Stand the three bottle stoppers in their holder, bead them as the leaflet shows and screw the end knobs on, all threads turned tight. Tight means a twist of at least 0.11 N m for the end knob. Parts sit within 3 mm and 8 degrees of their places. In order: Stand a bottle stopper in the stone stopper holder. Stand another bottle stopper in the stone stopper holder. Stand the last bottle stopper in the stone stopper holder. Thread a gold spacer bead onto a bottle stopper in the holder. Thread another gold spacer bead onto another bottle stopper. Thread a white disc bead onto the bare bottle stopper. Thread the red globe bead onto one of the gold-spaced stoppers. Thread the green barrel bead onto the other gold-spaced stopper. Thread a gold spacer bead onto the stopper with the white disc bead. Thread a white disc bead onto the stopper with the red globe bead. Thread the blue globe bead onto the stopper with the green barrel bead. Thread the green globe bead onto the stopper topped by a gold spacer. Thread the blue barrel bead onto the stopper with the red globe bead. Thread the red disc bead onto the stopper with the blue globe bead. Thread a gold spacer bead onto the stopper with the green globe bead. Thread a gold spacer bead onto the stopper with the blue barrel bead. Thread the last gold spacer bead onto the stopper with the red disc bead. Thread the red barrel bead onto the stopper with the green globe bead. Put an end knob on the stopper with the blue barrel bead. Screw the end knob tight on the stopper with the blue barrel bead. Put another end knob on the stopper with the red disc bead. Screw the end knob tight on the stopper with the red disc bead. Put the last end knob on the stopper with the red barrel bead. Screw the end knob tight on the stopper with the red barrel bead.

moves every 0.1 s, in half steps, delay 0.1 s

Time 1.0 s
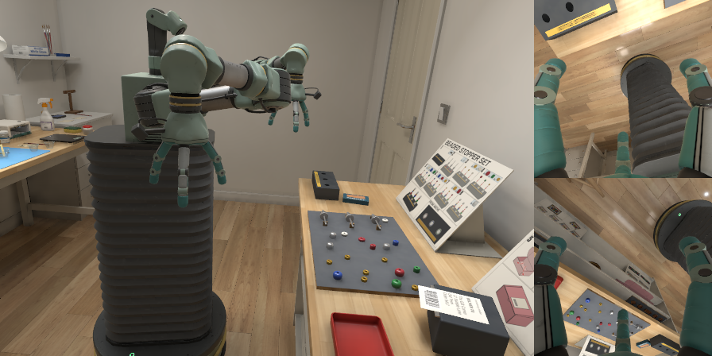C519 R464562412500600500487500599142t500418647i571541647m429541647e504516467 L527554568500600500513500401142t500582647i571459647m429459647e492510628

R498496502 L496498503
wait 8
Rt500501500i499499500m501499500
Ri496498501m504498501
Rt500519506i484491505m516491505
Rt500524507i484491505m517491505
Rt500524506i483490504m517490504
Rt500528502i483490502m517490502
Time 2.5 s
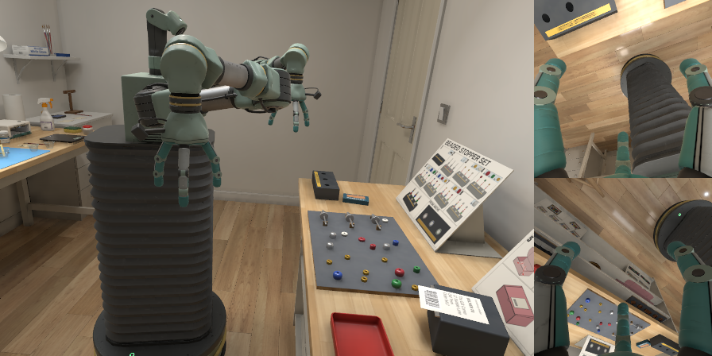C519 R464562412500600500487500599108t500440653i555532651m445532651e504516467 L527554568500600500513500401142t500582647i571459647m429459647e492510628

Rt500531498i484491501m516490501
Rt500531495i486492500m514492500
Rt500530492i489494499m511494499
Rt500528488i492495498m508496498
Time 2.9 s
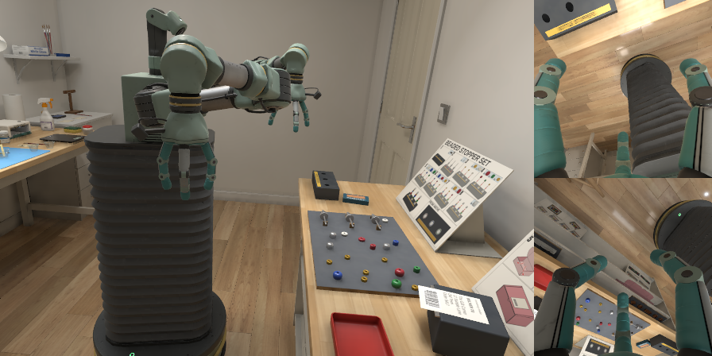C519 R464562412500600500487500599063t500472651i540523652m461523652e504516467 L527554568500600500513500401142t500582647i571459647m429459647e492510628

Rt500527486i494496498m506496498
Rt500525483i494497498m505497498
Rt500522480i494497497m505497497
Rt500519481i495497497m505497497
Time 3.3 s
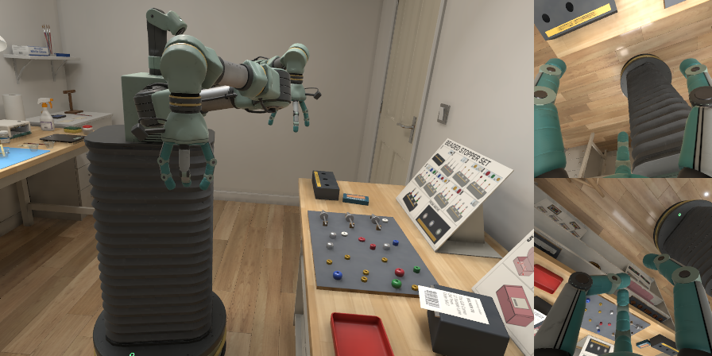C519 R464562412500600500487500599036t500505634i532518650m468518650e504516467 L527554568500600500513500401142t500582647i571459647m429459647e492510628

Rt500515483i496497497m505497497
Rt500513482
R494496503t500508488
R494494503
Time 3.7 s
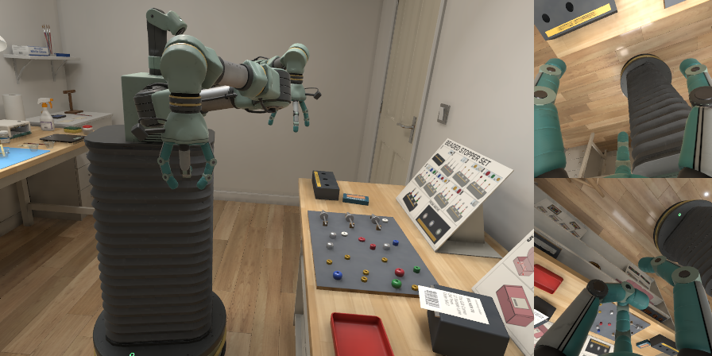C519 R464562412500600500487500599041t500525611i527515647m474515647e504516467 L527554568500600500513500401142t500582647i571459647m429459647e492510628

Rt500501496
Rt500500497
Rt500500497
Rt500500496
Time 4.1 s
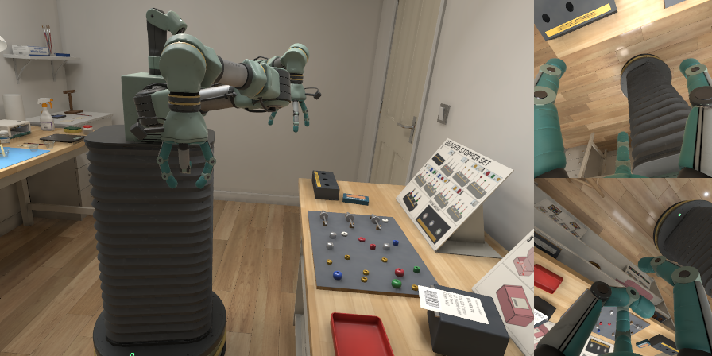C519 R463562413500600500487500599043t500528604i526515647m474515647e503516467 L527554568500600500513500401142t500582647i571459647m429459647e492510628

Rt500500496
Rt500500496 B502499501
B509498503
R498498502 B520495506
L504500501 B531492509
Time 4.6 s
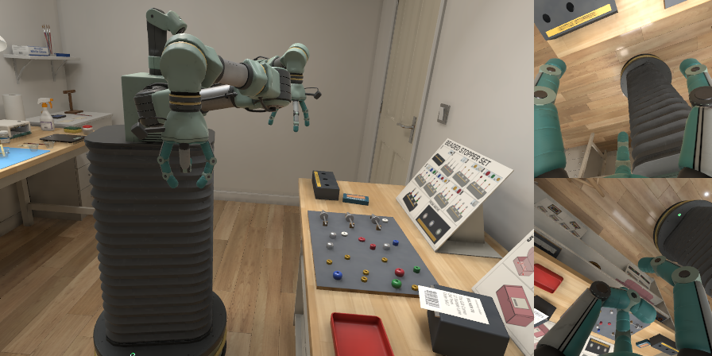C519 R464562413500600500487500599043t500528600i526515647m474515647e505516468 L527554568500600500513500401142t500582647i571459647m429459647e493510628

Rt500500501 B540489513
Rt500500502 B547487515
B551486516
Rt500500502 B552486516
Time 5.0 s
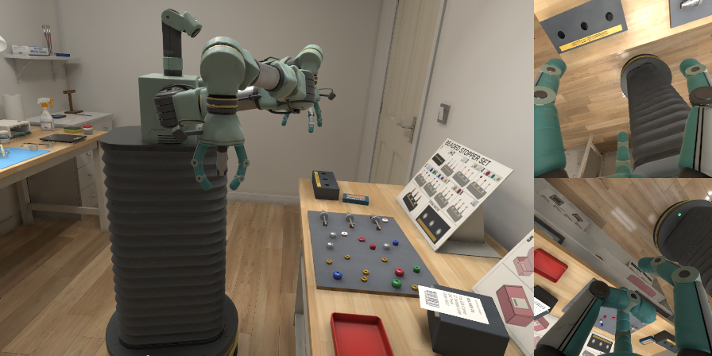C519 R488562413500600500483500599043t500528601i526515647m474515647e529516470 L546555570499600500517500401142t500582647i571459647m429459647e510511628

B549487516
B544489514
B536491512
B526493508
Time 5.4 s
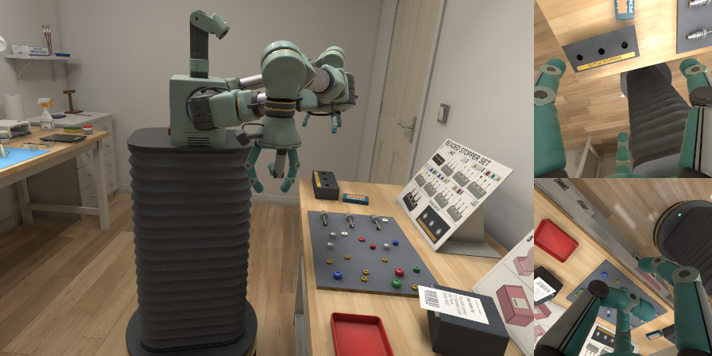C519 R513562414500600500479500598043t500528602i526515647m474515647e550516472 L564555574500600500521500402142t500582647i571459647m429459647e525510631

B515496505
hold
hold
hold
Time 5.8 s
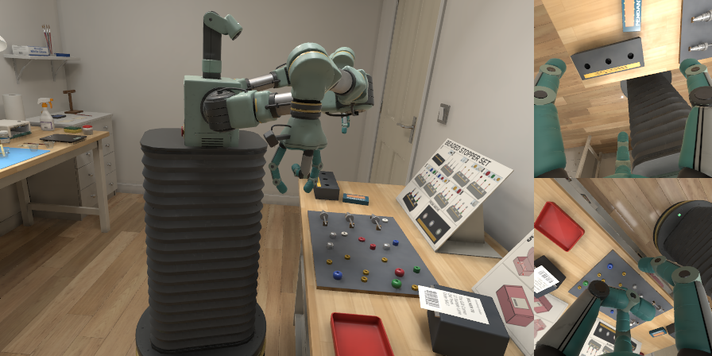C519 R520562415500600500478500598043t500528602i526515647m474515647e555515473 L569554575500600500522500403142t500582647i571459647m429459647e529510632

hold
hold
hold
hold
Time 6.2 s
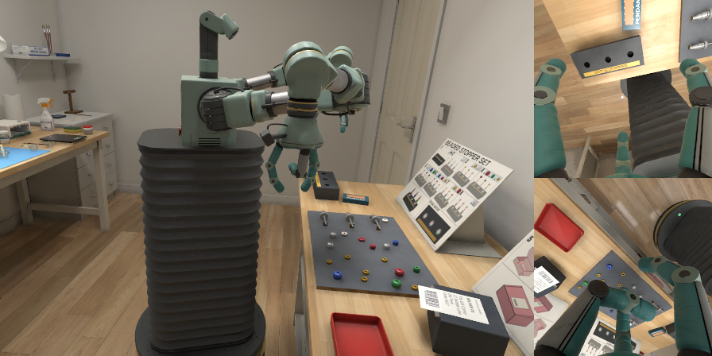C519 R519562415500600500478500598043t500528602i526515647m474515647e555516473 L569554575500600500522500403142t500582647i571459647m429459647e529510631

hold
hold
hold
hold
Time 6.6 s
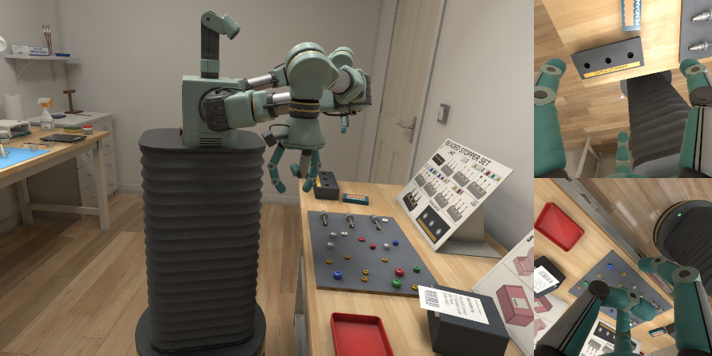C519 R520562415500600500478500598043t500528602i526515647m474515647e555516473 L569554575500600500522500403142t500582647i571459647m429459647e529510631

hold
R503500508502508500500 L491498509
R505504518504518502500 L481498521
R512512535508536503500 L465498543
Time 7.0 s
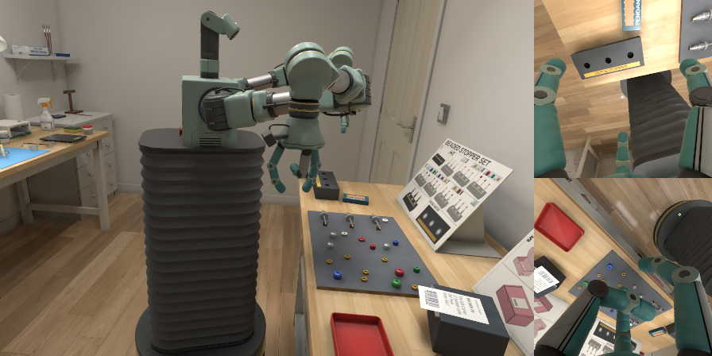C519 R520562415500600500479500598043t500528602i526515646m474515647e555516473 L569554575500600500522500403142t500582647i571459647m429459647e529510632

R520518553513552507500 L450498562
R526524564517566509500 L436498583
R531526570517574511500 L424496595
R533528572517578515500 L419496602
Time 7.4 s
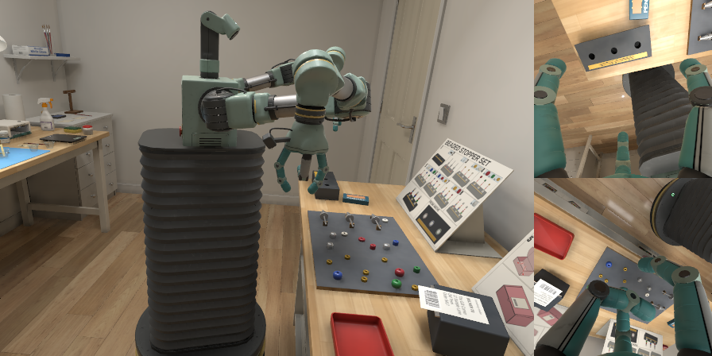C519 R524566424497600509512492599043t500528602i526515646m474515647e558523480 L560554587500600500522500403142t500582647i571459647m429459647e522511647

R533528574515578517500 L415496602e437514601
R531530574515578519500e512538555 L415498602
R533530574513578521500e508518562 L417498602
R533530574514576525500e507506566 L417498604
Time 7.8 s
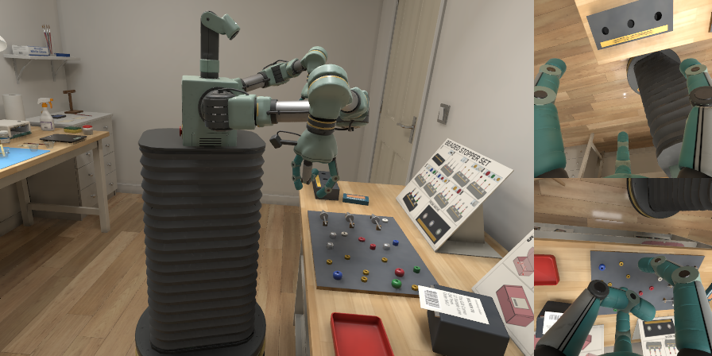C519 R529571436493598518552488585043t500528602i527515646m474515647e560529487 L548554602501600500522500403142t500582647i571459647m429459647e513513661

R533530574512574529500e505500570 L417498604
R533528574512574531500e502504562 L417498604
R533530574510574533500e500502558 L417498602
R533532574511572537500e498500554 L417498602
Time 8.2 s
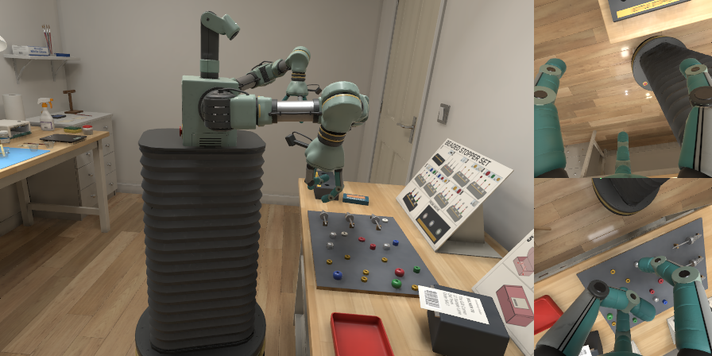C519 R535577449488595530585494552043t500528602i527515646m474515647e560530497 L533554620500600500522500403142t500582647i571459647m429459647e496515677

R533530572511570539500e497494550 L417496602
R533532572513570541500e497492542 L417498602
R533530570513570541500e496488534 L417498600
R533532570513568543500e496488530 L419498600
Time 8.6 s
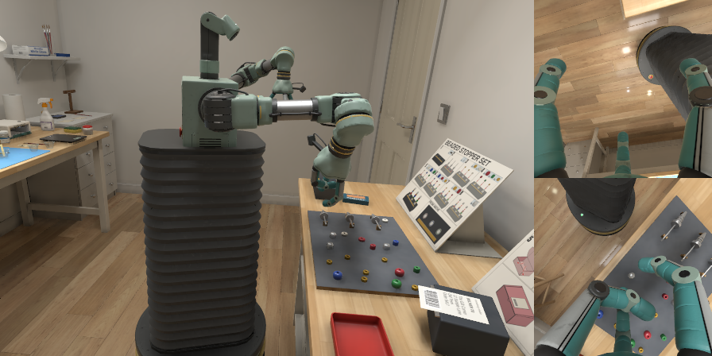C519 R541582462482589542598514512043t500528602i527515646m474515647e560529506 L519554638500600500522500403142t500582647i571459647m429459647e475517688

R533530570513568543500e497492520 L419498598
R533530570511568543500e497490518 L426496589
R533530570511568543500e497490518 L435498577
R533534570511568543500e497494516 L454500555
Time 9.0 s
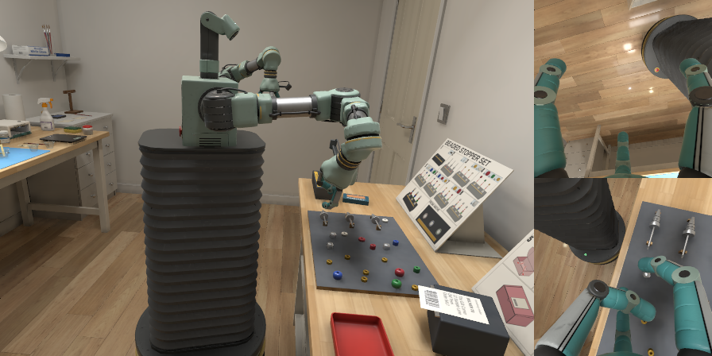C519 R547588476480580557588540475043t500528602i527515646m474515647e559527510 L505554656500600499522499403142t500582647i571459647m429459647e452521694

R533532570513568543500e497496514 L468498536
R533530570513570543500e499504512 L485496517
R531532568513568543500e499506514
R531530568511568543500e498508522
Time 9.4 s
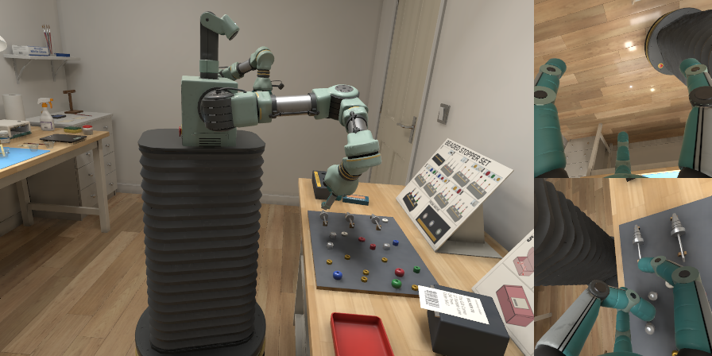C519 R553594489486571569558563448043t500528602i527515646m474515647e559526513 L498555664500600499522499403142t500582647i571459647m429459647e442525695

R529534568511568541500e496514528
R526538564511564539500e496522530
R522542557510556533500e496528528
R515540537508536524500e498534522
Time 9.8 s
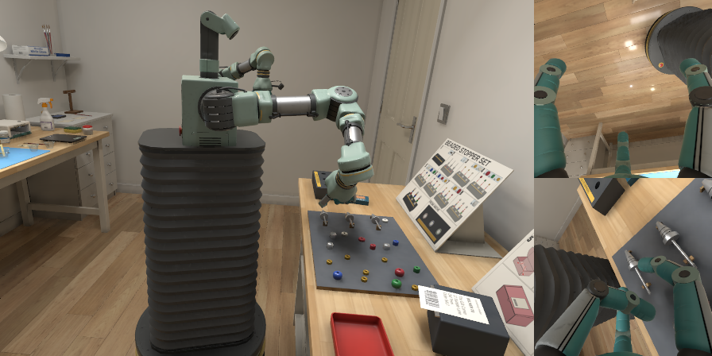C519 R560600503500563578511577437043t500528602i527515646m474515647e558529518 L498555664500600500522500403142t500582647i571459647m429459647e442525695

R507534518503520512500e499530510
R502518504
R500508498500502500500
hold
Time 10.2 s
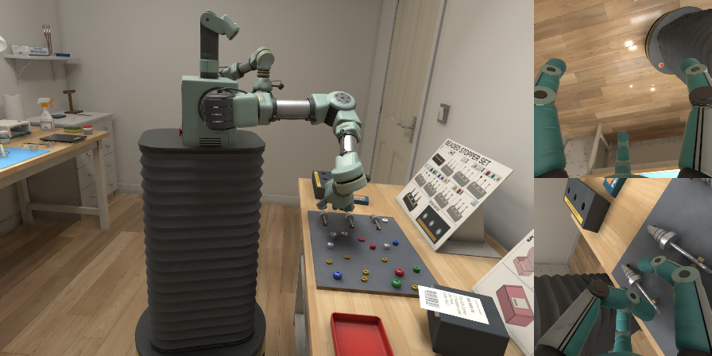C519 R561606507505562579497579438043t500528602i527515646m474515647e558533519 L498554664500600500522500403142t500582647i571459647m429459647e443525695

hold
hold
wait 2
R500498496 L498494496
R500498494
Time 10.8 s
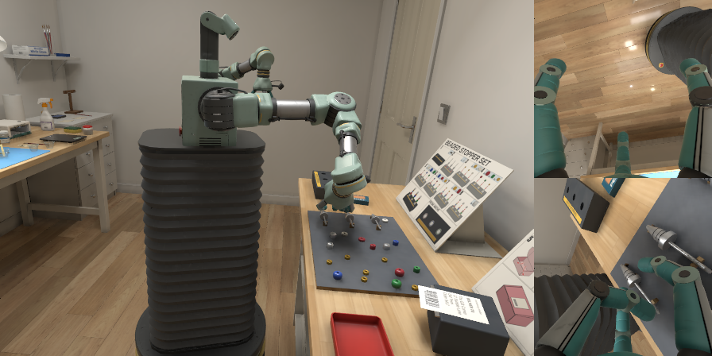C519 R561606507505562579497579438043t500528602i527515646m474515647e558533519 L498555664500600500522500403142t500582647i571459647m429459647e442525695

L496494496
hold
hold
L498496498
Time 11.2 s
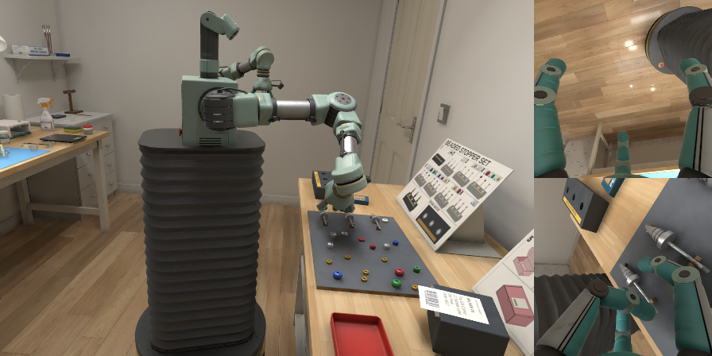C519 R561606506505562579497579438043t500528602i527515646m474515647e558533519 L498554664500600500522500403142t500582647i571459647m429459647e442525695

hold
R496500500
R488504503
R479510509
R469520516500502500500
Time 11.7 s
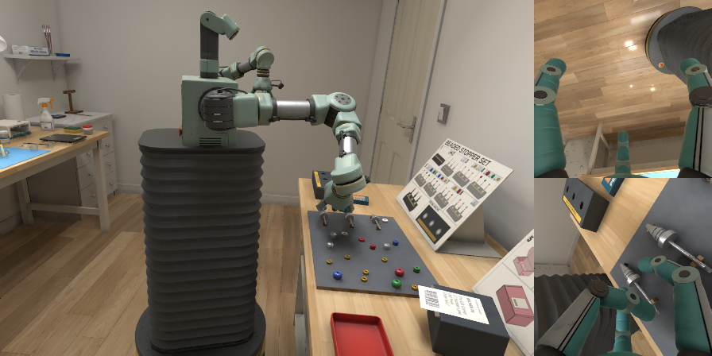C519 R560607507505562579497579438043t500528602i527515646m474515647e558533519 L498554664500600500522500403142t500582647i571459647m429459647e442525695

R467528518
R477536512
R488536505
R496534498
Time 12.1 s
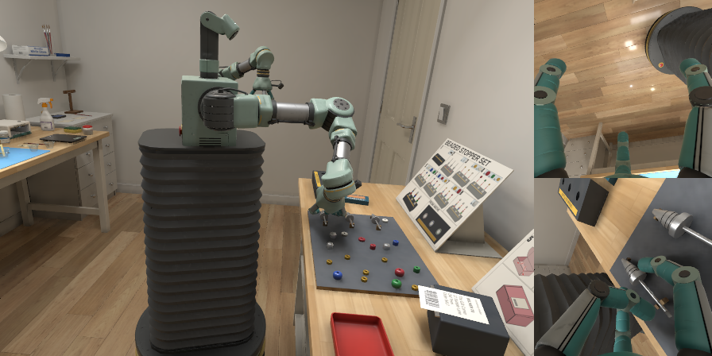C519 R556612510505562579496579438043t500528602i527515646m474515647e558537522 L498554664500600500522500403142t500582647i571459647m429459647e442525695

R498526498
hold
hold
hold
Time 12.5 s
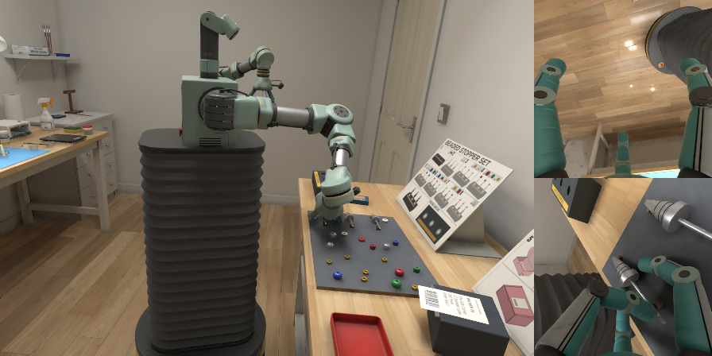C519 R556616510505562579496579439043t500528602i527515646m474515647e557542522 L498554664500600500522500403142t500582647i571459647m429459647e443525695

Ri495498500m505497500
Ri496498501m504498501
hold
Ri496498501m504498501
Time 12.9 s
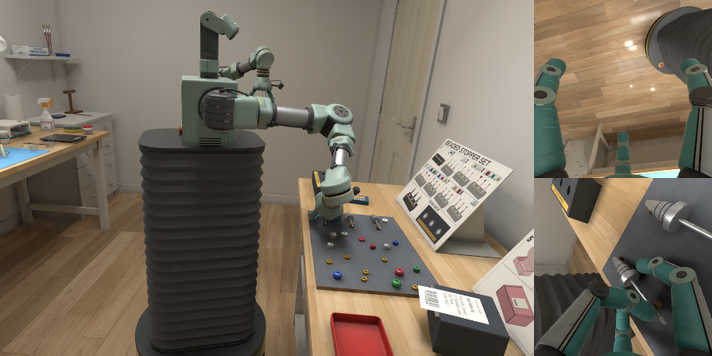C519 R556616510505562579496579438038t500528602i523513647m477513647e557542522 L498554664500600500522500403142t500582647i571459647m429459647e442525695

Ri495497500m505497500
Ri495497499m506497499
Ri495497499
Ri493496498m506496498
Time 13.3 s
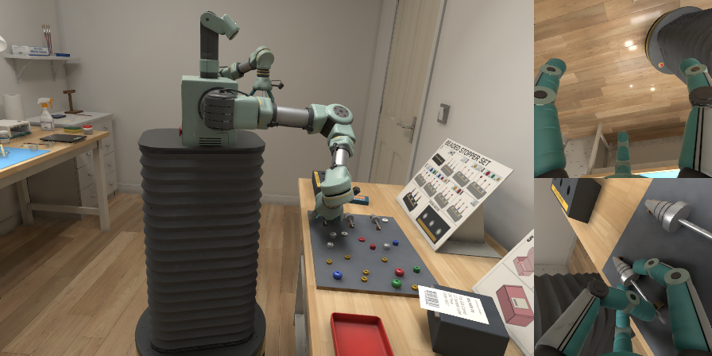C519 R556616510505562579496579438033t500528602i520511648m480511648e557542522 L498554664500600500522500403142t500582647i571459647m429459647e442525695

Rm508496497
Ri492497497
Ri490498496m509497496
Ri490499496m510499496
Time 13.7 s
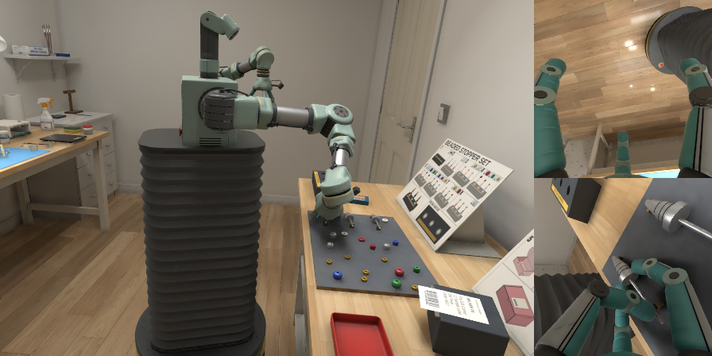C519 R556616510505562579496579438031t500528602i519509647m481509647e557542522 L498554664500600500522500403142t500582647i571459647m429459647e442525695

Ri489500496m511500496
hold
R500488498
R500476498
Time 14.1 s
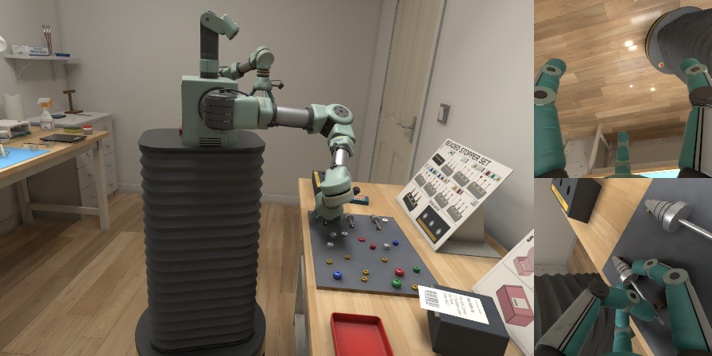C519 R556616510505562579496579438031t500528602i519511647m482510647e557542522 L498554664500600500522500403142t500582647i571459647m429459647e442525695

R500452498
R498434498
R498418496
R498416496
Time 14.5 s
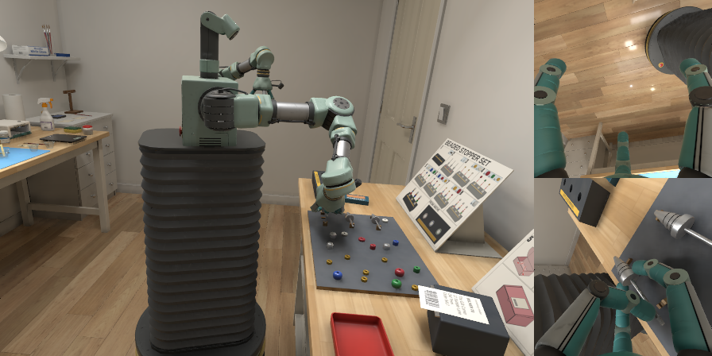C519 R556608510505562578496579438031t500528602i519511647m482510647e558536522 L498554664500600500522500403142t500582647i571459647m429459647e442525695

R498430498
R498450498
R498472498
hold
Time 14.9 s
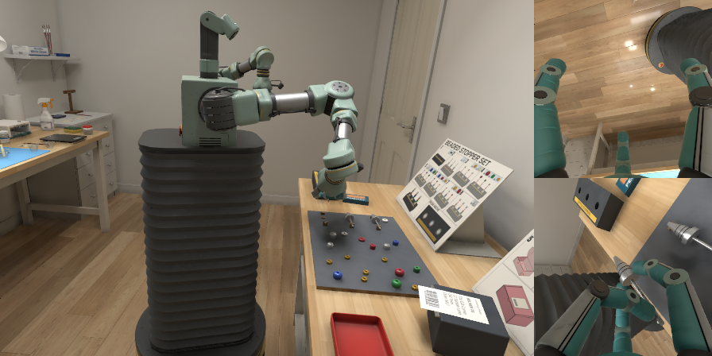C519 R556597510505562578496578438031t500528602i519511647m482510647e557525522 L498554664500600500522500403142t500582647i571459647m429459647e442525695

hold
hold
B500500501
B501503508
B502507522
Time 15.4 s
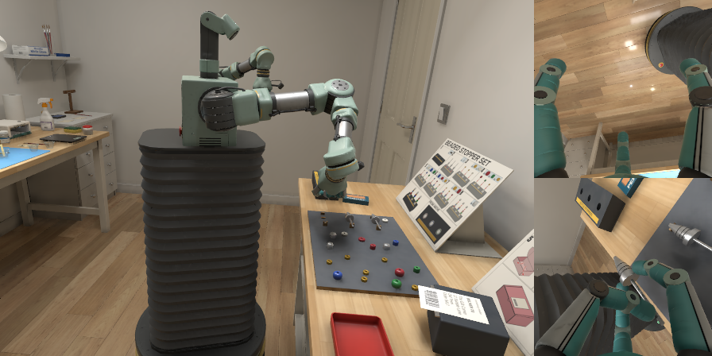C519 R556596510505562579497579438031t500528602i519511647m482510647e557523523 L497554664500600500523500403142t500582647i571459647m429459647e442525695

B504513539
B505517554
B506522565
B506524573
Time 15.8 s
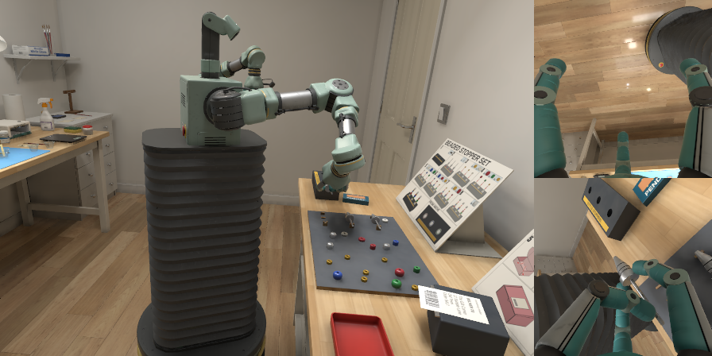C519 R561596532494562579505579439031t500528602i519511647m482510647e559523545 L482554676500600500536500407142t500582647i571459647m429459647e422525699

B507526577
B507525577
B506523571
B505520562
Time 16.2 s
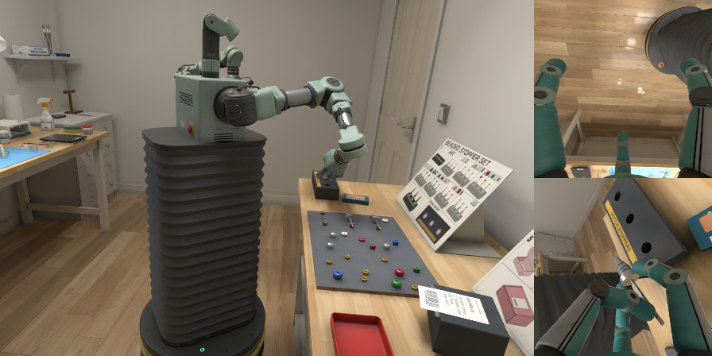C519 R562596563480562576516579440031t500528602i519511647m482510647e559523570 L458554690500600500552500415142t500582647i571459647m429459647e399525701

B504516549
B503511535
B502505518
hold
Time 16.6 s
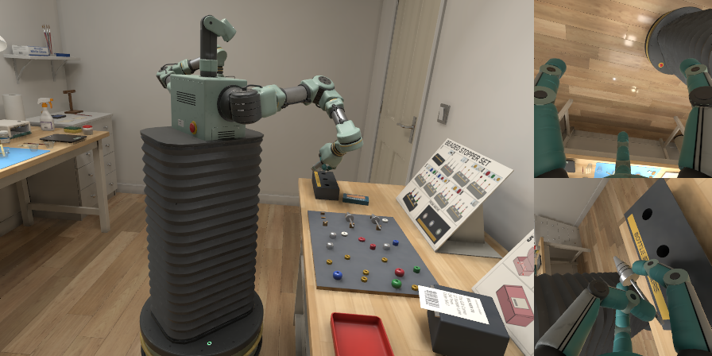C519 R559596583470562573524579443031t500528602i519511647m482510647e555523593 L440554697500600500563500422142t500582647i571459647m429459647e378525700

hold
hold
hold
hold
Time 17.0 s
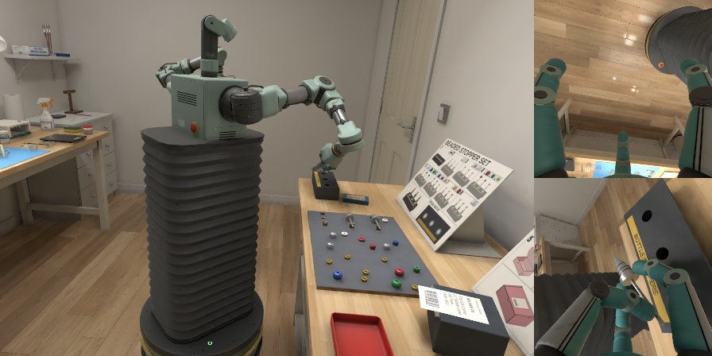C519 R560596583470562573524579443031t500528602i519511647m482510647e555523594 L440554696500600500563500422142t500582647i571459647m429459647e376525699

R499496502502494494500
R502498501503488486500
R507498505507476473500
R507498509510466459500
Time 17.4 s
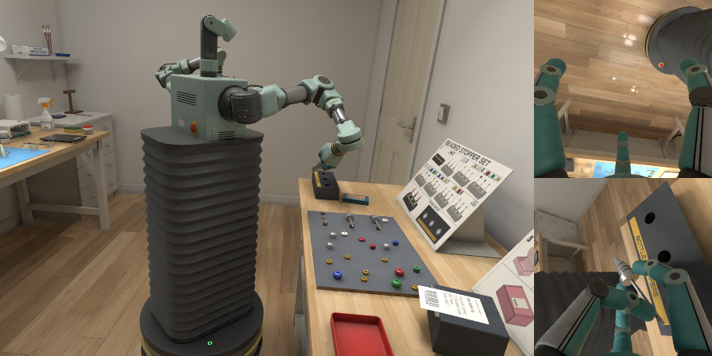C519 R560596583470562572530578445031t500528602i519511647m482510647e554523595 L440554696500600500563500422142t500582647i571459647m429459647e376525699

R509496515512456449500
R508494518514450443500
R510494519515448441500
R510494519516448440500
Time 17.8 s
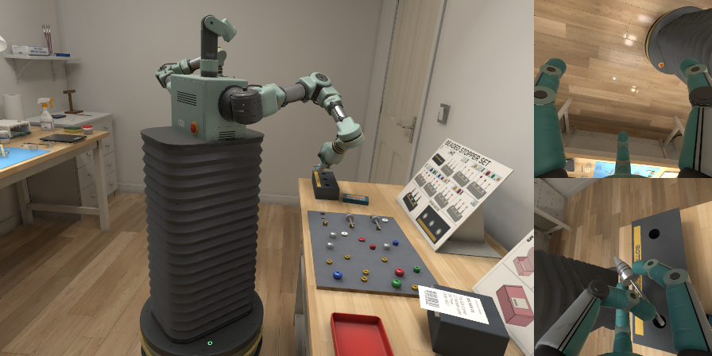C519 R562596587471566569569565467031t500528602i519511647m482510647e551520598 L440554696500600500563500422142t500582647i571459647m429459647e376525699

R510496517515448441500
R511496515513448441500
R508496516513448441500
R508496516516448440500e483478510
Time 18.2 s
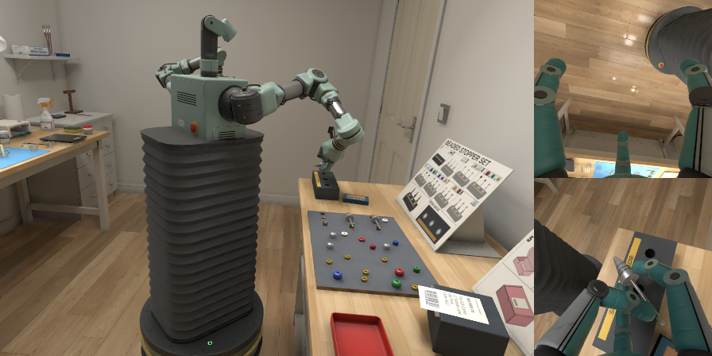C519 R563596590474570567591540494031t500528602i519511647m482510647e548517599 L440554696500600500563500422142t500582647i571459647m429459647e376525699

R508496516516448440500e484476507
R510494517515446441500
R508496516513444442500
R510494519509442445500
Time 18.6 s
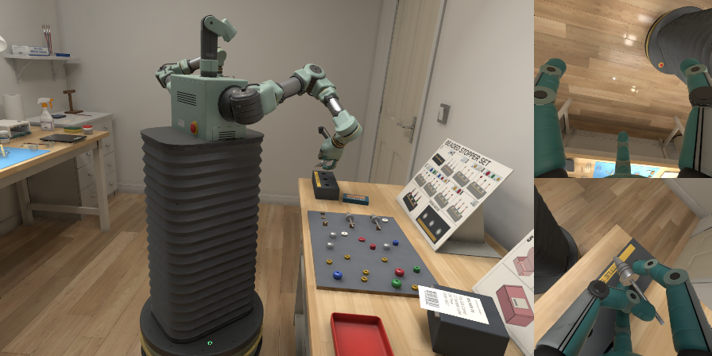C519 R565596594478573565595500531031t500528602i519511647m482510647e545512601 L440554696500600500563500422142t500582647i571459647m429459647e376525699

R510496517509442445500
R510496517507440447500
R510496517508440447500
R510496517507440447500
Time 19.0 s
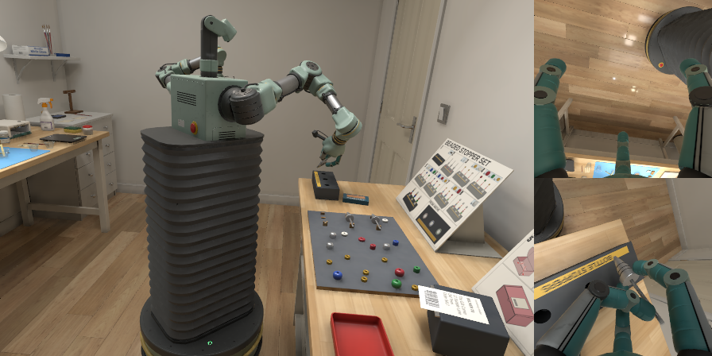C519 R567596597480576562577473558031t500528602i519511647m482510647e542510603 L440554696500600500563500422142t500582647i571459647m429459647e376525699

R508494516508440447500
R508494518507440445500e479484509
R510494519508440447500
R510496517508440447500
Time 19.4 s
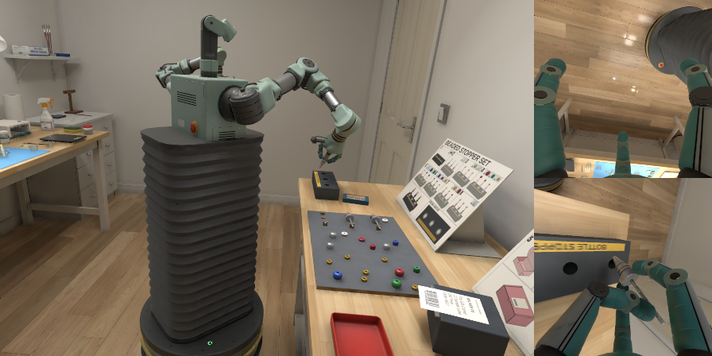C519 R569595601484580558533449579031t500528602i519511647m482510647e538507605 L440554696500600500563500422142t500582647i571459647m429459647e376525699

R509500515508444449500
R507504514506448453500
R504512510504462465500
R504514506503474477500
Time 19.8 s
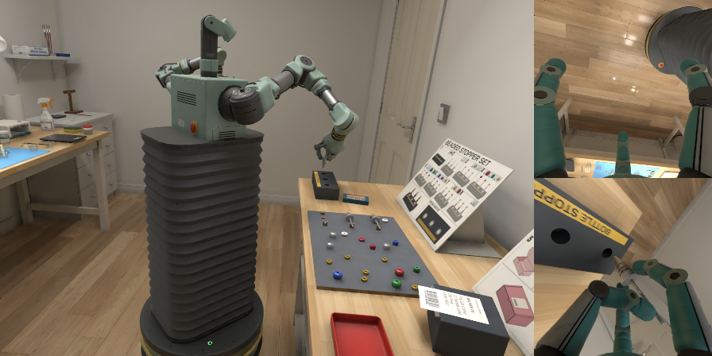C519 R571596604488581557491442581031t500528602i519511647m482510647e535506606 L440554696500600500563500422142t500582647i571459647m429459647e376525699

R502512501502488490500
hold
hold
hold
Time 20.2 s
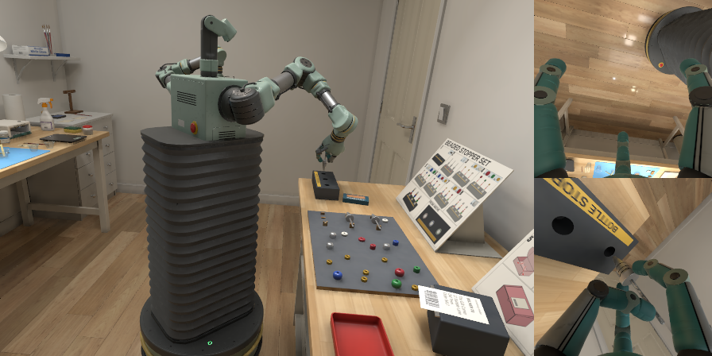C519 R571598604488582557484442580031t500528602i519511647m482510647e535507606 L440554696500600500563500422142t500582647i571459647m429459647e376525699

R498504495503500497500
R498514495506500496500
R498530495
R500538496
R500542496
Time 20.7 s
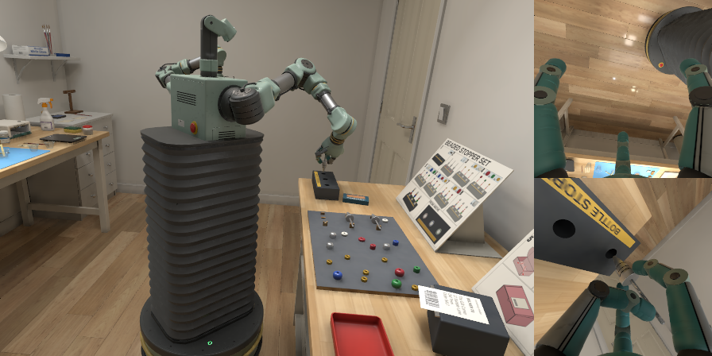C519 R571601604490580559483440579031t500528602i519511647m482510647e538511606 L440554696500600500563500422142t500582647i571459647m429459647e376525699

R502536496
R499530497
R499524497
R499518497
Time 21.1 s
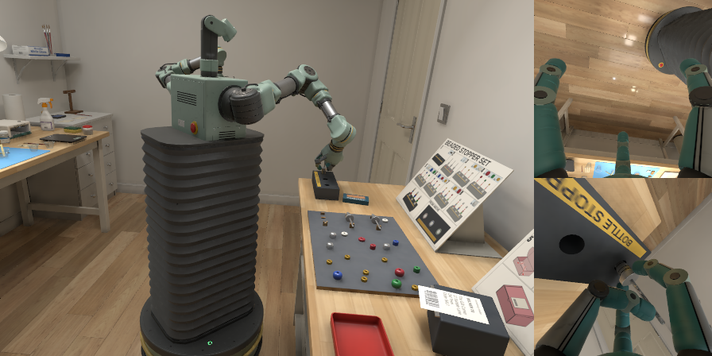C519 R571608604490580559483440578031t500528602i519511647m482510647e539516607 L440554696500600500563500422142t500582647i571459647m429459647e376525699

R499514497e508512497
R500508496
hold
Ri492499497m509499497
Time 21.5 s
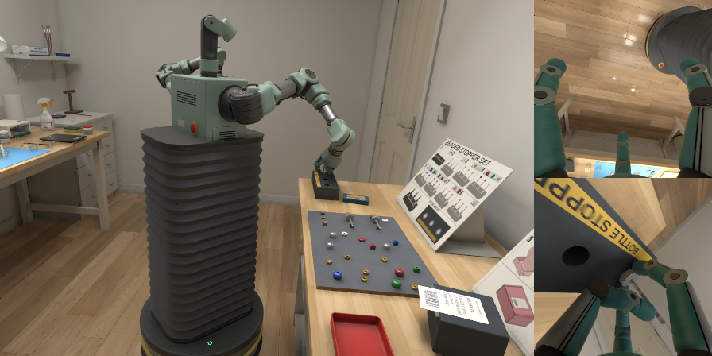C519 R571611604490580559483440578031t500528602i519511647m482510647e540517606 L440554696500600500563500422142t500582647i571459647m429459647e376525699

Ri492498497
hold
Ri505503500m496502500
Ri504502499m496502499
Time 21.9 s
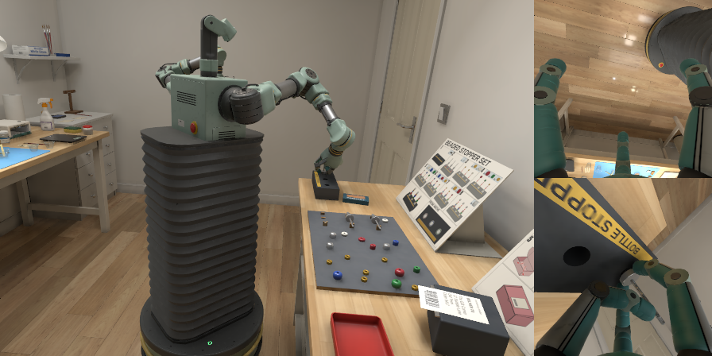C519 R571611604490580559483440578032t500528602i520512647m481510647e540517606 L440554696500600500563500422142t500582647i571459647m429459647e376525699

hold
Ri504503500m496502500
R500498500i503502500m495503500
hold
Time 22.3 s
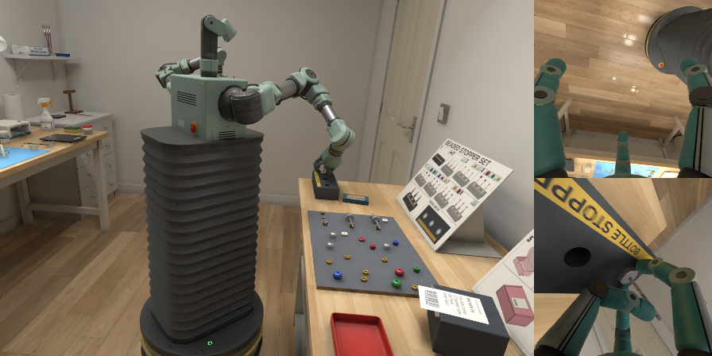C519 R571611604490580559483440578040t500528602i524515647m477513646e540517606 L440554696500600500563500422142t500582647i571459647m429459647e376525699

Rm497502500
Ri501500500
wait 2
R499488491
R500476483
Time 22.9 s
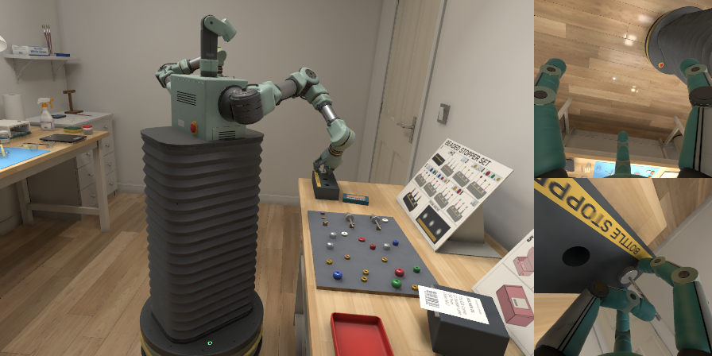C519 R571611604490580559483440578043t500528602i526515647m474515646e540517606 L440554696500600500563500422142t500582647i571459647m429459647e376525699

R505458467501504503500
R506448453501512509500
R507454434501530524500
R508470421501548539500
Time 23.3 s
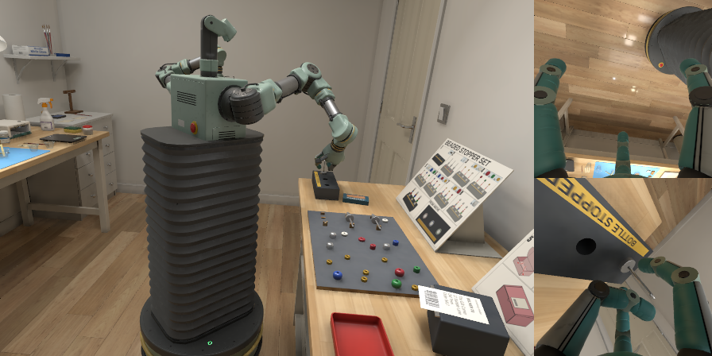C519 R572603597490580560491440579043t500528602i526515647m474515646e543510602 L440554696500600500563500422142t500582647i571459647m429459647e376525699

R507488414501560550500
R509496413500566552500
R509498415500566552500
R506498416500566552500
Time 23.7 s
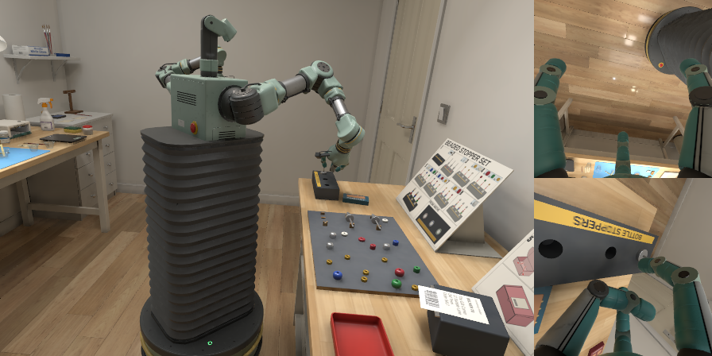C519 R573602584490577563533443575043t500528602i526515647m474515646e552510593 L440554696500600500563500422142t500582647i571459647m429459647e376525699

R506496416500564552500
R506498416500564552500e549514433
R506498416500566552500
R506498416500566552500
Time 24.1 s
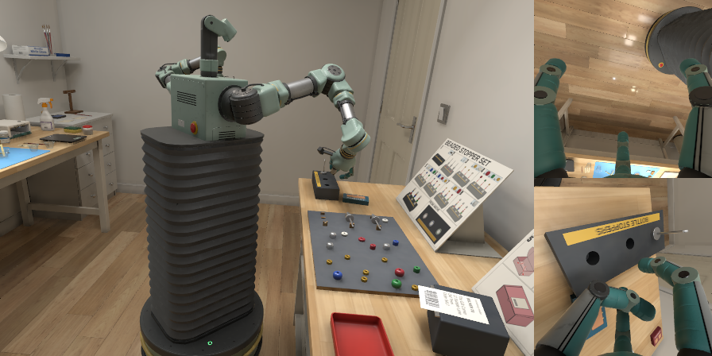C519 R575601570492574567575460553043t500528602i526515647m474515646e561512582 L440554696500600500563500422142t500582647i571459647m429459647e376525699

R506496416500566552500
R508496417500564552500
R508498417500562554500
R506498416502562555500
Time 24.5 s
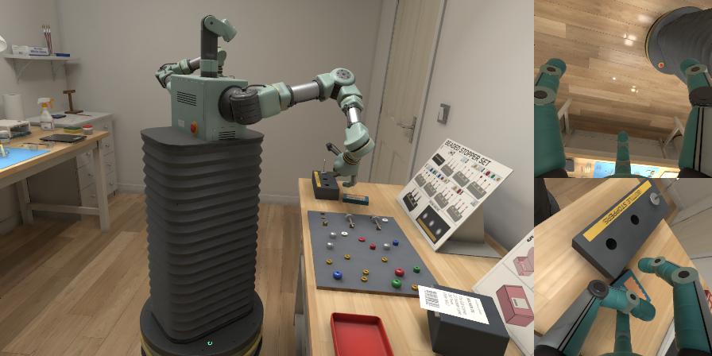C519 R576601554496572570599493513043t500528602i526515647m474515646e570517568 L440554696500600500563500422142t500582647i571459647m429459647e376525699

R506498416505560558500
R506498416506560559500
R508498417508558559500
R508498417506558559500
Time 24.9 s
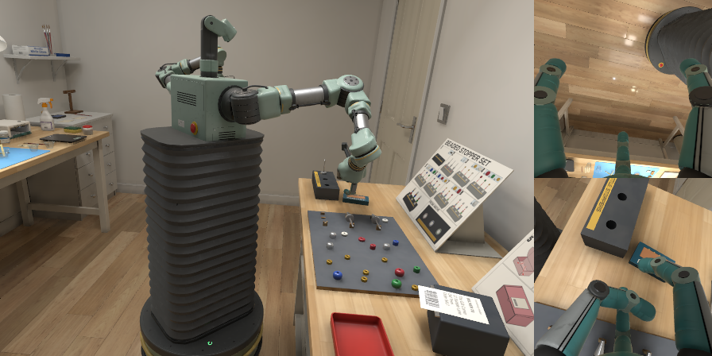C519 R578601542497569572595524482043t500528602i526515647m474515646e574520558 L440554696500600500563500422142t500582647i571459647m429459647e376525699

R505498418506558559500
R505498418506558561500
R505498418507558561500
R506498416508558561500e506522416
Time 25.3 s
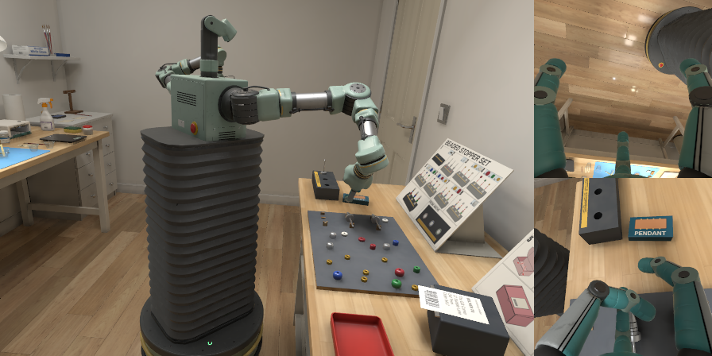C519 R579601526499565576564559451043t500528602i526515647m474515646e577527541 L440554696500600500563500422142t500582647i571459647m429459647e376525699

R506498416506558559500e501510412
R505498418506556559500e497502412
R505504424505554556500e494504420
R504514431506550550500e492512430
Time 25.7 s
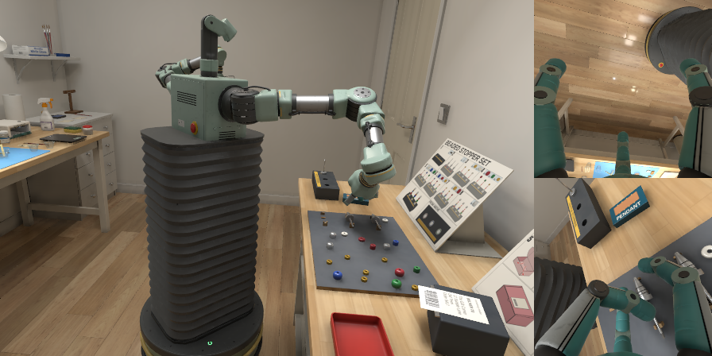C519 R581601513502562578525575439043t500528602i526515647m474515646e578528529 L440554696500600500563500422142t500582647i571459647m429459647e376525699

R502522451503536536500e494522450
R501526472501520520500e497524471
R499518491
hold
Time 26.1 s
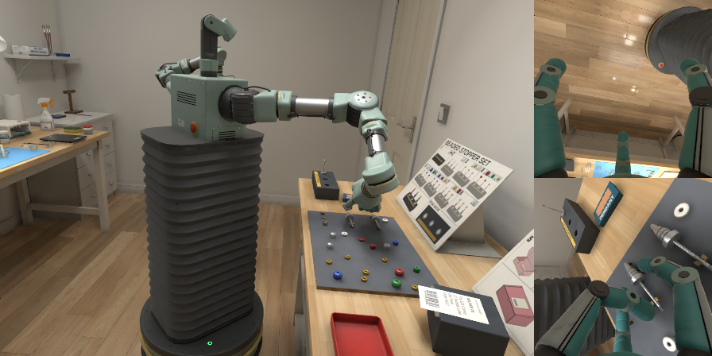C519 R582605505505562579497579439043t500528602i526515647m474515646e576532518 L440554696500600500563500422142t500582647i571459647m429459647e376525699

hold
hold
hold
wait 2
R497496503
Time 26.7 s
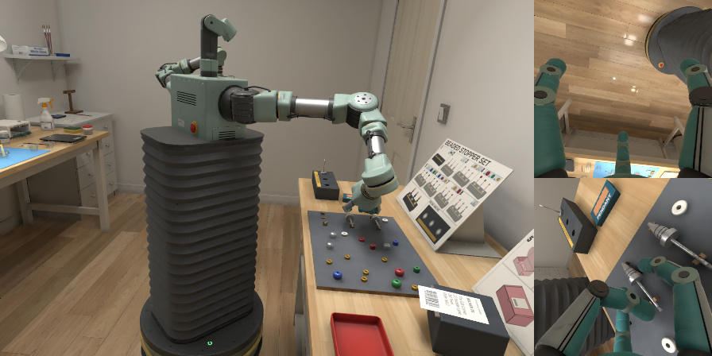C519 R581606505505562578497579438043t500528602i526515647m474515646e576532518 L440554696500600500563500422142t500582647i571459647m429459647e376525699

L498498499
hold
hold
hold
R492504503
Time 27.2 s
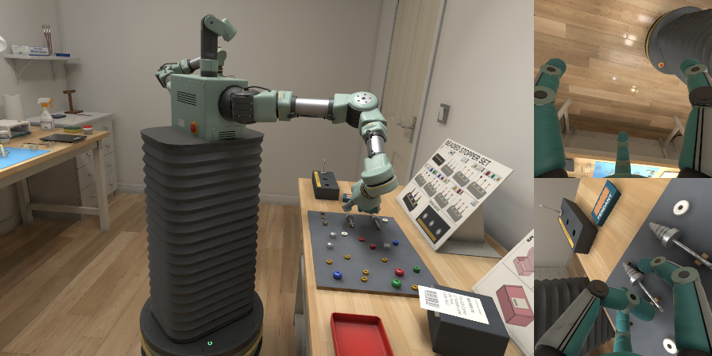C519 R581605506505562578497579438043t500528602i526515647m474515646e576532518 L440554696500600500563500422142t500582647i571459647m429459647e376525700

R486510507502502501500
R478522513
R474530515500502500500
R480536511
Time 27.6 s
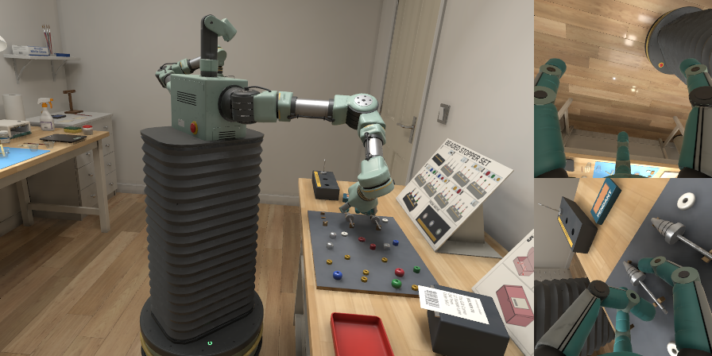C519 R579608507505561579496579439043t500528602i526515647m474515646e577533519 L440554696500600500563500422142t500582647i571459647m429459647e376525700

R489536506
R496532500
R498526499
R496516498
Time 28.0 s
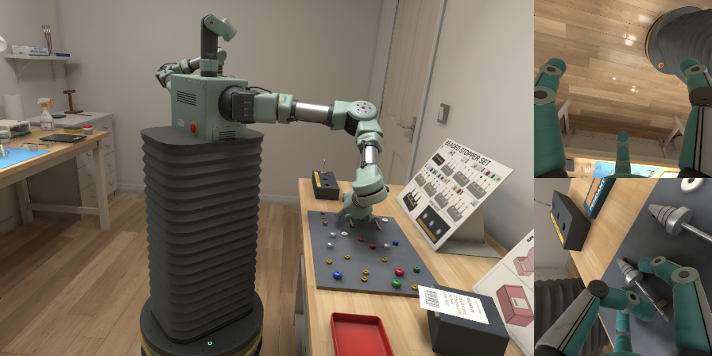C519 R577615508505562579496579438043t500528602i526515647m474515646e577540520 L440554696500600500563500422142t500582647i571459647m429459647e376525700

R498506499
hold
hold
Ri497498501m504498501
hold
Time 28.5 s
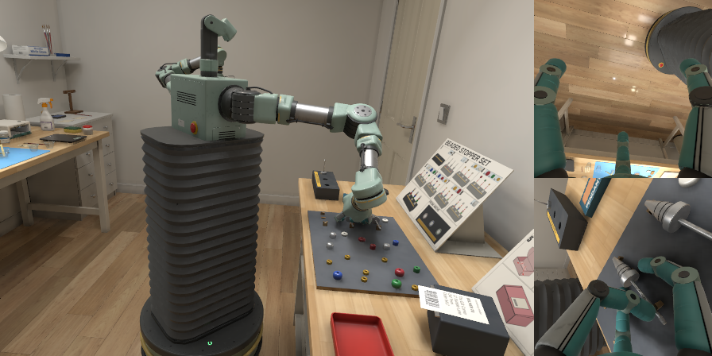C519 R577616508505562578496579438043t500528602i526515647m474515646e577541520 L440554696500600500563500422142t500582647i571459647m429459647e376525700

Ri496497501
Ri495497500m505498500
Ri494497499m505497500
Ri494497499m505497500
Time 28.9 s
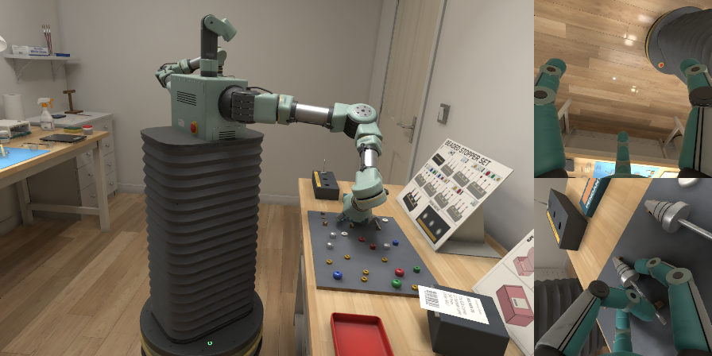C519 R577616508505562578496579438034t500528602i521512648m479512647e577541520 L440554696500600500563500422142t500582647i571459647m429459647e376525700

Ri495497499m505497499
Ri494496498m507496498
Ri493496497m509496496
Ri492496496
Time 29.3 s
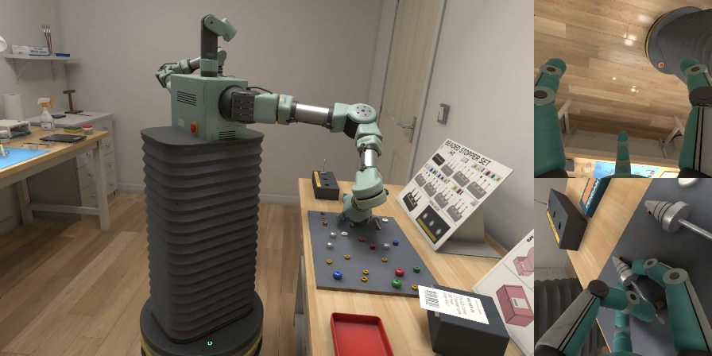C519 R577616508505562578496579438032t500528602i519510648m481510648e577541520 L440554696500600500563500422142t500582647i571459647m429459647e376525700

Ri491497496m510499496
Ri490499496m511500496
Ri489501497m511501497
R498496499
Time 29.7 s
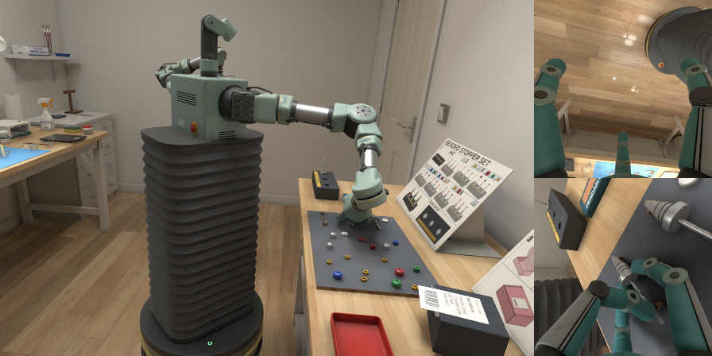C519 R577616508505562578496579438031t500528602i519509647m482509647e577541520 L440554696500600500563500422142t500582647i571459647m429459647e376525700

R498488499
R498476499
R498454499501500498500
R498440506500496494500
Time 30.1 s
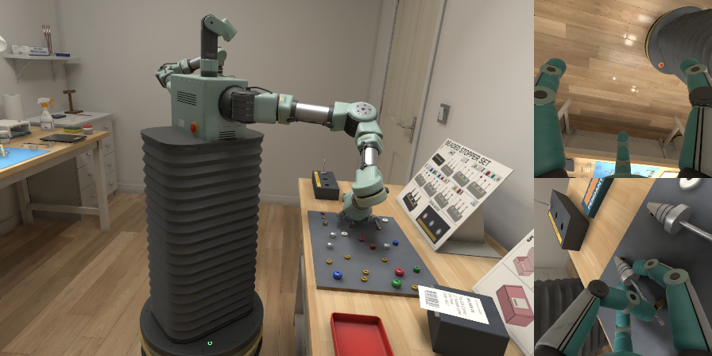C519 R577614508505562578496579438032t500528602i519512648m482511648e577540520 L440554696500600500563500422142t500582647i571459647m429459647e376525700

R497438524498478478500
R495450545497460460500
R495468561494446446500
R493480566494442441500e499446551
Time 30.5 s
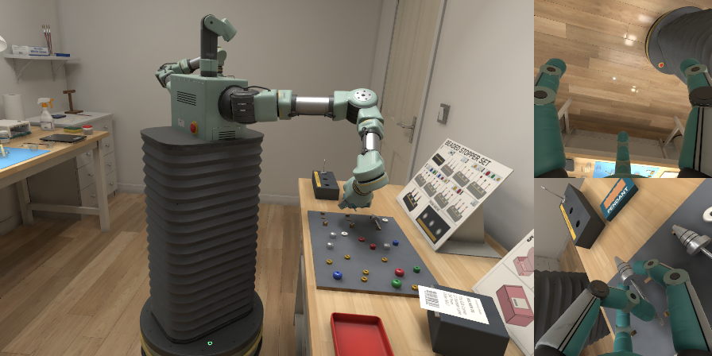C519 R577605513504562578517577438032t500528602i519512648m482511648e577530523 L440554696500600500563500422142t500582647i571459647m429459647e376525700

R494486567492442441500e497450555
R492486568494442441500
R493486566494442441500
R493488566494440441500
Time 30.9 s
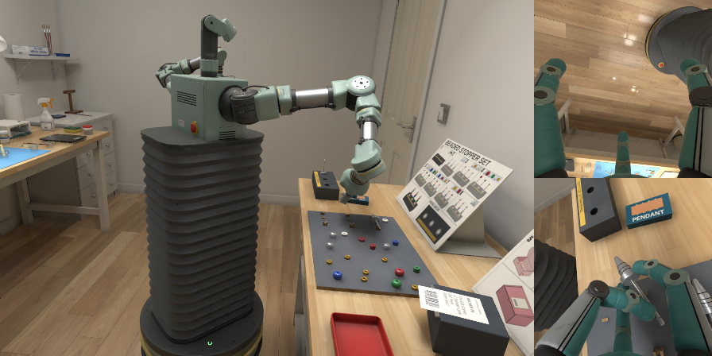C519 R576603525500565576562560449032t500528602i519512648m482511648e577520532 L440554696500600500563500422142t500582647i571459647m429459647e377525700

R494488567492440441500
R494488567492440441500
R494488567492442441500
R493488566494442441500
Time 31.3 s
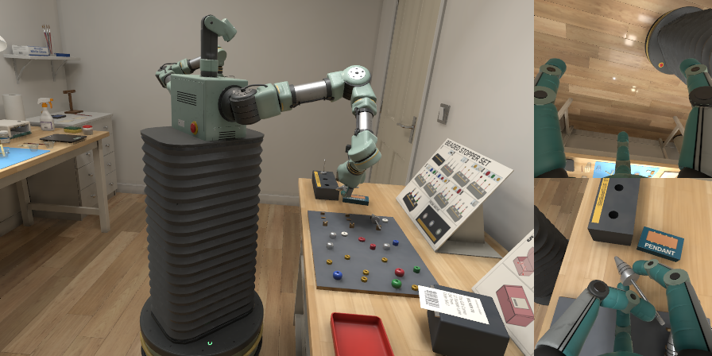C519 R575601538497570571595525480032t500528602i519512648m482511648e574511546 L440554696500600500563500422142t500582647i571459647m429459647e376525700

R493488566495440442500
R493488566497438443500e475458550
R493488566498436445500e474460548
R495488565500434448500e473462545
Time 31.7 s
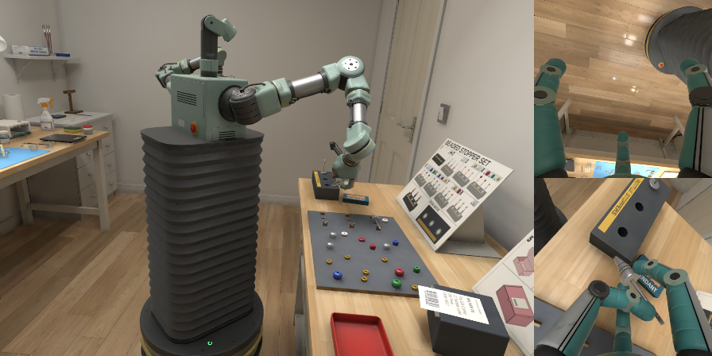C519 R573600550496573569598490516032t500528602i519512648m482511648e570504554 L440554696500600500563500422142t500582647i571459647m429459647e376525699

R495488565499432450500e473466550
R495488565501432451500
R494488567501434451500
R493488566501434449500
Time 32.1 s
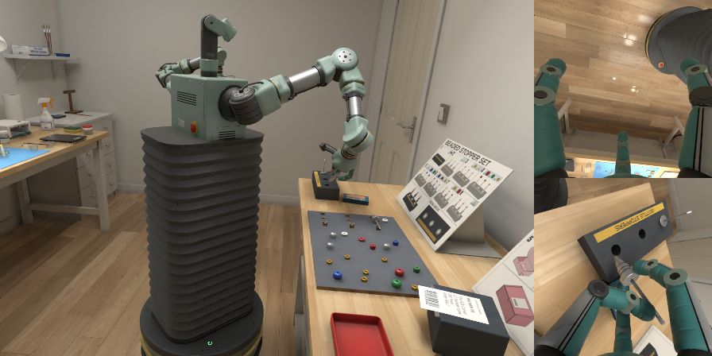C519 R572598562491575566576463553032t500528602i519512648m482511648e565498562 L440554696500600500563500422142t500582647i571459647m429459647e376525699

R493488566501434449500
R493486564501432449500e460484566
R495488565499432450500e453500589
R495488565499434450500e446510601
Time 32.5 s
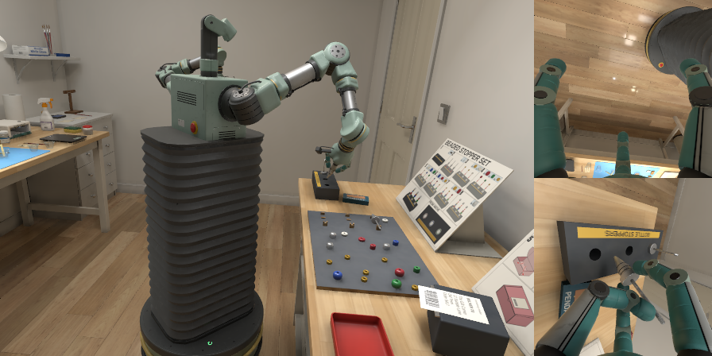C519 R571596574488578562534445576032t500528602i519512648m482511648e558494574 L440554696500600500563500422142t500582647i571459647m429459647e376525699

R494492562500436452500e446522601
R494494558501442455500e451516579
R494504541501456466500
R497512524502474479500
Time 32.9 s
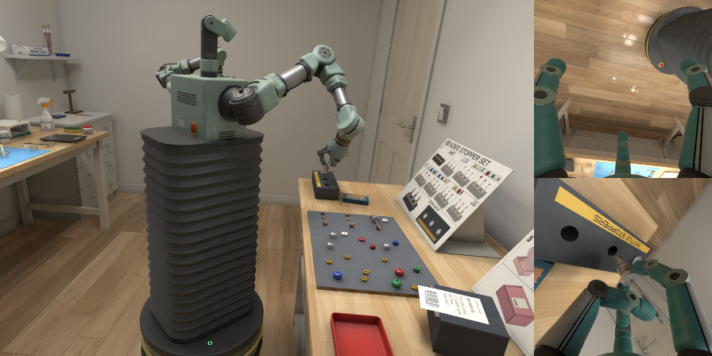C519 R570596583488581557494442581032t500528602i519512648m482511648e551496586 L440554696500600500563500422142t500582647i571459647m429459647e376525699

R498514506501488492500
hold
hold
hold
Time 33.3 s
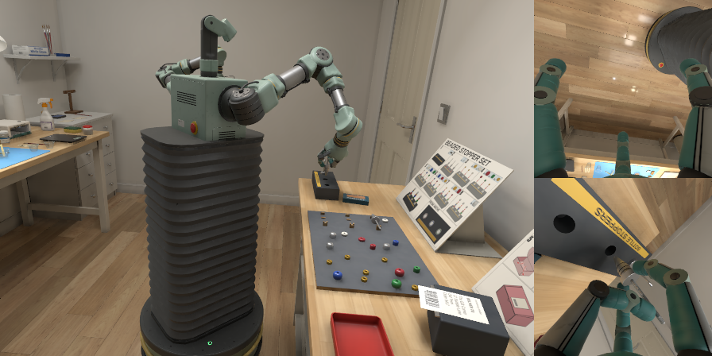C519 R570598585488581557483442580032t500528602i519512648m482511648e549498589 L440554696500600500563500422142t500582647i571459647m429459647e376525699

hold
hold
hold
hold
hold
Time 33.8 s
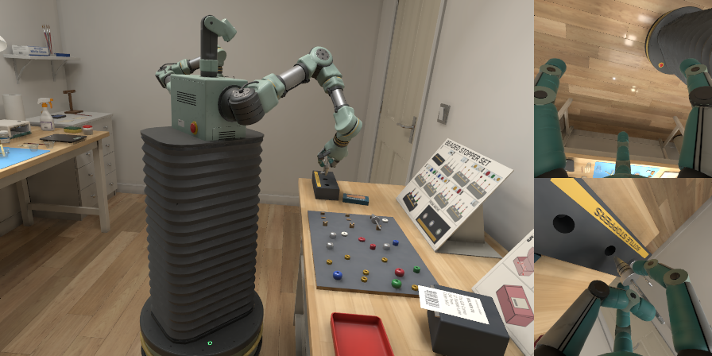C519 R570598585489582557483442580032t500528602i519512648m482511648e549498589 L440554696500600500563500422142t500582647i571459647m429459647e376525699

R500506496503500499500
R498516495e506526511
R498530495503500497500e510548519
R498538495
R499540497
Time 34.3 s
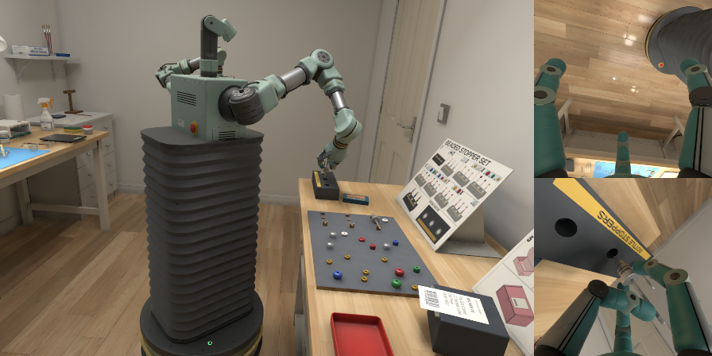C519 R570601585489581558483441579032t500528602i519512648m482511648e550501590 L440554696500600500563500422142t500582647i571459647m429459647e376525699

R499536497
R499530497
R500524496e503536514
R499520497e499538519
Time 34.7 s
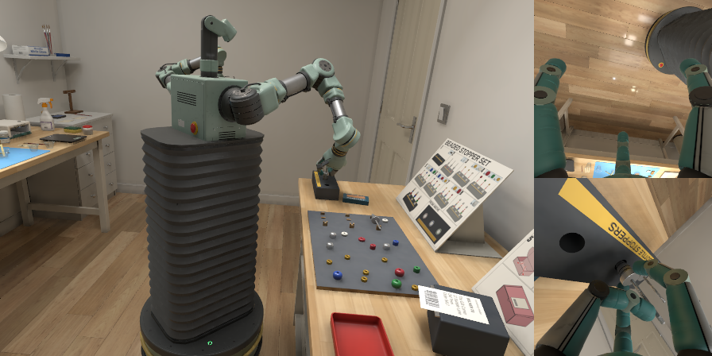C519 R570607585490581558483441579032t500528602i519512648m482511648e552508592 L440554696500600500563500422142t500582647i571459647m429459647e376525699

R501516498e496536520
hold
hold
R499500497
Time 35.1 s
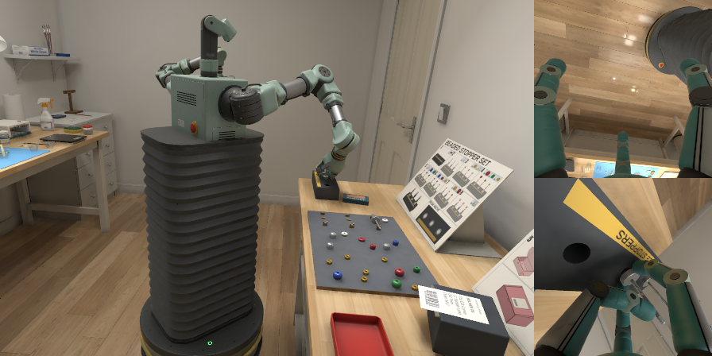C519 R570611585490581558483441579032t500528602i519512648m482511648e552514594 L440554696500600500563500422142t500582647i571459647m429459647e376525699

Ri493498498
hold
Ri505503500m496502500
Ri503502499m496502499
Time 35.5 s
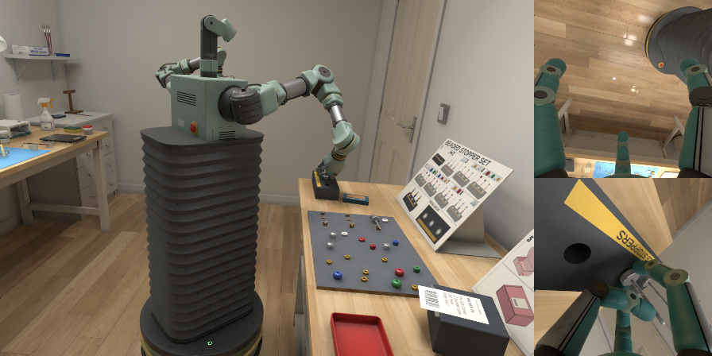C519 R570611585490581558483441579032t500528602i519512648m482511648e552514594 L440554696500600500563500422142t500582647i571459647m429459647e376525699

Ri503502499
Ri504503500m496502500
Ri504502500m495503500
Ri503501500
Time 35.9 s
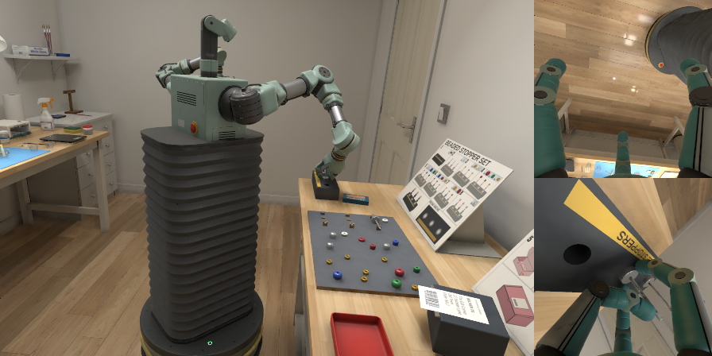C519 R570611585490581558483441579039t500528602i524515647m478513647e552514594 L440554696500600500563500422142t500582647i571459647m429459647e376525699

hold
hold
hold
hold
R501488492
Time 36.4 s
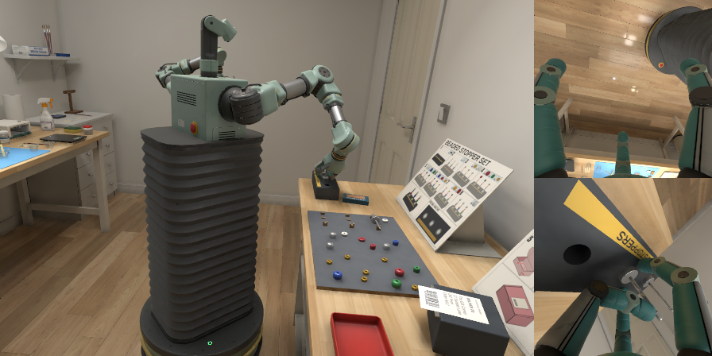C519 R570611585490581558483441579043t500528602i526516647m474515647e552514594 L440554696500600500563500422142t500582647i571459647m429459647e376525699

R502478484
R506458468500506504500
R510448454500514511500
R518454440501532524500
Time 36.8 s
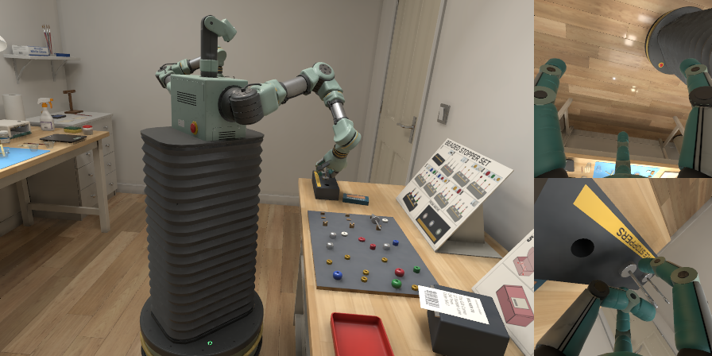C519 R571607582490581558485441579043t500528602i526516647m474515647e553511593 L440554696500600500563500422142t500582647i571459647m429459647e376525699

R523472432499548539500
R527488429500560548500
R527494429500566552500
R526496431501566550500
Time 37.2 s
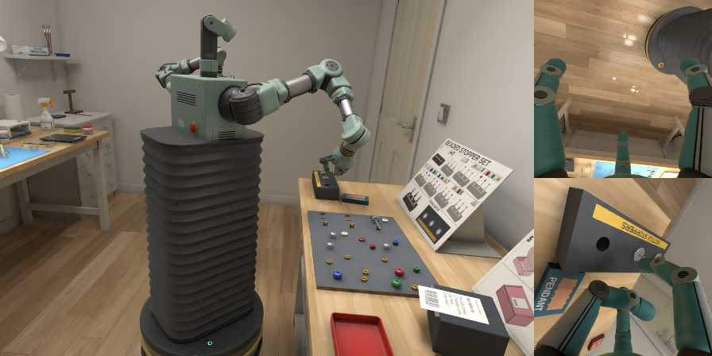C519 R575602570489578562527443577043t500528602i526516647m474515647e561509581 L440554696500600500563500422142t500582647i571459647m429459647e376525699

R526498431500566552500
R527498429501566550500
R526498431500566552500
R526498431501566550500
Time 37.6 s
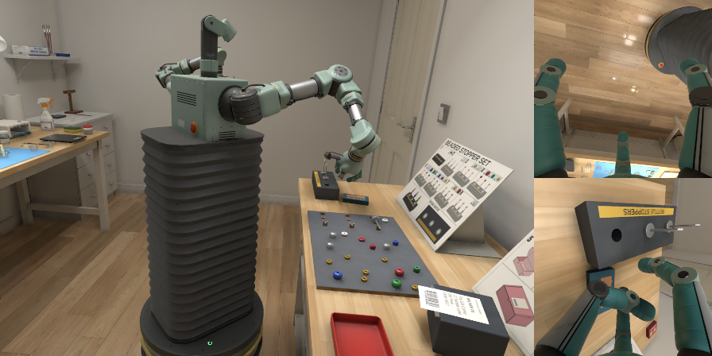C519 R580601560491575565566456560043t500528602i526516647m474515647e566513573 L440554696500600500563500422142t500582647i571459647m429459647e376525699

R528498431501566550500
R526498431499566549500
R526498431499566551500
R525498433500564552500
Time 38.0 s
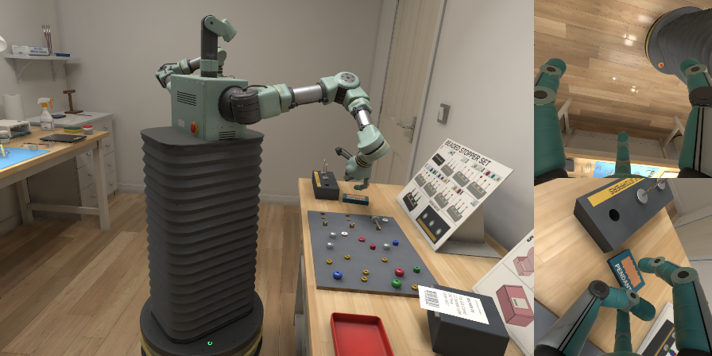C519 R585601548495573568594481528043t500528602i526516647m474515647e571518564 L440554696500600500563500422142t500582647i571459647m429459647e376525699

R527498433503562555500
R528498431505560556500
R526498431506560559500
R526498431506558559500
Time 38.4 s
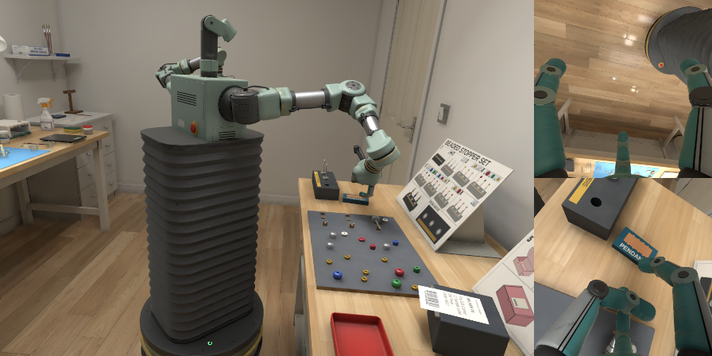C519 R590601535496570571597519486043t500528602i526516647m474515647e576526551 L440554696500600500563500422142t500582647i571459647m429459647e376525699

R525498433506558559500e512528427
R525498433506558559500e509520426
R525496433506558559500e505510418
R525496433506560559500e502506415
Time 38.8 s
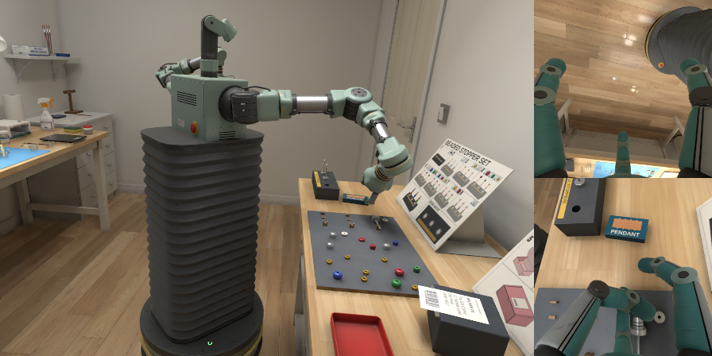C519 R595601525497567574578548460043t500528602i526516647m474515647e578529542 L440554696500600500563500422142t500582647i571459647m429459647e376525699

R525498433506558559500e498502415
R525498433506560559500e496510420
R525498433506558559500e492514423
R524504436507556557500e490520429
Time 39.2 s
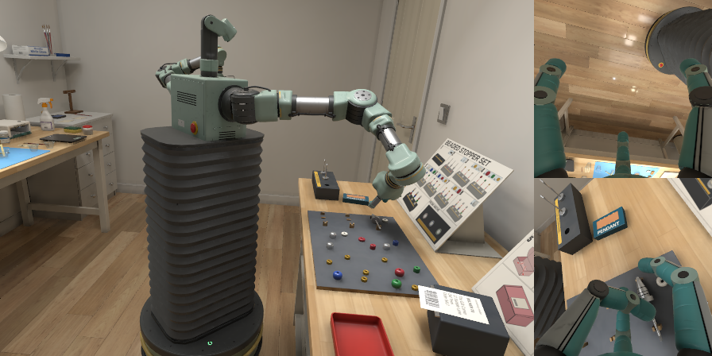C519 R600601513500563578538572441043t500528602i526516647m474515647e578530526 L440554696500600500563500422142t500582647i571459647m429459647e376525699

R521514442505550552500e490532440
R514522460503536536500
R507526477501522520500
R501516492
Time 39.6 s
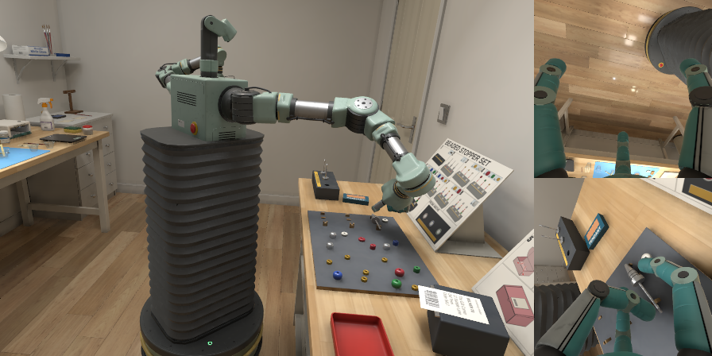C519 R604605504504562579498579438043t500528602i526516647m474515647e576537514 L440554696500600500563500422142t500582647i571459647m429459647e377525700

hold
hold
hold
hold
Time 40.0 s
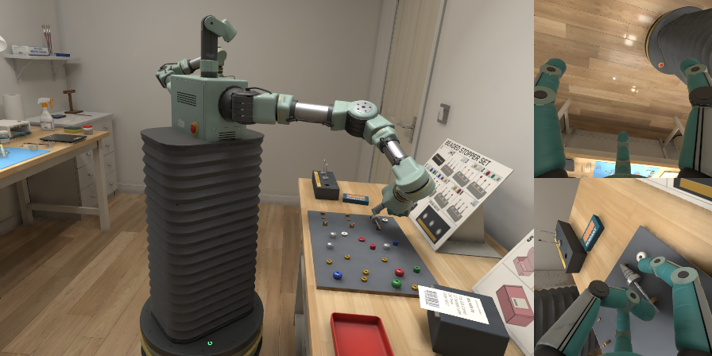C519 R604606503505562578497579438043t500528602i526516647m474515647e576538514 L440554696500600500563500422142t500582647i571459647m429459647e377525700

hold
R497498501
R497498503
hold
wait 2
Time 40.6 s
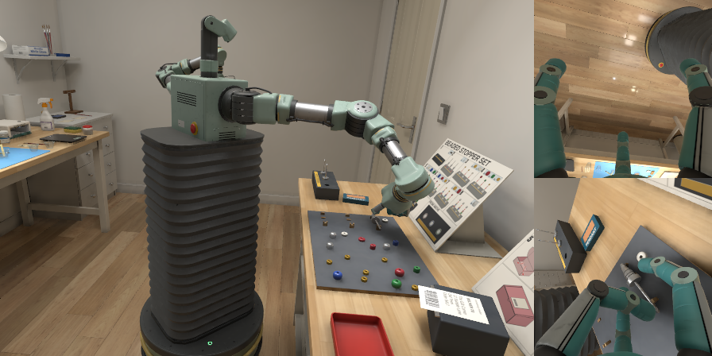C519 R604606504505562578497579438043t500528602i526516647m474515647e576538515 L440554696500600500563500422142t500582647i571459647m429459647e377525700

R491500505
R483506510
R472518517
R466528519500502500500
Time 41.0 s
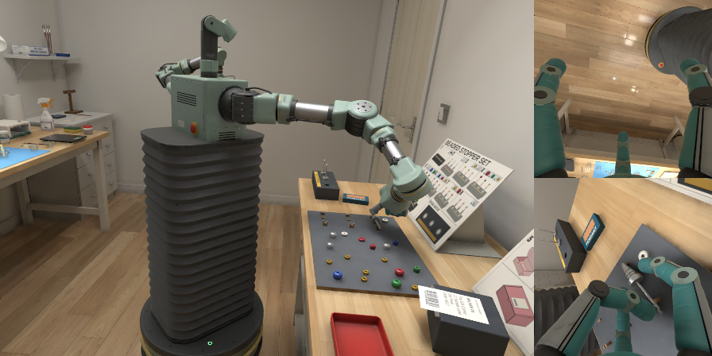C519 R602607505505562578497579438043t500528602i526516647m474515647e576538516 L440554696500600500563500422142t500582647i571459647m429459647e377525700

R474534515
R486536507
R496534500
R498528499
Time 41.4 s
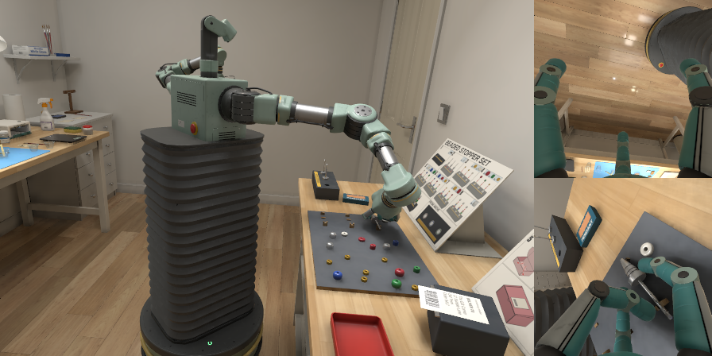C519 R598613507506562578496579438043t500528602i526516647m474515647e577541518 L440554696500600500563500422142t500582647i571459647m429459647e377525700

R497516497
hold
hold
hold
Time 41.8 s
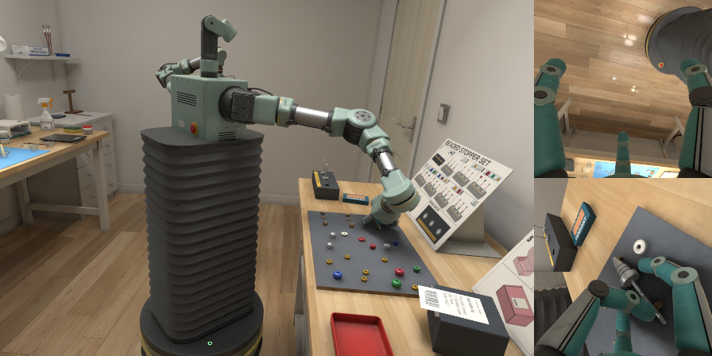C519 R598616507506562578496579438043t500528602i526516647m474515647e576545518 L440554696500600500563500422142t500582647i571459647m429459647e377525700

Ri496497500m504497500
Rm504498501
Rm504498501
Ri495497500m504497500
Ri495497500m505497499
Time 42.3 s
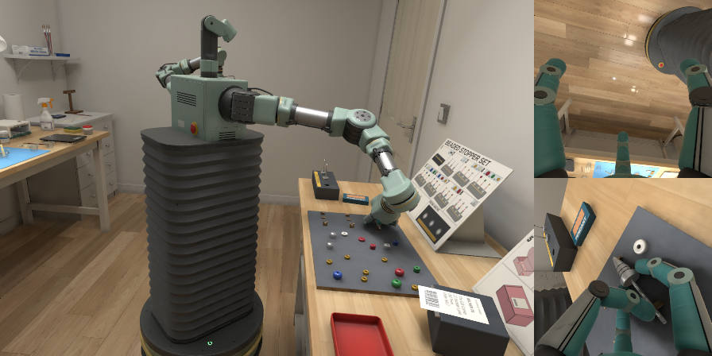C519 R598616507506562578496579438036t500528602i522513647m478513648e576545518 L440554696500600500563500422142t500582647i571459647m429459647e377525700

Ri495497499m505497499
Ri495497499m505497499
Ri493496498m506497499
Rm506497499
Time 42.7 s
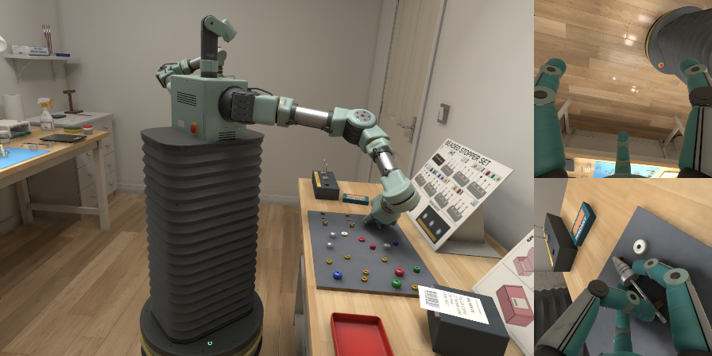C519 R598616507506562578496579438032t500528602i519511647m480511648e576545518 L440554696500600500563500422142t500582647i571459647m429459647e377525700

Ri492497497m508498498
Ri491498497m510498497
Ri490499496m510499496
Ri490500496m511500496
R497496501
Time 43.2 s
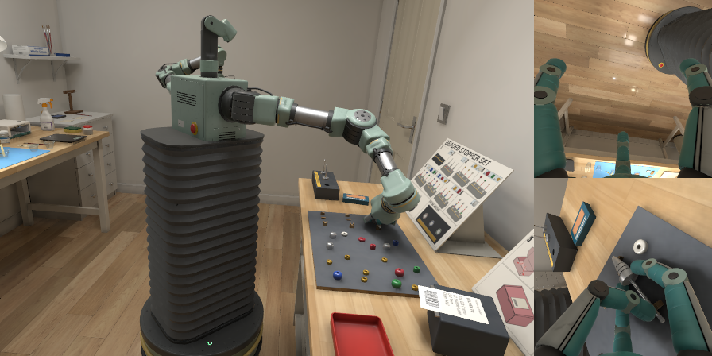C519 R598616507506562578496579438031t500528602i518509647m481510648e576545518 L440554696500600500563500422142t500582647i571459647m429459647e377525700

R497488501
R497476501
R497454501501498498500
R496438505500494494500
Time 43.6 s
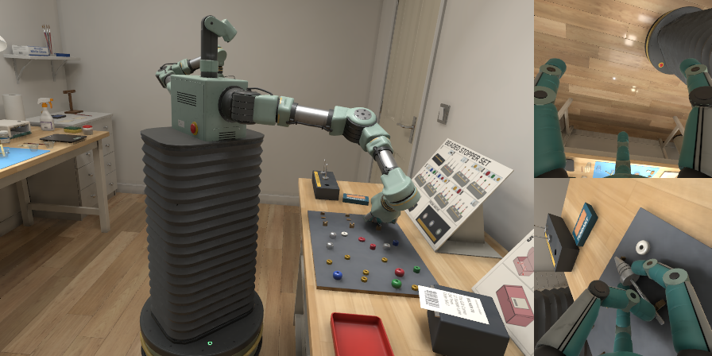C519 R598614507506562578496579438032t500528602i519510647m481512648e576544519 L440554696500600500563500422142t500582647i571459647m429459647e377525700

R488438519498478478500
R481450536495460459500
R477468547494446446500
R475478550493442443500
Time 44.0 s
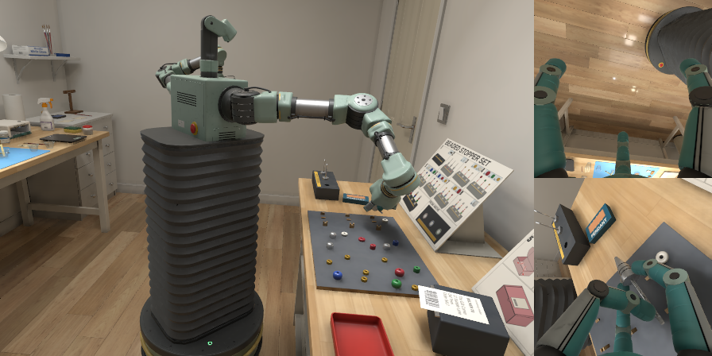C519 R596605511504562578518576438032t500528602i519510647m481512648e577533521 L440554696500600500563500422142t500582647i571459647m429459647e377525700

R473486551494440441500e498444536
R473488551494440441500e496442537
R473488551494440441500
R473488551494442441500
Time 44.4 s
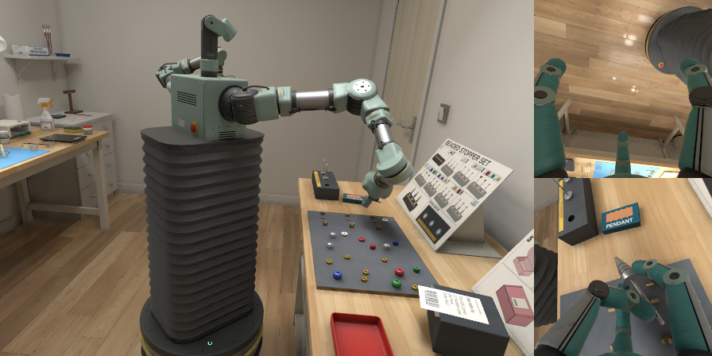C519 R592603520499565576563559450032t500528602i519510647m481512648e577523527 L440554696500600500563500422142t500582647i571459647m429459647e377525700

R474486552492442441500
R473486551492442441500
R474488552492440441500
R473488551494440441500
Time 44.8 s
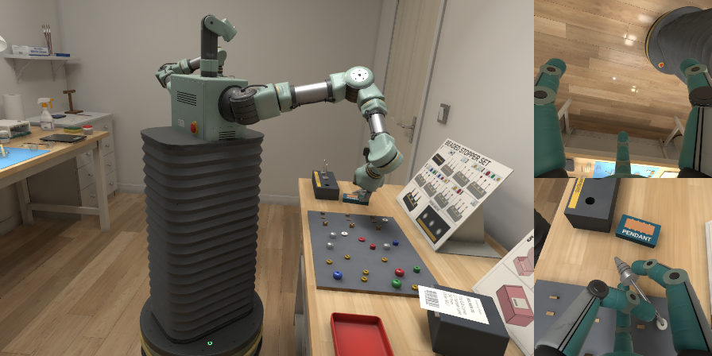C519 R587601529497569572593529476032t500528602i519510647m481512648e575513535 L440554696500600500563500422142t500582647i571459647m429459647e376525700

R473488551495438442500
R473488551497438445500e482452529
R473488551498436445500e481454525
R474488552500434448500e480456522
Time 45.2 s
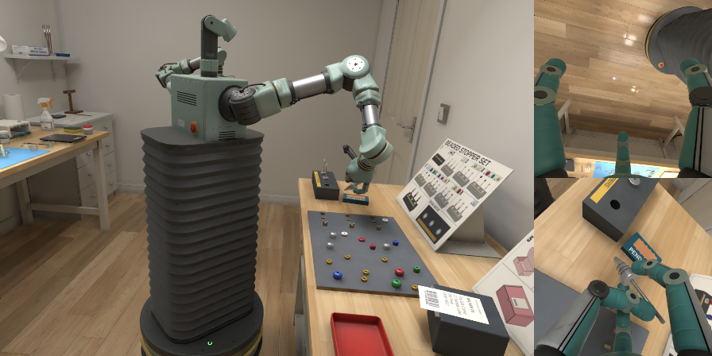C519 R583600538496573569599494512032t500528602i519510647m481512648e572505541 L440554696500600500563500422142t500582647i571459647m429459647e376525700

R473488550501434451500
R475488550501432451500
R473488550501434451500
R474488552500432448500
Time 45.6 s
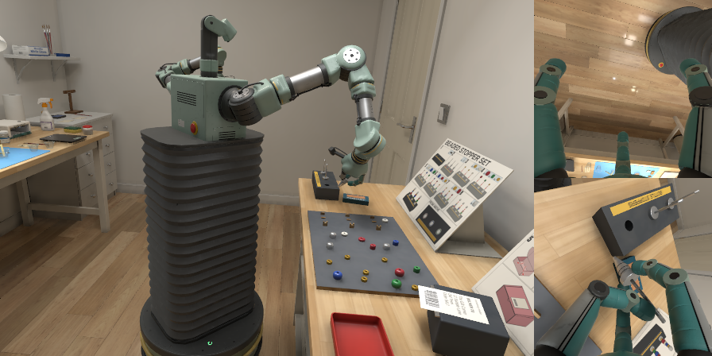C519 R578598548491575566576462553032t500528602i519510647m481512648e568496545 L440554696500600500563500422142t500582647i571459647m429459647e376525699

R473488551499434450500
R473488551499432450500e473460528
R473488550501432451500
R473488550501432451500
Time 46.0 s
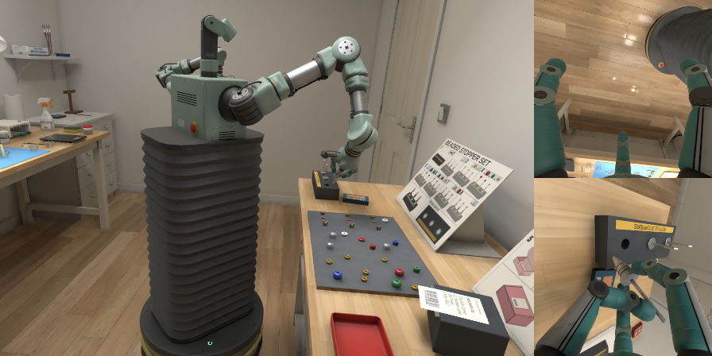C519 R573597558488578561534445576032t500528602i519510647m481512648e563489550 L440554696500600500563500422142t500582647i571459647m429459647e376525700

R474490548502436453500e474476543
R476494544500442457500e475492567
R483504532500456468500e486510568
R490514520500472478500e498522553
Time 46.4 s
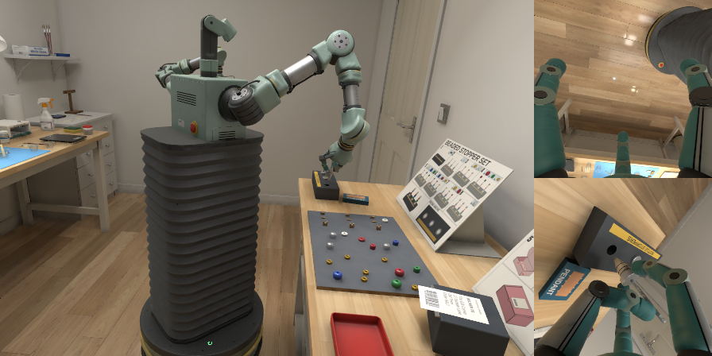C519 R569596566488581557490442581032t500528602i519510647m481512648e559486559 L440554696500600500563500422142t500582647i571459647m429459647e376525699

R495512507
hold
hold
hold
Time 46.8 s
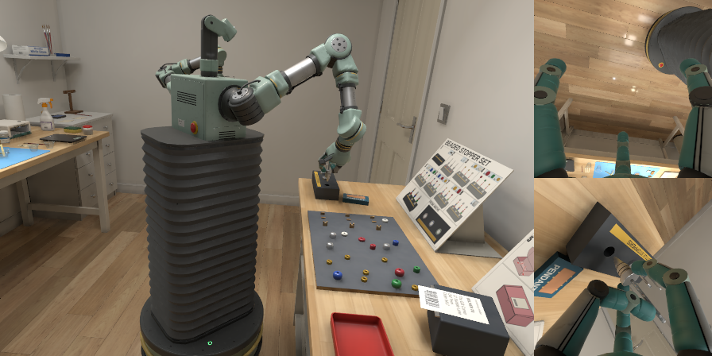C519 R568598567488582557484442580032t500528602i519510647m481512648e559488562 L440554696500600500563500422142t500582647i571459647m429459647e376525699

hold
hold
hold
R501498498
R502500496
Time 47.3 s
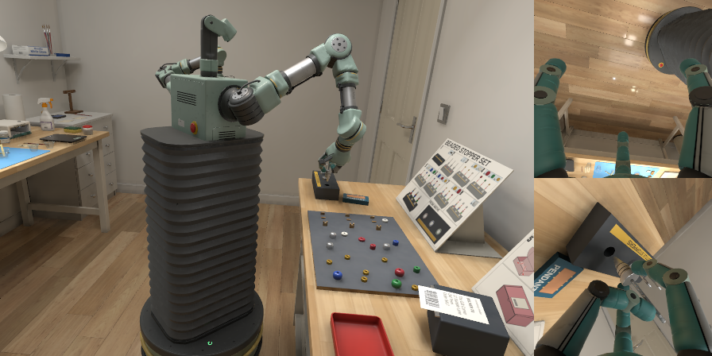C519 R568598567488582557484442580032t500528602i519510647m481512648e559488562 L440554696500600500563500422142t500582647i571459647m429459647e376525699

hold
hold
hold
R499506497504500500500e509514499
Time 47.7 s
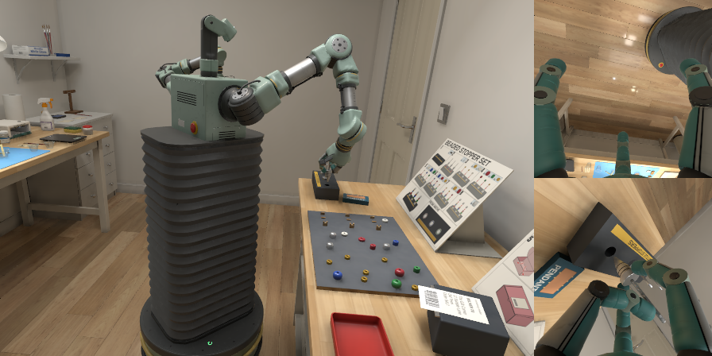C519 R569598567488581557484442580032t500528602i519510647m481512648e560488562 L440554696500600500563500422142t500582647i571459647m429459647e376525699

R500514496508500501500e519528497
R498530495e526546506
R500538496e524556521
R500542496502500501500e520562536
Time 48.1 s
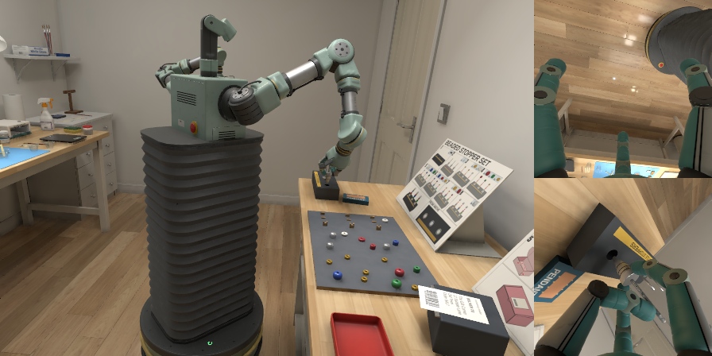C519 R568603566488579560484439578032t500528602i519510647m481512648e563494563 L440554696500600500563500422142t500582647i571459647m429459647e376525699

R499536497e515562538
R499530497e511552532
R498522499e507542526
R499518497e504534521
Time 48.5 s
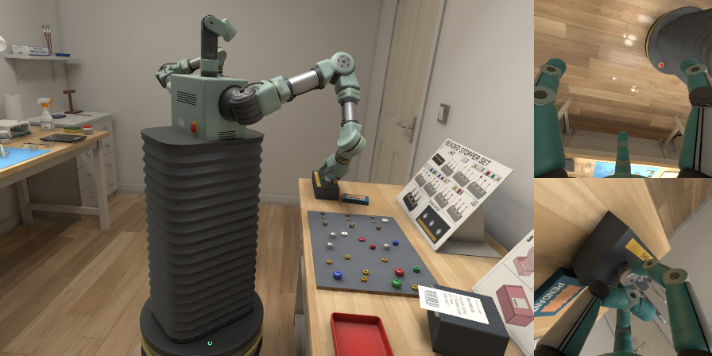C519 R569609566488579560484439577032t500528602i519510647m481512648e565504568 L440554696500600500563500422142t500582647i571459647m429459647e376525699

R499514497e503530519
R499510497e501522513
hold
hold
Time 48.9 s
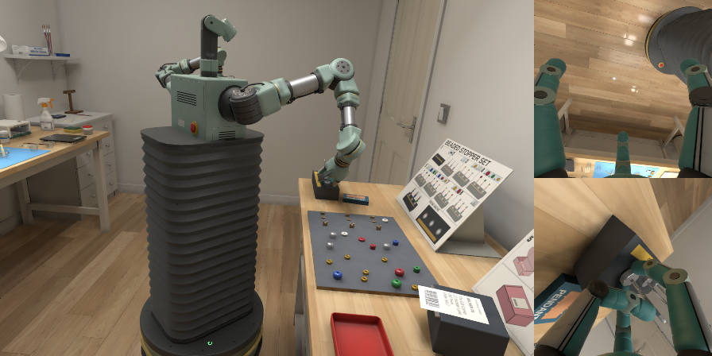C519 R568611566488579560484439577032t500528602i519511647m481512648e566507570 L440554696500600500563500422142t500582647i571459647m429459647e376525699

Ri493499498m509498497
hold
Ri504502500m495503500
Ri503502499m496502499
Ri504502499
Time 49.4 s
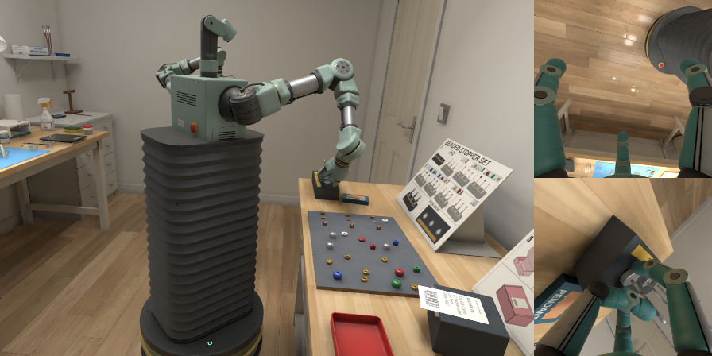C519 R568611566488579560484439577033t500528602i519511647m480512648e566507570 L440554696500600500563500422142t500582647i571459647m429459647e376525699

Ri504502499m496503500
Ri505503500m497502500
Ri504502501m497501500
hold
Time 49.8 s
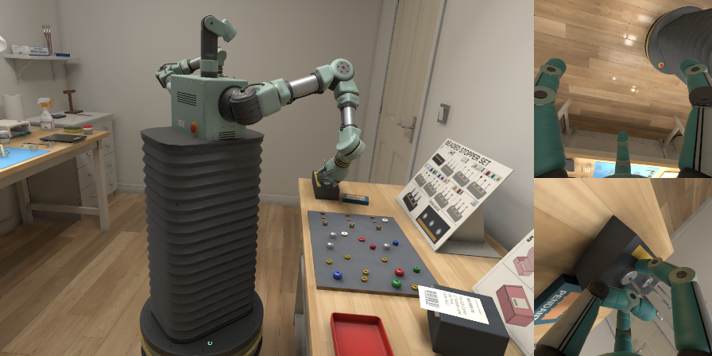C519 R568611566488579560484439577040t500528602i523513646m476515647e566508570 L440554696500600500563500422142t500582647i571459647m429459647e376525699

hold
hold
hold
hold
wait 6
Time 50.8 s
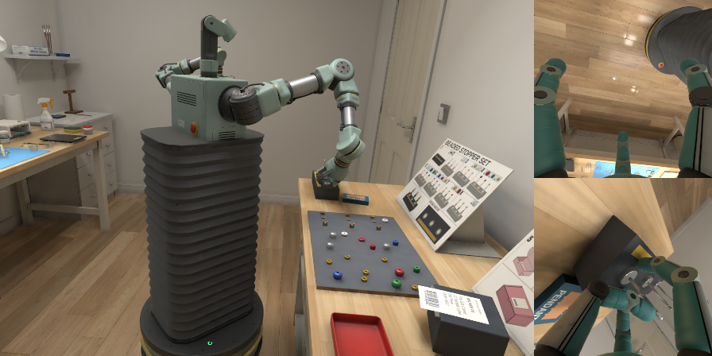C519 R568611566488579560484439577043t500528602i526515647m474515647e566507570 L440554696500600500563500422142t500582647i571459647m429459647e376525699

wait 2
R501490492 Lt500492500i493504500m507504500
R502478486 Lt500488500i489506500m511506500
R502460473 Lt500489500i490506500m510506500
R501446461 Lt500491500i491505500m509505500
R494432441 Lt500494500i490506500m510506500
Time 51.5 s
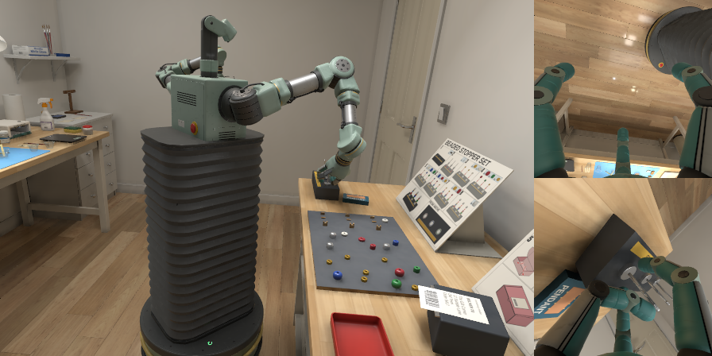C519 R569608565488579560484439577043t500528602i526515647m474515647e565505569 L440554696500600500563500422126t500571647i561465647m439465647e376525699

R485426425 Lt500495500i490506500m510506500
R476424410 Lt500495500i491505500m509505500
R470424404 Lt500493500i490506500m510506500
R467424400 Lt500492500i490506500m510506500
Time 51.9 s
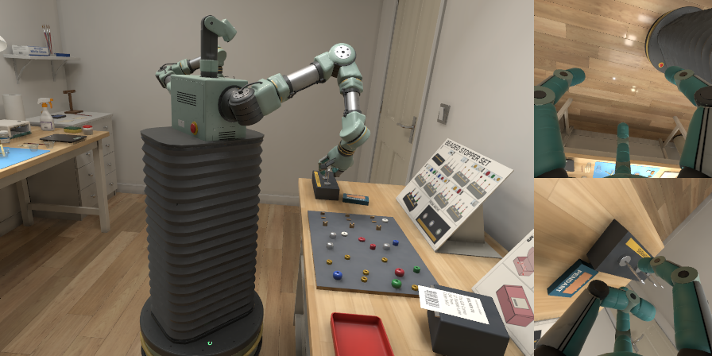C519 R566594551488579560484439578043t500528602i526515647m474515647e563491555 L440554696500600500563500422103t500563647i550471647m450471647e376525699

R467424400 Lt500492500i490506500m510506500
R467424400 Lt500492500i490506496m510506496
R468426403 Lt500492499i490506491m510506491
R469432412 Lt500492500i490506488m510506488
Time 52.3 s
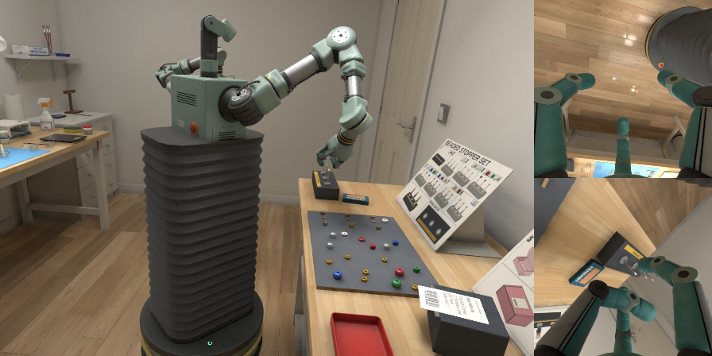C519 R562583536488579560484439577043t500528602i526515647m474515647e560483544 L440554696500600500563500422081t500555647i539477646m461477646e376525699

R475442423 Lt500491498i490506489m510506489
R481456445 Lt500488493i490505493m510505493
R487472462 Lt500488490i490505497m510505497
R493484480 Lt500487488i491505499m509505499
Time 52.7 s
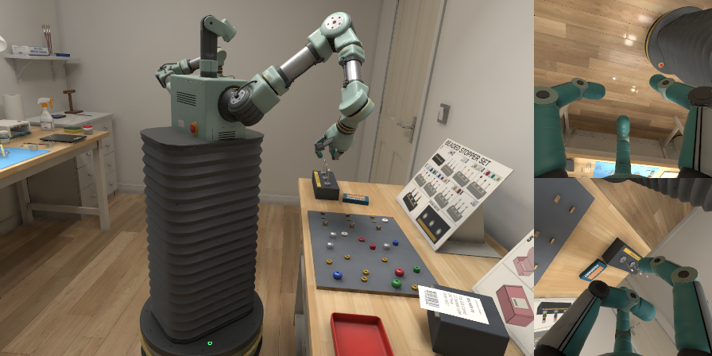C519 R557572522488579560484439577043t500528602i526515647m474515647e554475533 L440554696500600500563500422054t500543645i526485634m474485634e377525700

Lt500489492i496503500m504503500
Lt500491496i496503500m504503500
Lt500493499
Lt500495500
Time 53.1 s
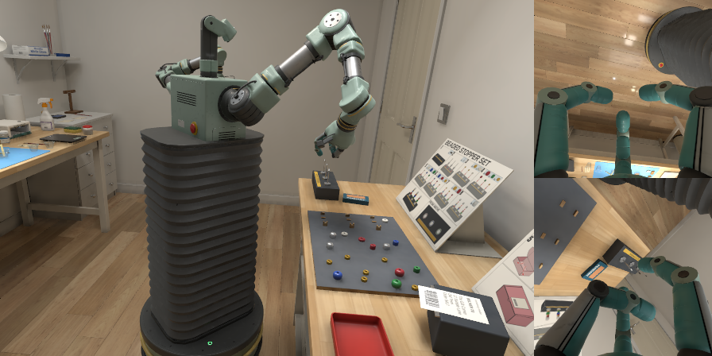C519 R557570520488579560484439577043t500528602i526515647m474515647e553474532 L440554696500600500563500422031t500527633i519490633m481490633e377525700

Lt500495500
Lt500497499
Lt500496498i496502498m504502498
L496498498t500497500i499500500m501500500
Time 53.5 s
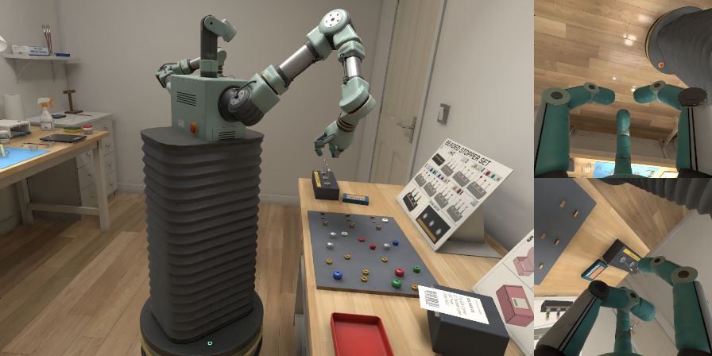C519 R556571520488579560484439577043t500528602i526515647m474515647e553474532 L440554696500600500563500422025t500522633i517490633m483490633e377525700

Lt500498499i497502498m503502498
Lt500499501i502499501m498499501
hold
Li502499501m498499501
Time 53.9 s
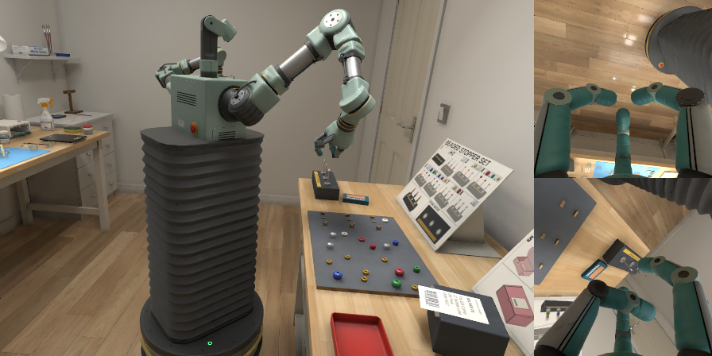C519 R557571520488579560484439577043t500528602i526515647m474515647e553474532 L440554696500600500563500422020t500520632i515492632m485492632e376525699

hold
B498497497
B493487489
B486473476
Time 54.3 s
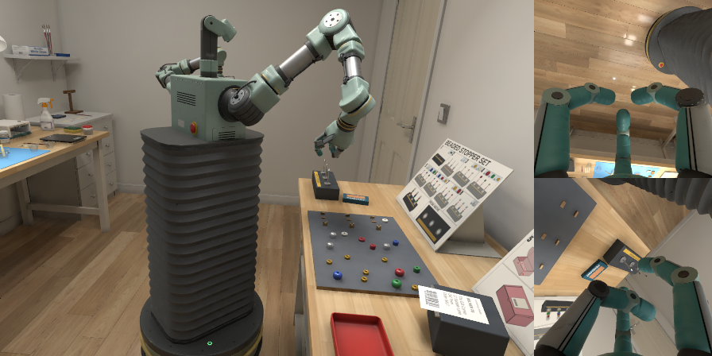C519 R556570518488579560485439578043t500528602i526515647m474515647e553474529 L441555696500600499562499422023t500520633i517491632m483491632e378525698

R501502487 B479460464
B474450455
B470445450
B470445450
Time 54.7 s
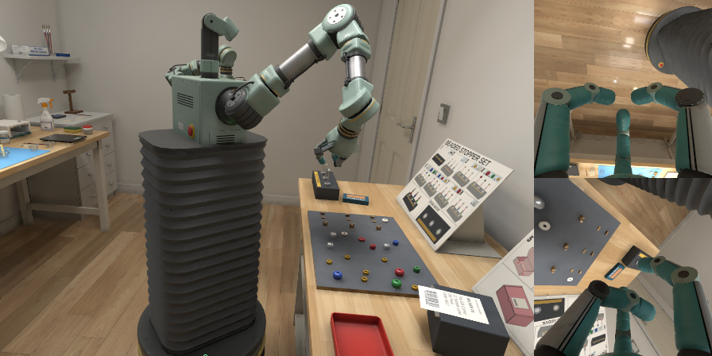C519 R554571489494579561493439579043t500528602i526515647m474515647e553475505 L456554677500600500554500416023t500519633i517491632m483491632e391525689

B473451455
B479461464
B486474475
B493487487
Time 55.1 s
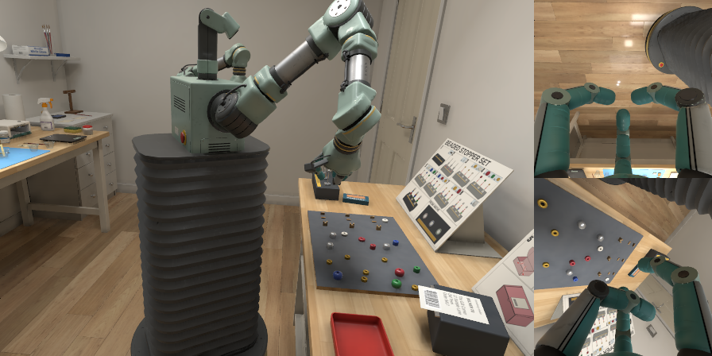C519 R546571453502579562502438579043t500528602i526515647m474515647e546474468 L473553652500600500543501410023t500519633i517491632m483491632e412525671

B497489491
B495480484
B491464471
B487451461
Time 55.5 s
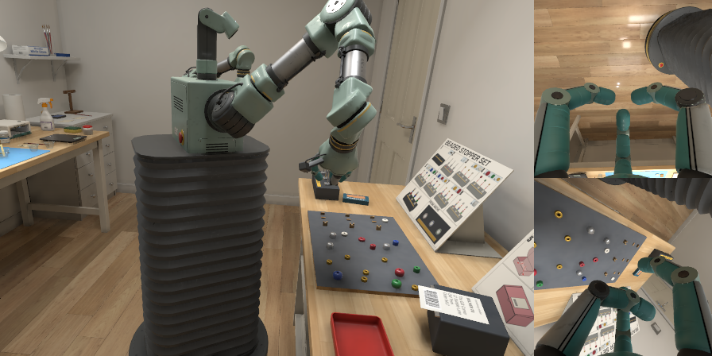C519 R544569446504580560506440580043t500528602i526515647m474515647e545474455 L479556648500600498539498408023t500519633i517491632m483491632e420525665

B485442454
B484439452
B484443454
B487451460
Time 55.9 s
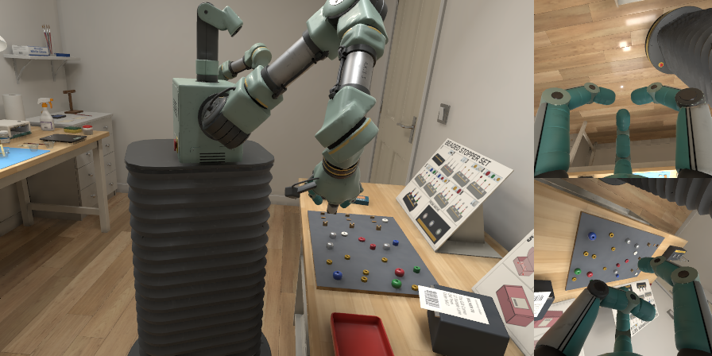C519 R538572409511579561515438577043t500528602i526515647m474515647e540475427 L497553617500600501528501404023t500519633i517491632m483491632e437524649

B490463469
B494478481
B498489491
B500487490
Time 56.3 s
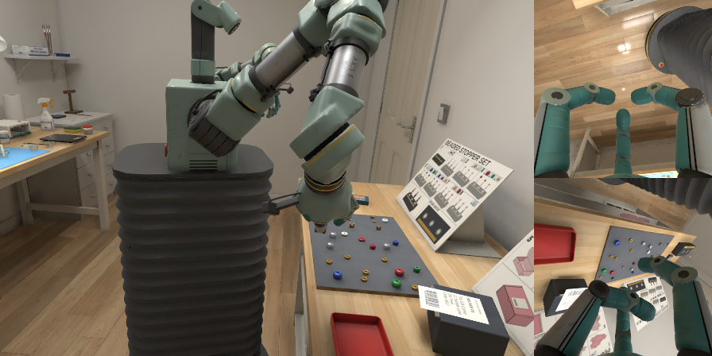C519 R530571391516579559520438576043t500528602i526515647m474515647e533474405 L505554601500600500521500402023t500519633i517491632m483491632e449525633

B500474480
B499459468
B499447459
B499440454
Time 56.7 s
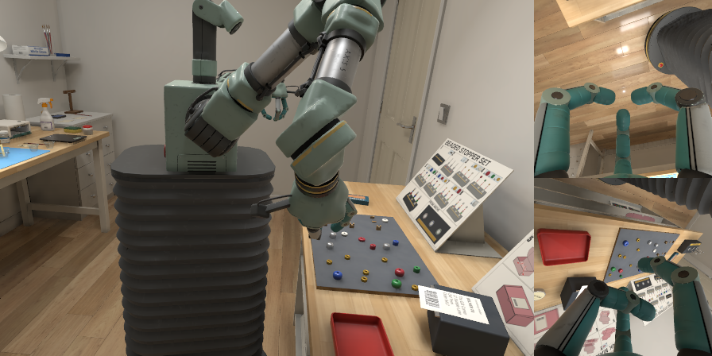C519 R527570378520580557525440576043t500528602i526515647m474515647e531474391 L514555590500600499515499401023t500519633i517491632m483491632e459525625

B498438452
B498442455
B498451462
B499464471
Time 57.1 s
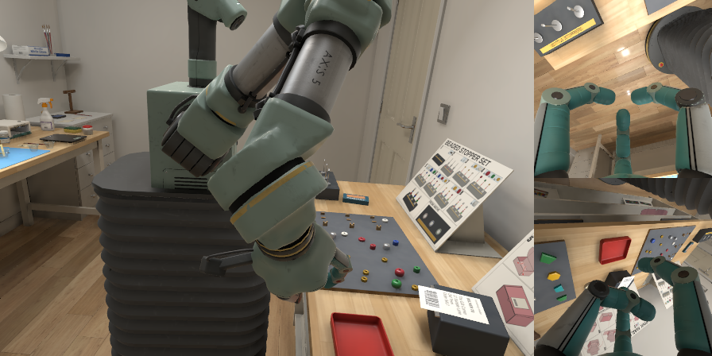C519 R516571342527579556535438571043t500528602i526515647m474515647e522474359 L531553553500600501503501400023t500519633i517491632m483491632e480525599

B500479482
hold
hold
hold
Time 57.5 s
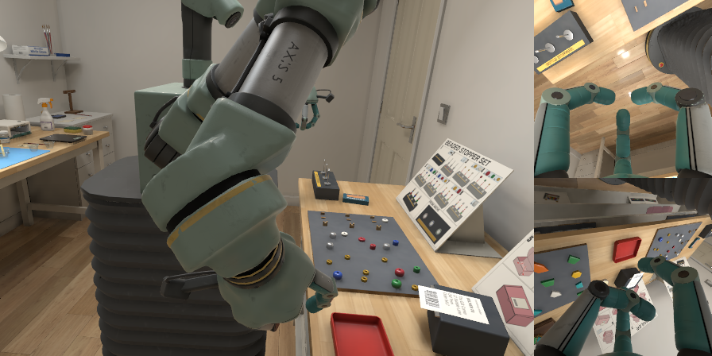C519 R511571333529579554538439569043t500528602i526515647m474515647e516474346 L535554544500600500498500400023t500519633i517491632m483491632e488525588

hold
hold
hold
hold
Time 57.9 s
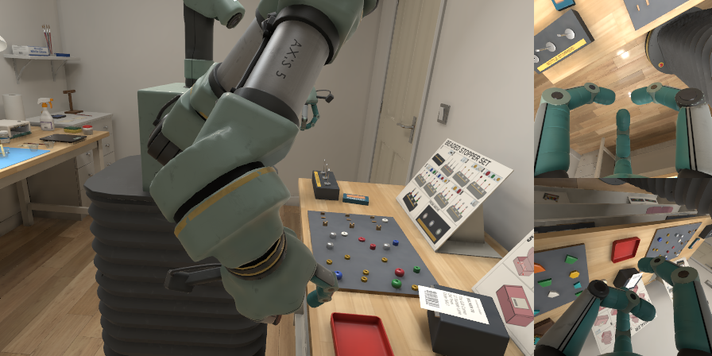C519 R511571334529579554538439570043t500528602i526515647m474515647e517474346 L535554545500600500498500400023t500519633i517491632m483491632e488525588

hold
hold
E501500
E516502
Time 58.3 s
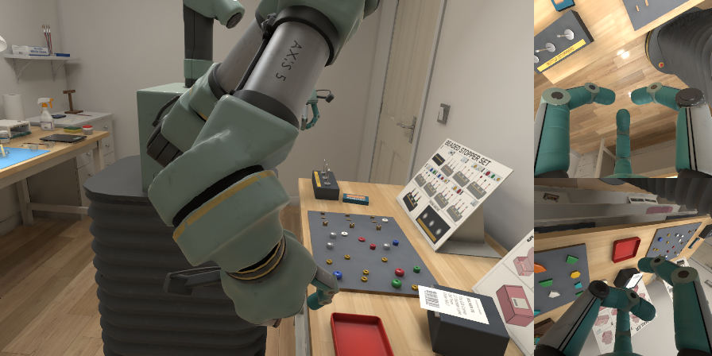C519 R511571334529579554538439570043t500528602i526515647m474515647e517474345 L535554545500600500498500400023t500519633i517491632m483491632e488525588

E545504
E579507
E605510
E612511
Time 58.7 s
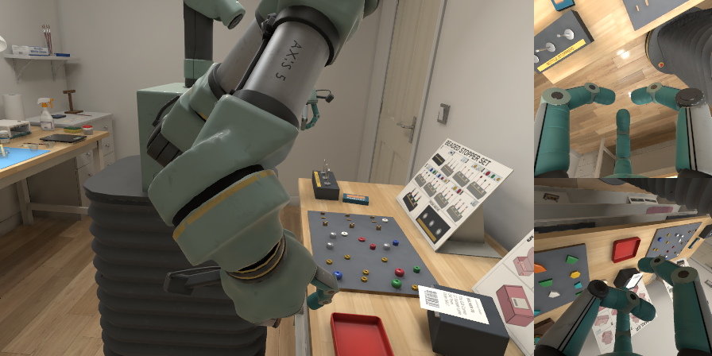C519 R511571334529579554538439570043t500528602i526515647m474515647e517474346 L535554544500600500498500400023t500519633i517491632m483491632e488525588

E597509
E564506
hold
hold
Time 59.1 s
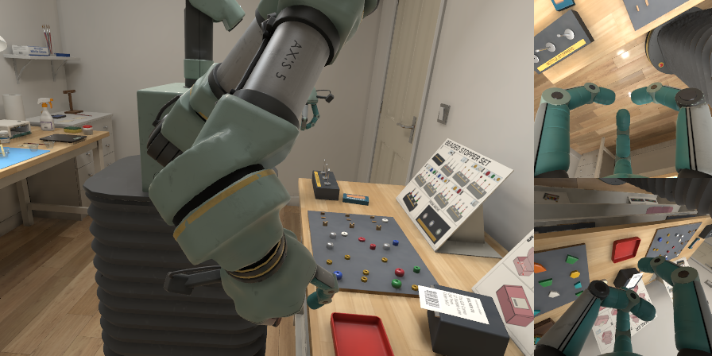C519 R511571334529579554538439570043t500528602i526515647m474515647e517474346 L535554545500600500498500400023t500519633i517491632m483491632e488525588

hold
hold
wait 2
L500502492500494500500
L503508480500486500500
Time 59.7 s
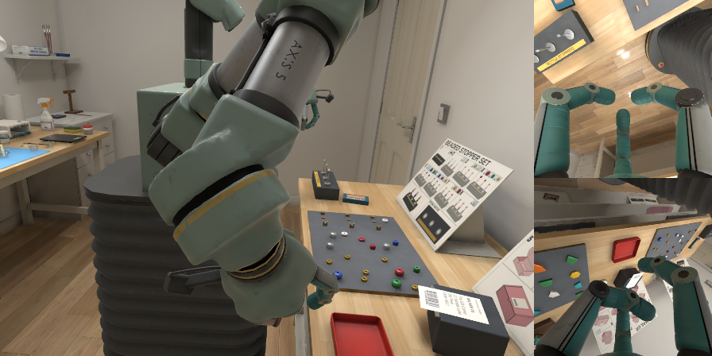C519 R511571334529579554538439570043t500528602i526515647m474515647e517474346 L535554545500600500498500400023t500519633i517491632m483491632e489525588

L509522459500470500500
L515532440500454500500
L521544419500438500500
L524552405500428500500
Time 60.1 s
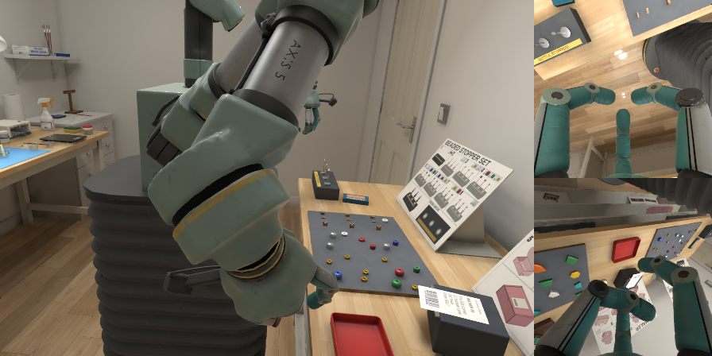C519 R511571334529579554538439570043t500528602i526515647m474515647e517474346 L537558537500600500518500402023t500519633i517491632m483491632e496525586

L527558397500422500500
L527558397499420498500
L527558397499420498500
L527558397499420498500
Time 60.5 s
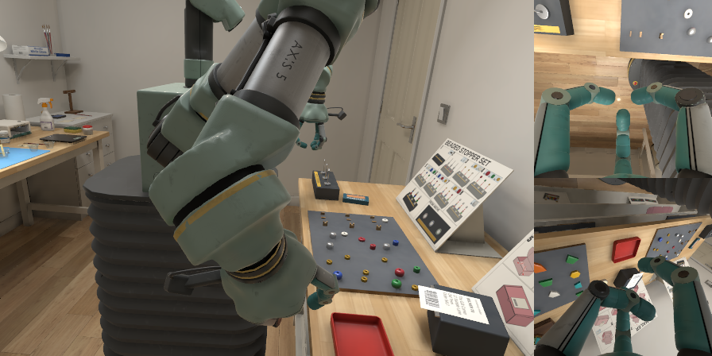C519 R511571334529579554538439570043t500528602i526515647m474515647e517474346 L542569520499600501560501420023t500519633i517491632m483491632e513527579

L527558397498420499500
L527558397498420499500
L526558399498420499500
L526558399500420500500
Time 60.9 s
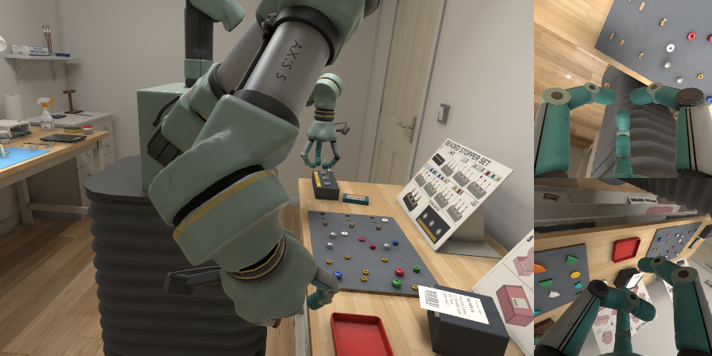C519 R511571334529579554538439570043t500528602i526515647m474515647e517474345 L547579502500600500590500456023t500519633i517491632m483491632e531535566

L526558399500420500500
L527558397501420498500
L527558397501420498500
L526558399501420498500
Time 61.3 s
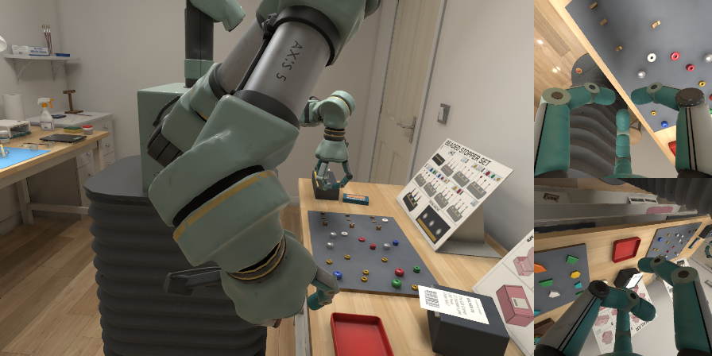C519 R511571334529579554538439570043t500528602i526515647m474515647e516474345 L552589486499600500600501497023t500519633i517491632m483491632e542543554

L528558400498420499500
L528558400499420498500e536560400
L528558400499420498500e531548403
L526558401501422498500e527536404
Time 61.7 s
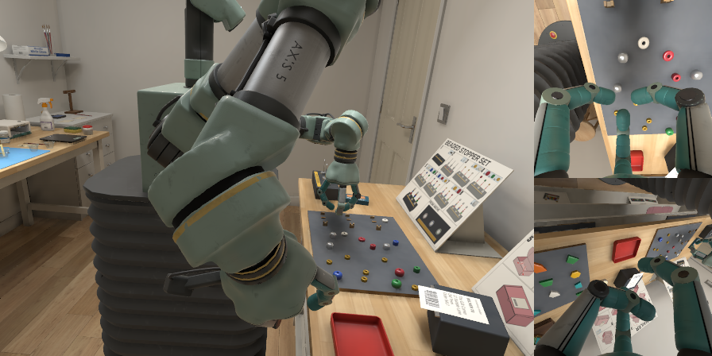C519 R511571334529579554538439570043t500528602i526515647m474515647e516474345 L557599468499600500590501544023t500519633i517491632m483491632e551554536

L522556413500430500500e519532418
L518552428498442499500e513524433
L510544457499464498500
L503534480499482498500
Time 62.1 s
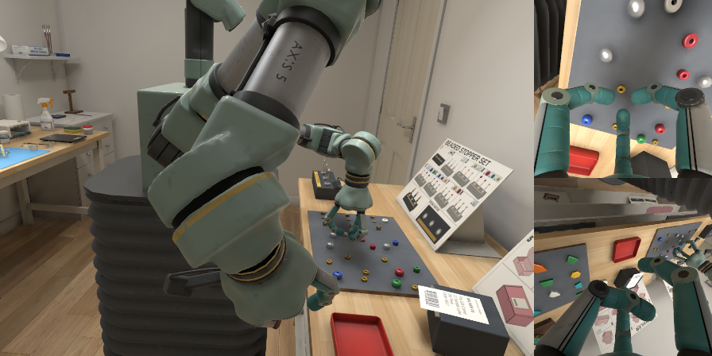C519 R511571334529579554538439569043t500528602i526515647m474515647e516474345 L562609452499600501563500578023t500519633i517491632m483491632e555560521

hold
L500506500498498499500
hold
hold
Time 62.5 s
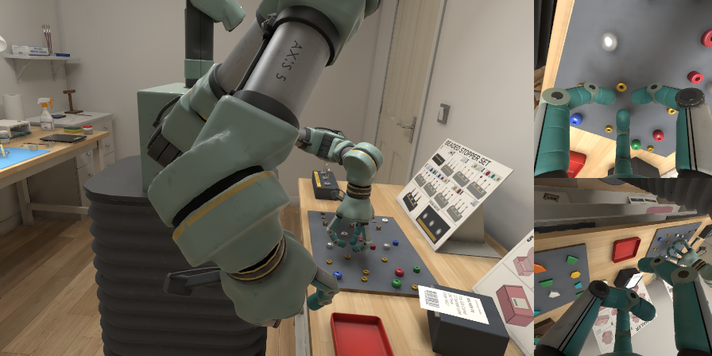C519 R511571334529579554538439570043t500528602i526515647m474515647e516474346 L563614449500600500556500583023t500519633i517491632m483491632e555562518

hold
L495506503
L493518504
L492532506e495512503
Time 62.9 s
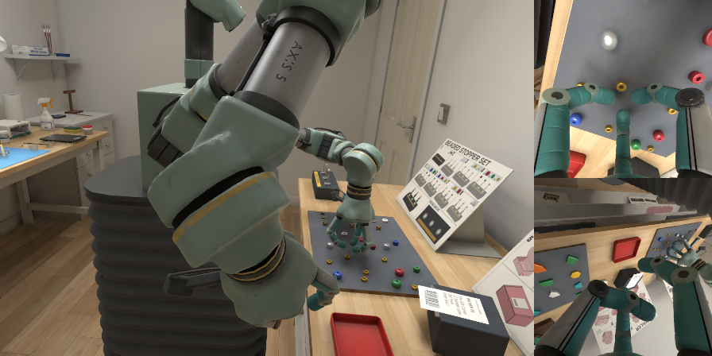C519 R511571334529579554538439569043t500528602i526515647m474515647e516474346 L563615449500600500556500583023t500519633i517491632m483491632e555563518

L493538504e498506501
L495536503
L498530501
L498518501
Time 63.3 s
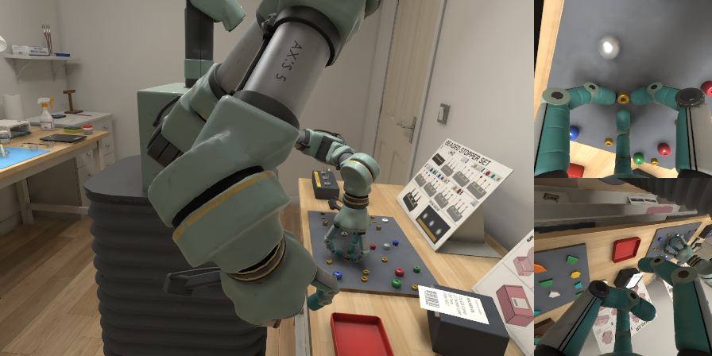C519 R511571334529579554538439570043t500528602i526515647m474515647e516474346 L562622449500600500556500583023t500519633i517491632m483491632e554564519

hold
hold
Lt500496500i497502500m503502500
Lt500495500i496502500m504502500
hold
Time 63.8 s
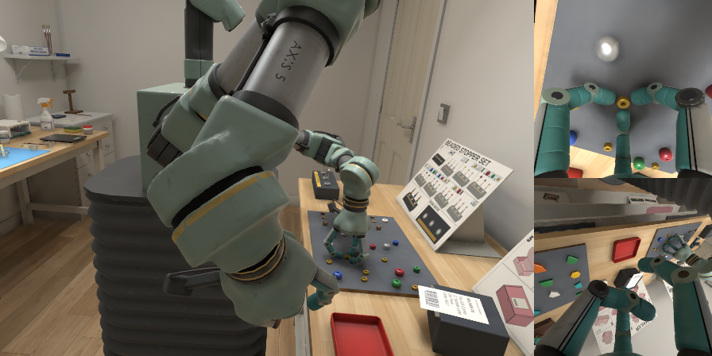C519 R511571334529579554538439569043t500528602i526515647m474515647e516474346 L562623449500600500556500583022t500519632i516491632m484491632e554565519

Lt500496500i496502500m504502500
Lt500497500i496502500m504502500
Lt500499501i499501501m502501501
Lt500500499i498501498m502501498
Lt500498497i495502496m504502496
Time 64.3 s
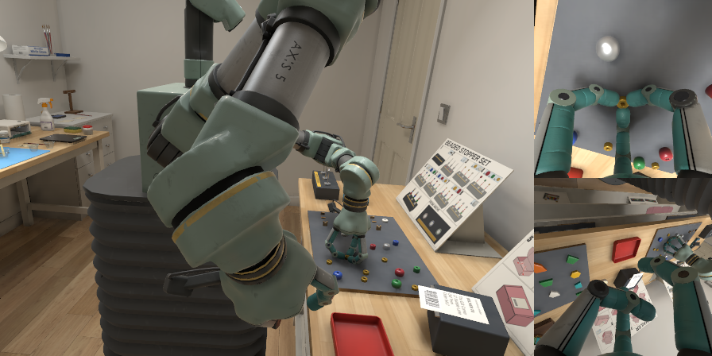C519 R511571334529579554538439569043t500528602i526515647m474515647e516474346 L562623449500600500556500583012t500514633i512493633m488493633e554565519

Lm505502496
L499490504t500496498i495503497m505503497
L499476504t500497499
L499452512
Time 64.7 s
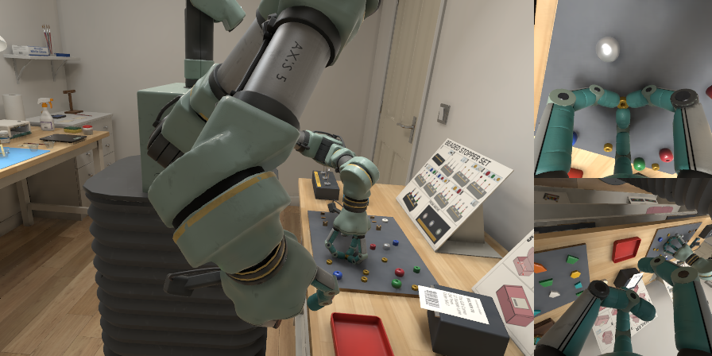C519 R511571334529579554538439569043t500528602i526515647m474515647e516474346 L562622449500600500556500583011t500513631i512494631m488494631e554565519

L499436527500498500500
L503438563500494500500
L504452599500492500500
L505466624500490500500
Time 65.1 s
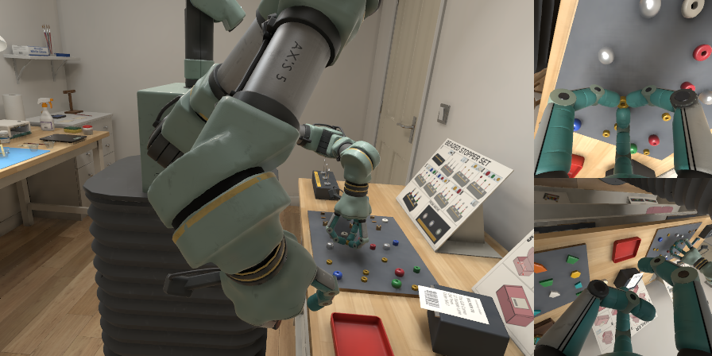C519 R511571334529579554538439569043t500528602i526515647m474515647e516474346 L562613455500600500555500584011t500513632i512494631m488494632e554560523

L505468630500490500500
L506470628500490500500
L506468626500490500500
L506470626502492501500
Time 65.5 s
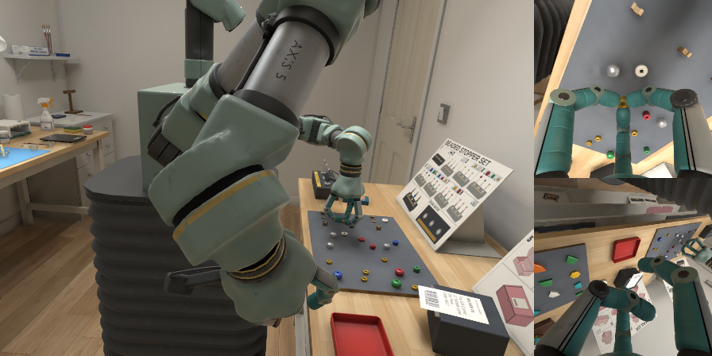C519 R511571334529579554538439570043t500528602i526515647m474515647e516474345 L564608480500600499549500587011t500513632i512494631m488494631e545554548

L506468628502492501500
L506470628502490501500
L504468628500490500500
L504470626500490500500
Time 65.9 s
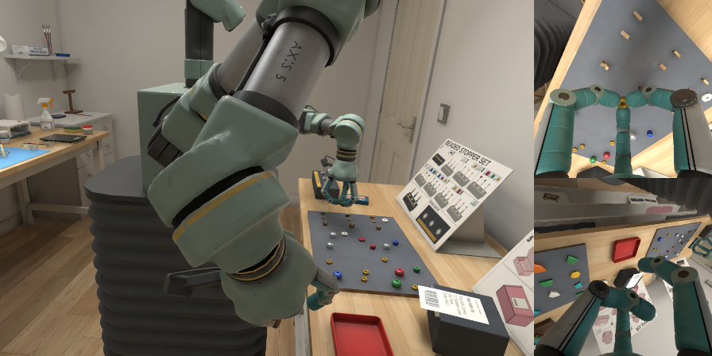C519 R511571334529579554538439569043t500528602i526515647m474515647e516474345 L565602503500600500544500590011t500513632i512494631m488494631e532548565

L506468626500490500500
L506470626500490500500
L506470626500490500500
L504470626502490501500
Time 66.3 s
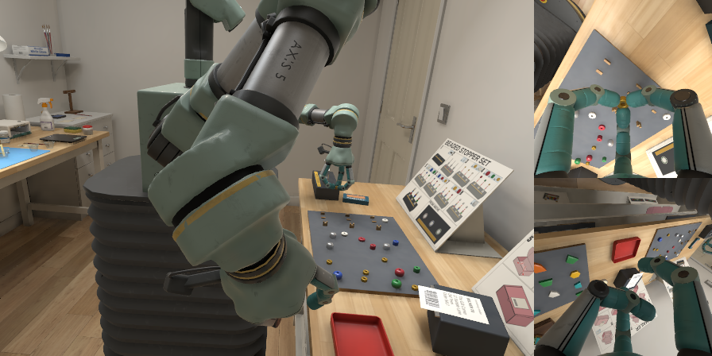C519 R511571334529579554538439570043t500528602i526515647m474515647e516474345 L566598522500600499539500592011t500513632i512494631m488494631e521544574

L506468626502490501500
L504470628502490501500
L506472628500490500500
L504476628500490500500
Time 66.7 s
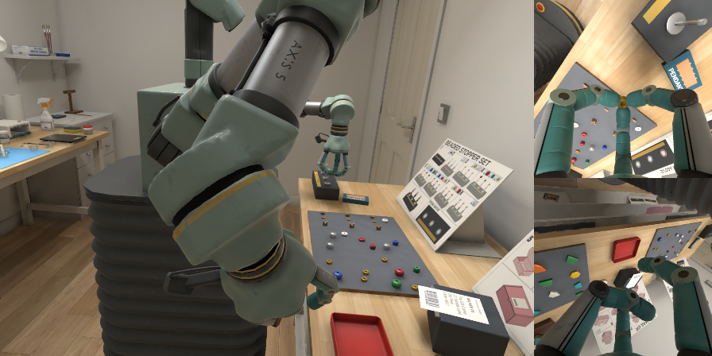C519 R511571334529579554538439570043t500528602i526515647m474515647e516474345 L567593544500600500534500594011t500513632i512494631m488494631e509540581

L506480626500490500500
L506484628502490501500
L506488628502490499500
L506492628502490499500
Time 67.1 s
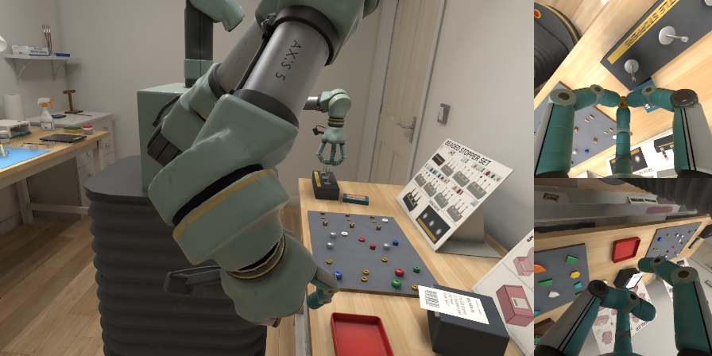C519 R511571334529579554538439570043t500528602i526515647m474515647e516474345 L568590570499600499527501596011t500513632i512494631m488494631e500537585

L506494628502490499500
L506498628502490501500
L504500626502490501500
L504504613502492501500
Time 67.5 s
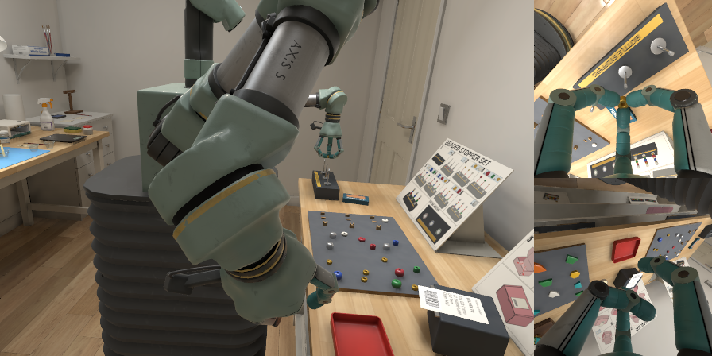C519 R511571334529579554538439570043t500528602i526515647m474515647e516474345 L569590590500600499522501598011t500513632i512494631m488494631e499537586

L504506597502494499500
L503512563502496499500
L500516535
hold
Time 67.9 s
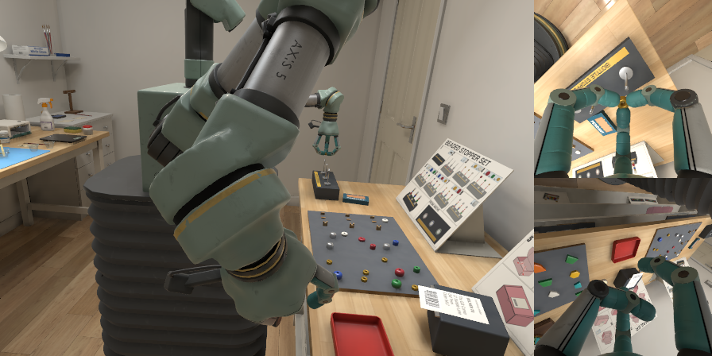C519 R511571334529579554538439570043t500528602i526515647m474515647e516474345 L570592606499600499518501598011t500513632i512494631m488494631e503537584

L498504501
hold
hold
hold
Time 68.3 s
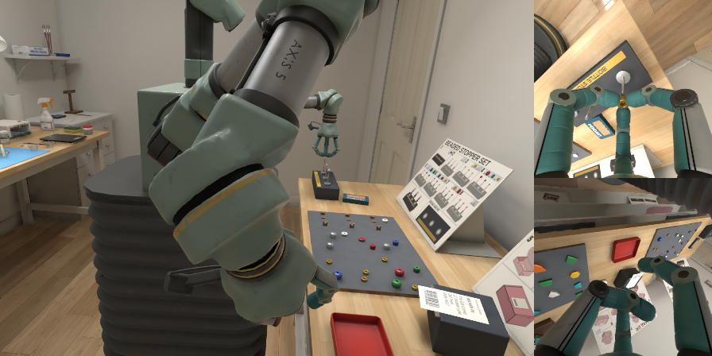C519 R511571334529579554538439570043t500528602i526515647m474515647e516474345 L570593607500600500518500598011t500513632i512494631m488494631e503538584

hold
hold
L499496496
hold
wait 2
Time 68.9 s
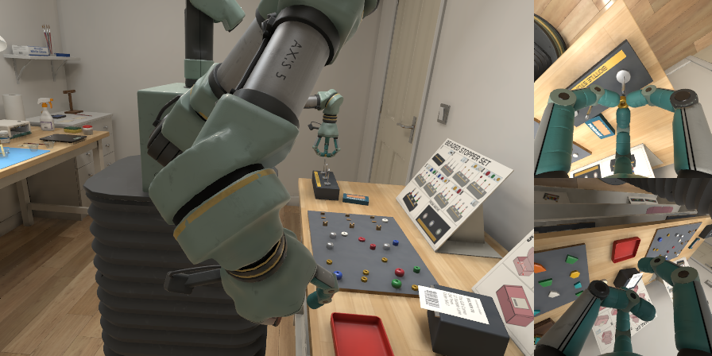C519 R511571334529579554538439570043t500528602i526515647m474515647e516474345 L570593606500600500518500598011t500513632i512494631m488494631e503538584

L498502499
L498510499
L498514499
L498516499
L498520499
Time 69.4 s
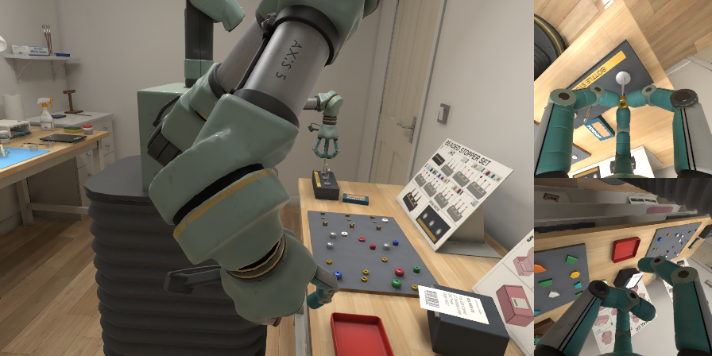C519 R511571334529579554538439570043t500528602i526515647m474515647e516474345 L570595607500600500518500598011t500513632i512494631m488494631e503538584

L498526499
L499534498
L499542498
L497548497
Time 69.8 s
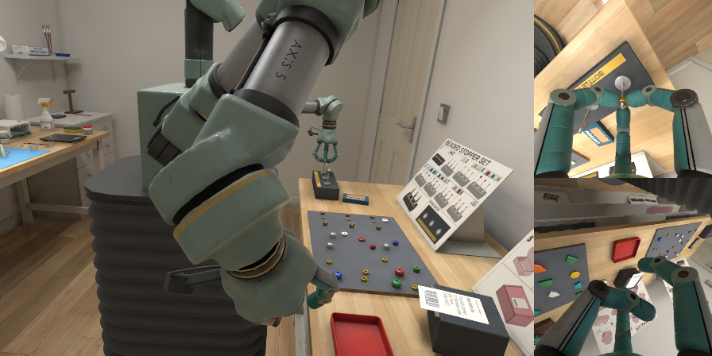C519 R511571334529579554538439570043t500528602i526515647m474515647e516474345 L570601607500600500518500598011t500513632i512494631m488494631e503540584

L497548497
L496540499
L498528499
L498514499
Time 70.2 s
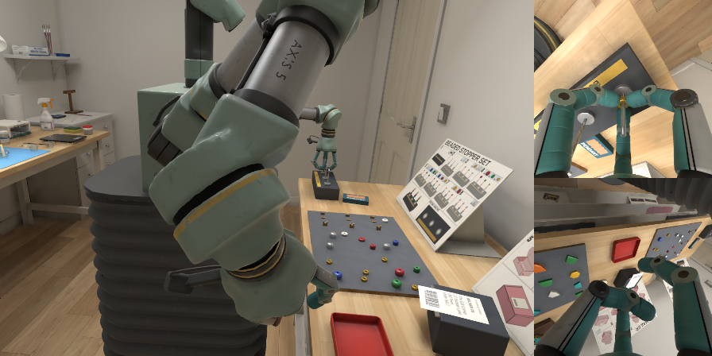C519 R511571334529579554538439570043t500528602i526515647m474515647e516474345 L570609607500600500518500598011t500513632i512494631m488494631e504543584

hold
hold
hold
Li497501499m503502499
Lt500499500i499501500m501501500
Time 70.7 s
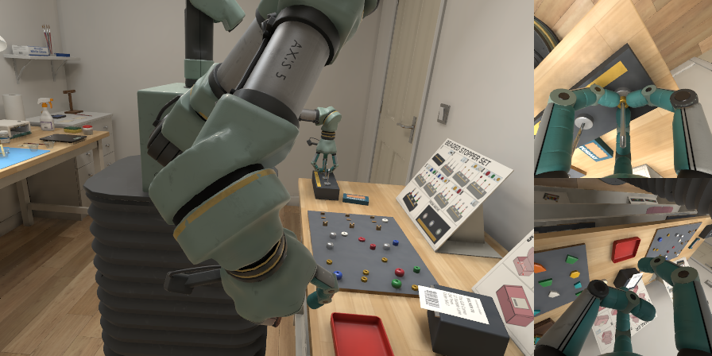C519 R511571334529579554538439570043t500528602i526515647m474515647e516474345 L570611607500600500518500598011t500513632i512494631m488494632e504544583

Lt500501500i501500500m499500500
Lt500502500i502499499m498499499
Lt500504499i503498499m497498499
Lt500504500i503498500m497498500
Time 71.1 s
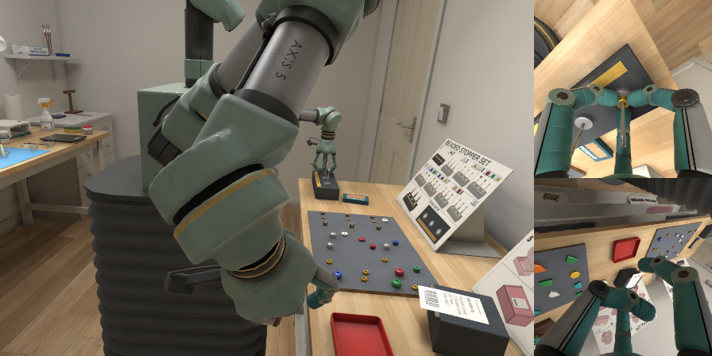C519 R511571334529579554538439570043t500528602i526515647m474515647e516474345 L570611607500600500518500598015t500515632i514493631m486493632e504544583

hold
Lt500502501i502498501m498498501
hold
L498486499
L499472498t500501500
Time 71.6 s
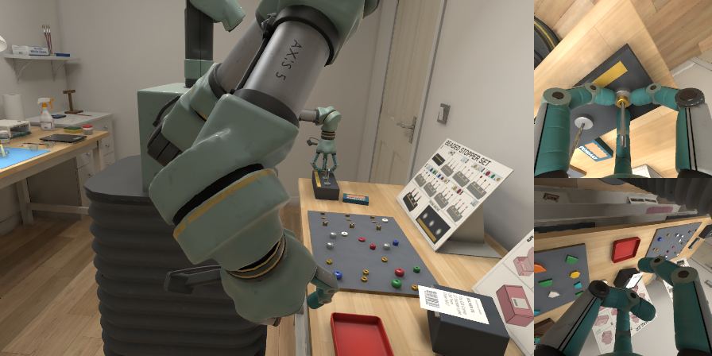C519 R511571334529579554538439570043t500528602i526515647m474515647e516474345 L570611607500600500518500598022t500519632i516491632m484491632e504544583

L499444498
L497422495
L499402489m499500500
L503400474
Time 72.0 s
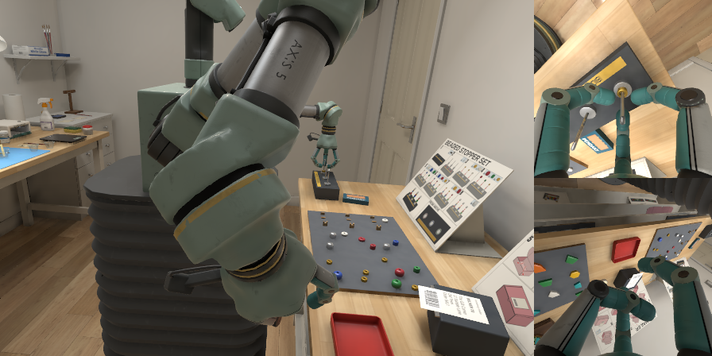C519 R511571334529579554538439570043t500528602i526515647m474515647e516474345 L570603607500600500518500598023t500519632i516490632m484490632e503541584

L511430439
L517472403500502500500
L522504377500504500500
L524514370
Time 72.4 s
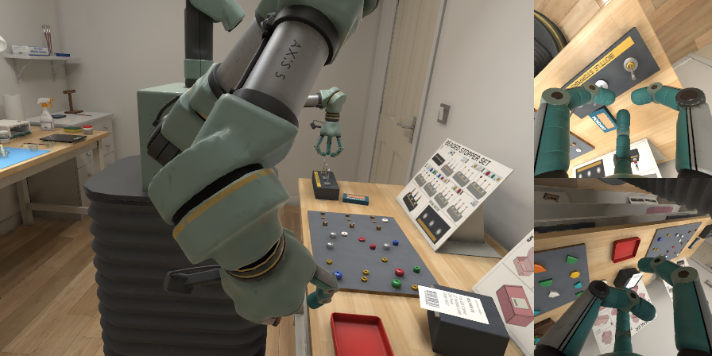C519 R511571334529579554538439570043t500528602i526515647m474515647e516474346 L572591598500600500518499598023t500520632i516490632m483491632e503537584

L524514370498504499500i501500500e530508488
L524514370e538504484
L523514372498504499500e543508479
L524512370498504499500
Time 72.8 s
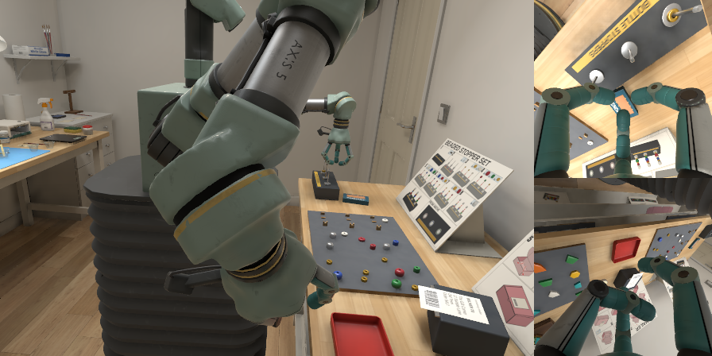C519 R511571334529579554538439570043t500528602i526515647m474515647e517474346 L577594576500600500521500598023t500520632i517490632m483490632e506539583

L521514371
L521514371500504500500
L521514371
L520514370500504500500
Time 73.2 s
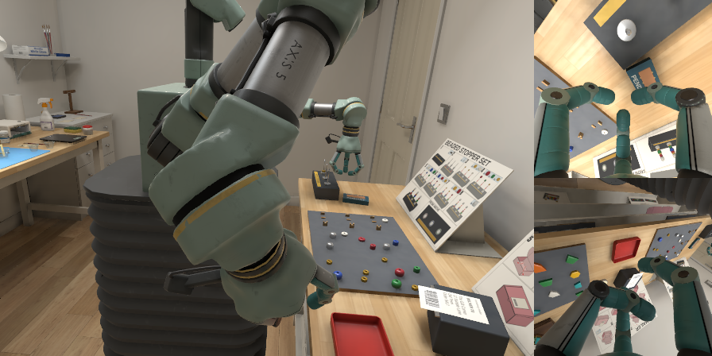C519 R511571334529579554538439570043t500528602i526515647m474515647e516474345 L582597550500600500523500597024t500520632i517490632m483490632e518542576

L518514370
L513514371498504499500
L511514370498504499500
L509514370
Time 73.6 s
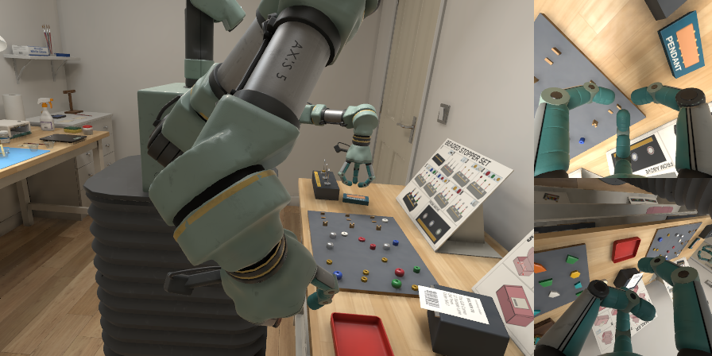C519 R511571334529579554538439570043t500528602i526515647m474515647e516474345 L585600530500600500524500597024t500520632i517490632m483490632e527544570

L506514369500504500500
L503514370
L501514371500504500500
L499514371
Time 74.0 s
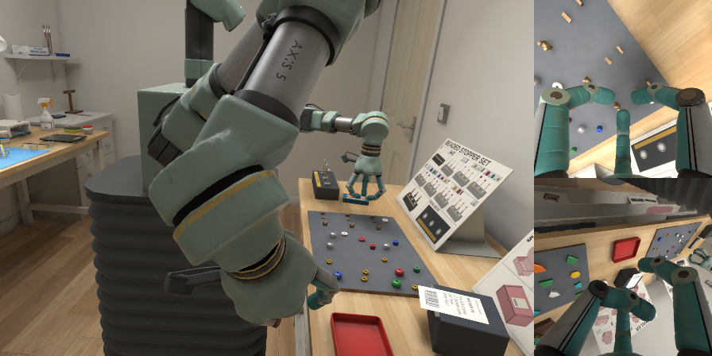C519 R511571334529579554538439570043t500528602i526515647m474515647e516474345 L587602507500600500527500596024t500520632i517490632m483490632e538548558

L499514371498504499500
L499514371498504499500
L499514371
L499514369500504500500
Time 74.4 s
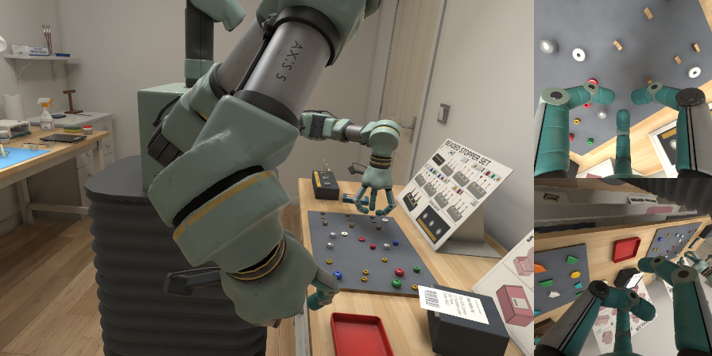C519 R511571334529579554538439570043t500528602i526515647m474515647e516474345 L587606482500600500529500596024t500520632i517490632m483490632e550552539

L499514371
L498516373500504500500
L499518385498504499500
L500520404
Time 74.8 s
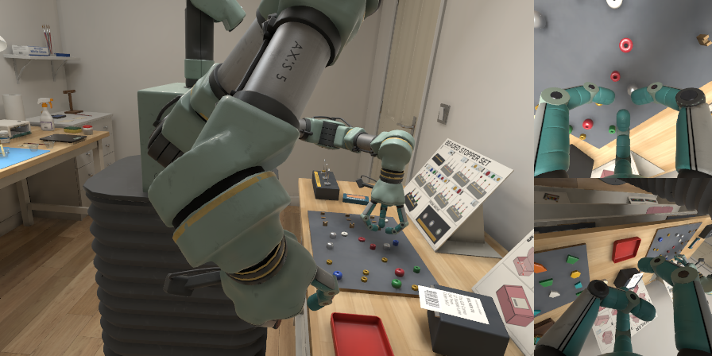C519 R511571334529579554538439570043t500528602i526515647m474515647e516474345 L588608462499600501530500595024t500520632i517490632m483490632e556554524

L498524439
L498524470
L498516491
L498506499
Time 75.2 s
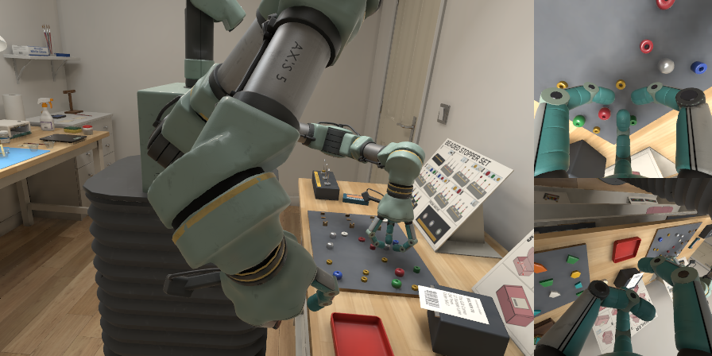C519 R511571334529579554538439569043t500528602i526515647m474515647e516474346 L588613448499600500532500595024t500520632i517490632m483490632e558557512

hold
hold
hold
hold
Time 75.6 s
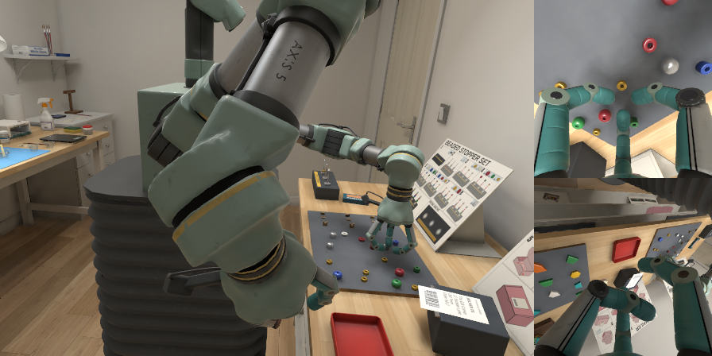C519 R511571334529579554538439569043t500528602i526515647m474515647e516474346 L588614448500600500532500595024t500520632i517490632m483490632e558557511

hold
L498498506
L498498508
hold
hold
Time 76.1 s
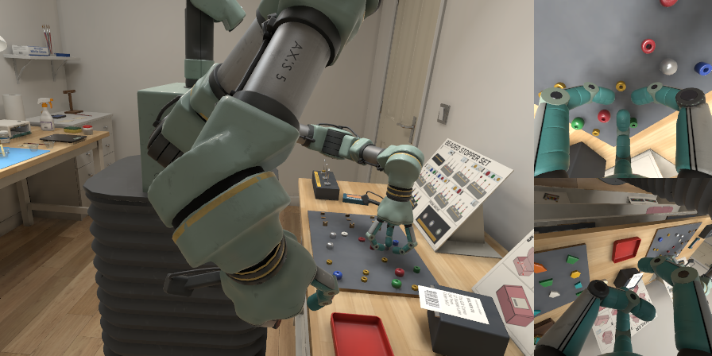C519 R511571334529579554538439569043t500528602i526515647m474515647e516474345 L588614448500600500532500595024t500520632i517490632m483490632e557557512

L498498501
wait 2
L496506501i499500500m501500500
L494518500
L492532500
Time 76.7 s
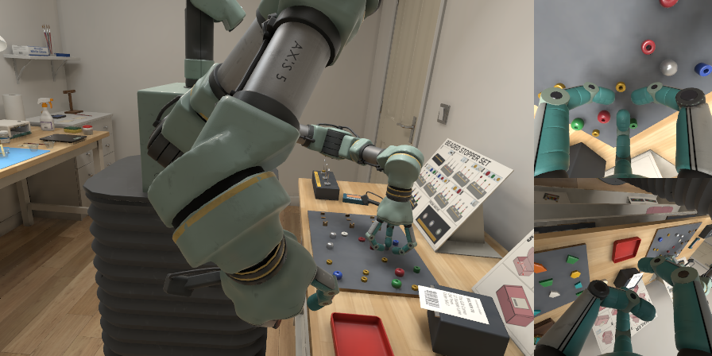C519 R511571334529579554538439569043t500528602i526515647m474515647e516474345 L587615448500600500532500595023t500520632i517490632m483490632e557558512

L494538500
L496536501
L498530501
L498516501
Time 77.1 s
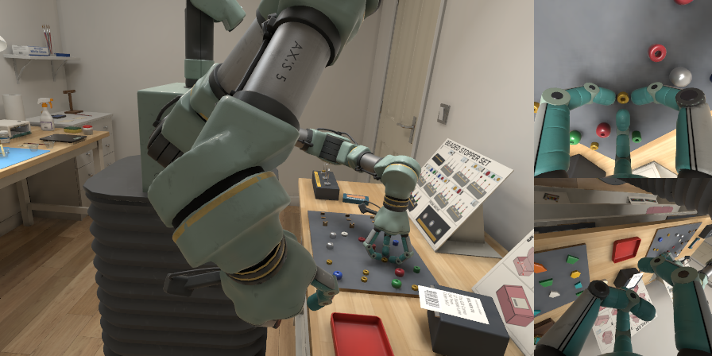C519 R511571334529579554538439569043t500528602i526515647m474515647e516474345 L587621448499600500532500595023t500520632i516490632m484490632e556562512

hold
L497500503
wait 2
Lt500495500i496502500m504502500
hold
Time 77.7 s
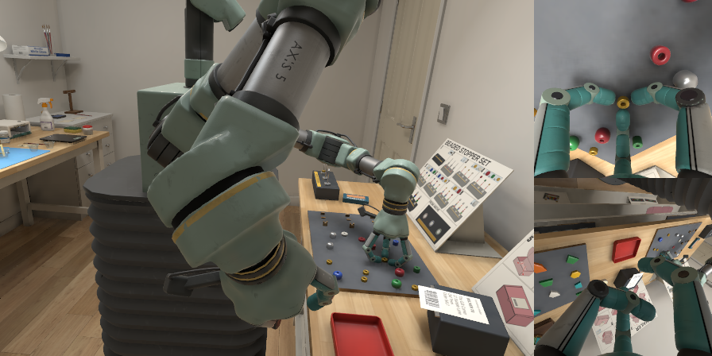C519 R511571334529579554538439569043t500528602i526515647m474515647e516474345 L587623448500600500532500595023t500520632i516490632m484490632e556563512

Li496502500m504502500
Lt500496500i496503500m504502500
Li496503500m504502500
Lt500501500i500501500m500501500
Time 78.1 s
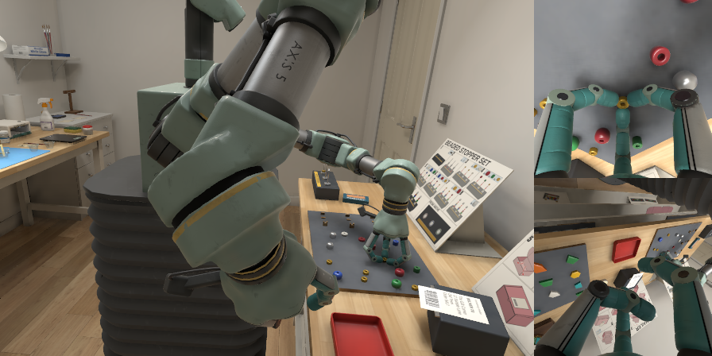C519 R511571334529579554538439569043t500528602i526515647m474515647e516474346 L587623448500600500532500595013t500514632i512493632m488493632e556563512

Lt500500499i498501498m502502498
Lt500497497i495503496m505503496
L499492502
L498482501
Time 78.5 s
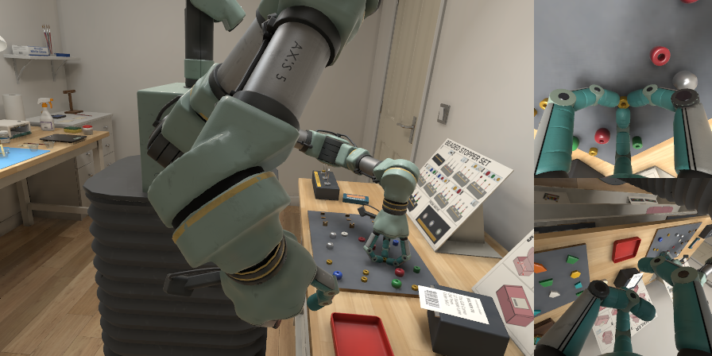C519 R511571334529579554538439569043t500528602i526515647m474515647e516474346 L587623448500600500532500595011t500514632i511494632m489494632e556563512

L498462508t500497499
L498442522
L498436551
L498448589
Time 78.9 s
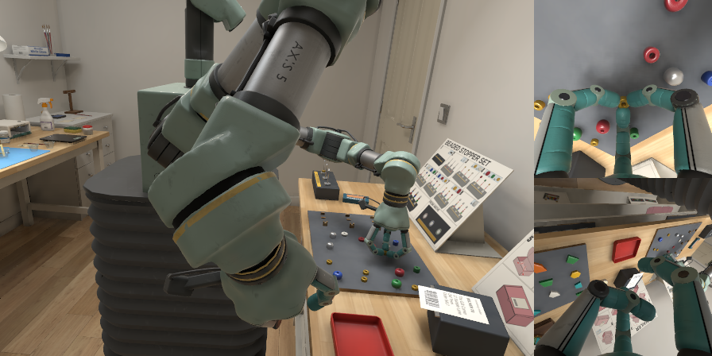C519 R511571334529579554538439569043t500528602i526515647m474515647e516474346 L587615451500600500532500595011t500514632i511494632m489494632e557558515

L496466619
L496474634
L495476636
L496474634
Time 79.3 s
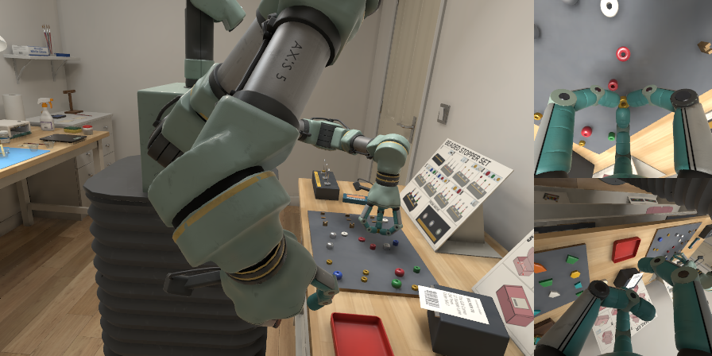C519 R511571334529579554538439570043t500528602i526515647m474515647e516474345 L586610473500600499532501595011t500514632i511494632m489494632e552554534

L496474632
L496474632
L494476633
L492476633
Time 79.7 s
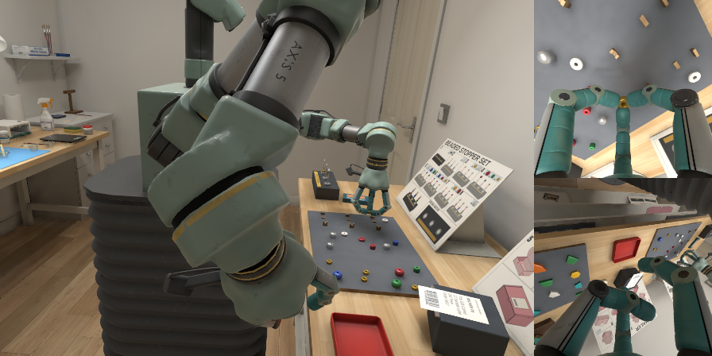C519 R511571334529579554538439569043t500528602i526515647m474515647e516474345 L586607493500600500532500595011t500514632i511494632m489494632e545551548

L490476632
L488474632
L486476633
L482474632
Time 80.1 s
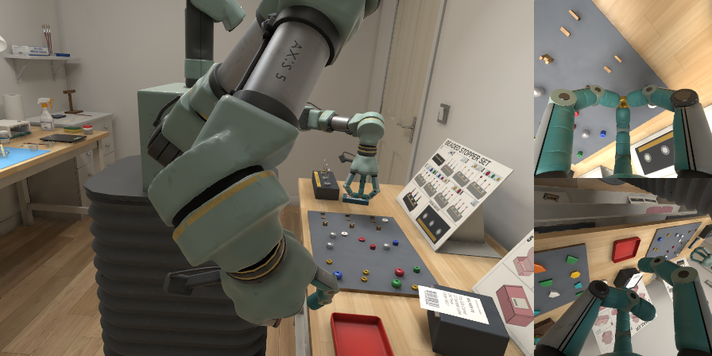C519 R511571334529579554538439570043t500528602i526515647m474515647e516474345 L584602519500600499532501595011t500514632i511494632m489494632e531545566

L478476631502500501500
L474474630
L470476629
L470474629
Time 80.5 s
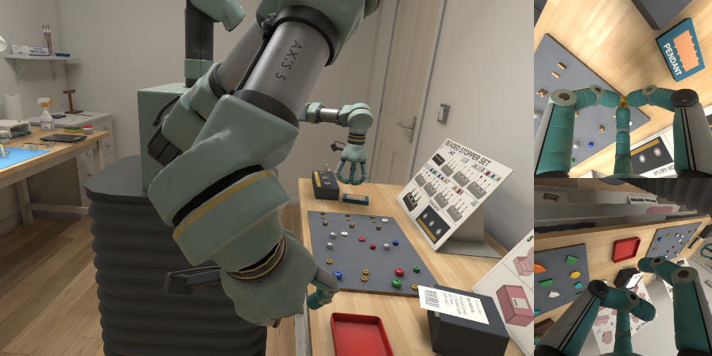C519 R511571334529579554538439570043t500528602i526515647m474515647e516474345 L581599539500600500532500595011t500514632i511494632m489494632e522542574

L468476628
L468476628
L468476628
L468474628
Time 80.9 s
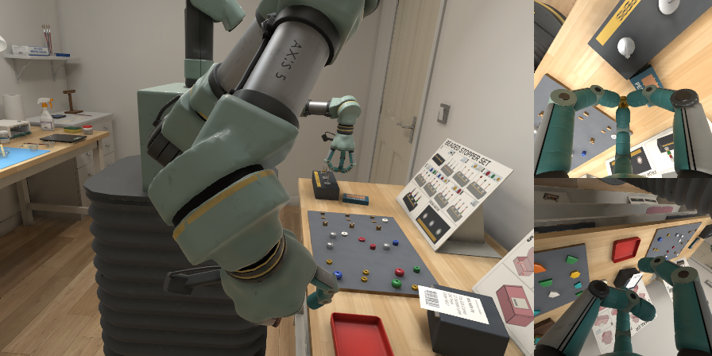C519 R511571334529579554538439570043t500528602i526515647m474515647e516474345 L575595562500600500532500595011t500514632i511494632m489494632e509539581

L470476622
L471478610
L478488585
L485504554
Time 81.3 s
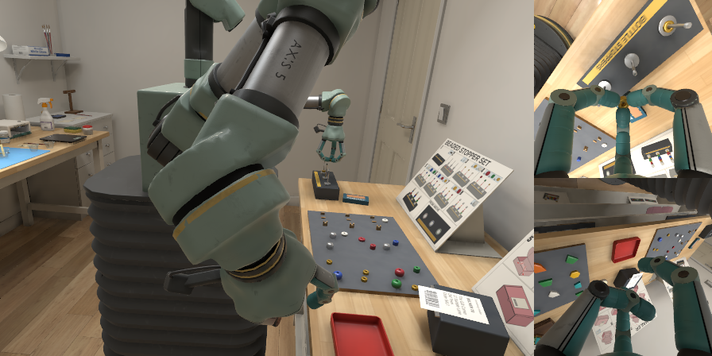C519 R511571334529579554538439570043t500528602i526515647m474515647e516474345 L570591584500600500532501595011t500514632i511494632m489494632e499537585

L493510525t500496497i496502498m504503498
L496508507
hold
hold
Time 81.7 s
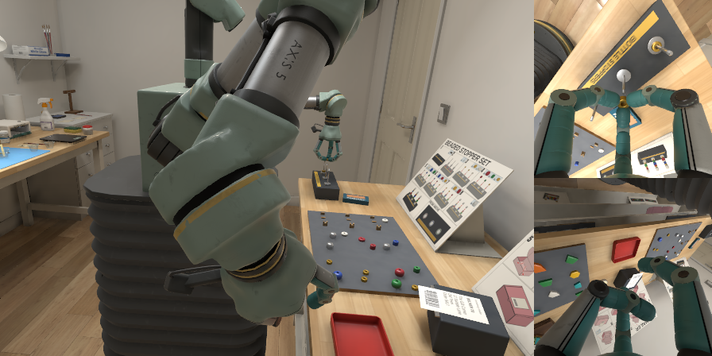C519 R511571334529579554538439570043t500528602i526515647m474515647e517474345 L569593588499600500532500595011t500513631i511493632m489494632e499537586

hold
hold
L499498496
L498498493
hold
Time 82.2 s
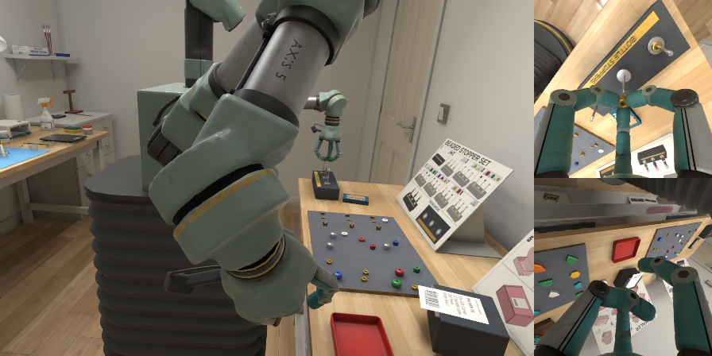C519 R511571334529579554538439570043t500528602i526515647m474515647e517474345 L569593588500600500532500595011t500513631i511493632m489494632e499537586

hold
L498496499
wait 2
L498504501
L499510504
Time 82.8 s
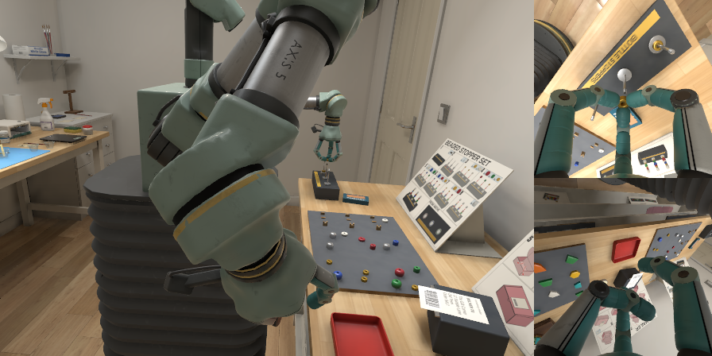C519 R511571334529579554538439570043t500528602i526515647m474515647e517474345 L569593587500600500532500595011t500513631i511493632m489494632e499537586

L498516506t500497499i496503497m505502497
L499516504
L498520501
L498524499
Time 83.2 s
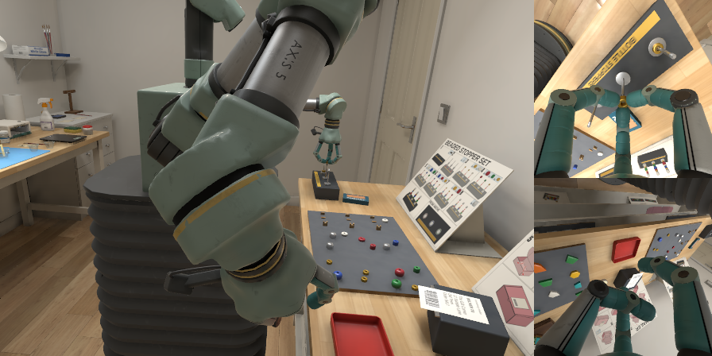C519 R511571334529579554538439570043t500528602i526515647m474515647e517474345 L569596588499600500532500595010t500513632i511494632m489493632e499538586

L497534497
L499542498
L497550497
L498550499
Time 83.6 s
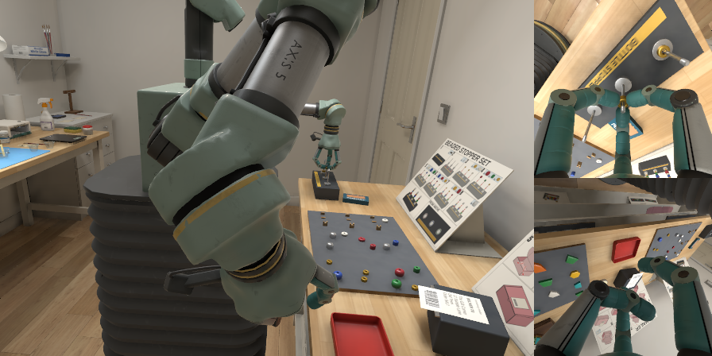C519 R511571334529579554538439570043t500528602i526515647m474515647e517474345 L569603588499600500532500595010t500513632i511494632m489493632e499540586

L498542499
L498530499
hold
L498504499
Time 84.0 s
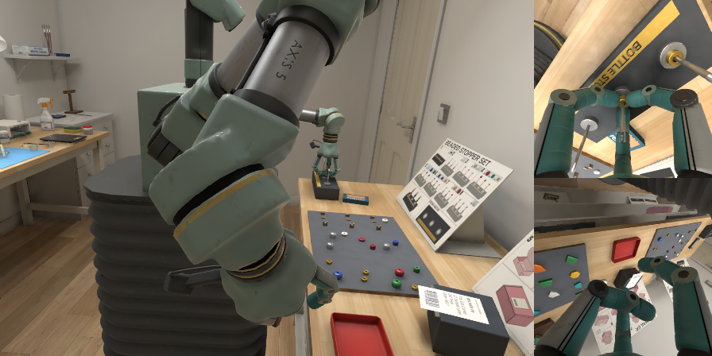C519 R511571334529579554538439570043t500528602i526515647m474515647e517474345 L569611588499600500532500595010t500513632i511494632m489493632e499543585

hold
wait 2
Lt500498499i497502498m503502498
Lt500499499i499501499m501501499
Lt500501500i501500500m499500500
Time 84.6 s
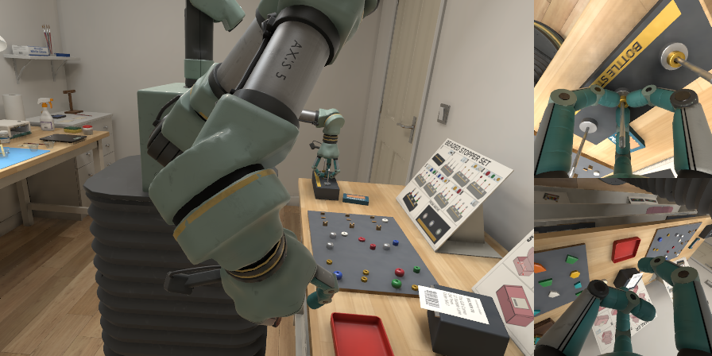C519 R511571334529579554538439570043t500528602i526515647m474515647e516474345 L569611588500600500532500595011t500514632i512494632m489493632e499543585

Lt500502500i502499500m498499500
Lt500503500i503498500m497498500
Lt500504500i504498500m496498500
Lt500506500i505497500m494497500
Li504497500
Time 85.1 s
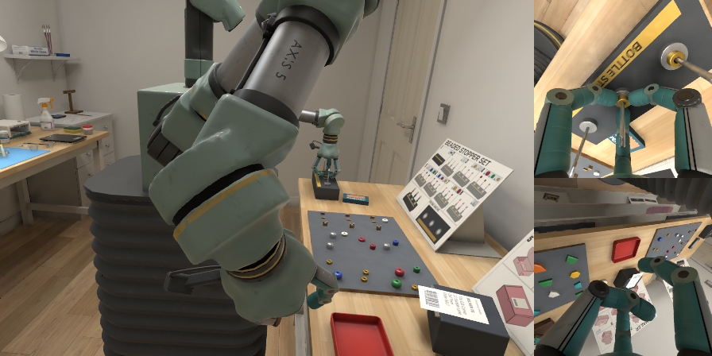C519 R511571334529579554538439570043t500528602i526515647m474515647e517474345 L569611588500600500532500595019t500518632i515492632m485491632e499543585

hold
hold
L497496497
L497486497
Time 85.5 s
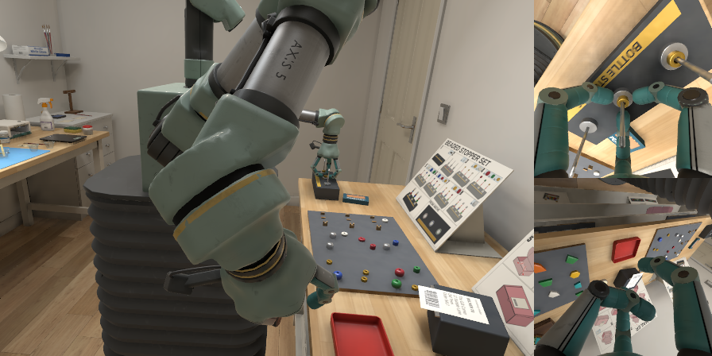C519 R511571334529579554538439570043t500528602i526515647m474515647e517474345 L569611588500600500532500595027t500521632i518489632m481490632e499543585

L497474497
L498448499
L499424498
L502402492
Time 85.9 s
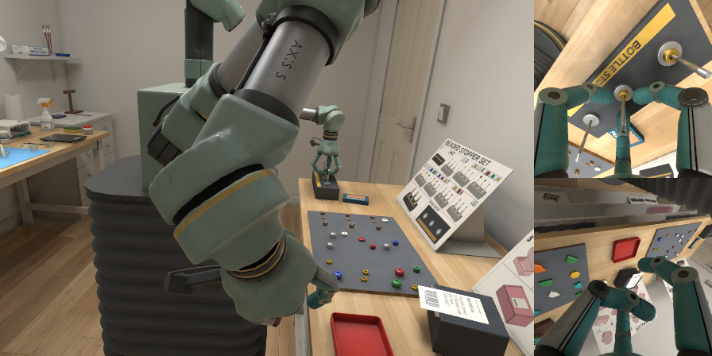C519 R511571334529579554538439570043t500528602i526515647m474515647e517474345 L569606588500600500532500595027t500522632i518489632m481490632e499542585

L507400481500498500500
L522434450500492500500
L538480417500488500500
L549514391500486500500
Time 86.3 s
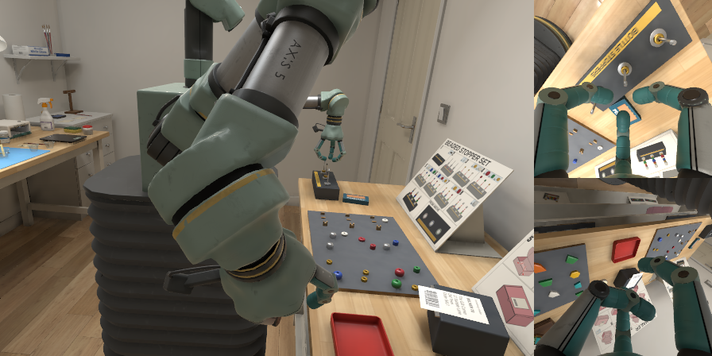C519 R511571334529579554538439570043t500528602i526515647m474515647e517474345 L571591584500600500529500596027t500522632i518489632m481490632e500537585

L553526386500484500500
L553528386500484500500
L553528386500484500500
L551528385498484499500
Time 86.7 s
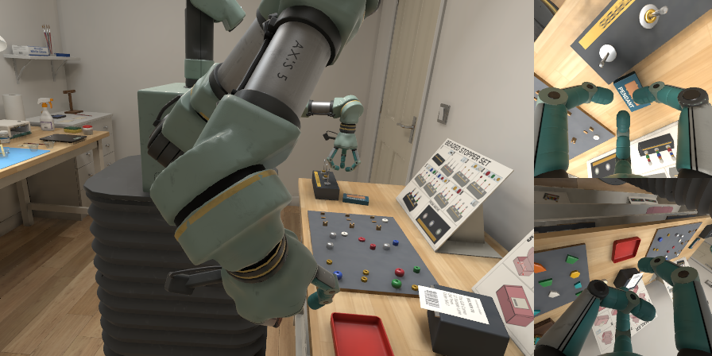C519 R511571334529579554538439570043t500528602i526515647m474515647e517474345 L582597562500600500519500598027t500522632i518489632m481490632e514541579

L553526386498484499500
L552528388498484499500
L552528388501484498500
L552528388501484498500
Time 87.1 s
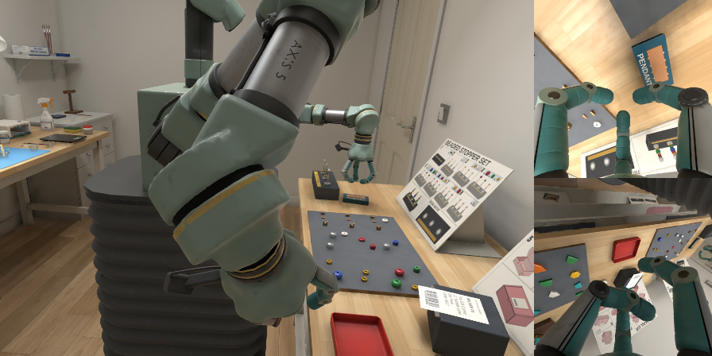C519 R511571334529579554538439570043t500528602i526515647m474515647e516474345 L591601544499600500511500599027t500522632i518489632m481490632e524544572

L551526385501484498500
L553526386500484500500
L550526389500484500500
L544530402500486500500
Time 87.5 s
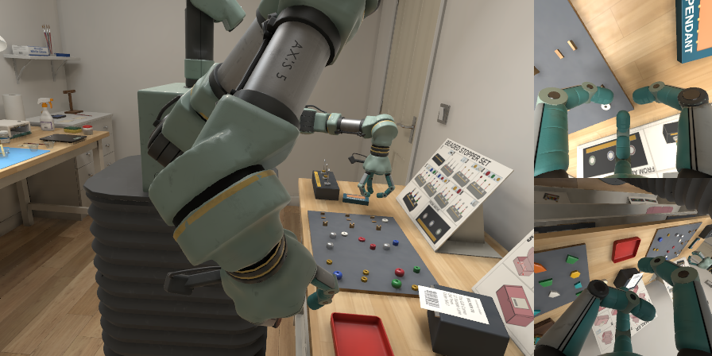C519 R511571334529579554538439570043t500528602i526515647m474515647e516474345 L601607524500600500501500600027t500522632i518489632m481490632e537549560

L535530418501488498500
L523530448
L511526474499496498500
L502516492
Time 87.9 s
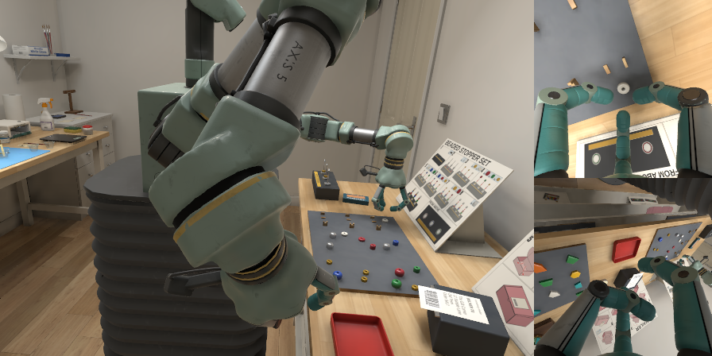C519 R511571334529579554538439570043t500528602i526515647m474515647e516474345 L607612511500600501494499600027t500522632i518489632m481490632e545553547

hold
hold
L498498501
hold
hold
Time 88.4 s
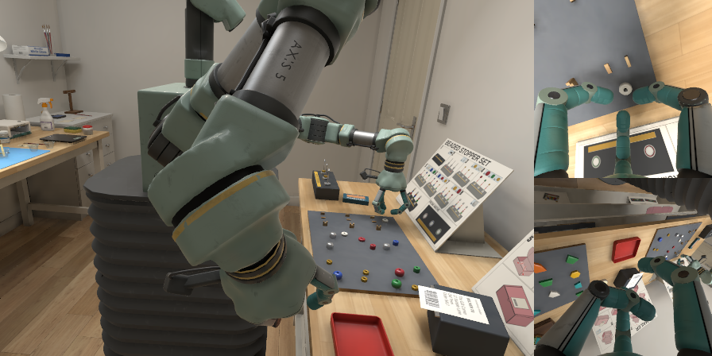C519 R511571334529579554538439569043t500528602i526515647m474515647e516474345 L607614510500600500494500600027t500522632i518489632m481490632e546554546

hold
L497498503
hold
L499498504
hold
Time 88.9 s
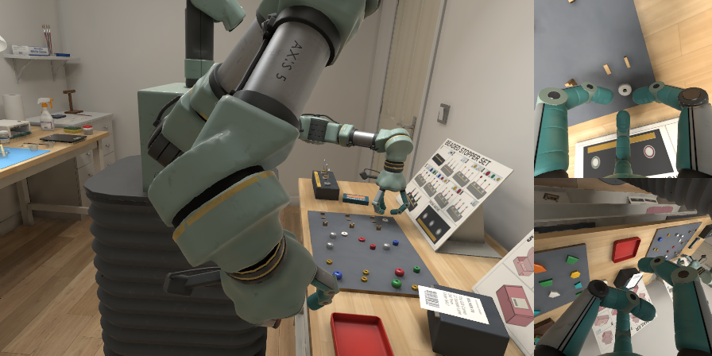C519 R511571334529579554538439570043t500528602i526515647m474515647e516474345 L607614511500600500494500600027t500522632i518489632m481490632e546554546

hold
hold
L499506502
L502516501
L502530501
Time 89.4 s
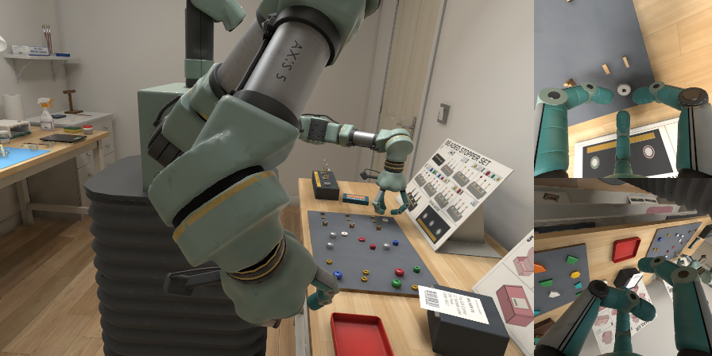C519 R511571334529579554538439570043t500528602i526515647m474515647e516474345 L607615511500600500494500600027t500522632i518489632m481490632e546554546

L502538501
L499538502
L498530501
L498516501
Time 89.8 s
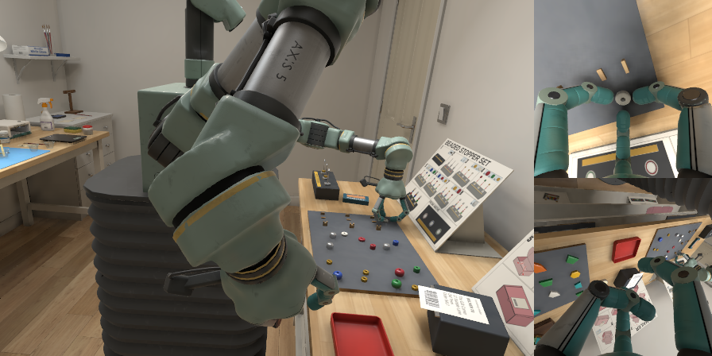C519 R511571334529579554538439570043t500528602i526515647m474515647e516474345 L608622511500600500494500600027t500522632i518489632m481490632e546559544

hold
hold
hold
Lt500495501i496502501m504502501
hold
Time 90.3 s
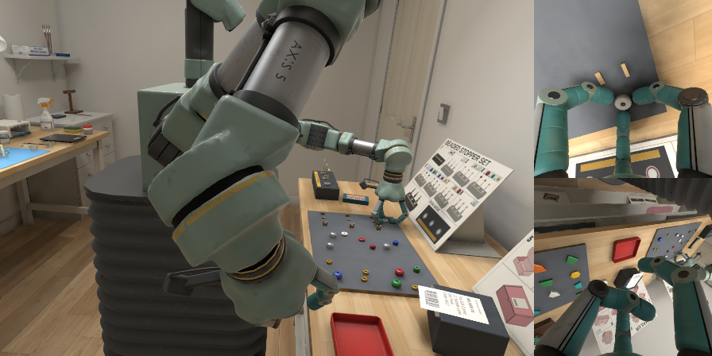C519 R511571334529579554538439570043t500528602i526515647m474515647e516474345 L608623511500600500494500600026t500521632i518489632m482490632e545559544

hold
Lt500496500i496503500m505503500
Lt500496500i495503500m505503500
Lt500501500i499501500m501500500
Lt500499498i497502497m503501497
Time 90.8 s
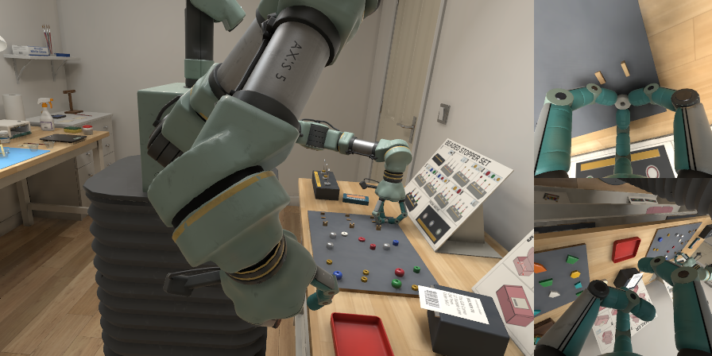C519 R511571334529579554538439569043t500528602i526515647m474515647e516474345 L608623511500600500494500600016t500516633i514492634m486492634e545559544

Lt500497496i494503495m506503495
L498494501t500496497i495503496m506503496
L498482501m505503497
L492460506500502500500
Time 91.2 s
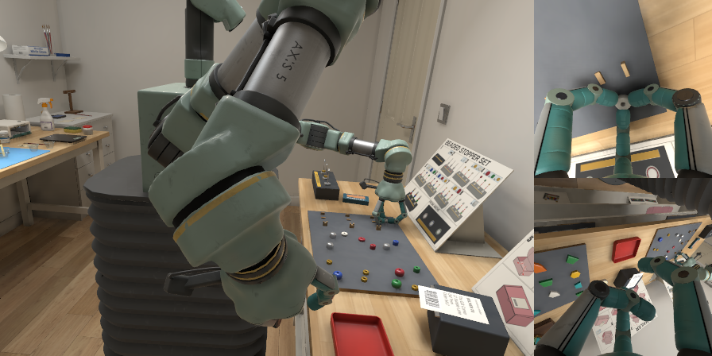C519 R511571334529579554538439570043t500528602i526515647m474515647e516474345 L608622511500600500494500600015t500516632i514493632m487493632e546559544

L485438517500504500500
L470428541500508500500
L452434570500514500500
L434446596500518500500
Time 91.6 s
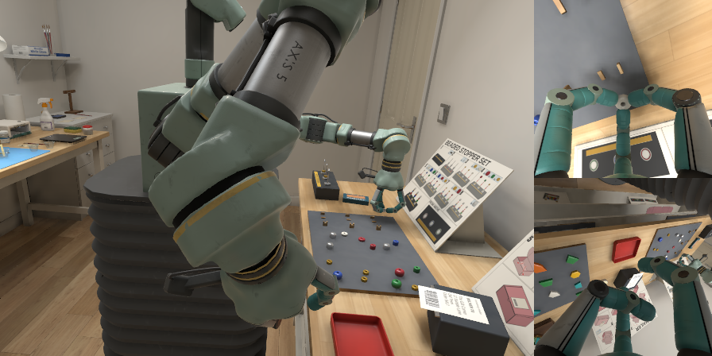C519 R511571334529579554538439569043t500528602i526515647m474515647e516474345 L604612517500600500498500600015t500516632i514493632m487493632e542553552

L425454606499522502500
L424454608499522502500
L425454606499522502500
L425454606500522500500
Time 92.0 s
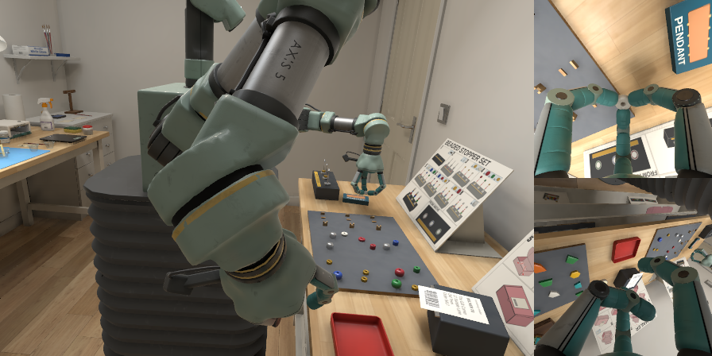C519 R511571334529579554538439570043t500528602i526515647m474515647e516474345 L591604535500600500511500599015t500516632i514493632m487493632e528547568

L425454606500522500500
L425454606500522500500
L425454606499522502500
L428456600499522502500
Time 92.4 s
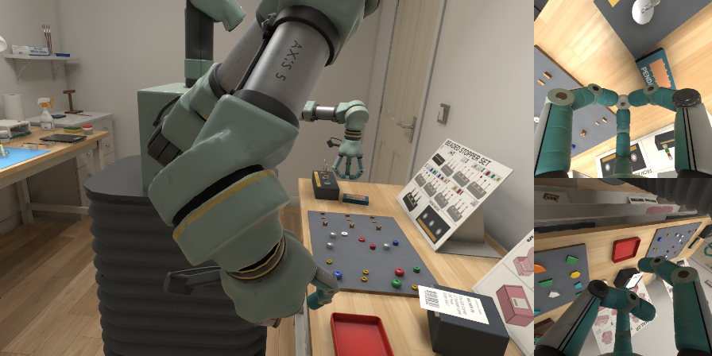C519 R511571334529579554538439570043t500528602i526515647m474515647e516474345 L578596554500600500525500597015t500516632i514493632m487493632e512541580

L435460592500520500500
L449472573502514501500
L466490549502510501500
L481500524
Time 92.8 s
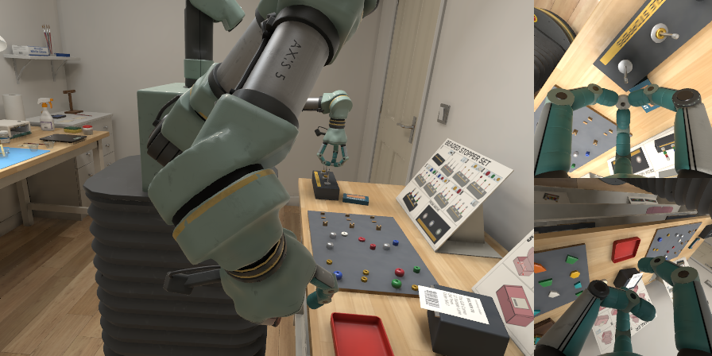C519 R511571334529579554538439570043t500528602i526515647m474515647e516474345 L568591568500600500534500594015t500516632i514493632m487493632e500538585

L492504508
hold
hold
hold
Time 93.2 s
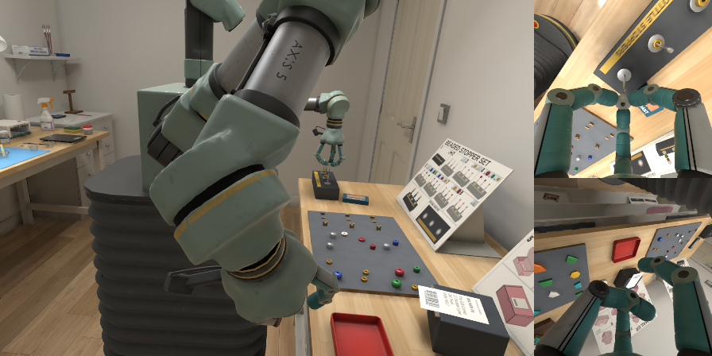C519 R511571334529579554538439570043t500528602i526515647m474515647e517474345 L568592569500600500535500594015t500516632i514493632m487493632e499538585

hold
hold
L499496498
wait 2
L500504500
L499512502
L499518502
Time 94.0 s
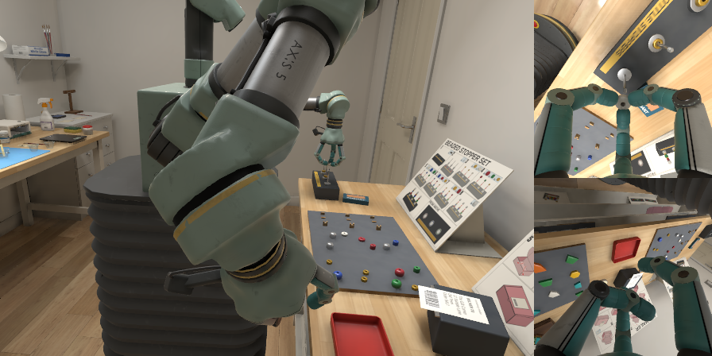C519 R511571334529579554538439570043t500528602i526515647m474515647e517474345 L568592569500600500535500594015t500516632i514493632m487493632e499538585

L499520502
L500522500
L498524499
L498534499
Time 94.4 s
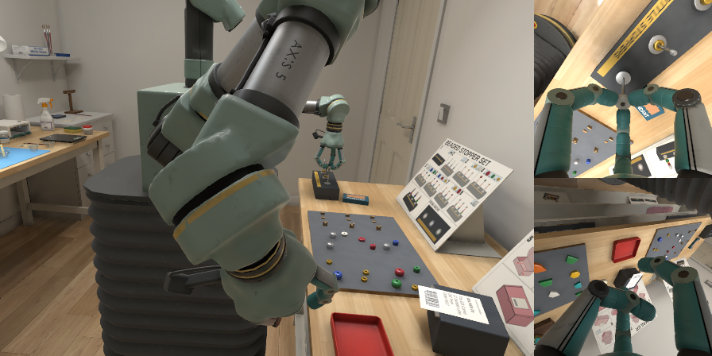C519 R511571334529579554538439570043t500528602i526515647m474515647e517474345 L568596569500600500535500594015t500516632i514493632m487493632e499539585

L498544499
L498550499
L498552499
L498544499
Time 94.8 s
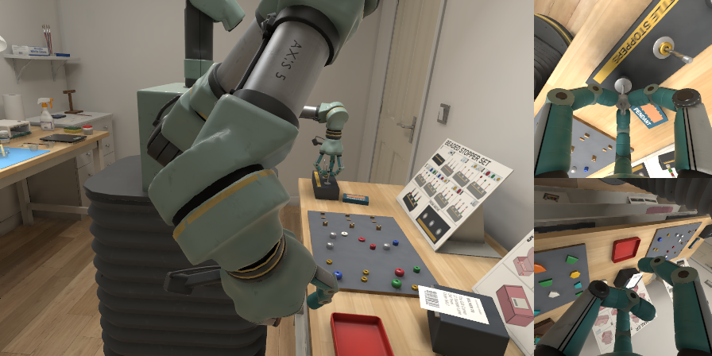C519 R511571334529579554538439570043t500528602i526515647m474515647e517474345 L568605569500600500535500594015t500516632i514493632m487493632e500542585

L498532499t500498499i495502497m504503497
L499516498
hold
hold
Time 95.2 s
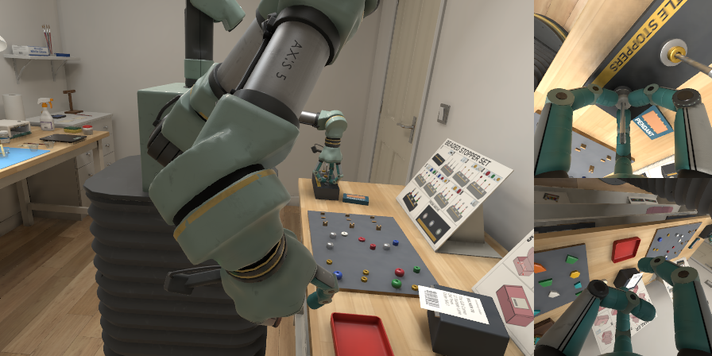C519 R511571334529579554538439570043t500528602i526515647m474515647e517474345 L568610569500600500535500594015t500516632i513493632m486493632e500544585

hold
Lt500498499i496502498m503501498
Lt500499500i499501500m501501500
Lt500501500i501500500m499500500
Lt500502500i502499500m498499500
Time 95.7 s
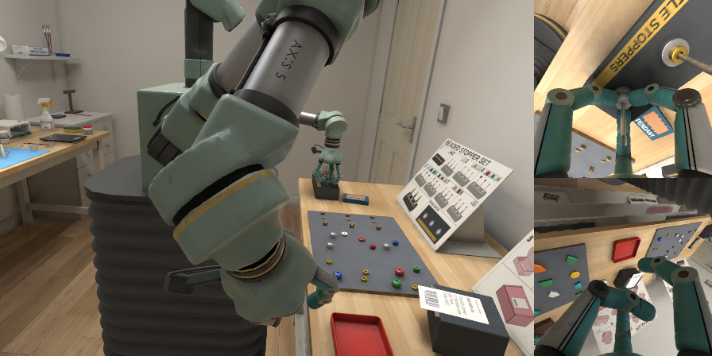C519 R511571334529579554538439570043t500528602i526515647m474515647e517474345 L568611569500600500535500594016t500516632i514493632m486493632e500544585

L498498499t500504499i503498499m497498499
Lt500505500i504497500m496498500
Lt500505500i504497500m495497500
Lm496497501
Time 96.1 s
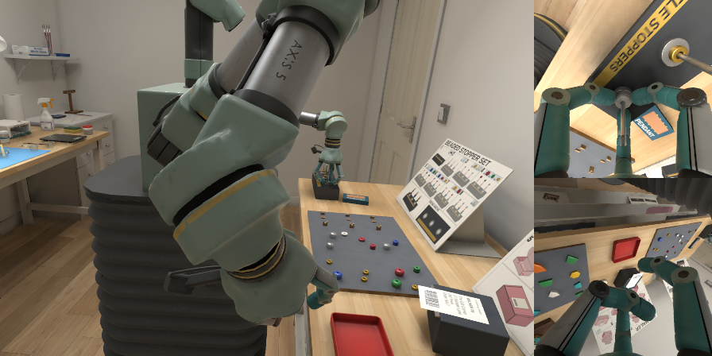C519 R511571334529579554538439570043t500528602i526515647m474515647e517474345 L568611569500600500535500594024t500521632i517490632m483491632e500544585

Li502499500
hold
L498494499m500499500
L498486499i501499500
L498472499
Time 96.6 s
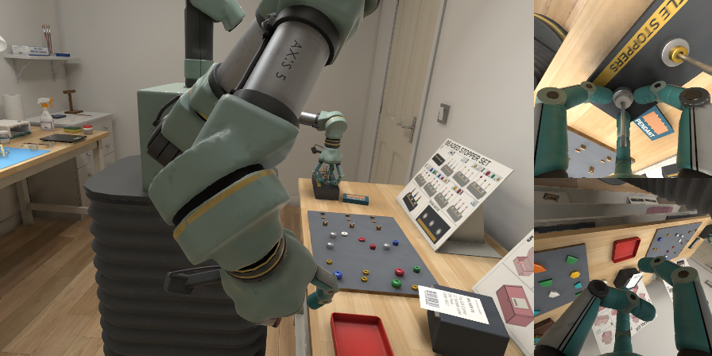C519 R511571334529579554538439570043t500528602i526515647m474515647e517474345 L568611569500600500535500594030t500523632i520489632m480489633e500544585

L498446499
L497420497
L499402487
L502402469
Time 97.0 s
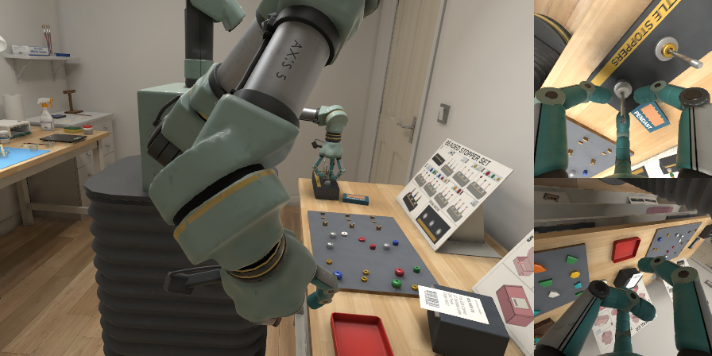C519 R511571334529579554538439570043t500528602i526515647m474515647e517474345 L568601569500600500535500594031t500523632i520488632m480489632e499540585

L508436434500498500500
L513476400500496500500
L518508376e564508472
L520516369499494502500e572508466
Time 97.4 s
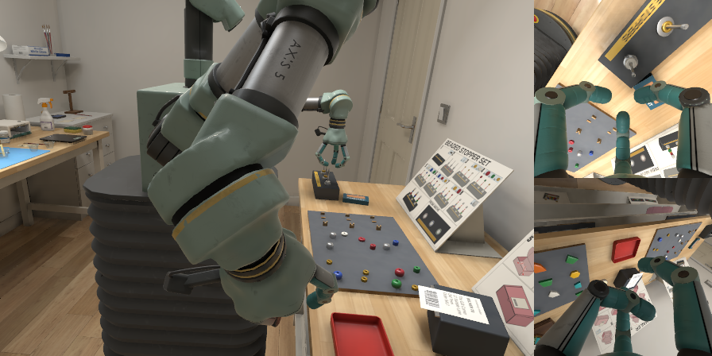C519 R511571334529579554538439570043t500528602i526515647m474515647e517474345 L570591557500600500534499594031t500523632i520488632m480489632e506539583

L520516369e575512461
L518516368498494499500
L518518370
L518516370500494500500
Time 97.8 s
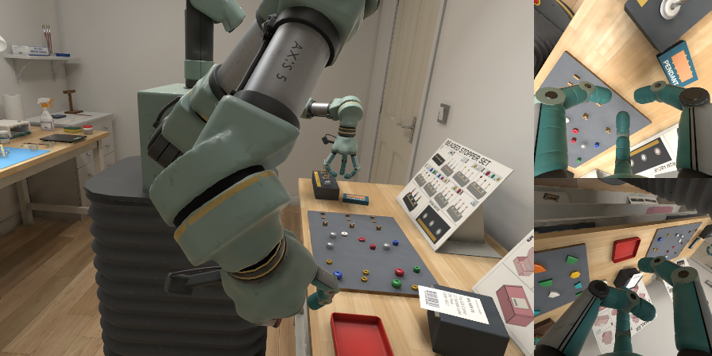C519 R511571334529579554538439570043t500528602i526515647m474515647e516474346 L574595534500600500531500595031t500523632i520488632m480489632e519542575

L518518370
L518516370500494500500
L518518368
L518518370498494499500
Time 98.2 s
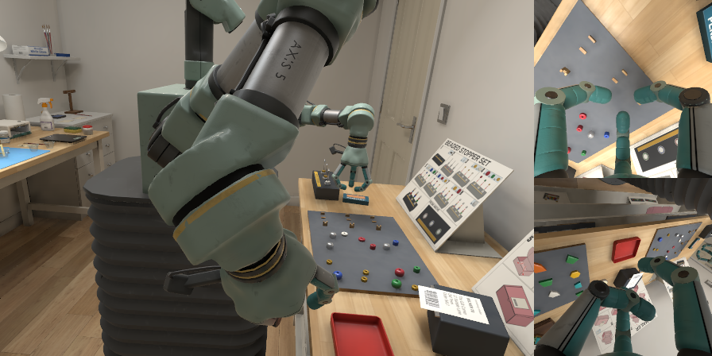C519 R511571334529579554538439570043t500528602i526515647m474515647e516474346 L577598514500600501528499596031t500523632i520488632m480489632e531545566

L520518370
L520516370498494499500
L520516370
L518516370500494500500
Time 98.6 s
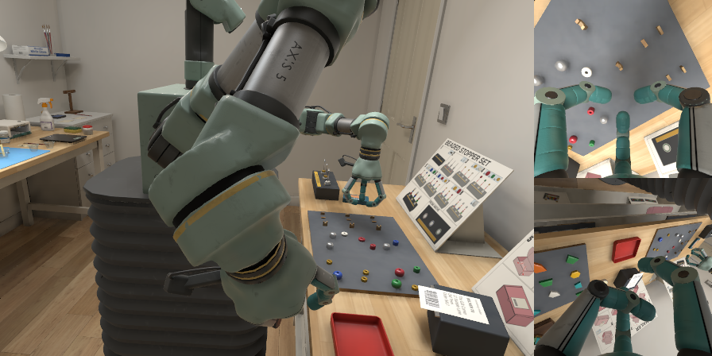C519 R511571334529579554538439570043t500528602i526515647m474515647e516474346 L582602488500600500525500597031t500523632i520488632m480489632e547550546

L517518372
L517518372501494498500
L517518372499496498500
L519516372499496498500
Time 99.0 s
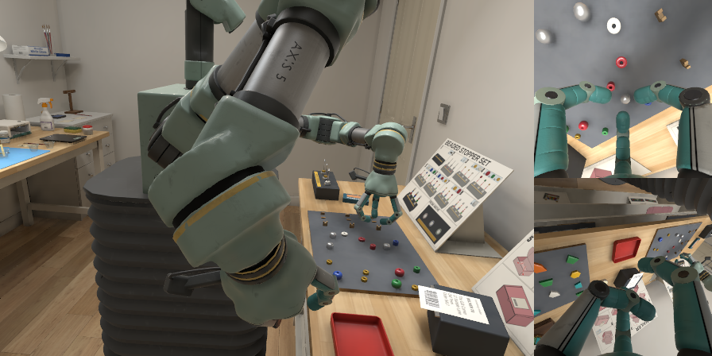C519 R511571334529579554538439570043t500528602i526515647m474515647e516474346 L585605466499600501522499598031t500523632i520488632m480489632e555552526

L519516372498496499500
L518516374498494499500
L515520386
L512522404499496498500
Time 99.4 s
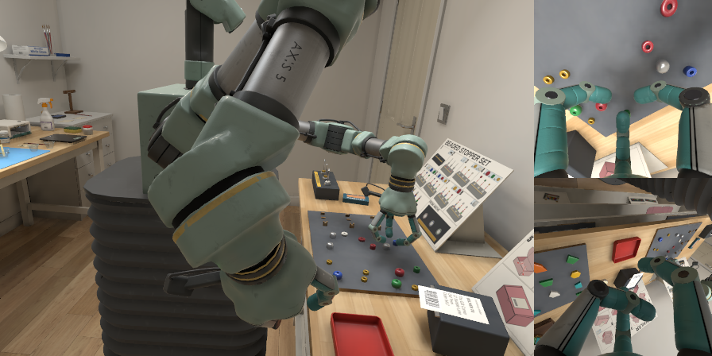C519 R511571334529579554538439569043t500528602i526515647m474515647e516474346 L589609443499600500519500598031t500523632i520488632m480489632e559554504

L507524438
L503524468e497506460
L500518492
hold
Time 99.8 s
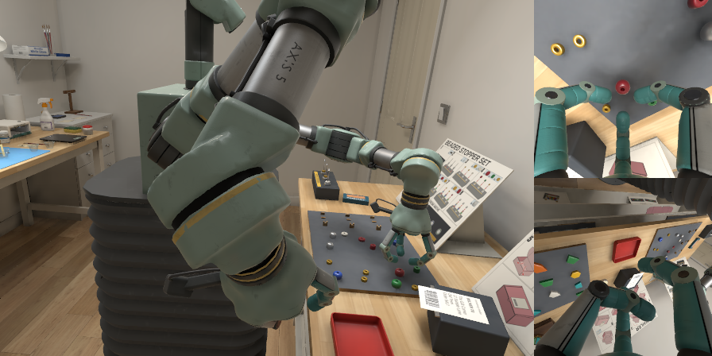C519 R511571334529579554538439569043t500528602i526515647m474515647e516474346 L591613432500600500518500598031t500523632i520488632m480489632e559556495

hold
hold
hold
hold
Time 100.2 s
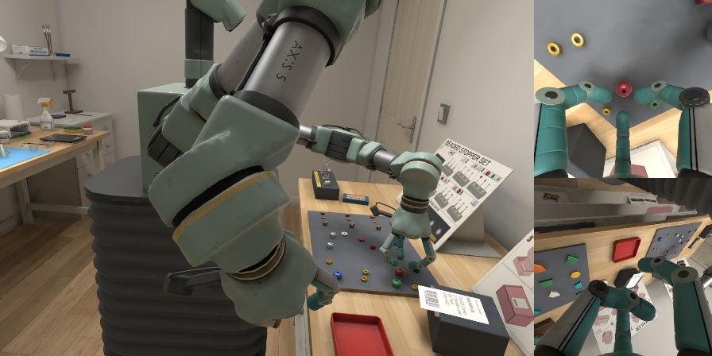C519 R511571334529579554538439569043t500528602i526515647m474515647e516474346 L591614432500600500518500598031t500523632i520488632m480489632e559556495

hold
L498496506
hold
hold
hold
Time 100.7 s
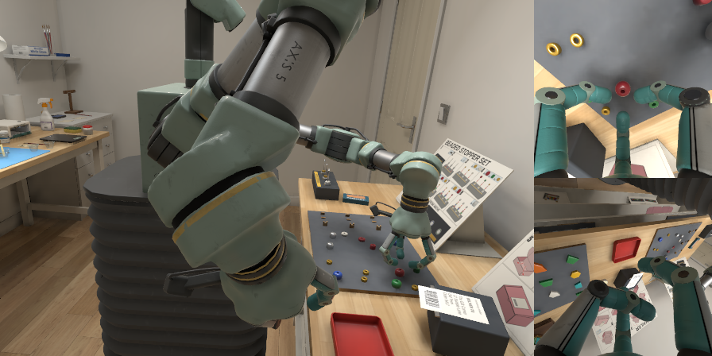C519 R511571334529579554538439569043t500528602i526515647m474515647e516474346 L591614432500600500518500598031t500523632i520488632m480489632e559555495

L498506501
L498516501
L496528501
L497534503
L497532503
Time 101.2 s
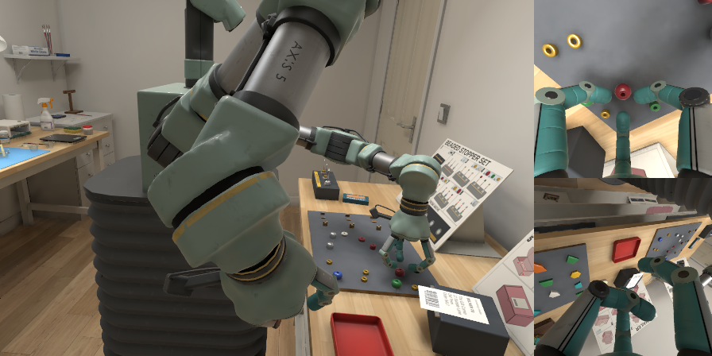C519 R511571334529579554538439569043t500528602i526515647m474515647e516474346 L591617432500600500518500598031t500523632i520488632m480489632e558557495

L497528503
L498514501
hold
hold
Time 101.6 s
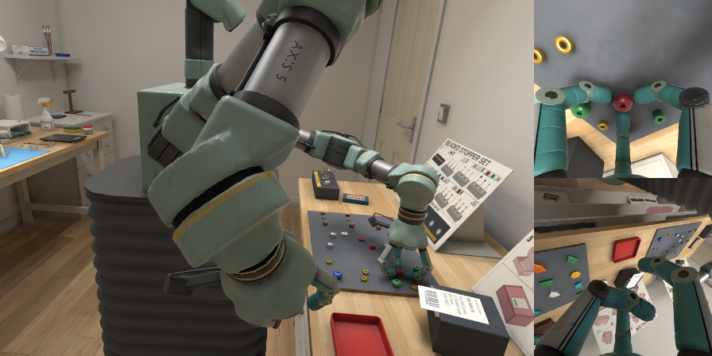C519 R511571334529579554538439569043t500528602i526515647m474515647e516474346 L591622432500600500518500598031t500523632i520488632m480489632e558561495

hold
Lt500495500i496502500m504502500
hold
Li496502500m504502500
Lt500497500i496503500m504503500
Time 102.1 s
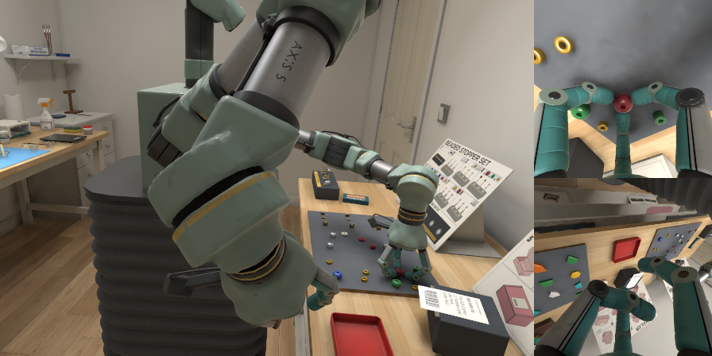C519 R511571334529579554538439569043t500528602i526515647m474515647e516474346 L591622432500600500518500598024t500519632i518490632m483490633e558561495

Lt500497500i496503500m504503500
Li500500501m500501500
Lt500500499i498501498m502501498
Lt500498498i495503496m505503496
L498492501m506503496
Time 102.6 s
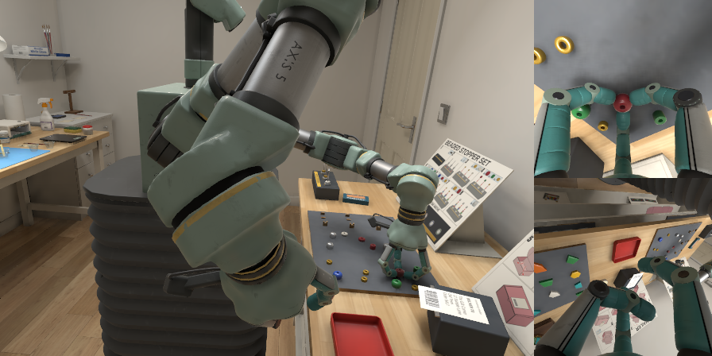C519 R511571334529579554538439569043t500528602i526515647m474515647e516474346 L591622432500600500518500598020t500518632i516491633m484491633e558561495

L498482501t500497498i494503497m506503497
L497462510
L498444522
L498438551
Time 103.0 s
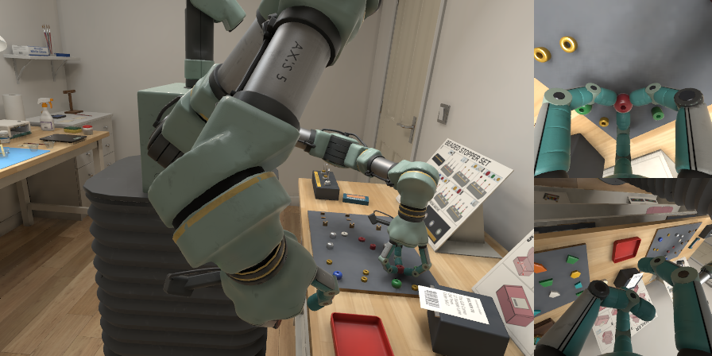C519 R511571334529579554538439569043t500528602i526515647m474515647e516474346 L591619433500600500518500598019t500518632i515492632m485492632e558559495

L497452586
L496468619
L494480633
L493480635
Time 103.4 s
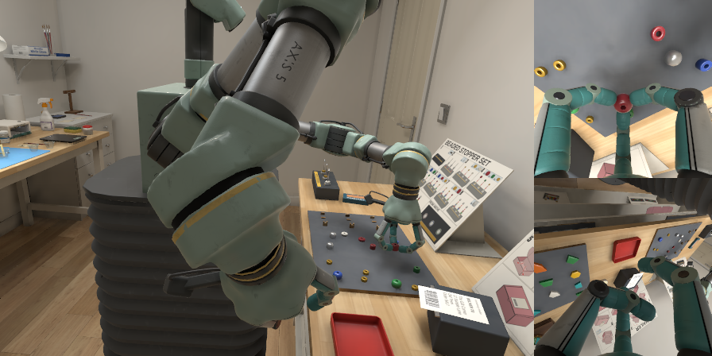C519 R511571334529579554538439569043t500528602i526515647m474515647e516474346 L590611448500600500518500598019t500518632i515491632m485492632e559554508

L494480633
L494480631
L494480631
L494480631
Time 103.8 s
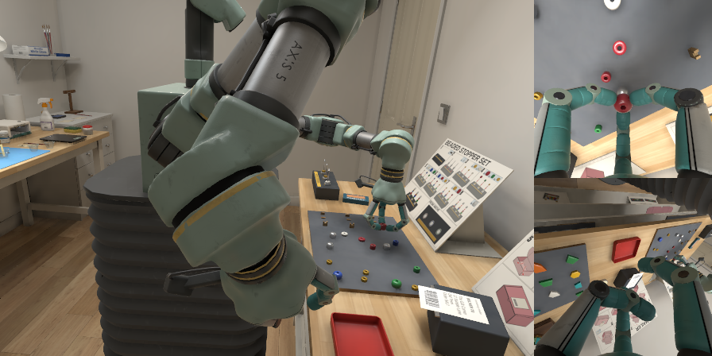C519 R511571334529579554538439569043t500528602i526515647m474515647e516474345 L590608474501600500518500598019t500518632i515491632m485492632e553551534

L494480633
L494480633
L494480633
L494480633
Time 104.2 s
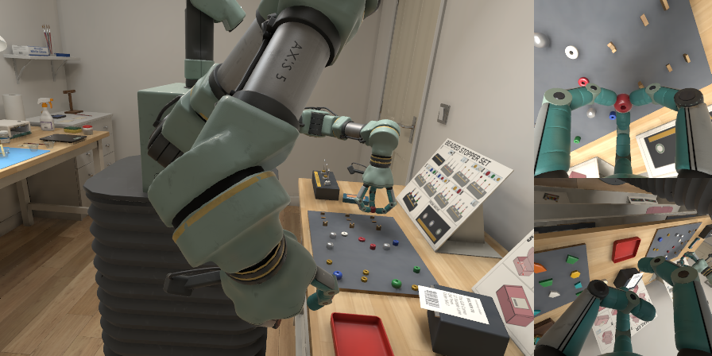C519 R511571334529579554538439569043t500528602i526515647m474515647e516474345 L589605494500600499518501598019t500518632i515491632m485492632e546548548

L492480633
L488480632
L484480631502500501500
L482480632
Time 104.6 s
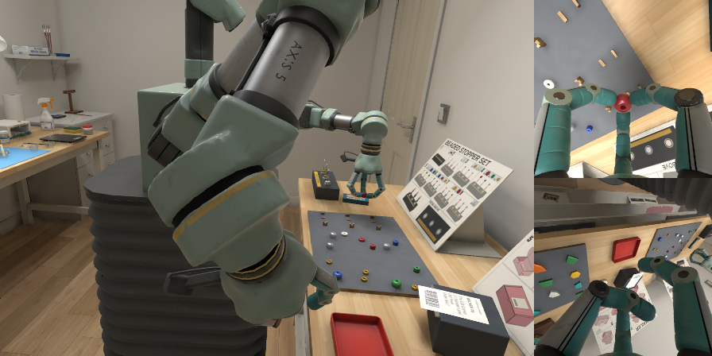C519 R511571334529579554538439569043t500528602i526515647m474515647e516474345 L587602517500600499518501598019t500518632i515491632m485492632e535545562

L480480631
L478480631
L474480630
L473480627
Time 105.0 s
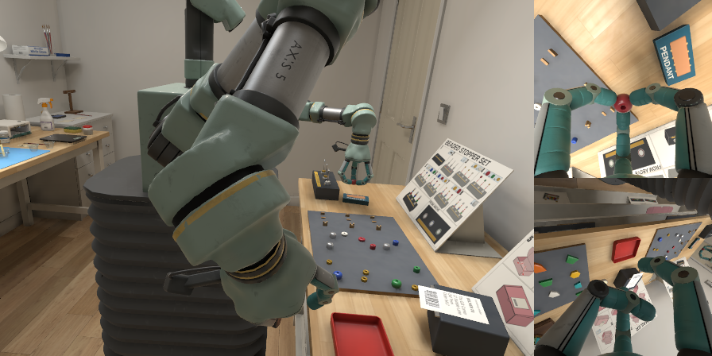C519 R511571334529579554538439570043t500528602i526515647m474515647e516474345 L584599540500600500518500598019t500518632i515491632m485492632e523541573

L472480629
L473480627
L472480629
L473480627
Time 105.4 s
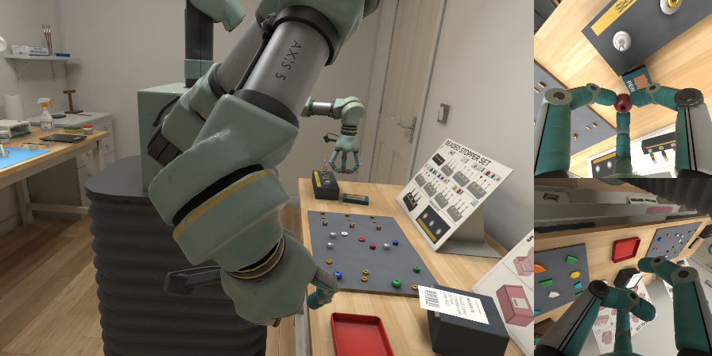C519 R511571334529579554538439570043t500528602i526515647m474515647e516474345 L579595565500600500518500598019t500518632i515492632m485492632e510538581

L472480629
L473478627
L473478627
L472480621
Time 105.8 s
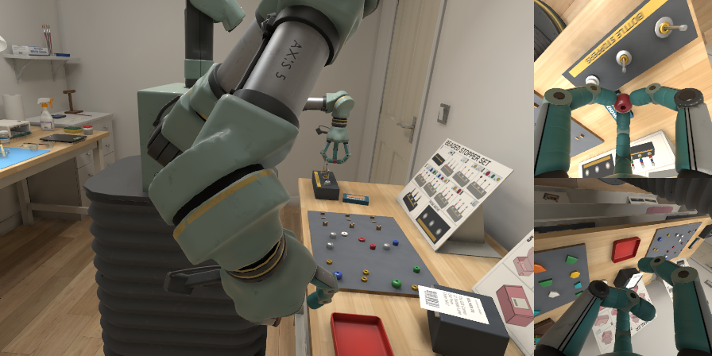C519 R511571334529579554538439570043t500528602i526515647m474515647e516474345 L575593585500600500518500598019t500518632i515491632m485492632e505537583

L476482609
L480488586
L486496556
L492502529
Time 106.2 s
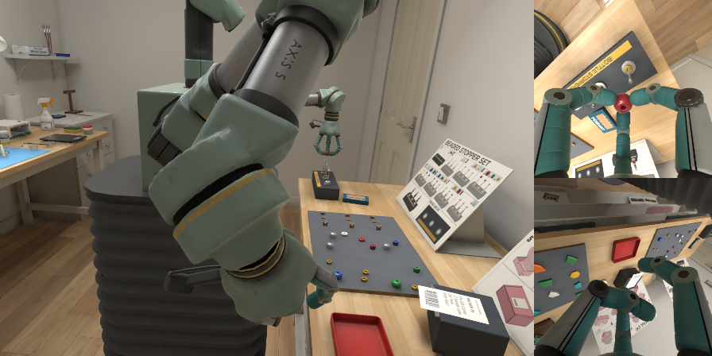C519 R511571334529579554538439570043t500528602i526515647m474515647e516474346 L570591605500600500518500598019t500518632i515492632m485492632e503535584

hold
hold
hold
hold
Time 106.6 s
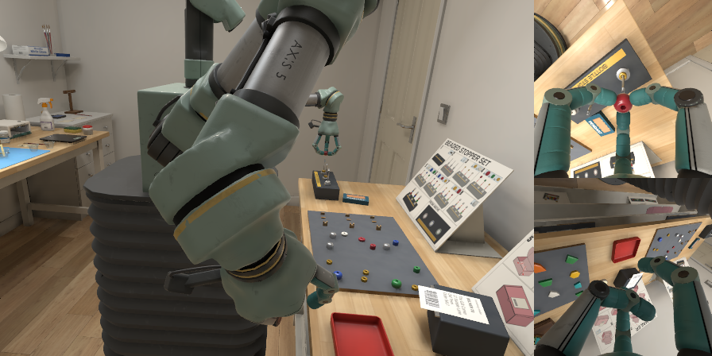C519 R511571334529579554538439570043t500528602i526515647m474515647e516474346 L570591606500600500518500598019t500518632i515491632m485492632e503535584

hold
L497496497
L497496495
hold
L499496496
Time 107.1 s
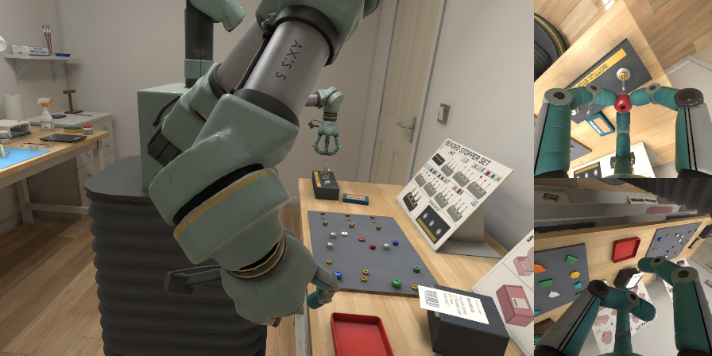C519 R511571334529579554538439570043t500528602i526515647m474515647e516474346 L570591606500600500518500598019t500518632i515491632m485492632e503535584

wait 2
L498502499
L496510501
L495516503
L495518503
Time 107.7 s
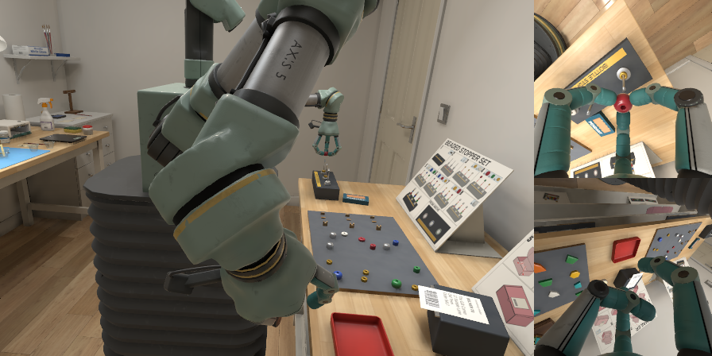C519 R511571334529579554538439570043t500528602i526515647m474515647e516474346 L570592606500600500518500598019t500518632i515491632m485492632e503536584

L498518501
L498518499
L499526498
L498536499
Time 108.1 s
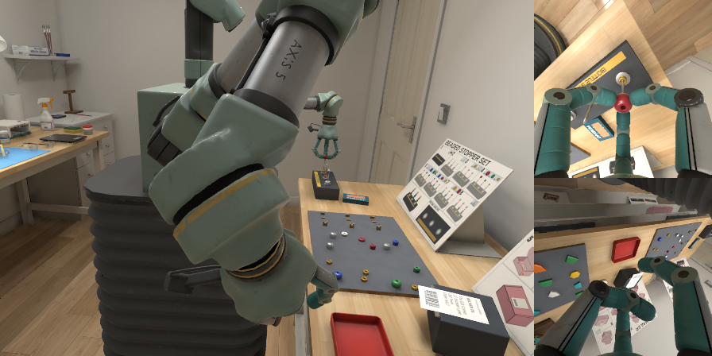C519 R511571334529579554538439570043t500528602i526515647m474515647e516474346 L570596607500600500518500598019t500518632i515491632m485492632e503537584

L496546499
L496548499
L497540497
L499528498t500497498i495503497
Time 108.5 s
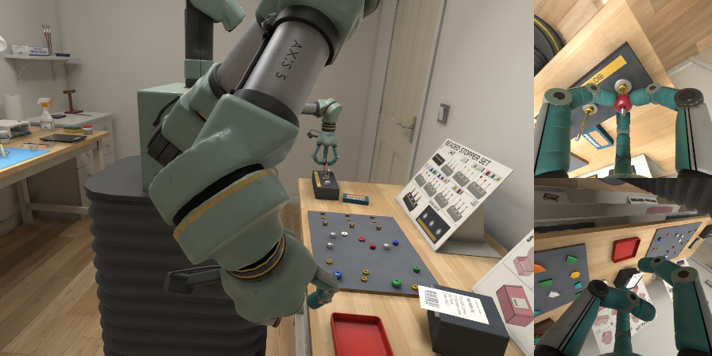C519 R511571334529579554538439570043t500528602i526515647m474515647e516474346 L570604607500600500518500598019t500518632i515491632m485492632e503540584

L499514498
hold
hold
L498496499
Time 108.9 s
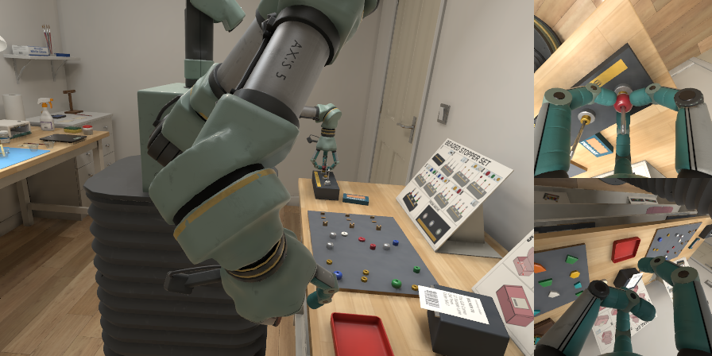C519 R511571334529579554538439570043t500528602i526515647m474515647e516474346 L570608607500600500518500598019t500518632i515492632m485492632e503542584

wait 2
Lt500498499i496502498m504502498
Lt500499500i499501500m501501500
Lt500501500i501500500m499500500
Lt500502500i502499500m498499500
Lt500504499i503498499m497498499
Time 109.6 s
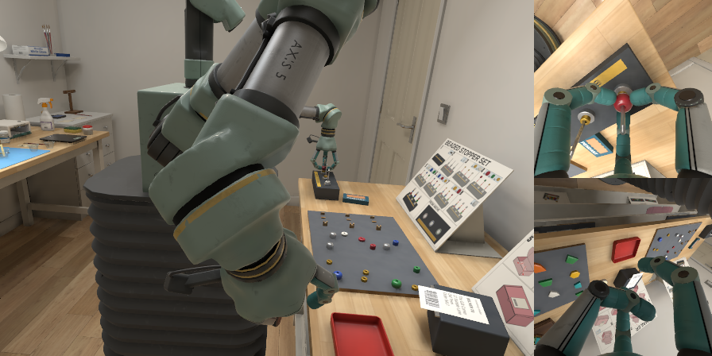C519 R511571334529579554538439570043t500528602i526515647m474515647e516474346 L570608607500600500518500598020t500518632i516491633m485492633e503542584

Lt500504500i503498500m497498500
Lm497498500
hold
L499494498i501499500m498499500
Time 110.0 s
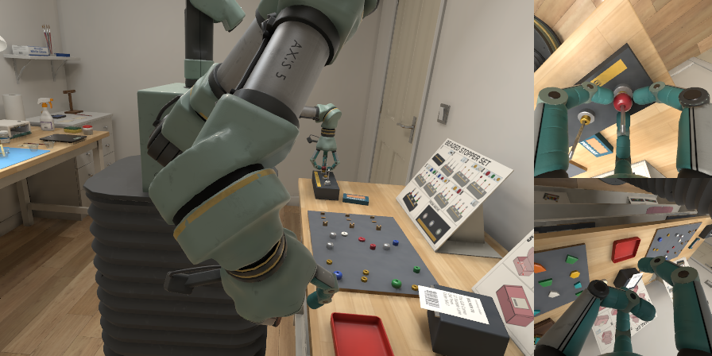C519 R511571334529579554538439570043t500528602i526515647m474515647e516474346 L570608607500600500518500598028t500523632i519490632m481490632e503542584

L499486498i501499500m499499500
L499472498
L496446499
L497424495
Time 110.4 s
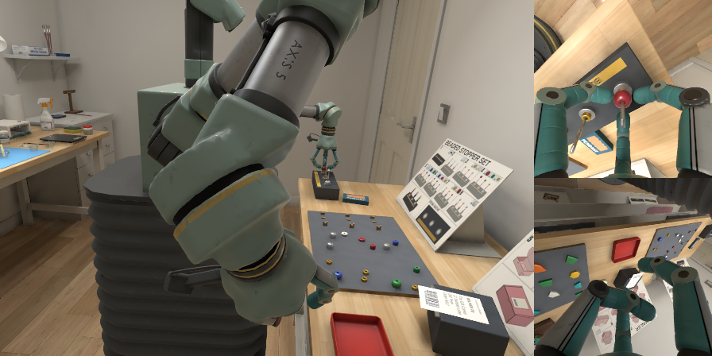C519 R511571334529579554538439570043t500528602i526515647m474515647e516474346 L570605607500600500518500598030t500523632i520489632m480489632e503541584

L502414478
L507420454
L512452420500502500500
L517482395
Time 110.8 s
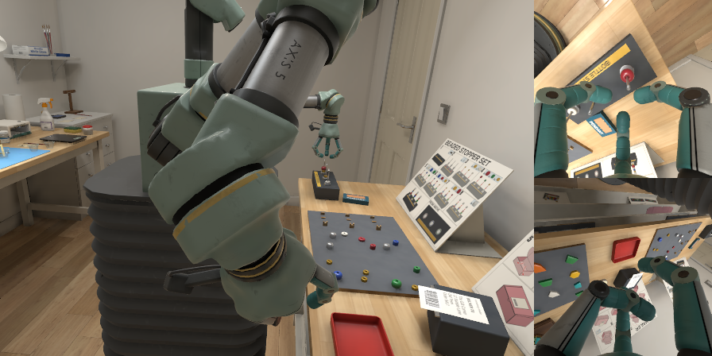C519 R511571334529579554538439570043t500528602i526515647m474515647e516474346 L571592602500600500518500598030t500523632i520489632m480489632e503537584

L522506375499504502500
L523512372
L524514370498504499500
L521514371498504499500
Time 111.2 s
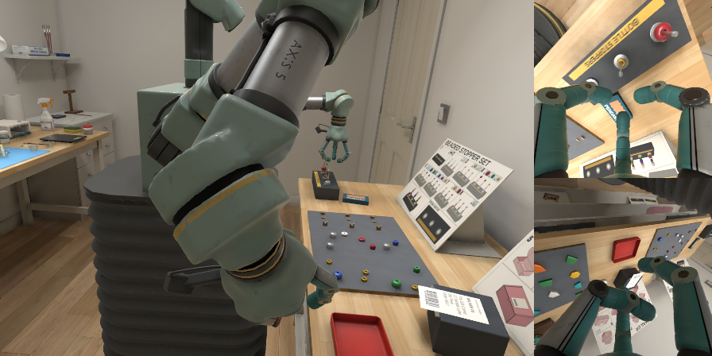C519 R511571334529579554538439570043t500528602i526515647m474515647e516474346 L576593579500600501520499598030t500523632i520489632m480489632e505537583

L521512371
L521512371500504500500
L521512371
L523514372498504499500e562508463
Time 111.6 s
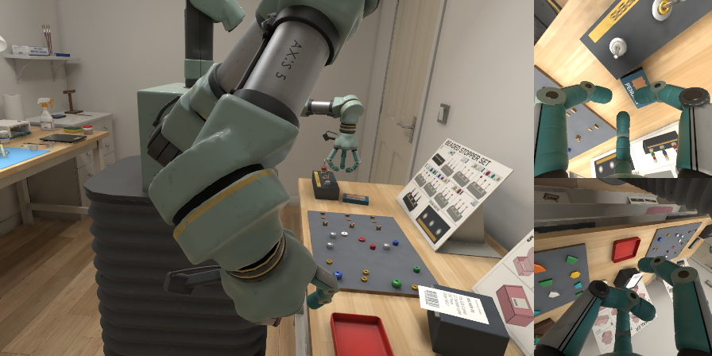C519 R511571334529579554538439570043t500528602i526515647m474515647e516474346 L579595559500600501522499598030t500523632i520489632m480489632e511539580

L523512372498504499500
L523512373
L521512371500504500500
L521514373
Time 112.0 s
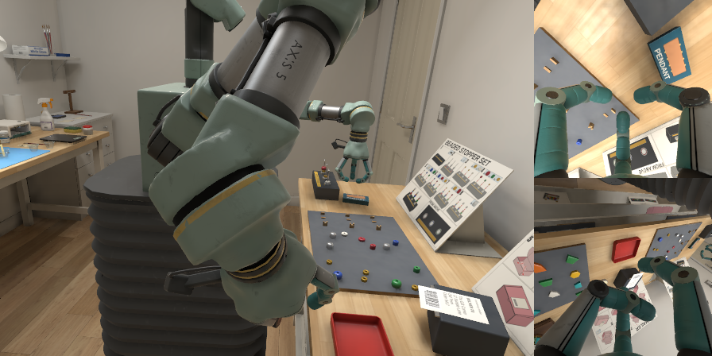C519 R511571334529579554538439570043t500528602i526515647m474515647e516474345 L585598534500600500524500597030t500523632i520489632m480489632e525541572

L521512371500504500500
L521514373
L523512373498504499500
L523514373
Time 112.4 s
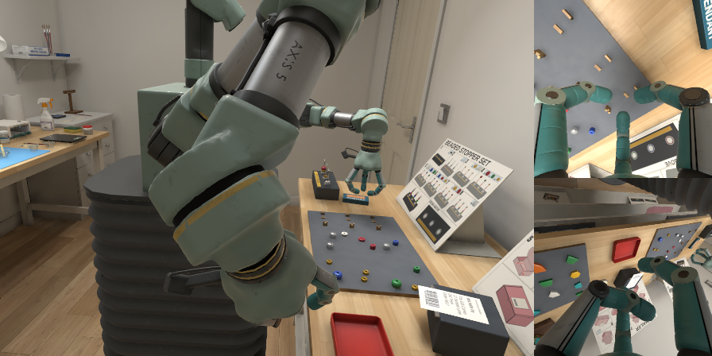C519 R511571334529579554538439570043t500528602i526515647m474515647e516474345 L588601514500600501526500597030t500523632i520489632m480489632e535543563

L523512373498504499500
L521512373
L523512373500504500500
L523514373
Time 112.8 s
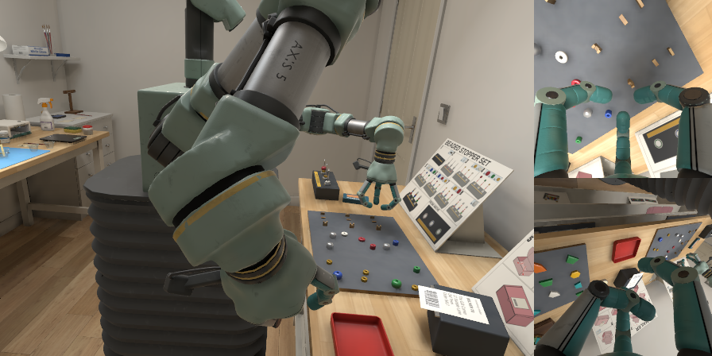C519 R511571334529579554538439570043t500528602i526515647m474515647e516474345 L593603492499600500527500596030t500523632i520489632m480489632e546546548

L523514373501504498500
L520514375
L520512375499504498500
L522512375498504499500
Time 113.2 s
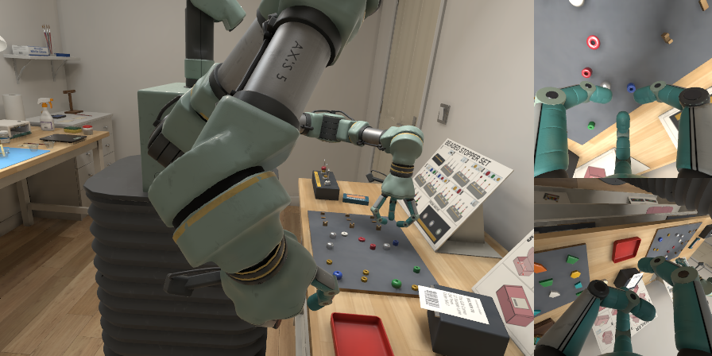C519 R511571334529579554538439570043t500528602i526515647m474515647e516474345 L597606469500600501529500596030t500523632i520489632m480489632e555548529

L522512375
L522514377500504500500
L519516389
L516518407
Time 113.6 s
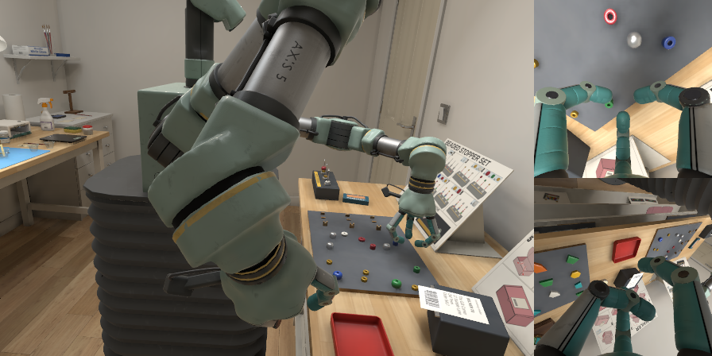C519 R511571334529579554538439569043t500528602i526515647m474515647e516474345 L602610445499600500532500595030t500523632i520489632m480489632e560549501

L510522441499502498500
L504524470
L500516494
L498506501
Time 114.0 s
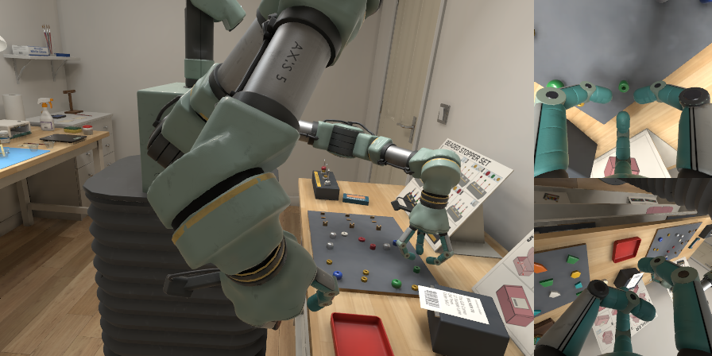C519 R511571334529579554538439569043t500528602i526515647m474515647e516474346 L604613436499600500533500594030t500523632i520489632m480489632e559551492

hold
hold
hold
hold
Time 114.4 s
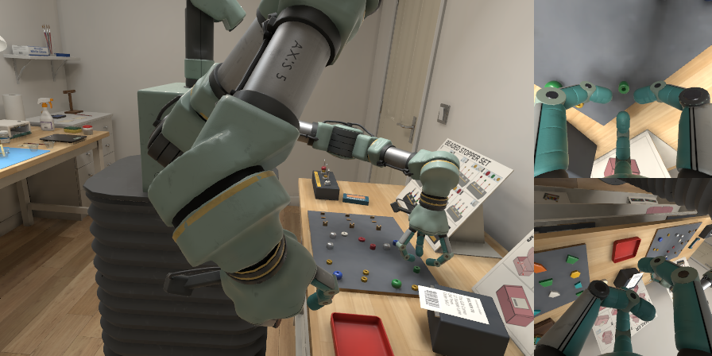C519 R511571334529579554538439570043t500528602i526515647m474515647e516474346 L604614437500600500533500594030t500523632i520489632m480489632e559552491

hold
L496498507
hold
hold
hold
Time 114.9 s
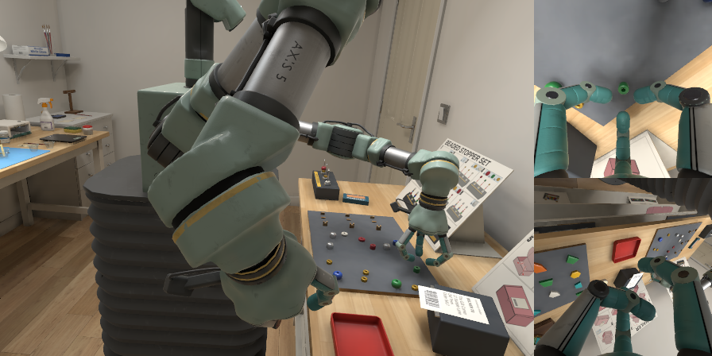C519 R511571334529579554538439569043t500528602i526515647m474515647e516474345 L604614437500600500533500595030t500523632i520489632m480489632e559552492

hold
L498506501i499500500m501500500
L498516501t500496498i494503497m506503497
L498528501t500497500i497501500m503501500
L498534501t500496499i495503498m505503498
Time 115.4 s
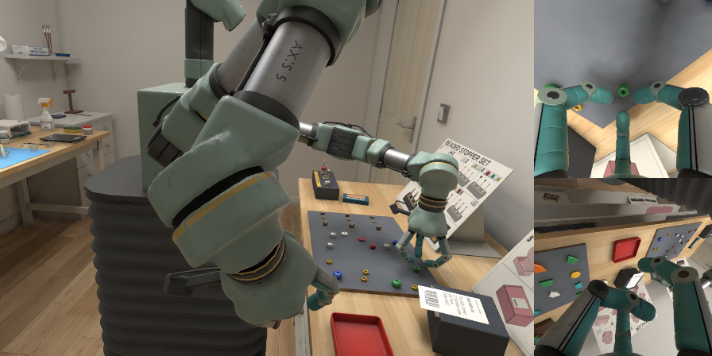C519 R511571334529579554538439569043t500528602i526515647m474515647e516474345 L604616437500600500533500594026t500521631i518490631m482490631e559552492

L499534502t500492497i490506494m510506494
L497528503t500500501i499501500m501501500
L497516503t500497499i495503498m505503498
L497506503t500504503i506496505m494496505
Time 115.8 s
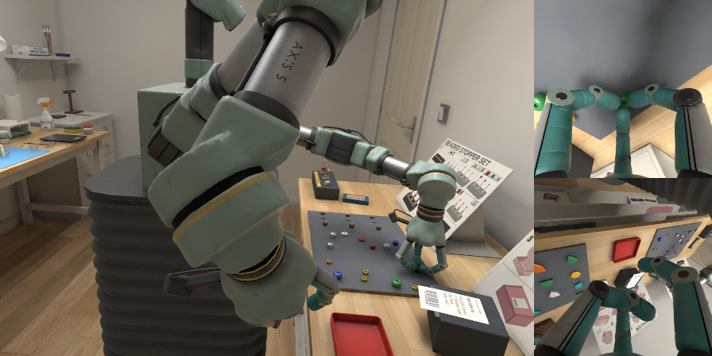C519 R511571334529579554538439569043t500528602i526515647m474515647e516474345 L604622437500600500533500594014t500517630i512493629m488493629e558556491

hold
Lt500503502i506496504m493496504
Li503499501m497499501
Lt500495500i496502500m504503500
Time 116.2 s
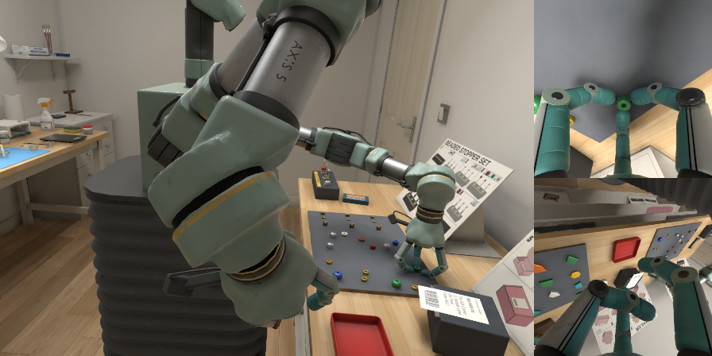C519 R511571334529579554538439569043t500528602i526515647m474515647e516474345 L604623437500600500533500594024t500519633i517490633m483490633e558557491

Lt500494500
Li495503500
Lt500496500i496503500m505503500
Lt500501500i498502500m503501500
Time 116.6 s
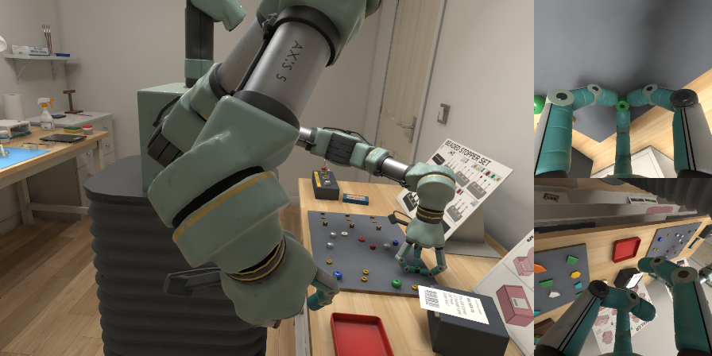C519 R511571334529579554538439569043t500528602i526515647m474515647e516474346 L604623437500600500533500594014t500514633i513492633m486492633e558557491

Lt500499499i497502498m503502498
Lt500497497i495503495m506503495
hold
L498496501m505502496
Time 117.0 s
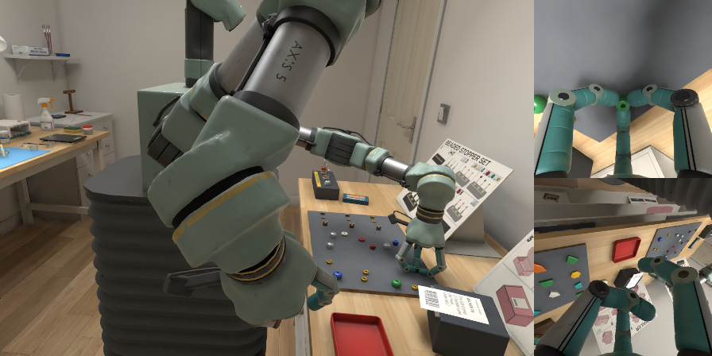C519 R511571334529579554538439569043t500528602i526515647m474515647e516474345 L604623437500600500533500594012t500514632i512493632m488494633e558557491

L498486501i495502497
L497472503m504502497
L493450517
L490438537
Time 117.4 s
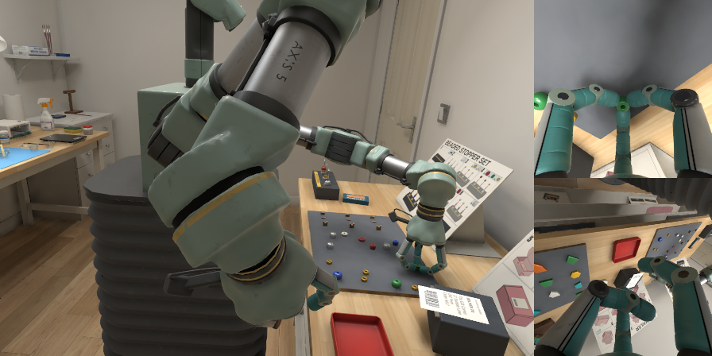C519 R511571334529579554538439569043t500528602i526515647m474515647e516474345 L604620437500600500533500594012t500514632i512493632m488493632e558556491

L482444572
L475458603e501488608
L469474626
L469476633
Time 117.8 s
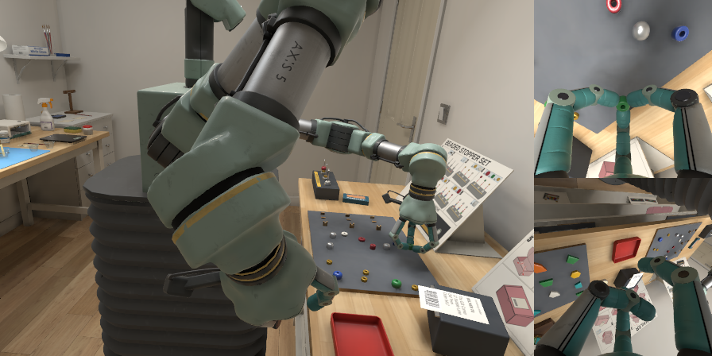C519 R511571334529579554538439569043t500528602i526515647m474515647e516474346 L600611453500600500533500594012t500514632i512493632m488493632e559551510

L467478632
L468476630
L468478630
L470478631
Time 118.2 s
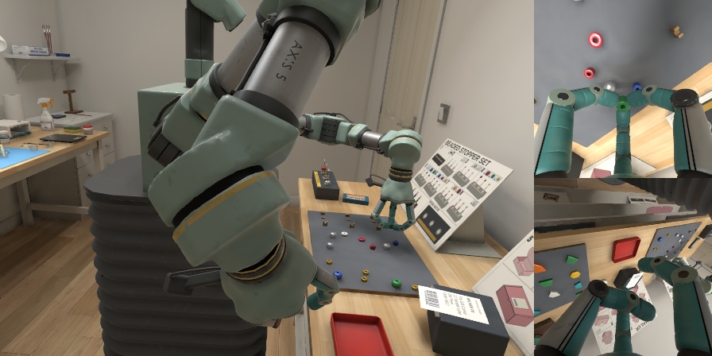C519 R511571334529579554538439569043t500528602i526515647m474515647e516474345 L595607475500600500533500594012t500514632i512493632m488493632e553549533

L469478633
L469478633
L469478633
L470478631
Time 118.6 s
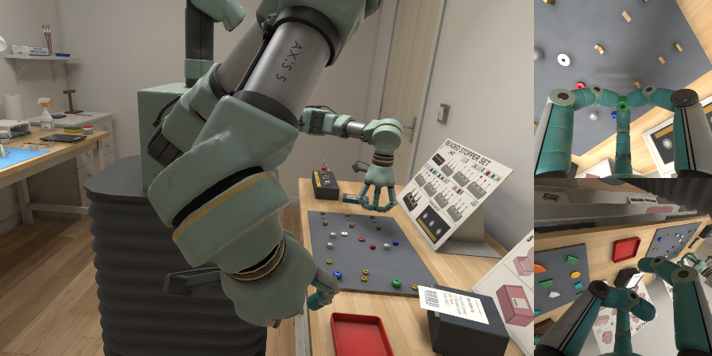C519 R511571334529579554538439569043t500528602i526515647m474515647e516474345 L590604495500600500533500594012t500514632i512493632m488493632e546547548

L468478630
L468478630
L468478630
L470478631
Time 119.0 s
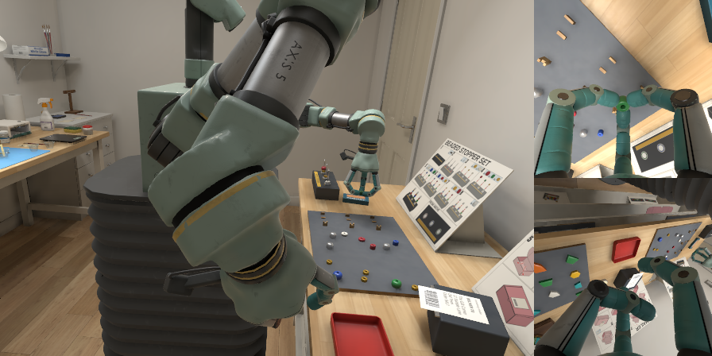C519 R511571334529579554538439569043t500528602i526515647m474515647e516474345 L585601518500600500533500594012t500514632i512493632m488493632e534544564

L470478631
L470476631
L468476628
L468476628
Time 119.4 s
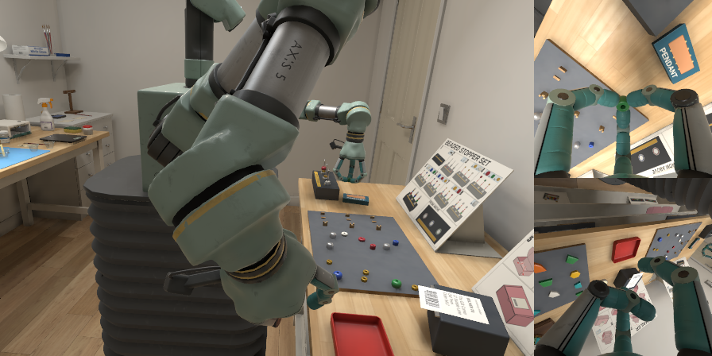C519 R511571334529579554538439570043t500528602i526515647m474515647e516474345 L580597541500600499533500594012t500514632i512493632m488493632e520540575

L468478628i496502498m504503497
L470478631
L470478631
L469478626
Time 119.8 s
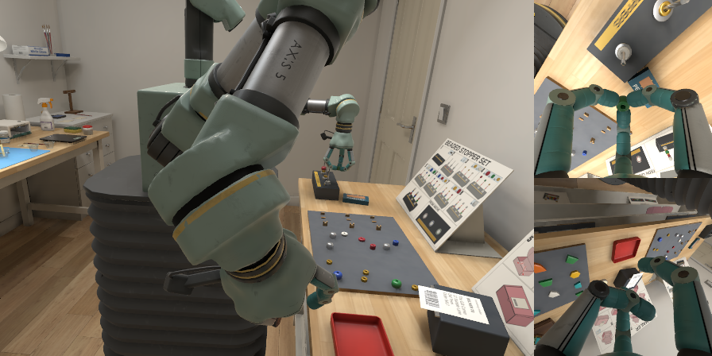C519 R511571334529579554538439570043t500528602i526515647m474515647e516474345 L574594567500600499533501594012t500514632i512493632m488494632e505537583

L472478617
L474484601
L482494572
L489506540
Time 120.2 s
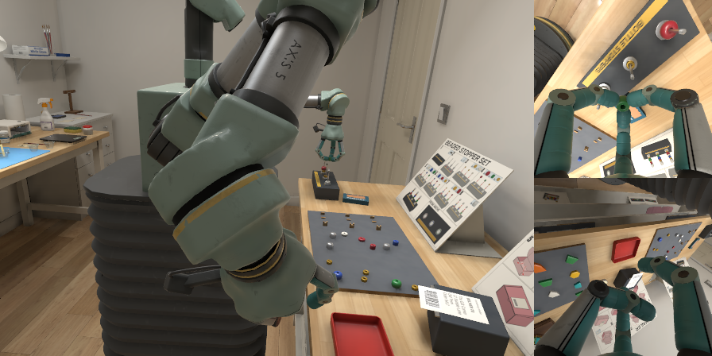C519 R511571334529579554538439570043t500528602i526515647m474515647e516474345 L570591584500600499533501594012t500514632i512493632m488494632e500536585

L493510517
hold
L498498499
hold
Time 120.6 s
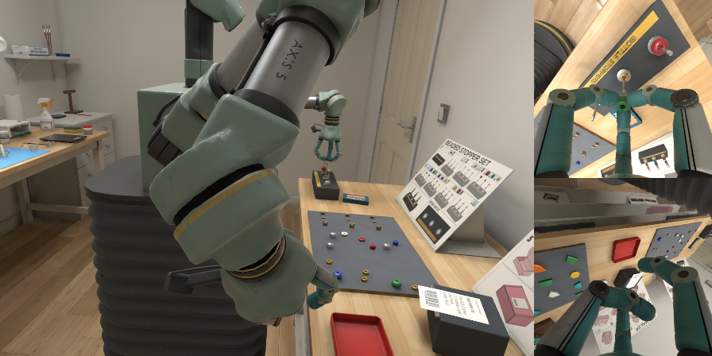C519 R511571334529579554538439570043t500528602i526515647m474515647e517474345 L569593588500600500533500594012t500514632i512493632m488494632e498536586

hold
hold
hold
L500496494
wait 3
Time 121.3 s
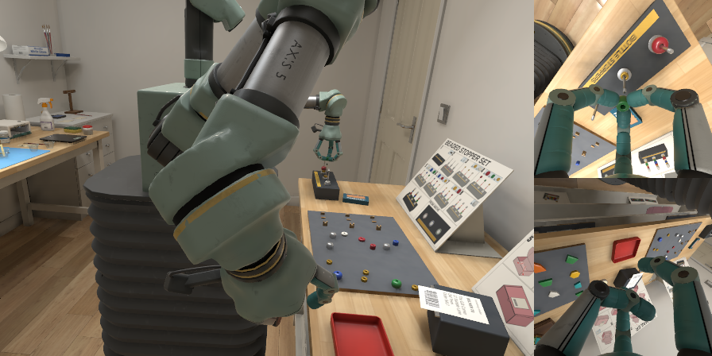C519 R511571334529579554538439570043t500528602i526515647m474515647e517474345 L569592587500600500533500594012t500514632i512493632m488494632e499536586

L498506501
L496512505
L496518507
L496520505
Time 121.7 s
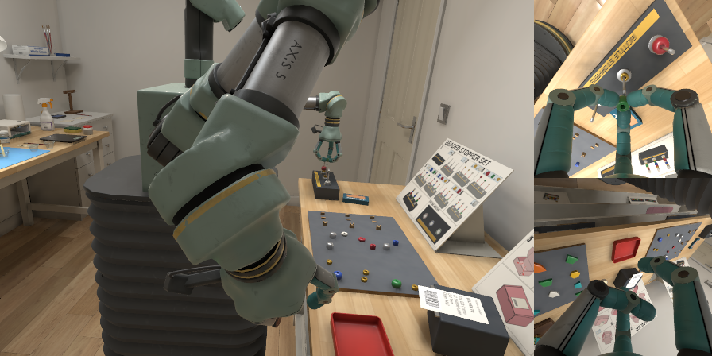C519 R511571334529579554538439570043t500528602i526515647m474515647e517474345 L569594588500600500533500594012t500514632i512493632m488494632e498537586

L498526501
L498534499
L499546498
L499552498
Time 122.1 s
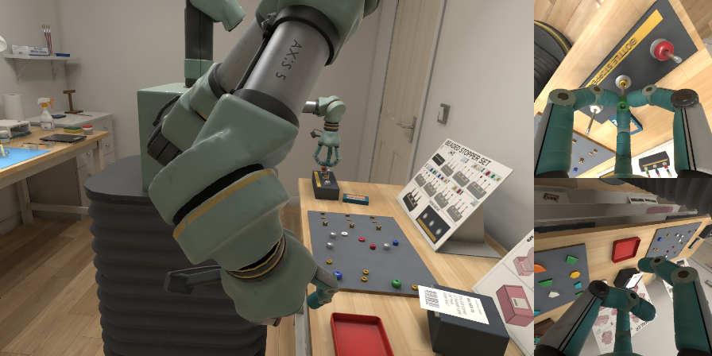C519 R511571334529579554538439570043t500528602i526515647m474515647e517474345 L569599588500600500533500594012t500514632i512493632m488494632e498538586

L498548499
L498538499
L498520499
hold
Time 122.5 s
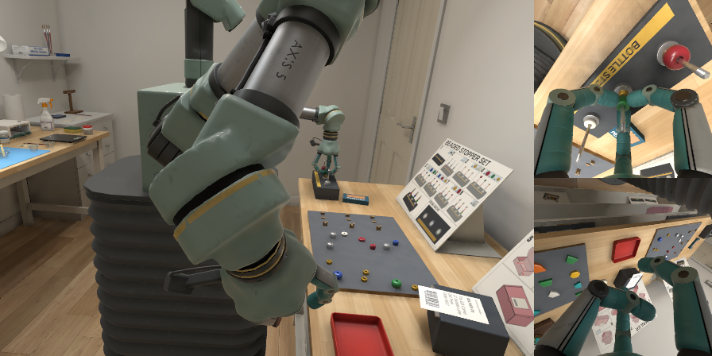C519 R511571334529579554538439570043t500528602i526515647m474515647e517474345 L569609588500600500533500594012t500514632i512493632m488494632e499541585

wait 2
Lt500498499i498501499m502501499
Lt500501500i499500500m501500500
Lt500502500i501499500m499499500
Lt500503500i503499500m498499500
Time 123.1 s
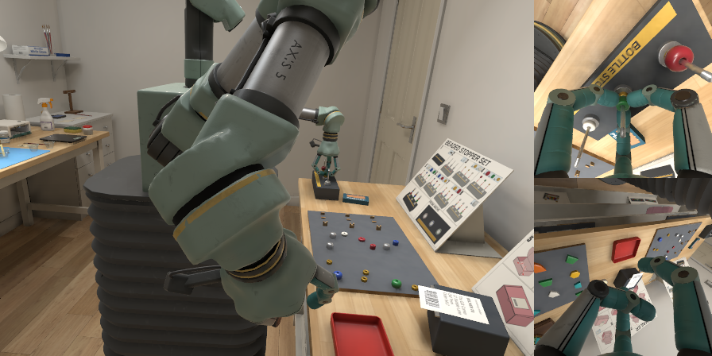C519 R511571334529579554538439570043t500528602i526515647m474515647e517474345 L569609588500600500533500594013t500514632i513493632m487494632e499541585

Lt500504500i504498500m496498500
hold
Lm497498500
Lt500501500i501499500
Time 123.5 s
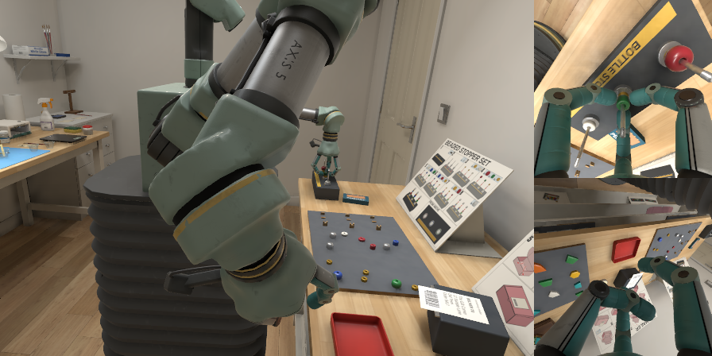C519 R511571334529579554538439570043t500528602i526515647m474515647e517474345 L569609588500600500533500594022t500519632i516491632m483492633e499541585

Lt500501500i501499500
Lm500499500
L498492499m500499500
L498482499
L498460499
L499434498
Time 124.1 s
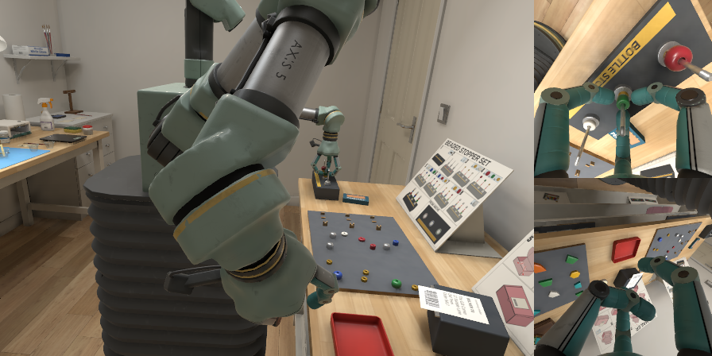C519 R511571334529579554538439570043t500528602i526515647m474515647e517474345 L569608588500600500533500594024t500520632i517490632m483490632e499541585

L497416489
L494410471
L489430443500502500500
L485464411500506500500
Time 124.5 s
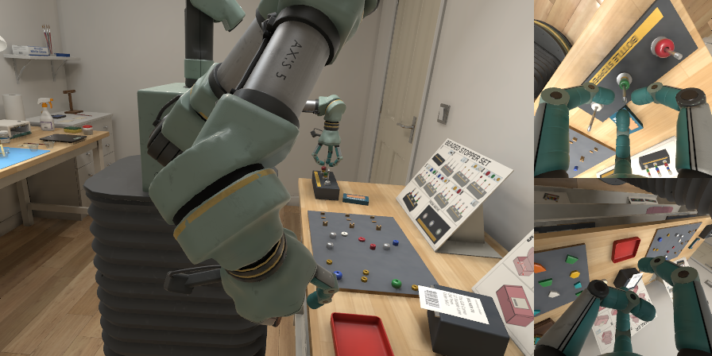C519 R511571334529579554538439570043t500528602i526515647m474515647e517474345 L569594586500600500533500594024t500520632i517490632m483490633e498537586

L482496385500508500500
L480514372500508500500
L480516370500508500500
L478516371499508502500
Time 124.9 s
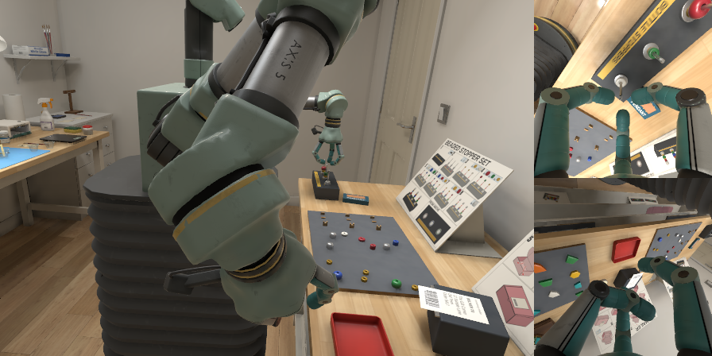C519 R511571334529579554538439570043t500528602i526515647m474515647e517474345 L566593567501600500537499593024t500520632i517490632m483490633e499538586

L480514372498508501500e539506486
L480516372498508501500e547504482
L480516372498508499500
L478516371500508500500
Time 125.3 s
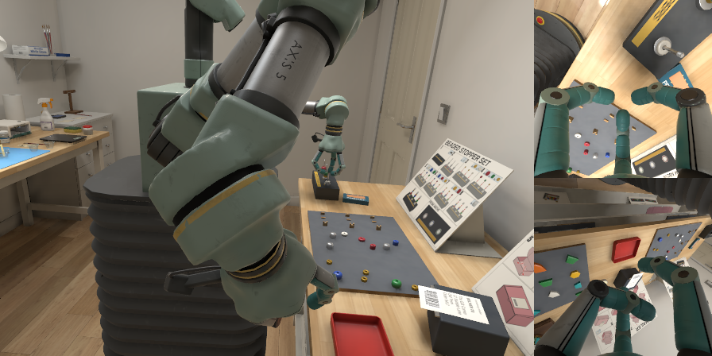C519 R511571334529579554538439570043t500528602i526515647m474515647e517474346 L563595547500600500541500591024t500520632i517490632m483490633e503538584

L478516371500506500500
L480516372500506500500
L480516372498508499500
L480514372498508499500
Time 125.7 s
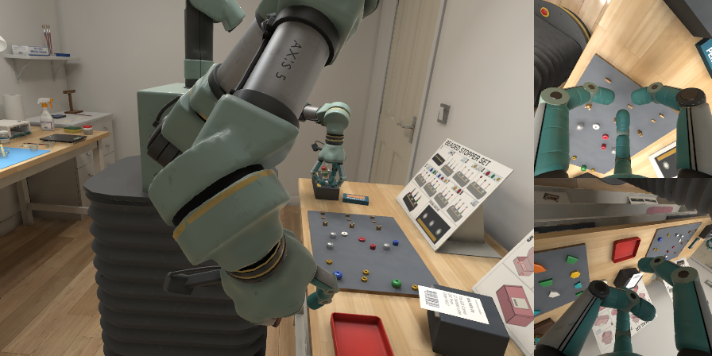C519 R511571334529579554538439570043t500528602i526515647m474515647e516474346 L560599524500600501544499590024t500520632i517490632m483490633e515541578

L477516373498508501500
L479516374500508500500
L477516373499508502500
L480516372498508499500
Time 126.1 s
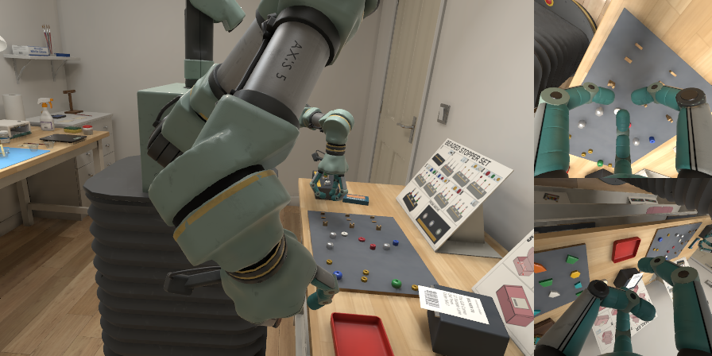C519 R511571334529579554538439570043t500528602i526515647m474515647e516474346 L557602502500600500549500587024t500520632i517490632m483490633e530546567

L480516372498508499500
L479516374498508499500
L479516374500508500500
L479514374500508500500
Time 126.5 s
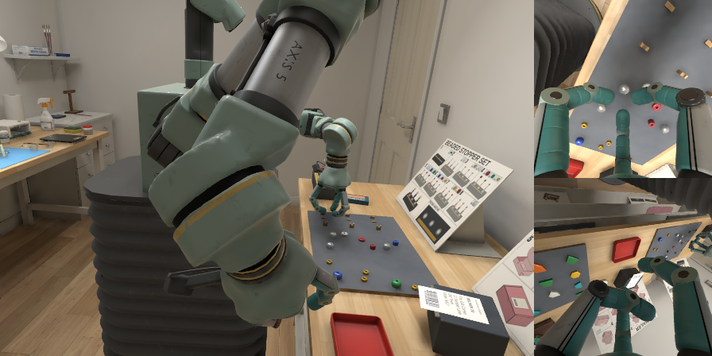C519 R511571334529579554538439570043t500528602i526515647m474515647e516474346 L554605479500600500553500585024t500520632i517490632m483490633e545551549

L479516374500508500500
L479516374498508499500
L479518382498506499500
L481518397498506499500
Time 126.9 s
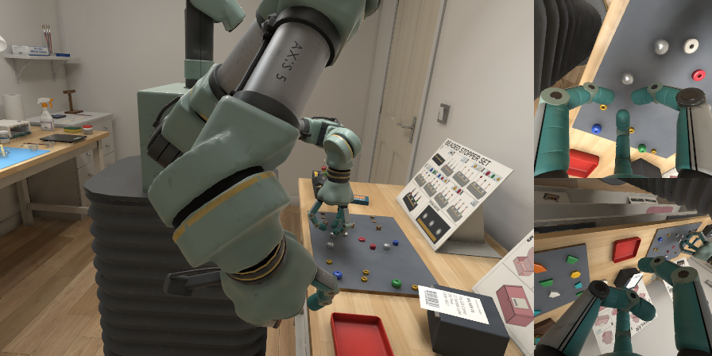C519 R511571334529579554538439570043t500528602i526515647m474515647e516474346 L551608457500600501557500582024t500520632i517490632m483490633e555555526

L486522425
L491524456
L497522482
L497512497
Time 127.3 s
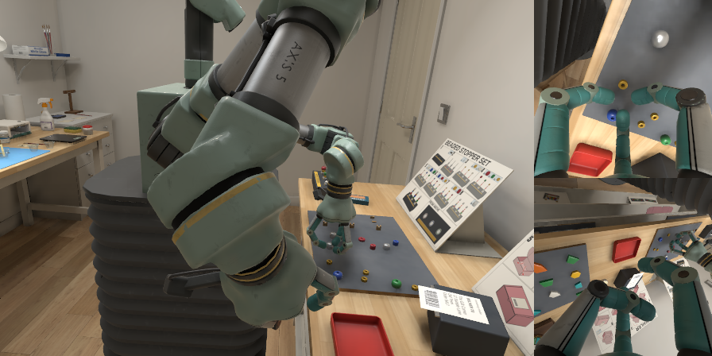C519 R511571334529579554538439569043t500528602i526515647m474515647e516474346 L549612441500600501559500581024t500520632i517490632m483490633e557558511

hold
hold
hold
hold
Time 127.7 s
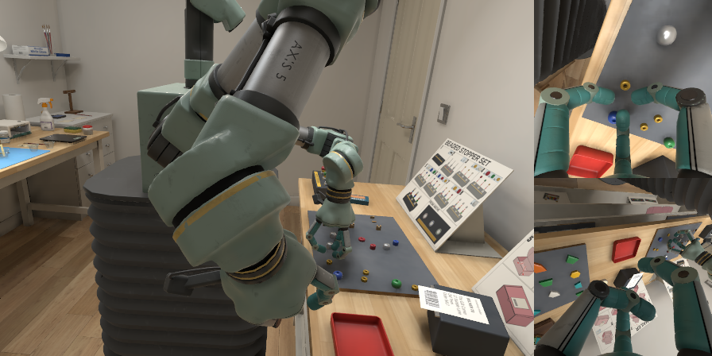C519 R511571334529579554538439570043t500528602i526515647m474515647e516474346 L548614441500600500559500581024t500520632i517490632m483490633e557560510

hold
L499498504
L498498506
L498498506
hold
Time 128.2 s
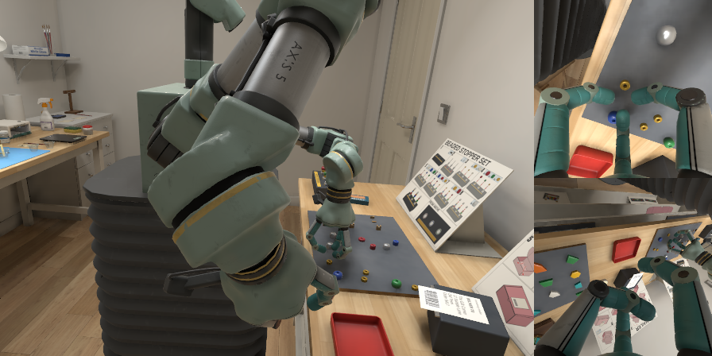C519 R511571334529579554538439569043t500528602i526515647m474515647e516474346 L548614441500600500559500581024t500520632i517490632m483490633e557560511

hold
hold
L499508504i499500500
L500518508
L500532508
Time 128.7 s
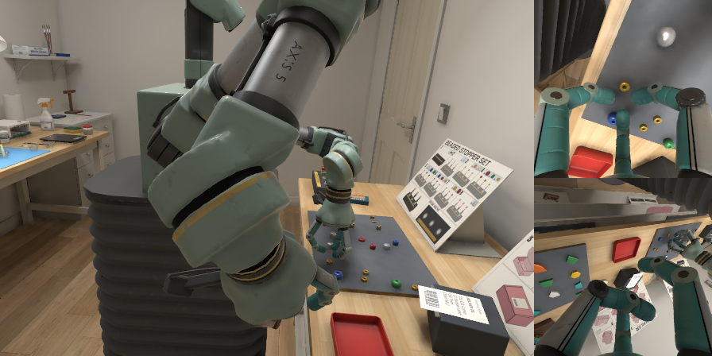C519 R511571334529579554538439569043t500528602i526515647m474515647e516474346 L548615441500600500559500581024t500520632i517490632m483490633e557560511

L498538508
L497538503500502500500
L498530501
L498516501
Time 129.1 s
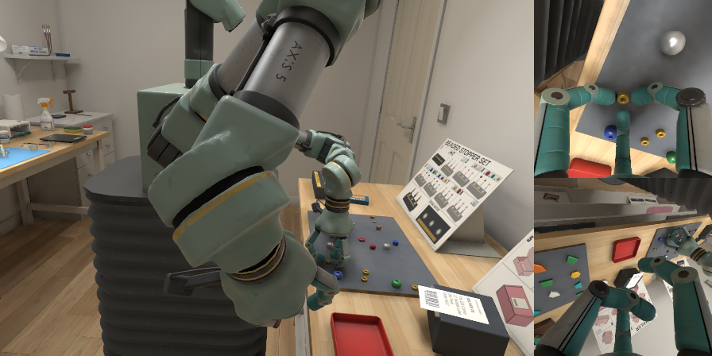C519 R511571334529579554538439569043t500528602i526515647m474515647e516474346 L549622442500600500560500580024t500520632i517490632m483490633e555565512

hold
hold
Lt500496500i497502500m503502500
Li496502500m504502500
Lt500496500
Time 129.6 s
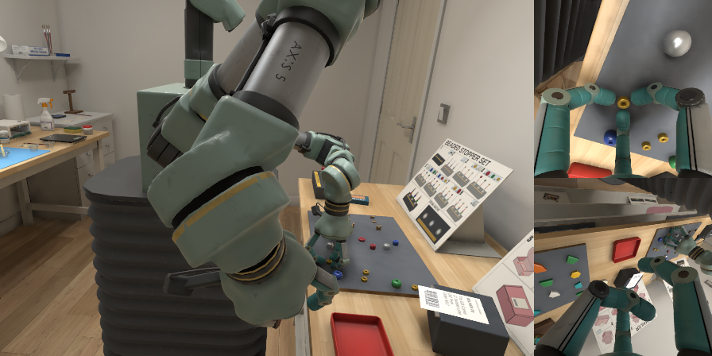C519 R511571334529579554538439569043t500528602i526515647m474515647e516474346 L548623442500600500560500580021t500518632i515491632m484491632e555565512

Lt500496501i496502501m504502501
Li496502501m504502501
Lt500496500i496503500m504502500
Lt500500499i499501499m501501499
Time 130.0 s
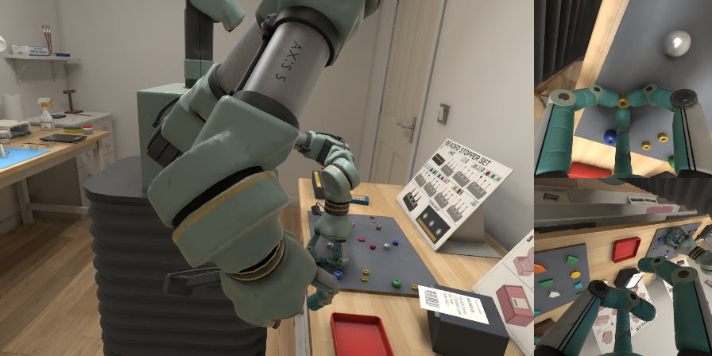C519 R511571334529579554538439569043t500528602i526515647m474515647e516474346 L548623442500600500560500580012t500514633i511493633m488493633e555565512

Lt500498498i497502497m504502497
L499500502t500497497i495503496m505503496
L499490502
L499474504
L500452515
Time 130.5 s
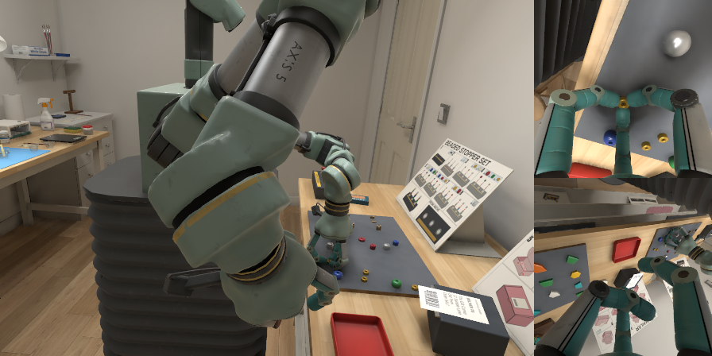C519 R511571334529579554538439569043t500528602i526515647m474515647e516474346 L549623442500600500560500580011t500514632i511493632m489493632e555565512

L503436532500498500500
L508442569500496500500
L513454601500494500500
L517470625500492500500
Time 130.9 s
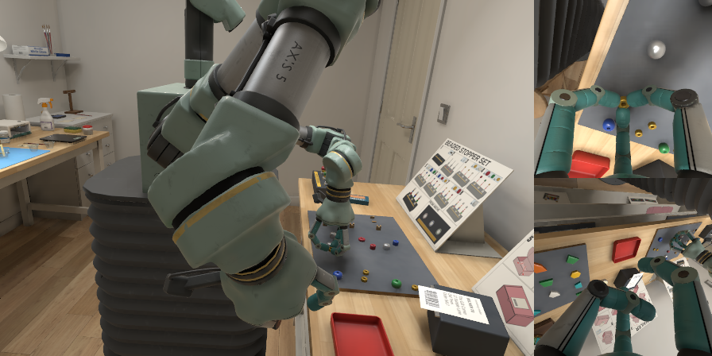C519 R511571334529579554538439569043t500528602i526515647m474515647e516474346 L550613449500600500559500581011t500514632i511494632m488493632e555558522

L519472632500492500500
L519474632500492500500
L520472630500492500500
L518474630500492500500
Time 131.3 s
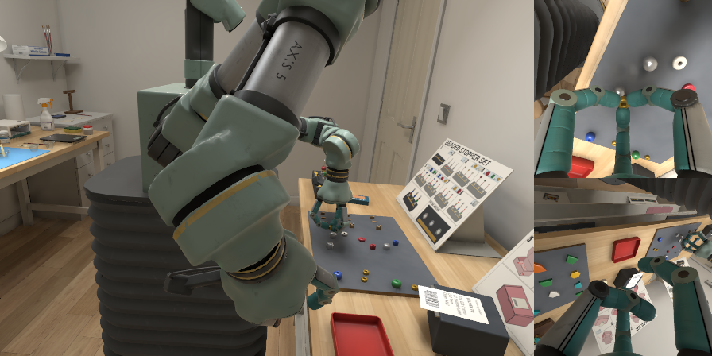C519 R511571334529579554538439570043t500528602i526515647m474515647e516474346 L553609472500600500555500584011t500514632i511494632m488493632e547553545

L518474630502492501500
L518474630502492501500
L520472630
L520474630500494500500
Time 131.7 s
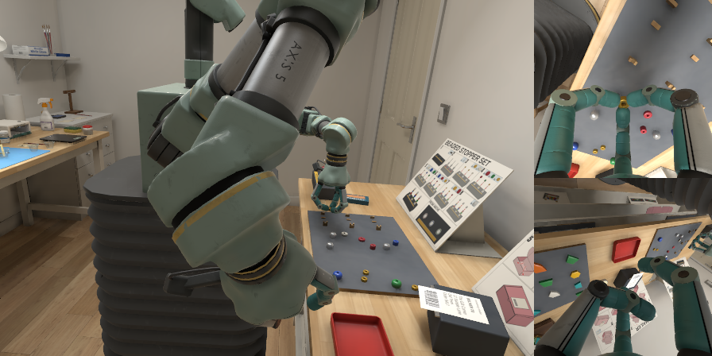C519 R511571334529579554538439569043t500528602i526515647m474515647e516474345 L556604494500600500551500586011t500514632i511494632m488493632e533547563

L519474632500492500500
L518474630500492500500
L518474630500492500500
L518474628502492501500
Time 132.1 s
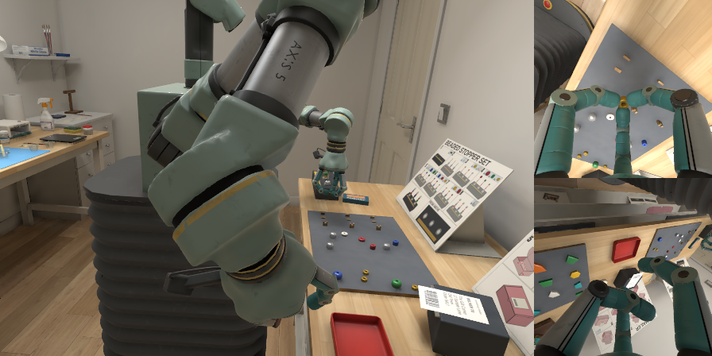C519 R511571334529579554538439570043t500528602i526515647m474515647e516474345 L560600517500600499547501588011t500514632i511494632m488493632e518542576

L518474630502492501500
L520472630502492499500
L518474630501492498500
L518472628501492498500
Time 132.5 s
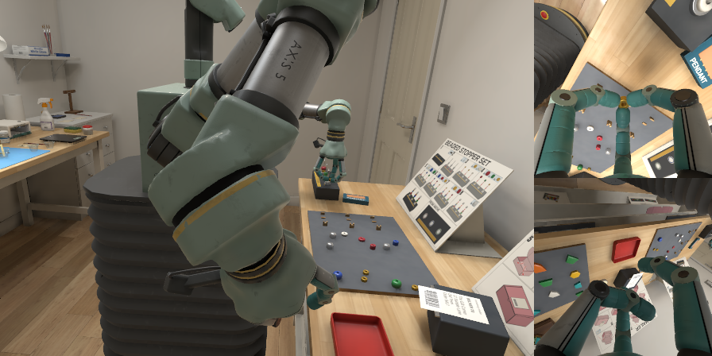C519 R511571334529579554538439570043t500528602i526515647m474515647e516474346 L563596540500600500543500590011t500514632i511494632m488493632e506539583

L517474625500494500500
L517476617502494501500
L513482601502494501500
L510496569
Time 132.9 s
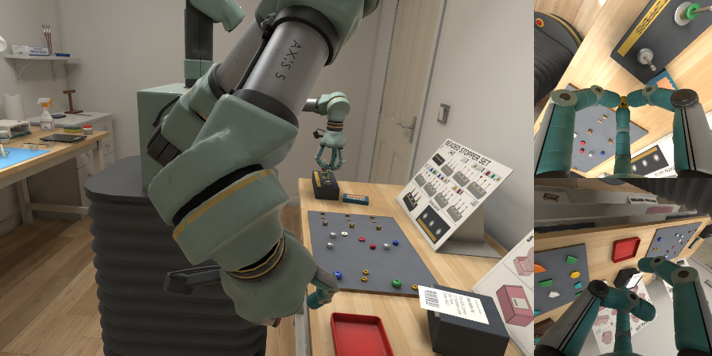C519 R511571334529579554538439570043t500528602i526515647m474515647e516474346 L566592559500600499540501592011t500514632i511494632m488493632e501537585

L504508538
L500512515
hold
hold
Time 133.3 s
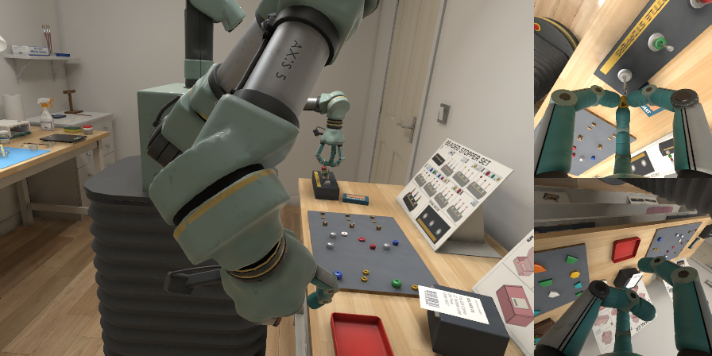C519 R511571334529579554538439570043t500528602i526515647m474515647e516474346 L568593569499600500538501593011t500514632i511494632m488493632e499537585

hold
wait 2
L499496496
hold
Li497503498m504504497
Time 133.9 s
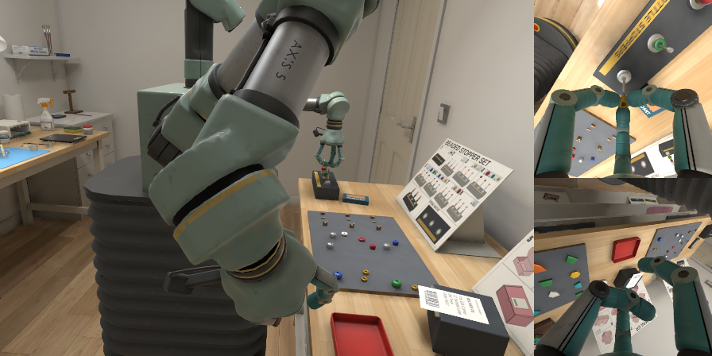C519 R511571334529579554538439570043t500528602i526515647m474515647e516474346 L568593569500600500538500593011t500514632i511494632m488493632e499537585

hold
hold
L498504501
L499512504
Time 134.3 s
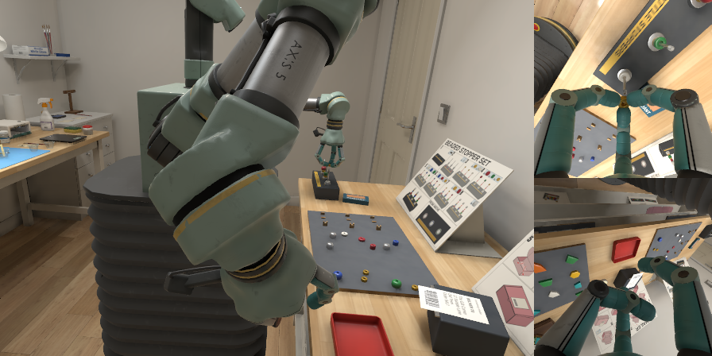C519 R511571334529579554538439570043t500528602i526515647m474515647e516474346 L568593569500600500538500593011t500514632i511494632m488494632e499537585

L499518504
L498520501
L498526499
L498536499
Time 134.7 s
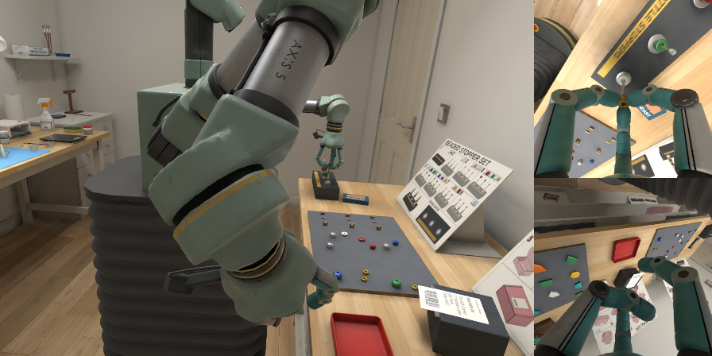C519 R511571334529579554538439570043t500528602i526515647m474515647e516474346 L568596569500600500538500593011t500514632i511494632m488494632e499538585

L498546499
L498550499e507508498
L496546499
L496536499
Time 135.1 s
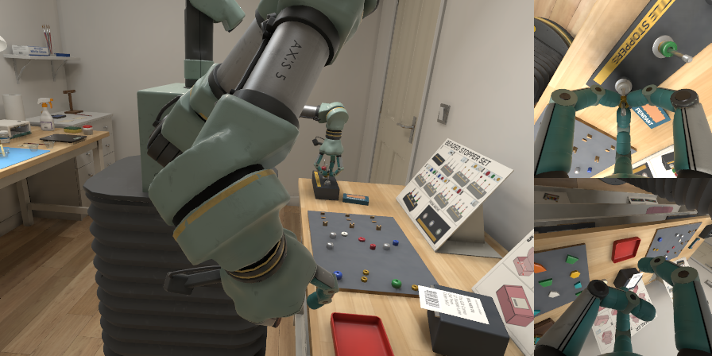C519 R511571334529579554538439570043t500528602i526515647m474515647e516474346 L568604569500600500538500593011t500514632i511494632m488494632e500540585

L498520499
hold
hold
hold
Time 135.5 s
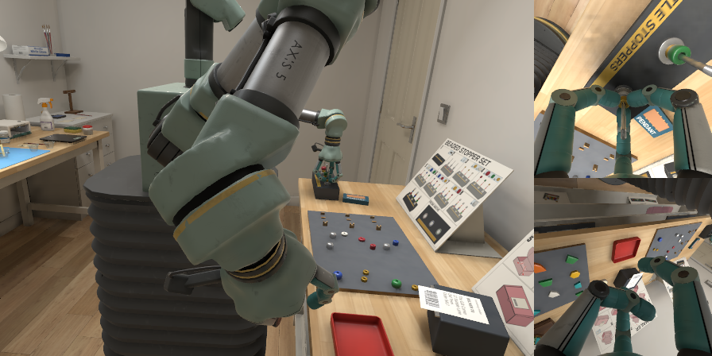C519 R511571334529579554538439570043t500528602i526515647m474515647e517474345 L568609569500600500538500593011t500514632i511494632m488494632e500541585

hold
Li496502497m504502497
Lt500498499i497502498m503501498
Lt500499499i499501499m501501499
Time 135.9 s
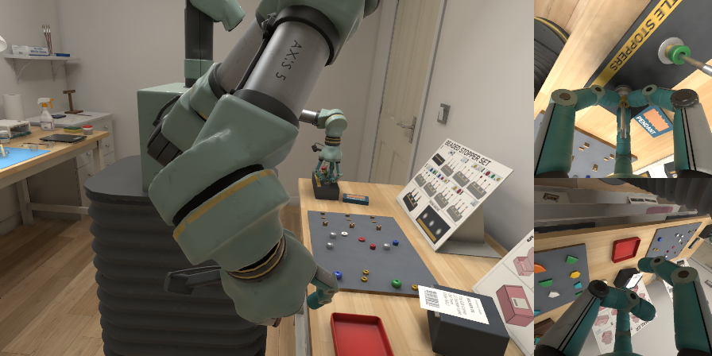C519 R511571334529579554538439570043t500528602i526515647m474515647e517474345 L568609569500600500538500593011t500514632i511494632m488494632e500541585

Lt500501500i501500500m499500500
Lt500502500i502499500m498499500
Lt500503500i503498500m497498500
Lt500504500i504498500m496498500
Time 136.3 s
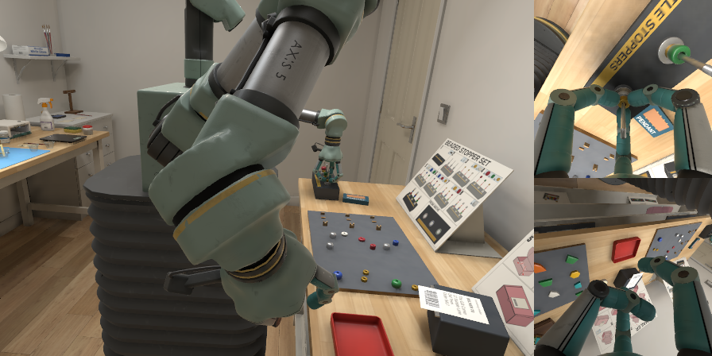C519 R511571334529579554538439570043t500528602i526515647m474515647e517474345 L568609569500600500538500593014t500516632i512493632m487493632e500541585

Lt500506500i506496500m495497500
Lt500504500
Lm497498500
hold
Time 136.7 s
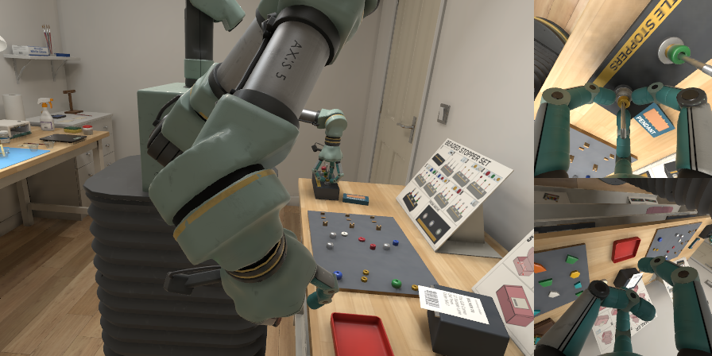C519 R511571334529579554538439570043t500528602i526515647m474515647e517474345 L568609569500600500538500593025t500521632i517490632m483491632e500541585

L499496498
L499488498
L499474498
L498448499
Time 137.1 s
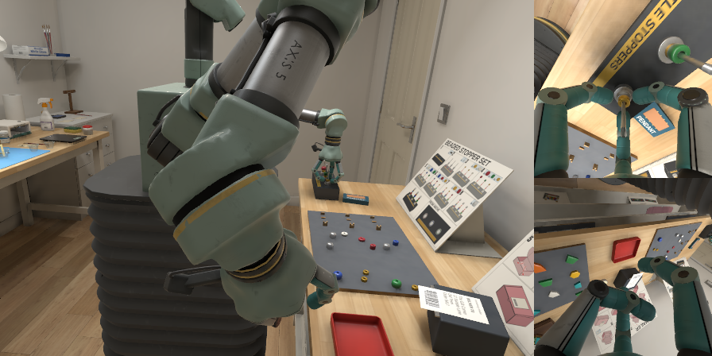C519 R511571334529579554538439570043t500528602i526515647m474515647e517474345 L568608569500600500538500593027t500521632i519489632m481490632e500541585

L497426497
L496412486
L497416468500502500500
L496450432500506500500
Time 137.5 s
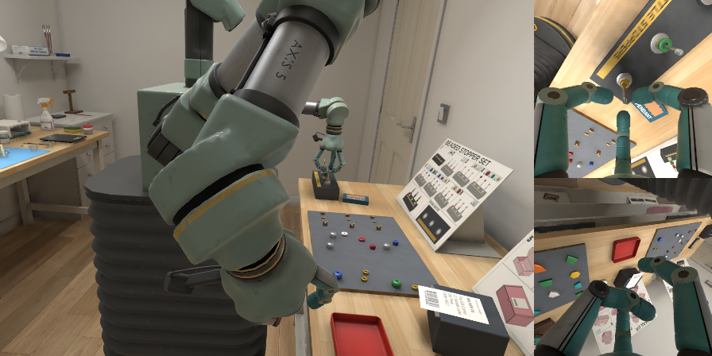C519 R511571334529579554538439570043t500528602i526515647m474515647e517474345 L568596568500600500538500593027t500521632i519489632m481490632e499538585

L496488401500510500500
L494518380500510500500
L495528376500510500500
L493528376500510500500
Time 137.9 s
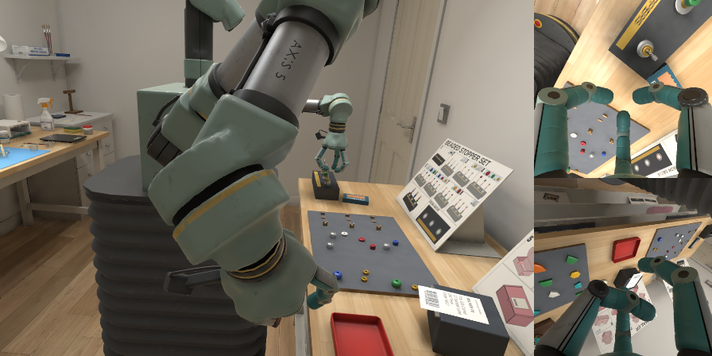C519 R511571334529579554538439570043t500528602i526515647m474515647e517474345 L568594552500600500542500591027t500521632i519489632m481490632e504537584

L493528376500512500500
L493526376498512499500
L495526376498512499500
L493528376498510501500e577518449
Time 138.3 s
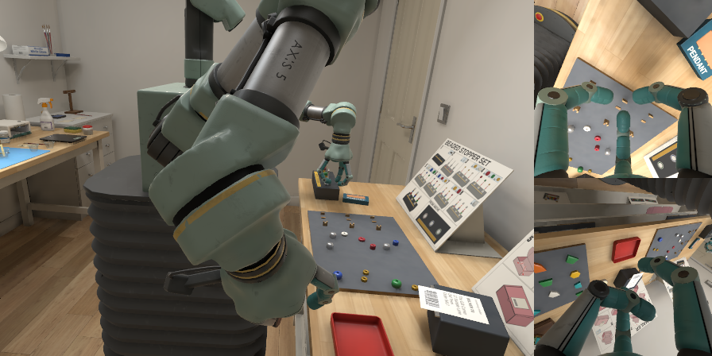C519 R511571334529579554538439570043t500528602i526515647m474515647e517474345 L567600527500600500549500587027t500521632i519489632m481490632e517542577

L493528376500510500500e581518440
L493528376500510500500e581522433
L495526376500512500500
L495526378498510499500
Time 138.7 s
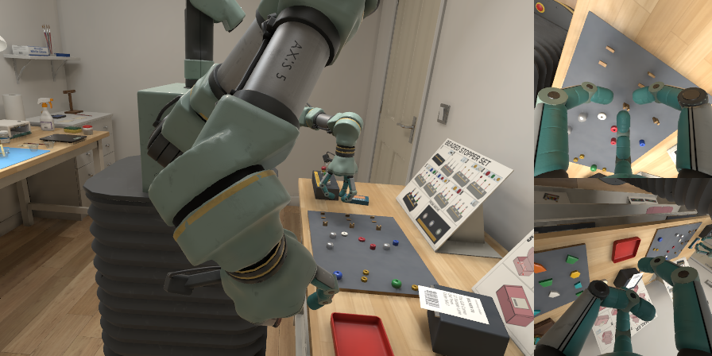C519 R511571334529579554538439570043t500528602i526515647m474515647e516474346 L566605505500600501555500584027t500521632i519489632m481490632e531545566

L494528380498510499500
L495528393498510499500
L494530411
L495528445500506500500
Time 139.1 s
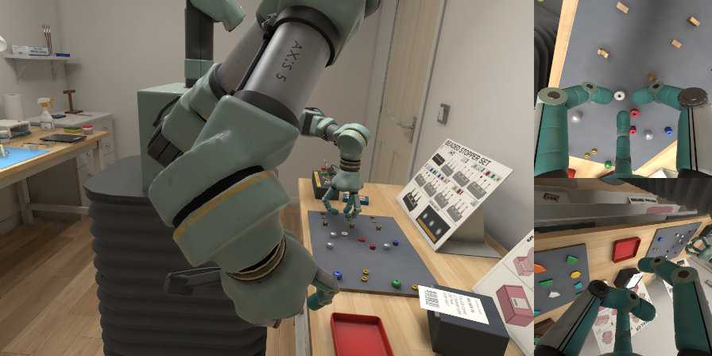C519 R511571334529579554538439570043t500528602i526515647m474515647e516474345 L566610487500600500559500581027t500521632i519489632m481490632e540550555

L495526472
L498518493
hold
hold
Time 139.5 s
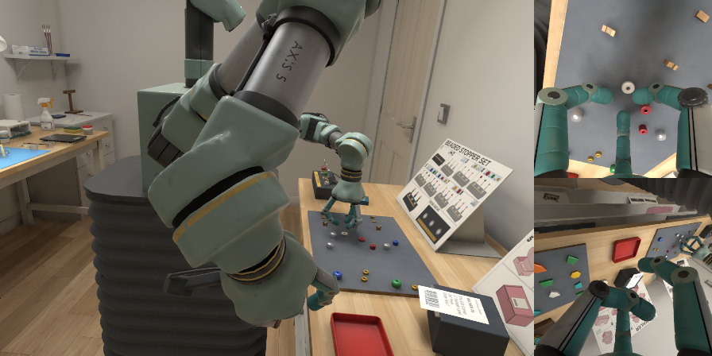C519 R511571334529579554538439570043t500528602i526515647m474515647e516474345 L566614482500600500561500579027t500521632i519489632m481490632e544553549

hold
hold
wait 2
L499498504
hold
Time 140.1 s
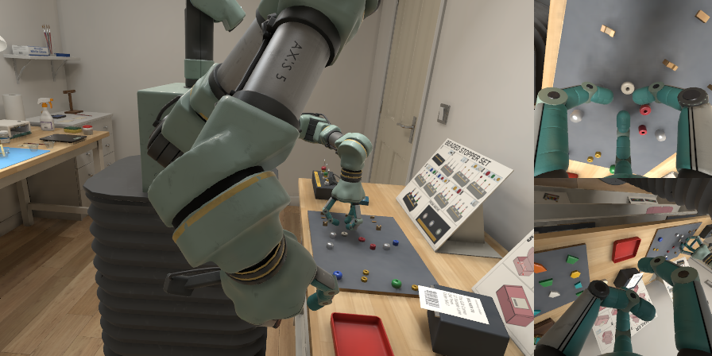C519 R511571334529579554538439569043t500528602i526515647m474515647e516474345 L566614482500600500561500579027t500521632i519489632m481490632e544554549

hold
L497496503
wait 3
L502508501
L506518502
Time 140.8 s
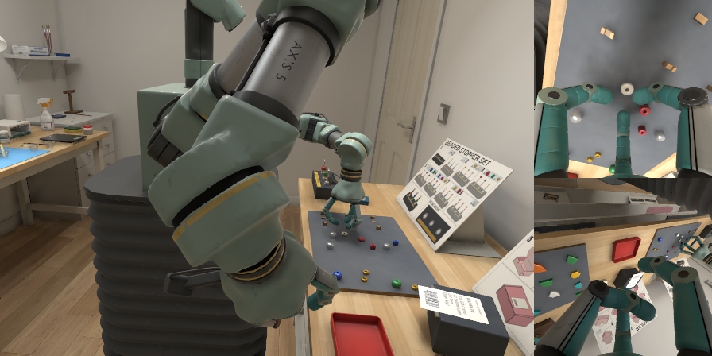C519 R511571334529579554538439570043t500528602i526515647m474515647e516474345 L566614482500600500561500579027t500521632i519489632m481490632e544553549

L508532502
L505538504
L501538502
L499530502
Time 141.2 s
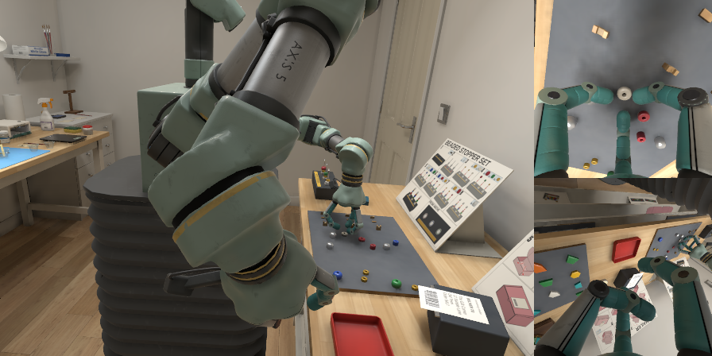C519 R511571334529579554538439569043t500528602i526515647m474515647e516474345 L567619483500600500561500579027t500521632i519489632m481490632e544556549

hold
L500506500
hold
L498500501
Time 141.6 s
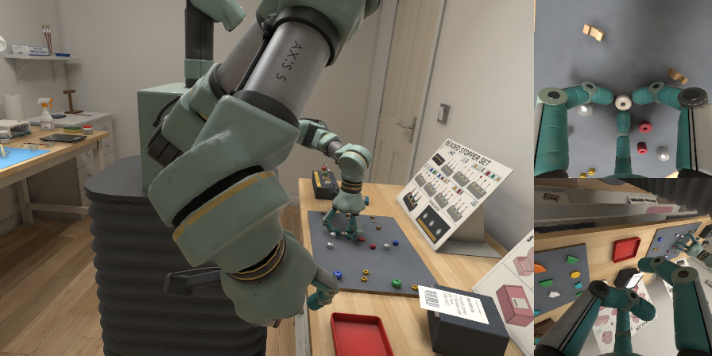C519 R511571334529579554538439570043t500528602i526515647m474515647e516474345 L567623483500600500561500579027t500521632i519489632m481490632e543559548

Lt500501501i500500501m500499501
Lt500495501i497502501m503501501
Li496502501m504502501
L498500501t500495500
Lt500496500i496502500m504502500
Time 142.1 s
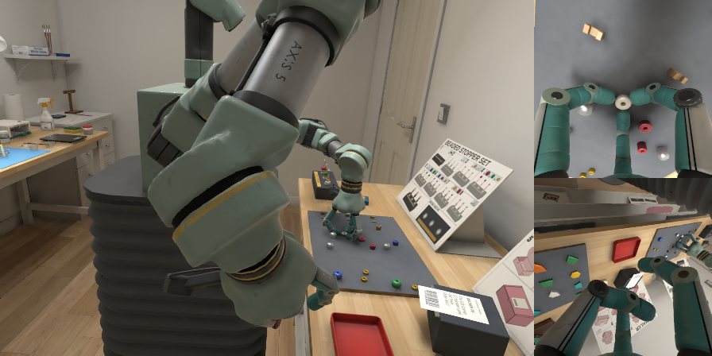C519 R511571334529579554538439569043t500528602i526515647m474515647e516474345 L567623483500600500561500579021t500517633i516491633m484491633e543559548

Lt500496500i496503500m504502500
Lt500501500i499500500m502501500
Lt500500499i497501498m503501498
Lt500498497i495503496m505503496
L498500501
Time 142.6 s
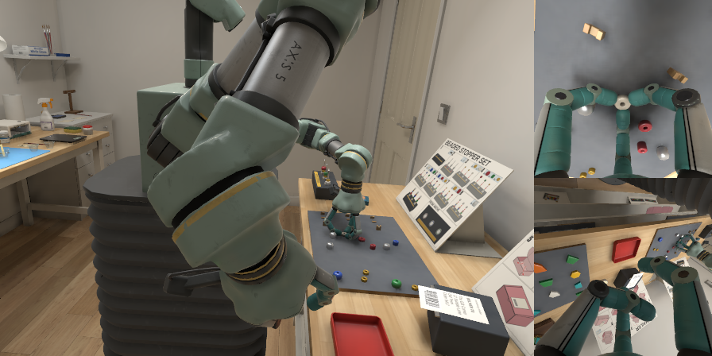C519 R511571334529579554538439569043t500528602i526515647m474515647e516474345 L567623483500600500561500579016t500516632i514492632m486492632e543559548

L498490501
L499476504m504502498
L499452512500498500500
L500434529500496500500
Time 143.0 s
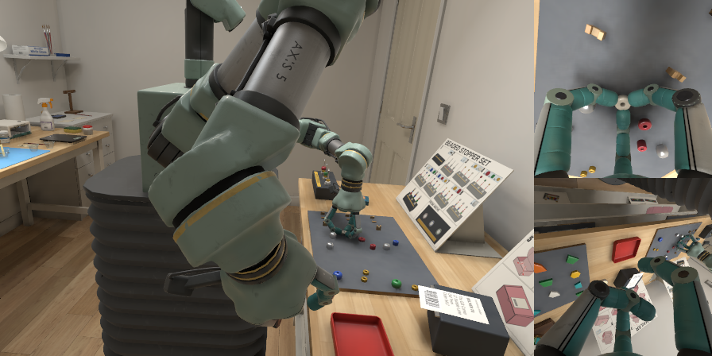C519 R511571334529579554538439570043t500528602i526515647m474515647e516474345 L567621483500600500561500579015t500515631i514492632m486492632e543558548

L499434562500492500500
L500446596500490500500
L500460618500488500500
L502462627498486499500
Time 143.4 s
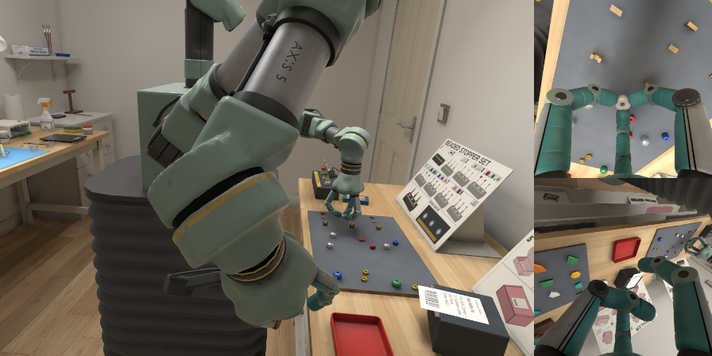C519 R511571334529579554538439569043t500528602i526515647m474515647e516474345 L568610497500600500556500583015t500515631i514492632m486492632e536550560

L502462627500486500500
L502462627500486500500
L502462625500486500500
L502464625500486500500
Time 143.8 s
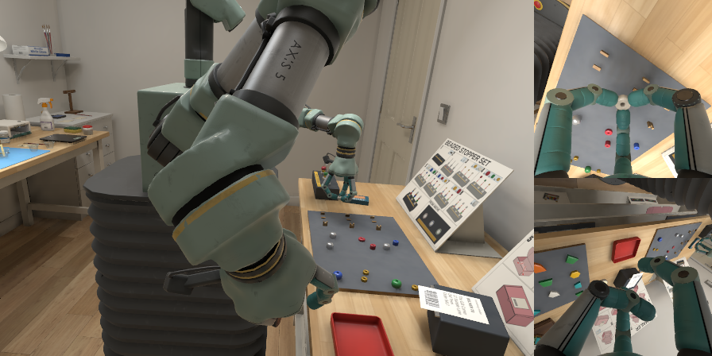C519 R511571334529579554538439570043t500528602i526515647m474515647e516474345 L568604519500600500549500587015t500515631i514492632m486492632e523544573

L502462625500486500500
L502462625502486501500
L502462625502486501500
L502462625502486501500
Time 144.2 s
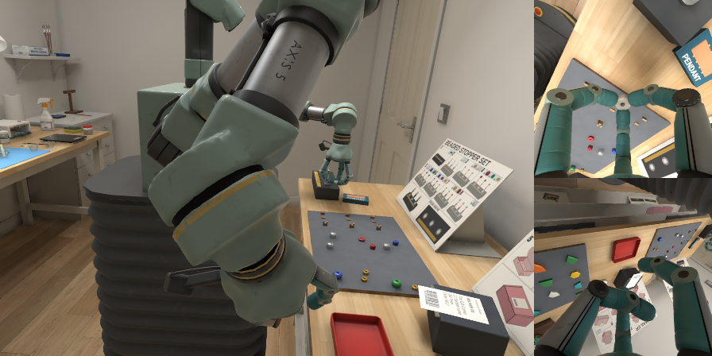C519 R511571334529579554538439570043t500528602i526515647m474515647e516474345 L569598541500600500541500591015t500515631i514492632m486492632e510540581

L500464625500486500500
L500464625500486500500
L502470625500486500500
L502474627502486501500
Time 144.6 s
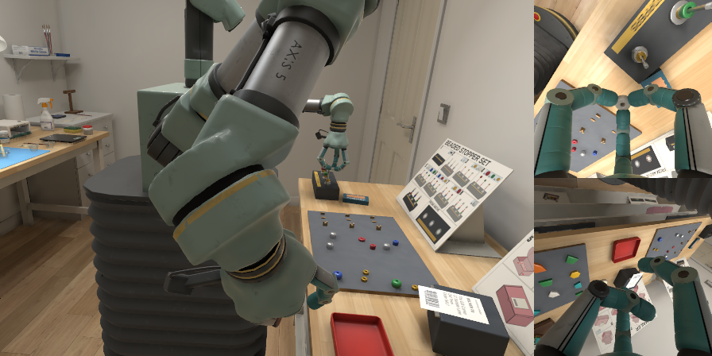C519 R511571334529579554538439570043t500528602i526515647m474515647e516474345 L569592563500600499533501594015t500515631i514492632m486492632e502537584

L502482627502486499500
L501486629502486499500
L501494629502486499500
L502498627502486501500
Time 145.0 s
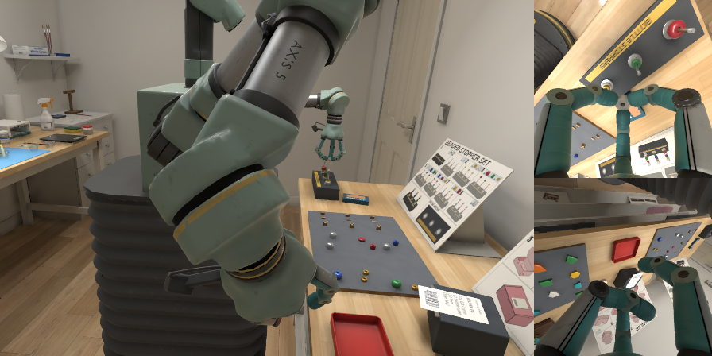C519 R511571334529579554538439570043t500528602i526515647m474515647e516474345 L570590583500600499526501596015t500515631i514492632m486492632e499536585

L501502615502488501500
L502502598502490501500
L500508566502492499500
L499512539
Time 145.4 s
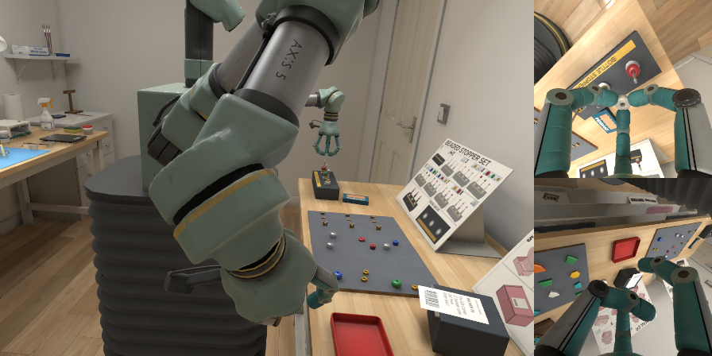C519 R511571334529579554538439570043t500528602i526515647m474515647e516474345 L570591603499600499519501598015t500515631i514492632m486492632e502536585

L498510514
L499502504t500498499i496503498m504503497
hold
hold
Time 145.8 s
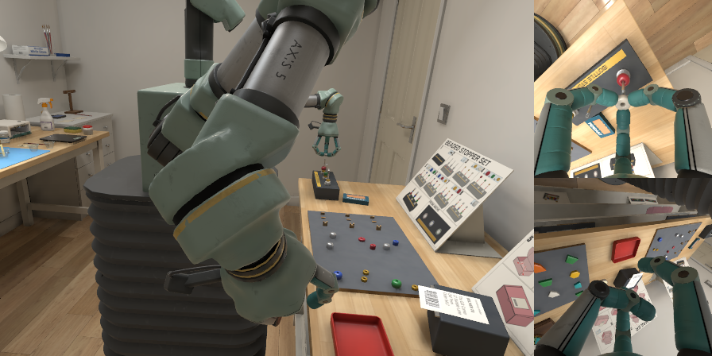C519 R511571334529579554538439570043t500528602i526515647m474515647e516474345 L570593607500600500518500598015t500516632i514493632m486493632e503536584

hold
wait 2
L497496495
L498496493
hold
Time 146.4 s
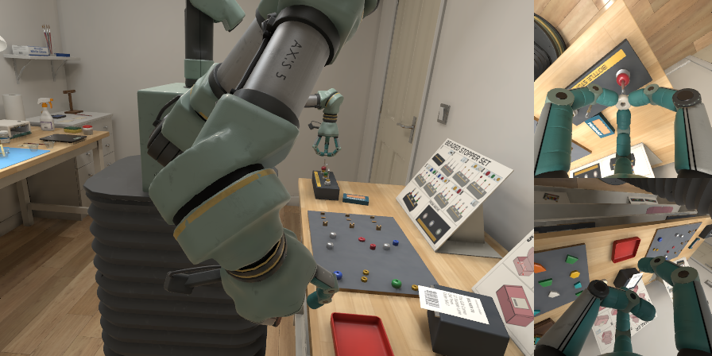C519 R511571334529579554538439570043t500528602i526515647m474515647e516474345 L570593606500600500518500598015t500516632i514493632m486493631e503536584

hold
hold
L498504501
L498510501
L498516501
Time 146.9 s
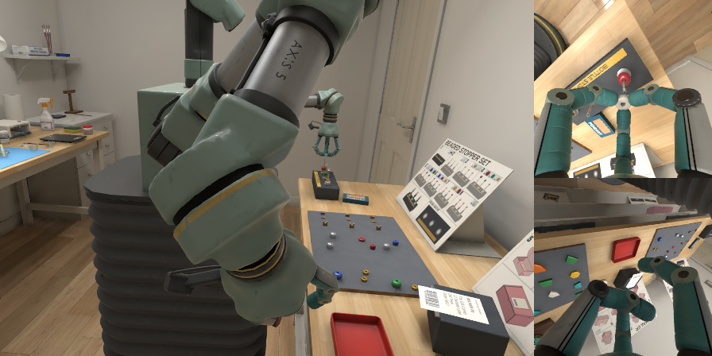C519 R511571334529579554538439570043t500528602i526515647m474515647e516474345 L570593606500600500518500598015t500516632i514493632m486493631e503537584

L498516501
L498518501
L498520499
L497530497
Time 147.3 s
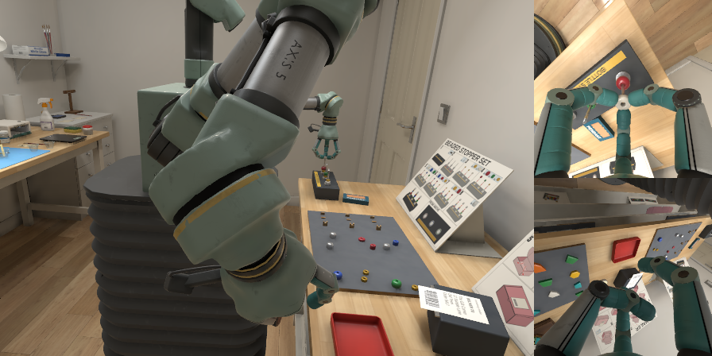C519 R511571334529579554538439570043t500528602i526515647m474515647e516474345 L570596607500600500518500598015t500516632i514493632m486493631e503538584

L499536498
L496536499
L498528499
hold
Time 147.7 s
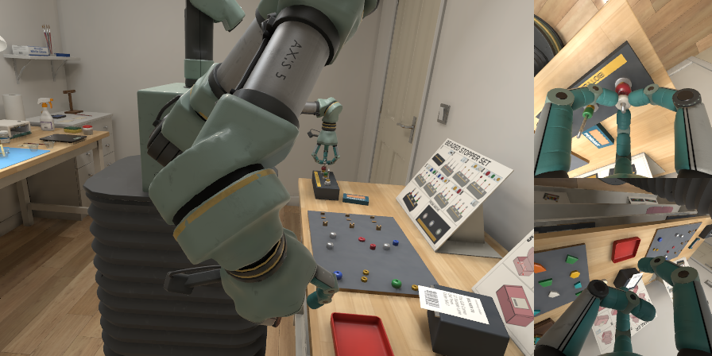C519 R511571334529579554538439570043t500528602i526515647m474515647e516474345 L570602606500600500518500598015t500516632i514493632m486493631e503540584

L499504498
hold
Li496503497m503502498
hold
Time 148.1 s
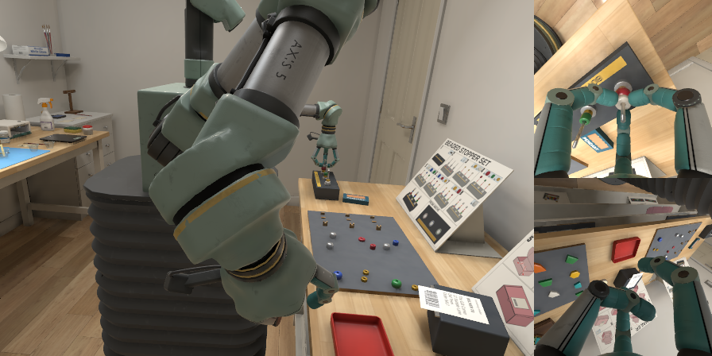C519 R511571334529579554538439570043t500528602i526515647m474515647e516474345 L570605606500600500518500598015t500516632i514493632m486493631e503541584

Lt500498499i497502498m502502499
Lt500499500i499501500m501501500
Lt500501500i501499500m500499500
Lt500502500i502499500m498499500
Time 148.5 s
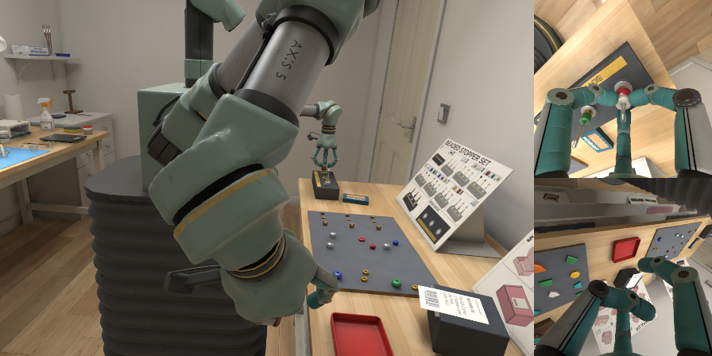C519 R511571334529579554538439570043t500528602i526515647m474515647e516474345 L570605606500600500518500598016t500516632i514493632m486493632e503541584

Lt500504499i503498499m497498499
Lt500505500i504498500m496498500
Lt500505500i504497500m496497500
Lm497497501
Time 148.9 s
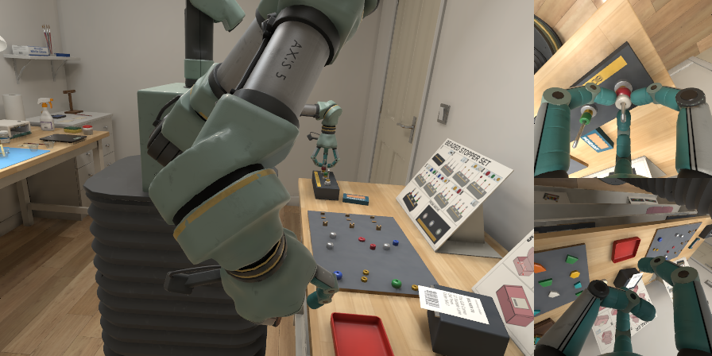C519 R511571334529579554538439570043t500528602i526515647m474515647e516474345 L570605606500600500518500598024t500521632i517491632m483491632e503541584

Li502498501
Lt500501501
L498494499
L498486499
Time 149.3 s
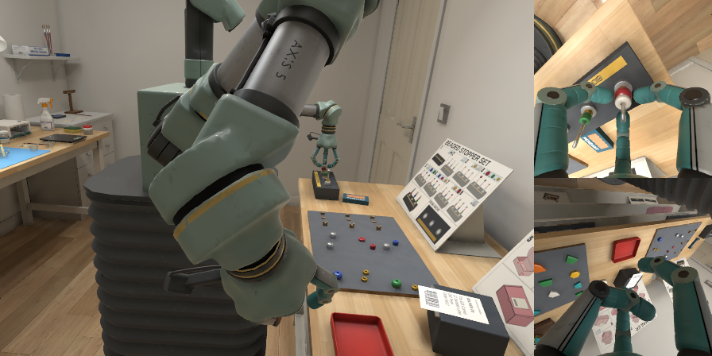C519 R511571334529579554538439570043t500528602i526515647m474515647e516474345 L570605606500600500518500598030t500523632i520489633m481489632e503541584

L498472499
L497444497
L496422491
L492422460500502500500
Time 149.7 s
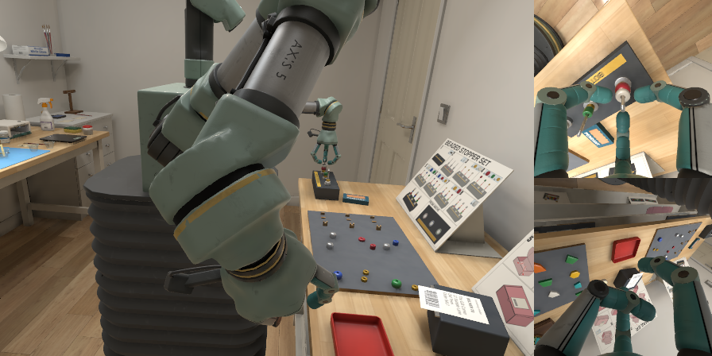C519 R511571334529579554538439570043t500528602i526515647m474515647e516474345 L570599607500600500518500598030t500524633i520489633m480489632e503540584

Re504502501 L488440424500504500500e479476509
L485466390500508500500
L484482373500508500500
L483492367498508501500
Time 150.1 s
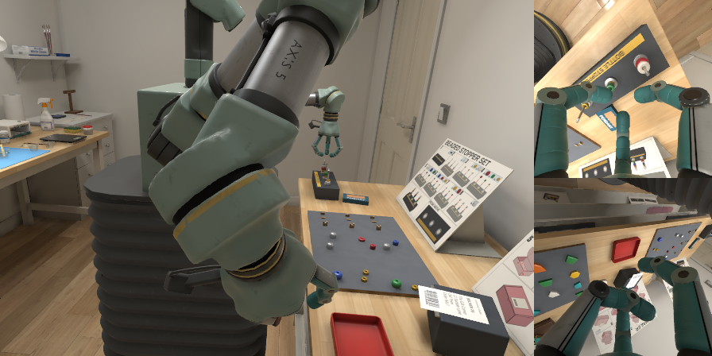C519 R511571334529579554538439570043t500528602i526515647m474515647e517474345 L569590594500600501521499598030t500524633i520489633m480489632e499535586

L482494364498508501500
L484496365498510501500
L482500364498510499500
L482502364498508499500
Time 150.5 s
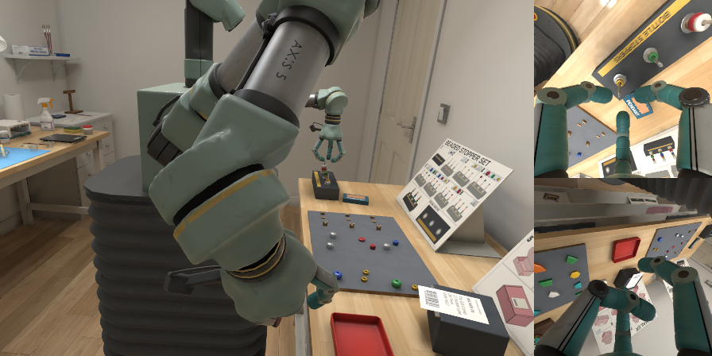C519 R511571334529579554538439570043t500528602i526515647m474515647e517474346 L566589567500600500527500596030t500524633i520489633m480489632e498536586

L482506364498508499500
L483508367499508502500
L483512367499510502500
L483514369500510500500e564504472
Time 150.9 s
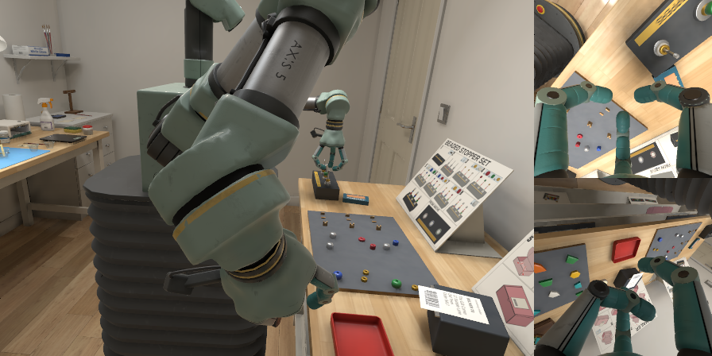C519 R511571334529579554538439570043t500528602i526515647m474515647e517474346 L563591544500600501531499595030t500524633i520489633m480489632e506537583

L483516369498510499500e570508464
L483518369498508499500
L483520369498508501500
L483520369498508499500
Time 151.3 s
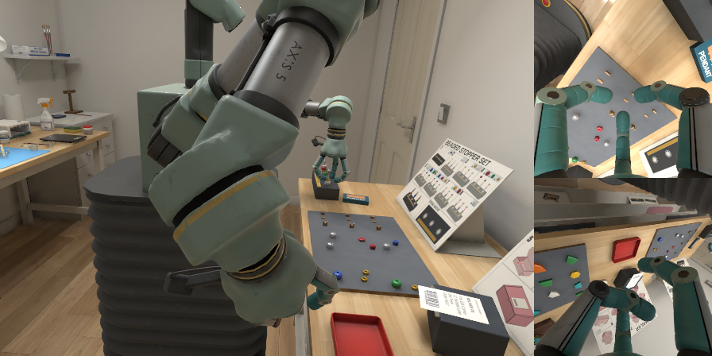C519 R511571334529579554538439570043t500528602i526515647m474515647e516474346 L561594520500600500537500593030t500524633i520489633m480489632e518540576

L483520369500508500500
L483520369500510500500
L483520369500510500500
L483520369498510499500
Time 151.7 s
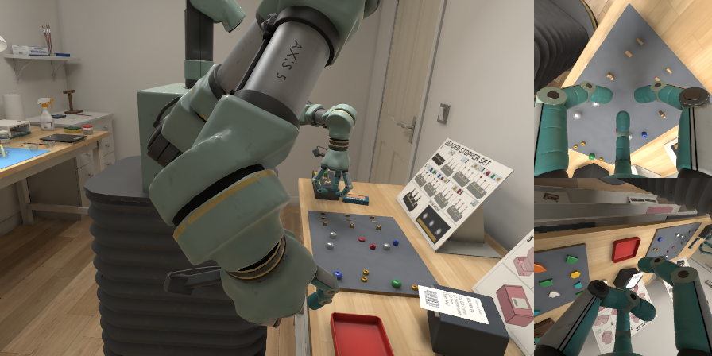C519 R511571334529579554538439570043t500528602i526515647m474515647e516474346 L559598500500600501541499591030t500524633i520489633m480489632e531543567

L483520369498508499500
L482518370498508499500
L482520370498508499500
L482520370498510499500
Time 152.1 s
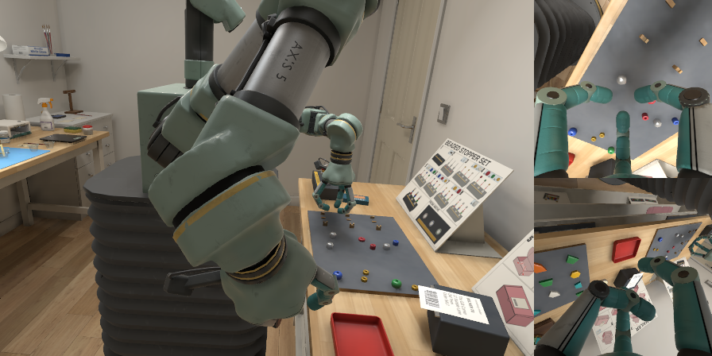C519 R511571334529579554538439570043t500528602i526515647m474515647e516474346 L556602477500600500546499589030t500524633i520489633m480489632e545548549

L482520370500508500500
L482518370500508500500
L482520370500508500500
L482520370498510499500
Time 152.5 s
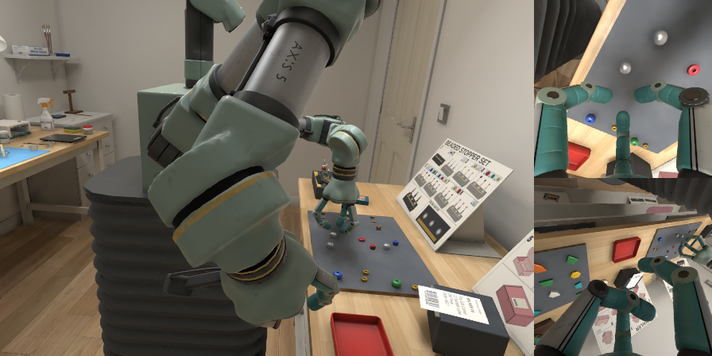C519 R511571334529579554538439570043t500528602i526515647m474515647e516474346 L553606451500600501551499586030t500524633i520489633m480489632e557553520

L484520373498510499500
L484520386498508499500
L486524403498506499500
L489526437
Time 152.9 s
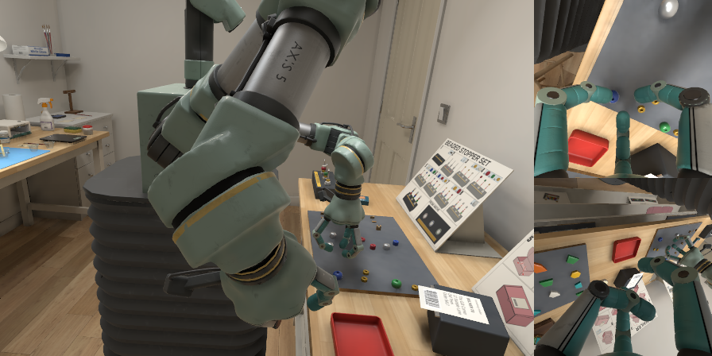C519 R511571334529579554538439569043t500528602i526515647m474515647e516474346 L551610430500600501555500583030t500524633i520489633m480489632e559556499

L495526467498502499500
L498518491
hold
hold
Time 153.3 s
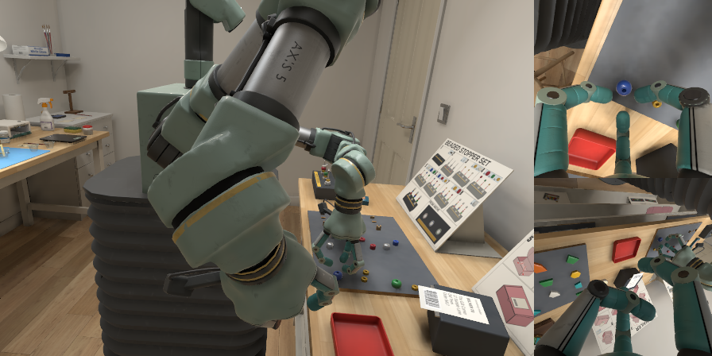C519 R511571334529579554538439570043t500528602i526515647m474515647e516474346 L551614425500600500556500583030t500524633i520489633m480489632e558558495

hold
hold
hold
hold
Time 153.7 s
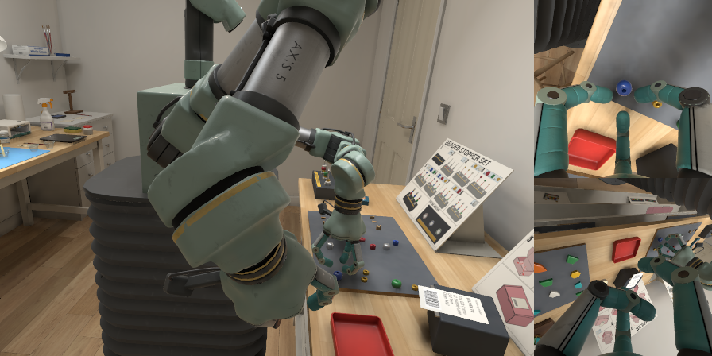C519 R511571334529579554538439569043t500528602i526515647m474515647e516474346 L550614425500600500556500583030t500524633i520489633m480489632e558558495

L498498508
hold
hold
hold
hold
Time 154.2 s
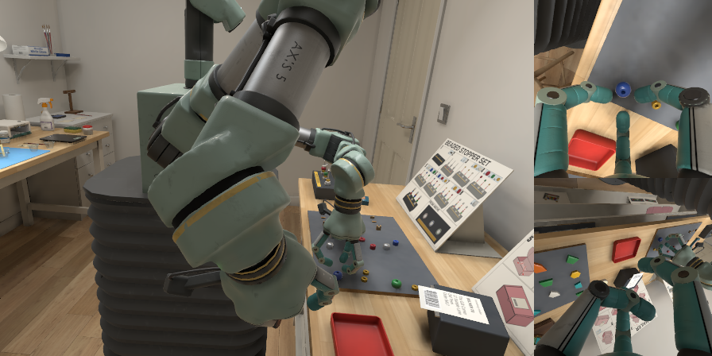C519 R511571334529579554538439569043t500528602i526515647m474515647e516474346 L550614426500600500556500583030t500524633i520489633m480489632e558559496

L498506501
L498516501
L498528501
L499534502
L499532502
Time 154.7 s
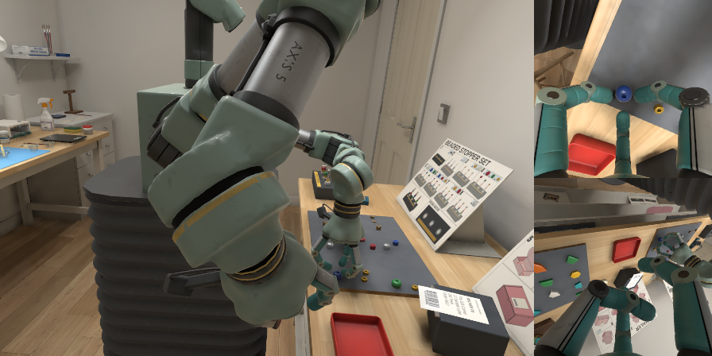C519 R511571334529579554538439569043t500528602i526515647m474515647e516474346 L550618426500600500556500583030t500524633i520489633m480489632e558560496

L499526502
L498516501
hold
hold
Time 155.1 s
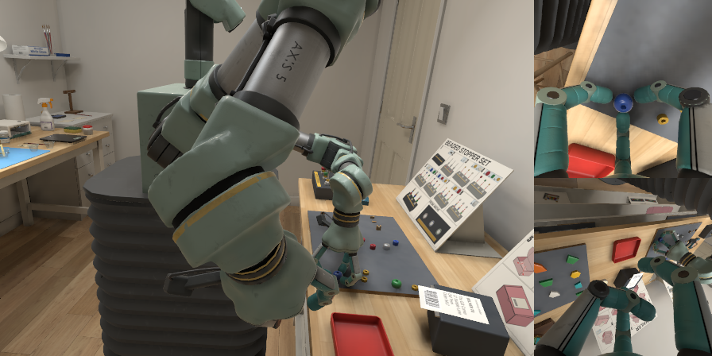C519 R511571334529579554538439569043t500528602i526515647m474515647e516474346 L551623426500600500556500583030t500524633i520489633m480489632e557564496

hold
Lt500495500i496502500m503502501
Lt500494500i495502500m504502501
Li495503500m504502500
Lt500496500i495503500m505503500
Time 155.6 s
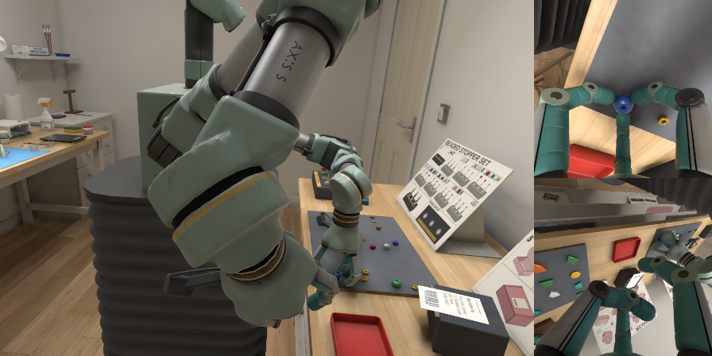C519 R511571334529579554538439569043t500528602i526515647m474515647e516474346 L551623426500600500556500583023t500519633i517490633m483490633e557564496

Lt500501500i499501500m505503500
Lt500500499i498501498m502501498
Lt500498497i495503496m505503496
Li495502497m503501497
L498496501i496502498
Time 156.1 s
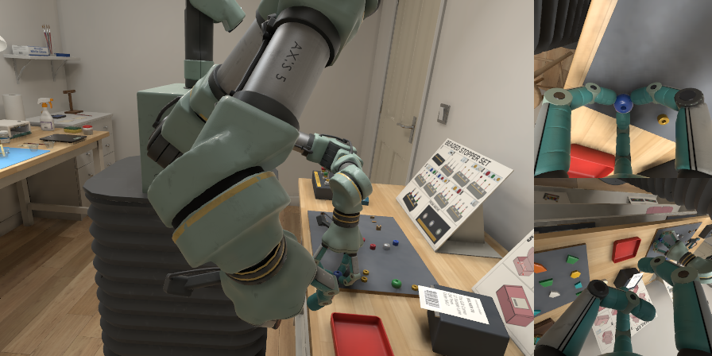C519 R511571334529579554538439569043t500528602i526515647m474515647e516474346 L551622426500600500556500583020t500519633i515491633m485492633e557564496

L498486501t500498499
L499472504m503502498
L500452516
L501438534
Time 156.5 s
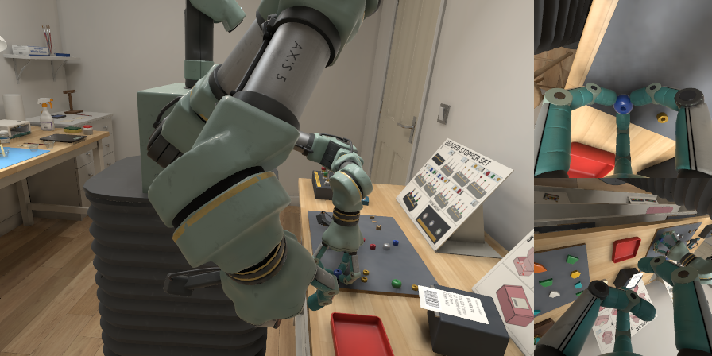C519 R511571334529579554538439569043t500528602i526515647m474515647e516474346 L551620426500600500556500583019t500518632i515491632m485492633e557561496

L502444569500498500500
L504460603500496500500
L504476628500494500500
L506478635500494500500
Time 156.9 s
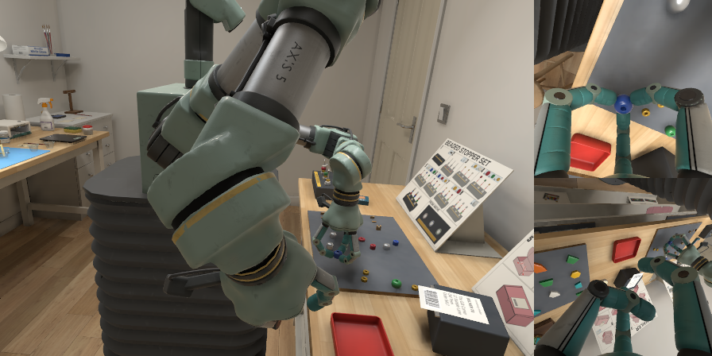C519 R511571334529579554538439569043t500528602i526515647m474515647e516474346 L551612438500600500555500584019t500518632i515492632m485492633e558556511

L505478632500494500500
L505480630502494501500
L505480630502494501500
L505480632502494501500
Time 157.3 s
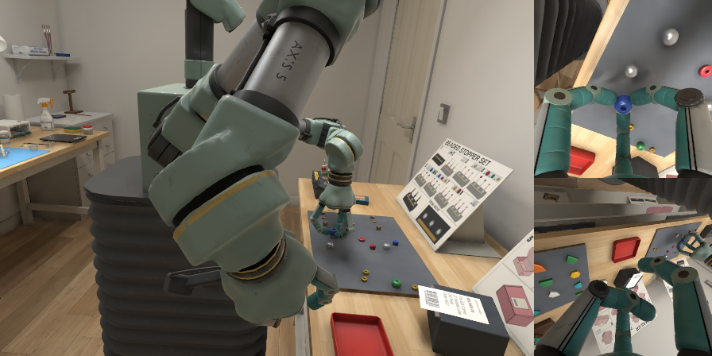C519 R511571334529579554538439569043t500528602i526515647m474515647e516474346 L552608461500600500552500586019t500518632i515492632m485492632e552553534

L507478633500494500500
L507478633500494500500
L507480633
L505480632500496500500
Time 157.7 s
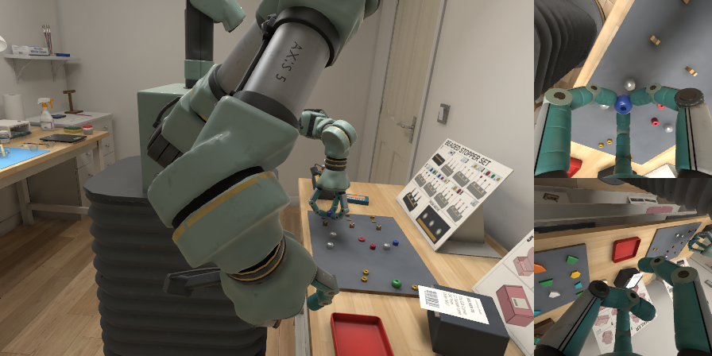C519 R511571334529579554538439569043t500528602i526515647m474515647e516474346 L553605481500600500549500587019t500518632i515492632m485492632e543550551

L505480632500494500500
L505478632502494501500
L505478630502494501500
L507480631502494501500
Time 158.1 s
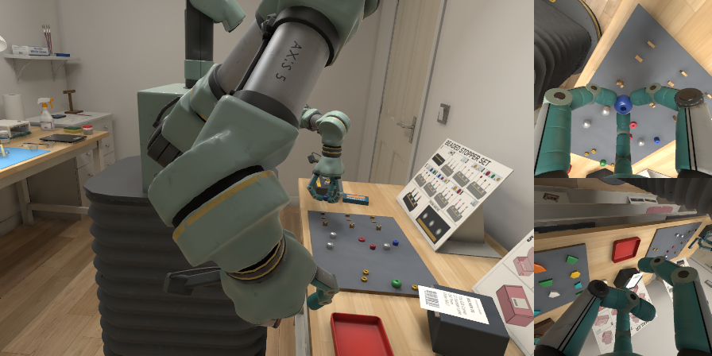C519 R511571334529579554538439569043t500528602i526515647m474515647e516474346 L555602507500600500546500589019t500518632i515492632m485492632e523544573

L507480631500494500500
L509480631500494500500
L512478630500494500500
L516478629502494501500
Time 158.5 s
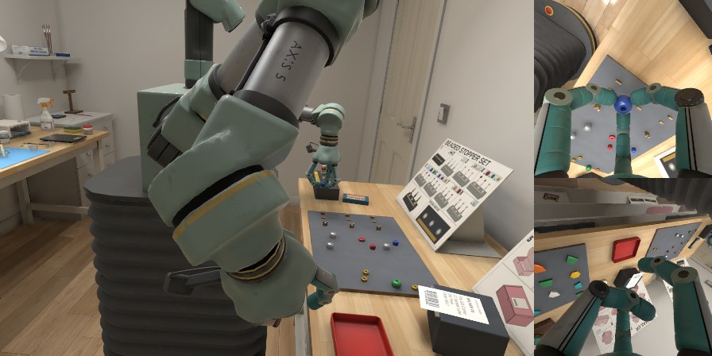C519 R511571334529579554538439570043t500528602i526515647m474515647e516474346 L556599528500600499543501590019t500518632i515492632m485492632e510541581

L520478628502494501500
L522480629502494499500t500499500i497503498
L527480628501494498500
L529480626501494498500
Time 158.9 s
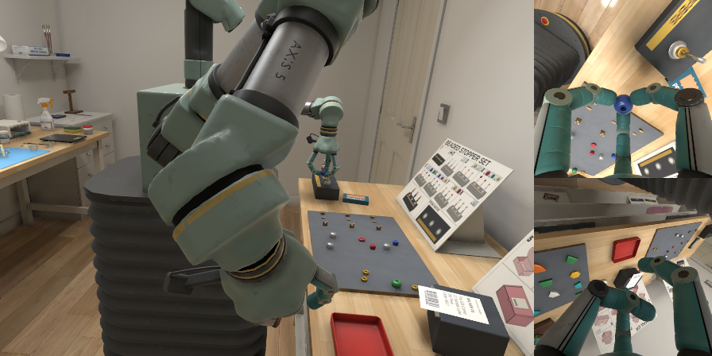C519 R511571334529579554538439570043t500528602i526515647m474515647e516474346 L560595553500600500539501592020t500518632i515492632m485492632e497538586

L533478626
L532478623502494501500
L531480612t500497499i495502497m504502498
L527484597502496501500t500497498m504502497
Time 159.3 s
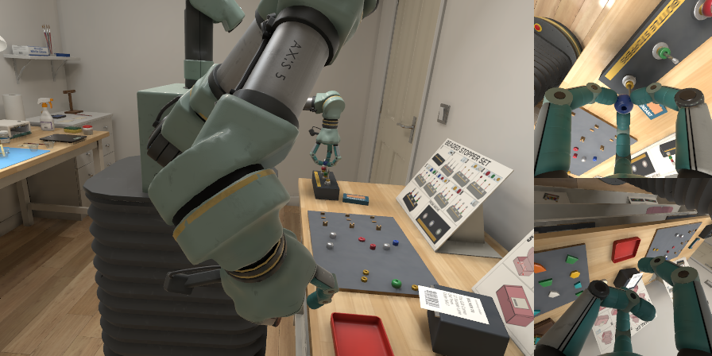C519 R511571334529579554538439570043t500528602i526515647m474515647e516474346 L565592573500600499537501593020t500519633i515492632m485492632e495537587

L519492567502498499500i495503496
L509502542502498499500t500497498i495503497e512496495
L503504518e506496500
Lt500498499i497502498m502501499e507496498
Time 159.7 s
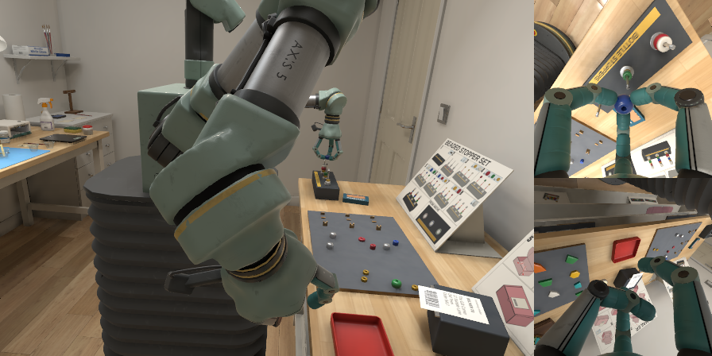C519 R511571334529579554538439570043t500528602i526515647m474515647e516474346 L569591587500600499535501594019t500518632i515492632m485492632e498537586

hold
hold
hold
hold
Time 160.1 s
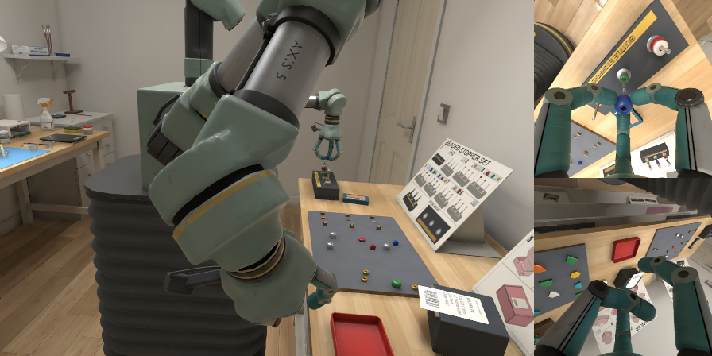C519 R511571334529579554538439570043t500528602i526515647m474515647e517474345 L569592588500600500535500594019t500518632i515492632m485492632e498536586

hold
L497496497
L497496495
hold
hold
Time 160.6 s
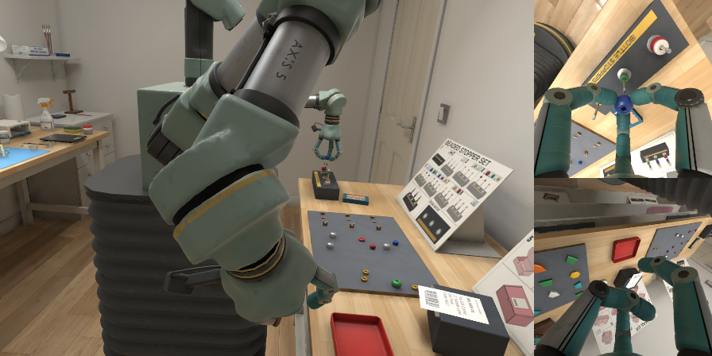C519 R511571334529579554538439570043t500528602i526515647m474515647e517474345 L569592587500600500535500594019t500518632i515492632m485492632e498536586

L499496498
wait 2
L498504501
L497512503
L496518505
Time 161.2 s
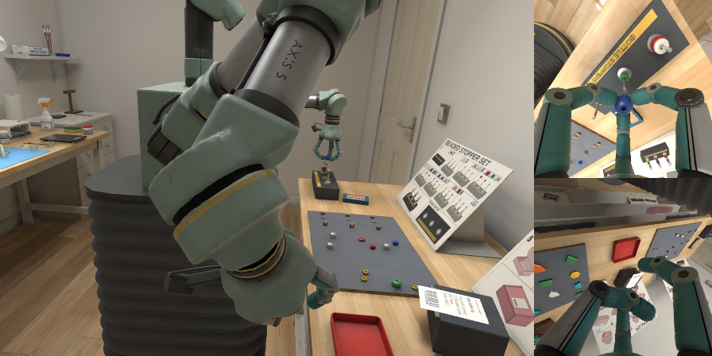C519 R511571334529579554538439570043t500528602i526515647m474515647e517474345 L569592587500600500535500594019t500518632i515492632m485492632e498536586

L497518503
L498520501
L498522499
L498532499
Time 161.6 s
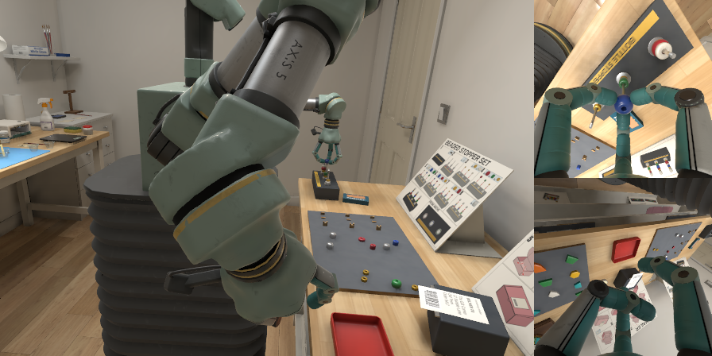C519 R511571334529579554538439570043t500528602i526515647m474515647e517474345 L569597588500600500535500594019t500518632i515492632m485492632e498538586

L498540499
L498542499
L498532499
L498518499
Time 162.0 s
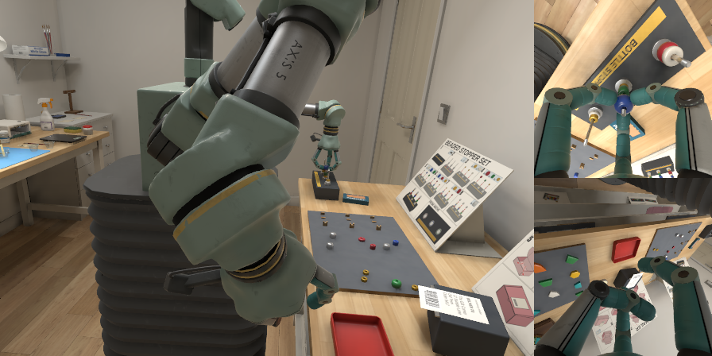C519 R511571334529579554538439570043t500528602i526515647m474515647e517474345 L569603588500600500535500594019t500518632i515492632m485492632e498539586

hold
hold
hold
Li497501499m502502499
Lt500499500i499500500m501501500
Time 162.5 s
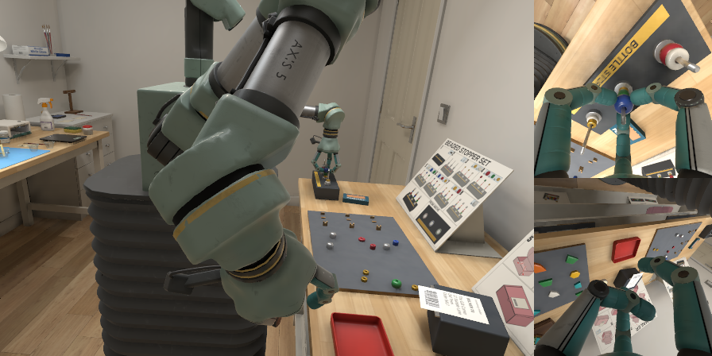C519 R511571334529579554538439570043t500528602i526515647m474515647e517474345 L569605588500600500535500594019t500518632i515492632m485492632e499540586

Lt500501500i501500500m499500500
Lt500502500i502499500m498499500
Lt500504500i503499500m497498500
Lt500504500i503498500m497498500
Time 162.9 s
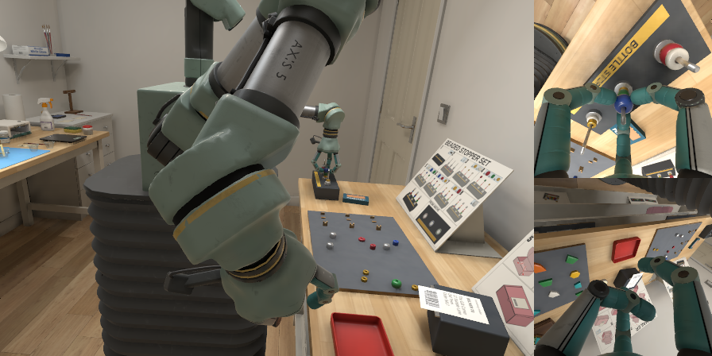C519 R511571334529579554538439570043t500528602i526515647m474515647e517474345 L569605588500600500535500594022t500520633i516491632m484492633e499540586

Li503498500m497498500
Lm498498500
hold
Li501499500
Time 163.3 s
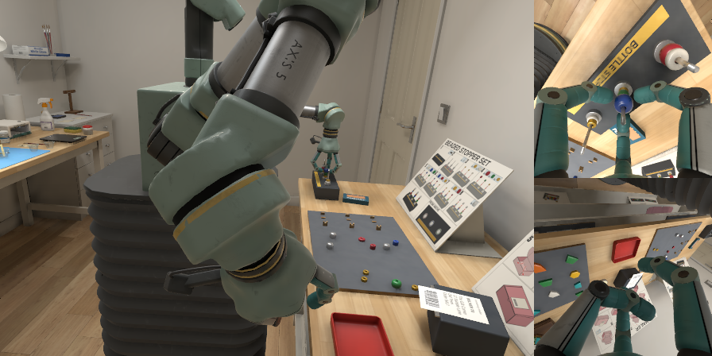C519 R511571334529579554538439570043t500528602i526515647m474515647e517474345 L569605588500600500535500594030t500523633i520489632m480489633e498540586

L499494498
L499486498
L499470498
L498444499
L498424493
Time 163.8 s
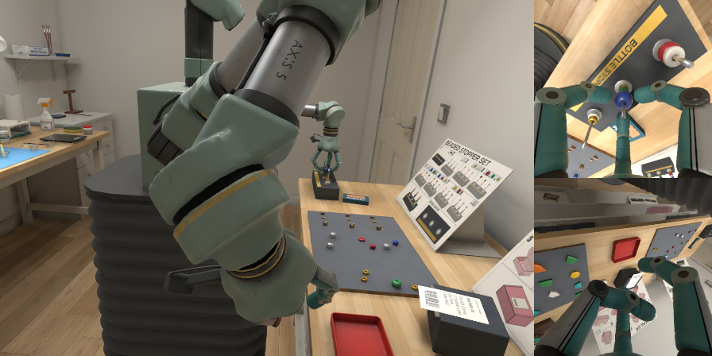C519 R511571334529579554538439570043t500528602i526515647m474515647e517474345 L569602588500600500535500594031t500524633i520489632m480489633e498540586

L500426465
L504446426
L507476392
L510498376
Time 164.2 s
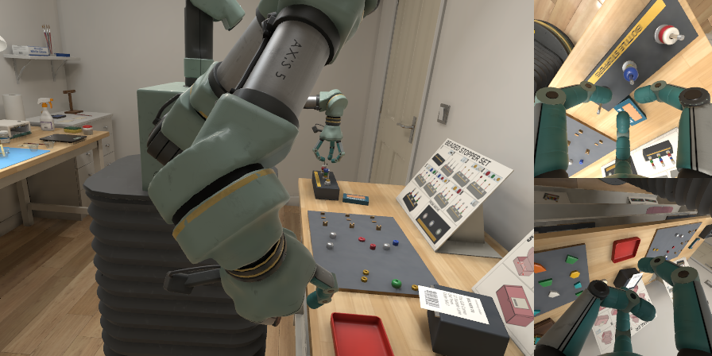C519 R511571334529579554538439570043t500528602i526515647m474515647e517474345 L570591579500600500535500594031t500524633i520489632m480489633e500537585

L508510367
L509514365e549506480
L509512365e555504476
L508514367
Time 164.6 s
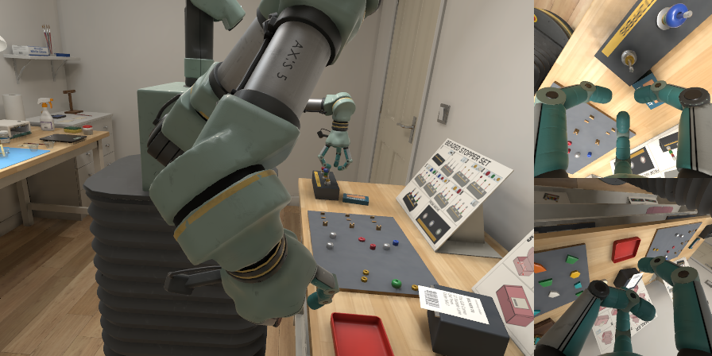C519 R511571334529579554538439570043t500528602i526515647m474515647e517474345 L572594555500600501534500594031t500524633i520489632m480489633e507538582

L510512368
L510514368
L510514368
L508514367
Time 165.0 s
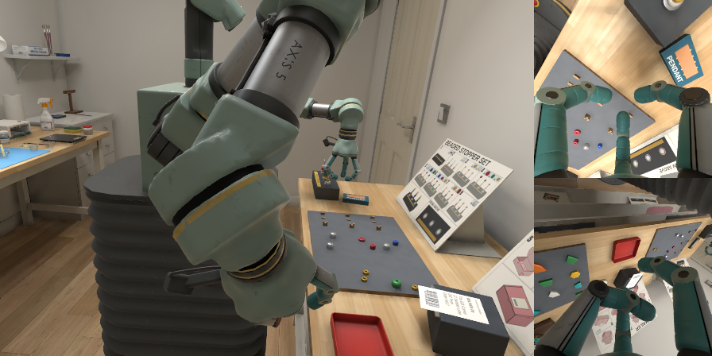C519 R511571334529579554538439570043t500528602i526515647m474515647e517474345 L574596535500600501535500594031t500524633i520489632m480489633e516539578

L508514367
L510512368
L508514367
L508514367
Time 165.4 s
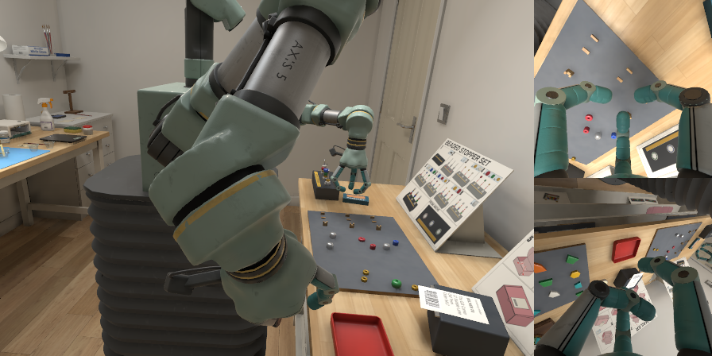C519 R511571334529579554538439570043t500528602i526515647m474515647e517474345 L576599509500600500535500594031t500524633i520489632m480489633e533544564

L508514367
L509514370
L509514370
L509514370
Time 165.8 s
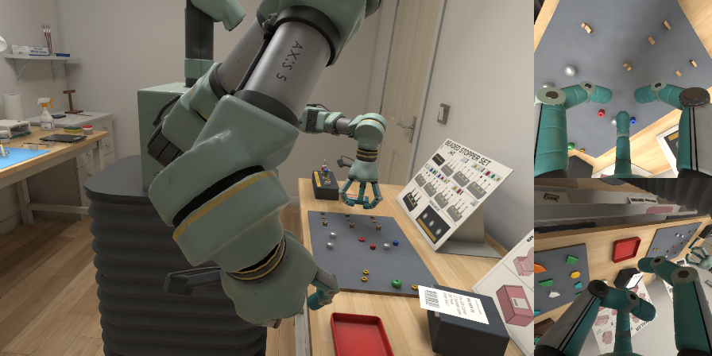C519 R511571334529579554538439570043t500528602i526515647m474515647e517474345 L578602486500600500534500594031t500524633i520489632m480489633e546547548

L509512370
L509512370
L509512370
L507514369
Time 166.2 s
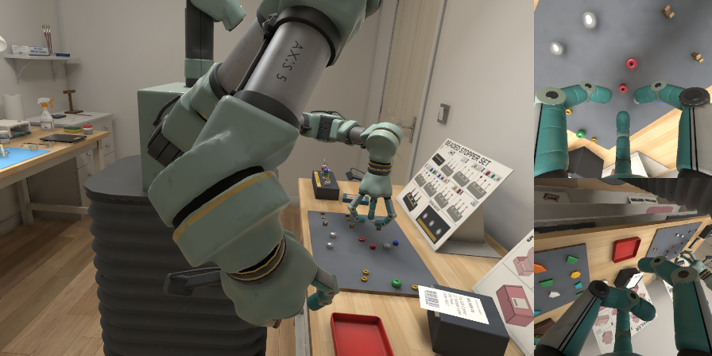C519 R511571334529579554538439570043t500528602i526515647m474515647e516474345 L581605462499600500535500594031t500524633i520489632m480489633e555550528

L509514370
L507514369
L509514372
L508514374
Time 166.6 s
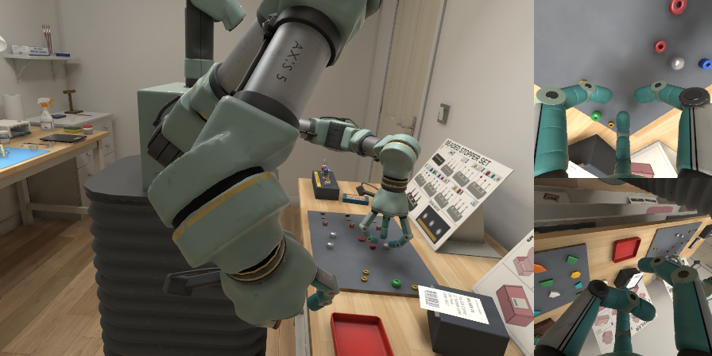C519 R511571334529579554538439570043t500528602i526515647m474515647e516474345 L582607442499600501534500594031t500524633i520489632m480489633e559551511

L507516386
L505518402
L503522437
L501524467
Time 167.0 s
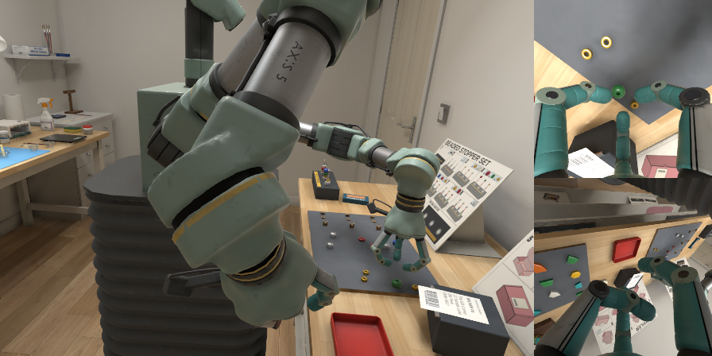C519 R511571334529579554538439569043t500528602i526515647m474515647e517474346 L584611421499600501535500594031t500524633i520489632m480489633e558553486

L500518492
hold
hold
hold
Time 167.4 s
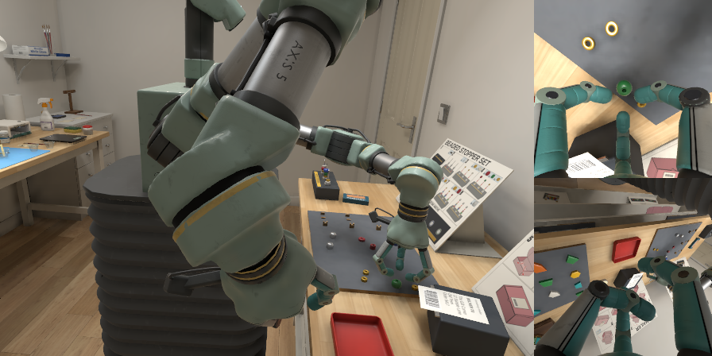C519 R511571334529579554538439570043t500528602i526515647m474515647e517474346 L585614419500600500535500594031t500524633i520489632m480489633e558554485

hold
hold
hold
L496498505
hold
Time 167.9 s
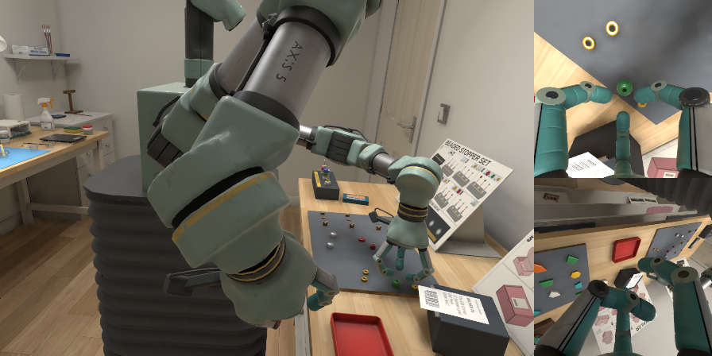C519 R511571334529579554538439569043t500528602i526515647m474515647e516474346 L584614419500600500535500594031t500524633i520489632m480489633e558554485

L496498505
hold
hold
L499506504
L499514504
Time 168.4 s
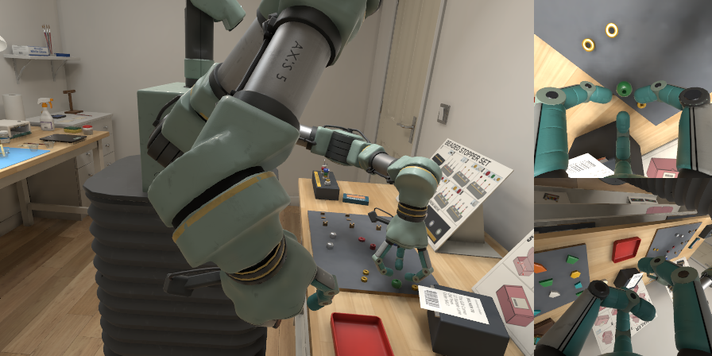C519 R511571334529579554538439569043t500528602i526515647m474515647e517474346 L584614420500600500535500594031t500524633i520489632m480489633e558555485

L499528504
L499534504
L497534503
L497526503
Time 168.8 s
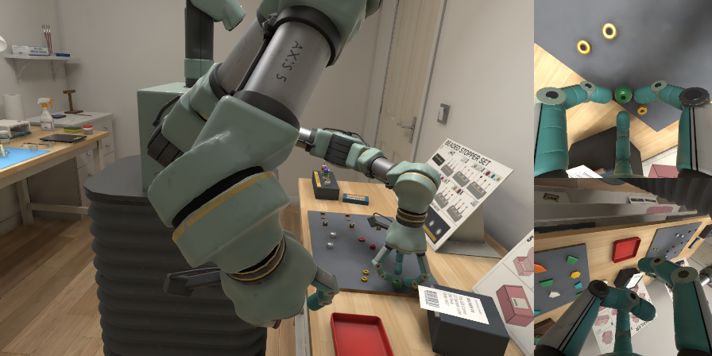C519 R511571334529579554538439569043t500528602i526515647m474515647e517474346 L584618420500600500535500594031t500524633i520489632m480489633e557557485

L498514501
hold
hold
hold
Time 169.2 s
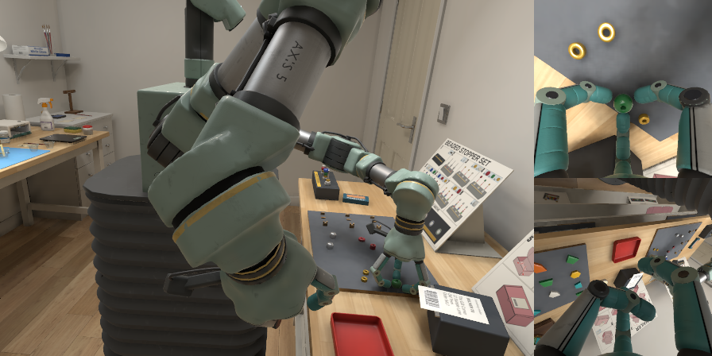C519 R511571334529579554538439569043t500528602i526515647m474515647e517474346 L584622420500600500535500594031t500524633i520489632m480489633e557560485

Lt500495500i496502500m505502500
hold
Lt500495500i496502500m504503500
Lt500496500i496502500m504503500
Li496502500m504503500
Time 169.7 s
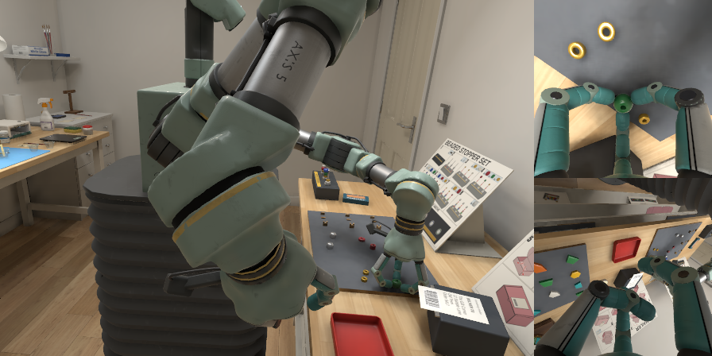C519 R511571334529579554538439569043t500528602i526515647m474515647e517474346 L584622420500600500535500594023t500519633i517490633m484490633e557560485

Lt500502500i498501500m500500499
Lt500499498i498502498m503502497
Lt500497497i495503496m506503495
L497492503
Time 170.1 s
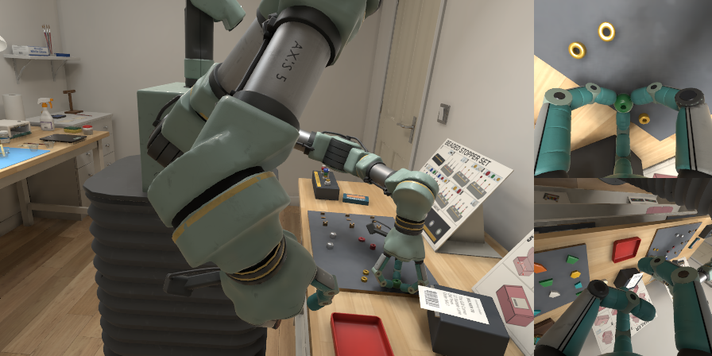C519 R511571334529579554538439569043t500528602i526515647m474515647e517474346 L584622420500600500535500594020t500519632i515492633m485491632e557560485

L497482503t500496498m506503497
L497462510m505503498
L497444520
L493438548
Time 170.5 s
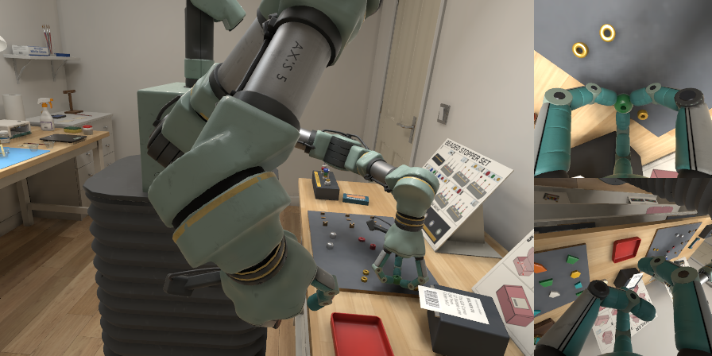C519 R511571334529579554538439569043t500528602i526515647m474515647e517474346 L584619421500600500535500594019t500518632i515492632m485492632e557558486

L489450584
L487466615
L485476629
L484478631
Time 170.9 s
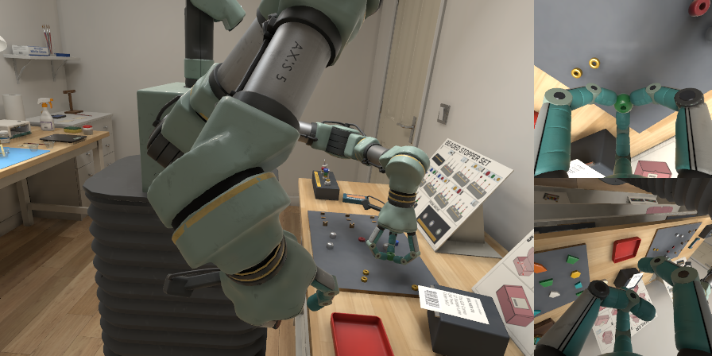C519 R511571334529579554538439569043t500528602i526515647m474515647e517474346 L583610438500600500535500594019t500518632i515492632m485492632e559553505

L484478631
L484478631
L484478631e469494618
L484478631
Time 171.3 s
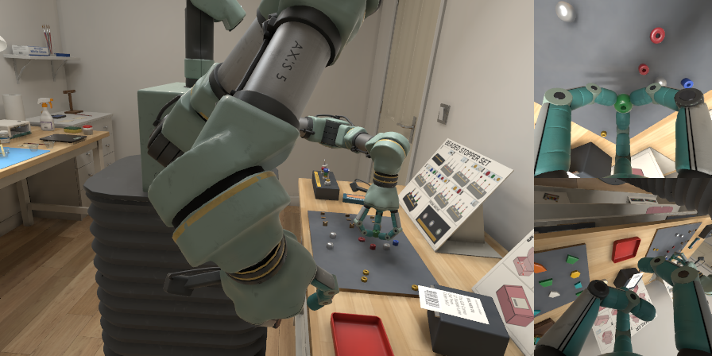C519 R511571334529579554538439569043t500528602i526515647m474515647e516474345 L580607458500600500535500594019t500518632i515492632m485492632e557551521

L484478631
L484478631
L485476629
L485476629
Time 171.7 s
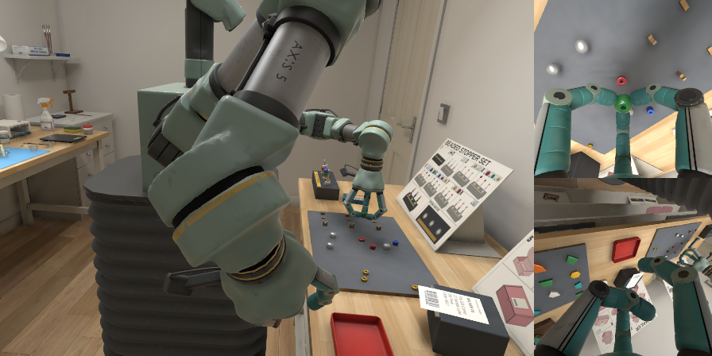C519 R511571334529579554538439569043t500528602i526515647m474515647e516474345 L577603483500600500535500594019t500518632i515492632m485492632e547548547

L485476629m505504497
L484478631
L484478631
L484478631
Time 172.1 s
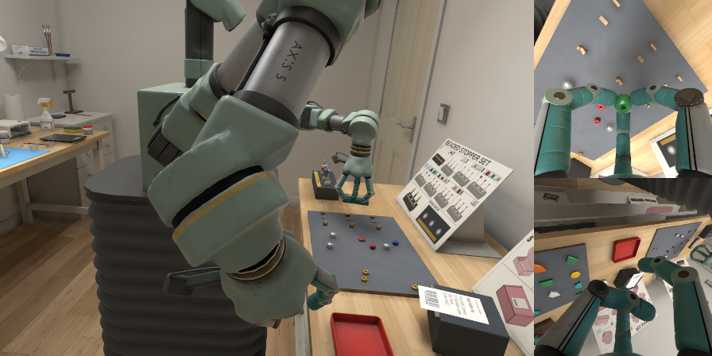C519 R511571334529579554538439569043t500528602i526515647m474515647e516474345 L575600503500600500535500594019t500518632i515492632m485492632e537545559

L485478629
L485478629
L485478629
L485478629
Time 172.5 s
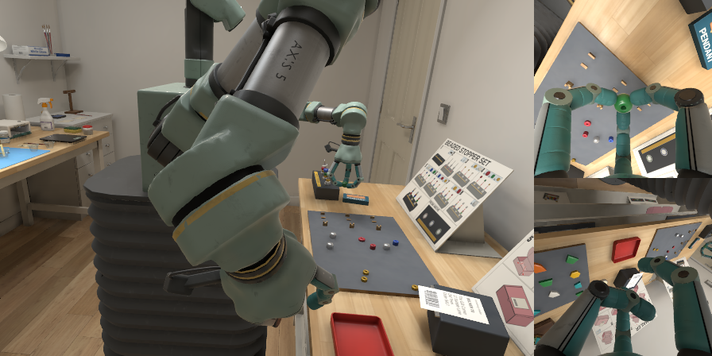C519 R511571334529579554538439570043t500528602i526515647m474515647e516474345 L573597525500600500535500594019t500518632i515492632m485492632e523541573

L483478628
L483478628
L483478628
L485478620
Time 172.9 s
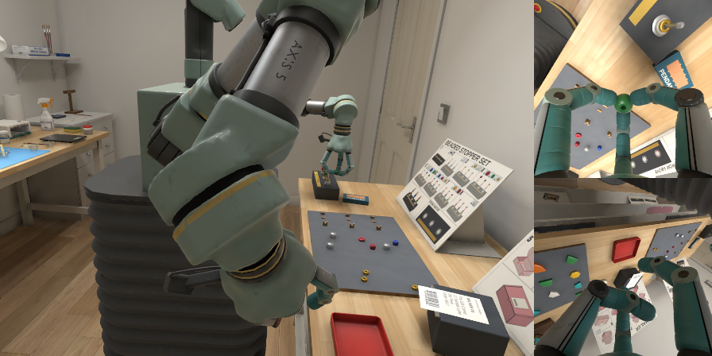C519 R511571334529579554538439570043t500528602i526515647m474515647e517474345 L570593548500600500535500594019t500518632i515492632m485492632e509538581

L486480610
L488486586
L492494558
L496502530
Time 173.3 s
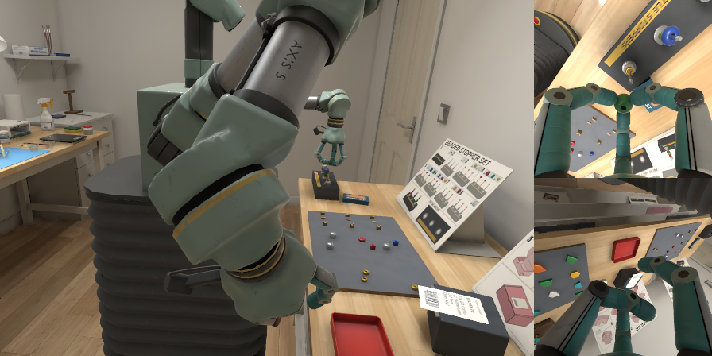C519 R511571334529579554538439570043t500528602i526515647m474515647e517474345 L568591567500600499535501594019t500518632i515492632m485492632e500536585

hold
hold
hold
hold
hold
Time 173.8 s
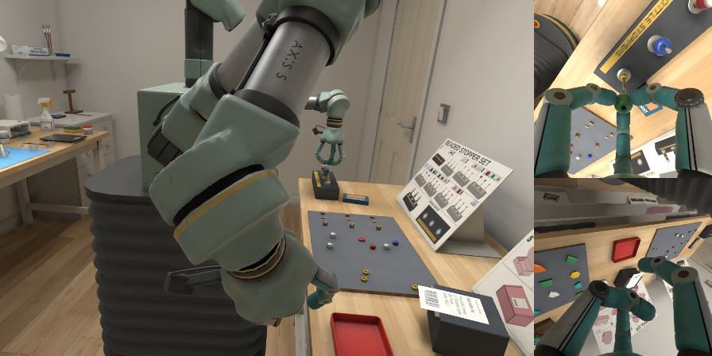C519 R511571334529579554538439570043t500528602i526515647m474515647e517474345 L568591569500600500535500594019t500518632i515492632m485492632e499537586

L499496498
L499496496
hold
hold
hold
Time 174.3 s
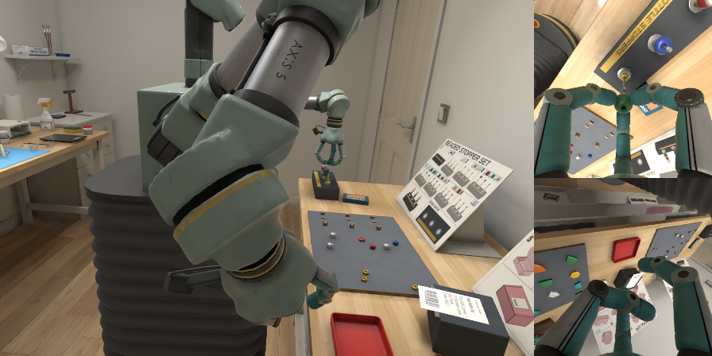C519 R511571334529579554538439570043t500528602i526515647m474515647e517474345 L568591569500600500535500594019t500518632i515492632m485492632e499537585

L498506499
L498514501
L499520502
L499520502
L498522501
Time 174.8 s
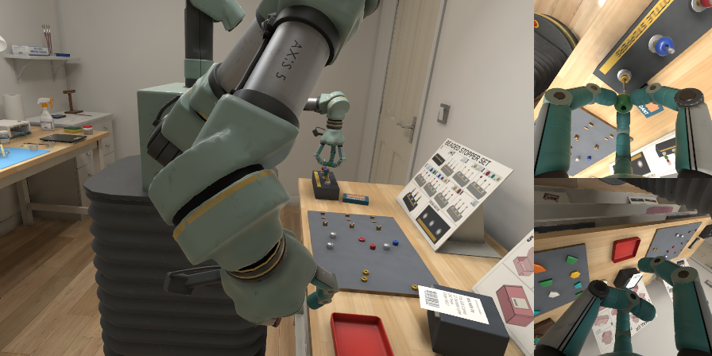C519 R511571334529579554538439570043t500528602i526515647m474515647e517474345 L568593569500600500535500594019t500518632i515492632m485492632e499537585

L498526499
L498536499
L498546499
L498546499
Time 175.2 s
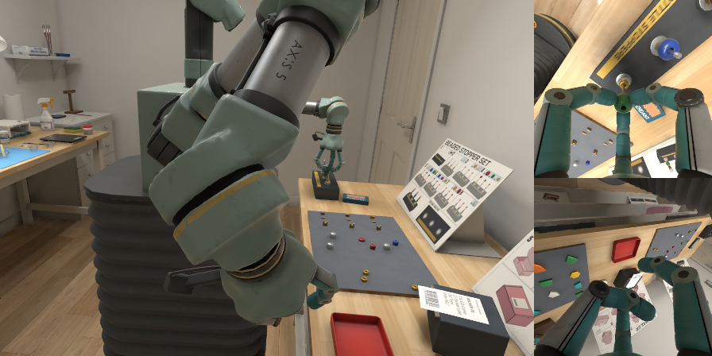C519 R511571334529579554538439570043t500528602i526515647m474515647e517474345 L568599569500600500535500594019t500518632i515492632m485492632e499539585

L498536499
L498520499
hold
hold
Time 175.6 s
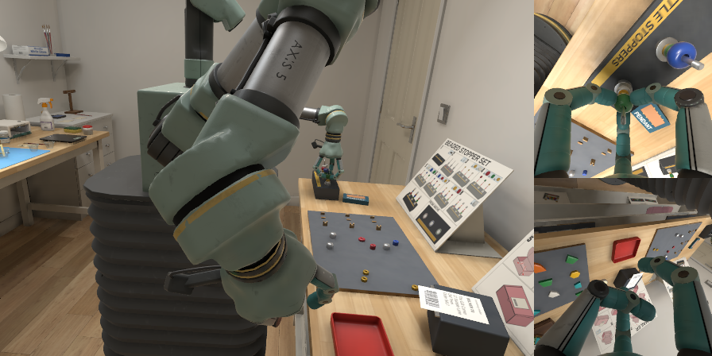C519 R511571334529579554538439570043t500528602i526515647m474515647e517474345 L568606569500600500535500594019t500518632i515492632m485492632e499541585

hold
Lt500498499i497503498m504503497
Lt500499499i499501499m501501499
Lt500501500i501500500m499500500
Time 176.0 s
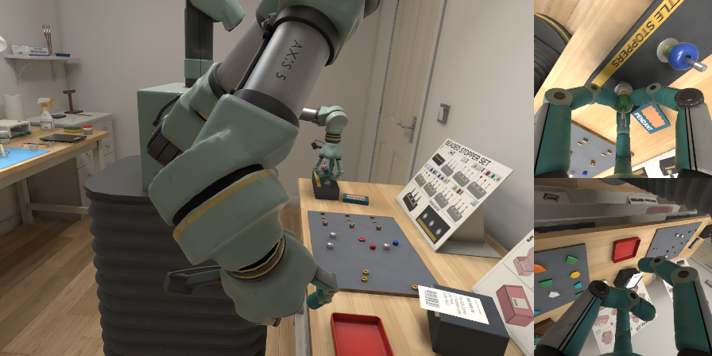C519 R511571334529579554538439570043t500528602i526515647m474515647e517474345 L568606569500600500535500594019t500518632i515492632m485492632e499541585

Lt500502500i502498500m498499500
Lt500503500i503498500m497498500
Lt500504500i503498500m497498500
Lt500502500i503498500m496498500
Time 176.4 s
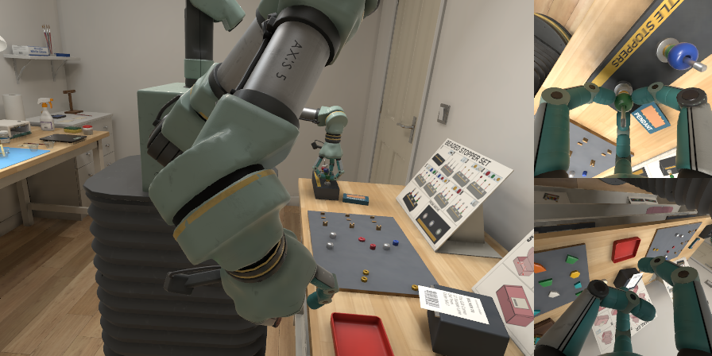C519 R511571334529579554538439570043t500528602i526515647m474515647e517474345 L568606569500600500535500594024t500521632i517491632m483491633e499541585

Lt500501500m497498500
hold
Lt500501500
L498496499
L498486499
L498474499
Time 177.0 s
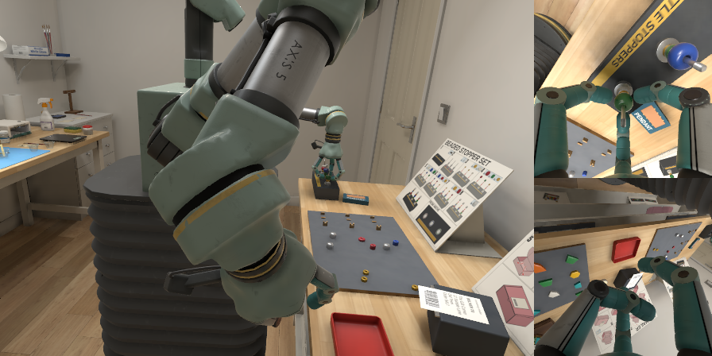C519 R511571334529579554538439570043t500528602i526515647m474515647e517474345 L568606569500600500535500594031t500523632i520489632m480489633e499541585

L499448498
L498428493
L506424472
L515438448
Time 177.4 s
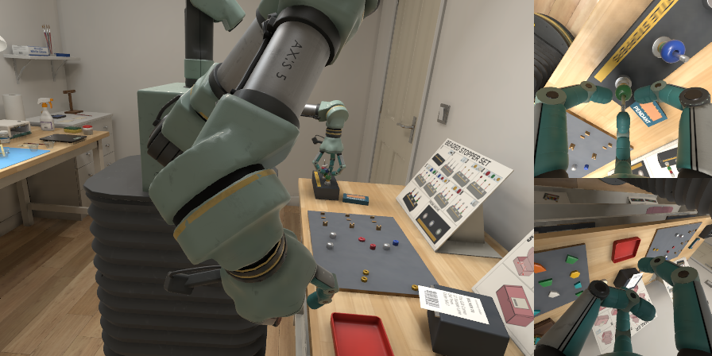C519 R511571334529579554538439570043t500528602i526515647m474515647e517474345 L568597569500600500534500594031t500523632i520489632m480489633e499538585

L526470416
L533498395e571500470
L537518382500502500500e577506463
L538522378
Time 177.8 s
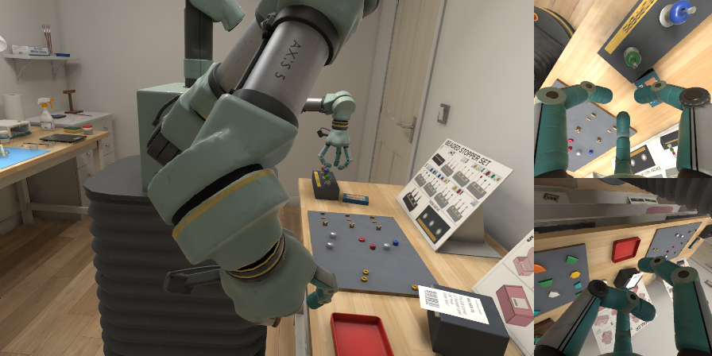C519 R511571334529579554538439570043t500528602i526515647m474515647e517474345 L572592557500600500535500594031t500523632i520489632m480489633e506538583

L538522378
L538522380500502500500
L537522382
L538522380
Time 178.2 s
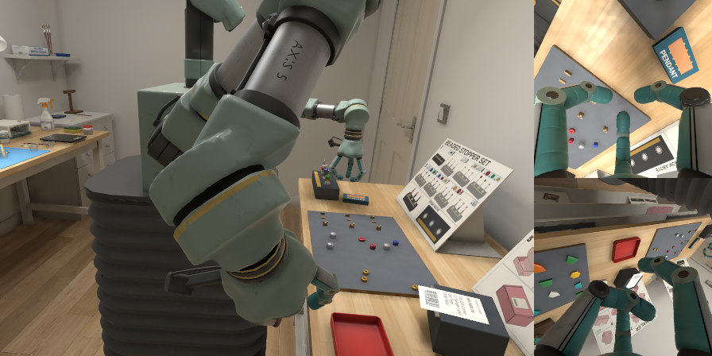C519 R511571334529579554538439570043t500528602i526515647m474515647e517474346 L579597536500600500536500593031t500523632i520489632m480489633e520540575

L538524380498502499500
L538522380
L537522382
L537522382500502500500
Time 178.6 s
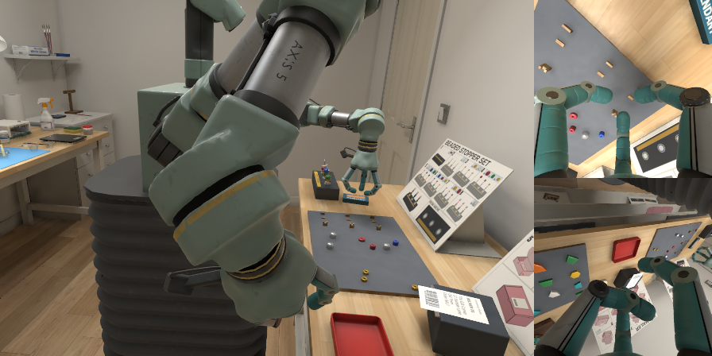C519 R511571334529579554538439570043t500528602i526515647m474515647e516474345 L587601515500600500537500593031t500523632i520489632m480489633e535543563

L537522382
L537522382501504498500
L537522382
L537524384
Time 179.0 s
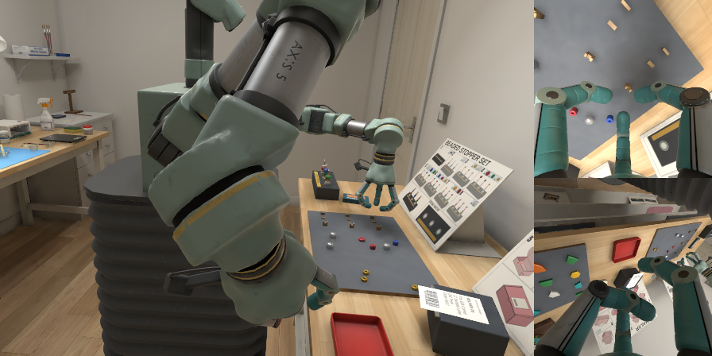C519 R511571334529579554538439570043t500528602i526515647m474515647e516474345 L594605494499600500538500593031t500523632i520489632m480489633e547547547

L533526395
L526528414498502499500
L517528447
L508524473
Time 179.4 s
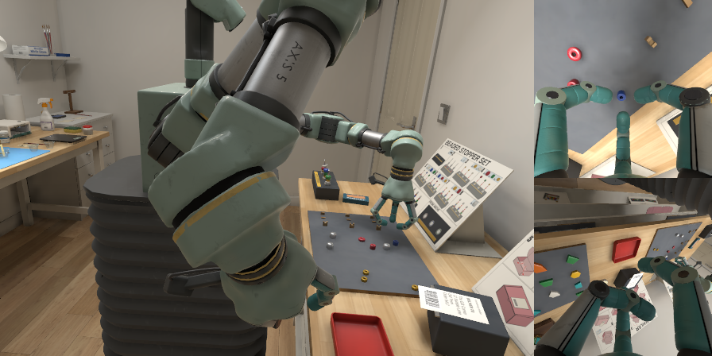C519 R511571334529579554538439569043t500528602i526515647m474515647e516474345 L600610475500600501539500592031t500523632i520489632m480489633e555550529

L502516494
hold
hold
hold
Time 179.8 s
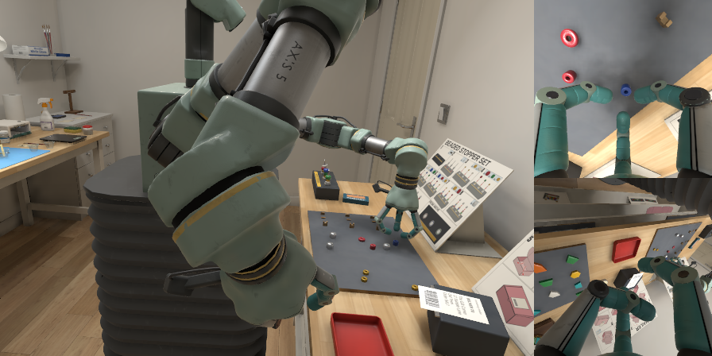C519 R511571334529579554538439570043t500528602i526515647m474515647e516474345 L601614472500600500539500592031t500523632i520489632m480489633e555552525

hold
hold
hold
L496498505
hold
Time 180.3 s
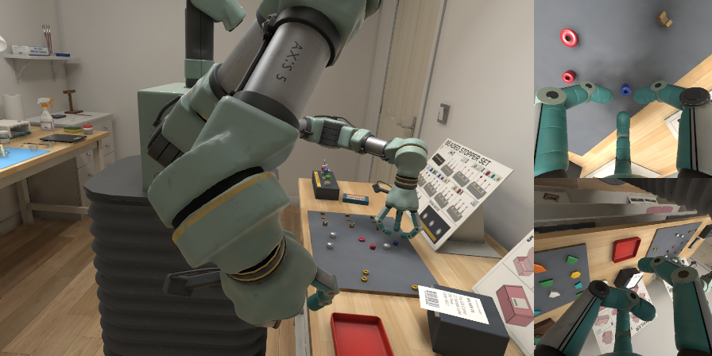C519 R511571334529579554538439569043t500528602i526515647m474515647e516474345 L601614471500600500539500592031t500523632i520489632m480489633e555552525

hold
hold
L502504501t500496500i497501500m503502500
L506514502t500496499i496502498m505503498
L506528500t500497500i498501500m503501500
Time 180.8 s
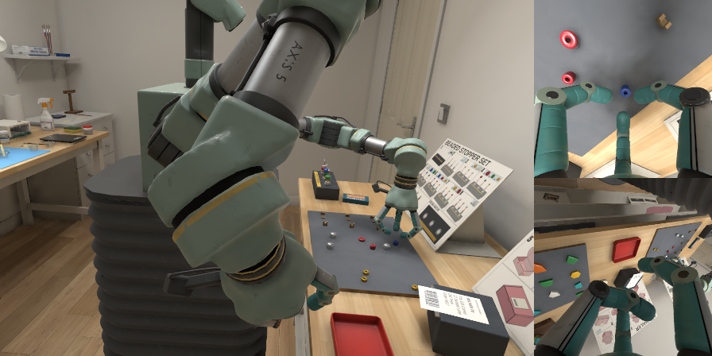C519 R511571334529579554538439569043t500528602i526515647m474515647e516474345 L602615472500600500539500592028t500522632i519489632m481489633e555553525

L504536501t500497499i495503498m505503497
L502536501t500492496i490506494m510506493
L499530502t500499500i499501500m502501499
L498516501t500502502i503498503m497498503
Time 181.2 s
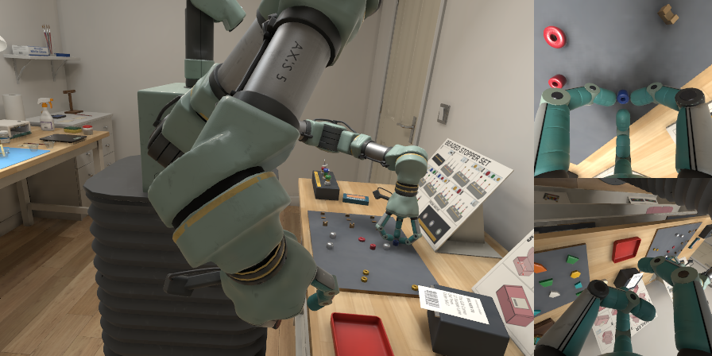C519 R511571334529579554538439569043t500528602i526515647m474515647e516474345 L603620472500600500539500592017t500518631i514492630m486492630e555556524

L498508501i506496505
Lm492495507
Lm491494508
Lm491494508
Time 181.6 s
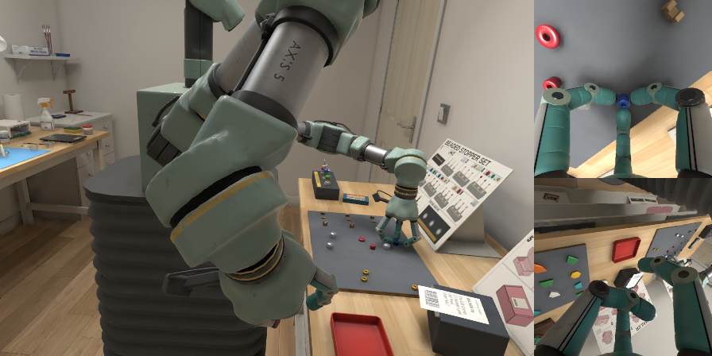C519 R511571334529579554538439569043t500528602i526515647m474515647e516474345 L603621471500600499539500592019t500519633i516490632m488493627e555557524

Lm491494508
Lm499499501
Lt500494500i496503500m505503500
Lm505504499
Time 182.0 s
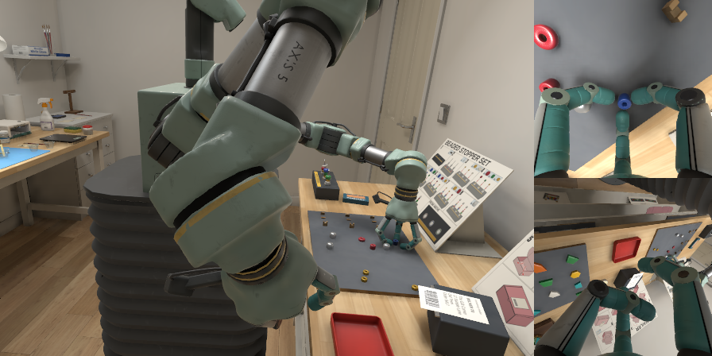C519 R511571334529579554538439570043t500528602i526515647m474515647e516474345 L603623472500600500539500592025t500520633i517490633m481488634e555557524

Li496503500m506504499
Lt500496500i495502500m506504499
Lt500496500i495502500m505503499
Lt500500499i499500499m501501499
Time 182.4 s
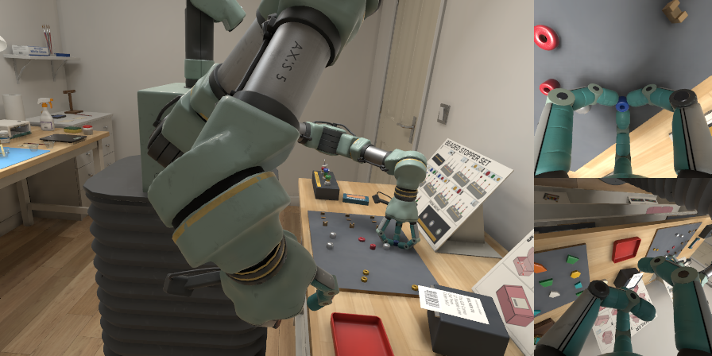C519 R511571334529579554538439569043t500528602i526515647m474515647e516474345 L603623472500600500539500592013t500513633i513493634m487492634e555557524

Lt500499498i496502497m504502497
Lt500497497i494503495m506503495
L498494501
L498484501t500497498i495503496
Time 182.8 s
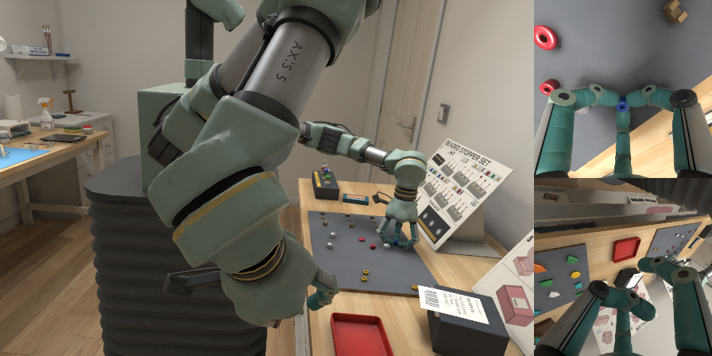C519 R511571334529579554538439569043t500528602i526515647m474515647e516474345 L603623472500600500539500592012t500513632i512494632m487493633e555557524

L496468505
L497448518i495502497
L493438540500498500500i496502497m505502497
L489444576500496500500t500499499i497501498m503502498
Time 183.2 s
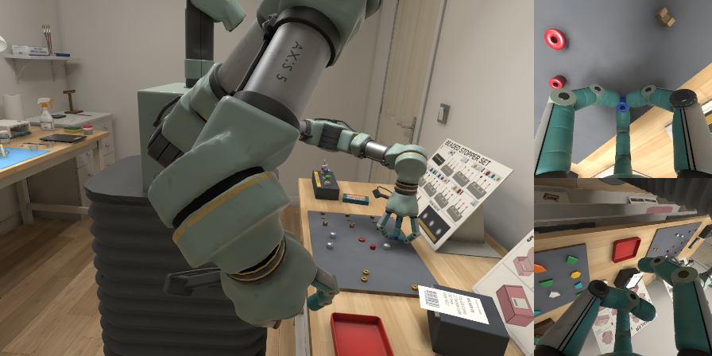C519 R511571334529579554538439569043t500528602i526515647m474515647e516474345 L603616474500600500539500592012t500513632i512494632m487493632e555553526

L484460608500494500500
L483472628500494500500
L482476632500494500500
L482476630
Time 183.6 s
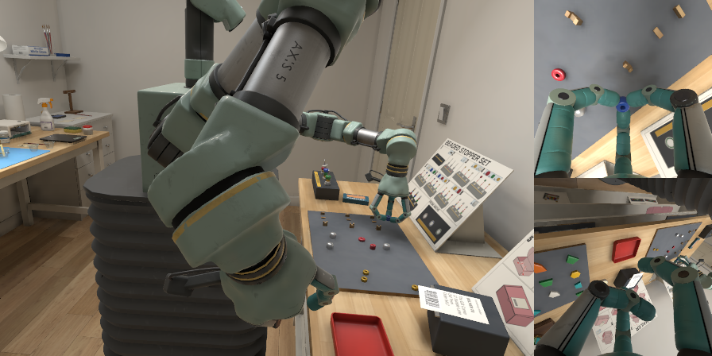C519 R511571334529579554538439569043t500528602i526515647m474515647e516474345 L600610491500600500536500593012t500514632i512494632m487493632e551550538

L482476630500494500500
L482476630
L482476630500494500500
L480476630499494502500
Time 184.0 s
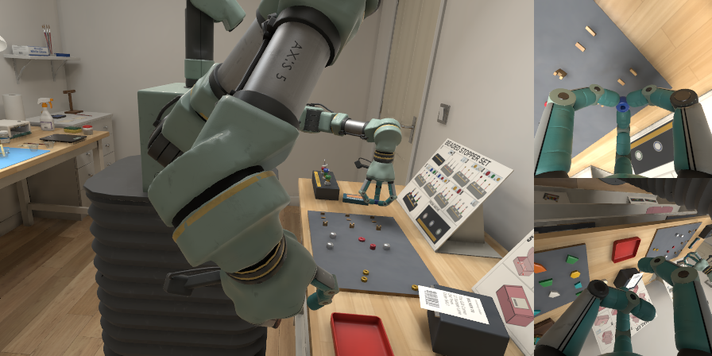C519 R511571334529579554538439569043t500528602i526515647m474515647e516474345 L597606516500600500533500594012t500514632i512494632m487493632e539545558

L479476629
L474474630502494501500
L470474629502494501500
L466474628502494501500
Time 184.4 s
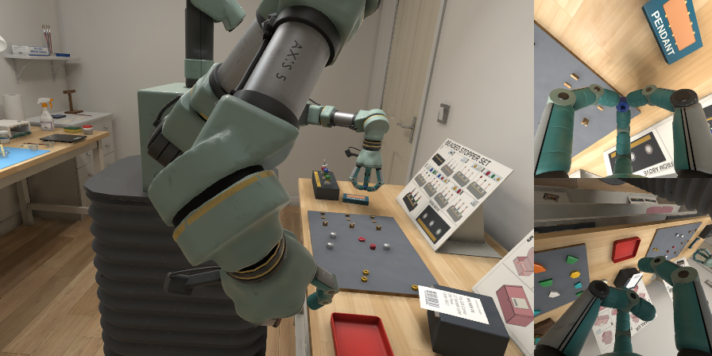C519 R511571334529579554538439570043t500528602i526515647m474515647e516474345 L593602539500600500530500596012t500514632i512494632m487493632e529542569

L465476625500494500500
L461476624500494500500
L459476624500494500500
L457474623500494500500
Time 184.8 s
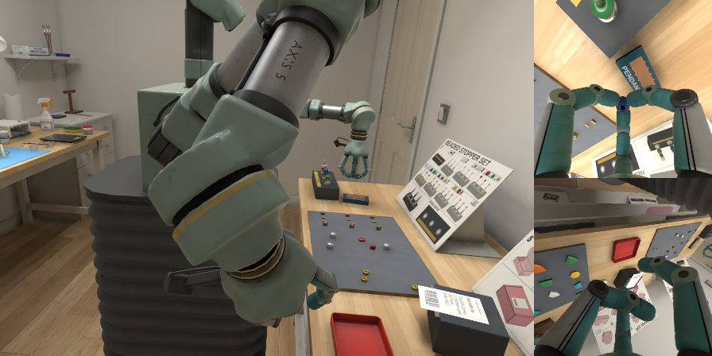C519 R511571334529579554538439570043t500528602i526515647m474515647e516474345 L588599558500600500527500596012t500514632i512494632m487493632e520540575

L455474623502494501500
L453476622502494501500
L456476621502494501500
L456476621
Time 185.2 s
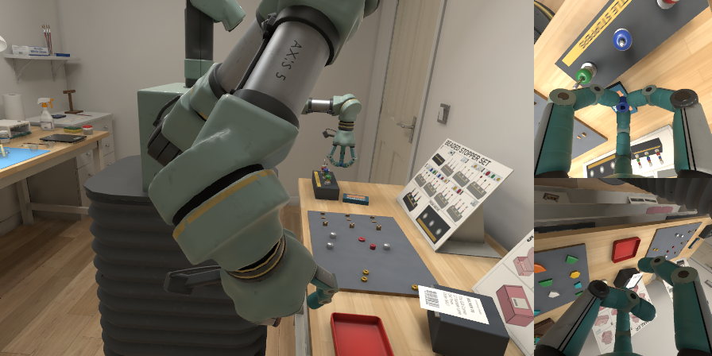C519 R511571334529579554538439570043t500528602i526515647m474515647e516474345 L580595580500600500523500597012t500514632i512494632m487493632e510537581

L457476617500494500500
L459476609
L465482590500496500500
L474490563
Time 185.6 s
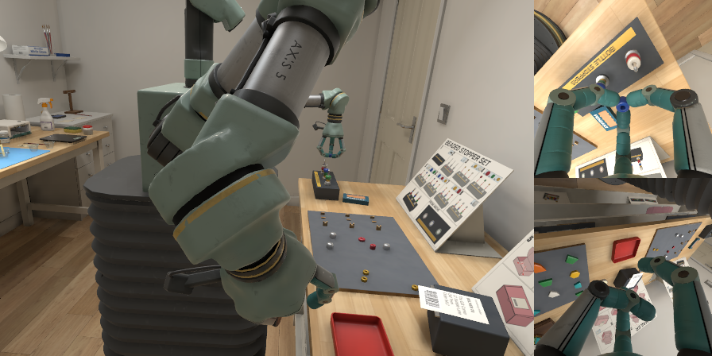C519 R511571334529579554538439570043t500528602i526515647m474515647e517474345 L573591600500600499520501598012t500514632i512494632m487493632e505535583

L483500537502498499500
hold
Li498502499m504501498
L499496498
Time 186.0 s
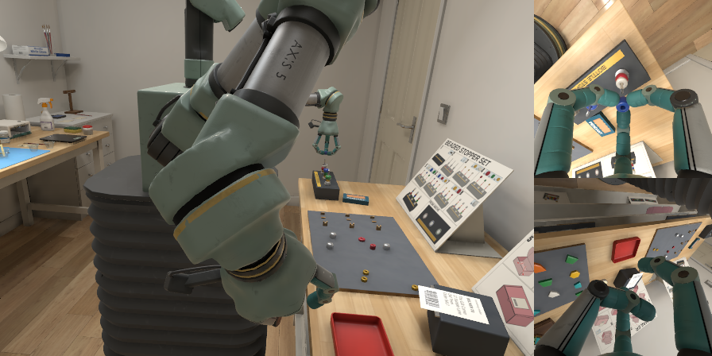C519 R511571334529579554538439570043t500528602i526515647m474515647e517474345 L570591607500600500519500598012t500514632i512494632m487493632e503535584

hold
hold
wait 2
L499496496
L500496494
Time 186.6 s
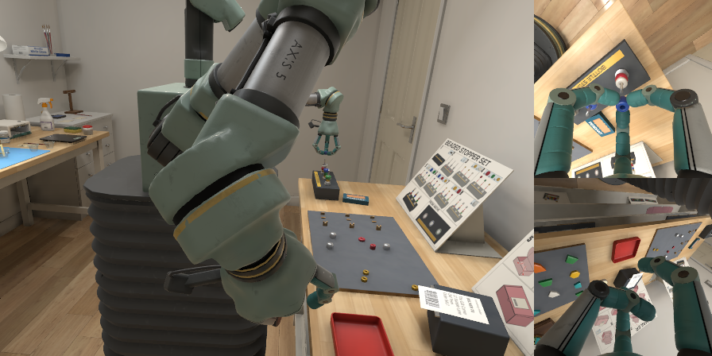C519 R511571334529579554538439570043t500528602i526515647m474515647e517474345 L570591607500600500519500598012t500514632i513494632m487493632e503535584

hold
hold
Li496501498m503502498
hold
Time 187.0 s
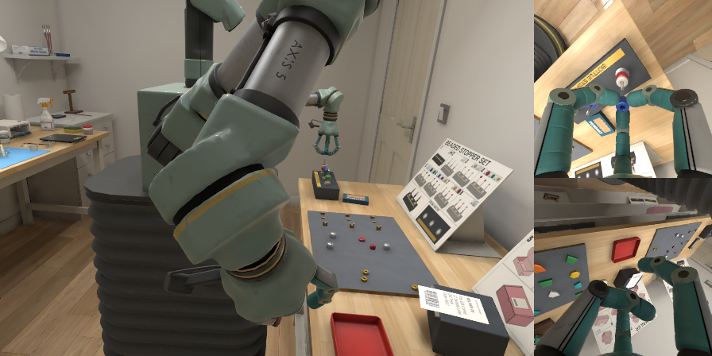C519 R511571334529579554538439570043t500528602i526515647m474515647e517474345 L571591607500600500519500598012t500514632i513494632m487493632e503535584

hold
L497504497
L497512497
L494518498
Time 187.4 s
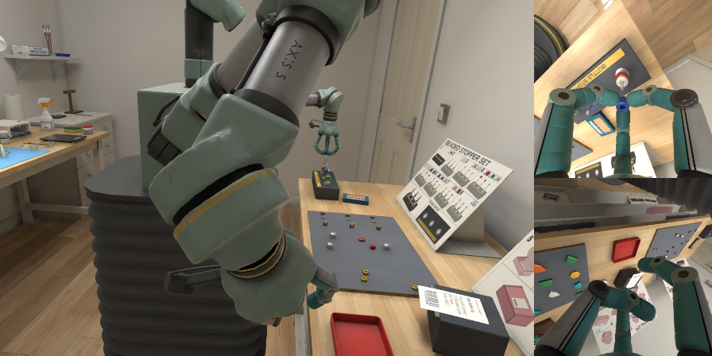C519 R511571334529579554538439570043t500528602i526515647m474515647e517474345 L571591607500600500519500598012t500514632i513494632m487493632e503535584

L496518499
L496522499
L499528498
L499530498500500500500
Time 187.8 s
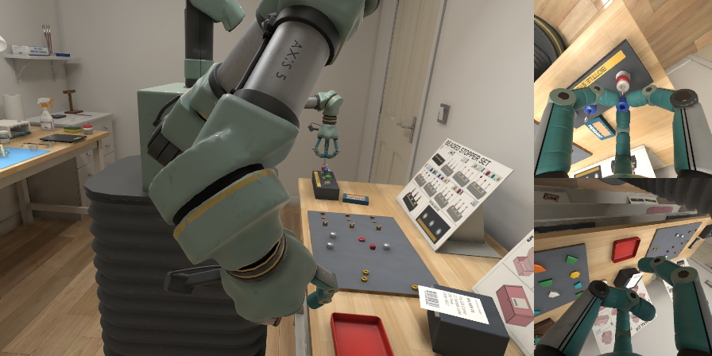C519 R511571334529579554538439570043t500528602i526515647m474515647e517474345 L570595607500600500519500598012t500514632i513494632m487493632e503537584

L499528498
L498516499
hold
L499498498
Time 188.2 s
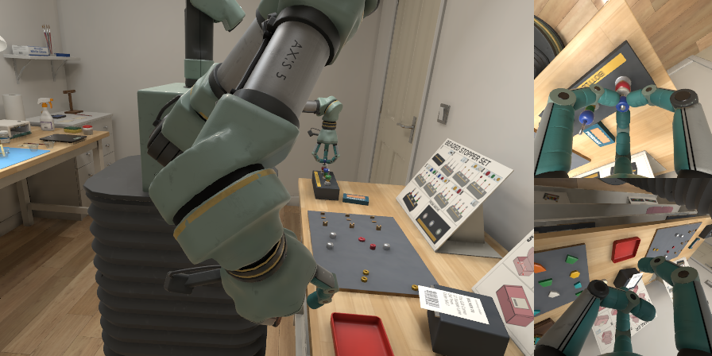C519 R511571334529579554538439570043t500528602i526515647m474515647e517474345 L570601607500600500519500598012t500514632i513494632m487493632e503539584

hold
hold
hold
Li497501498m502502499
Lt500499500i499500500m501501500
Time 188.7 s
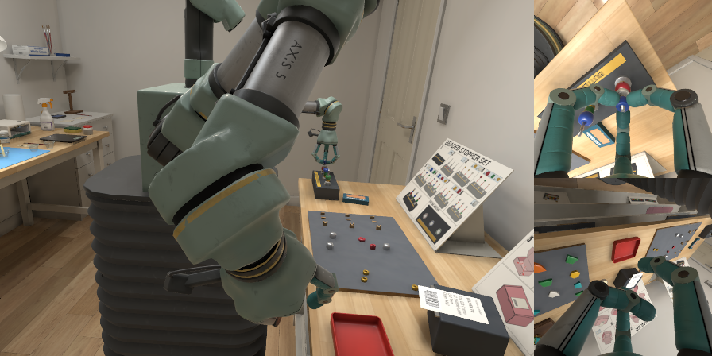C519 R511571334529579554538439570043t500528602i526515647m474515647e517474345 L570601607500600500519500598012t500514632i513494632m487493632e503539584

Lt500501500i501500500m499500500
Lt500502500i502499500m498499500
Lt500504500i503498500m497498500
Lt500505500i504497500m496497500
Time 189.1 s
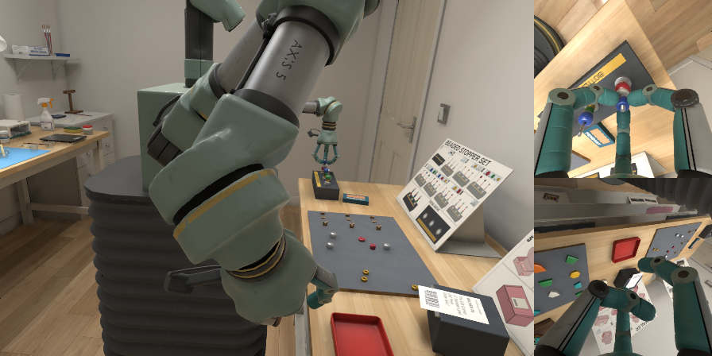C519 R511571334529579554538439570043t500528602i526515647m474515647e517474345 L570601607500600500519500598015t500515632i514494633m486493633e503539584

Lt500506500i505497500m496497500
Li503497500
Li502498500
hold
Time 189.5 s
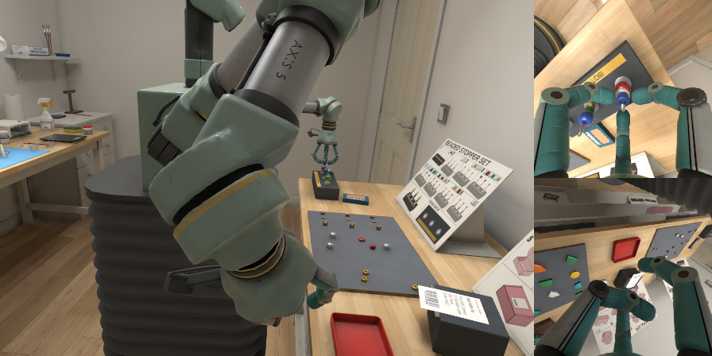C519 R511571334529579554538439570043t500528602i526515647m474515647e517474345 L570601606500600500519500598027t500521632i518490633m482490633e503539584

L496494499
L496486499
L497472497
L500448494
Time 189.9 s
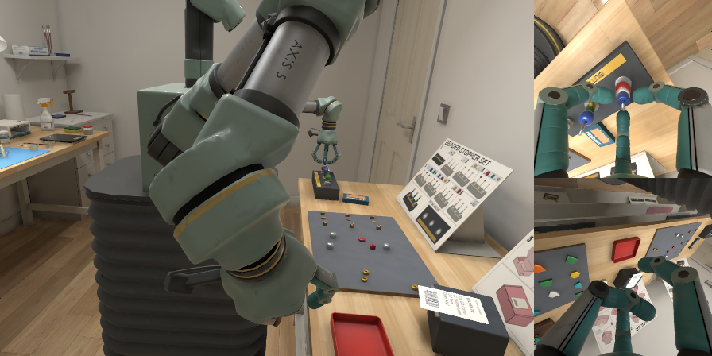C519 R511571334529579554538439570043t500528602i526515647m474515647e517474345 L570599606500600500519500598027t500522632i519489633m481489633e503538584

L499432483
L502438449
L502460409
L504480381
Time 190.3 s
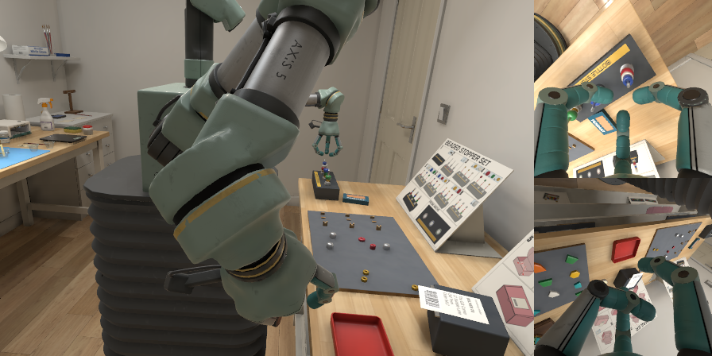C519 R511571334529579554538439570043t500528602i526515647m474515647e517474345 L571590599500600500519500598027t500522632i519489633m481489633e502535585

L505490371
L506496369
L506502369
L506506369
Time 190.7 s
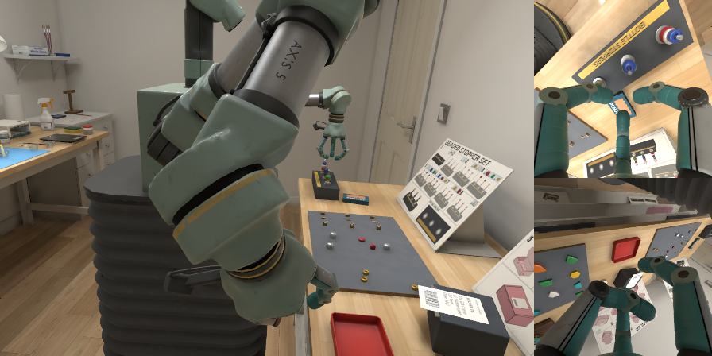C519 R511571334529579554538439570043t500528602i526515647m474515647e517474346 L572589580500600501519499598027t500522632i519489633m481489633e501535585

L505510371
L505516371
L504520372
L506524373e556512472
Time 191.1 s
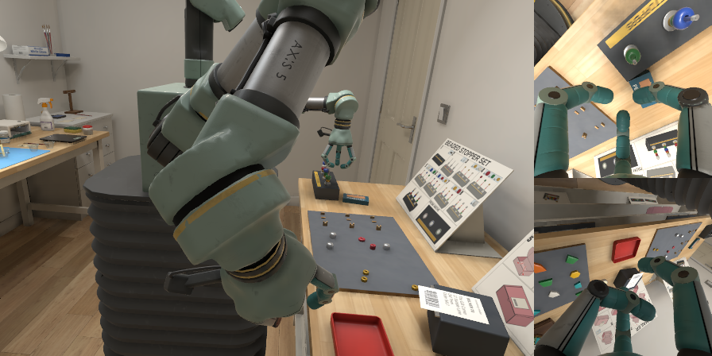C519 R511571334529579554538439570043t500528602i526515647m474515647e517474346 L573591557500600501519499598027t500522632i519489633m481489633e507537583

L506526373
L506526373
L504526373
L506526375498502499500
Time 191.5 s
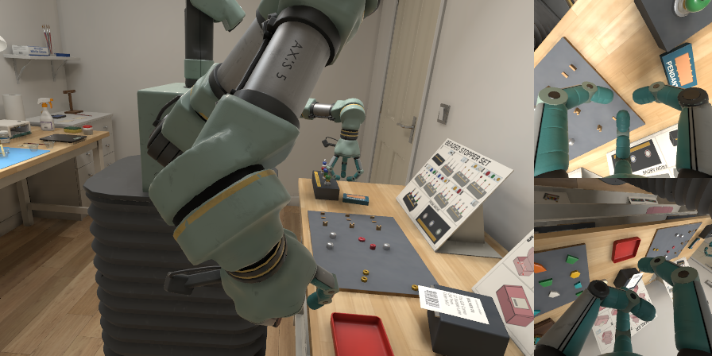C519 R511571334529579554538439570043t500528602i526515647m474515647e517474346 L575596535500600501519499598027t500522632i519489633m481489633e517540577

L506526375
L506528375
L504526374
L504526374
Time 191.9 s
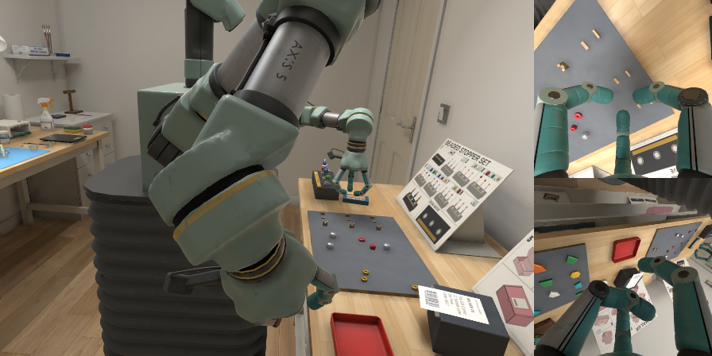C519 R511571334529579554538439570043t500528602i526515647m474515647e517474345 L577602510500600500520500598027t500522632i519489633m481489633e532546565

L504526374
L506526375
L505528379
L505528391
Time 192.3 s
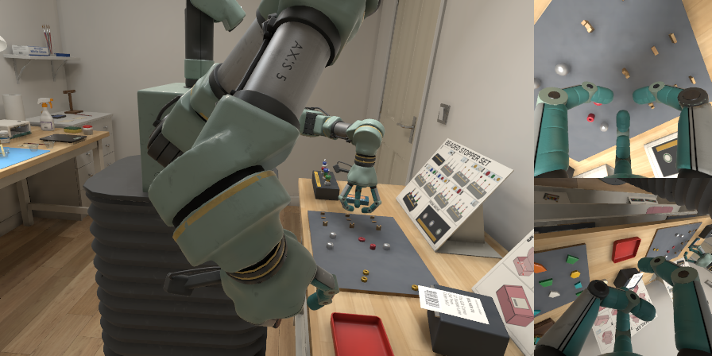C519 R511571334529579554538439570043t500528602i526515647m474515647e516474345 L578607488500600500520500598027t500522632i519489633m481489633e544551550

L502530409
L502530442
L500528471
hold
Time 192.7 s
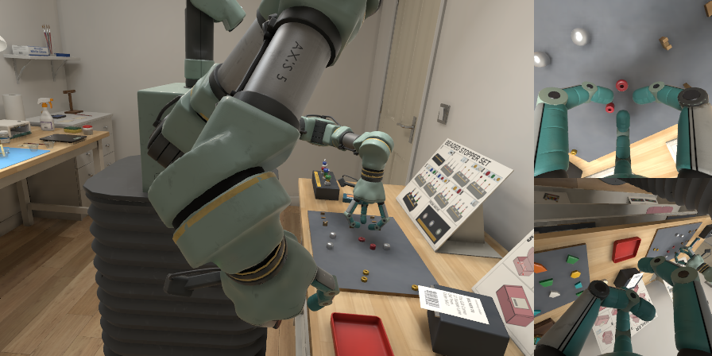C519 R511571334529579554538439569043t500528602i526515647m474515647e516474345 L579612476500600500520500598027t500522632i519489633m481489633e549554540

L498508499
hold
L498498501
hold
L497498503
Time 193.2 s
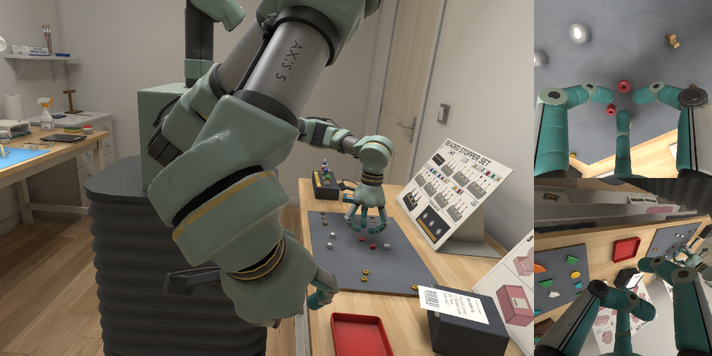C519 R511571334529579554538439570043t500528602i526515647m474515647e516474345 L579614475500600500520500598027t500522632i519489633m481489633e549556539

L499506504
L499518504
L499530502
L498538501
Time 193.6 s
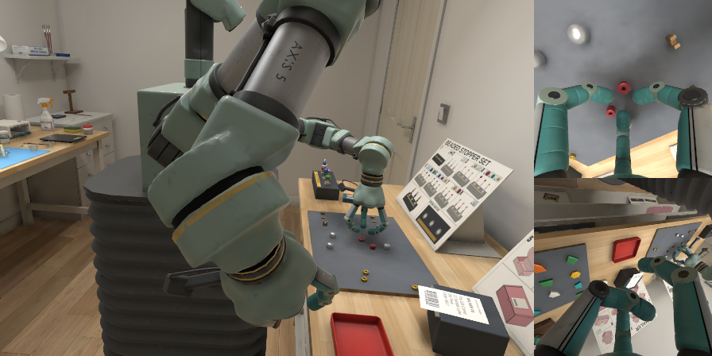C519 R511571334529579554538439569043t500528602i526515647m474515647e516474345 L579616475500600500520500598027t500522632i519489633m481489633e549558539

L498538501
L497532503
hold
L497506503
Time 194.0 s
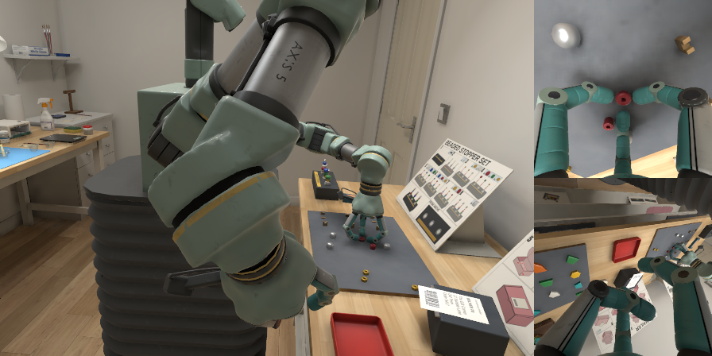C519 R511571334529579554538439569043t500528602i526515647m474515647e516474345 L579623475500600500520500598027t500522632i519489633m481489633e548561539

hold
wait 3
L499500504
L498500506
hold
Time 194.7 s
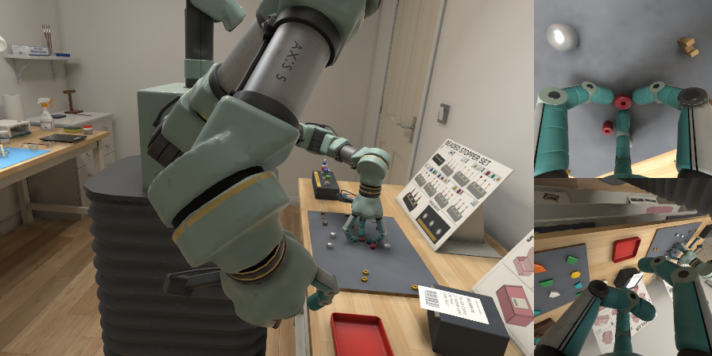C519 R511571334529579554538439569043t500528602i526515647m474515647e516474345 L579623475500600500520500598027t500522632i519489632m482489632e548562539

Lm499500500
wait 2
Lt500497500i498501500m501501500
Lt500495500i496502500m504502500
hold
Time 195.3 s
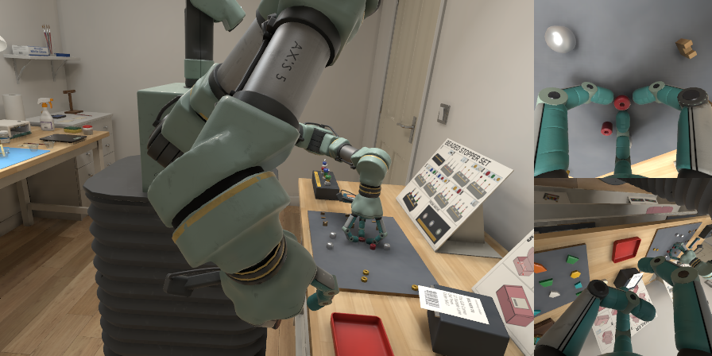C519 R511571334529579554538439569043t500528602i526515647m474515647e516474345 L579623476500600500520500598027t500521632i518489632m481489632e548562539

Lt500496501i496502501m504502501
Lt500497501i496502501m504502501
Lt500497500i496502500m504502500
Lt500500499i499501499m501501499
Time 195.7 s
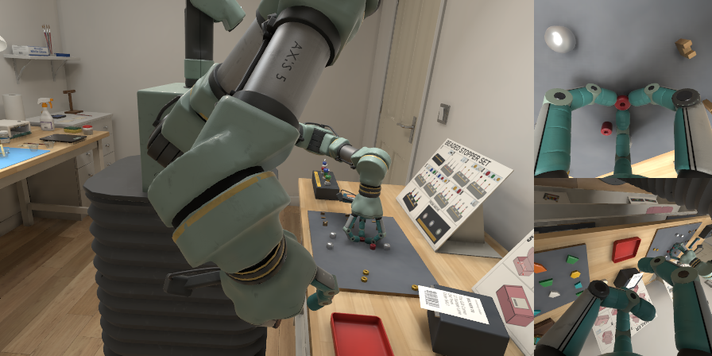C519 R511571334529579554538439569043t500528602i526515647m474515647e516474345 L579623476500600500520500598018t500516633i514491633m485491633e548561539

Lt500499498i497502497m503502497
Lt500497497i495503496m505503496
L498492501t500497498
L497478503t500497498
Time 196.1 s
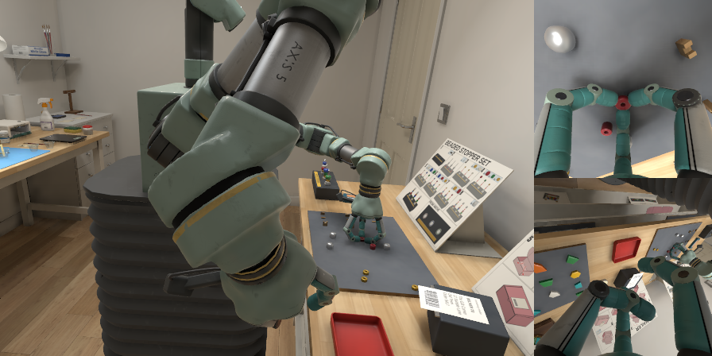C519 R511571334529579554538439569043t500528602i526515647m474515647e516474345 L579623476500600500520500598016t500516632i513492632m486492632e548562539

L497456510t500497499
L496436522
L493434554
L490442589
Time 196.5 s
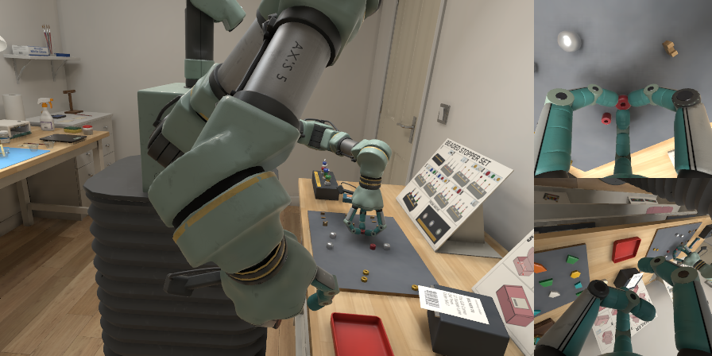C519 R511571334529579554538439569043t500528602i526515647m474515647e516474345 L579614479500600500520500598015t500516632i513492632m487492632e547556543

L490454618
L488458625
L487458627
L488458625
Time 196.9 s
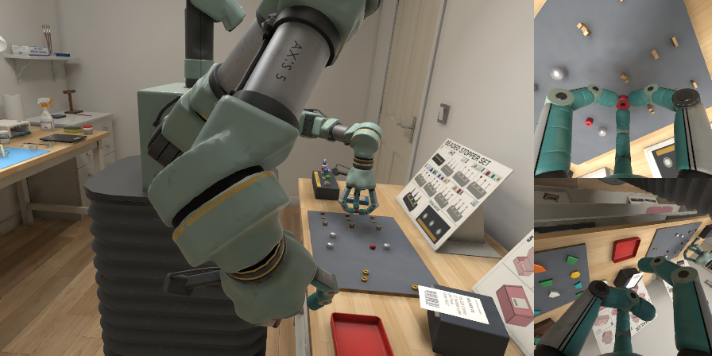C519 R511571334529579554538439570043t500528602i526515647m474515647e516474345 L577608497500600500520500598015t500516632i513492632m487492632e540551555

L488458625
L488458623
L488458625
L488458625
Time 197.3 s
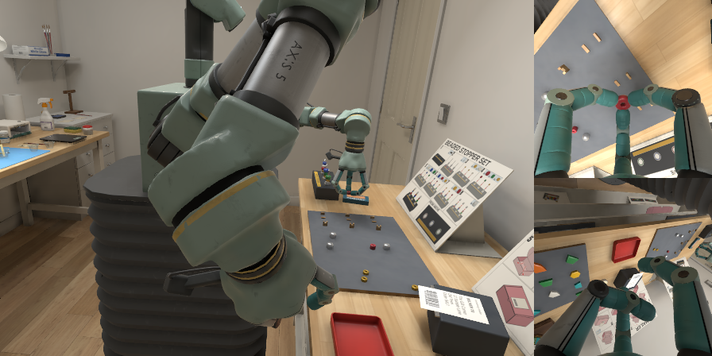C519 R511571334529579554538439569043t500528602i526515647m474515647e516474345 L575600522500600499520500598015t500515632i513492632m487492632e525543572

L488460625
L488460623
L488462623
L488466625
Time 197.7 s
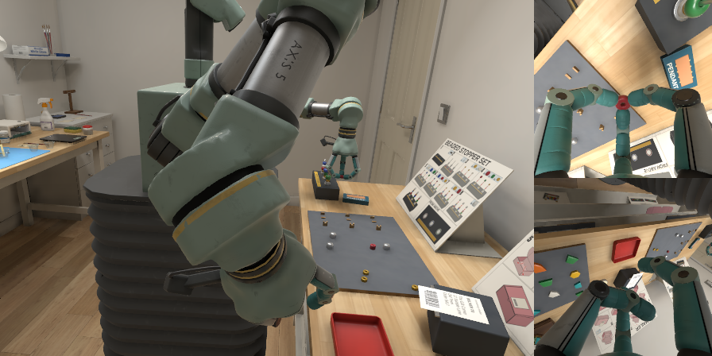C519 R511571334529579554538439570043t500528602i526515647m474515647e516474345 L573594541500600499520501598015t500515632i513492632m487492632e515540578

L487474627
L487480629
L487488629502500501500
L487494627
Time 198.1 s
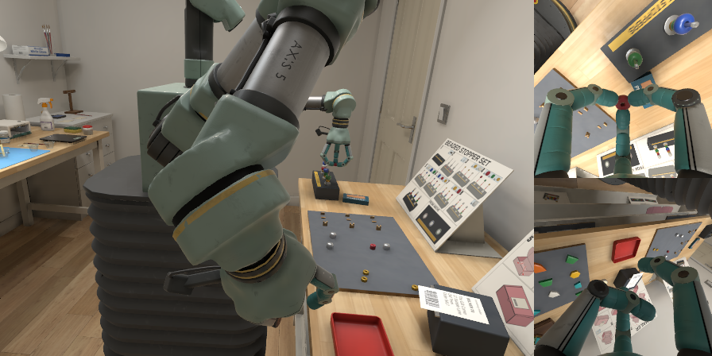C519 R511571334529579554538439570043t500528602i526515647m474515647e517474345 L571590566500600499520501598015t500515632i513492632m487492632e503536584

L488500617
L489502605
L492508575
L493512546
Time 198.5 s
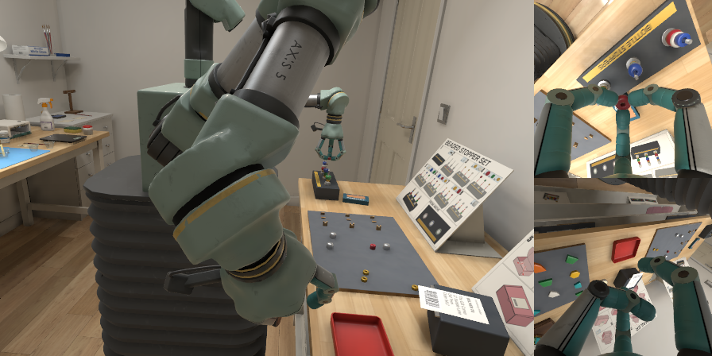C519 R511571334529579554538439570043t500528602i526515647m474515647e517474345 L569590585500600499520501598015t500515632i513492632m487492632e499536586

L497512518
hold
hold
hold
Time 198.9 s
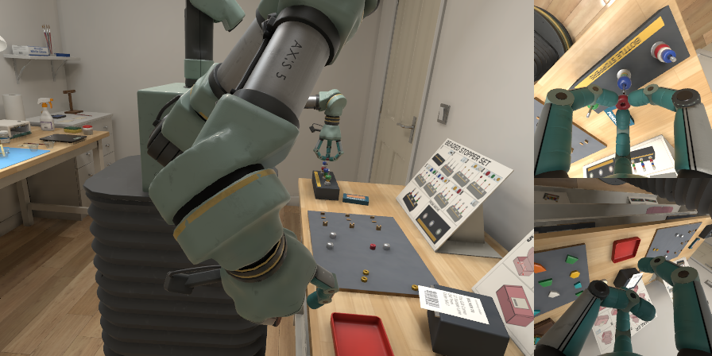C519 R511571334529579554538439570043t500528602i526515647m474515647e517474345 L569592588500600500520500598015t500515632i513492632m487492632e499537586

hold
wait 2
L497496495
hold
hold
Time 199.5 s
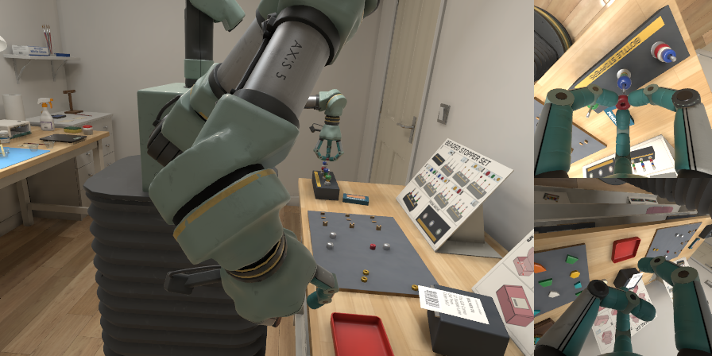C519 R511571334529579554538439570043t500528602i526515647m474515647e517474345 L569592588500600500520500598015t500515632i513492632m487492632e498537586

hold
L499504502
L499512504
L499518504
L499520502
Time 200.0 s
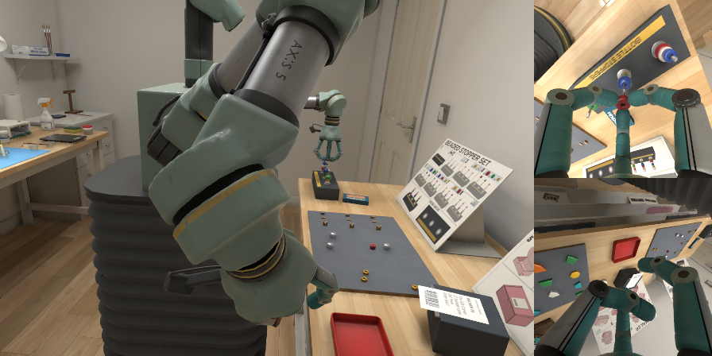C519 R511571334529579554538439570043t500528602i526515647m474515647e517474345 L569594588500600500520500598015t500515632i513492632m487492632e499537586

L498522501t500496497i496503498m504503498
L498524499
L498524499
L498524499
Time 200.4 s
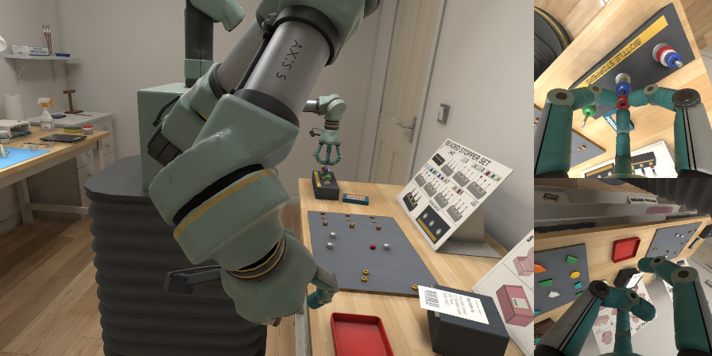C519 R511571334529579554538439570043t500528602i526515647m474515647e517474345 L569598588500600500520500598015t500515631i513493632m486492632e499538586

L499516498
hold
hold
L498496499
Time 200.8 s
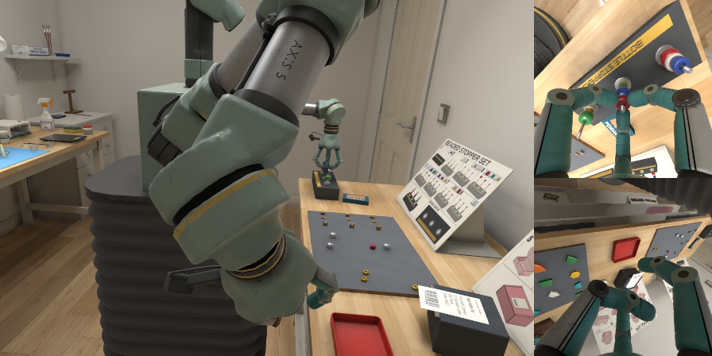C519 R511571334529579554538439570043t500528602i526515647m474515647e517474345 L569601588500600500520500598015t500515631i513492632m486492632e499539586

hold
Lt500498499i497502498m503502498
Lt500499499i499501499m501501499
Lt500501500i501500500m499500500
Lt500502500i502499500m498499500
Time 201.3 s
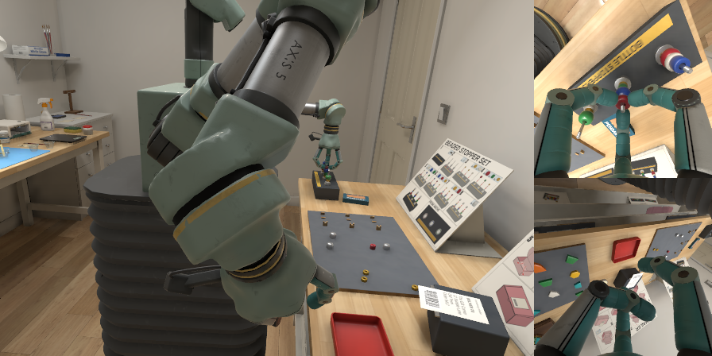C519 R511571334529579554538439570043t500528602i526515647m474515647e517474345 L569601588500600500520500598016t500516632i514492632m486492632e499539586

Lt500503500i503498500m497498500
Lt500504500i503498500m497498500
Li503498500m497498500
hold
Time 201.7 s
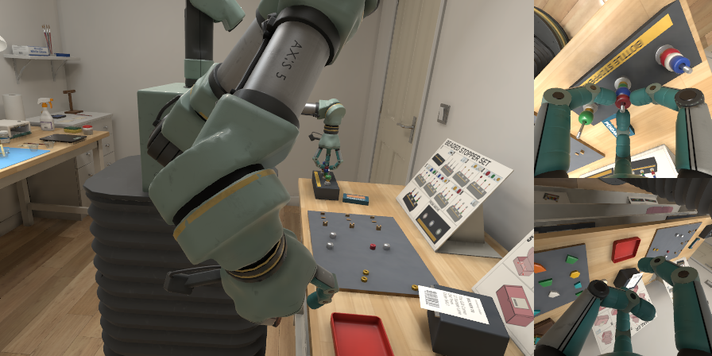C519 R511571334529579554538439570043t500528602i526515647m474515647e517474345 L569601588500600500520500598023t500519632i517491632m483490632e499539586

hold
L499486498t500501501
L499472498
L497446495
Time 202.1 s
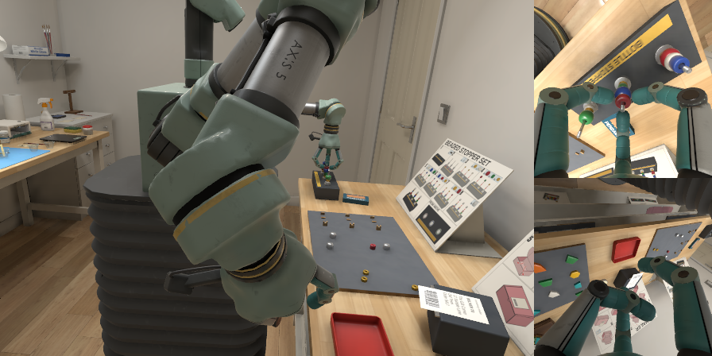C519 R511571334529579554538439570043t500528602i526515647m474515647e517474345 L569600588500600500520500598026t500521632i518490632m482490632e499539586

L496432484
L497444449500502500500
L499472408500504500500e511490499
L498500379e518500495
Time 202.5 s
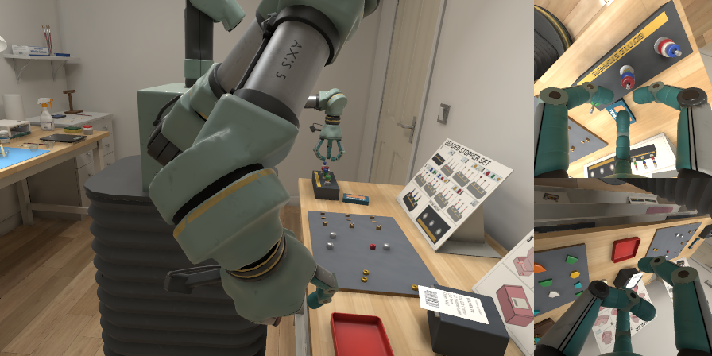C519 R511571334529579554538439570043t500528602i526515647m474515647e517474345 L569591584500600500520500598027t500521633i518490632m482489632e498537586

L497510368500504500500e525502491
L497516368500504500500e535508487
L497516368500506500500
L497514370
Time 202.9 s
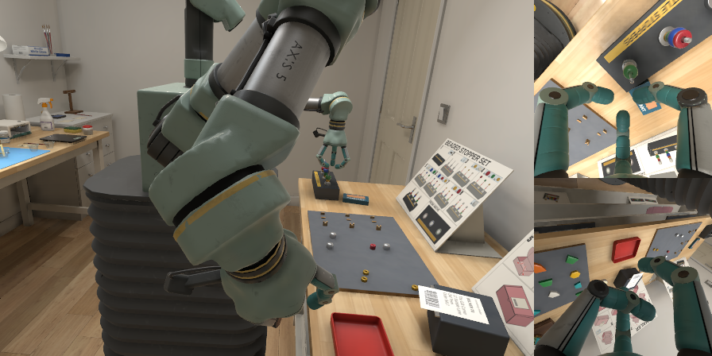C519 R511571334529579554538439570043t500528602i526515647m474515647e517474345 L569593561500600501523499597027t500521633i518490632m482489632e502537585

L497514370498504501500
L497514370498504501500
L499516371498506499500
L499514371
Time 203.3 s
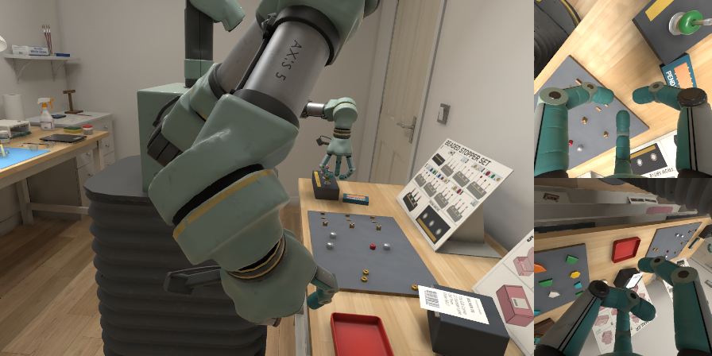C519 R511571334529579554538439570043t500528602i526515647m474515647e517474346 L569596539500600500526500597027t500521633i518490632m482489632e511539580

L497514370498506499500
L497514370
L497516370500506500500
L499516371500504500500
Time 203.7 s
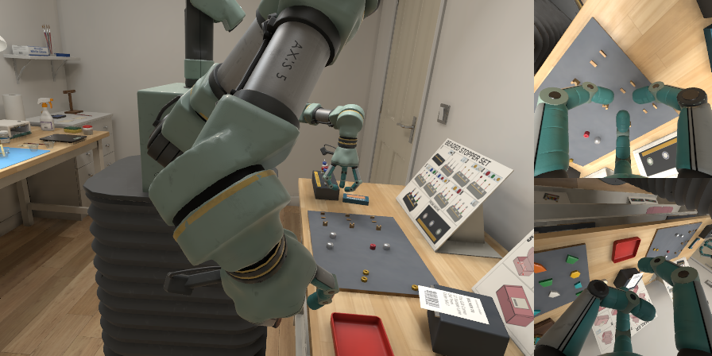C519 R511571334529579554538439570043t500528602i526515647m474515647e517474346 L570600513500600500529500596027t500521633i518490632m482489632e527544569

L497514370500504500500
L496514372498504499500
L496514372498504499500
L498514373498506499500
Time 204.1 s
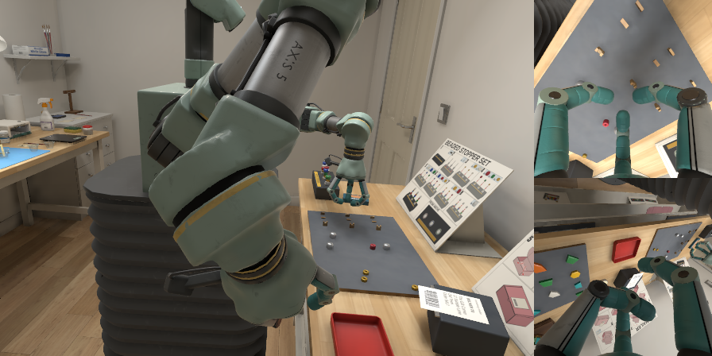C519 R511571334529579554538439570043t500528602i526515647m474515647e516474346 L570603490500600500531500595027t500521633i518490632m482489632e541548555

L498514373
L498516373500504500500
L498516373500504500500
L496516372500506500500
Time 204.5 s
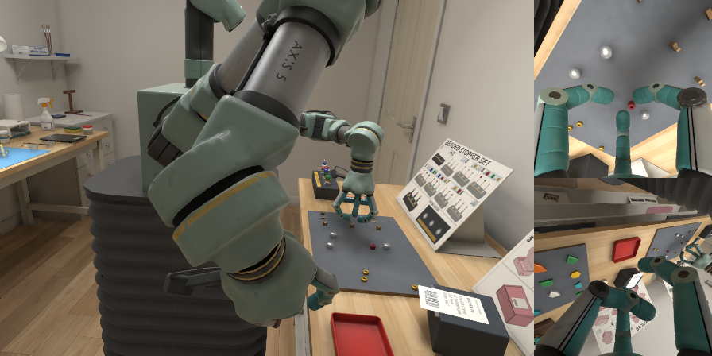C519 R511571334529579554538439570043t500528602i526515647m474515647e516474345 L570605470500600500534500594027t500521633i518490632m482489632e550550540

L496514372
L496514372498504499500
L497514377498504499500
L498518389
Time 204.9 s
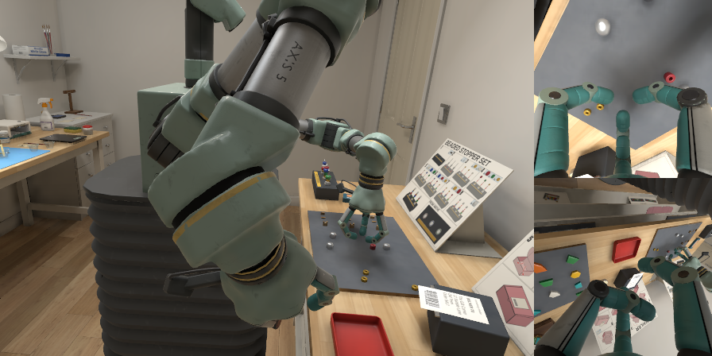C519 R511571334529579554538439570043t500528602i526515647m474515647e516474345 L570608448499600500536500593027t500521633i518490632m482489632e557553519

L499520406499504498500
L498524439
L498524470
L498516493
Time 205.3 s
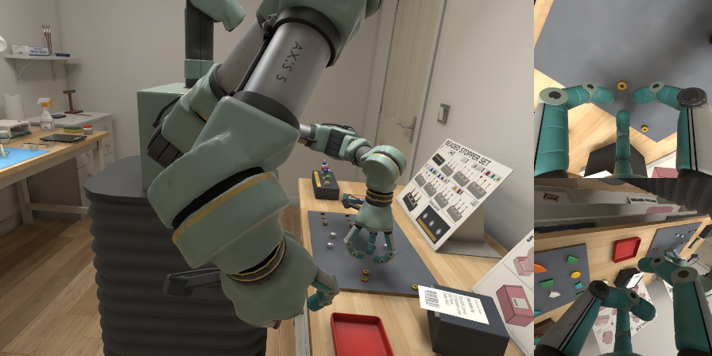C519 R511571334529579554538439569043t500528602i526515647m474515647e516474346 L570612432500600500538500592027t500521633i518490632m482489632e559555502

hold
L498498501
L498498501
hold
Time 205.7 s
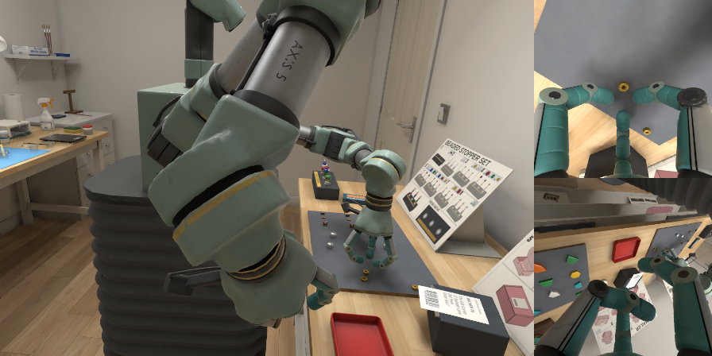C519 R511571334529579554538439570043t500528602i526515647m474515647e516474346 L570614432500600500538500592027t500521633i518490632m482489632e558557501

hold
hold
L499498504
L498498506
hold
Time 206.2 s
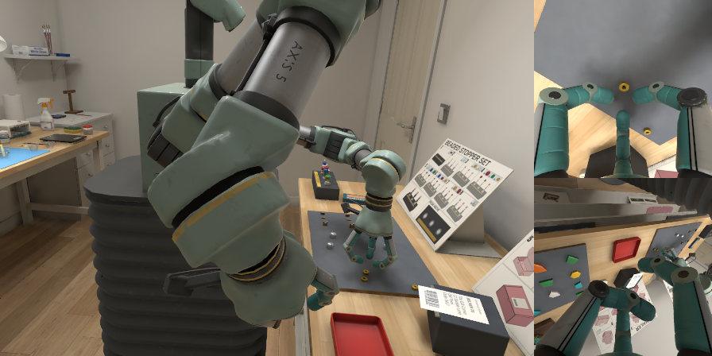C519 R511571334529579554538439569043t500528602i526515647m474515647e516474346 L570614432500600500538500592027t500521633i518490632m482489632e558557501

hold
hold
L497506503t500499500
L497516503t500497499i497502499m503502499
L497530503t500498500i498501500m502501500
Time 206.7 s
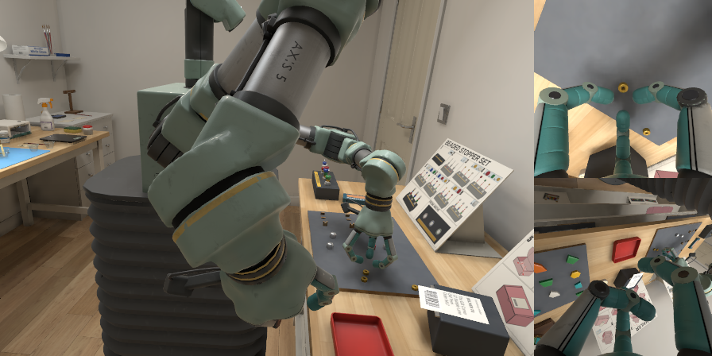C519 R511571334529579554538439569043t500528602i526515647m474515647e516474346 L570615432500600500538500592026t500521633i518490632m482489632e558558502

L499538504t500497498i496502498m504502498
L497538503t500501500i500500501m500500501
L497530503t500500501
L498518501t500501501
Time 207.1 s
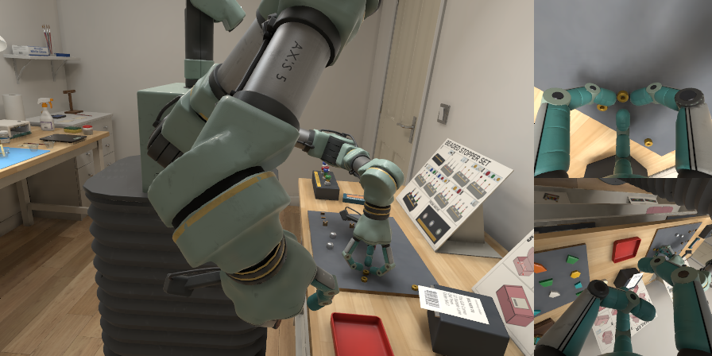C519 R511571334529579554538439569043t500528602i526515647m474515647e516474346 L570622432500600500538500592021t500519632i516491632m484491632e557562502

hold
hold
Lt500496500i496502500m504502500
Lt500495500
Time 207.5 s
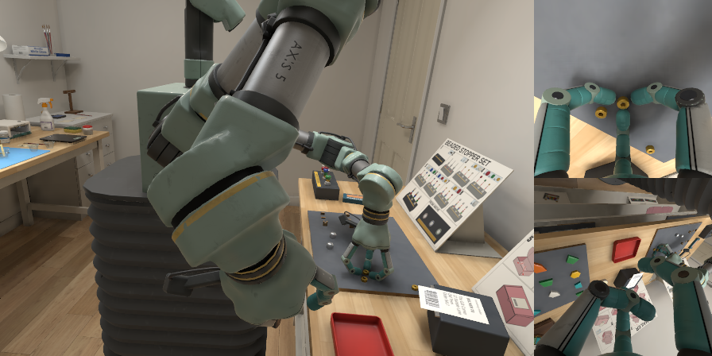C519 R511571334529579554538439570043t500528602i526515647m474515647e516474346 L570623432500600500538500592022t500519632i516491632m484491632e557563502

Li496502500
Lt500496500i496502500m504502500
Lt500496500i496502500m504502500
Lt500501500i499500500m500501500
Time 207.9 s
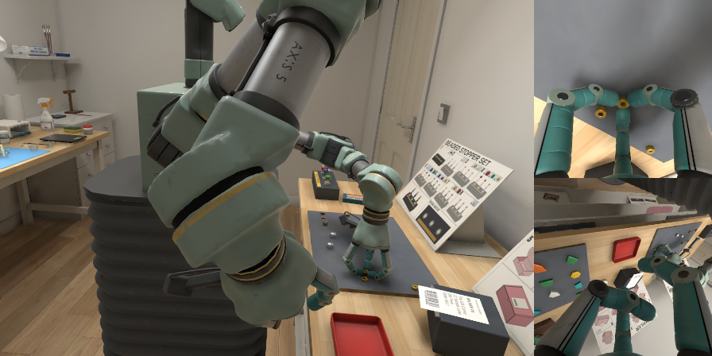C519 R511571334529579554538439569043t500528602i526515647m474515647e516474346 L570623432500600500538500592013t500514632i512493632m488493633e557563502

Lt500499499i497501498m503502498
Lt500498497i495503496m505503496
L499498504
L499488504t500496498i495503497
L499474504
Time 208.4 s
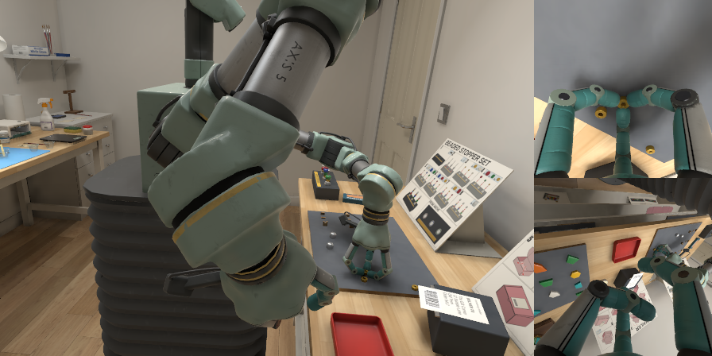C519 R511571334529579554538439569043t500528602i526515647m474515647e516474346 L570623432500600500538500592011t500514631i511494632m489494632e557563502

L499452512
L498436531
L496442565500498500500
L497456601500496500500
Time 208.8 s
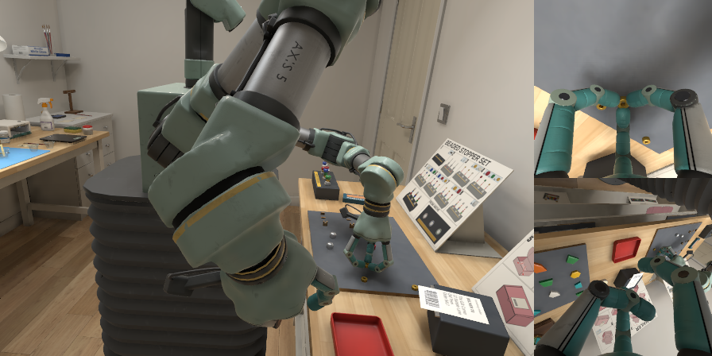C519 R511571334529579554538439569043t500528602i526515647m474515647e516474346 L570617434500600500538500592011t500513632i511494632m489494632e558559504

L497470624500494500500
L498474632499494502500
L496476632501494502500
L497476630
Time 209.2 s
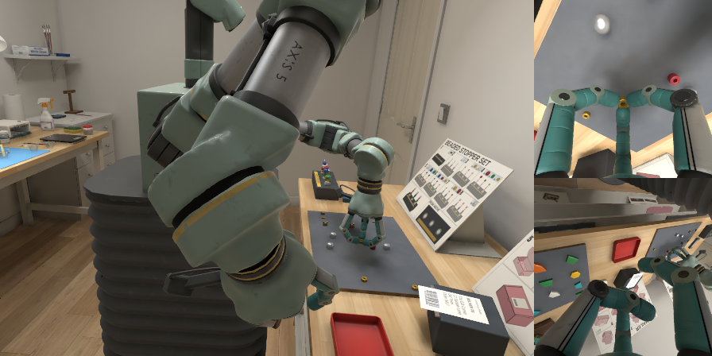C519 R511571334529579554538439569043t500528602i526515647m474515647e516474346 L570610453501600499536500593011t500513632i511494632m489494632e556555522

L496474627502496501500
L497474628500494500500
L497474630500494500500
L496476632500494500500
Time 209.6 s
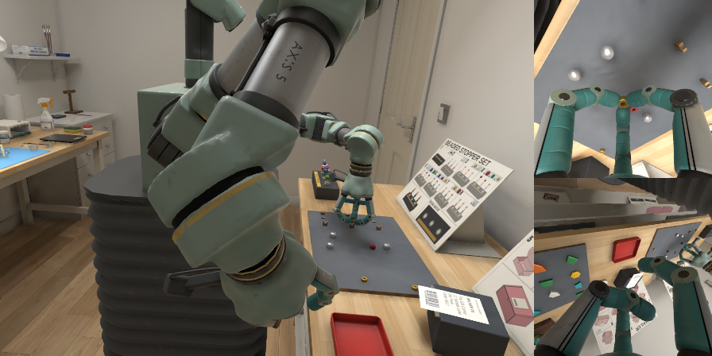C519 R511571334529579554538439569043t500528602i526515647m474515647e516474345 L569607475500600500533500594011t500513632i511494632m489494632e549551542

L496476632500494500500
L497476630
L497474628500494500500
L497474628
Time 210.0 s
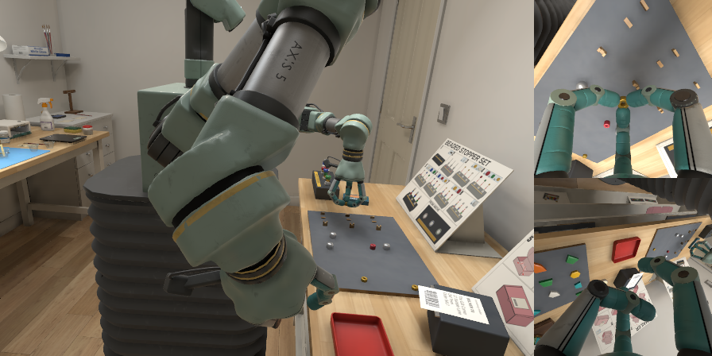C519 R511571334529579554538439569043t500528602i526515647m474515647e516474345 L569603498500600499529501596011t500513632i511494632m489494632e536547561

L497476630502494501500
L497476630502494501500
L497476630
L497474628500494500500
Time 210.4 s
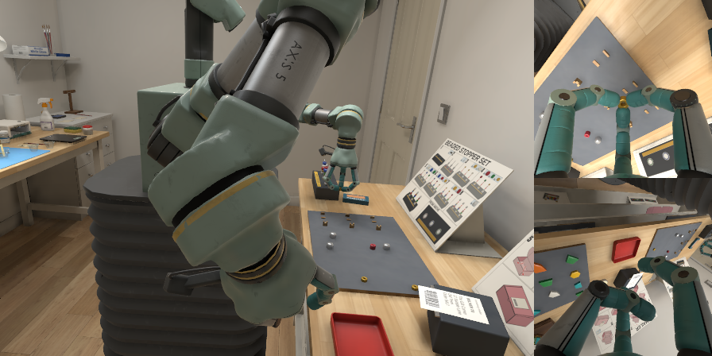C519 R511571334529579554538439570043t500528602i526515647m474515647e516474345 L568598524500600500526500597011t500513632i511494632m489494632e518541576

L497476628
L497474628500494500500
L497474628502494501500
L496476626502494501500
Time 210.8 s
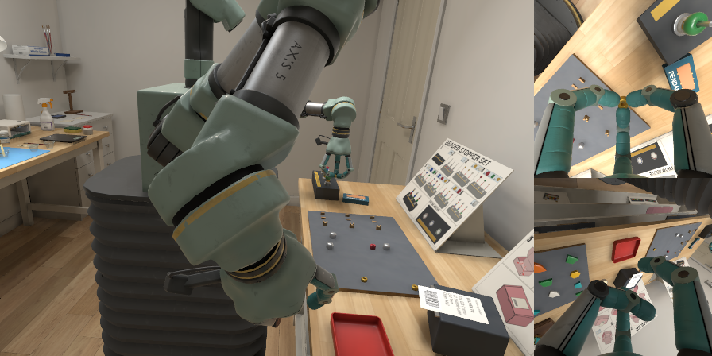C519 R511571334529579554538439570043t500528602i526515647m474515647e516474345 L568595543500600499524501597011t500513632i511494632m489494632e509539582

L497480615
L497484599501496498500
L498496568
L497508539
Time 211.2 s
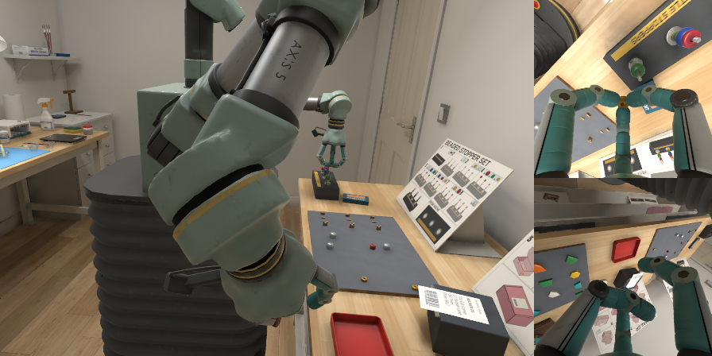C519 R511571334529579554538439570043t500528602i526515647m474515647e517474346 L568591566500600499520501598011t500513632i511494632m489494632e499537585

L498512514502500501500
hold
hold
hold
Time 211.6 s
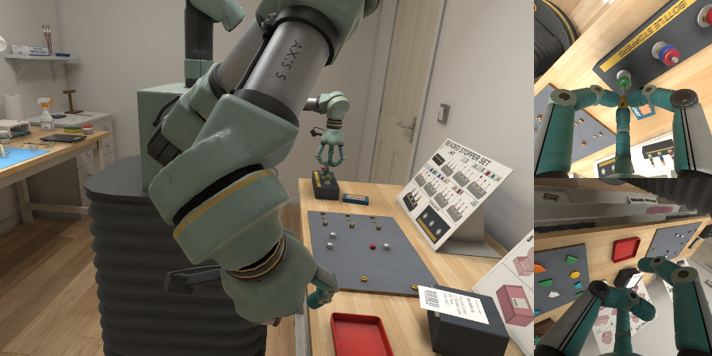C519 R511571334529579554538439570043t500528602i526515647m474515647e517474346 L568593569500600500520500598011t500513632i511494632m489494632e499537585

hold
hold
L497496497i496504497
L497496495
hold
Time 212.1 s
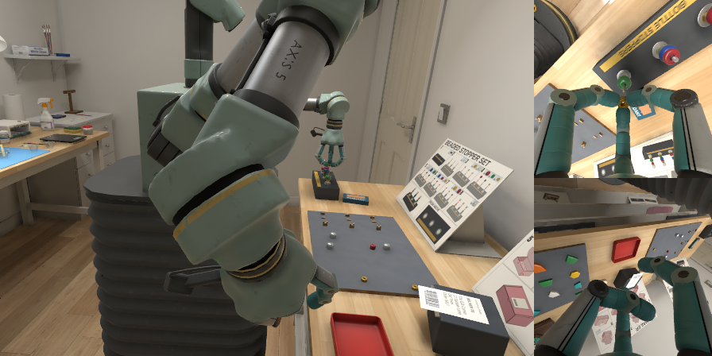C519 R511571334529579554538439570043t500528602i526515647m474515647e517474346 L568593569500600500520500598011t500513632i512494632m489494632e499537585

hold
hold
L499504502
L499512504
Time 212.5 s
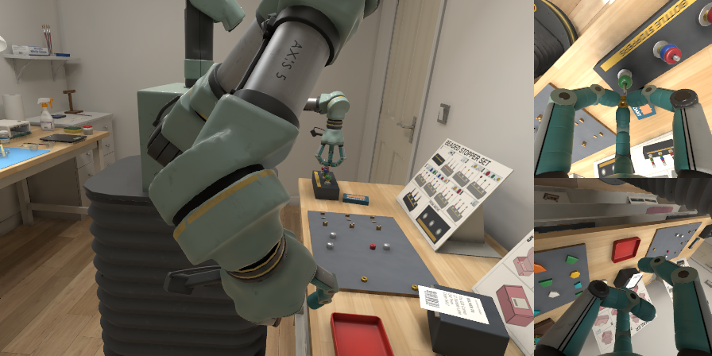C519 R511571334529579554538439570043t500528602i526515647m474515647e517474346 L568593569500600500520500598011t500513632i512494632m489494632e499537585

L499518504
L499518502
L499522502
L498528499
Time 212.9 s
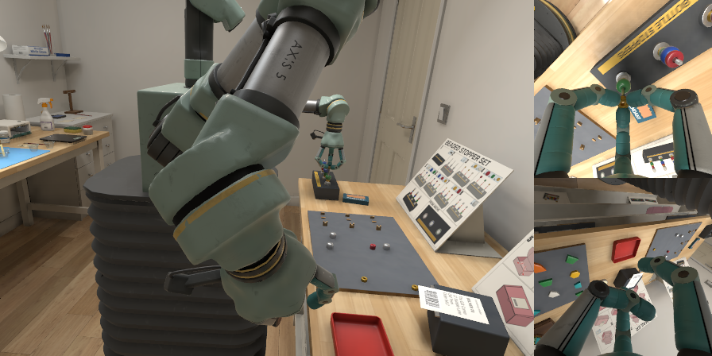C519 R511571334529579554538439570043t500528602i526515647m474515647e517474346 L568596569500600500520500598011t500513632i512495632m489494632e499538585

L496532499
L496528499
L498518499
hold
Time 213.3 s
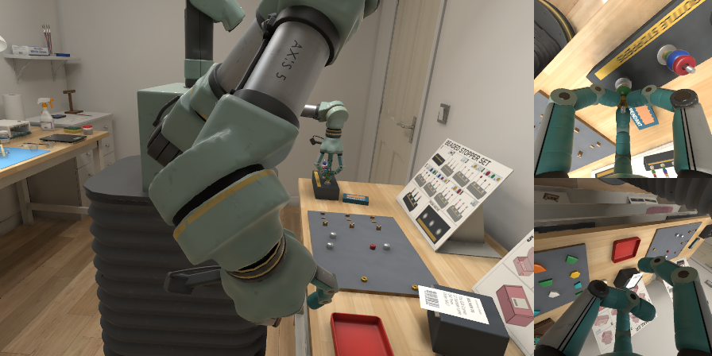C519 R511571334529579554538439570043t500528602i526515647m474515647e517474346 L568602569500600500520500598011t500513632i512495632m489494632e499540585

hold
Li495502497m504502498
hold
Lt500498499i496502498m503502499
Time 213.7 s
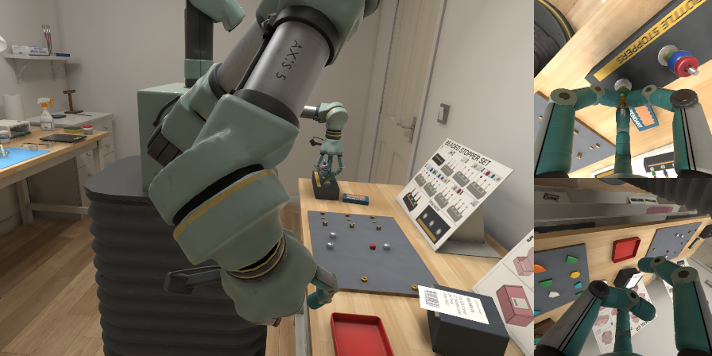C519 R511571334529579554538439570043t500528602i526515647m474515647e517474346 L568603569500600500520500598011t500513632i512494632m489493632e499540585

Lt500499499i499501499m501501499
Lt500501500i501500500m499500500
Lt500502500i502499500m498499500
Lt500504500i503499500m497498500
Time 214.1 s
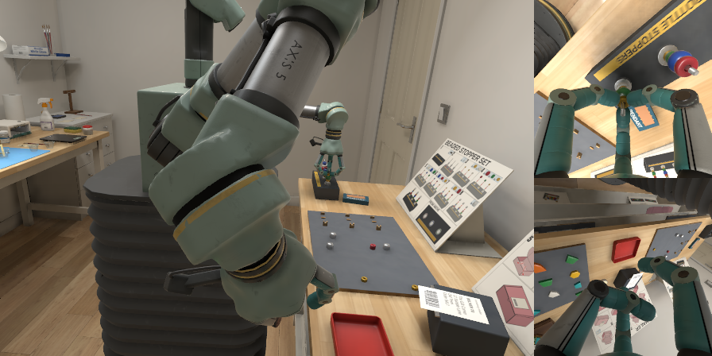C519 R511571334529579554538439570043t500528602i526515647m474515647e517474346 L568603569500600500520500598013t500515632i513494632m487493632e499540585

Lt500504500i504498500m497498500
hold
Lt500502500i502498500m498499500
L498496499
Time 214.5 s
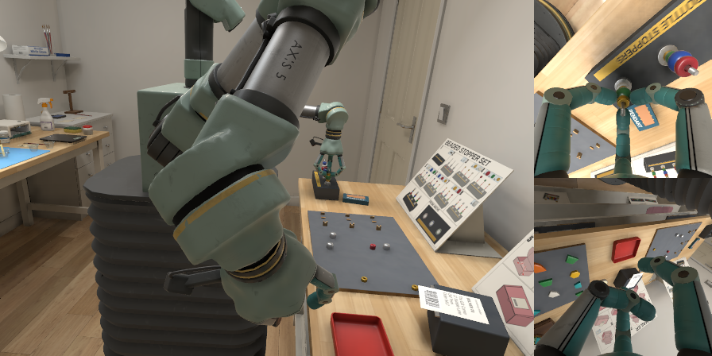C519 R511571334529579554538439570043t500528602i526515647m474515647e517474346 L568603569500600500520500598021t500519632i516492632m485491632e499540585

L498486499m499499500
L498472499
L499446498
L497430489
L498438454
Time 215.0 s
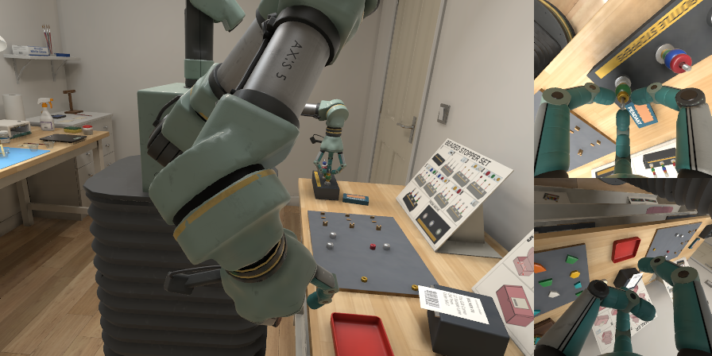C519 R511571334529579554538439570043t500528602i526515647m474515647e517474346 L568599570500600500520500598022t500519632i516491632m484491632e499539585

L497466414500504500500e529486492
L497494383500506500500
L496508372500506500500
L495514368500506500500
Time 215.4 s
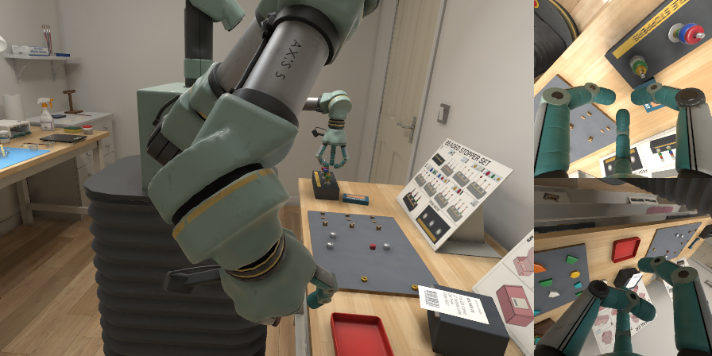C519 R511570334529579554538439570043t500528602i526515647m474515647e517474345 L568591558500600500522500598022t500519632i516491632m484490632e503537584

L495516368500506500500
L495516370500506500500
L495516370498506499500
L495516370498506499500
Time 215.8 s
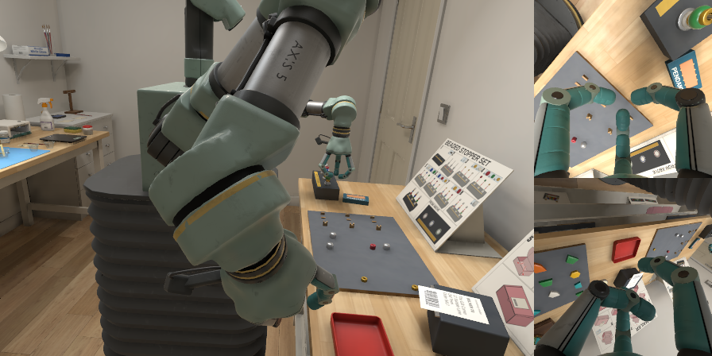C519 R511571334529579554538439570043t500528602i526515647m474515647e517474345 L568594535500600501525499597022t500519632i516491632m484490632e513539579

L497516370498506499500
L497516370499506502500
L494516372499506502500
L495516370500506500500
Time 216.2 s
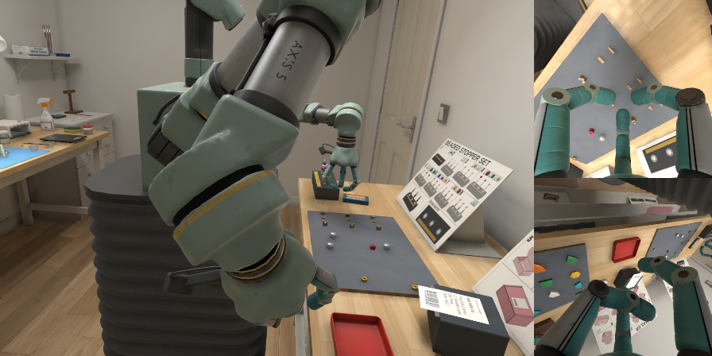C519 R511571334529579554538439570043t500528602i526515647m474515647e517474345 L568598512500600500528500596022t500519632i516491632m484490632e527543570

L494518372498506499500
L495518370498506499500e577516401
L496516372498506499500e570518399
L496514372500506500500
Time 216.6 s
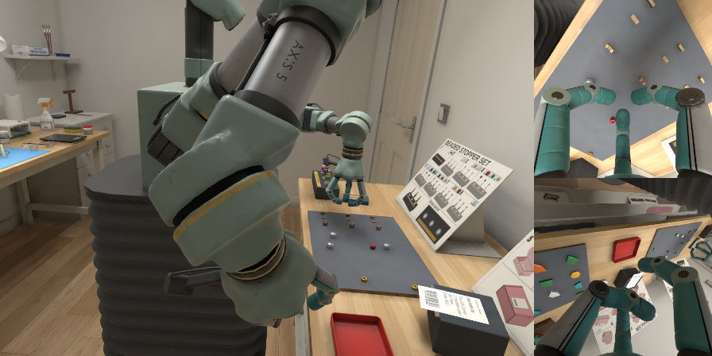C519 R511571334529579554538439570043t500528602i526515647m474515647e516474345 L567602486500600500532500595022t500519632i516491632m484490632e545547550

L496514372500506500500
L496518372500506500500
L496518372498506499500
L494516372498506499500
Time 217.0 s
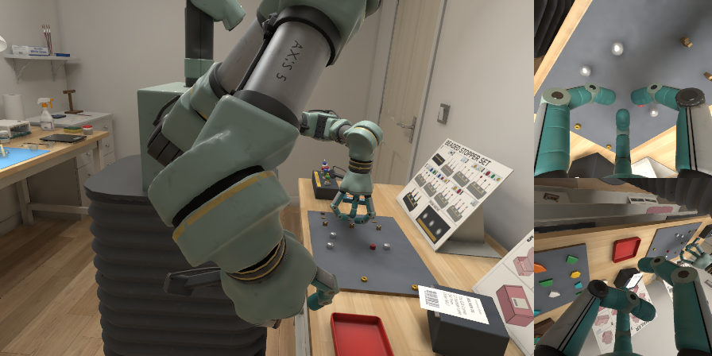C519 R511571334529579554538439570043t500528602i526515647m474515647e517474345 L567605464499600501536499593022t500519632i516491632m484490632e554551529

L494516372498506499500
L496516374499506498500
L495516376499506498500
L496518389499506498500
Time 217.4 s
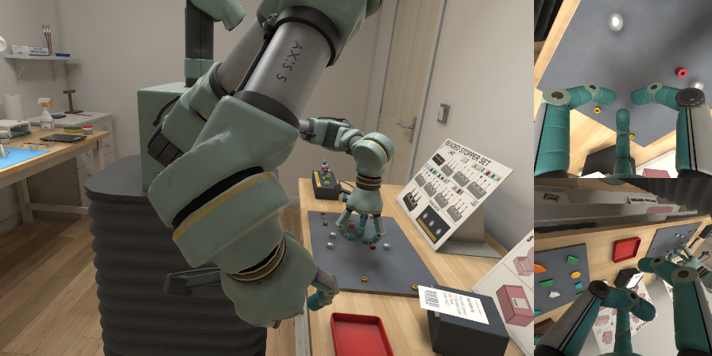C519 R511571334529579554538439569043t500528602i526515647m474515647e517474345 L567608441500600500539500592022t500519632i516491632m484490632e559553508

L495520405
L498524439
L498524468498502499500
L498518493
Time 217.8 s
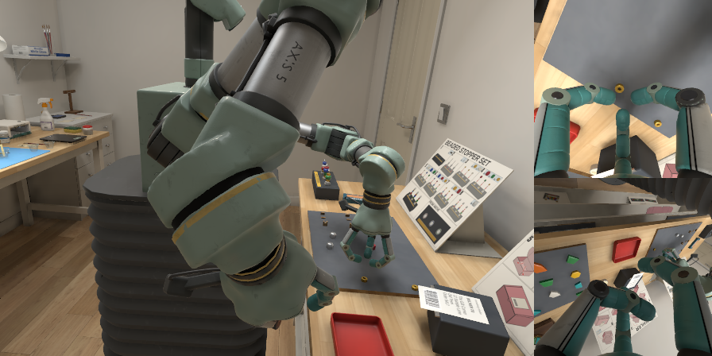C519 R511571334529579554538439569043t500528602i526515647m474515647e517474345 L567612426500600500541500591022t500519632i516491632m484490632e559555496

hold
L497500503500500500500
hold
hold
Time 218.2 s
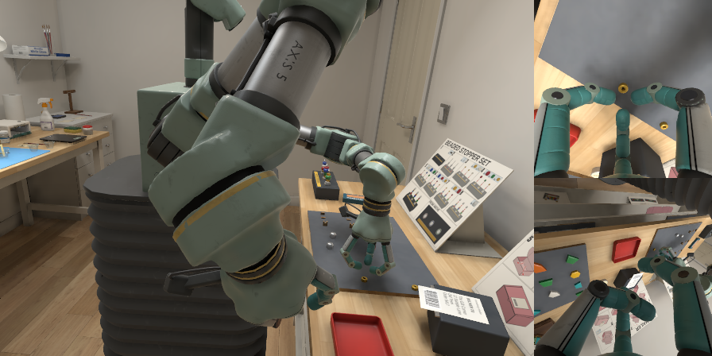C519 R511571334529579554538439570043t500528602i526515647m474515647e517474346 L567614425500600500542500591022t500519632i516491632m484490632e558557495

hold
hold
L499496504
L498496506
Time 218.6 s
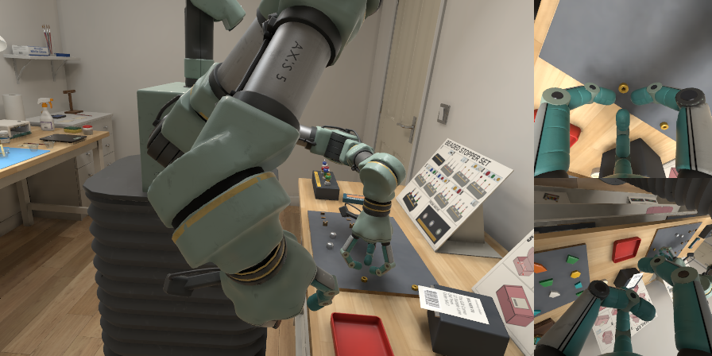C519 R511571334529579554538439569043t500528602i526515647m474515647e517474345 L566614425500600500542500591022t500519632i516491632m484490632e558556494

hold
hold
hold
L499508502
L499518502
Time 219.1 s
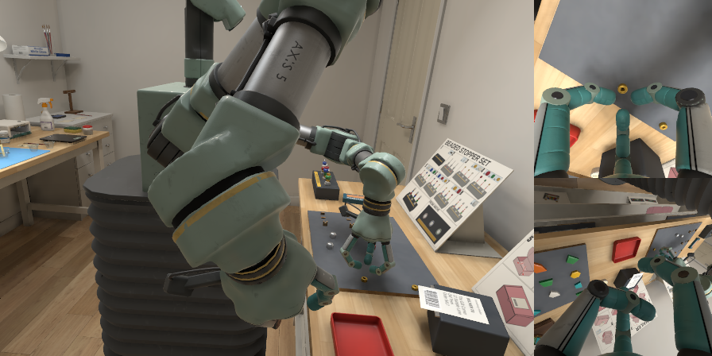C519 R511571334529579554538439569043t500528602i526515647m474515647e517474345 L567614425500600500542500591022t500519632i516491632m484490632e558556495

L498532499
L498538499
L498538499
L498530501
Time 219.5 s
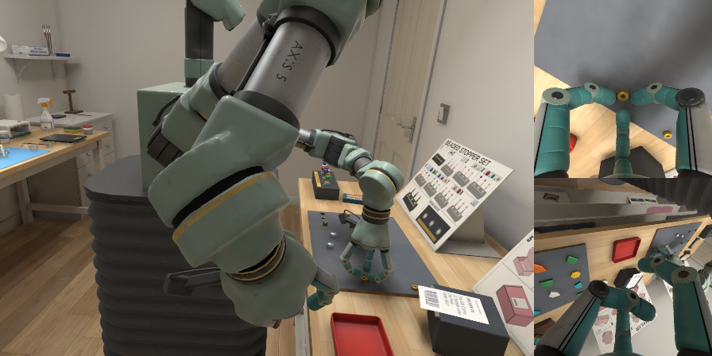C519 R511571334529579554538439569043t500528602i526515647m474515647e517474345 L567621425500600500542500591022t500519632i516491632m484490632e557561494

L498516501
L498506501
hold
hold
Li500499501m499500501
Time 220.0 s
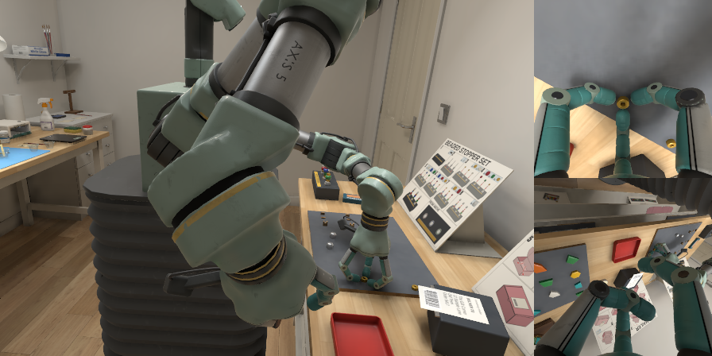C519 R511571334529579554538439569043t500528602i526515647m474515647e517474345 L567623425500600500542500591022t500519632i516491632m484491632e557562494

Lt500496501i497501501m503502501
Lt500495501i496502501
Li496502500m504502500
Lt500496500i495503500m504503500
Lt500496500i495503500m504503500
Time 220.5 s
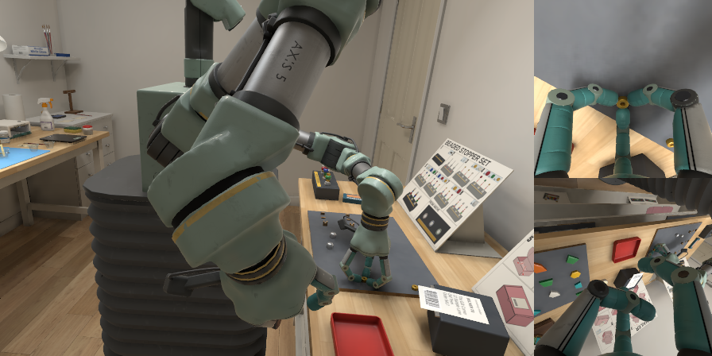C519 R511571334529579554538439569043t500528602i526515647m474515647e517474345 L567623425500600500542500591014t500515633i513493633m487492633e557562494

Lt500500499i499500500m501500500
Lt500499498i497501497m503502497
Lt500497496i495503495m505503495
Lt500496497i495503496m505503496
L497488503t500497498
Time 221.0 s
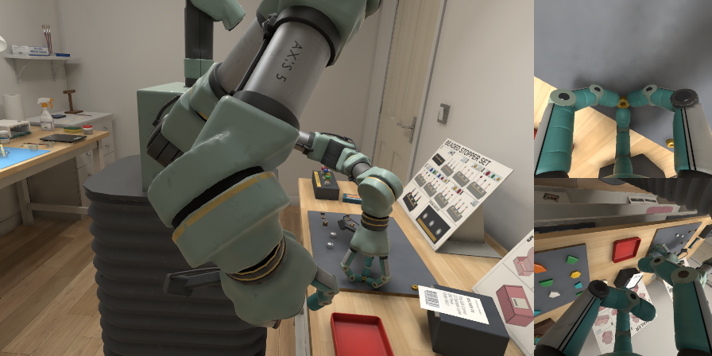C519 R511571334529579554538439569043t500528602i526515647m474515647e517474345 L567623425500600500542500591011t500514632i511493632m488494632e557562494

L496474505m504502498
L498452514
L500438529500498500500t500497499
L501440565
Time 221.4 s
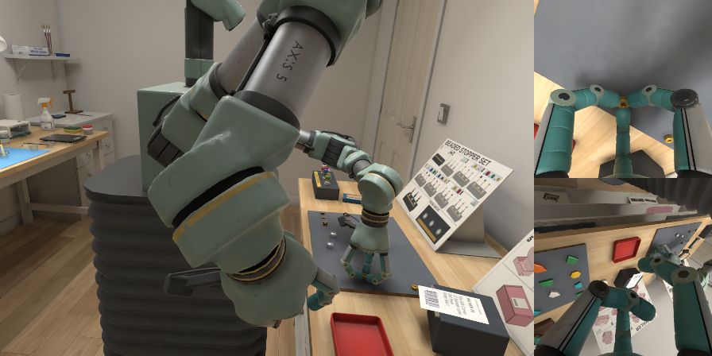C519 R511571334529579554538439569043t500528602i526515647m474515647e517474345 L567619426500600500542500591011t500514631i511494632m488493632e558558496

L502454598500496500500
L500468625500494500500
L501472631
L501472631500494500500
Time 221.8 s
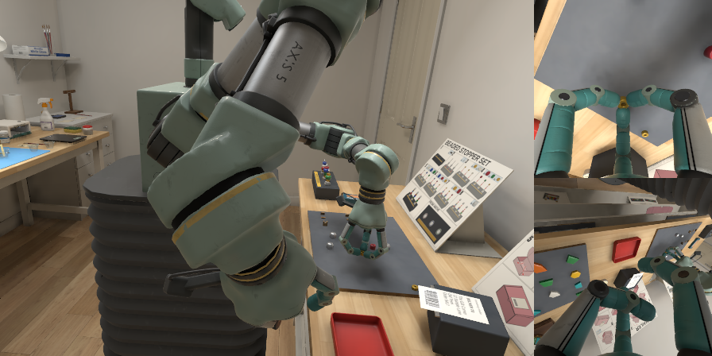C519 R511571334529579554538439569043t500528602i526515647m474515647e517474345 L567611442500600500539500592011t500513632i511494632m488493632e558554515

L501472629
L502472627500494500500
L502472627
L501474629501494502500
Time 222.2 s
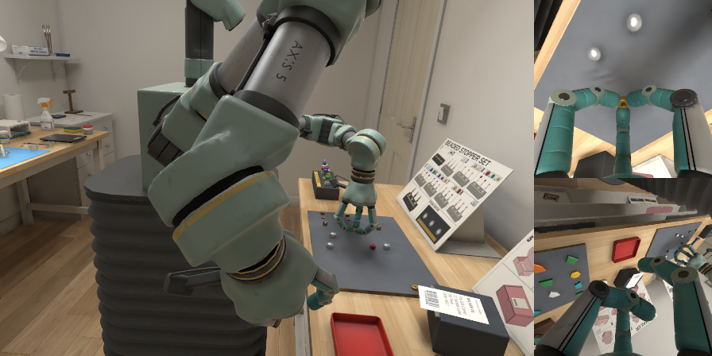C519 R511571334529579554538439569043t500528602i526515647m474515647e516474345 L567607462501600500537500593011t500513632i511494632m488493632e554551531

L501474631501496502500
L503474630502494501500
L501472629500496500500
L501472629500494500500
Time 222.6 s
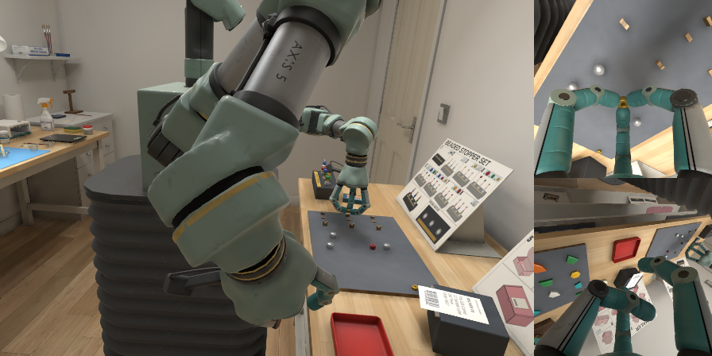C519 R511571334529579554538439569043t500528602i526515647m474515647e517474345 L568602487500600500534500594011t500513632i511494632m488493632e541545555

L501472629
L501472629500494500500
L501474629
L501474629502494501500i497502498
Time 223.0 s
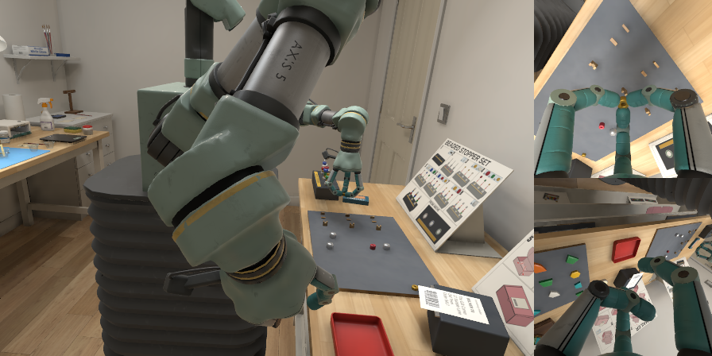C519 R511571334529579554538439569043t500528602i526515647m474515647e517474345 L568598507500600499531501595011t500513632i511494632m488493632e531542567

L502474627502494501500
L502474627
L502474627500494500500
L501476629
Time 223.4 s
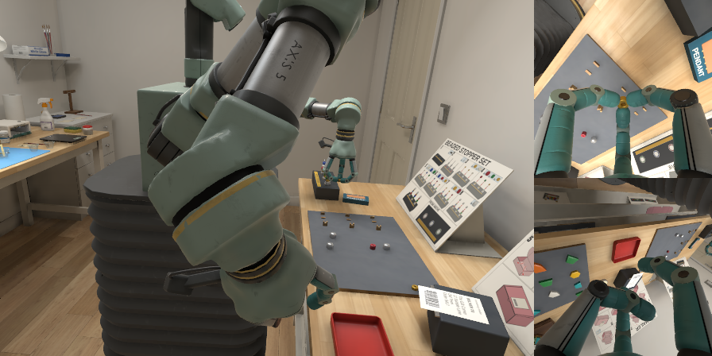C519 R511571334529579554538439570043t500528602i526515647m474515647e517474345 L569593532500600500528500596011t500513632i511494632m488493632e514537579

L501480629501494498500
L501484629502496499500
L501486629502494501500
L501488629502494501500
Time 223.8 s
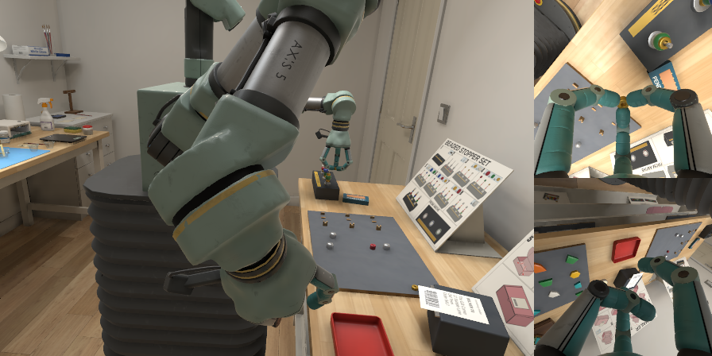C519 R511571334529579554538439570043t500528602i526515647m474515647e517474345 L569591552500600499525501597011t500513632i511494632m488493632e506536583

L501492629
L501496629502496499500
L501498629502496499500
L501498629501494498500
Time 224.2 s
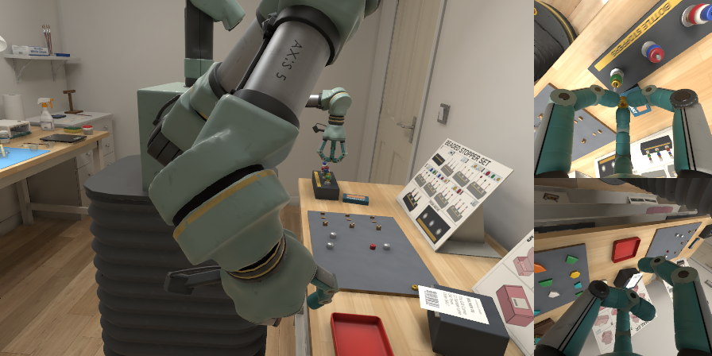C519 R511571334529579554538439570043t500528602i526515647m474515647e517474345 L570590575500600499522501597011t500513632i511494632m488493632e500535585

L500500627500494500500
L501502616
L500504598502496501500
L501510565
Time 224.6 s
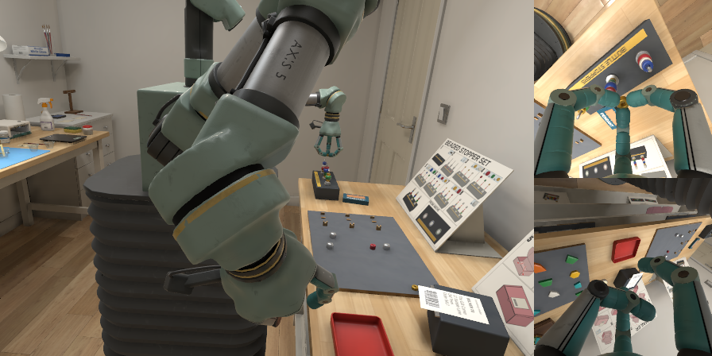C519 R511571334529579554538439570043t500528602i526515647m474515647e517474345 L570590600500600499519501598011t500513632i511494632m488493632e502535584

L499516535
L499514512
hold
L499498498
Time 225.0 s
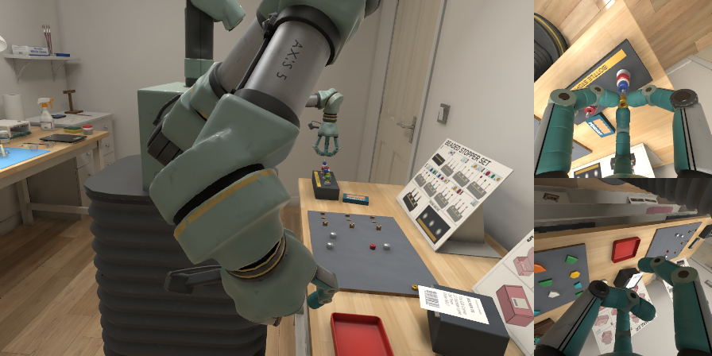C519 R511571334529579554538439570043t500528602i526515647m474515647e517474345 L570593607500600499518501598011t500513632i511494632m488493632e503536584

hold
hold
hold
hold
L497496495
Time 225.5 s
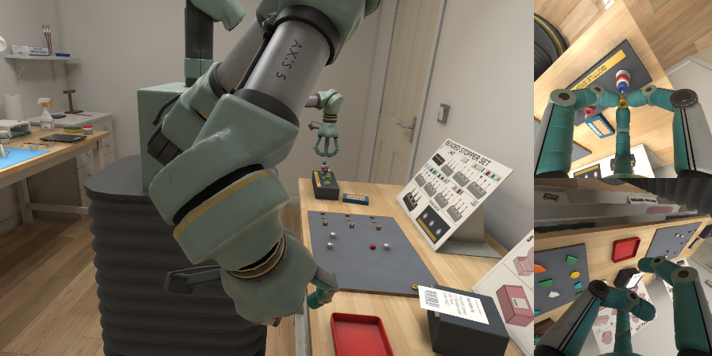C519 R511571334529579554538439570043t500528602i526515647m474515647e517474345 L570593607500600500518500598011t500513632i511494632m488493632e503536584

L498496493
hold
hold
hold
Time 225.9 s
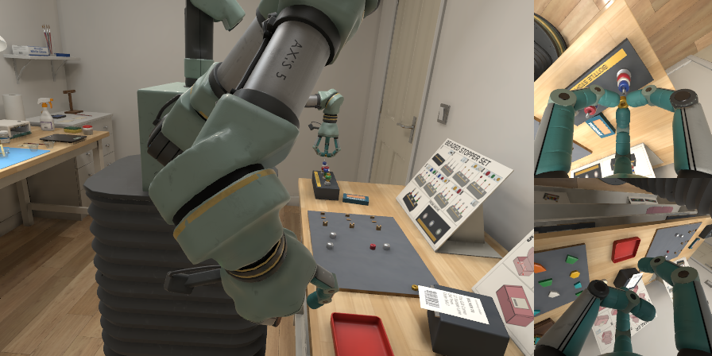C519 R511571334529579554538439570043t500528602i526515647m474515647e517474345 L570593606500600500518500598011t500513632i511494632m488493632e503536584

L498502499
L498508501
L498512501
L498514501
L498514499t500497498i497502499m504503497
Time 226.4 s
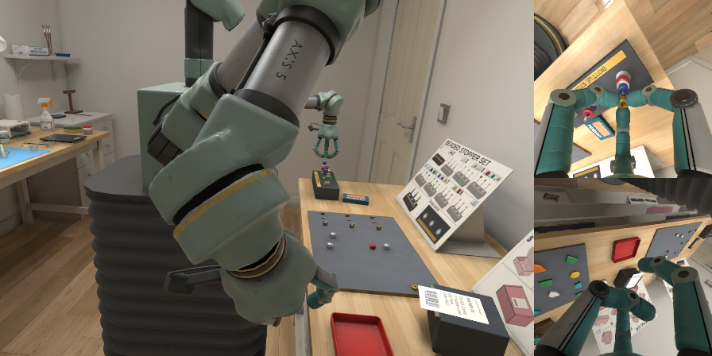C519 R511571334529579554538439570043t500528602i526515647m474515647e517474345 L570595607500600500518500598011t500513632i511494632m488493632e503536584

L498516499
L498514499
L499514498
hold
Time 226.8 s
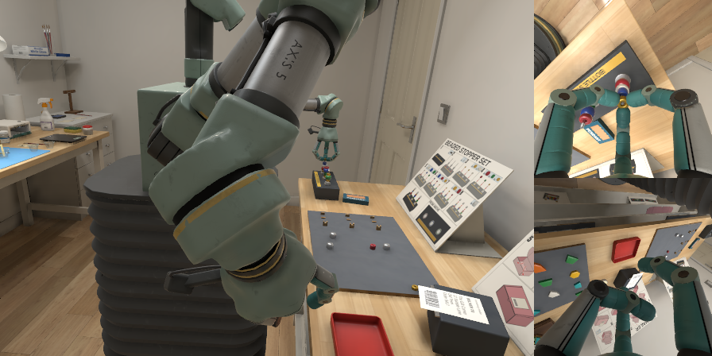C519 R511571334529579554538439570043t500528602i526515647m474515647e517474345 L570599607500600500518500598011t500513632i512494632m488494632e504538584

L497504497
hold
hold
L498496499
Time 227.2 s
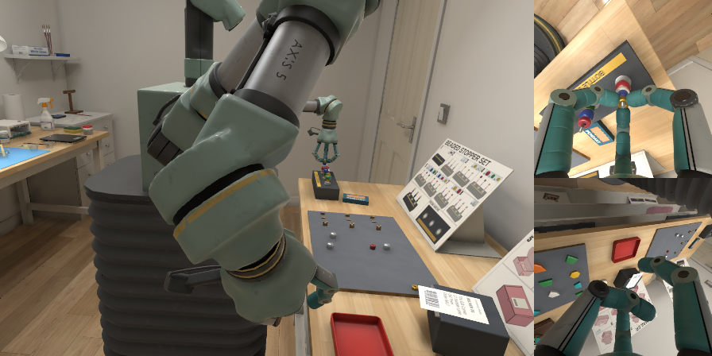C519 R511571334529579554538439570043t500528602i526515647m474515647e517474345 L570599607500600500518500598011t500513632i512494632m489494632e503538584

hold
hold
Li496503497
Lt500498499i497502498m503502499
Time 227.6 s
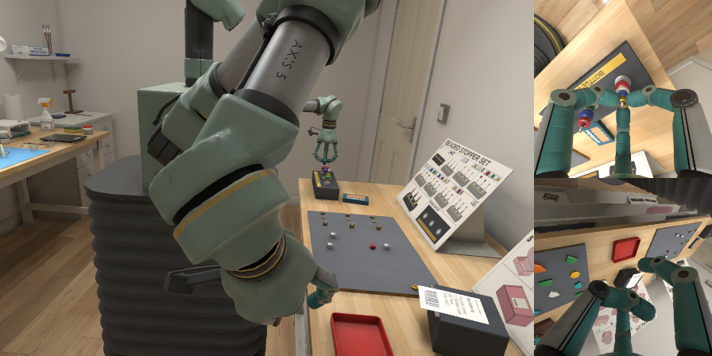C519 R511571334529579554538439570043t500528602i526515647m474515647e517474345 L570599607500600500518500598011t500513632i512494632m489494632e504538584

Lt500499499i499501499m501501499
Lt500501500i501499500m499500500
Lt500502500i502499500m498499500
Lt500503500i503498500m497498500
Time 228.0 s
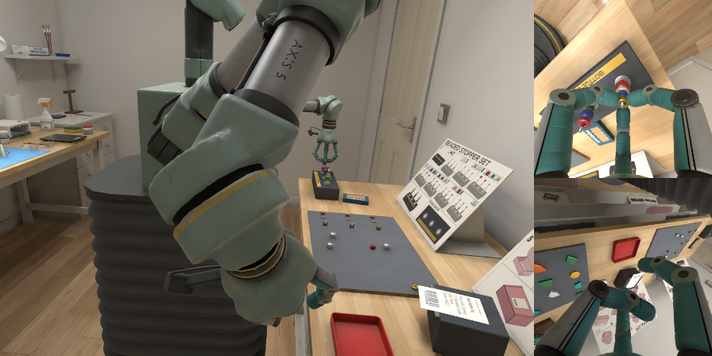C519 R511571334529579554538439570043t500528602i526515647m474515647e517474345 L570599607500600500518500598014t500515632i513493633m487493632e504538584

Lt500504500i504498500m497498500
hold
Lm498499500
L499494498t500501500i501499500
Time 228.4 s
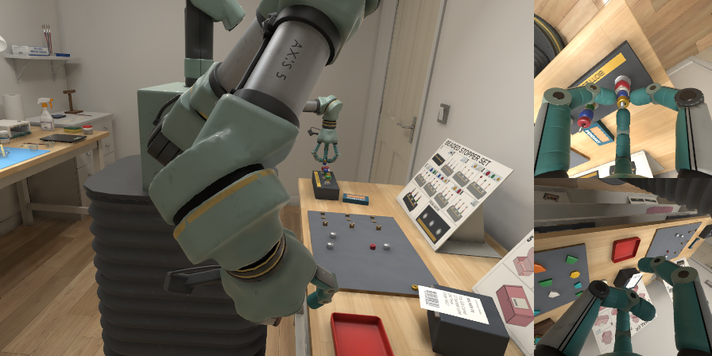C519 R511571334529579554538439570043t500528602i526515647m474515647e517474345 L570599607500600500518500598021t500518632i516491633m485491632e504538584

L499486498m499499500
L497472495
L500452484
L503440466
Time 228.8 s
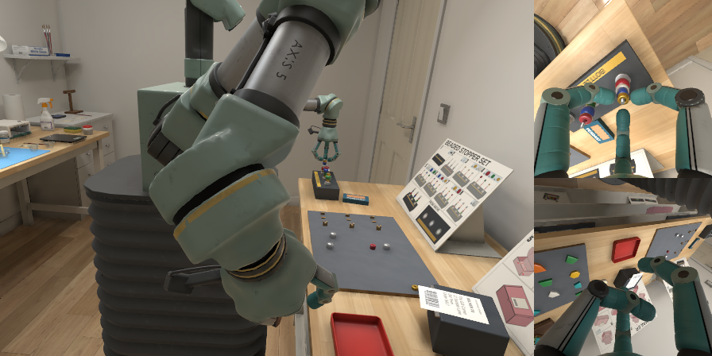C519 R511571334529579554538439570043t500528602i526515647m474515647e517474345 L570597606500600500518500598022t500519632i517491633m484491632e504538584

L514456429
L518482397
L525506374
L525512366
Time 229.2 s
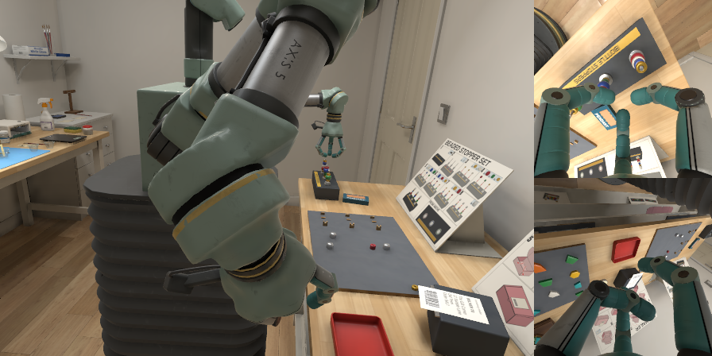C519 R511571334529579554538439570043t500528602i526515647m474515647e517474345 L573591594500600500518500598022t500519632i517491633m484491632e503535584

L526512364
L525512366e540506482
L524512368e548502478
L524512368e554504471
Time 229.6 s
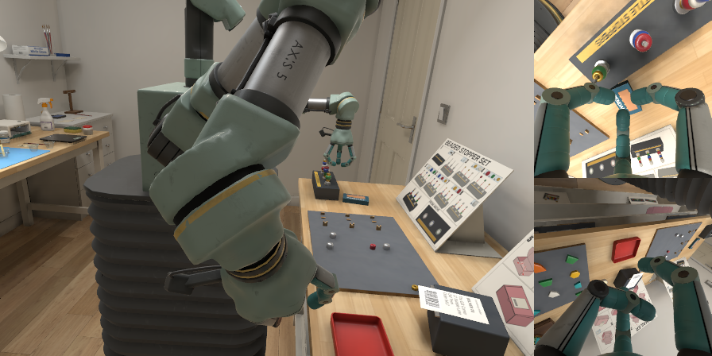C519 R511571334529579554538439570043t500528602i526515647m474515647e517474345 L578594571500600500518500598022t500519632i517491633m484491632e507537582

L524510368e562510465
L524512368
L524512368
L524512368
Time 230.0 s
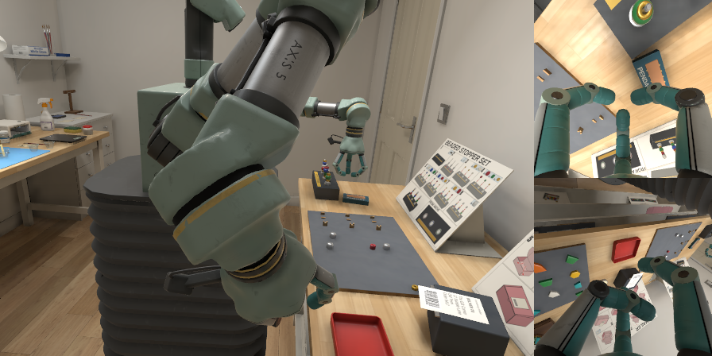C519 R511571334529579554538439570043t500528602i526515647m474515647e517474346 L583597545500600500518500598022t500519632i517491633m484491632e520539575

L524512368500502500500
L523512367
L519512366
L517512366
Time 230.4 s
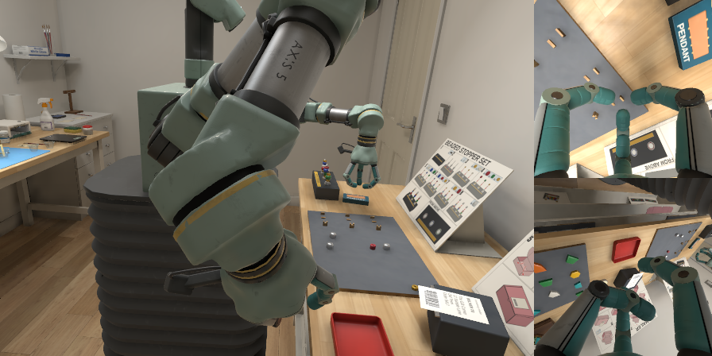C519 R511571334529579554538439570043t500528602i526515647m474515647e517474345 L588599521499600500519500598022t500519632i517491633m484491632e533542565

L514510367
L512512366
L508512367
L506512367
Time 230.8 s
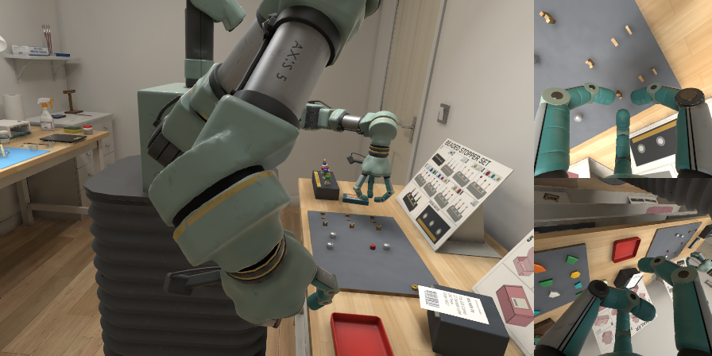C519 R511571334529579554538439570043t500528602i526515647m474515647e516474345 L591602498499600500519500598022t500519632i517491633m484491632e545545550

L506512367
L504512366499502498500
L504512366
L504512368
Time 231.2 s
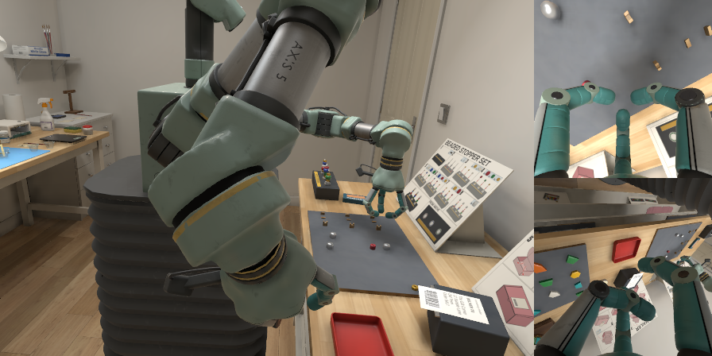C519 R511571334529579554538439570043t500528602i526515647m474515647e516474345 L592604474500600500520500598022t500519632i517491633m484491632e554547533

L504512368
L504512368
L504512368
L504512368
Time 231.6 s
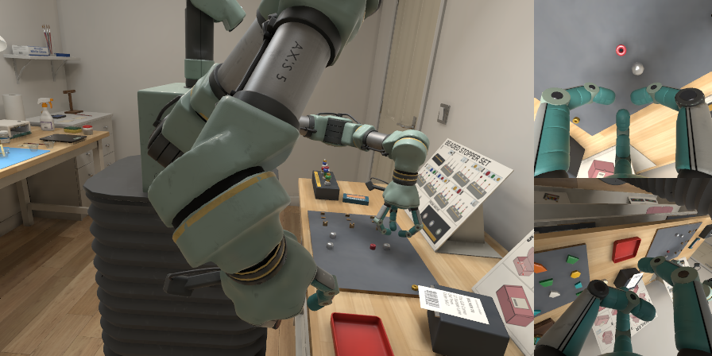C519 R511571334529579554538439570043t500528602i526515647m474515647e516474345 L594607450500600500520500598022t500519632i517491633m484491632e559549512

L504512368
L503512370
L502514380
L501518399
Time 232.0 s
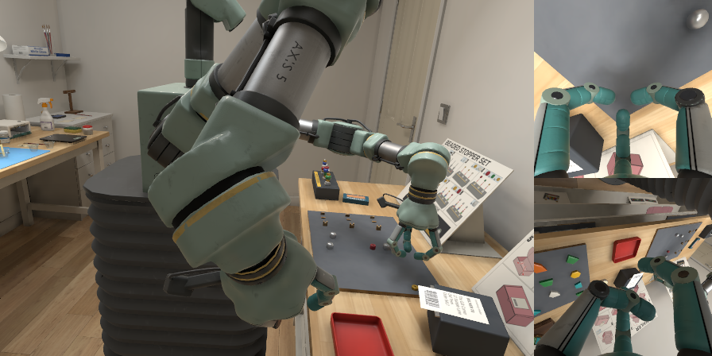C519 R511571334529579554538439570043t500528602i526515647m474515647e516474346 L595609430500600500520500598022t500519632i517491633m484491632e560550494

L500522434
L499524466
L498516493
L498508501
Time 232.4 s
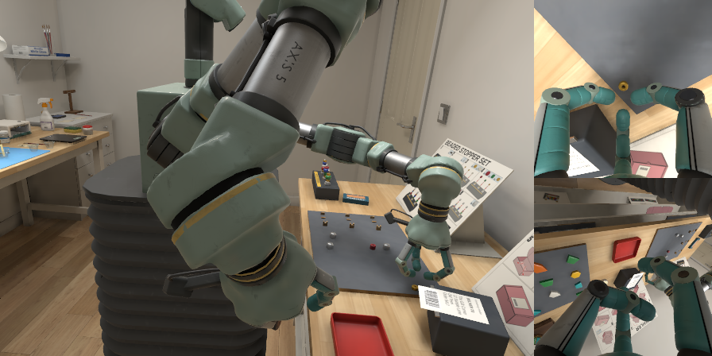C519 R511571334529579554538439569043t500528602i526515647m474515647e516474346 L595614418500600500520500598022t500519632i517491633m484491632e557552478

hold
hold
L498496501
hold
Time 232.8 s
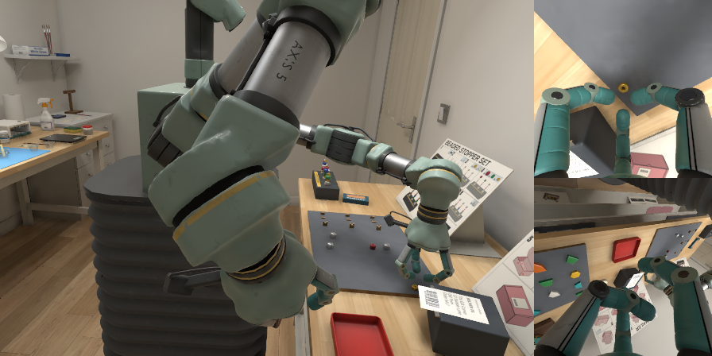C519 R511571334529579554538439570043t500528602i526515647m474515647e516474346 L595614418500600500520500598022t500519632i517491633m484491632e557552478

hold
L496496505
hold
L498496506
hold
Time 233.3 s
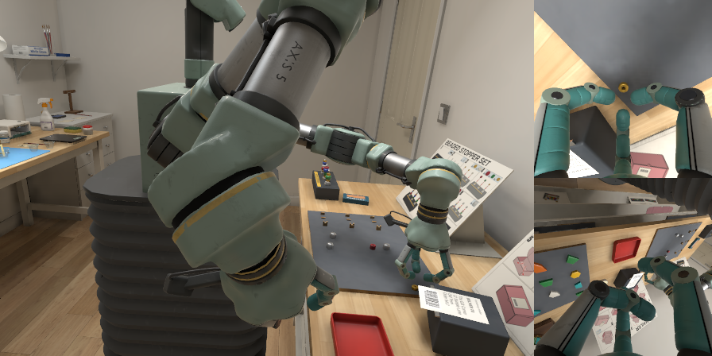C519 R511571334529579554538439569043t500528602i526515647m474515647e516474346 L595614419500600500520500598022t500519632i517491633m484491632e557552478

hold
hold
L495508503
L495518503
L495532503
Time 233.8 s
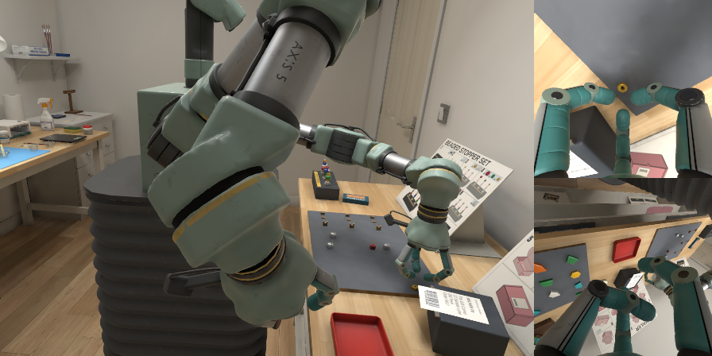C519 R511571334529579554538439569043t500528602i526515647m474515647e516474346 L595614419500600500520500598022t500519632i517491633m484491632e557552478

L498536501
L498536501
L498530501
L497518503
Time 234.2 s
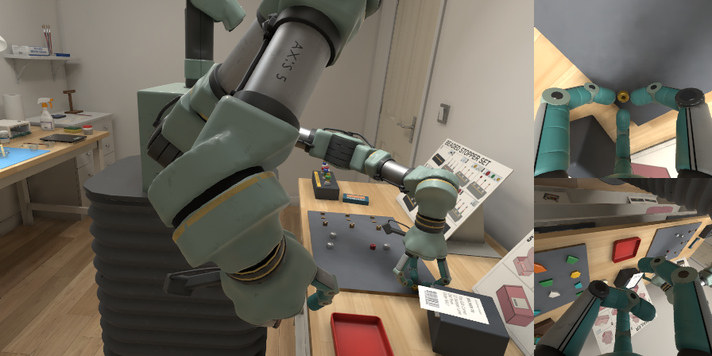C519 R511571334529579554538439569043t500528602i526515647m474515647e516474346 L595621419500600500520500598022t500519632i517491633m484491632e556557477

hold
hold
hold
Lt500495500i496502500m504502500
hold
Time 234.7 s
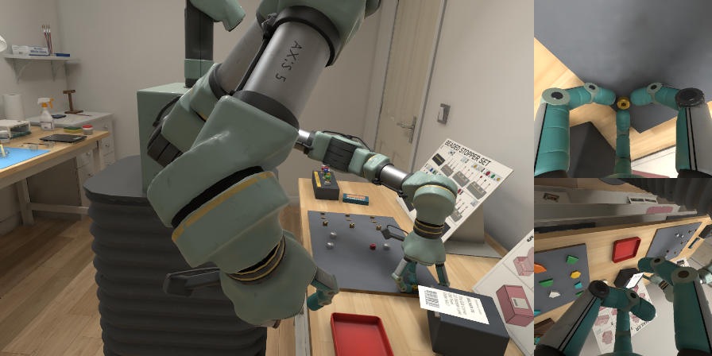C519 R511571334529579554538439569043t500528602i526515647m474515647e516474346 L595623419500600500520500598022t500519632i516490632m484491632e556558477

hold
Lt500496501i496502501m504502501
L498498501i496502501m504502501
Lt500501500i500500501m500500501
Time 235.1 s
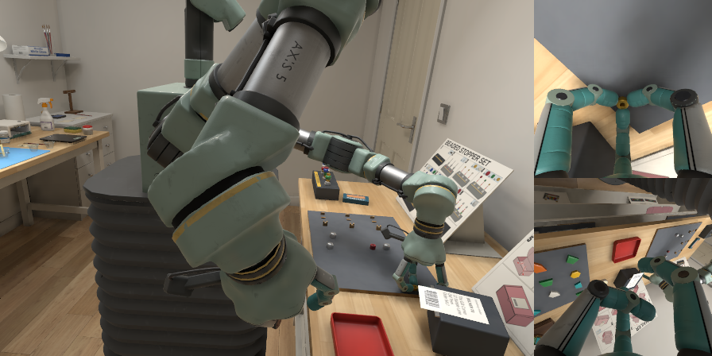C519 R511571334529579554538439569043t500528602i526515647m474515647e516474346 L595623419500600500520500598014t500514632i513492632m487492632e556558477

Lt500500498i498502497m502502497
Lt500497496i495503495m505503495
L498494501t500496497
L498482501i495502497m504502497
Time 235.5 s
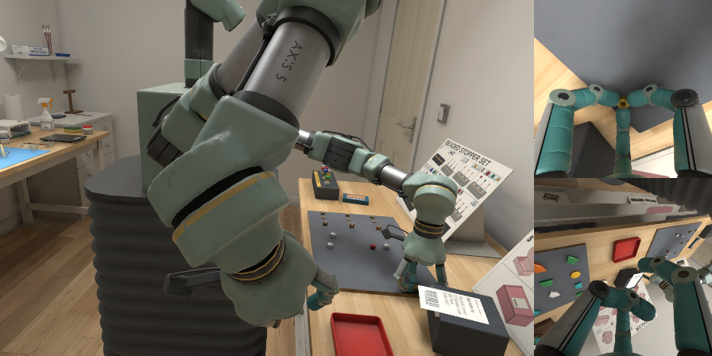C519 R511571334529579554538439569043t500528602i526515647m474515647e516474346 L595623419500600500520500598011t500514631i512494631m488493631e556558477

L495462509t500497499i496502498m504502498
L494442521
L491438547
L487450584
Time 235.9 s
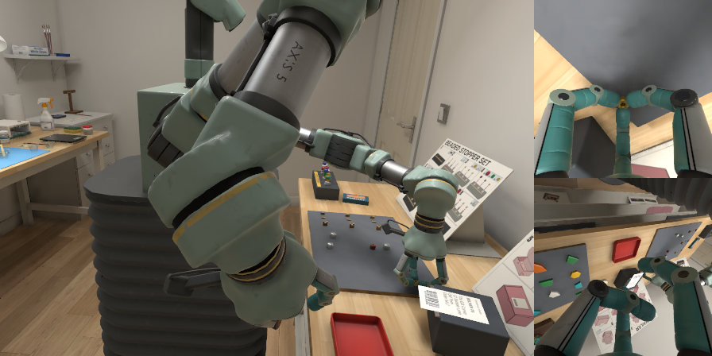C519 R511571334529579554538439569043t500528602i526515647m474515647e516474346 L595617420500600500520500598011t500513632i512493632m488493632e558553482

L483468614e514496620
L480478630e507500631
L478480631e497502628
L479480629
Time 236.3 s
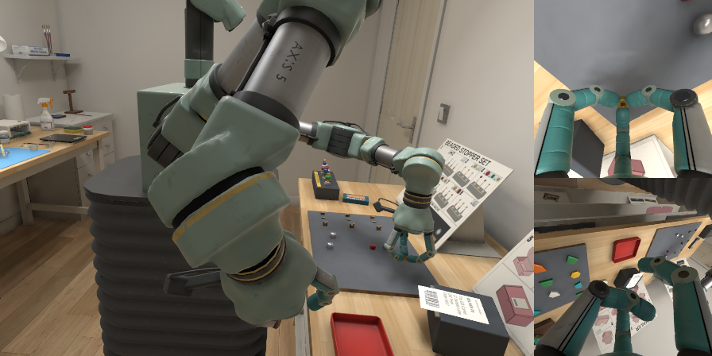C519 R511571334529579554538439569043t500528602i526515647m474515647e516474346 L592611439501600500520500598011t500513632i512493632m488493632e559552505

L477478627
L477480627
L479478629
L480480631
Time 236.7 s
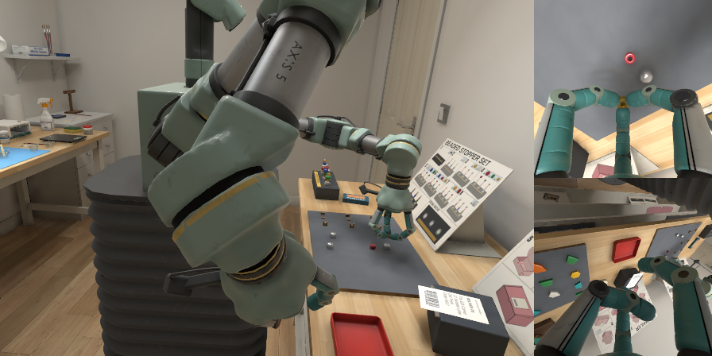C519 R511571334529579554538439569043t500528602i526515647m474515647e516474345 L589608458501600500520500598011t500513632i512493632m488493632e557551522

L480480630
L479480629
L479478629
L479478629
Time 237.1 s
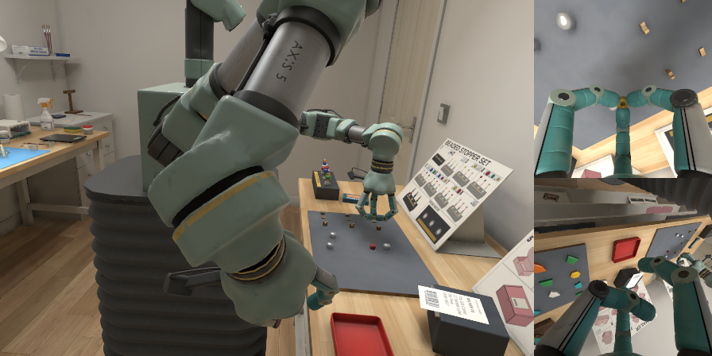C519 R511571334529579554538439569043t500528602i526515647m474515647e516474345 L585605481501600500520500598011t500513632i512493632m488493632e549549542

L479480629
L481480628
L481480628
L481478628
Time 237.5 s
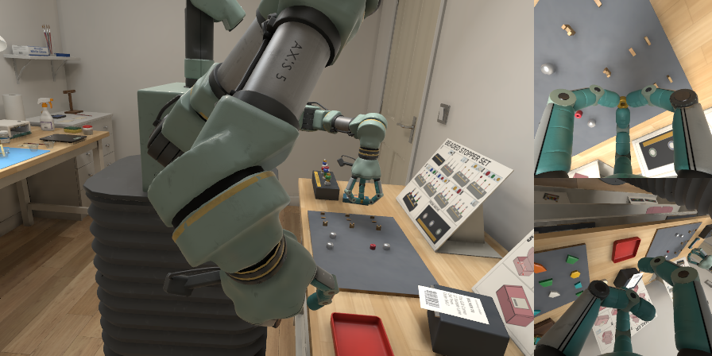C519 R511571334529579554538439569043t500528602i526515647m474515647e516474345 L582602503501600500520500598011t500513632i512493632m488493632e538545559

L479480629
L479480629
L479480629
L479478627
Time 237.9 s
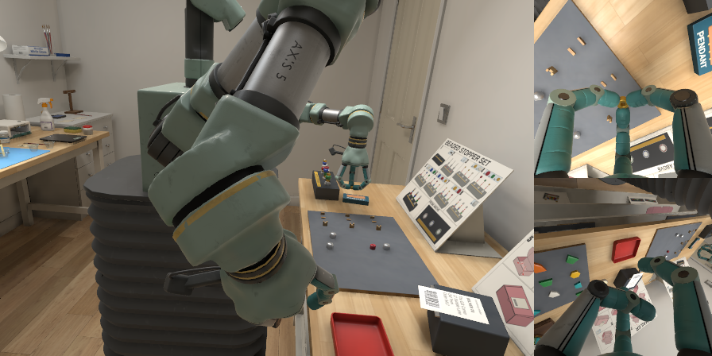C519 R511571334529579554538439570043t500528602i526515647m474515647e516474345 L579599526500600500520500598011t500513632i512493632m488493632e524542572

L479478627
L479478627
L479480627
L479480627
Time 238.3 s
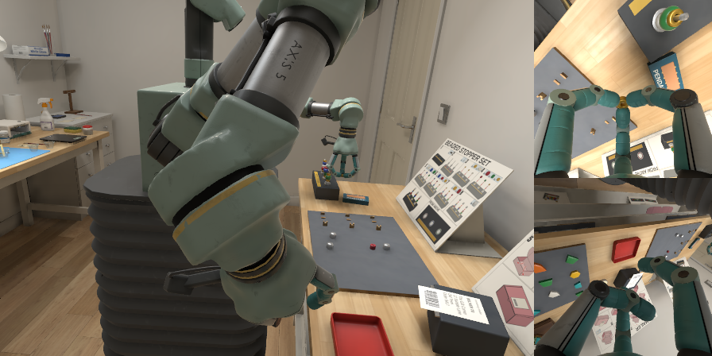C519 R511571334529579554538439570043t500528602i526515647m474515647e517474345 L575596548500600500520500598011t500513632i512493632m488493632e512539580

L479480627
L479480627
L479480619
L483484607
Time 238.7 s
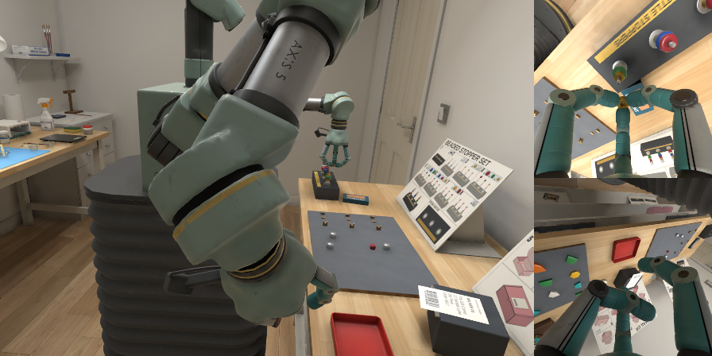C519 R511571334529579554538439570043t500528602i526515647m474515647e517474345 L571592573500600499520501598011t500513632i512493632m488493632e500536585

L486492581
L490506551
L494512523
hold
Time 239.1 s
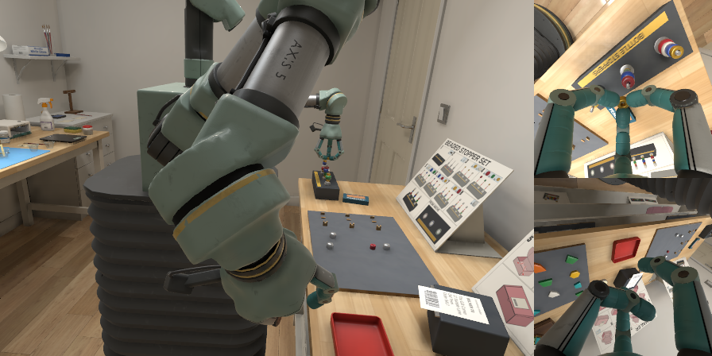C519 R511571334529579554538439570043t500528602i526515647m474515647e517474345 L569592587500600499520501598011t500513632i512493632m488493632e498536586

hold
hold
L499496498
Lt500497498i497503498m504503498
L499496496
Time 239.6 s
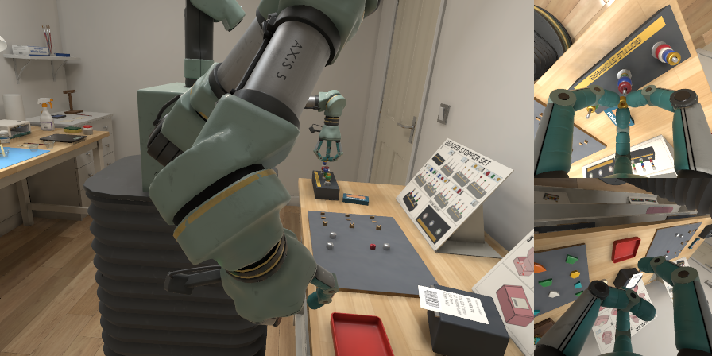C519 R511571334529579554538439570043t500528602i526515647m474515647e517474345 L569593588500600500520500598011t500513632i512493632m488493632e498536586

L500498494
hold
hold
hold
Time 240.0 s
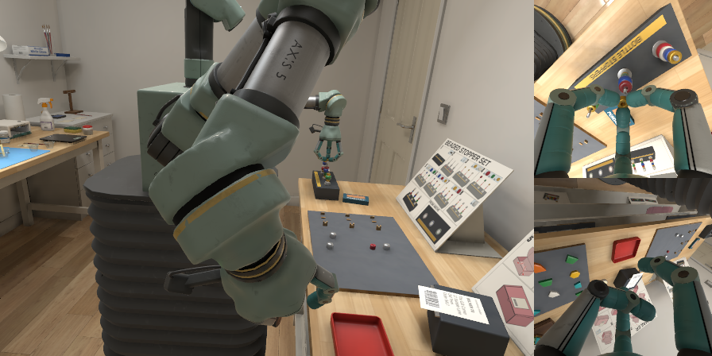C519 R511571334529579554538439570043t500528602i526515647m474515647e517474345 L569593587500600500520500598011t500513632i512494632m489494632e498537586

L498502501
L499508504
L499512504
L499514504
L499514502
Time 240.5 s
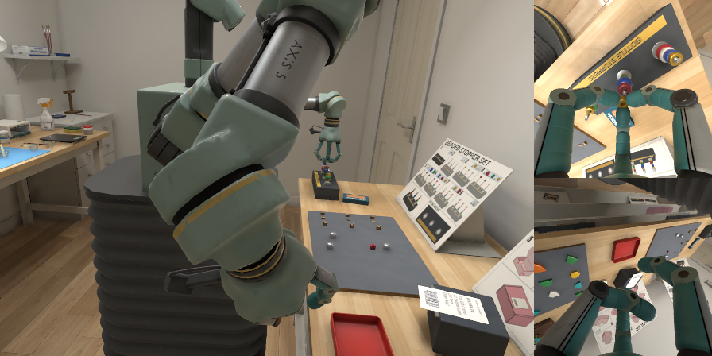C519 R511571334529579554538439570043t500528602i526515647m474515647e517474345 L569594588500600500520500598011t500513632i512494632m489494632e498537586

L498516501
L498516499
L498514499
L499510498
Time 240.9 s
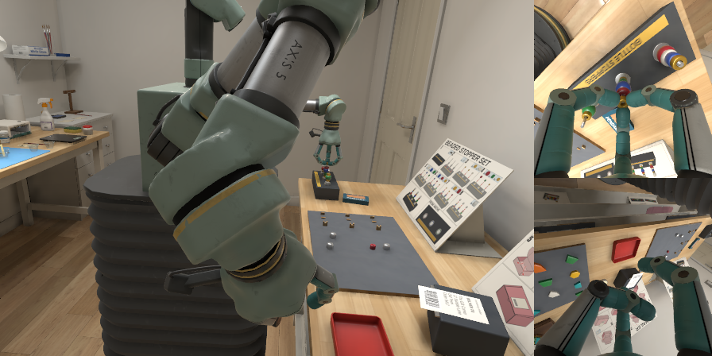C519 R511571334529579554538439570043t500528602i526515647m474515647e517474345 L569598588500600500520500598011t500513632i512494632m489494632e498538586

hold
hold
hold
Li497501499m502503498
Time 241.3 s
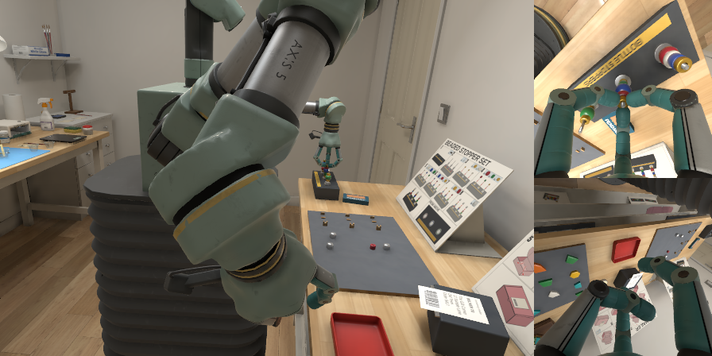C519 R511571334529579554538439570043t500528602i526515647m474515647e517474345 L569599588500600500520500598011t500513632i512494632m489494632e499538586

Lt500499499i499500499m501501499
Lt500501500i501500500m499500500
Lt500502500i502499500m498498500
Lt500504500i503499500m497498500
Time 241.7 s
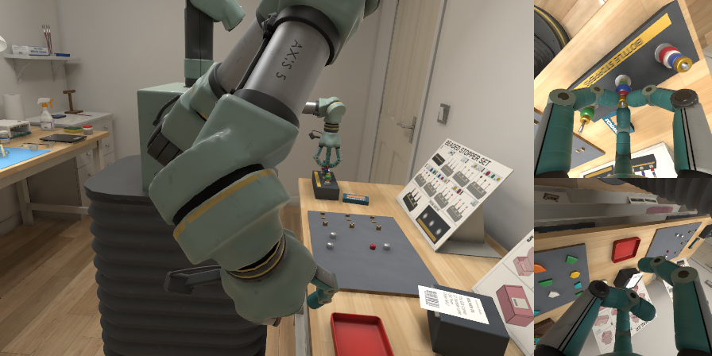C519 R511571334529579554538439570043t500528602i526515647m474515647e517474345 L569599588500600500520500598013t500514632i513493632m488493632e499538586

Lt500504500i504498500m497498500
Li503498500m497498500
Lt500502500
L498494499m498499500
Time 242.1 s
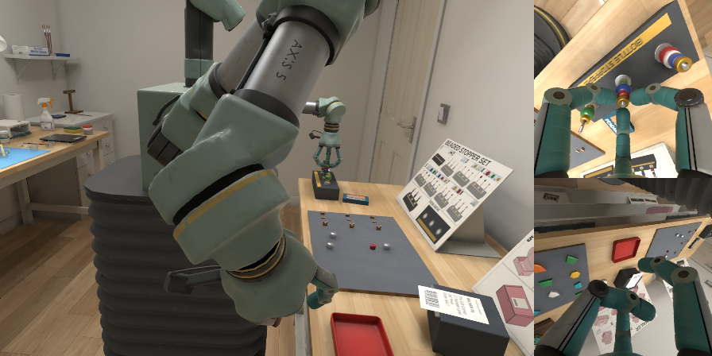C519 R511571334529579554538439570043t500528602i526515647m474515647e517474345 L569599588500600500520500598020t500518632i516492632m485492632e499538586

L498486499
L497472497i500499500
L497454487
L500442471
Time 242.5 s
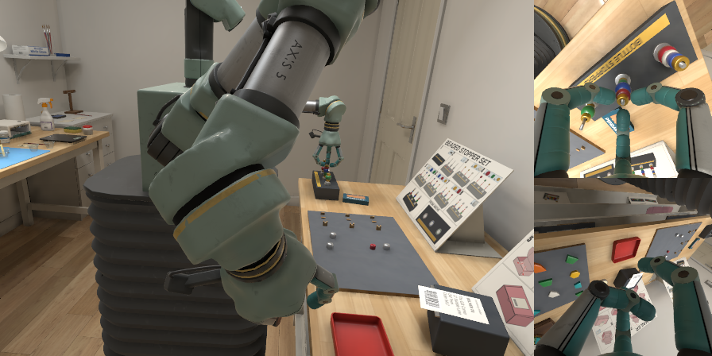C519 R511571334529579554538439570043t500528602i526515647m474515647e517474345 L569598588500600500520500598023t500519632i517491632m483491632e498538586

L506458435
L510486399
L512512377
L513520371
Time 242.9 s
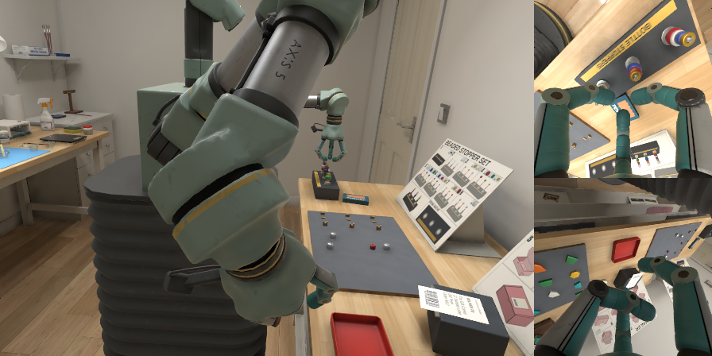C519 R511571334529579554538439570043t500528602i526515647m474515647e517474345 L570591579501600500520500598023t500519632i517490632m483491632e500536585

L514520369e552508479
L511520370
L511518370
L511518370
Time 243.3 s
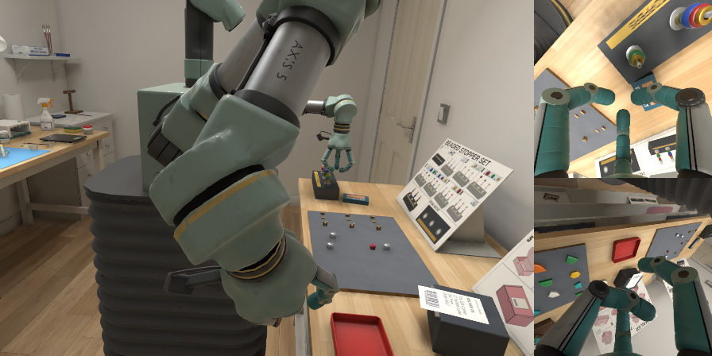C519 R511571334529579554538439570043t500528602i526515647m474515647e517474345 L573595553500600500520500598023t500519632i517490632m483491632e510539581

L513518371
L511518370
L511518370
L511520370
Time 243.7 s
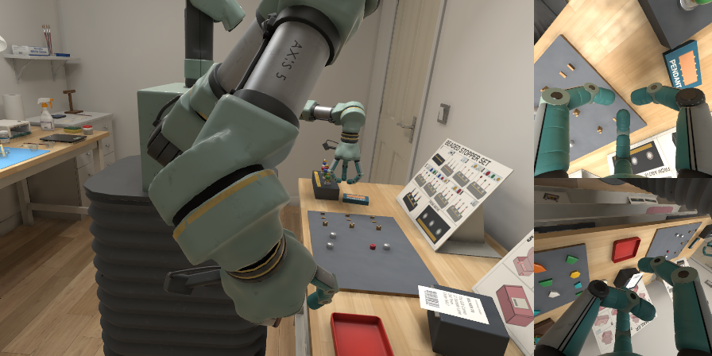C519 R511571334529579554538439570043t500528602i526515647m474515647e517474345 L576599534500600500520500598023t500519632i517490632m483491632e519541576

L513520371
L513518371
L511518372
L511518372
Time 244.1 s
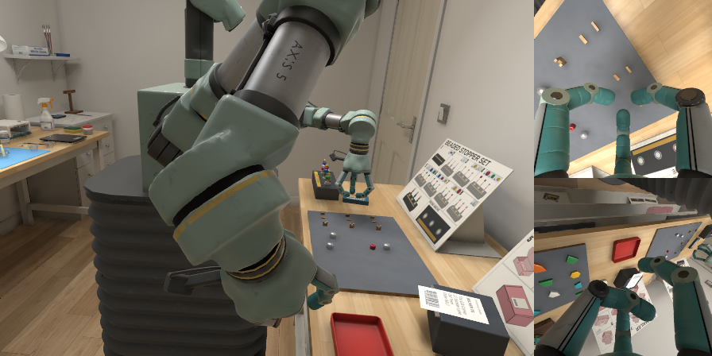C519 R511571334529579554538439570043t500528602i526515647m474515647e517474345 L579603508500600500520500598023t500519632i517490632m483491632e536546561

L511518372
L513518373
L513520373
L512520375
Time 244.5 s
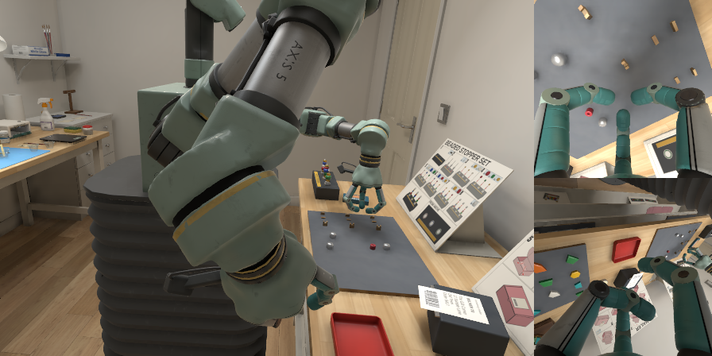C519 R511571334529579554538439570043t500528602i526515647m474515647e516474345 L581606488500600500520500598023t500519632i517490632m483491632e545549549

L509522386500498500500
L508524405
L505526439
L500526469
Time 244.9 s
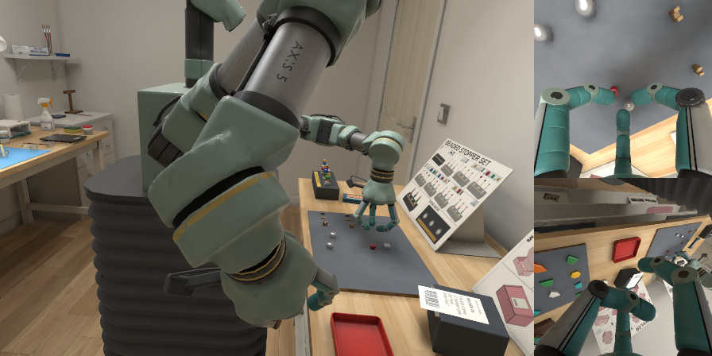C519 R511571334529579554538439569043t500528602i526515647m474515647e516474345 L584611466500600501519499598023t500519632i517490632m483491632e554554528

L498518493
hold
hold
hold
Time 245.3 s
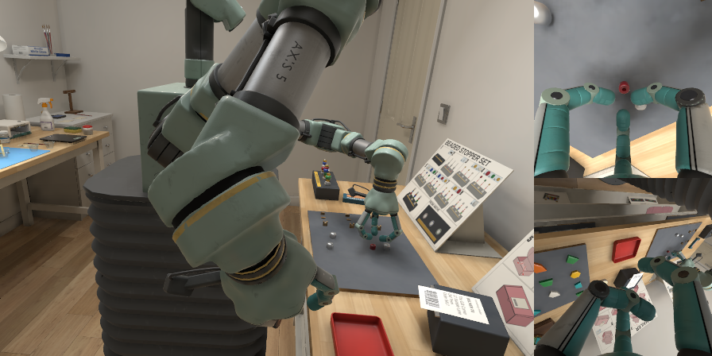C519 R511571334529579554538439570043t500528602i526515647m474515647e516474345 L584614463500600501519500598023t500519632i517490632m483491632e554556527

hold
hold
hold
L498498506
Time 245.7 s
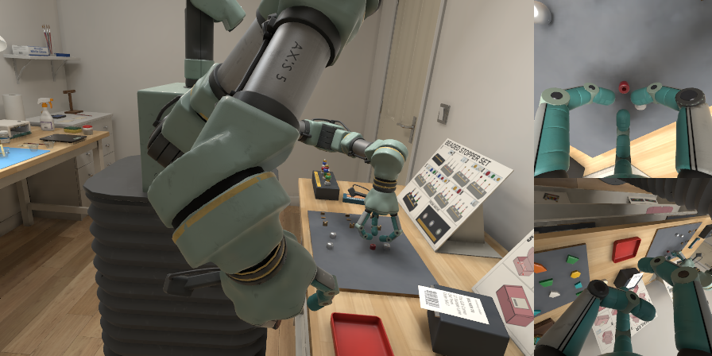C519 R511571334529579554538439569043t500528602i526515647m474515647e516474345 L584614463500600500519500598023t500519632i517490632m483491632e554556527

hold
hold
hold
L498506501
L498516501
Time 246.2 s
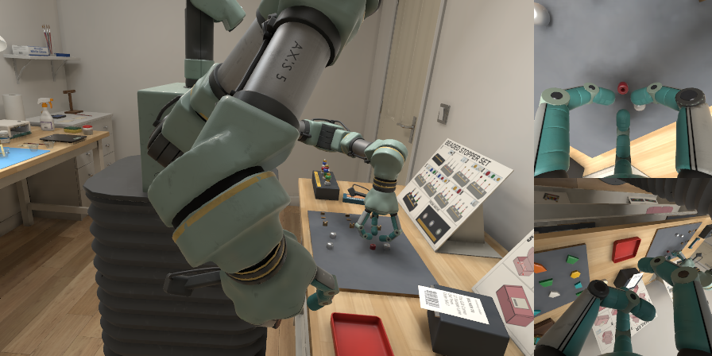C519 R511571334529579554538439569043t500528602i526515647m474515647e516474345 L584614464500600500519500598023t500519632i517490632m483491632e554556528

L497530503
L497536503
L497534503
L498528501
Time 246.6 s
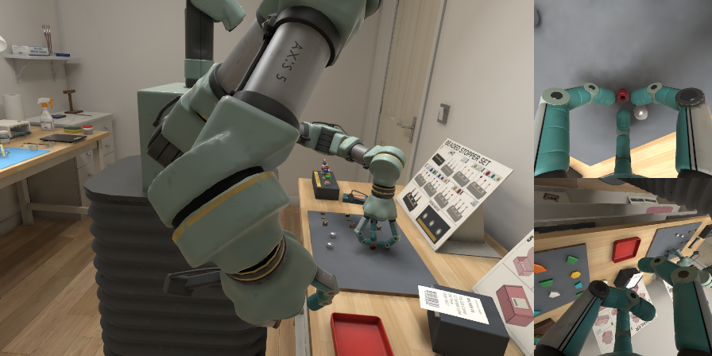C519 R511571334529579554538439569043t500528602i526515647m474515647e516474345 L584620464500600500519500598023t500519632i517490632m483491632e553559527

L498516501
hold
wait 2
Lt500495500i496502500m504502500
hold
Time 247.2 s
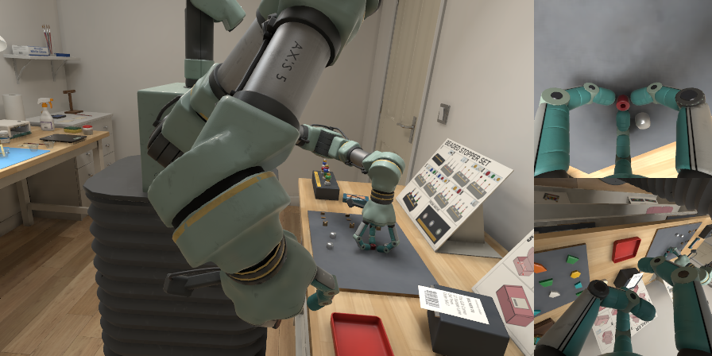C519 R511571334529579554538439569043t500528602i526515647m474515647e516474345 L584623464500600500519500598023t500519632i517490632m483491632e553561527

hold
Lt500496500i496502500m504502500
Li496503500m504502500
Lt500501500i499501499m501501499
Lt500499498i497502497m503502497
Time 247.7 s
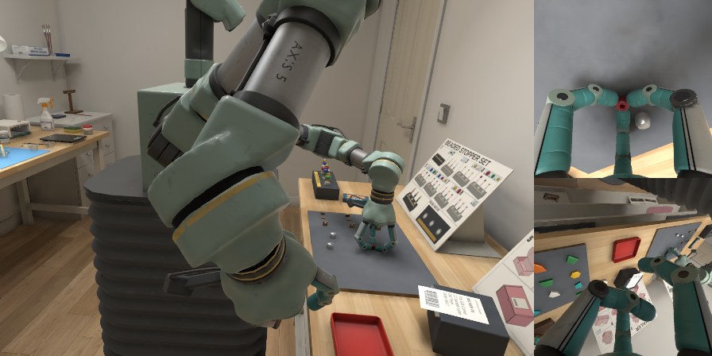C519 R511571334529579554538439569043t500528602i526515647m474515647e516474345 L584623464500600500519500598013t500514633i513492633m487493633e553561527

Lt500498497i495503495m505503495
L498492501i495502497m505502497
L498482501t500497499i495502498
L497462510m505502498
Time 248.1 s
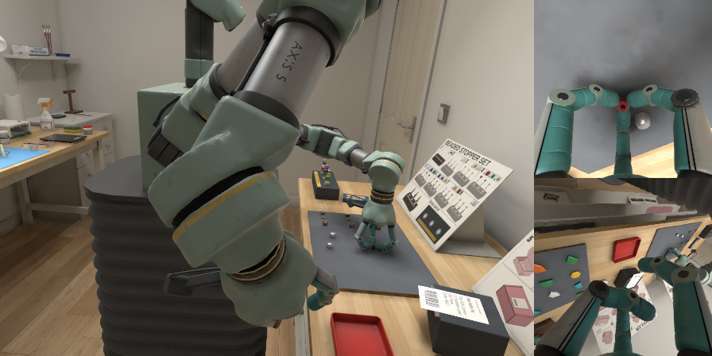C519 R511571334529579554538439569043t500528602i526515647m474515647e516474345 L584623464500600500519500598012t500514631i512493631m488493631e553561527

L496442522
L492434552
L484444587i495503497m505503497
L482460617
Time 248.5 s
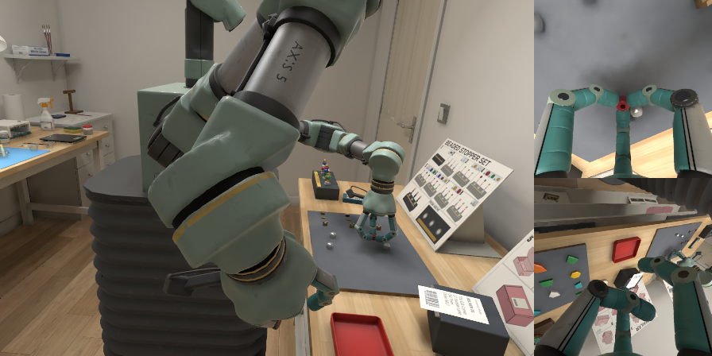C519 R511571334529579554538439569043t500528602i526515647m474515647e516474345 L583614467500600500519500598012t500514632i512493632m488493632e553556531

L478468631
L479470633
L478468631
L480468630
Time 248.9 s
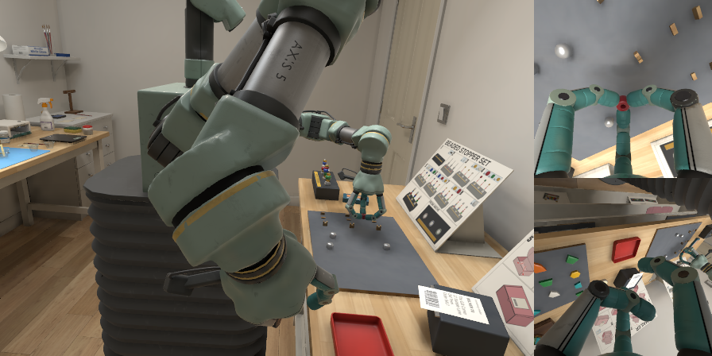C519 R511571334529579554538439570043t500528602i526515647m474515647e516474345 L580608488500600500519500598012t500514632i512493632m488493632e544551549

L480468630
L480468630
L478468631
L478468631
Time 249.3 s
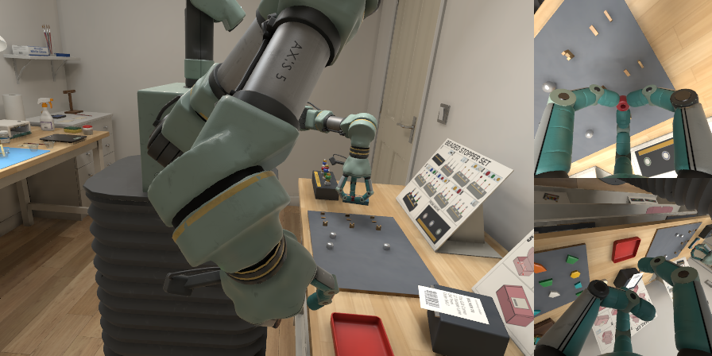C519 R511571334529579554538439569043t500528602i526515647m474515647e516474345 L577603511500600500519500598012t500514632i512493632m488493632e532546565

L478470631
L479470629
L480468630
L480468630
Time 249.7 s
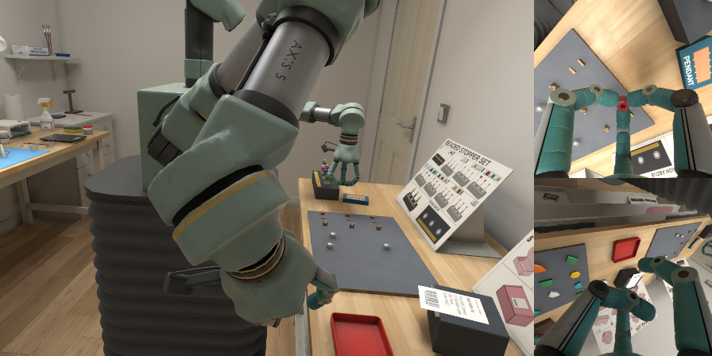C519 R511571334529579554538439570043t500528602i526515647m474515647e516474345 L573597537500600500519500598012t500514632i512493632m488493632e514540579

L480468630
L480470623500500500500
L481474611
L484484587
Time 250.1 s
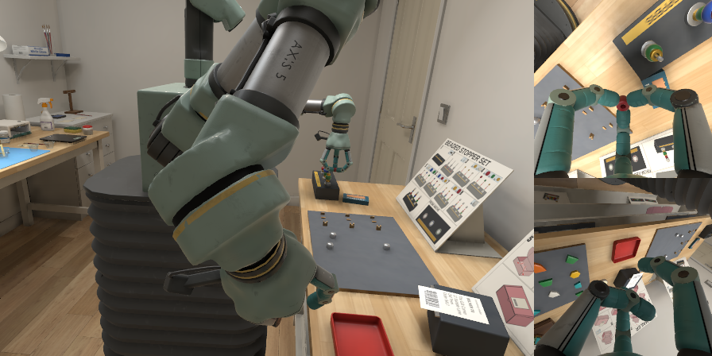C519 R511571334529579554538439570043t500528602i526515647m474515647e517474345 L570593556500600500519500598012t500514632i512493632m488493632e504538583

L489500555
L494508528
hold
hold
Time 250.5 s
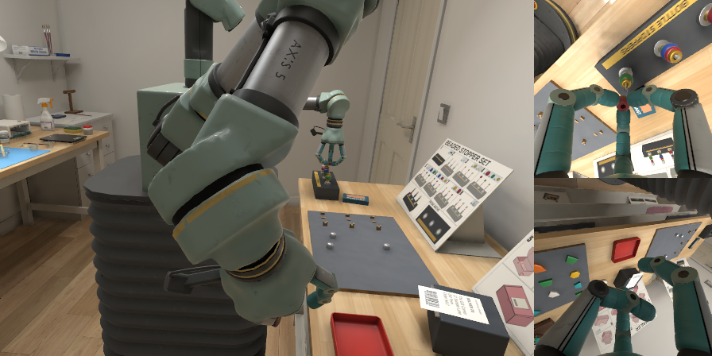C519 R511571334529579554538439570043t500528602i526515647m474515647e517474345 L568592569500600499519501598012t500514632i512493632m488493632e499537585

hold
hold
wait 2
L497496497
hold
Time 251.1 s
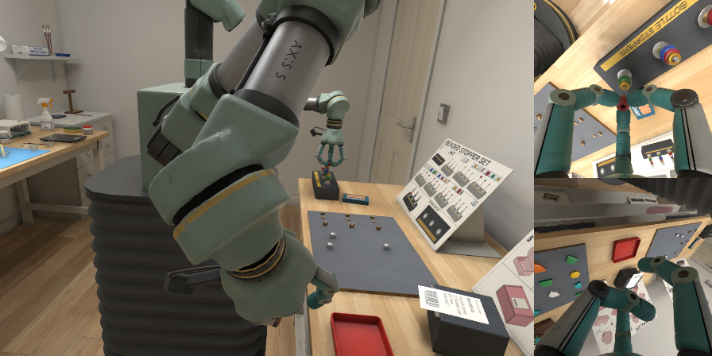C519 R511571334529579554538439570043t500528602i526515647m474515647e517474345 L568593569500600500519500598012t500514632i512493632m488493632e499537586

hold
L499498498
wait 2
L499502502t500497498m504503498
L501508504
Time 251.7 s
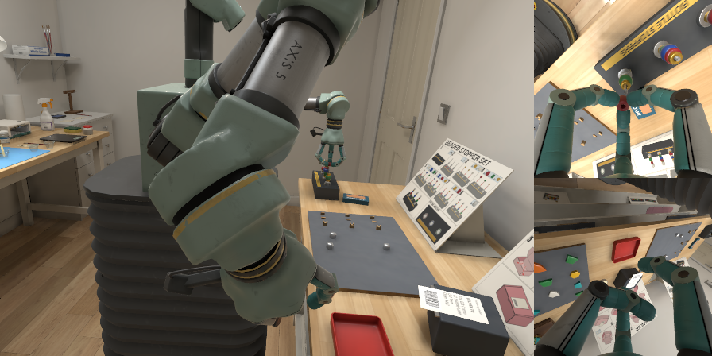C519 R511571334529579554538439570043t500528602i526515647m474515647e517474345 L568593568500600500519500598012t500514632i512493632m488493632e499537585

L500514506
L499518504
L498520501
L498520499
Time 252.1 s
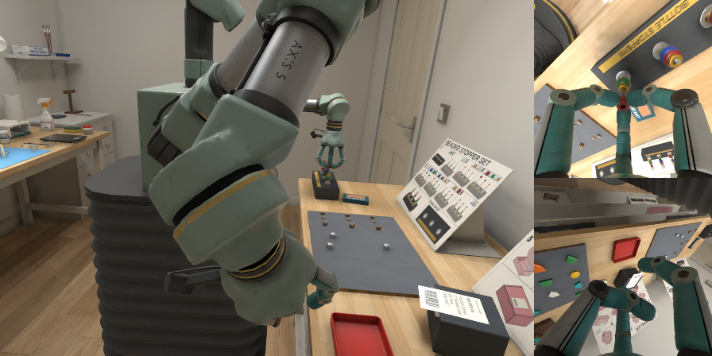C519 R511571334529579554538439570043t500528602i526515647m474515647e517474345 L568596569500600500519500598012t500514632i512493632m487494632e499538585

L498522499
L498520499
L498514499
hold
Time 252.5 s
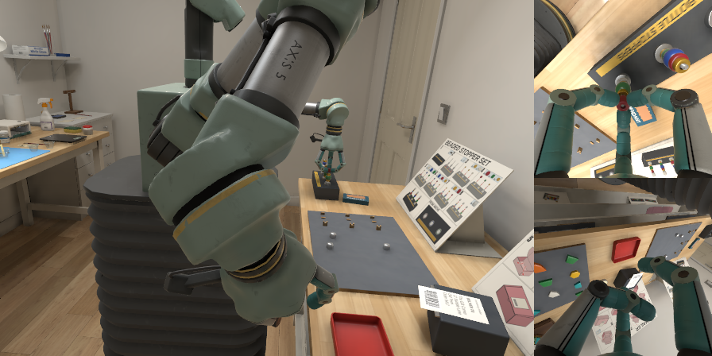C519 R511571334529579554538439570043t500528602i526515647m474515647e517474345 L568600570500600500519500598012t500514632i512493632m487494632e499539585

hold
hold
Li497502498m504502498
Lt500499499i499501499m501501499
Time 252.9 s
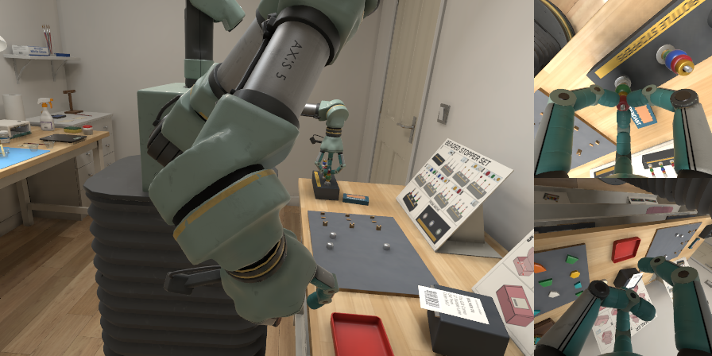C519 R511571334529579554538439570043t500528602i526515647m474515647e517474345 L568600570500600500519500598012t500514632i512493632m487494633e499539585

Lt500501500i501500500m499500500
Lt500502500i502499500m498499500
Lt500504500i503498500m497498500
Lt500505500i504498500m496498500
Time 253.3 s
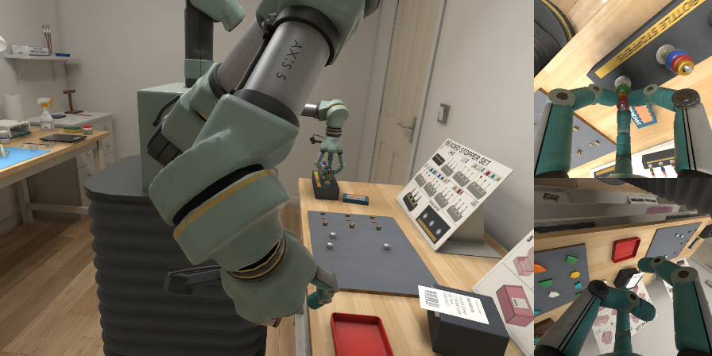C519 R511571334529579554538439570043t500528602i526515647m474515647e517474345 L568600570500600500519500598015t500515632i513493632m486493633e499539585

Lt500505500i505497500m495497500
Lt500504500m497497500
hold
hold
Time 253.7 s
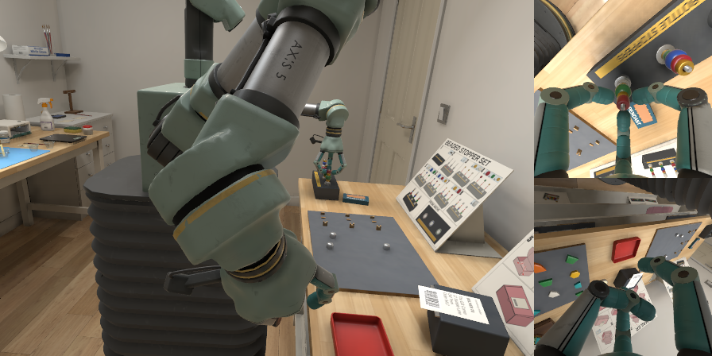C519 R511571334529579554538439570043t500528602i526515647m474515647e517474345 L568600570500600500519500598027t500521632i518490632m482490633e499539585

L498496499
L498486499
L497472497t500500501
L497450487
L494438471500502500500
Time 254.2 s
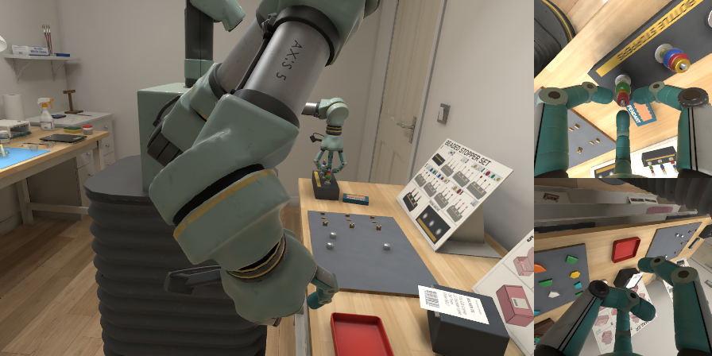C519 R511571334529579554538439570043t500528602i526515647m474515647e517474345 L568597569500600500519500598027t500522633i519490632m481489633e499538585

L489458435500506500500
L484490400500508500500
L481518374500508500500e537502487
L481526368500508500500e545506481
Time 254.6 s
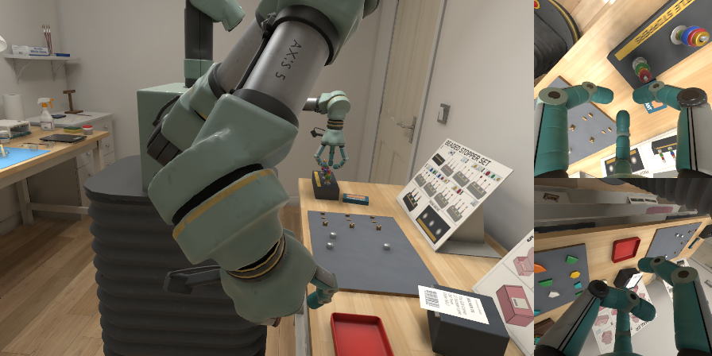C519 R511571334529579554538439570043t500528602i526515647m474515647e517474345 L566593555500600500523500597027t500522633i519490632m481489633e502538584

L481528368500508500500e555514474
L479528367499510502500e562524470
L481528368498510499500e568526463
L481526368498510499500e574524456
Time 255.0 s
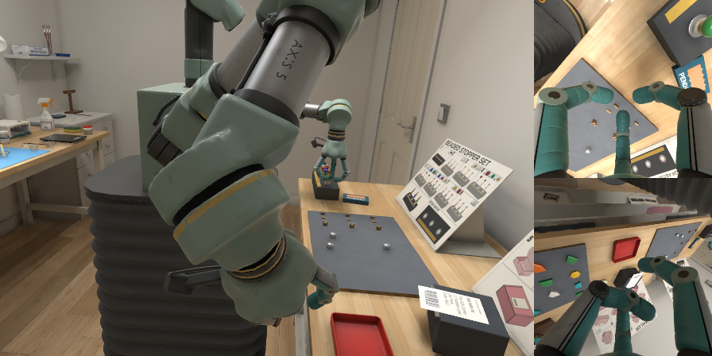C519 R511571334529579554538439570043t500528602i526515647m474515647e517474345 L563598532500600501528499596027t500522633i519490632m481489633e512540580

L481528368498510499500e582524446
L479526367500508500500e586528439
L478528369500508500500
L478528369500508500500
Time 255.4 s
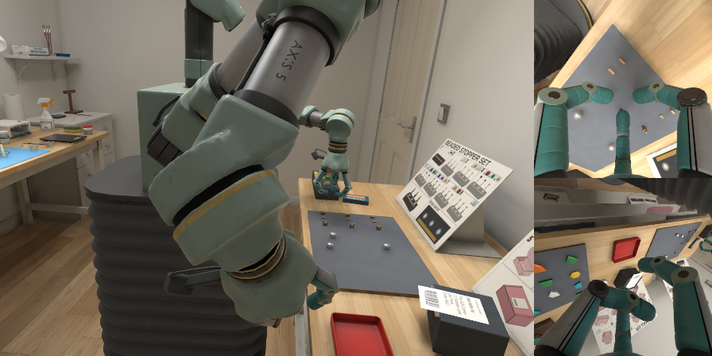C519 R511571334529579554538439570043t500528602i526515647m474515647e517474345 L561603511500600501532499595027t500522633i519490632m481489633e523544573

L480526370498510499500
L482526370498510499500
L483528383498508501500
L484530400500506500500
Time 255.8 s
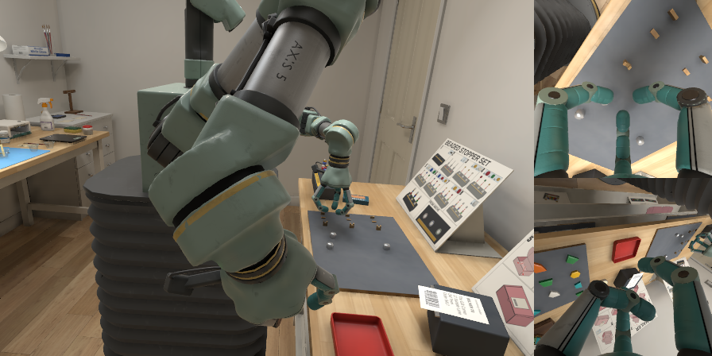C519 R511571334529579554538439570043t500528602i526515647m474515647e516474346 L558608486500600500538500592027t500522633i519490632m481489633e541551554

L489532435500504500500
L493528467
L496520491
hold
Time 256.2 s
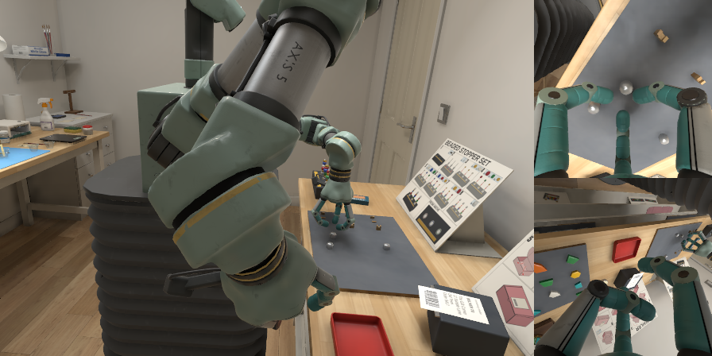C519 R511571334529579554538439569043t500528602i526515647m474515647e516474346 L556613477500600501540499592027t500522633i519490632m481489633e545555546

hold
hold
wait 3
L498498506
hold
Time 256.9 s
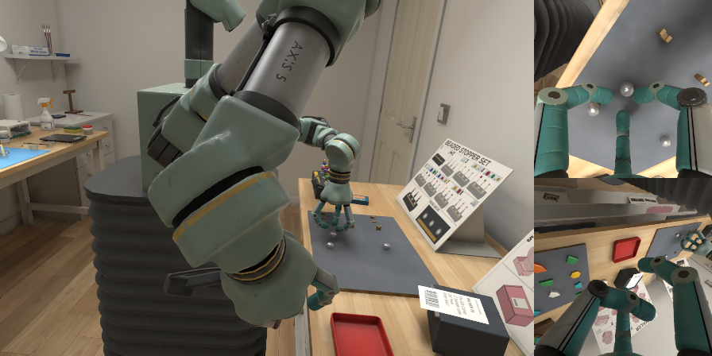C519 R511571334529579554538439569043t500528602i526515647m474515647e516474345 L556614477500600500540500592027t500522633i519490632m481489633e545556546

hold
hold
L501506502
L503514503
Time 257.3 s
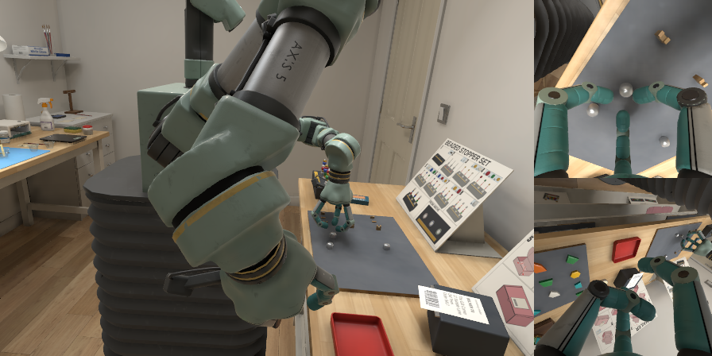C519 R511571334529579554538439569043t500528602i526515647m474515647e516474345 L556615477500600500540500592027t500522633i519490632m481489633e545556546

L505528504
L503534503
L501536502
L499528502
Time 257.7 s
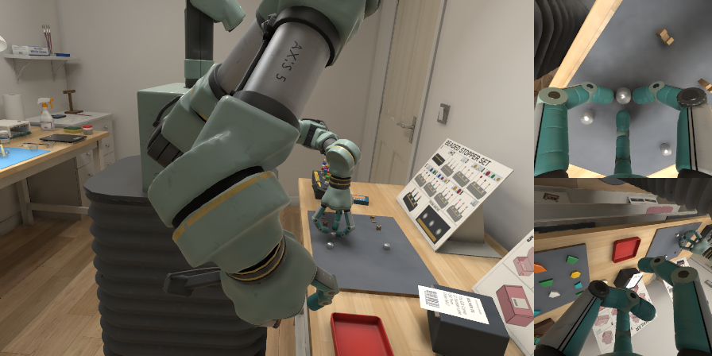C519 R511571334529579554538439569043t500528602i526515647m474515647e516474345 L557619478500600500540500592027t500522633i519490632m481489633e544559546

hold
hold
hold
L498498501t500495500i496502500m504502500
hold
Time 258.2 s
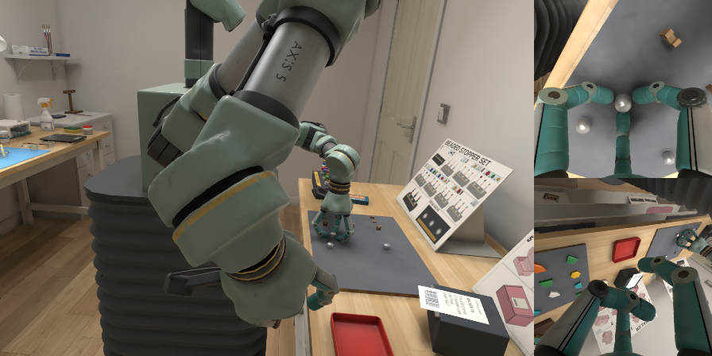C519 R511571334529579554538439569043t500528602i526515647m474515647e516474345 L557622478500600500540500592027t500522633i519490632m481489633e544561546

Lt500495500i496502500m504503500
Lt500496500i496502500m505503500
Lt500496500i496502500
Lt500499499i498501499m502501499
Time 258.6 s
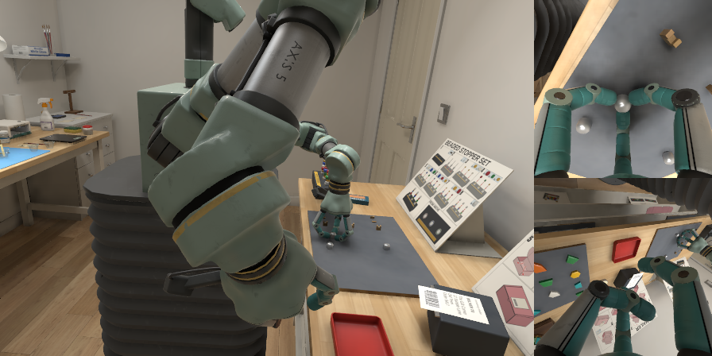C519 R511571334529579554538439570043t500528602i526515647m474515647e516474345 L557622478500600500540500592017t500516634i515492633m486492634e544561546

Lt500496496i493504495m507504494
Lt500492493i489507491m512507490
L499496502t500491493i487507490m513508489
L499486502m512507491
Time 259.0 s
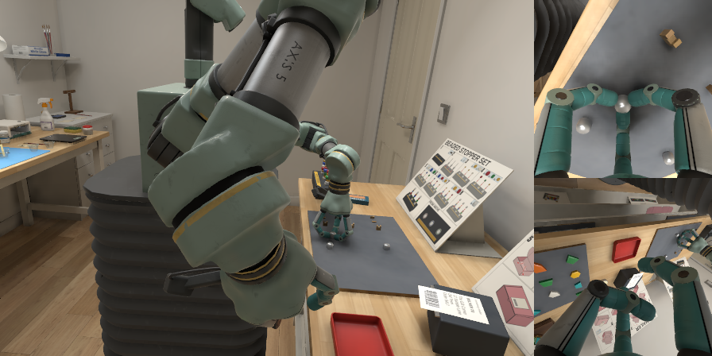C519 R511571334529579554538439569043t500528602i526515647m474515647e516474345 L557622478500600500540500592015t500515632i514493631m487493632e544561546

L499472504t500492495i488506492
L500450515498492499500
L502436532500482500500
L504438568500460500500
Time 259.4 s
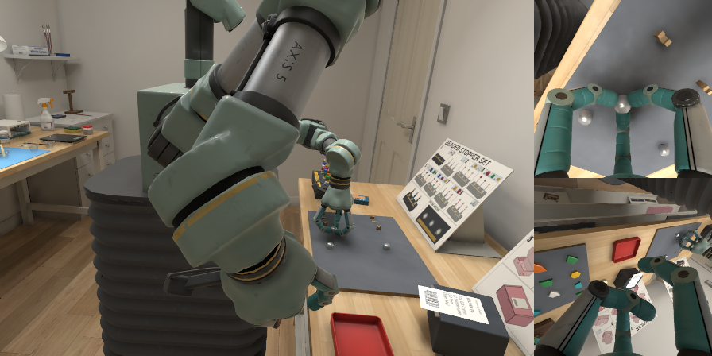C519 R511571334529579554538439569043t500528602i526515647m474515647e516474345 L558616480500600500536500593015t500515631i513492631m487493632e543557549

L507448600500442500500
L511460625499428502500
L511464632500426500500
L511464632500424500500
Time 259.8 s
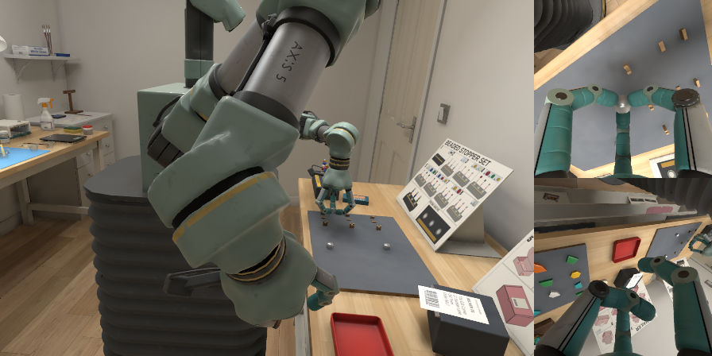C519 R511571334529579554538439569043t500528602i526515647m474515647e516474345 L560608499500600500498500600015t500515631i513492631m487493632e532553563

L511464630500424500500
L512464630500424500500
L512464628500426500500
L512464628502426501500
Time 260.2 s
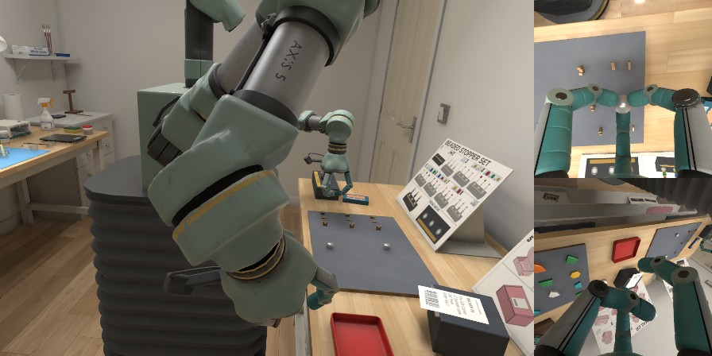C519 R511571334529579554538439569043t500528602i526515647m474515647e516474345 L562602521500600499454500589015t500515631i513492631m487493632e517549576

L512462628502424501500
L512464630502424501500
L512464630500424500500
L512464630500424500500
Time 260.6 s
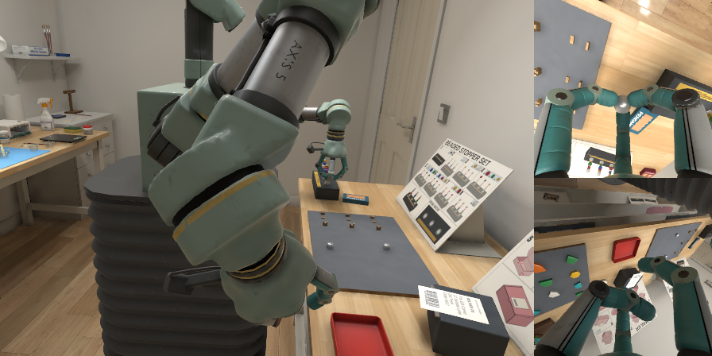C519 R511571334529579554538439570043t500528602i526515647m474515647e516474345 L564597541500600500423500564015t500515631i513492631m487493632e508545581

L512466628500424500500
L512470628502424499500
L512474630502424499500
L513480632502424499500
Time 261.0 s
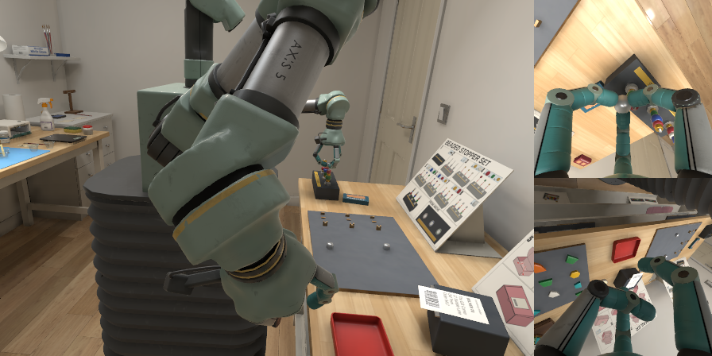C519 R511571334529579554538439570043t500528602i526515647m474515647e517474346 L566591567500600500401500516015t500515631i513492631m487493632e499542585

L513486632500424500500e498490501
L513494632502426501500e507490498
L512498630502426501500
L510500619502432501500
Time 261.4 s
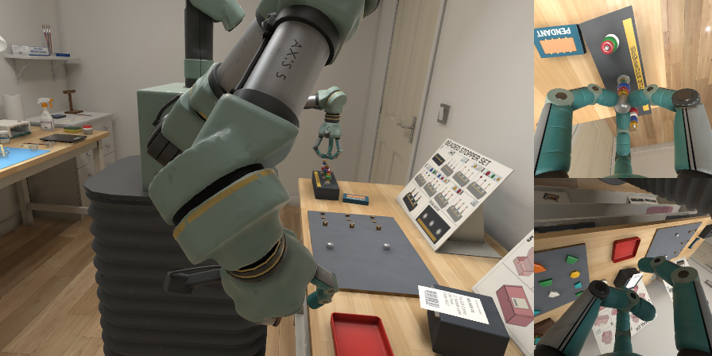C519 R511571334529579554538439570043t500528602i526515647m474515647e517474345 L568590588500600499403499476015t500515631i513492631m487493632e498540586

L509502602502440499500
L507506572502458499500
L503508542502474499500
L501506517
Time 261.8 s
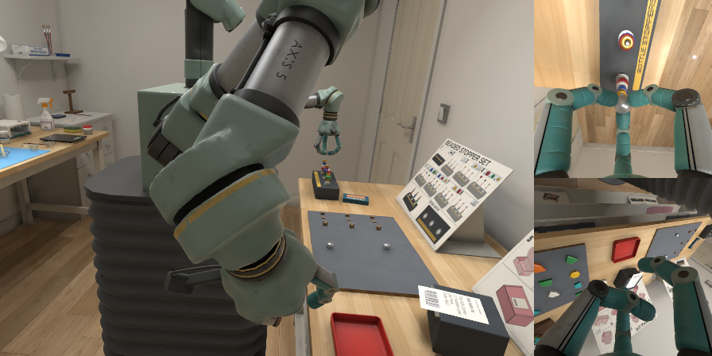C519 R511571334529579554538439570043t500528602i526515647m474515647e517474346 L570591605500600499416499445015t500515631i513492631m487493632e503540584

hold
L498498499
hold
hold
Lt500493496i488507491
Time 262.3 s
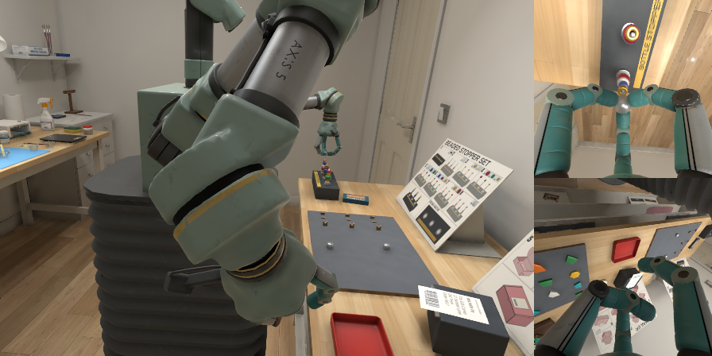C519 R511571334529579554538439570043t500528602i526515647m474515647e516474346 L570592606500600500418500443015t500515631i513492631m487493632e504541584

hold
L499494496
hold
hold
L497496497
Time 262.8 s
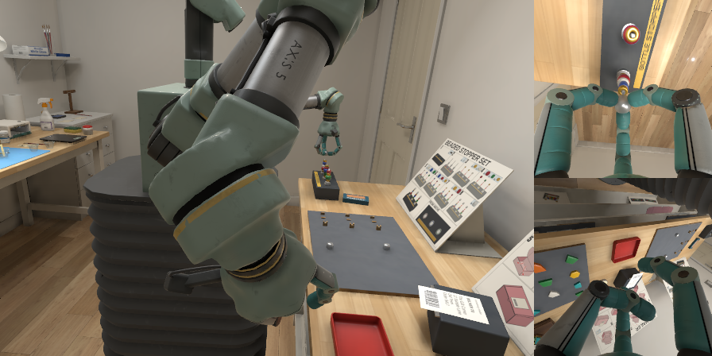C519 R511571334529579554538439570043t500528602i526515647m474515647e516474346 L570592606500600500418500443015t500515632i513493631m487493632e504540584

hold
hold
L498502499
L498510499
L498516501
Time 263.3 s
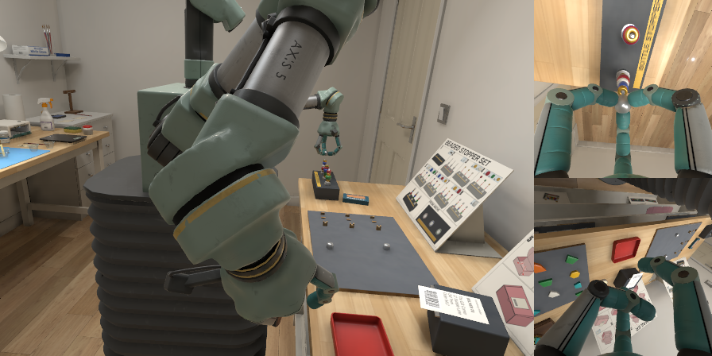C519 R511571334529579554538439570043t500528602i526515647m474515647e516474346 L570592606500600500418500443015t500515632i513493631m487493632e504541584

L496518501
L496516501
L496512499
L497510497
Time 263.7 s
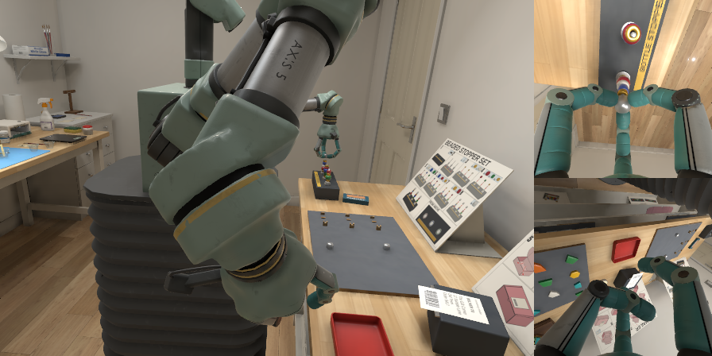C519 R511571334529579554538439570043t500528602i526515647m474515647e516474346 L570596606500600500418500443015t500515632i513493631m487493632e503542584

L499506498500504500500
L499502498500530500500
L499500498500562500500
L499500498500600500500
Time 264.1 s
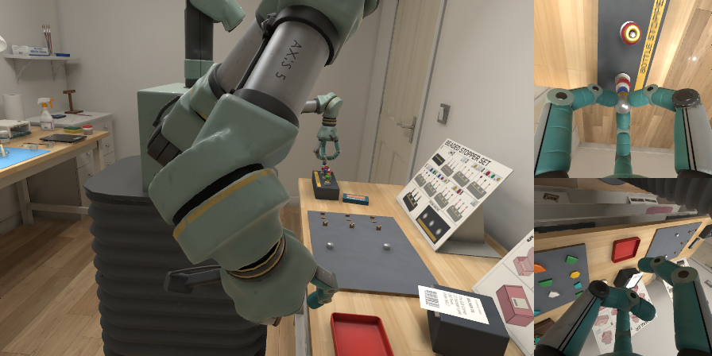C519 R511571334529579554538439570043t500528602i526515647m474515647e516474346 L570597606500600500416500446014t500515632i513493631m487493631e503542584

L497500497500626500500
L497500497500640500500
L497500497500646500500
L499500498500646500500
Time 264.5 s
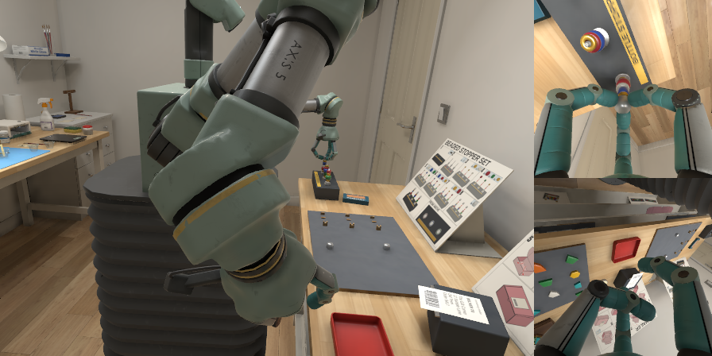C519 R511571334529579554538439570043t500528602i526515647m474515647e517474346 L570597606500600500401500510014t500515631i513493631m487493631e503541584

L498500499500646500500
L498500499500646500500
L497500497500646500500
L497500497500646500500
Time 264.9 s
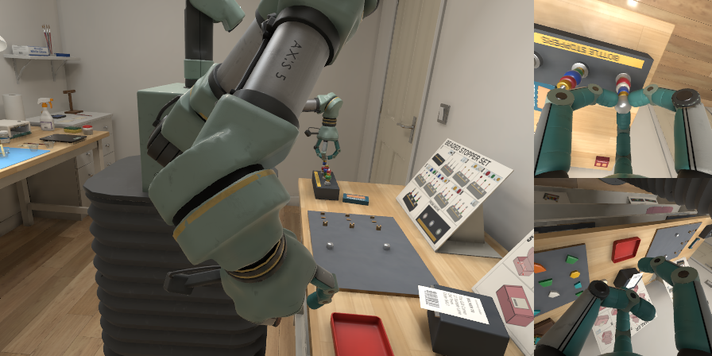C519 R511571334529579554538439570043t500528602i526515647m474515647e517474346 L570597607500600500453500588014t500515631i513493631m487493631e503540584

L497500497500646500500
L498500499500646500500
L498500499500646500500
L497500497500646500500
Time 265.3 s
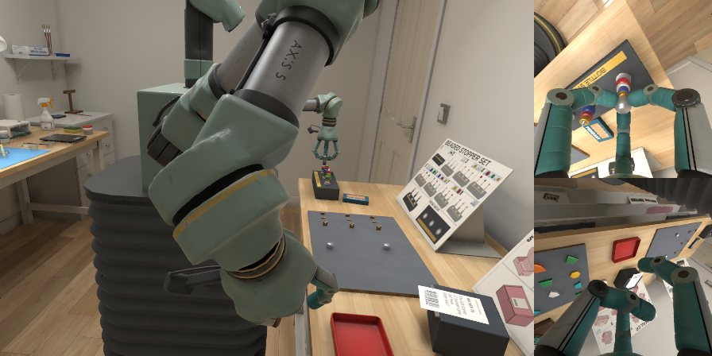C519 R511571334529579554538439570043t500528602i526515647m474515647e517474346 L570597606500600500527500596014t500515631i513493631m487493631e503539584

L497500497500646500500
L497500497500646500500
L498500499500646500500
L498500499500646500500
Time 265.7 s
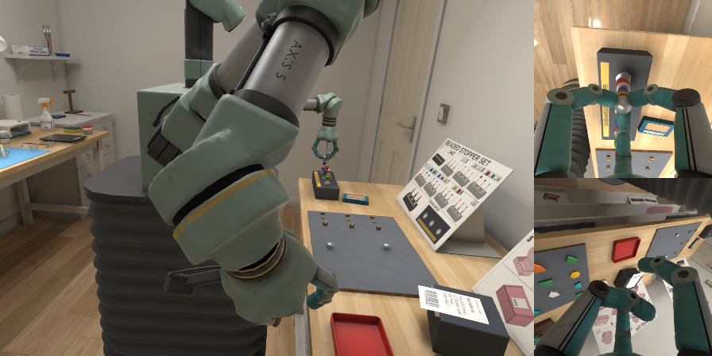C519 R511571334529579554538439570043t500528602i526515647m474515647e517474346 L570597606500600500595500531014t500515631i513493631m487493631e503538584

L498500499500646500500
L497500497500646500500
L497500497500646500500
L497500497500646500500
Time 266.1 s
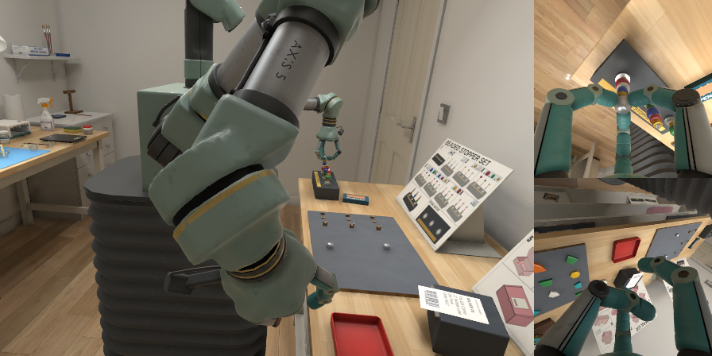C519 R511571334529579554538439570043t500528602i526515647m474515647e517474346 L570597606500600500585500447014t500515631i513493631m487493631e503537584

L498500499500646500500
L499500498500646500500
L499500498500642500500
L499500498500628500500
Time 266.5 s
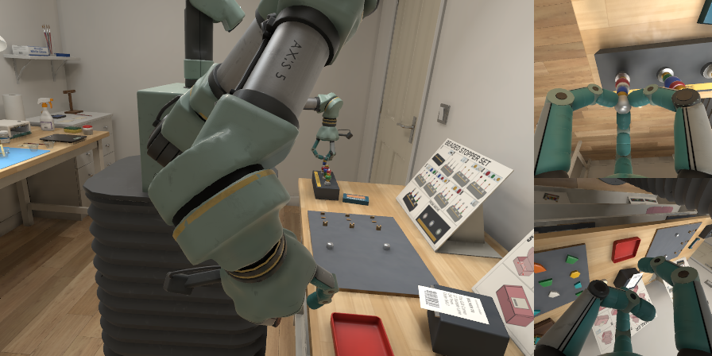C519 R511571334529579554538439570043t500528602i526515647m474515647e517474346 L570597606500600500525500403014t500515631i513493631m487493631e503536584

L496500499500606500500
L496500499500568500500
Li489508491m512505493
L499500498500510500500
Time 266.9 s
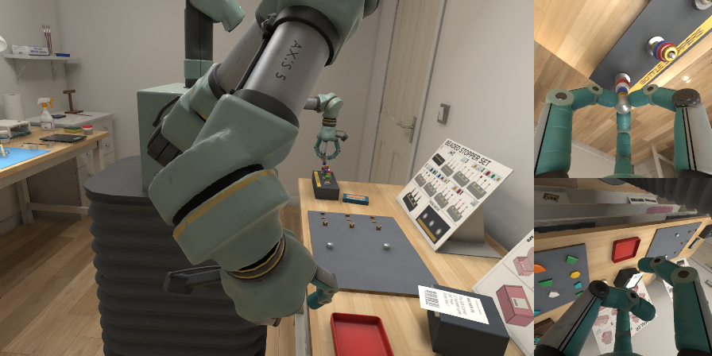C519 R511571334529579554538439570043t500528602i526515647m474515647e517474346 L570597606500600500460500409014t500515631i513493631m487493631e503535584

hold
hold
hold
Lt500495497i492505494m508504495
Lt500498500i497502499m503501499
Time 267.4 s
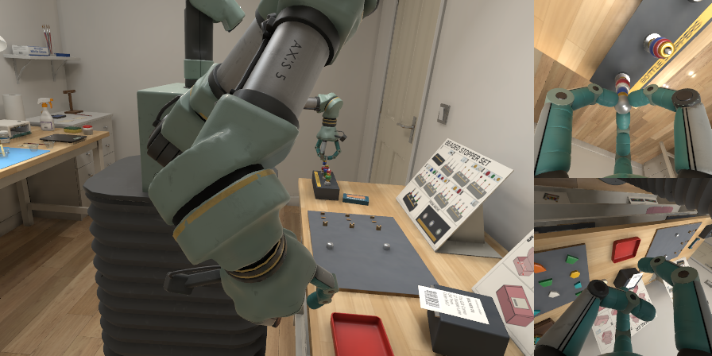C519 R511571334529579554538439570043t500528602i526515647m474515647e517474346 L570597606500600500456500410014t500515631i513493631m487493631e503535584

Lt500501500i501500500m499500500
Lt500502500i502499500m498499500
Lt500503500i502499500m498499500
hold
Lt500502500
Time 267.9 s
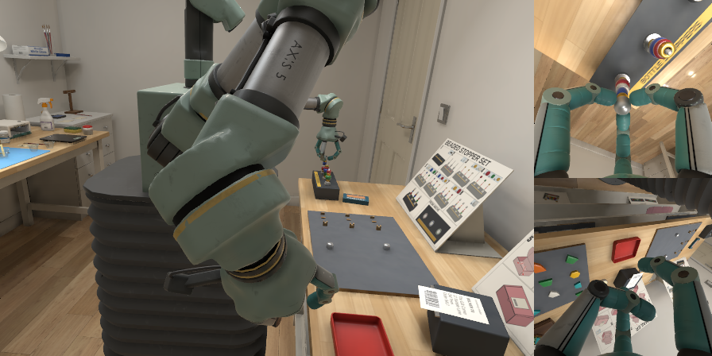C519 R511571334529579554538439570043t500528602i526515647m474515647e517474346 L570597606500600500456500410020t500518632i516492631m485491631e503536584

hold
L496494499500492500500
L496484499500466500500
L498476499500432500500
L499476498501398498500
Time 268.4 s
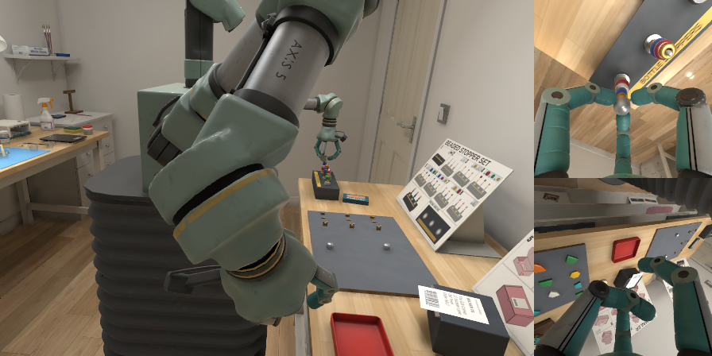C519 R511571334529579554538439570043t500528602i526515647m474515647e516474346 L570597606499600500461500408021t500519632i516491631m484491632e503535584

L499486498500374500500
L497494497500362500500i501499500m499499500
L498498499500356500500t500501501i501499501m498499501
L498498499500356500500e505502497
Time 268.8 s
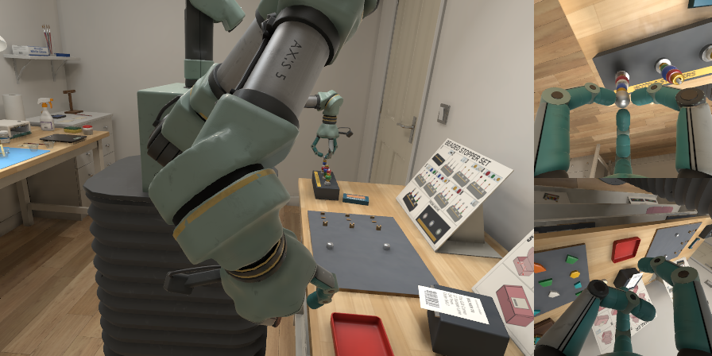C519 R511571334529579554538439570043t500528602i526515647m474515647e516474346 L570594606500600500528500404022t500519632i516491631m484491632e503536584

L498498499500356500500i501499501
L497496497500356500500
L497496497502356501500
L497496497502356501500
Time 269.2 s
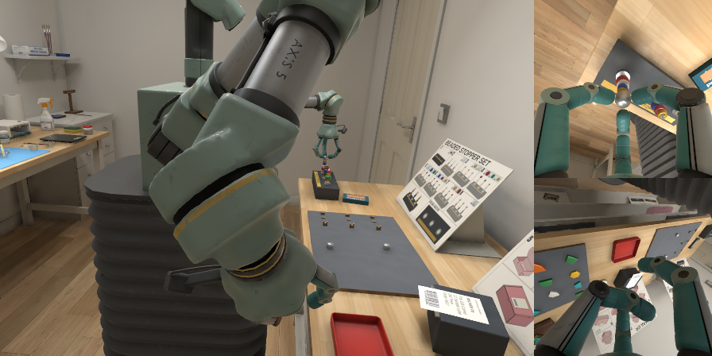C519 R511571334529579554538439570043t500528602i526515647m474515647e517474345 L570595607500600499591500460024t500520633i517490632m483490632e503536584

L498496499500356500500
L499498498500356500500
L498496499500354500500
L499496498500354500500
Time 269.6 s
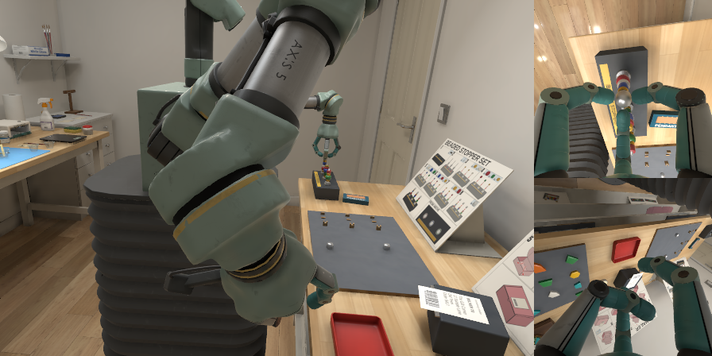C519 R511571334529579554538439570043t500528602i526515647m474515647e517474345 L570595606500600500585500553025t500520633i518490632m483490632e503538584

L499496498500356500500
L497498497500356500500
L499498498500356500500
L498496499500356500500
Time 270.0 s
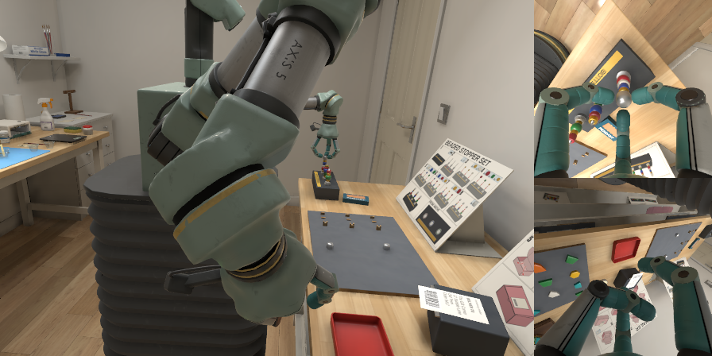C519 R511571334529579554538439570043t500528602i526515647m474515647e517474345 L570594606500600500524500597025t500520633i518490632m483490632e503539584

L498496499500356500500
L497496497500356500500
L497498497500356500500
L499496498500356500500
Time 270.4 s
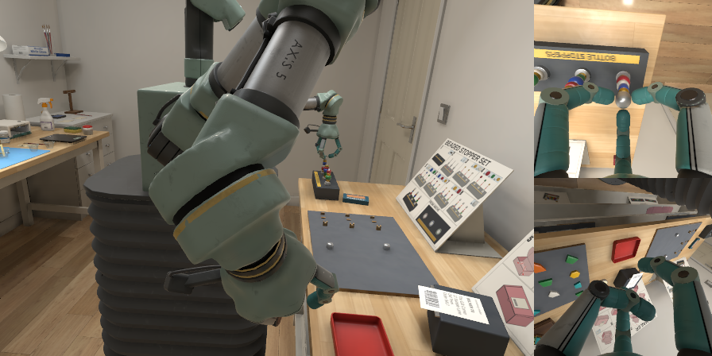C519 R511571334529579554538439570043t500528602i526515647m474515647e517474345 L570595606500600500441500581025t500520633i518490632m483490632e503540584

L498496499500356500500e507502498
L499496498500356500500
L496498499500360500500
L496496499500374500500
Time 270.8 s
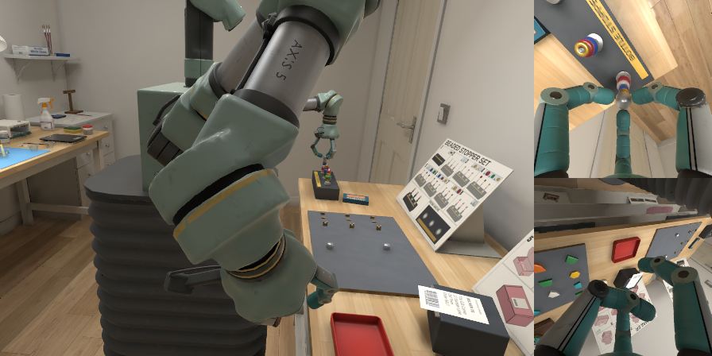C519 R511571334529579554538439570043t500528602i526515647m474515647e517474345 L570595606500600500400500507025t500520633i518490632m483490632e503541584

L498496499500398500500
L499496498500438500500
L499498498500472500500
hold
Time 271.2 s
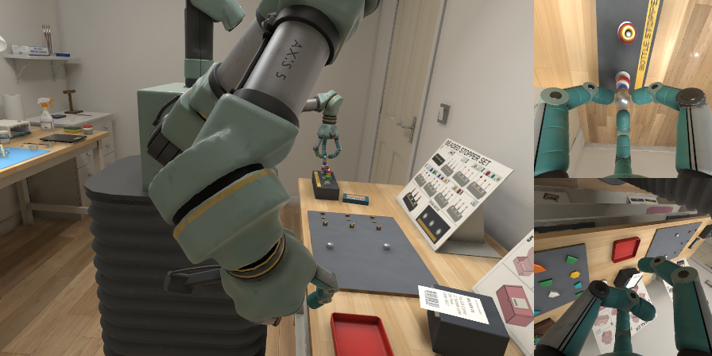C519 R511571334529579554538439570043t500528602i526515647m474515647e517474345 L570594606500600500416500445025t500520633i518490632m483490632e504542584

hold
hold
Lt500495500i496502500m504502500
hold
Lt500495500i496502500m504502500
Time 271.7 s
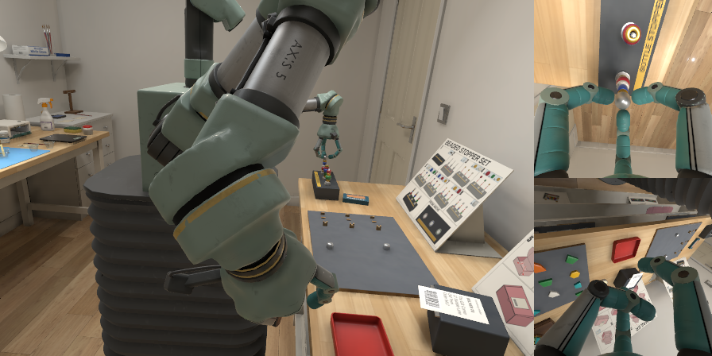C519 R511571334529579554538439570043t500528602i526515647m474515647e517474345 L570595606500600500418500443024t500519633i517490632m483490632e504542584

Lt500496500i496502500m504502500
Lt500496500i496502500m502501500
Lt500501500i498501500m500499500
Lt500499498i497502497m504502497
Lt500497496i494504495m507504495
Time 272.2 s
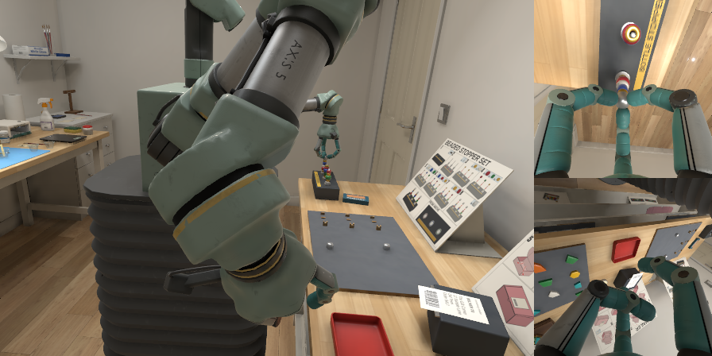C519 R511571334529579554538439570043t500528602i526515647m474515647e517474345 L570594606500600500418500443015t500515633i513492633m486492633e504542584

Lt500496497
L496500499
L496502499500506500500i494503496
L496504499500534500500
L496504499500566500500t500495497m508504495
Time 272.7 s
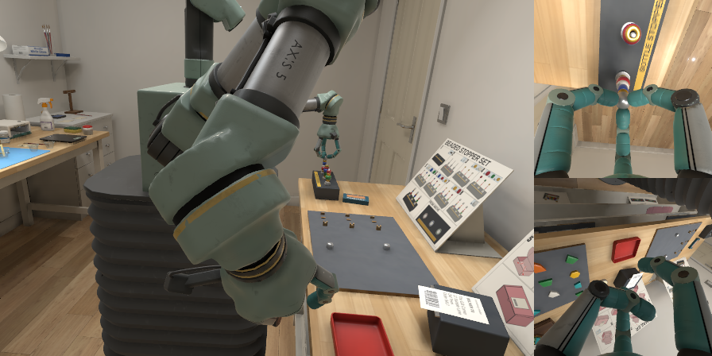C519 R511571334529579554538439570043t500528602i526515647m474515647e517474345 L570595606500600500418500443014t500515632i513493632m486492632e503542584

L498504499500604500500t500494497i493504495m509505495
L498502499500628500500i492505494m510505494
L498502499500642500500
L496502499500646500500
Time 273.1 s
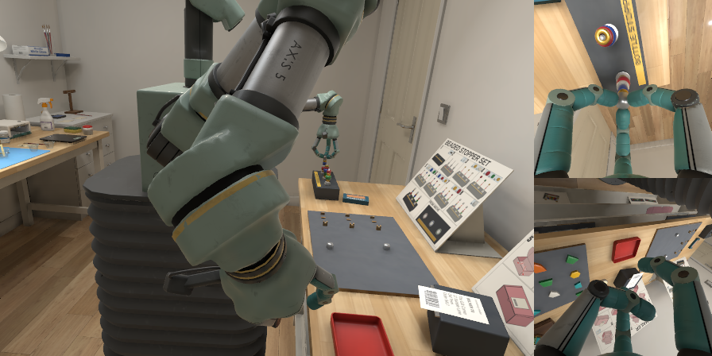C519 R511571334529579554538439570043t500528602i526515647m474515647e517474345 L570595606500600500400500491014t500514632i513492632m486492632e503541584

L496502499500646500500
L498504499500646500500
L499504498500646500500
L499502498500648500500
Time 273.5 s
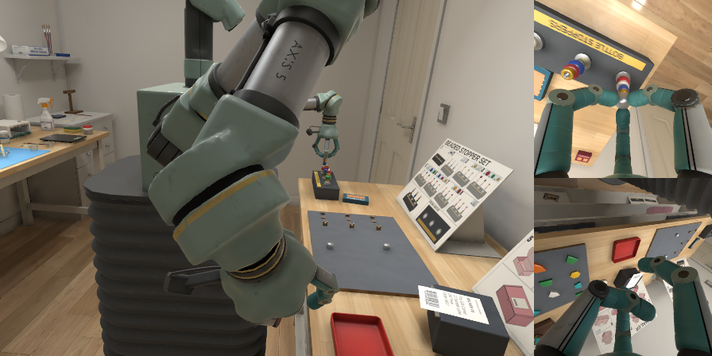C519 R511571334529579554538439570043t500528602i526515647m474515647e517474345 L570595607500600500429500571014t500515632i513493632m486492632e503540584

L499502498500648500500
L499504498500648500500
L499504498500646500500
L497504497502646501500
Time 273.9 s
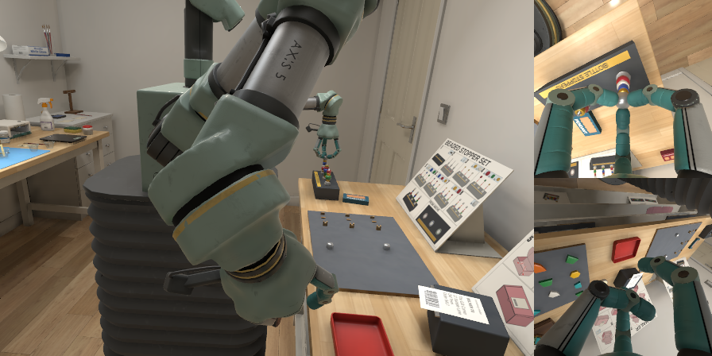C519 R511571334529579554538439570043t500528602i526515647m474515647e517474345 L570595607501600500509500600014t500515632i513493632m486492632e503539584

L497504497502646501500
L496504499500646500500
L498504499499646502500
L498504499499646502500
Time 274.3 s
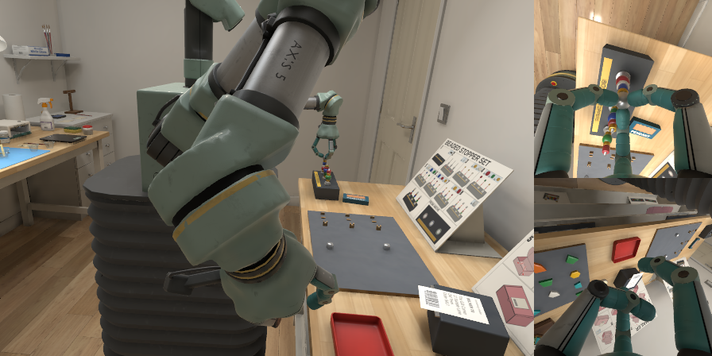C519 R511571334529579554538439570043t500528602i526515647m474515647e517474345 L570595606501600500588499548014t500515632i513493632m486492632e503537584

L497504497500648500500
L497504497500648500500
L496504499500648500500
L496504499502646501500
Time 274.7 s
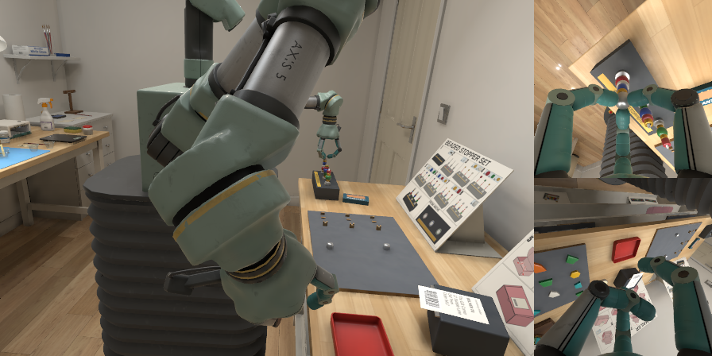C519 R511571334529579554538439570043t500528602i526515647m474515647e517474345 L570595606500600500596499473015t500515632i513493632m486492632e503537584

L496504499500646500500
L496504499500646500500
L496504501499646502500
L498504499500642500500
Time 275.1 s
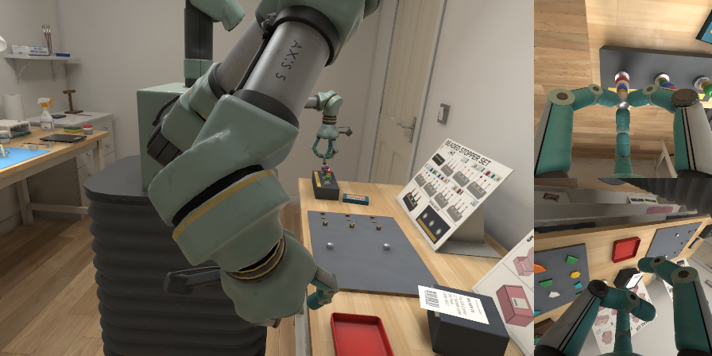C519 R511571334529579554538439570043t500528602i526515647m474515647e517474345 L570595606501600500531500405015t500515632i513493632m486492632e503536584

L498504499500628500500
L498504499500604500500
L496504499502564501500
L496504499500530500500
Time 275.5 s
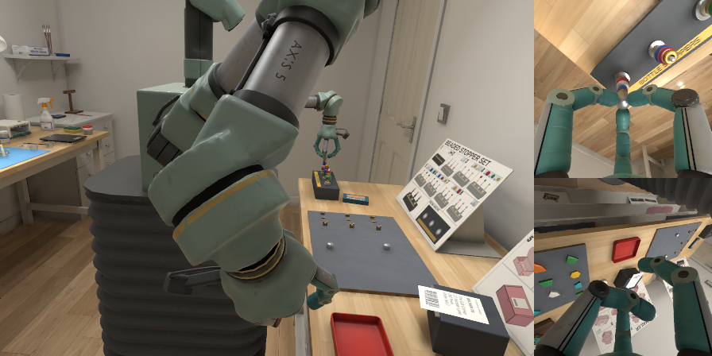C519 R511571334529579554538439570043t500528602i526515647m474515647e517474345 L570595606500600500465500406015t500514632i513493632m486492632e503535584

hold
hold
hold
Lt500496498i494503497m507504496
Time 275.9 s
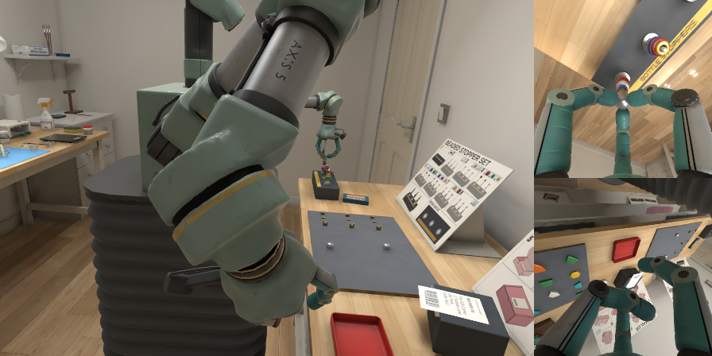C519 R511571334529579554538439570043t500528602i526515647m474515647e517474345 L570595606501600500454500411015t500514632i513493632m486492632e503535584

Lt500499499i498501499m502501499
Lt500501500i501500500m499500500
Lt500503500i502499500m498499500
Lt500504500i503498500m497498500
Lt500504500i503498500m496498500
Li503498500
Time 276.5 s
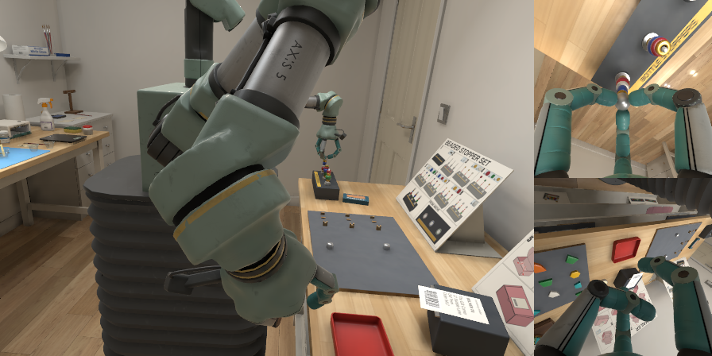C519 R511571334529579554538439570043t500528602i526515647m474515647e517474345 L570596606500600500454500411019t500517632i515492632m485491632e503535584

Lm499499500
L499494498500494500500t500501500
L499492498500468500500
L499488498500436500500t500501501i500500501m500500501
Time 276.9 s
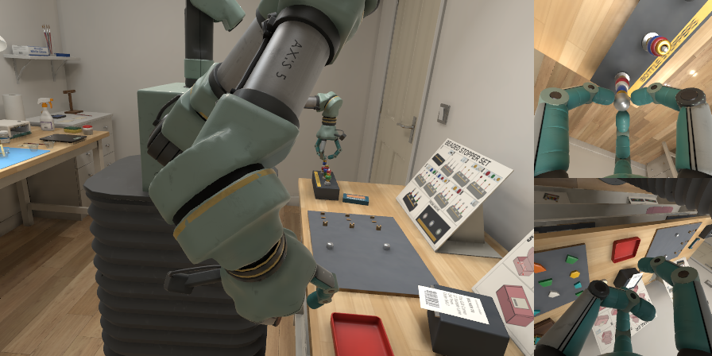C519 R511571334529579554538439570043t500528602i526515647m474515647e517474345 L570596606500600500454500411024t500519632i517490632m483489632e503535584

L498490499502400501500
L498492499502378501500
L498496499500366500500
L499496498500364500500
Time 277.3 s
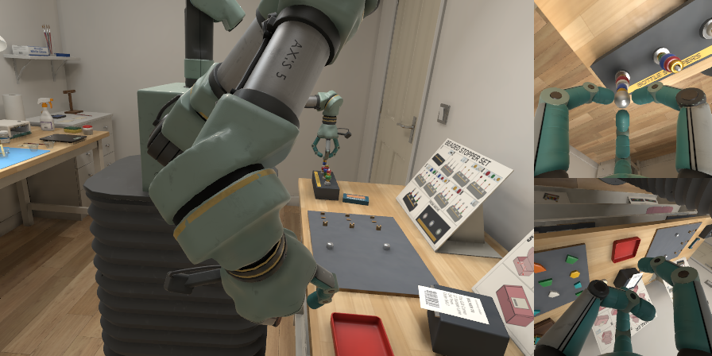C519 R511571334529579554538439570043t500528602i526515647m474515647e517474345 L570595607500600500503500400025t500520633i518490633m482489633e503535584

L497498497500362500500
L499496498500362500500
L496498499500362500500e504500499
L498496499500362500500
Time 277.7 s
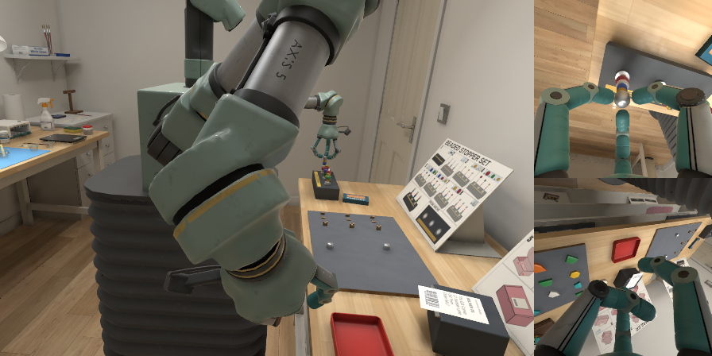C519 R511571334529579554538439570043t500528602i526515647m474515647e517474345 L570595606500600500582500443025t500520633i518490633m482489633e503537584

L499496498500362500500
L499496498502362501500
L497498497500362500500
L497498497500362500500
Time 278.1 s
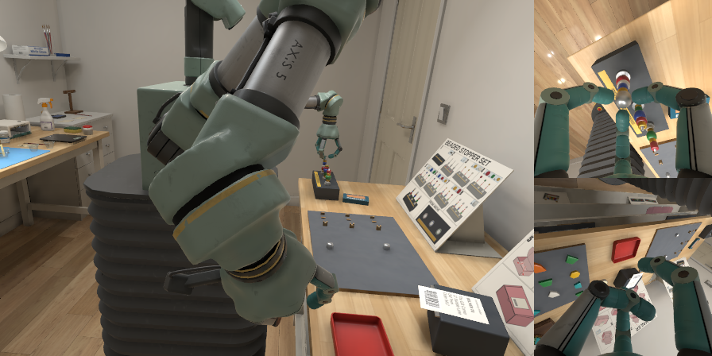C519 R511571334529579554538439570043t500528602i526515647m474515647e517474345 L570595606500600500598500522025t500520633i518490633m482489633e503537584

L498496499500362500500
L498496499500362500500
L498496499502362501500
L497498497502362501500
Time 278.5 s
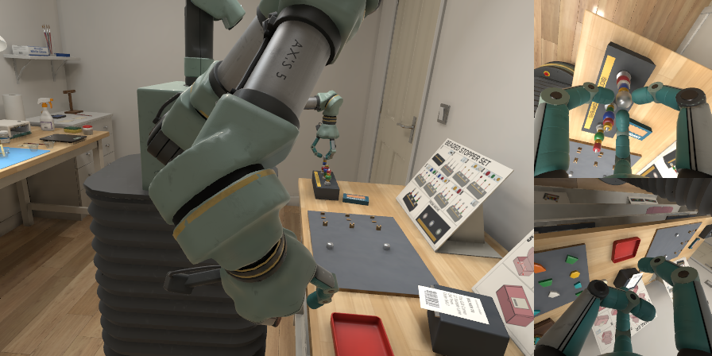C519 R511571334529579554538439570043t500528602i526515647m474515647e517474345 L570595607500600499558500582025t500520633i518490633m482489633e503538584

L499496498500362500500
L499496498500362500500
L499496498500362500500
L497498497500362500500
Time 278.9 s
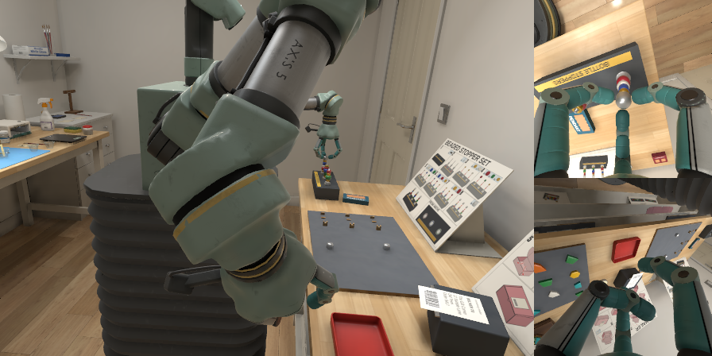C519 R511571334529579554538439570043t500528602i526515647m474515647e517474345 L570595607500600500478500598025t500520633i518490633m482489633e503539584

L498498499500362500500
L496496499500362500500
L498496499500362500500
L497496497500362500500
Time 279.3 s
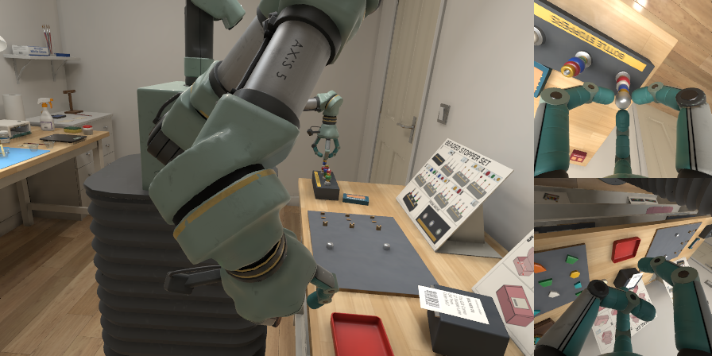C519 R511571334529579554538439570043t500528602i526515647m474515647e517474345 L570595607500600500413500550025t500520633i518490633m482489633e503541584

L499496498500362500500
L496496499500366500500
L498498499500380500500
L496498499500402500500
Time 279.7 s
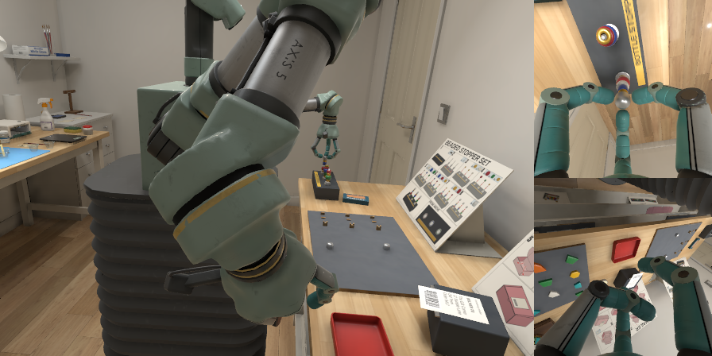C519 R511571334529579554538439570043t500528602i526515647m474515647e517474345 L570595606500600500405500469025t500520633i518490633m482489633e504542584

L499498498500440500500
hold
L499496498
hold
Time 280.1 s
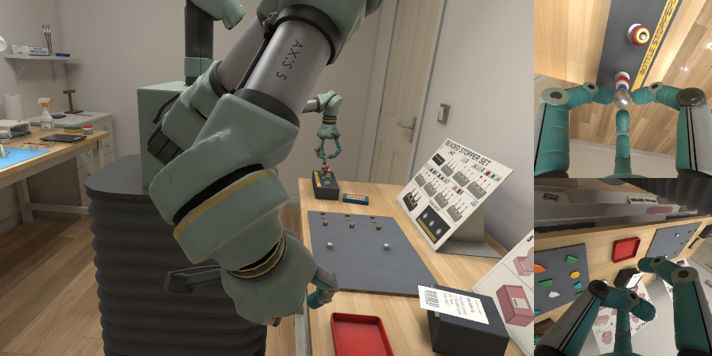C519 R511571334529579554538439570043t500528602i526515647m474515647e517474345 L570595607500600500427500431025t500520633i518490633m482489633e504544583

hold
Lt500495500i495503500m504503500
hold
Lt500495500m504503500
Lt500496500i495503500m505503500
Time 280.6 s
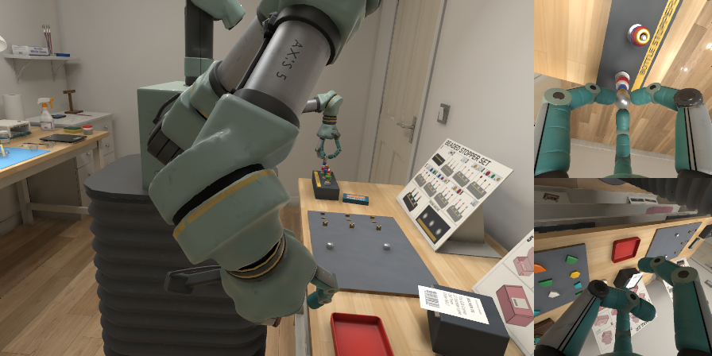C519 R511571334529579554538439570043t500528602i526515647m474515647e517474345 L570595606500600500427500431019t500517633i515492633m485491633e504544583

Lt500496500i499500500m502501500
Lt500498500i500500499m500500499
Lt500499498i495502496m504502496
Lt500497496i492505494m508505494
Lt500495495i489506493m510506493
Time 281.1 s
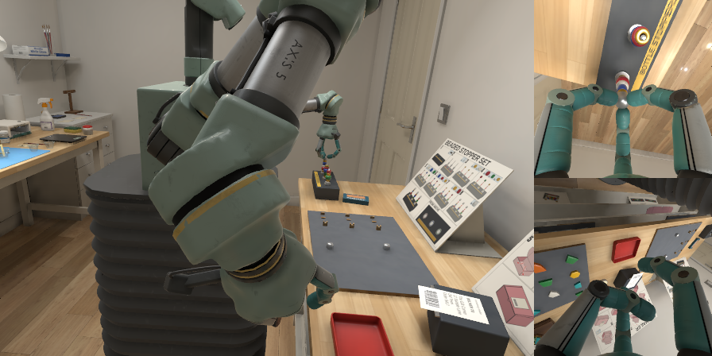C519 R511571334529579554538439570043t500528602i526515647m474515647e517474345 L570595606500600500427500431014t500514633i513493633m486492633e504543583

L498500499e502498499
L496504499500506500500e500494500
L496504499500532500500e500494500
L496504499500564500500i490505494
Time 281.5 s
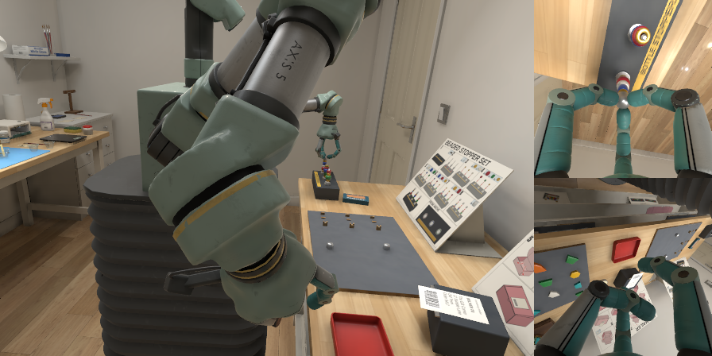C519 R511571334529579554538439570043t500528602i526515647m474515647e517474345 L570595606500600500424500435014t500515632i513493632m486493632e503542584

L498504499500600500500
L496504499500622500500
L496504499500634500500
L496504499500638500500
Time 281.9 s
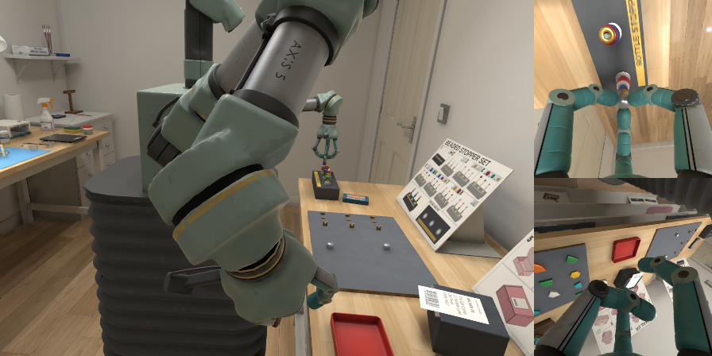C519 R511571334529579554538439570043t500528602i526515647m474515647e516474346 L570595606501600500401500485014t500515632i513493632m486493632e503542584

L496504499500640500500
L496504499502640501500
L498504499502642501500m511504494
L498504499501640502500
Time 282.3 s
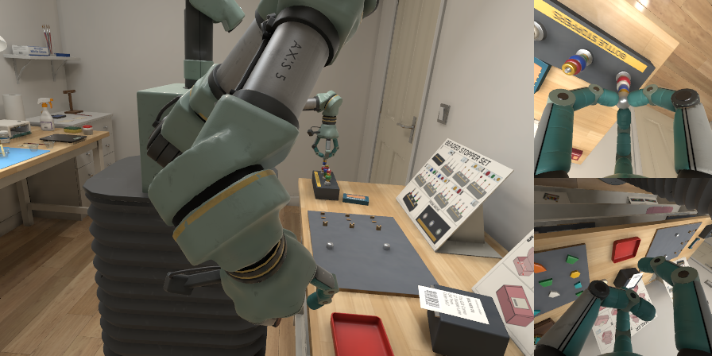C519 R511571334529579554538439570043t500528602i526515647m474515647e517474346 L570595606501600500429500571014t500515632i513493632m486493632e503540584

L498504499499640502500
L499504498499640502500
L499504498500640500500
L497504497500642500500
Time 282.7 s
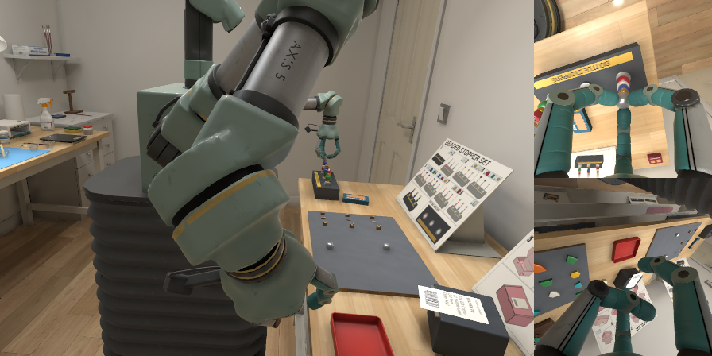C519 R511571334529579554538439570043t500528602i526515647m474515647e517474346 L570595607500600500495500600014t500515632i513493632m486493632e503539584

L496504499500640500500
L496504499500640500500
L498504499500640500500
L498504499500640500500
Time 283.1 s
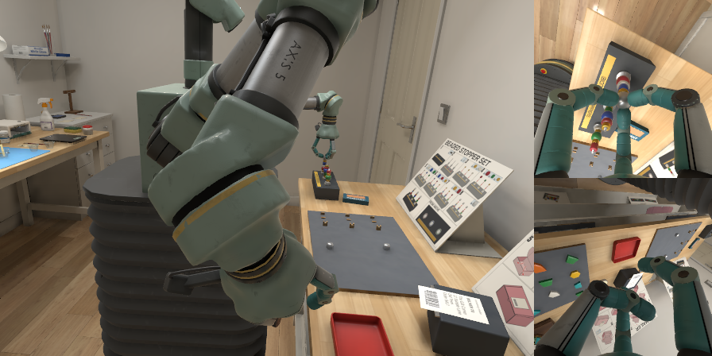C519 R511571334529579554538439570043t500528602i526515647m474515647e517474346 L570595606500600500571500571014t500515632i513493632m486493632e503538584

L498504499500640500500
L496504499500640500500
L497504497500642500500
L497504497500642500500m512503494
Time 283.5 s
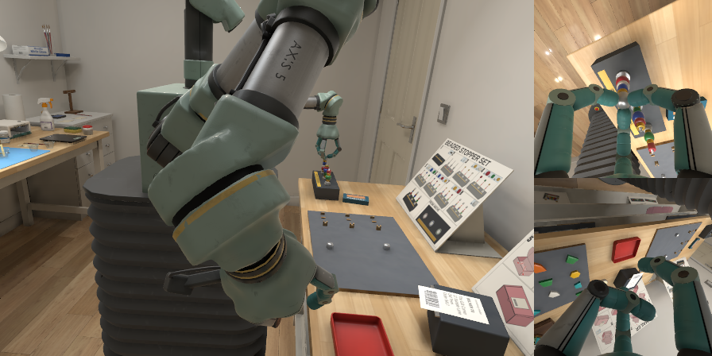C519 R511571334529579554538439570043t500528602i526515647m474515647e517474346 L570595607500600500600500495014t500515632i513493632m486493632e503537584

L496504499500640500500
L496504499500640500500
L496504499500640500500
L496504499500640500500
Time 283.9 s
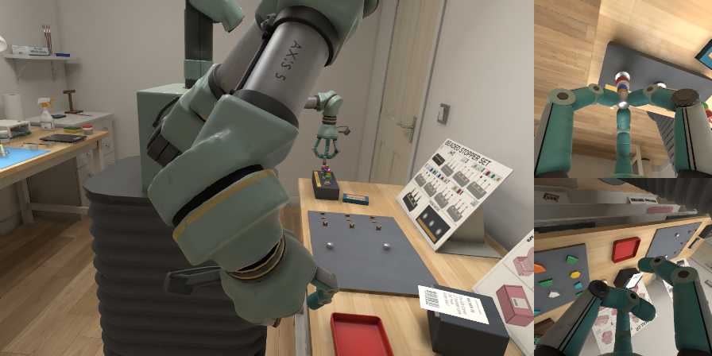C519 R511571334529579554538439570043t500528602i526515647m474515647e517474346 L570595606500600500554500416014t500515632i513493632m486493632e503536584

L496504499500640500500
L496504499500636500500
L496504499500622500500
L496504499499600502500
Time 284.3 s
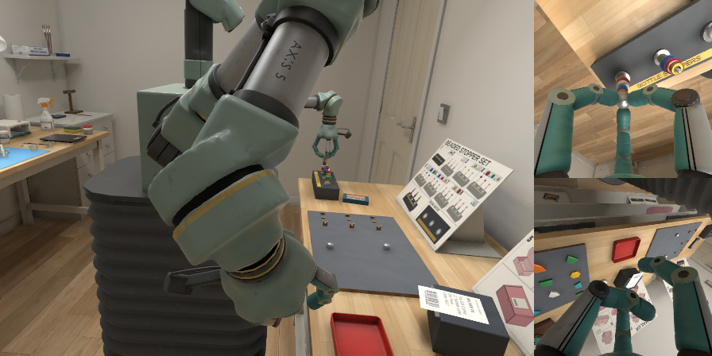C519 R511571334529579554538439570043t500528602i526515647m474515647e517474346 L570595606501600500485500401014t500515632i513493632m486493632e503535584

L496504499499562502500
hold
hold
hold
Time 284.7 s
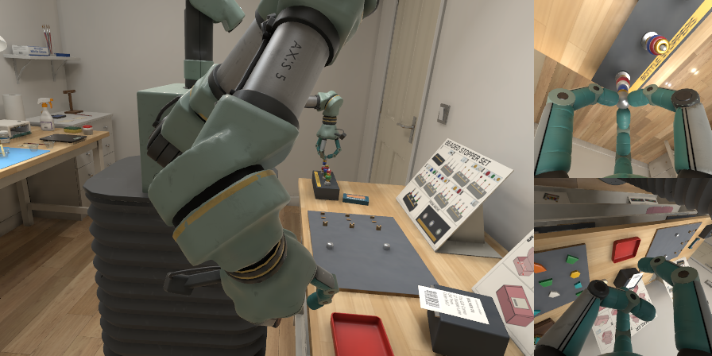C519 R511571334529579554538439570043t500528602i526515647m474515647e516474346 L570595606500600500451500413014t500515632i513493632m486493632e503535584

Lt500495497i493504496m508502496
Lt500499499i498501499m503501499
Lt500501500i501500500m499500500
Lt500503500i502499500m498499500
Lt500504500i503498500m496498500
Lt500504500i503498500m496498500
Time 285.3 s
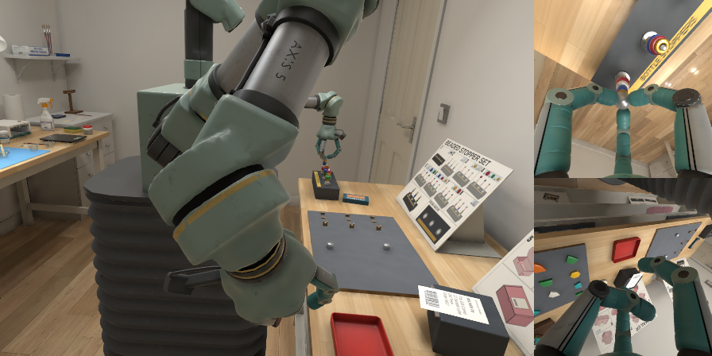C519 R511571334529579554538439570043t500528602i526515647m474515647e516474346 L570596607500600500451500413019t500517632i515492632m485492632e503535584

Li503498500m497498500
hold
L499496498501494498500
L499492498500468500500
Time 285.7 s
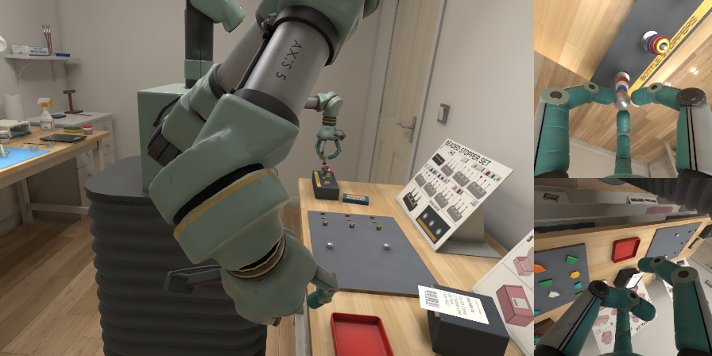C519 R511571334529579554538439570043t500528602i526515647m474515647e516474346 L570596607500600500451500413024t500520632i518491632m482490632e503535584

L499490498500436500500
L499490498500402500500
L499494498502380501500t500501501i500499500
L496496499502366501500
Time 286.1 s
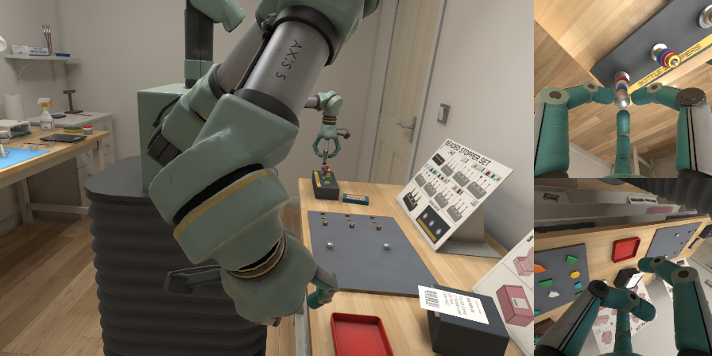C519 R511571334529579554538439570043t500528602i526515647m474515647e516474346 L570595606500600500490500401025t500520632i518490632m482490632e503535584

L496496499500362500500
L498496499501362498500
L498496499500362500500e504502499
L499496498500362500500
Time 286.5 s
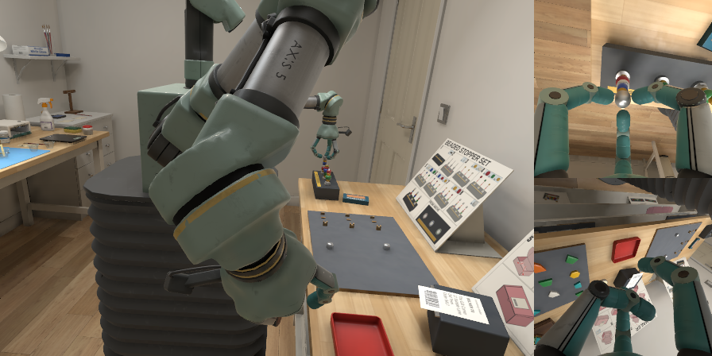C519 R511571334529579554538439570043t500528602i526515647m474515647e516474346 L570595607500600500566500425026t500521633i518490632m482490632e503536584

L499496498500362500500
L499498498500362500500
L497498497500362500500
L496498499500362500500
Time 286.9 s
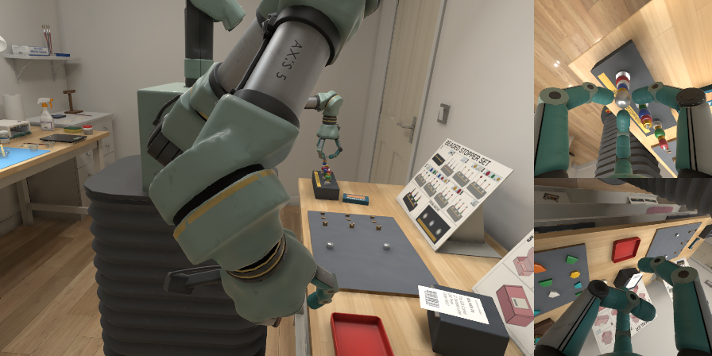C519 R511571334529579554538439570043t500528602i526515647m474515647e517474345 L570595607500600500600500499026t500521633i518490632m482490632e503537584

L496496499502362501500
L498496499502362501500
L499496498500362500500
L499498498500362500500
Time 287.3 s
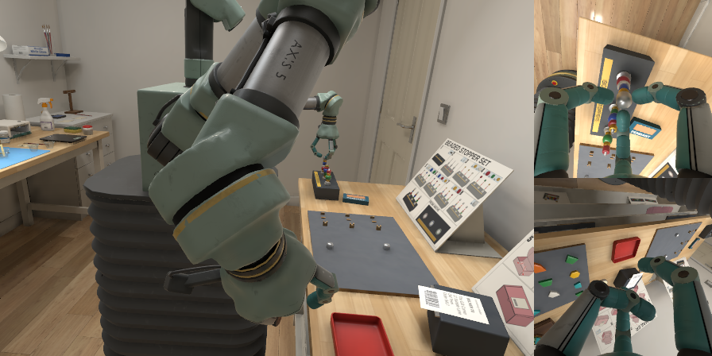C519 R511571334529579554538439570043t500528602i526515647m474515647e517474345 L570595607500600500560500580026t500521633i518490632m482490632e503538584

L499496498500362500500
L499496498500362500500
L499496498500362500500
L497498497500362500500
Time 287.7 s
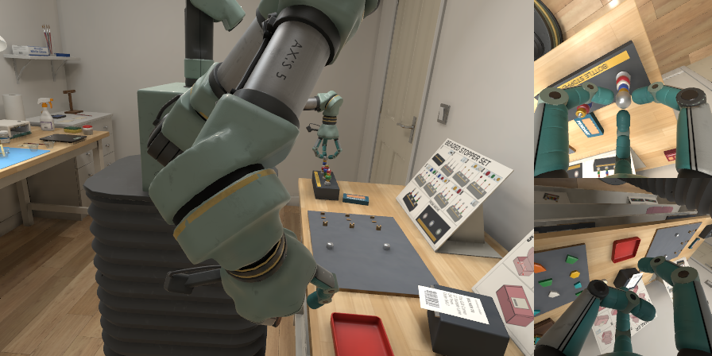C519 R511571334529579554538439570043t500528602i526515647m474515647e517474345 L570595606500600500481500598026t500521633i518490632m482490632e503540584

L496498499500362500500
L498496499500362500500
L498496499500362500500e507502498
L499496498500362500500
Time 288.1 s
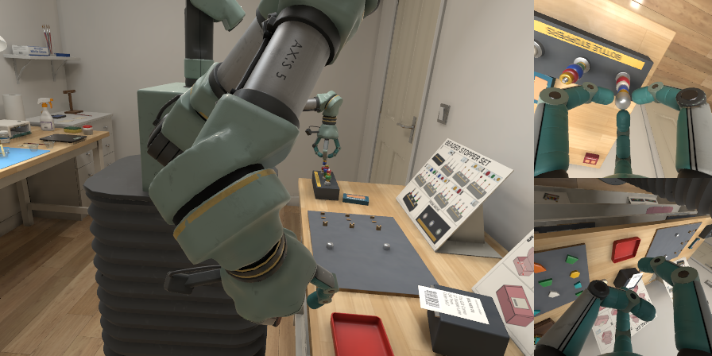C519 R511571334529579554538439570043t500528602i526515647m474515647e517474345 L570595607500600500415500552026t500521633i518490632m482490632e503541584

L497496497500362500500
L497496497500362500500
L498496499500364500500
L498498499500380500500
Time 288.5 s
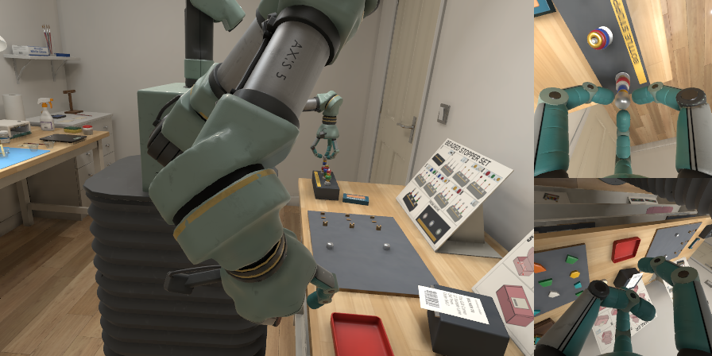C519 R511571334529579554538439570043t500528602i526515647m474515647e517474345 L570595606500600500404500472026t500521633i518490632m482490632e503542584

L498496499500402500500
L497498497500440500500
hold
hold
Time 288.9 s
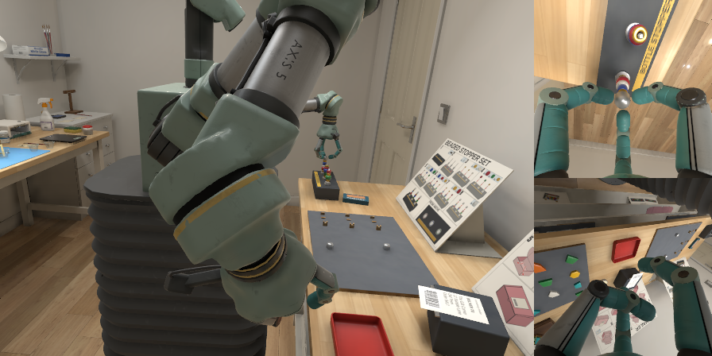C519 R511571334529579554538439570043t500528602i526515647m474515647e517474345 L570595606500600500425500433026t500521633i518490632m482490632e504543584

hold
L498496499t500499500m501500500
Lt500495500i496502500m504502500
hold
Lt500495500m504502500
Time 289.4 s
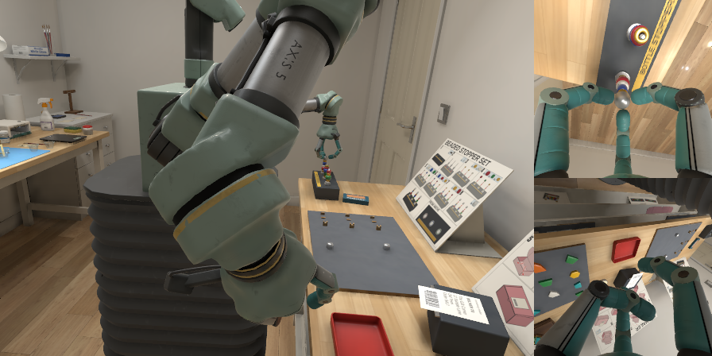C519 R511571334529579554538439570043t500528602i526515647m474515647e517474345 L570595607500600500426500433022t500518633i517490632m484491632e504543584

Lt500496500i496502500m504502500
Lt500496500i496502500m504502500
Lt500501500i496502500m502501500
Lt500499498i498501498m502501498
Lt500496496i495503495m506503495
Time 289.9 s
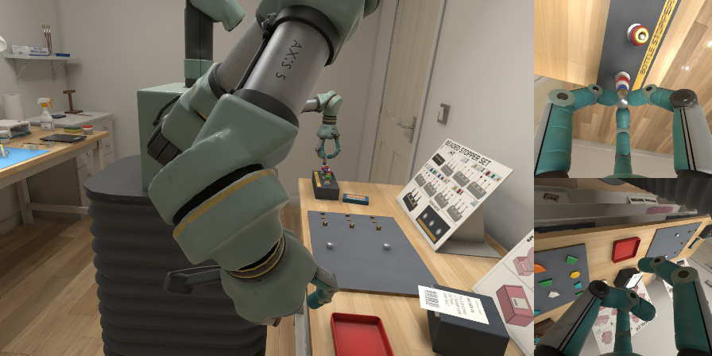C519 R511571334529579554538439570043t500528602i526515647m474515647e517474345 L570595606500600500426500433015t500515633i513492633m487492633e504543584

Lt500493495i492505493m509505493
hold
L496498499
L496502499t500494497
L496504499500520500500
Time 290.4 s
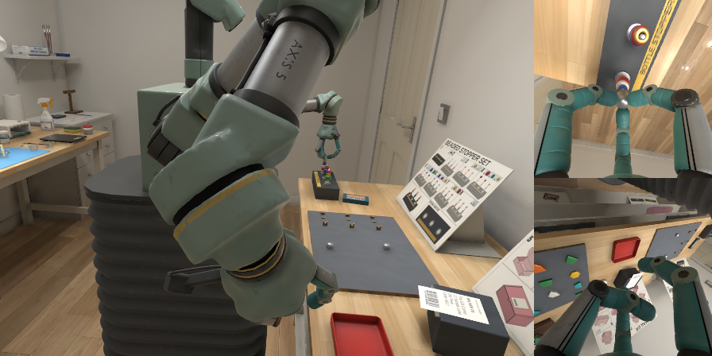C519 R511571334529579554538439570043t500528602i526515647m474515647e517474345 L570595606500600500426500433014t500514632i513492632m487492633e504543584

L498504499500550500500
L498504499500588500500
L498504499500618500500
L498504499500636500500
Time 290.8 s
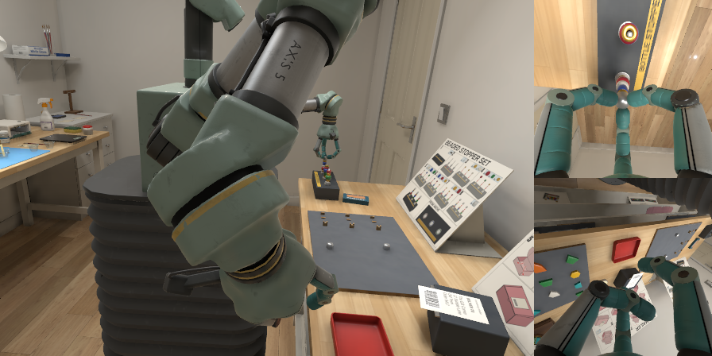C519 R511571334529579554538439570043t500528602i526515647m474515647e517474345 L570595606500600500412500452014t500514632i513492632m487492632e504543584

L498504499500644500500
L498504499500646500500
L499504498500646500500
L499504498500646500500
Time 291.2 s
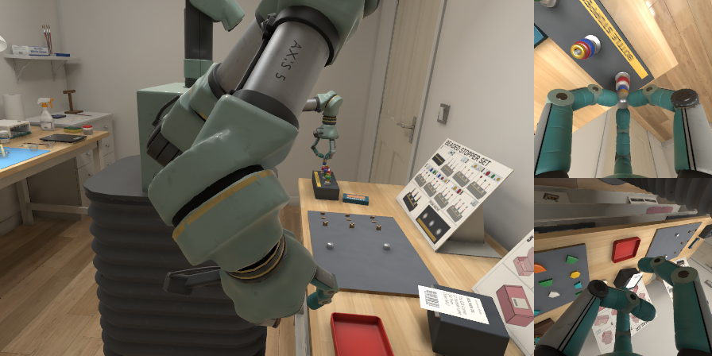C519 R511571334529579554538439570043t500528602i526515647m474515647e517474345 L570595607500600500406500533014t500514632i513492632m486492632e503541584

L499504498500646500500
L497504497500648500500
L497504497500648500500
L497504497500646500500
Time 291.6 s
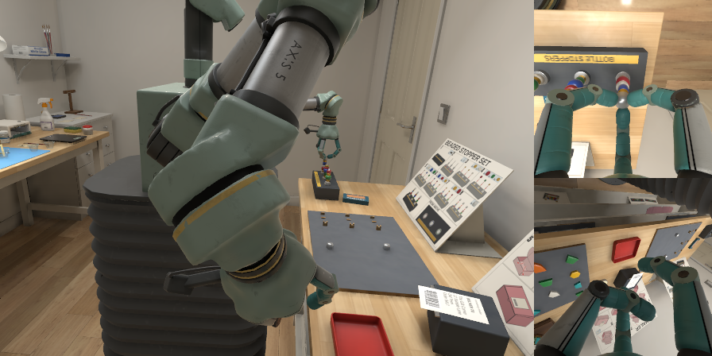C519 R511571334529579554538439570043t500528602i526515647m474515647e517474346 L570595607500600500475500597014t500514632i513492632m486492632e503539584

L498504499500646500500
L498504499500646500500
L496504499500646500500
L497504497500646500500
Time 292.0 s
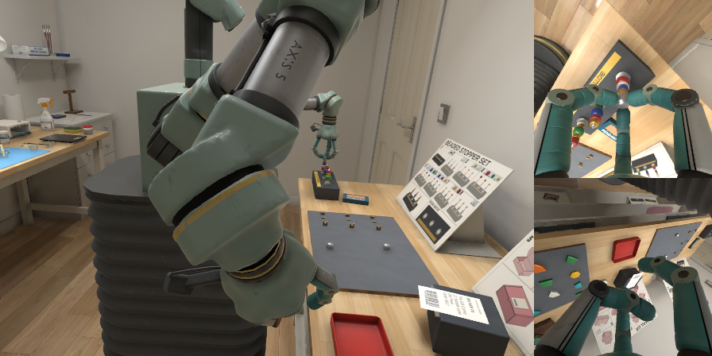C519 R511571334529579554538439570043t500528602i526515647m474515647e517474345 L570595607500600500549500587014t500514632i513492632m486493632e503539584

L497504497500646500500
L497504497499648502500
L496504499502646501500
L496504499500646500500
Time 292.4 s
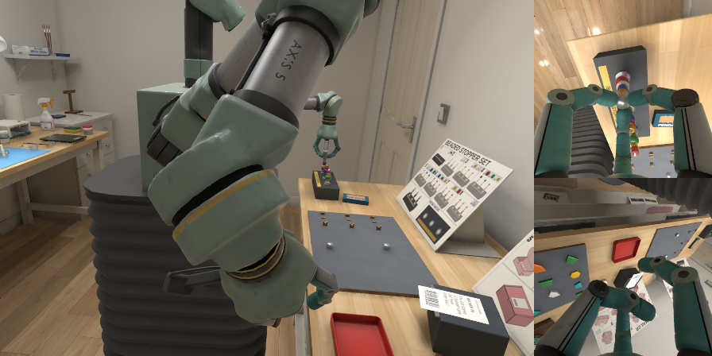C519 R511571334529579554538439570043t500528602i526515647m474515647e517474345 L570595606500600500600500507014t500514632i513492632m486493632e503537584

L496504499500646500500
L496504499499648502500
L498504499500648500500
L498504499500646500500
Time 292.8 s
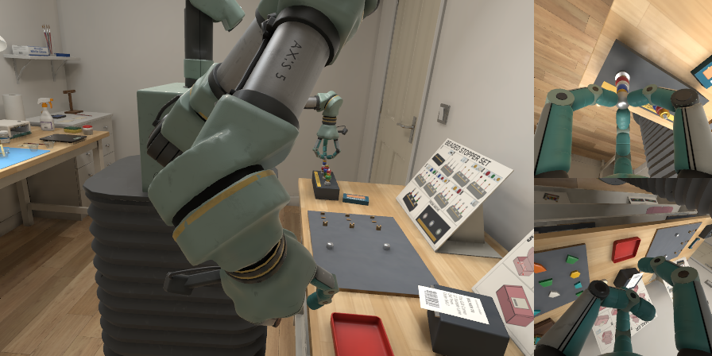C519 R511571334529579554538439570043t500528602i526515647m474515647e517474345 L570595606500600500577500436014t500514632i513492632m486492632e503537584

L498504499500646500500
L496504499502634501500
L496504499500618500500
L496504499500584500500
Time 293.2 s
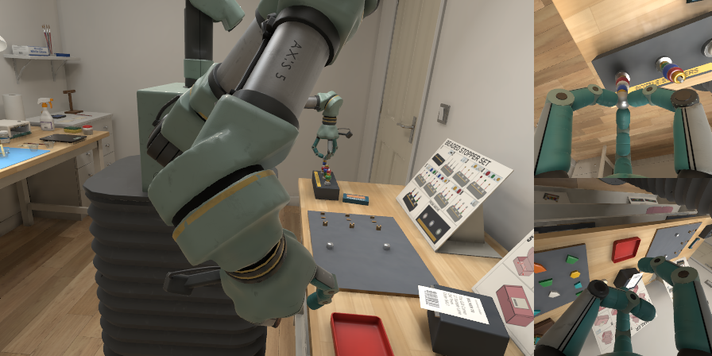C519 R511571334529579554538439570043t500528602i526515647m474515647e517474345 L570595606500600500501500400015t500514632i513492632m487492632e503536584

hold
hold
L498504499499504502500
hold
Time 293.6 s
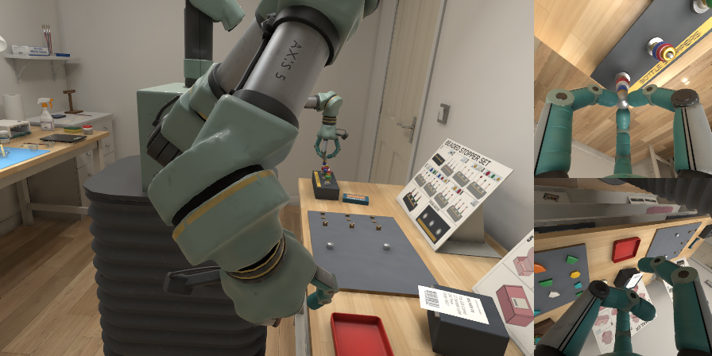C519 R511571334529579554538439570043t500528602i526515647m474515647e517474345 L570595606500600500465500406015t500514632i513492632m487492632e503535584

hold
L496504499t500495498m509506494
Lt500497499i496503498m505503497
Lt500501500i500500501m500500501
Lt500502500i501499500m499499500
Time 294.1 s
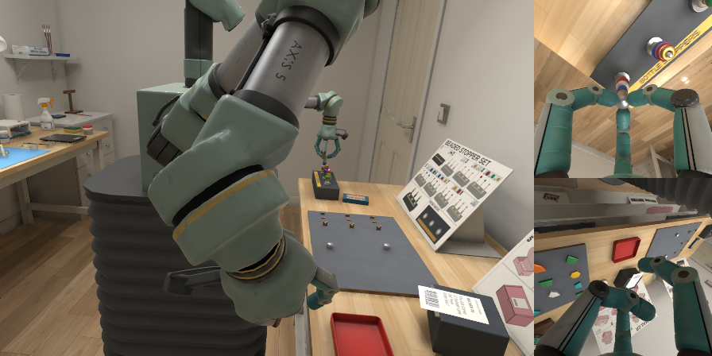C519 R511571334529579554538439570043t500528602i526515647m474515647e517474345 L570595606500600500465500406015t500515632i513492632m487492632e503535584

Lt500503500i503498500m497498500
Lt500504500i504498500m496498500
hold
Lt500502500i502499500
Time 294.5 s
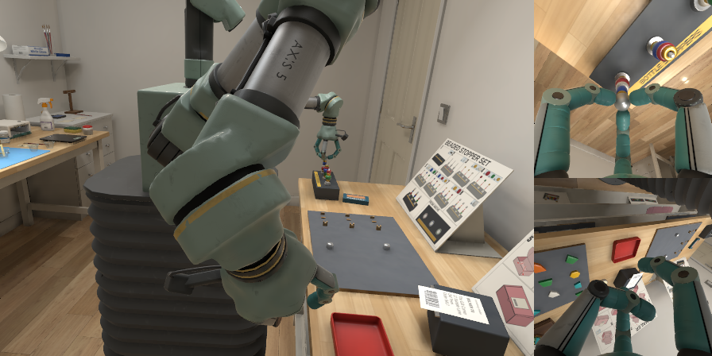C519 R511571334529579554538439570043t500528602i526515647m474515647e517474345 L570596607499600500465499406021t500518632i516490632m484491632e503535584

Lt500502500
L499492498501480498500
L498488499501450498500
L498486499500412500500
L496490499500384500500
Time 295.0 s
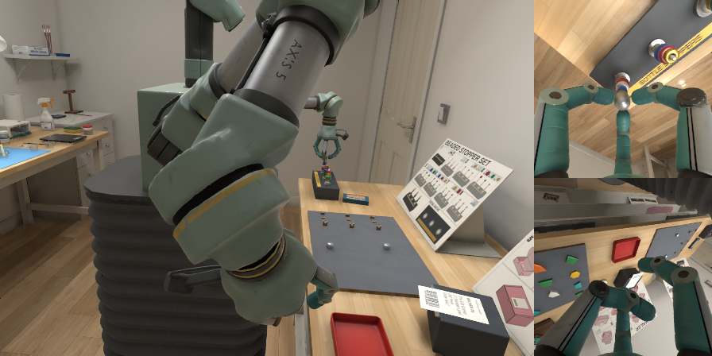C519 R511571334529579554538439570043t500528602i526515647m474515647e517474345 L570596606500600500475500403025t500520632i517490632m483490632e503535584

L499494498500366500500
L499496498502358501500
L499496498500356500500
L499496498500356500500e506500500
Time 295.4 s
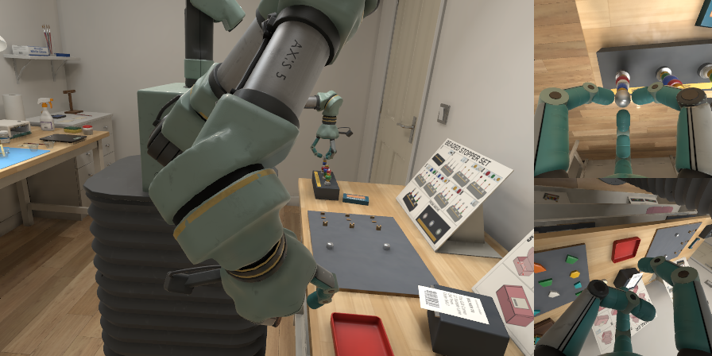C519 R511571334529579554538439570043t500528602i526515647m474515647e517474345 L570595607500600500547500412025t500520632i517490632m483490632e503536584

L496498499500356500500
L498496499500356500500
L498498499500356500500
L499496498500356500500
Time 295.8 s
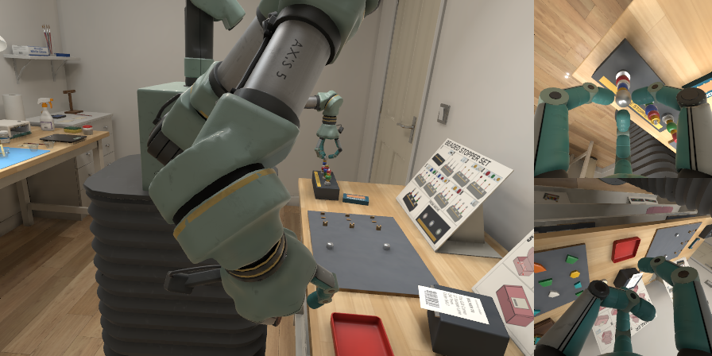C519 R511571334529579554538439570043t500528602i526515647m474515647e517474345 L570595607500600500600500490025t500520632i517490632m482490632e503537584

L497496497500356500500
L497496497500356500500
L496496499500356500500
L499498498500356500500
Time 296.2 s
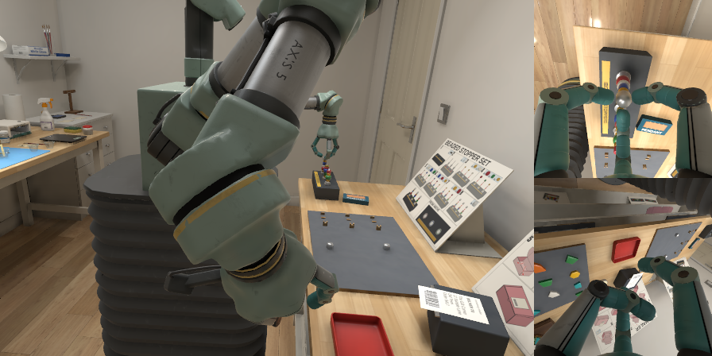C519 R511571334529579554538439570043t500528602i526515647m474515647e517474345 L570595607500600500579500562025t500520632i517490632m482490632e503538584

L499496498500356500500
L499498498500356500500
L498496499500356500500
L498498499499356502500
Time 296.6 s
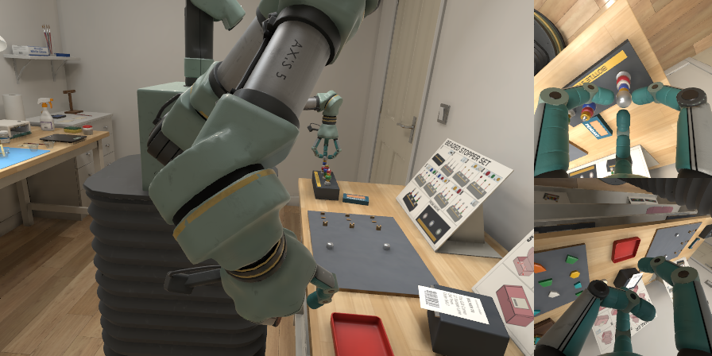C519 R511571334529579554538439570043t500528602i526515647m474515647e517474345 L570595607500600500504500600025t500520632i517490632m482490632e503539584

L499496498499356502500
L499496498500356500500
L497496497500356500500
L496498499500354500500
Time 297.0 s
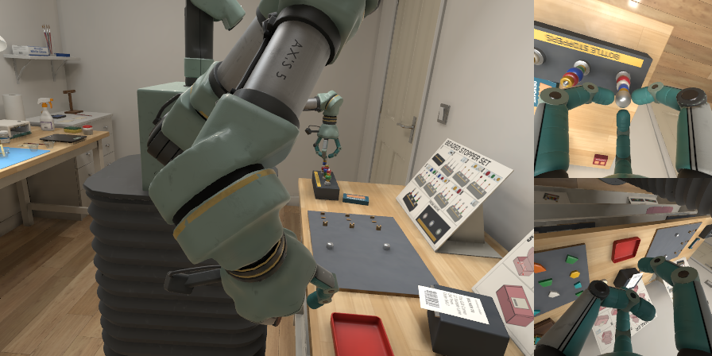C519 R511571334529579554538439570043t500528602i526515647m474515647e517474345 L570595607500600500426500567025t500520632i517490632m482490632e504541584

L496498499500354500500
L498496499500356500500
L497496497500368500500
L499496498500384500500
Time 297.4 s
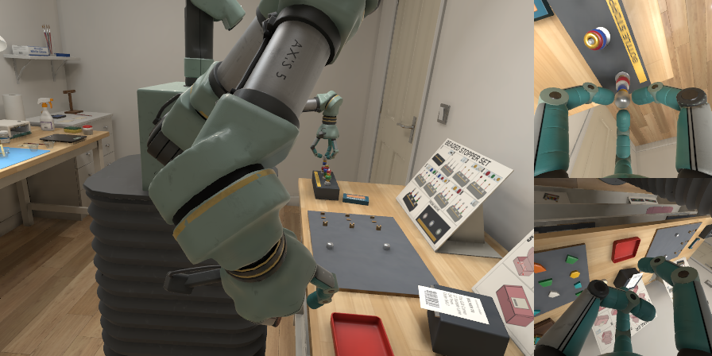C519 R511571334529579554538439570043t500528602i526515647m474515647e517474345 L570595607500600500403500476025t500520632i517490632m482490632e504543584

L497498497500418500500
L499498498500456500500
hold
L498496499
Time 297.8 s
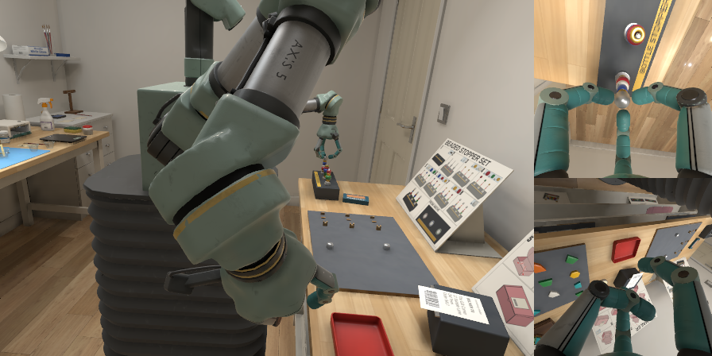C519 R511571334529579554538439570043t500528602i526515647m474515647e517474345 L570595606500600499424500436025t500520632i517490632m482490632e504544583

hold
Lt500499500m501500500
Lt500495500i496502500m504502500
hold
Lm504502500
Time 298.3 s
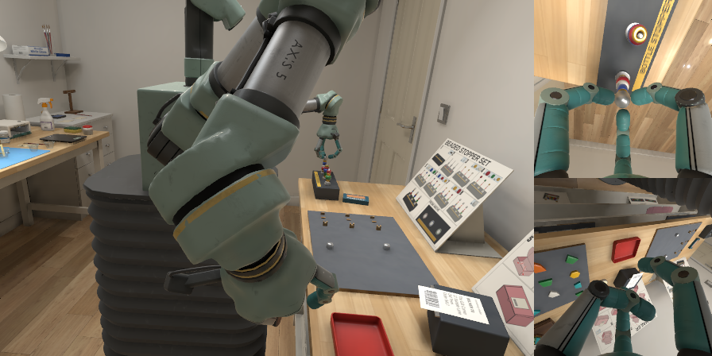C519 R511571334529579554538439570043t500528602i526515647m474515647e517474345 L570595607500600500424500435021t500518632i516490632m484491632e504544583

Lt500496500i496502500m504502500
Li496502500m504502500
Lt500497500m504502500
Lt500498498i496503497m505503496
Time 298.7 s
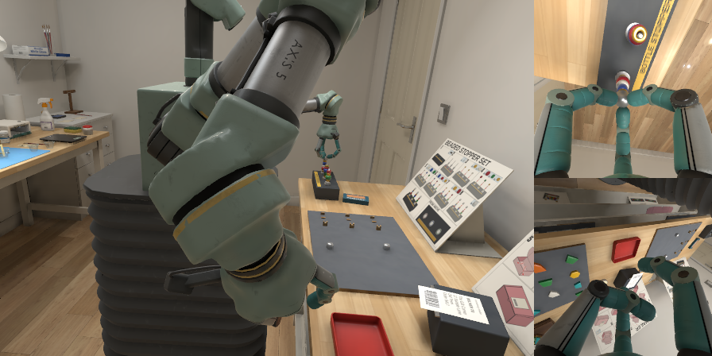C519 R511571334529579554538439570043t500528602i526515647m474515647e517474345 L570595607500600500424500435014t500515633i513492633m487493633e504544583

Lt500492493i488507490m513507489
Lt500486489i481511483m519511482
Lt500485488i480511482m520511481
L497502497t500485489
L497508497
L497510497500518500500
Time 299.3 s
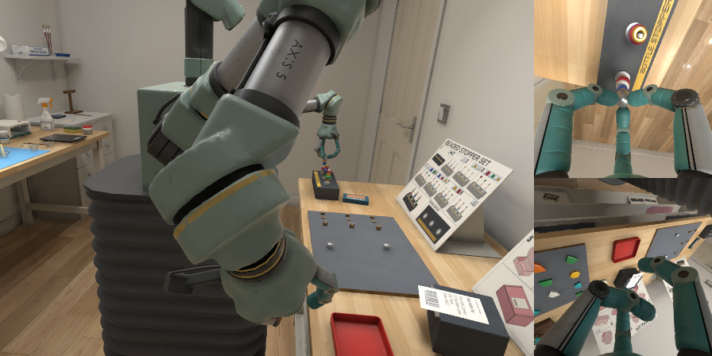C519 R511571334529579554538439570043t500528602i526515647m474515647e517474345 L570595607500600500424500435014t500515632i513492632m487493633e504544583

L498510499500548500500
L498510499500588500500
L498510499499618502500
L498510499501636502500
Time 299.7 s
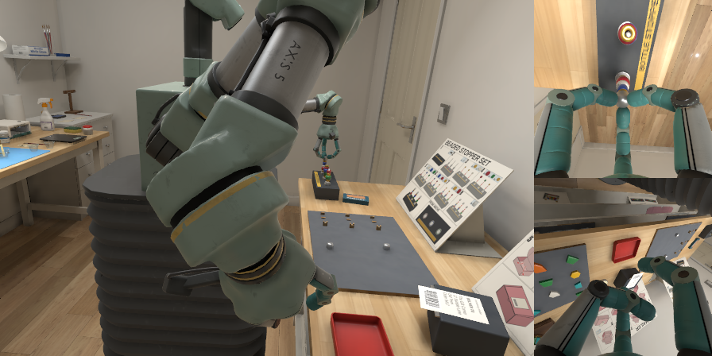C519 R511571334529579554538439569043t500528602i526515647m474515647e517474345 L570595606501600500411501454014t500514632i513492632m487493633e504543584

L498510499502644501500
L498510499500646500500
L496510499500648500500
L498510499499646502500
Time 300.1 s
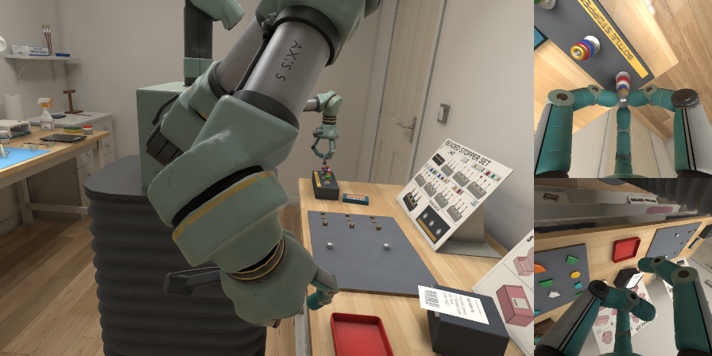C519 R511571334529579554538439570043t500528602i526515647m474515647e517474345 L570595606501600500406501535014t500514632i513491632m486493633e503542584

L496510499499646502500
L498510499499646502500
L496510499500648500500
L496510499500648500500
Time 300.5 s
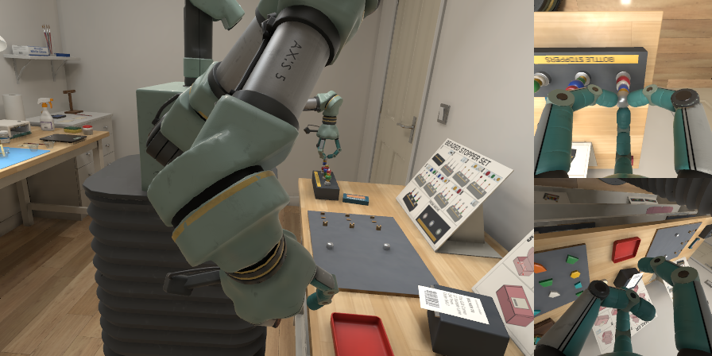C519 R511571334529579554538439570043t500528602i526515647m474515647e517474345 L570595607500600500467500594014t500514632i513491632m486493632e503540584

L496510499500648500500
L496510499499646502500
L496510499499646502500t500486490i482513483m522510482
L496512499499646502500
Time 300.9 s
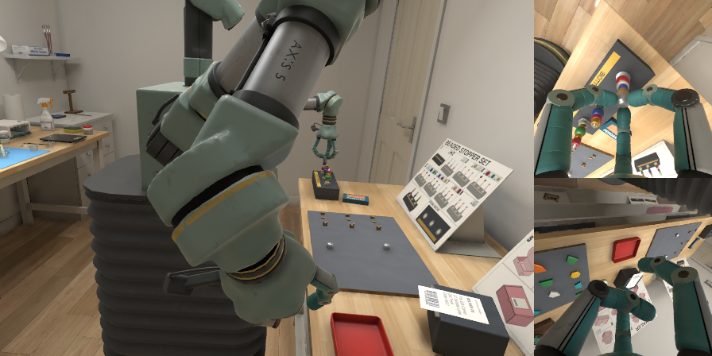C519 R511571334529579554538439570043t500528602i526515647m474515647e517474345 L570595607501600500560500580014t500515632i513491632m486493633e503539584

L496516499500648500500
L496520499500648500500
L496522499500648500500i481512484m521511483
L496524499501646502500
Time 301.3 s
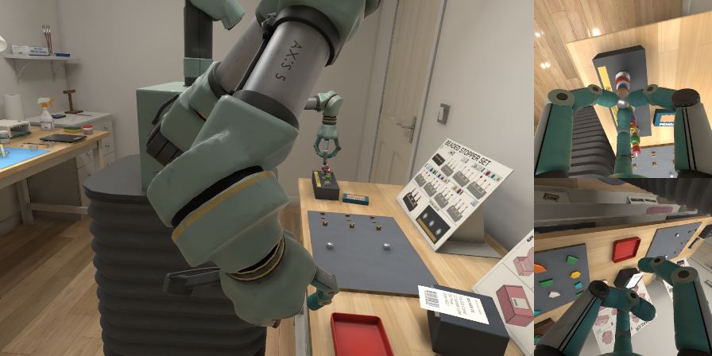C519 R511571334529579554538439569043t500528602i526515647m474515647e517474345 L570595606501600500599499516015t500515632i513492632m486494632e503538584

L496524501501646502500
L496524501501648502500
L496520501499648502500
L496518501499648502500
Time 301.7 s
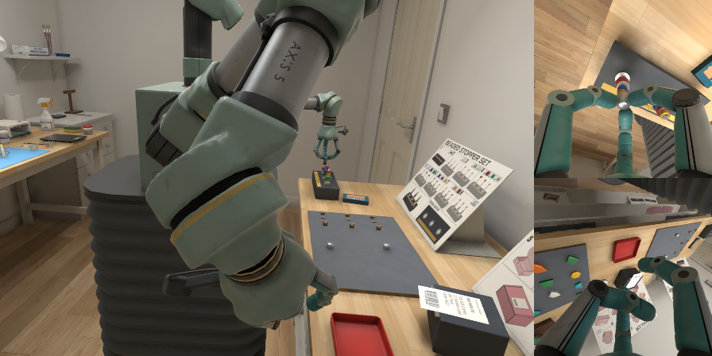C519 R511571334529579554538439569043t500528602i526515647m474515647e517474345 L570596606501600500568500427015t500515631i512490631m485496631e503537584

L494518500499648502500
L494518500501636502500
L494518500499620502500
L496518501499584502500
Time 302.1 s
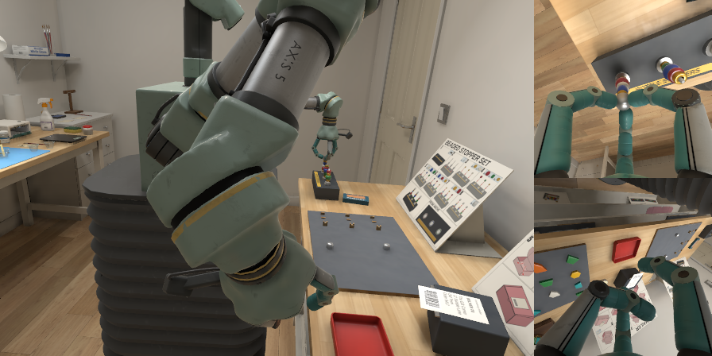C519 R511571334529579554538439569043t500528602i526515647m474515647e517474345 L570596606501600500490500400015t500515632i511489631m484496631e503536584

L496516501499548502500
hold
hold
hold
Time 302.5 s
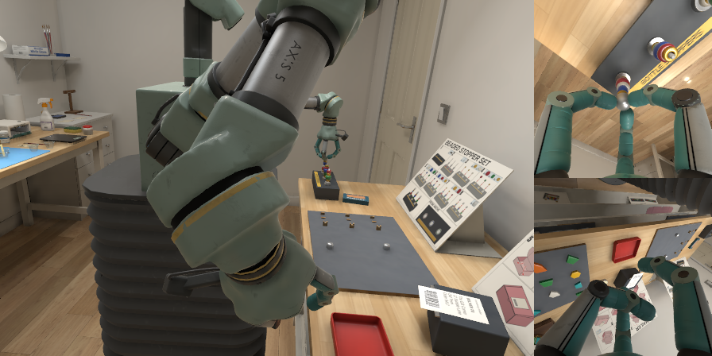C519 R511571334529579554538439569043t500528602i526515647m474515647e517474345 L570596606501600501463501407015t500515632i511489631m484496631e503536584

Lt500489493i487511490m517506489
Lt500497498i496503497m506502497
Lt500501500i501500500m500500501
Lt500503500i502499500m498499500
L494514500t500504501i503499501m497498501
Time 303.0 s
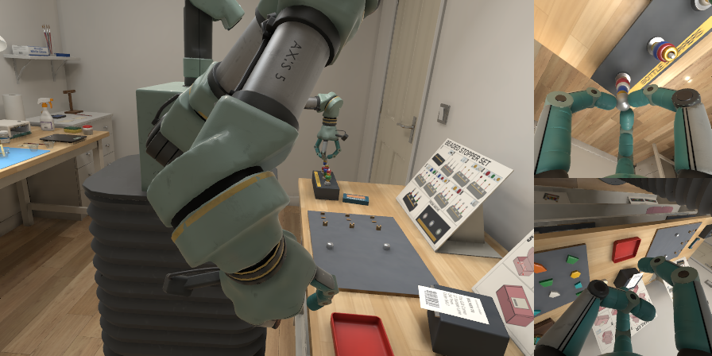C519 R511571334529579554538439569043t500528602i526515647m474515647e517474345 L570597606500600500463500407017t500515631i511488630m484496631e503536584

Lt500505501i504499501m496497500
Lt500507501i508498501m495494501
Li508499501m497494501
Li506500501
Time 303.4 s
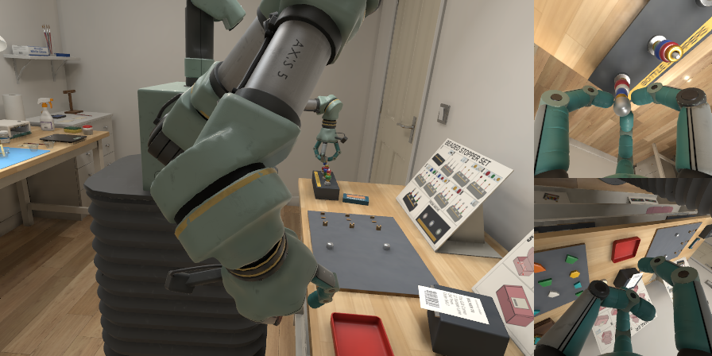C519 R511570334529579554538439570043t500528602i526515647m474515647e517474345 L570599607500600500462500407028t500522632i517487632m479492632e503537584

Lm500497500
L499494498i501501500
L499486498
L499472496
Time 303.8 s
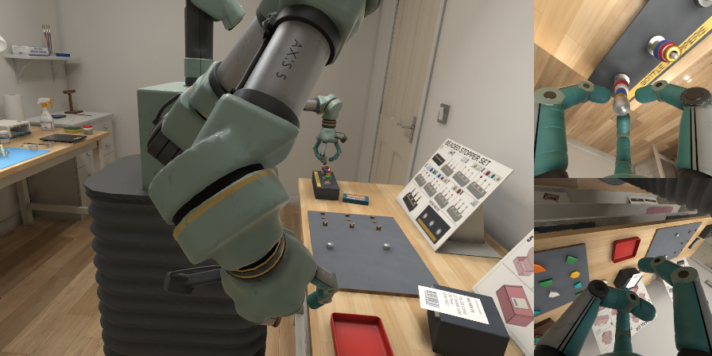C519 R511571334529579554538439570043t500528602i526515647m474515647e517474345 L570598606500600500462500407033t500525632i521487632m479488633e503537584

L499454489500494500500
L502442471500486500500
L508454436500466500500
L513472400500448500500
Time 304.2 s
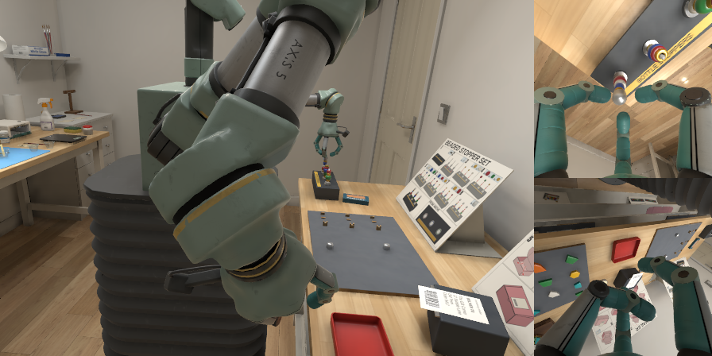C519 R511570334529579554538439570043t500528602i526515647m474515647e517474345 L571590602500600500470500405033t500525632i521488632m479488633e502534584

L516490376500436500500e505496495
L518494370500432500500
L518496370500430500500
L518498370498430499500
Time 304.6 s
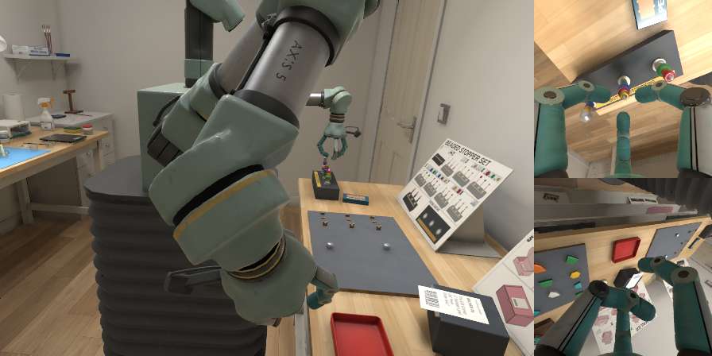C519 R511571334529579554538439570043t500528602i526515647m474515647e517474345 L574589583500600501504501400033t500525632i521488632m479488633e503533584

L518504370498430499500
L517510372498430499500
L519514372500430500500
L518516374500430500500
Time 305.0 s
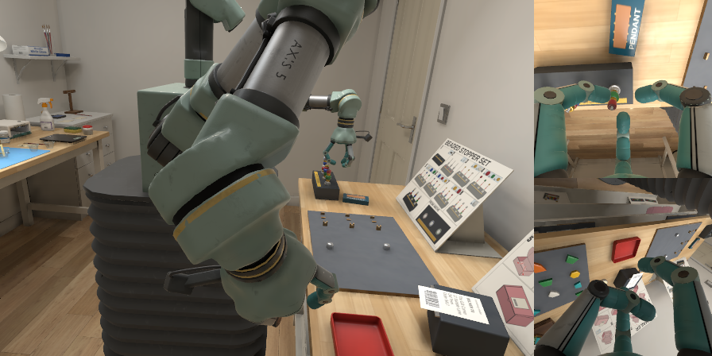C519 R511571334529579554538439570043t500528602i526515647m474515647e517474346 L578591558500600500549500413033t500525632i521488632m479488633e511535580

L517520374498430499500
L517522374498430499500
L517524374498432499500
L517524374500432500500
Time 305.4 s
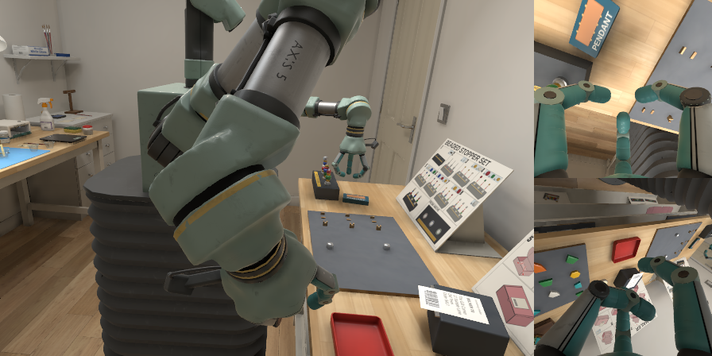C519 R511571334529579554538439570043t500528602i526515647m474515647e516474346 L581595536500600500580500440033t500525632i521488632m479488633e522540574

L516526376500432500500
L516526376500430500500
L518526376500430500500
L518524374498430499500
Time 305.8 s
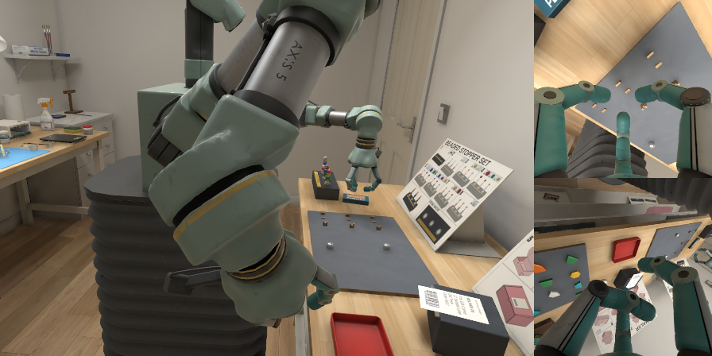C519 R511571334529579554538439570043t500528602i526515647m474515647e516474346 L584599517500600500596501472033t500525632i521488632m479488633e531544566

L518524376501430498500
L516524376501432498500
L516524376501432498500
L516526376498432499500
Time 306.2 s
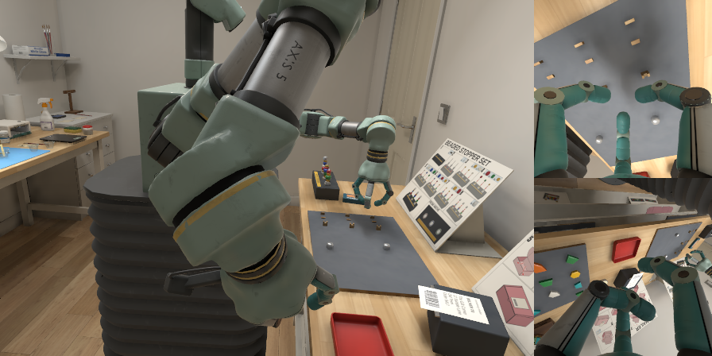C519 R511571334529579554538439570043t500528602i526515647m474515647e516474346 L588605492500600500598500519033t500525632i521488632m479488633e545552547

L516526376498430499500e549530393
L517526380500432500500e542520395
L515526394501440498500e536512402
L512526414501452498500e525514418
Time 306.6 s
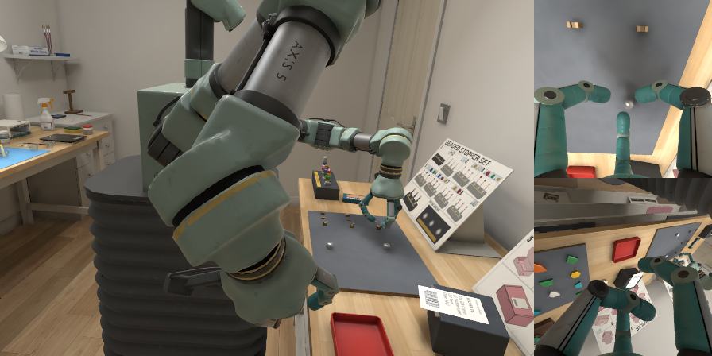C519 R511571334529579554538439570043t500528602i526515647m474515647e516474345 L592610471499600500583500556033t500525632i521488632m479488633e553557529

L507528446499468498500e515510448
L503524474498484499500
L499516496
L498506501
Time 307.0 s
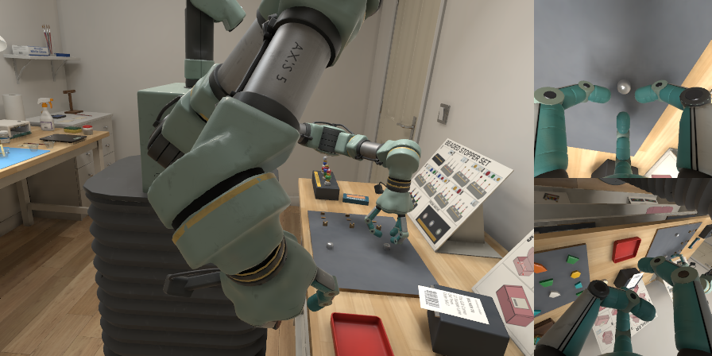C519 R511571334529579554538439569043t500528602i526515647m474515647e516474345 L593614464500600500574500568033t500525632i521488632m479488633e555558523

hold
hold
hold
hold
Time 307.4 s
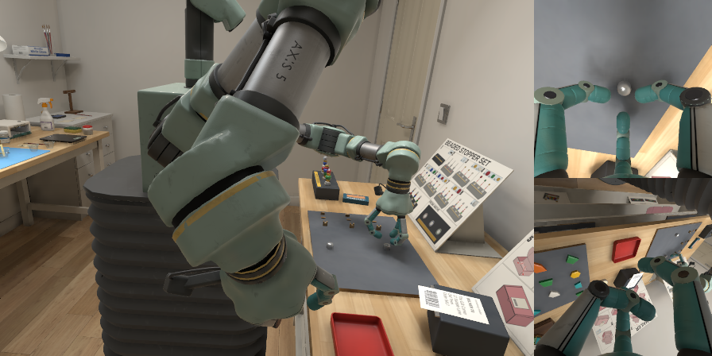C519 R511571334529579554538439569043t500528602i526515647m474515647e516474345 L593615464500600500574500567033t500525632i521488632m479488633e555559523

hold
L496498505
hold
L498498506
hold
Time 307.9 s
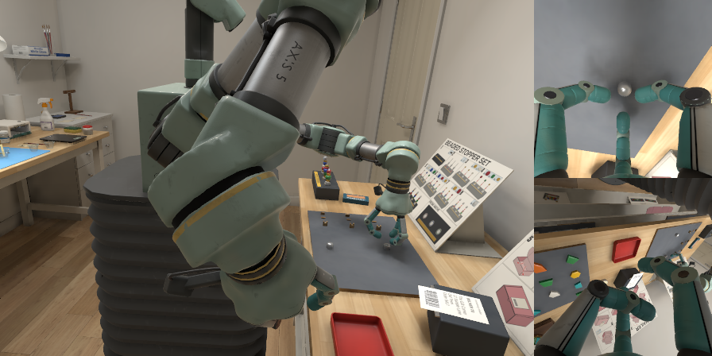C519 R511571334529579554538439569043t500528602i526515647m474515647e516474345 L593615464500600500574500567033t500525632i521488632m479488633e555559523

hold
hold
L498506501
L498514501t500496499i496502498m504502498
L498528501t500497500i497502500m502501500
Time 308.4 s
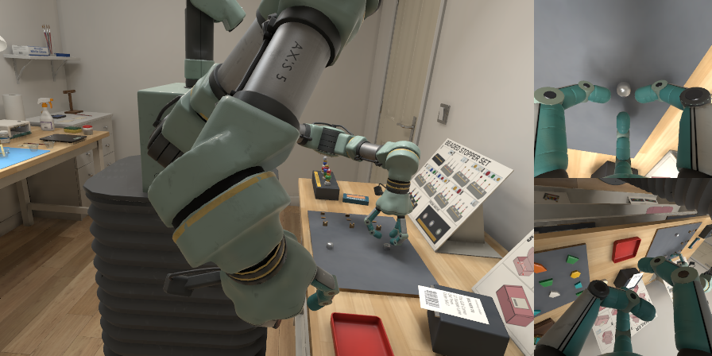C519 R511571334529579554538439569043t500528602i526515647m474515647e516474345 L593615464500600500574500567033t500525632i521488632m479488632e555559523

L498534501t500496499i495503498m505503498
L497534503t500500501i500500501m500500501
L499526504t500497499i496502498m504502498
L499514504t500501500i501499501m499499501
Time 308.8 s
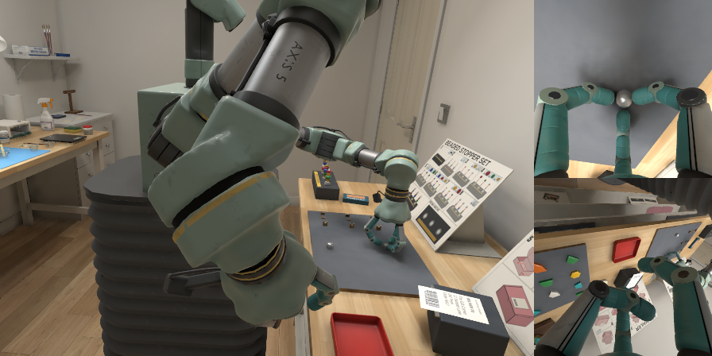C519 R511571334529579554538439569043t500528602i526515647m474515647e516474345 L593621464500600500574500567026t500521632i518490631m482490632e554562523

Lt500501500
hold
hold
Lt500495501i497502501m504502501
L498498501
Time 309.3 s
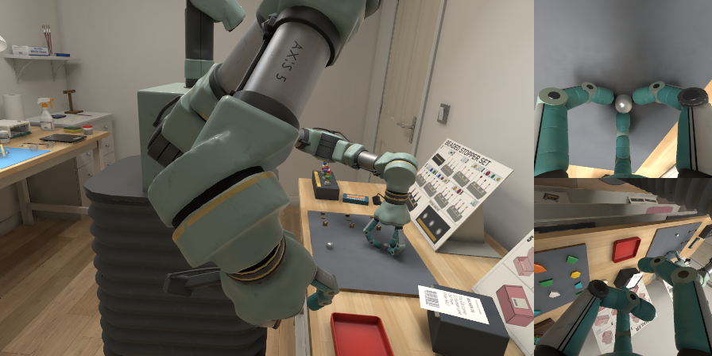C519 R511571334529579554538439569043t500528602i526515647m474515647e516474345 L593623464500600500574500567027t500522632i518489632m482490632e554563523

Lt500495500i496503500
Lt500496500i496503500m505503500
Lt500501500i496503500m502502500
Lt500500499i499500499m501501498
Lt500496497i495503496m506504495
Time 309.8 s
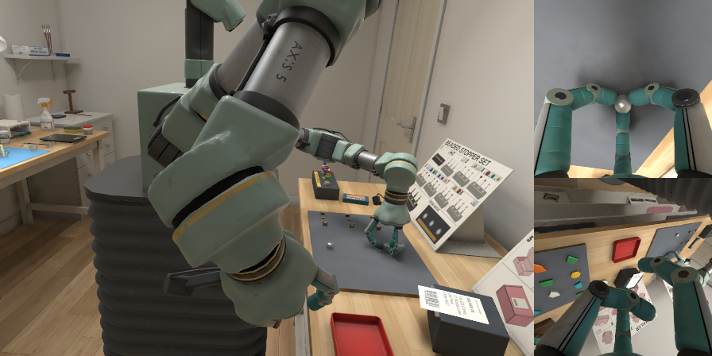C519 R511571334529579554538439569043t500528602i526515647m474515647e516474345 L593623464500600500574500567017t500517633i514492633m486492634e554563523

Lt500492494i490505492m511506491
Lt500491495i489506492m512506492
Lm511506493
L498490501t500493496
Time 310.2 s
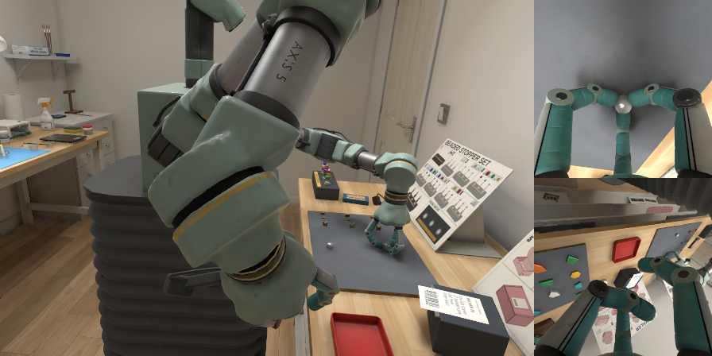C519 R511571334529579554538439569043t500528602i526515647m474515647e516474345 L593623464500600500574500567015t500516632i513493631m487493632e553563523

L498480501t500495497i492505495m508505495
L498462508500496500500
L497442520500488500500
L492438550500470500500
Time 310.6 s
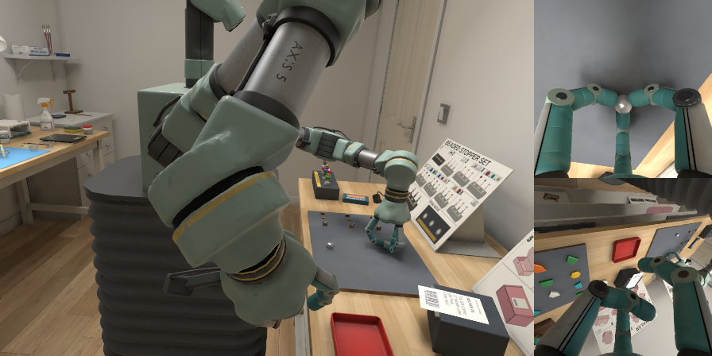C519 R511571334529579554538439569043t500528602i526515647m474515647e516474345 L593619465500600500573500568015t500516632i513493632m487493632e554560524

L489448584500450500500
L486464617500432500500
L484472631500424500500
L484474633500420500500
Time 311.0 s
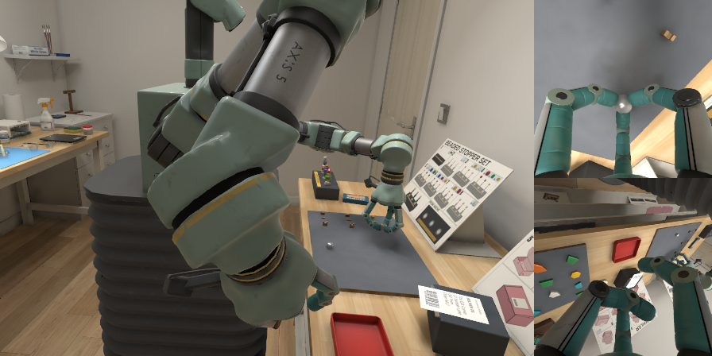C519 R511571334529579554538439569043t500528602i526515647m474515647e516474345 L592611476500600500554500584015t500516632i513493632m487493632e551558534

L484474631500420500500e450490590
L485474629500420500500e447486587
L485474629499422502500
L485474629499422502500
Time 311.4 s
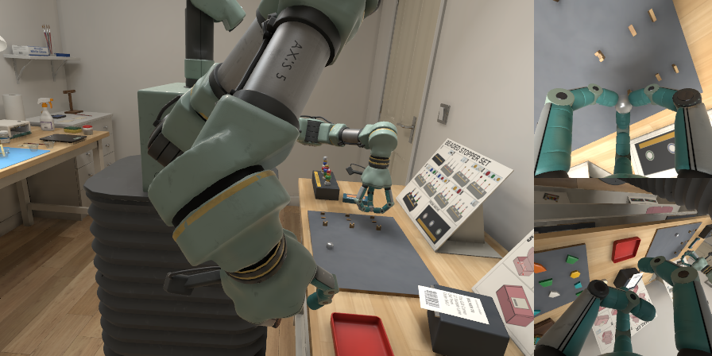C519 R511571334529579554538439569043t500528602i526515647m474515647e516474345 L589607502501600500503500600015t500516632i513493632m487493632e539556555

L484474631499422502500
L484474631502420501500
L484474631502420501500
L485474629502422501500
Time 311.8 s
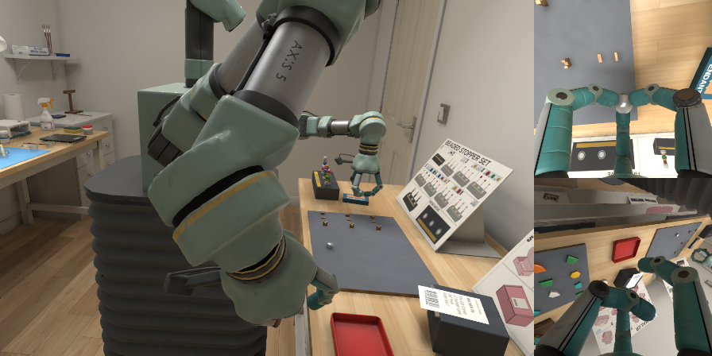C519 R511571334529579554538439570043t500528602i526515647m474515647e516474345 L587603522500600499462500592015t500516632i513493632m487493632e531554564

L483474628500422500500
L479474627500422500500
L475474628500420500500
L469474626502420501500
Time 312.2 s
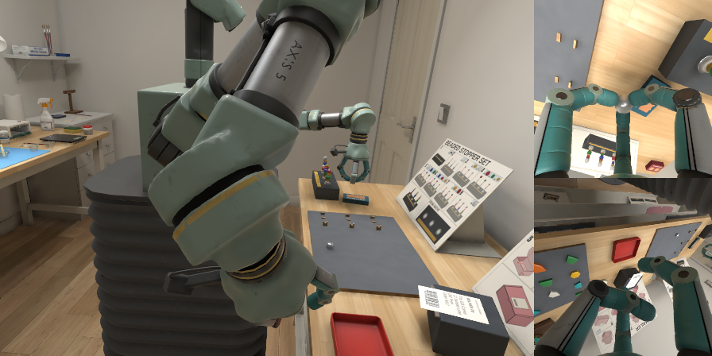C519 R511571334529579554538439570043t500528602i526515647m474515647e516474345 L583598547500600499419500559015t500516632i513493632m487493632e518551575

L463474625502420501500
L458474621502422501500
L452474620501422498500
L452474613501426498500
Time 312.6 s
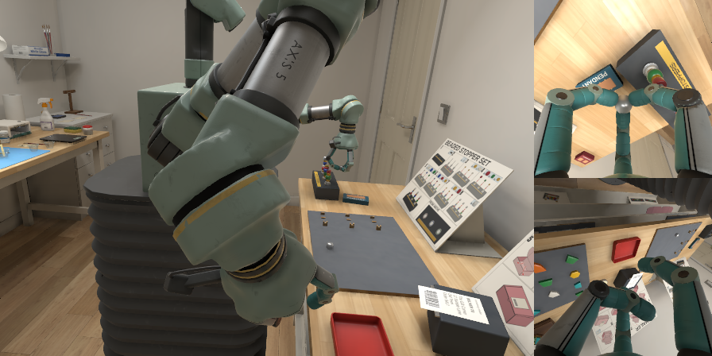C519 R511571334529579554538439570043t500528602i526515647m474515647e516474345 L578595566500600500402500520015t500516632i513493632m487493632e510549580

L455476602502432499500
L463484579502448501500
L477496552502464501500
L487504525500482500500
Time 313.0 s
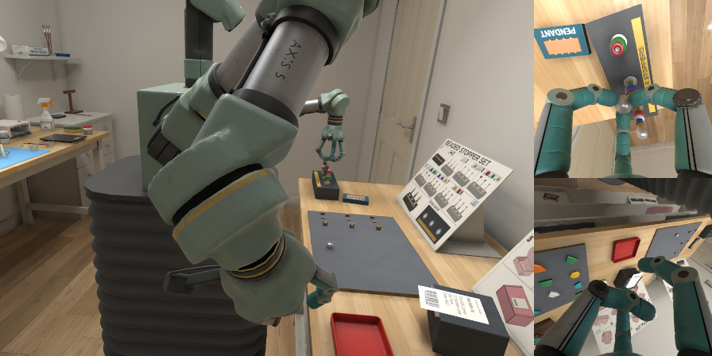C519 R511571334529579554538439570043t500528602i526515647m474515647e517474345 L571591585500600500402500479015t500516632i513493632m487493632e501546584

hold
L496500501
hold
hold
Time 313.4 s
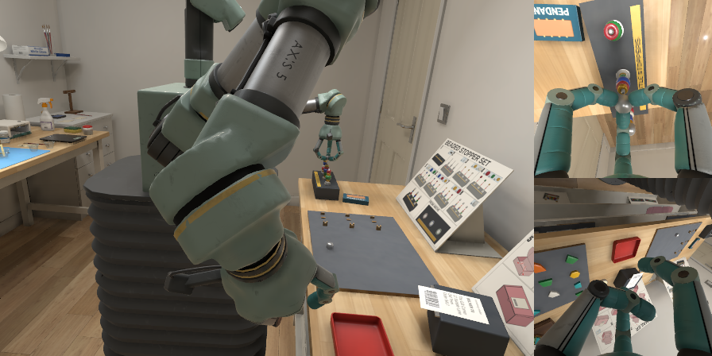C519 R511571334529579554538439570043t500528602i526515647m474515647e517474346 L569592588500600500404500471015t500516632i513493632m487493632e500546585

hold
Lm507505496
L499498496
hold
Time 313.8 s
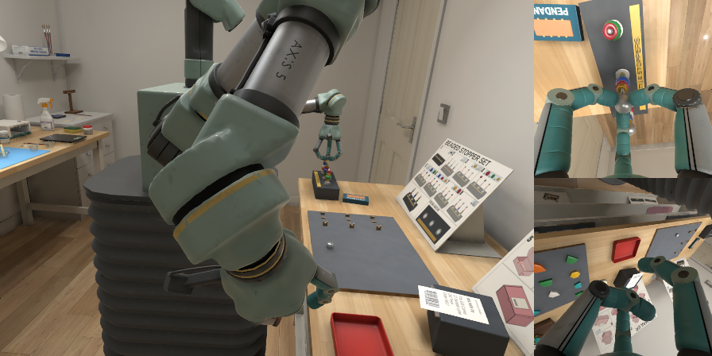C519 R511571334529579554538439570043t500528602i526515647m474515647e517474346 L569592588500600500404500471015t500516632i513493631m487493632e500546585

hold
hold
L499504498
L498512499
L498520499
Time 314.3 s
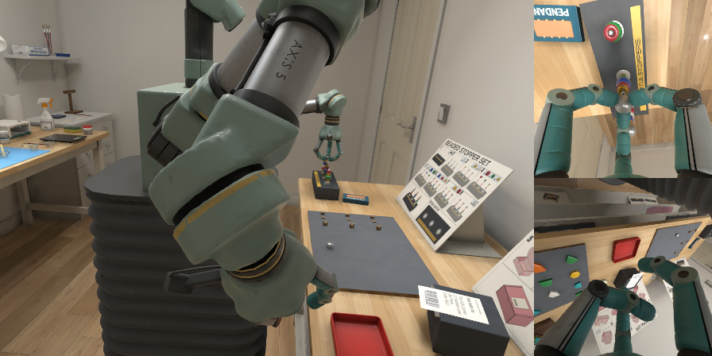C519 R511571334529579554538439570043t500528602i526515647m474515647e517474345 L569593588500600500404500471015t500516632i513493631m487493632e500546585

L498520499
L499516498
L499512498500504500500
L496506499500530500500i493506495m508505495
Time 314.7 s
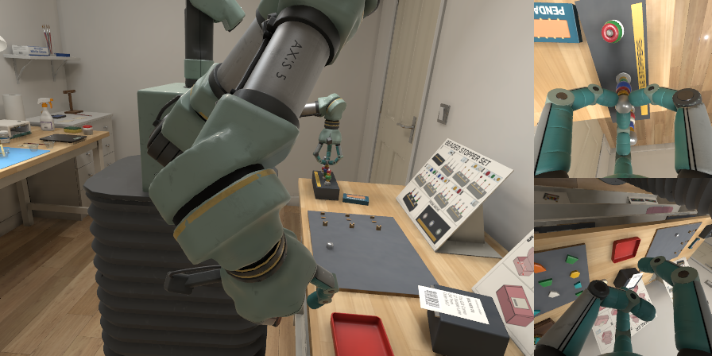C519 R511571334529579554538439570043t500528602i526515647m474515647e517474345 L569597588500600500404500471015t500516632i513493632m487493632e499548585

L496502499500562500500
L496500499500600500500t500493496i492507494m509505494
L498502499500626500500t500492496i491507493m511506493
L498502499500640500500t500491495i489508492m512507492
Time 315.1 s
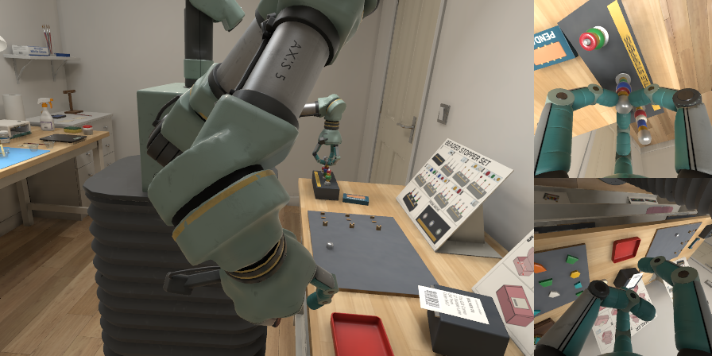C519 R511571334529579554538439570043t500528602i526515647m474515647e517474345 L569597588500600500402500520015t500516631i513493631m487493632e499547585

L498502499500646500500
L496500499500646500500
L496500501500646500500
L498500501500646500500
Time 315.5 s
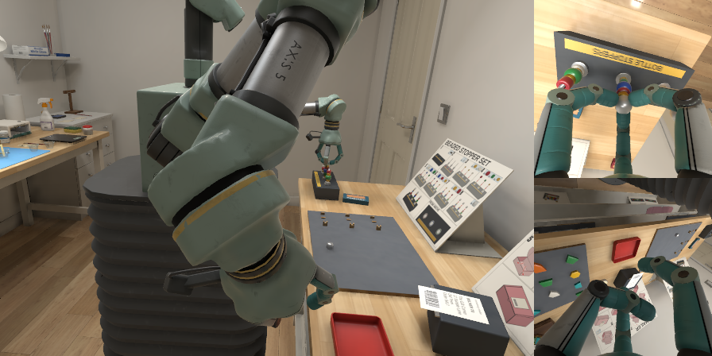C519 R511571334529579554538439570043t500528602i526515647m474515647e517474345 L569597588500600500443500582014t500516631i513493631m487493632e499545585

L498500501500646500500
L498502499500646500500
L498502499500646500500
L498502499500646500500
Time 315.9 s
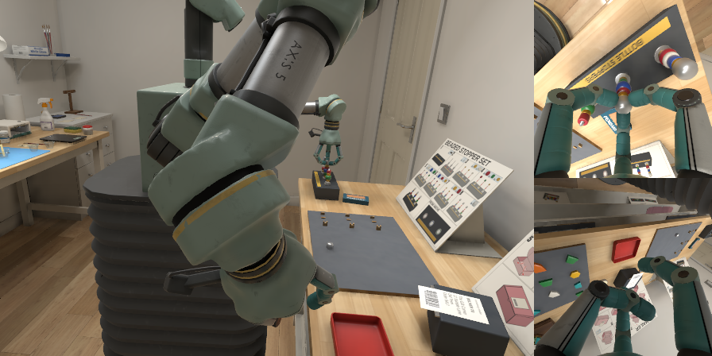C519 R511571334529579554538439570043t500528602i526515647m474515647e517474346 L569597588500600500537500593014t500516631i513493631m487493632e499543585

L498502501500646500500
L498502501500644500500
L498502501500644500500
L498502499500646500500
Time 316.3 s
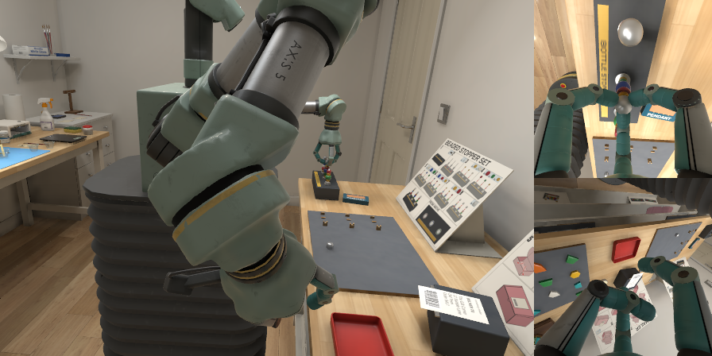C519 R511571334529579554538439570043t500528602i526515647m474515647e517474346 L569597588500600500595500532014t500516631i513493631m487493632e499542585

L498502501500646500500
L498502499500646500500
L498502501500646500500
L498502499500646500500
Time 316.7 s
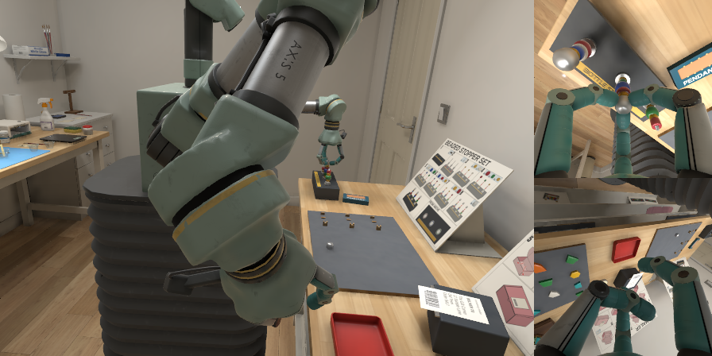C519 R511571334529579554538439570043t500528602i526515647m474515647e517474346 L569597588500600500591500458014t500516631i513493631m487493632e499541585

L498502501500646500500
L498502499500646500500
L496502501500646500500
L498502499500646500500
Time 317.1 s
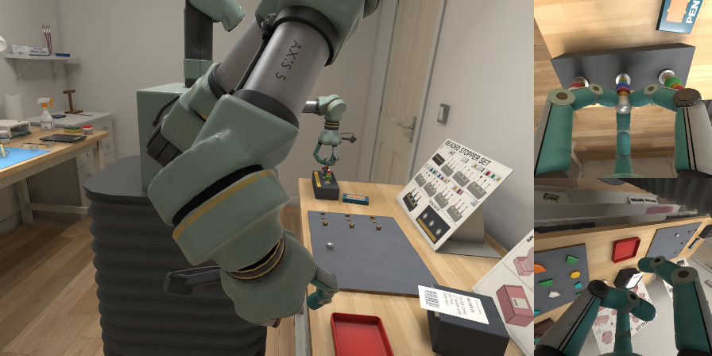C519 R511571334529579554538439570043t500528602i526515647m474515647e517474346 L569597588500600500526500403014t500516631i513493631m487493632e499540586

L498502499500642500500
L498502499500628500500
L498502499500606500500
L496502499500568500500
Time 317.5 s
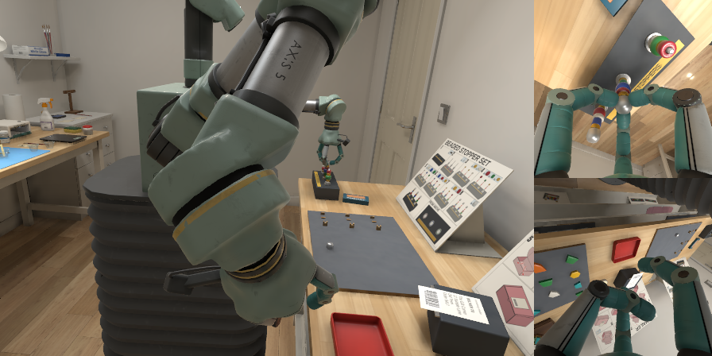C519 R511571334529579554538439570043t500528602i526515647m474515647e517474346 L569597588500600500447500415014t500516631i513493631m487493632e499539586

hold
hold
hold
Lt500494496i492507494m509505494
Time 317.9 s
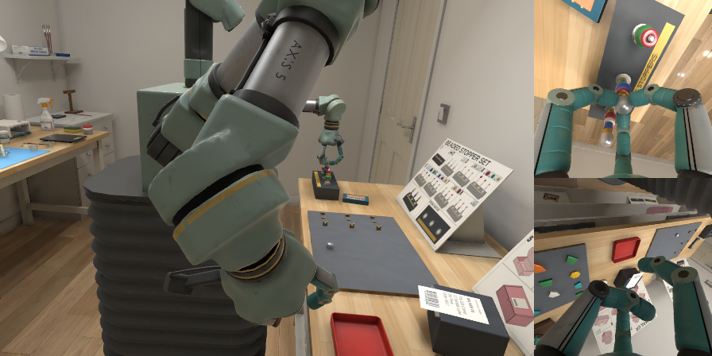C519 R511571334529579554538439570043t500528602i526515647m474515647e517474346 L569597588500600500430500428014t500516631i513493631m487493632e499538586

Lt500498499i497502498m503502498
Lt500501500i501500500m499500500
Lt500502500i502499500m498499500
Lt500503500i503499500m498499500
Li502499500
L498498499m499499500
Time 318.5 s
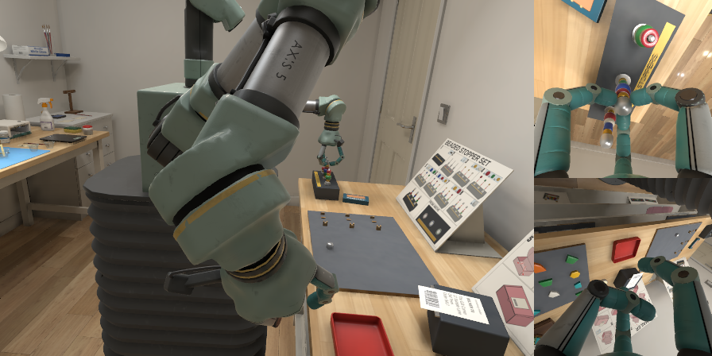C519 R511571334529579554538439570043t500528602i526515647m474515647e517474346 L569598588500600500430500428020t500519631i516492631m485492632e499538586

hold
L498494499500496500500
L498484499500470500500i501499500m498499500
L498474499500438500500t500501501i501499501
L498476499500402500500m498499501
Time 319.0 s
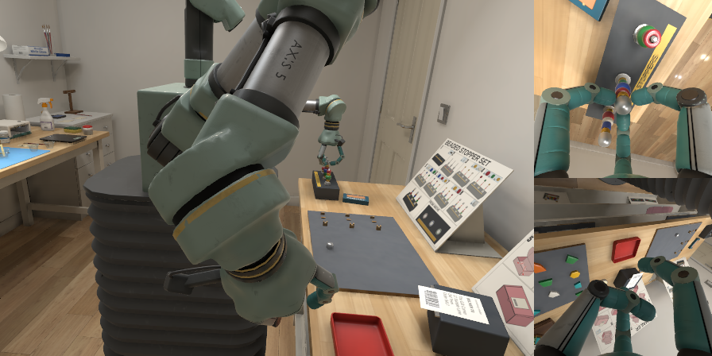C519 R511571334529579554538439570043t500528602i526515647m474515647e517474345 L569597588500600500437500422022t500520631i517491631m484491632e499538586

L499484498500378500500i501499501
L497494497500364500500
L499496498500358500500
L496498499500358500500
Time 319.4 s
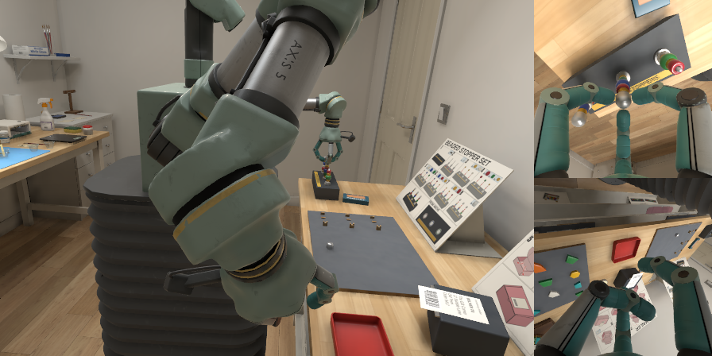C519 R511571334529579554538439570043t500528602i526515647m474515647e517474345 L569595588500600500515500401025t500520632i517490632m482490633e499539586

L498498499500358500500
L498498499502358501500
L498496499502358501500
L497496497500358500500
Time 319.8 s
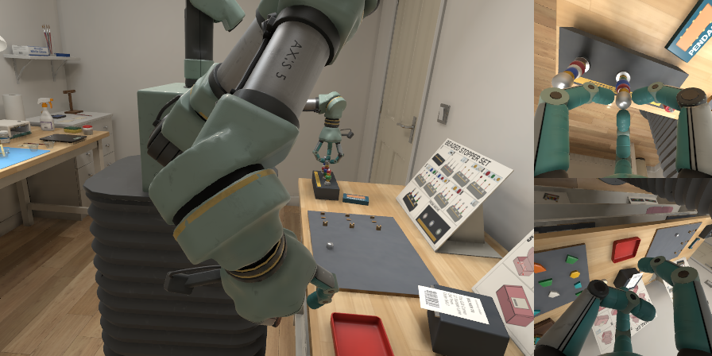C519 R511571334529579554538439570043t500528602i526515647m474515647e517474345 L569595588500600500579500438025t500520632i518490632m482490633e499540586

L498496499500358500500
L498498499500358500500
L498498499500358500500
L499498498500358500500
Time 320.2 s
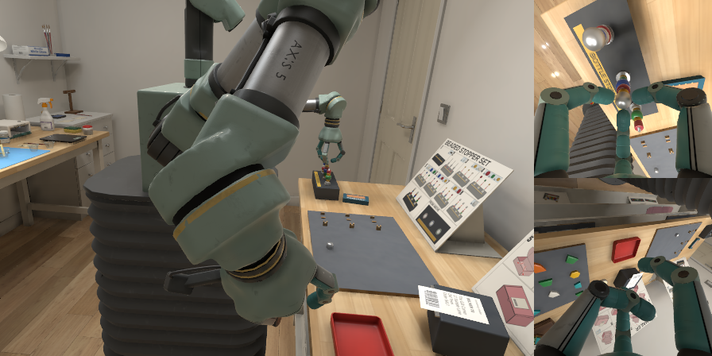C519 R511571334529579554538439570043t500528602i526515647m474515647e517474345 L569595588500600500596500529025t500520632i518490632m482490633e499542585

L497496497500358500500
L499496498500358500500
L496496499500358500500
L499498498500358500500
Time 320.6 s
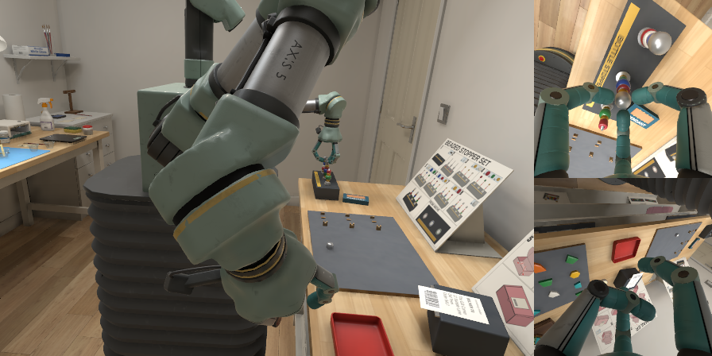C519 R511571334529579554538439570043t500528602i526515647m474515647e517474345 L569595588500600500540500592025t500520632i518490632m482490633e499543585

L498498499500358500500e507506498
L499498498500358500500
L498496499500358500500
L497496497500358500500
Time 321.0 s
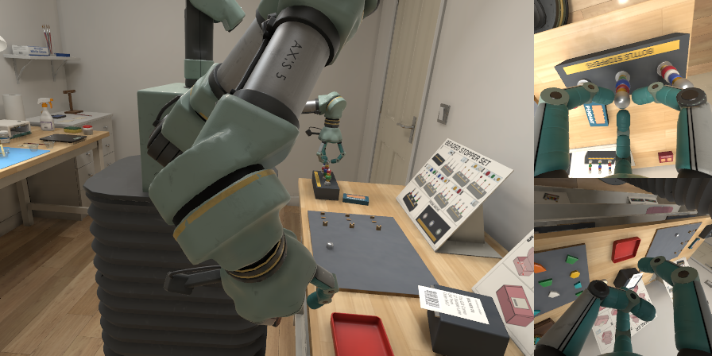C519 R511571334529579554538439570043t500528602i526515647m474515647e517474346 L569595588500600500457500590025t500520632i518490632m482490633e499544585

L498498499500358500500
L498498499500358500500
L498496499500358500500
L496496499500358500500
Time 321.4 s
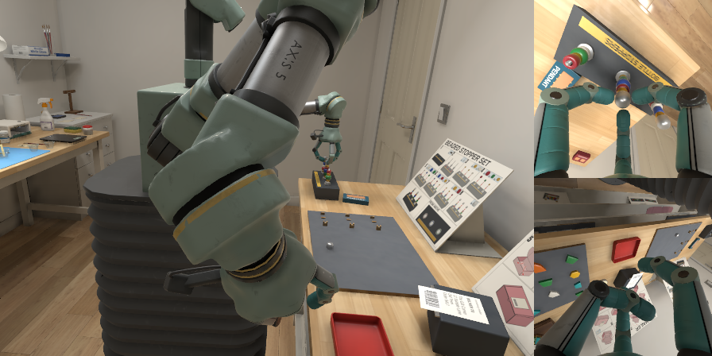C519 R511571334529579554538439570043t500528602i526515647m474515647e517474346 L569595588500600500407500537025t500520632i518490632m482490633e499546585

L496496499500360500500
L499498498500376500500
L499498498500398500500
L499498498500436500500
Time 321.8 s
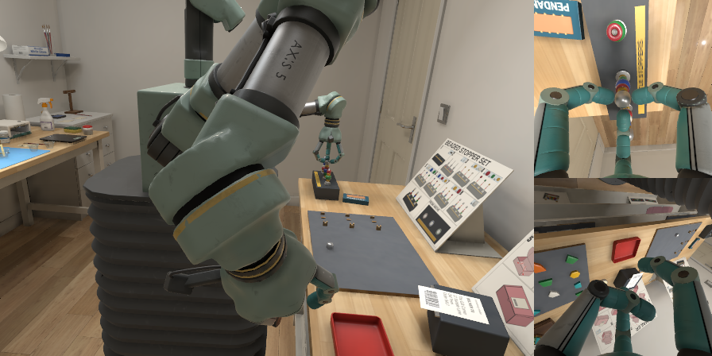C519 R511571334529579554538439570043t500528602i526515647m474515647e517474346 L569595588500600500409500458025t500520632i518490632m482490633e500548584

L498496499500468500500
hold
hold
L496498499
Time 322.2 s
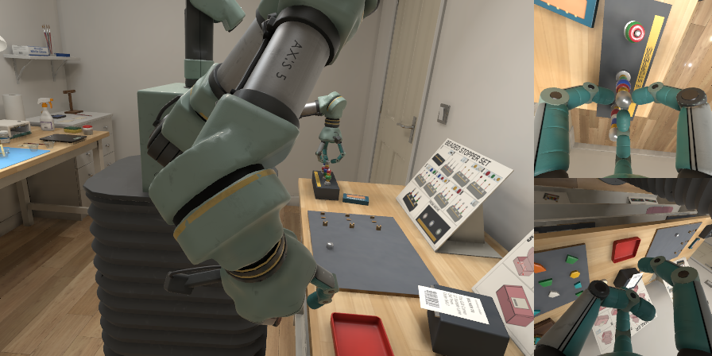C519 R511571334529579554538439570043t500528602i526515647m474515647e517474346 L569595588500600500420500440025t500520632i518490632m482490633e500549584

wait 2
Lt500496500i497502500m504502500
Lt500495500i496502500m505502500
Li496502500m505502500
Lt500496500i496502500m505502500
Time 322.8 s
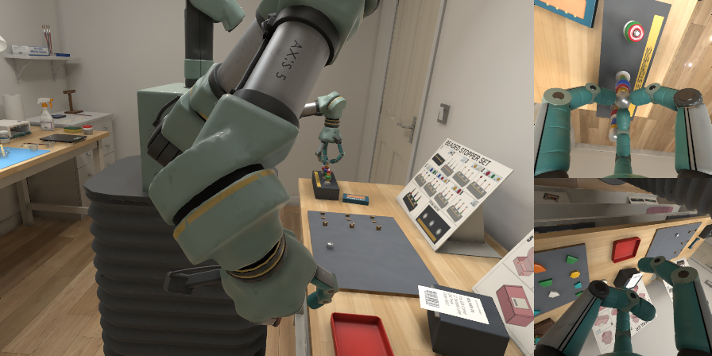C519 R511571334529579554538439570043t500528602i526515647m474515647e517474346 L569595588500600500420500440017t500516632i515492632m486492633e500549584

Lt500496500i496502500m505503500
Lt500501500i499500500m501501499
Lt500499498i496502497m504502496
Lt500496496i493504494m507504494
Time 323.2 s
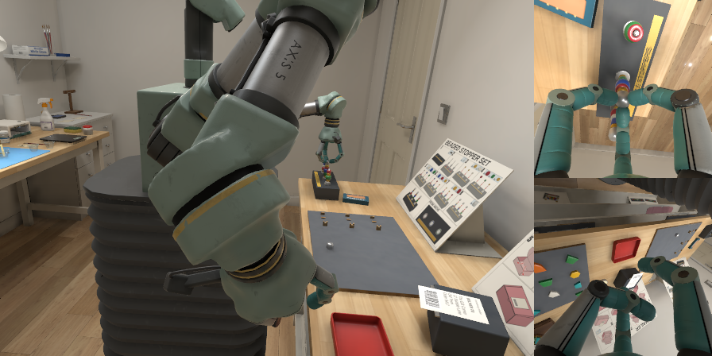C519 R511571334529579554538439570043t500528602i526515647m474515647e517474346 L569595588500600500420500440015t500516633i513492633m488493634e500549584

Lt500494496i491505493m509505493
L498500499
L498504499500506500500
L498504499500530500500
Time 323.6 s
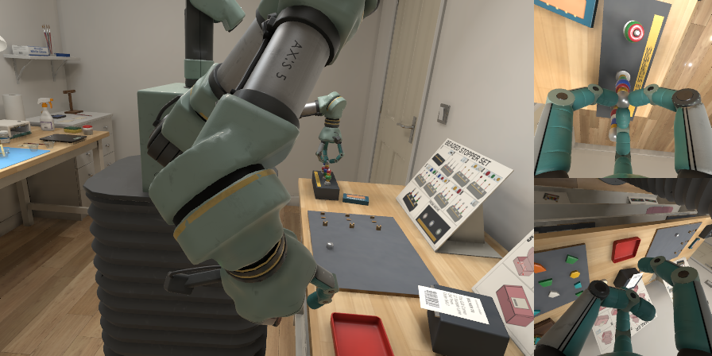C519 R511571334529579554538439570043t500528602i526515647m474515647e517474346 L569595588500600500420500440014t500516632i513492632m488493632e500549584

L498504499500562500500
L498504499500600500500m509505494
L498504499500624500500
L498504499500640500500
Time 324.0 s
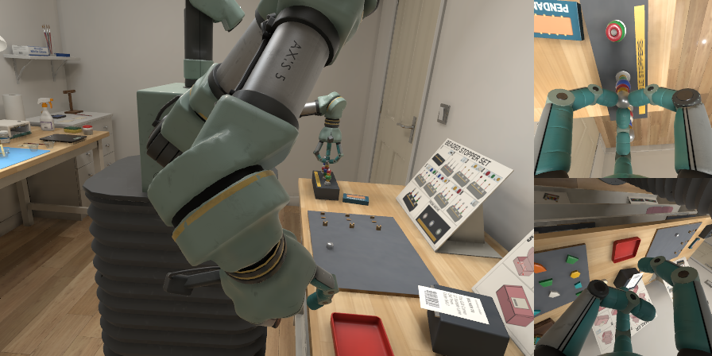C519 R511571334529579554538439570043t500528602i526515647m474515647e517474346 L569595588500600500403500476015t500516632i513492632m487493632e500548584

L498504499500644500500
L498504499500644500500
L498504499500644500500
L498504499500644500500
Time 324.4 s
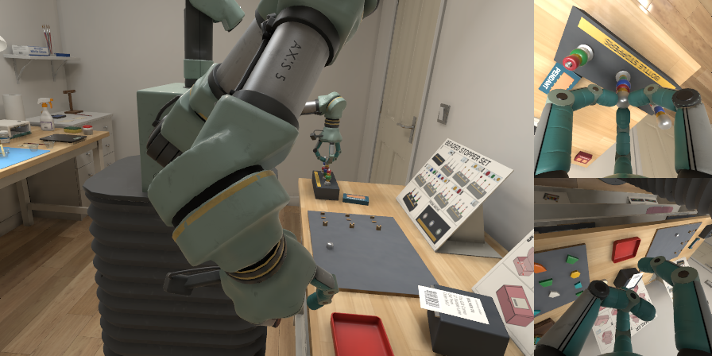C519 R511571334529579554538439570043t500528602i526515647m474515647e517474346 L569595588500600500418500557015t500516632i513492632m487493632e500546585

L498504499500644500500
L498504501500644500500
L498504501500644500500
L498504501500644500500i492506494
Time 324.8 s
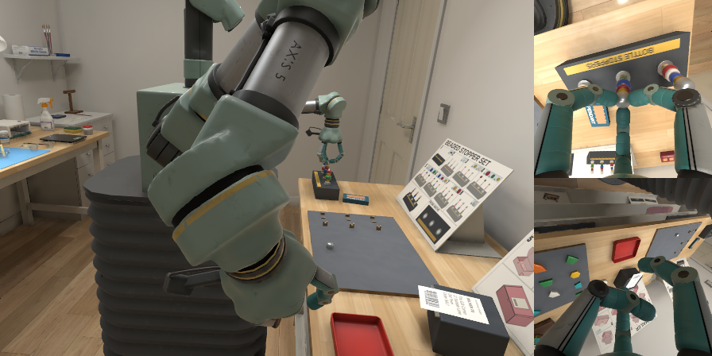C519 R511571334529579554538439570043t500528602i526515647m474515647e517474346 L569595588500600500500500600015t500516632i513492632m487493632e499543585

L498504501500644500500
L498504501500644500500
L498504501502646501500
L498504501500646500500
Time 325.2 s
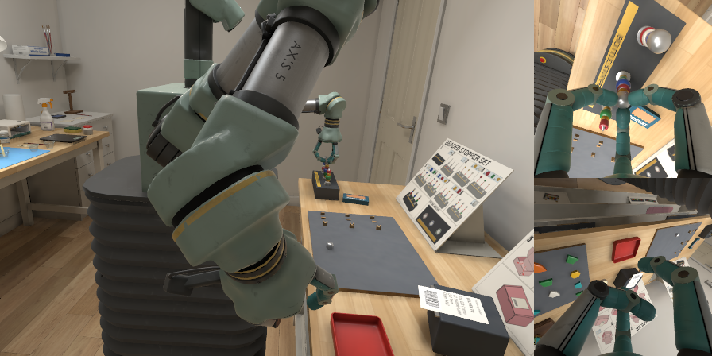C519 R511571334529579554538439570043t500528602i526515647m474515647e517474346 L569595588500600499569500573015t500516632i513492632m487493632e499542585

L498504501500646500500
L498504501500644500500
L498504501500644500500
L498504501500644500500
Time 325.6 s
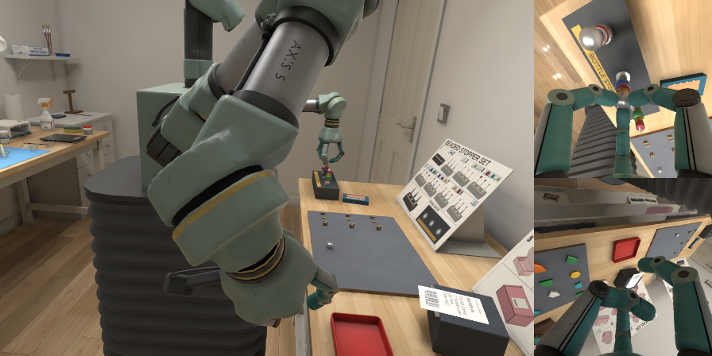C519 R511571334529579554538439570043t500528602i526515647m474515647e517474346 L569595588500600500600500495015t500516632i513492632m487493632e499541585

L499504502500644500500
L498504501500644500500
L498504499500644500500
L498504499500644500500
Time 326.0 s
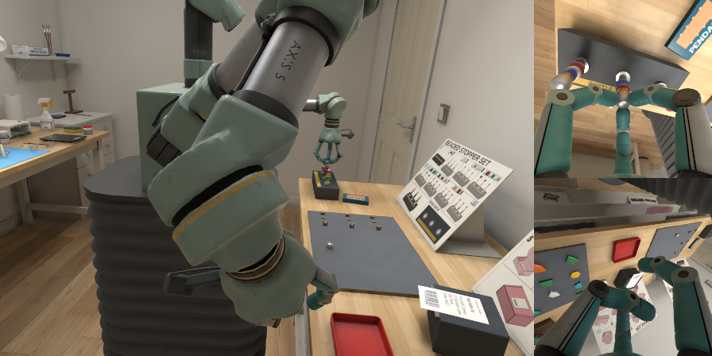C519 R511571334529579554538439570043t500528602i526515647m474515647e517474346 L569595588500600500561500421015t500516632i513492632m487493632e499540586

L500504500500644500500
L498504499500644500500
L498504499500642500500i492507494
L498504499500628500500
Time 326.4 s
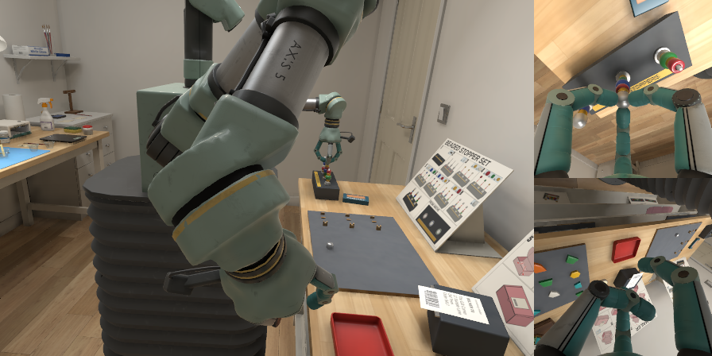C519 R511571334529579554538439570043t500528602i526515647m474515647e517474346 L569595588500600500480500402015t500516632i513492632m487493632e499538586

L498504499500606500500
L498504499500566500500
L498504499500532500500
hold
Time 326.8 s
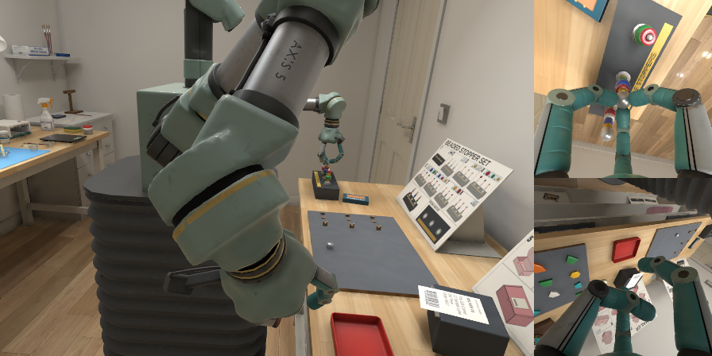C519 R511571334529579554538439570043t500528602i526515647m474515647e517474346 L569595588500600500429500429015t500516632i513492632m487493632e499538586

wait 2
Lt500497499i496504497m504502498
Lt500499500i499500500m501500500
Lt500502500i501499500m499499500
Lt500503500i503498500m497498500
Lt500504500i504498500m496498500
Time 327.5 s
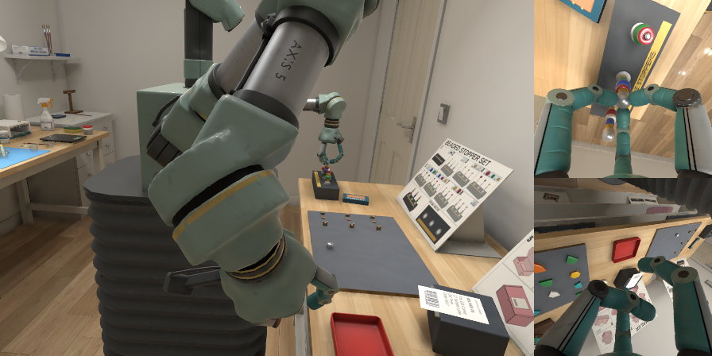C519 R511571334529579554538439570043t500528602i526515647m474515647e517474346 L569595588500600500429500430017t500517632i514492632m486492632e499538586

Lt500503500
Li502499500
Lm498499500
L499494498500484500500
L499490498500456500500t500500501
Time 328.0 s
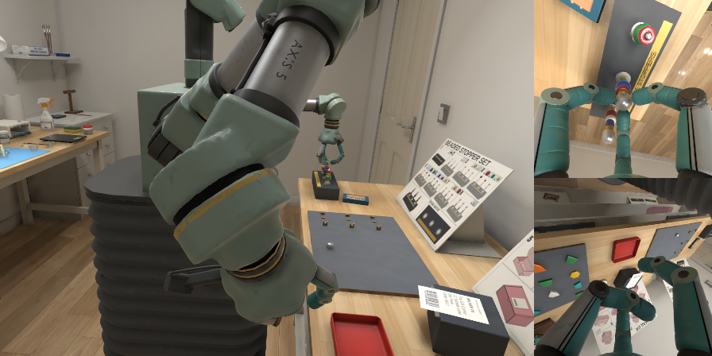C519 R511571334529579554538439570043t500528602i526515647m474515647e517474346 L569596588500600500429500430023t500520632i517490632m483491632e498538586

L498490499500420500500
L498492499500388500500t500500501
L498496499500368500500
L498496499500360500500
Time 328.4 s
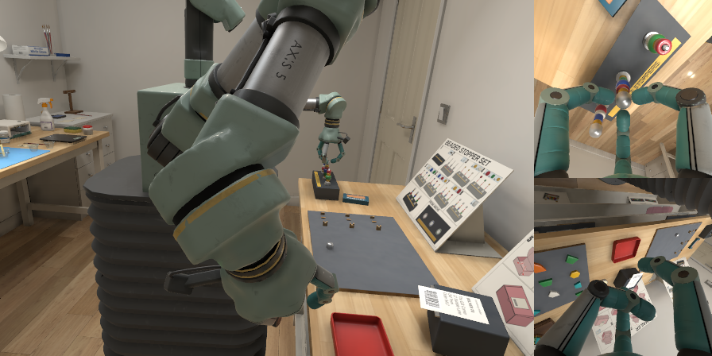C519 R511571334529579554538439570043t500528602i526515647m474515647e517474346 L569595588500600500471500404025t500520633i517490632m482490632e499538586

L496496499500358500500
L496496499500358500500
L499496498500358500500
L499498498500358500500
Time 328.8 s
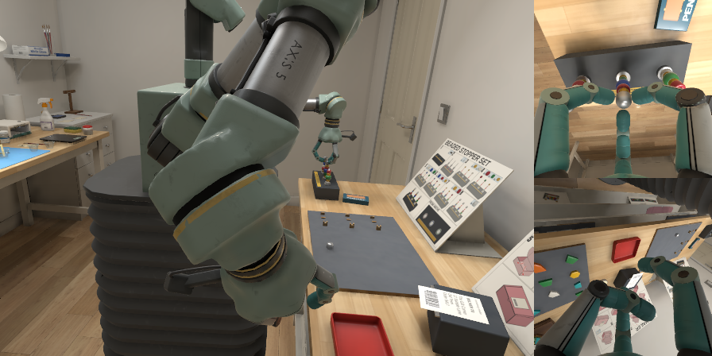C519 R511571334529579554538439570043t500528602i526515647m474515647e517474346 L569595588500600500553500415025t500520633i517490632m482490632e499540586

L499498498500358500500
L498498499502358501500
L498496499502358501500
L498496499500358500500
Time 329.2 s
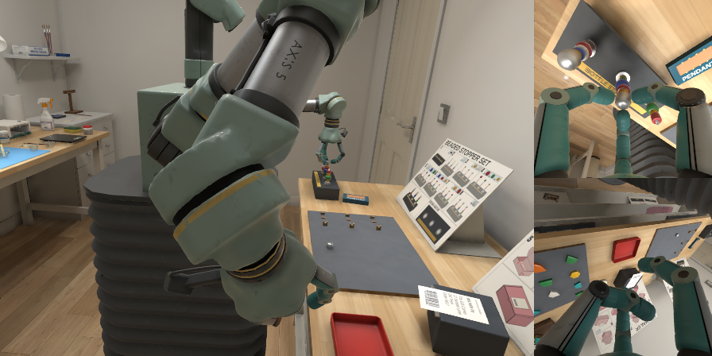C519 R511571334529579554538439570043t500528602i526515647m474515647e517474346 L569595588500600500599500485025t500520633i517490632m482490632e499541585

L496498499500358500500
L496498499500358500500
L499498498500358500500
L499496498500358500500
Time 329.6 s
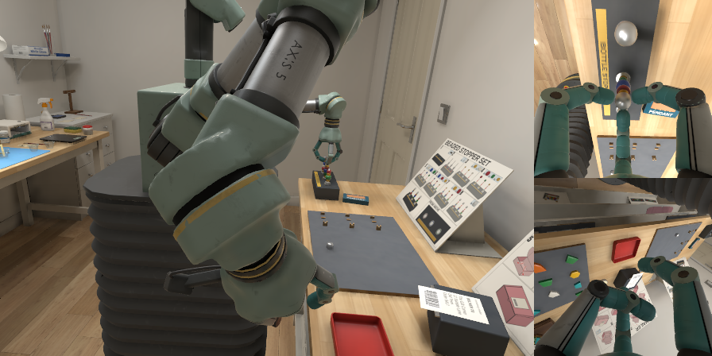C519 R511571334529579554538439570043t500528602i526515647m474515647e517474346 L569595588500600500576500565025t500520633i517490632m482490632e499543585

L499496498500358500500
L499496498500358500500
L499498498500358500500
L498498499500358500500
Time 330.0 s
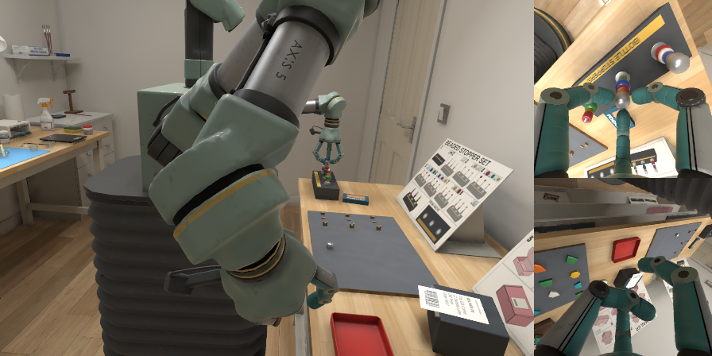C519 R511571334529579554538439570043t500528602i526515647m474515647e517474346 L569595588500600500501500600025t500520633i517490632m482490632e499545585

L496498499500358500500
L496498499500358500500
L498496499500358500500
L498496499500358500500
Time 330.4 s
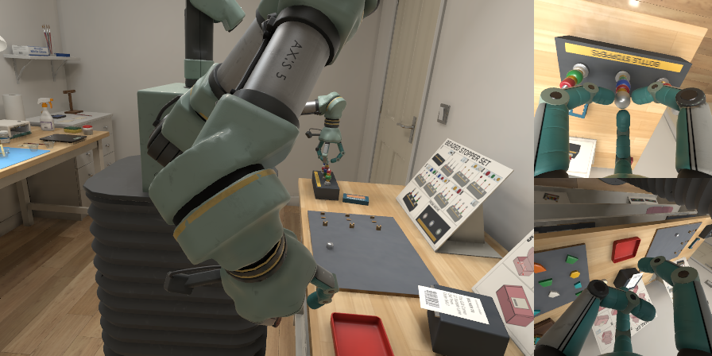C519 R511571334529579554538439570043t500528602i526515647m474515647e517474346 L569595588500600500432500573025t500520633i517490632m482490632e499546585

L498496499500356500500
L497498497500358500500
L499498498500368500500
L496498499500384500500
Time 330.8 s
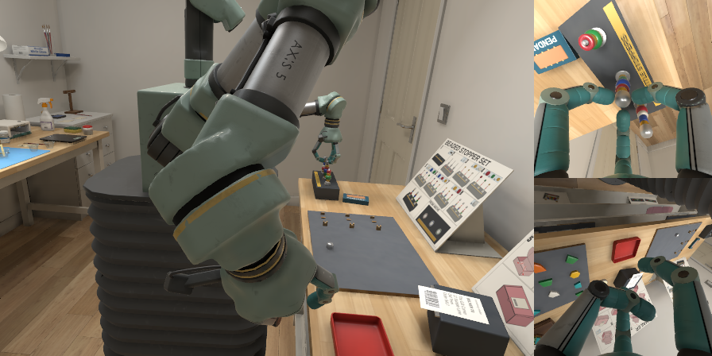C519 R511571334529579554538439570043t500528602i526515647m474515647e517474346 L569595588500600500400500496025t500520633i517490632m482490632e500549584

L498498499500416500500
L496498499500452500500
hold
hold
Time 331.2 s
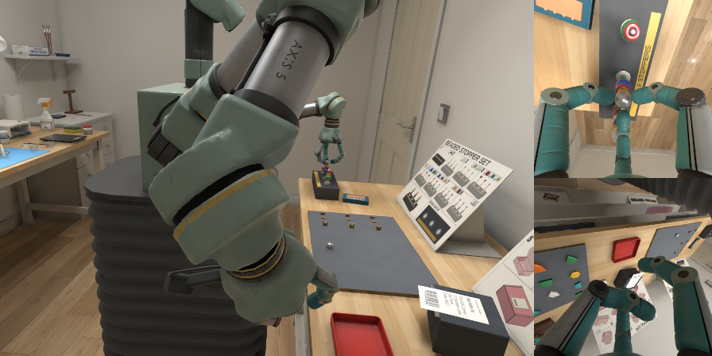C519 R511571334529579554538439570043t500528602i526515647m474515647e517474346 L569595588500600500418500443025t500520633i517490632m482490632e500551584

hold
Lt500496500i497502500m503502500
Lt500495500i496502500m504502500
Lt500495500
Lt500496500i496502500m504502500
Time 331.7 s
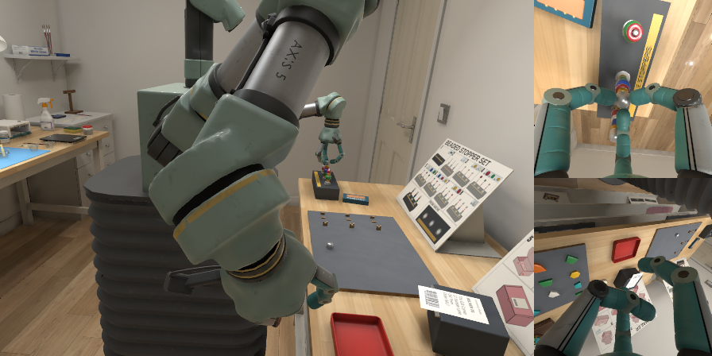C519 R511571334529579554538439570043t500528602i526515647m474515647e517474346 L569595588500600500419500442018t500517633i515491632m485492632e500551584

Lt500501500i496502500m504502500
L498496499i501500500m504502500
Lt500498499i498501499m501501499
Lt500495497i495503496m504502496
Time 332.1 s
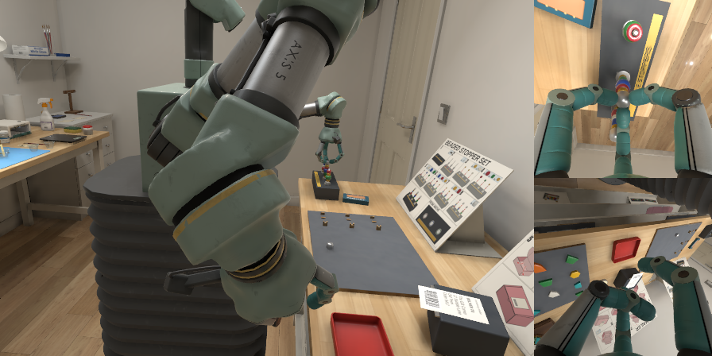C519 R511571334529579554538439570043t500528602i526515647m474515647e517474346 L569595588500600500419500442015t500516633i514492633m488493633e500551584

Lt500494496i493504495m505503495
Lt500495497
L499498498
L499500498
L499504498500504500500
L498504499500530500500
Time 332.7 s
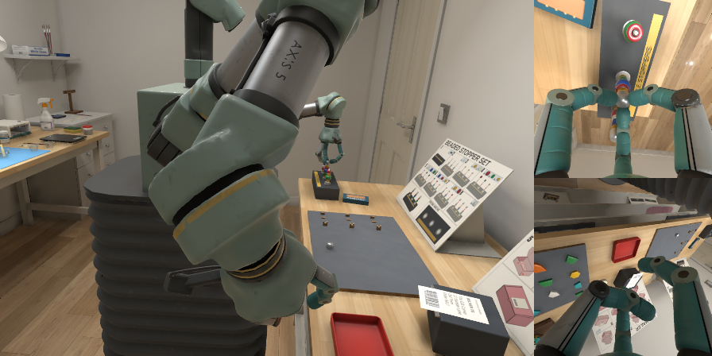C519 R511571334529579554538439570043t500528602i526515647m474515647e517474346 L569595588500600500419500442015t500515632i513492632m487493632e500551584

L498504499500562500500t500494497i492505495m506503496
L498502499500598500500m508503496
L498502499500620500500t500493496i491506494m509504495
L498504499500634500500
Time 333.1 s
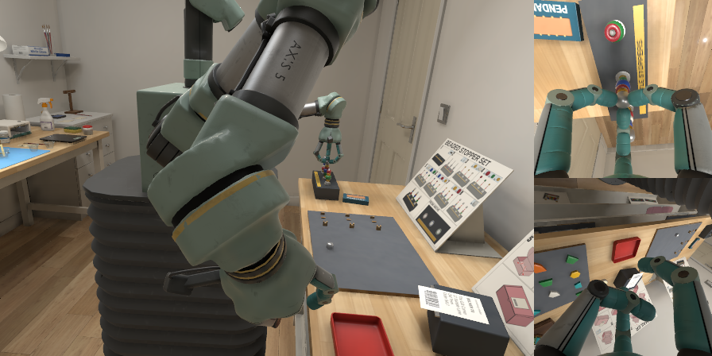C519 R511571334529579554538439570043t500528602i526515647m474515647e517474346 L569595588500600500403500477015t500515632i513491632m487493632e500550584

L498504499500638500500
L498504499500640500500
L498504499500640500500
L498504499500642500500
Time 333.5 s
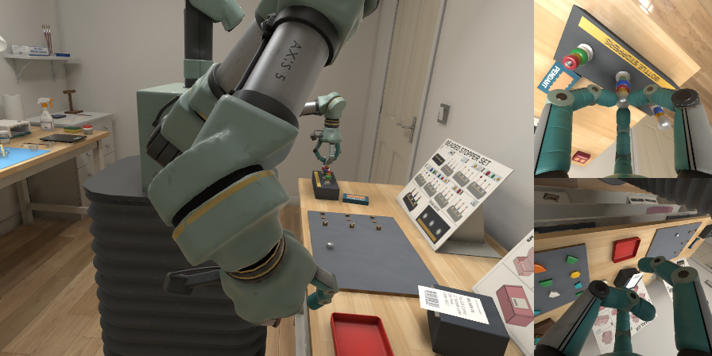C519 R511571334529579554538439570043t500528602i526515647m474515647e517474346 L569595588500600500417500555015t500515632i513491632m487493632e500547585

L498504499500642500500
L498504499500640500500
L498504499500640500500
L498504499502640501500
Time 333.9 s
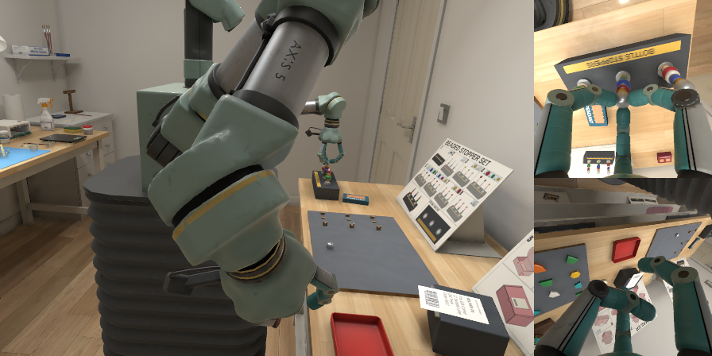C519 R511571334529579554538439570043t500528602i526515647m474515647e517474346 L569595588500600500486501599015t500515632i513491632m487493632e499545585

L498504499502640501500
L498504501500640500500
L498504501500640500500
L498504501500642500500
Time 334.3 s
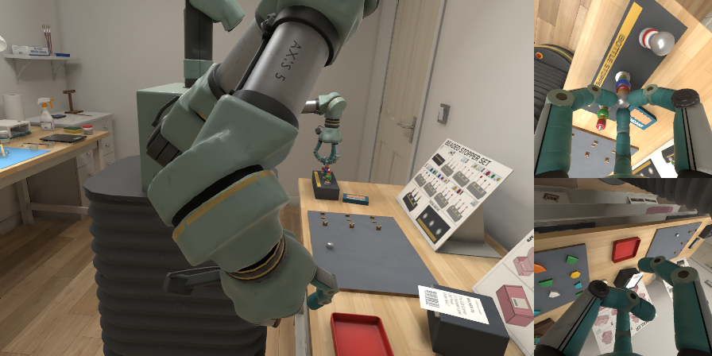C519 R511571334529579554538439570043t500528602i526515647m474515647e517474346 L569595588500600500564500577015t500515632i513491632m487493632e499543585

L498504501500642500500i491507494m509503495
L498504501500640500500
L498504501500640500500
L498504501500640500500
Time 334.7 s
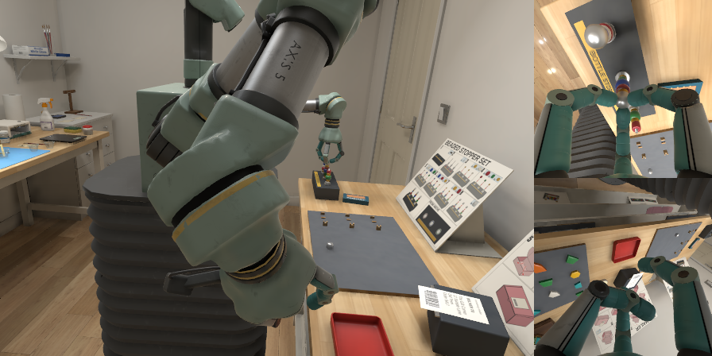C519 R511571334529579554538439570043t500528602i526515647m474515647e517474346 L569595588500600500600500493015t500515632i513491632m487493632e499541585

L498504501500640500500
L498504501500640500500
L498504501500640500500
L498504501500640500500
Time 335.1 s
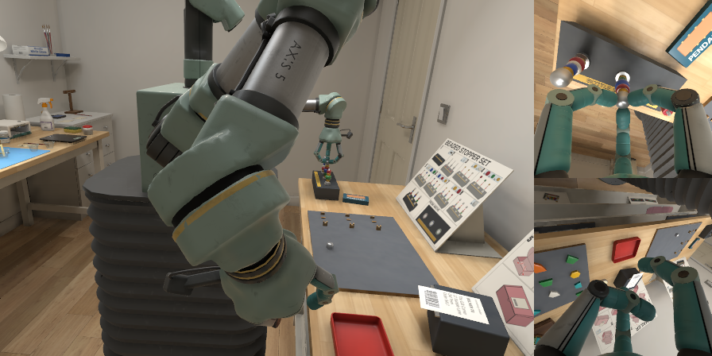C519 R511571334529579554538439570043t500528602i526515647m474515647e517474346 L569595588500600500562500421015t500515632i513491632m487493632e499540585

L498504501500640500500
L498504501500640500500
L498504501500638500500
L498504501500624500500
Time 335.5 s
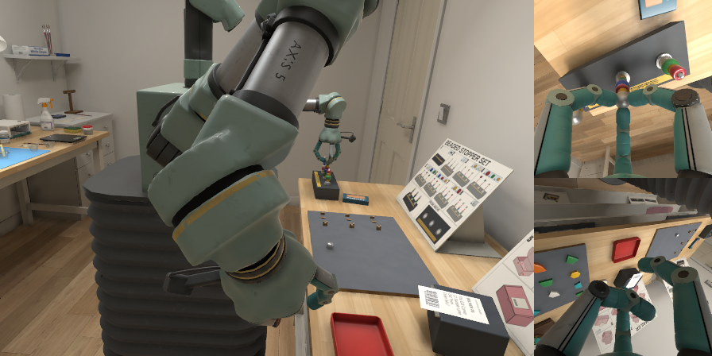C519 R511571334529579554538439570043t500528602i526515647m474515647e517474346 L569595588500600500493500400015t500515632i513491632m487493632e499539586

L498504499500602500500
L498504499500566500500
hold
Lm509502496
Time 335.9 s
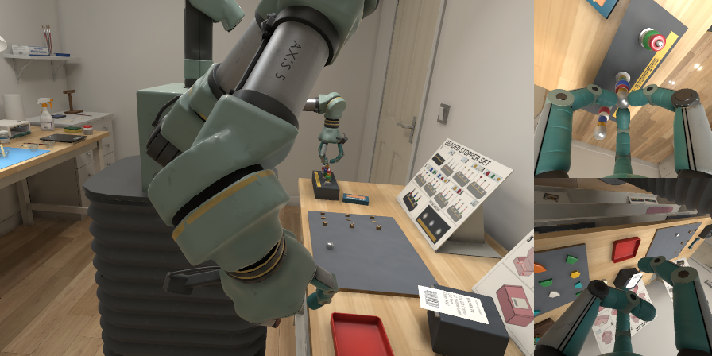C519 R511571334529579554538439570043t500528602i526515647m474515647e517474346 L569595588500600500441500419015t500515632i513491632m487493632e499538586

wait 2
Lt500497498i495504497m505501498
Lt500501500i499500500m500501500
Lt500502500i501499500m499499500
Lt500503500i503498500m497499500
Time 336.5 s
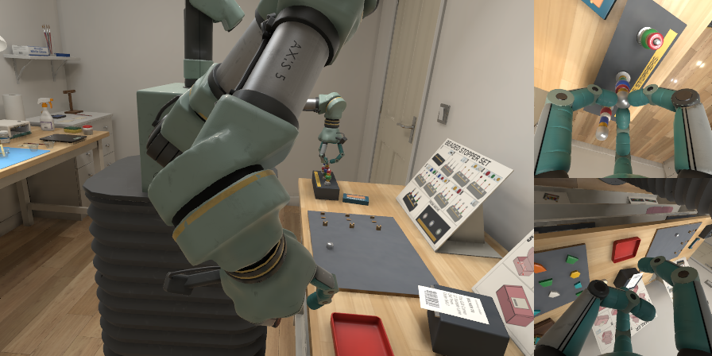C519 R511571334529579554538439570043t500528602i526515647m474515647e517474346 L569595588500600500440500420015t500515632i513492632m487493632e499538586

Lt500504500i504498500m496498500
Lm497498500
Lt500502500i502499500
Lt500501500
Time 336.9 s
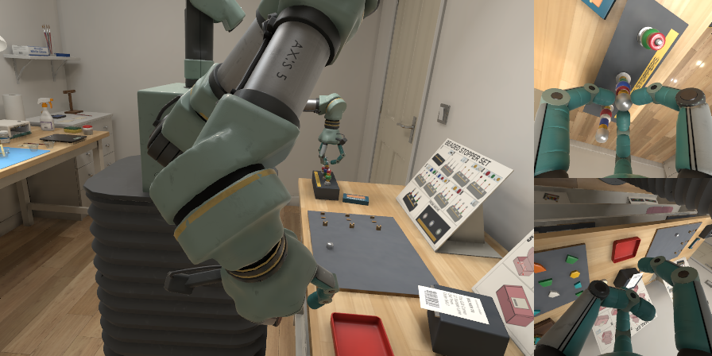C519 R511571334529579554538439570043t500528602i526515647m474515647e517474346 L569596588500600500440500420023t500520632i517489632m483491632e499538586

L498494499500484500500i501500500
L498490499500456500500m499499500
L498490499500420500500m499499501
L498492499500392500500
L498496499500374500500
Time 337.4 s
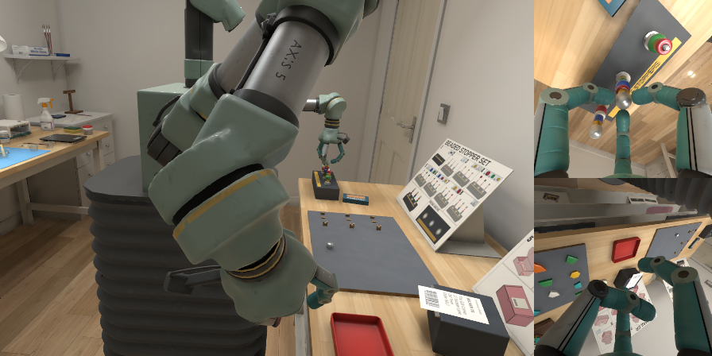C519 R511571334529579554538439570043t500528602i526515647m474515647e517474346 L569595588500600500458500409025t500520632i517489632m483490632e499538586

L498496499500364500500
L498496499500362500500
L496498499500362500500
L497498497500362500500
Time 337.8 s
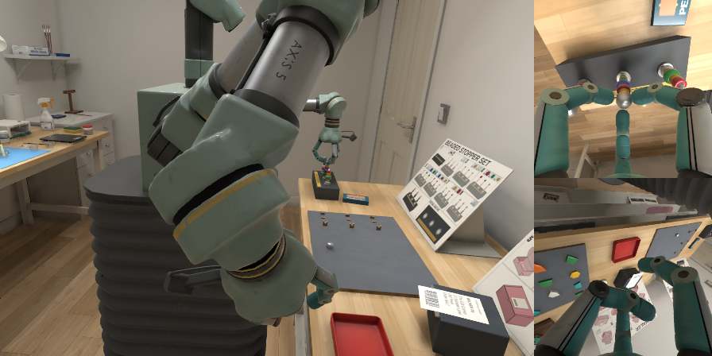C519 R511571334529579554538439570043t500528602i526515647m474515647e517474346 L569595588500600500535500406025t500520632i517489632m482489633e499540586

L497498497500362500500
L499496498502362501500
L498496499502362501500
L499496498500362500500
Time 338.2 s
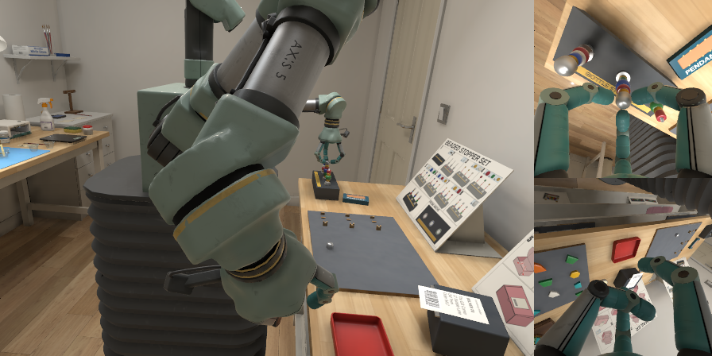C519 R511571334529579554538439570043t500528602i526515647m474515647e517474346 L569595588500600500596500473025t500520632i517489632m482489633e499541585

L498498499500362500500
L498498499500362500500
L498498499500362500500
L497496497500362500500
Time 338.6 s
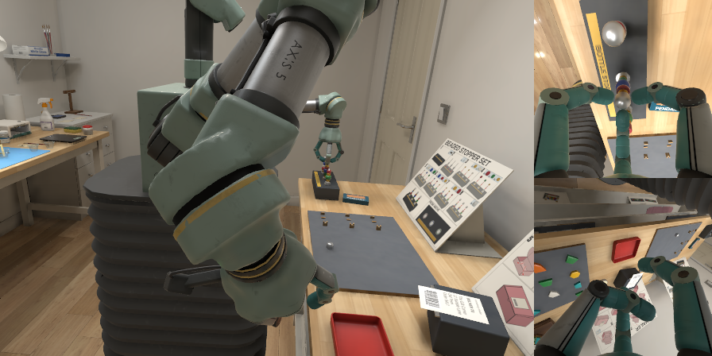C519 R511571334529579554538439570043t500528602i526515647m474515647e517474346 L569595588500600500585500553025t500520632i517489632m482489633e499543585

L499496498500362500500
L499496498500362500500
L498498499500362500500e507504498
L496498499500362500500
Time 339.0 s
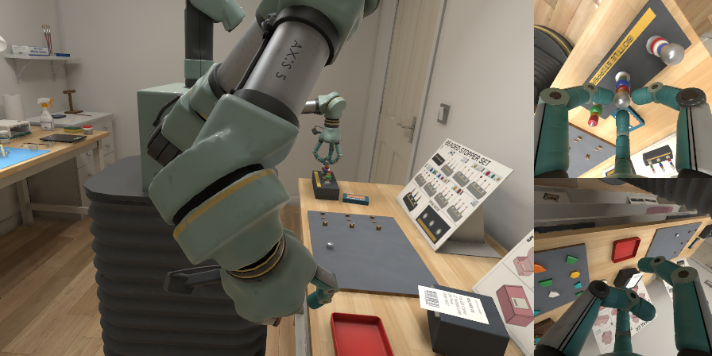C519 R511571334529579554538439570043t500528602i526515647m474515647e517474346 L569595588500600500528500596025t500520632i517489632m482489633e499544585

L496498499500362500500
L497498497500362500500
L499496498500362500500
L499496498500362500500
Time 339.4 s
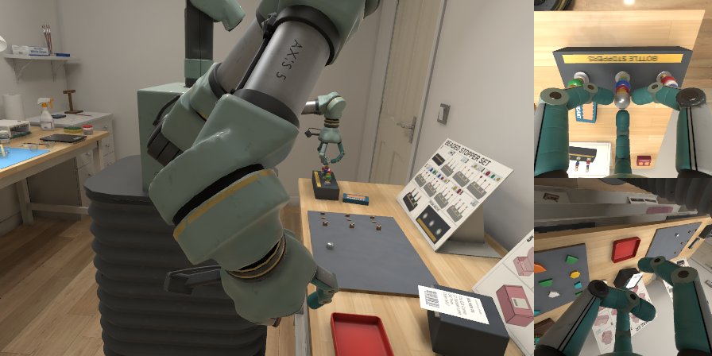C519 R511571334529579554538439570043t500528602i526515647m474515647e517474345 L569595588500600500447500585025t500520632i517489632m482489633e499545585

L498496499500362500500
L498498499500362500500
L498498499500362500500
L498498499500370500500
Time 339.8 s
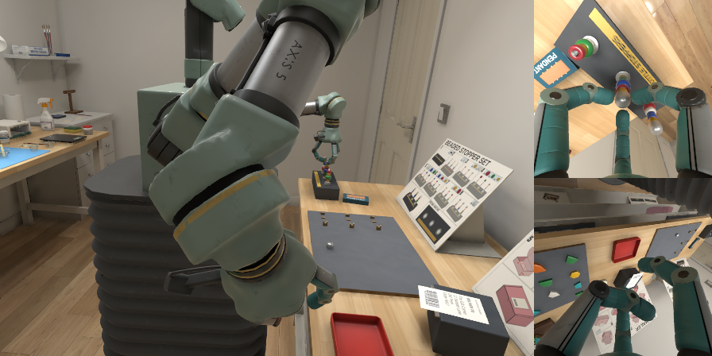C519 R511571334529579554538439570043t500528602i526515647m474515647e517474345 L569595588500600500402500518025t500520632i517489632m482489633e499547585

L498498499500386500500
L496498499500418500500
L496496499500454500500
hold
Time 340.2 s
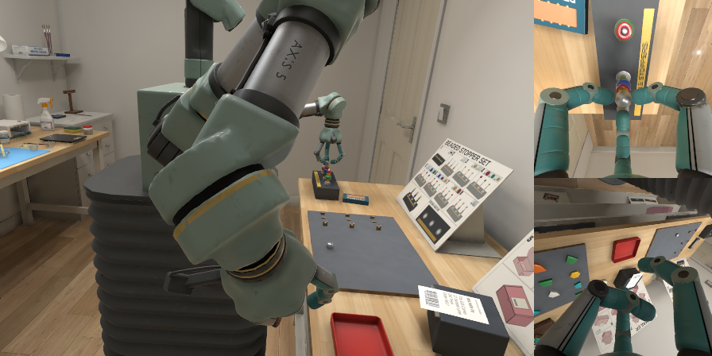C519 R511571334529579554538439570043t500528602i526515647m474515647e517474345 L569595588500600500415500447025t500520632i517489632m482489633e500550584

L499496498
hold
hold
Lt500495500i496503500m504503500
hold
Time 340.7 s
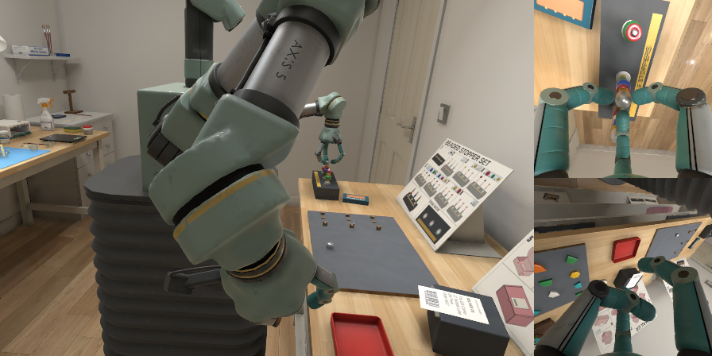C519 R511571334529579554538439570043t500528602i526515647m474515647e517474345 L569595588500600500418500443025t500520632i517490632m482489633e500550584

Lm504503500
Lt500496500i496502500m505503500
Lt500502500i496502500
Lt500501500i499500500m501500500
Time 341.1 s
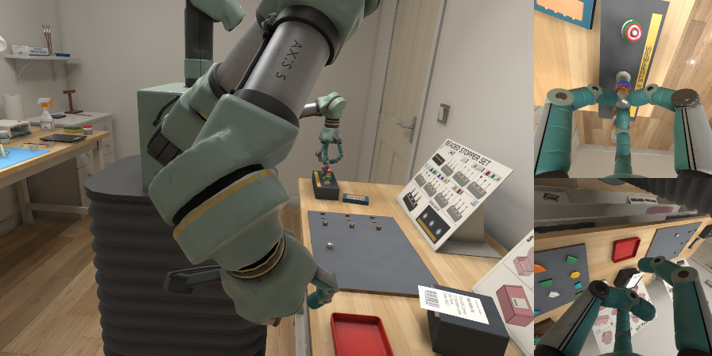C519 R511571334529579554538439570043t500528602i526515647m474515647e517474345 L569595588500600500417500444015t500515633i513492633m487493633e500550584

Lt500498498i497502497m503502497
Lt500495497i494503495m507503494
Lt500493496i491505493m509505493
hold
L498500499
L498502499
L498504499500516500500
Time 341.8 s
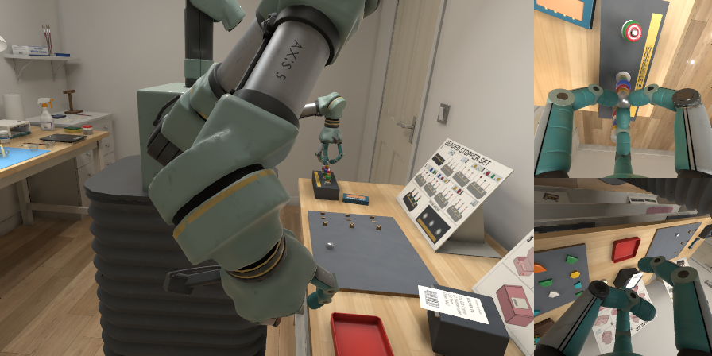C519 R511571334529579554538439570043t500528602i526515647m474515647e517474345 L569595588500600500417500444014t500516632i513493632m487493633e500550584

L498504499500544500500
L498504499500580500500
L498504499500610500500
L498504499500630500500
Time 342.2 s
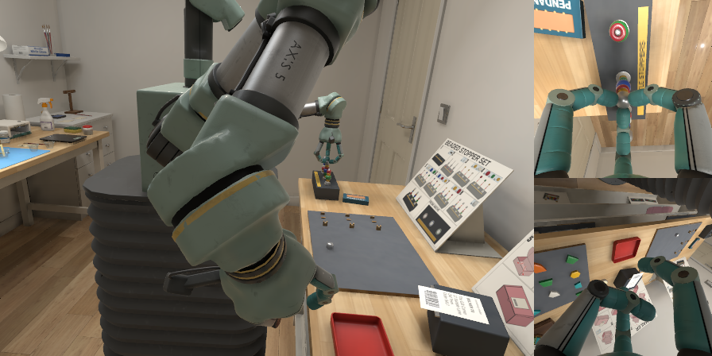C519 R511571334529579554538439570043t500528602i526515647m474515647e517474345 L569595588500600500405500470014t500516632i513492632m487493632e500549584

L498504499500638500500
L498504499500640500500
L498504501500640500500
L498504501500642500500
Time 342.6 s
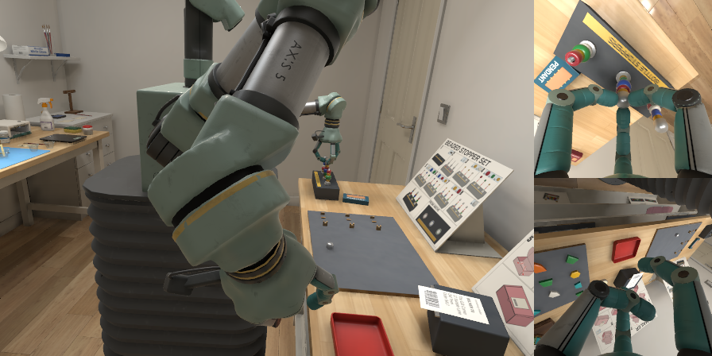C519 R511571334529579554538439570043t500528602i526515647m474515647e517474345 L569595588500600500418500557015t500516632i513492632m487493632e499546585

L498504501500642500500
L498504501500640500500
L498506501500640500500
L498506499500640500500
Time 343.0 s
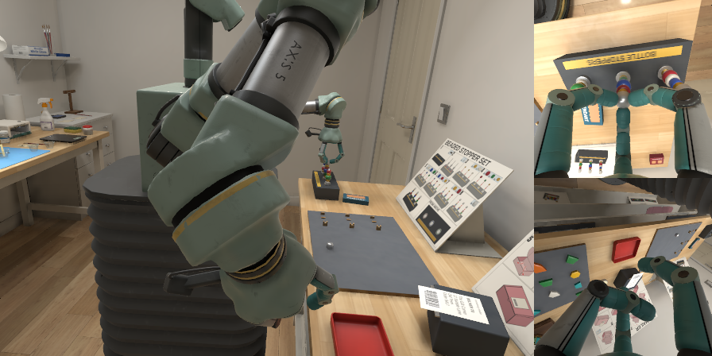C519 R511571334529579554538439570043t500528602i526515647m474515647e517474345 L569595588500600500488500599015t500516632i513492632m487493632e499544585

L498506499502640501500
L498504501502640501500
L498504501500640500500
L498504501500640500500
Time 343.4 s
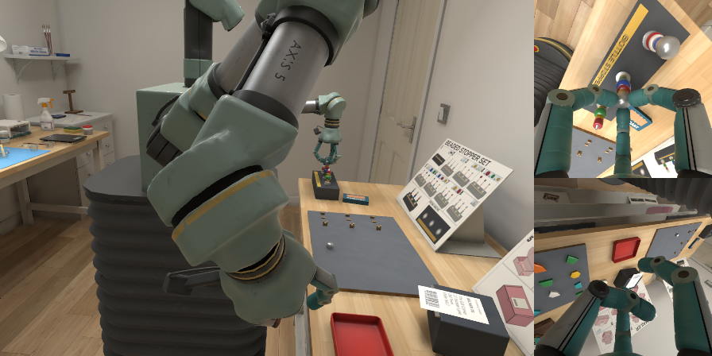C519 R511571334529579554538439570043t500528602i526515647m474515647e517474345 L569595588500600500558500582015t500516632i513492632m487493632e499543585

L498504501500640500500
L498506499500642500500
L498506499500642500500
L498506499500640500500i492506495m509504494
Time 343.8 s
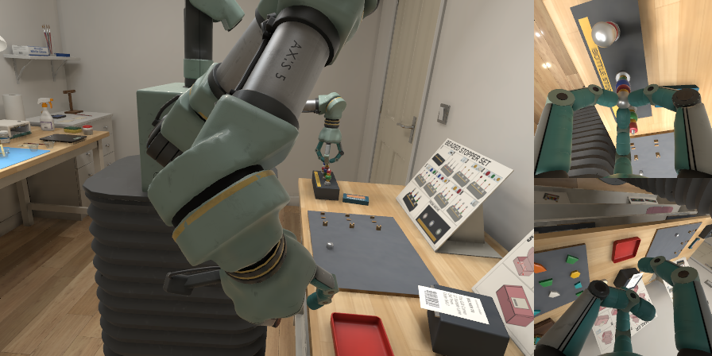C519 R511571334529579554538439570043t500528602i526515647m474515647e517474345 L569595588500600500600500501015t500516632i513492632m487493632e499541586

L498506501500640500500
L498506501502640501500
L498504499500640500500
L498506499500640500500
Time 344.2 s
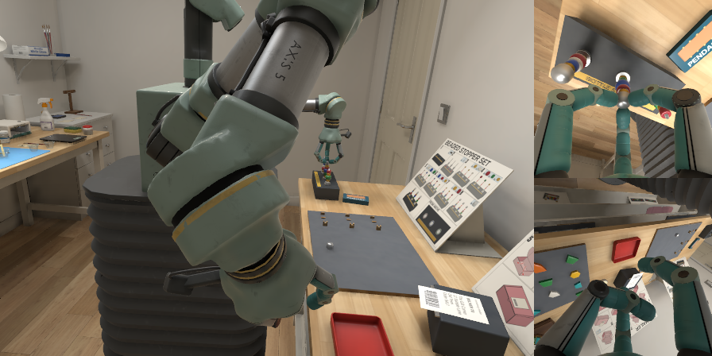C519 R511571334529579554538439570043t500528602i526515647m474515647e517474345 L569595588500600500568500427015t500515632i513492632m487493632e499540586

L498506499499640502500
L498506499502642501500
L498506499500642500500
L498506499500632500500
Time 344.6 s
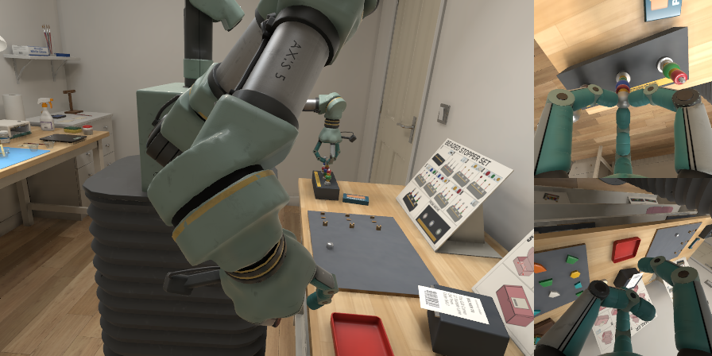C519 R511571334529579554538439570043t500528602i526515647m474515647e517474345 L569595588500600500501500400015t500515632i513492632m487493632e499539586

L498506501499614502500
L498506499500584500500
L498504499500548500500
hold
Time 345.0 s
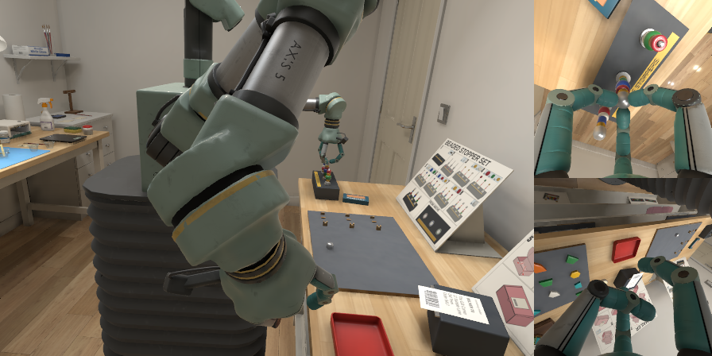C519 R511571334529579554538439570043t500528602i526515647m474515647e517474345 L569595588500600500441500419015t500515632i513492632m487493632e499538586

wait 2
Lt500495498i494505496m507503496
Lt500498499i498502499m503501499
Lt500501500i501500500m499500500
Lt500502500i502499500m498499500
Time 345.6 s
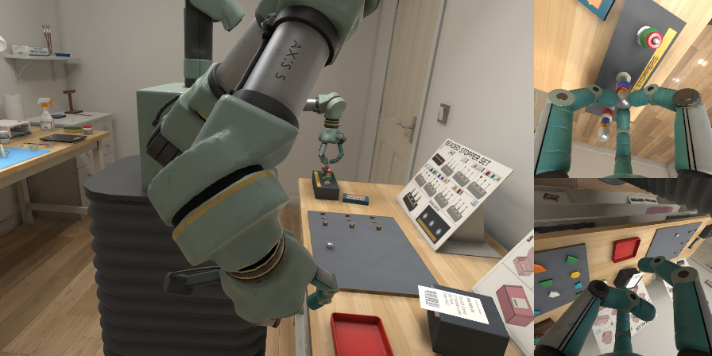C519 R511571334529579554538439570043t500528602i526515647m474515647e517474345 L569595588501600500438500422015t500516632i513492632m487493632e499538586

Lt500504500i503498500m497498500
Li503498500m497498500
Lt500503500
Lt500501500i502499500m498499500
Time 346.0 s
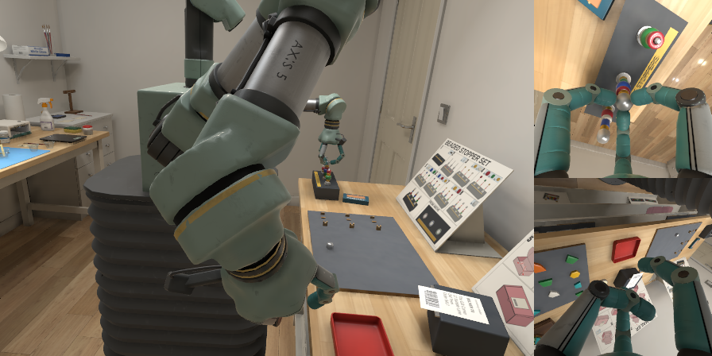C519 R511571334529579554538439570043t500528602i526515647m474515647e517474345 L569596588500600500438500422022t500520632i516490632m484491632e499538586

L496496499500496500500t500501501
L498492499500470500500
L498488499500440500500
L498488499500404500500
L499492498500380500500
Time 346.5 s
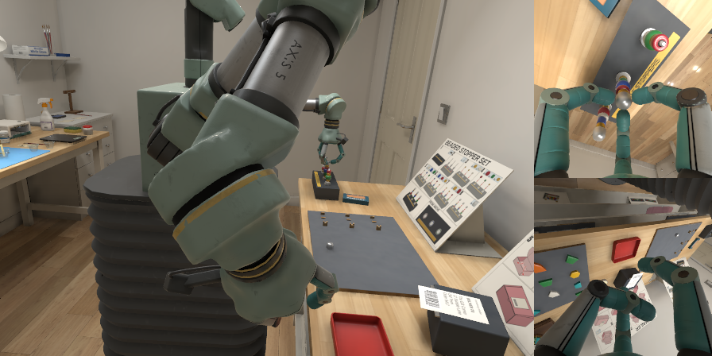C519 R511571334529579554538439570043t500528602i526515647m474515647e517474345 L569595588500600499456500410024t500521633i517490632m483490632e499538586

L498496499502366501500m500499500
L499496498500362500500
L498496499500362500500
L496498499500362500500
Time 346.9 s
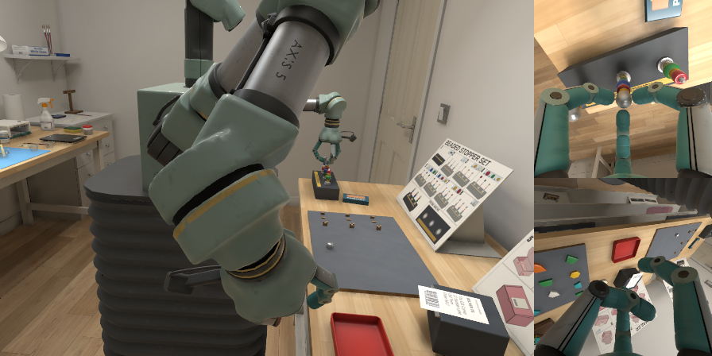C519 R511571334529579554538439570043t500528602i526515647m474515647e517474345 L569595588500600500523500403025t500521633i517490632m483490632e499539586

L496498499500362500500
L497498497500362500500
L499496498500362500500
L498496499500362500500
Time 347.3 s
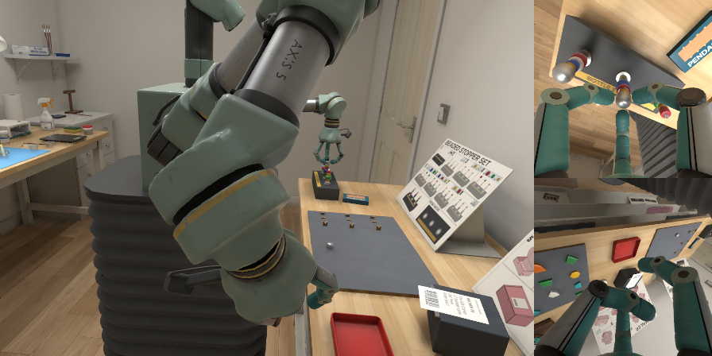C519 R511571334529579554538439570043t500528602i526515647m474515647e517474345 L569595588500600500587500452025t500521633i517490632m483489632e499541586

L498496499500362500500
L498498499500362500500
L499498498500362500500
L499498498500362500500
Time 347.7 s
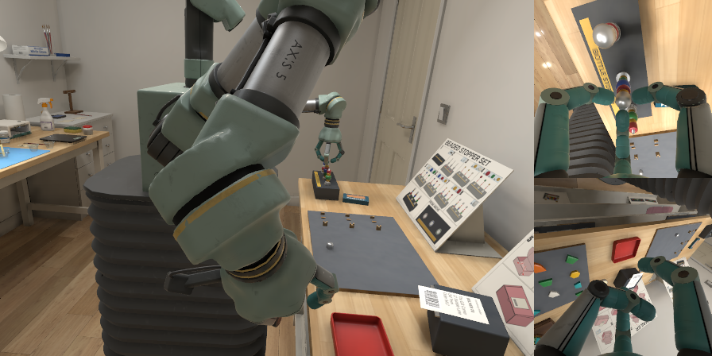C519 R511571334529579554538439570043t500528602i526515647m474515647e517474345 L569595588500600500591500542025t500521633i517490632m483489632e499542585

L499496498500362500500
L498496499500362500500
L498496499500362500500
L496498499500362500500
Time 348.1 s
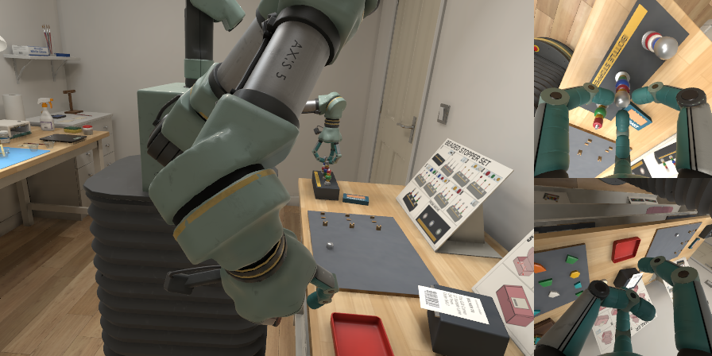C519 R511571334529579554538439570043t500528602i526515647m474515647e517474345 L569595588500600500540500592025t500521633i517490632m483489632e499544585

L497498497500362500500
L499498498500362500500
L499498498500362500500
L498498499499362502500
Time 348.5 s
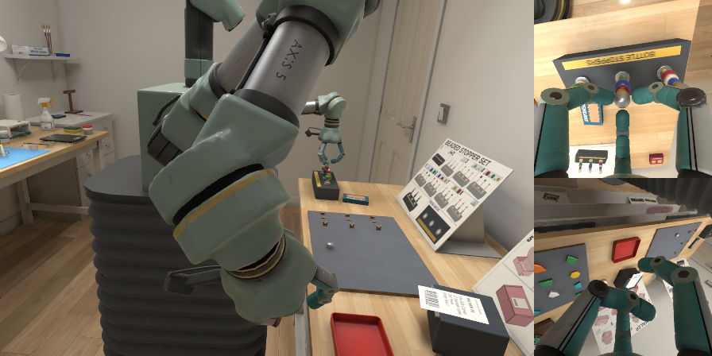C519 R511571334529579554538439570043t500528602i526515647m474515647e517474345 L569595588500600500449500586025t500521633i517490632m483489632e499546585

L496496499500362500500
L496496499500362500500
L498496499500362500500
L498498499500364500500
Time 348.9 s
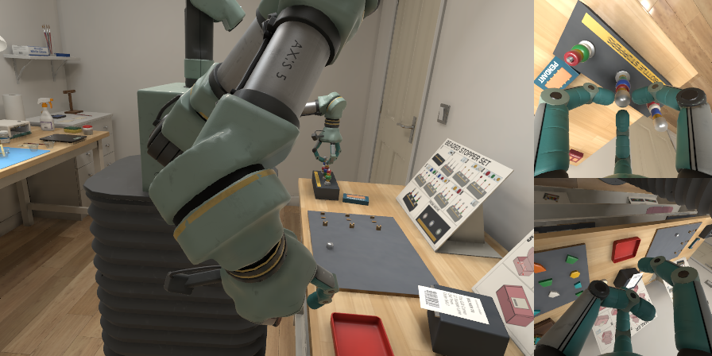C519 R511571334529579554538439570043t500528602i526515647m474515647e517474345 L569595588500600500405500530025t500521633i517490632m483489632e500548585

L498498499500378500500
L498498499500400500500
L497496497500438500500
L497498497500470500500
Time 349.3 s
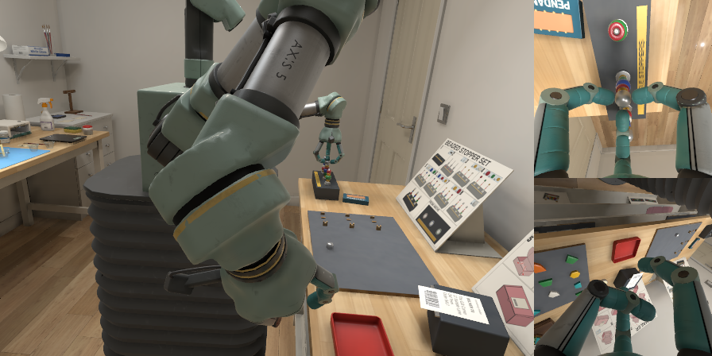C519 R511571334529579554538439570043t500528602i526515647m474515647e517474345 L569595588500600500410500457025t500521633i517490632m483489632e500550584

hold
L498498499
hold
Lt500496500i497502500m503502500
Lt500495500m504503500
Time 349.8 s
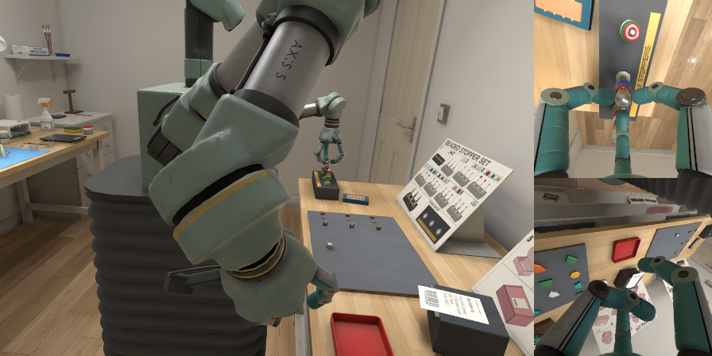C519 R511571334529579554538439570043t500528602i526515647m474515647e517474345 L569595588500600500416500446025t500521633i517490632m483489632e501551584

Lt500495500i496502500
Lt500496500i496502500m504503500
Lt500496500i496502500m504502500
Lt500501500i496503500m504502500
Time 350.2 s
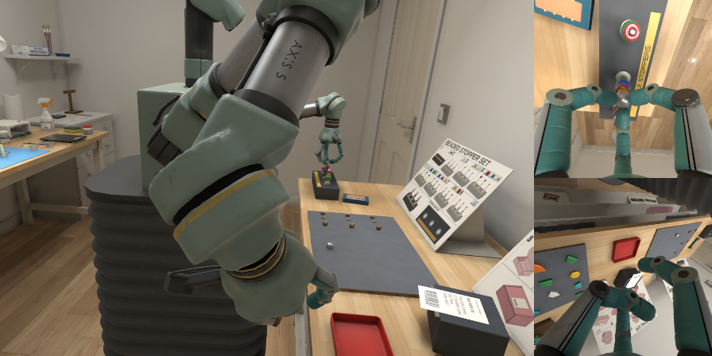C519 R511571334529579554538439570043t500528602i526515647m474515647e517474345 L569595588500600500416500446016t500515633i513492632m486492632e501551584

Lt500498498i497503498m503502498
L498498499t500492493i489507491m511506491
Lt500485490i482510484m518510484
Lt500484489i480511482m520511482
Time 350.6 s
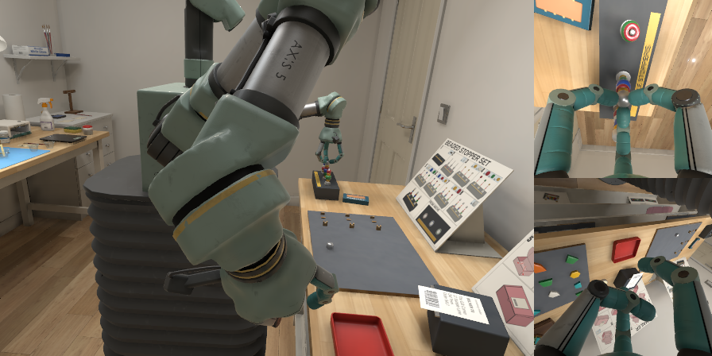C519 R511571334529579554538439570043t500528602i526515647m474515647e517474345 L569595588500600500416500446014t500515633i513492633m487493633e501551584

Lt500485490i482510484m518510484
L498504499t500489492i486508488m515508488
L498510499500506500500
L498510499500530500500t500488492i485509487m516509487
L498510499500562500500t500487491i483510485m517510485
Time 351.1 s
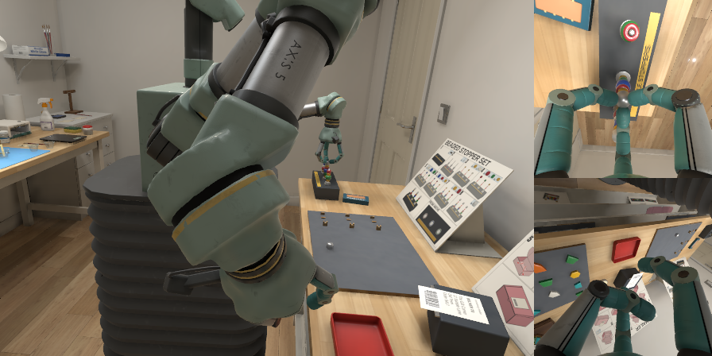C519 R511571334529579554538439570043t500528602i526515647m474515647e517474345 L569595588500600500414500450014t500515632i513492632m487493633e500551584

L498510499500596500500t500485490i481511483m519511483
L498510499500620500500i480512482m520512482
L498510499500634500500
L498510501499640502500
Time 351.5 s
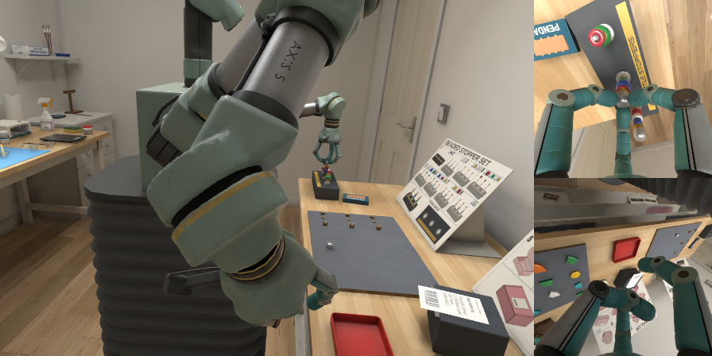C519 R511571334529579554538439570043t500528602i526515647m474515647e517474345 L569595588501600500400501501014t500515632i513492632m487493633e500549584

L498510501499642502500
L498510501499642502500
L498510501500640500500
L498510501500640500500
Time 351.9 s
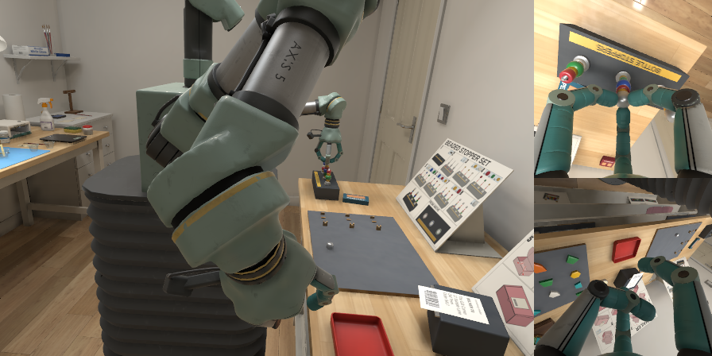C519 R511571334529579554538439569043t500528602i526515647m474515647e517474345 L569595588500600500434500575014t500515632i513492632m487493633e500546585

L498510501500640500500
L498510501500640500500
L498510501500640500500
L498510501499642502500
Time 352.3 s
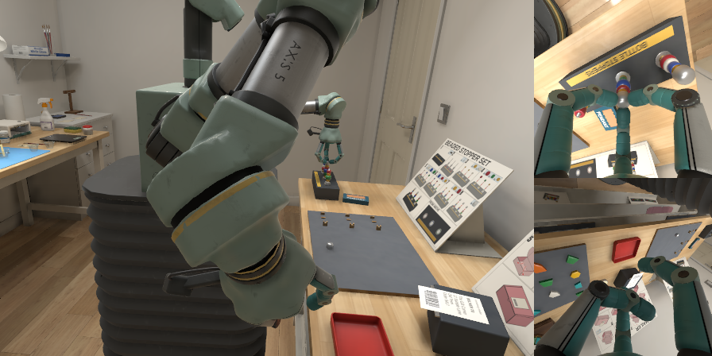C519 R511571334529579554538439569043t500528602i526515647m474515647e517474345 L569595588501600500511500599014t500515632i512492632m487493633e499544585

L499510502499642502500
L498510499499642502500
L498510499500640500500
L498512499500640500500
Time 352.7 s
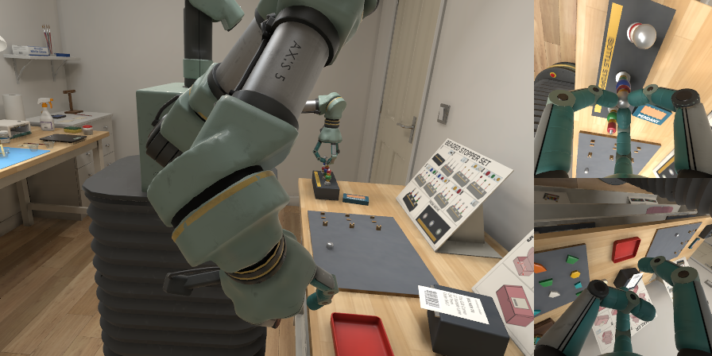C519 R511571334529579554538439570043t500528602i526515647m474515647e517474345 L569595588500600500582500558014t500515632i512491632m486494633e499543585

L498514499500642500500i482513483m522510482
L498518499502642501500
L498520499502642501500
L499522498501642502500
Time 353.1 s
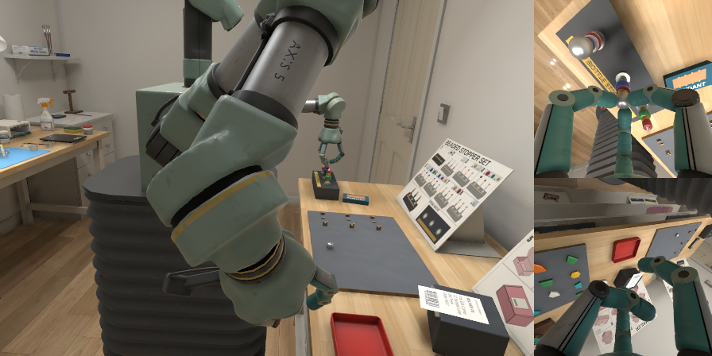C519 R511571334529579554538439570043t500528602i526515647m474515647e517474346 L569595588501600500598499478015t500515632i512491632m486494632e499541586

L498522499499642502500
L498522499499642502500
L496522499499642502500
L496522499501642502500
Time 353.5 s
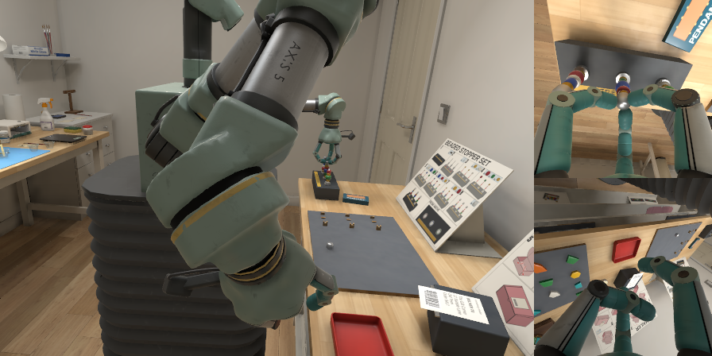C519 R511571334529579554538439569043t500528602i526515647m474515647e517474346 L569596588501600500549499413015t500515632i511490631m485495632e499540586

L498520499501642502500
L498520501501638502500
L498518501499624502500
L498518501499604502500
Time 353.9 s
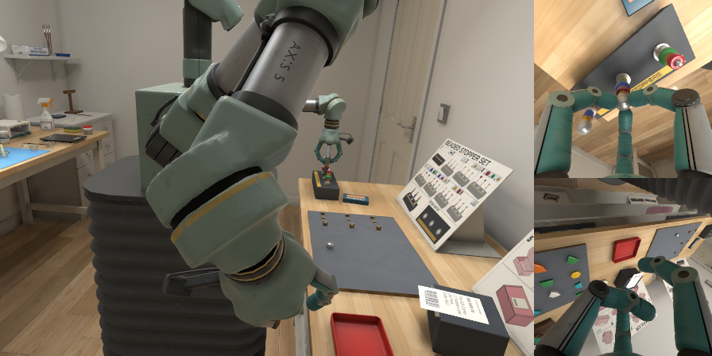C519 R511571334529579554538439569043t500528602i526515647m474515647e517474346 L569596588501600500469501405015t500515632i511490631m484495632e499539586

L498518501499566502500
hold
L498518501499510502500
hold
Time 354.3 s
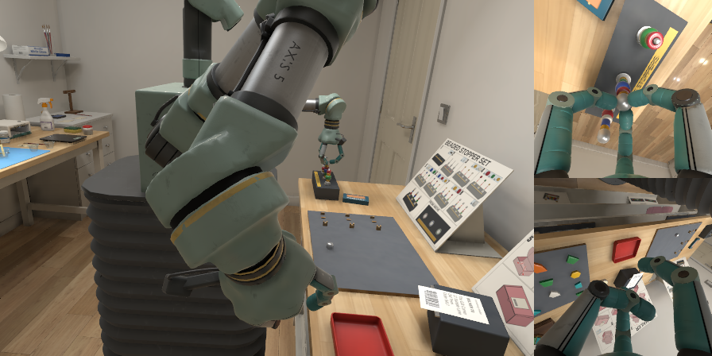C519 R511571334529579554538439569043t500528602i526515647m474515647e517474346 L569596588501600500437500423015t500515632i510489631m484495632e499539586

hold
Lt500488493i487511489m518507489
Lt500496498i495504497m507503497
Lt500501500i501500500m500500501
Lt500502500i502499500m499499500
Lt500504501i503498501m497498501
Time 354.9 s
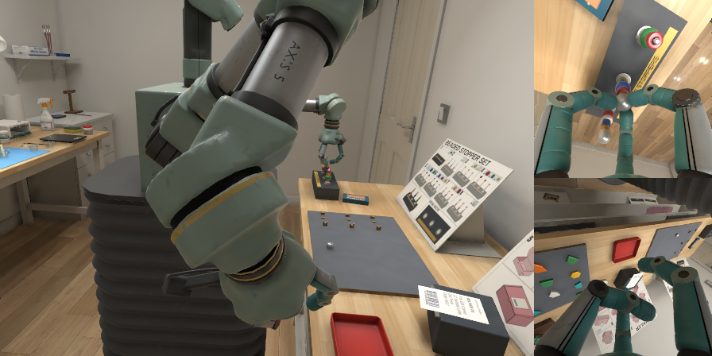C519 R511571334529579554538439569043t500528602i526515647m474515647e517474346 L569597588500600500436500423016t500515630i510489631m483495632e499539585

Lt500506503i504498501m497498500
Lt500510504i509498501m495494500
Li508499501m497495500
Lt500504500m498495500
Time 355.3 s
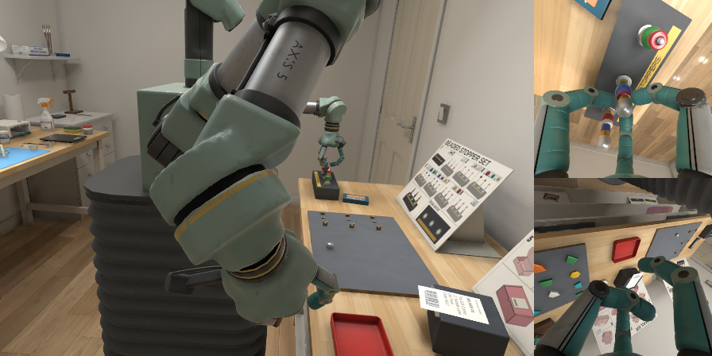C519 R511570334529579554538439570043t500528602i526515647m474515647e517474346 L570599588500600500436500423028t500522632i517487632m480492632e499539586

L495494496t500501500i503501500
L497494497i501501500
L499486498
L499474498
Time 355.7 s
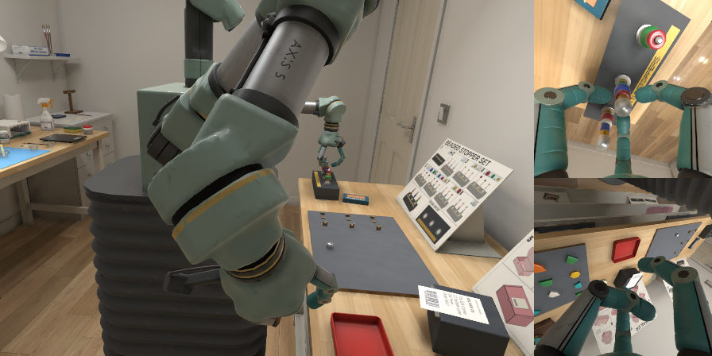C519 R511571334529579554538439570043t500528602i526515647m474515647e517474345 L569599588500600500436500423034t500525632i521487632m478488632e499539586

L496458486500492500500
L492450469500482500500
L488466432500458500500
L485490398500438500500
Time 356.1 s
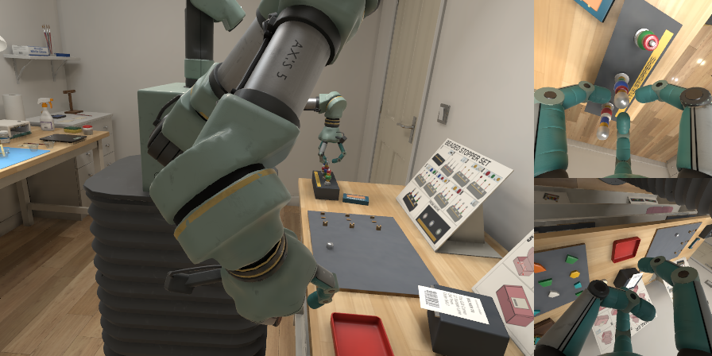C519 R511571334529579554538439570043t500528602i526515647m474515647e517474345 L569592585500600500441500419034t500525633i521488632m478488632e498537586

L481512374500424500500
L479520367500420500500
L479520367500418500500
L478520369500416500500
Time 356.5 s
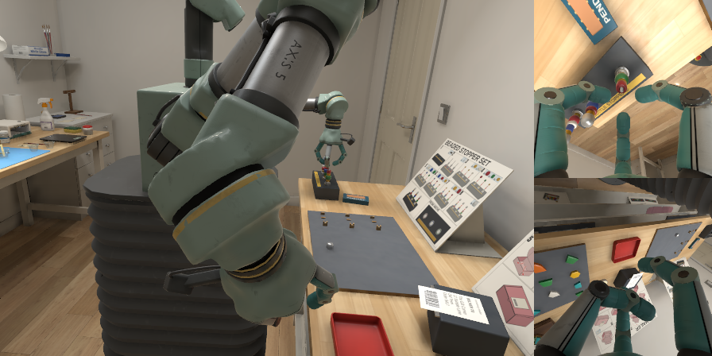C519 R511571334529579554538439570043t500528602i526515647m474515647e517474345 L566594564500600500481500402034t500525633i521488632m478488632e499540585

L478520369500416500500
L479520367498418499500
L479520367498418499500
L480518370498418499500
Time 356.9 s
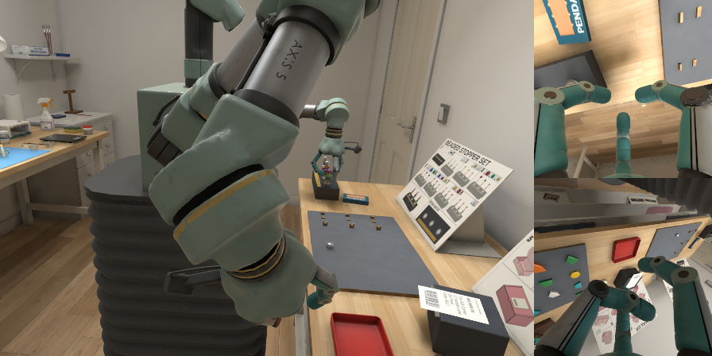C519 R511571334529579554538439570043t500528602i526515647m474515647e517474345 L563597544500600501524501403034t500525633i521488632m478488632e505543583

L478520369498416499500
L478520369498416499500
L478520369500418500500
L480520370500418500500
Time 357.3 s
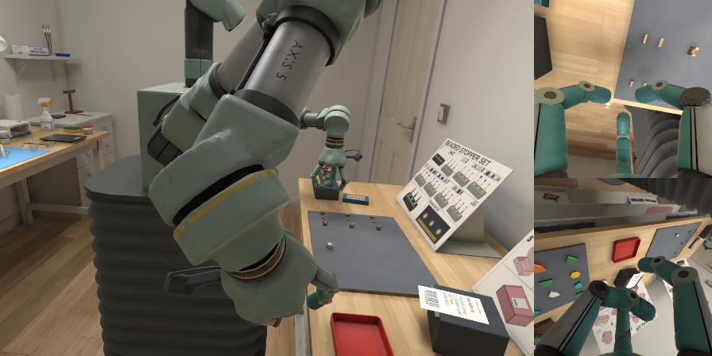C519 R511571334529579554538439570043t500528602i526515647m474515647e517474345 L560602518500600500572500431034t500525633i521488632m478488632e520553573

L480520370500418500500
L478520369498416499500e582546407
L478520369498418499500e579536402
L478520371498418499500e579516397
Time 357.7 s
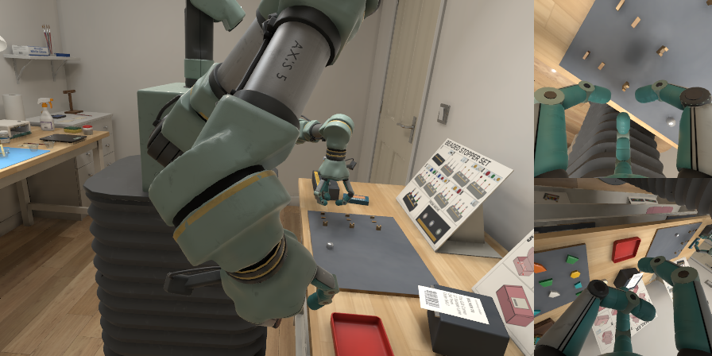C519 R511571334529579554538439570043t500528602i526515647m474515647e517474345 L556606495500600500596500474034t500525633i521488632m478488632e535561558

L478518371500418500500e576510392
L479520374500418500500e569508388
L482520385500426500500e555512393
L484524402498436499500e540512409
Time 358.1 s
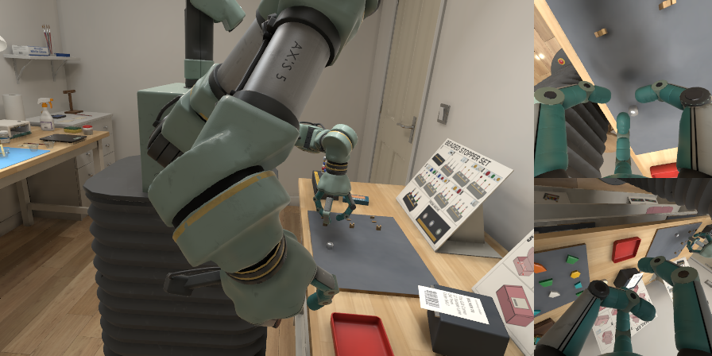C519 R511571334529579554538439570043t500528602i526515647m474515647e516474346 L554609475500600501599500516034t500525633i521488632m478488632e545563543

L489526437498458499500e522510442
L493526467498476499500e509512469
L496518493e500508494
hold
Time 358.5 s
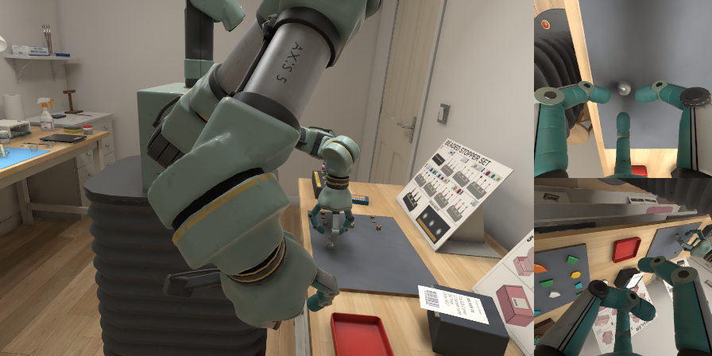C519 R511571334529579554538439569043t500528602i526515647m474515647e516474346 L552614461500600501589500545034t500525633i521488632m478488632e550565531

hold
hold
hold
hold
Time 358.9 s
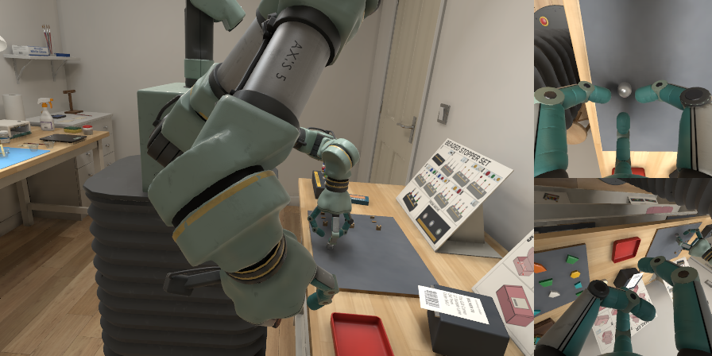C519 R511571334529579554538439570043t500528602i526515647m474515647e516474345 L552615461500600500589500546034t500525633i521488632m478488632e550565531

L499498502
L499498504
hold
L499498504
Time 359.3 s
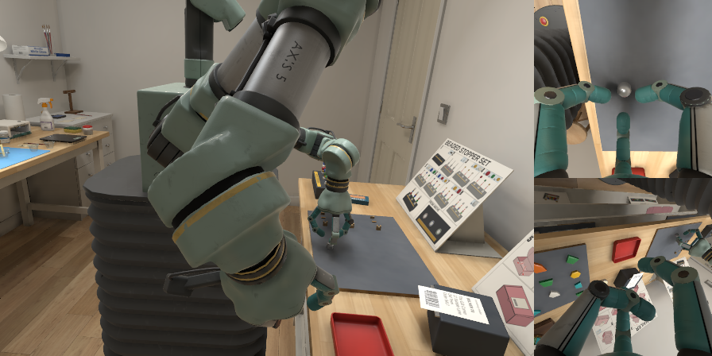C519 R511571334529579554538439569043t500528602i526515647m474515647e517474345 L552615462500600500589500546034t500525633i521488632m478488632e550565531

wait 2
L499506502t500498499i499501499m502501499
L499514502t500494498i493504497m507504497
L499526502t500498499i498501499m502501499
L499532502t500494497i493504496m508504496e495512503
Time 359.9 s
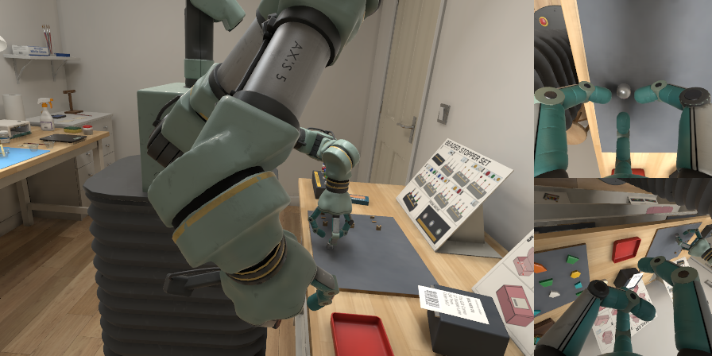C519 R511571334529579554538439569043t500528602i526515647m474515647e517474345 L552617462500600500589500546027t500521631i518489631m482490631e550566531

L499532502t500500501i500500501m501500501e497506503
L499524502t500496499i495503498m506503498e499500504
L499512502t500503502i503498503m496498503
hold
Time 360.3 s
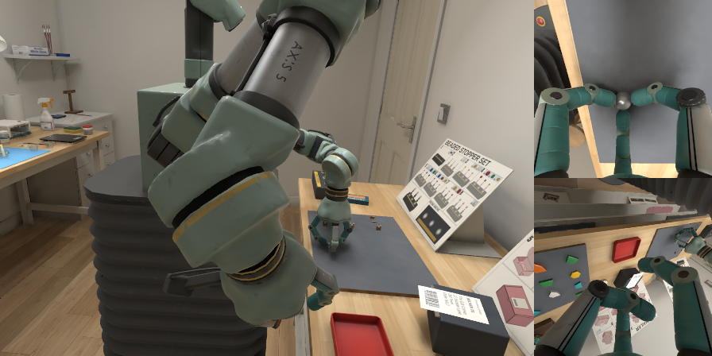C519 R511571334529579554538439569043t500528602i526515647m474515647e516474345 L552622462500600500589500546021t500519631i516491630m485491630e549567532

Lt500503502i505498503m495497503
hold
Li501500501
Lt500495500i496502500m504502500
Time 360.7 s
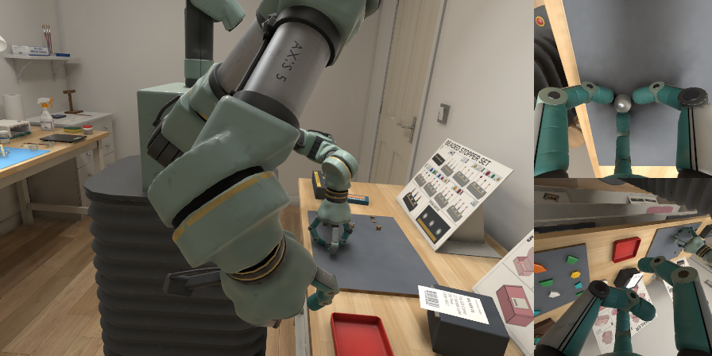C519 R511571334529579554538439569043t500528602i526515647m474515647e517474345 L552623462500600500589500546028t500522633i519489633m481489633e549567532

Lt500494500
Li495502500m505503500
Lt500496500i495502500m505503500
Lt500496500i496503500m504503500
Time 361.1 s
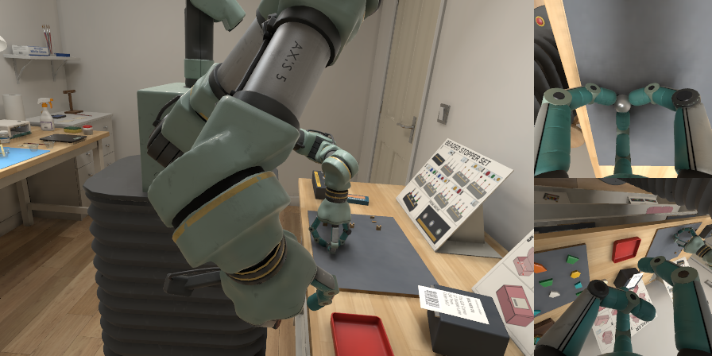C519 R511571334529579554538439569043t500528602i526515647m474515647e517474345 L552622462500600500589500546017t500516633i514491633m485492633e549567532

Lt500499499i497502498m503502498
Lt500496496i493504494m507504494
Lt500492493i488507490m512507490
Lt500491493i487507490m513507490
L498488501i488507491
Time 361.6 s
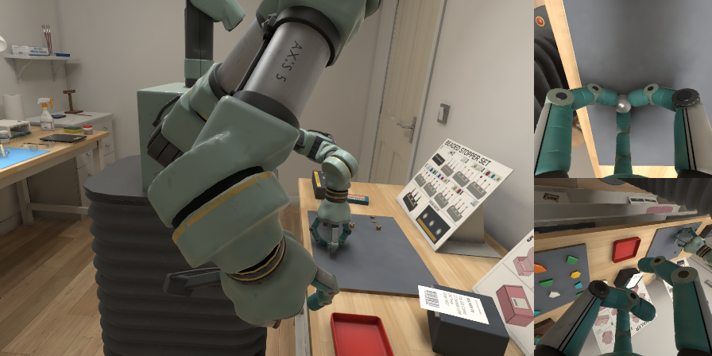C519 R511571334529579554538439569043t500528602i526515647m474515647e517474345 L552623462500600500589500546015t500515631i513492632m487493632e549567532

L497476503t500493496m512506492
L499452512500494500500
L503438526500482500500
L507440556500460500500
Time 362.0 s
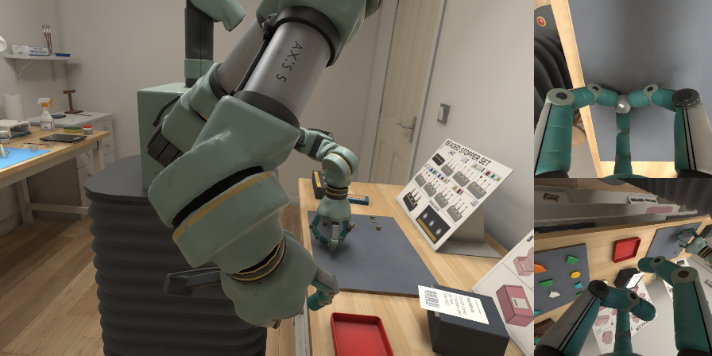C519 R511571334529579554538439569043t500528602i526515647m474515647e517474345 L552619462500600500589500546015t500515631i513493632m487493631e550565532

L512456584500440500500
L514470606500426500500
L514476612500420500500
L514476612500420500500
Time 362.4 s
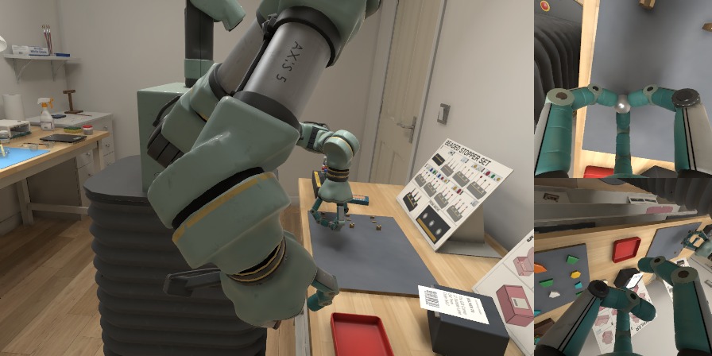C519 R511571334529579554538439569043t500528602i526515647m474515647e516474345 L555610477500600500566500575015t500515631i513493632m487493631e543561548

L513476610500420500500
L515474610500420500500
L513476610500420500500
L515474610500420500500
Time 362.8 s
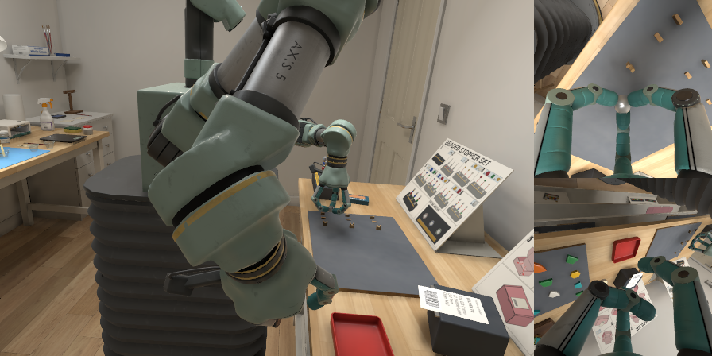C519 R511571334529579554538439569043t500528602i526515647m474515647e516474345 L557606496500600500523500597015t500515631i513493632m487493631e531559562

L515476610500420500500
L515474610500420500500
L515476610502420501500
L514474608502420501500
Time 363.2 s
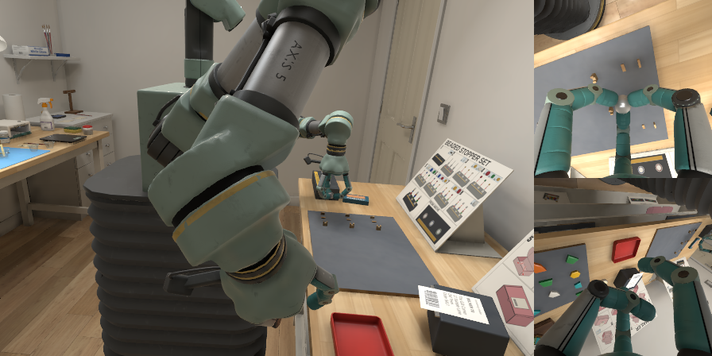C519 R511571334529579554538439570043t500528602i526515647m474515647e516474345 L560603513500600499480501598015t500515631i514493632m487493631e522557571

L515474608500420500500
L515474608500420500500
L515476610500422500500
L513476610502422501500
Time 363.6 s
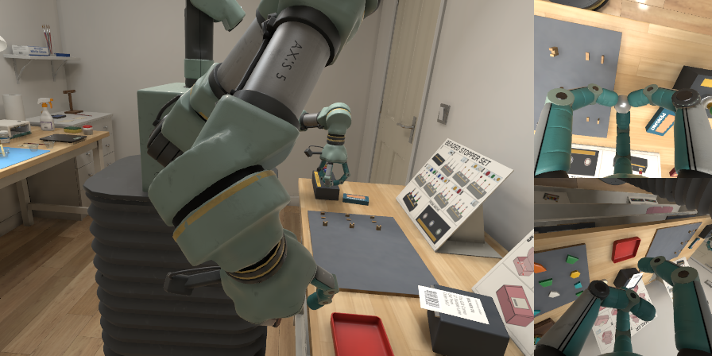C519 R511571334529579554538439570043t500528602i526515647m474515647e517474345 L563599532500600499436500577015t500515631i514493632m487493631e511554578

L513474610502420501500
L514474608502420499500
L514474606501422498500
L514476599501426498500
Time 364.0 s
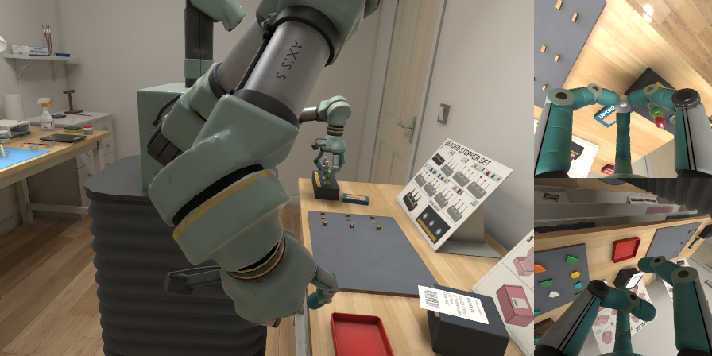C519 R511571334529579554538439570043t500528602i526515647m474515647e517474345 L565595551499600500408500539015t500515631i514493632m487493631e504550583

L512480591500434500500
L509490565502452501500
L503500540502470501500
L500504516
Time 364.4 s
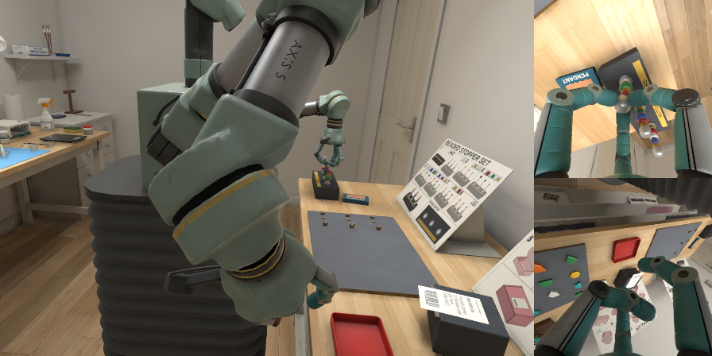C519 R511571334529579554538439570043t500528602i526515647m474515647e517474345 L568592568500600499400500496015t500515631i514493632m487493631e501548584

hold
hold
hold
hold
hold
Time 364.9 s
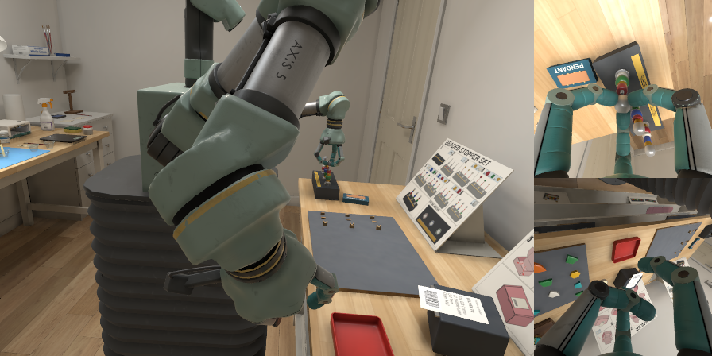C519 R511571334529579554538439570043t500528602i526515647m474515647e517474345 L568593570500600500400500493015t500515631i514493632m487493631e501549584

L499496498
L497496495
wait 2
L498498499
hold
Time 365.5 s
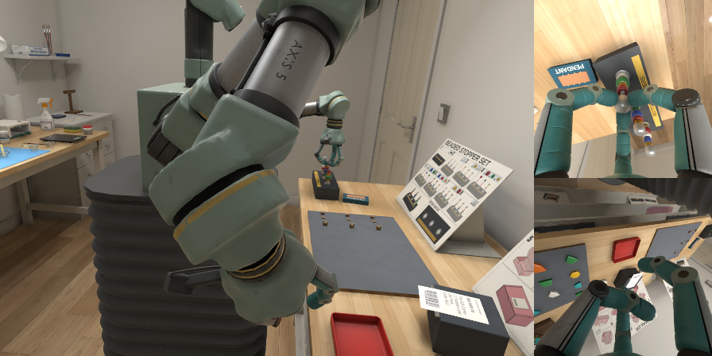C519 R511571334529579554538439570043t500528602i526515647m474515647e517474345 L568593569500600500400500493015t500515631i514493632m487493631e501549584

hold
L498504499
L498512499
L498516499
L498516499
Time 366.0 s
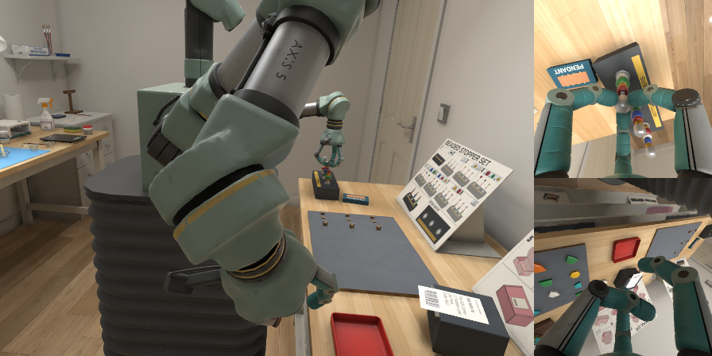C519 R511571334529579554538439570043t500528602i526515647m474515647e517474345 L568594569500600500400500493015t500515631i514493632m487493631e501550584

L498512499
L498512499501504498500
L498506499501530498500
L498502499500564500500
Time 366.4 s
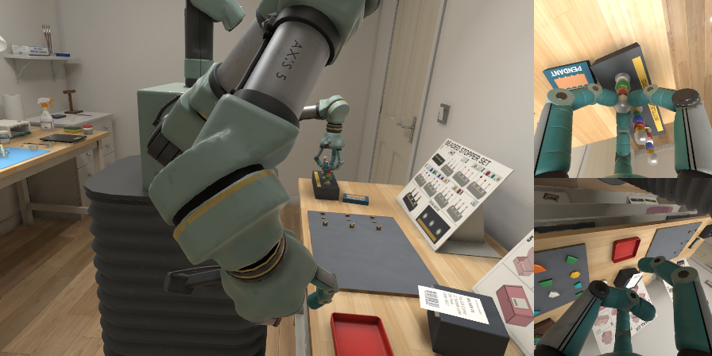C519 R511571334529579554538439570043t500528602i526515647m474515647e517474345 L568597569500600500400500494014t500515631i513493631m487493631e500550584

L498500499500602500500
L498500499500626500500
L498500499500640500500
L498500499500644500500
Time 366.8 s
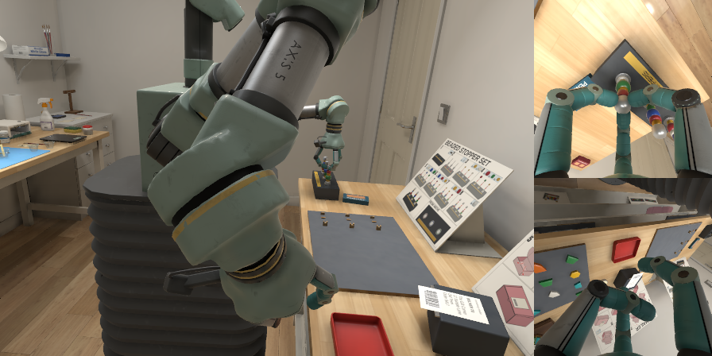C519 R511571334529579554538439570043t500528602i526515647m474515647e517474345 L568597569500600500409500542014t500515631i513493631m487493631e500549584

L498500499500644500500
L498500499500644500500
L498500499500646500500
L498502499500646500500
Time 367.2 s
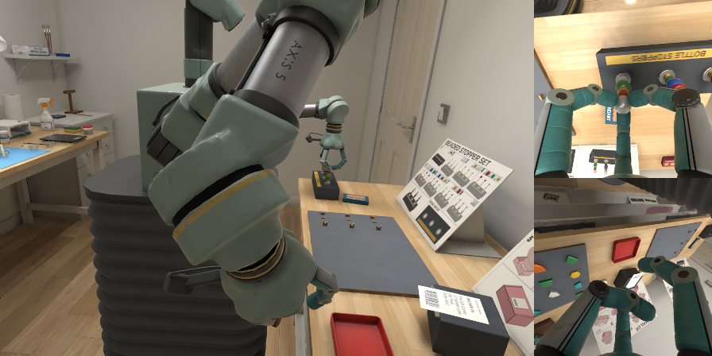C519 R511571334529579554538439570043t500528602i526515647m474515647e517474345 L568597569500600500484500599014t500515631i513493631m487493631e500545585

L498502499500646500500
L498500499501644498500
L498500499501644498500
L498500499500646500500
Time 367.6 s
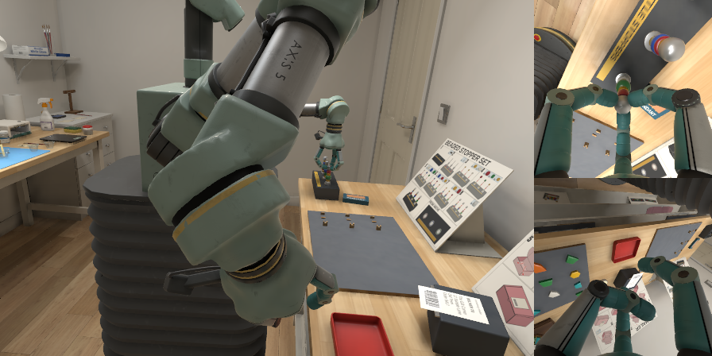C519 R511571334529579554538439570043t500528602i526515647m474515647e517474345 L568597570500600500565500576014t500515631i513493631m487493631e499543585

L498502499500646500500
L498502499500646500500
L498502499500644500500
L498500499500644500500
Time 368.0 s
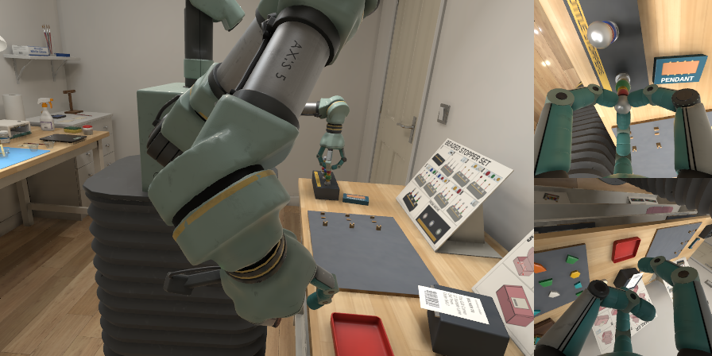C519 R511571334529579554538439570043t500528602i526515647m474515647e517474345 L568597570500600500600500510014t500515631i513493631m487493631e499542585

L496502499500644500500
L498502499500646500500
L498502499500646500500
L498500499500646500500
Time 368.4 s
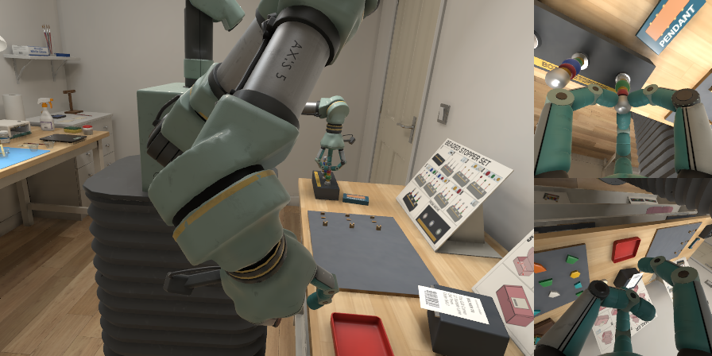C519 R511571334529579554538439570043t500528602i526515647m474515647e517474345 L568597569500600500572500430014t500515631i513493631m487493631e499541585

L496502499500644500500
L498502499500644500500
L498502499500644500500
L498502499500642500500
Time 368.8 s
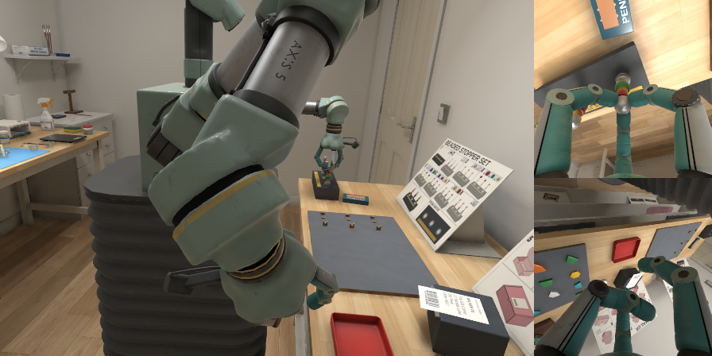C519 R511571334529579554538439570043t500528602i526515647m474515647e517474345 L568597569500600500482500402014t500515631i513493631m487493631e499539585

L496502501499628502500
L498502501499606502500
L498502499500566500500
L498502499500532500500
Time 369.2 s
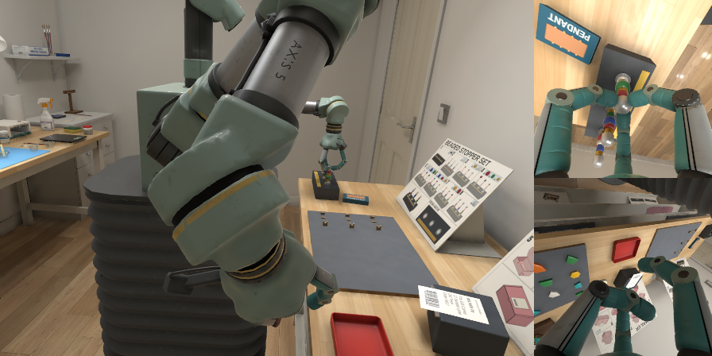C519 R511571334529579554538439570043t500528602i526515647m474515647e517474345 L568597569500600500420500439014t500515631i513493631m487493631e499538585

hold
Li489507493
hold
hold
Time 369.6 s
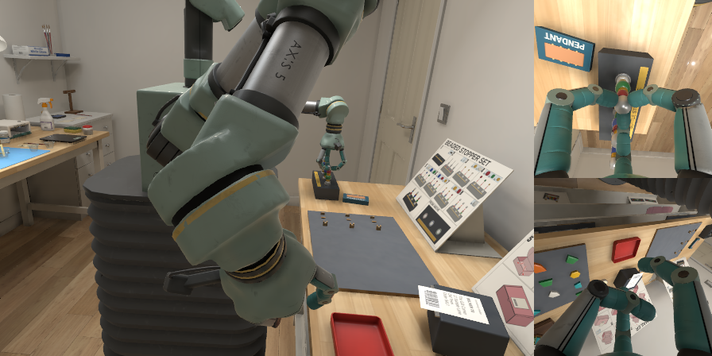C519 R511571334529579554538439570043t500528602i526515647m474515647e517474345 L568597569500600500416500446014t500515631i513493631m487493631e499538585

Lt500495497i492505495m509504495
Lt500498499i497502499m503501499
Lt500501500i501500500m499500500
Lt500502500i502499500m498499500
Lt500503500i502499500m498499500
Li502499500
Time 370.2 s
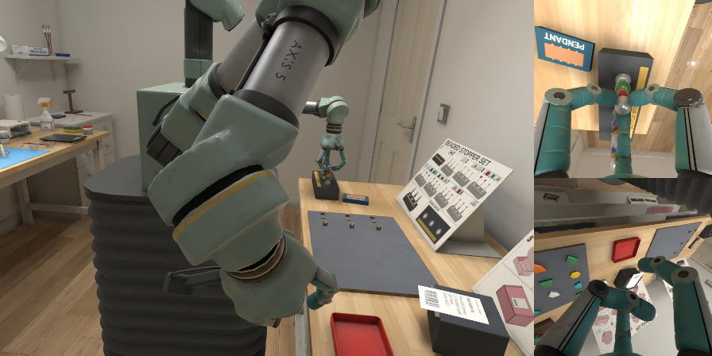C519 R511571334529579554538439570043t500528602i526515647m474515647e517474345 L568598569500600500416500446019t500517631i515492631m484492632e499538585

Lm499499500
hold
L496492499500492500500t500501501i501499501m499499501
L498482499500466500500i501499501m499499501
L498474499500434500500t500502501m499499501
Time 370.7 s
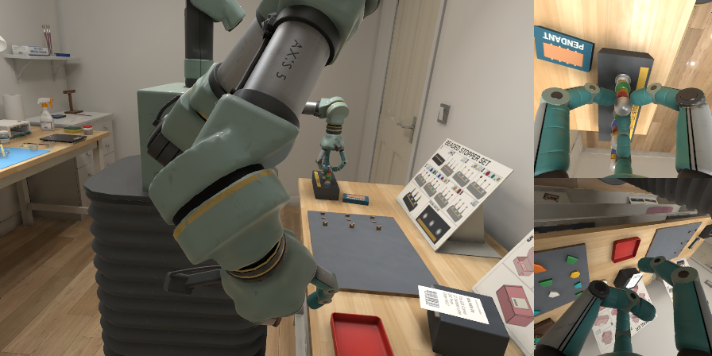C519 R511571334529579554538439570043t500528602i526515647m474515647e517474345 L568597569500600500417500444022t500519632i516491631m483491632e499538585

L498478499500398500500i501499501
L498488499500376500500m499499500
L498496499500364500500
L498498499500360500500
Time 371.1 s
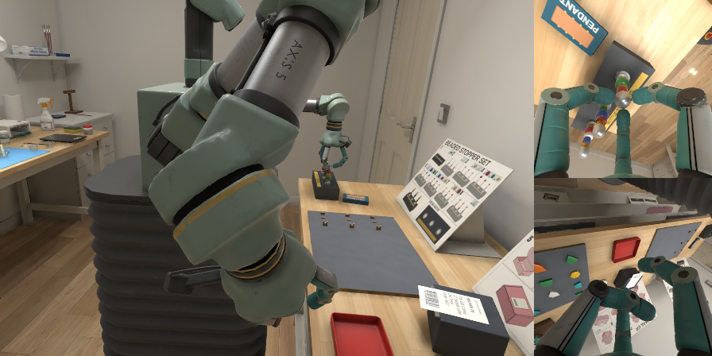C519 R511571334529579554538439570043t500528602i526515647m474515647e517474345 L568594570500600500464500407025t500521632i517490632m482490633e499539585

L498498499500358500500
L498498499500358500500
L498496499500358500500
L497498497502358501500
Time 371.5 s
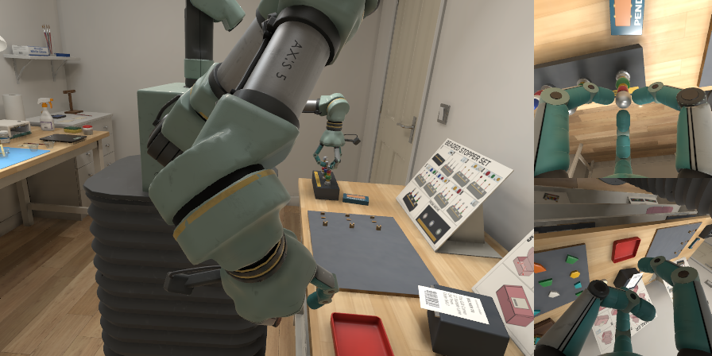C519 R511571334529579554538439570043t500528602i526515647m474515647e517474345 L568595570500600499537500407025t500521632i517490633m482490633e499540585

L497498497502358501500
L499498498500358500500
L498496499500358500500
L498496499500358500500
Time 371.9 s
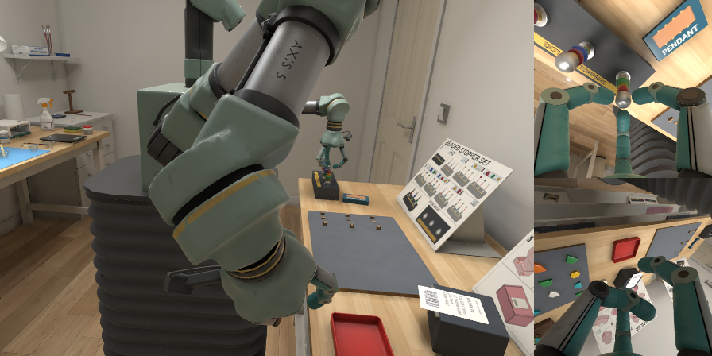C519 R511571334529579554538439570043t500528602i526515647m474515647e517474345 L568595570500600500594500467025t500521632i517490633m482490633e499542585

L498498499500358500500
L498498499500358500500
L498498499500358500500e507504498
L499496498500358500500
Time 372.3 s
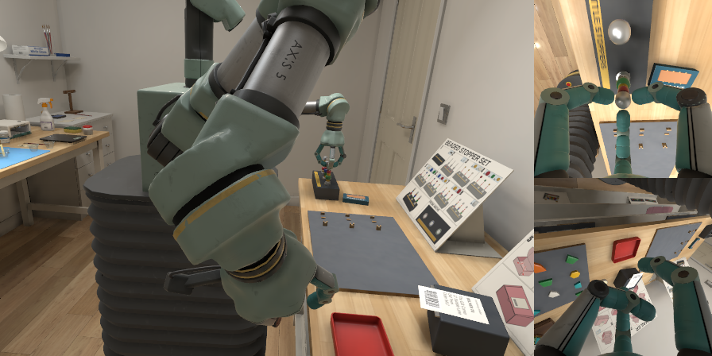C519 R511571334529579554538439570043t500528602i526515647m474515647e517474345 L568595570500600500581500559025t500521632i517490633m482490633e500544585

L498498499502358501500
L496496499500358500500
L496498499500358500500
L498496499500358500500
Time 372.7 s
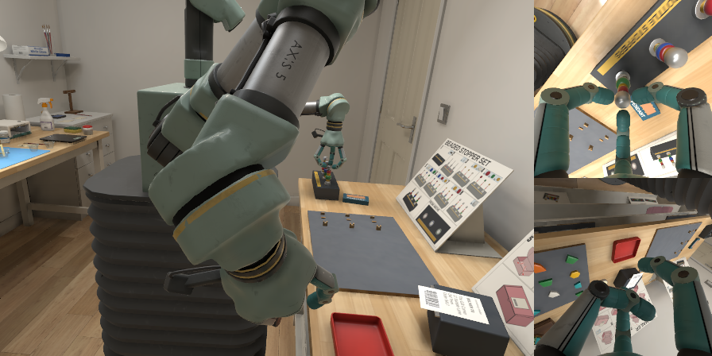C519 R511571334529579554538439570043t500528602i526515647m474515647e517474346 L568595570500600500519500598025t500521632i517490633m482490633e500544585

L498498499500358500500
L498498499500358500500
L498498499500358500500
L499498498500358500500
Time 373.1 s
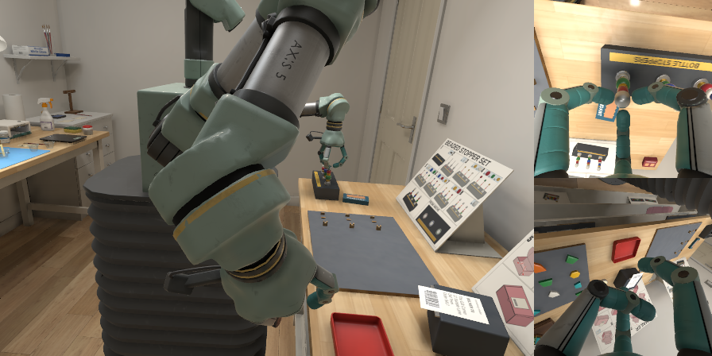C519 R511571334529579554538439570043t500528602i526515647m474515647e517474346 L568595570500600500430500571025t500521632i517490633m482490633e500547585

L499496498500358500500
L499498498500362500500
L496496499500376500500
L496498499500400500500
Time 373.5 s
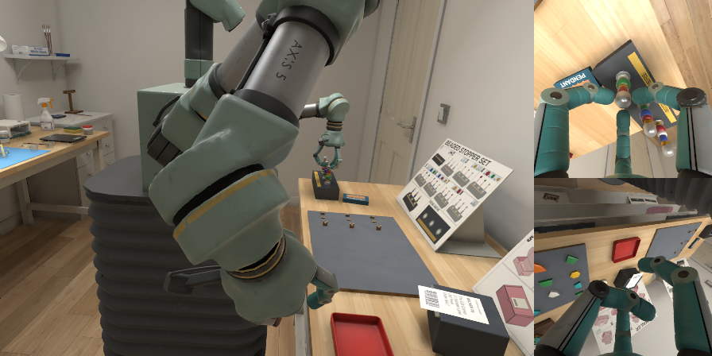C519 R511571334529579554538439570043t500528602i526515647m474515647e517474346 L568595569500600500400500495025t500521632i517490633m482490633e501551584

L498498499500438500500
L498498499
hold
hold
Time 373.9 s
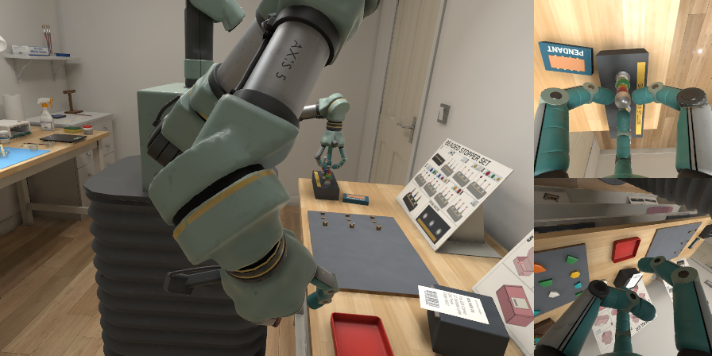C519 R511571334529579554538439570043t500528602i526515647m474515647e517474346 L568595570500600500409500459025t500521632i517490633m482490633e501552584

hold
Lt500495500i496503500m504502500
hold
Lt500495500i496503500m504502500
Lt500496500i495502500m504502500
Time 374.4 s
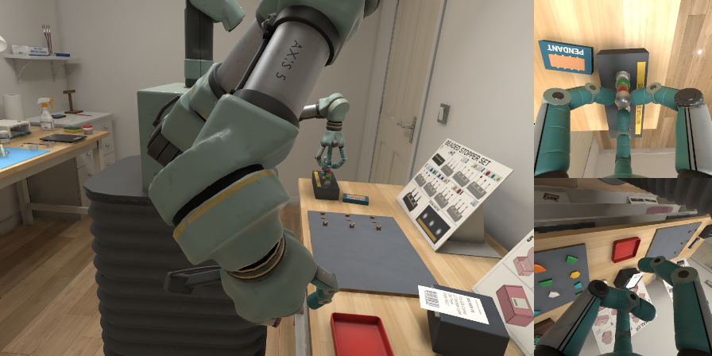C519 R511571334529579554538439570043t500528602i526515647m474515647e517474346 L568595570500600500408500460020t500517632i515492633m484491633e501552584

Lt500496500i495502500m504502500
Lt500501500i500500499m504502500
Lt500499499i497502498m502501499
Lt500497497i494504495m505503496
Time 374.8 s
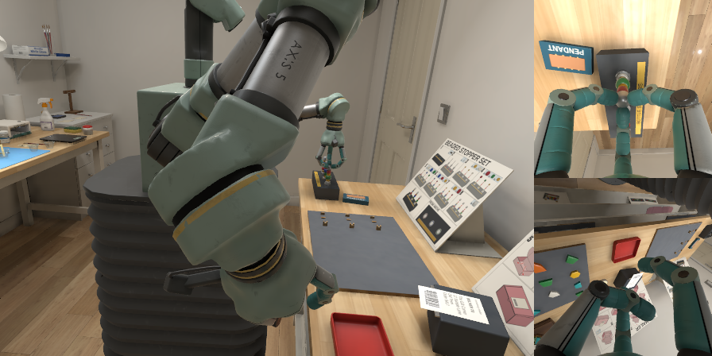C519 R511571334529579554538439570043t500528602i526515647m474515647e517474346 L568594570500600500408500460014t500515633i513493633m487493633e501552584

Lt500495497i492504495m506503495
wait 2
L496502499
L496506499500506500500
L496506499500534500500
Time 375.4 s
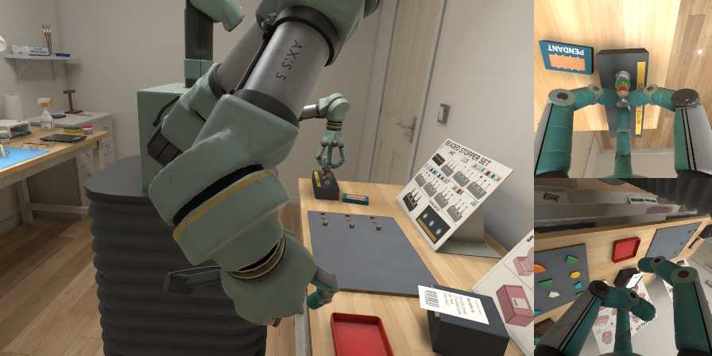C519 R511571334529579554538439570043t500528602i526515647m474515647e517474346 L568595570500600500408500460014t500515632i513492633m487493633e501552584

L498506499500566500500t500495497i492505495m507504495
L498504499500602500500t500494497i492506494m509505494
L498504499500626500500t500494496i491507493m510505493
L498504499500640500500i491507494
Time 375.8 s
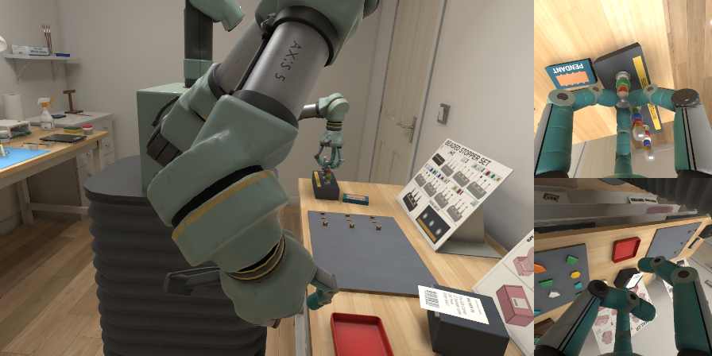C519 R511571334529579554538439570043t500528602i526515647m474515647e517474346 L568595569500600500400500500014t500515632i513492633m487493633e500550584

L498504499500644500500
L498504499500644500500
L496504499500644500500
L498504499500644500500
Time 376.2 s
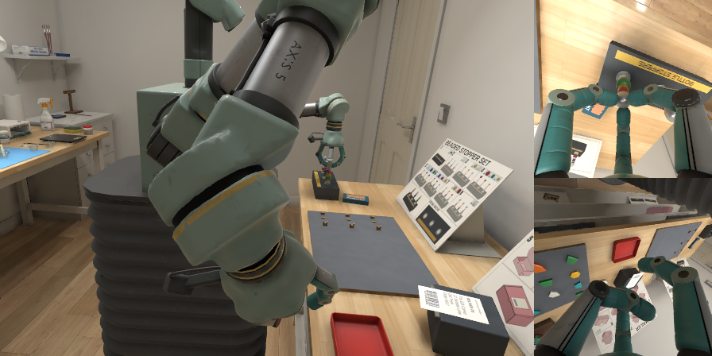C519 R511571334529579554538439570043t500528602i526515647m474515647e517474346 L568595569500600500434501575014t500515632i513492632m487493632e500547585

L498504499502644501500
L498504499502644501500
L496504499500644500500
L498504499500644500500
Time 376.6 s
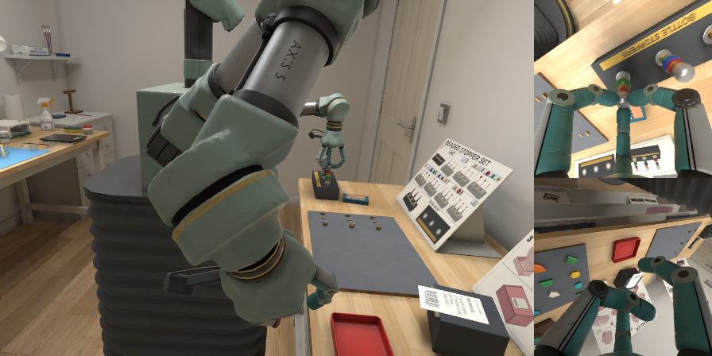C519 R511571334529579554538439570043t500528602i526515647m474515647e517474346 L568595569500600500525500597014t500515632i513492632m487493632e500544585

L498504499500644500500
L498504499500644500500
L498504499500646500500
L498504499500646500500
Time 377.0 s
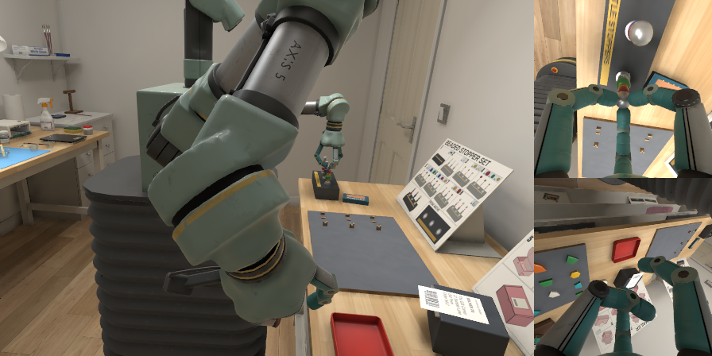C519 R511571334529579554538439570043t500528602i526515647m474515647e517474346 L568595569500600500584500554014t500515632i513492632m487493632e499543585

L498504499500644500500
L498504499500644500500
L496504499500644500500
L498506499500644500500
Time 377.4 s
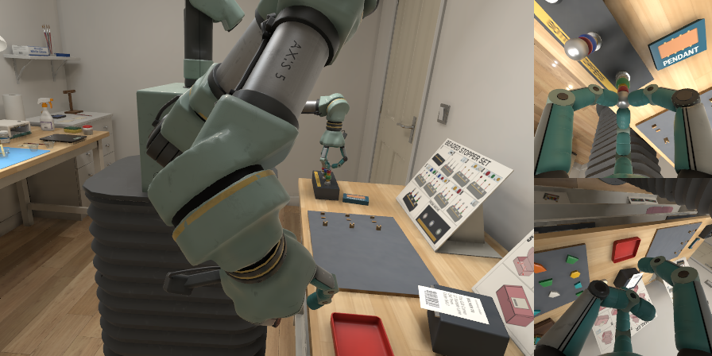C519 R511571334529579554538439570043t500528602i526515647m474515647e517474346 L568595570500600500596500471014t500515632i513492632m487493632e499541585

L498506499500644500500i492508494m510504493
L498506499500644500500
L496504499500644500500
L496506499499644502500
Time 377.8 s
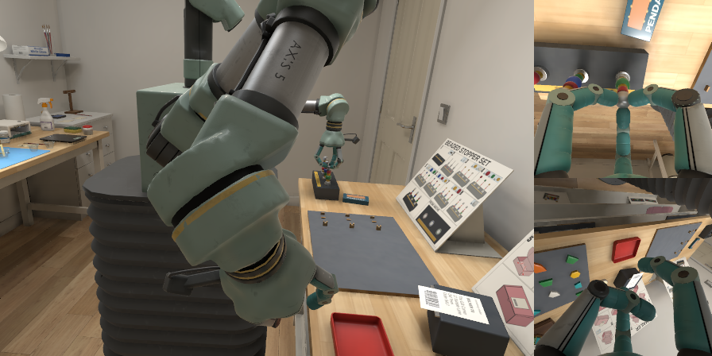C519 R511571334529579554538439570043t500528602i526515647m474515647e517474346 L568595570501600500530500405014t500515632i513493632m487493632e499540585

L496506499499644502500
L498506499499644502500
L498504499500640500500
L498504499500626500500
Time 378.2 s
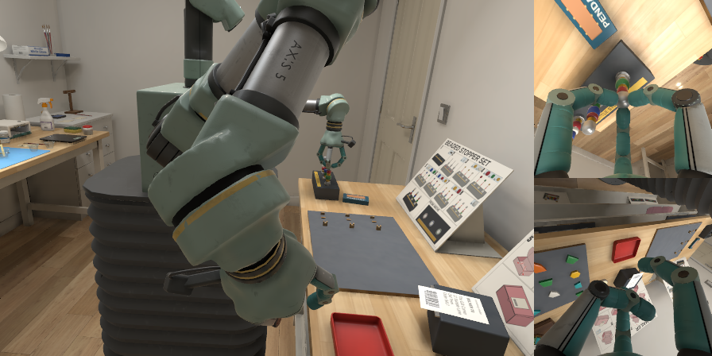C519 R511571334529579554538439570043t500528602i526515647m474515647e517474346 L568595569500600500448500415014t500515632i513493632m487493632e499538585

L496504499500602500500
L496504499500564500500
hold
hold
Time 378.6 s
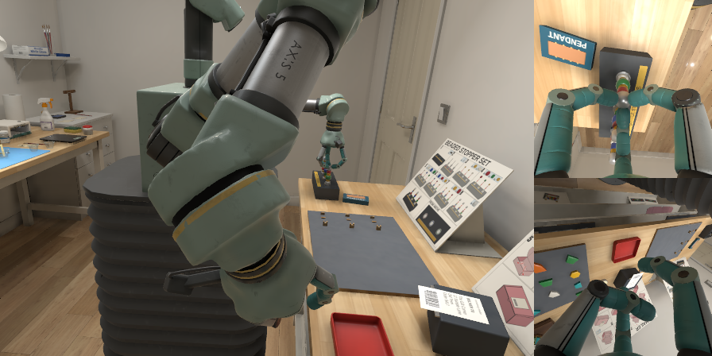C519 R511571334529579554538439570043t500528602i526515647m474515647e517474346 L568595569501600500415500447014t500515632i513493632m487493632e499538586

hold
Lt500496498i494505496m507503496
Lt500499500i498502499m502501499
Lt500501500i501500500m499500500
Lt500503500i502499500m498499500
Lt500504500i504498500m497498500
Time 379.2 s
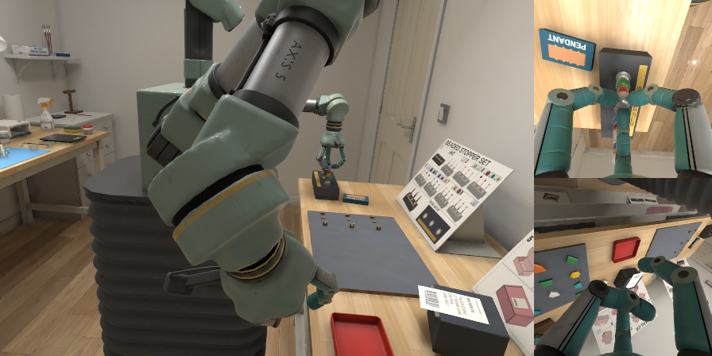C519 R511571334529579554538439570043t500528602i526515647m474515647e517474346 L568595569500600500415500448015t500516632i513493632m487493632e499538586

Lt500504500m497498500
Lt500502500i503498500m497498500
L498498499
L498496499500494500500
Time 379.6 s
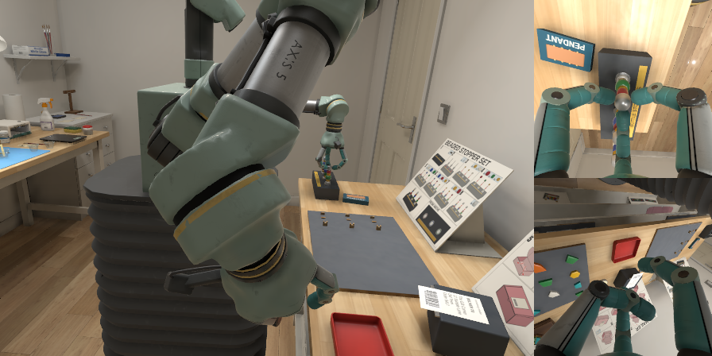C519 R511571334529579554538439570043t500528602i526515647m474515647e517474346 L568596569500600500415500448023t500520632i517491632m483491632e499538586

L498494499500468500500
L498490499500434500500
L498492499500398500500
L498494499500376500500t500501501m500500501
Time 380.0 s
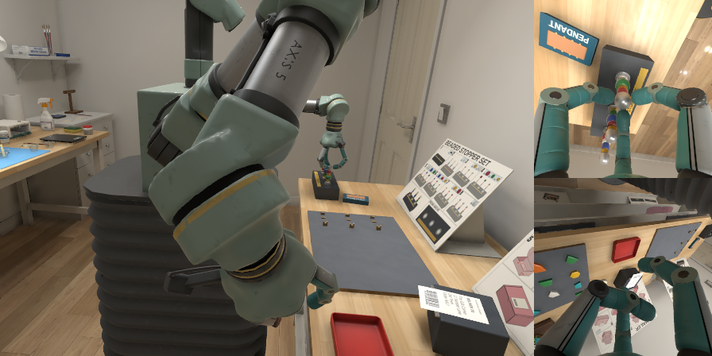C519 R511571334529579554538439570043t500528602i526515647m474515647e517474346 L568595570500600500429500429025t500520632i518490632m482490632e499538586

L498496499500362500500
L498496499500358500500
L498496499500358500500
L498498499500358500500
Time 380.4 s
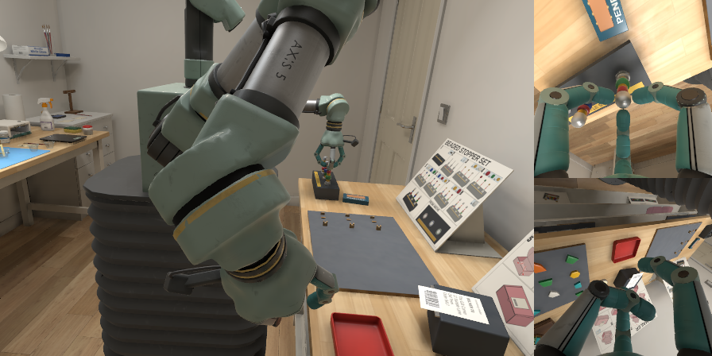C519 R511571334529579554538439570043t500528602i526515647m474515647e517474346 L568595570500600500503500400025t500521633i518490632m482490633e499539585

L498498499500358500500
L496498499500358500500
L497496497500358500500
L499496498500358500500
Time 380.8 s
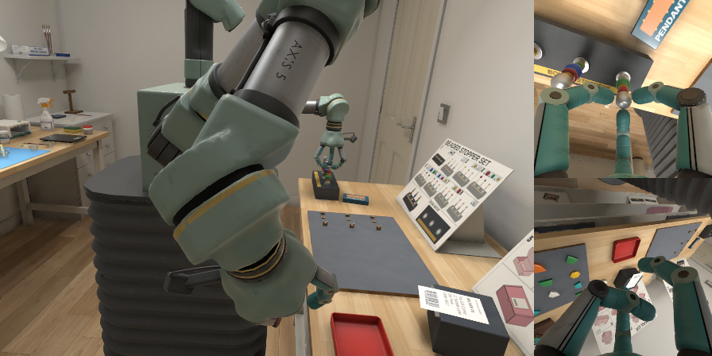C519 R511571334529579554538439570043t500528602i526515647m474515647e517474346 L568595570500600500584500446025t500521633i518490632m482490633e499541585

L498498499500358500500
L498498499500358500500
L498498499500358500500
L499498498500358500500
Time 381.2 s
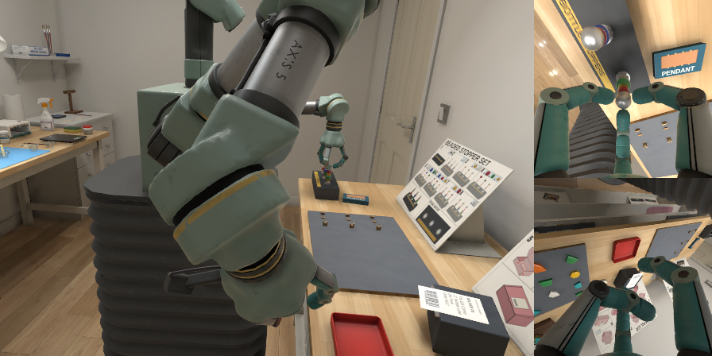C519 R511571334529579554538439570043t500528602i526515647m474515647e517474346 L568595570500600500598500518025t500521633i518490632m482490633e499543585

L499498498500358500500
L499496498500358500500
L498496499500358500500
L496496499500358500500
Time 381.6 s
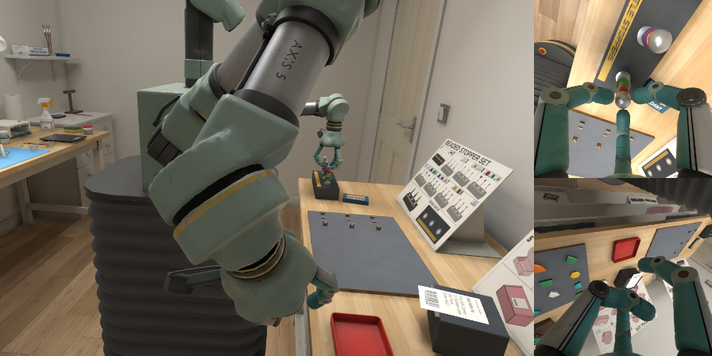C519 R511571334529579554538439570043t500528602i526515647m474515647e517474346 L568595569500600500551500586025t500521633i518490632m482490633e499545585

L498498499500358500500
L496498499500358500500
L498498499500358500500
L498498499500358500500e507510496
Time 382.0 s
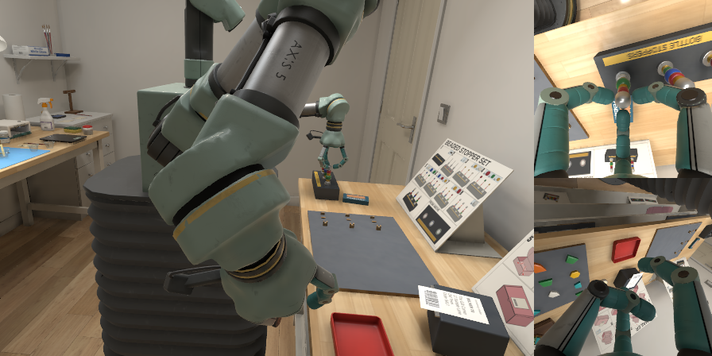C519 R511571334529579554538439570043t500528602i526515647m474515647e517474346 L568595570500600500468500595025t500521633i518490632m482490633e500547585

L498498499500358500500
L498498499500358500500
L498496499500358500500
L498498499500362500500
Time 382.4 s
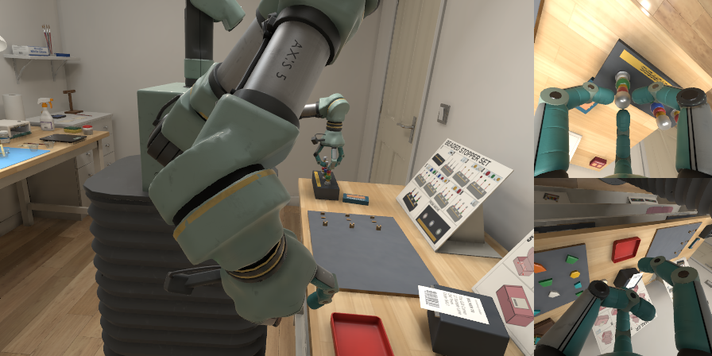C519 R511571334529579554538439570043t500528602i526515647m474515647e517474345 L568595570500600500407500538025t500521633i518490632m482490633e500549584

L498496499500378500500
L498498499500402500500
L497498497500440500500
L496498499501472498500
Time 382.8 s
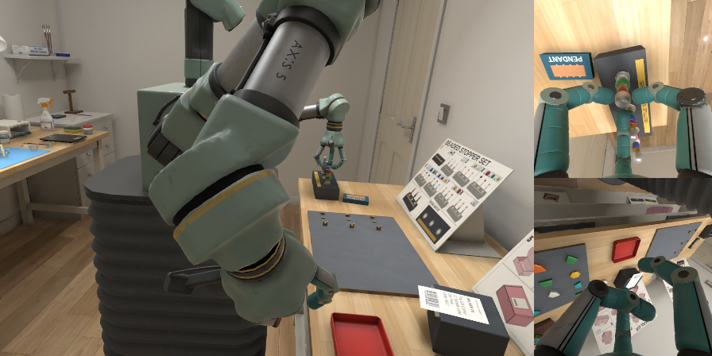C519 R511571334529579554538439570043t500528602i526515647m474515647e517474345 L568595570500600500406500465025t500521633i518490632m482490633e501552583

hold
hold
L498496499500500500500
hold
hold
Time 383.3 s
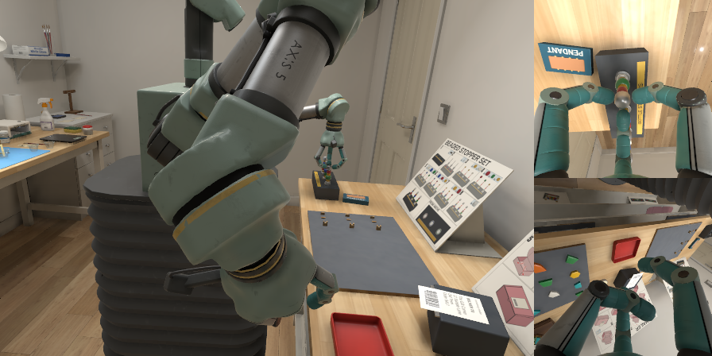C519 R511571334529579554538439570043t500528602i526515647m474515647e517474345 L568595570500600500407500462025t500521633i518490632m482490633e501553583

Lt500494500i496502500m505503500
hold
hold
Lt500496499i496502500m505503499
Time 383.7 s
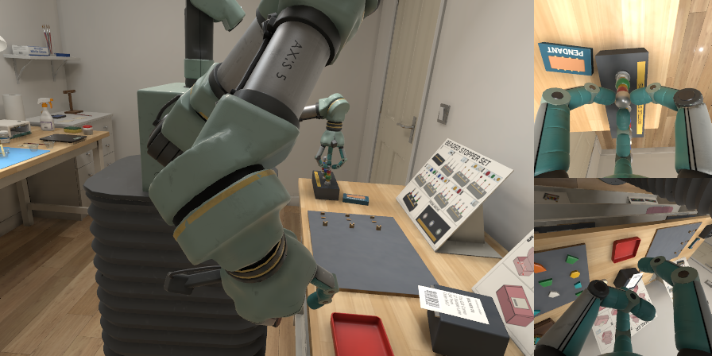C519 R511571334529579554538439570043t500528602i526515647m474515647e517474345 L568595570500600500407500462019t500517633i516491632m485492633e501553583

Lt500498499i496502500m501500499
Lt500501499i498501500
Lt500498498i497502497m504502497
Lt500496497i495503495m507504495
L498500499t500496498i496503496m506503496
L498502499i495503496m507504496
L499504498500508500500t500496498i494503496
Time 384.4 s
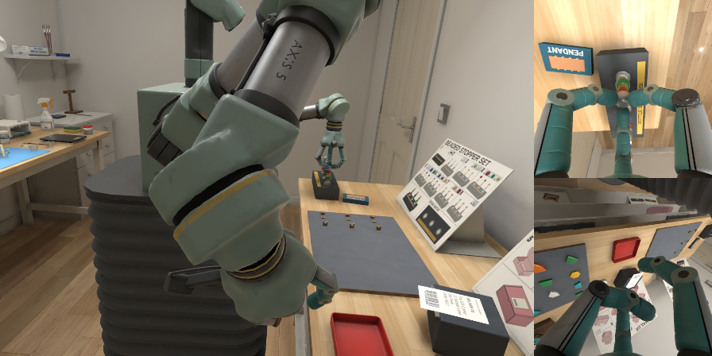C519 R511571334529579554538439570043t500528602i526515647m474515647e517474345 L568595570500600500407500462015t500515632i513492632m487492632e501552583

L499506498500534500500t500495498m508505496
L498506499500566500500t500495497i493504495m509505495
L498504499500602500500t500494497i492505495m510505494
L498504499499626502500
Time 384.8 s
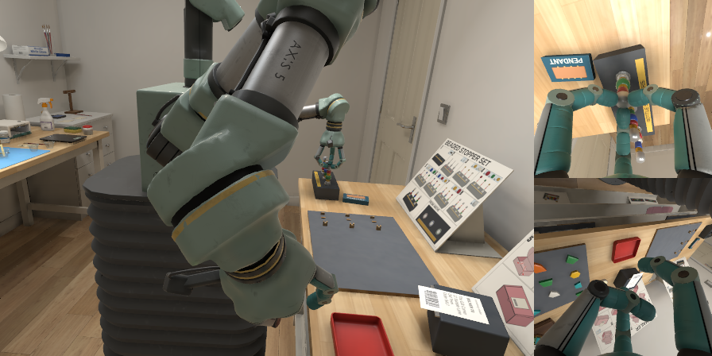C519 R511571334529579554538439570043t500528602i526515647m474515647e517474345 L568595570500600500401500485015t500515632i513492632m487493632e501552584

L498504499499640502500
L498506499499644502500
L498506499500644500500t500493496
L496506499500644500500
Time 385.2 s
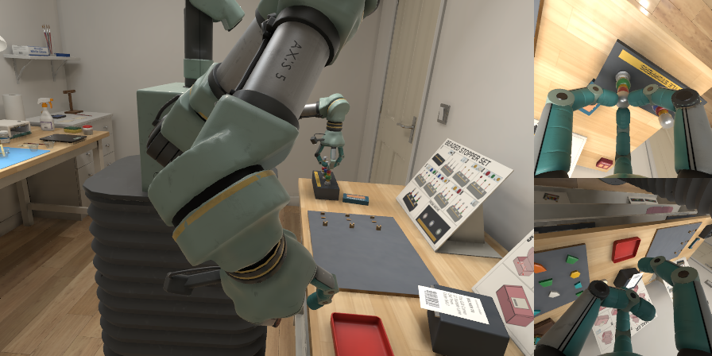C519 R511571334529579554538439570043t500528602i526515647m474515647e517474345 L568595570500600500428500570014t500515632i513492632m487493632e500548584

L496506499500644500500
L498506499500644500500
L498506499500644500500
L498506499499644502500
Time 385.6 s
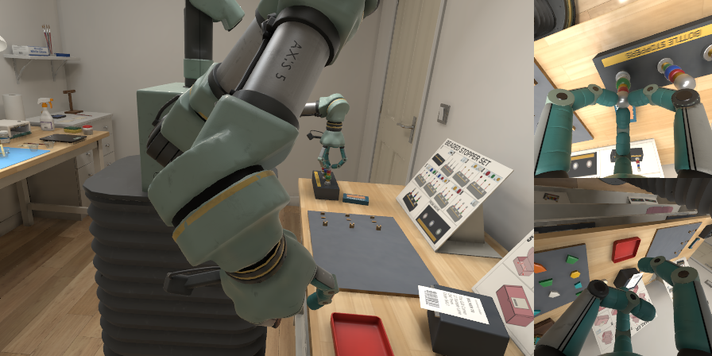C519 R511571334529579554538439570043t500528602i526515647m474515647e517474345 L568595569501600500506500600014t500515632i513492632m487493632e500545585

L498506499499644502500
L498506499499644502500
L496506499500646500500
L496506499500646500500
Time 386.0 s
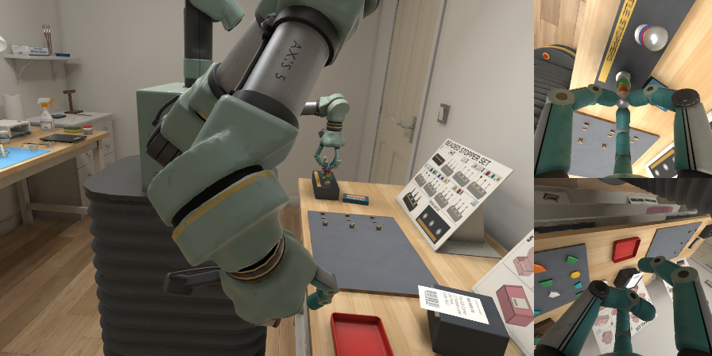C519 R511571334529579554538439570043t500528602i526515647m474515647e517474345 L568595569500600500573500569014t500515632i513492632m487493632e500544585

L498506499500646500500
L498506499500644500500
L498506499500644500500
L498506499500644500500
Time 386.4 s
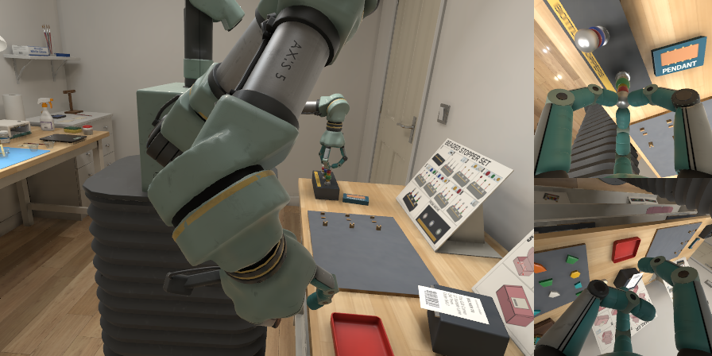C519 R511571334529579554538439570043t500528602i526515647m474515647e517474345 L568595569500600500599500489014t500515632i513492632m487493632e500542585

L498506499500644500500
L498506499500644500500
L498506499500644500500
L498506499500644500500
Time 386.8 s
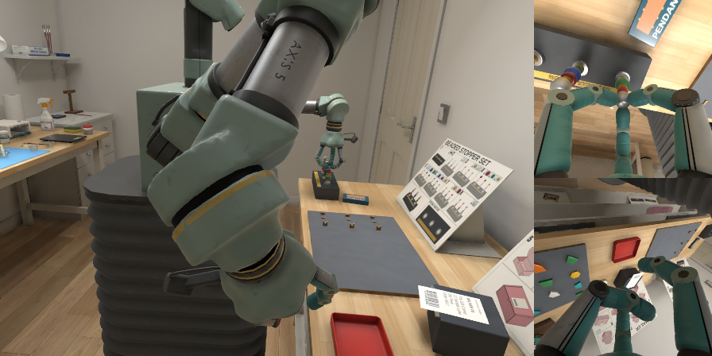C519 R511571334529579554538439570043t500528602i526515647m474515647e517474345 L568595569500600500557500418014t500515632i513492632m487493632e499540585

L498506499500644500500
L498506499500644500500
L498506499500646500500
L498506499499642502500
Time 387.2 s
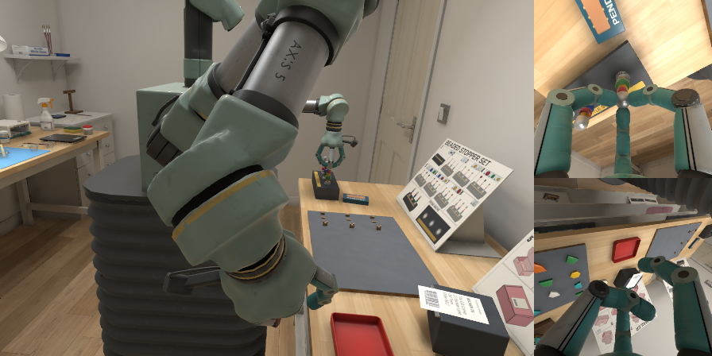C519 R511571334529579554538439570043t500528602i526515647m474515647e517474345 L568595569501600500464500407014t500515632i513492632m487493632e499539585

L498506499500626500500
L498506499500602500500
L498506499500562500500
hold
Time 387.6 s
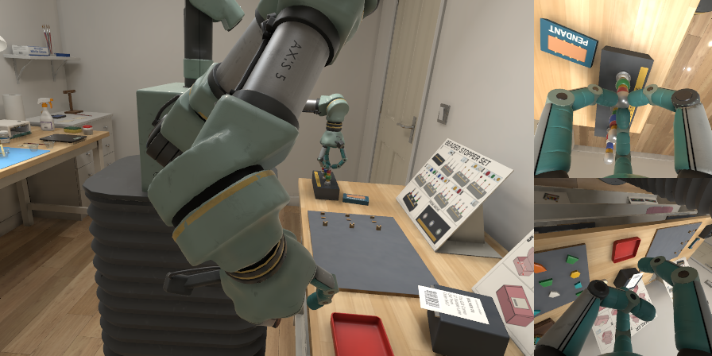C519 R511571334529579554538439570043t500528602i526515647m474515647e517474345 L568595569501600500415500447014t500515632i513492632m487493632e499538586

hold
hold
L496506499500502500500t500495497i495504497m508503496
Lt500499499i498501499m502501499
Lt500501500i501500500m499500500
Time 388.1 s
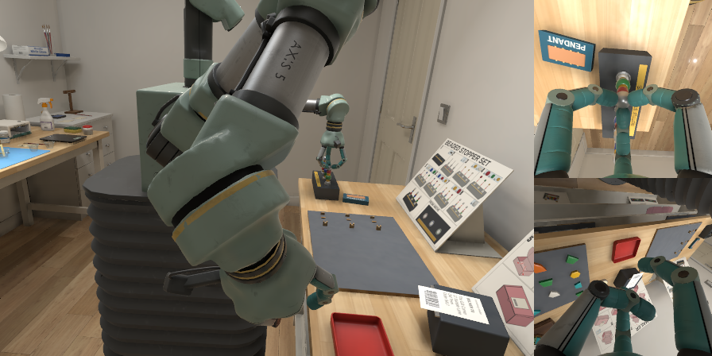C519 R511571334529579554538439570043t500528602i526515647m474515647e517474345 L568595569500600500414500450014t500515632i513492632m487493632e499538585

Lt500503500i502499500m498499500
Lt500504500i504498500m497498500
Lt500504500m497498500
Li503498500m497498500
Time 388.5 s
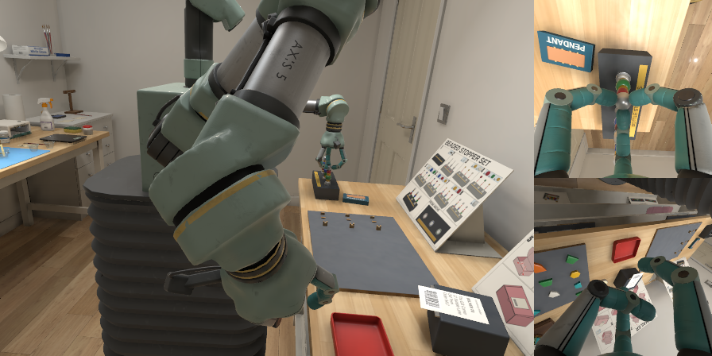C519 R511571334529579554538439570043t500528602i526515647m474515647e517474345 L568596569500600500413500450019t500517632i515491632m485492632e499538586

hold
L498496499500494500500
L498492499500466500500t500501501
L500490500500434500500
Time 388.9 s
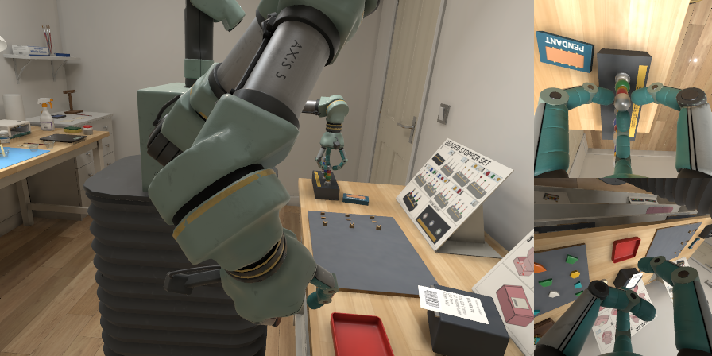C519 R511571334529579554538439570043t500528602i526515647m474515647e517474345 L568596569500600500414500450025t500520632i518490632m483490632e499538586

L499490498500398500500
L499494498500376500500
L498496499500362500500
L498498499500358500500
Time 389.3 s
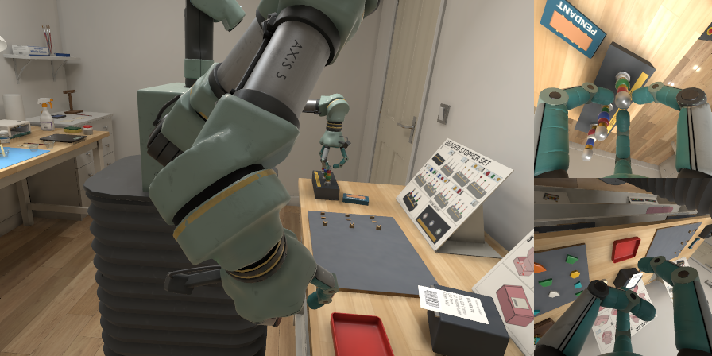C519 R511571334529579554538439570043t500528602i526515647m474515647e517474345 L568595569500600500450500414025t500521633i518489632m482490632e499539586

L498498499500358500500
L498498499500358500500
L498496499500358500500
L498496499500358500500
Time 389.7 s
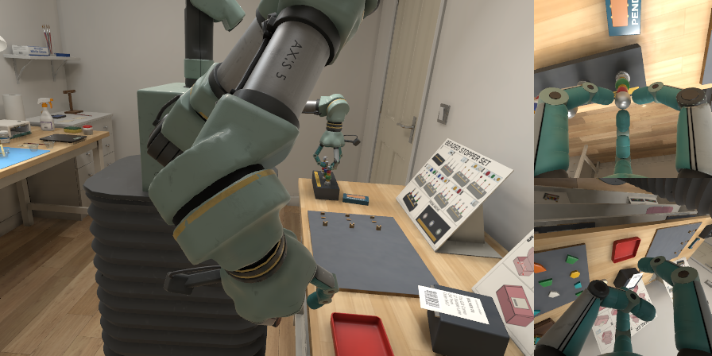C519 R511571334529579554538439570043t500528602i526515647m474515647e517474345 L568595569500600500532500405025t500521633i518489632m482490632e499540585

L497496497500358500500
L496498499500358500500
L498498499500358500500
L498498499500358500500
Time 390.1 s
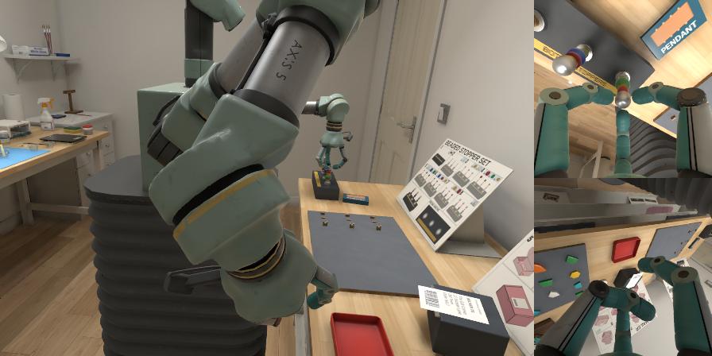C519 R511571334529579554538439570043t500528602i526515647m474515647e517474345 L568595569500600500593500463025t500521633i518489632m482490632e499542585

L499498498500358500500
L499496498500358500500
L499498498500358500500
L498498499500358500500
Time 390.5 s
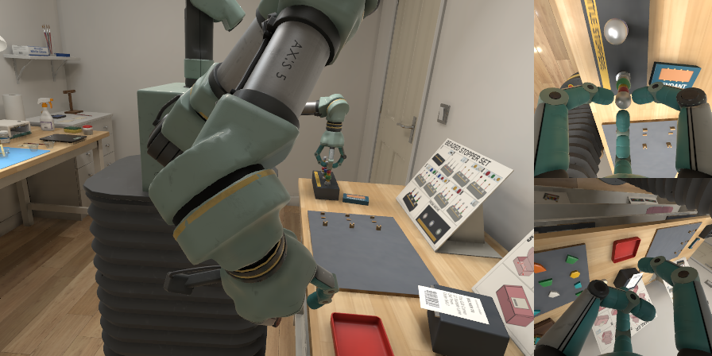C519 R511571334529579554538439570043t500528602i526515647m474515647e517474345 L568595569500600500589500546025t500521633i518489632m482490632e499544585

L498498499500358500500
L496498499500358500500
L498496499500358500500
L496496499500358500500e505510497
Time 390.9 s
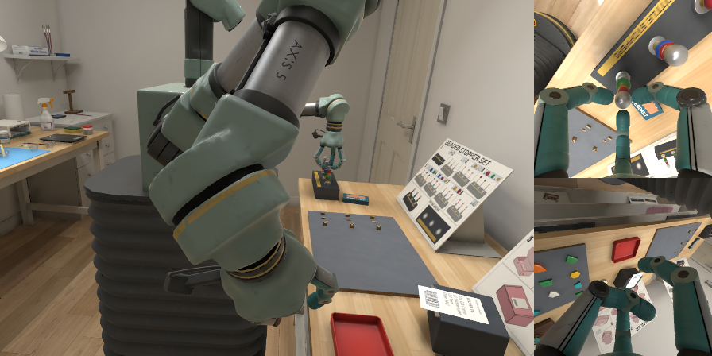C519 R511571334529579554538439570043t500528602i526515647m474515647e517474345 L568595569500600500513500599025t500521633i518489632m482490632e500546585

L498496499500358500500
L498498499500358500500
L498498499500358500500
L498498499500358500500
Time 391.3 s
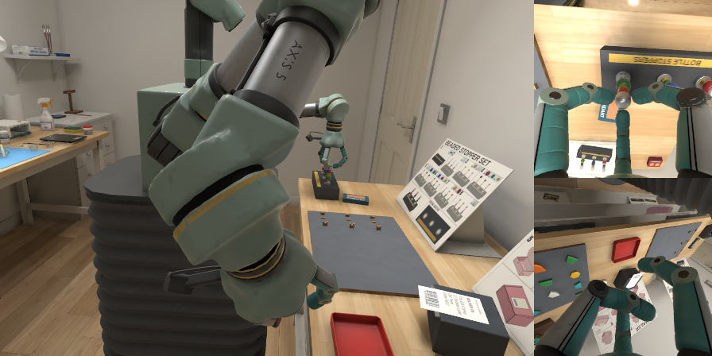C519 R511571334529579554538439570043t500528602i526515647m474515647e517474345 L568595570500600500433500575025t500521633i518489632m482490632e500548584

L498498499500358500500
L498498499500360500500
L498498499500376500500
L498498499500400500500
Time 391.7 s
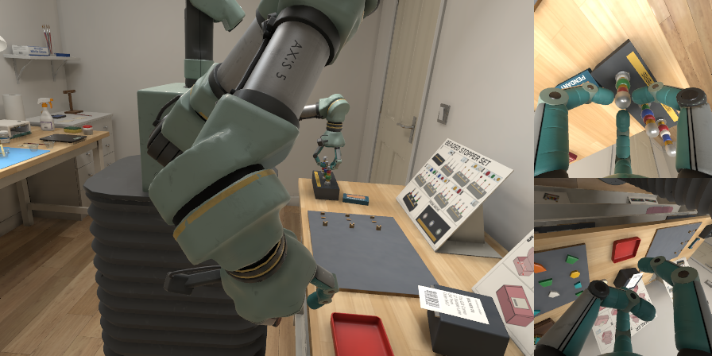C519 R511571334529579554538439570043t500528602i526515647m474515647e517474345 L568595570500600500400500499025t500521633i518489632m482490632e501552584

L496496499500440500500
L496498499500472500500
hold
hold
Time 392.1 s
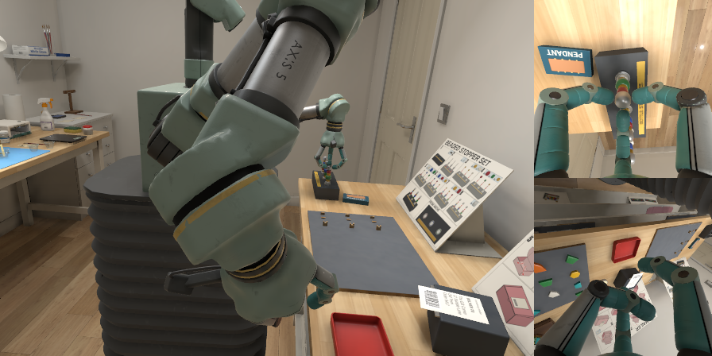C519 R511571334529579554538439570043t500528602i526515647m474515647e517474345 L568595569500600500407500464025t500521633i518489632m482490632e501553583

hold
Lt500495500i496502501m504502501
hold
Lt500495500i496503500m504502500
Lt500496500i495503500m505503500
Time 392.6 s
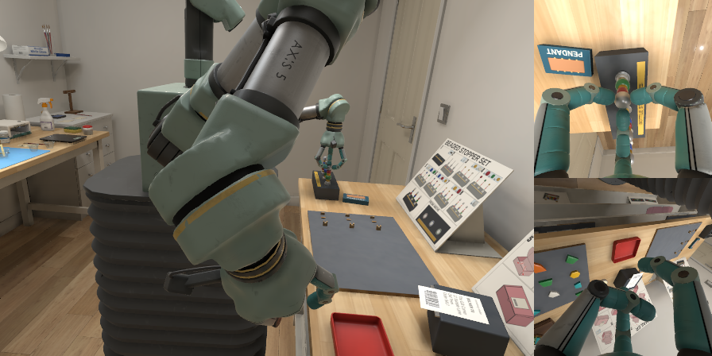C519 R511571334529579554538439570043t500528602i526515647m474515647e517474345 L568595570500600500407500464020t500517633i516491633m484491633e501553583

L498496499t500496500i495503500m505503500
Lt500500499i499501499m501501499
Lt500498497i496503496m504502496
Lt500496495i493504493m507504493
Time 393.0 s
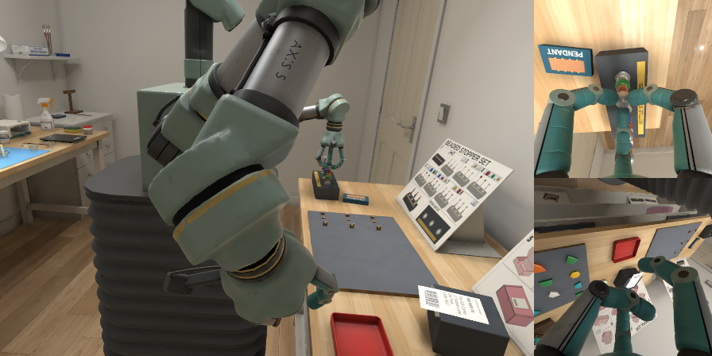C519 R511571334529579554538439570043t500528602i526515647m474515647e517474345 L568595570500600500407500464015t500515633i513492633m487493633e501553583

Lt500494496i491505493m509505493
L496500499
L496502499500506500500
L498504499500532500500
L498504499500564500500
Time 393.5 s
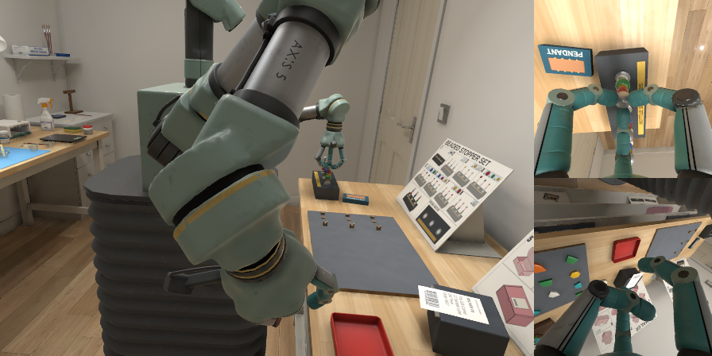C519 R511571334529579554538439570043t500528602i526515647m474515647e517474345 L568595570500600500407500464014t500515632i513493632m487493632e501553583

L498504499500600500500
L498504499500622500500
L498504499500636500500
L498504499500640500500
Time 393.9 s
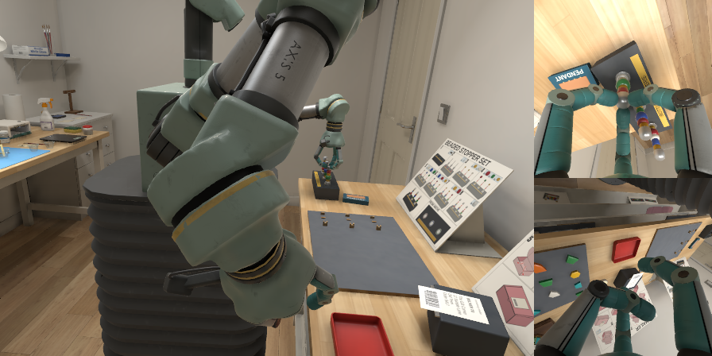C519 R511571334529579554538439570043t500528602i526515647m474515647e517474345 L568595569500600500403500523015t500515632i513492632m487493632e500550584

L498504499500640500500
L498504499500640500500
L498504499499640502500
L498504499499640502500
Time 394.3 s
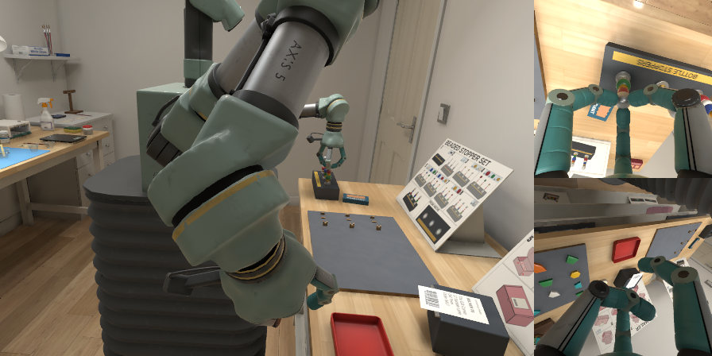C519 R511571334529579554538439570043t500528602i526515647m474515647e517474346 L568595569501600500452500588015t500515632i513492632m487493632e500547585

L498504499500640500500
L498504499500640500500
L496504499500642500500
L498504499500642500500
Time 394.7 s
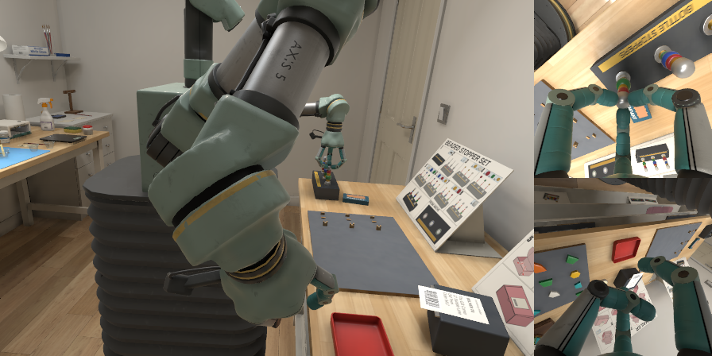C519 R511571334529579554538439570043t500528602i526515647m474515647e517474346 L568595569500600500523500597015t500515632i513492632m487493632e500545585

L498504499500640500500
L498504499500640500500
L496504499500640500500
L498504499500640500500
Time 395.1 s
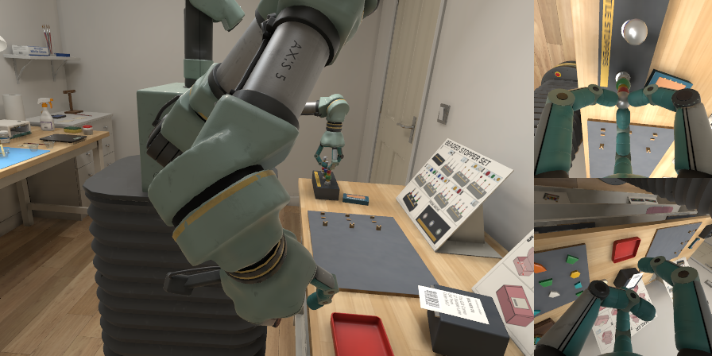C519 R511571334529579554538439570043t500528602i526515647m474515647e517474346 L568595569500600500592500538015t500515632i513492632m487493632e499543585

L498504499500640500500
L498504499500640500500
L498504499500640500500
L498504499500640500500
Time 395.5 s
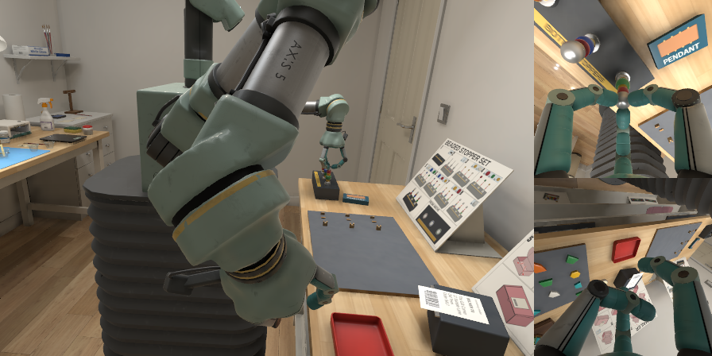C519 R511571334529579554538439570043t500528602i526515647m474515647e517474346 L568595569500600500590500457015t500515632i513492632m487493632e499541585

L498504499500640500500
L498504499502642501500
L498504499502642501500
L498504499500640500500
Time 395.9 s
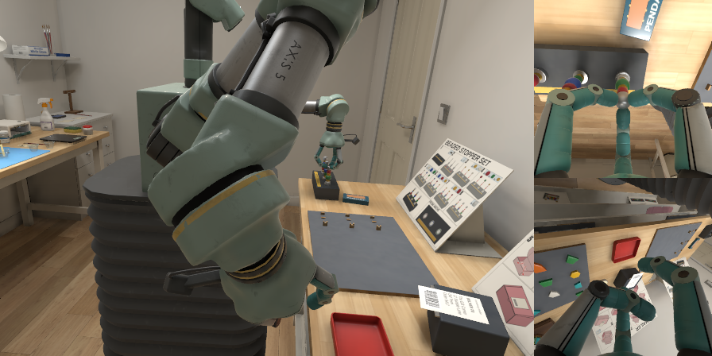C519 R511571334529579554538439570043t500528602i526515647m474515647e517474346 L568595569500600500538500408015t500515632i513492632m487493632e499540585

L498504499500640500500
L496504499500636500500
L496504499500622500500
L498504499499598502500t500495498i492506494
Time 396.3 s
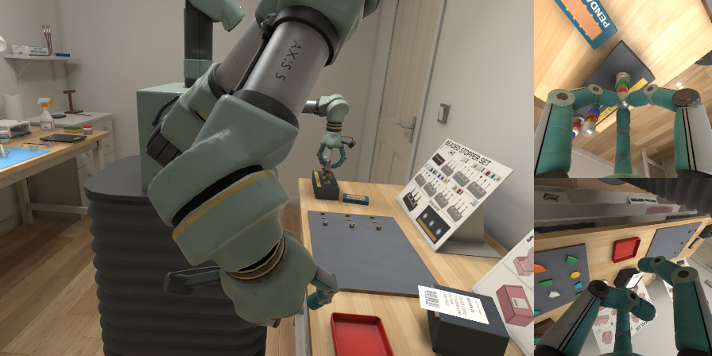C519 R511571334529579554538439570043t500528602i526515647m474515647e517474346 L568595569501600500449500414015t500515632i513492632m487493632e499539586

L498504499499562502500
hold
hold
hold
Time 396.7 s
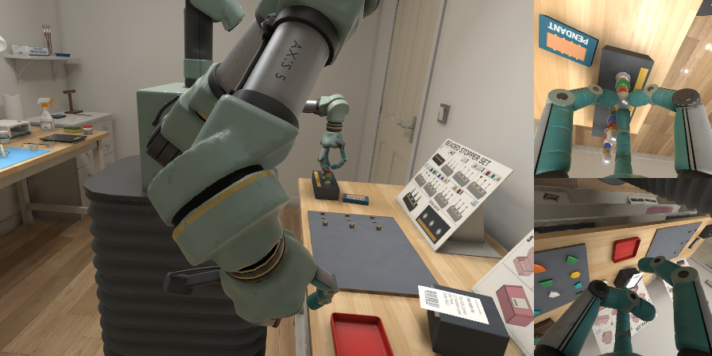C519 R511571334529579554538439570043t500528602i526515647m474515647e517474346 L568595569500600500422500437015t500515632i513492632m487493632e499538585

hold
Lt500498499i496503498m504502498
Lt500501500i500500501m500500501
Lt500502500i501499500m499499500
Lt500503500i503498500m497498500
Lt500504500i504498500m496498500
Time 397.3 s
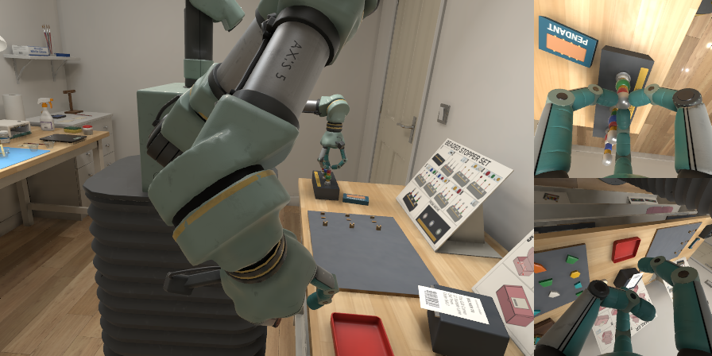C519 R511571334529579554538439570043t500528602i526515647m474515647e517474346 L568596569500600500422500438017t500517632i514492632m486492632e499539585

hold
Li502499500m498499500
Lm499499500
L496492499501482498500t500500501
L498488499501454498500i501500500
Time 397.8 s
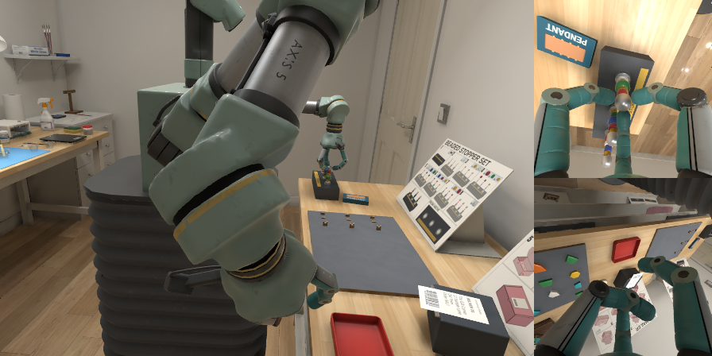C519 R511571334529579554538439570043t500528602i526515647m474515647e517474345 L568596569500600500422500438024t500520632i517490632m482490632e499539585

L498488499500418500500t500500501
L498490499500390500500
L498496499500372500500
L498496499500364500500
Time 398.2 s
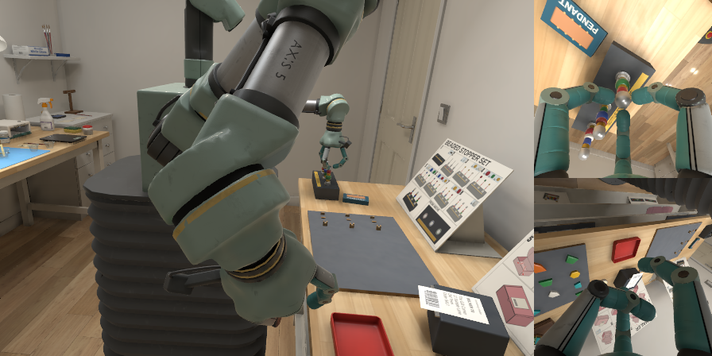C519 R511571334529579554538439570043t500528602i526515647m474515647e517474345 L568595569500600500452500412025t500520633i518490632m482490632e499539585

L498498499500362500500
L499496498500364500500
L498498499500364500500
L499496498500364500500
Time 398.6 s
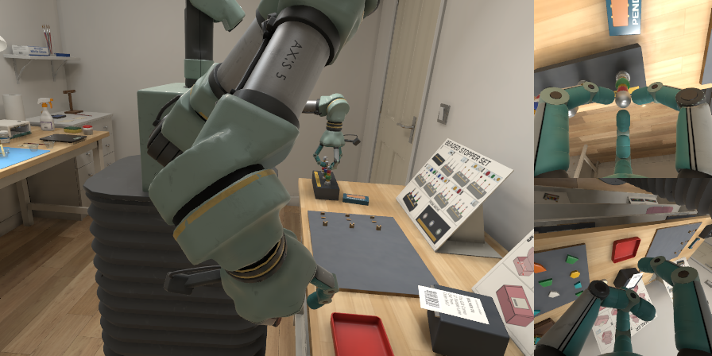C519 R511571334529579554538439570043t500528602i526515647m474515647e517474345 L568595570500600500532500405025t500520633i518490632m482490632e499540585

L498498499500362500500
L498498499500362500500
L496498499500362500500
L497498497500364500500
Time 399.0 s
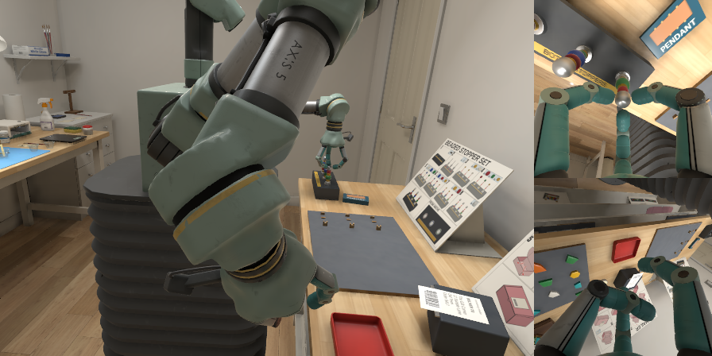C519 R511571334529579554538439570043t500528602i526515647m474515647e517474345 L568595570500600500592500460025t500520633i518490632m482490632e499542585

L499496498500364500500
L498496499500364500500
L498498499500362500500
L498498499500362500500
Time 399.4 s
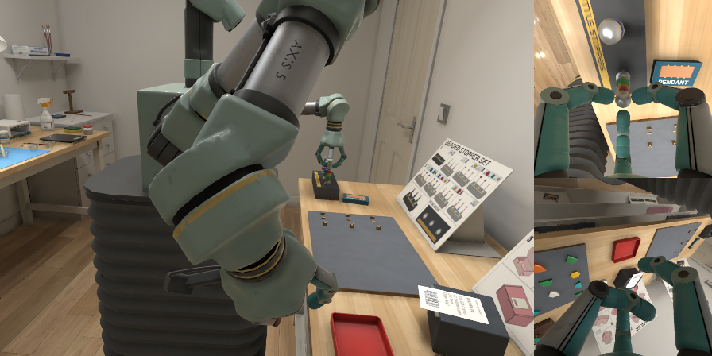C519 R511571334529579554538439570043t500528602i526515647m474515647e517474345 L568595569500600500587500549025t500520633i518490632m482490632e499544585

L498498499500364500500e509506496
L498496499500364500500
L498496499500364500500
L498498499500362500500
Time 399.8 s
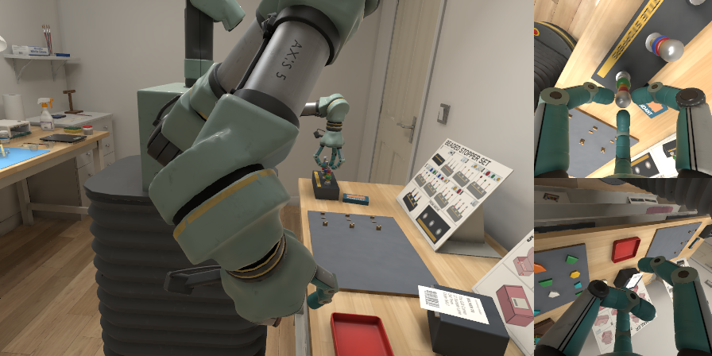C519 R511571334529579554538439570043t500528602i526515647m474515647e517474345 L568595570500600500533500594025t500520633i518490632m482490632e500545585

L496498499499362502500
L496498499500362500500
L498498499500364500500
L499498498500364500500
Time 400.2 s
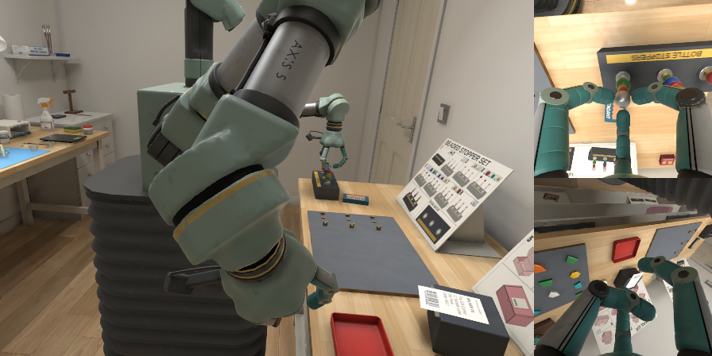C519 R511571334529579554538439570043t500528602i526515647m474515647e517474345 L568595570500600500452500588025t500520633i518490632m482490632e500547585

L499498498500364500500
L498496499500364500500
L496498499500374500500
L496498499500390500500
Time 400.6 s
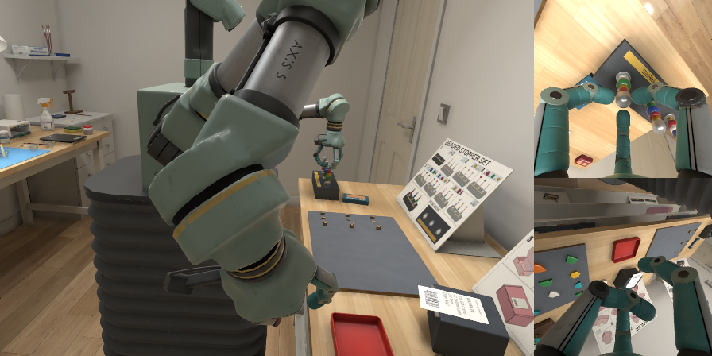C519 R511571334529579554538439570043t500528602i526515647m474515647e517474345 L568595569500600500401500515025t500520633i518490632m482490632e501551584

L498498499500422500500
L498496499500458500500
hold
hold
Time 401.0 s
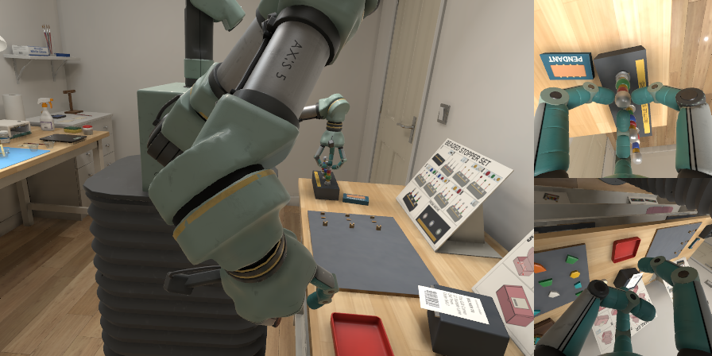C519 R511571334529579554538439570043t500528602i526515647m474515647e517474345 L568595569500600500404500472025t500520633i518490632m482490632e501553583

Lt500499500i499500500
Lt500495500i496502500m504502500
hold
Lt500495500i496502500
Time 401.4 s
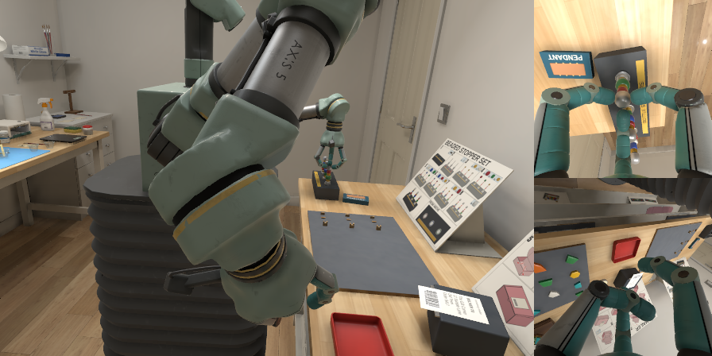C519 R511571334529579554538439570043t500528602i526515647m474515647e517474345 L568595569500600500404500471019t500516633i515491632m485491632e501552583

Lt500496500i496502500m504502500
Lt500496500i496502500m504502500
Lt500501500i500500501m504502500
Lt500497497i495503496m505503496
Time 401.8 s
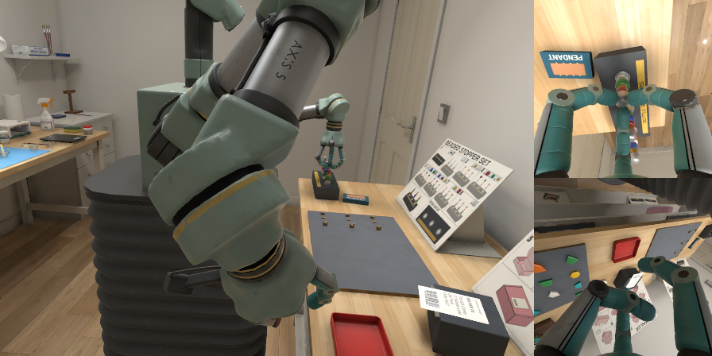C519 R511571334529579554538439570043t500528602i526515647m474515647e517474345 L568595569500600500404500471014t500514634i513492633m487492633e501552583

Lt500491493i487507490m512507490
Lt500488492i484509487m514508488
hold
L499502498
L498510499t500488492i484509487m515509488
L498512499500518500500t500487491i483510485m516509486
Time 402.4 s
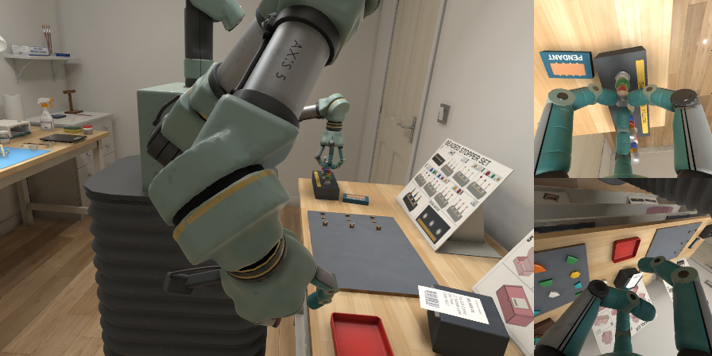C519 R511571334529579554538439570043t500528602i526515647m474515647e517474345 L568595569500600500404500471014t500514633i514492633m487493633e501553583

L498512499500546500500t500486490i481511483m518510484
L498512499500582500500t500485489i479512481m520511482
L498512499500612500500i480513482
L498512499499630502500
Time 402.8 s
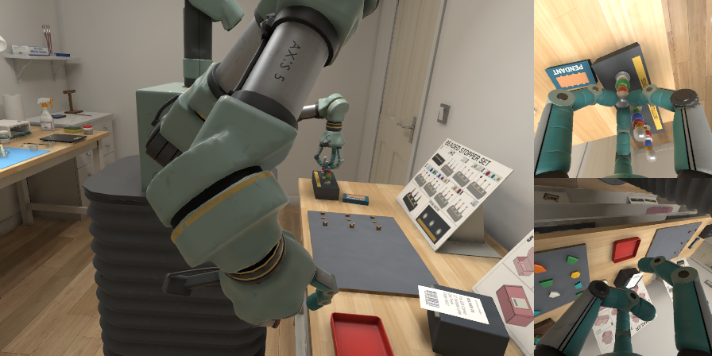C519 R511571334529579554538439569043t500528602i526515647m474515647e517474345 L568595569501600500401501510014t500514632i513492633m486493632e500551584

L498512499501638502500
L498512499501640502500
L499512498500640500500
L499512498500640500500
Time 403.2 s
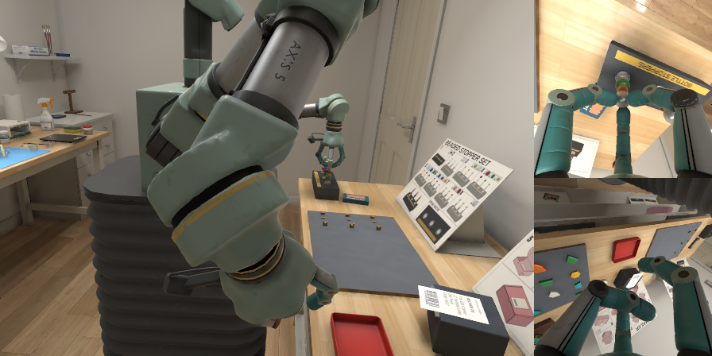C519 R511571334529579554538439570043t500528602i526515647m474515647e517474345 L568595570500600500432500573014t500514632i513492632m486493632e500548584

L498512499499640502500
L498512499499640502500
L498512499499640502500
L497512497500640500500
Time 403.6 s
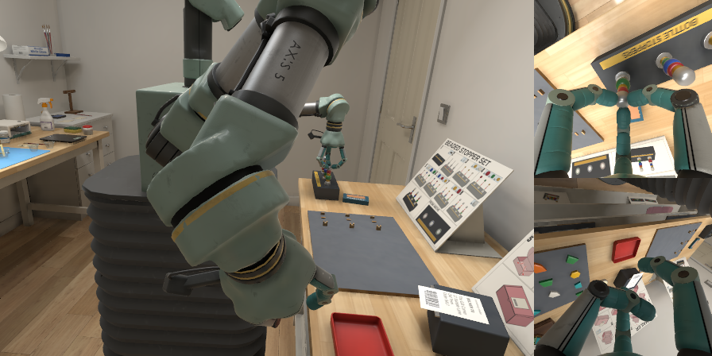C519 R511571334529579554538439570043t500528602i526515647m474515647e517474345 L568595570500600500519500598014t500514632i513492632m486493632e500545585

L496512499500640500500
L496512499500640500500
L498512499499640502500
L498512499501640502500
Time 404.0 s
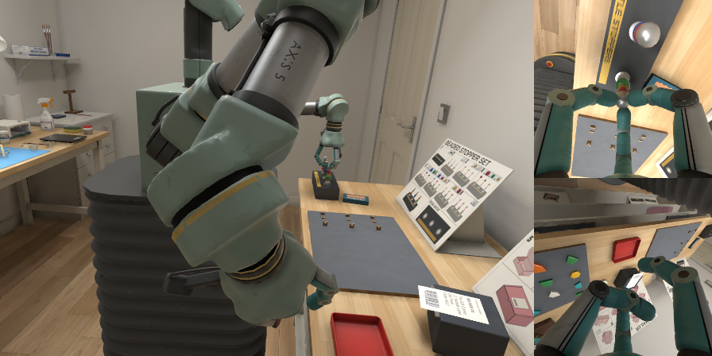C519 R511571334529579554538439570043t500528602i526515647m474515647e517474345 L568595569501600500579499561014t500514632i513492632m486493632e499544585

L498512499501640502500
L496514499500640500500
L496518499500640500500
L496520499499640502500
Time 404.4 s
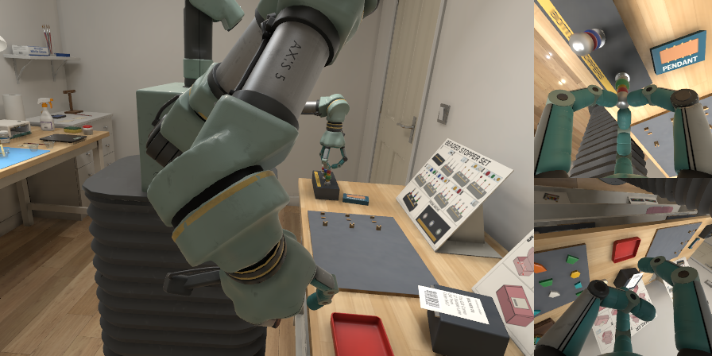C519 R511571334529579554538439570043t500528602i526515647m474515647e517474345 L568595569501600500598499483014t500514632i512491632m486493632e500542585

L496522501501640502500
L496522501501640502500
L496524501499640502500
L495522503499640502500
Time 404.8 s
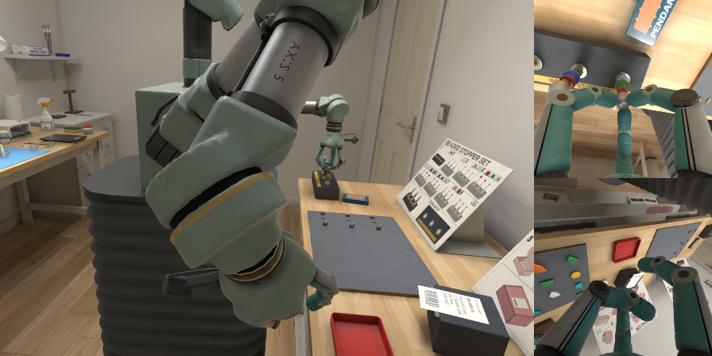C519 R511571334529579554538439569043t500528602i526515647m474515647e517474345 L568596569501600500553500415015t500514632i512491632m485494632e499541585

L495522503499640502500
L495520503501638502500
L497520503501638502500
L497520503501628502500
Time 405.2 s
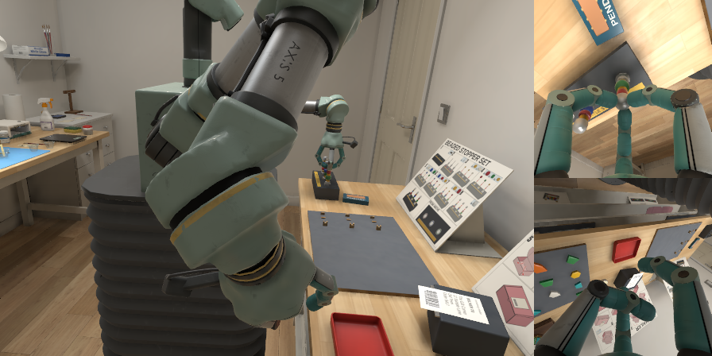C519 R511571334529579554538439569043t500528602i526515647m474515647e517474345 L568596569501600500464501407015t500514632i512490631m484494631e499539585

L497520503499614502500
L497520503499582502500
L497518503499546502500
hold
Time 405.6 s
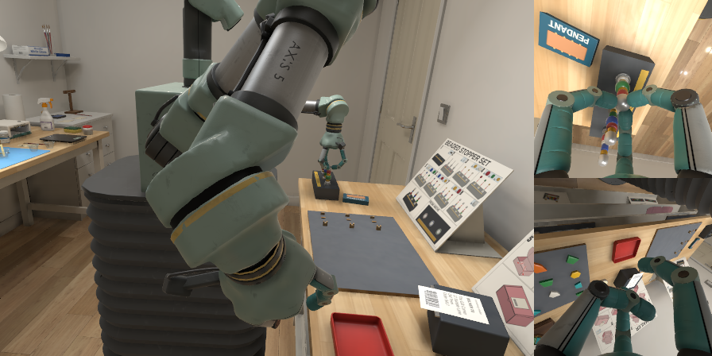C519 R511571334529579554538439569043t500528602i526515647m474515647e517474346 L568596569501600500421501438015t500514631i511490631m484495632e499539585

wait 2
Lt500489494i487510490m517507490
Lt500497498i496503497m506502497
Lt500501500i501500500m499500500
Lt500503500i502499500m498499500
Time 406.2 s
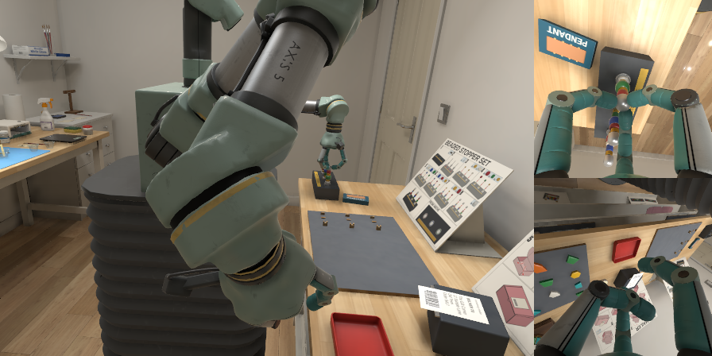C519 R511571334529579554538439569043t500528602i526515647m474515647e517474346 L568596569501600500420501439015t500514631i511490631m484495632e499539585

Lt500504501i503498501m497498501
Lt500505501i505497501m496497501
Lt500515502i513494501m490492501
Lt500521506i519491509m484488510
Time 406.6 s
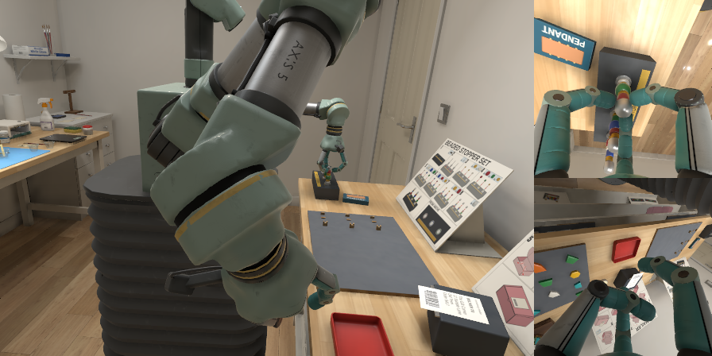C519 R511571334529579554538439570043t500528602i526515647m474515647e517474345 L568599570500600500420500440022t500518632i514488631m481493632e499539585

Lt500523513i523490514m483487513
Lt500519513i518492513
Li511495508m491493507
Lt500504503i505498502m495496503
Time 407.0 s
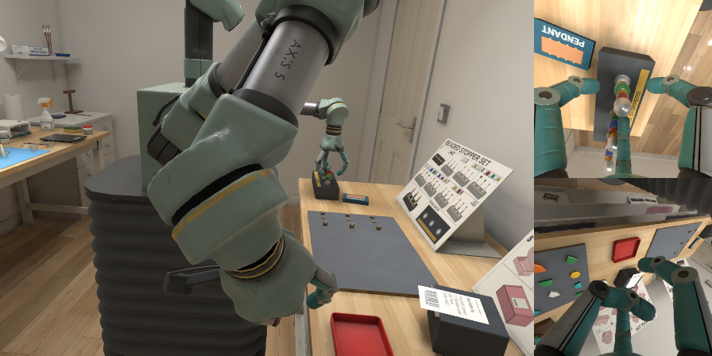C519 R511571334529579554538439570043t500528602i526515647m474515647e517474345 L568599569500600500420500440069t500543643i537478644m463480643e499539585

Lt500502501
Lt500500499i501500500
hold
hold
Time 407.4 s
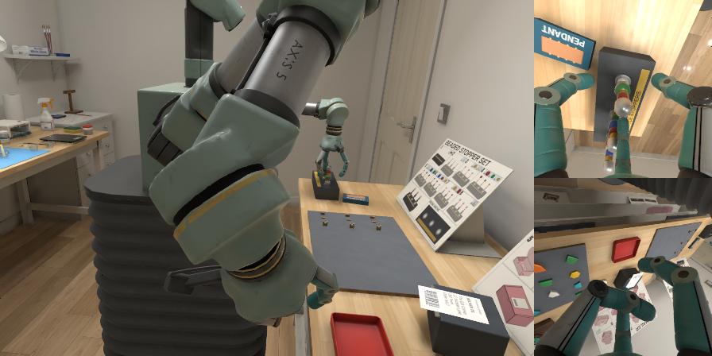C519 R511571334529579554538439570043t500528602i526515647m474515647e517474345 L568599569500600500420500440080t500547646i542476647m459476646e499539585

hold
L498496499
Lt500501501
L498494499
hold
L498492499
L498488499
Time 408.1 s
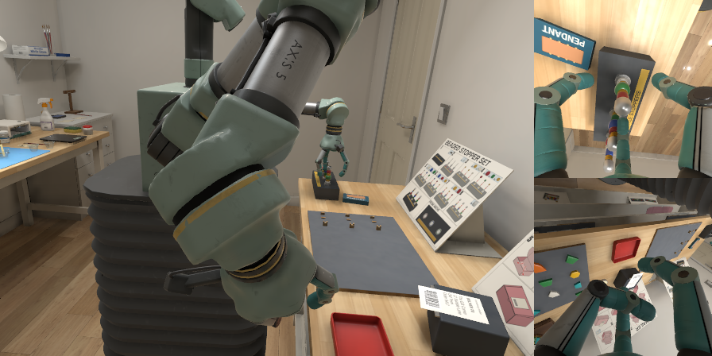C519 R511571334529579554538439570043t500528602i526515647m474515647e517474345 L568598570500600500420500440081t500548647i542476647m459476646e499539585

L499472498
L496454493
L486436475
L474426453
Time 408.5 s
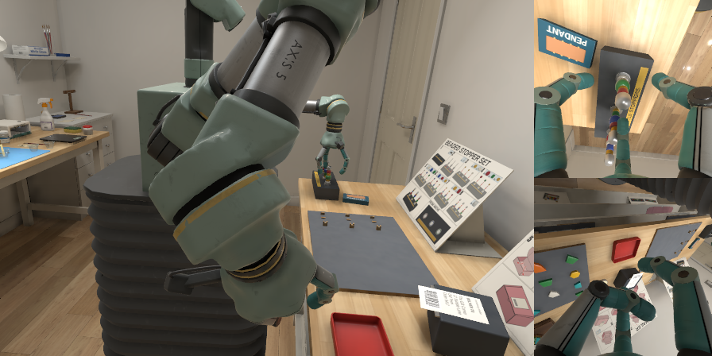C519 R511571334529579554538439570043t500528602i526515647m474515647e517474345 L568595569500600500420500440081t500548647i542476647m459476646e499538585

L461422431
L455424417
L452426410
L454430410
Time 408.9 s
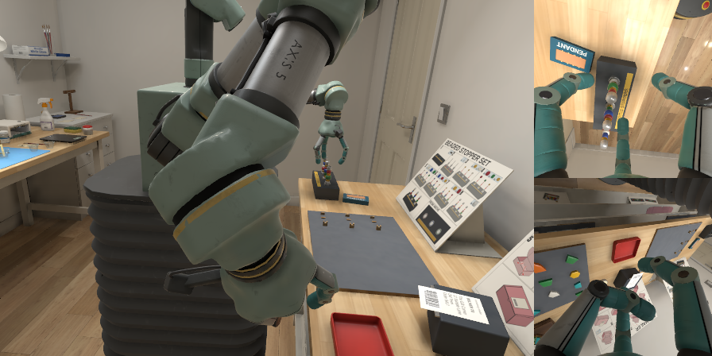C519 R511571334529579554538439570043t500528602i526515647m474515647e517474345 L563582559500600500420500440081t500548647i542476647m459476646e498535586

L457436417
L464444430
L471458448
L480472467
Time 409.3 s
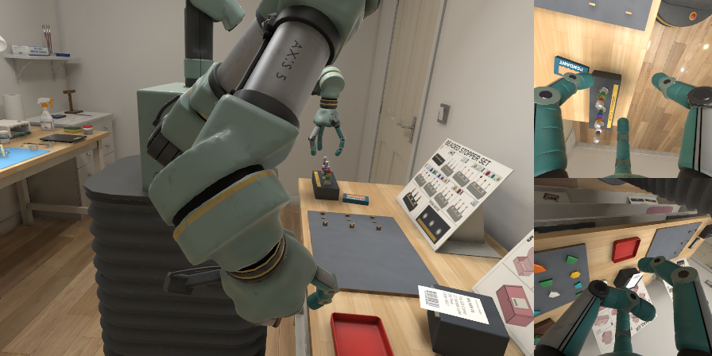C519 R511571334529579554538439570043t500528602i526515647m474515647e517474345 L555571545500600500420501440081t500548647i542476647m459476646e501531585

L488486484
hold
hold
hold
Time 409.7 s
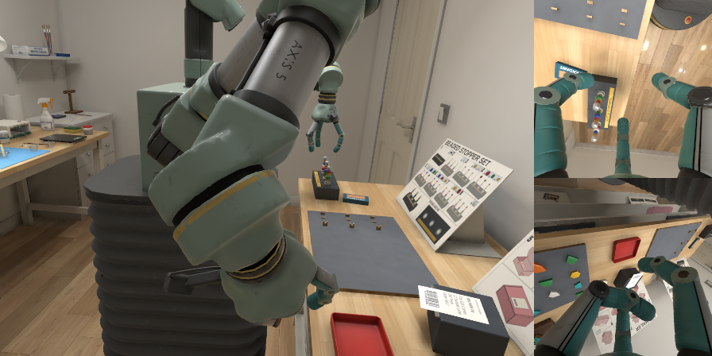C519 R511571334529579554538439570043t500528602i526515647m474515647e517474345 L553567540500600500420500440081t500548647i542476647m459476646e502530584

hold
hold
hold
hold
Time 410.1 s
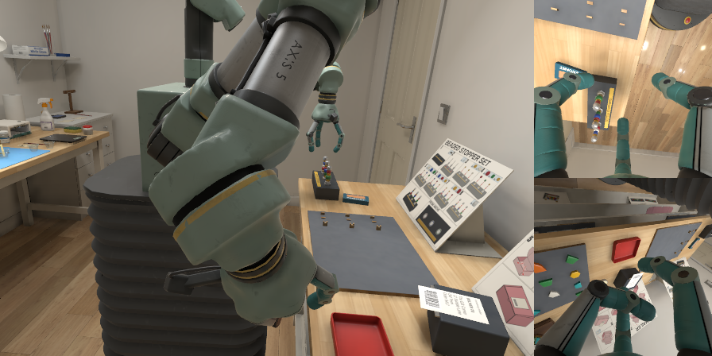C519 R511571334529579554538439570043t500528602i526515647m474515647e517474345 L553567540500600500420500440081t500548647i542476647m459476646e503530584

hold
hold
hold
hold
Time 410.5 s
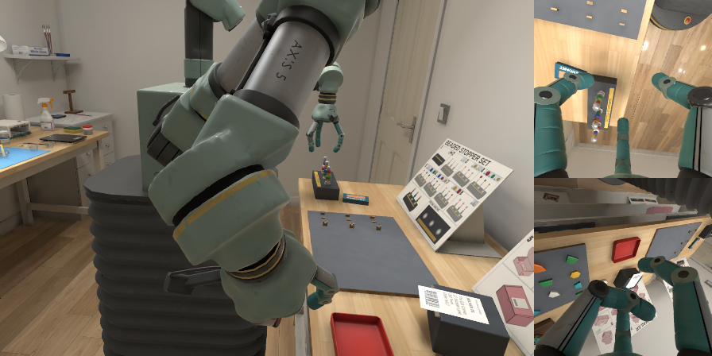C519 R511571334529579554538439570043t500528602i526515647m474515647e517474345 L553567540500600500420500440081t500548647i542476647m459476646e503530584

done
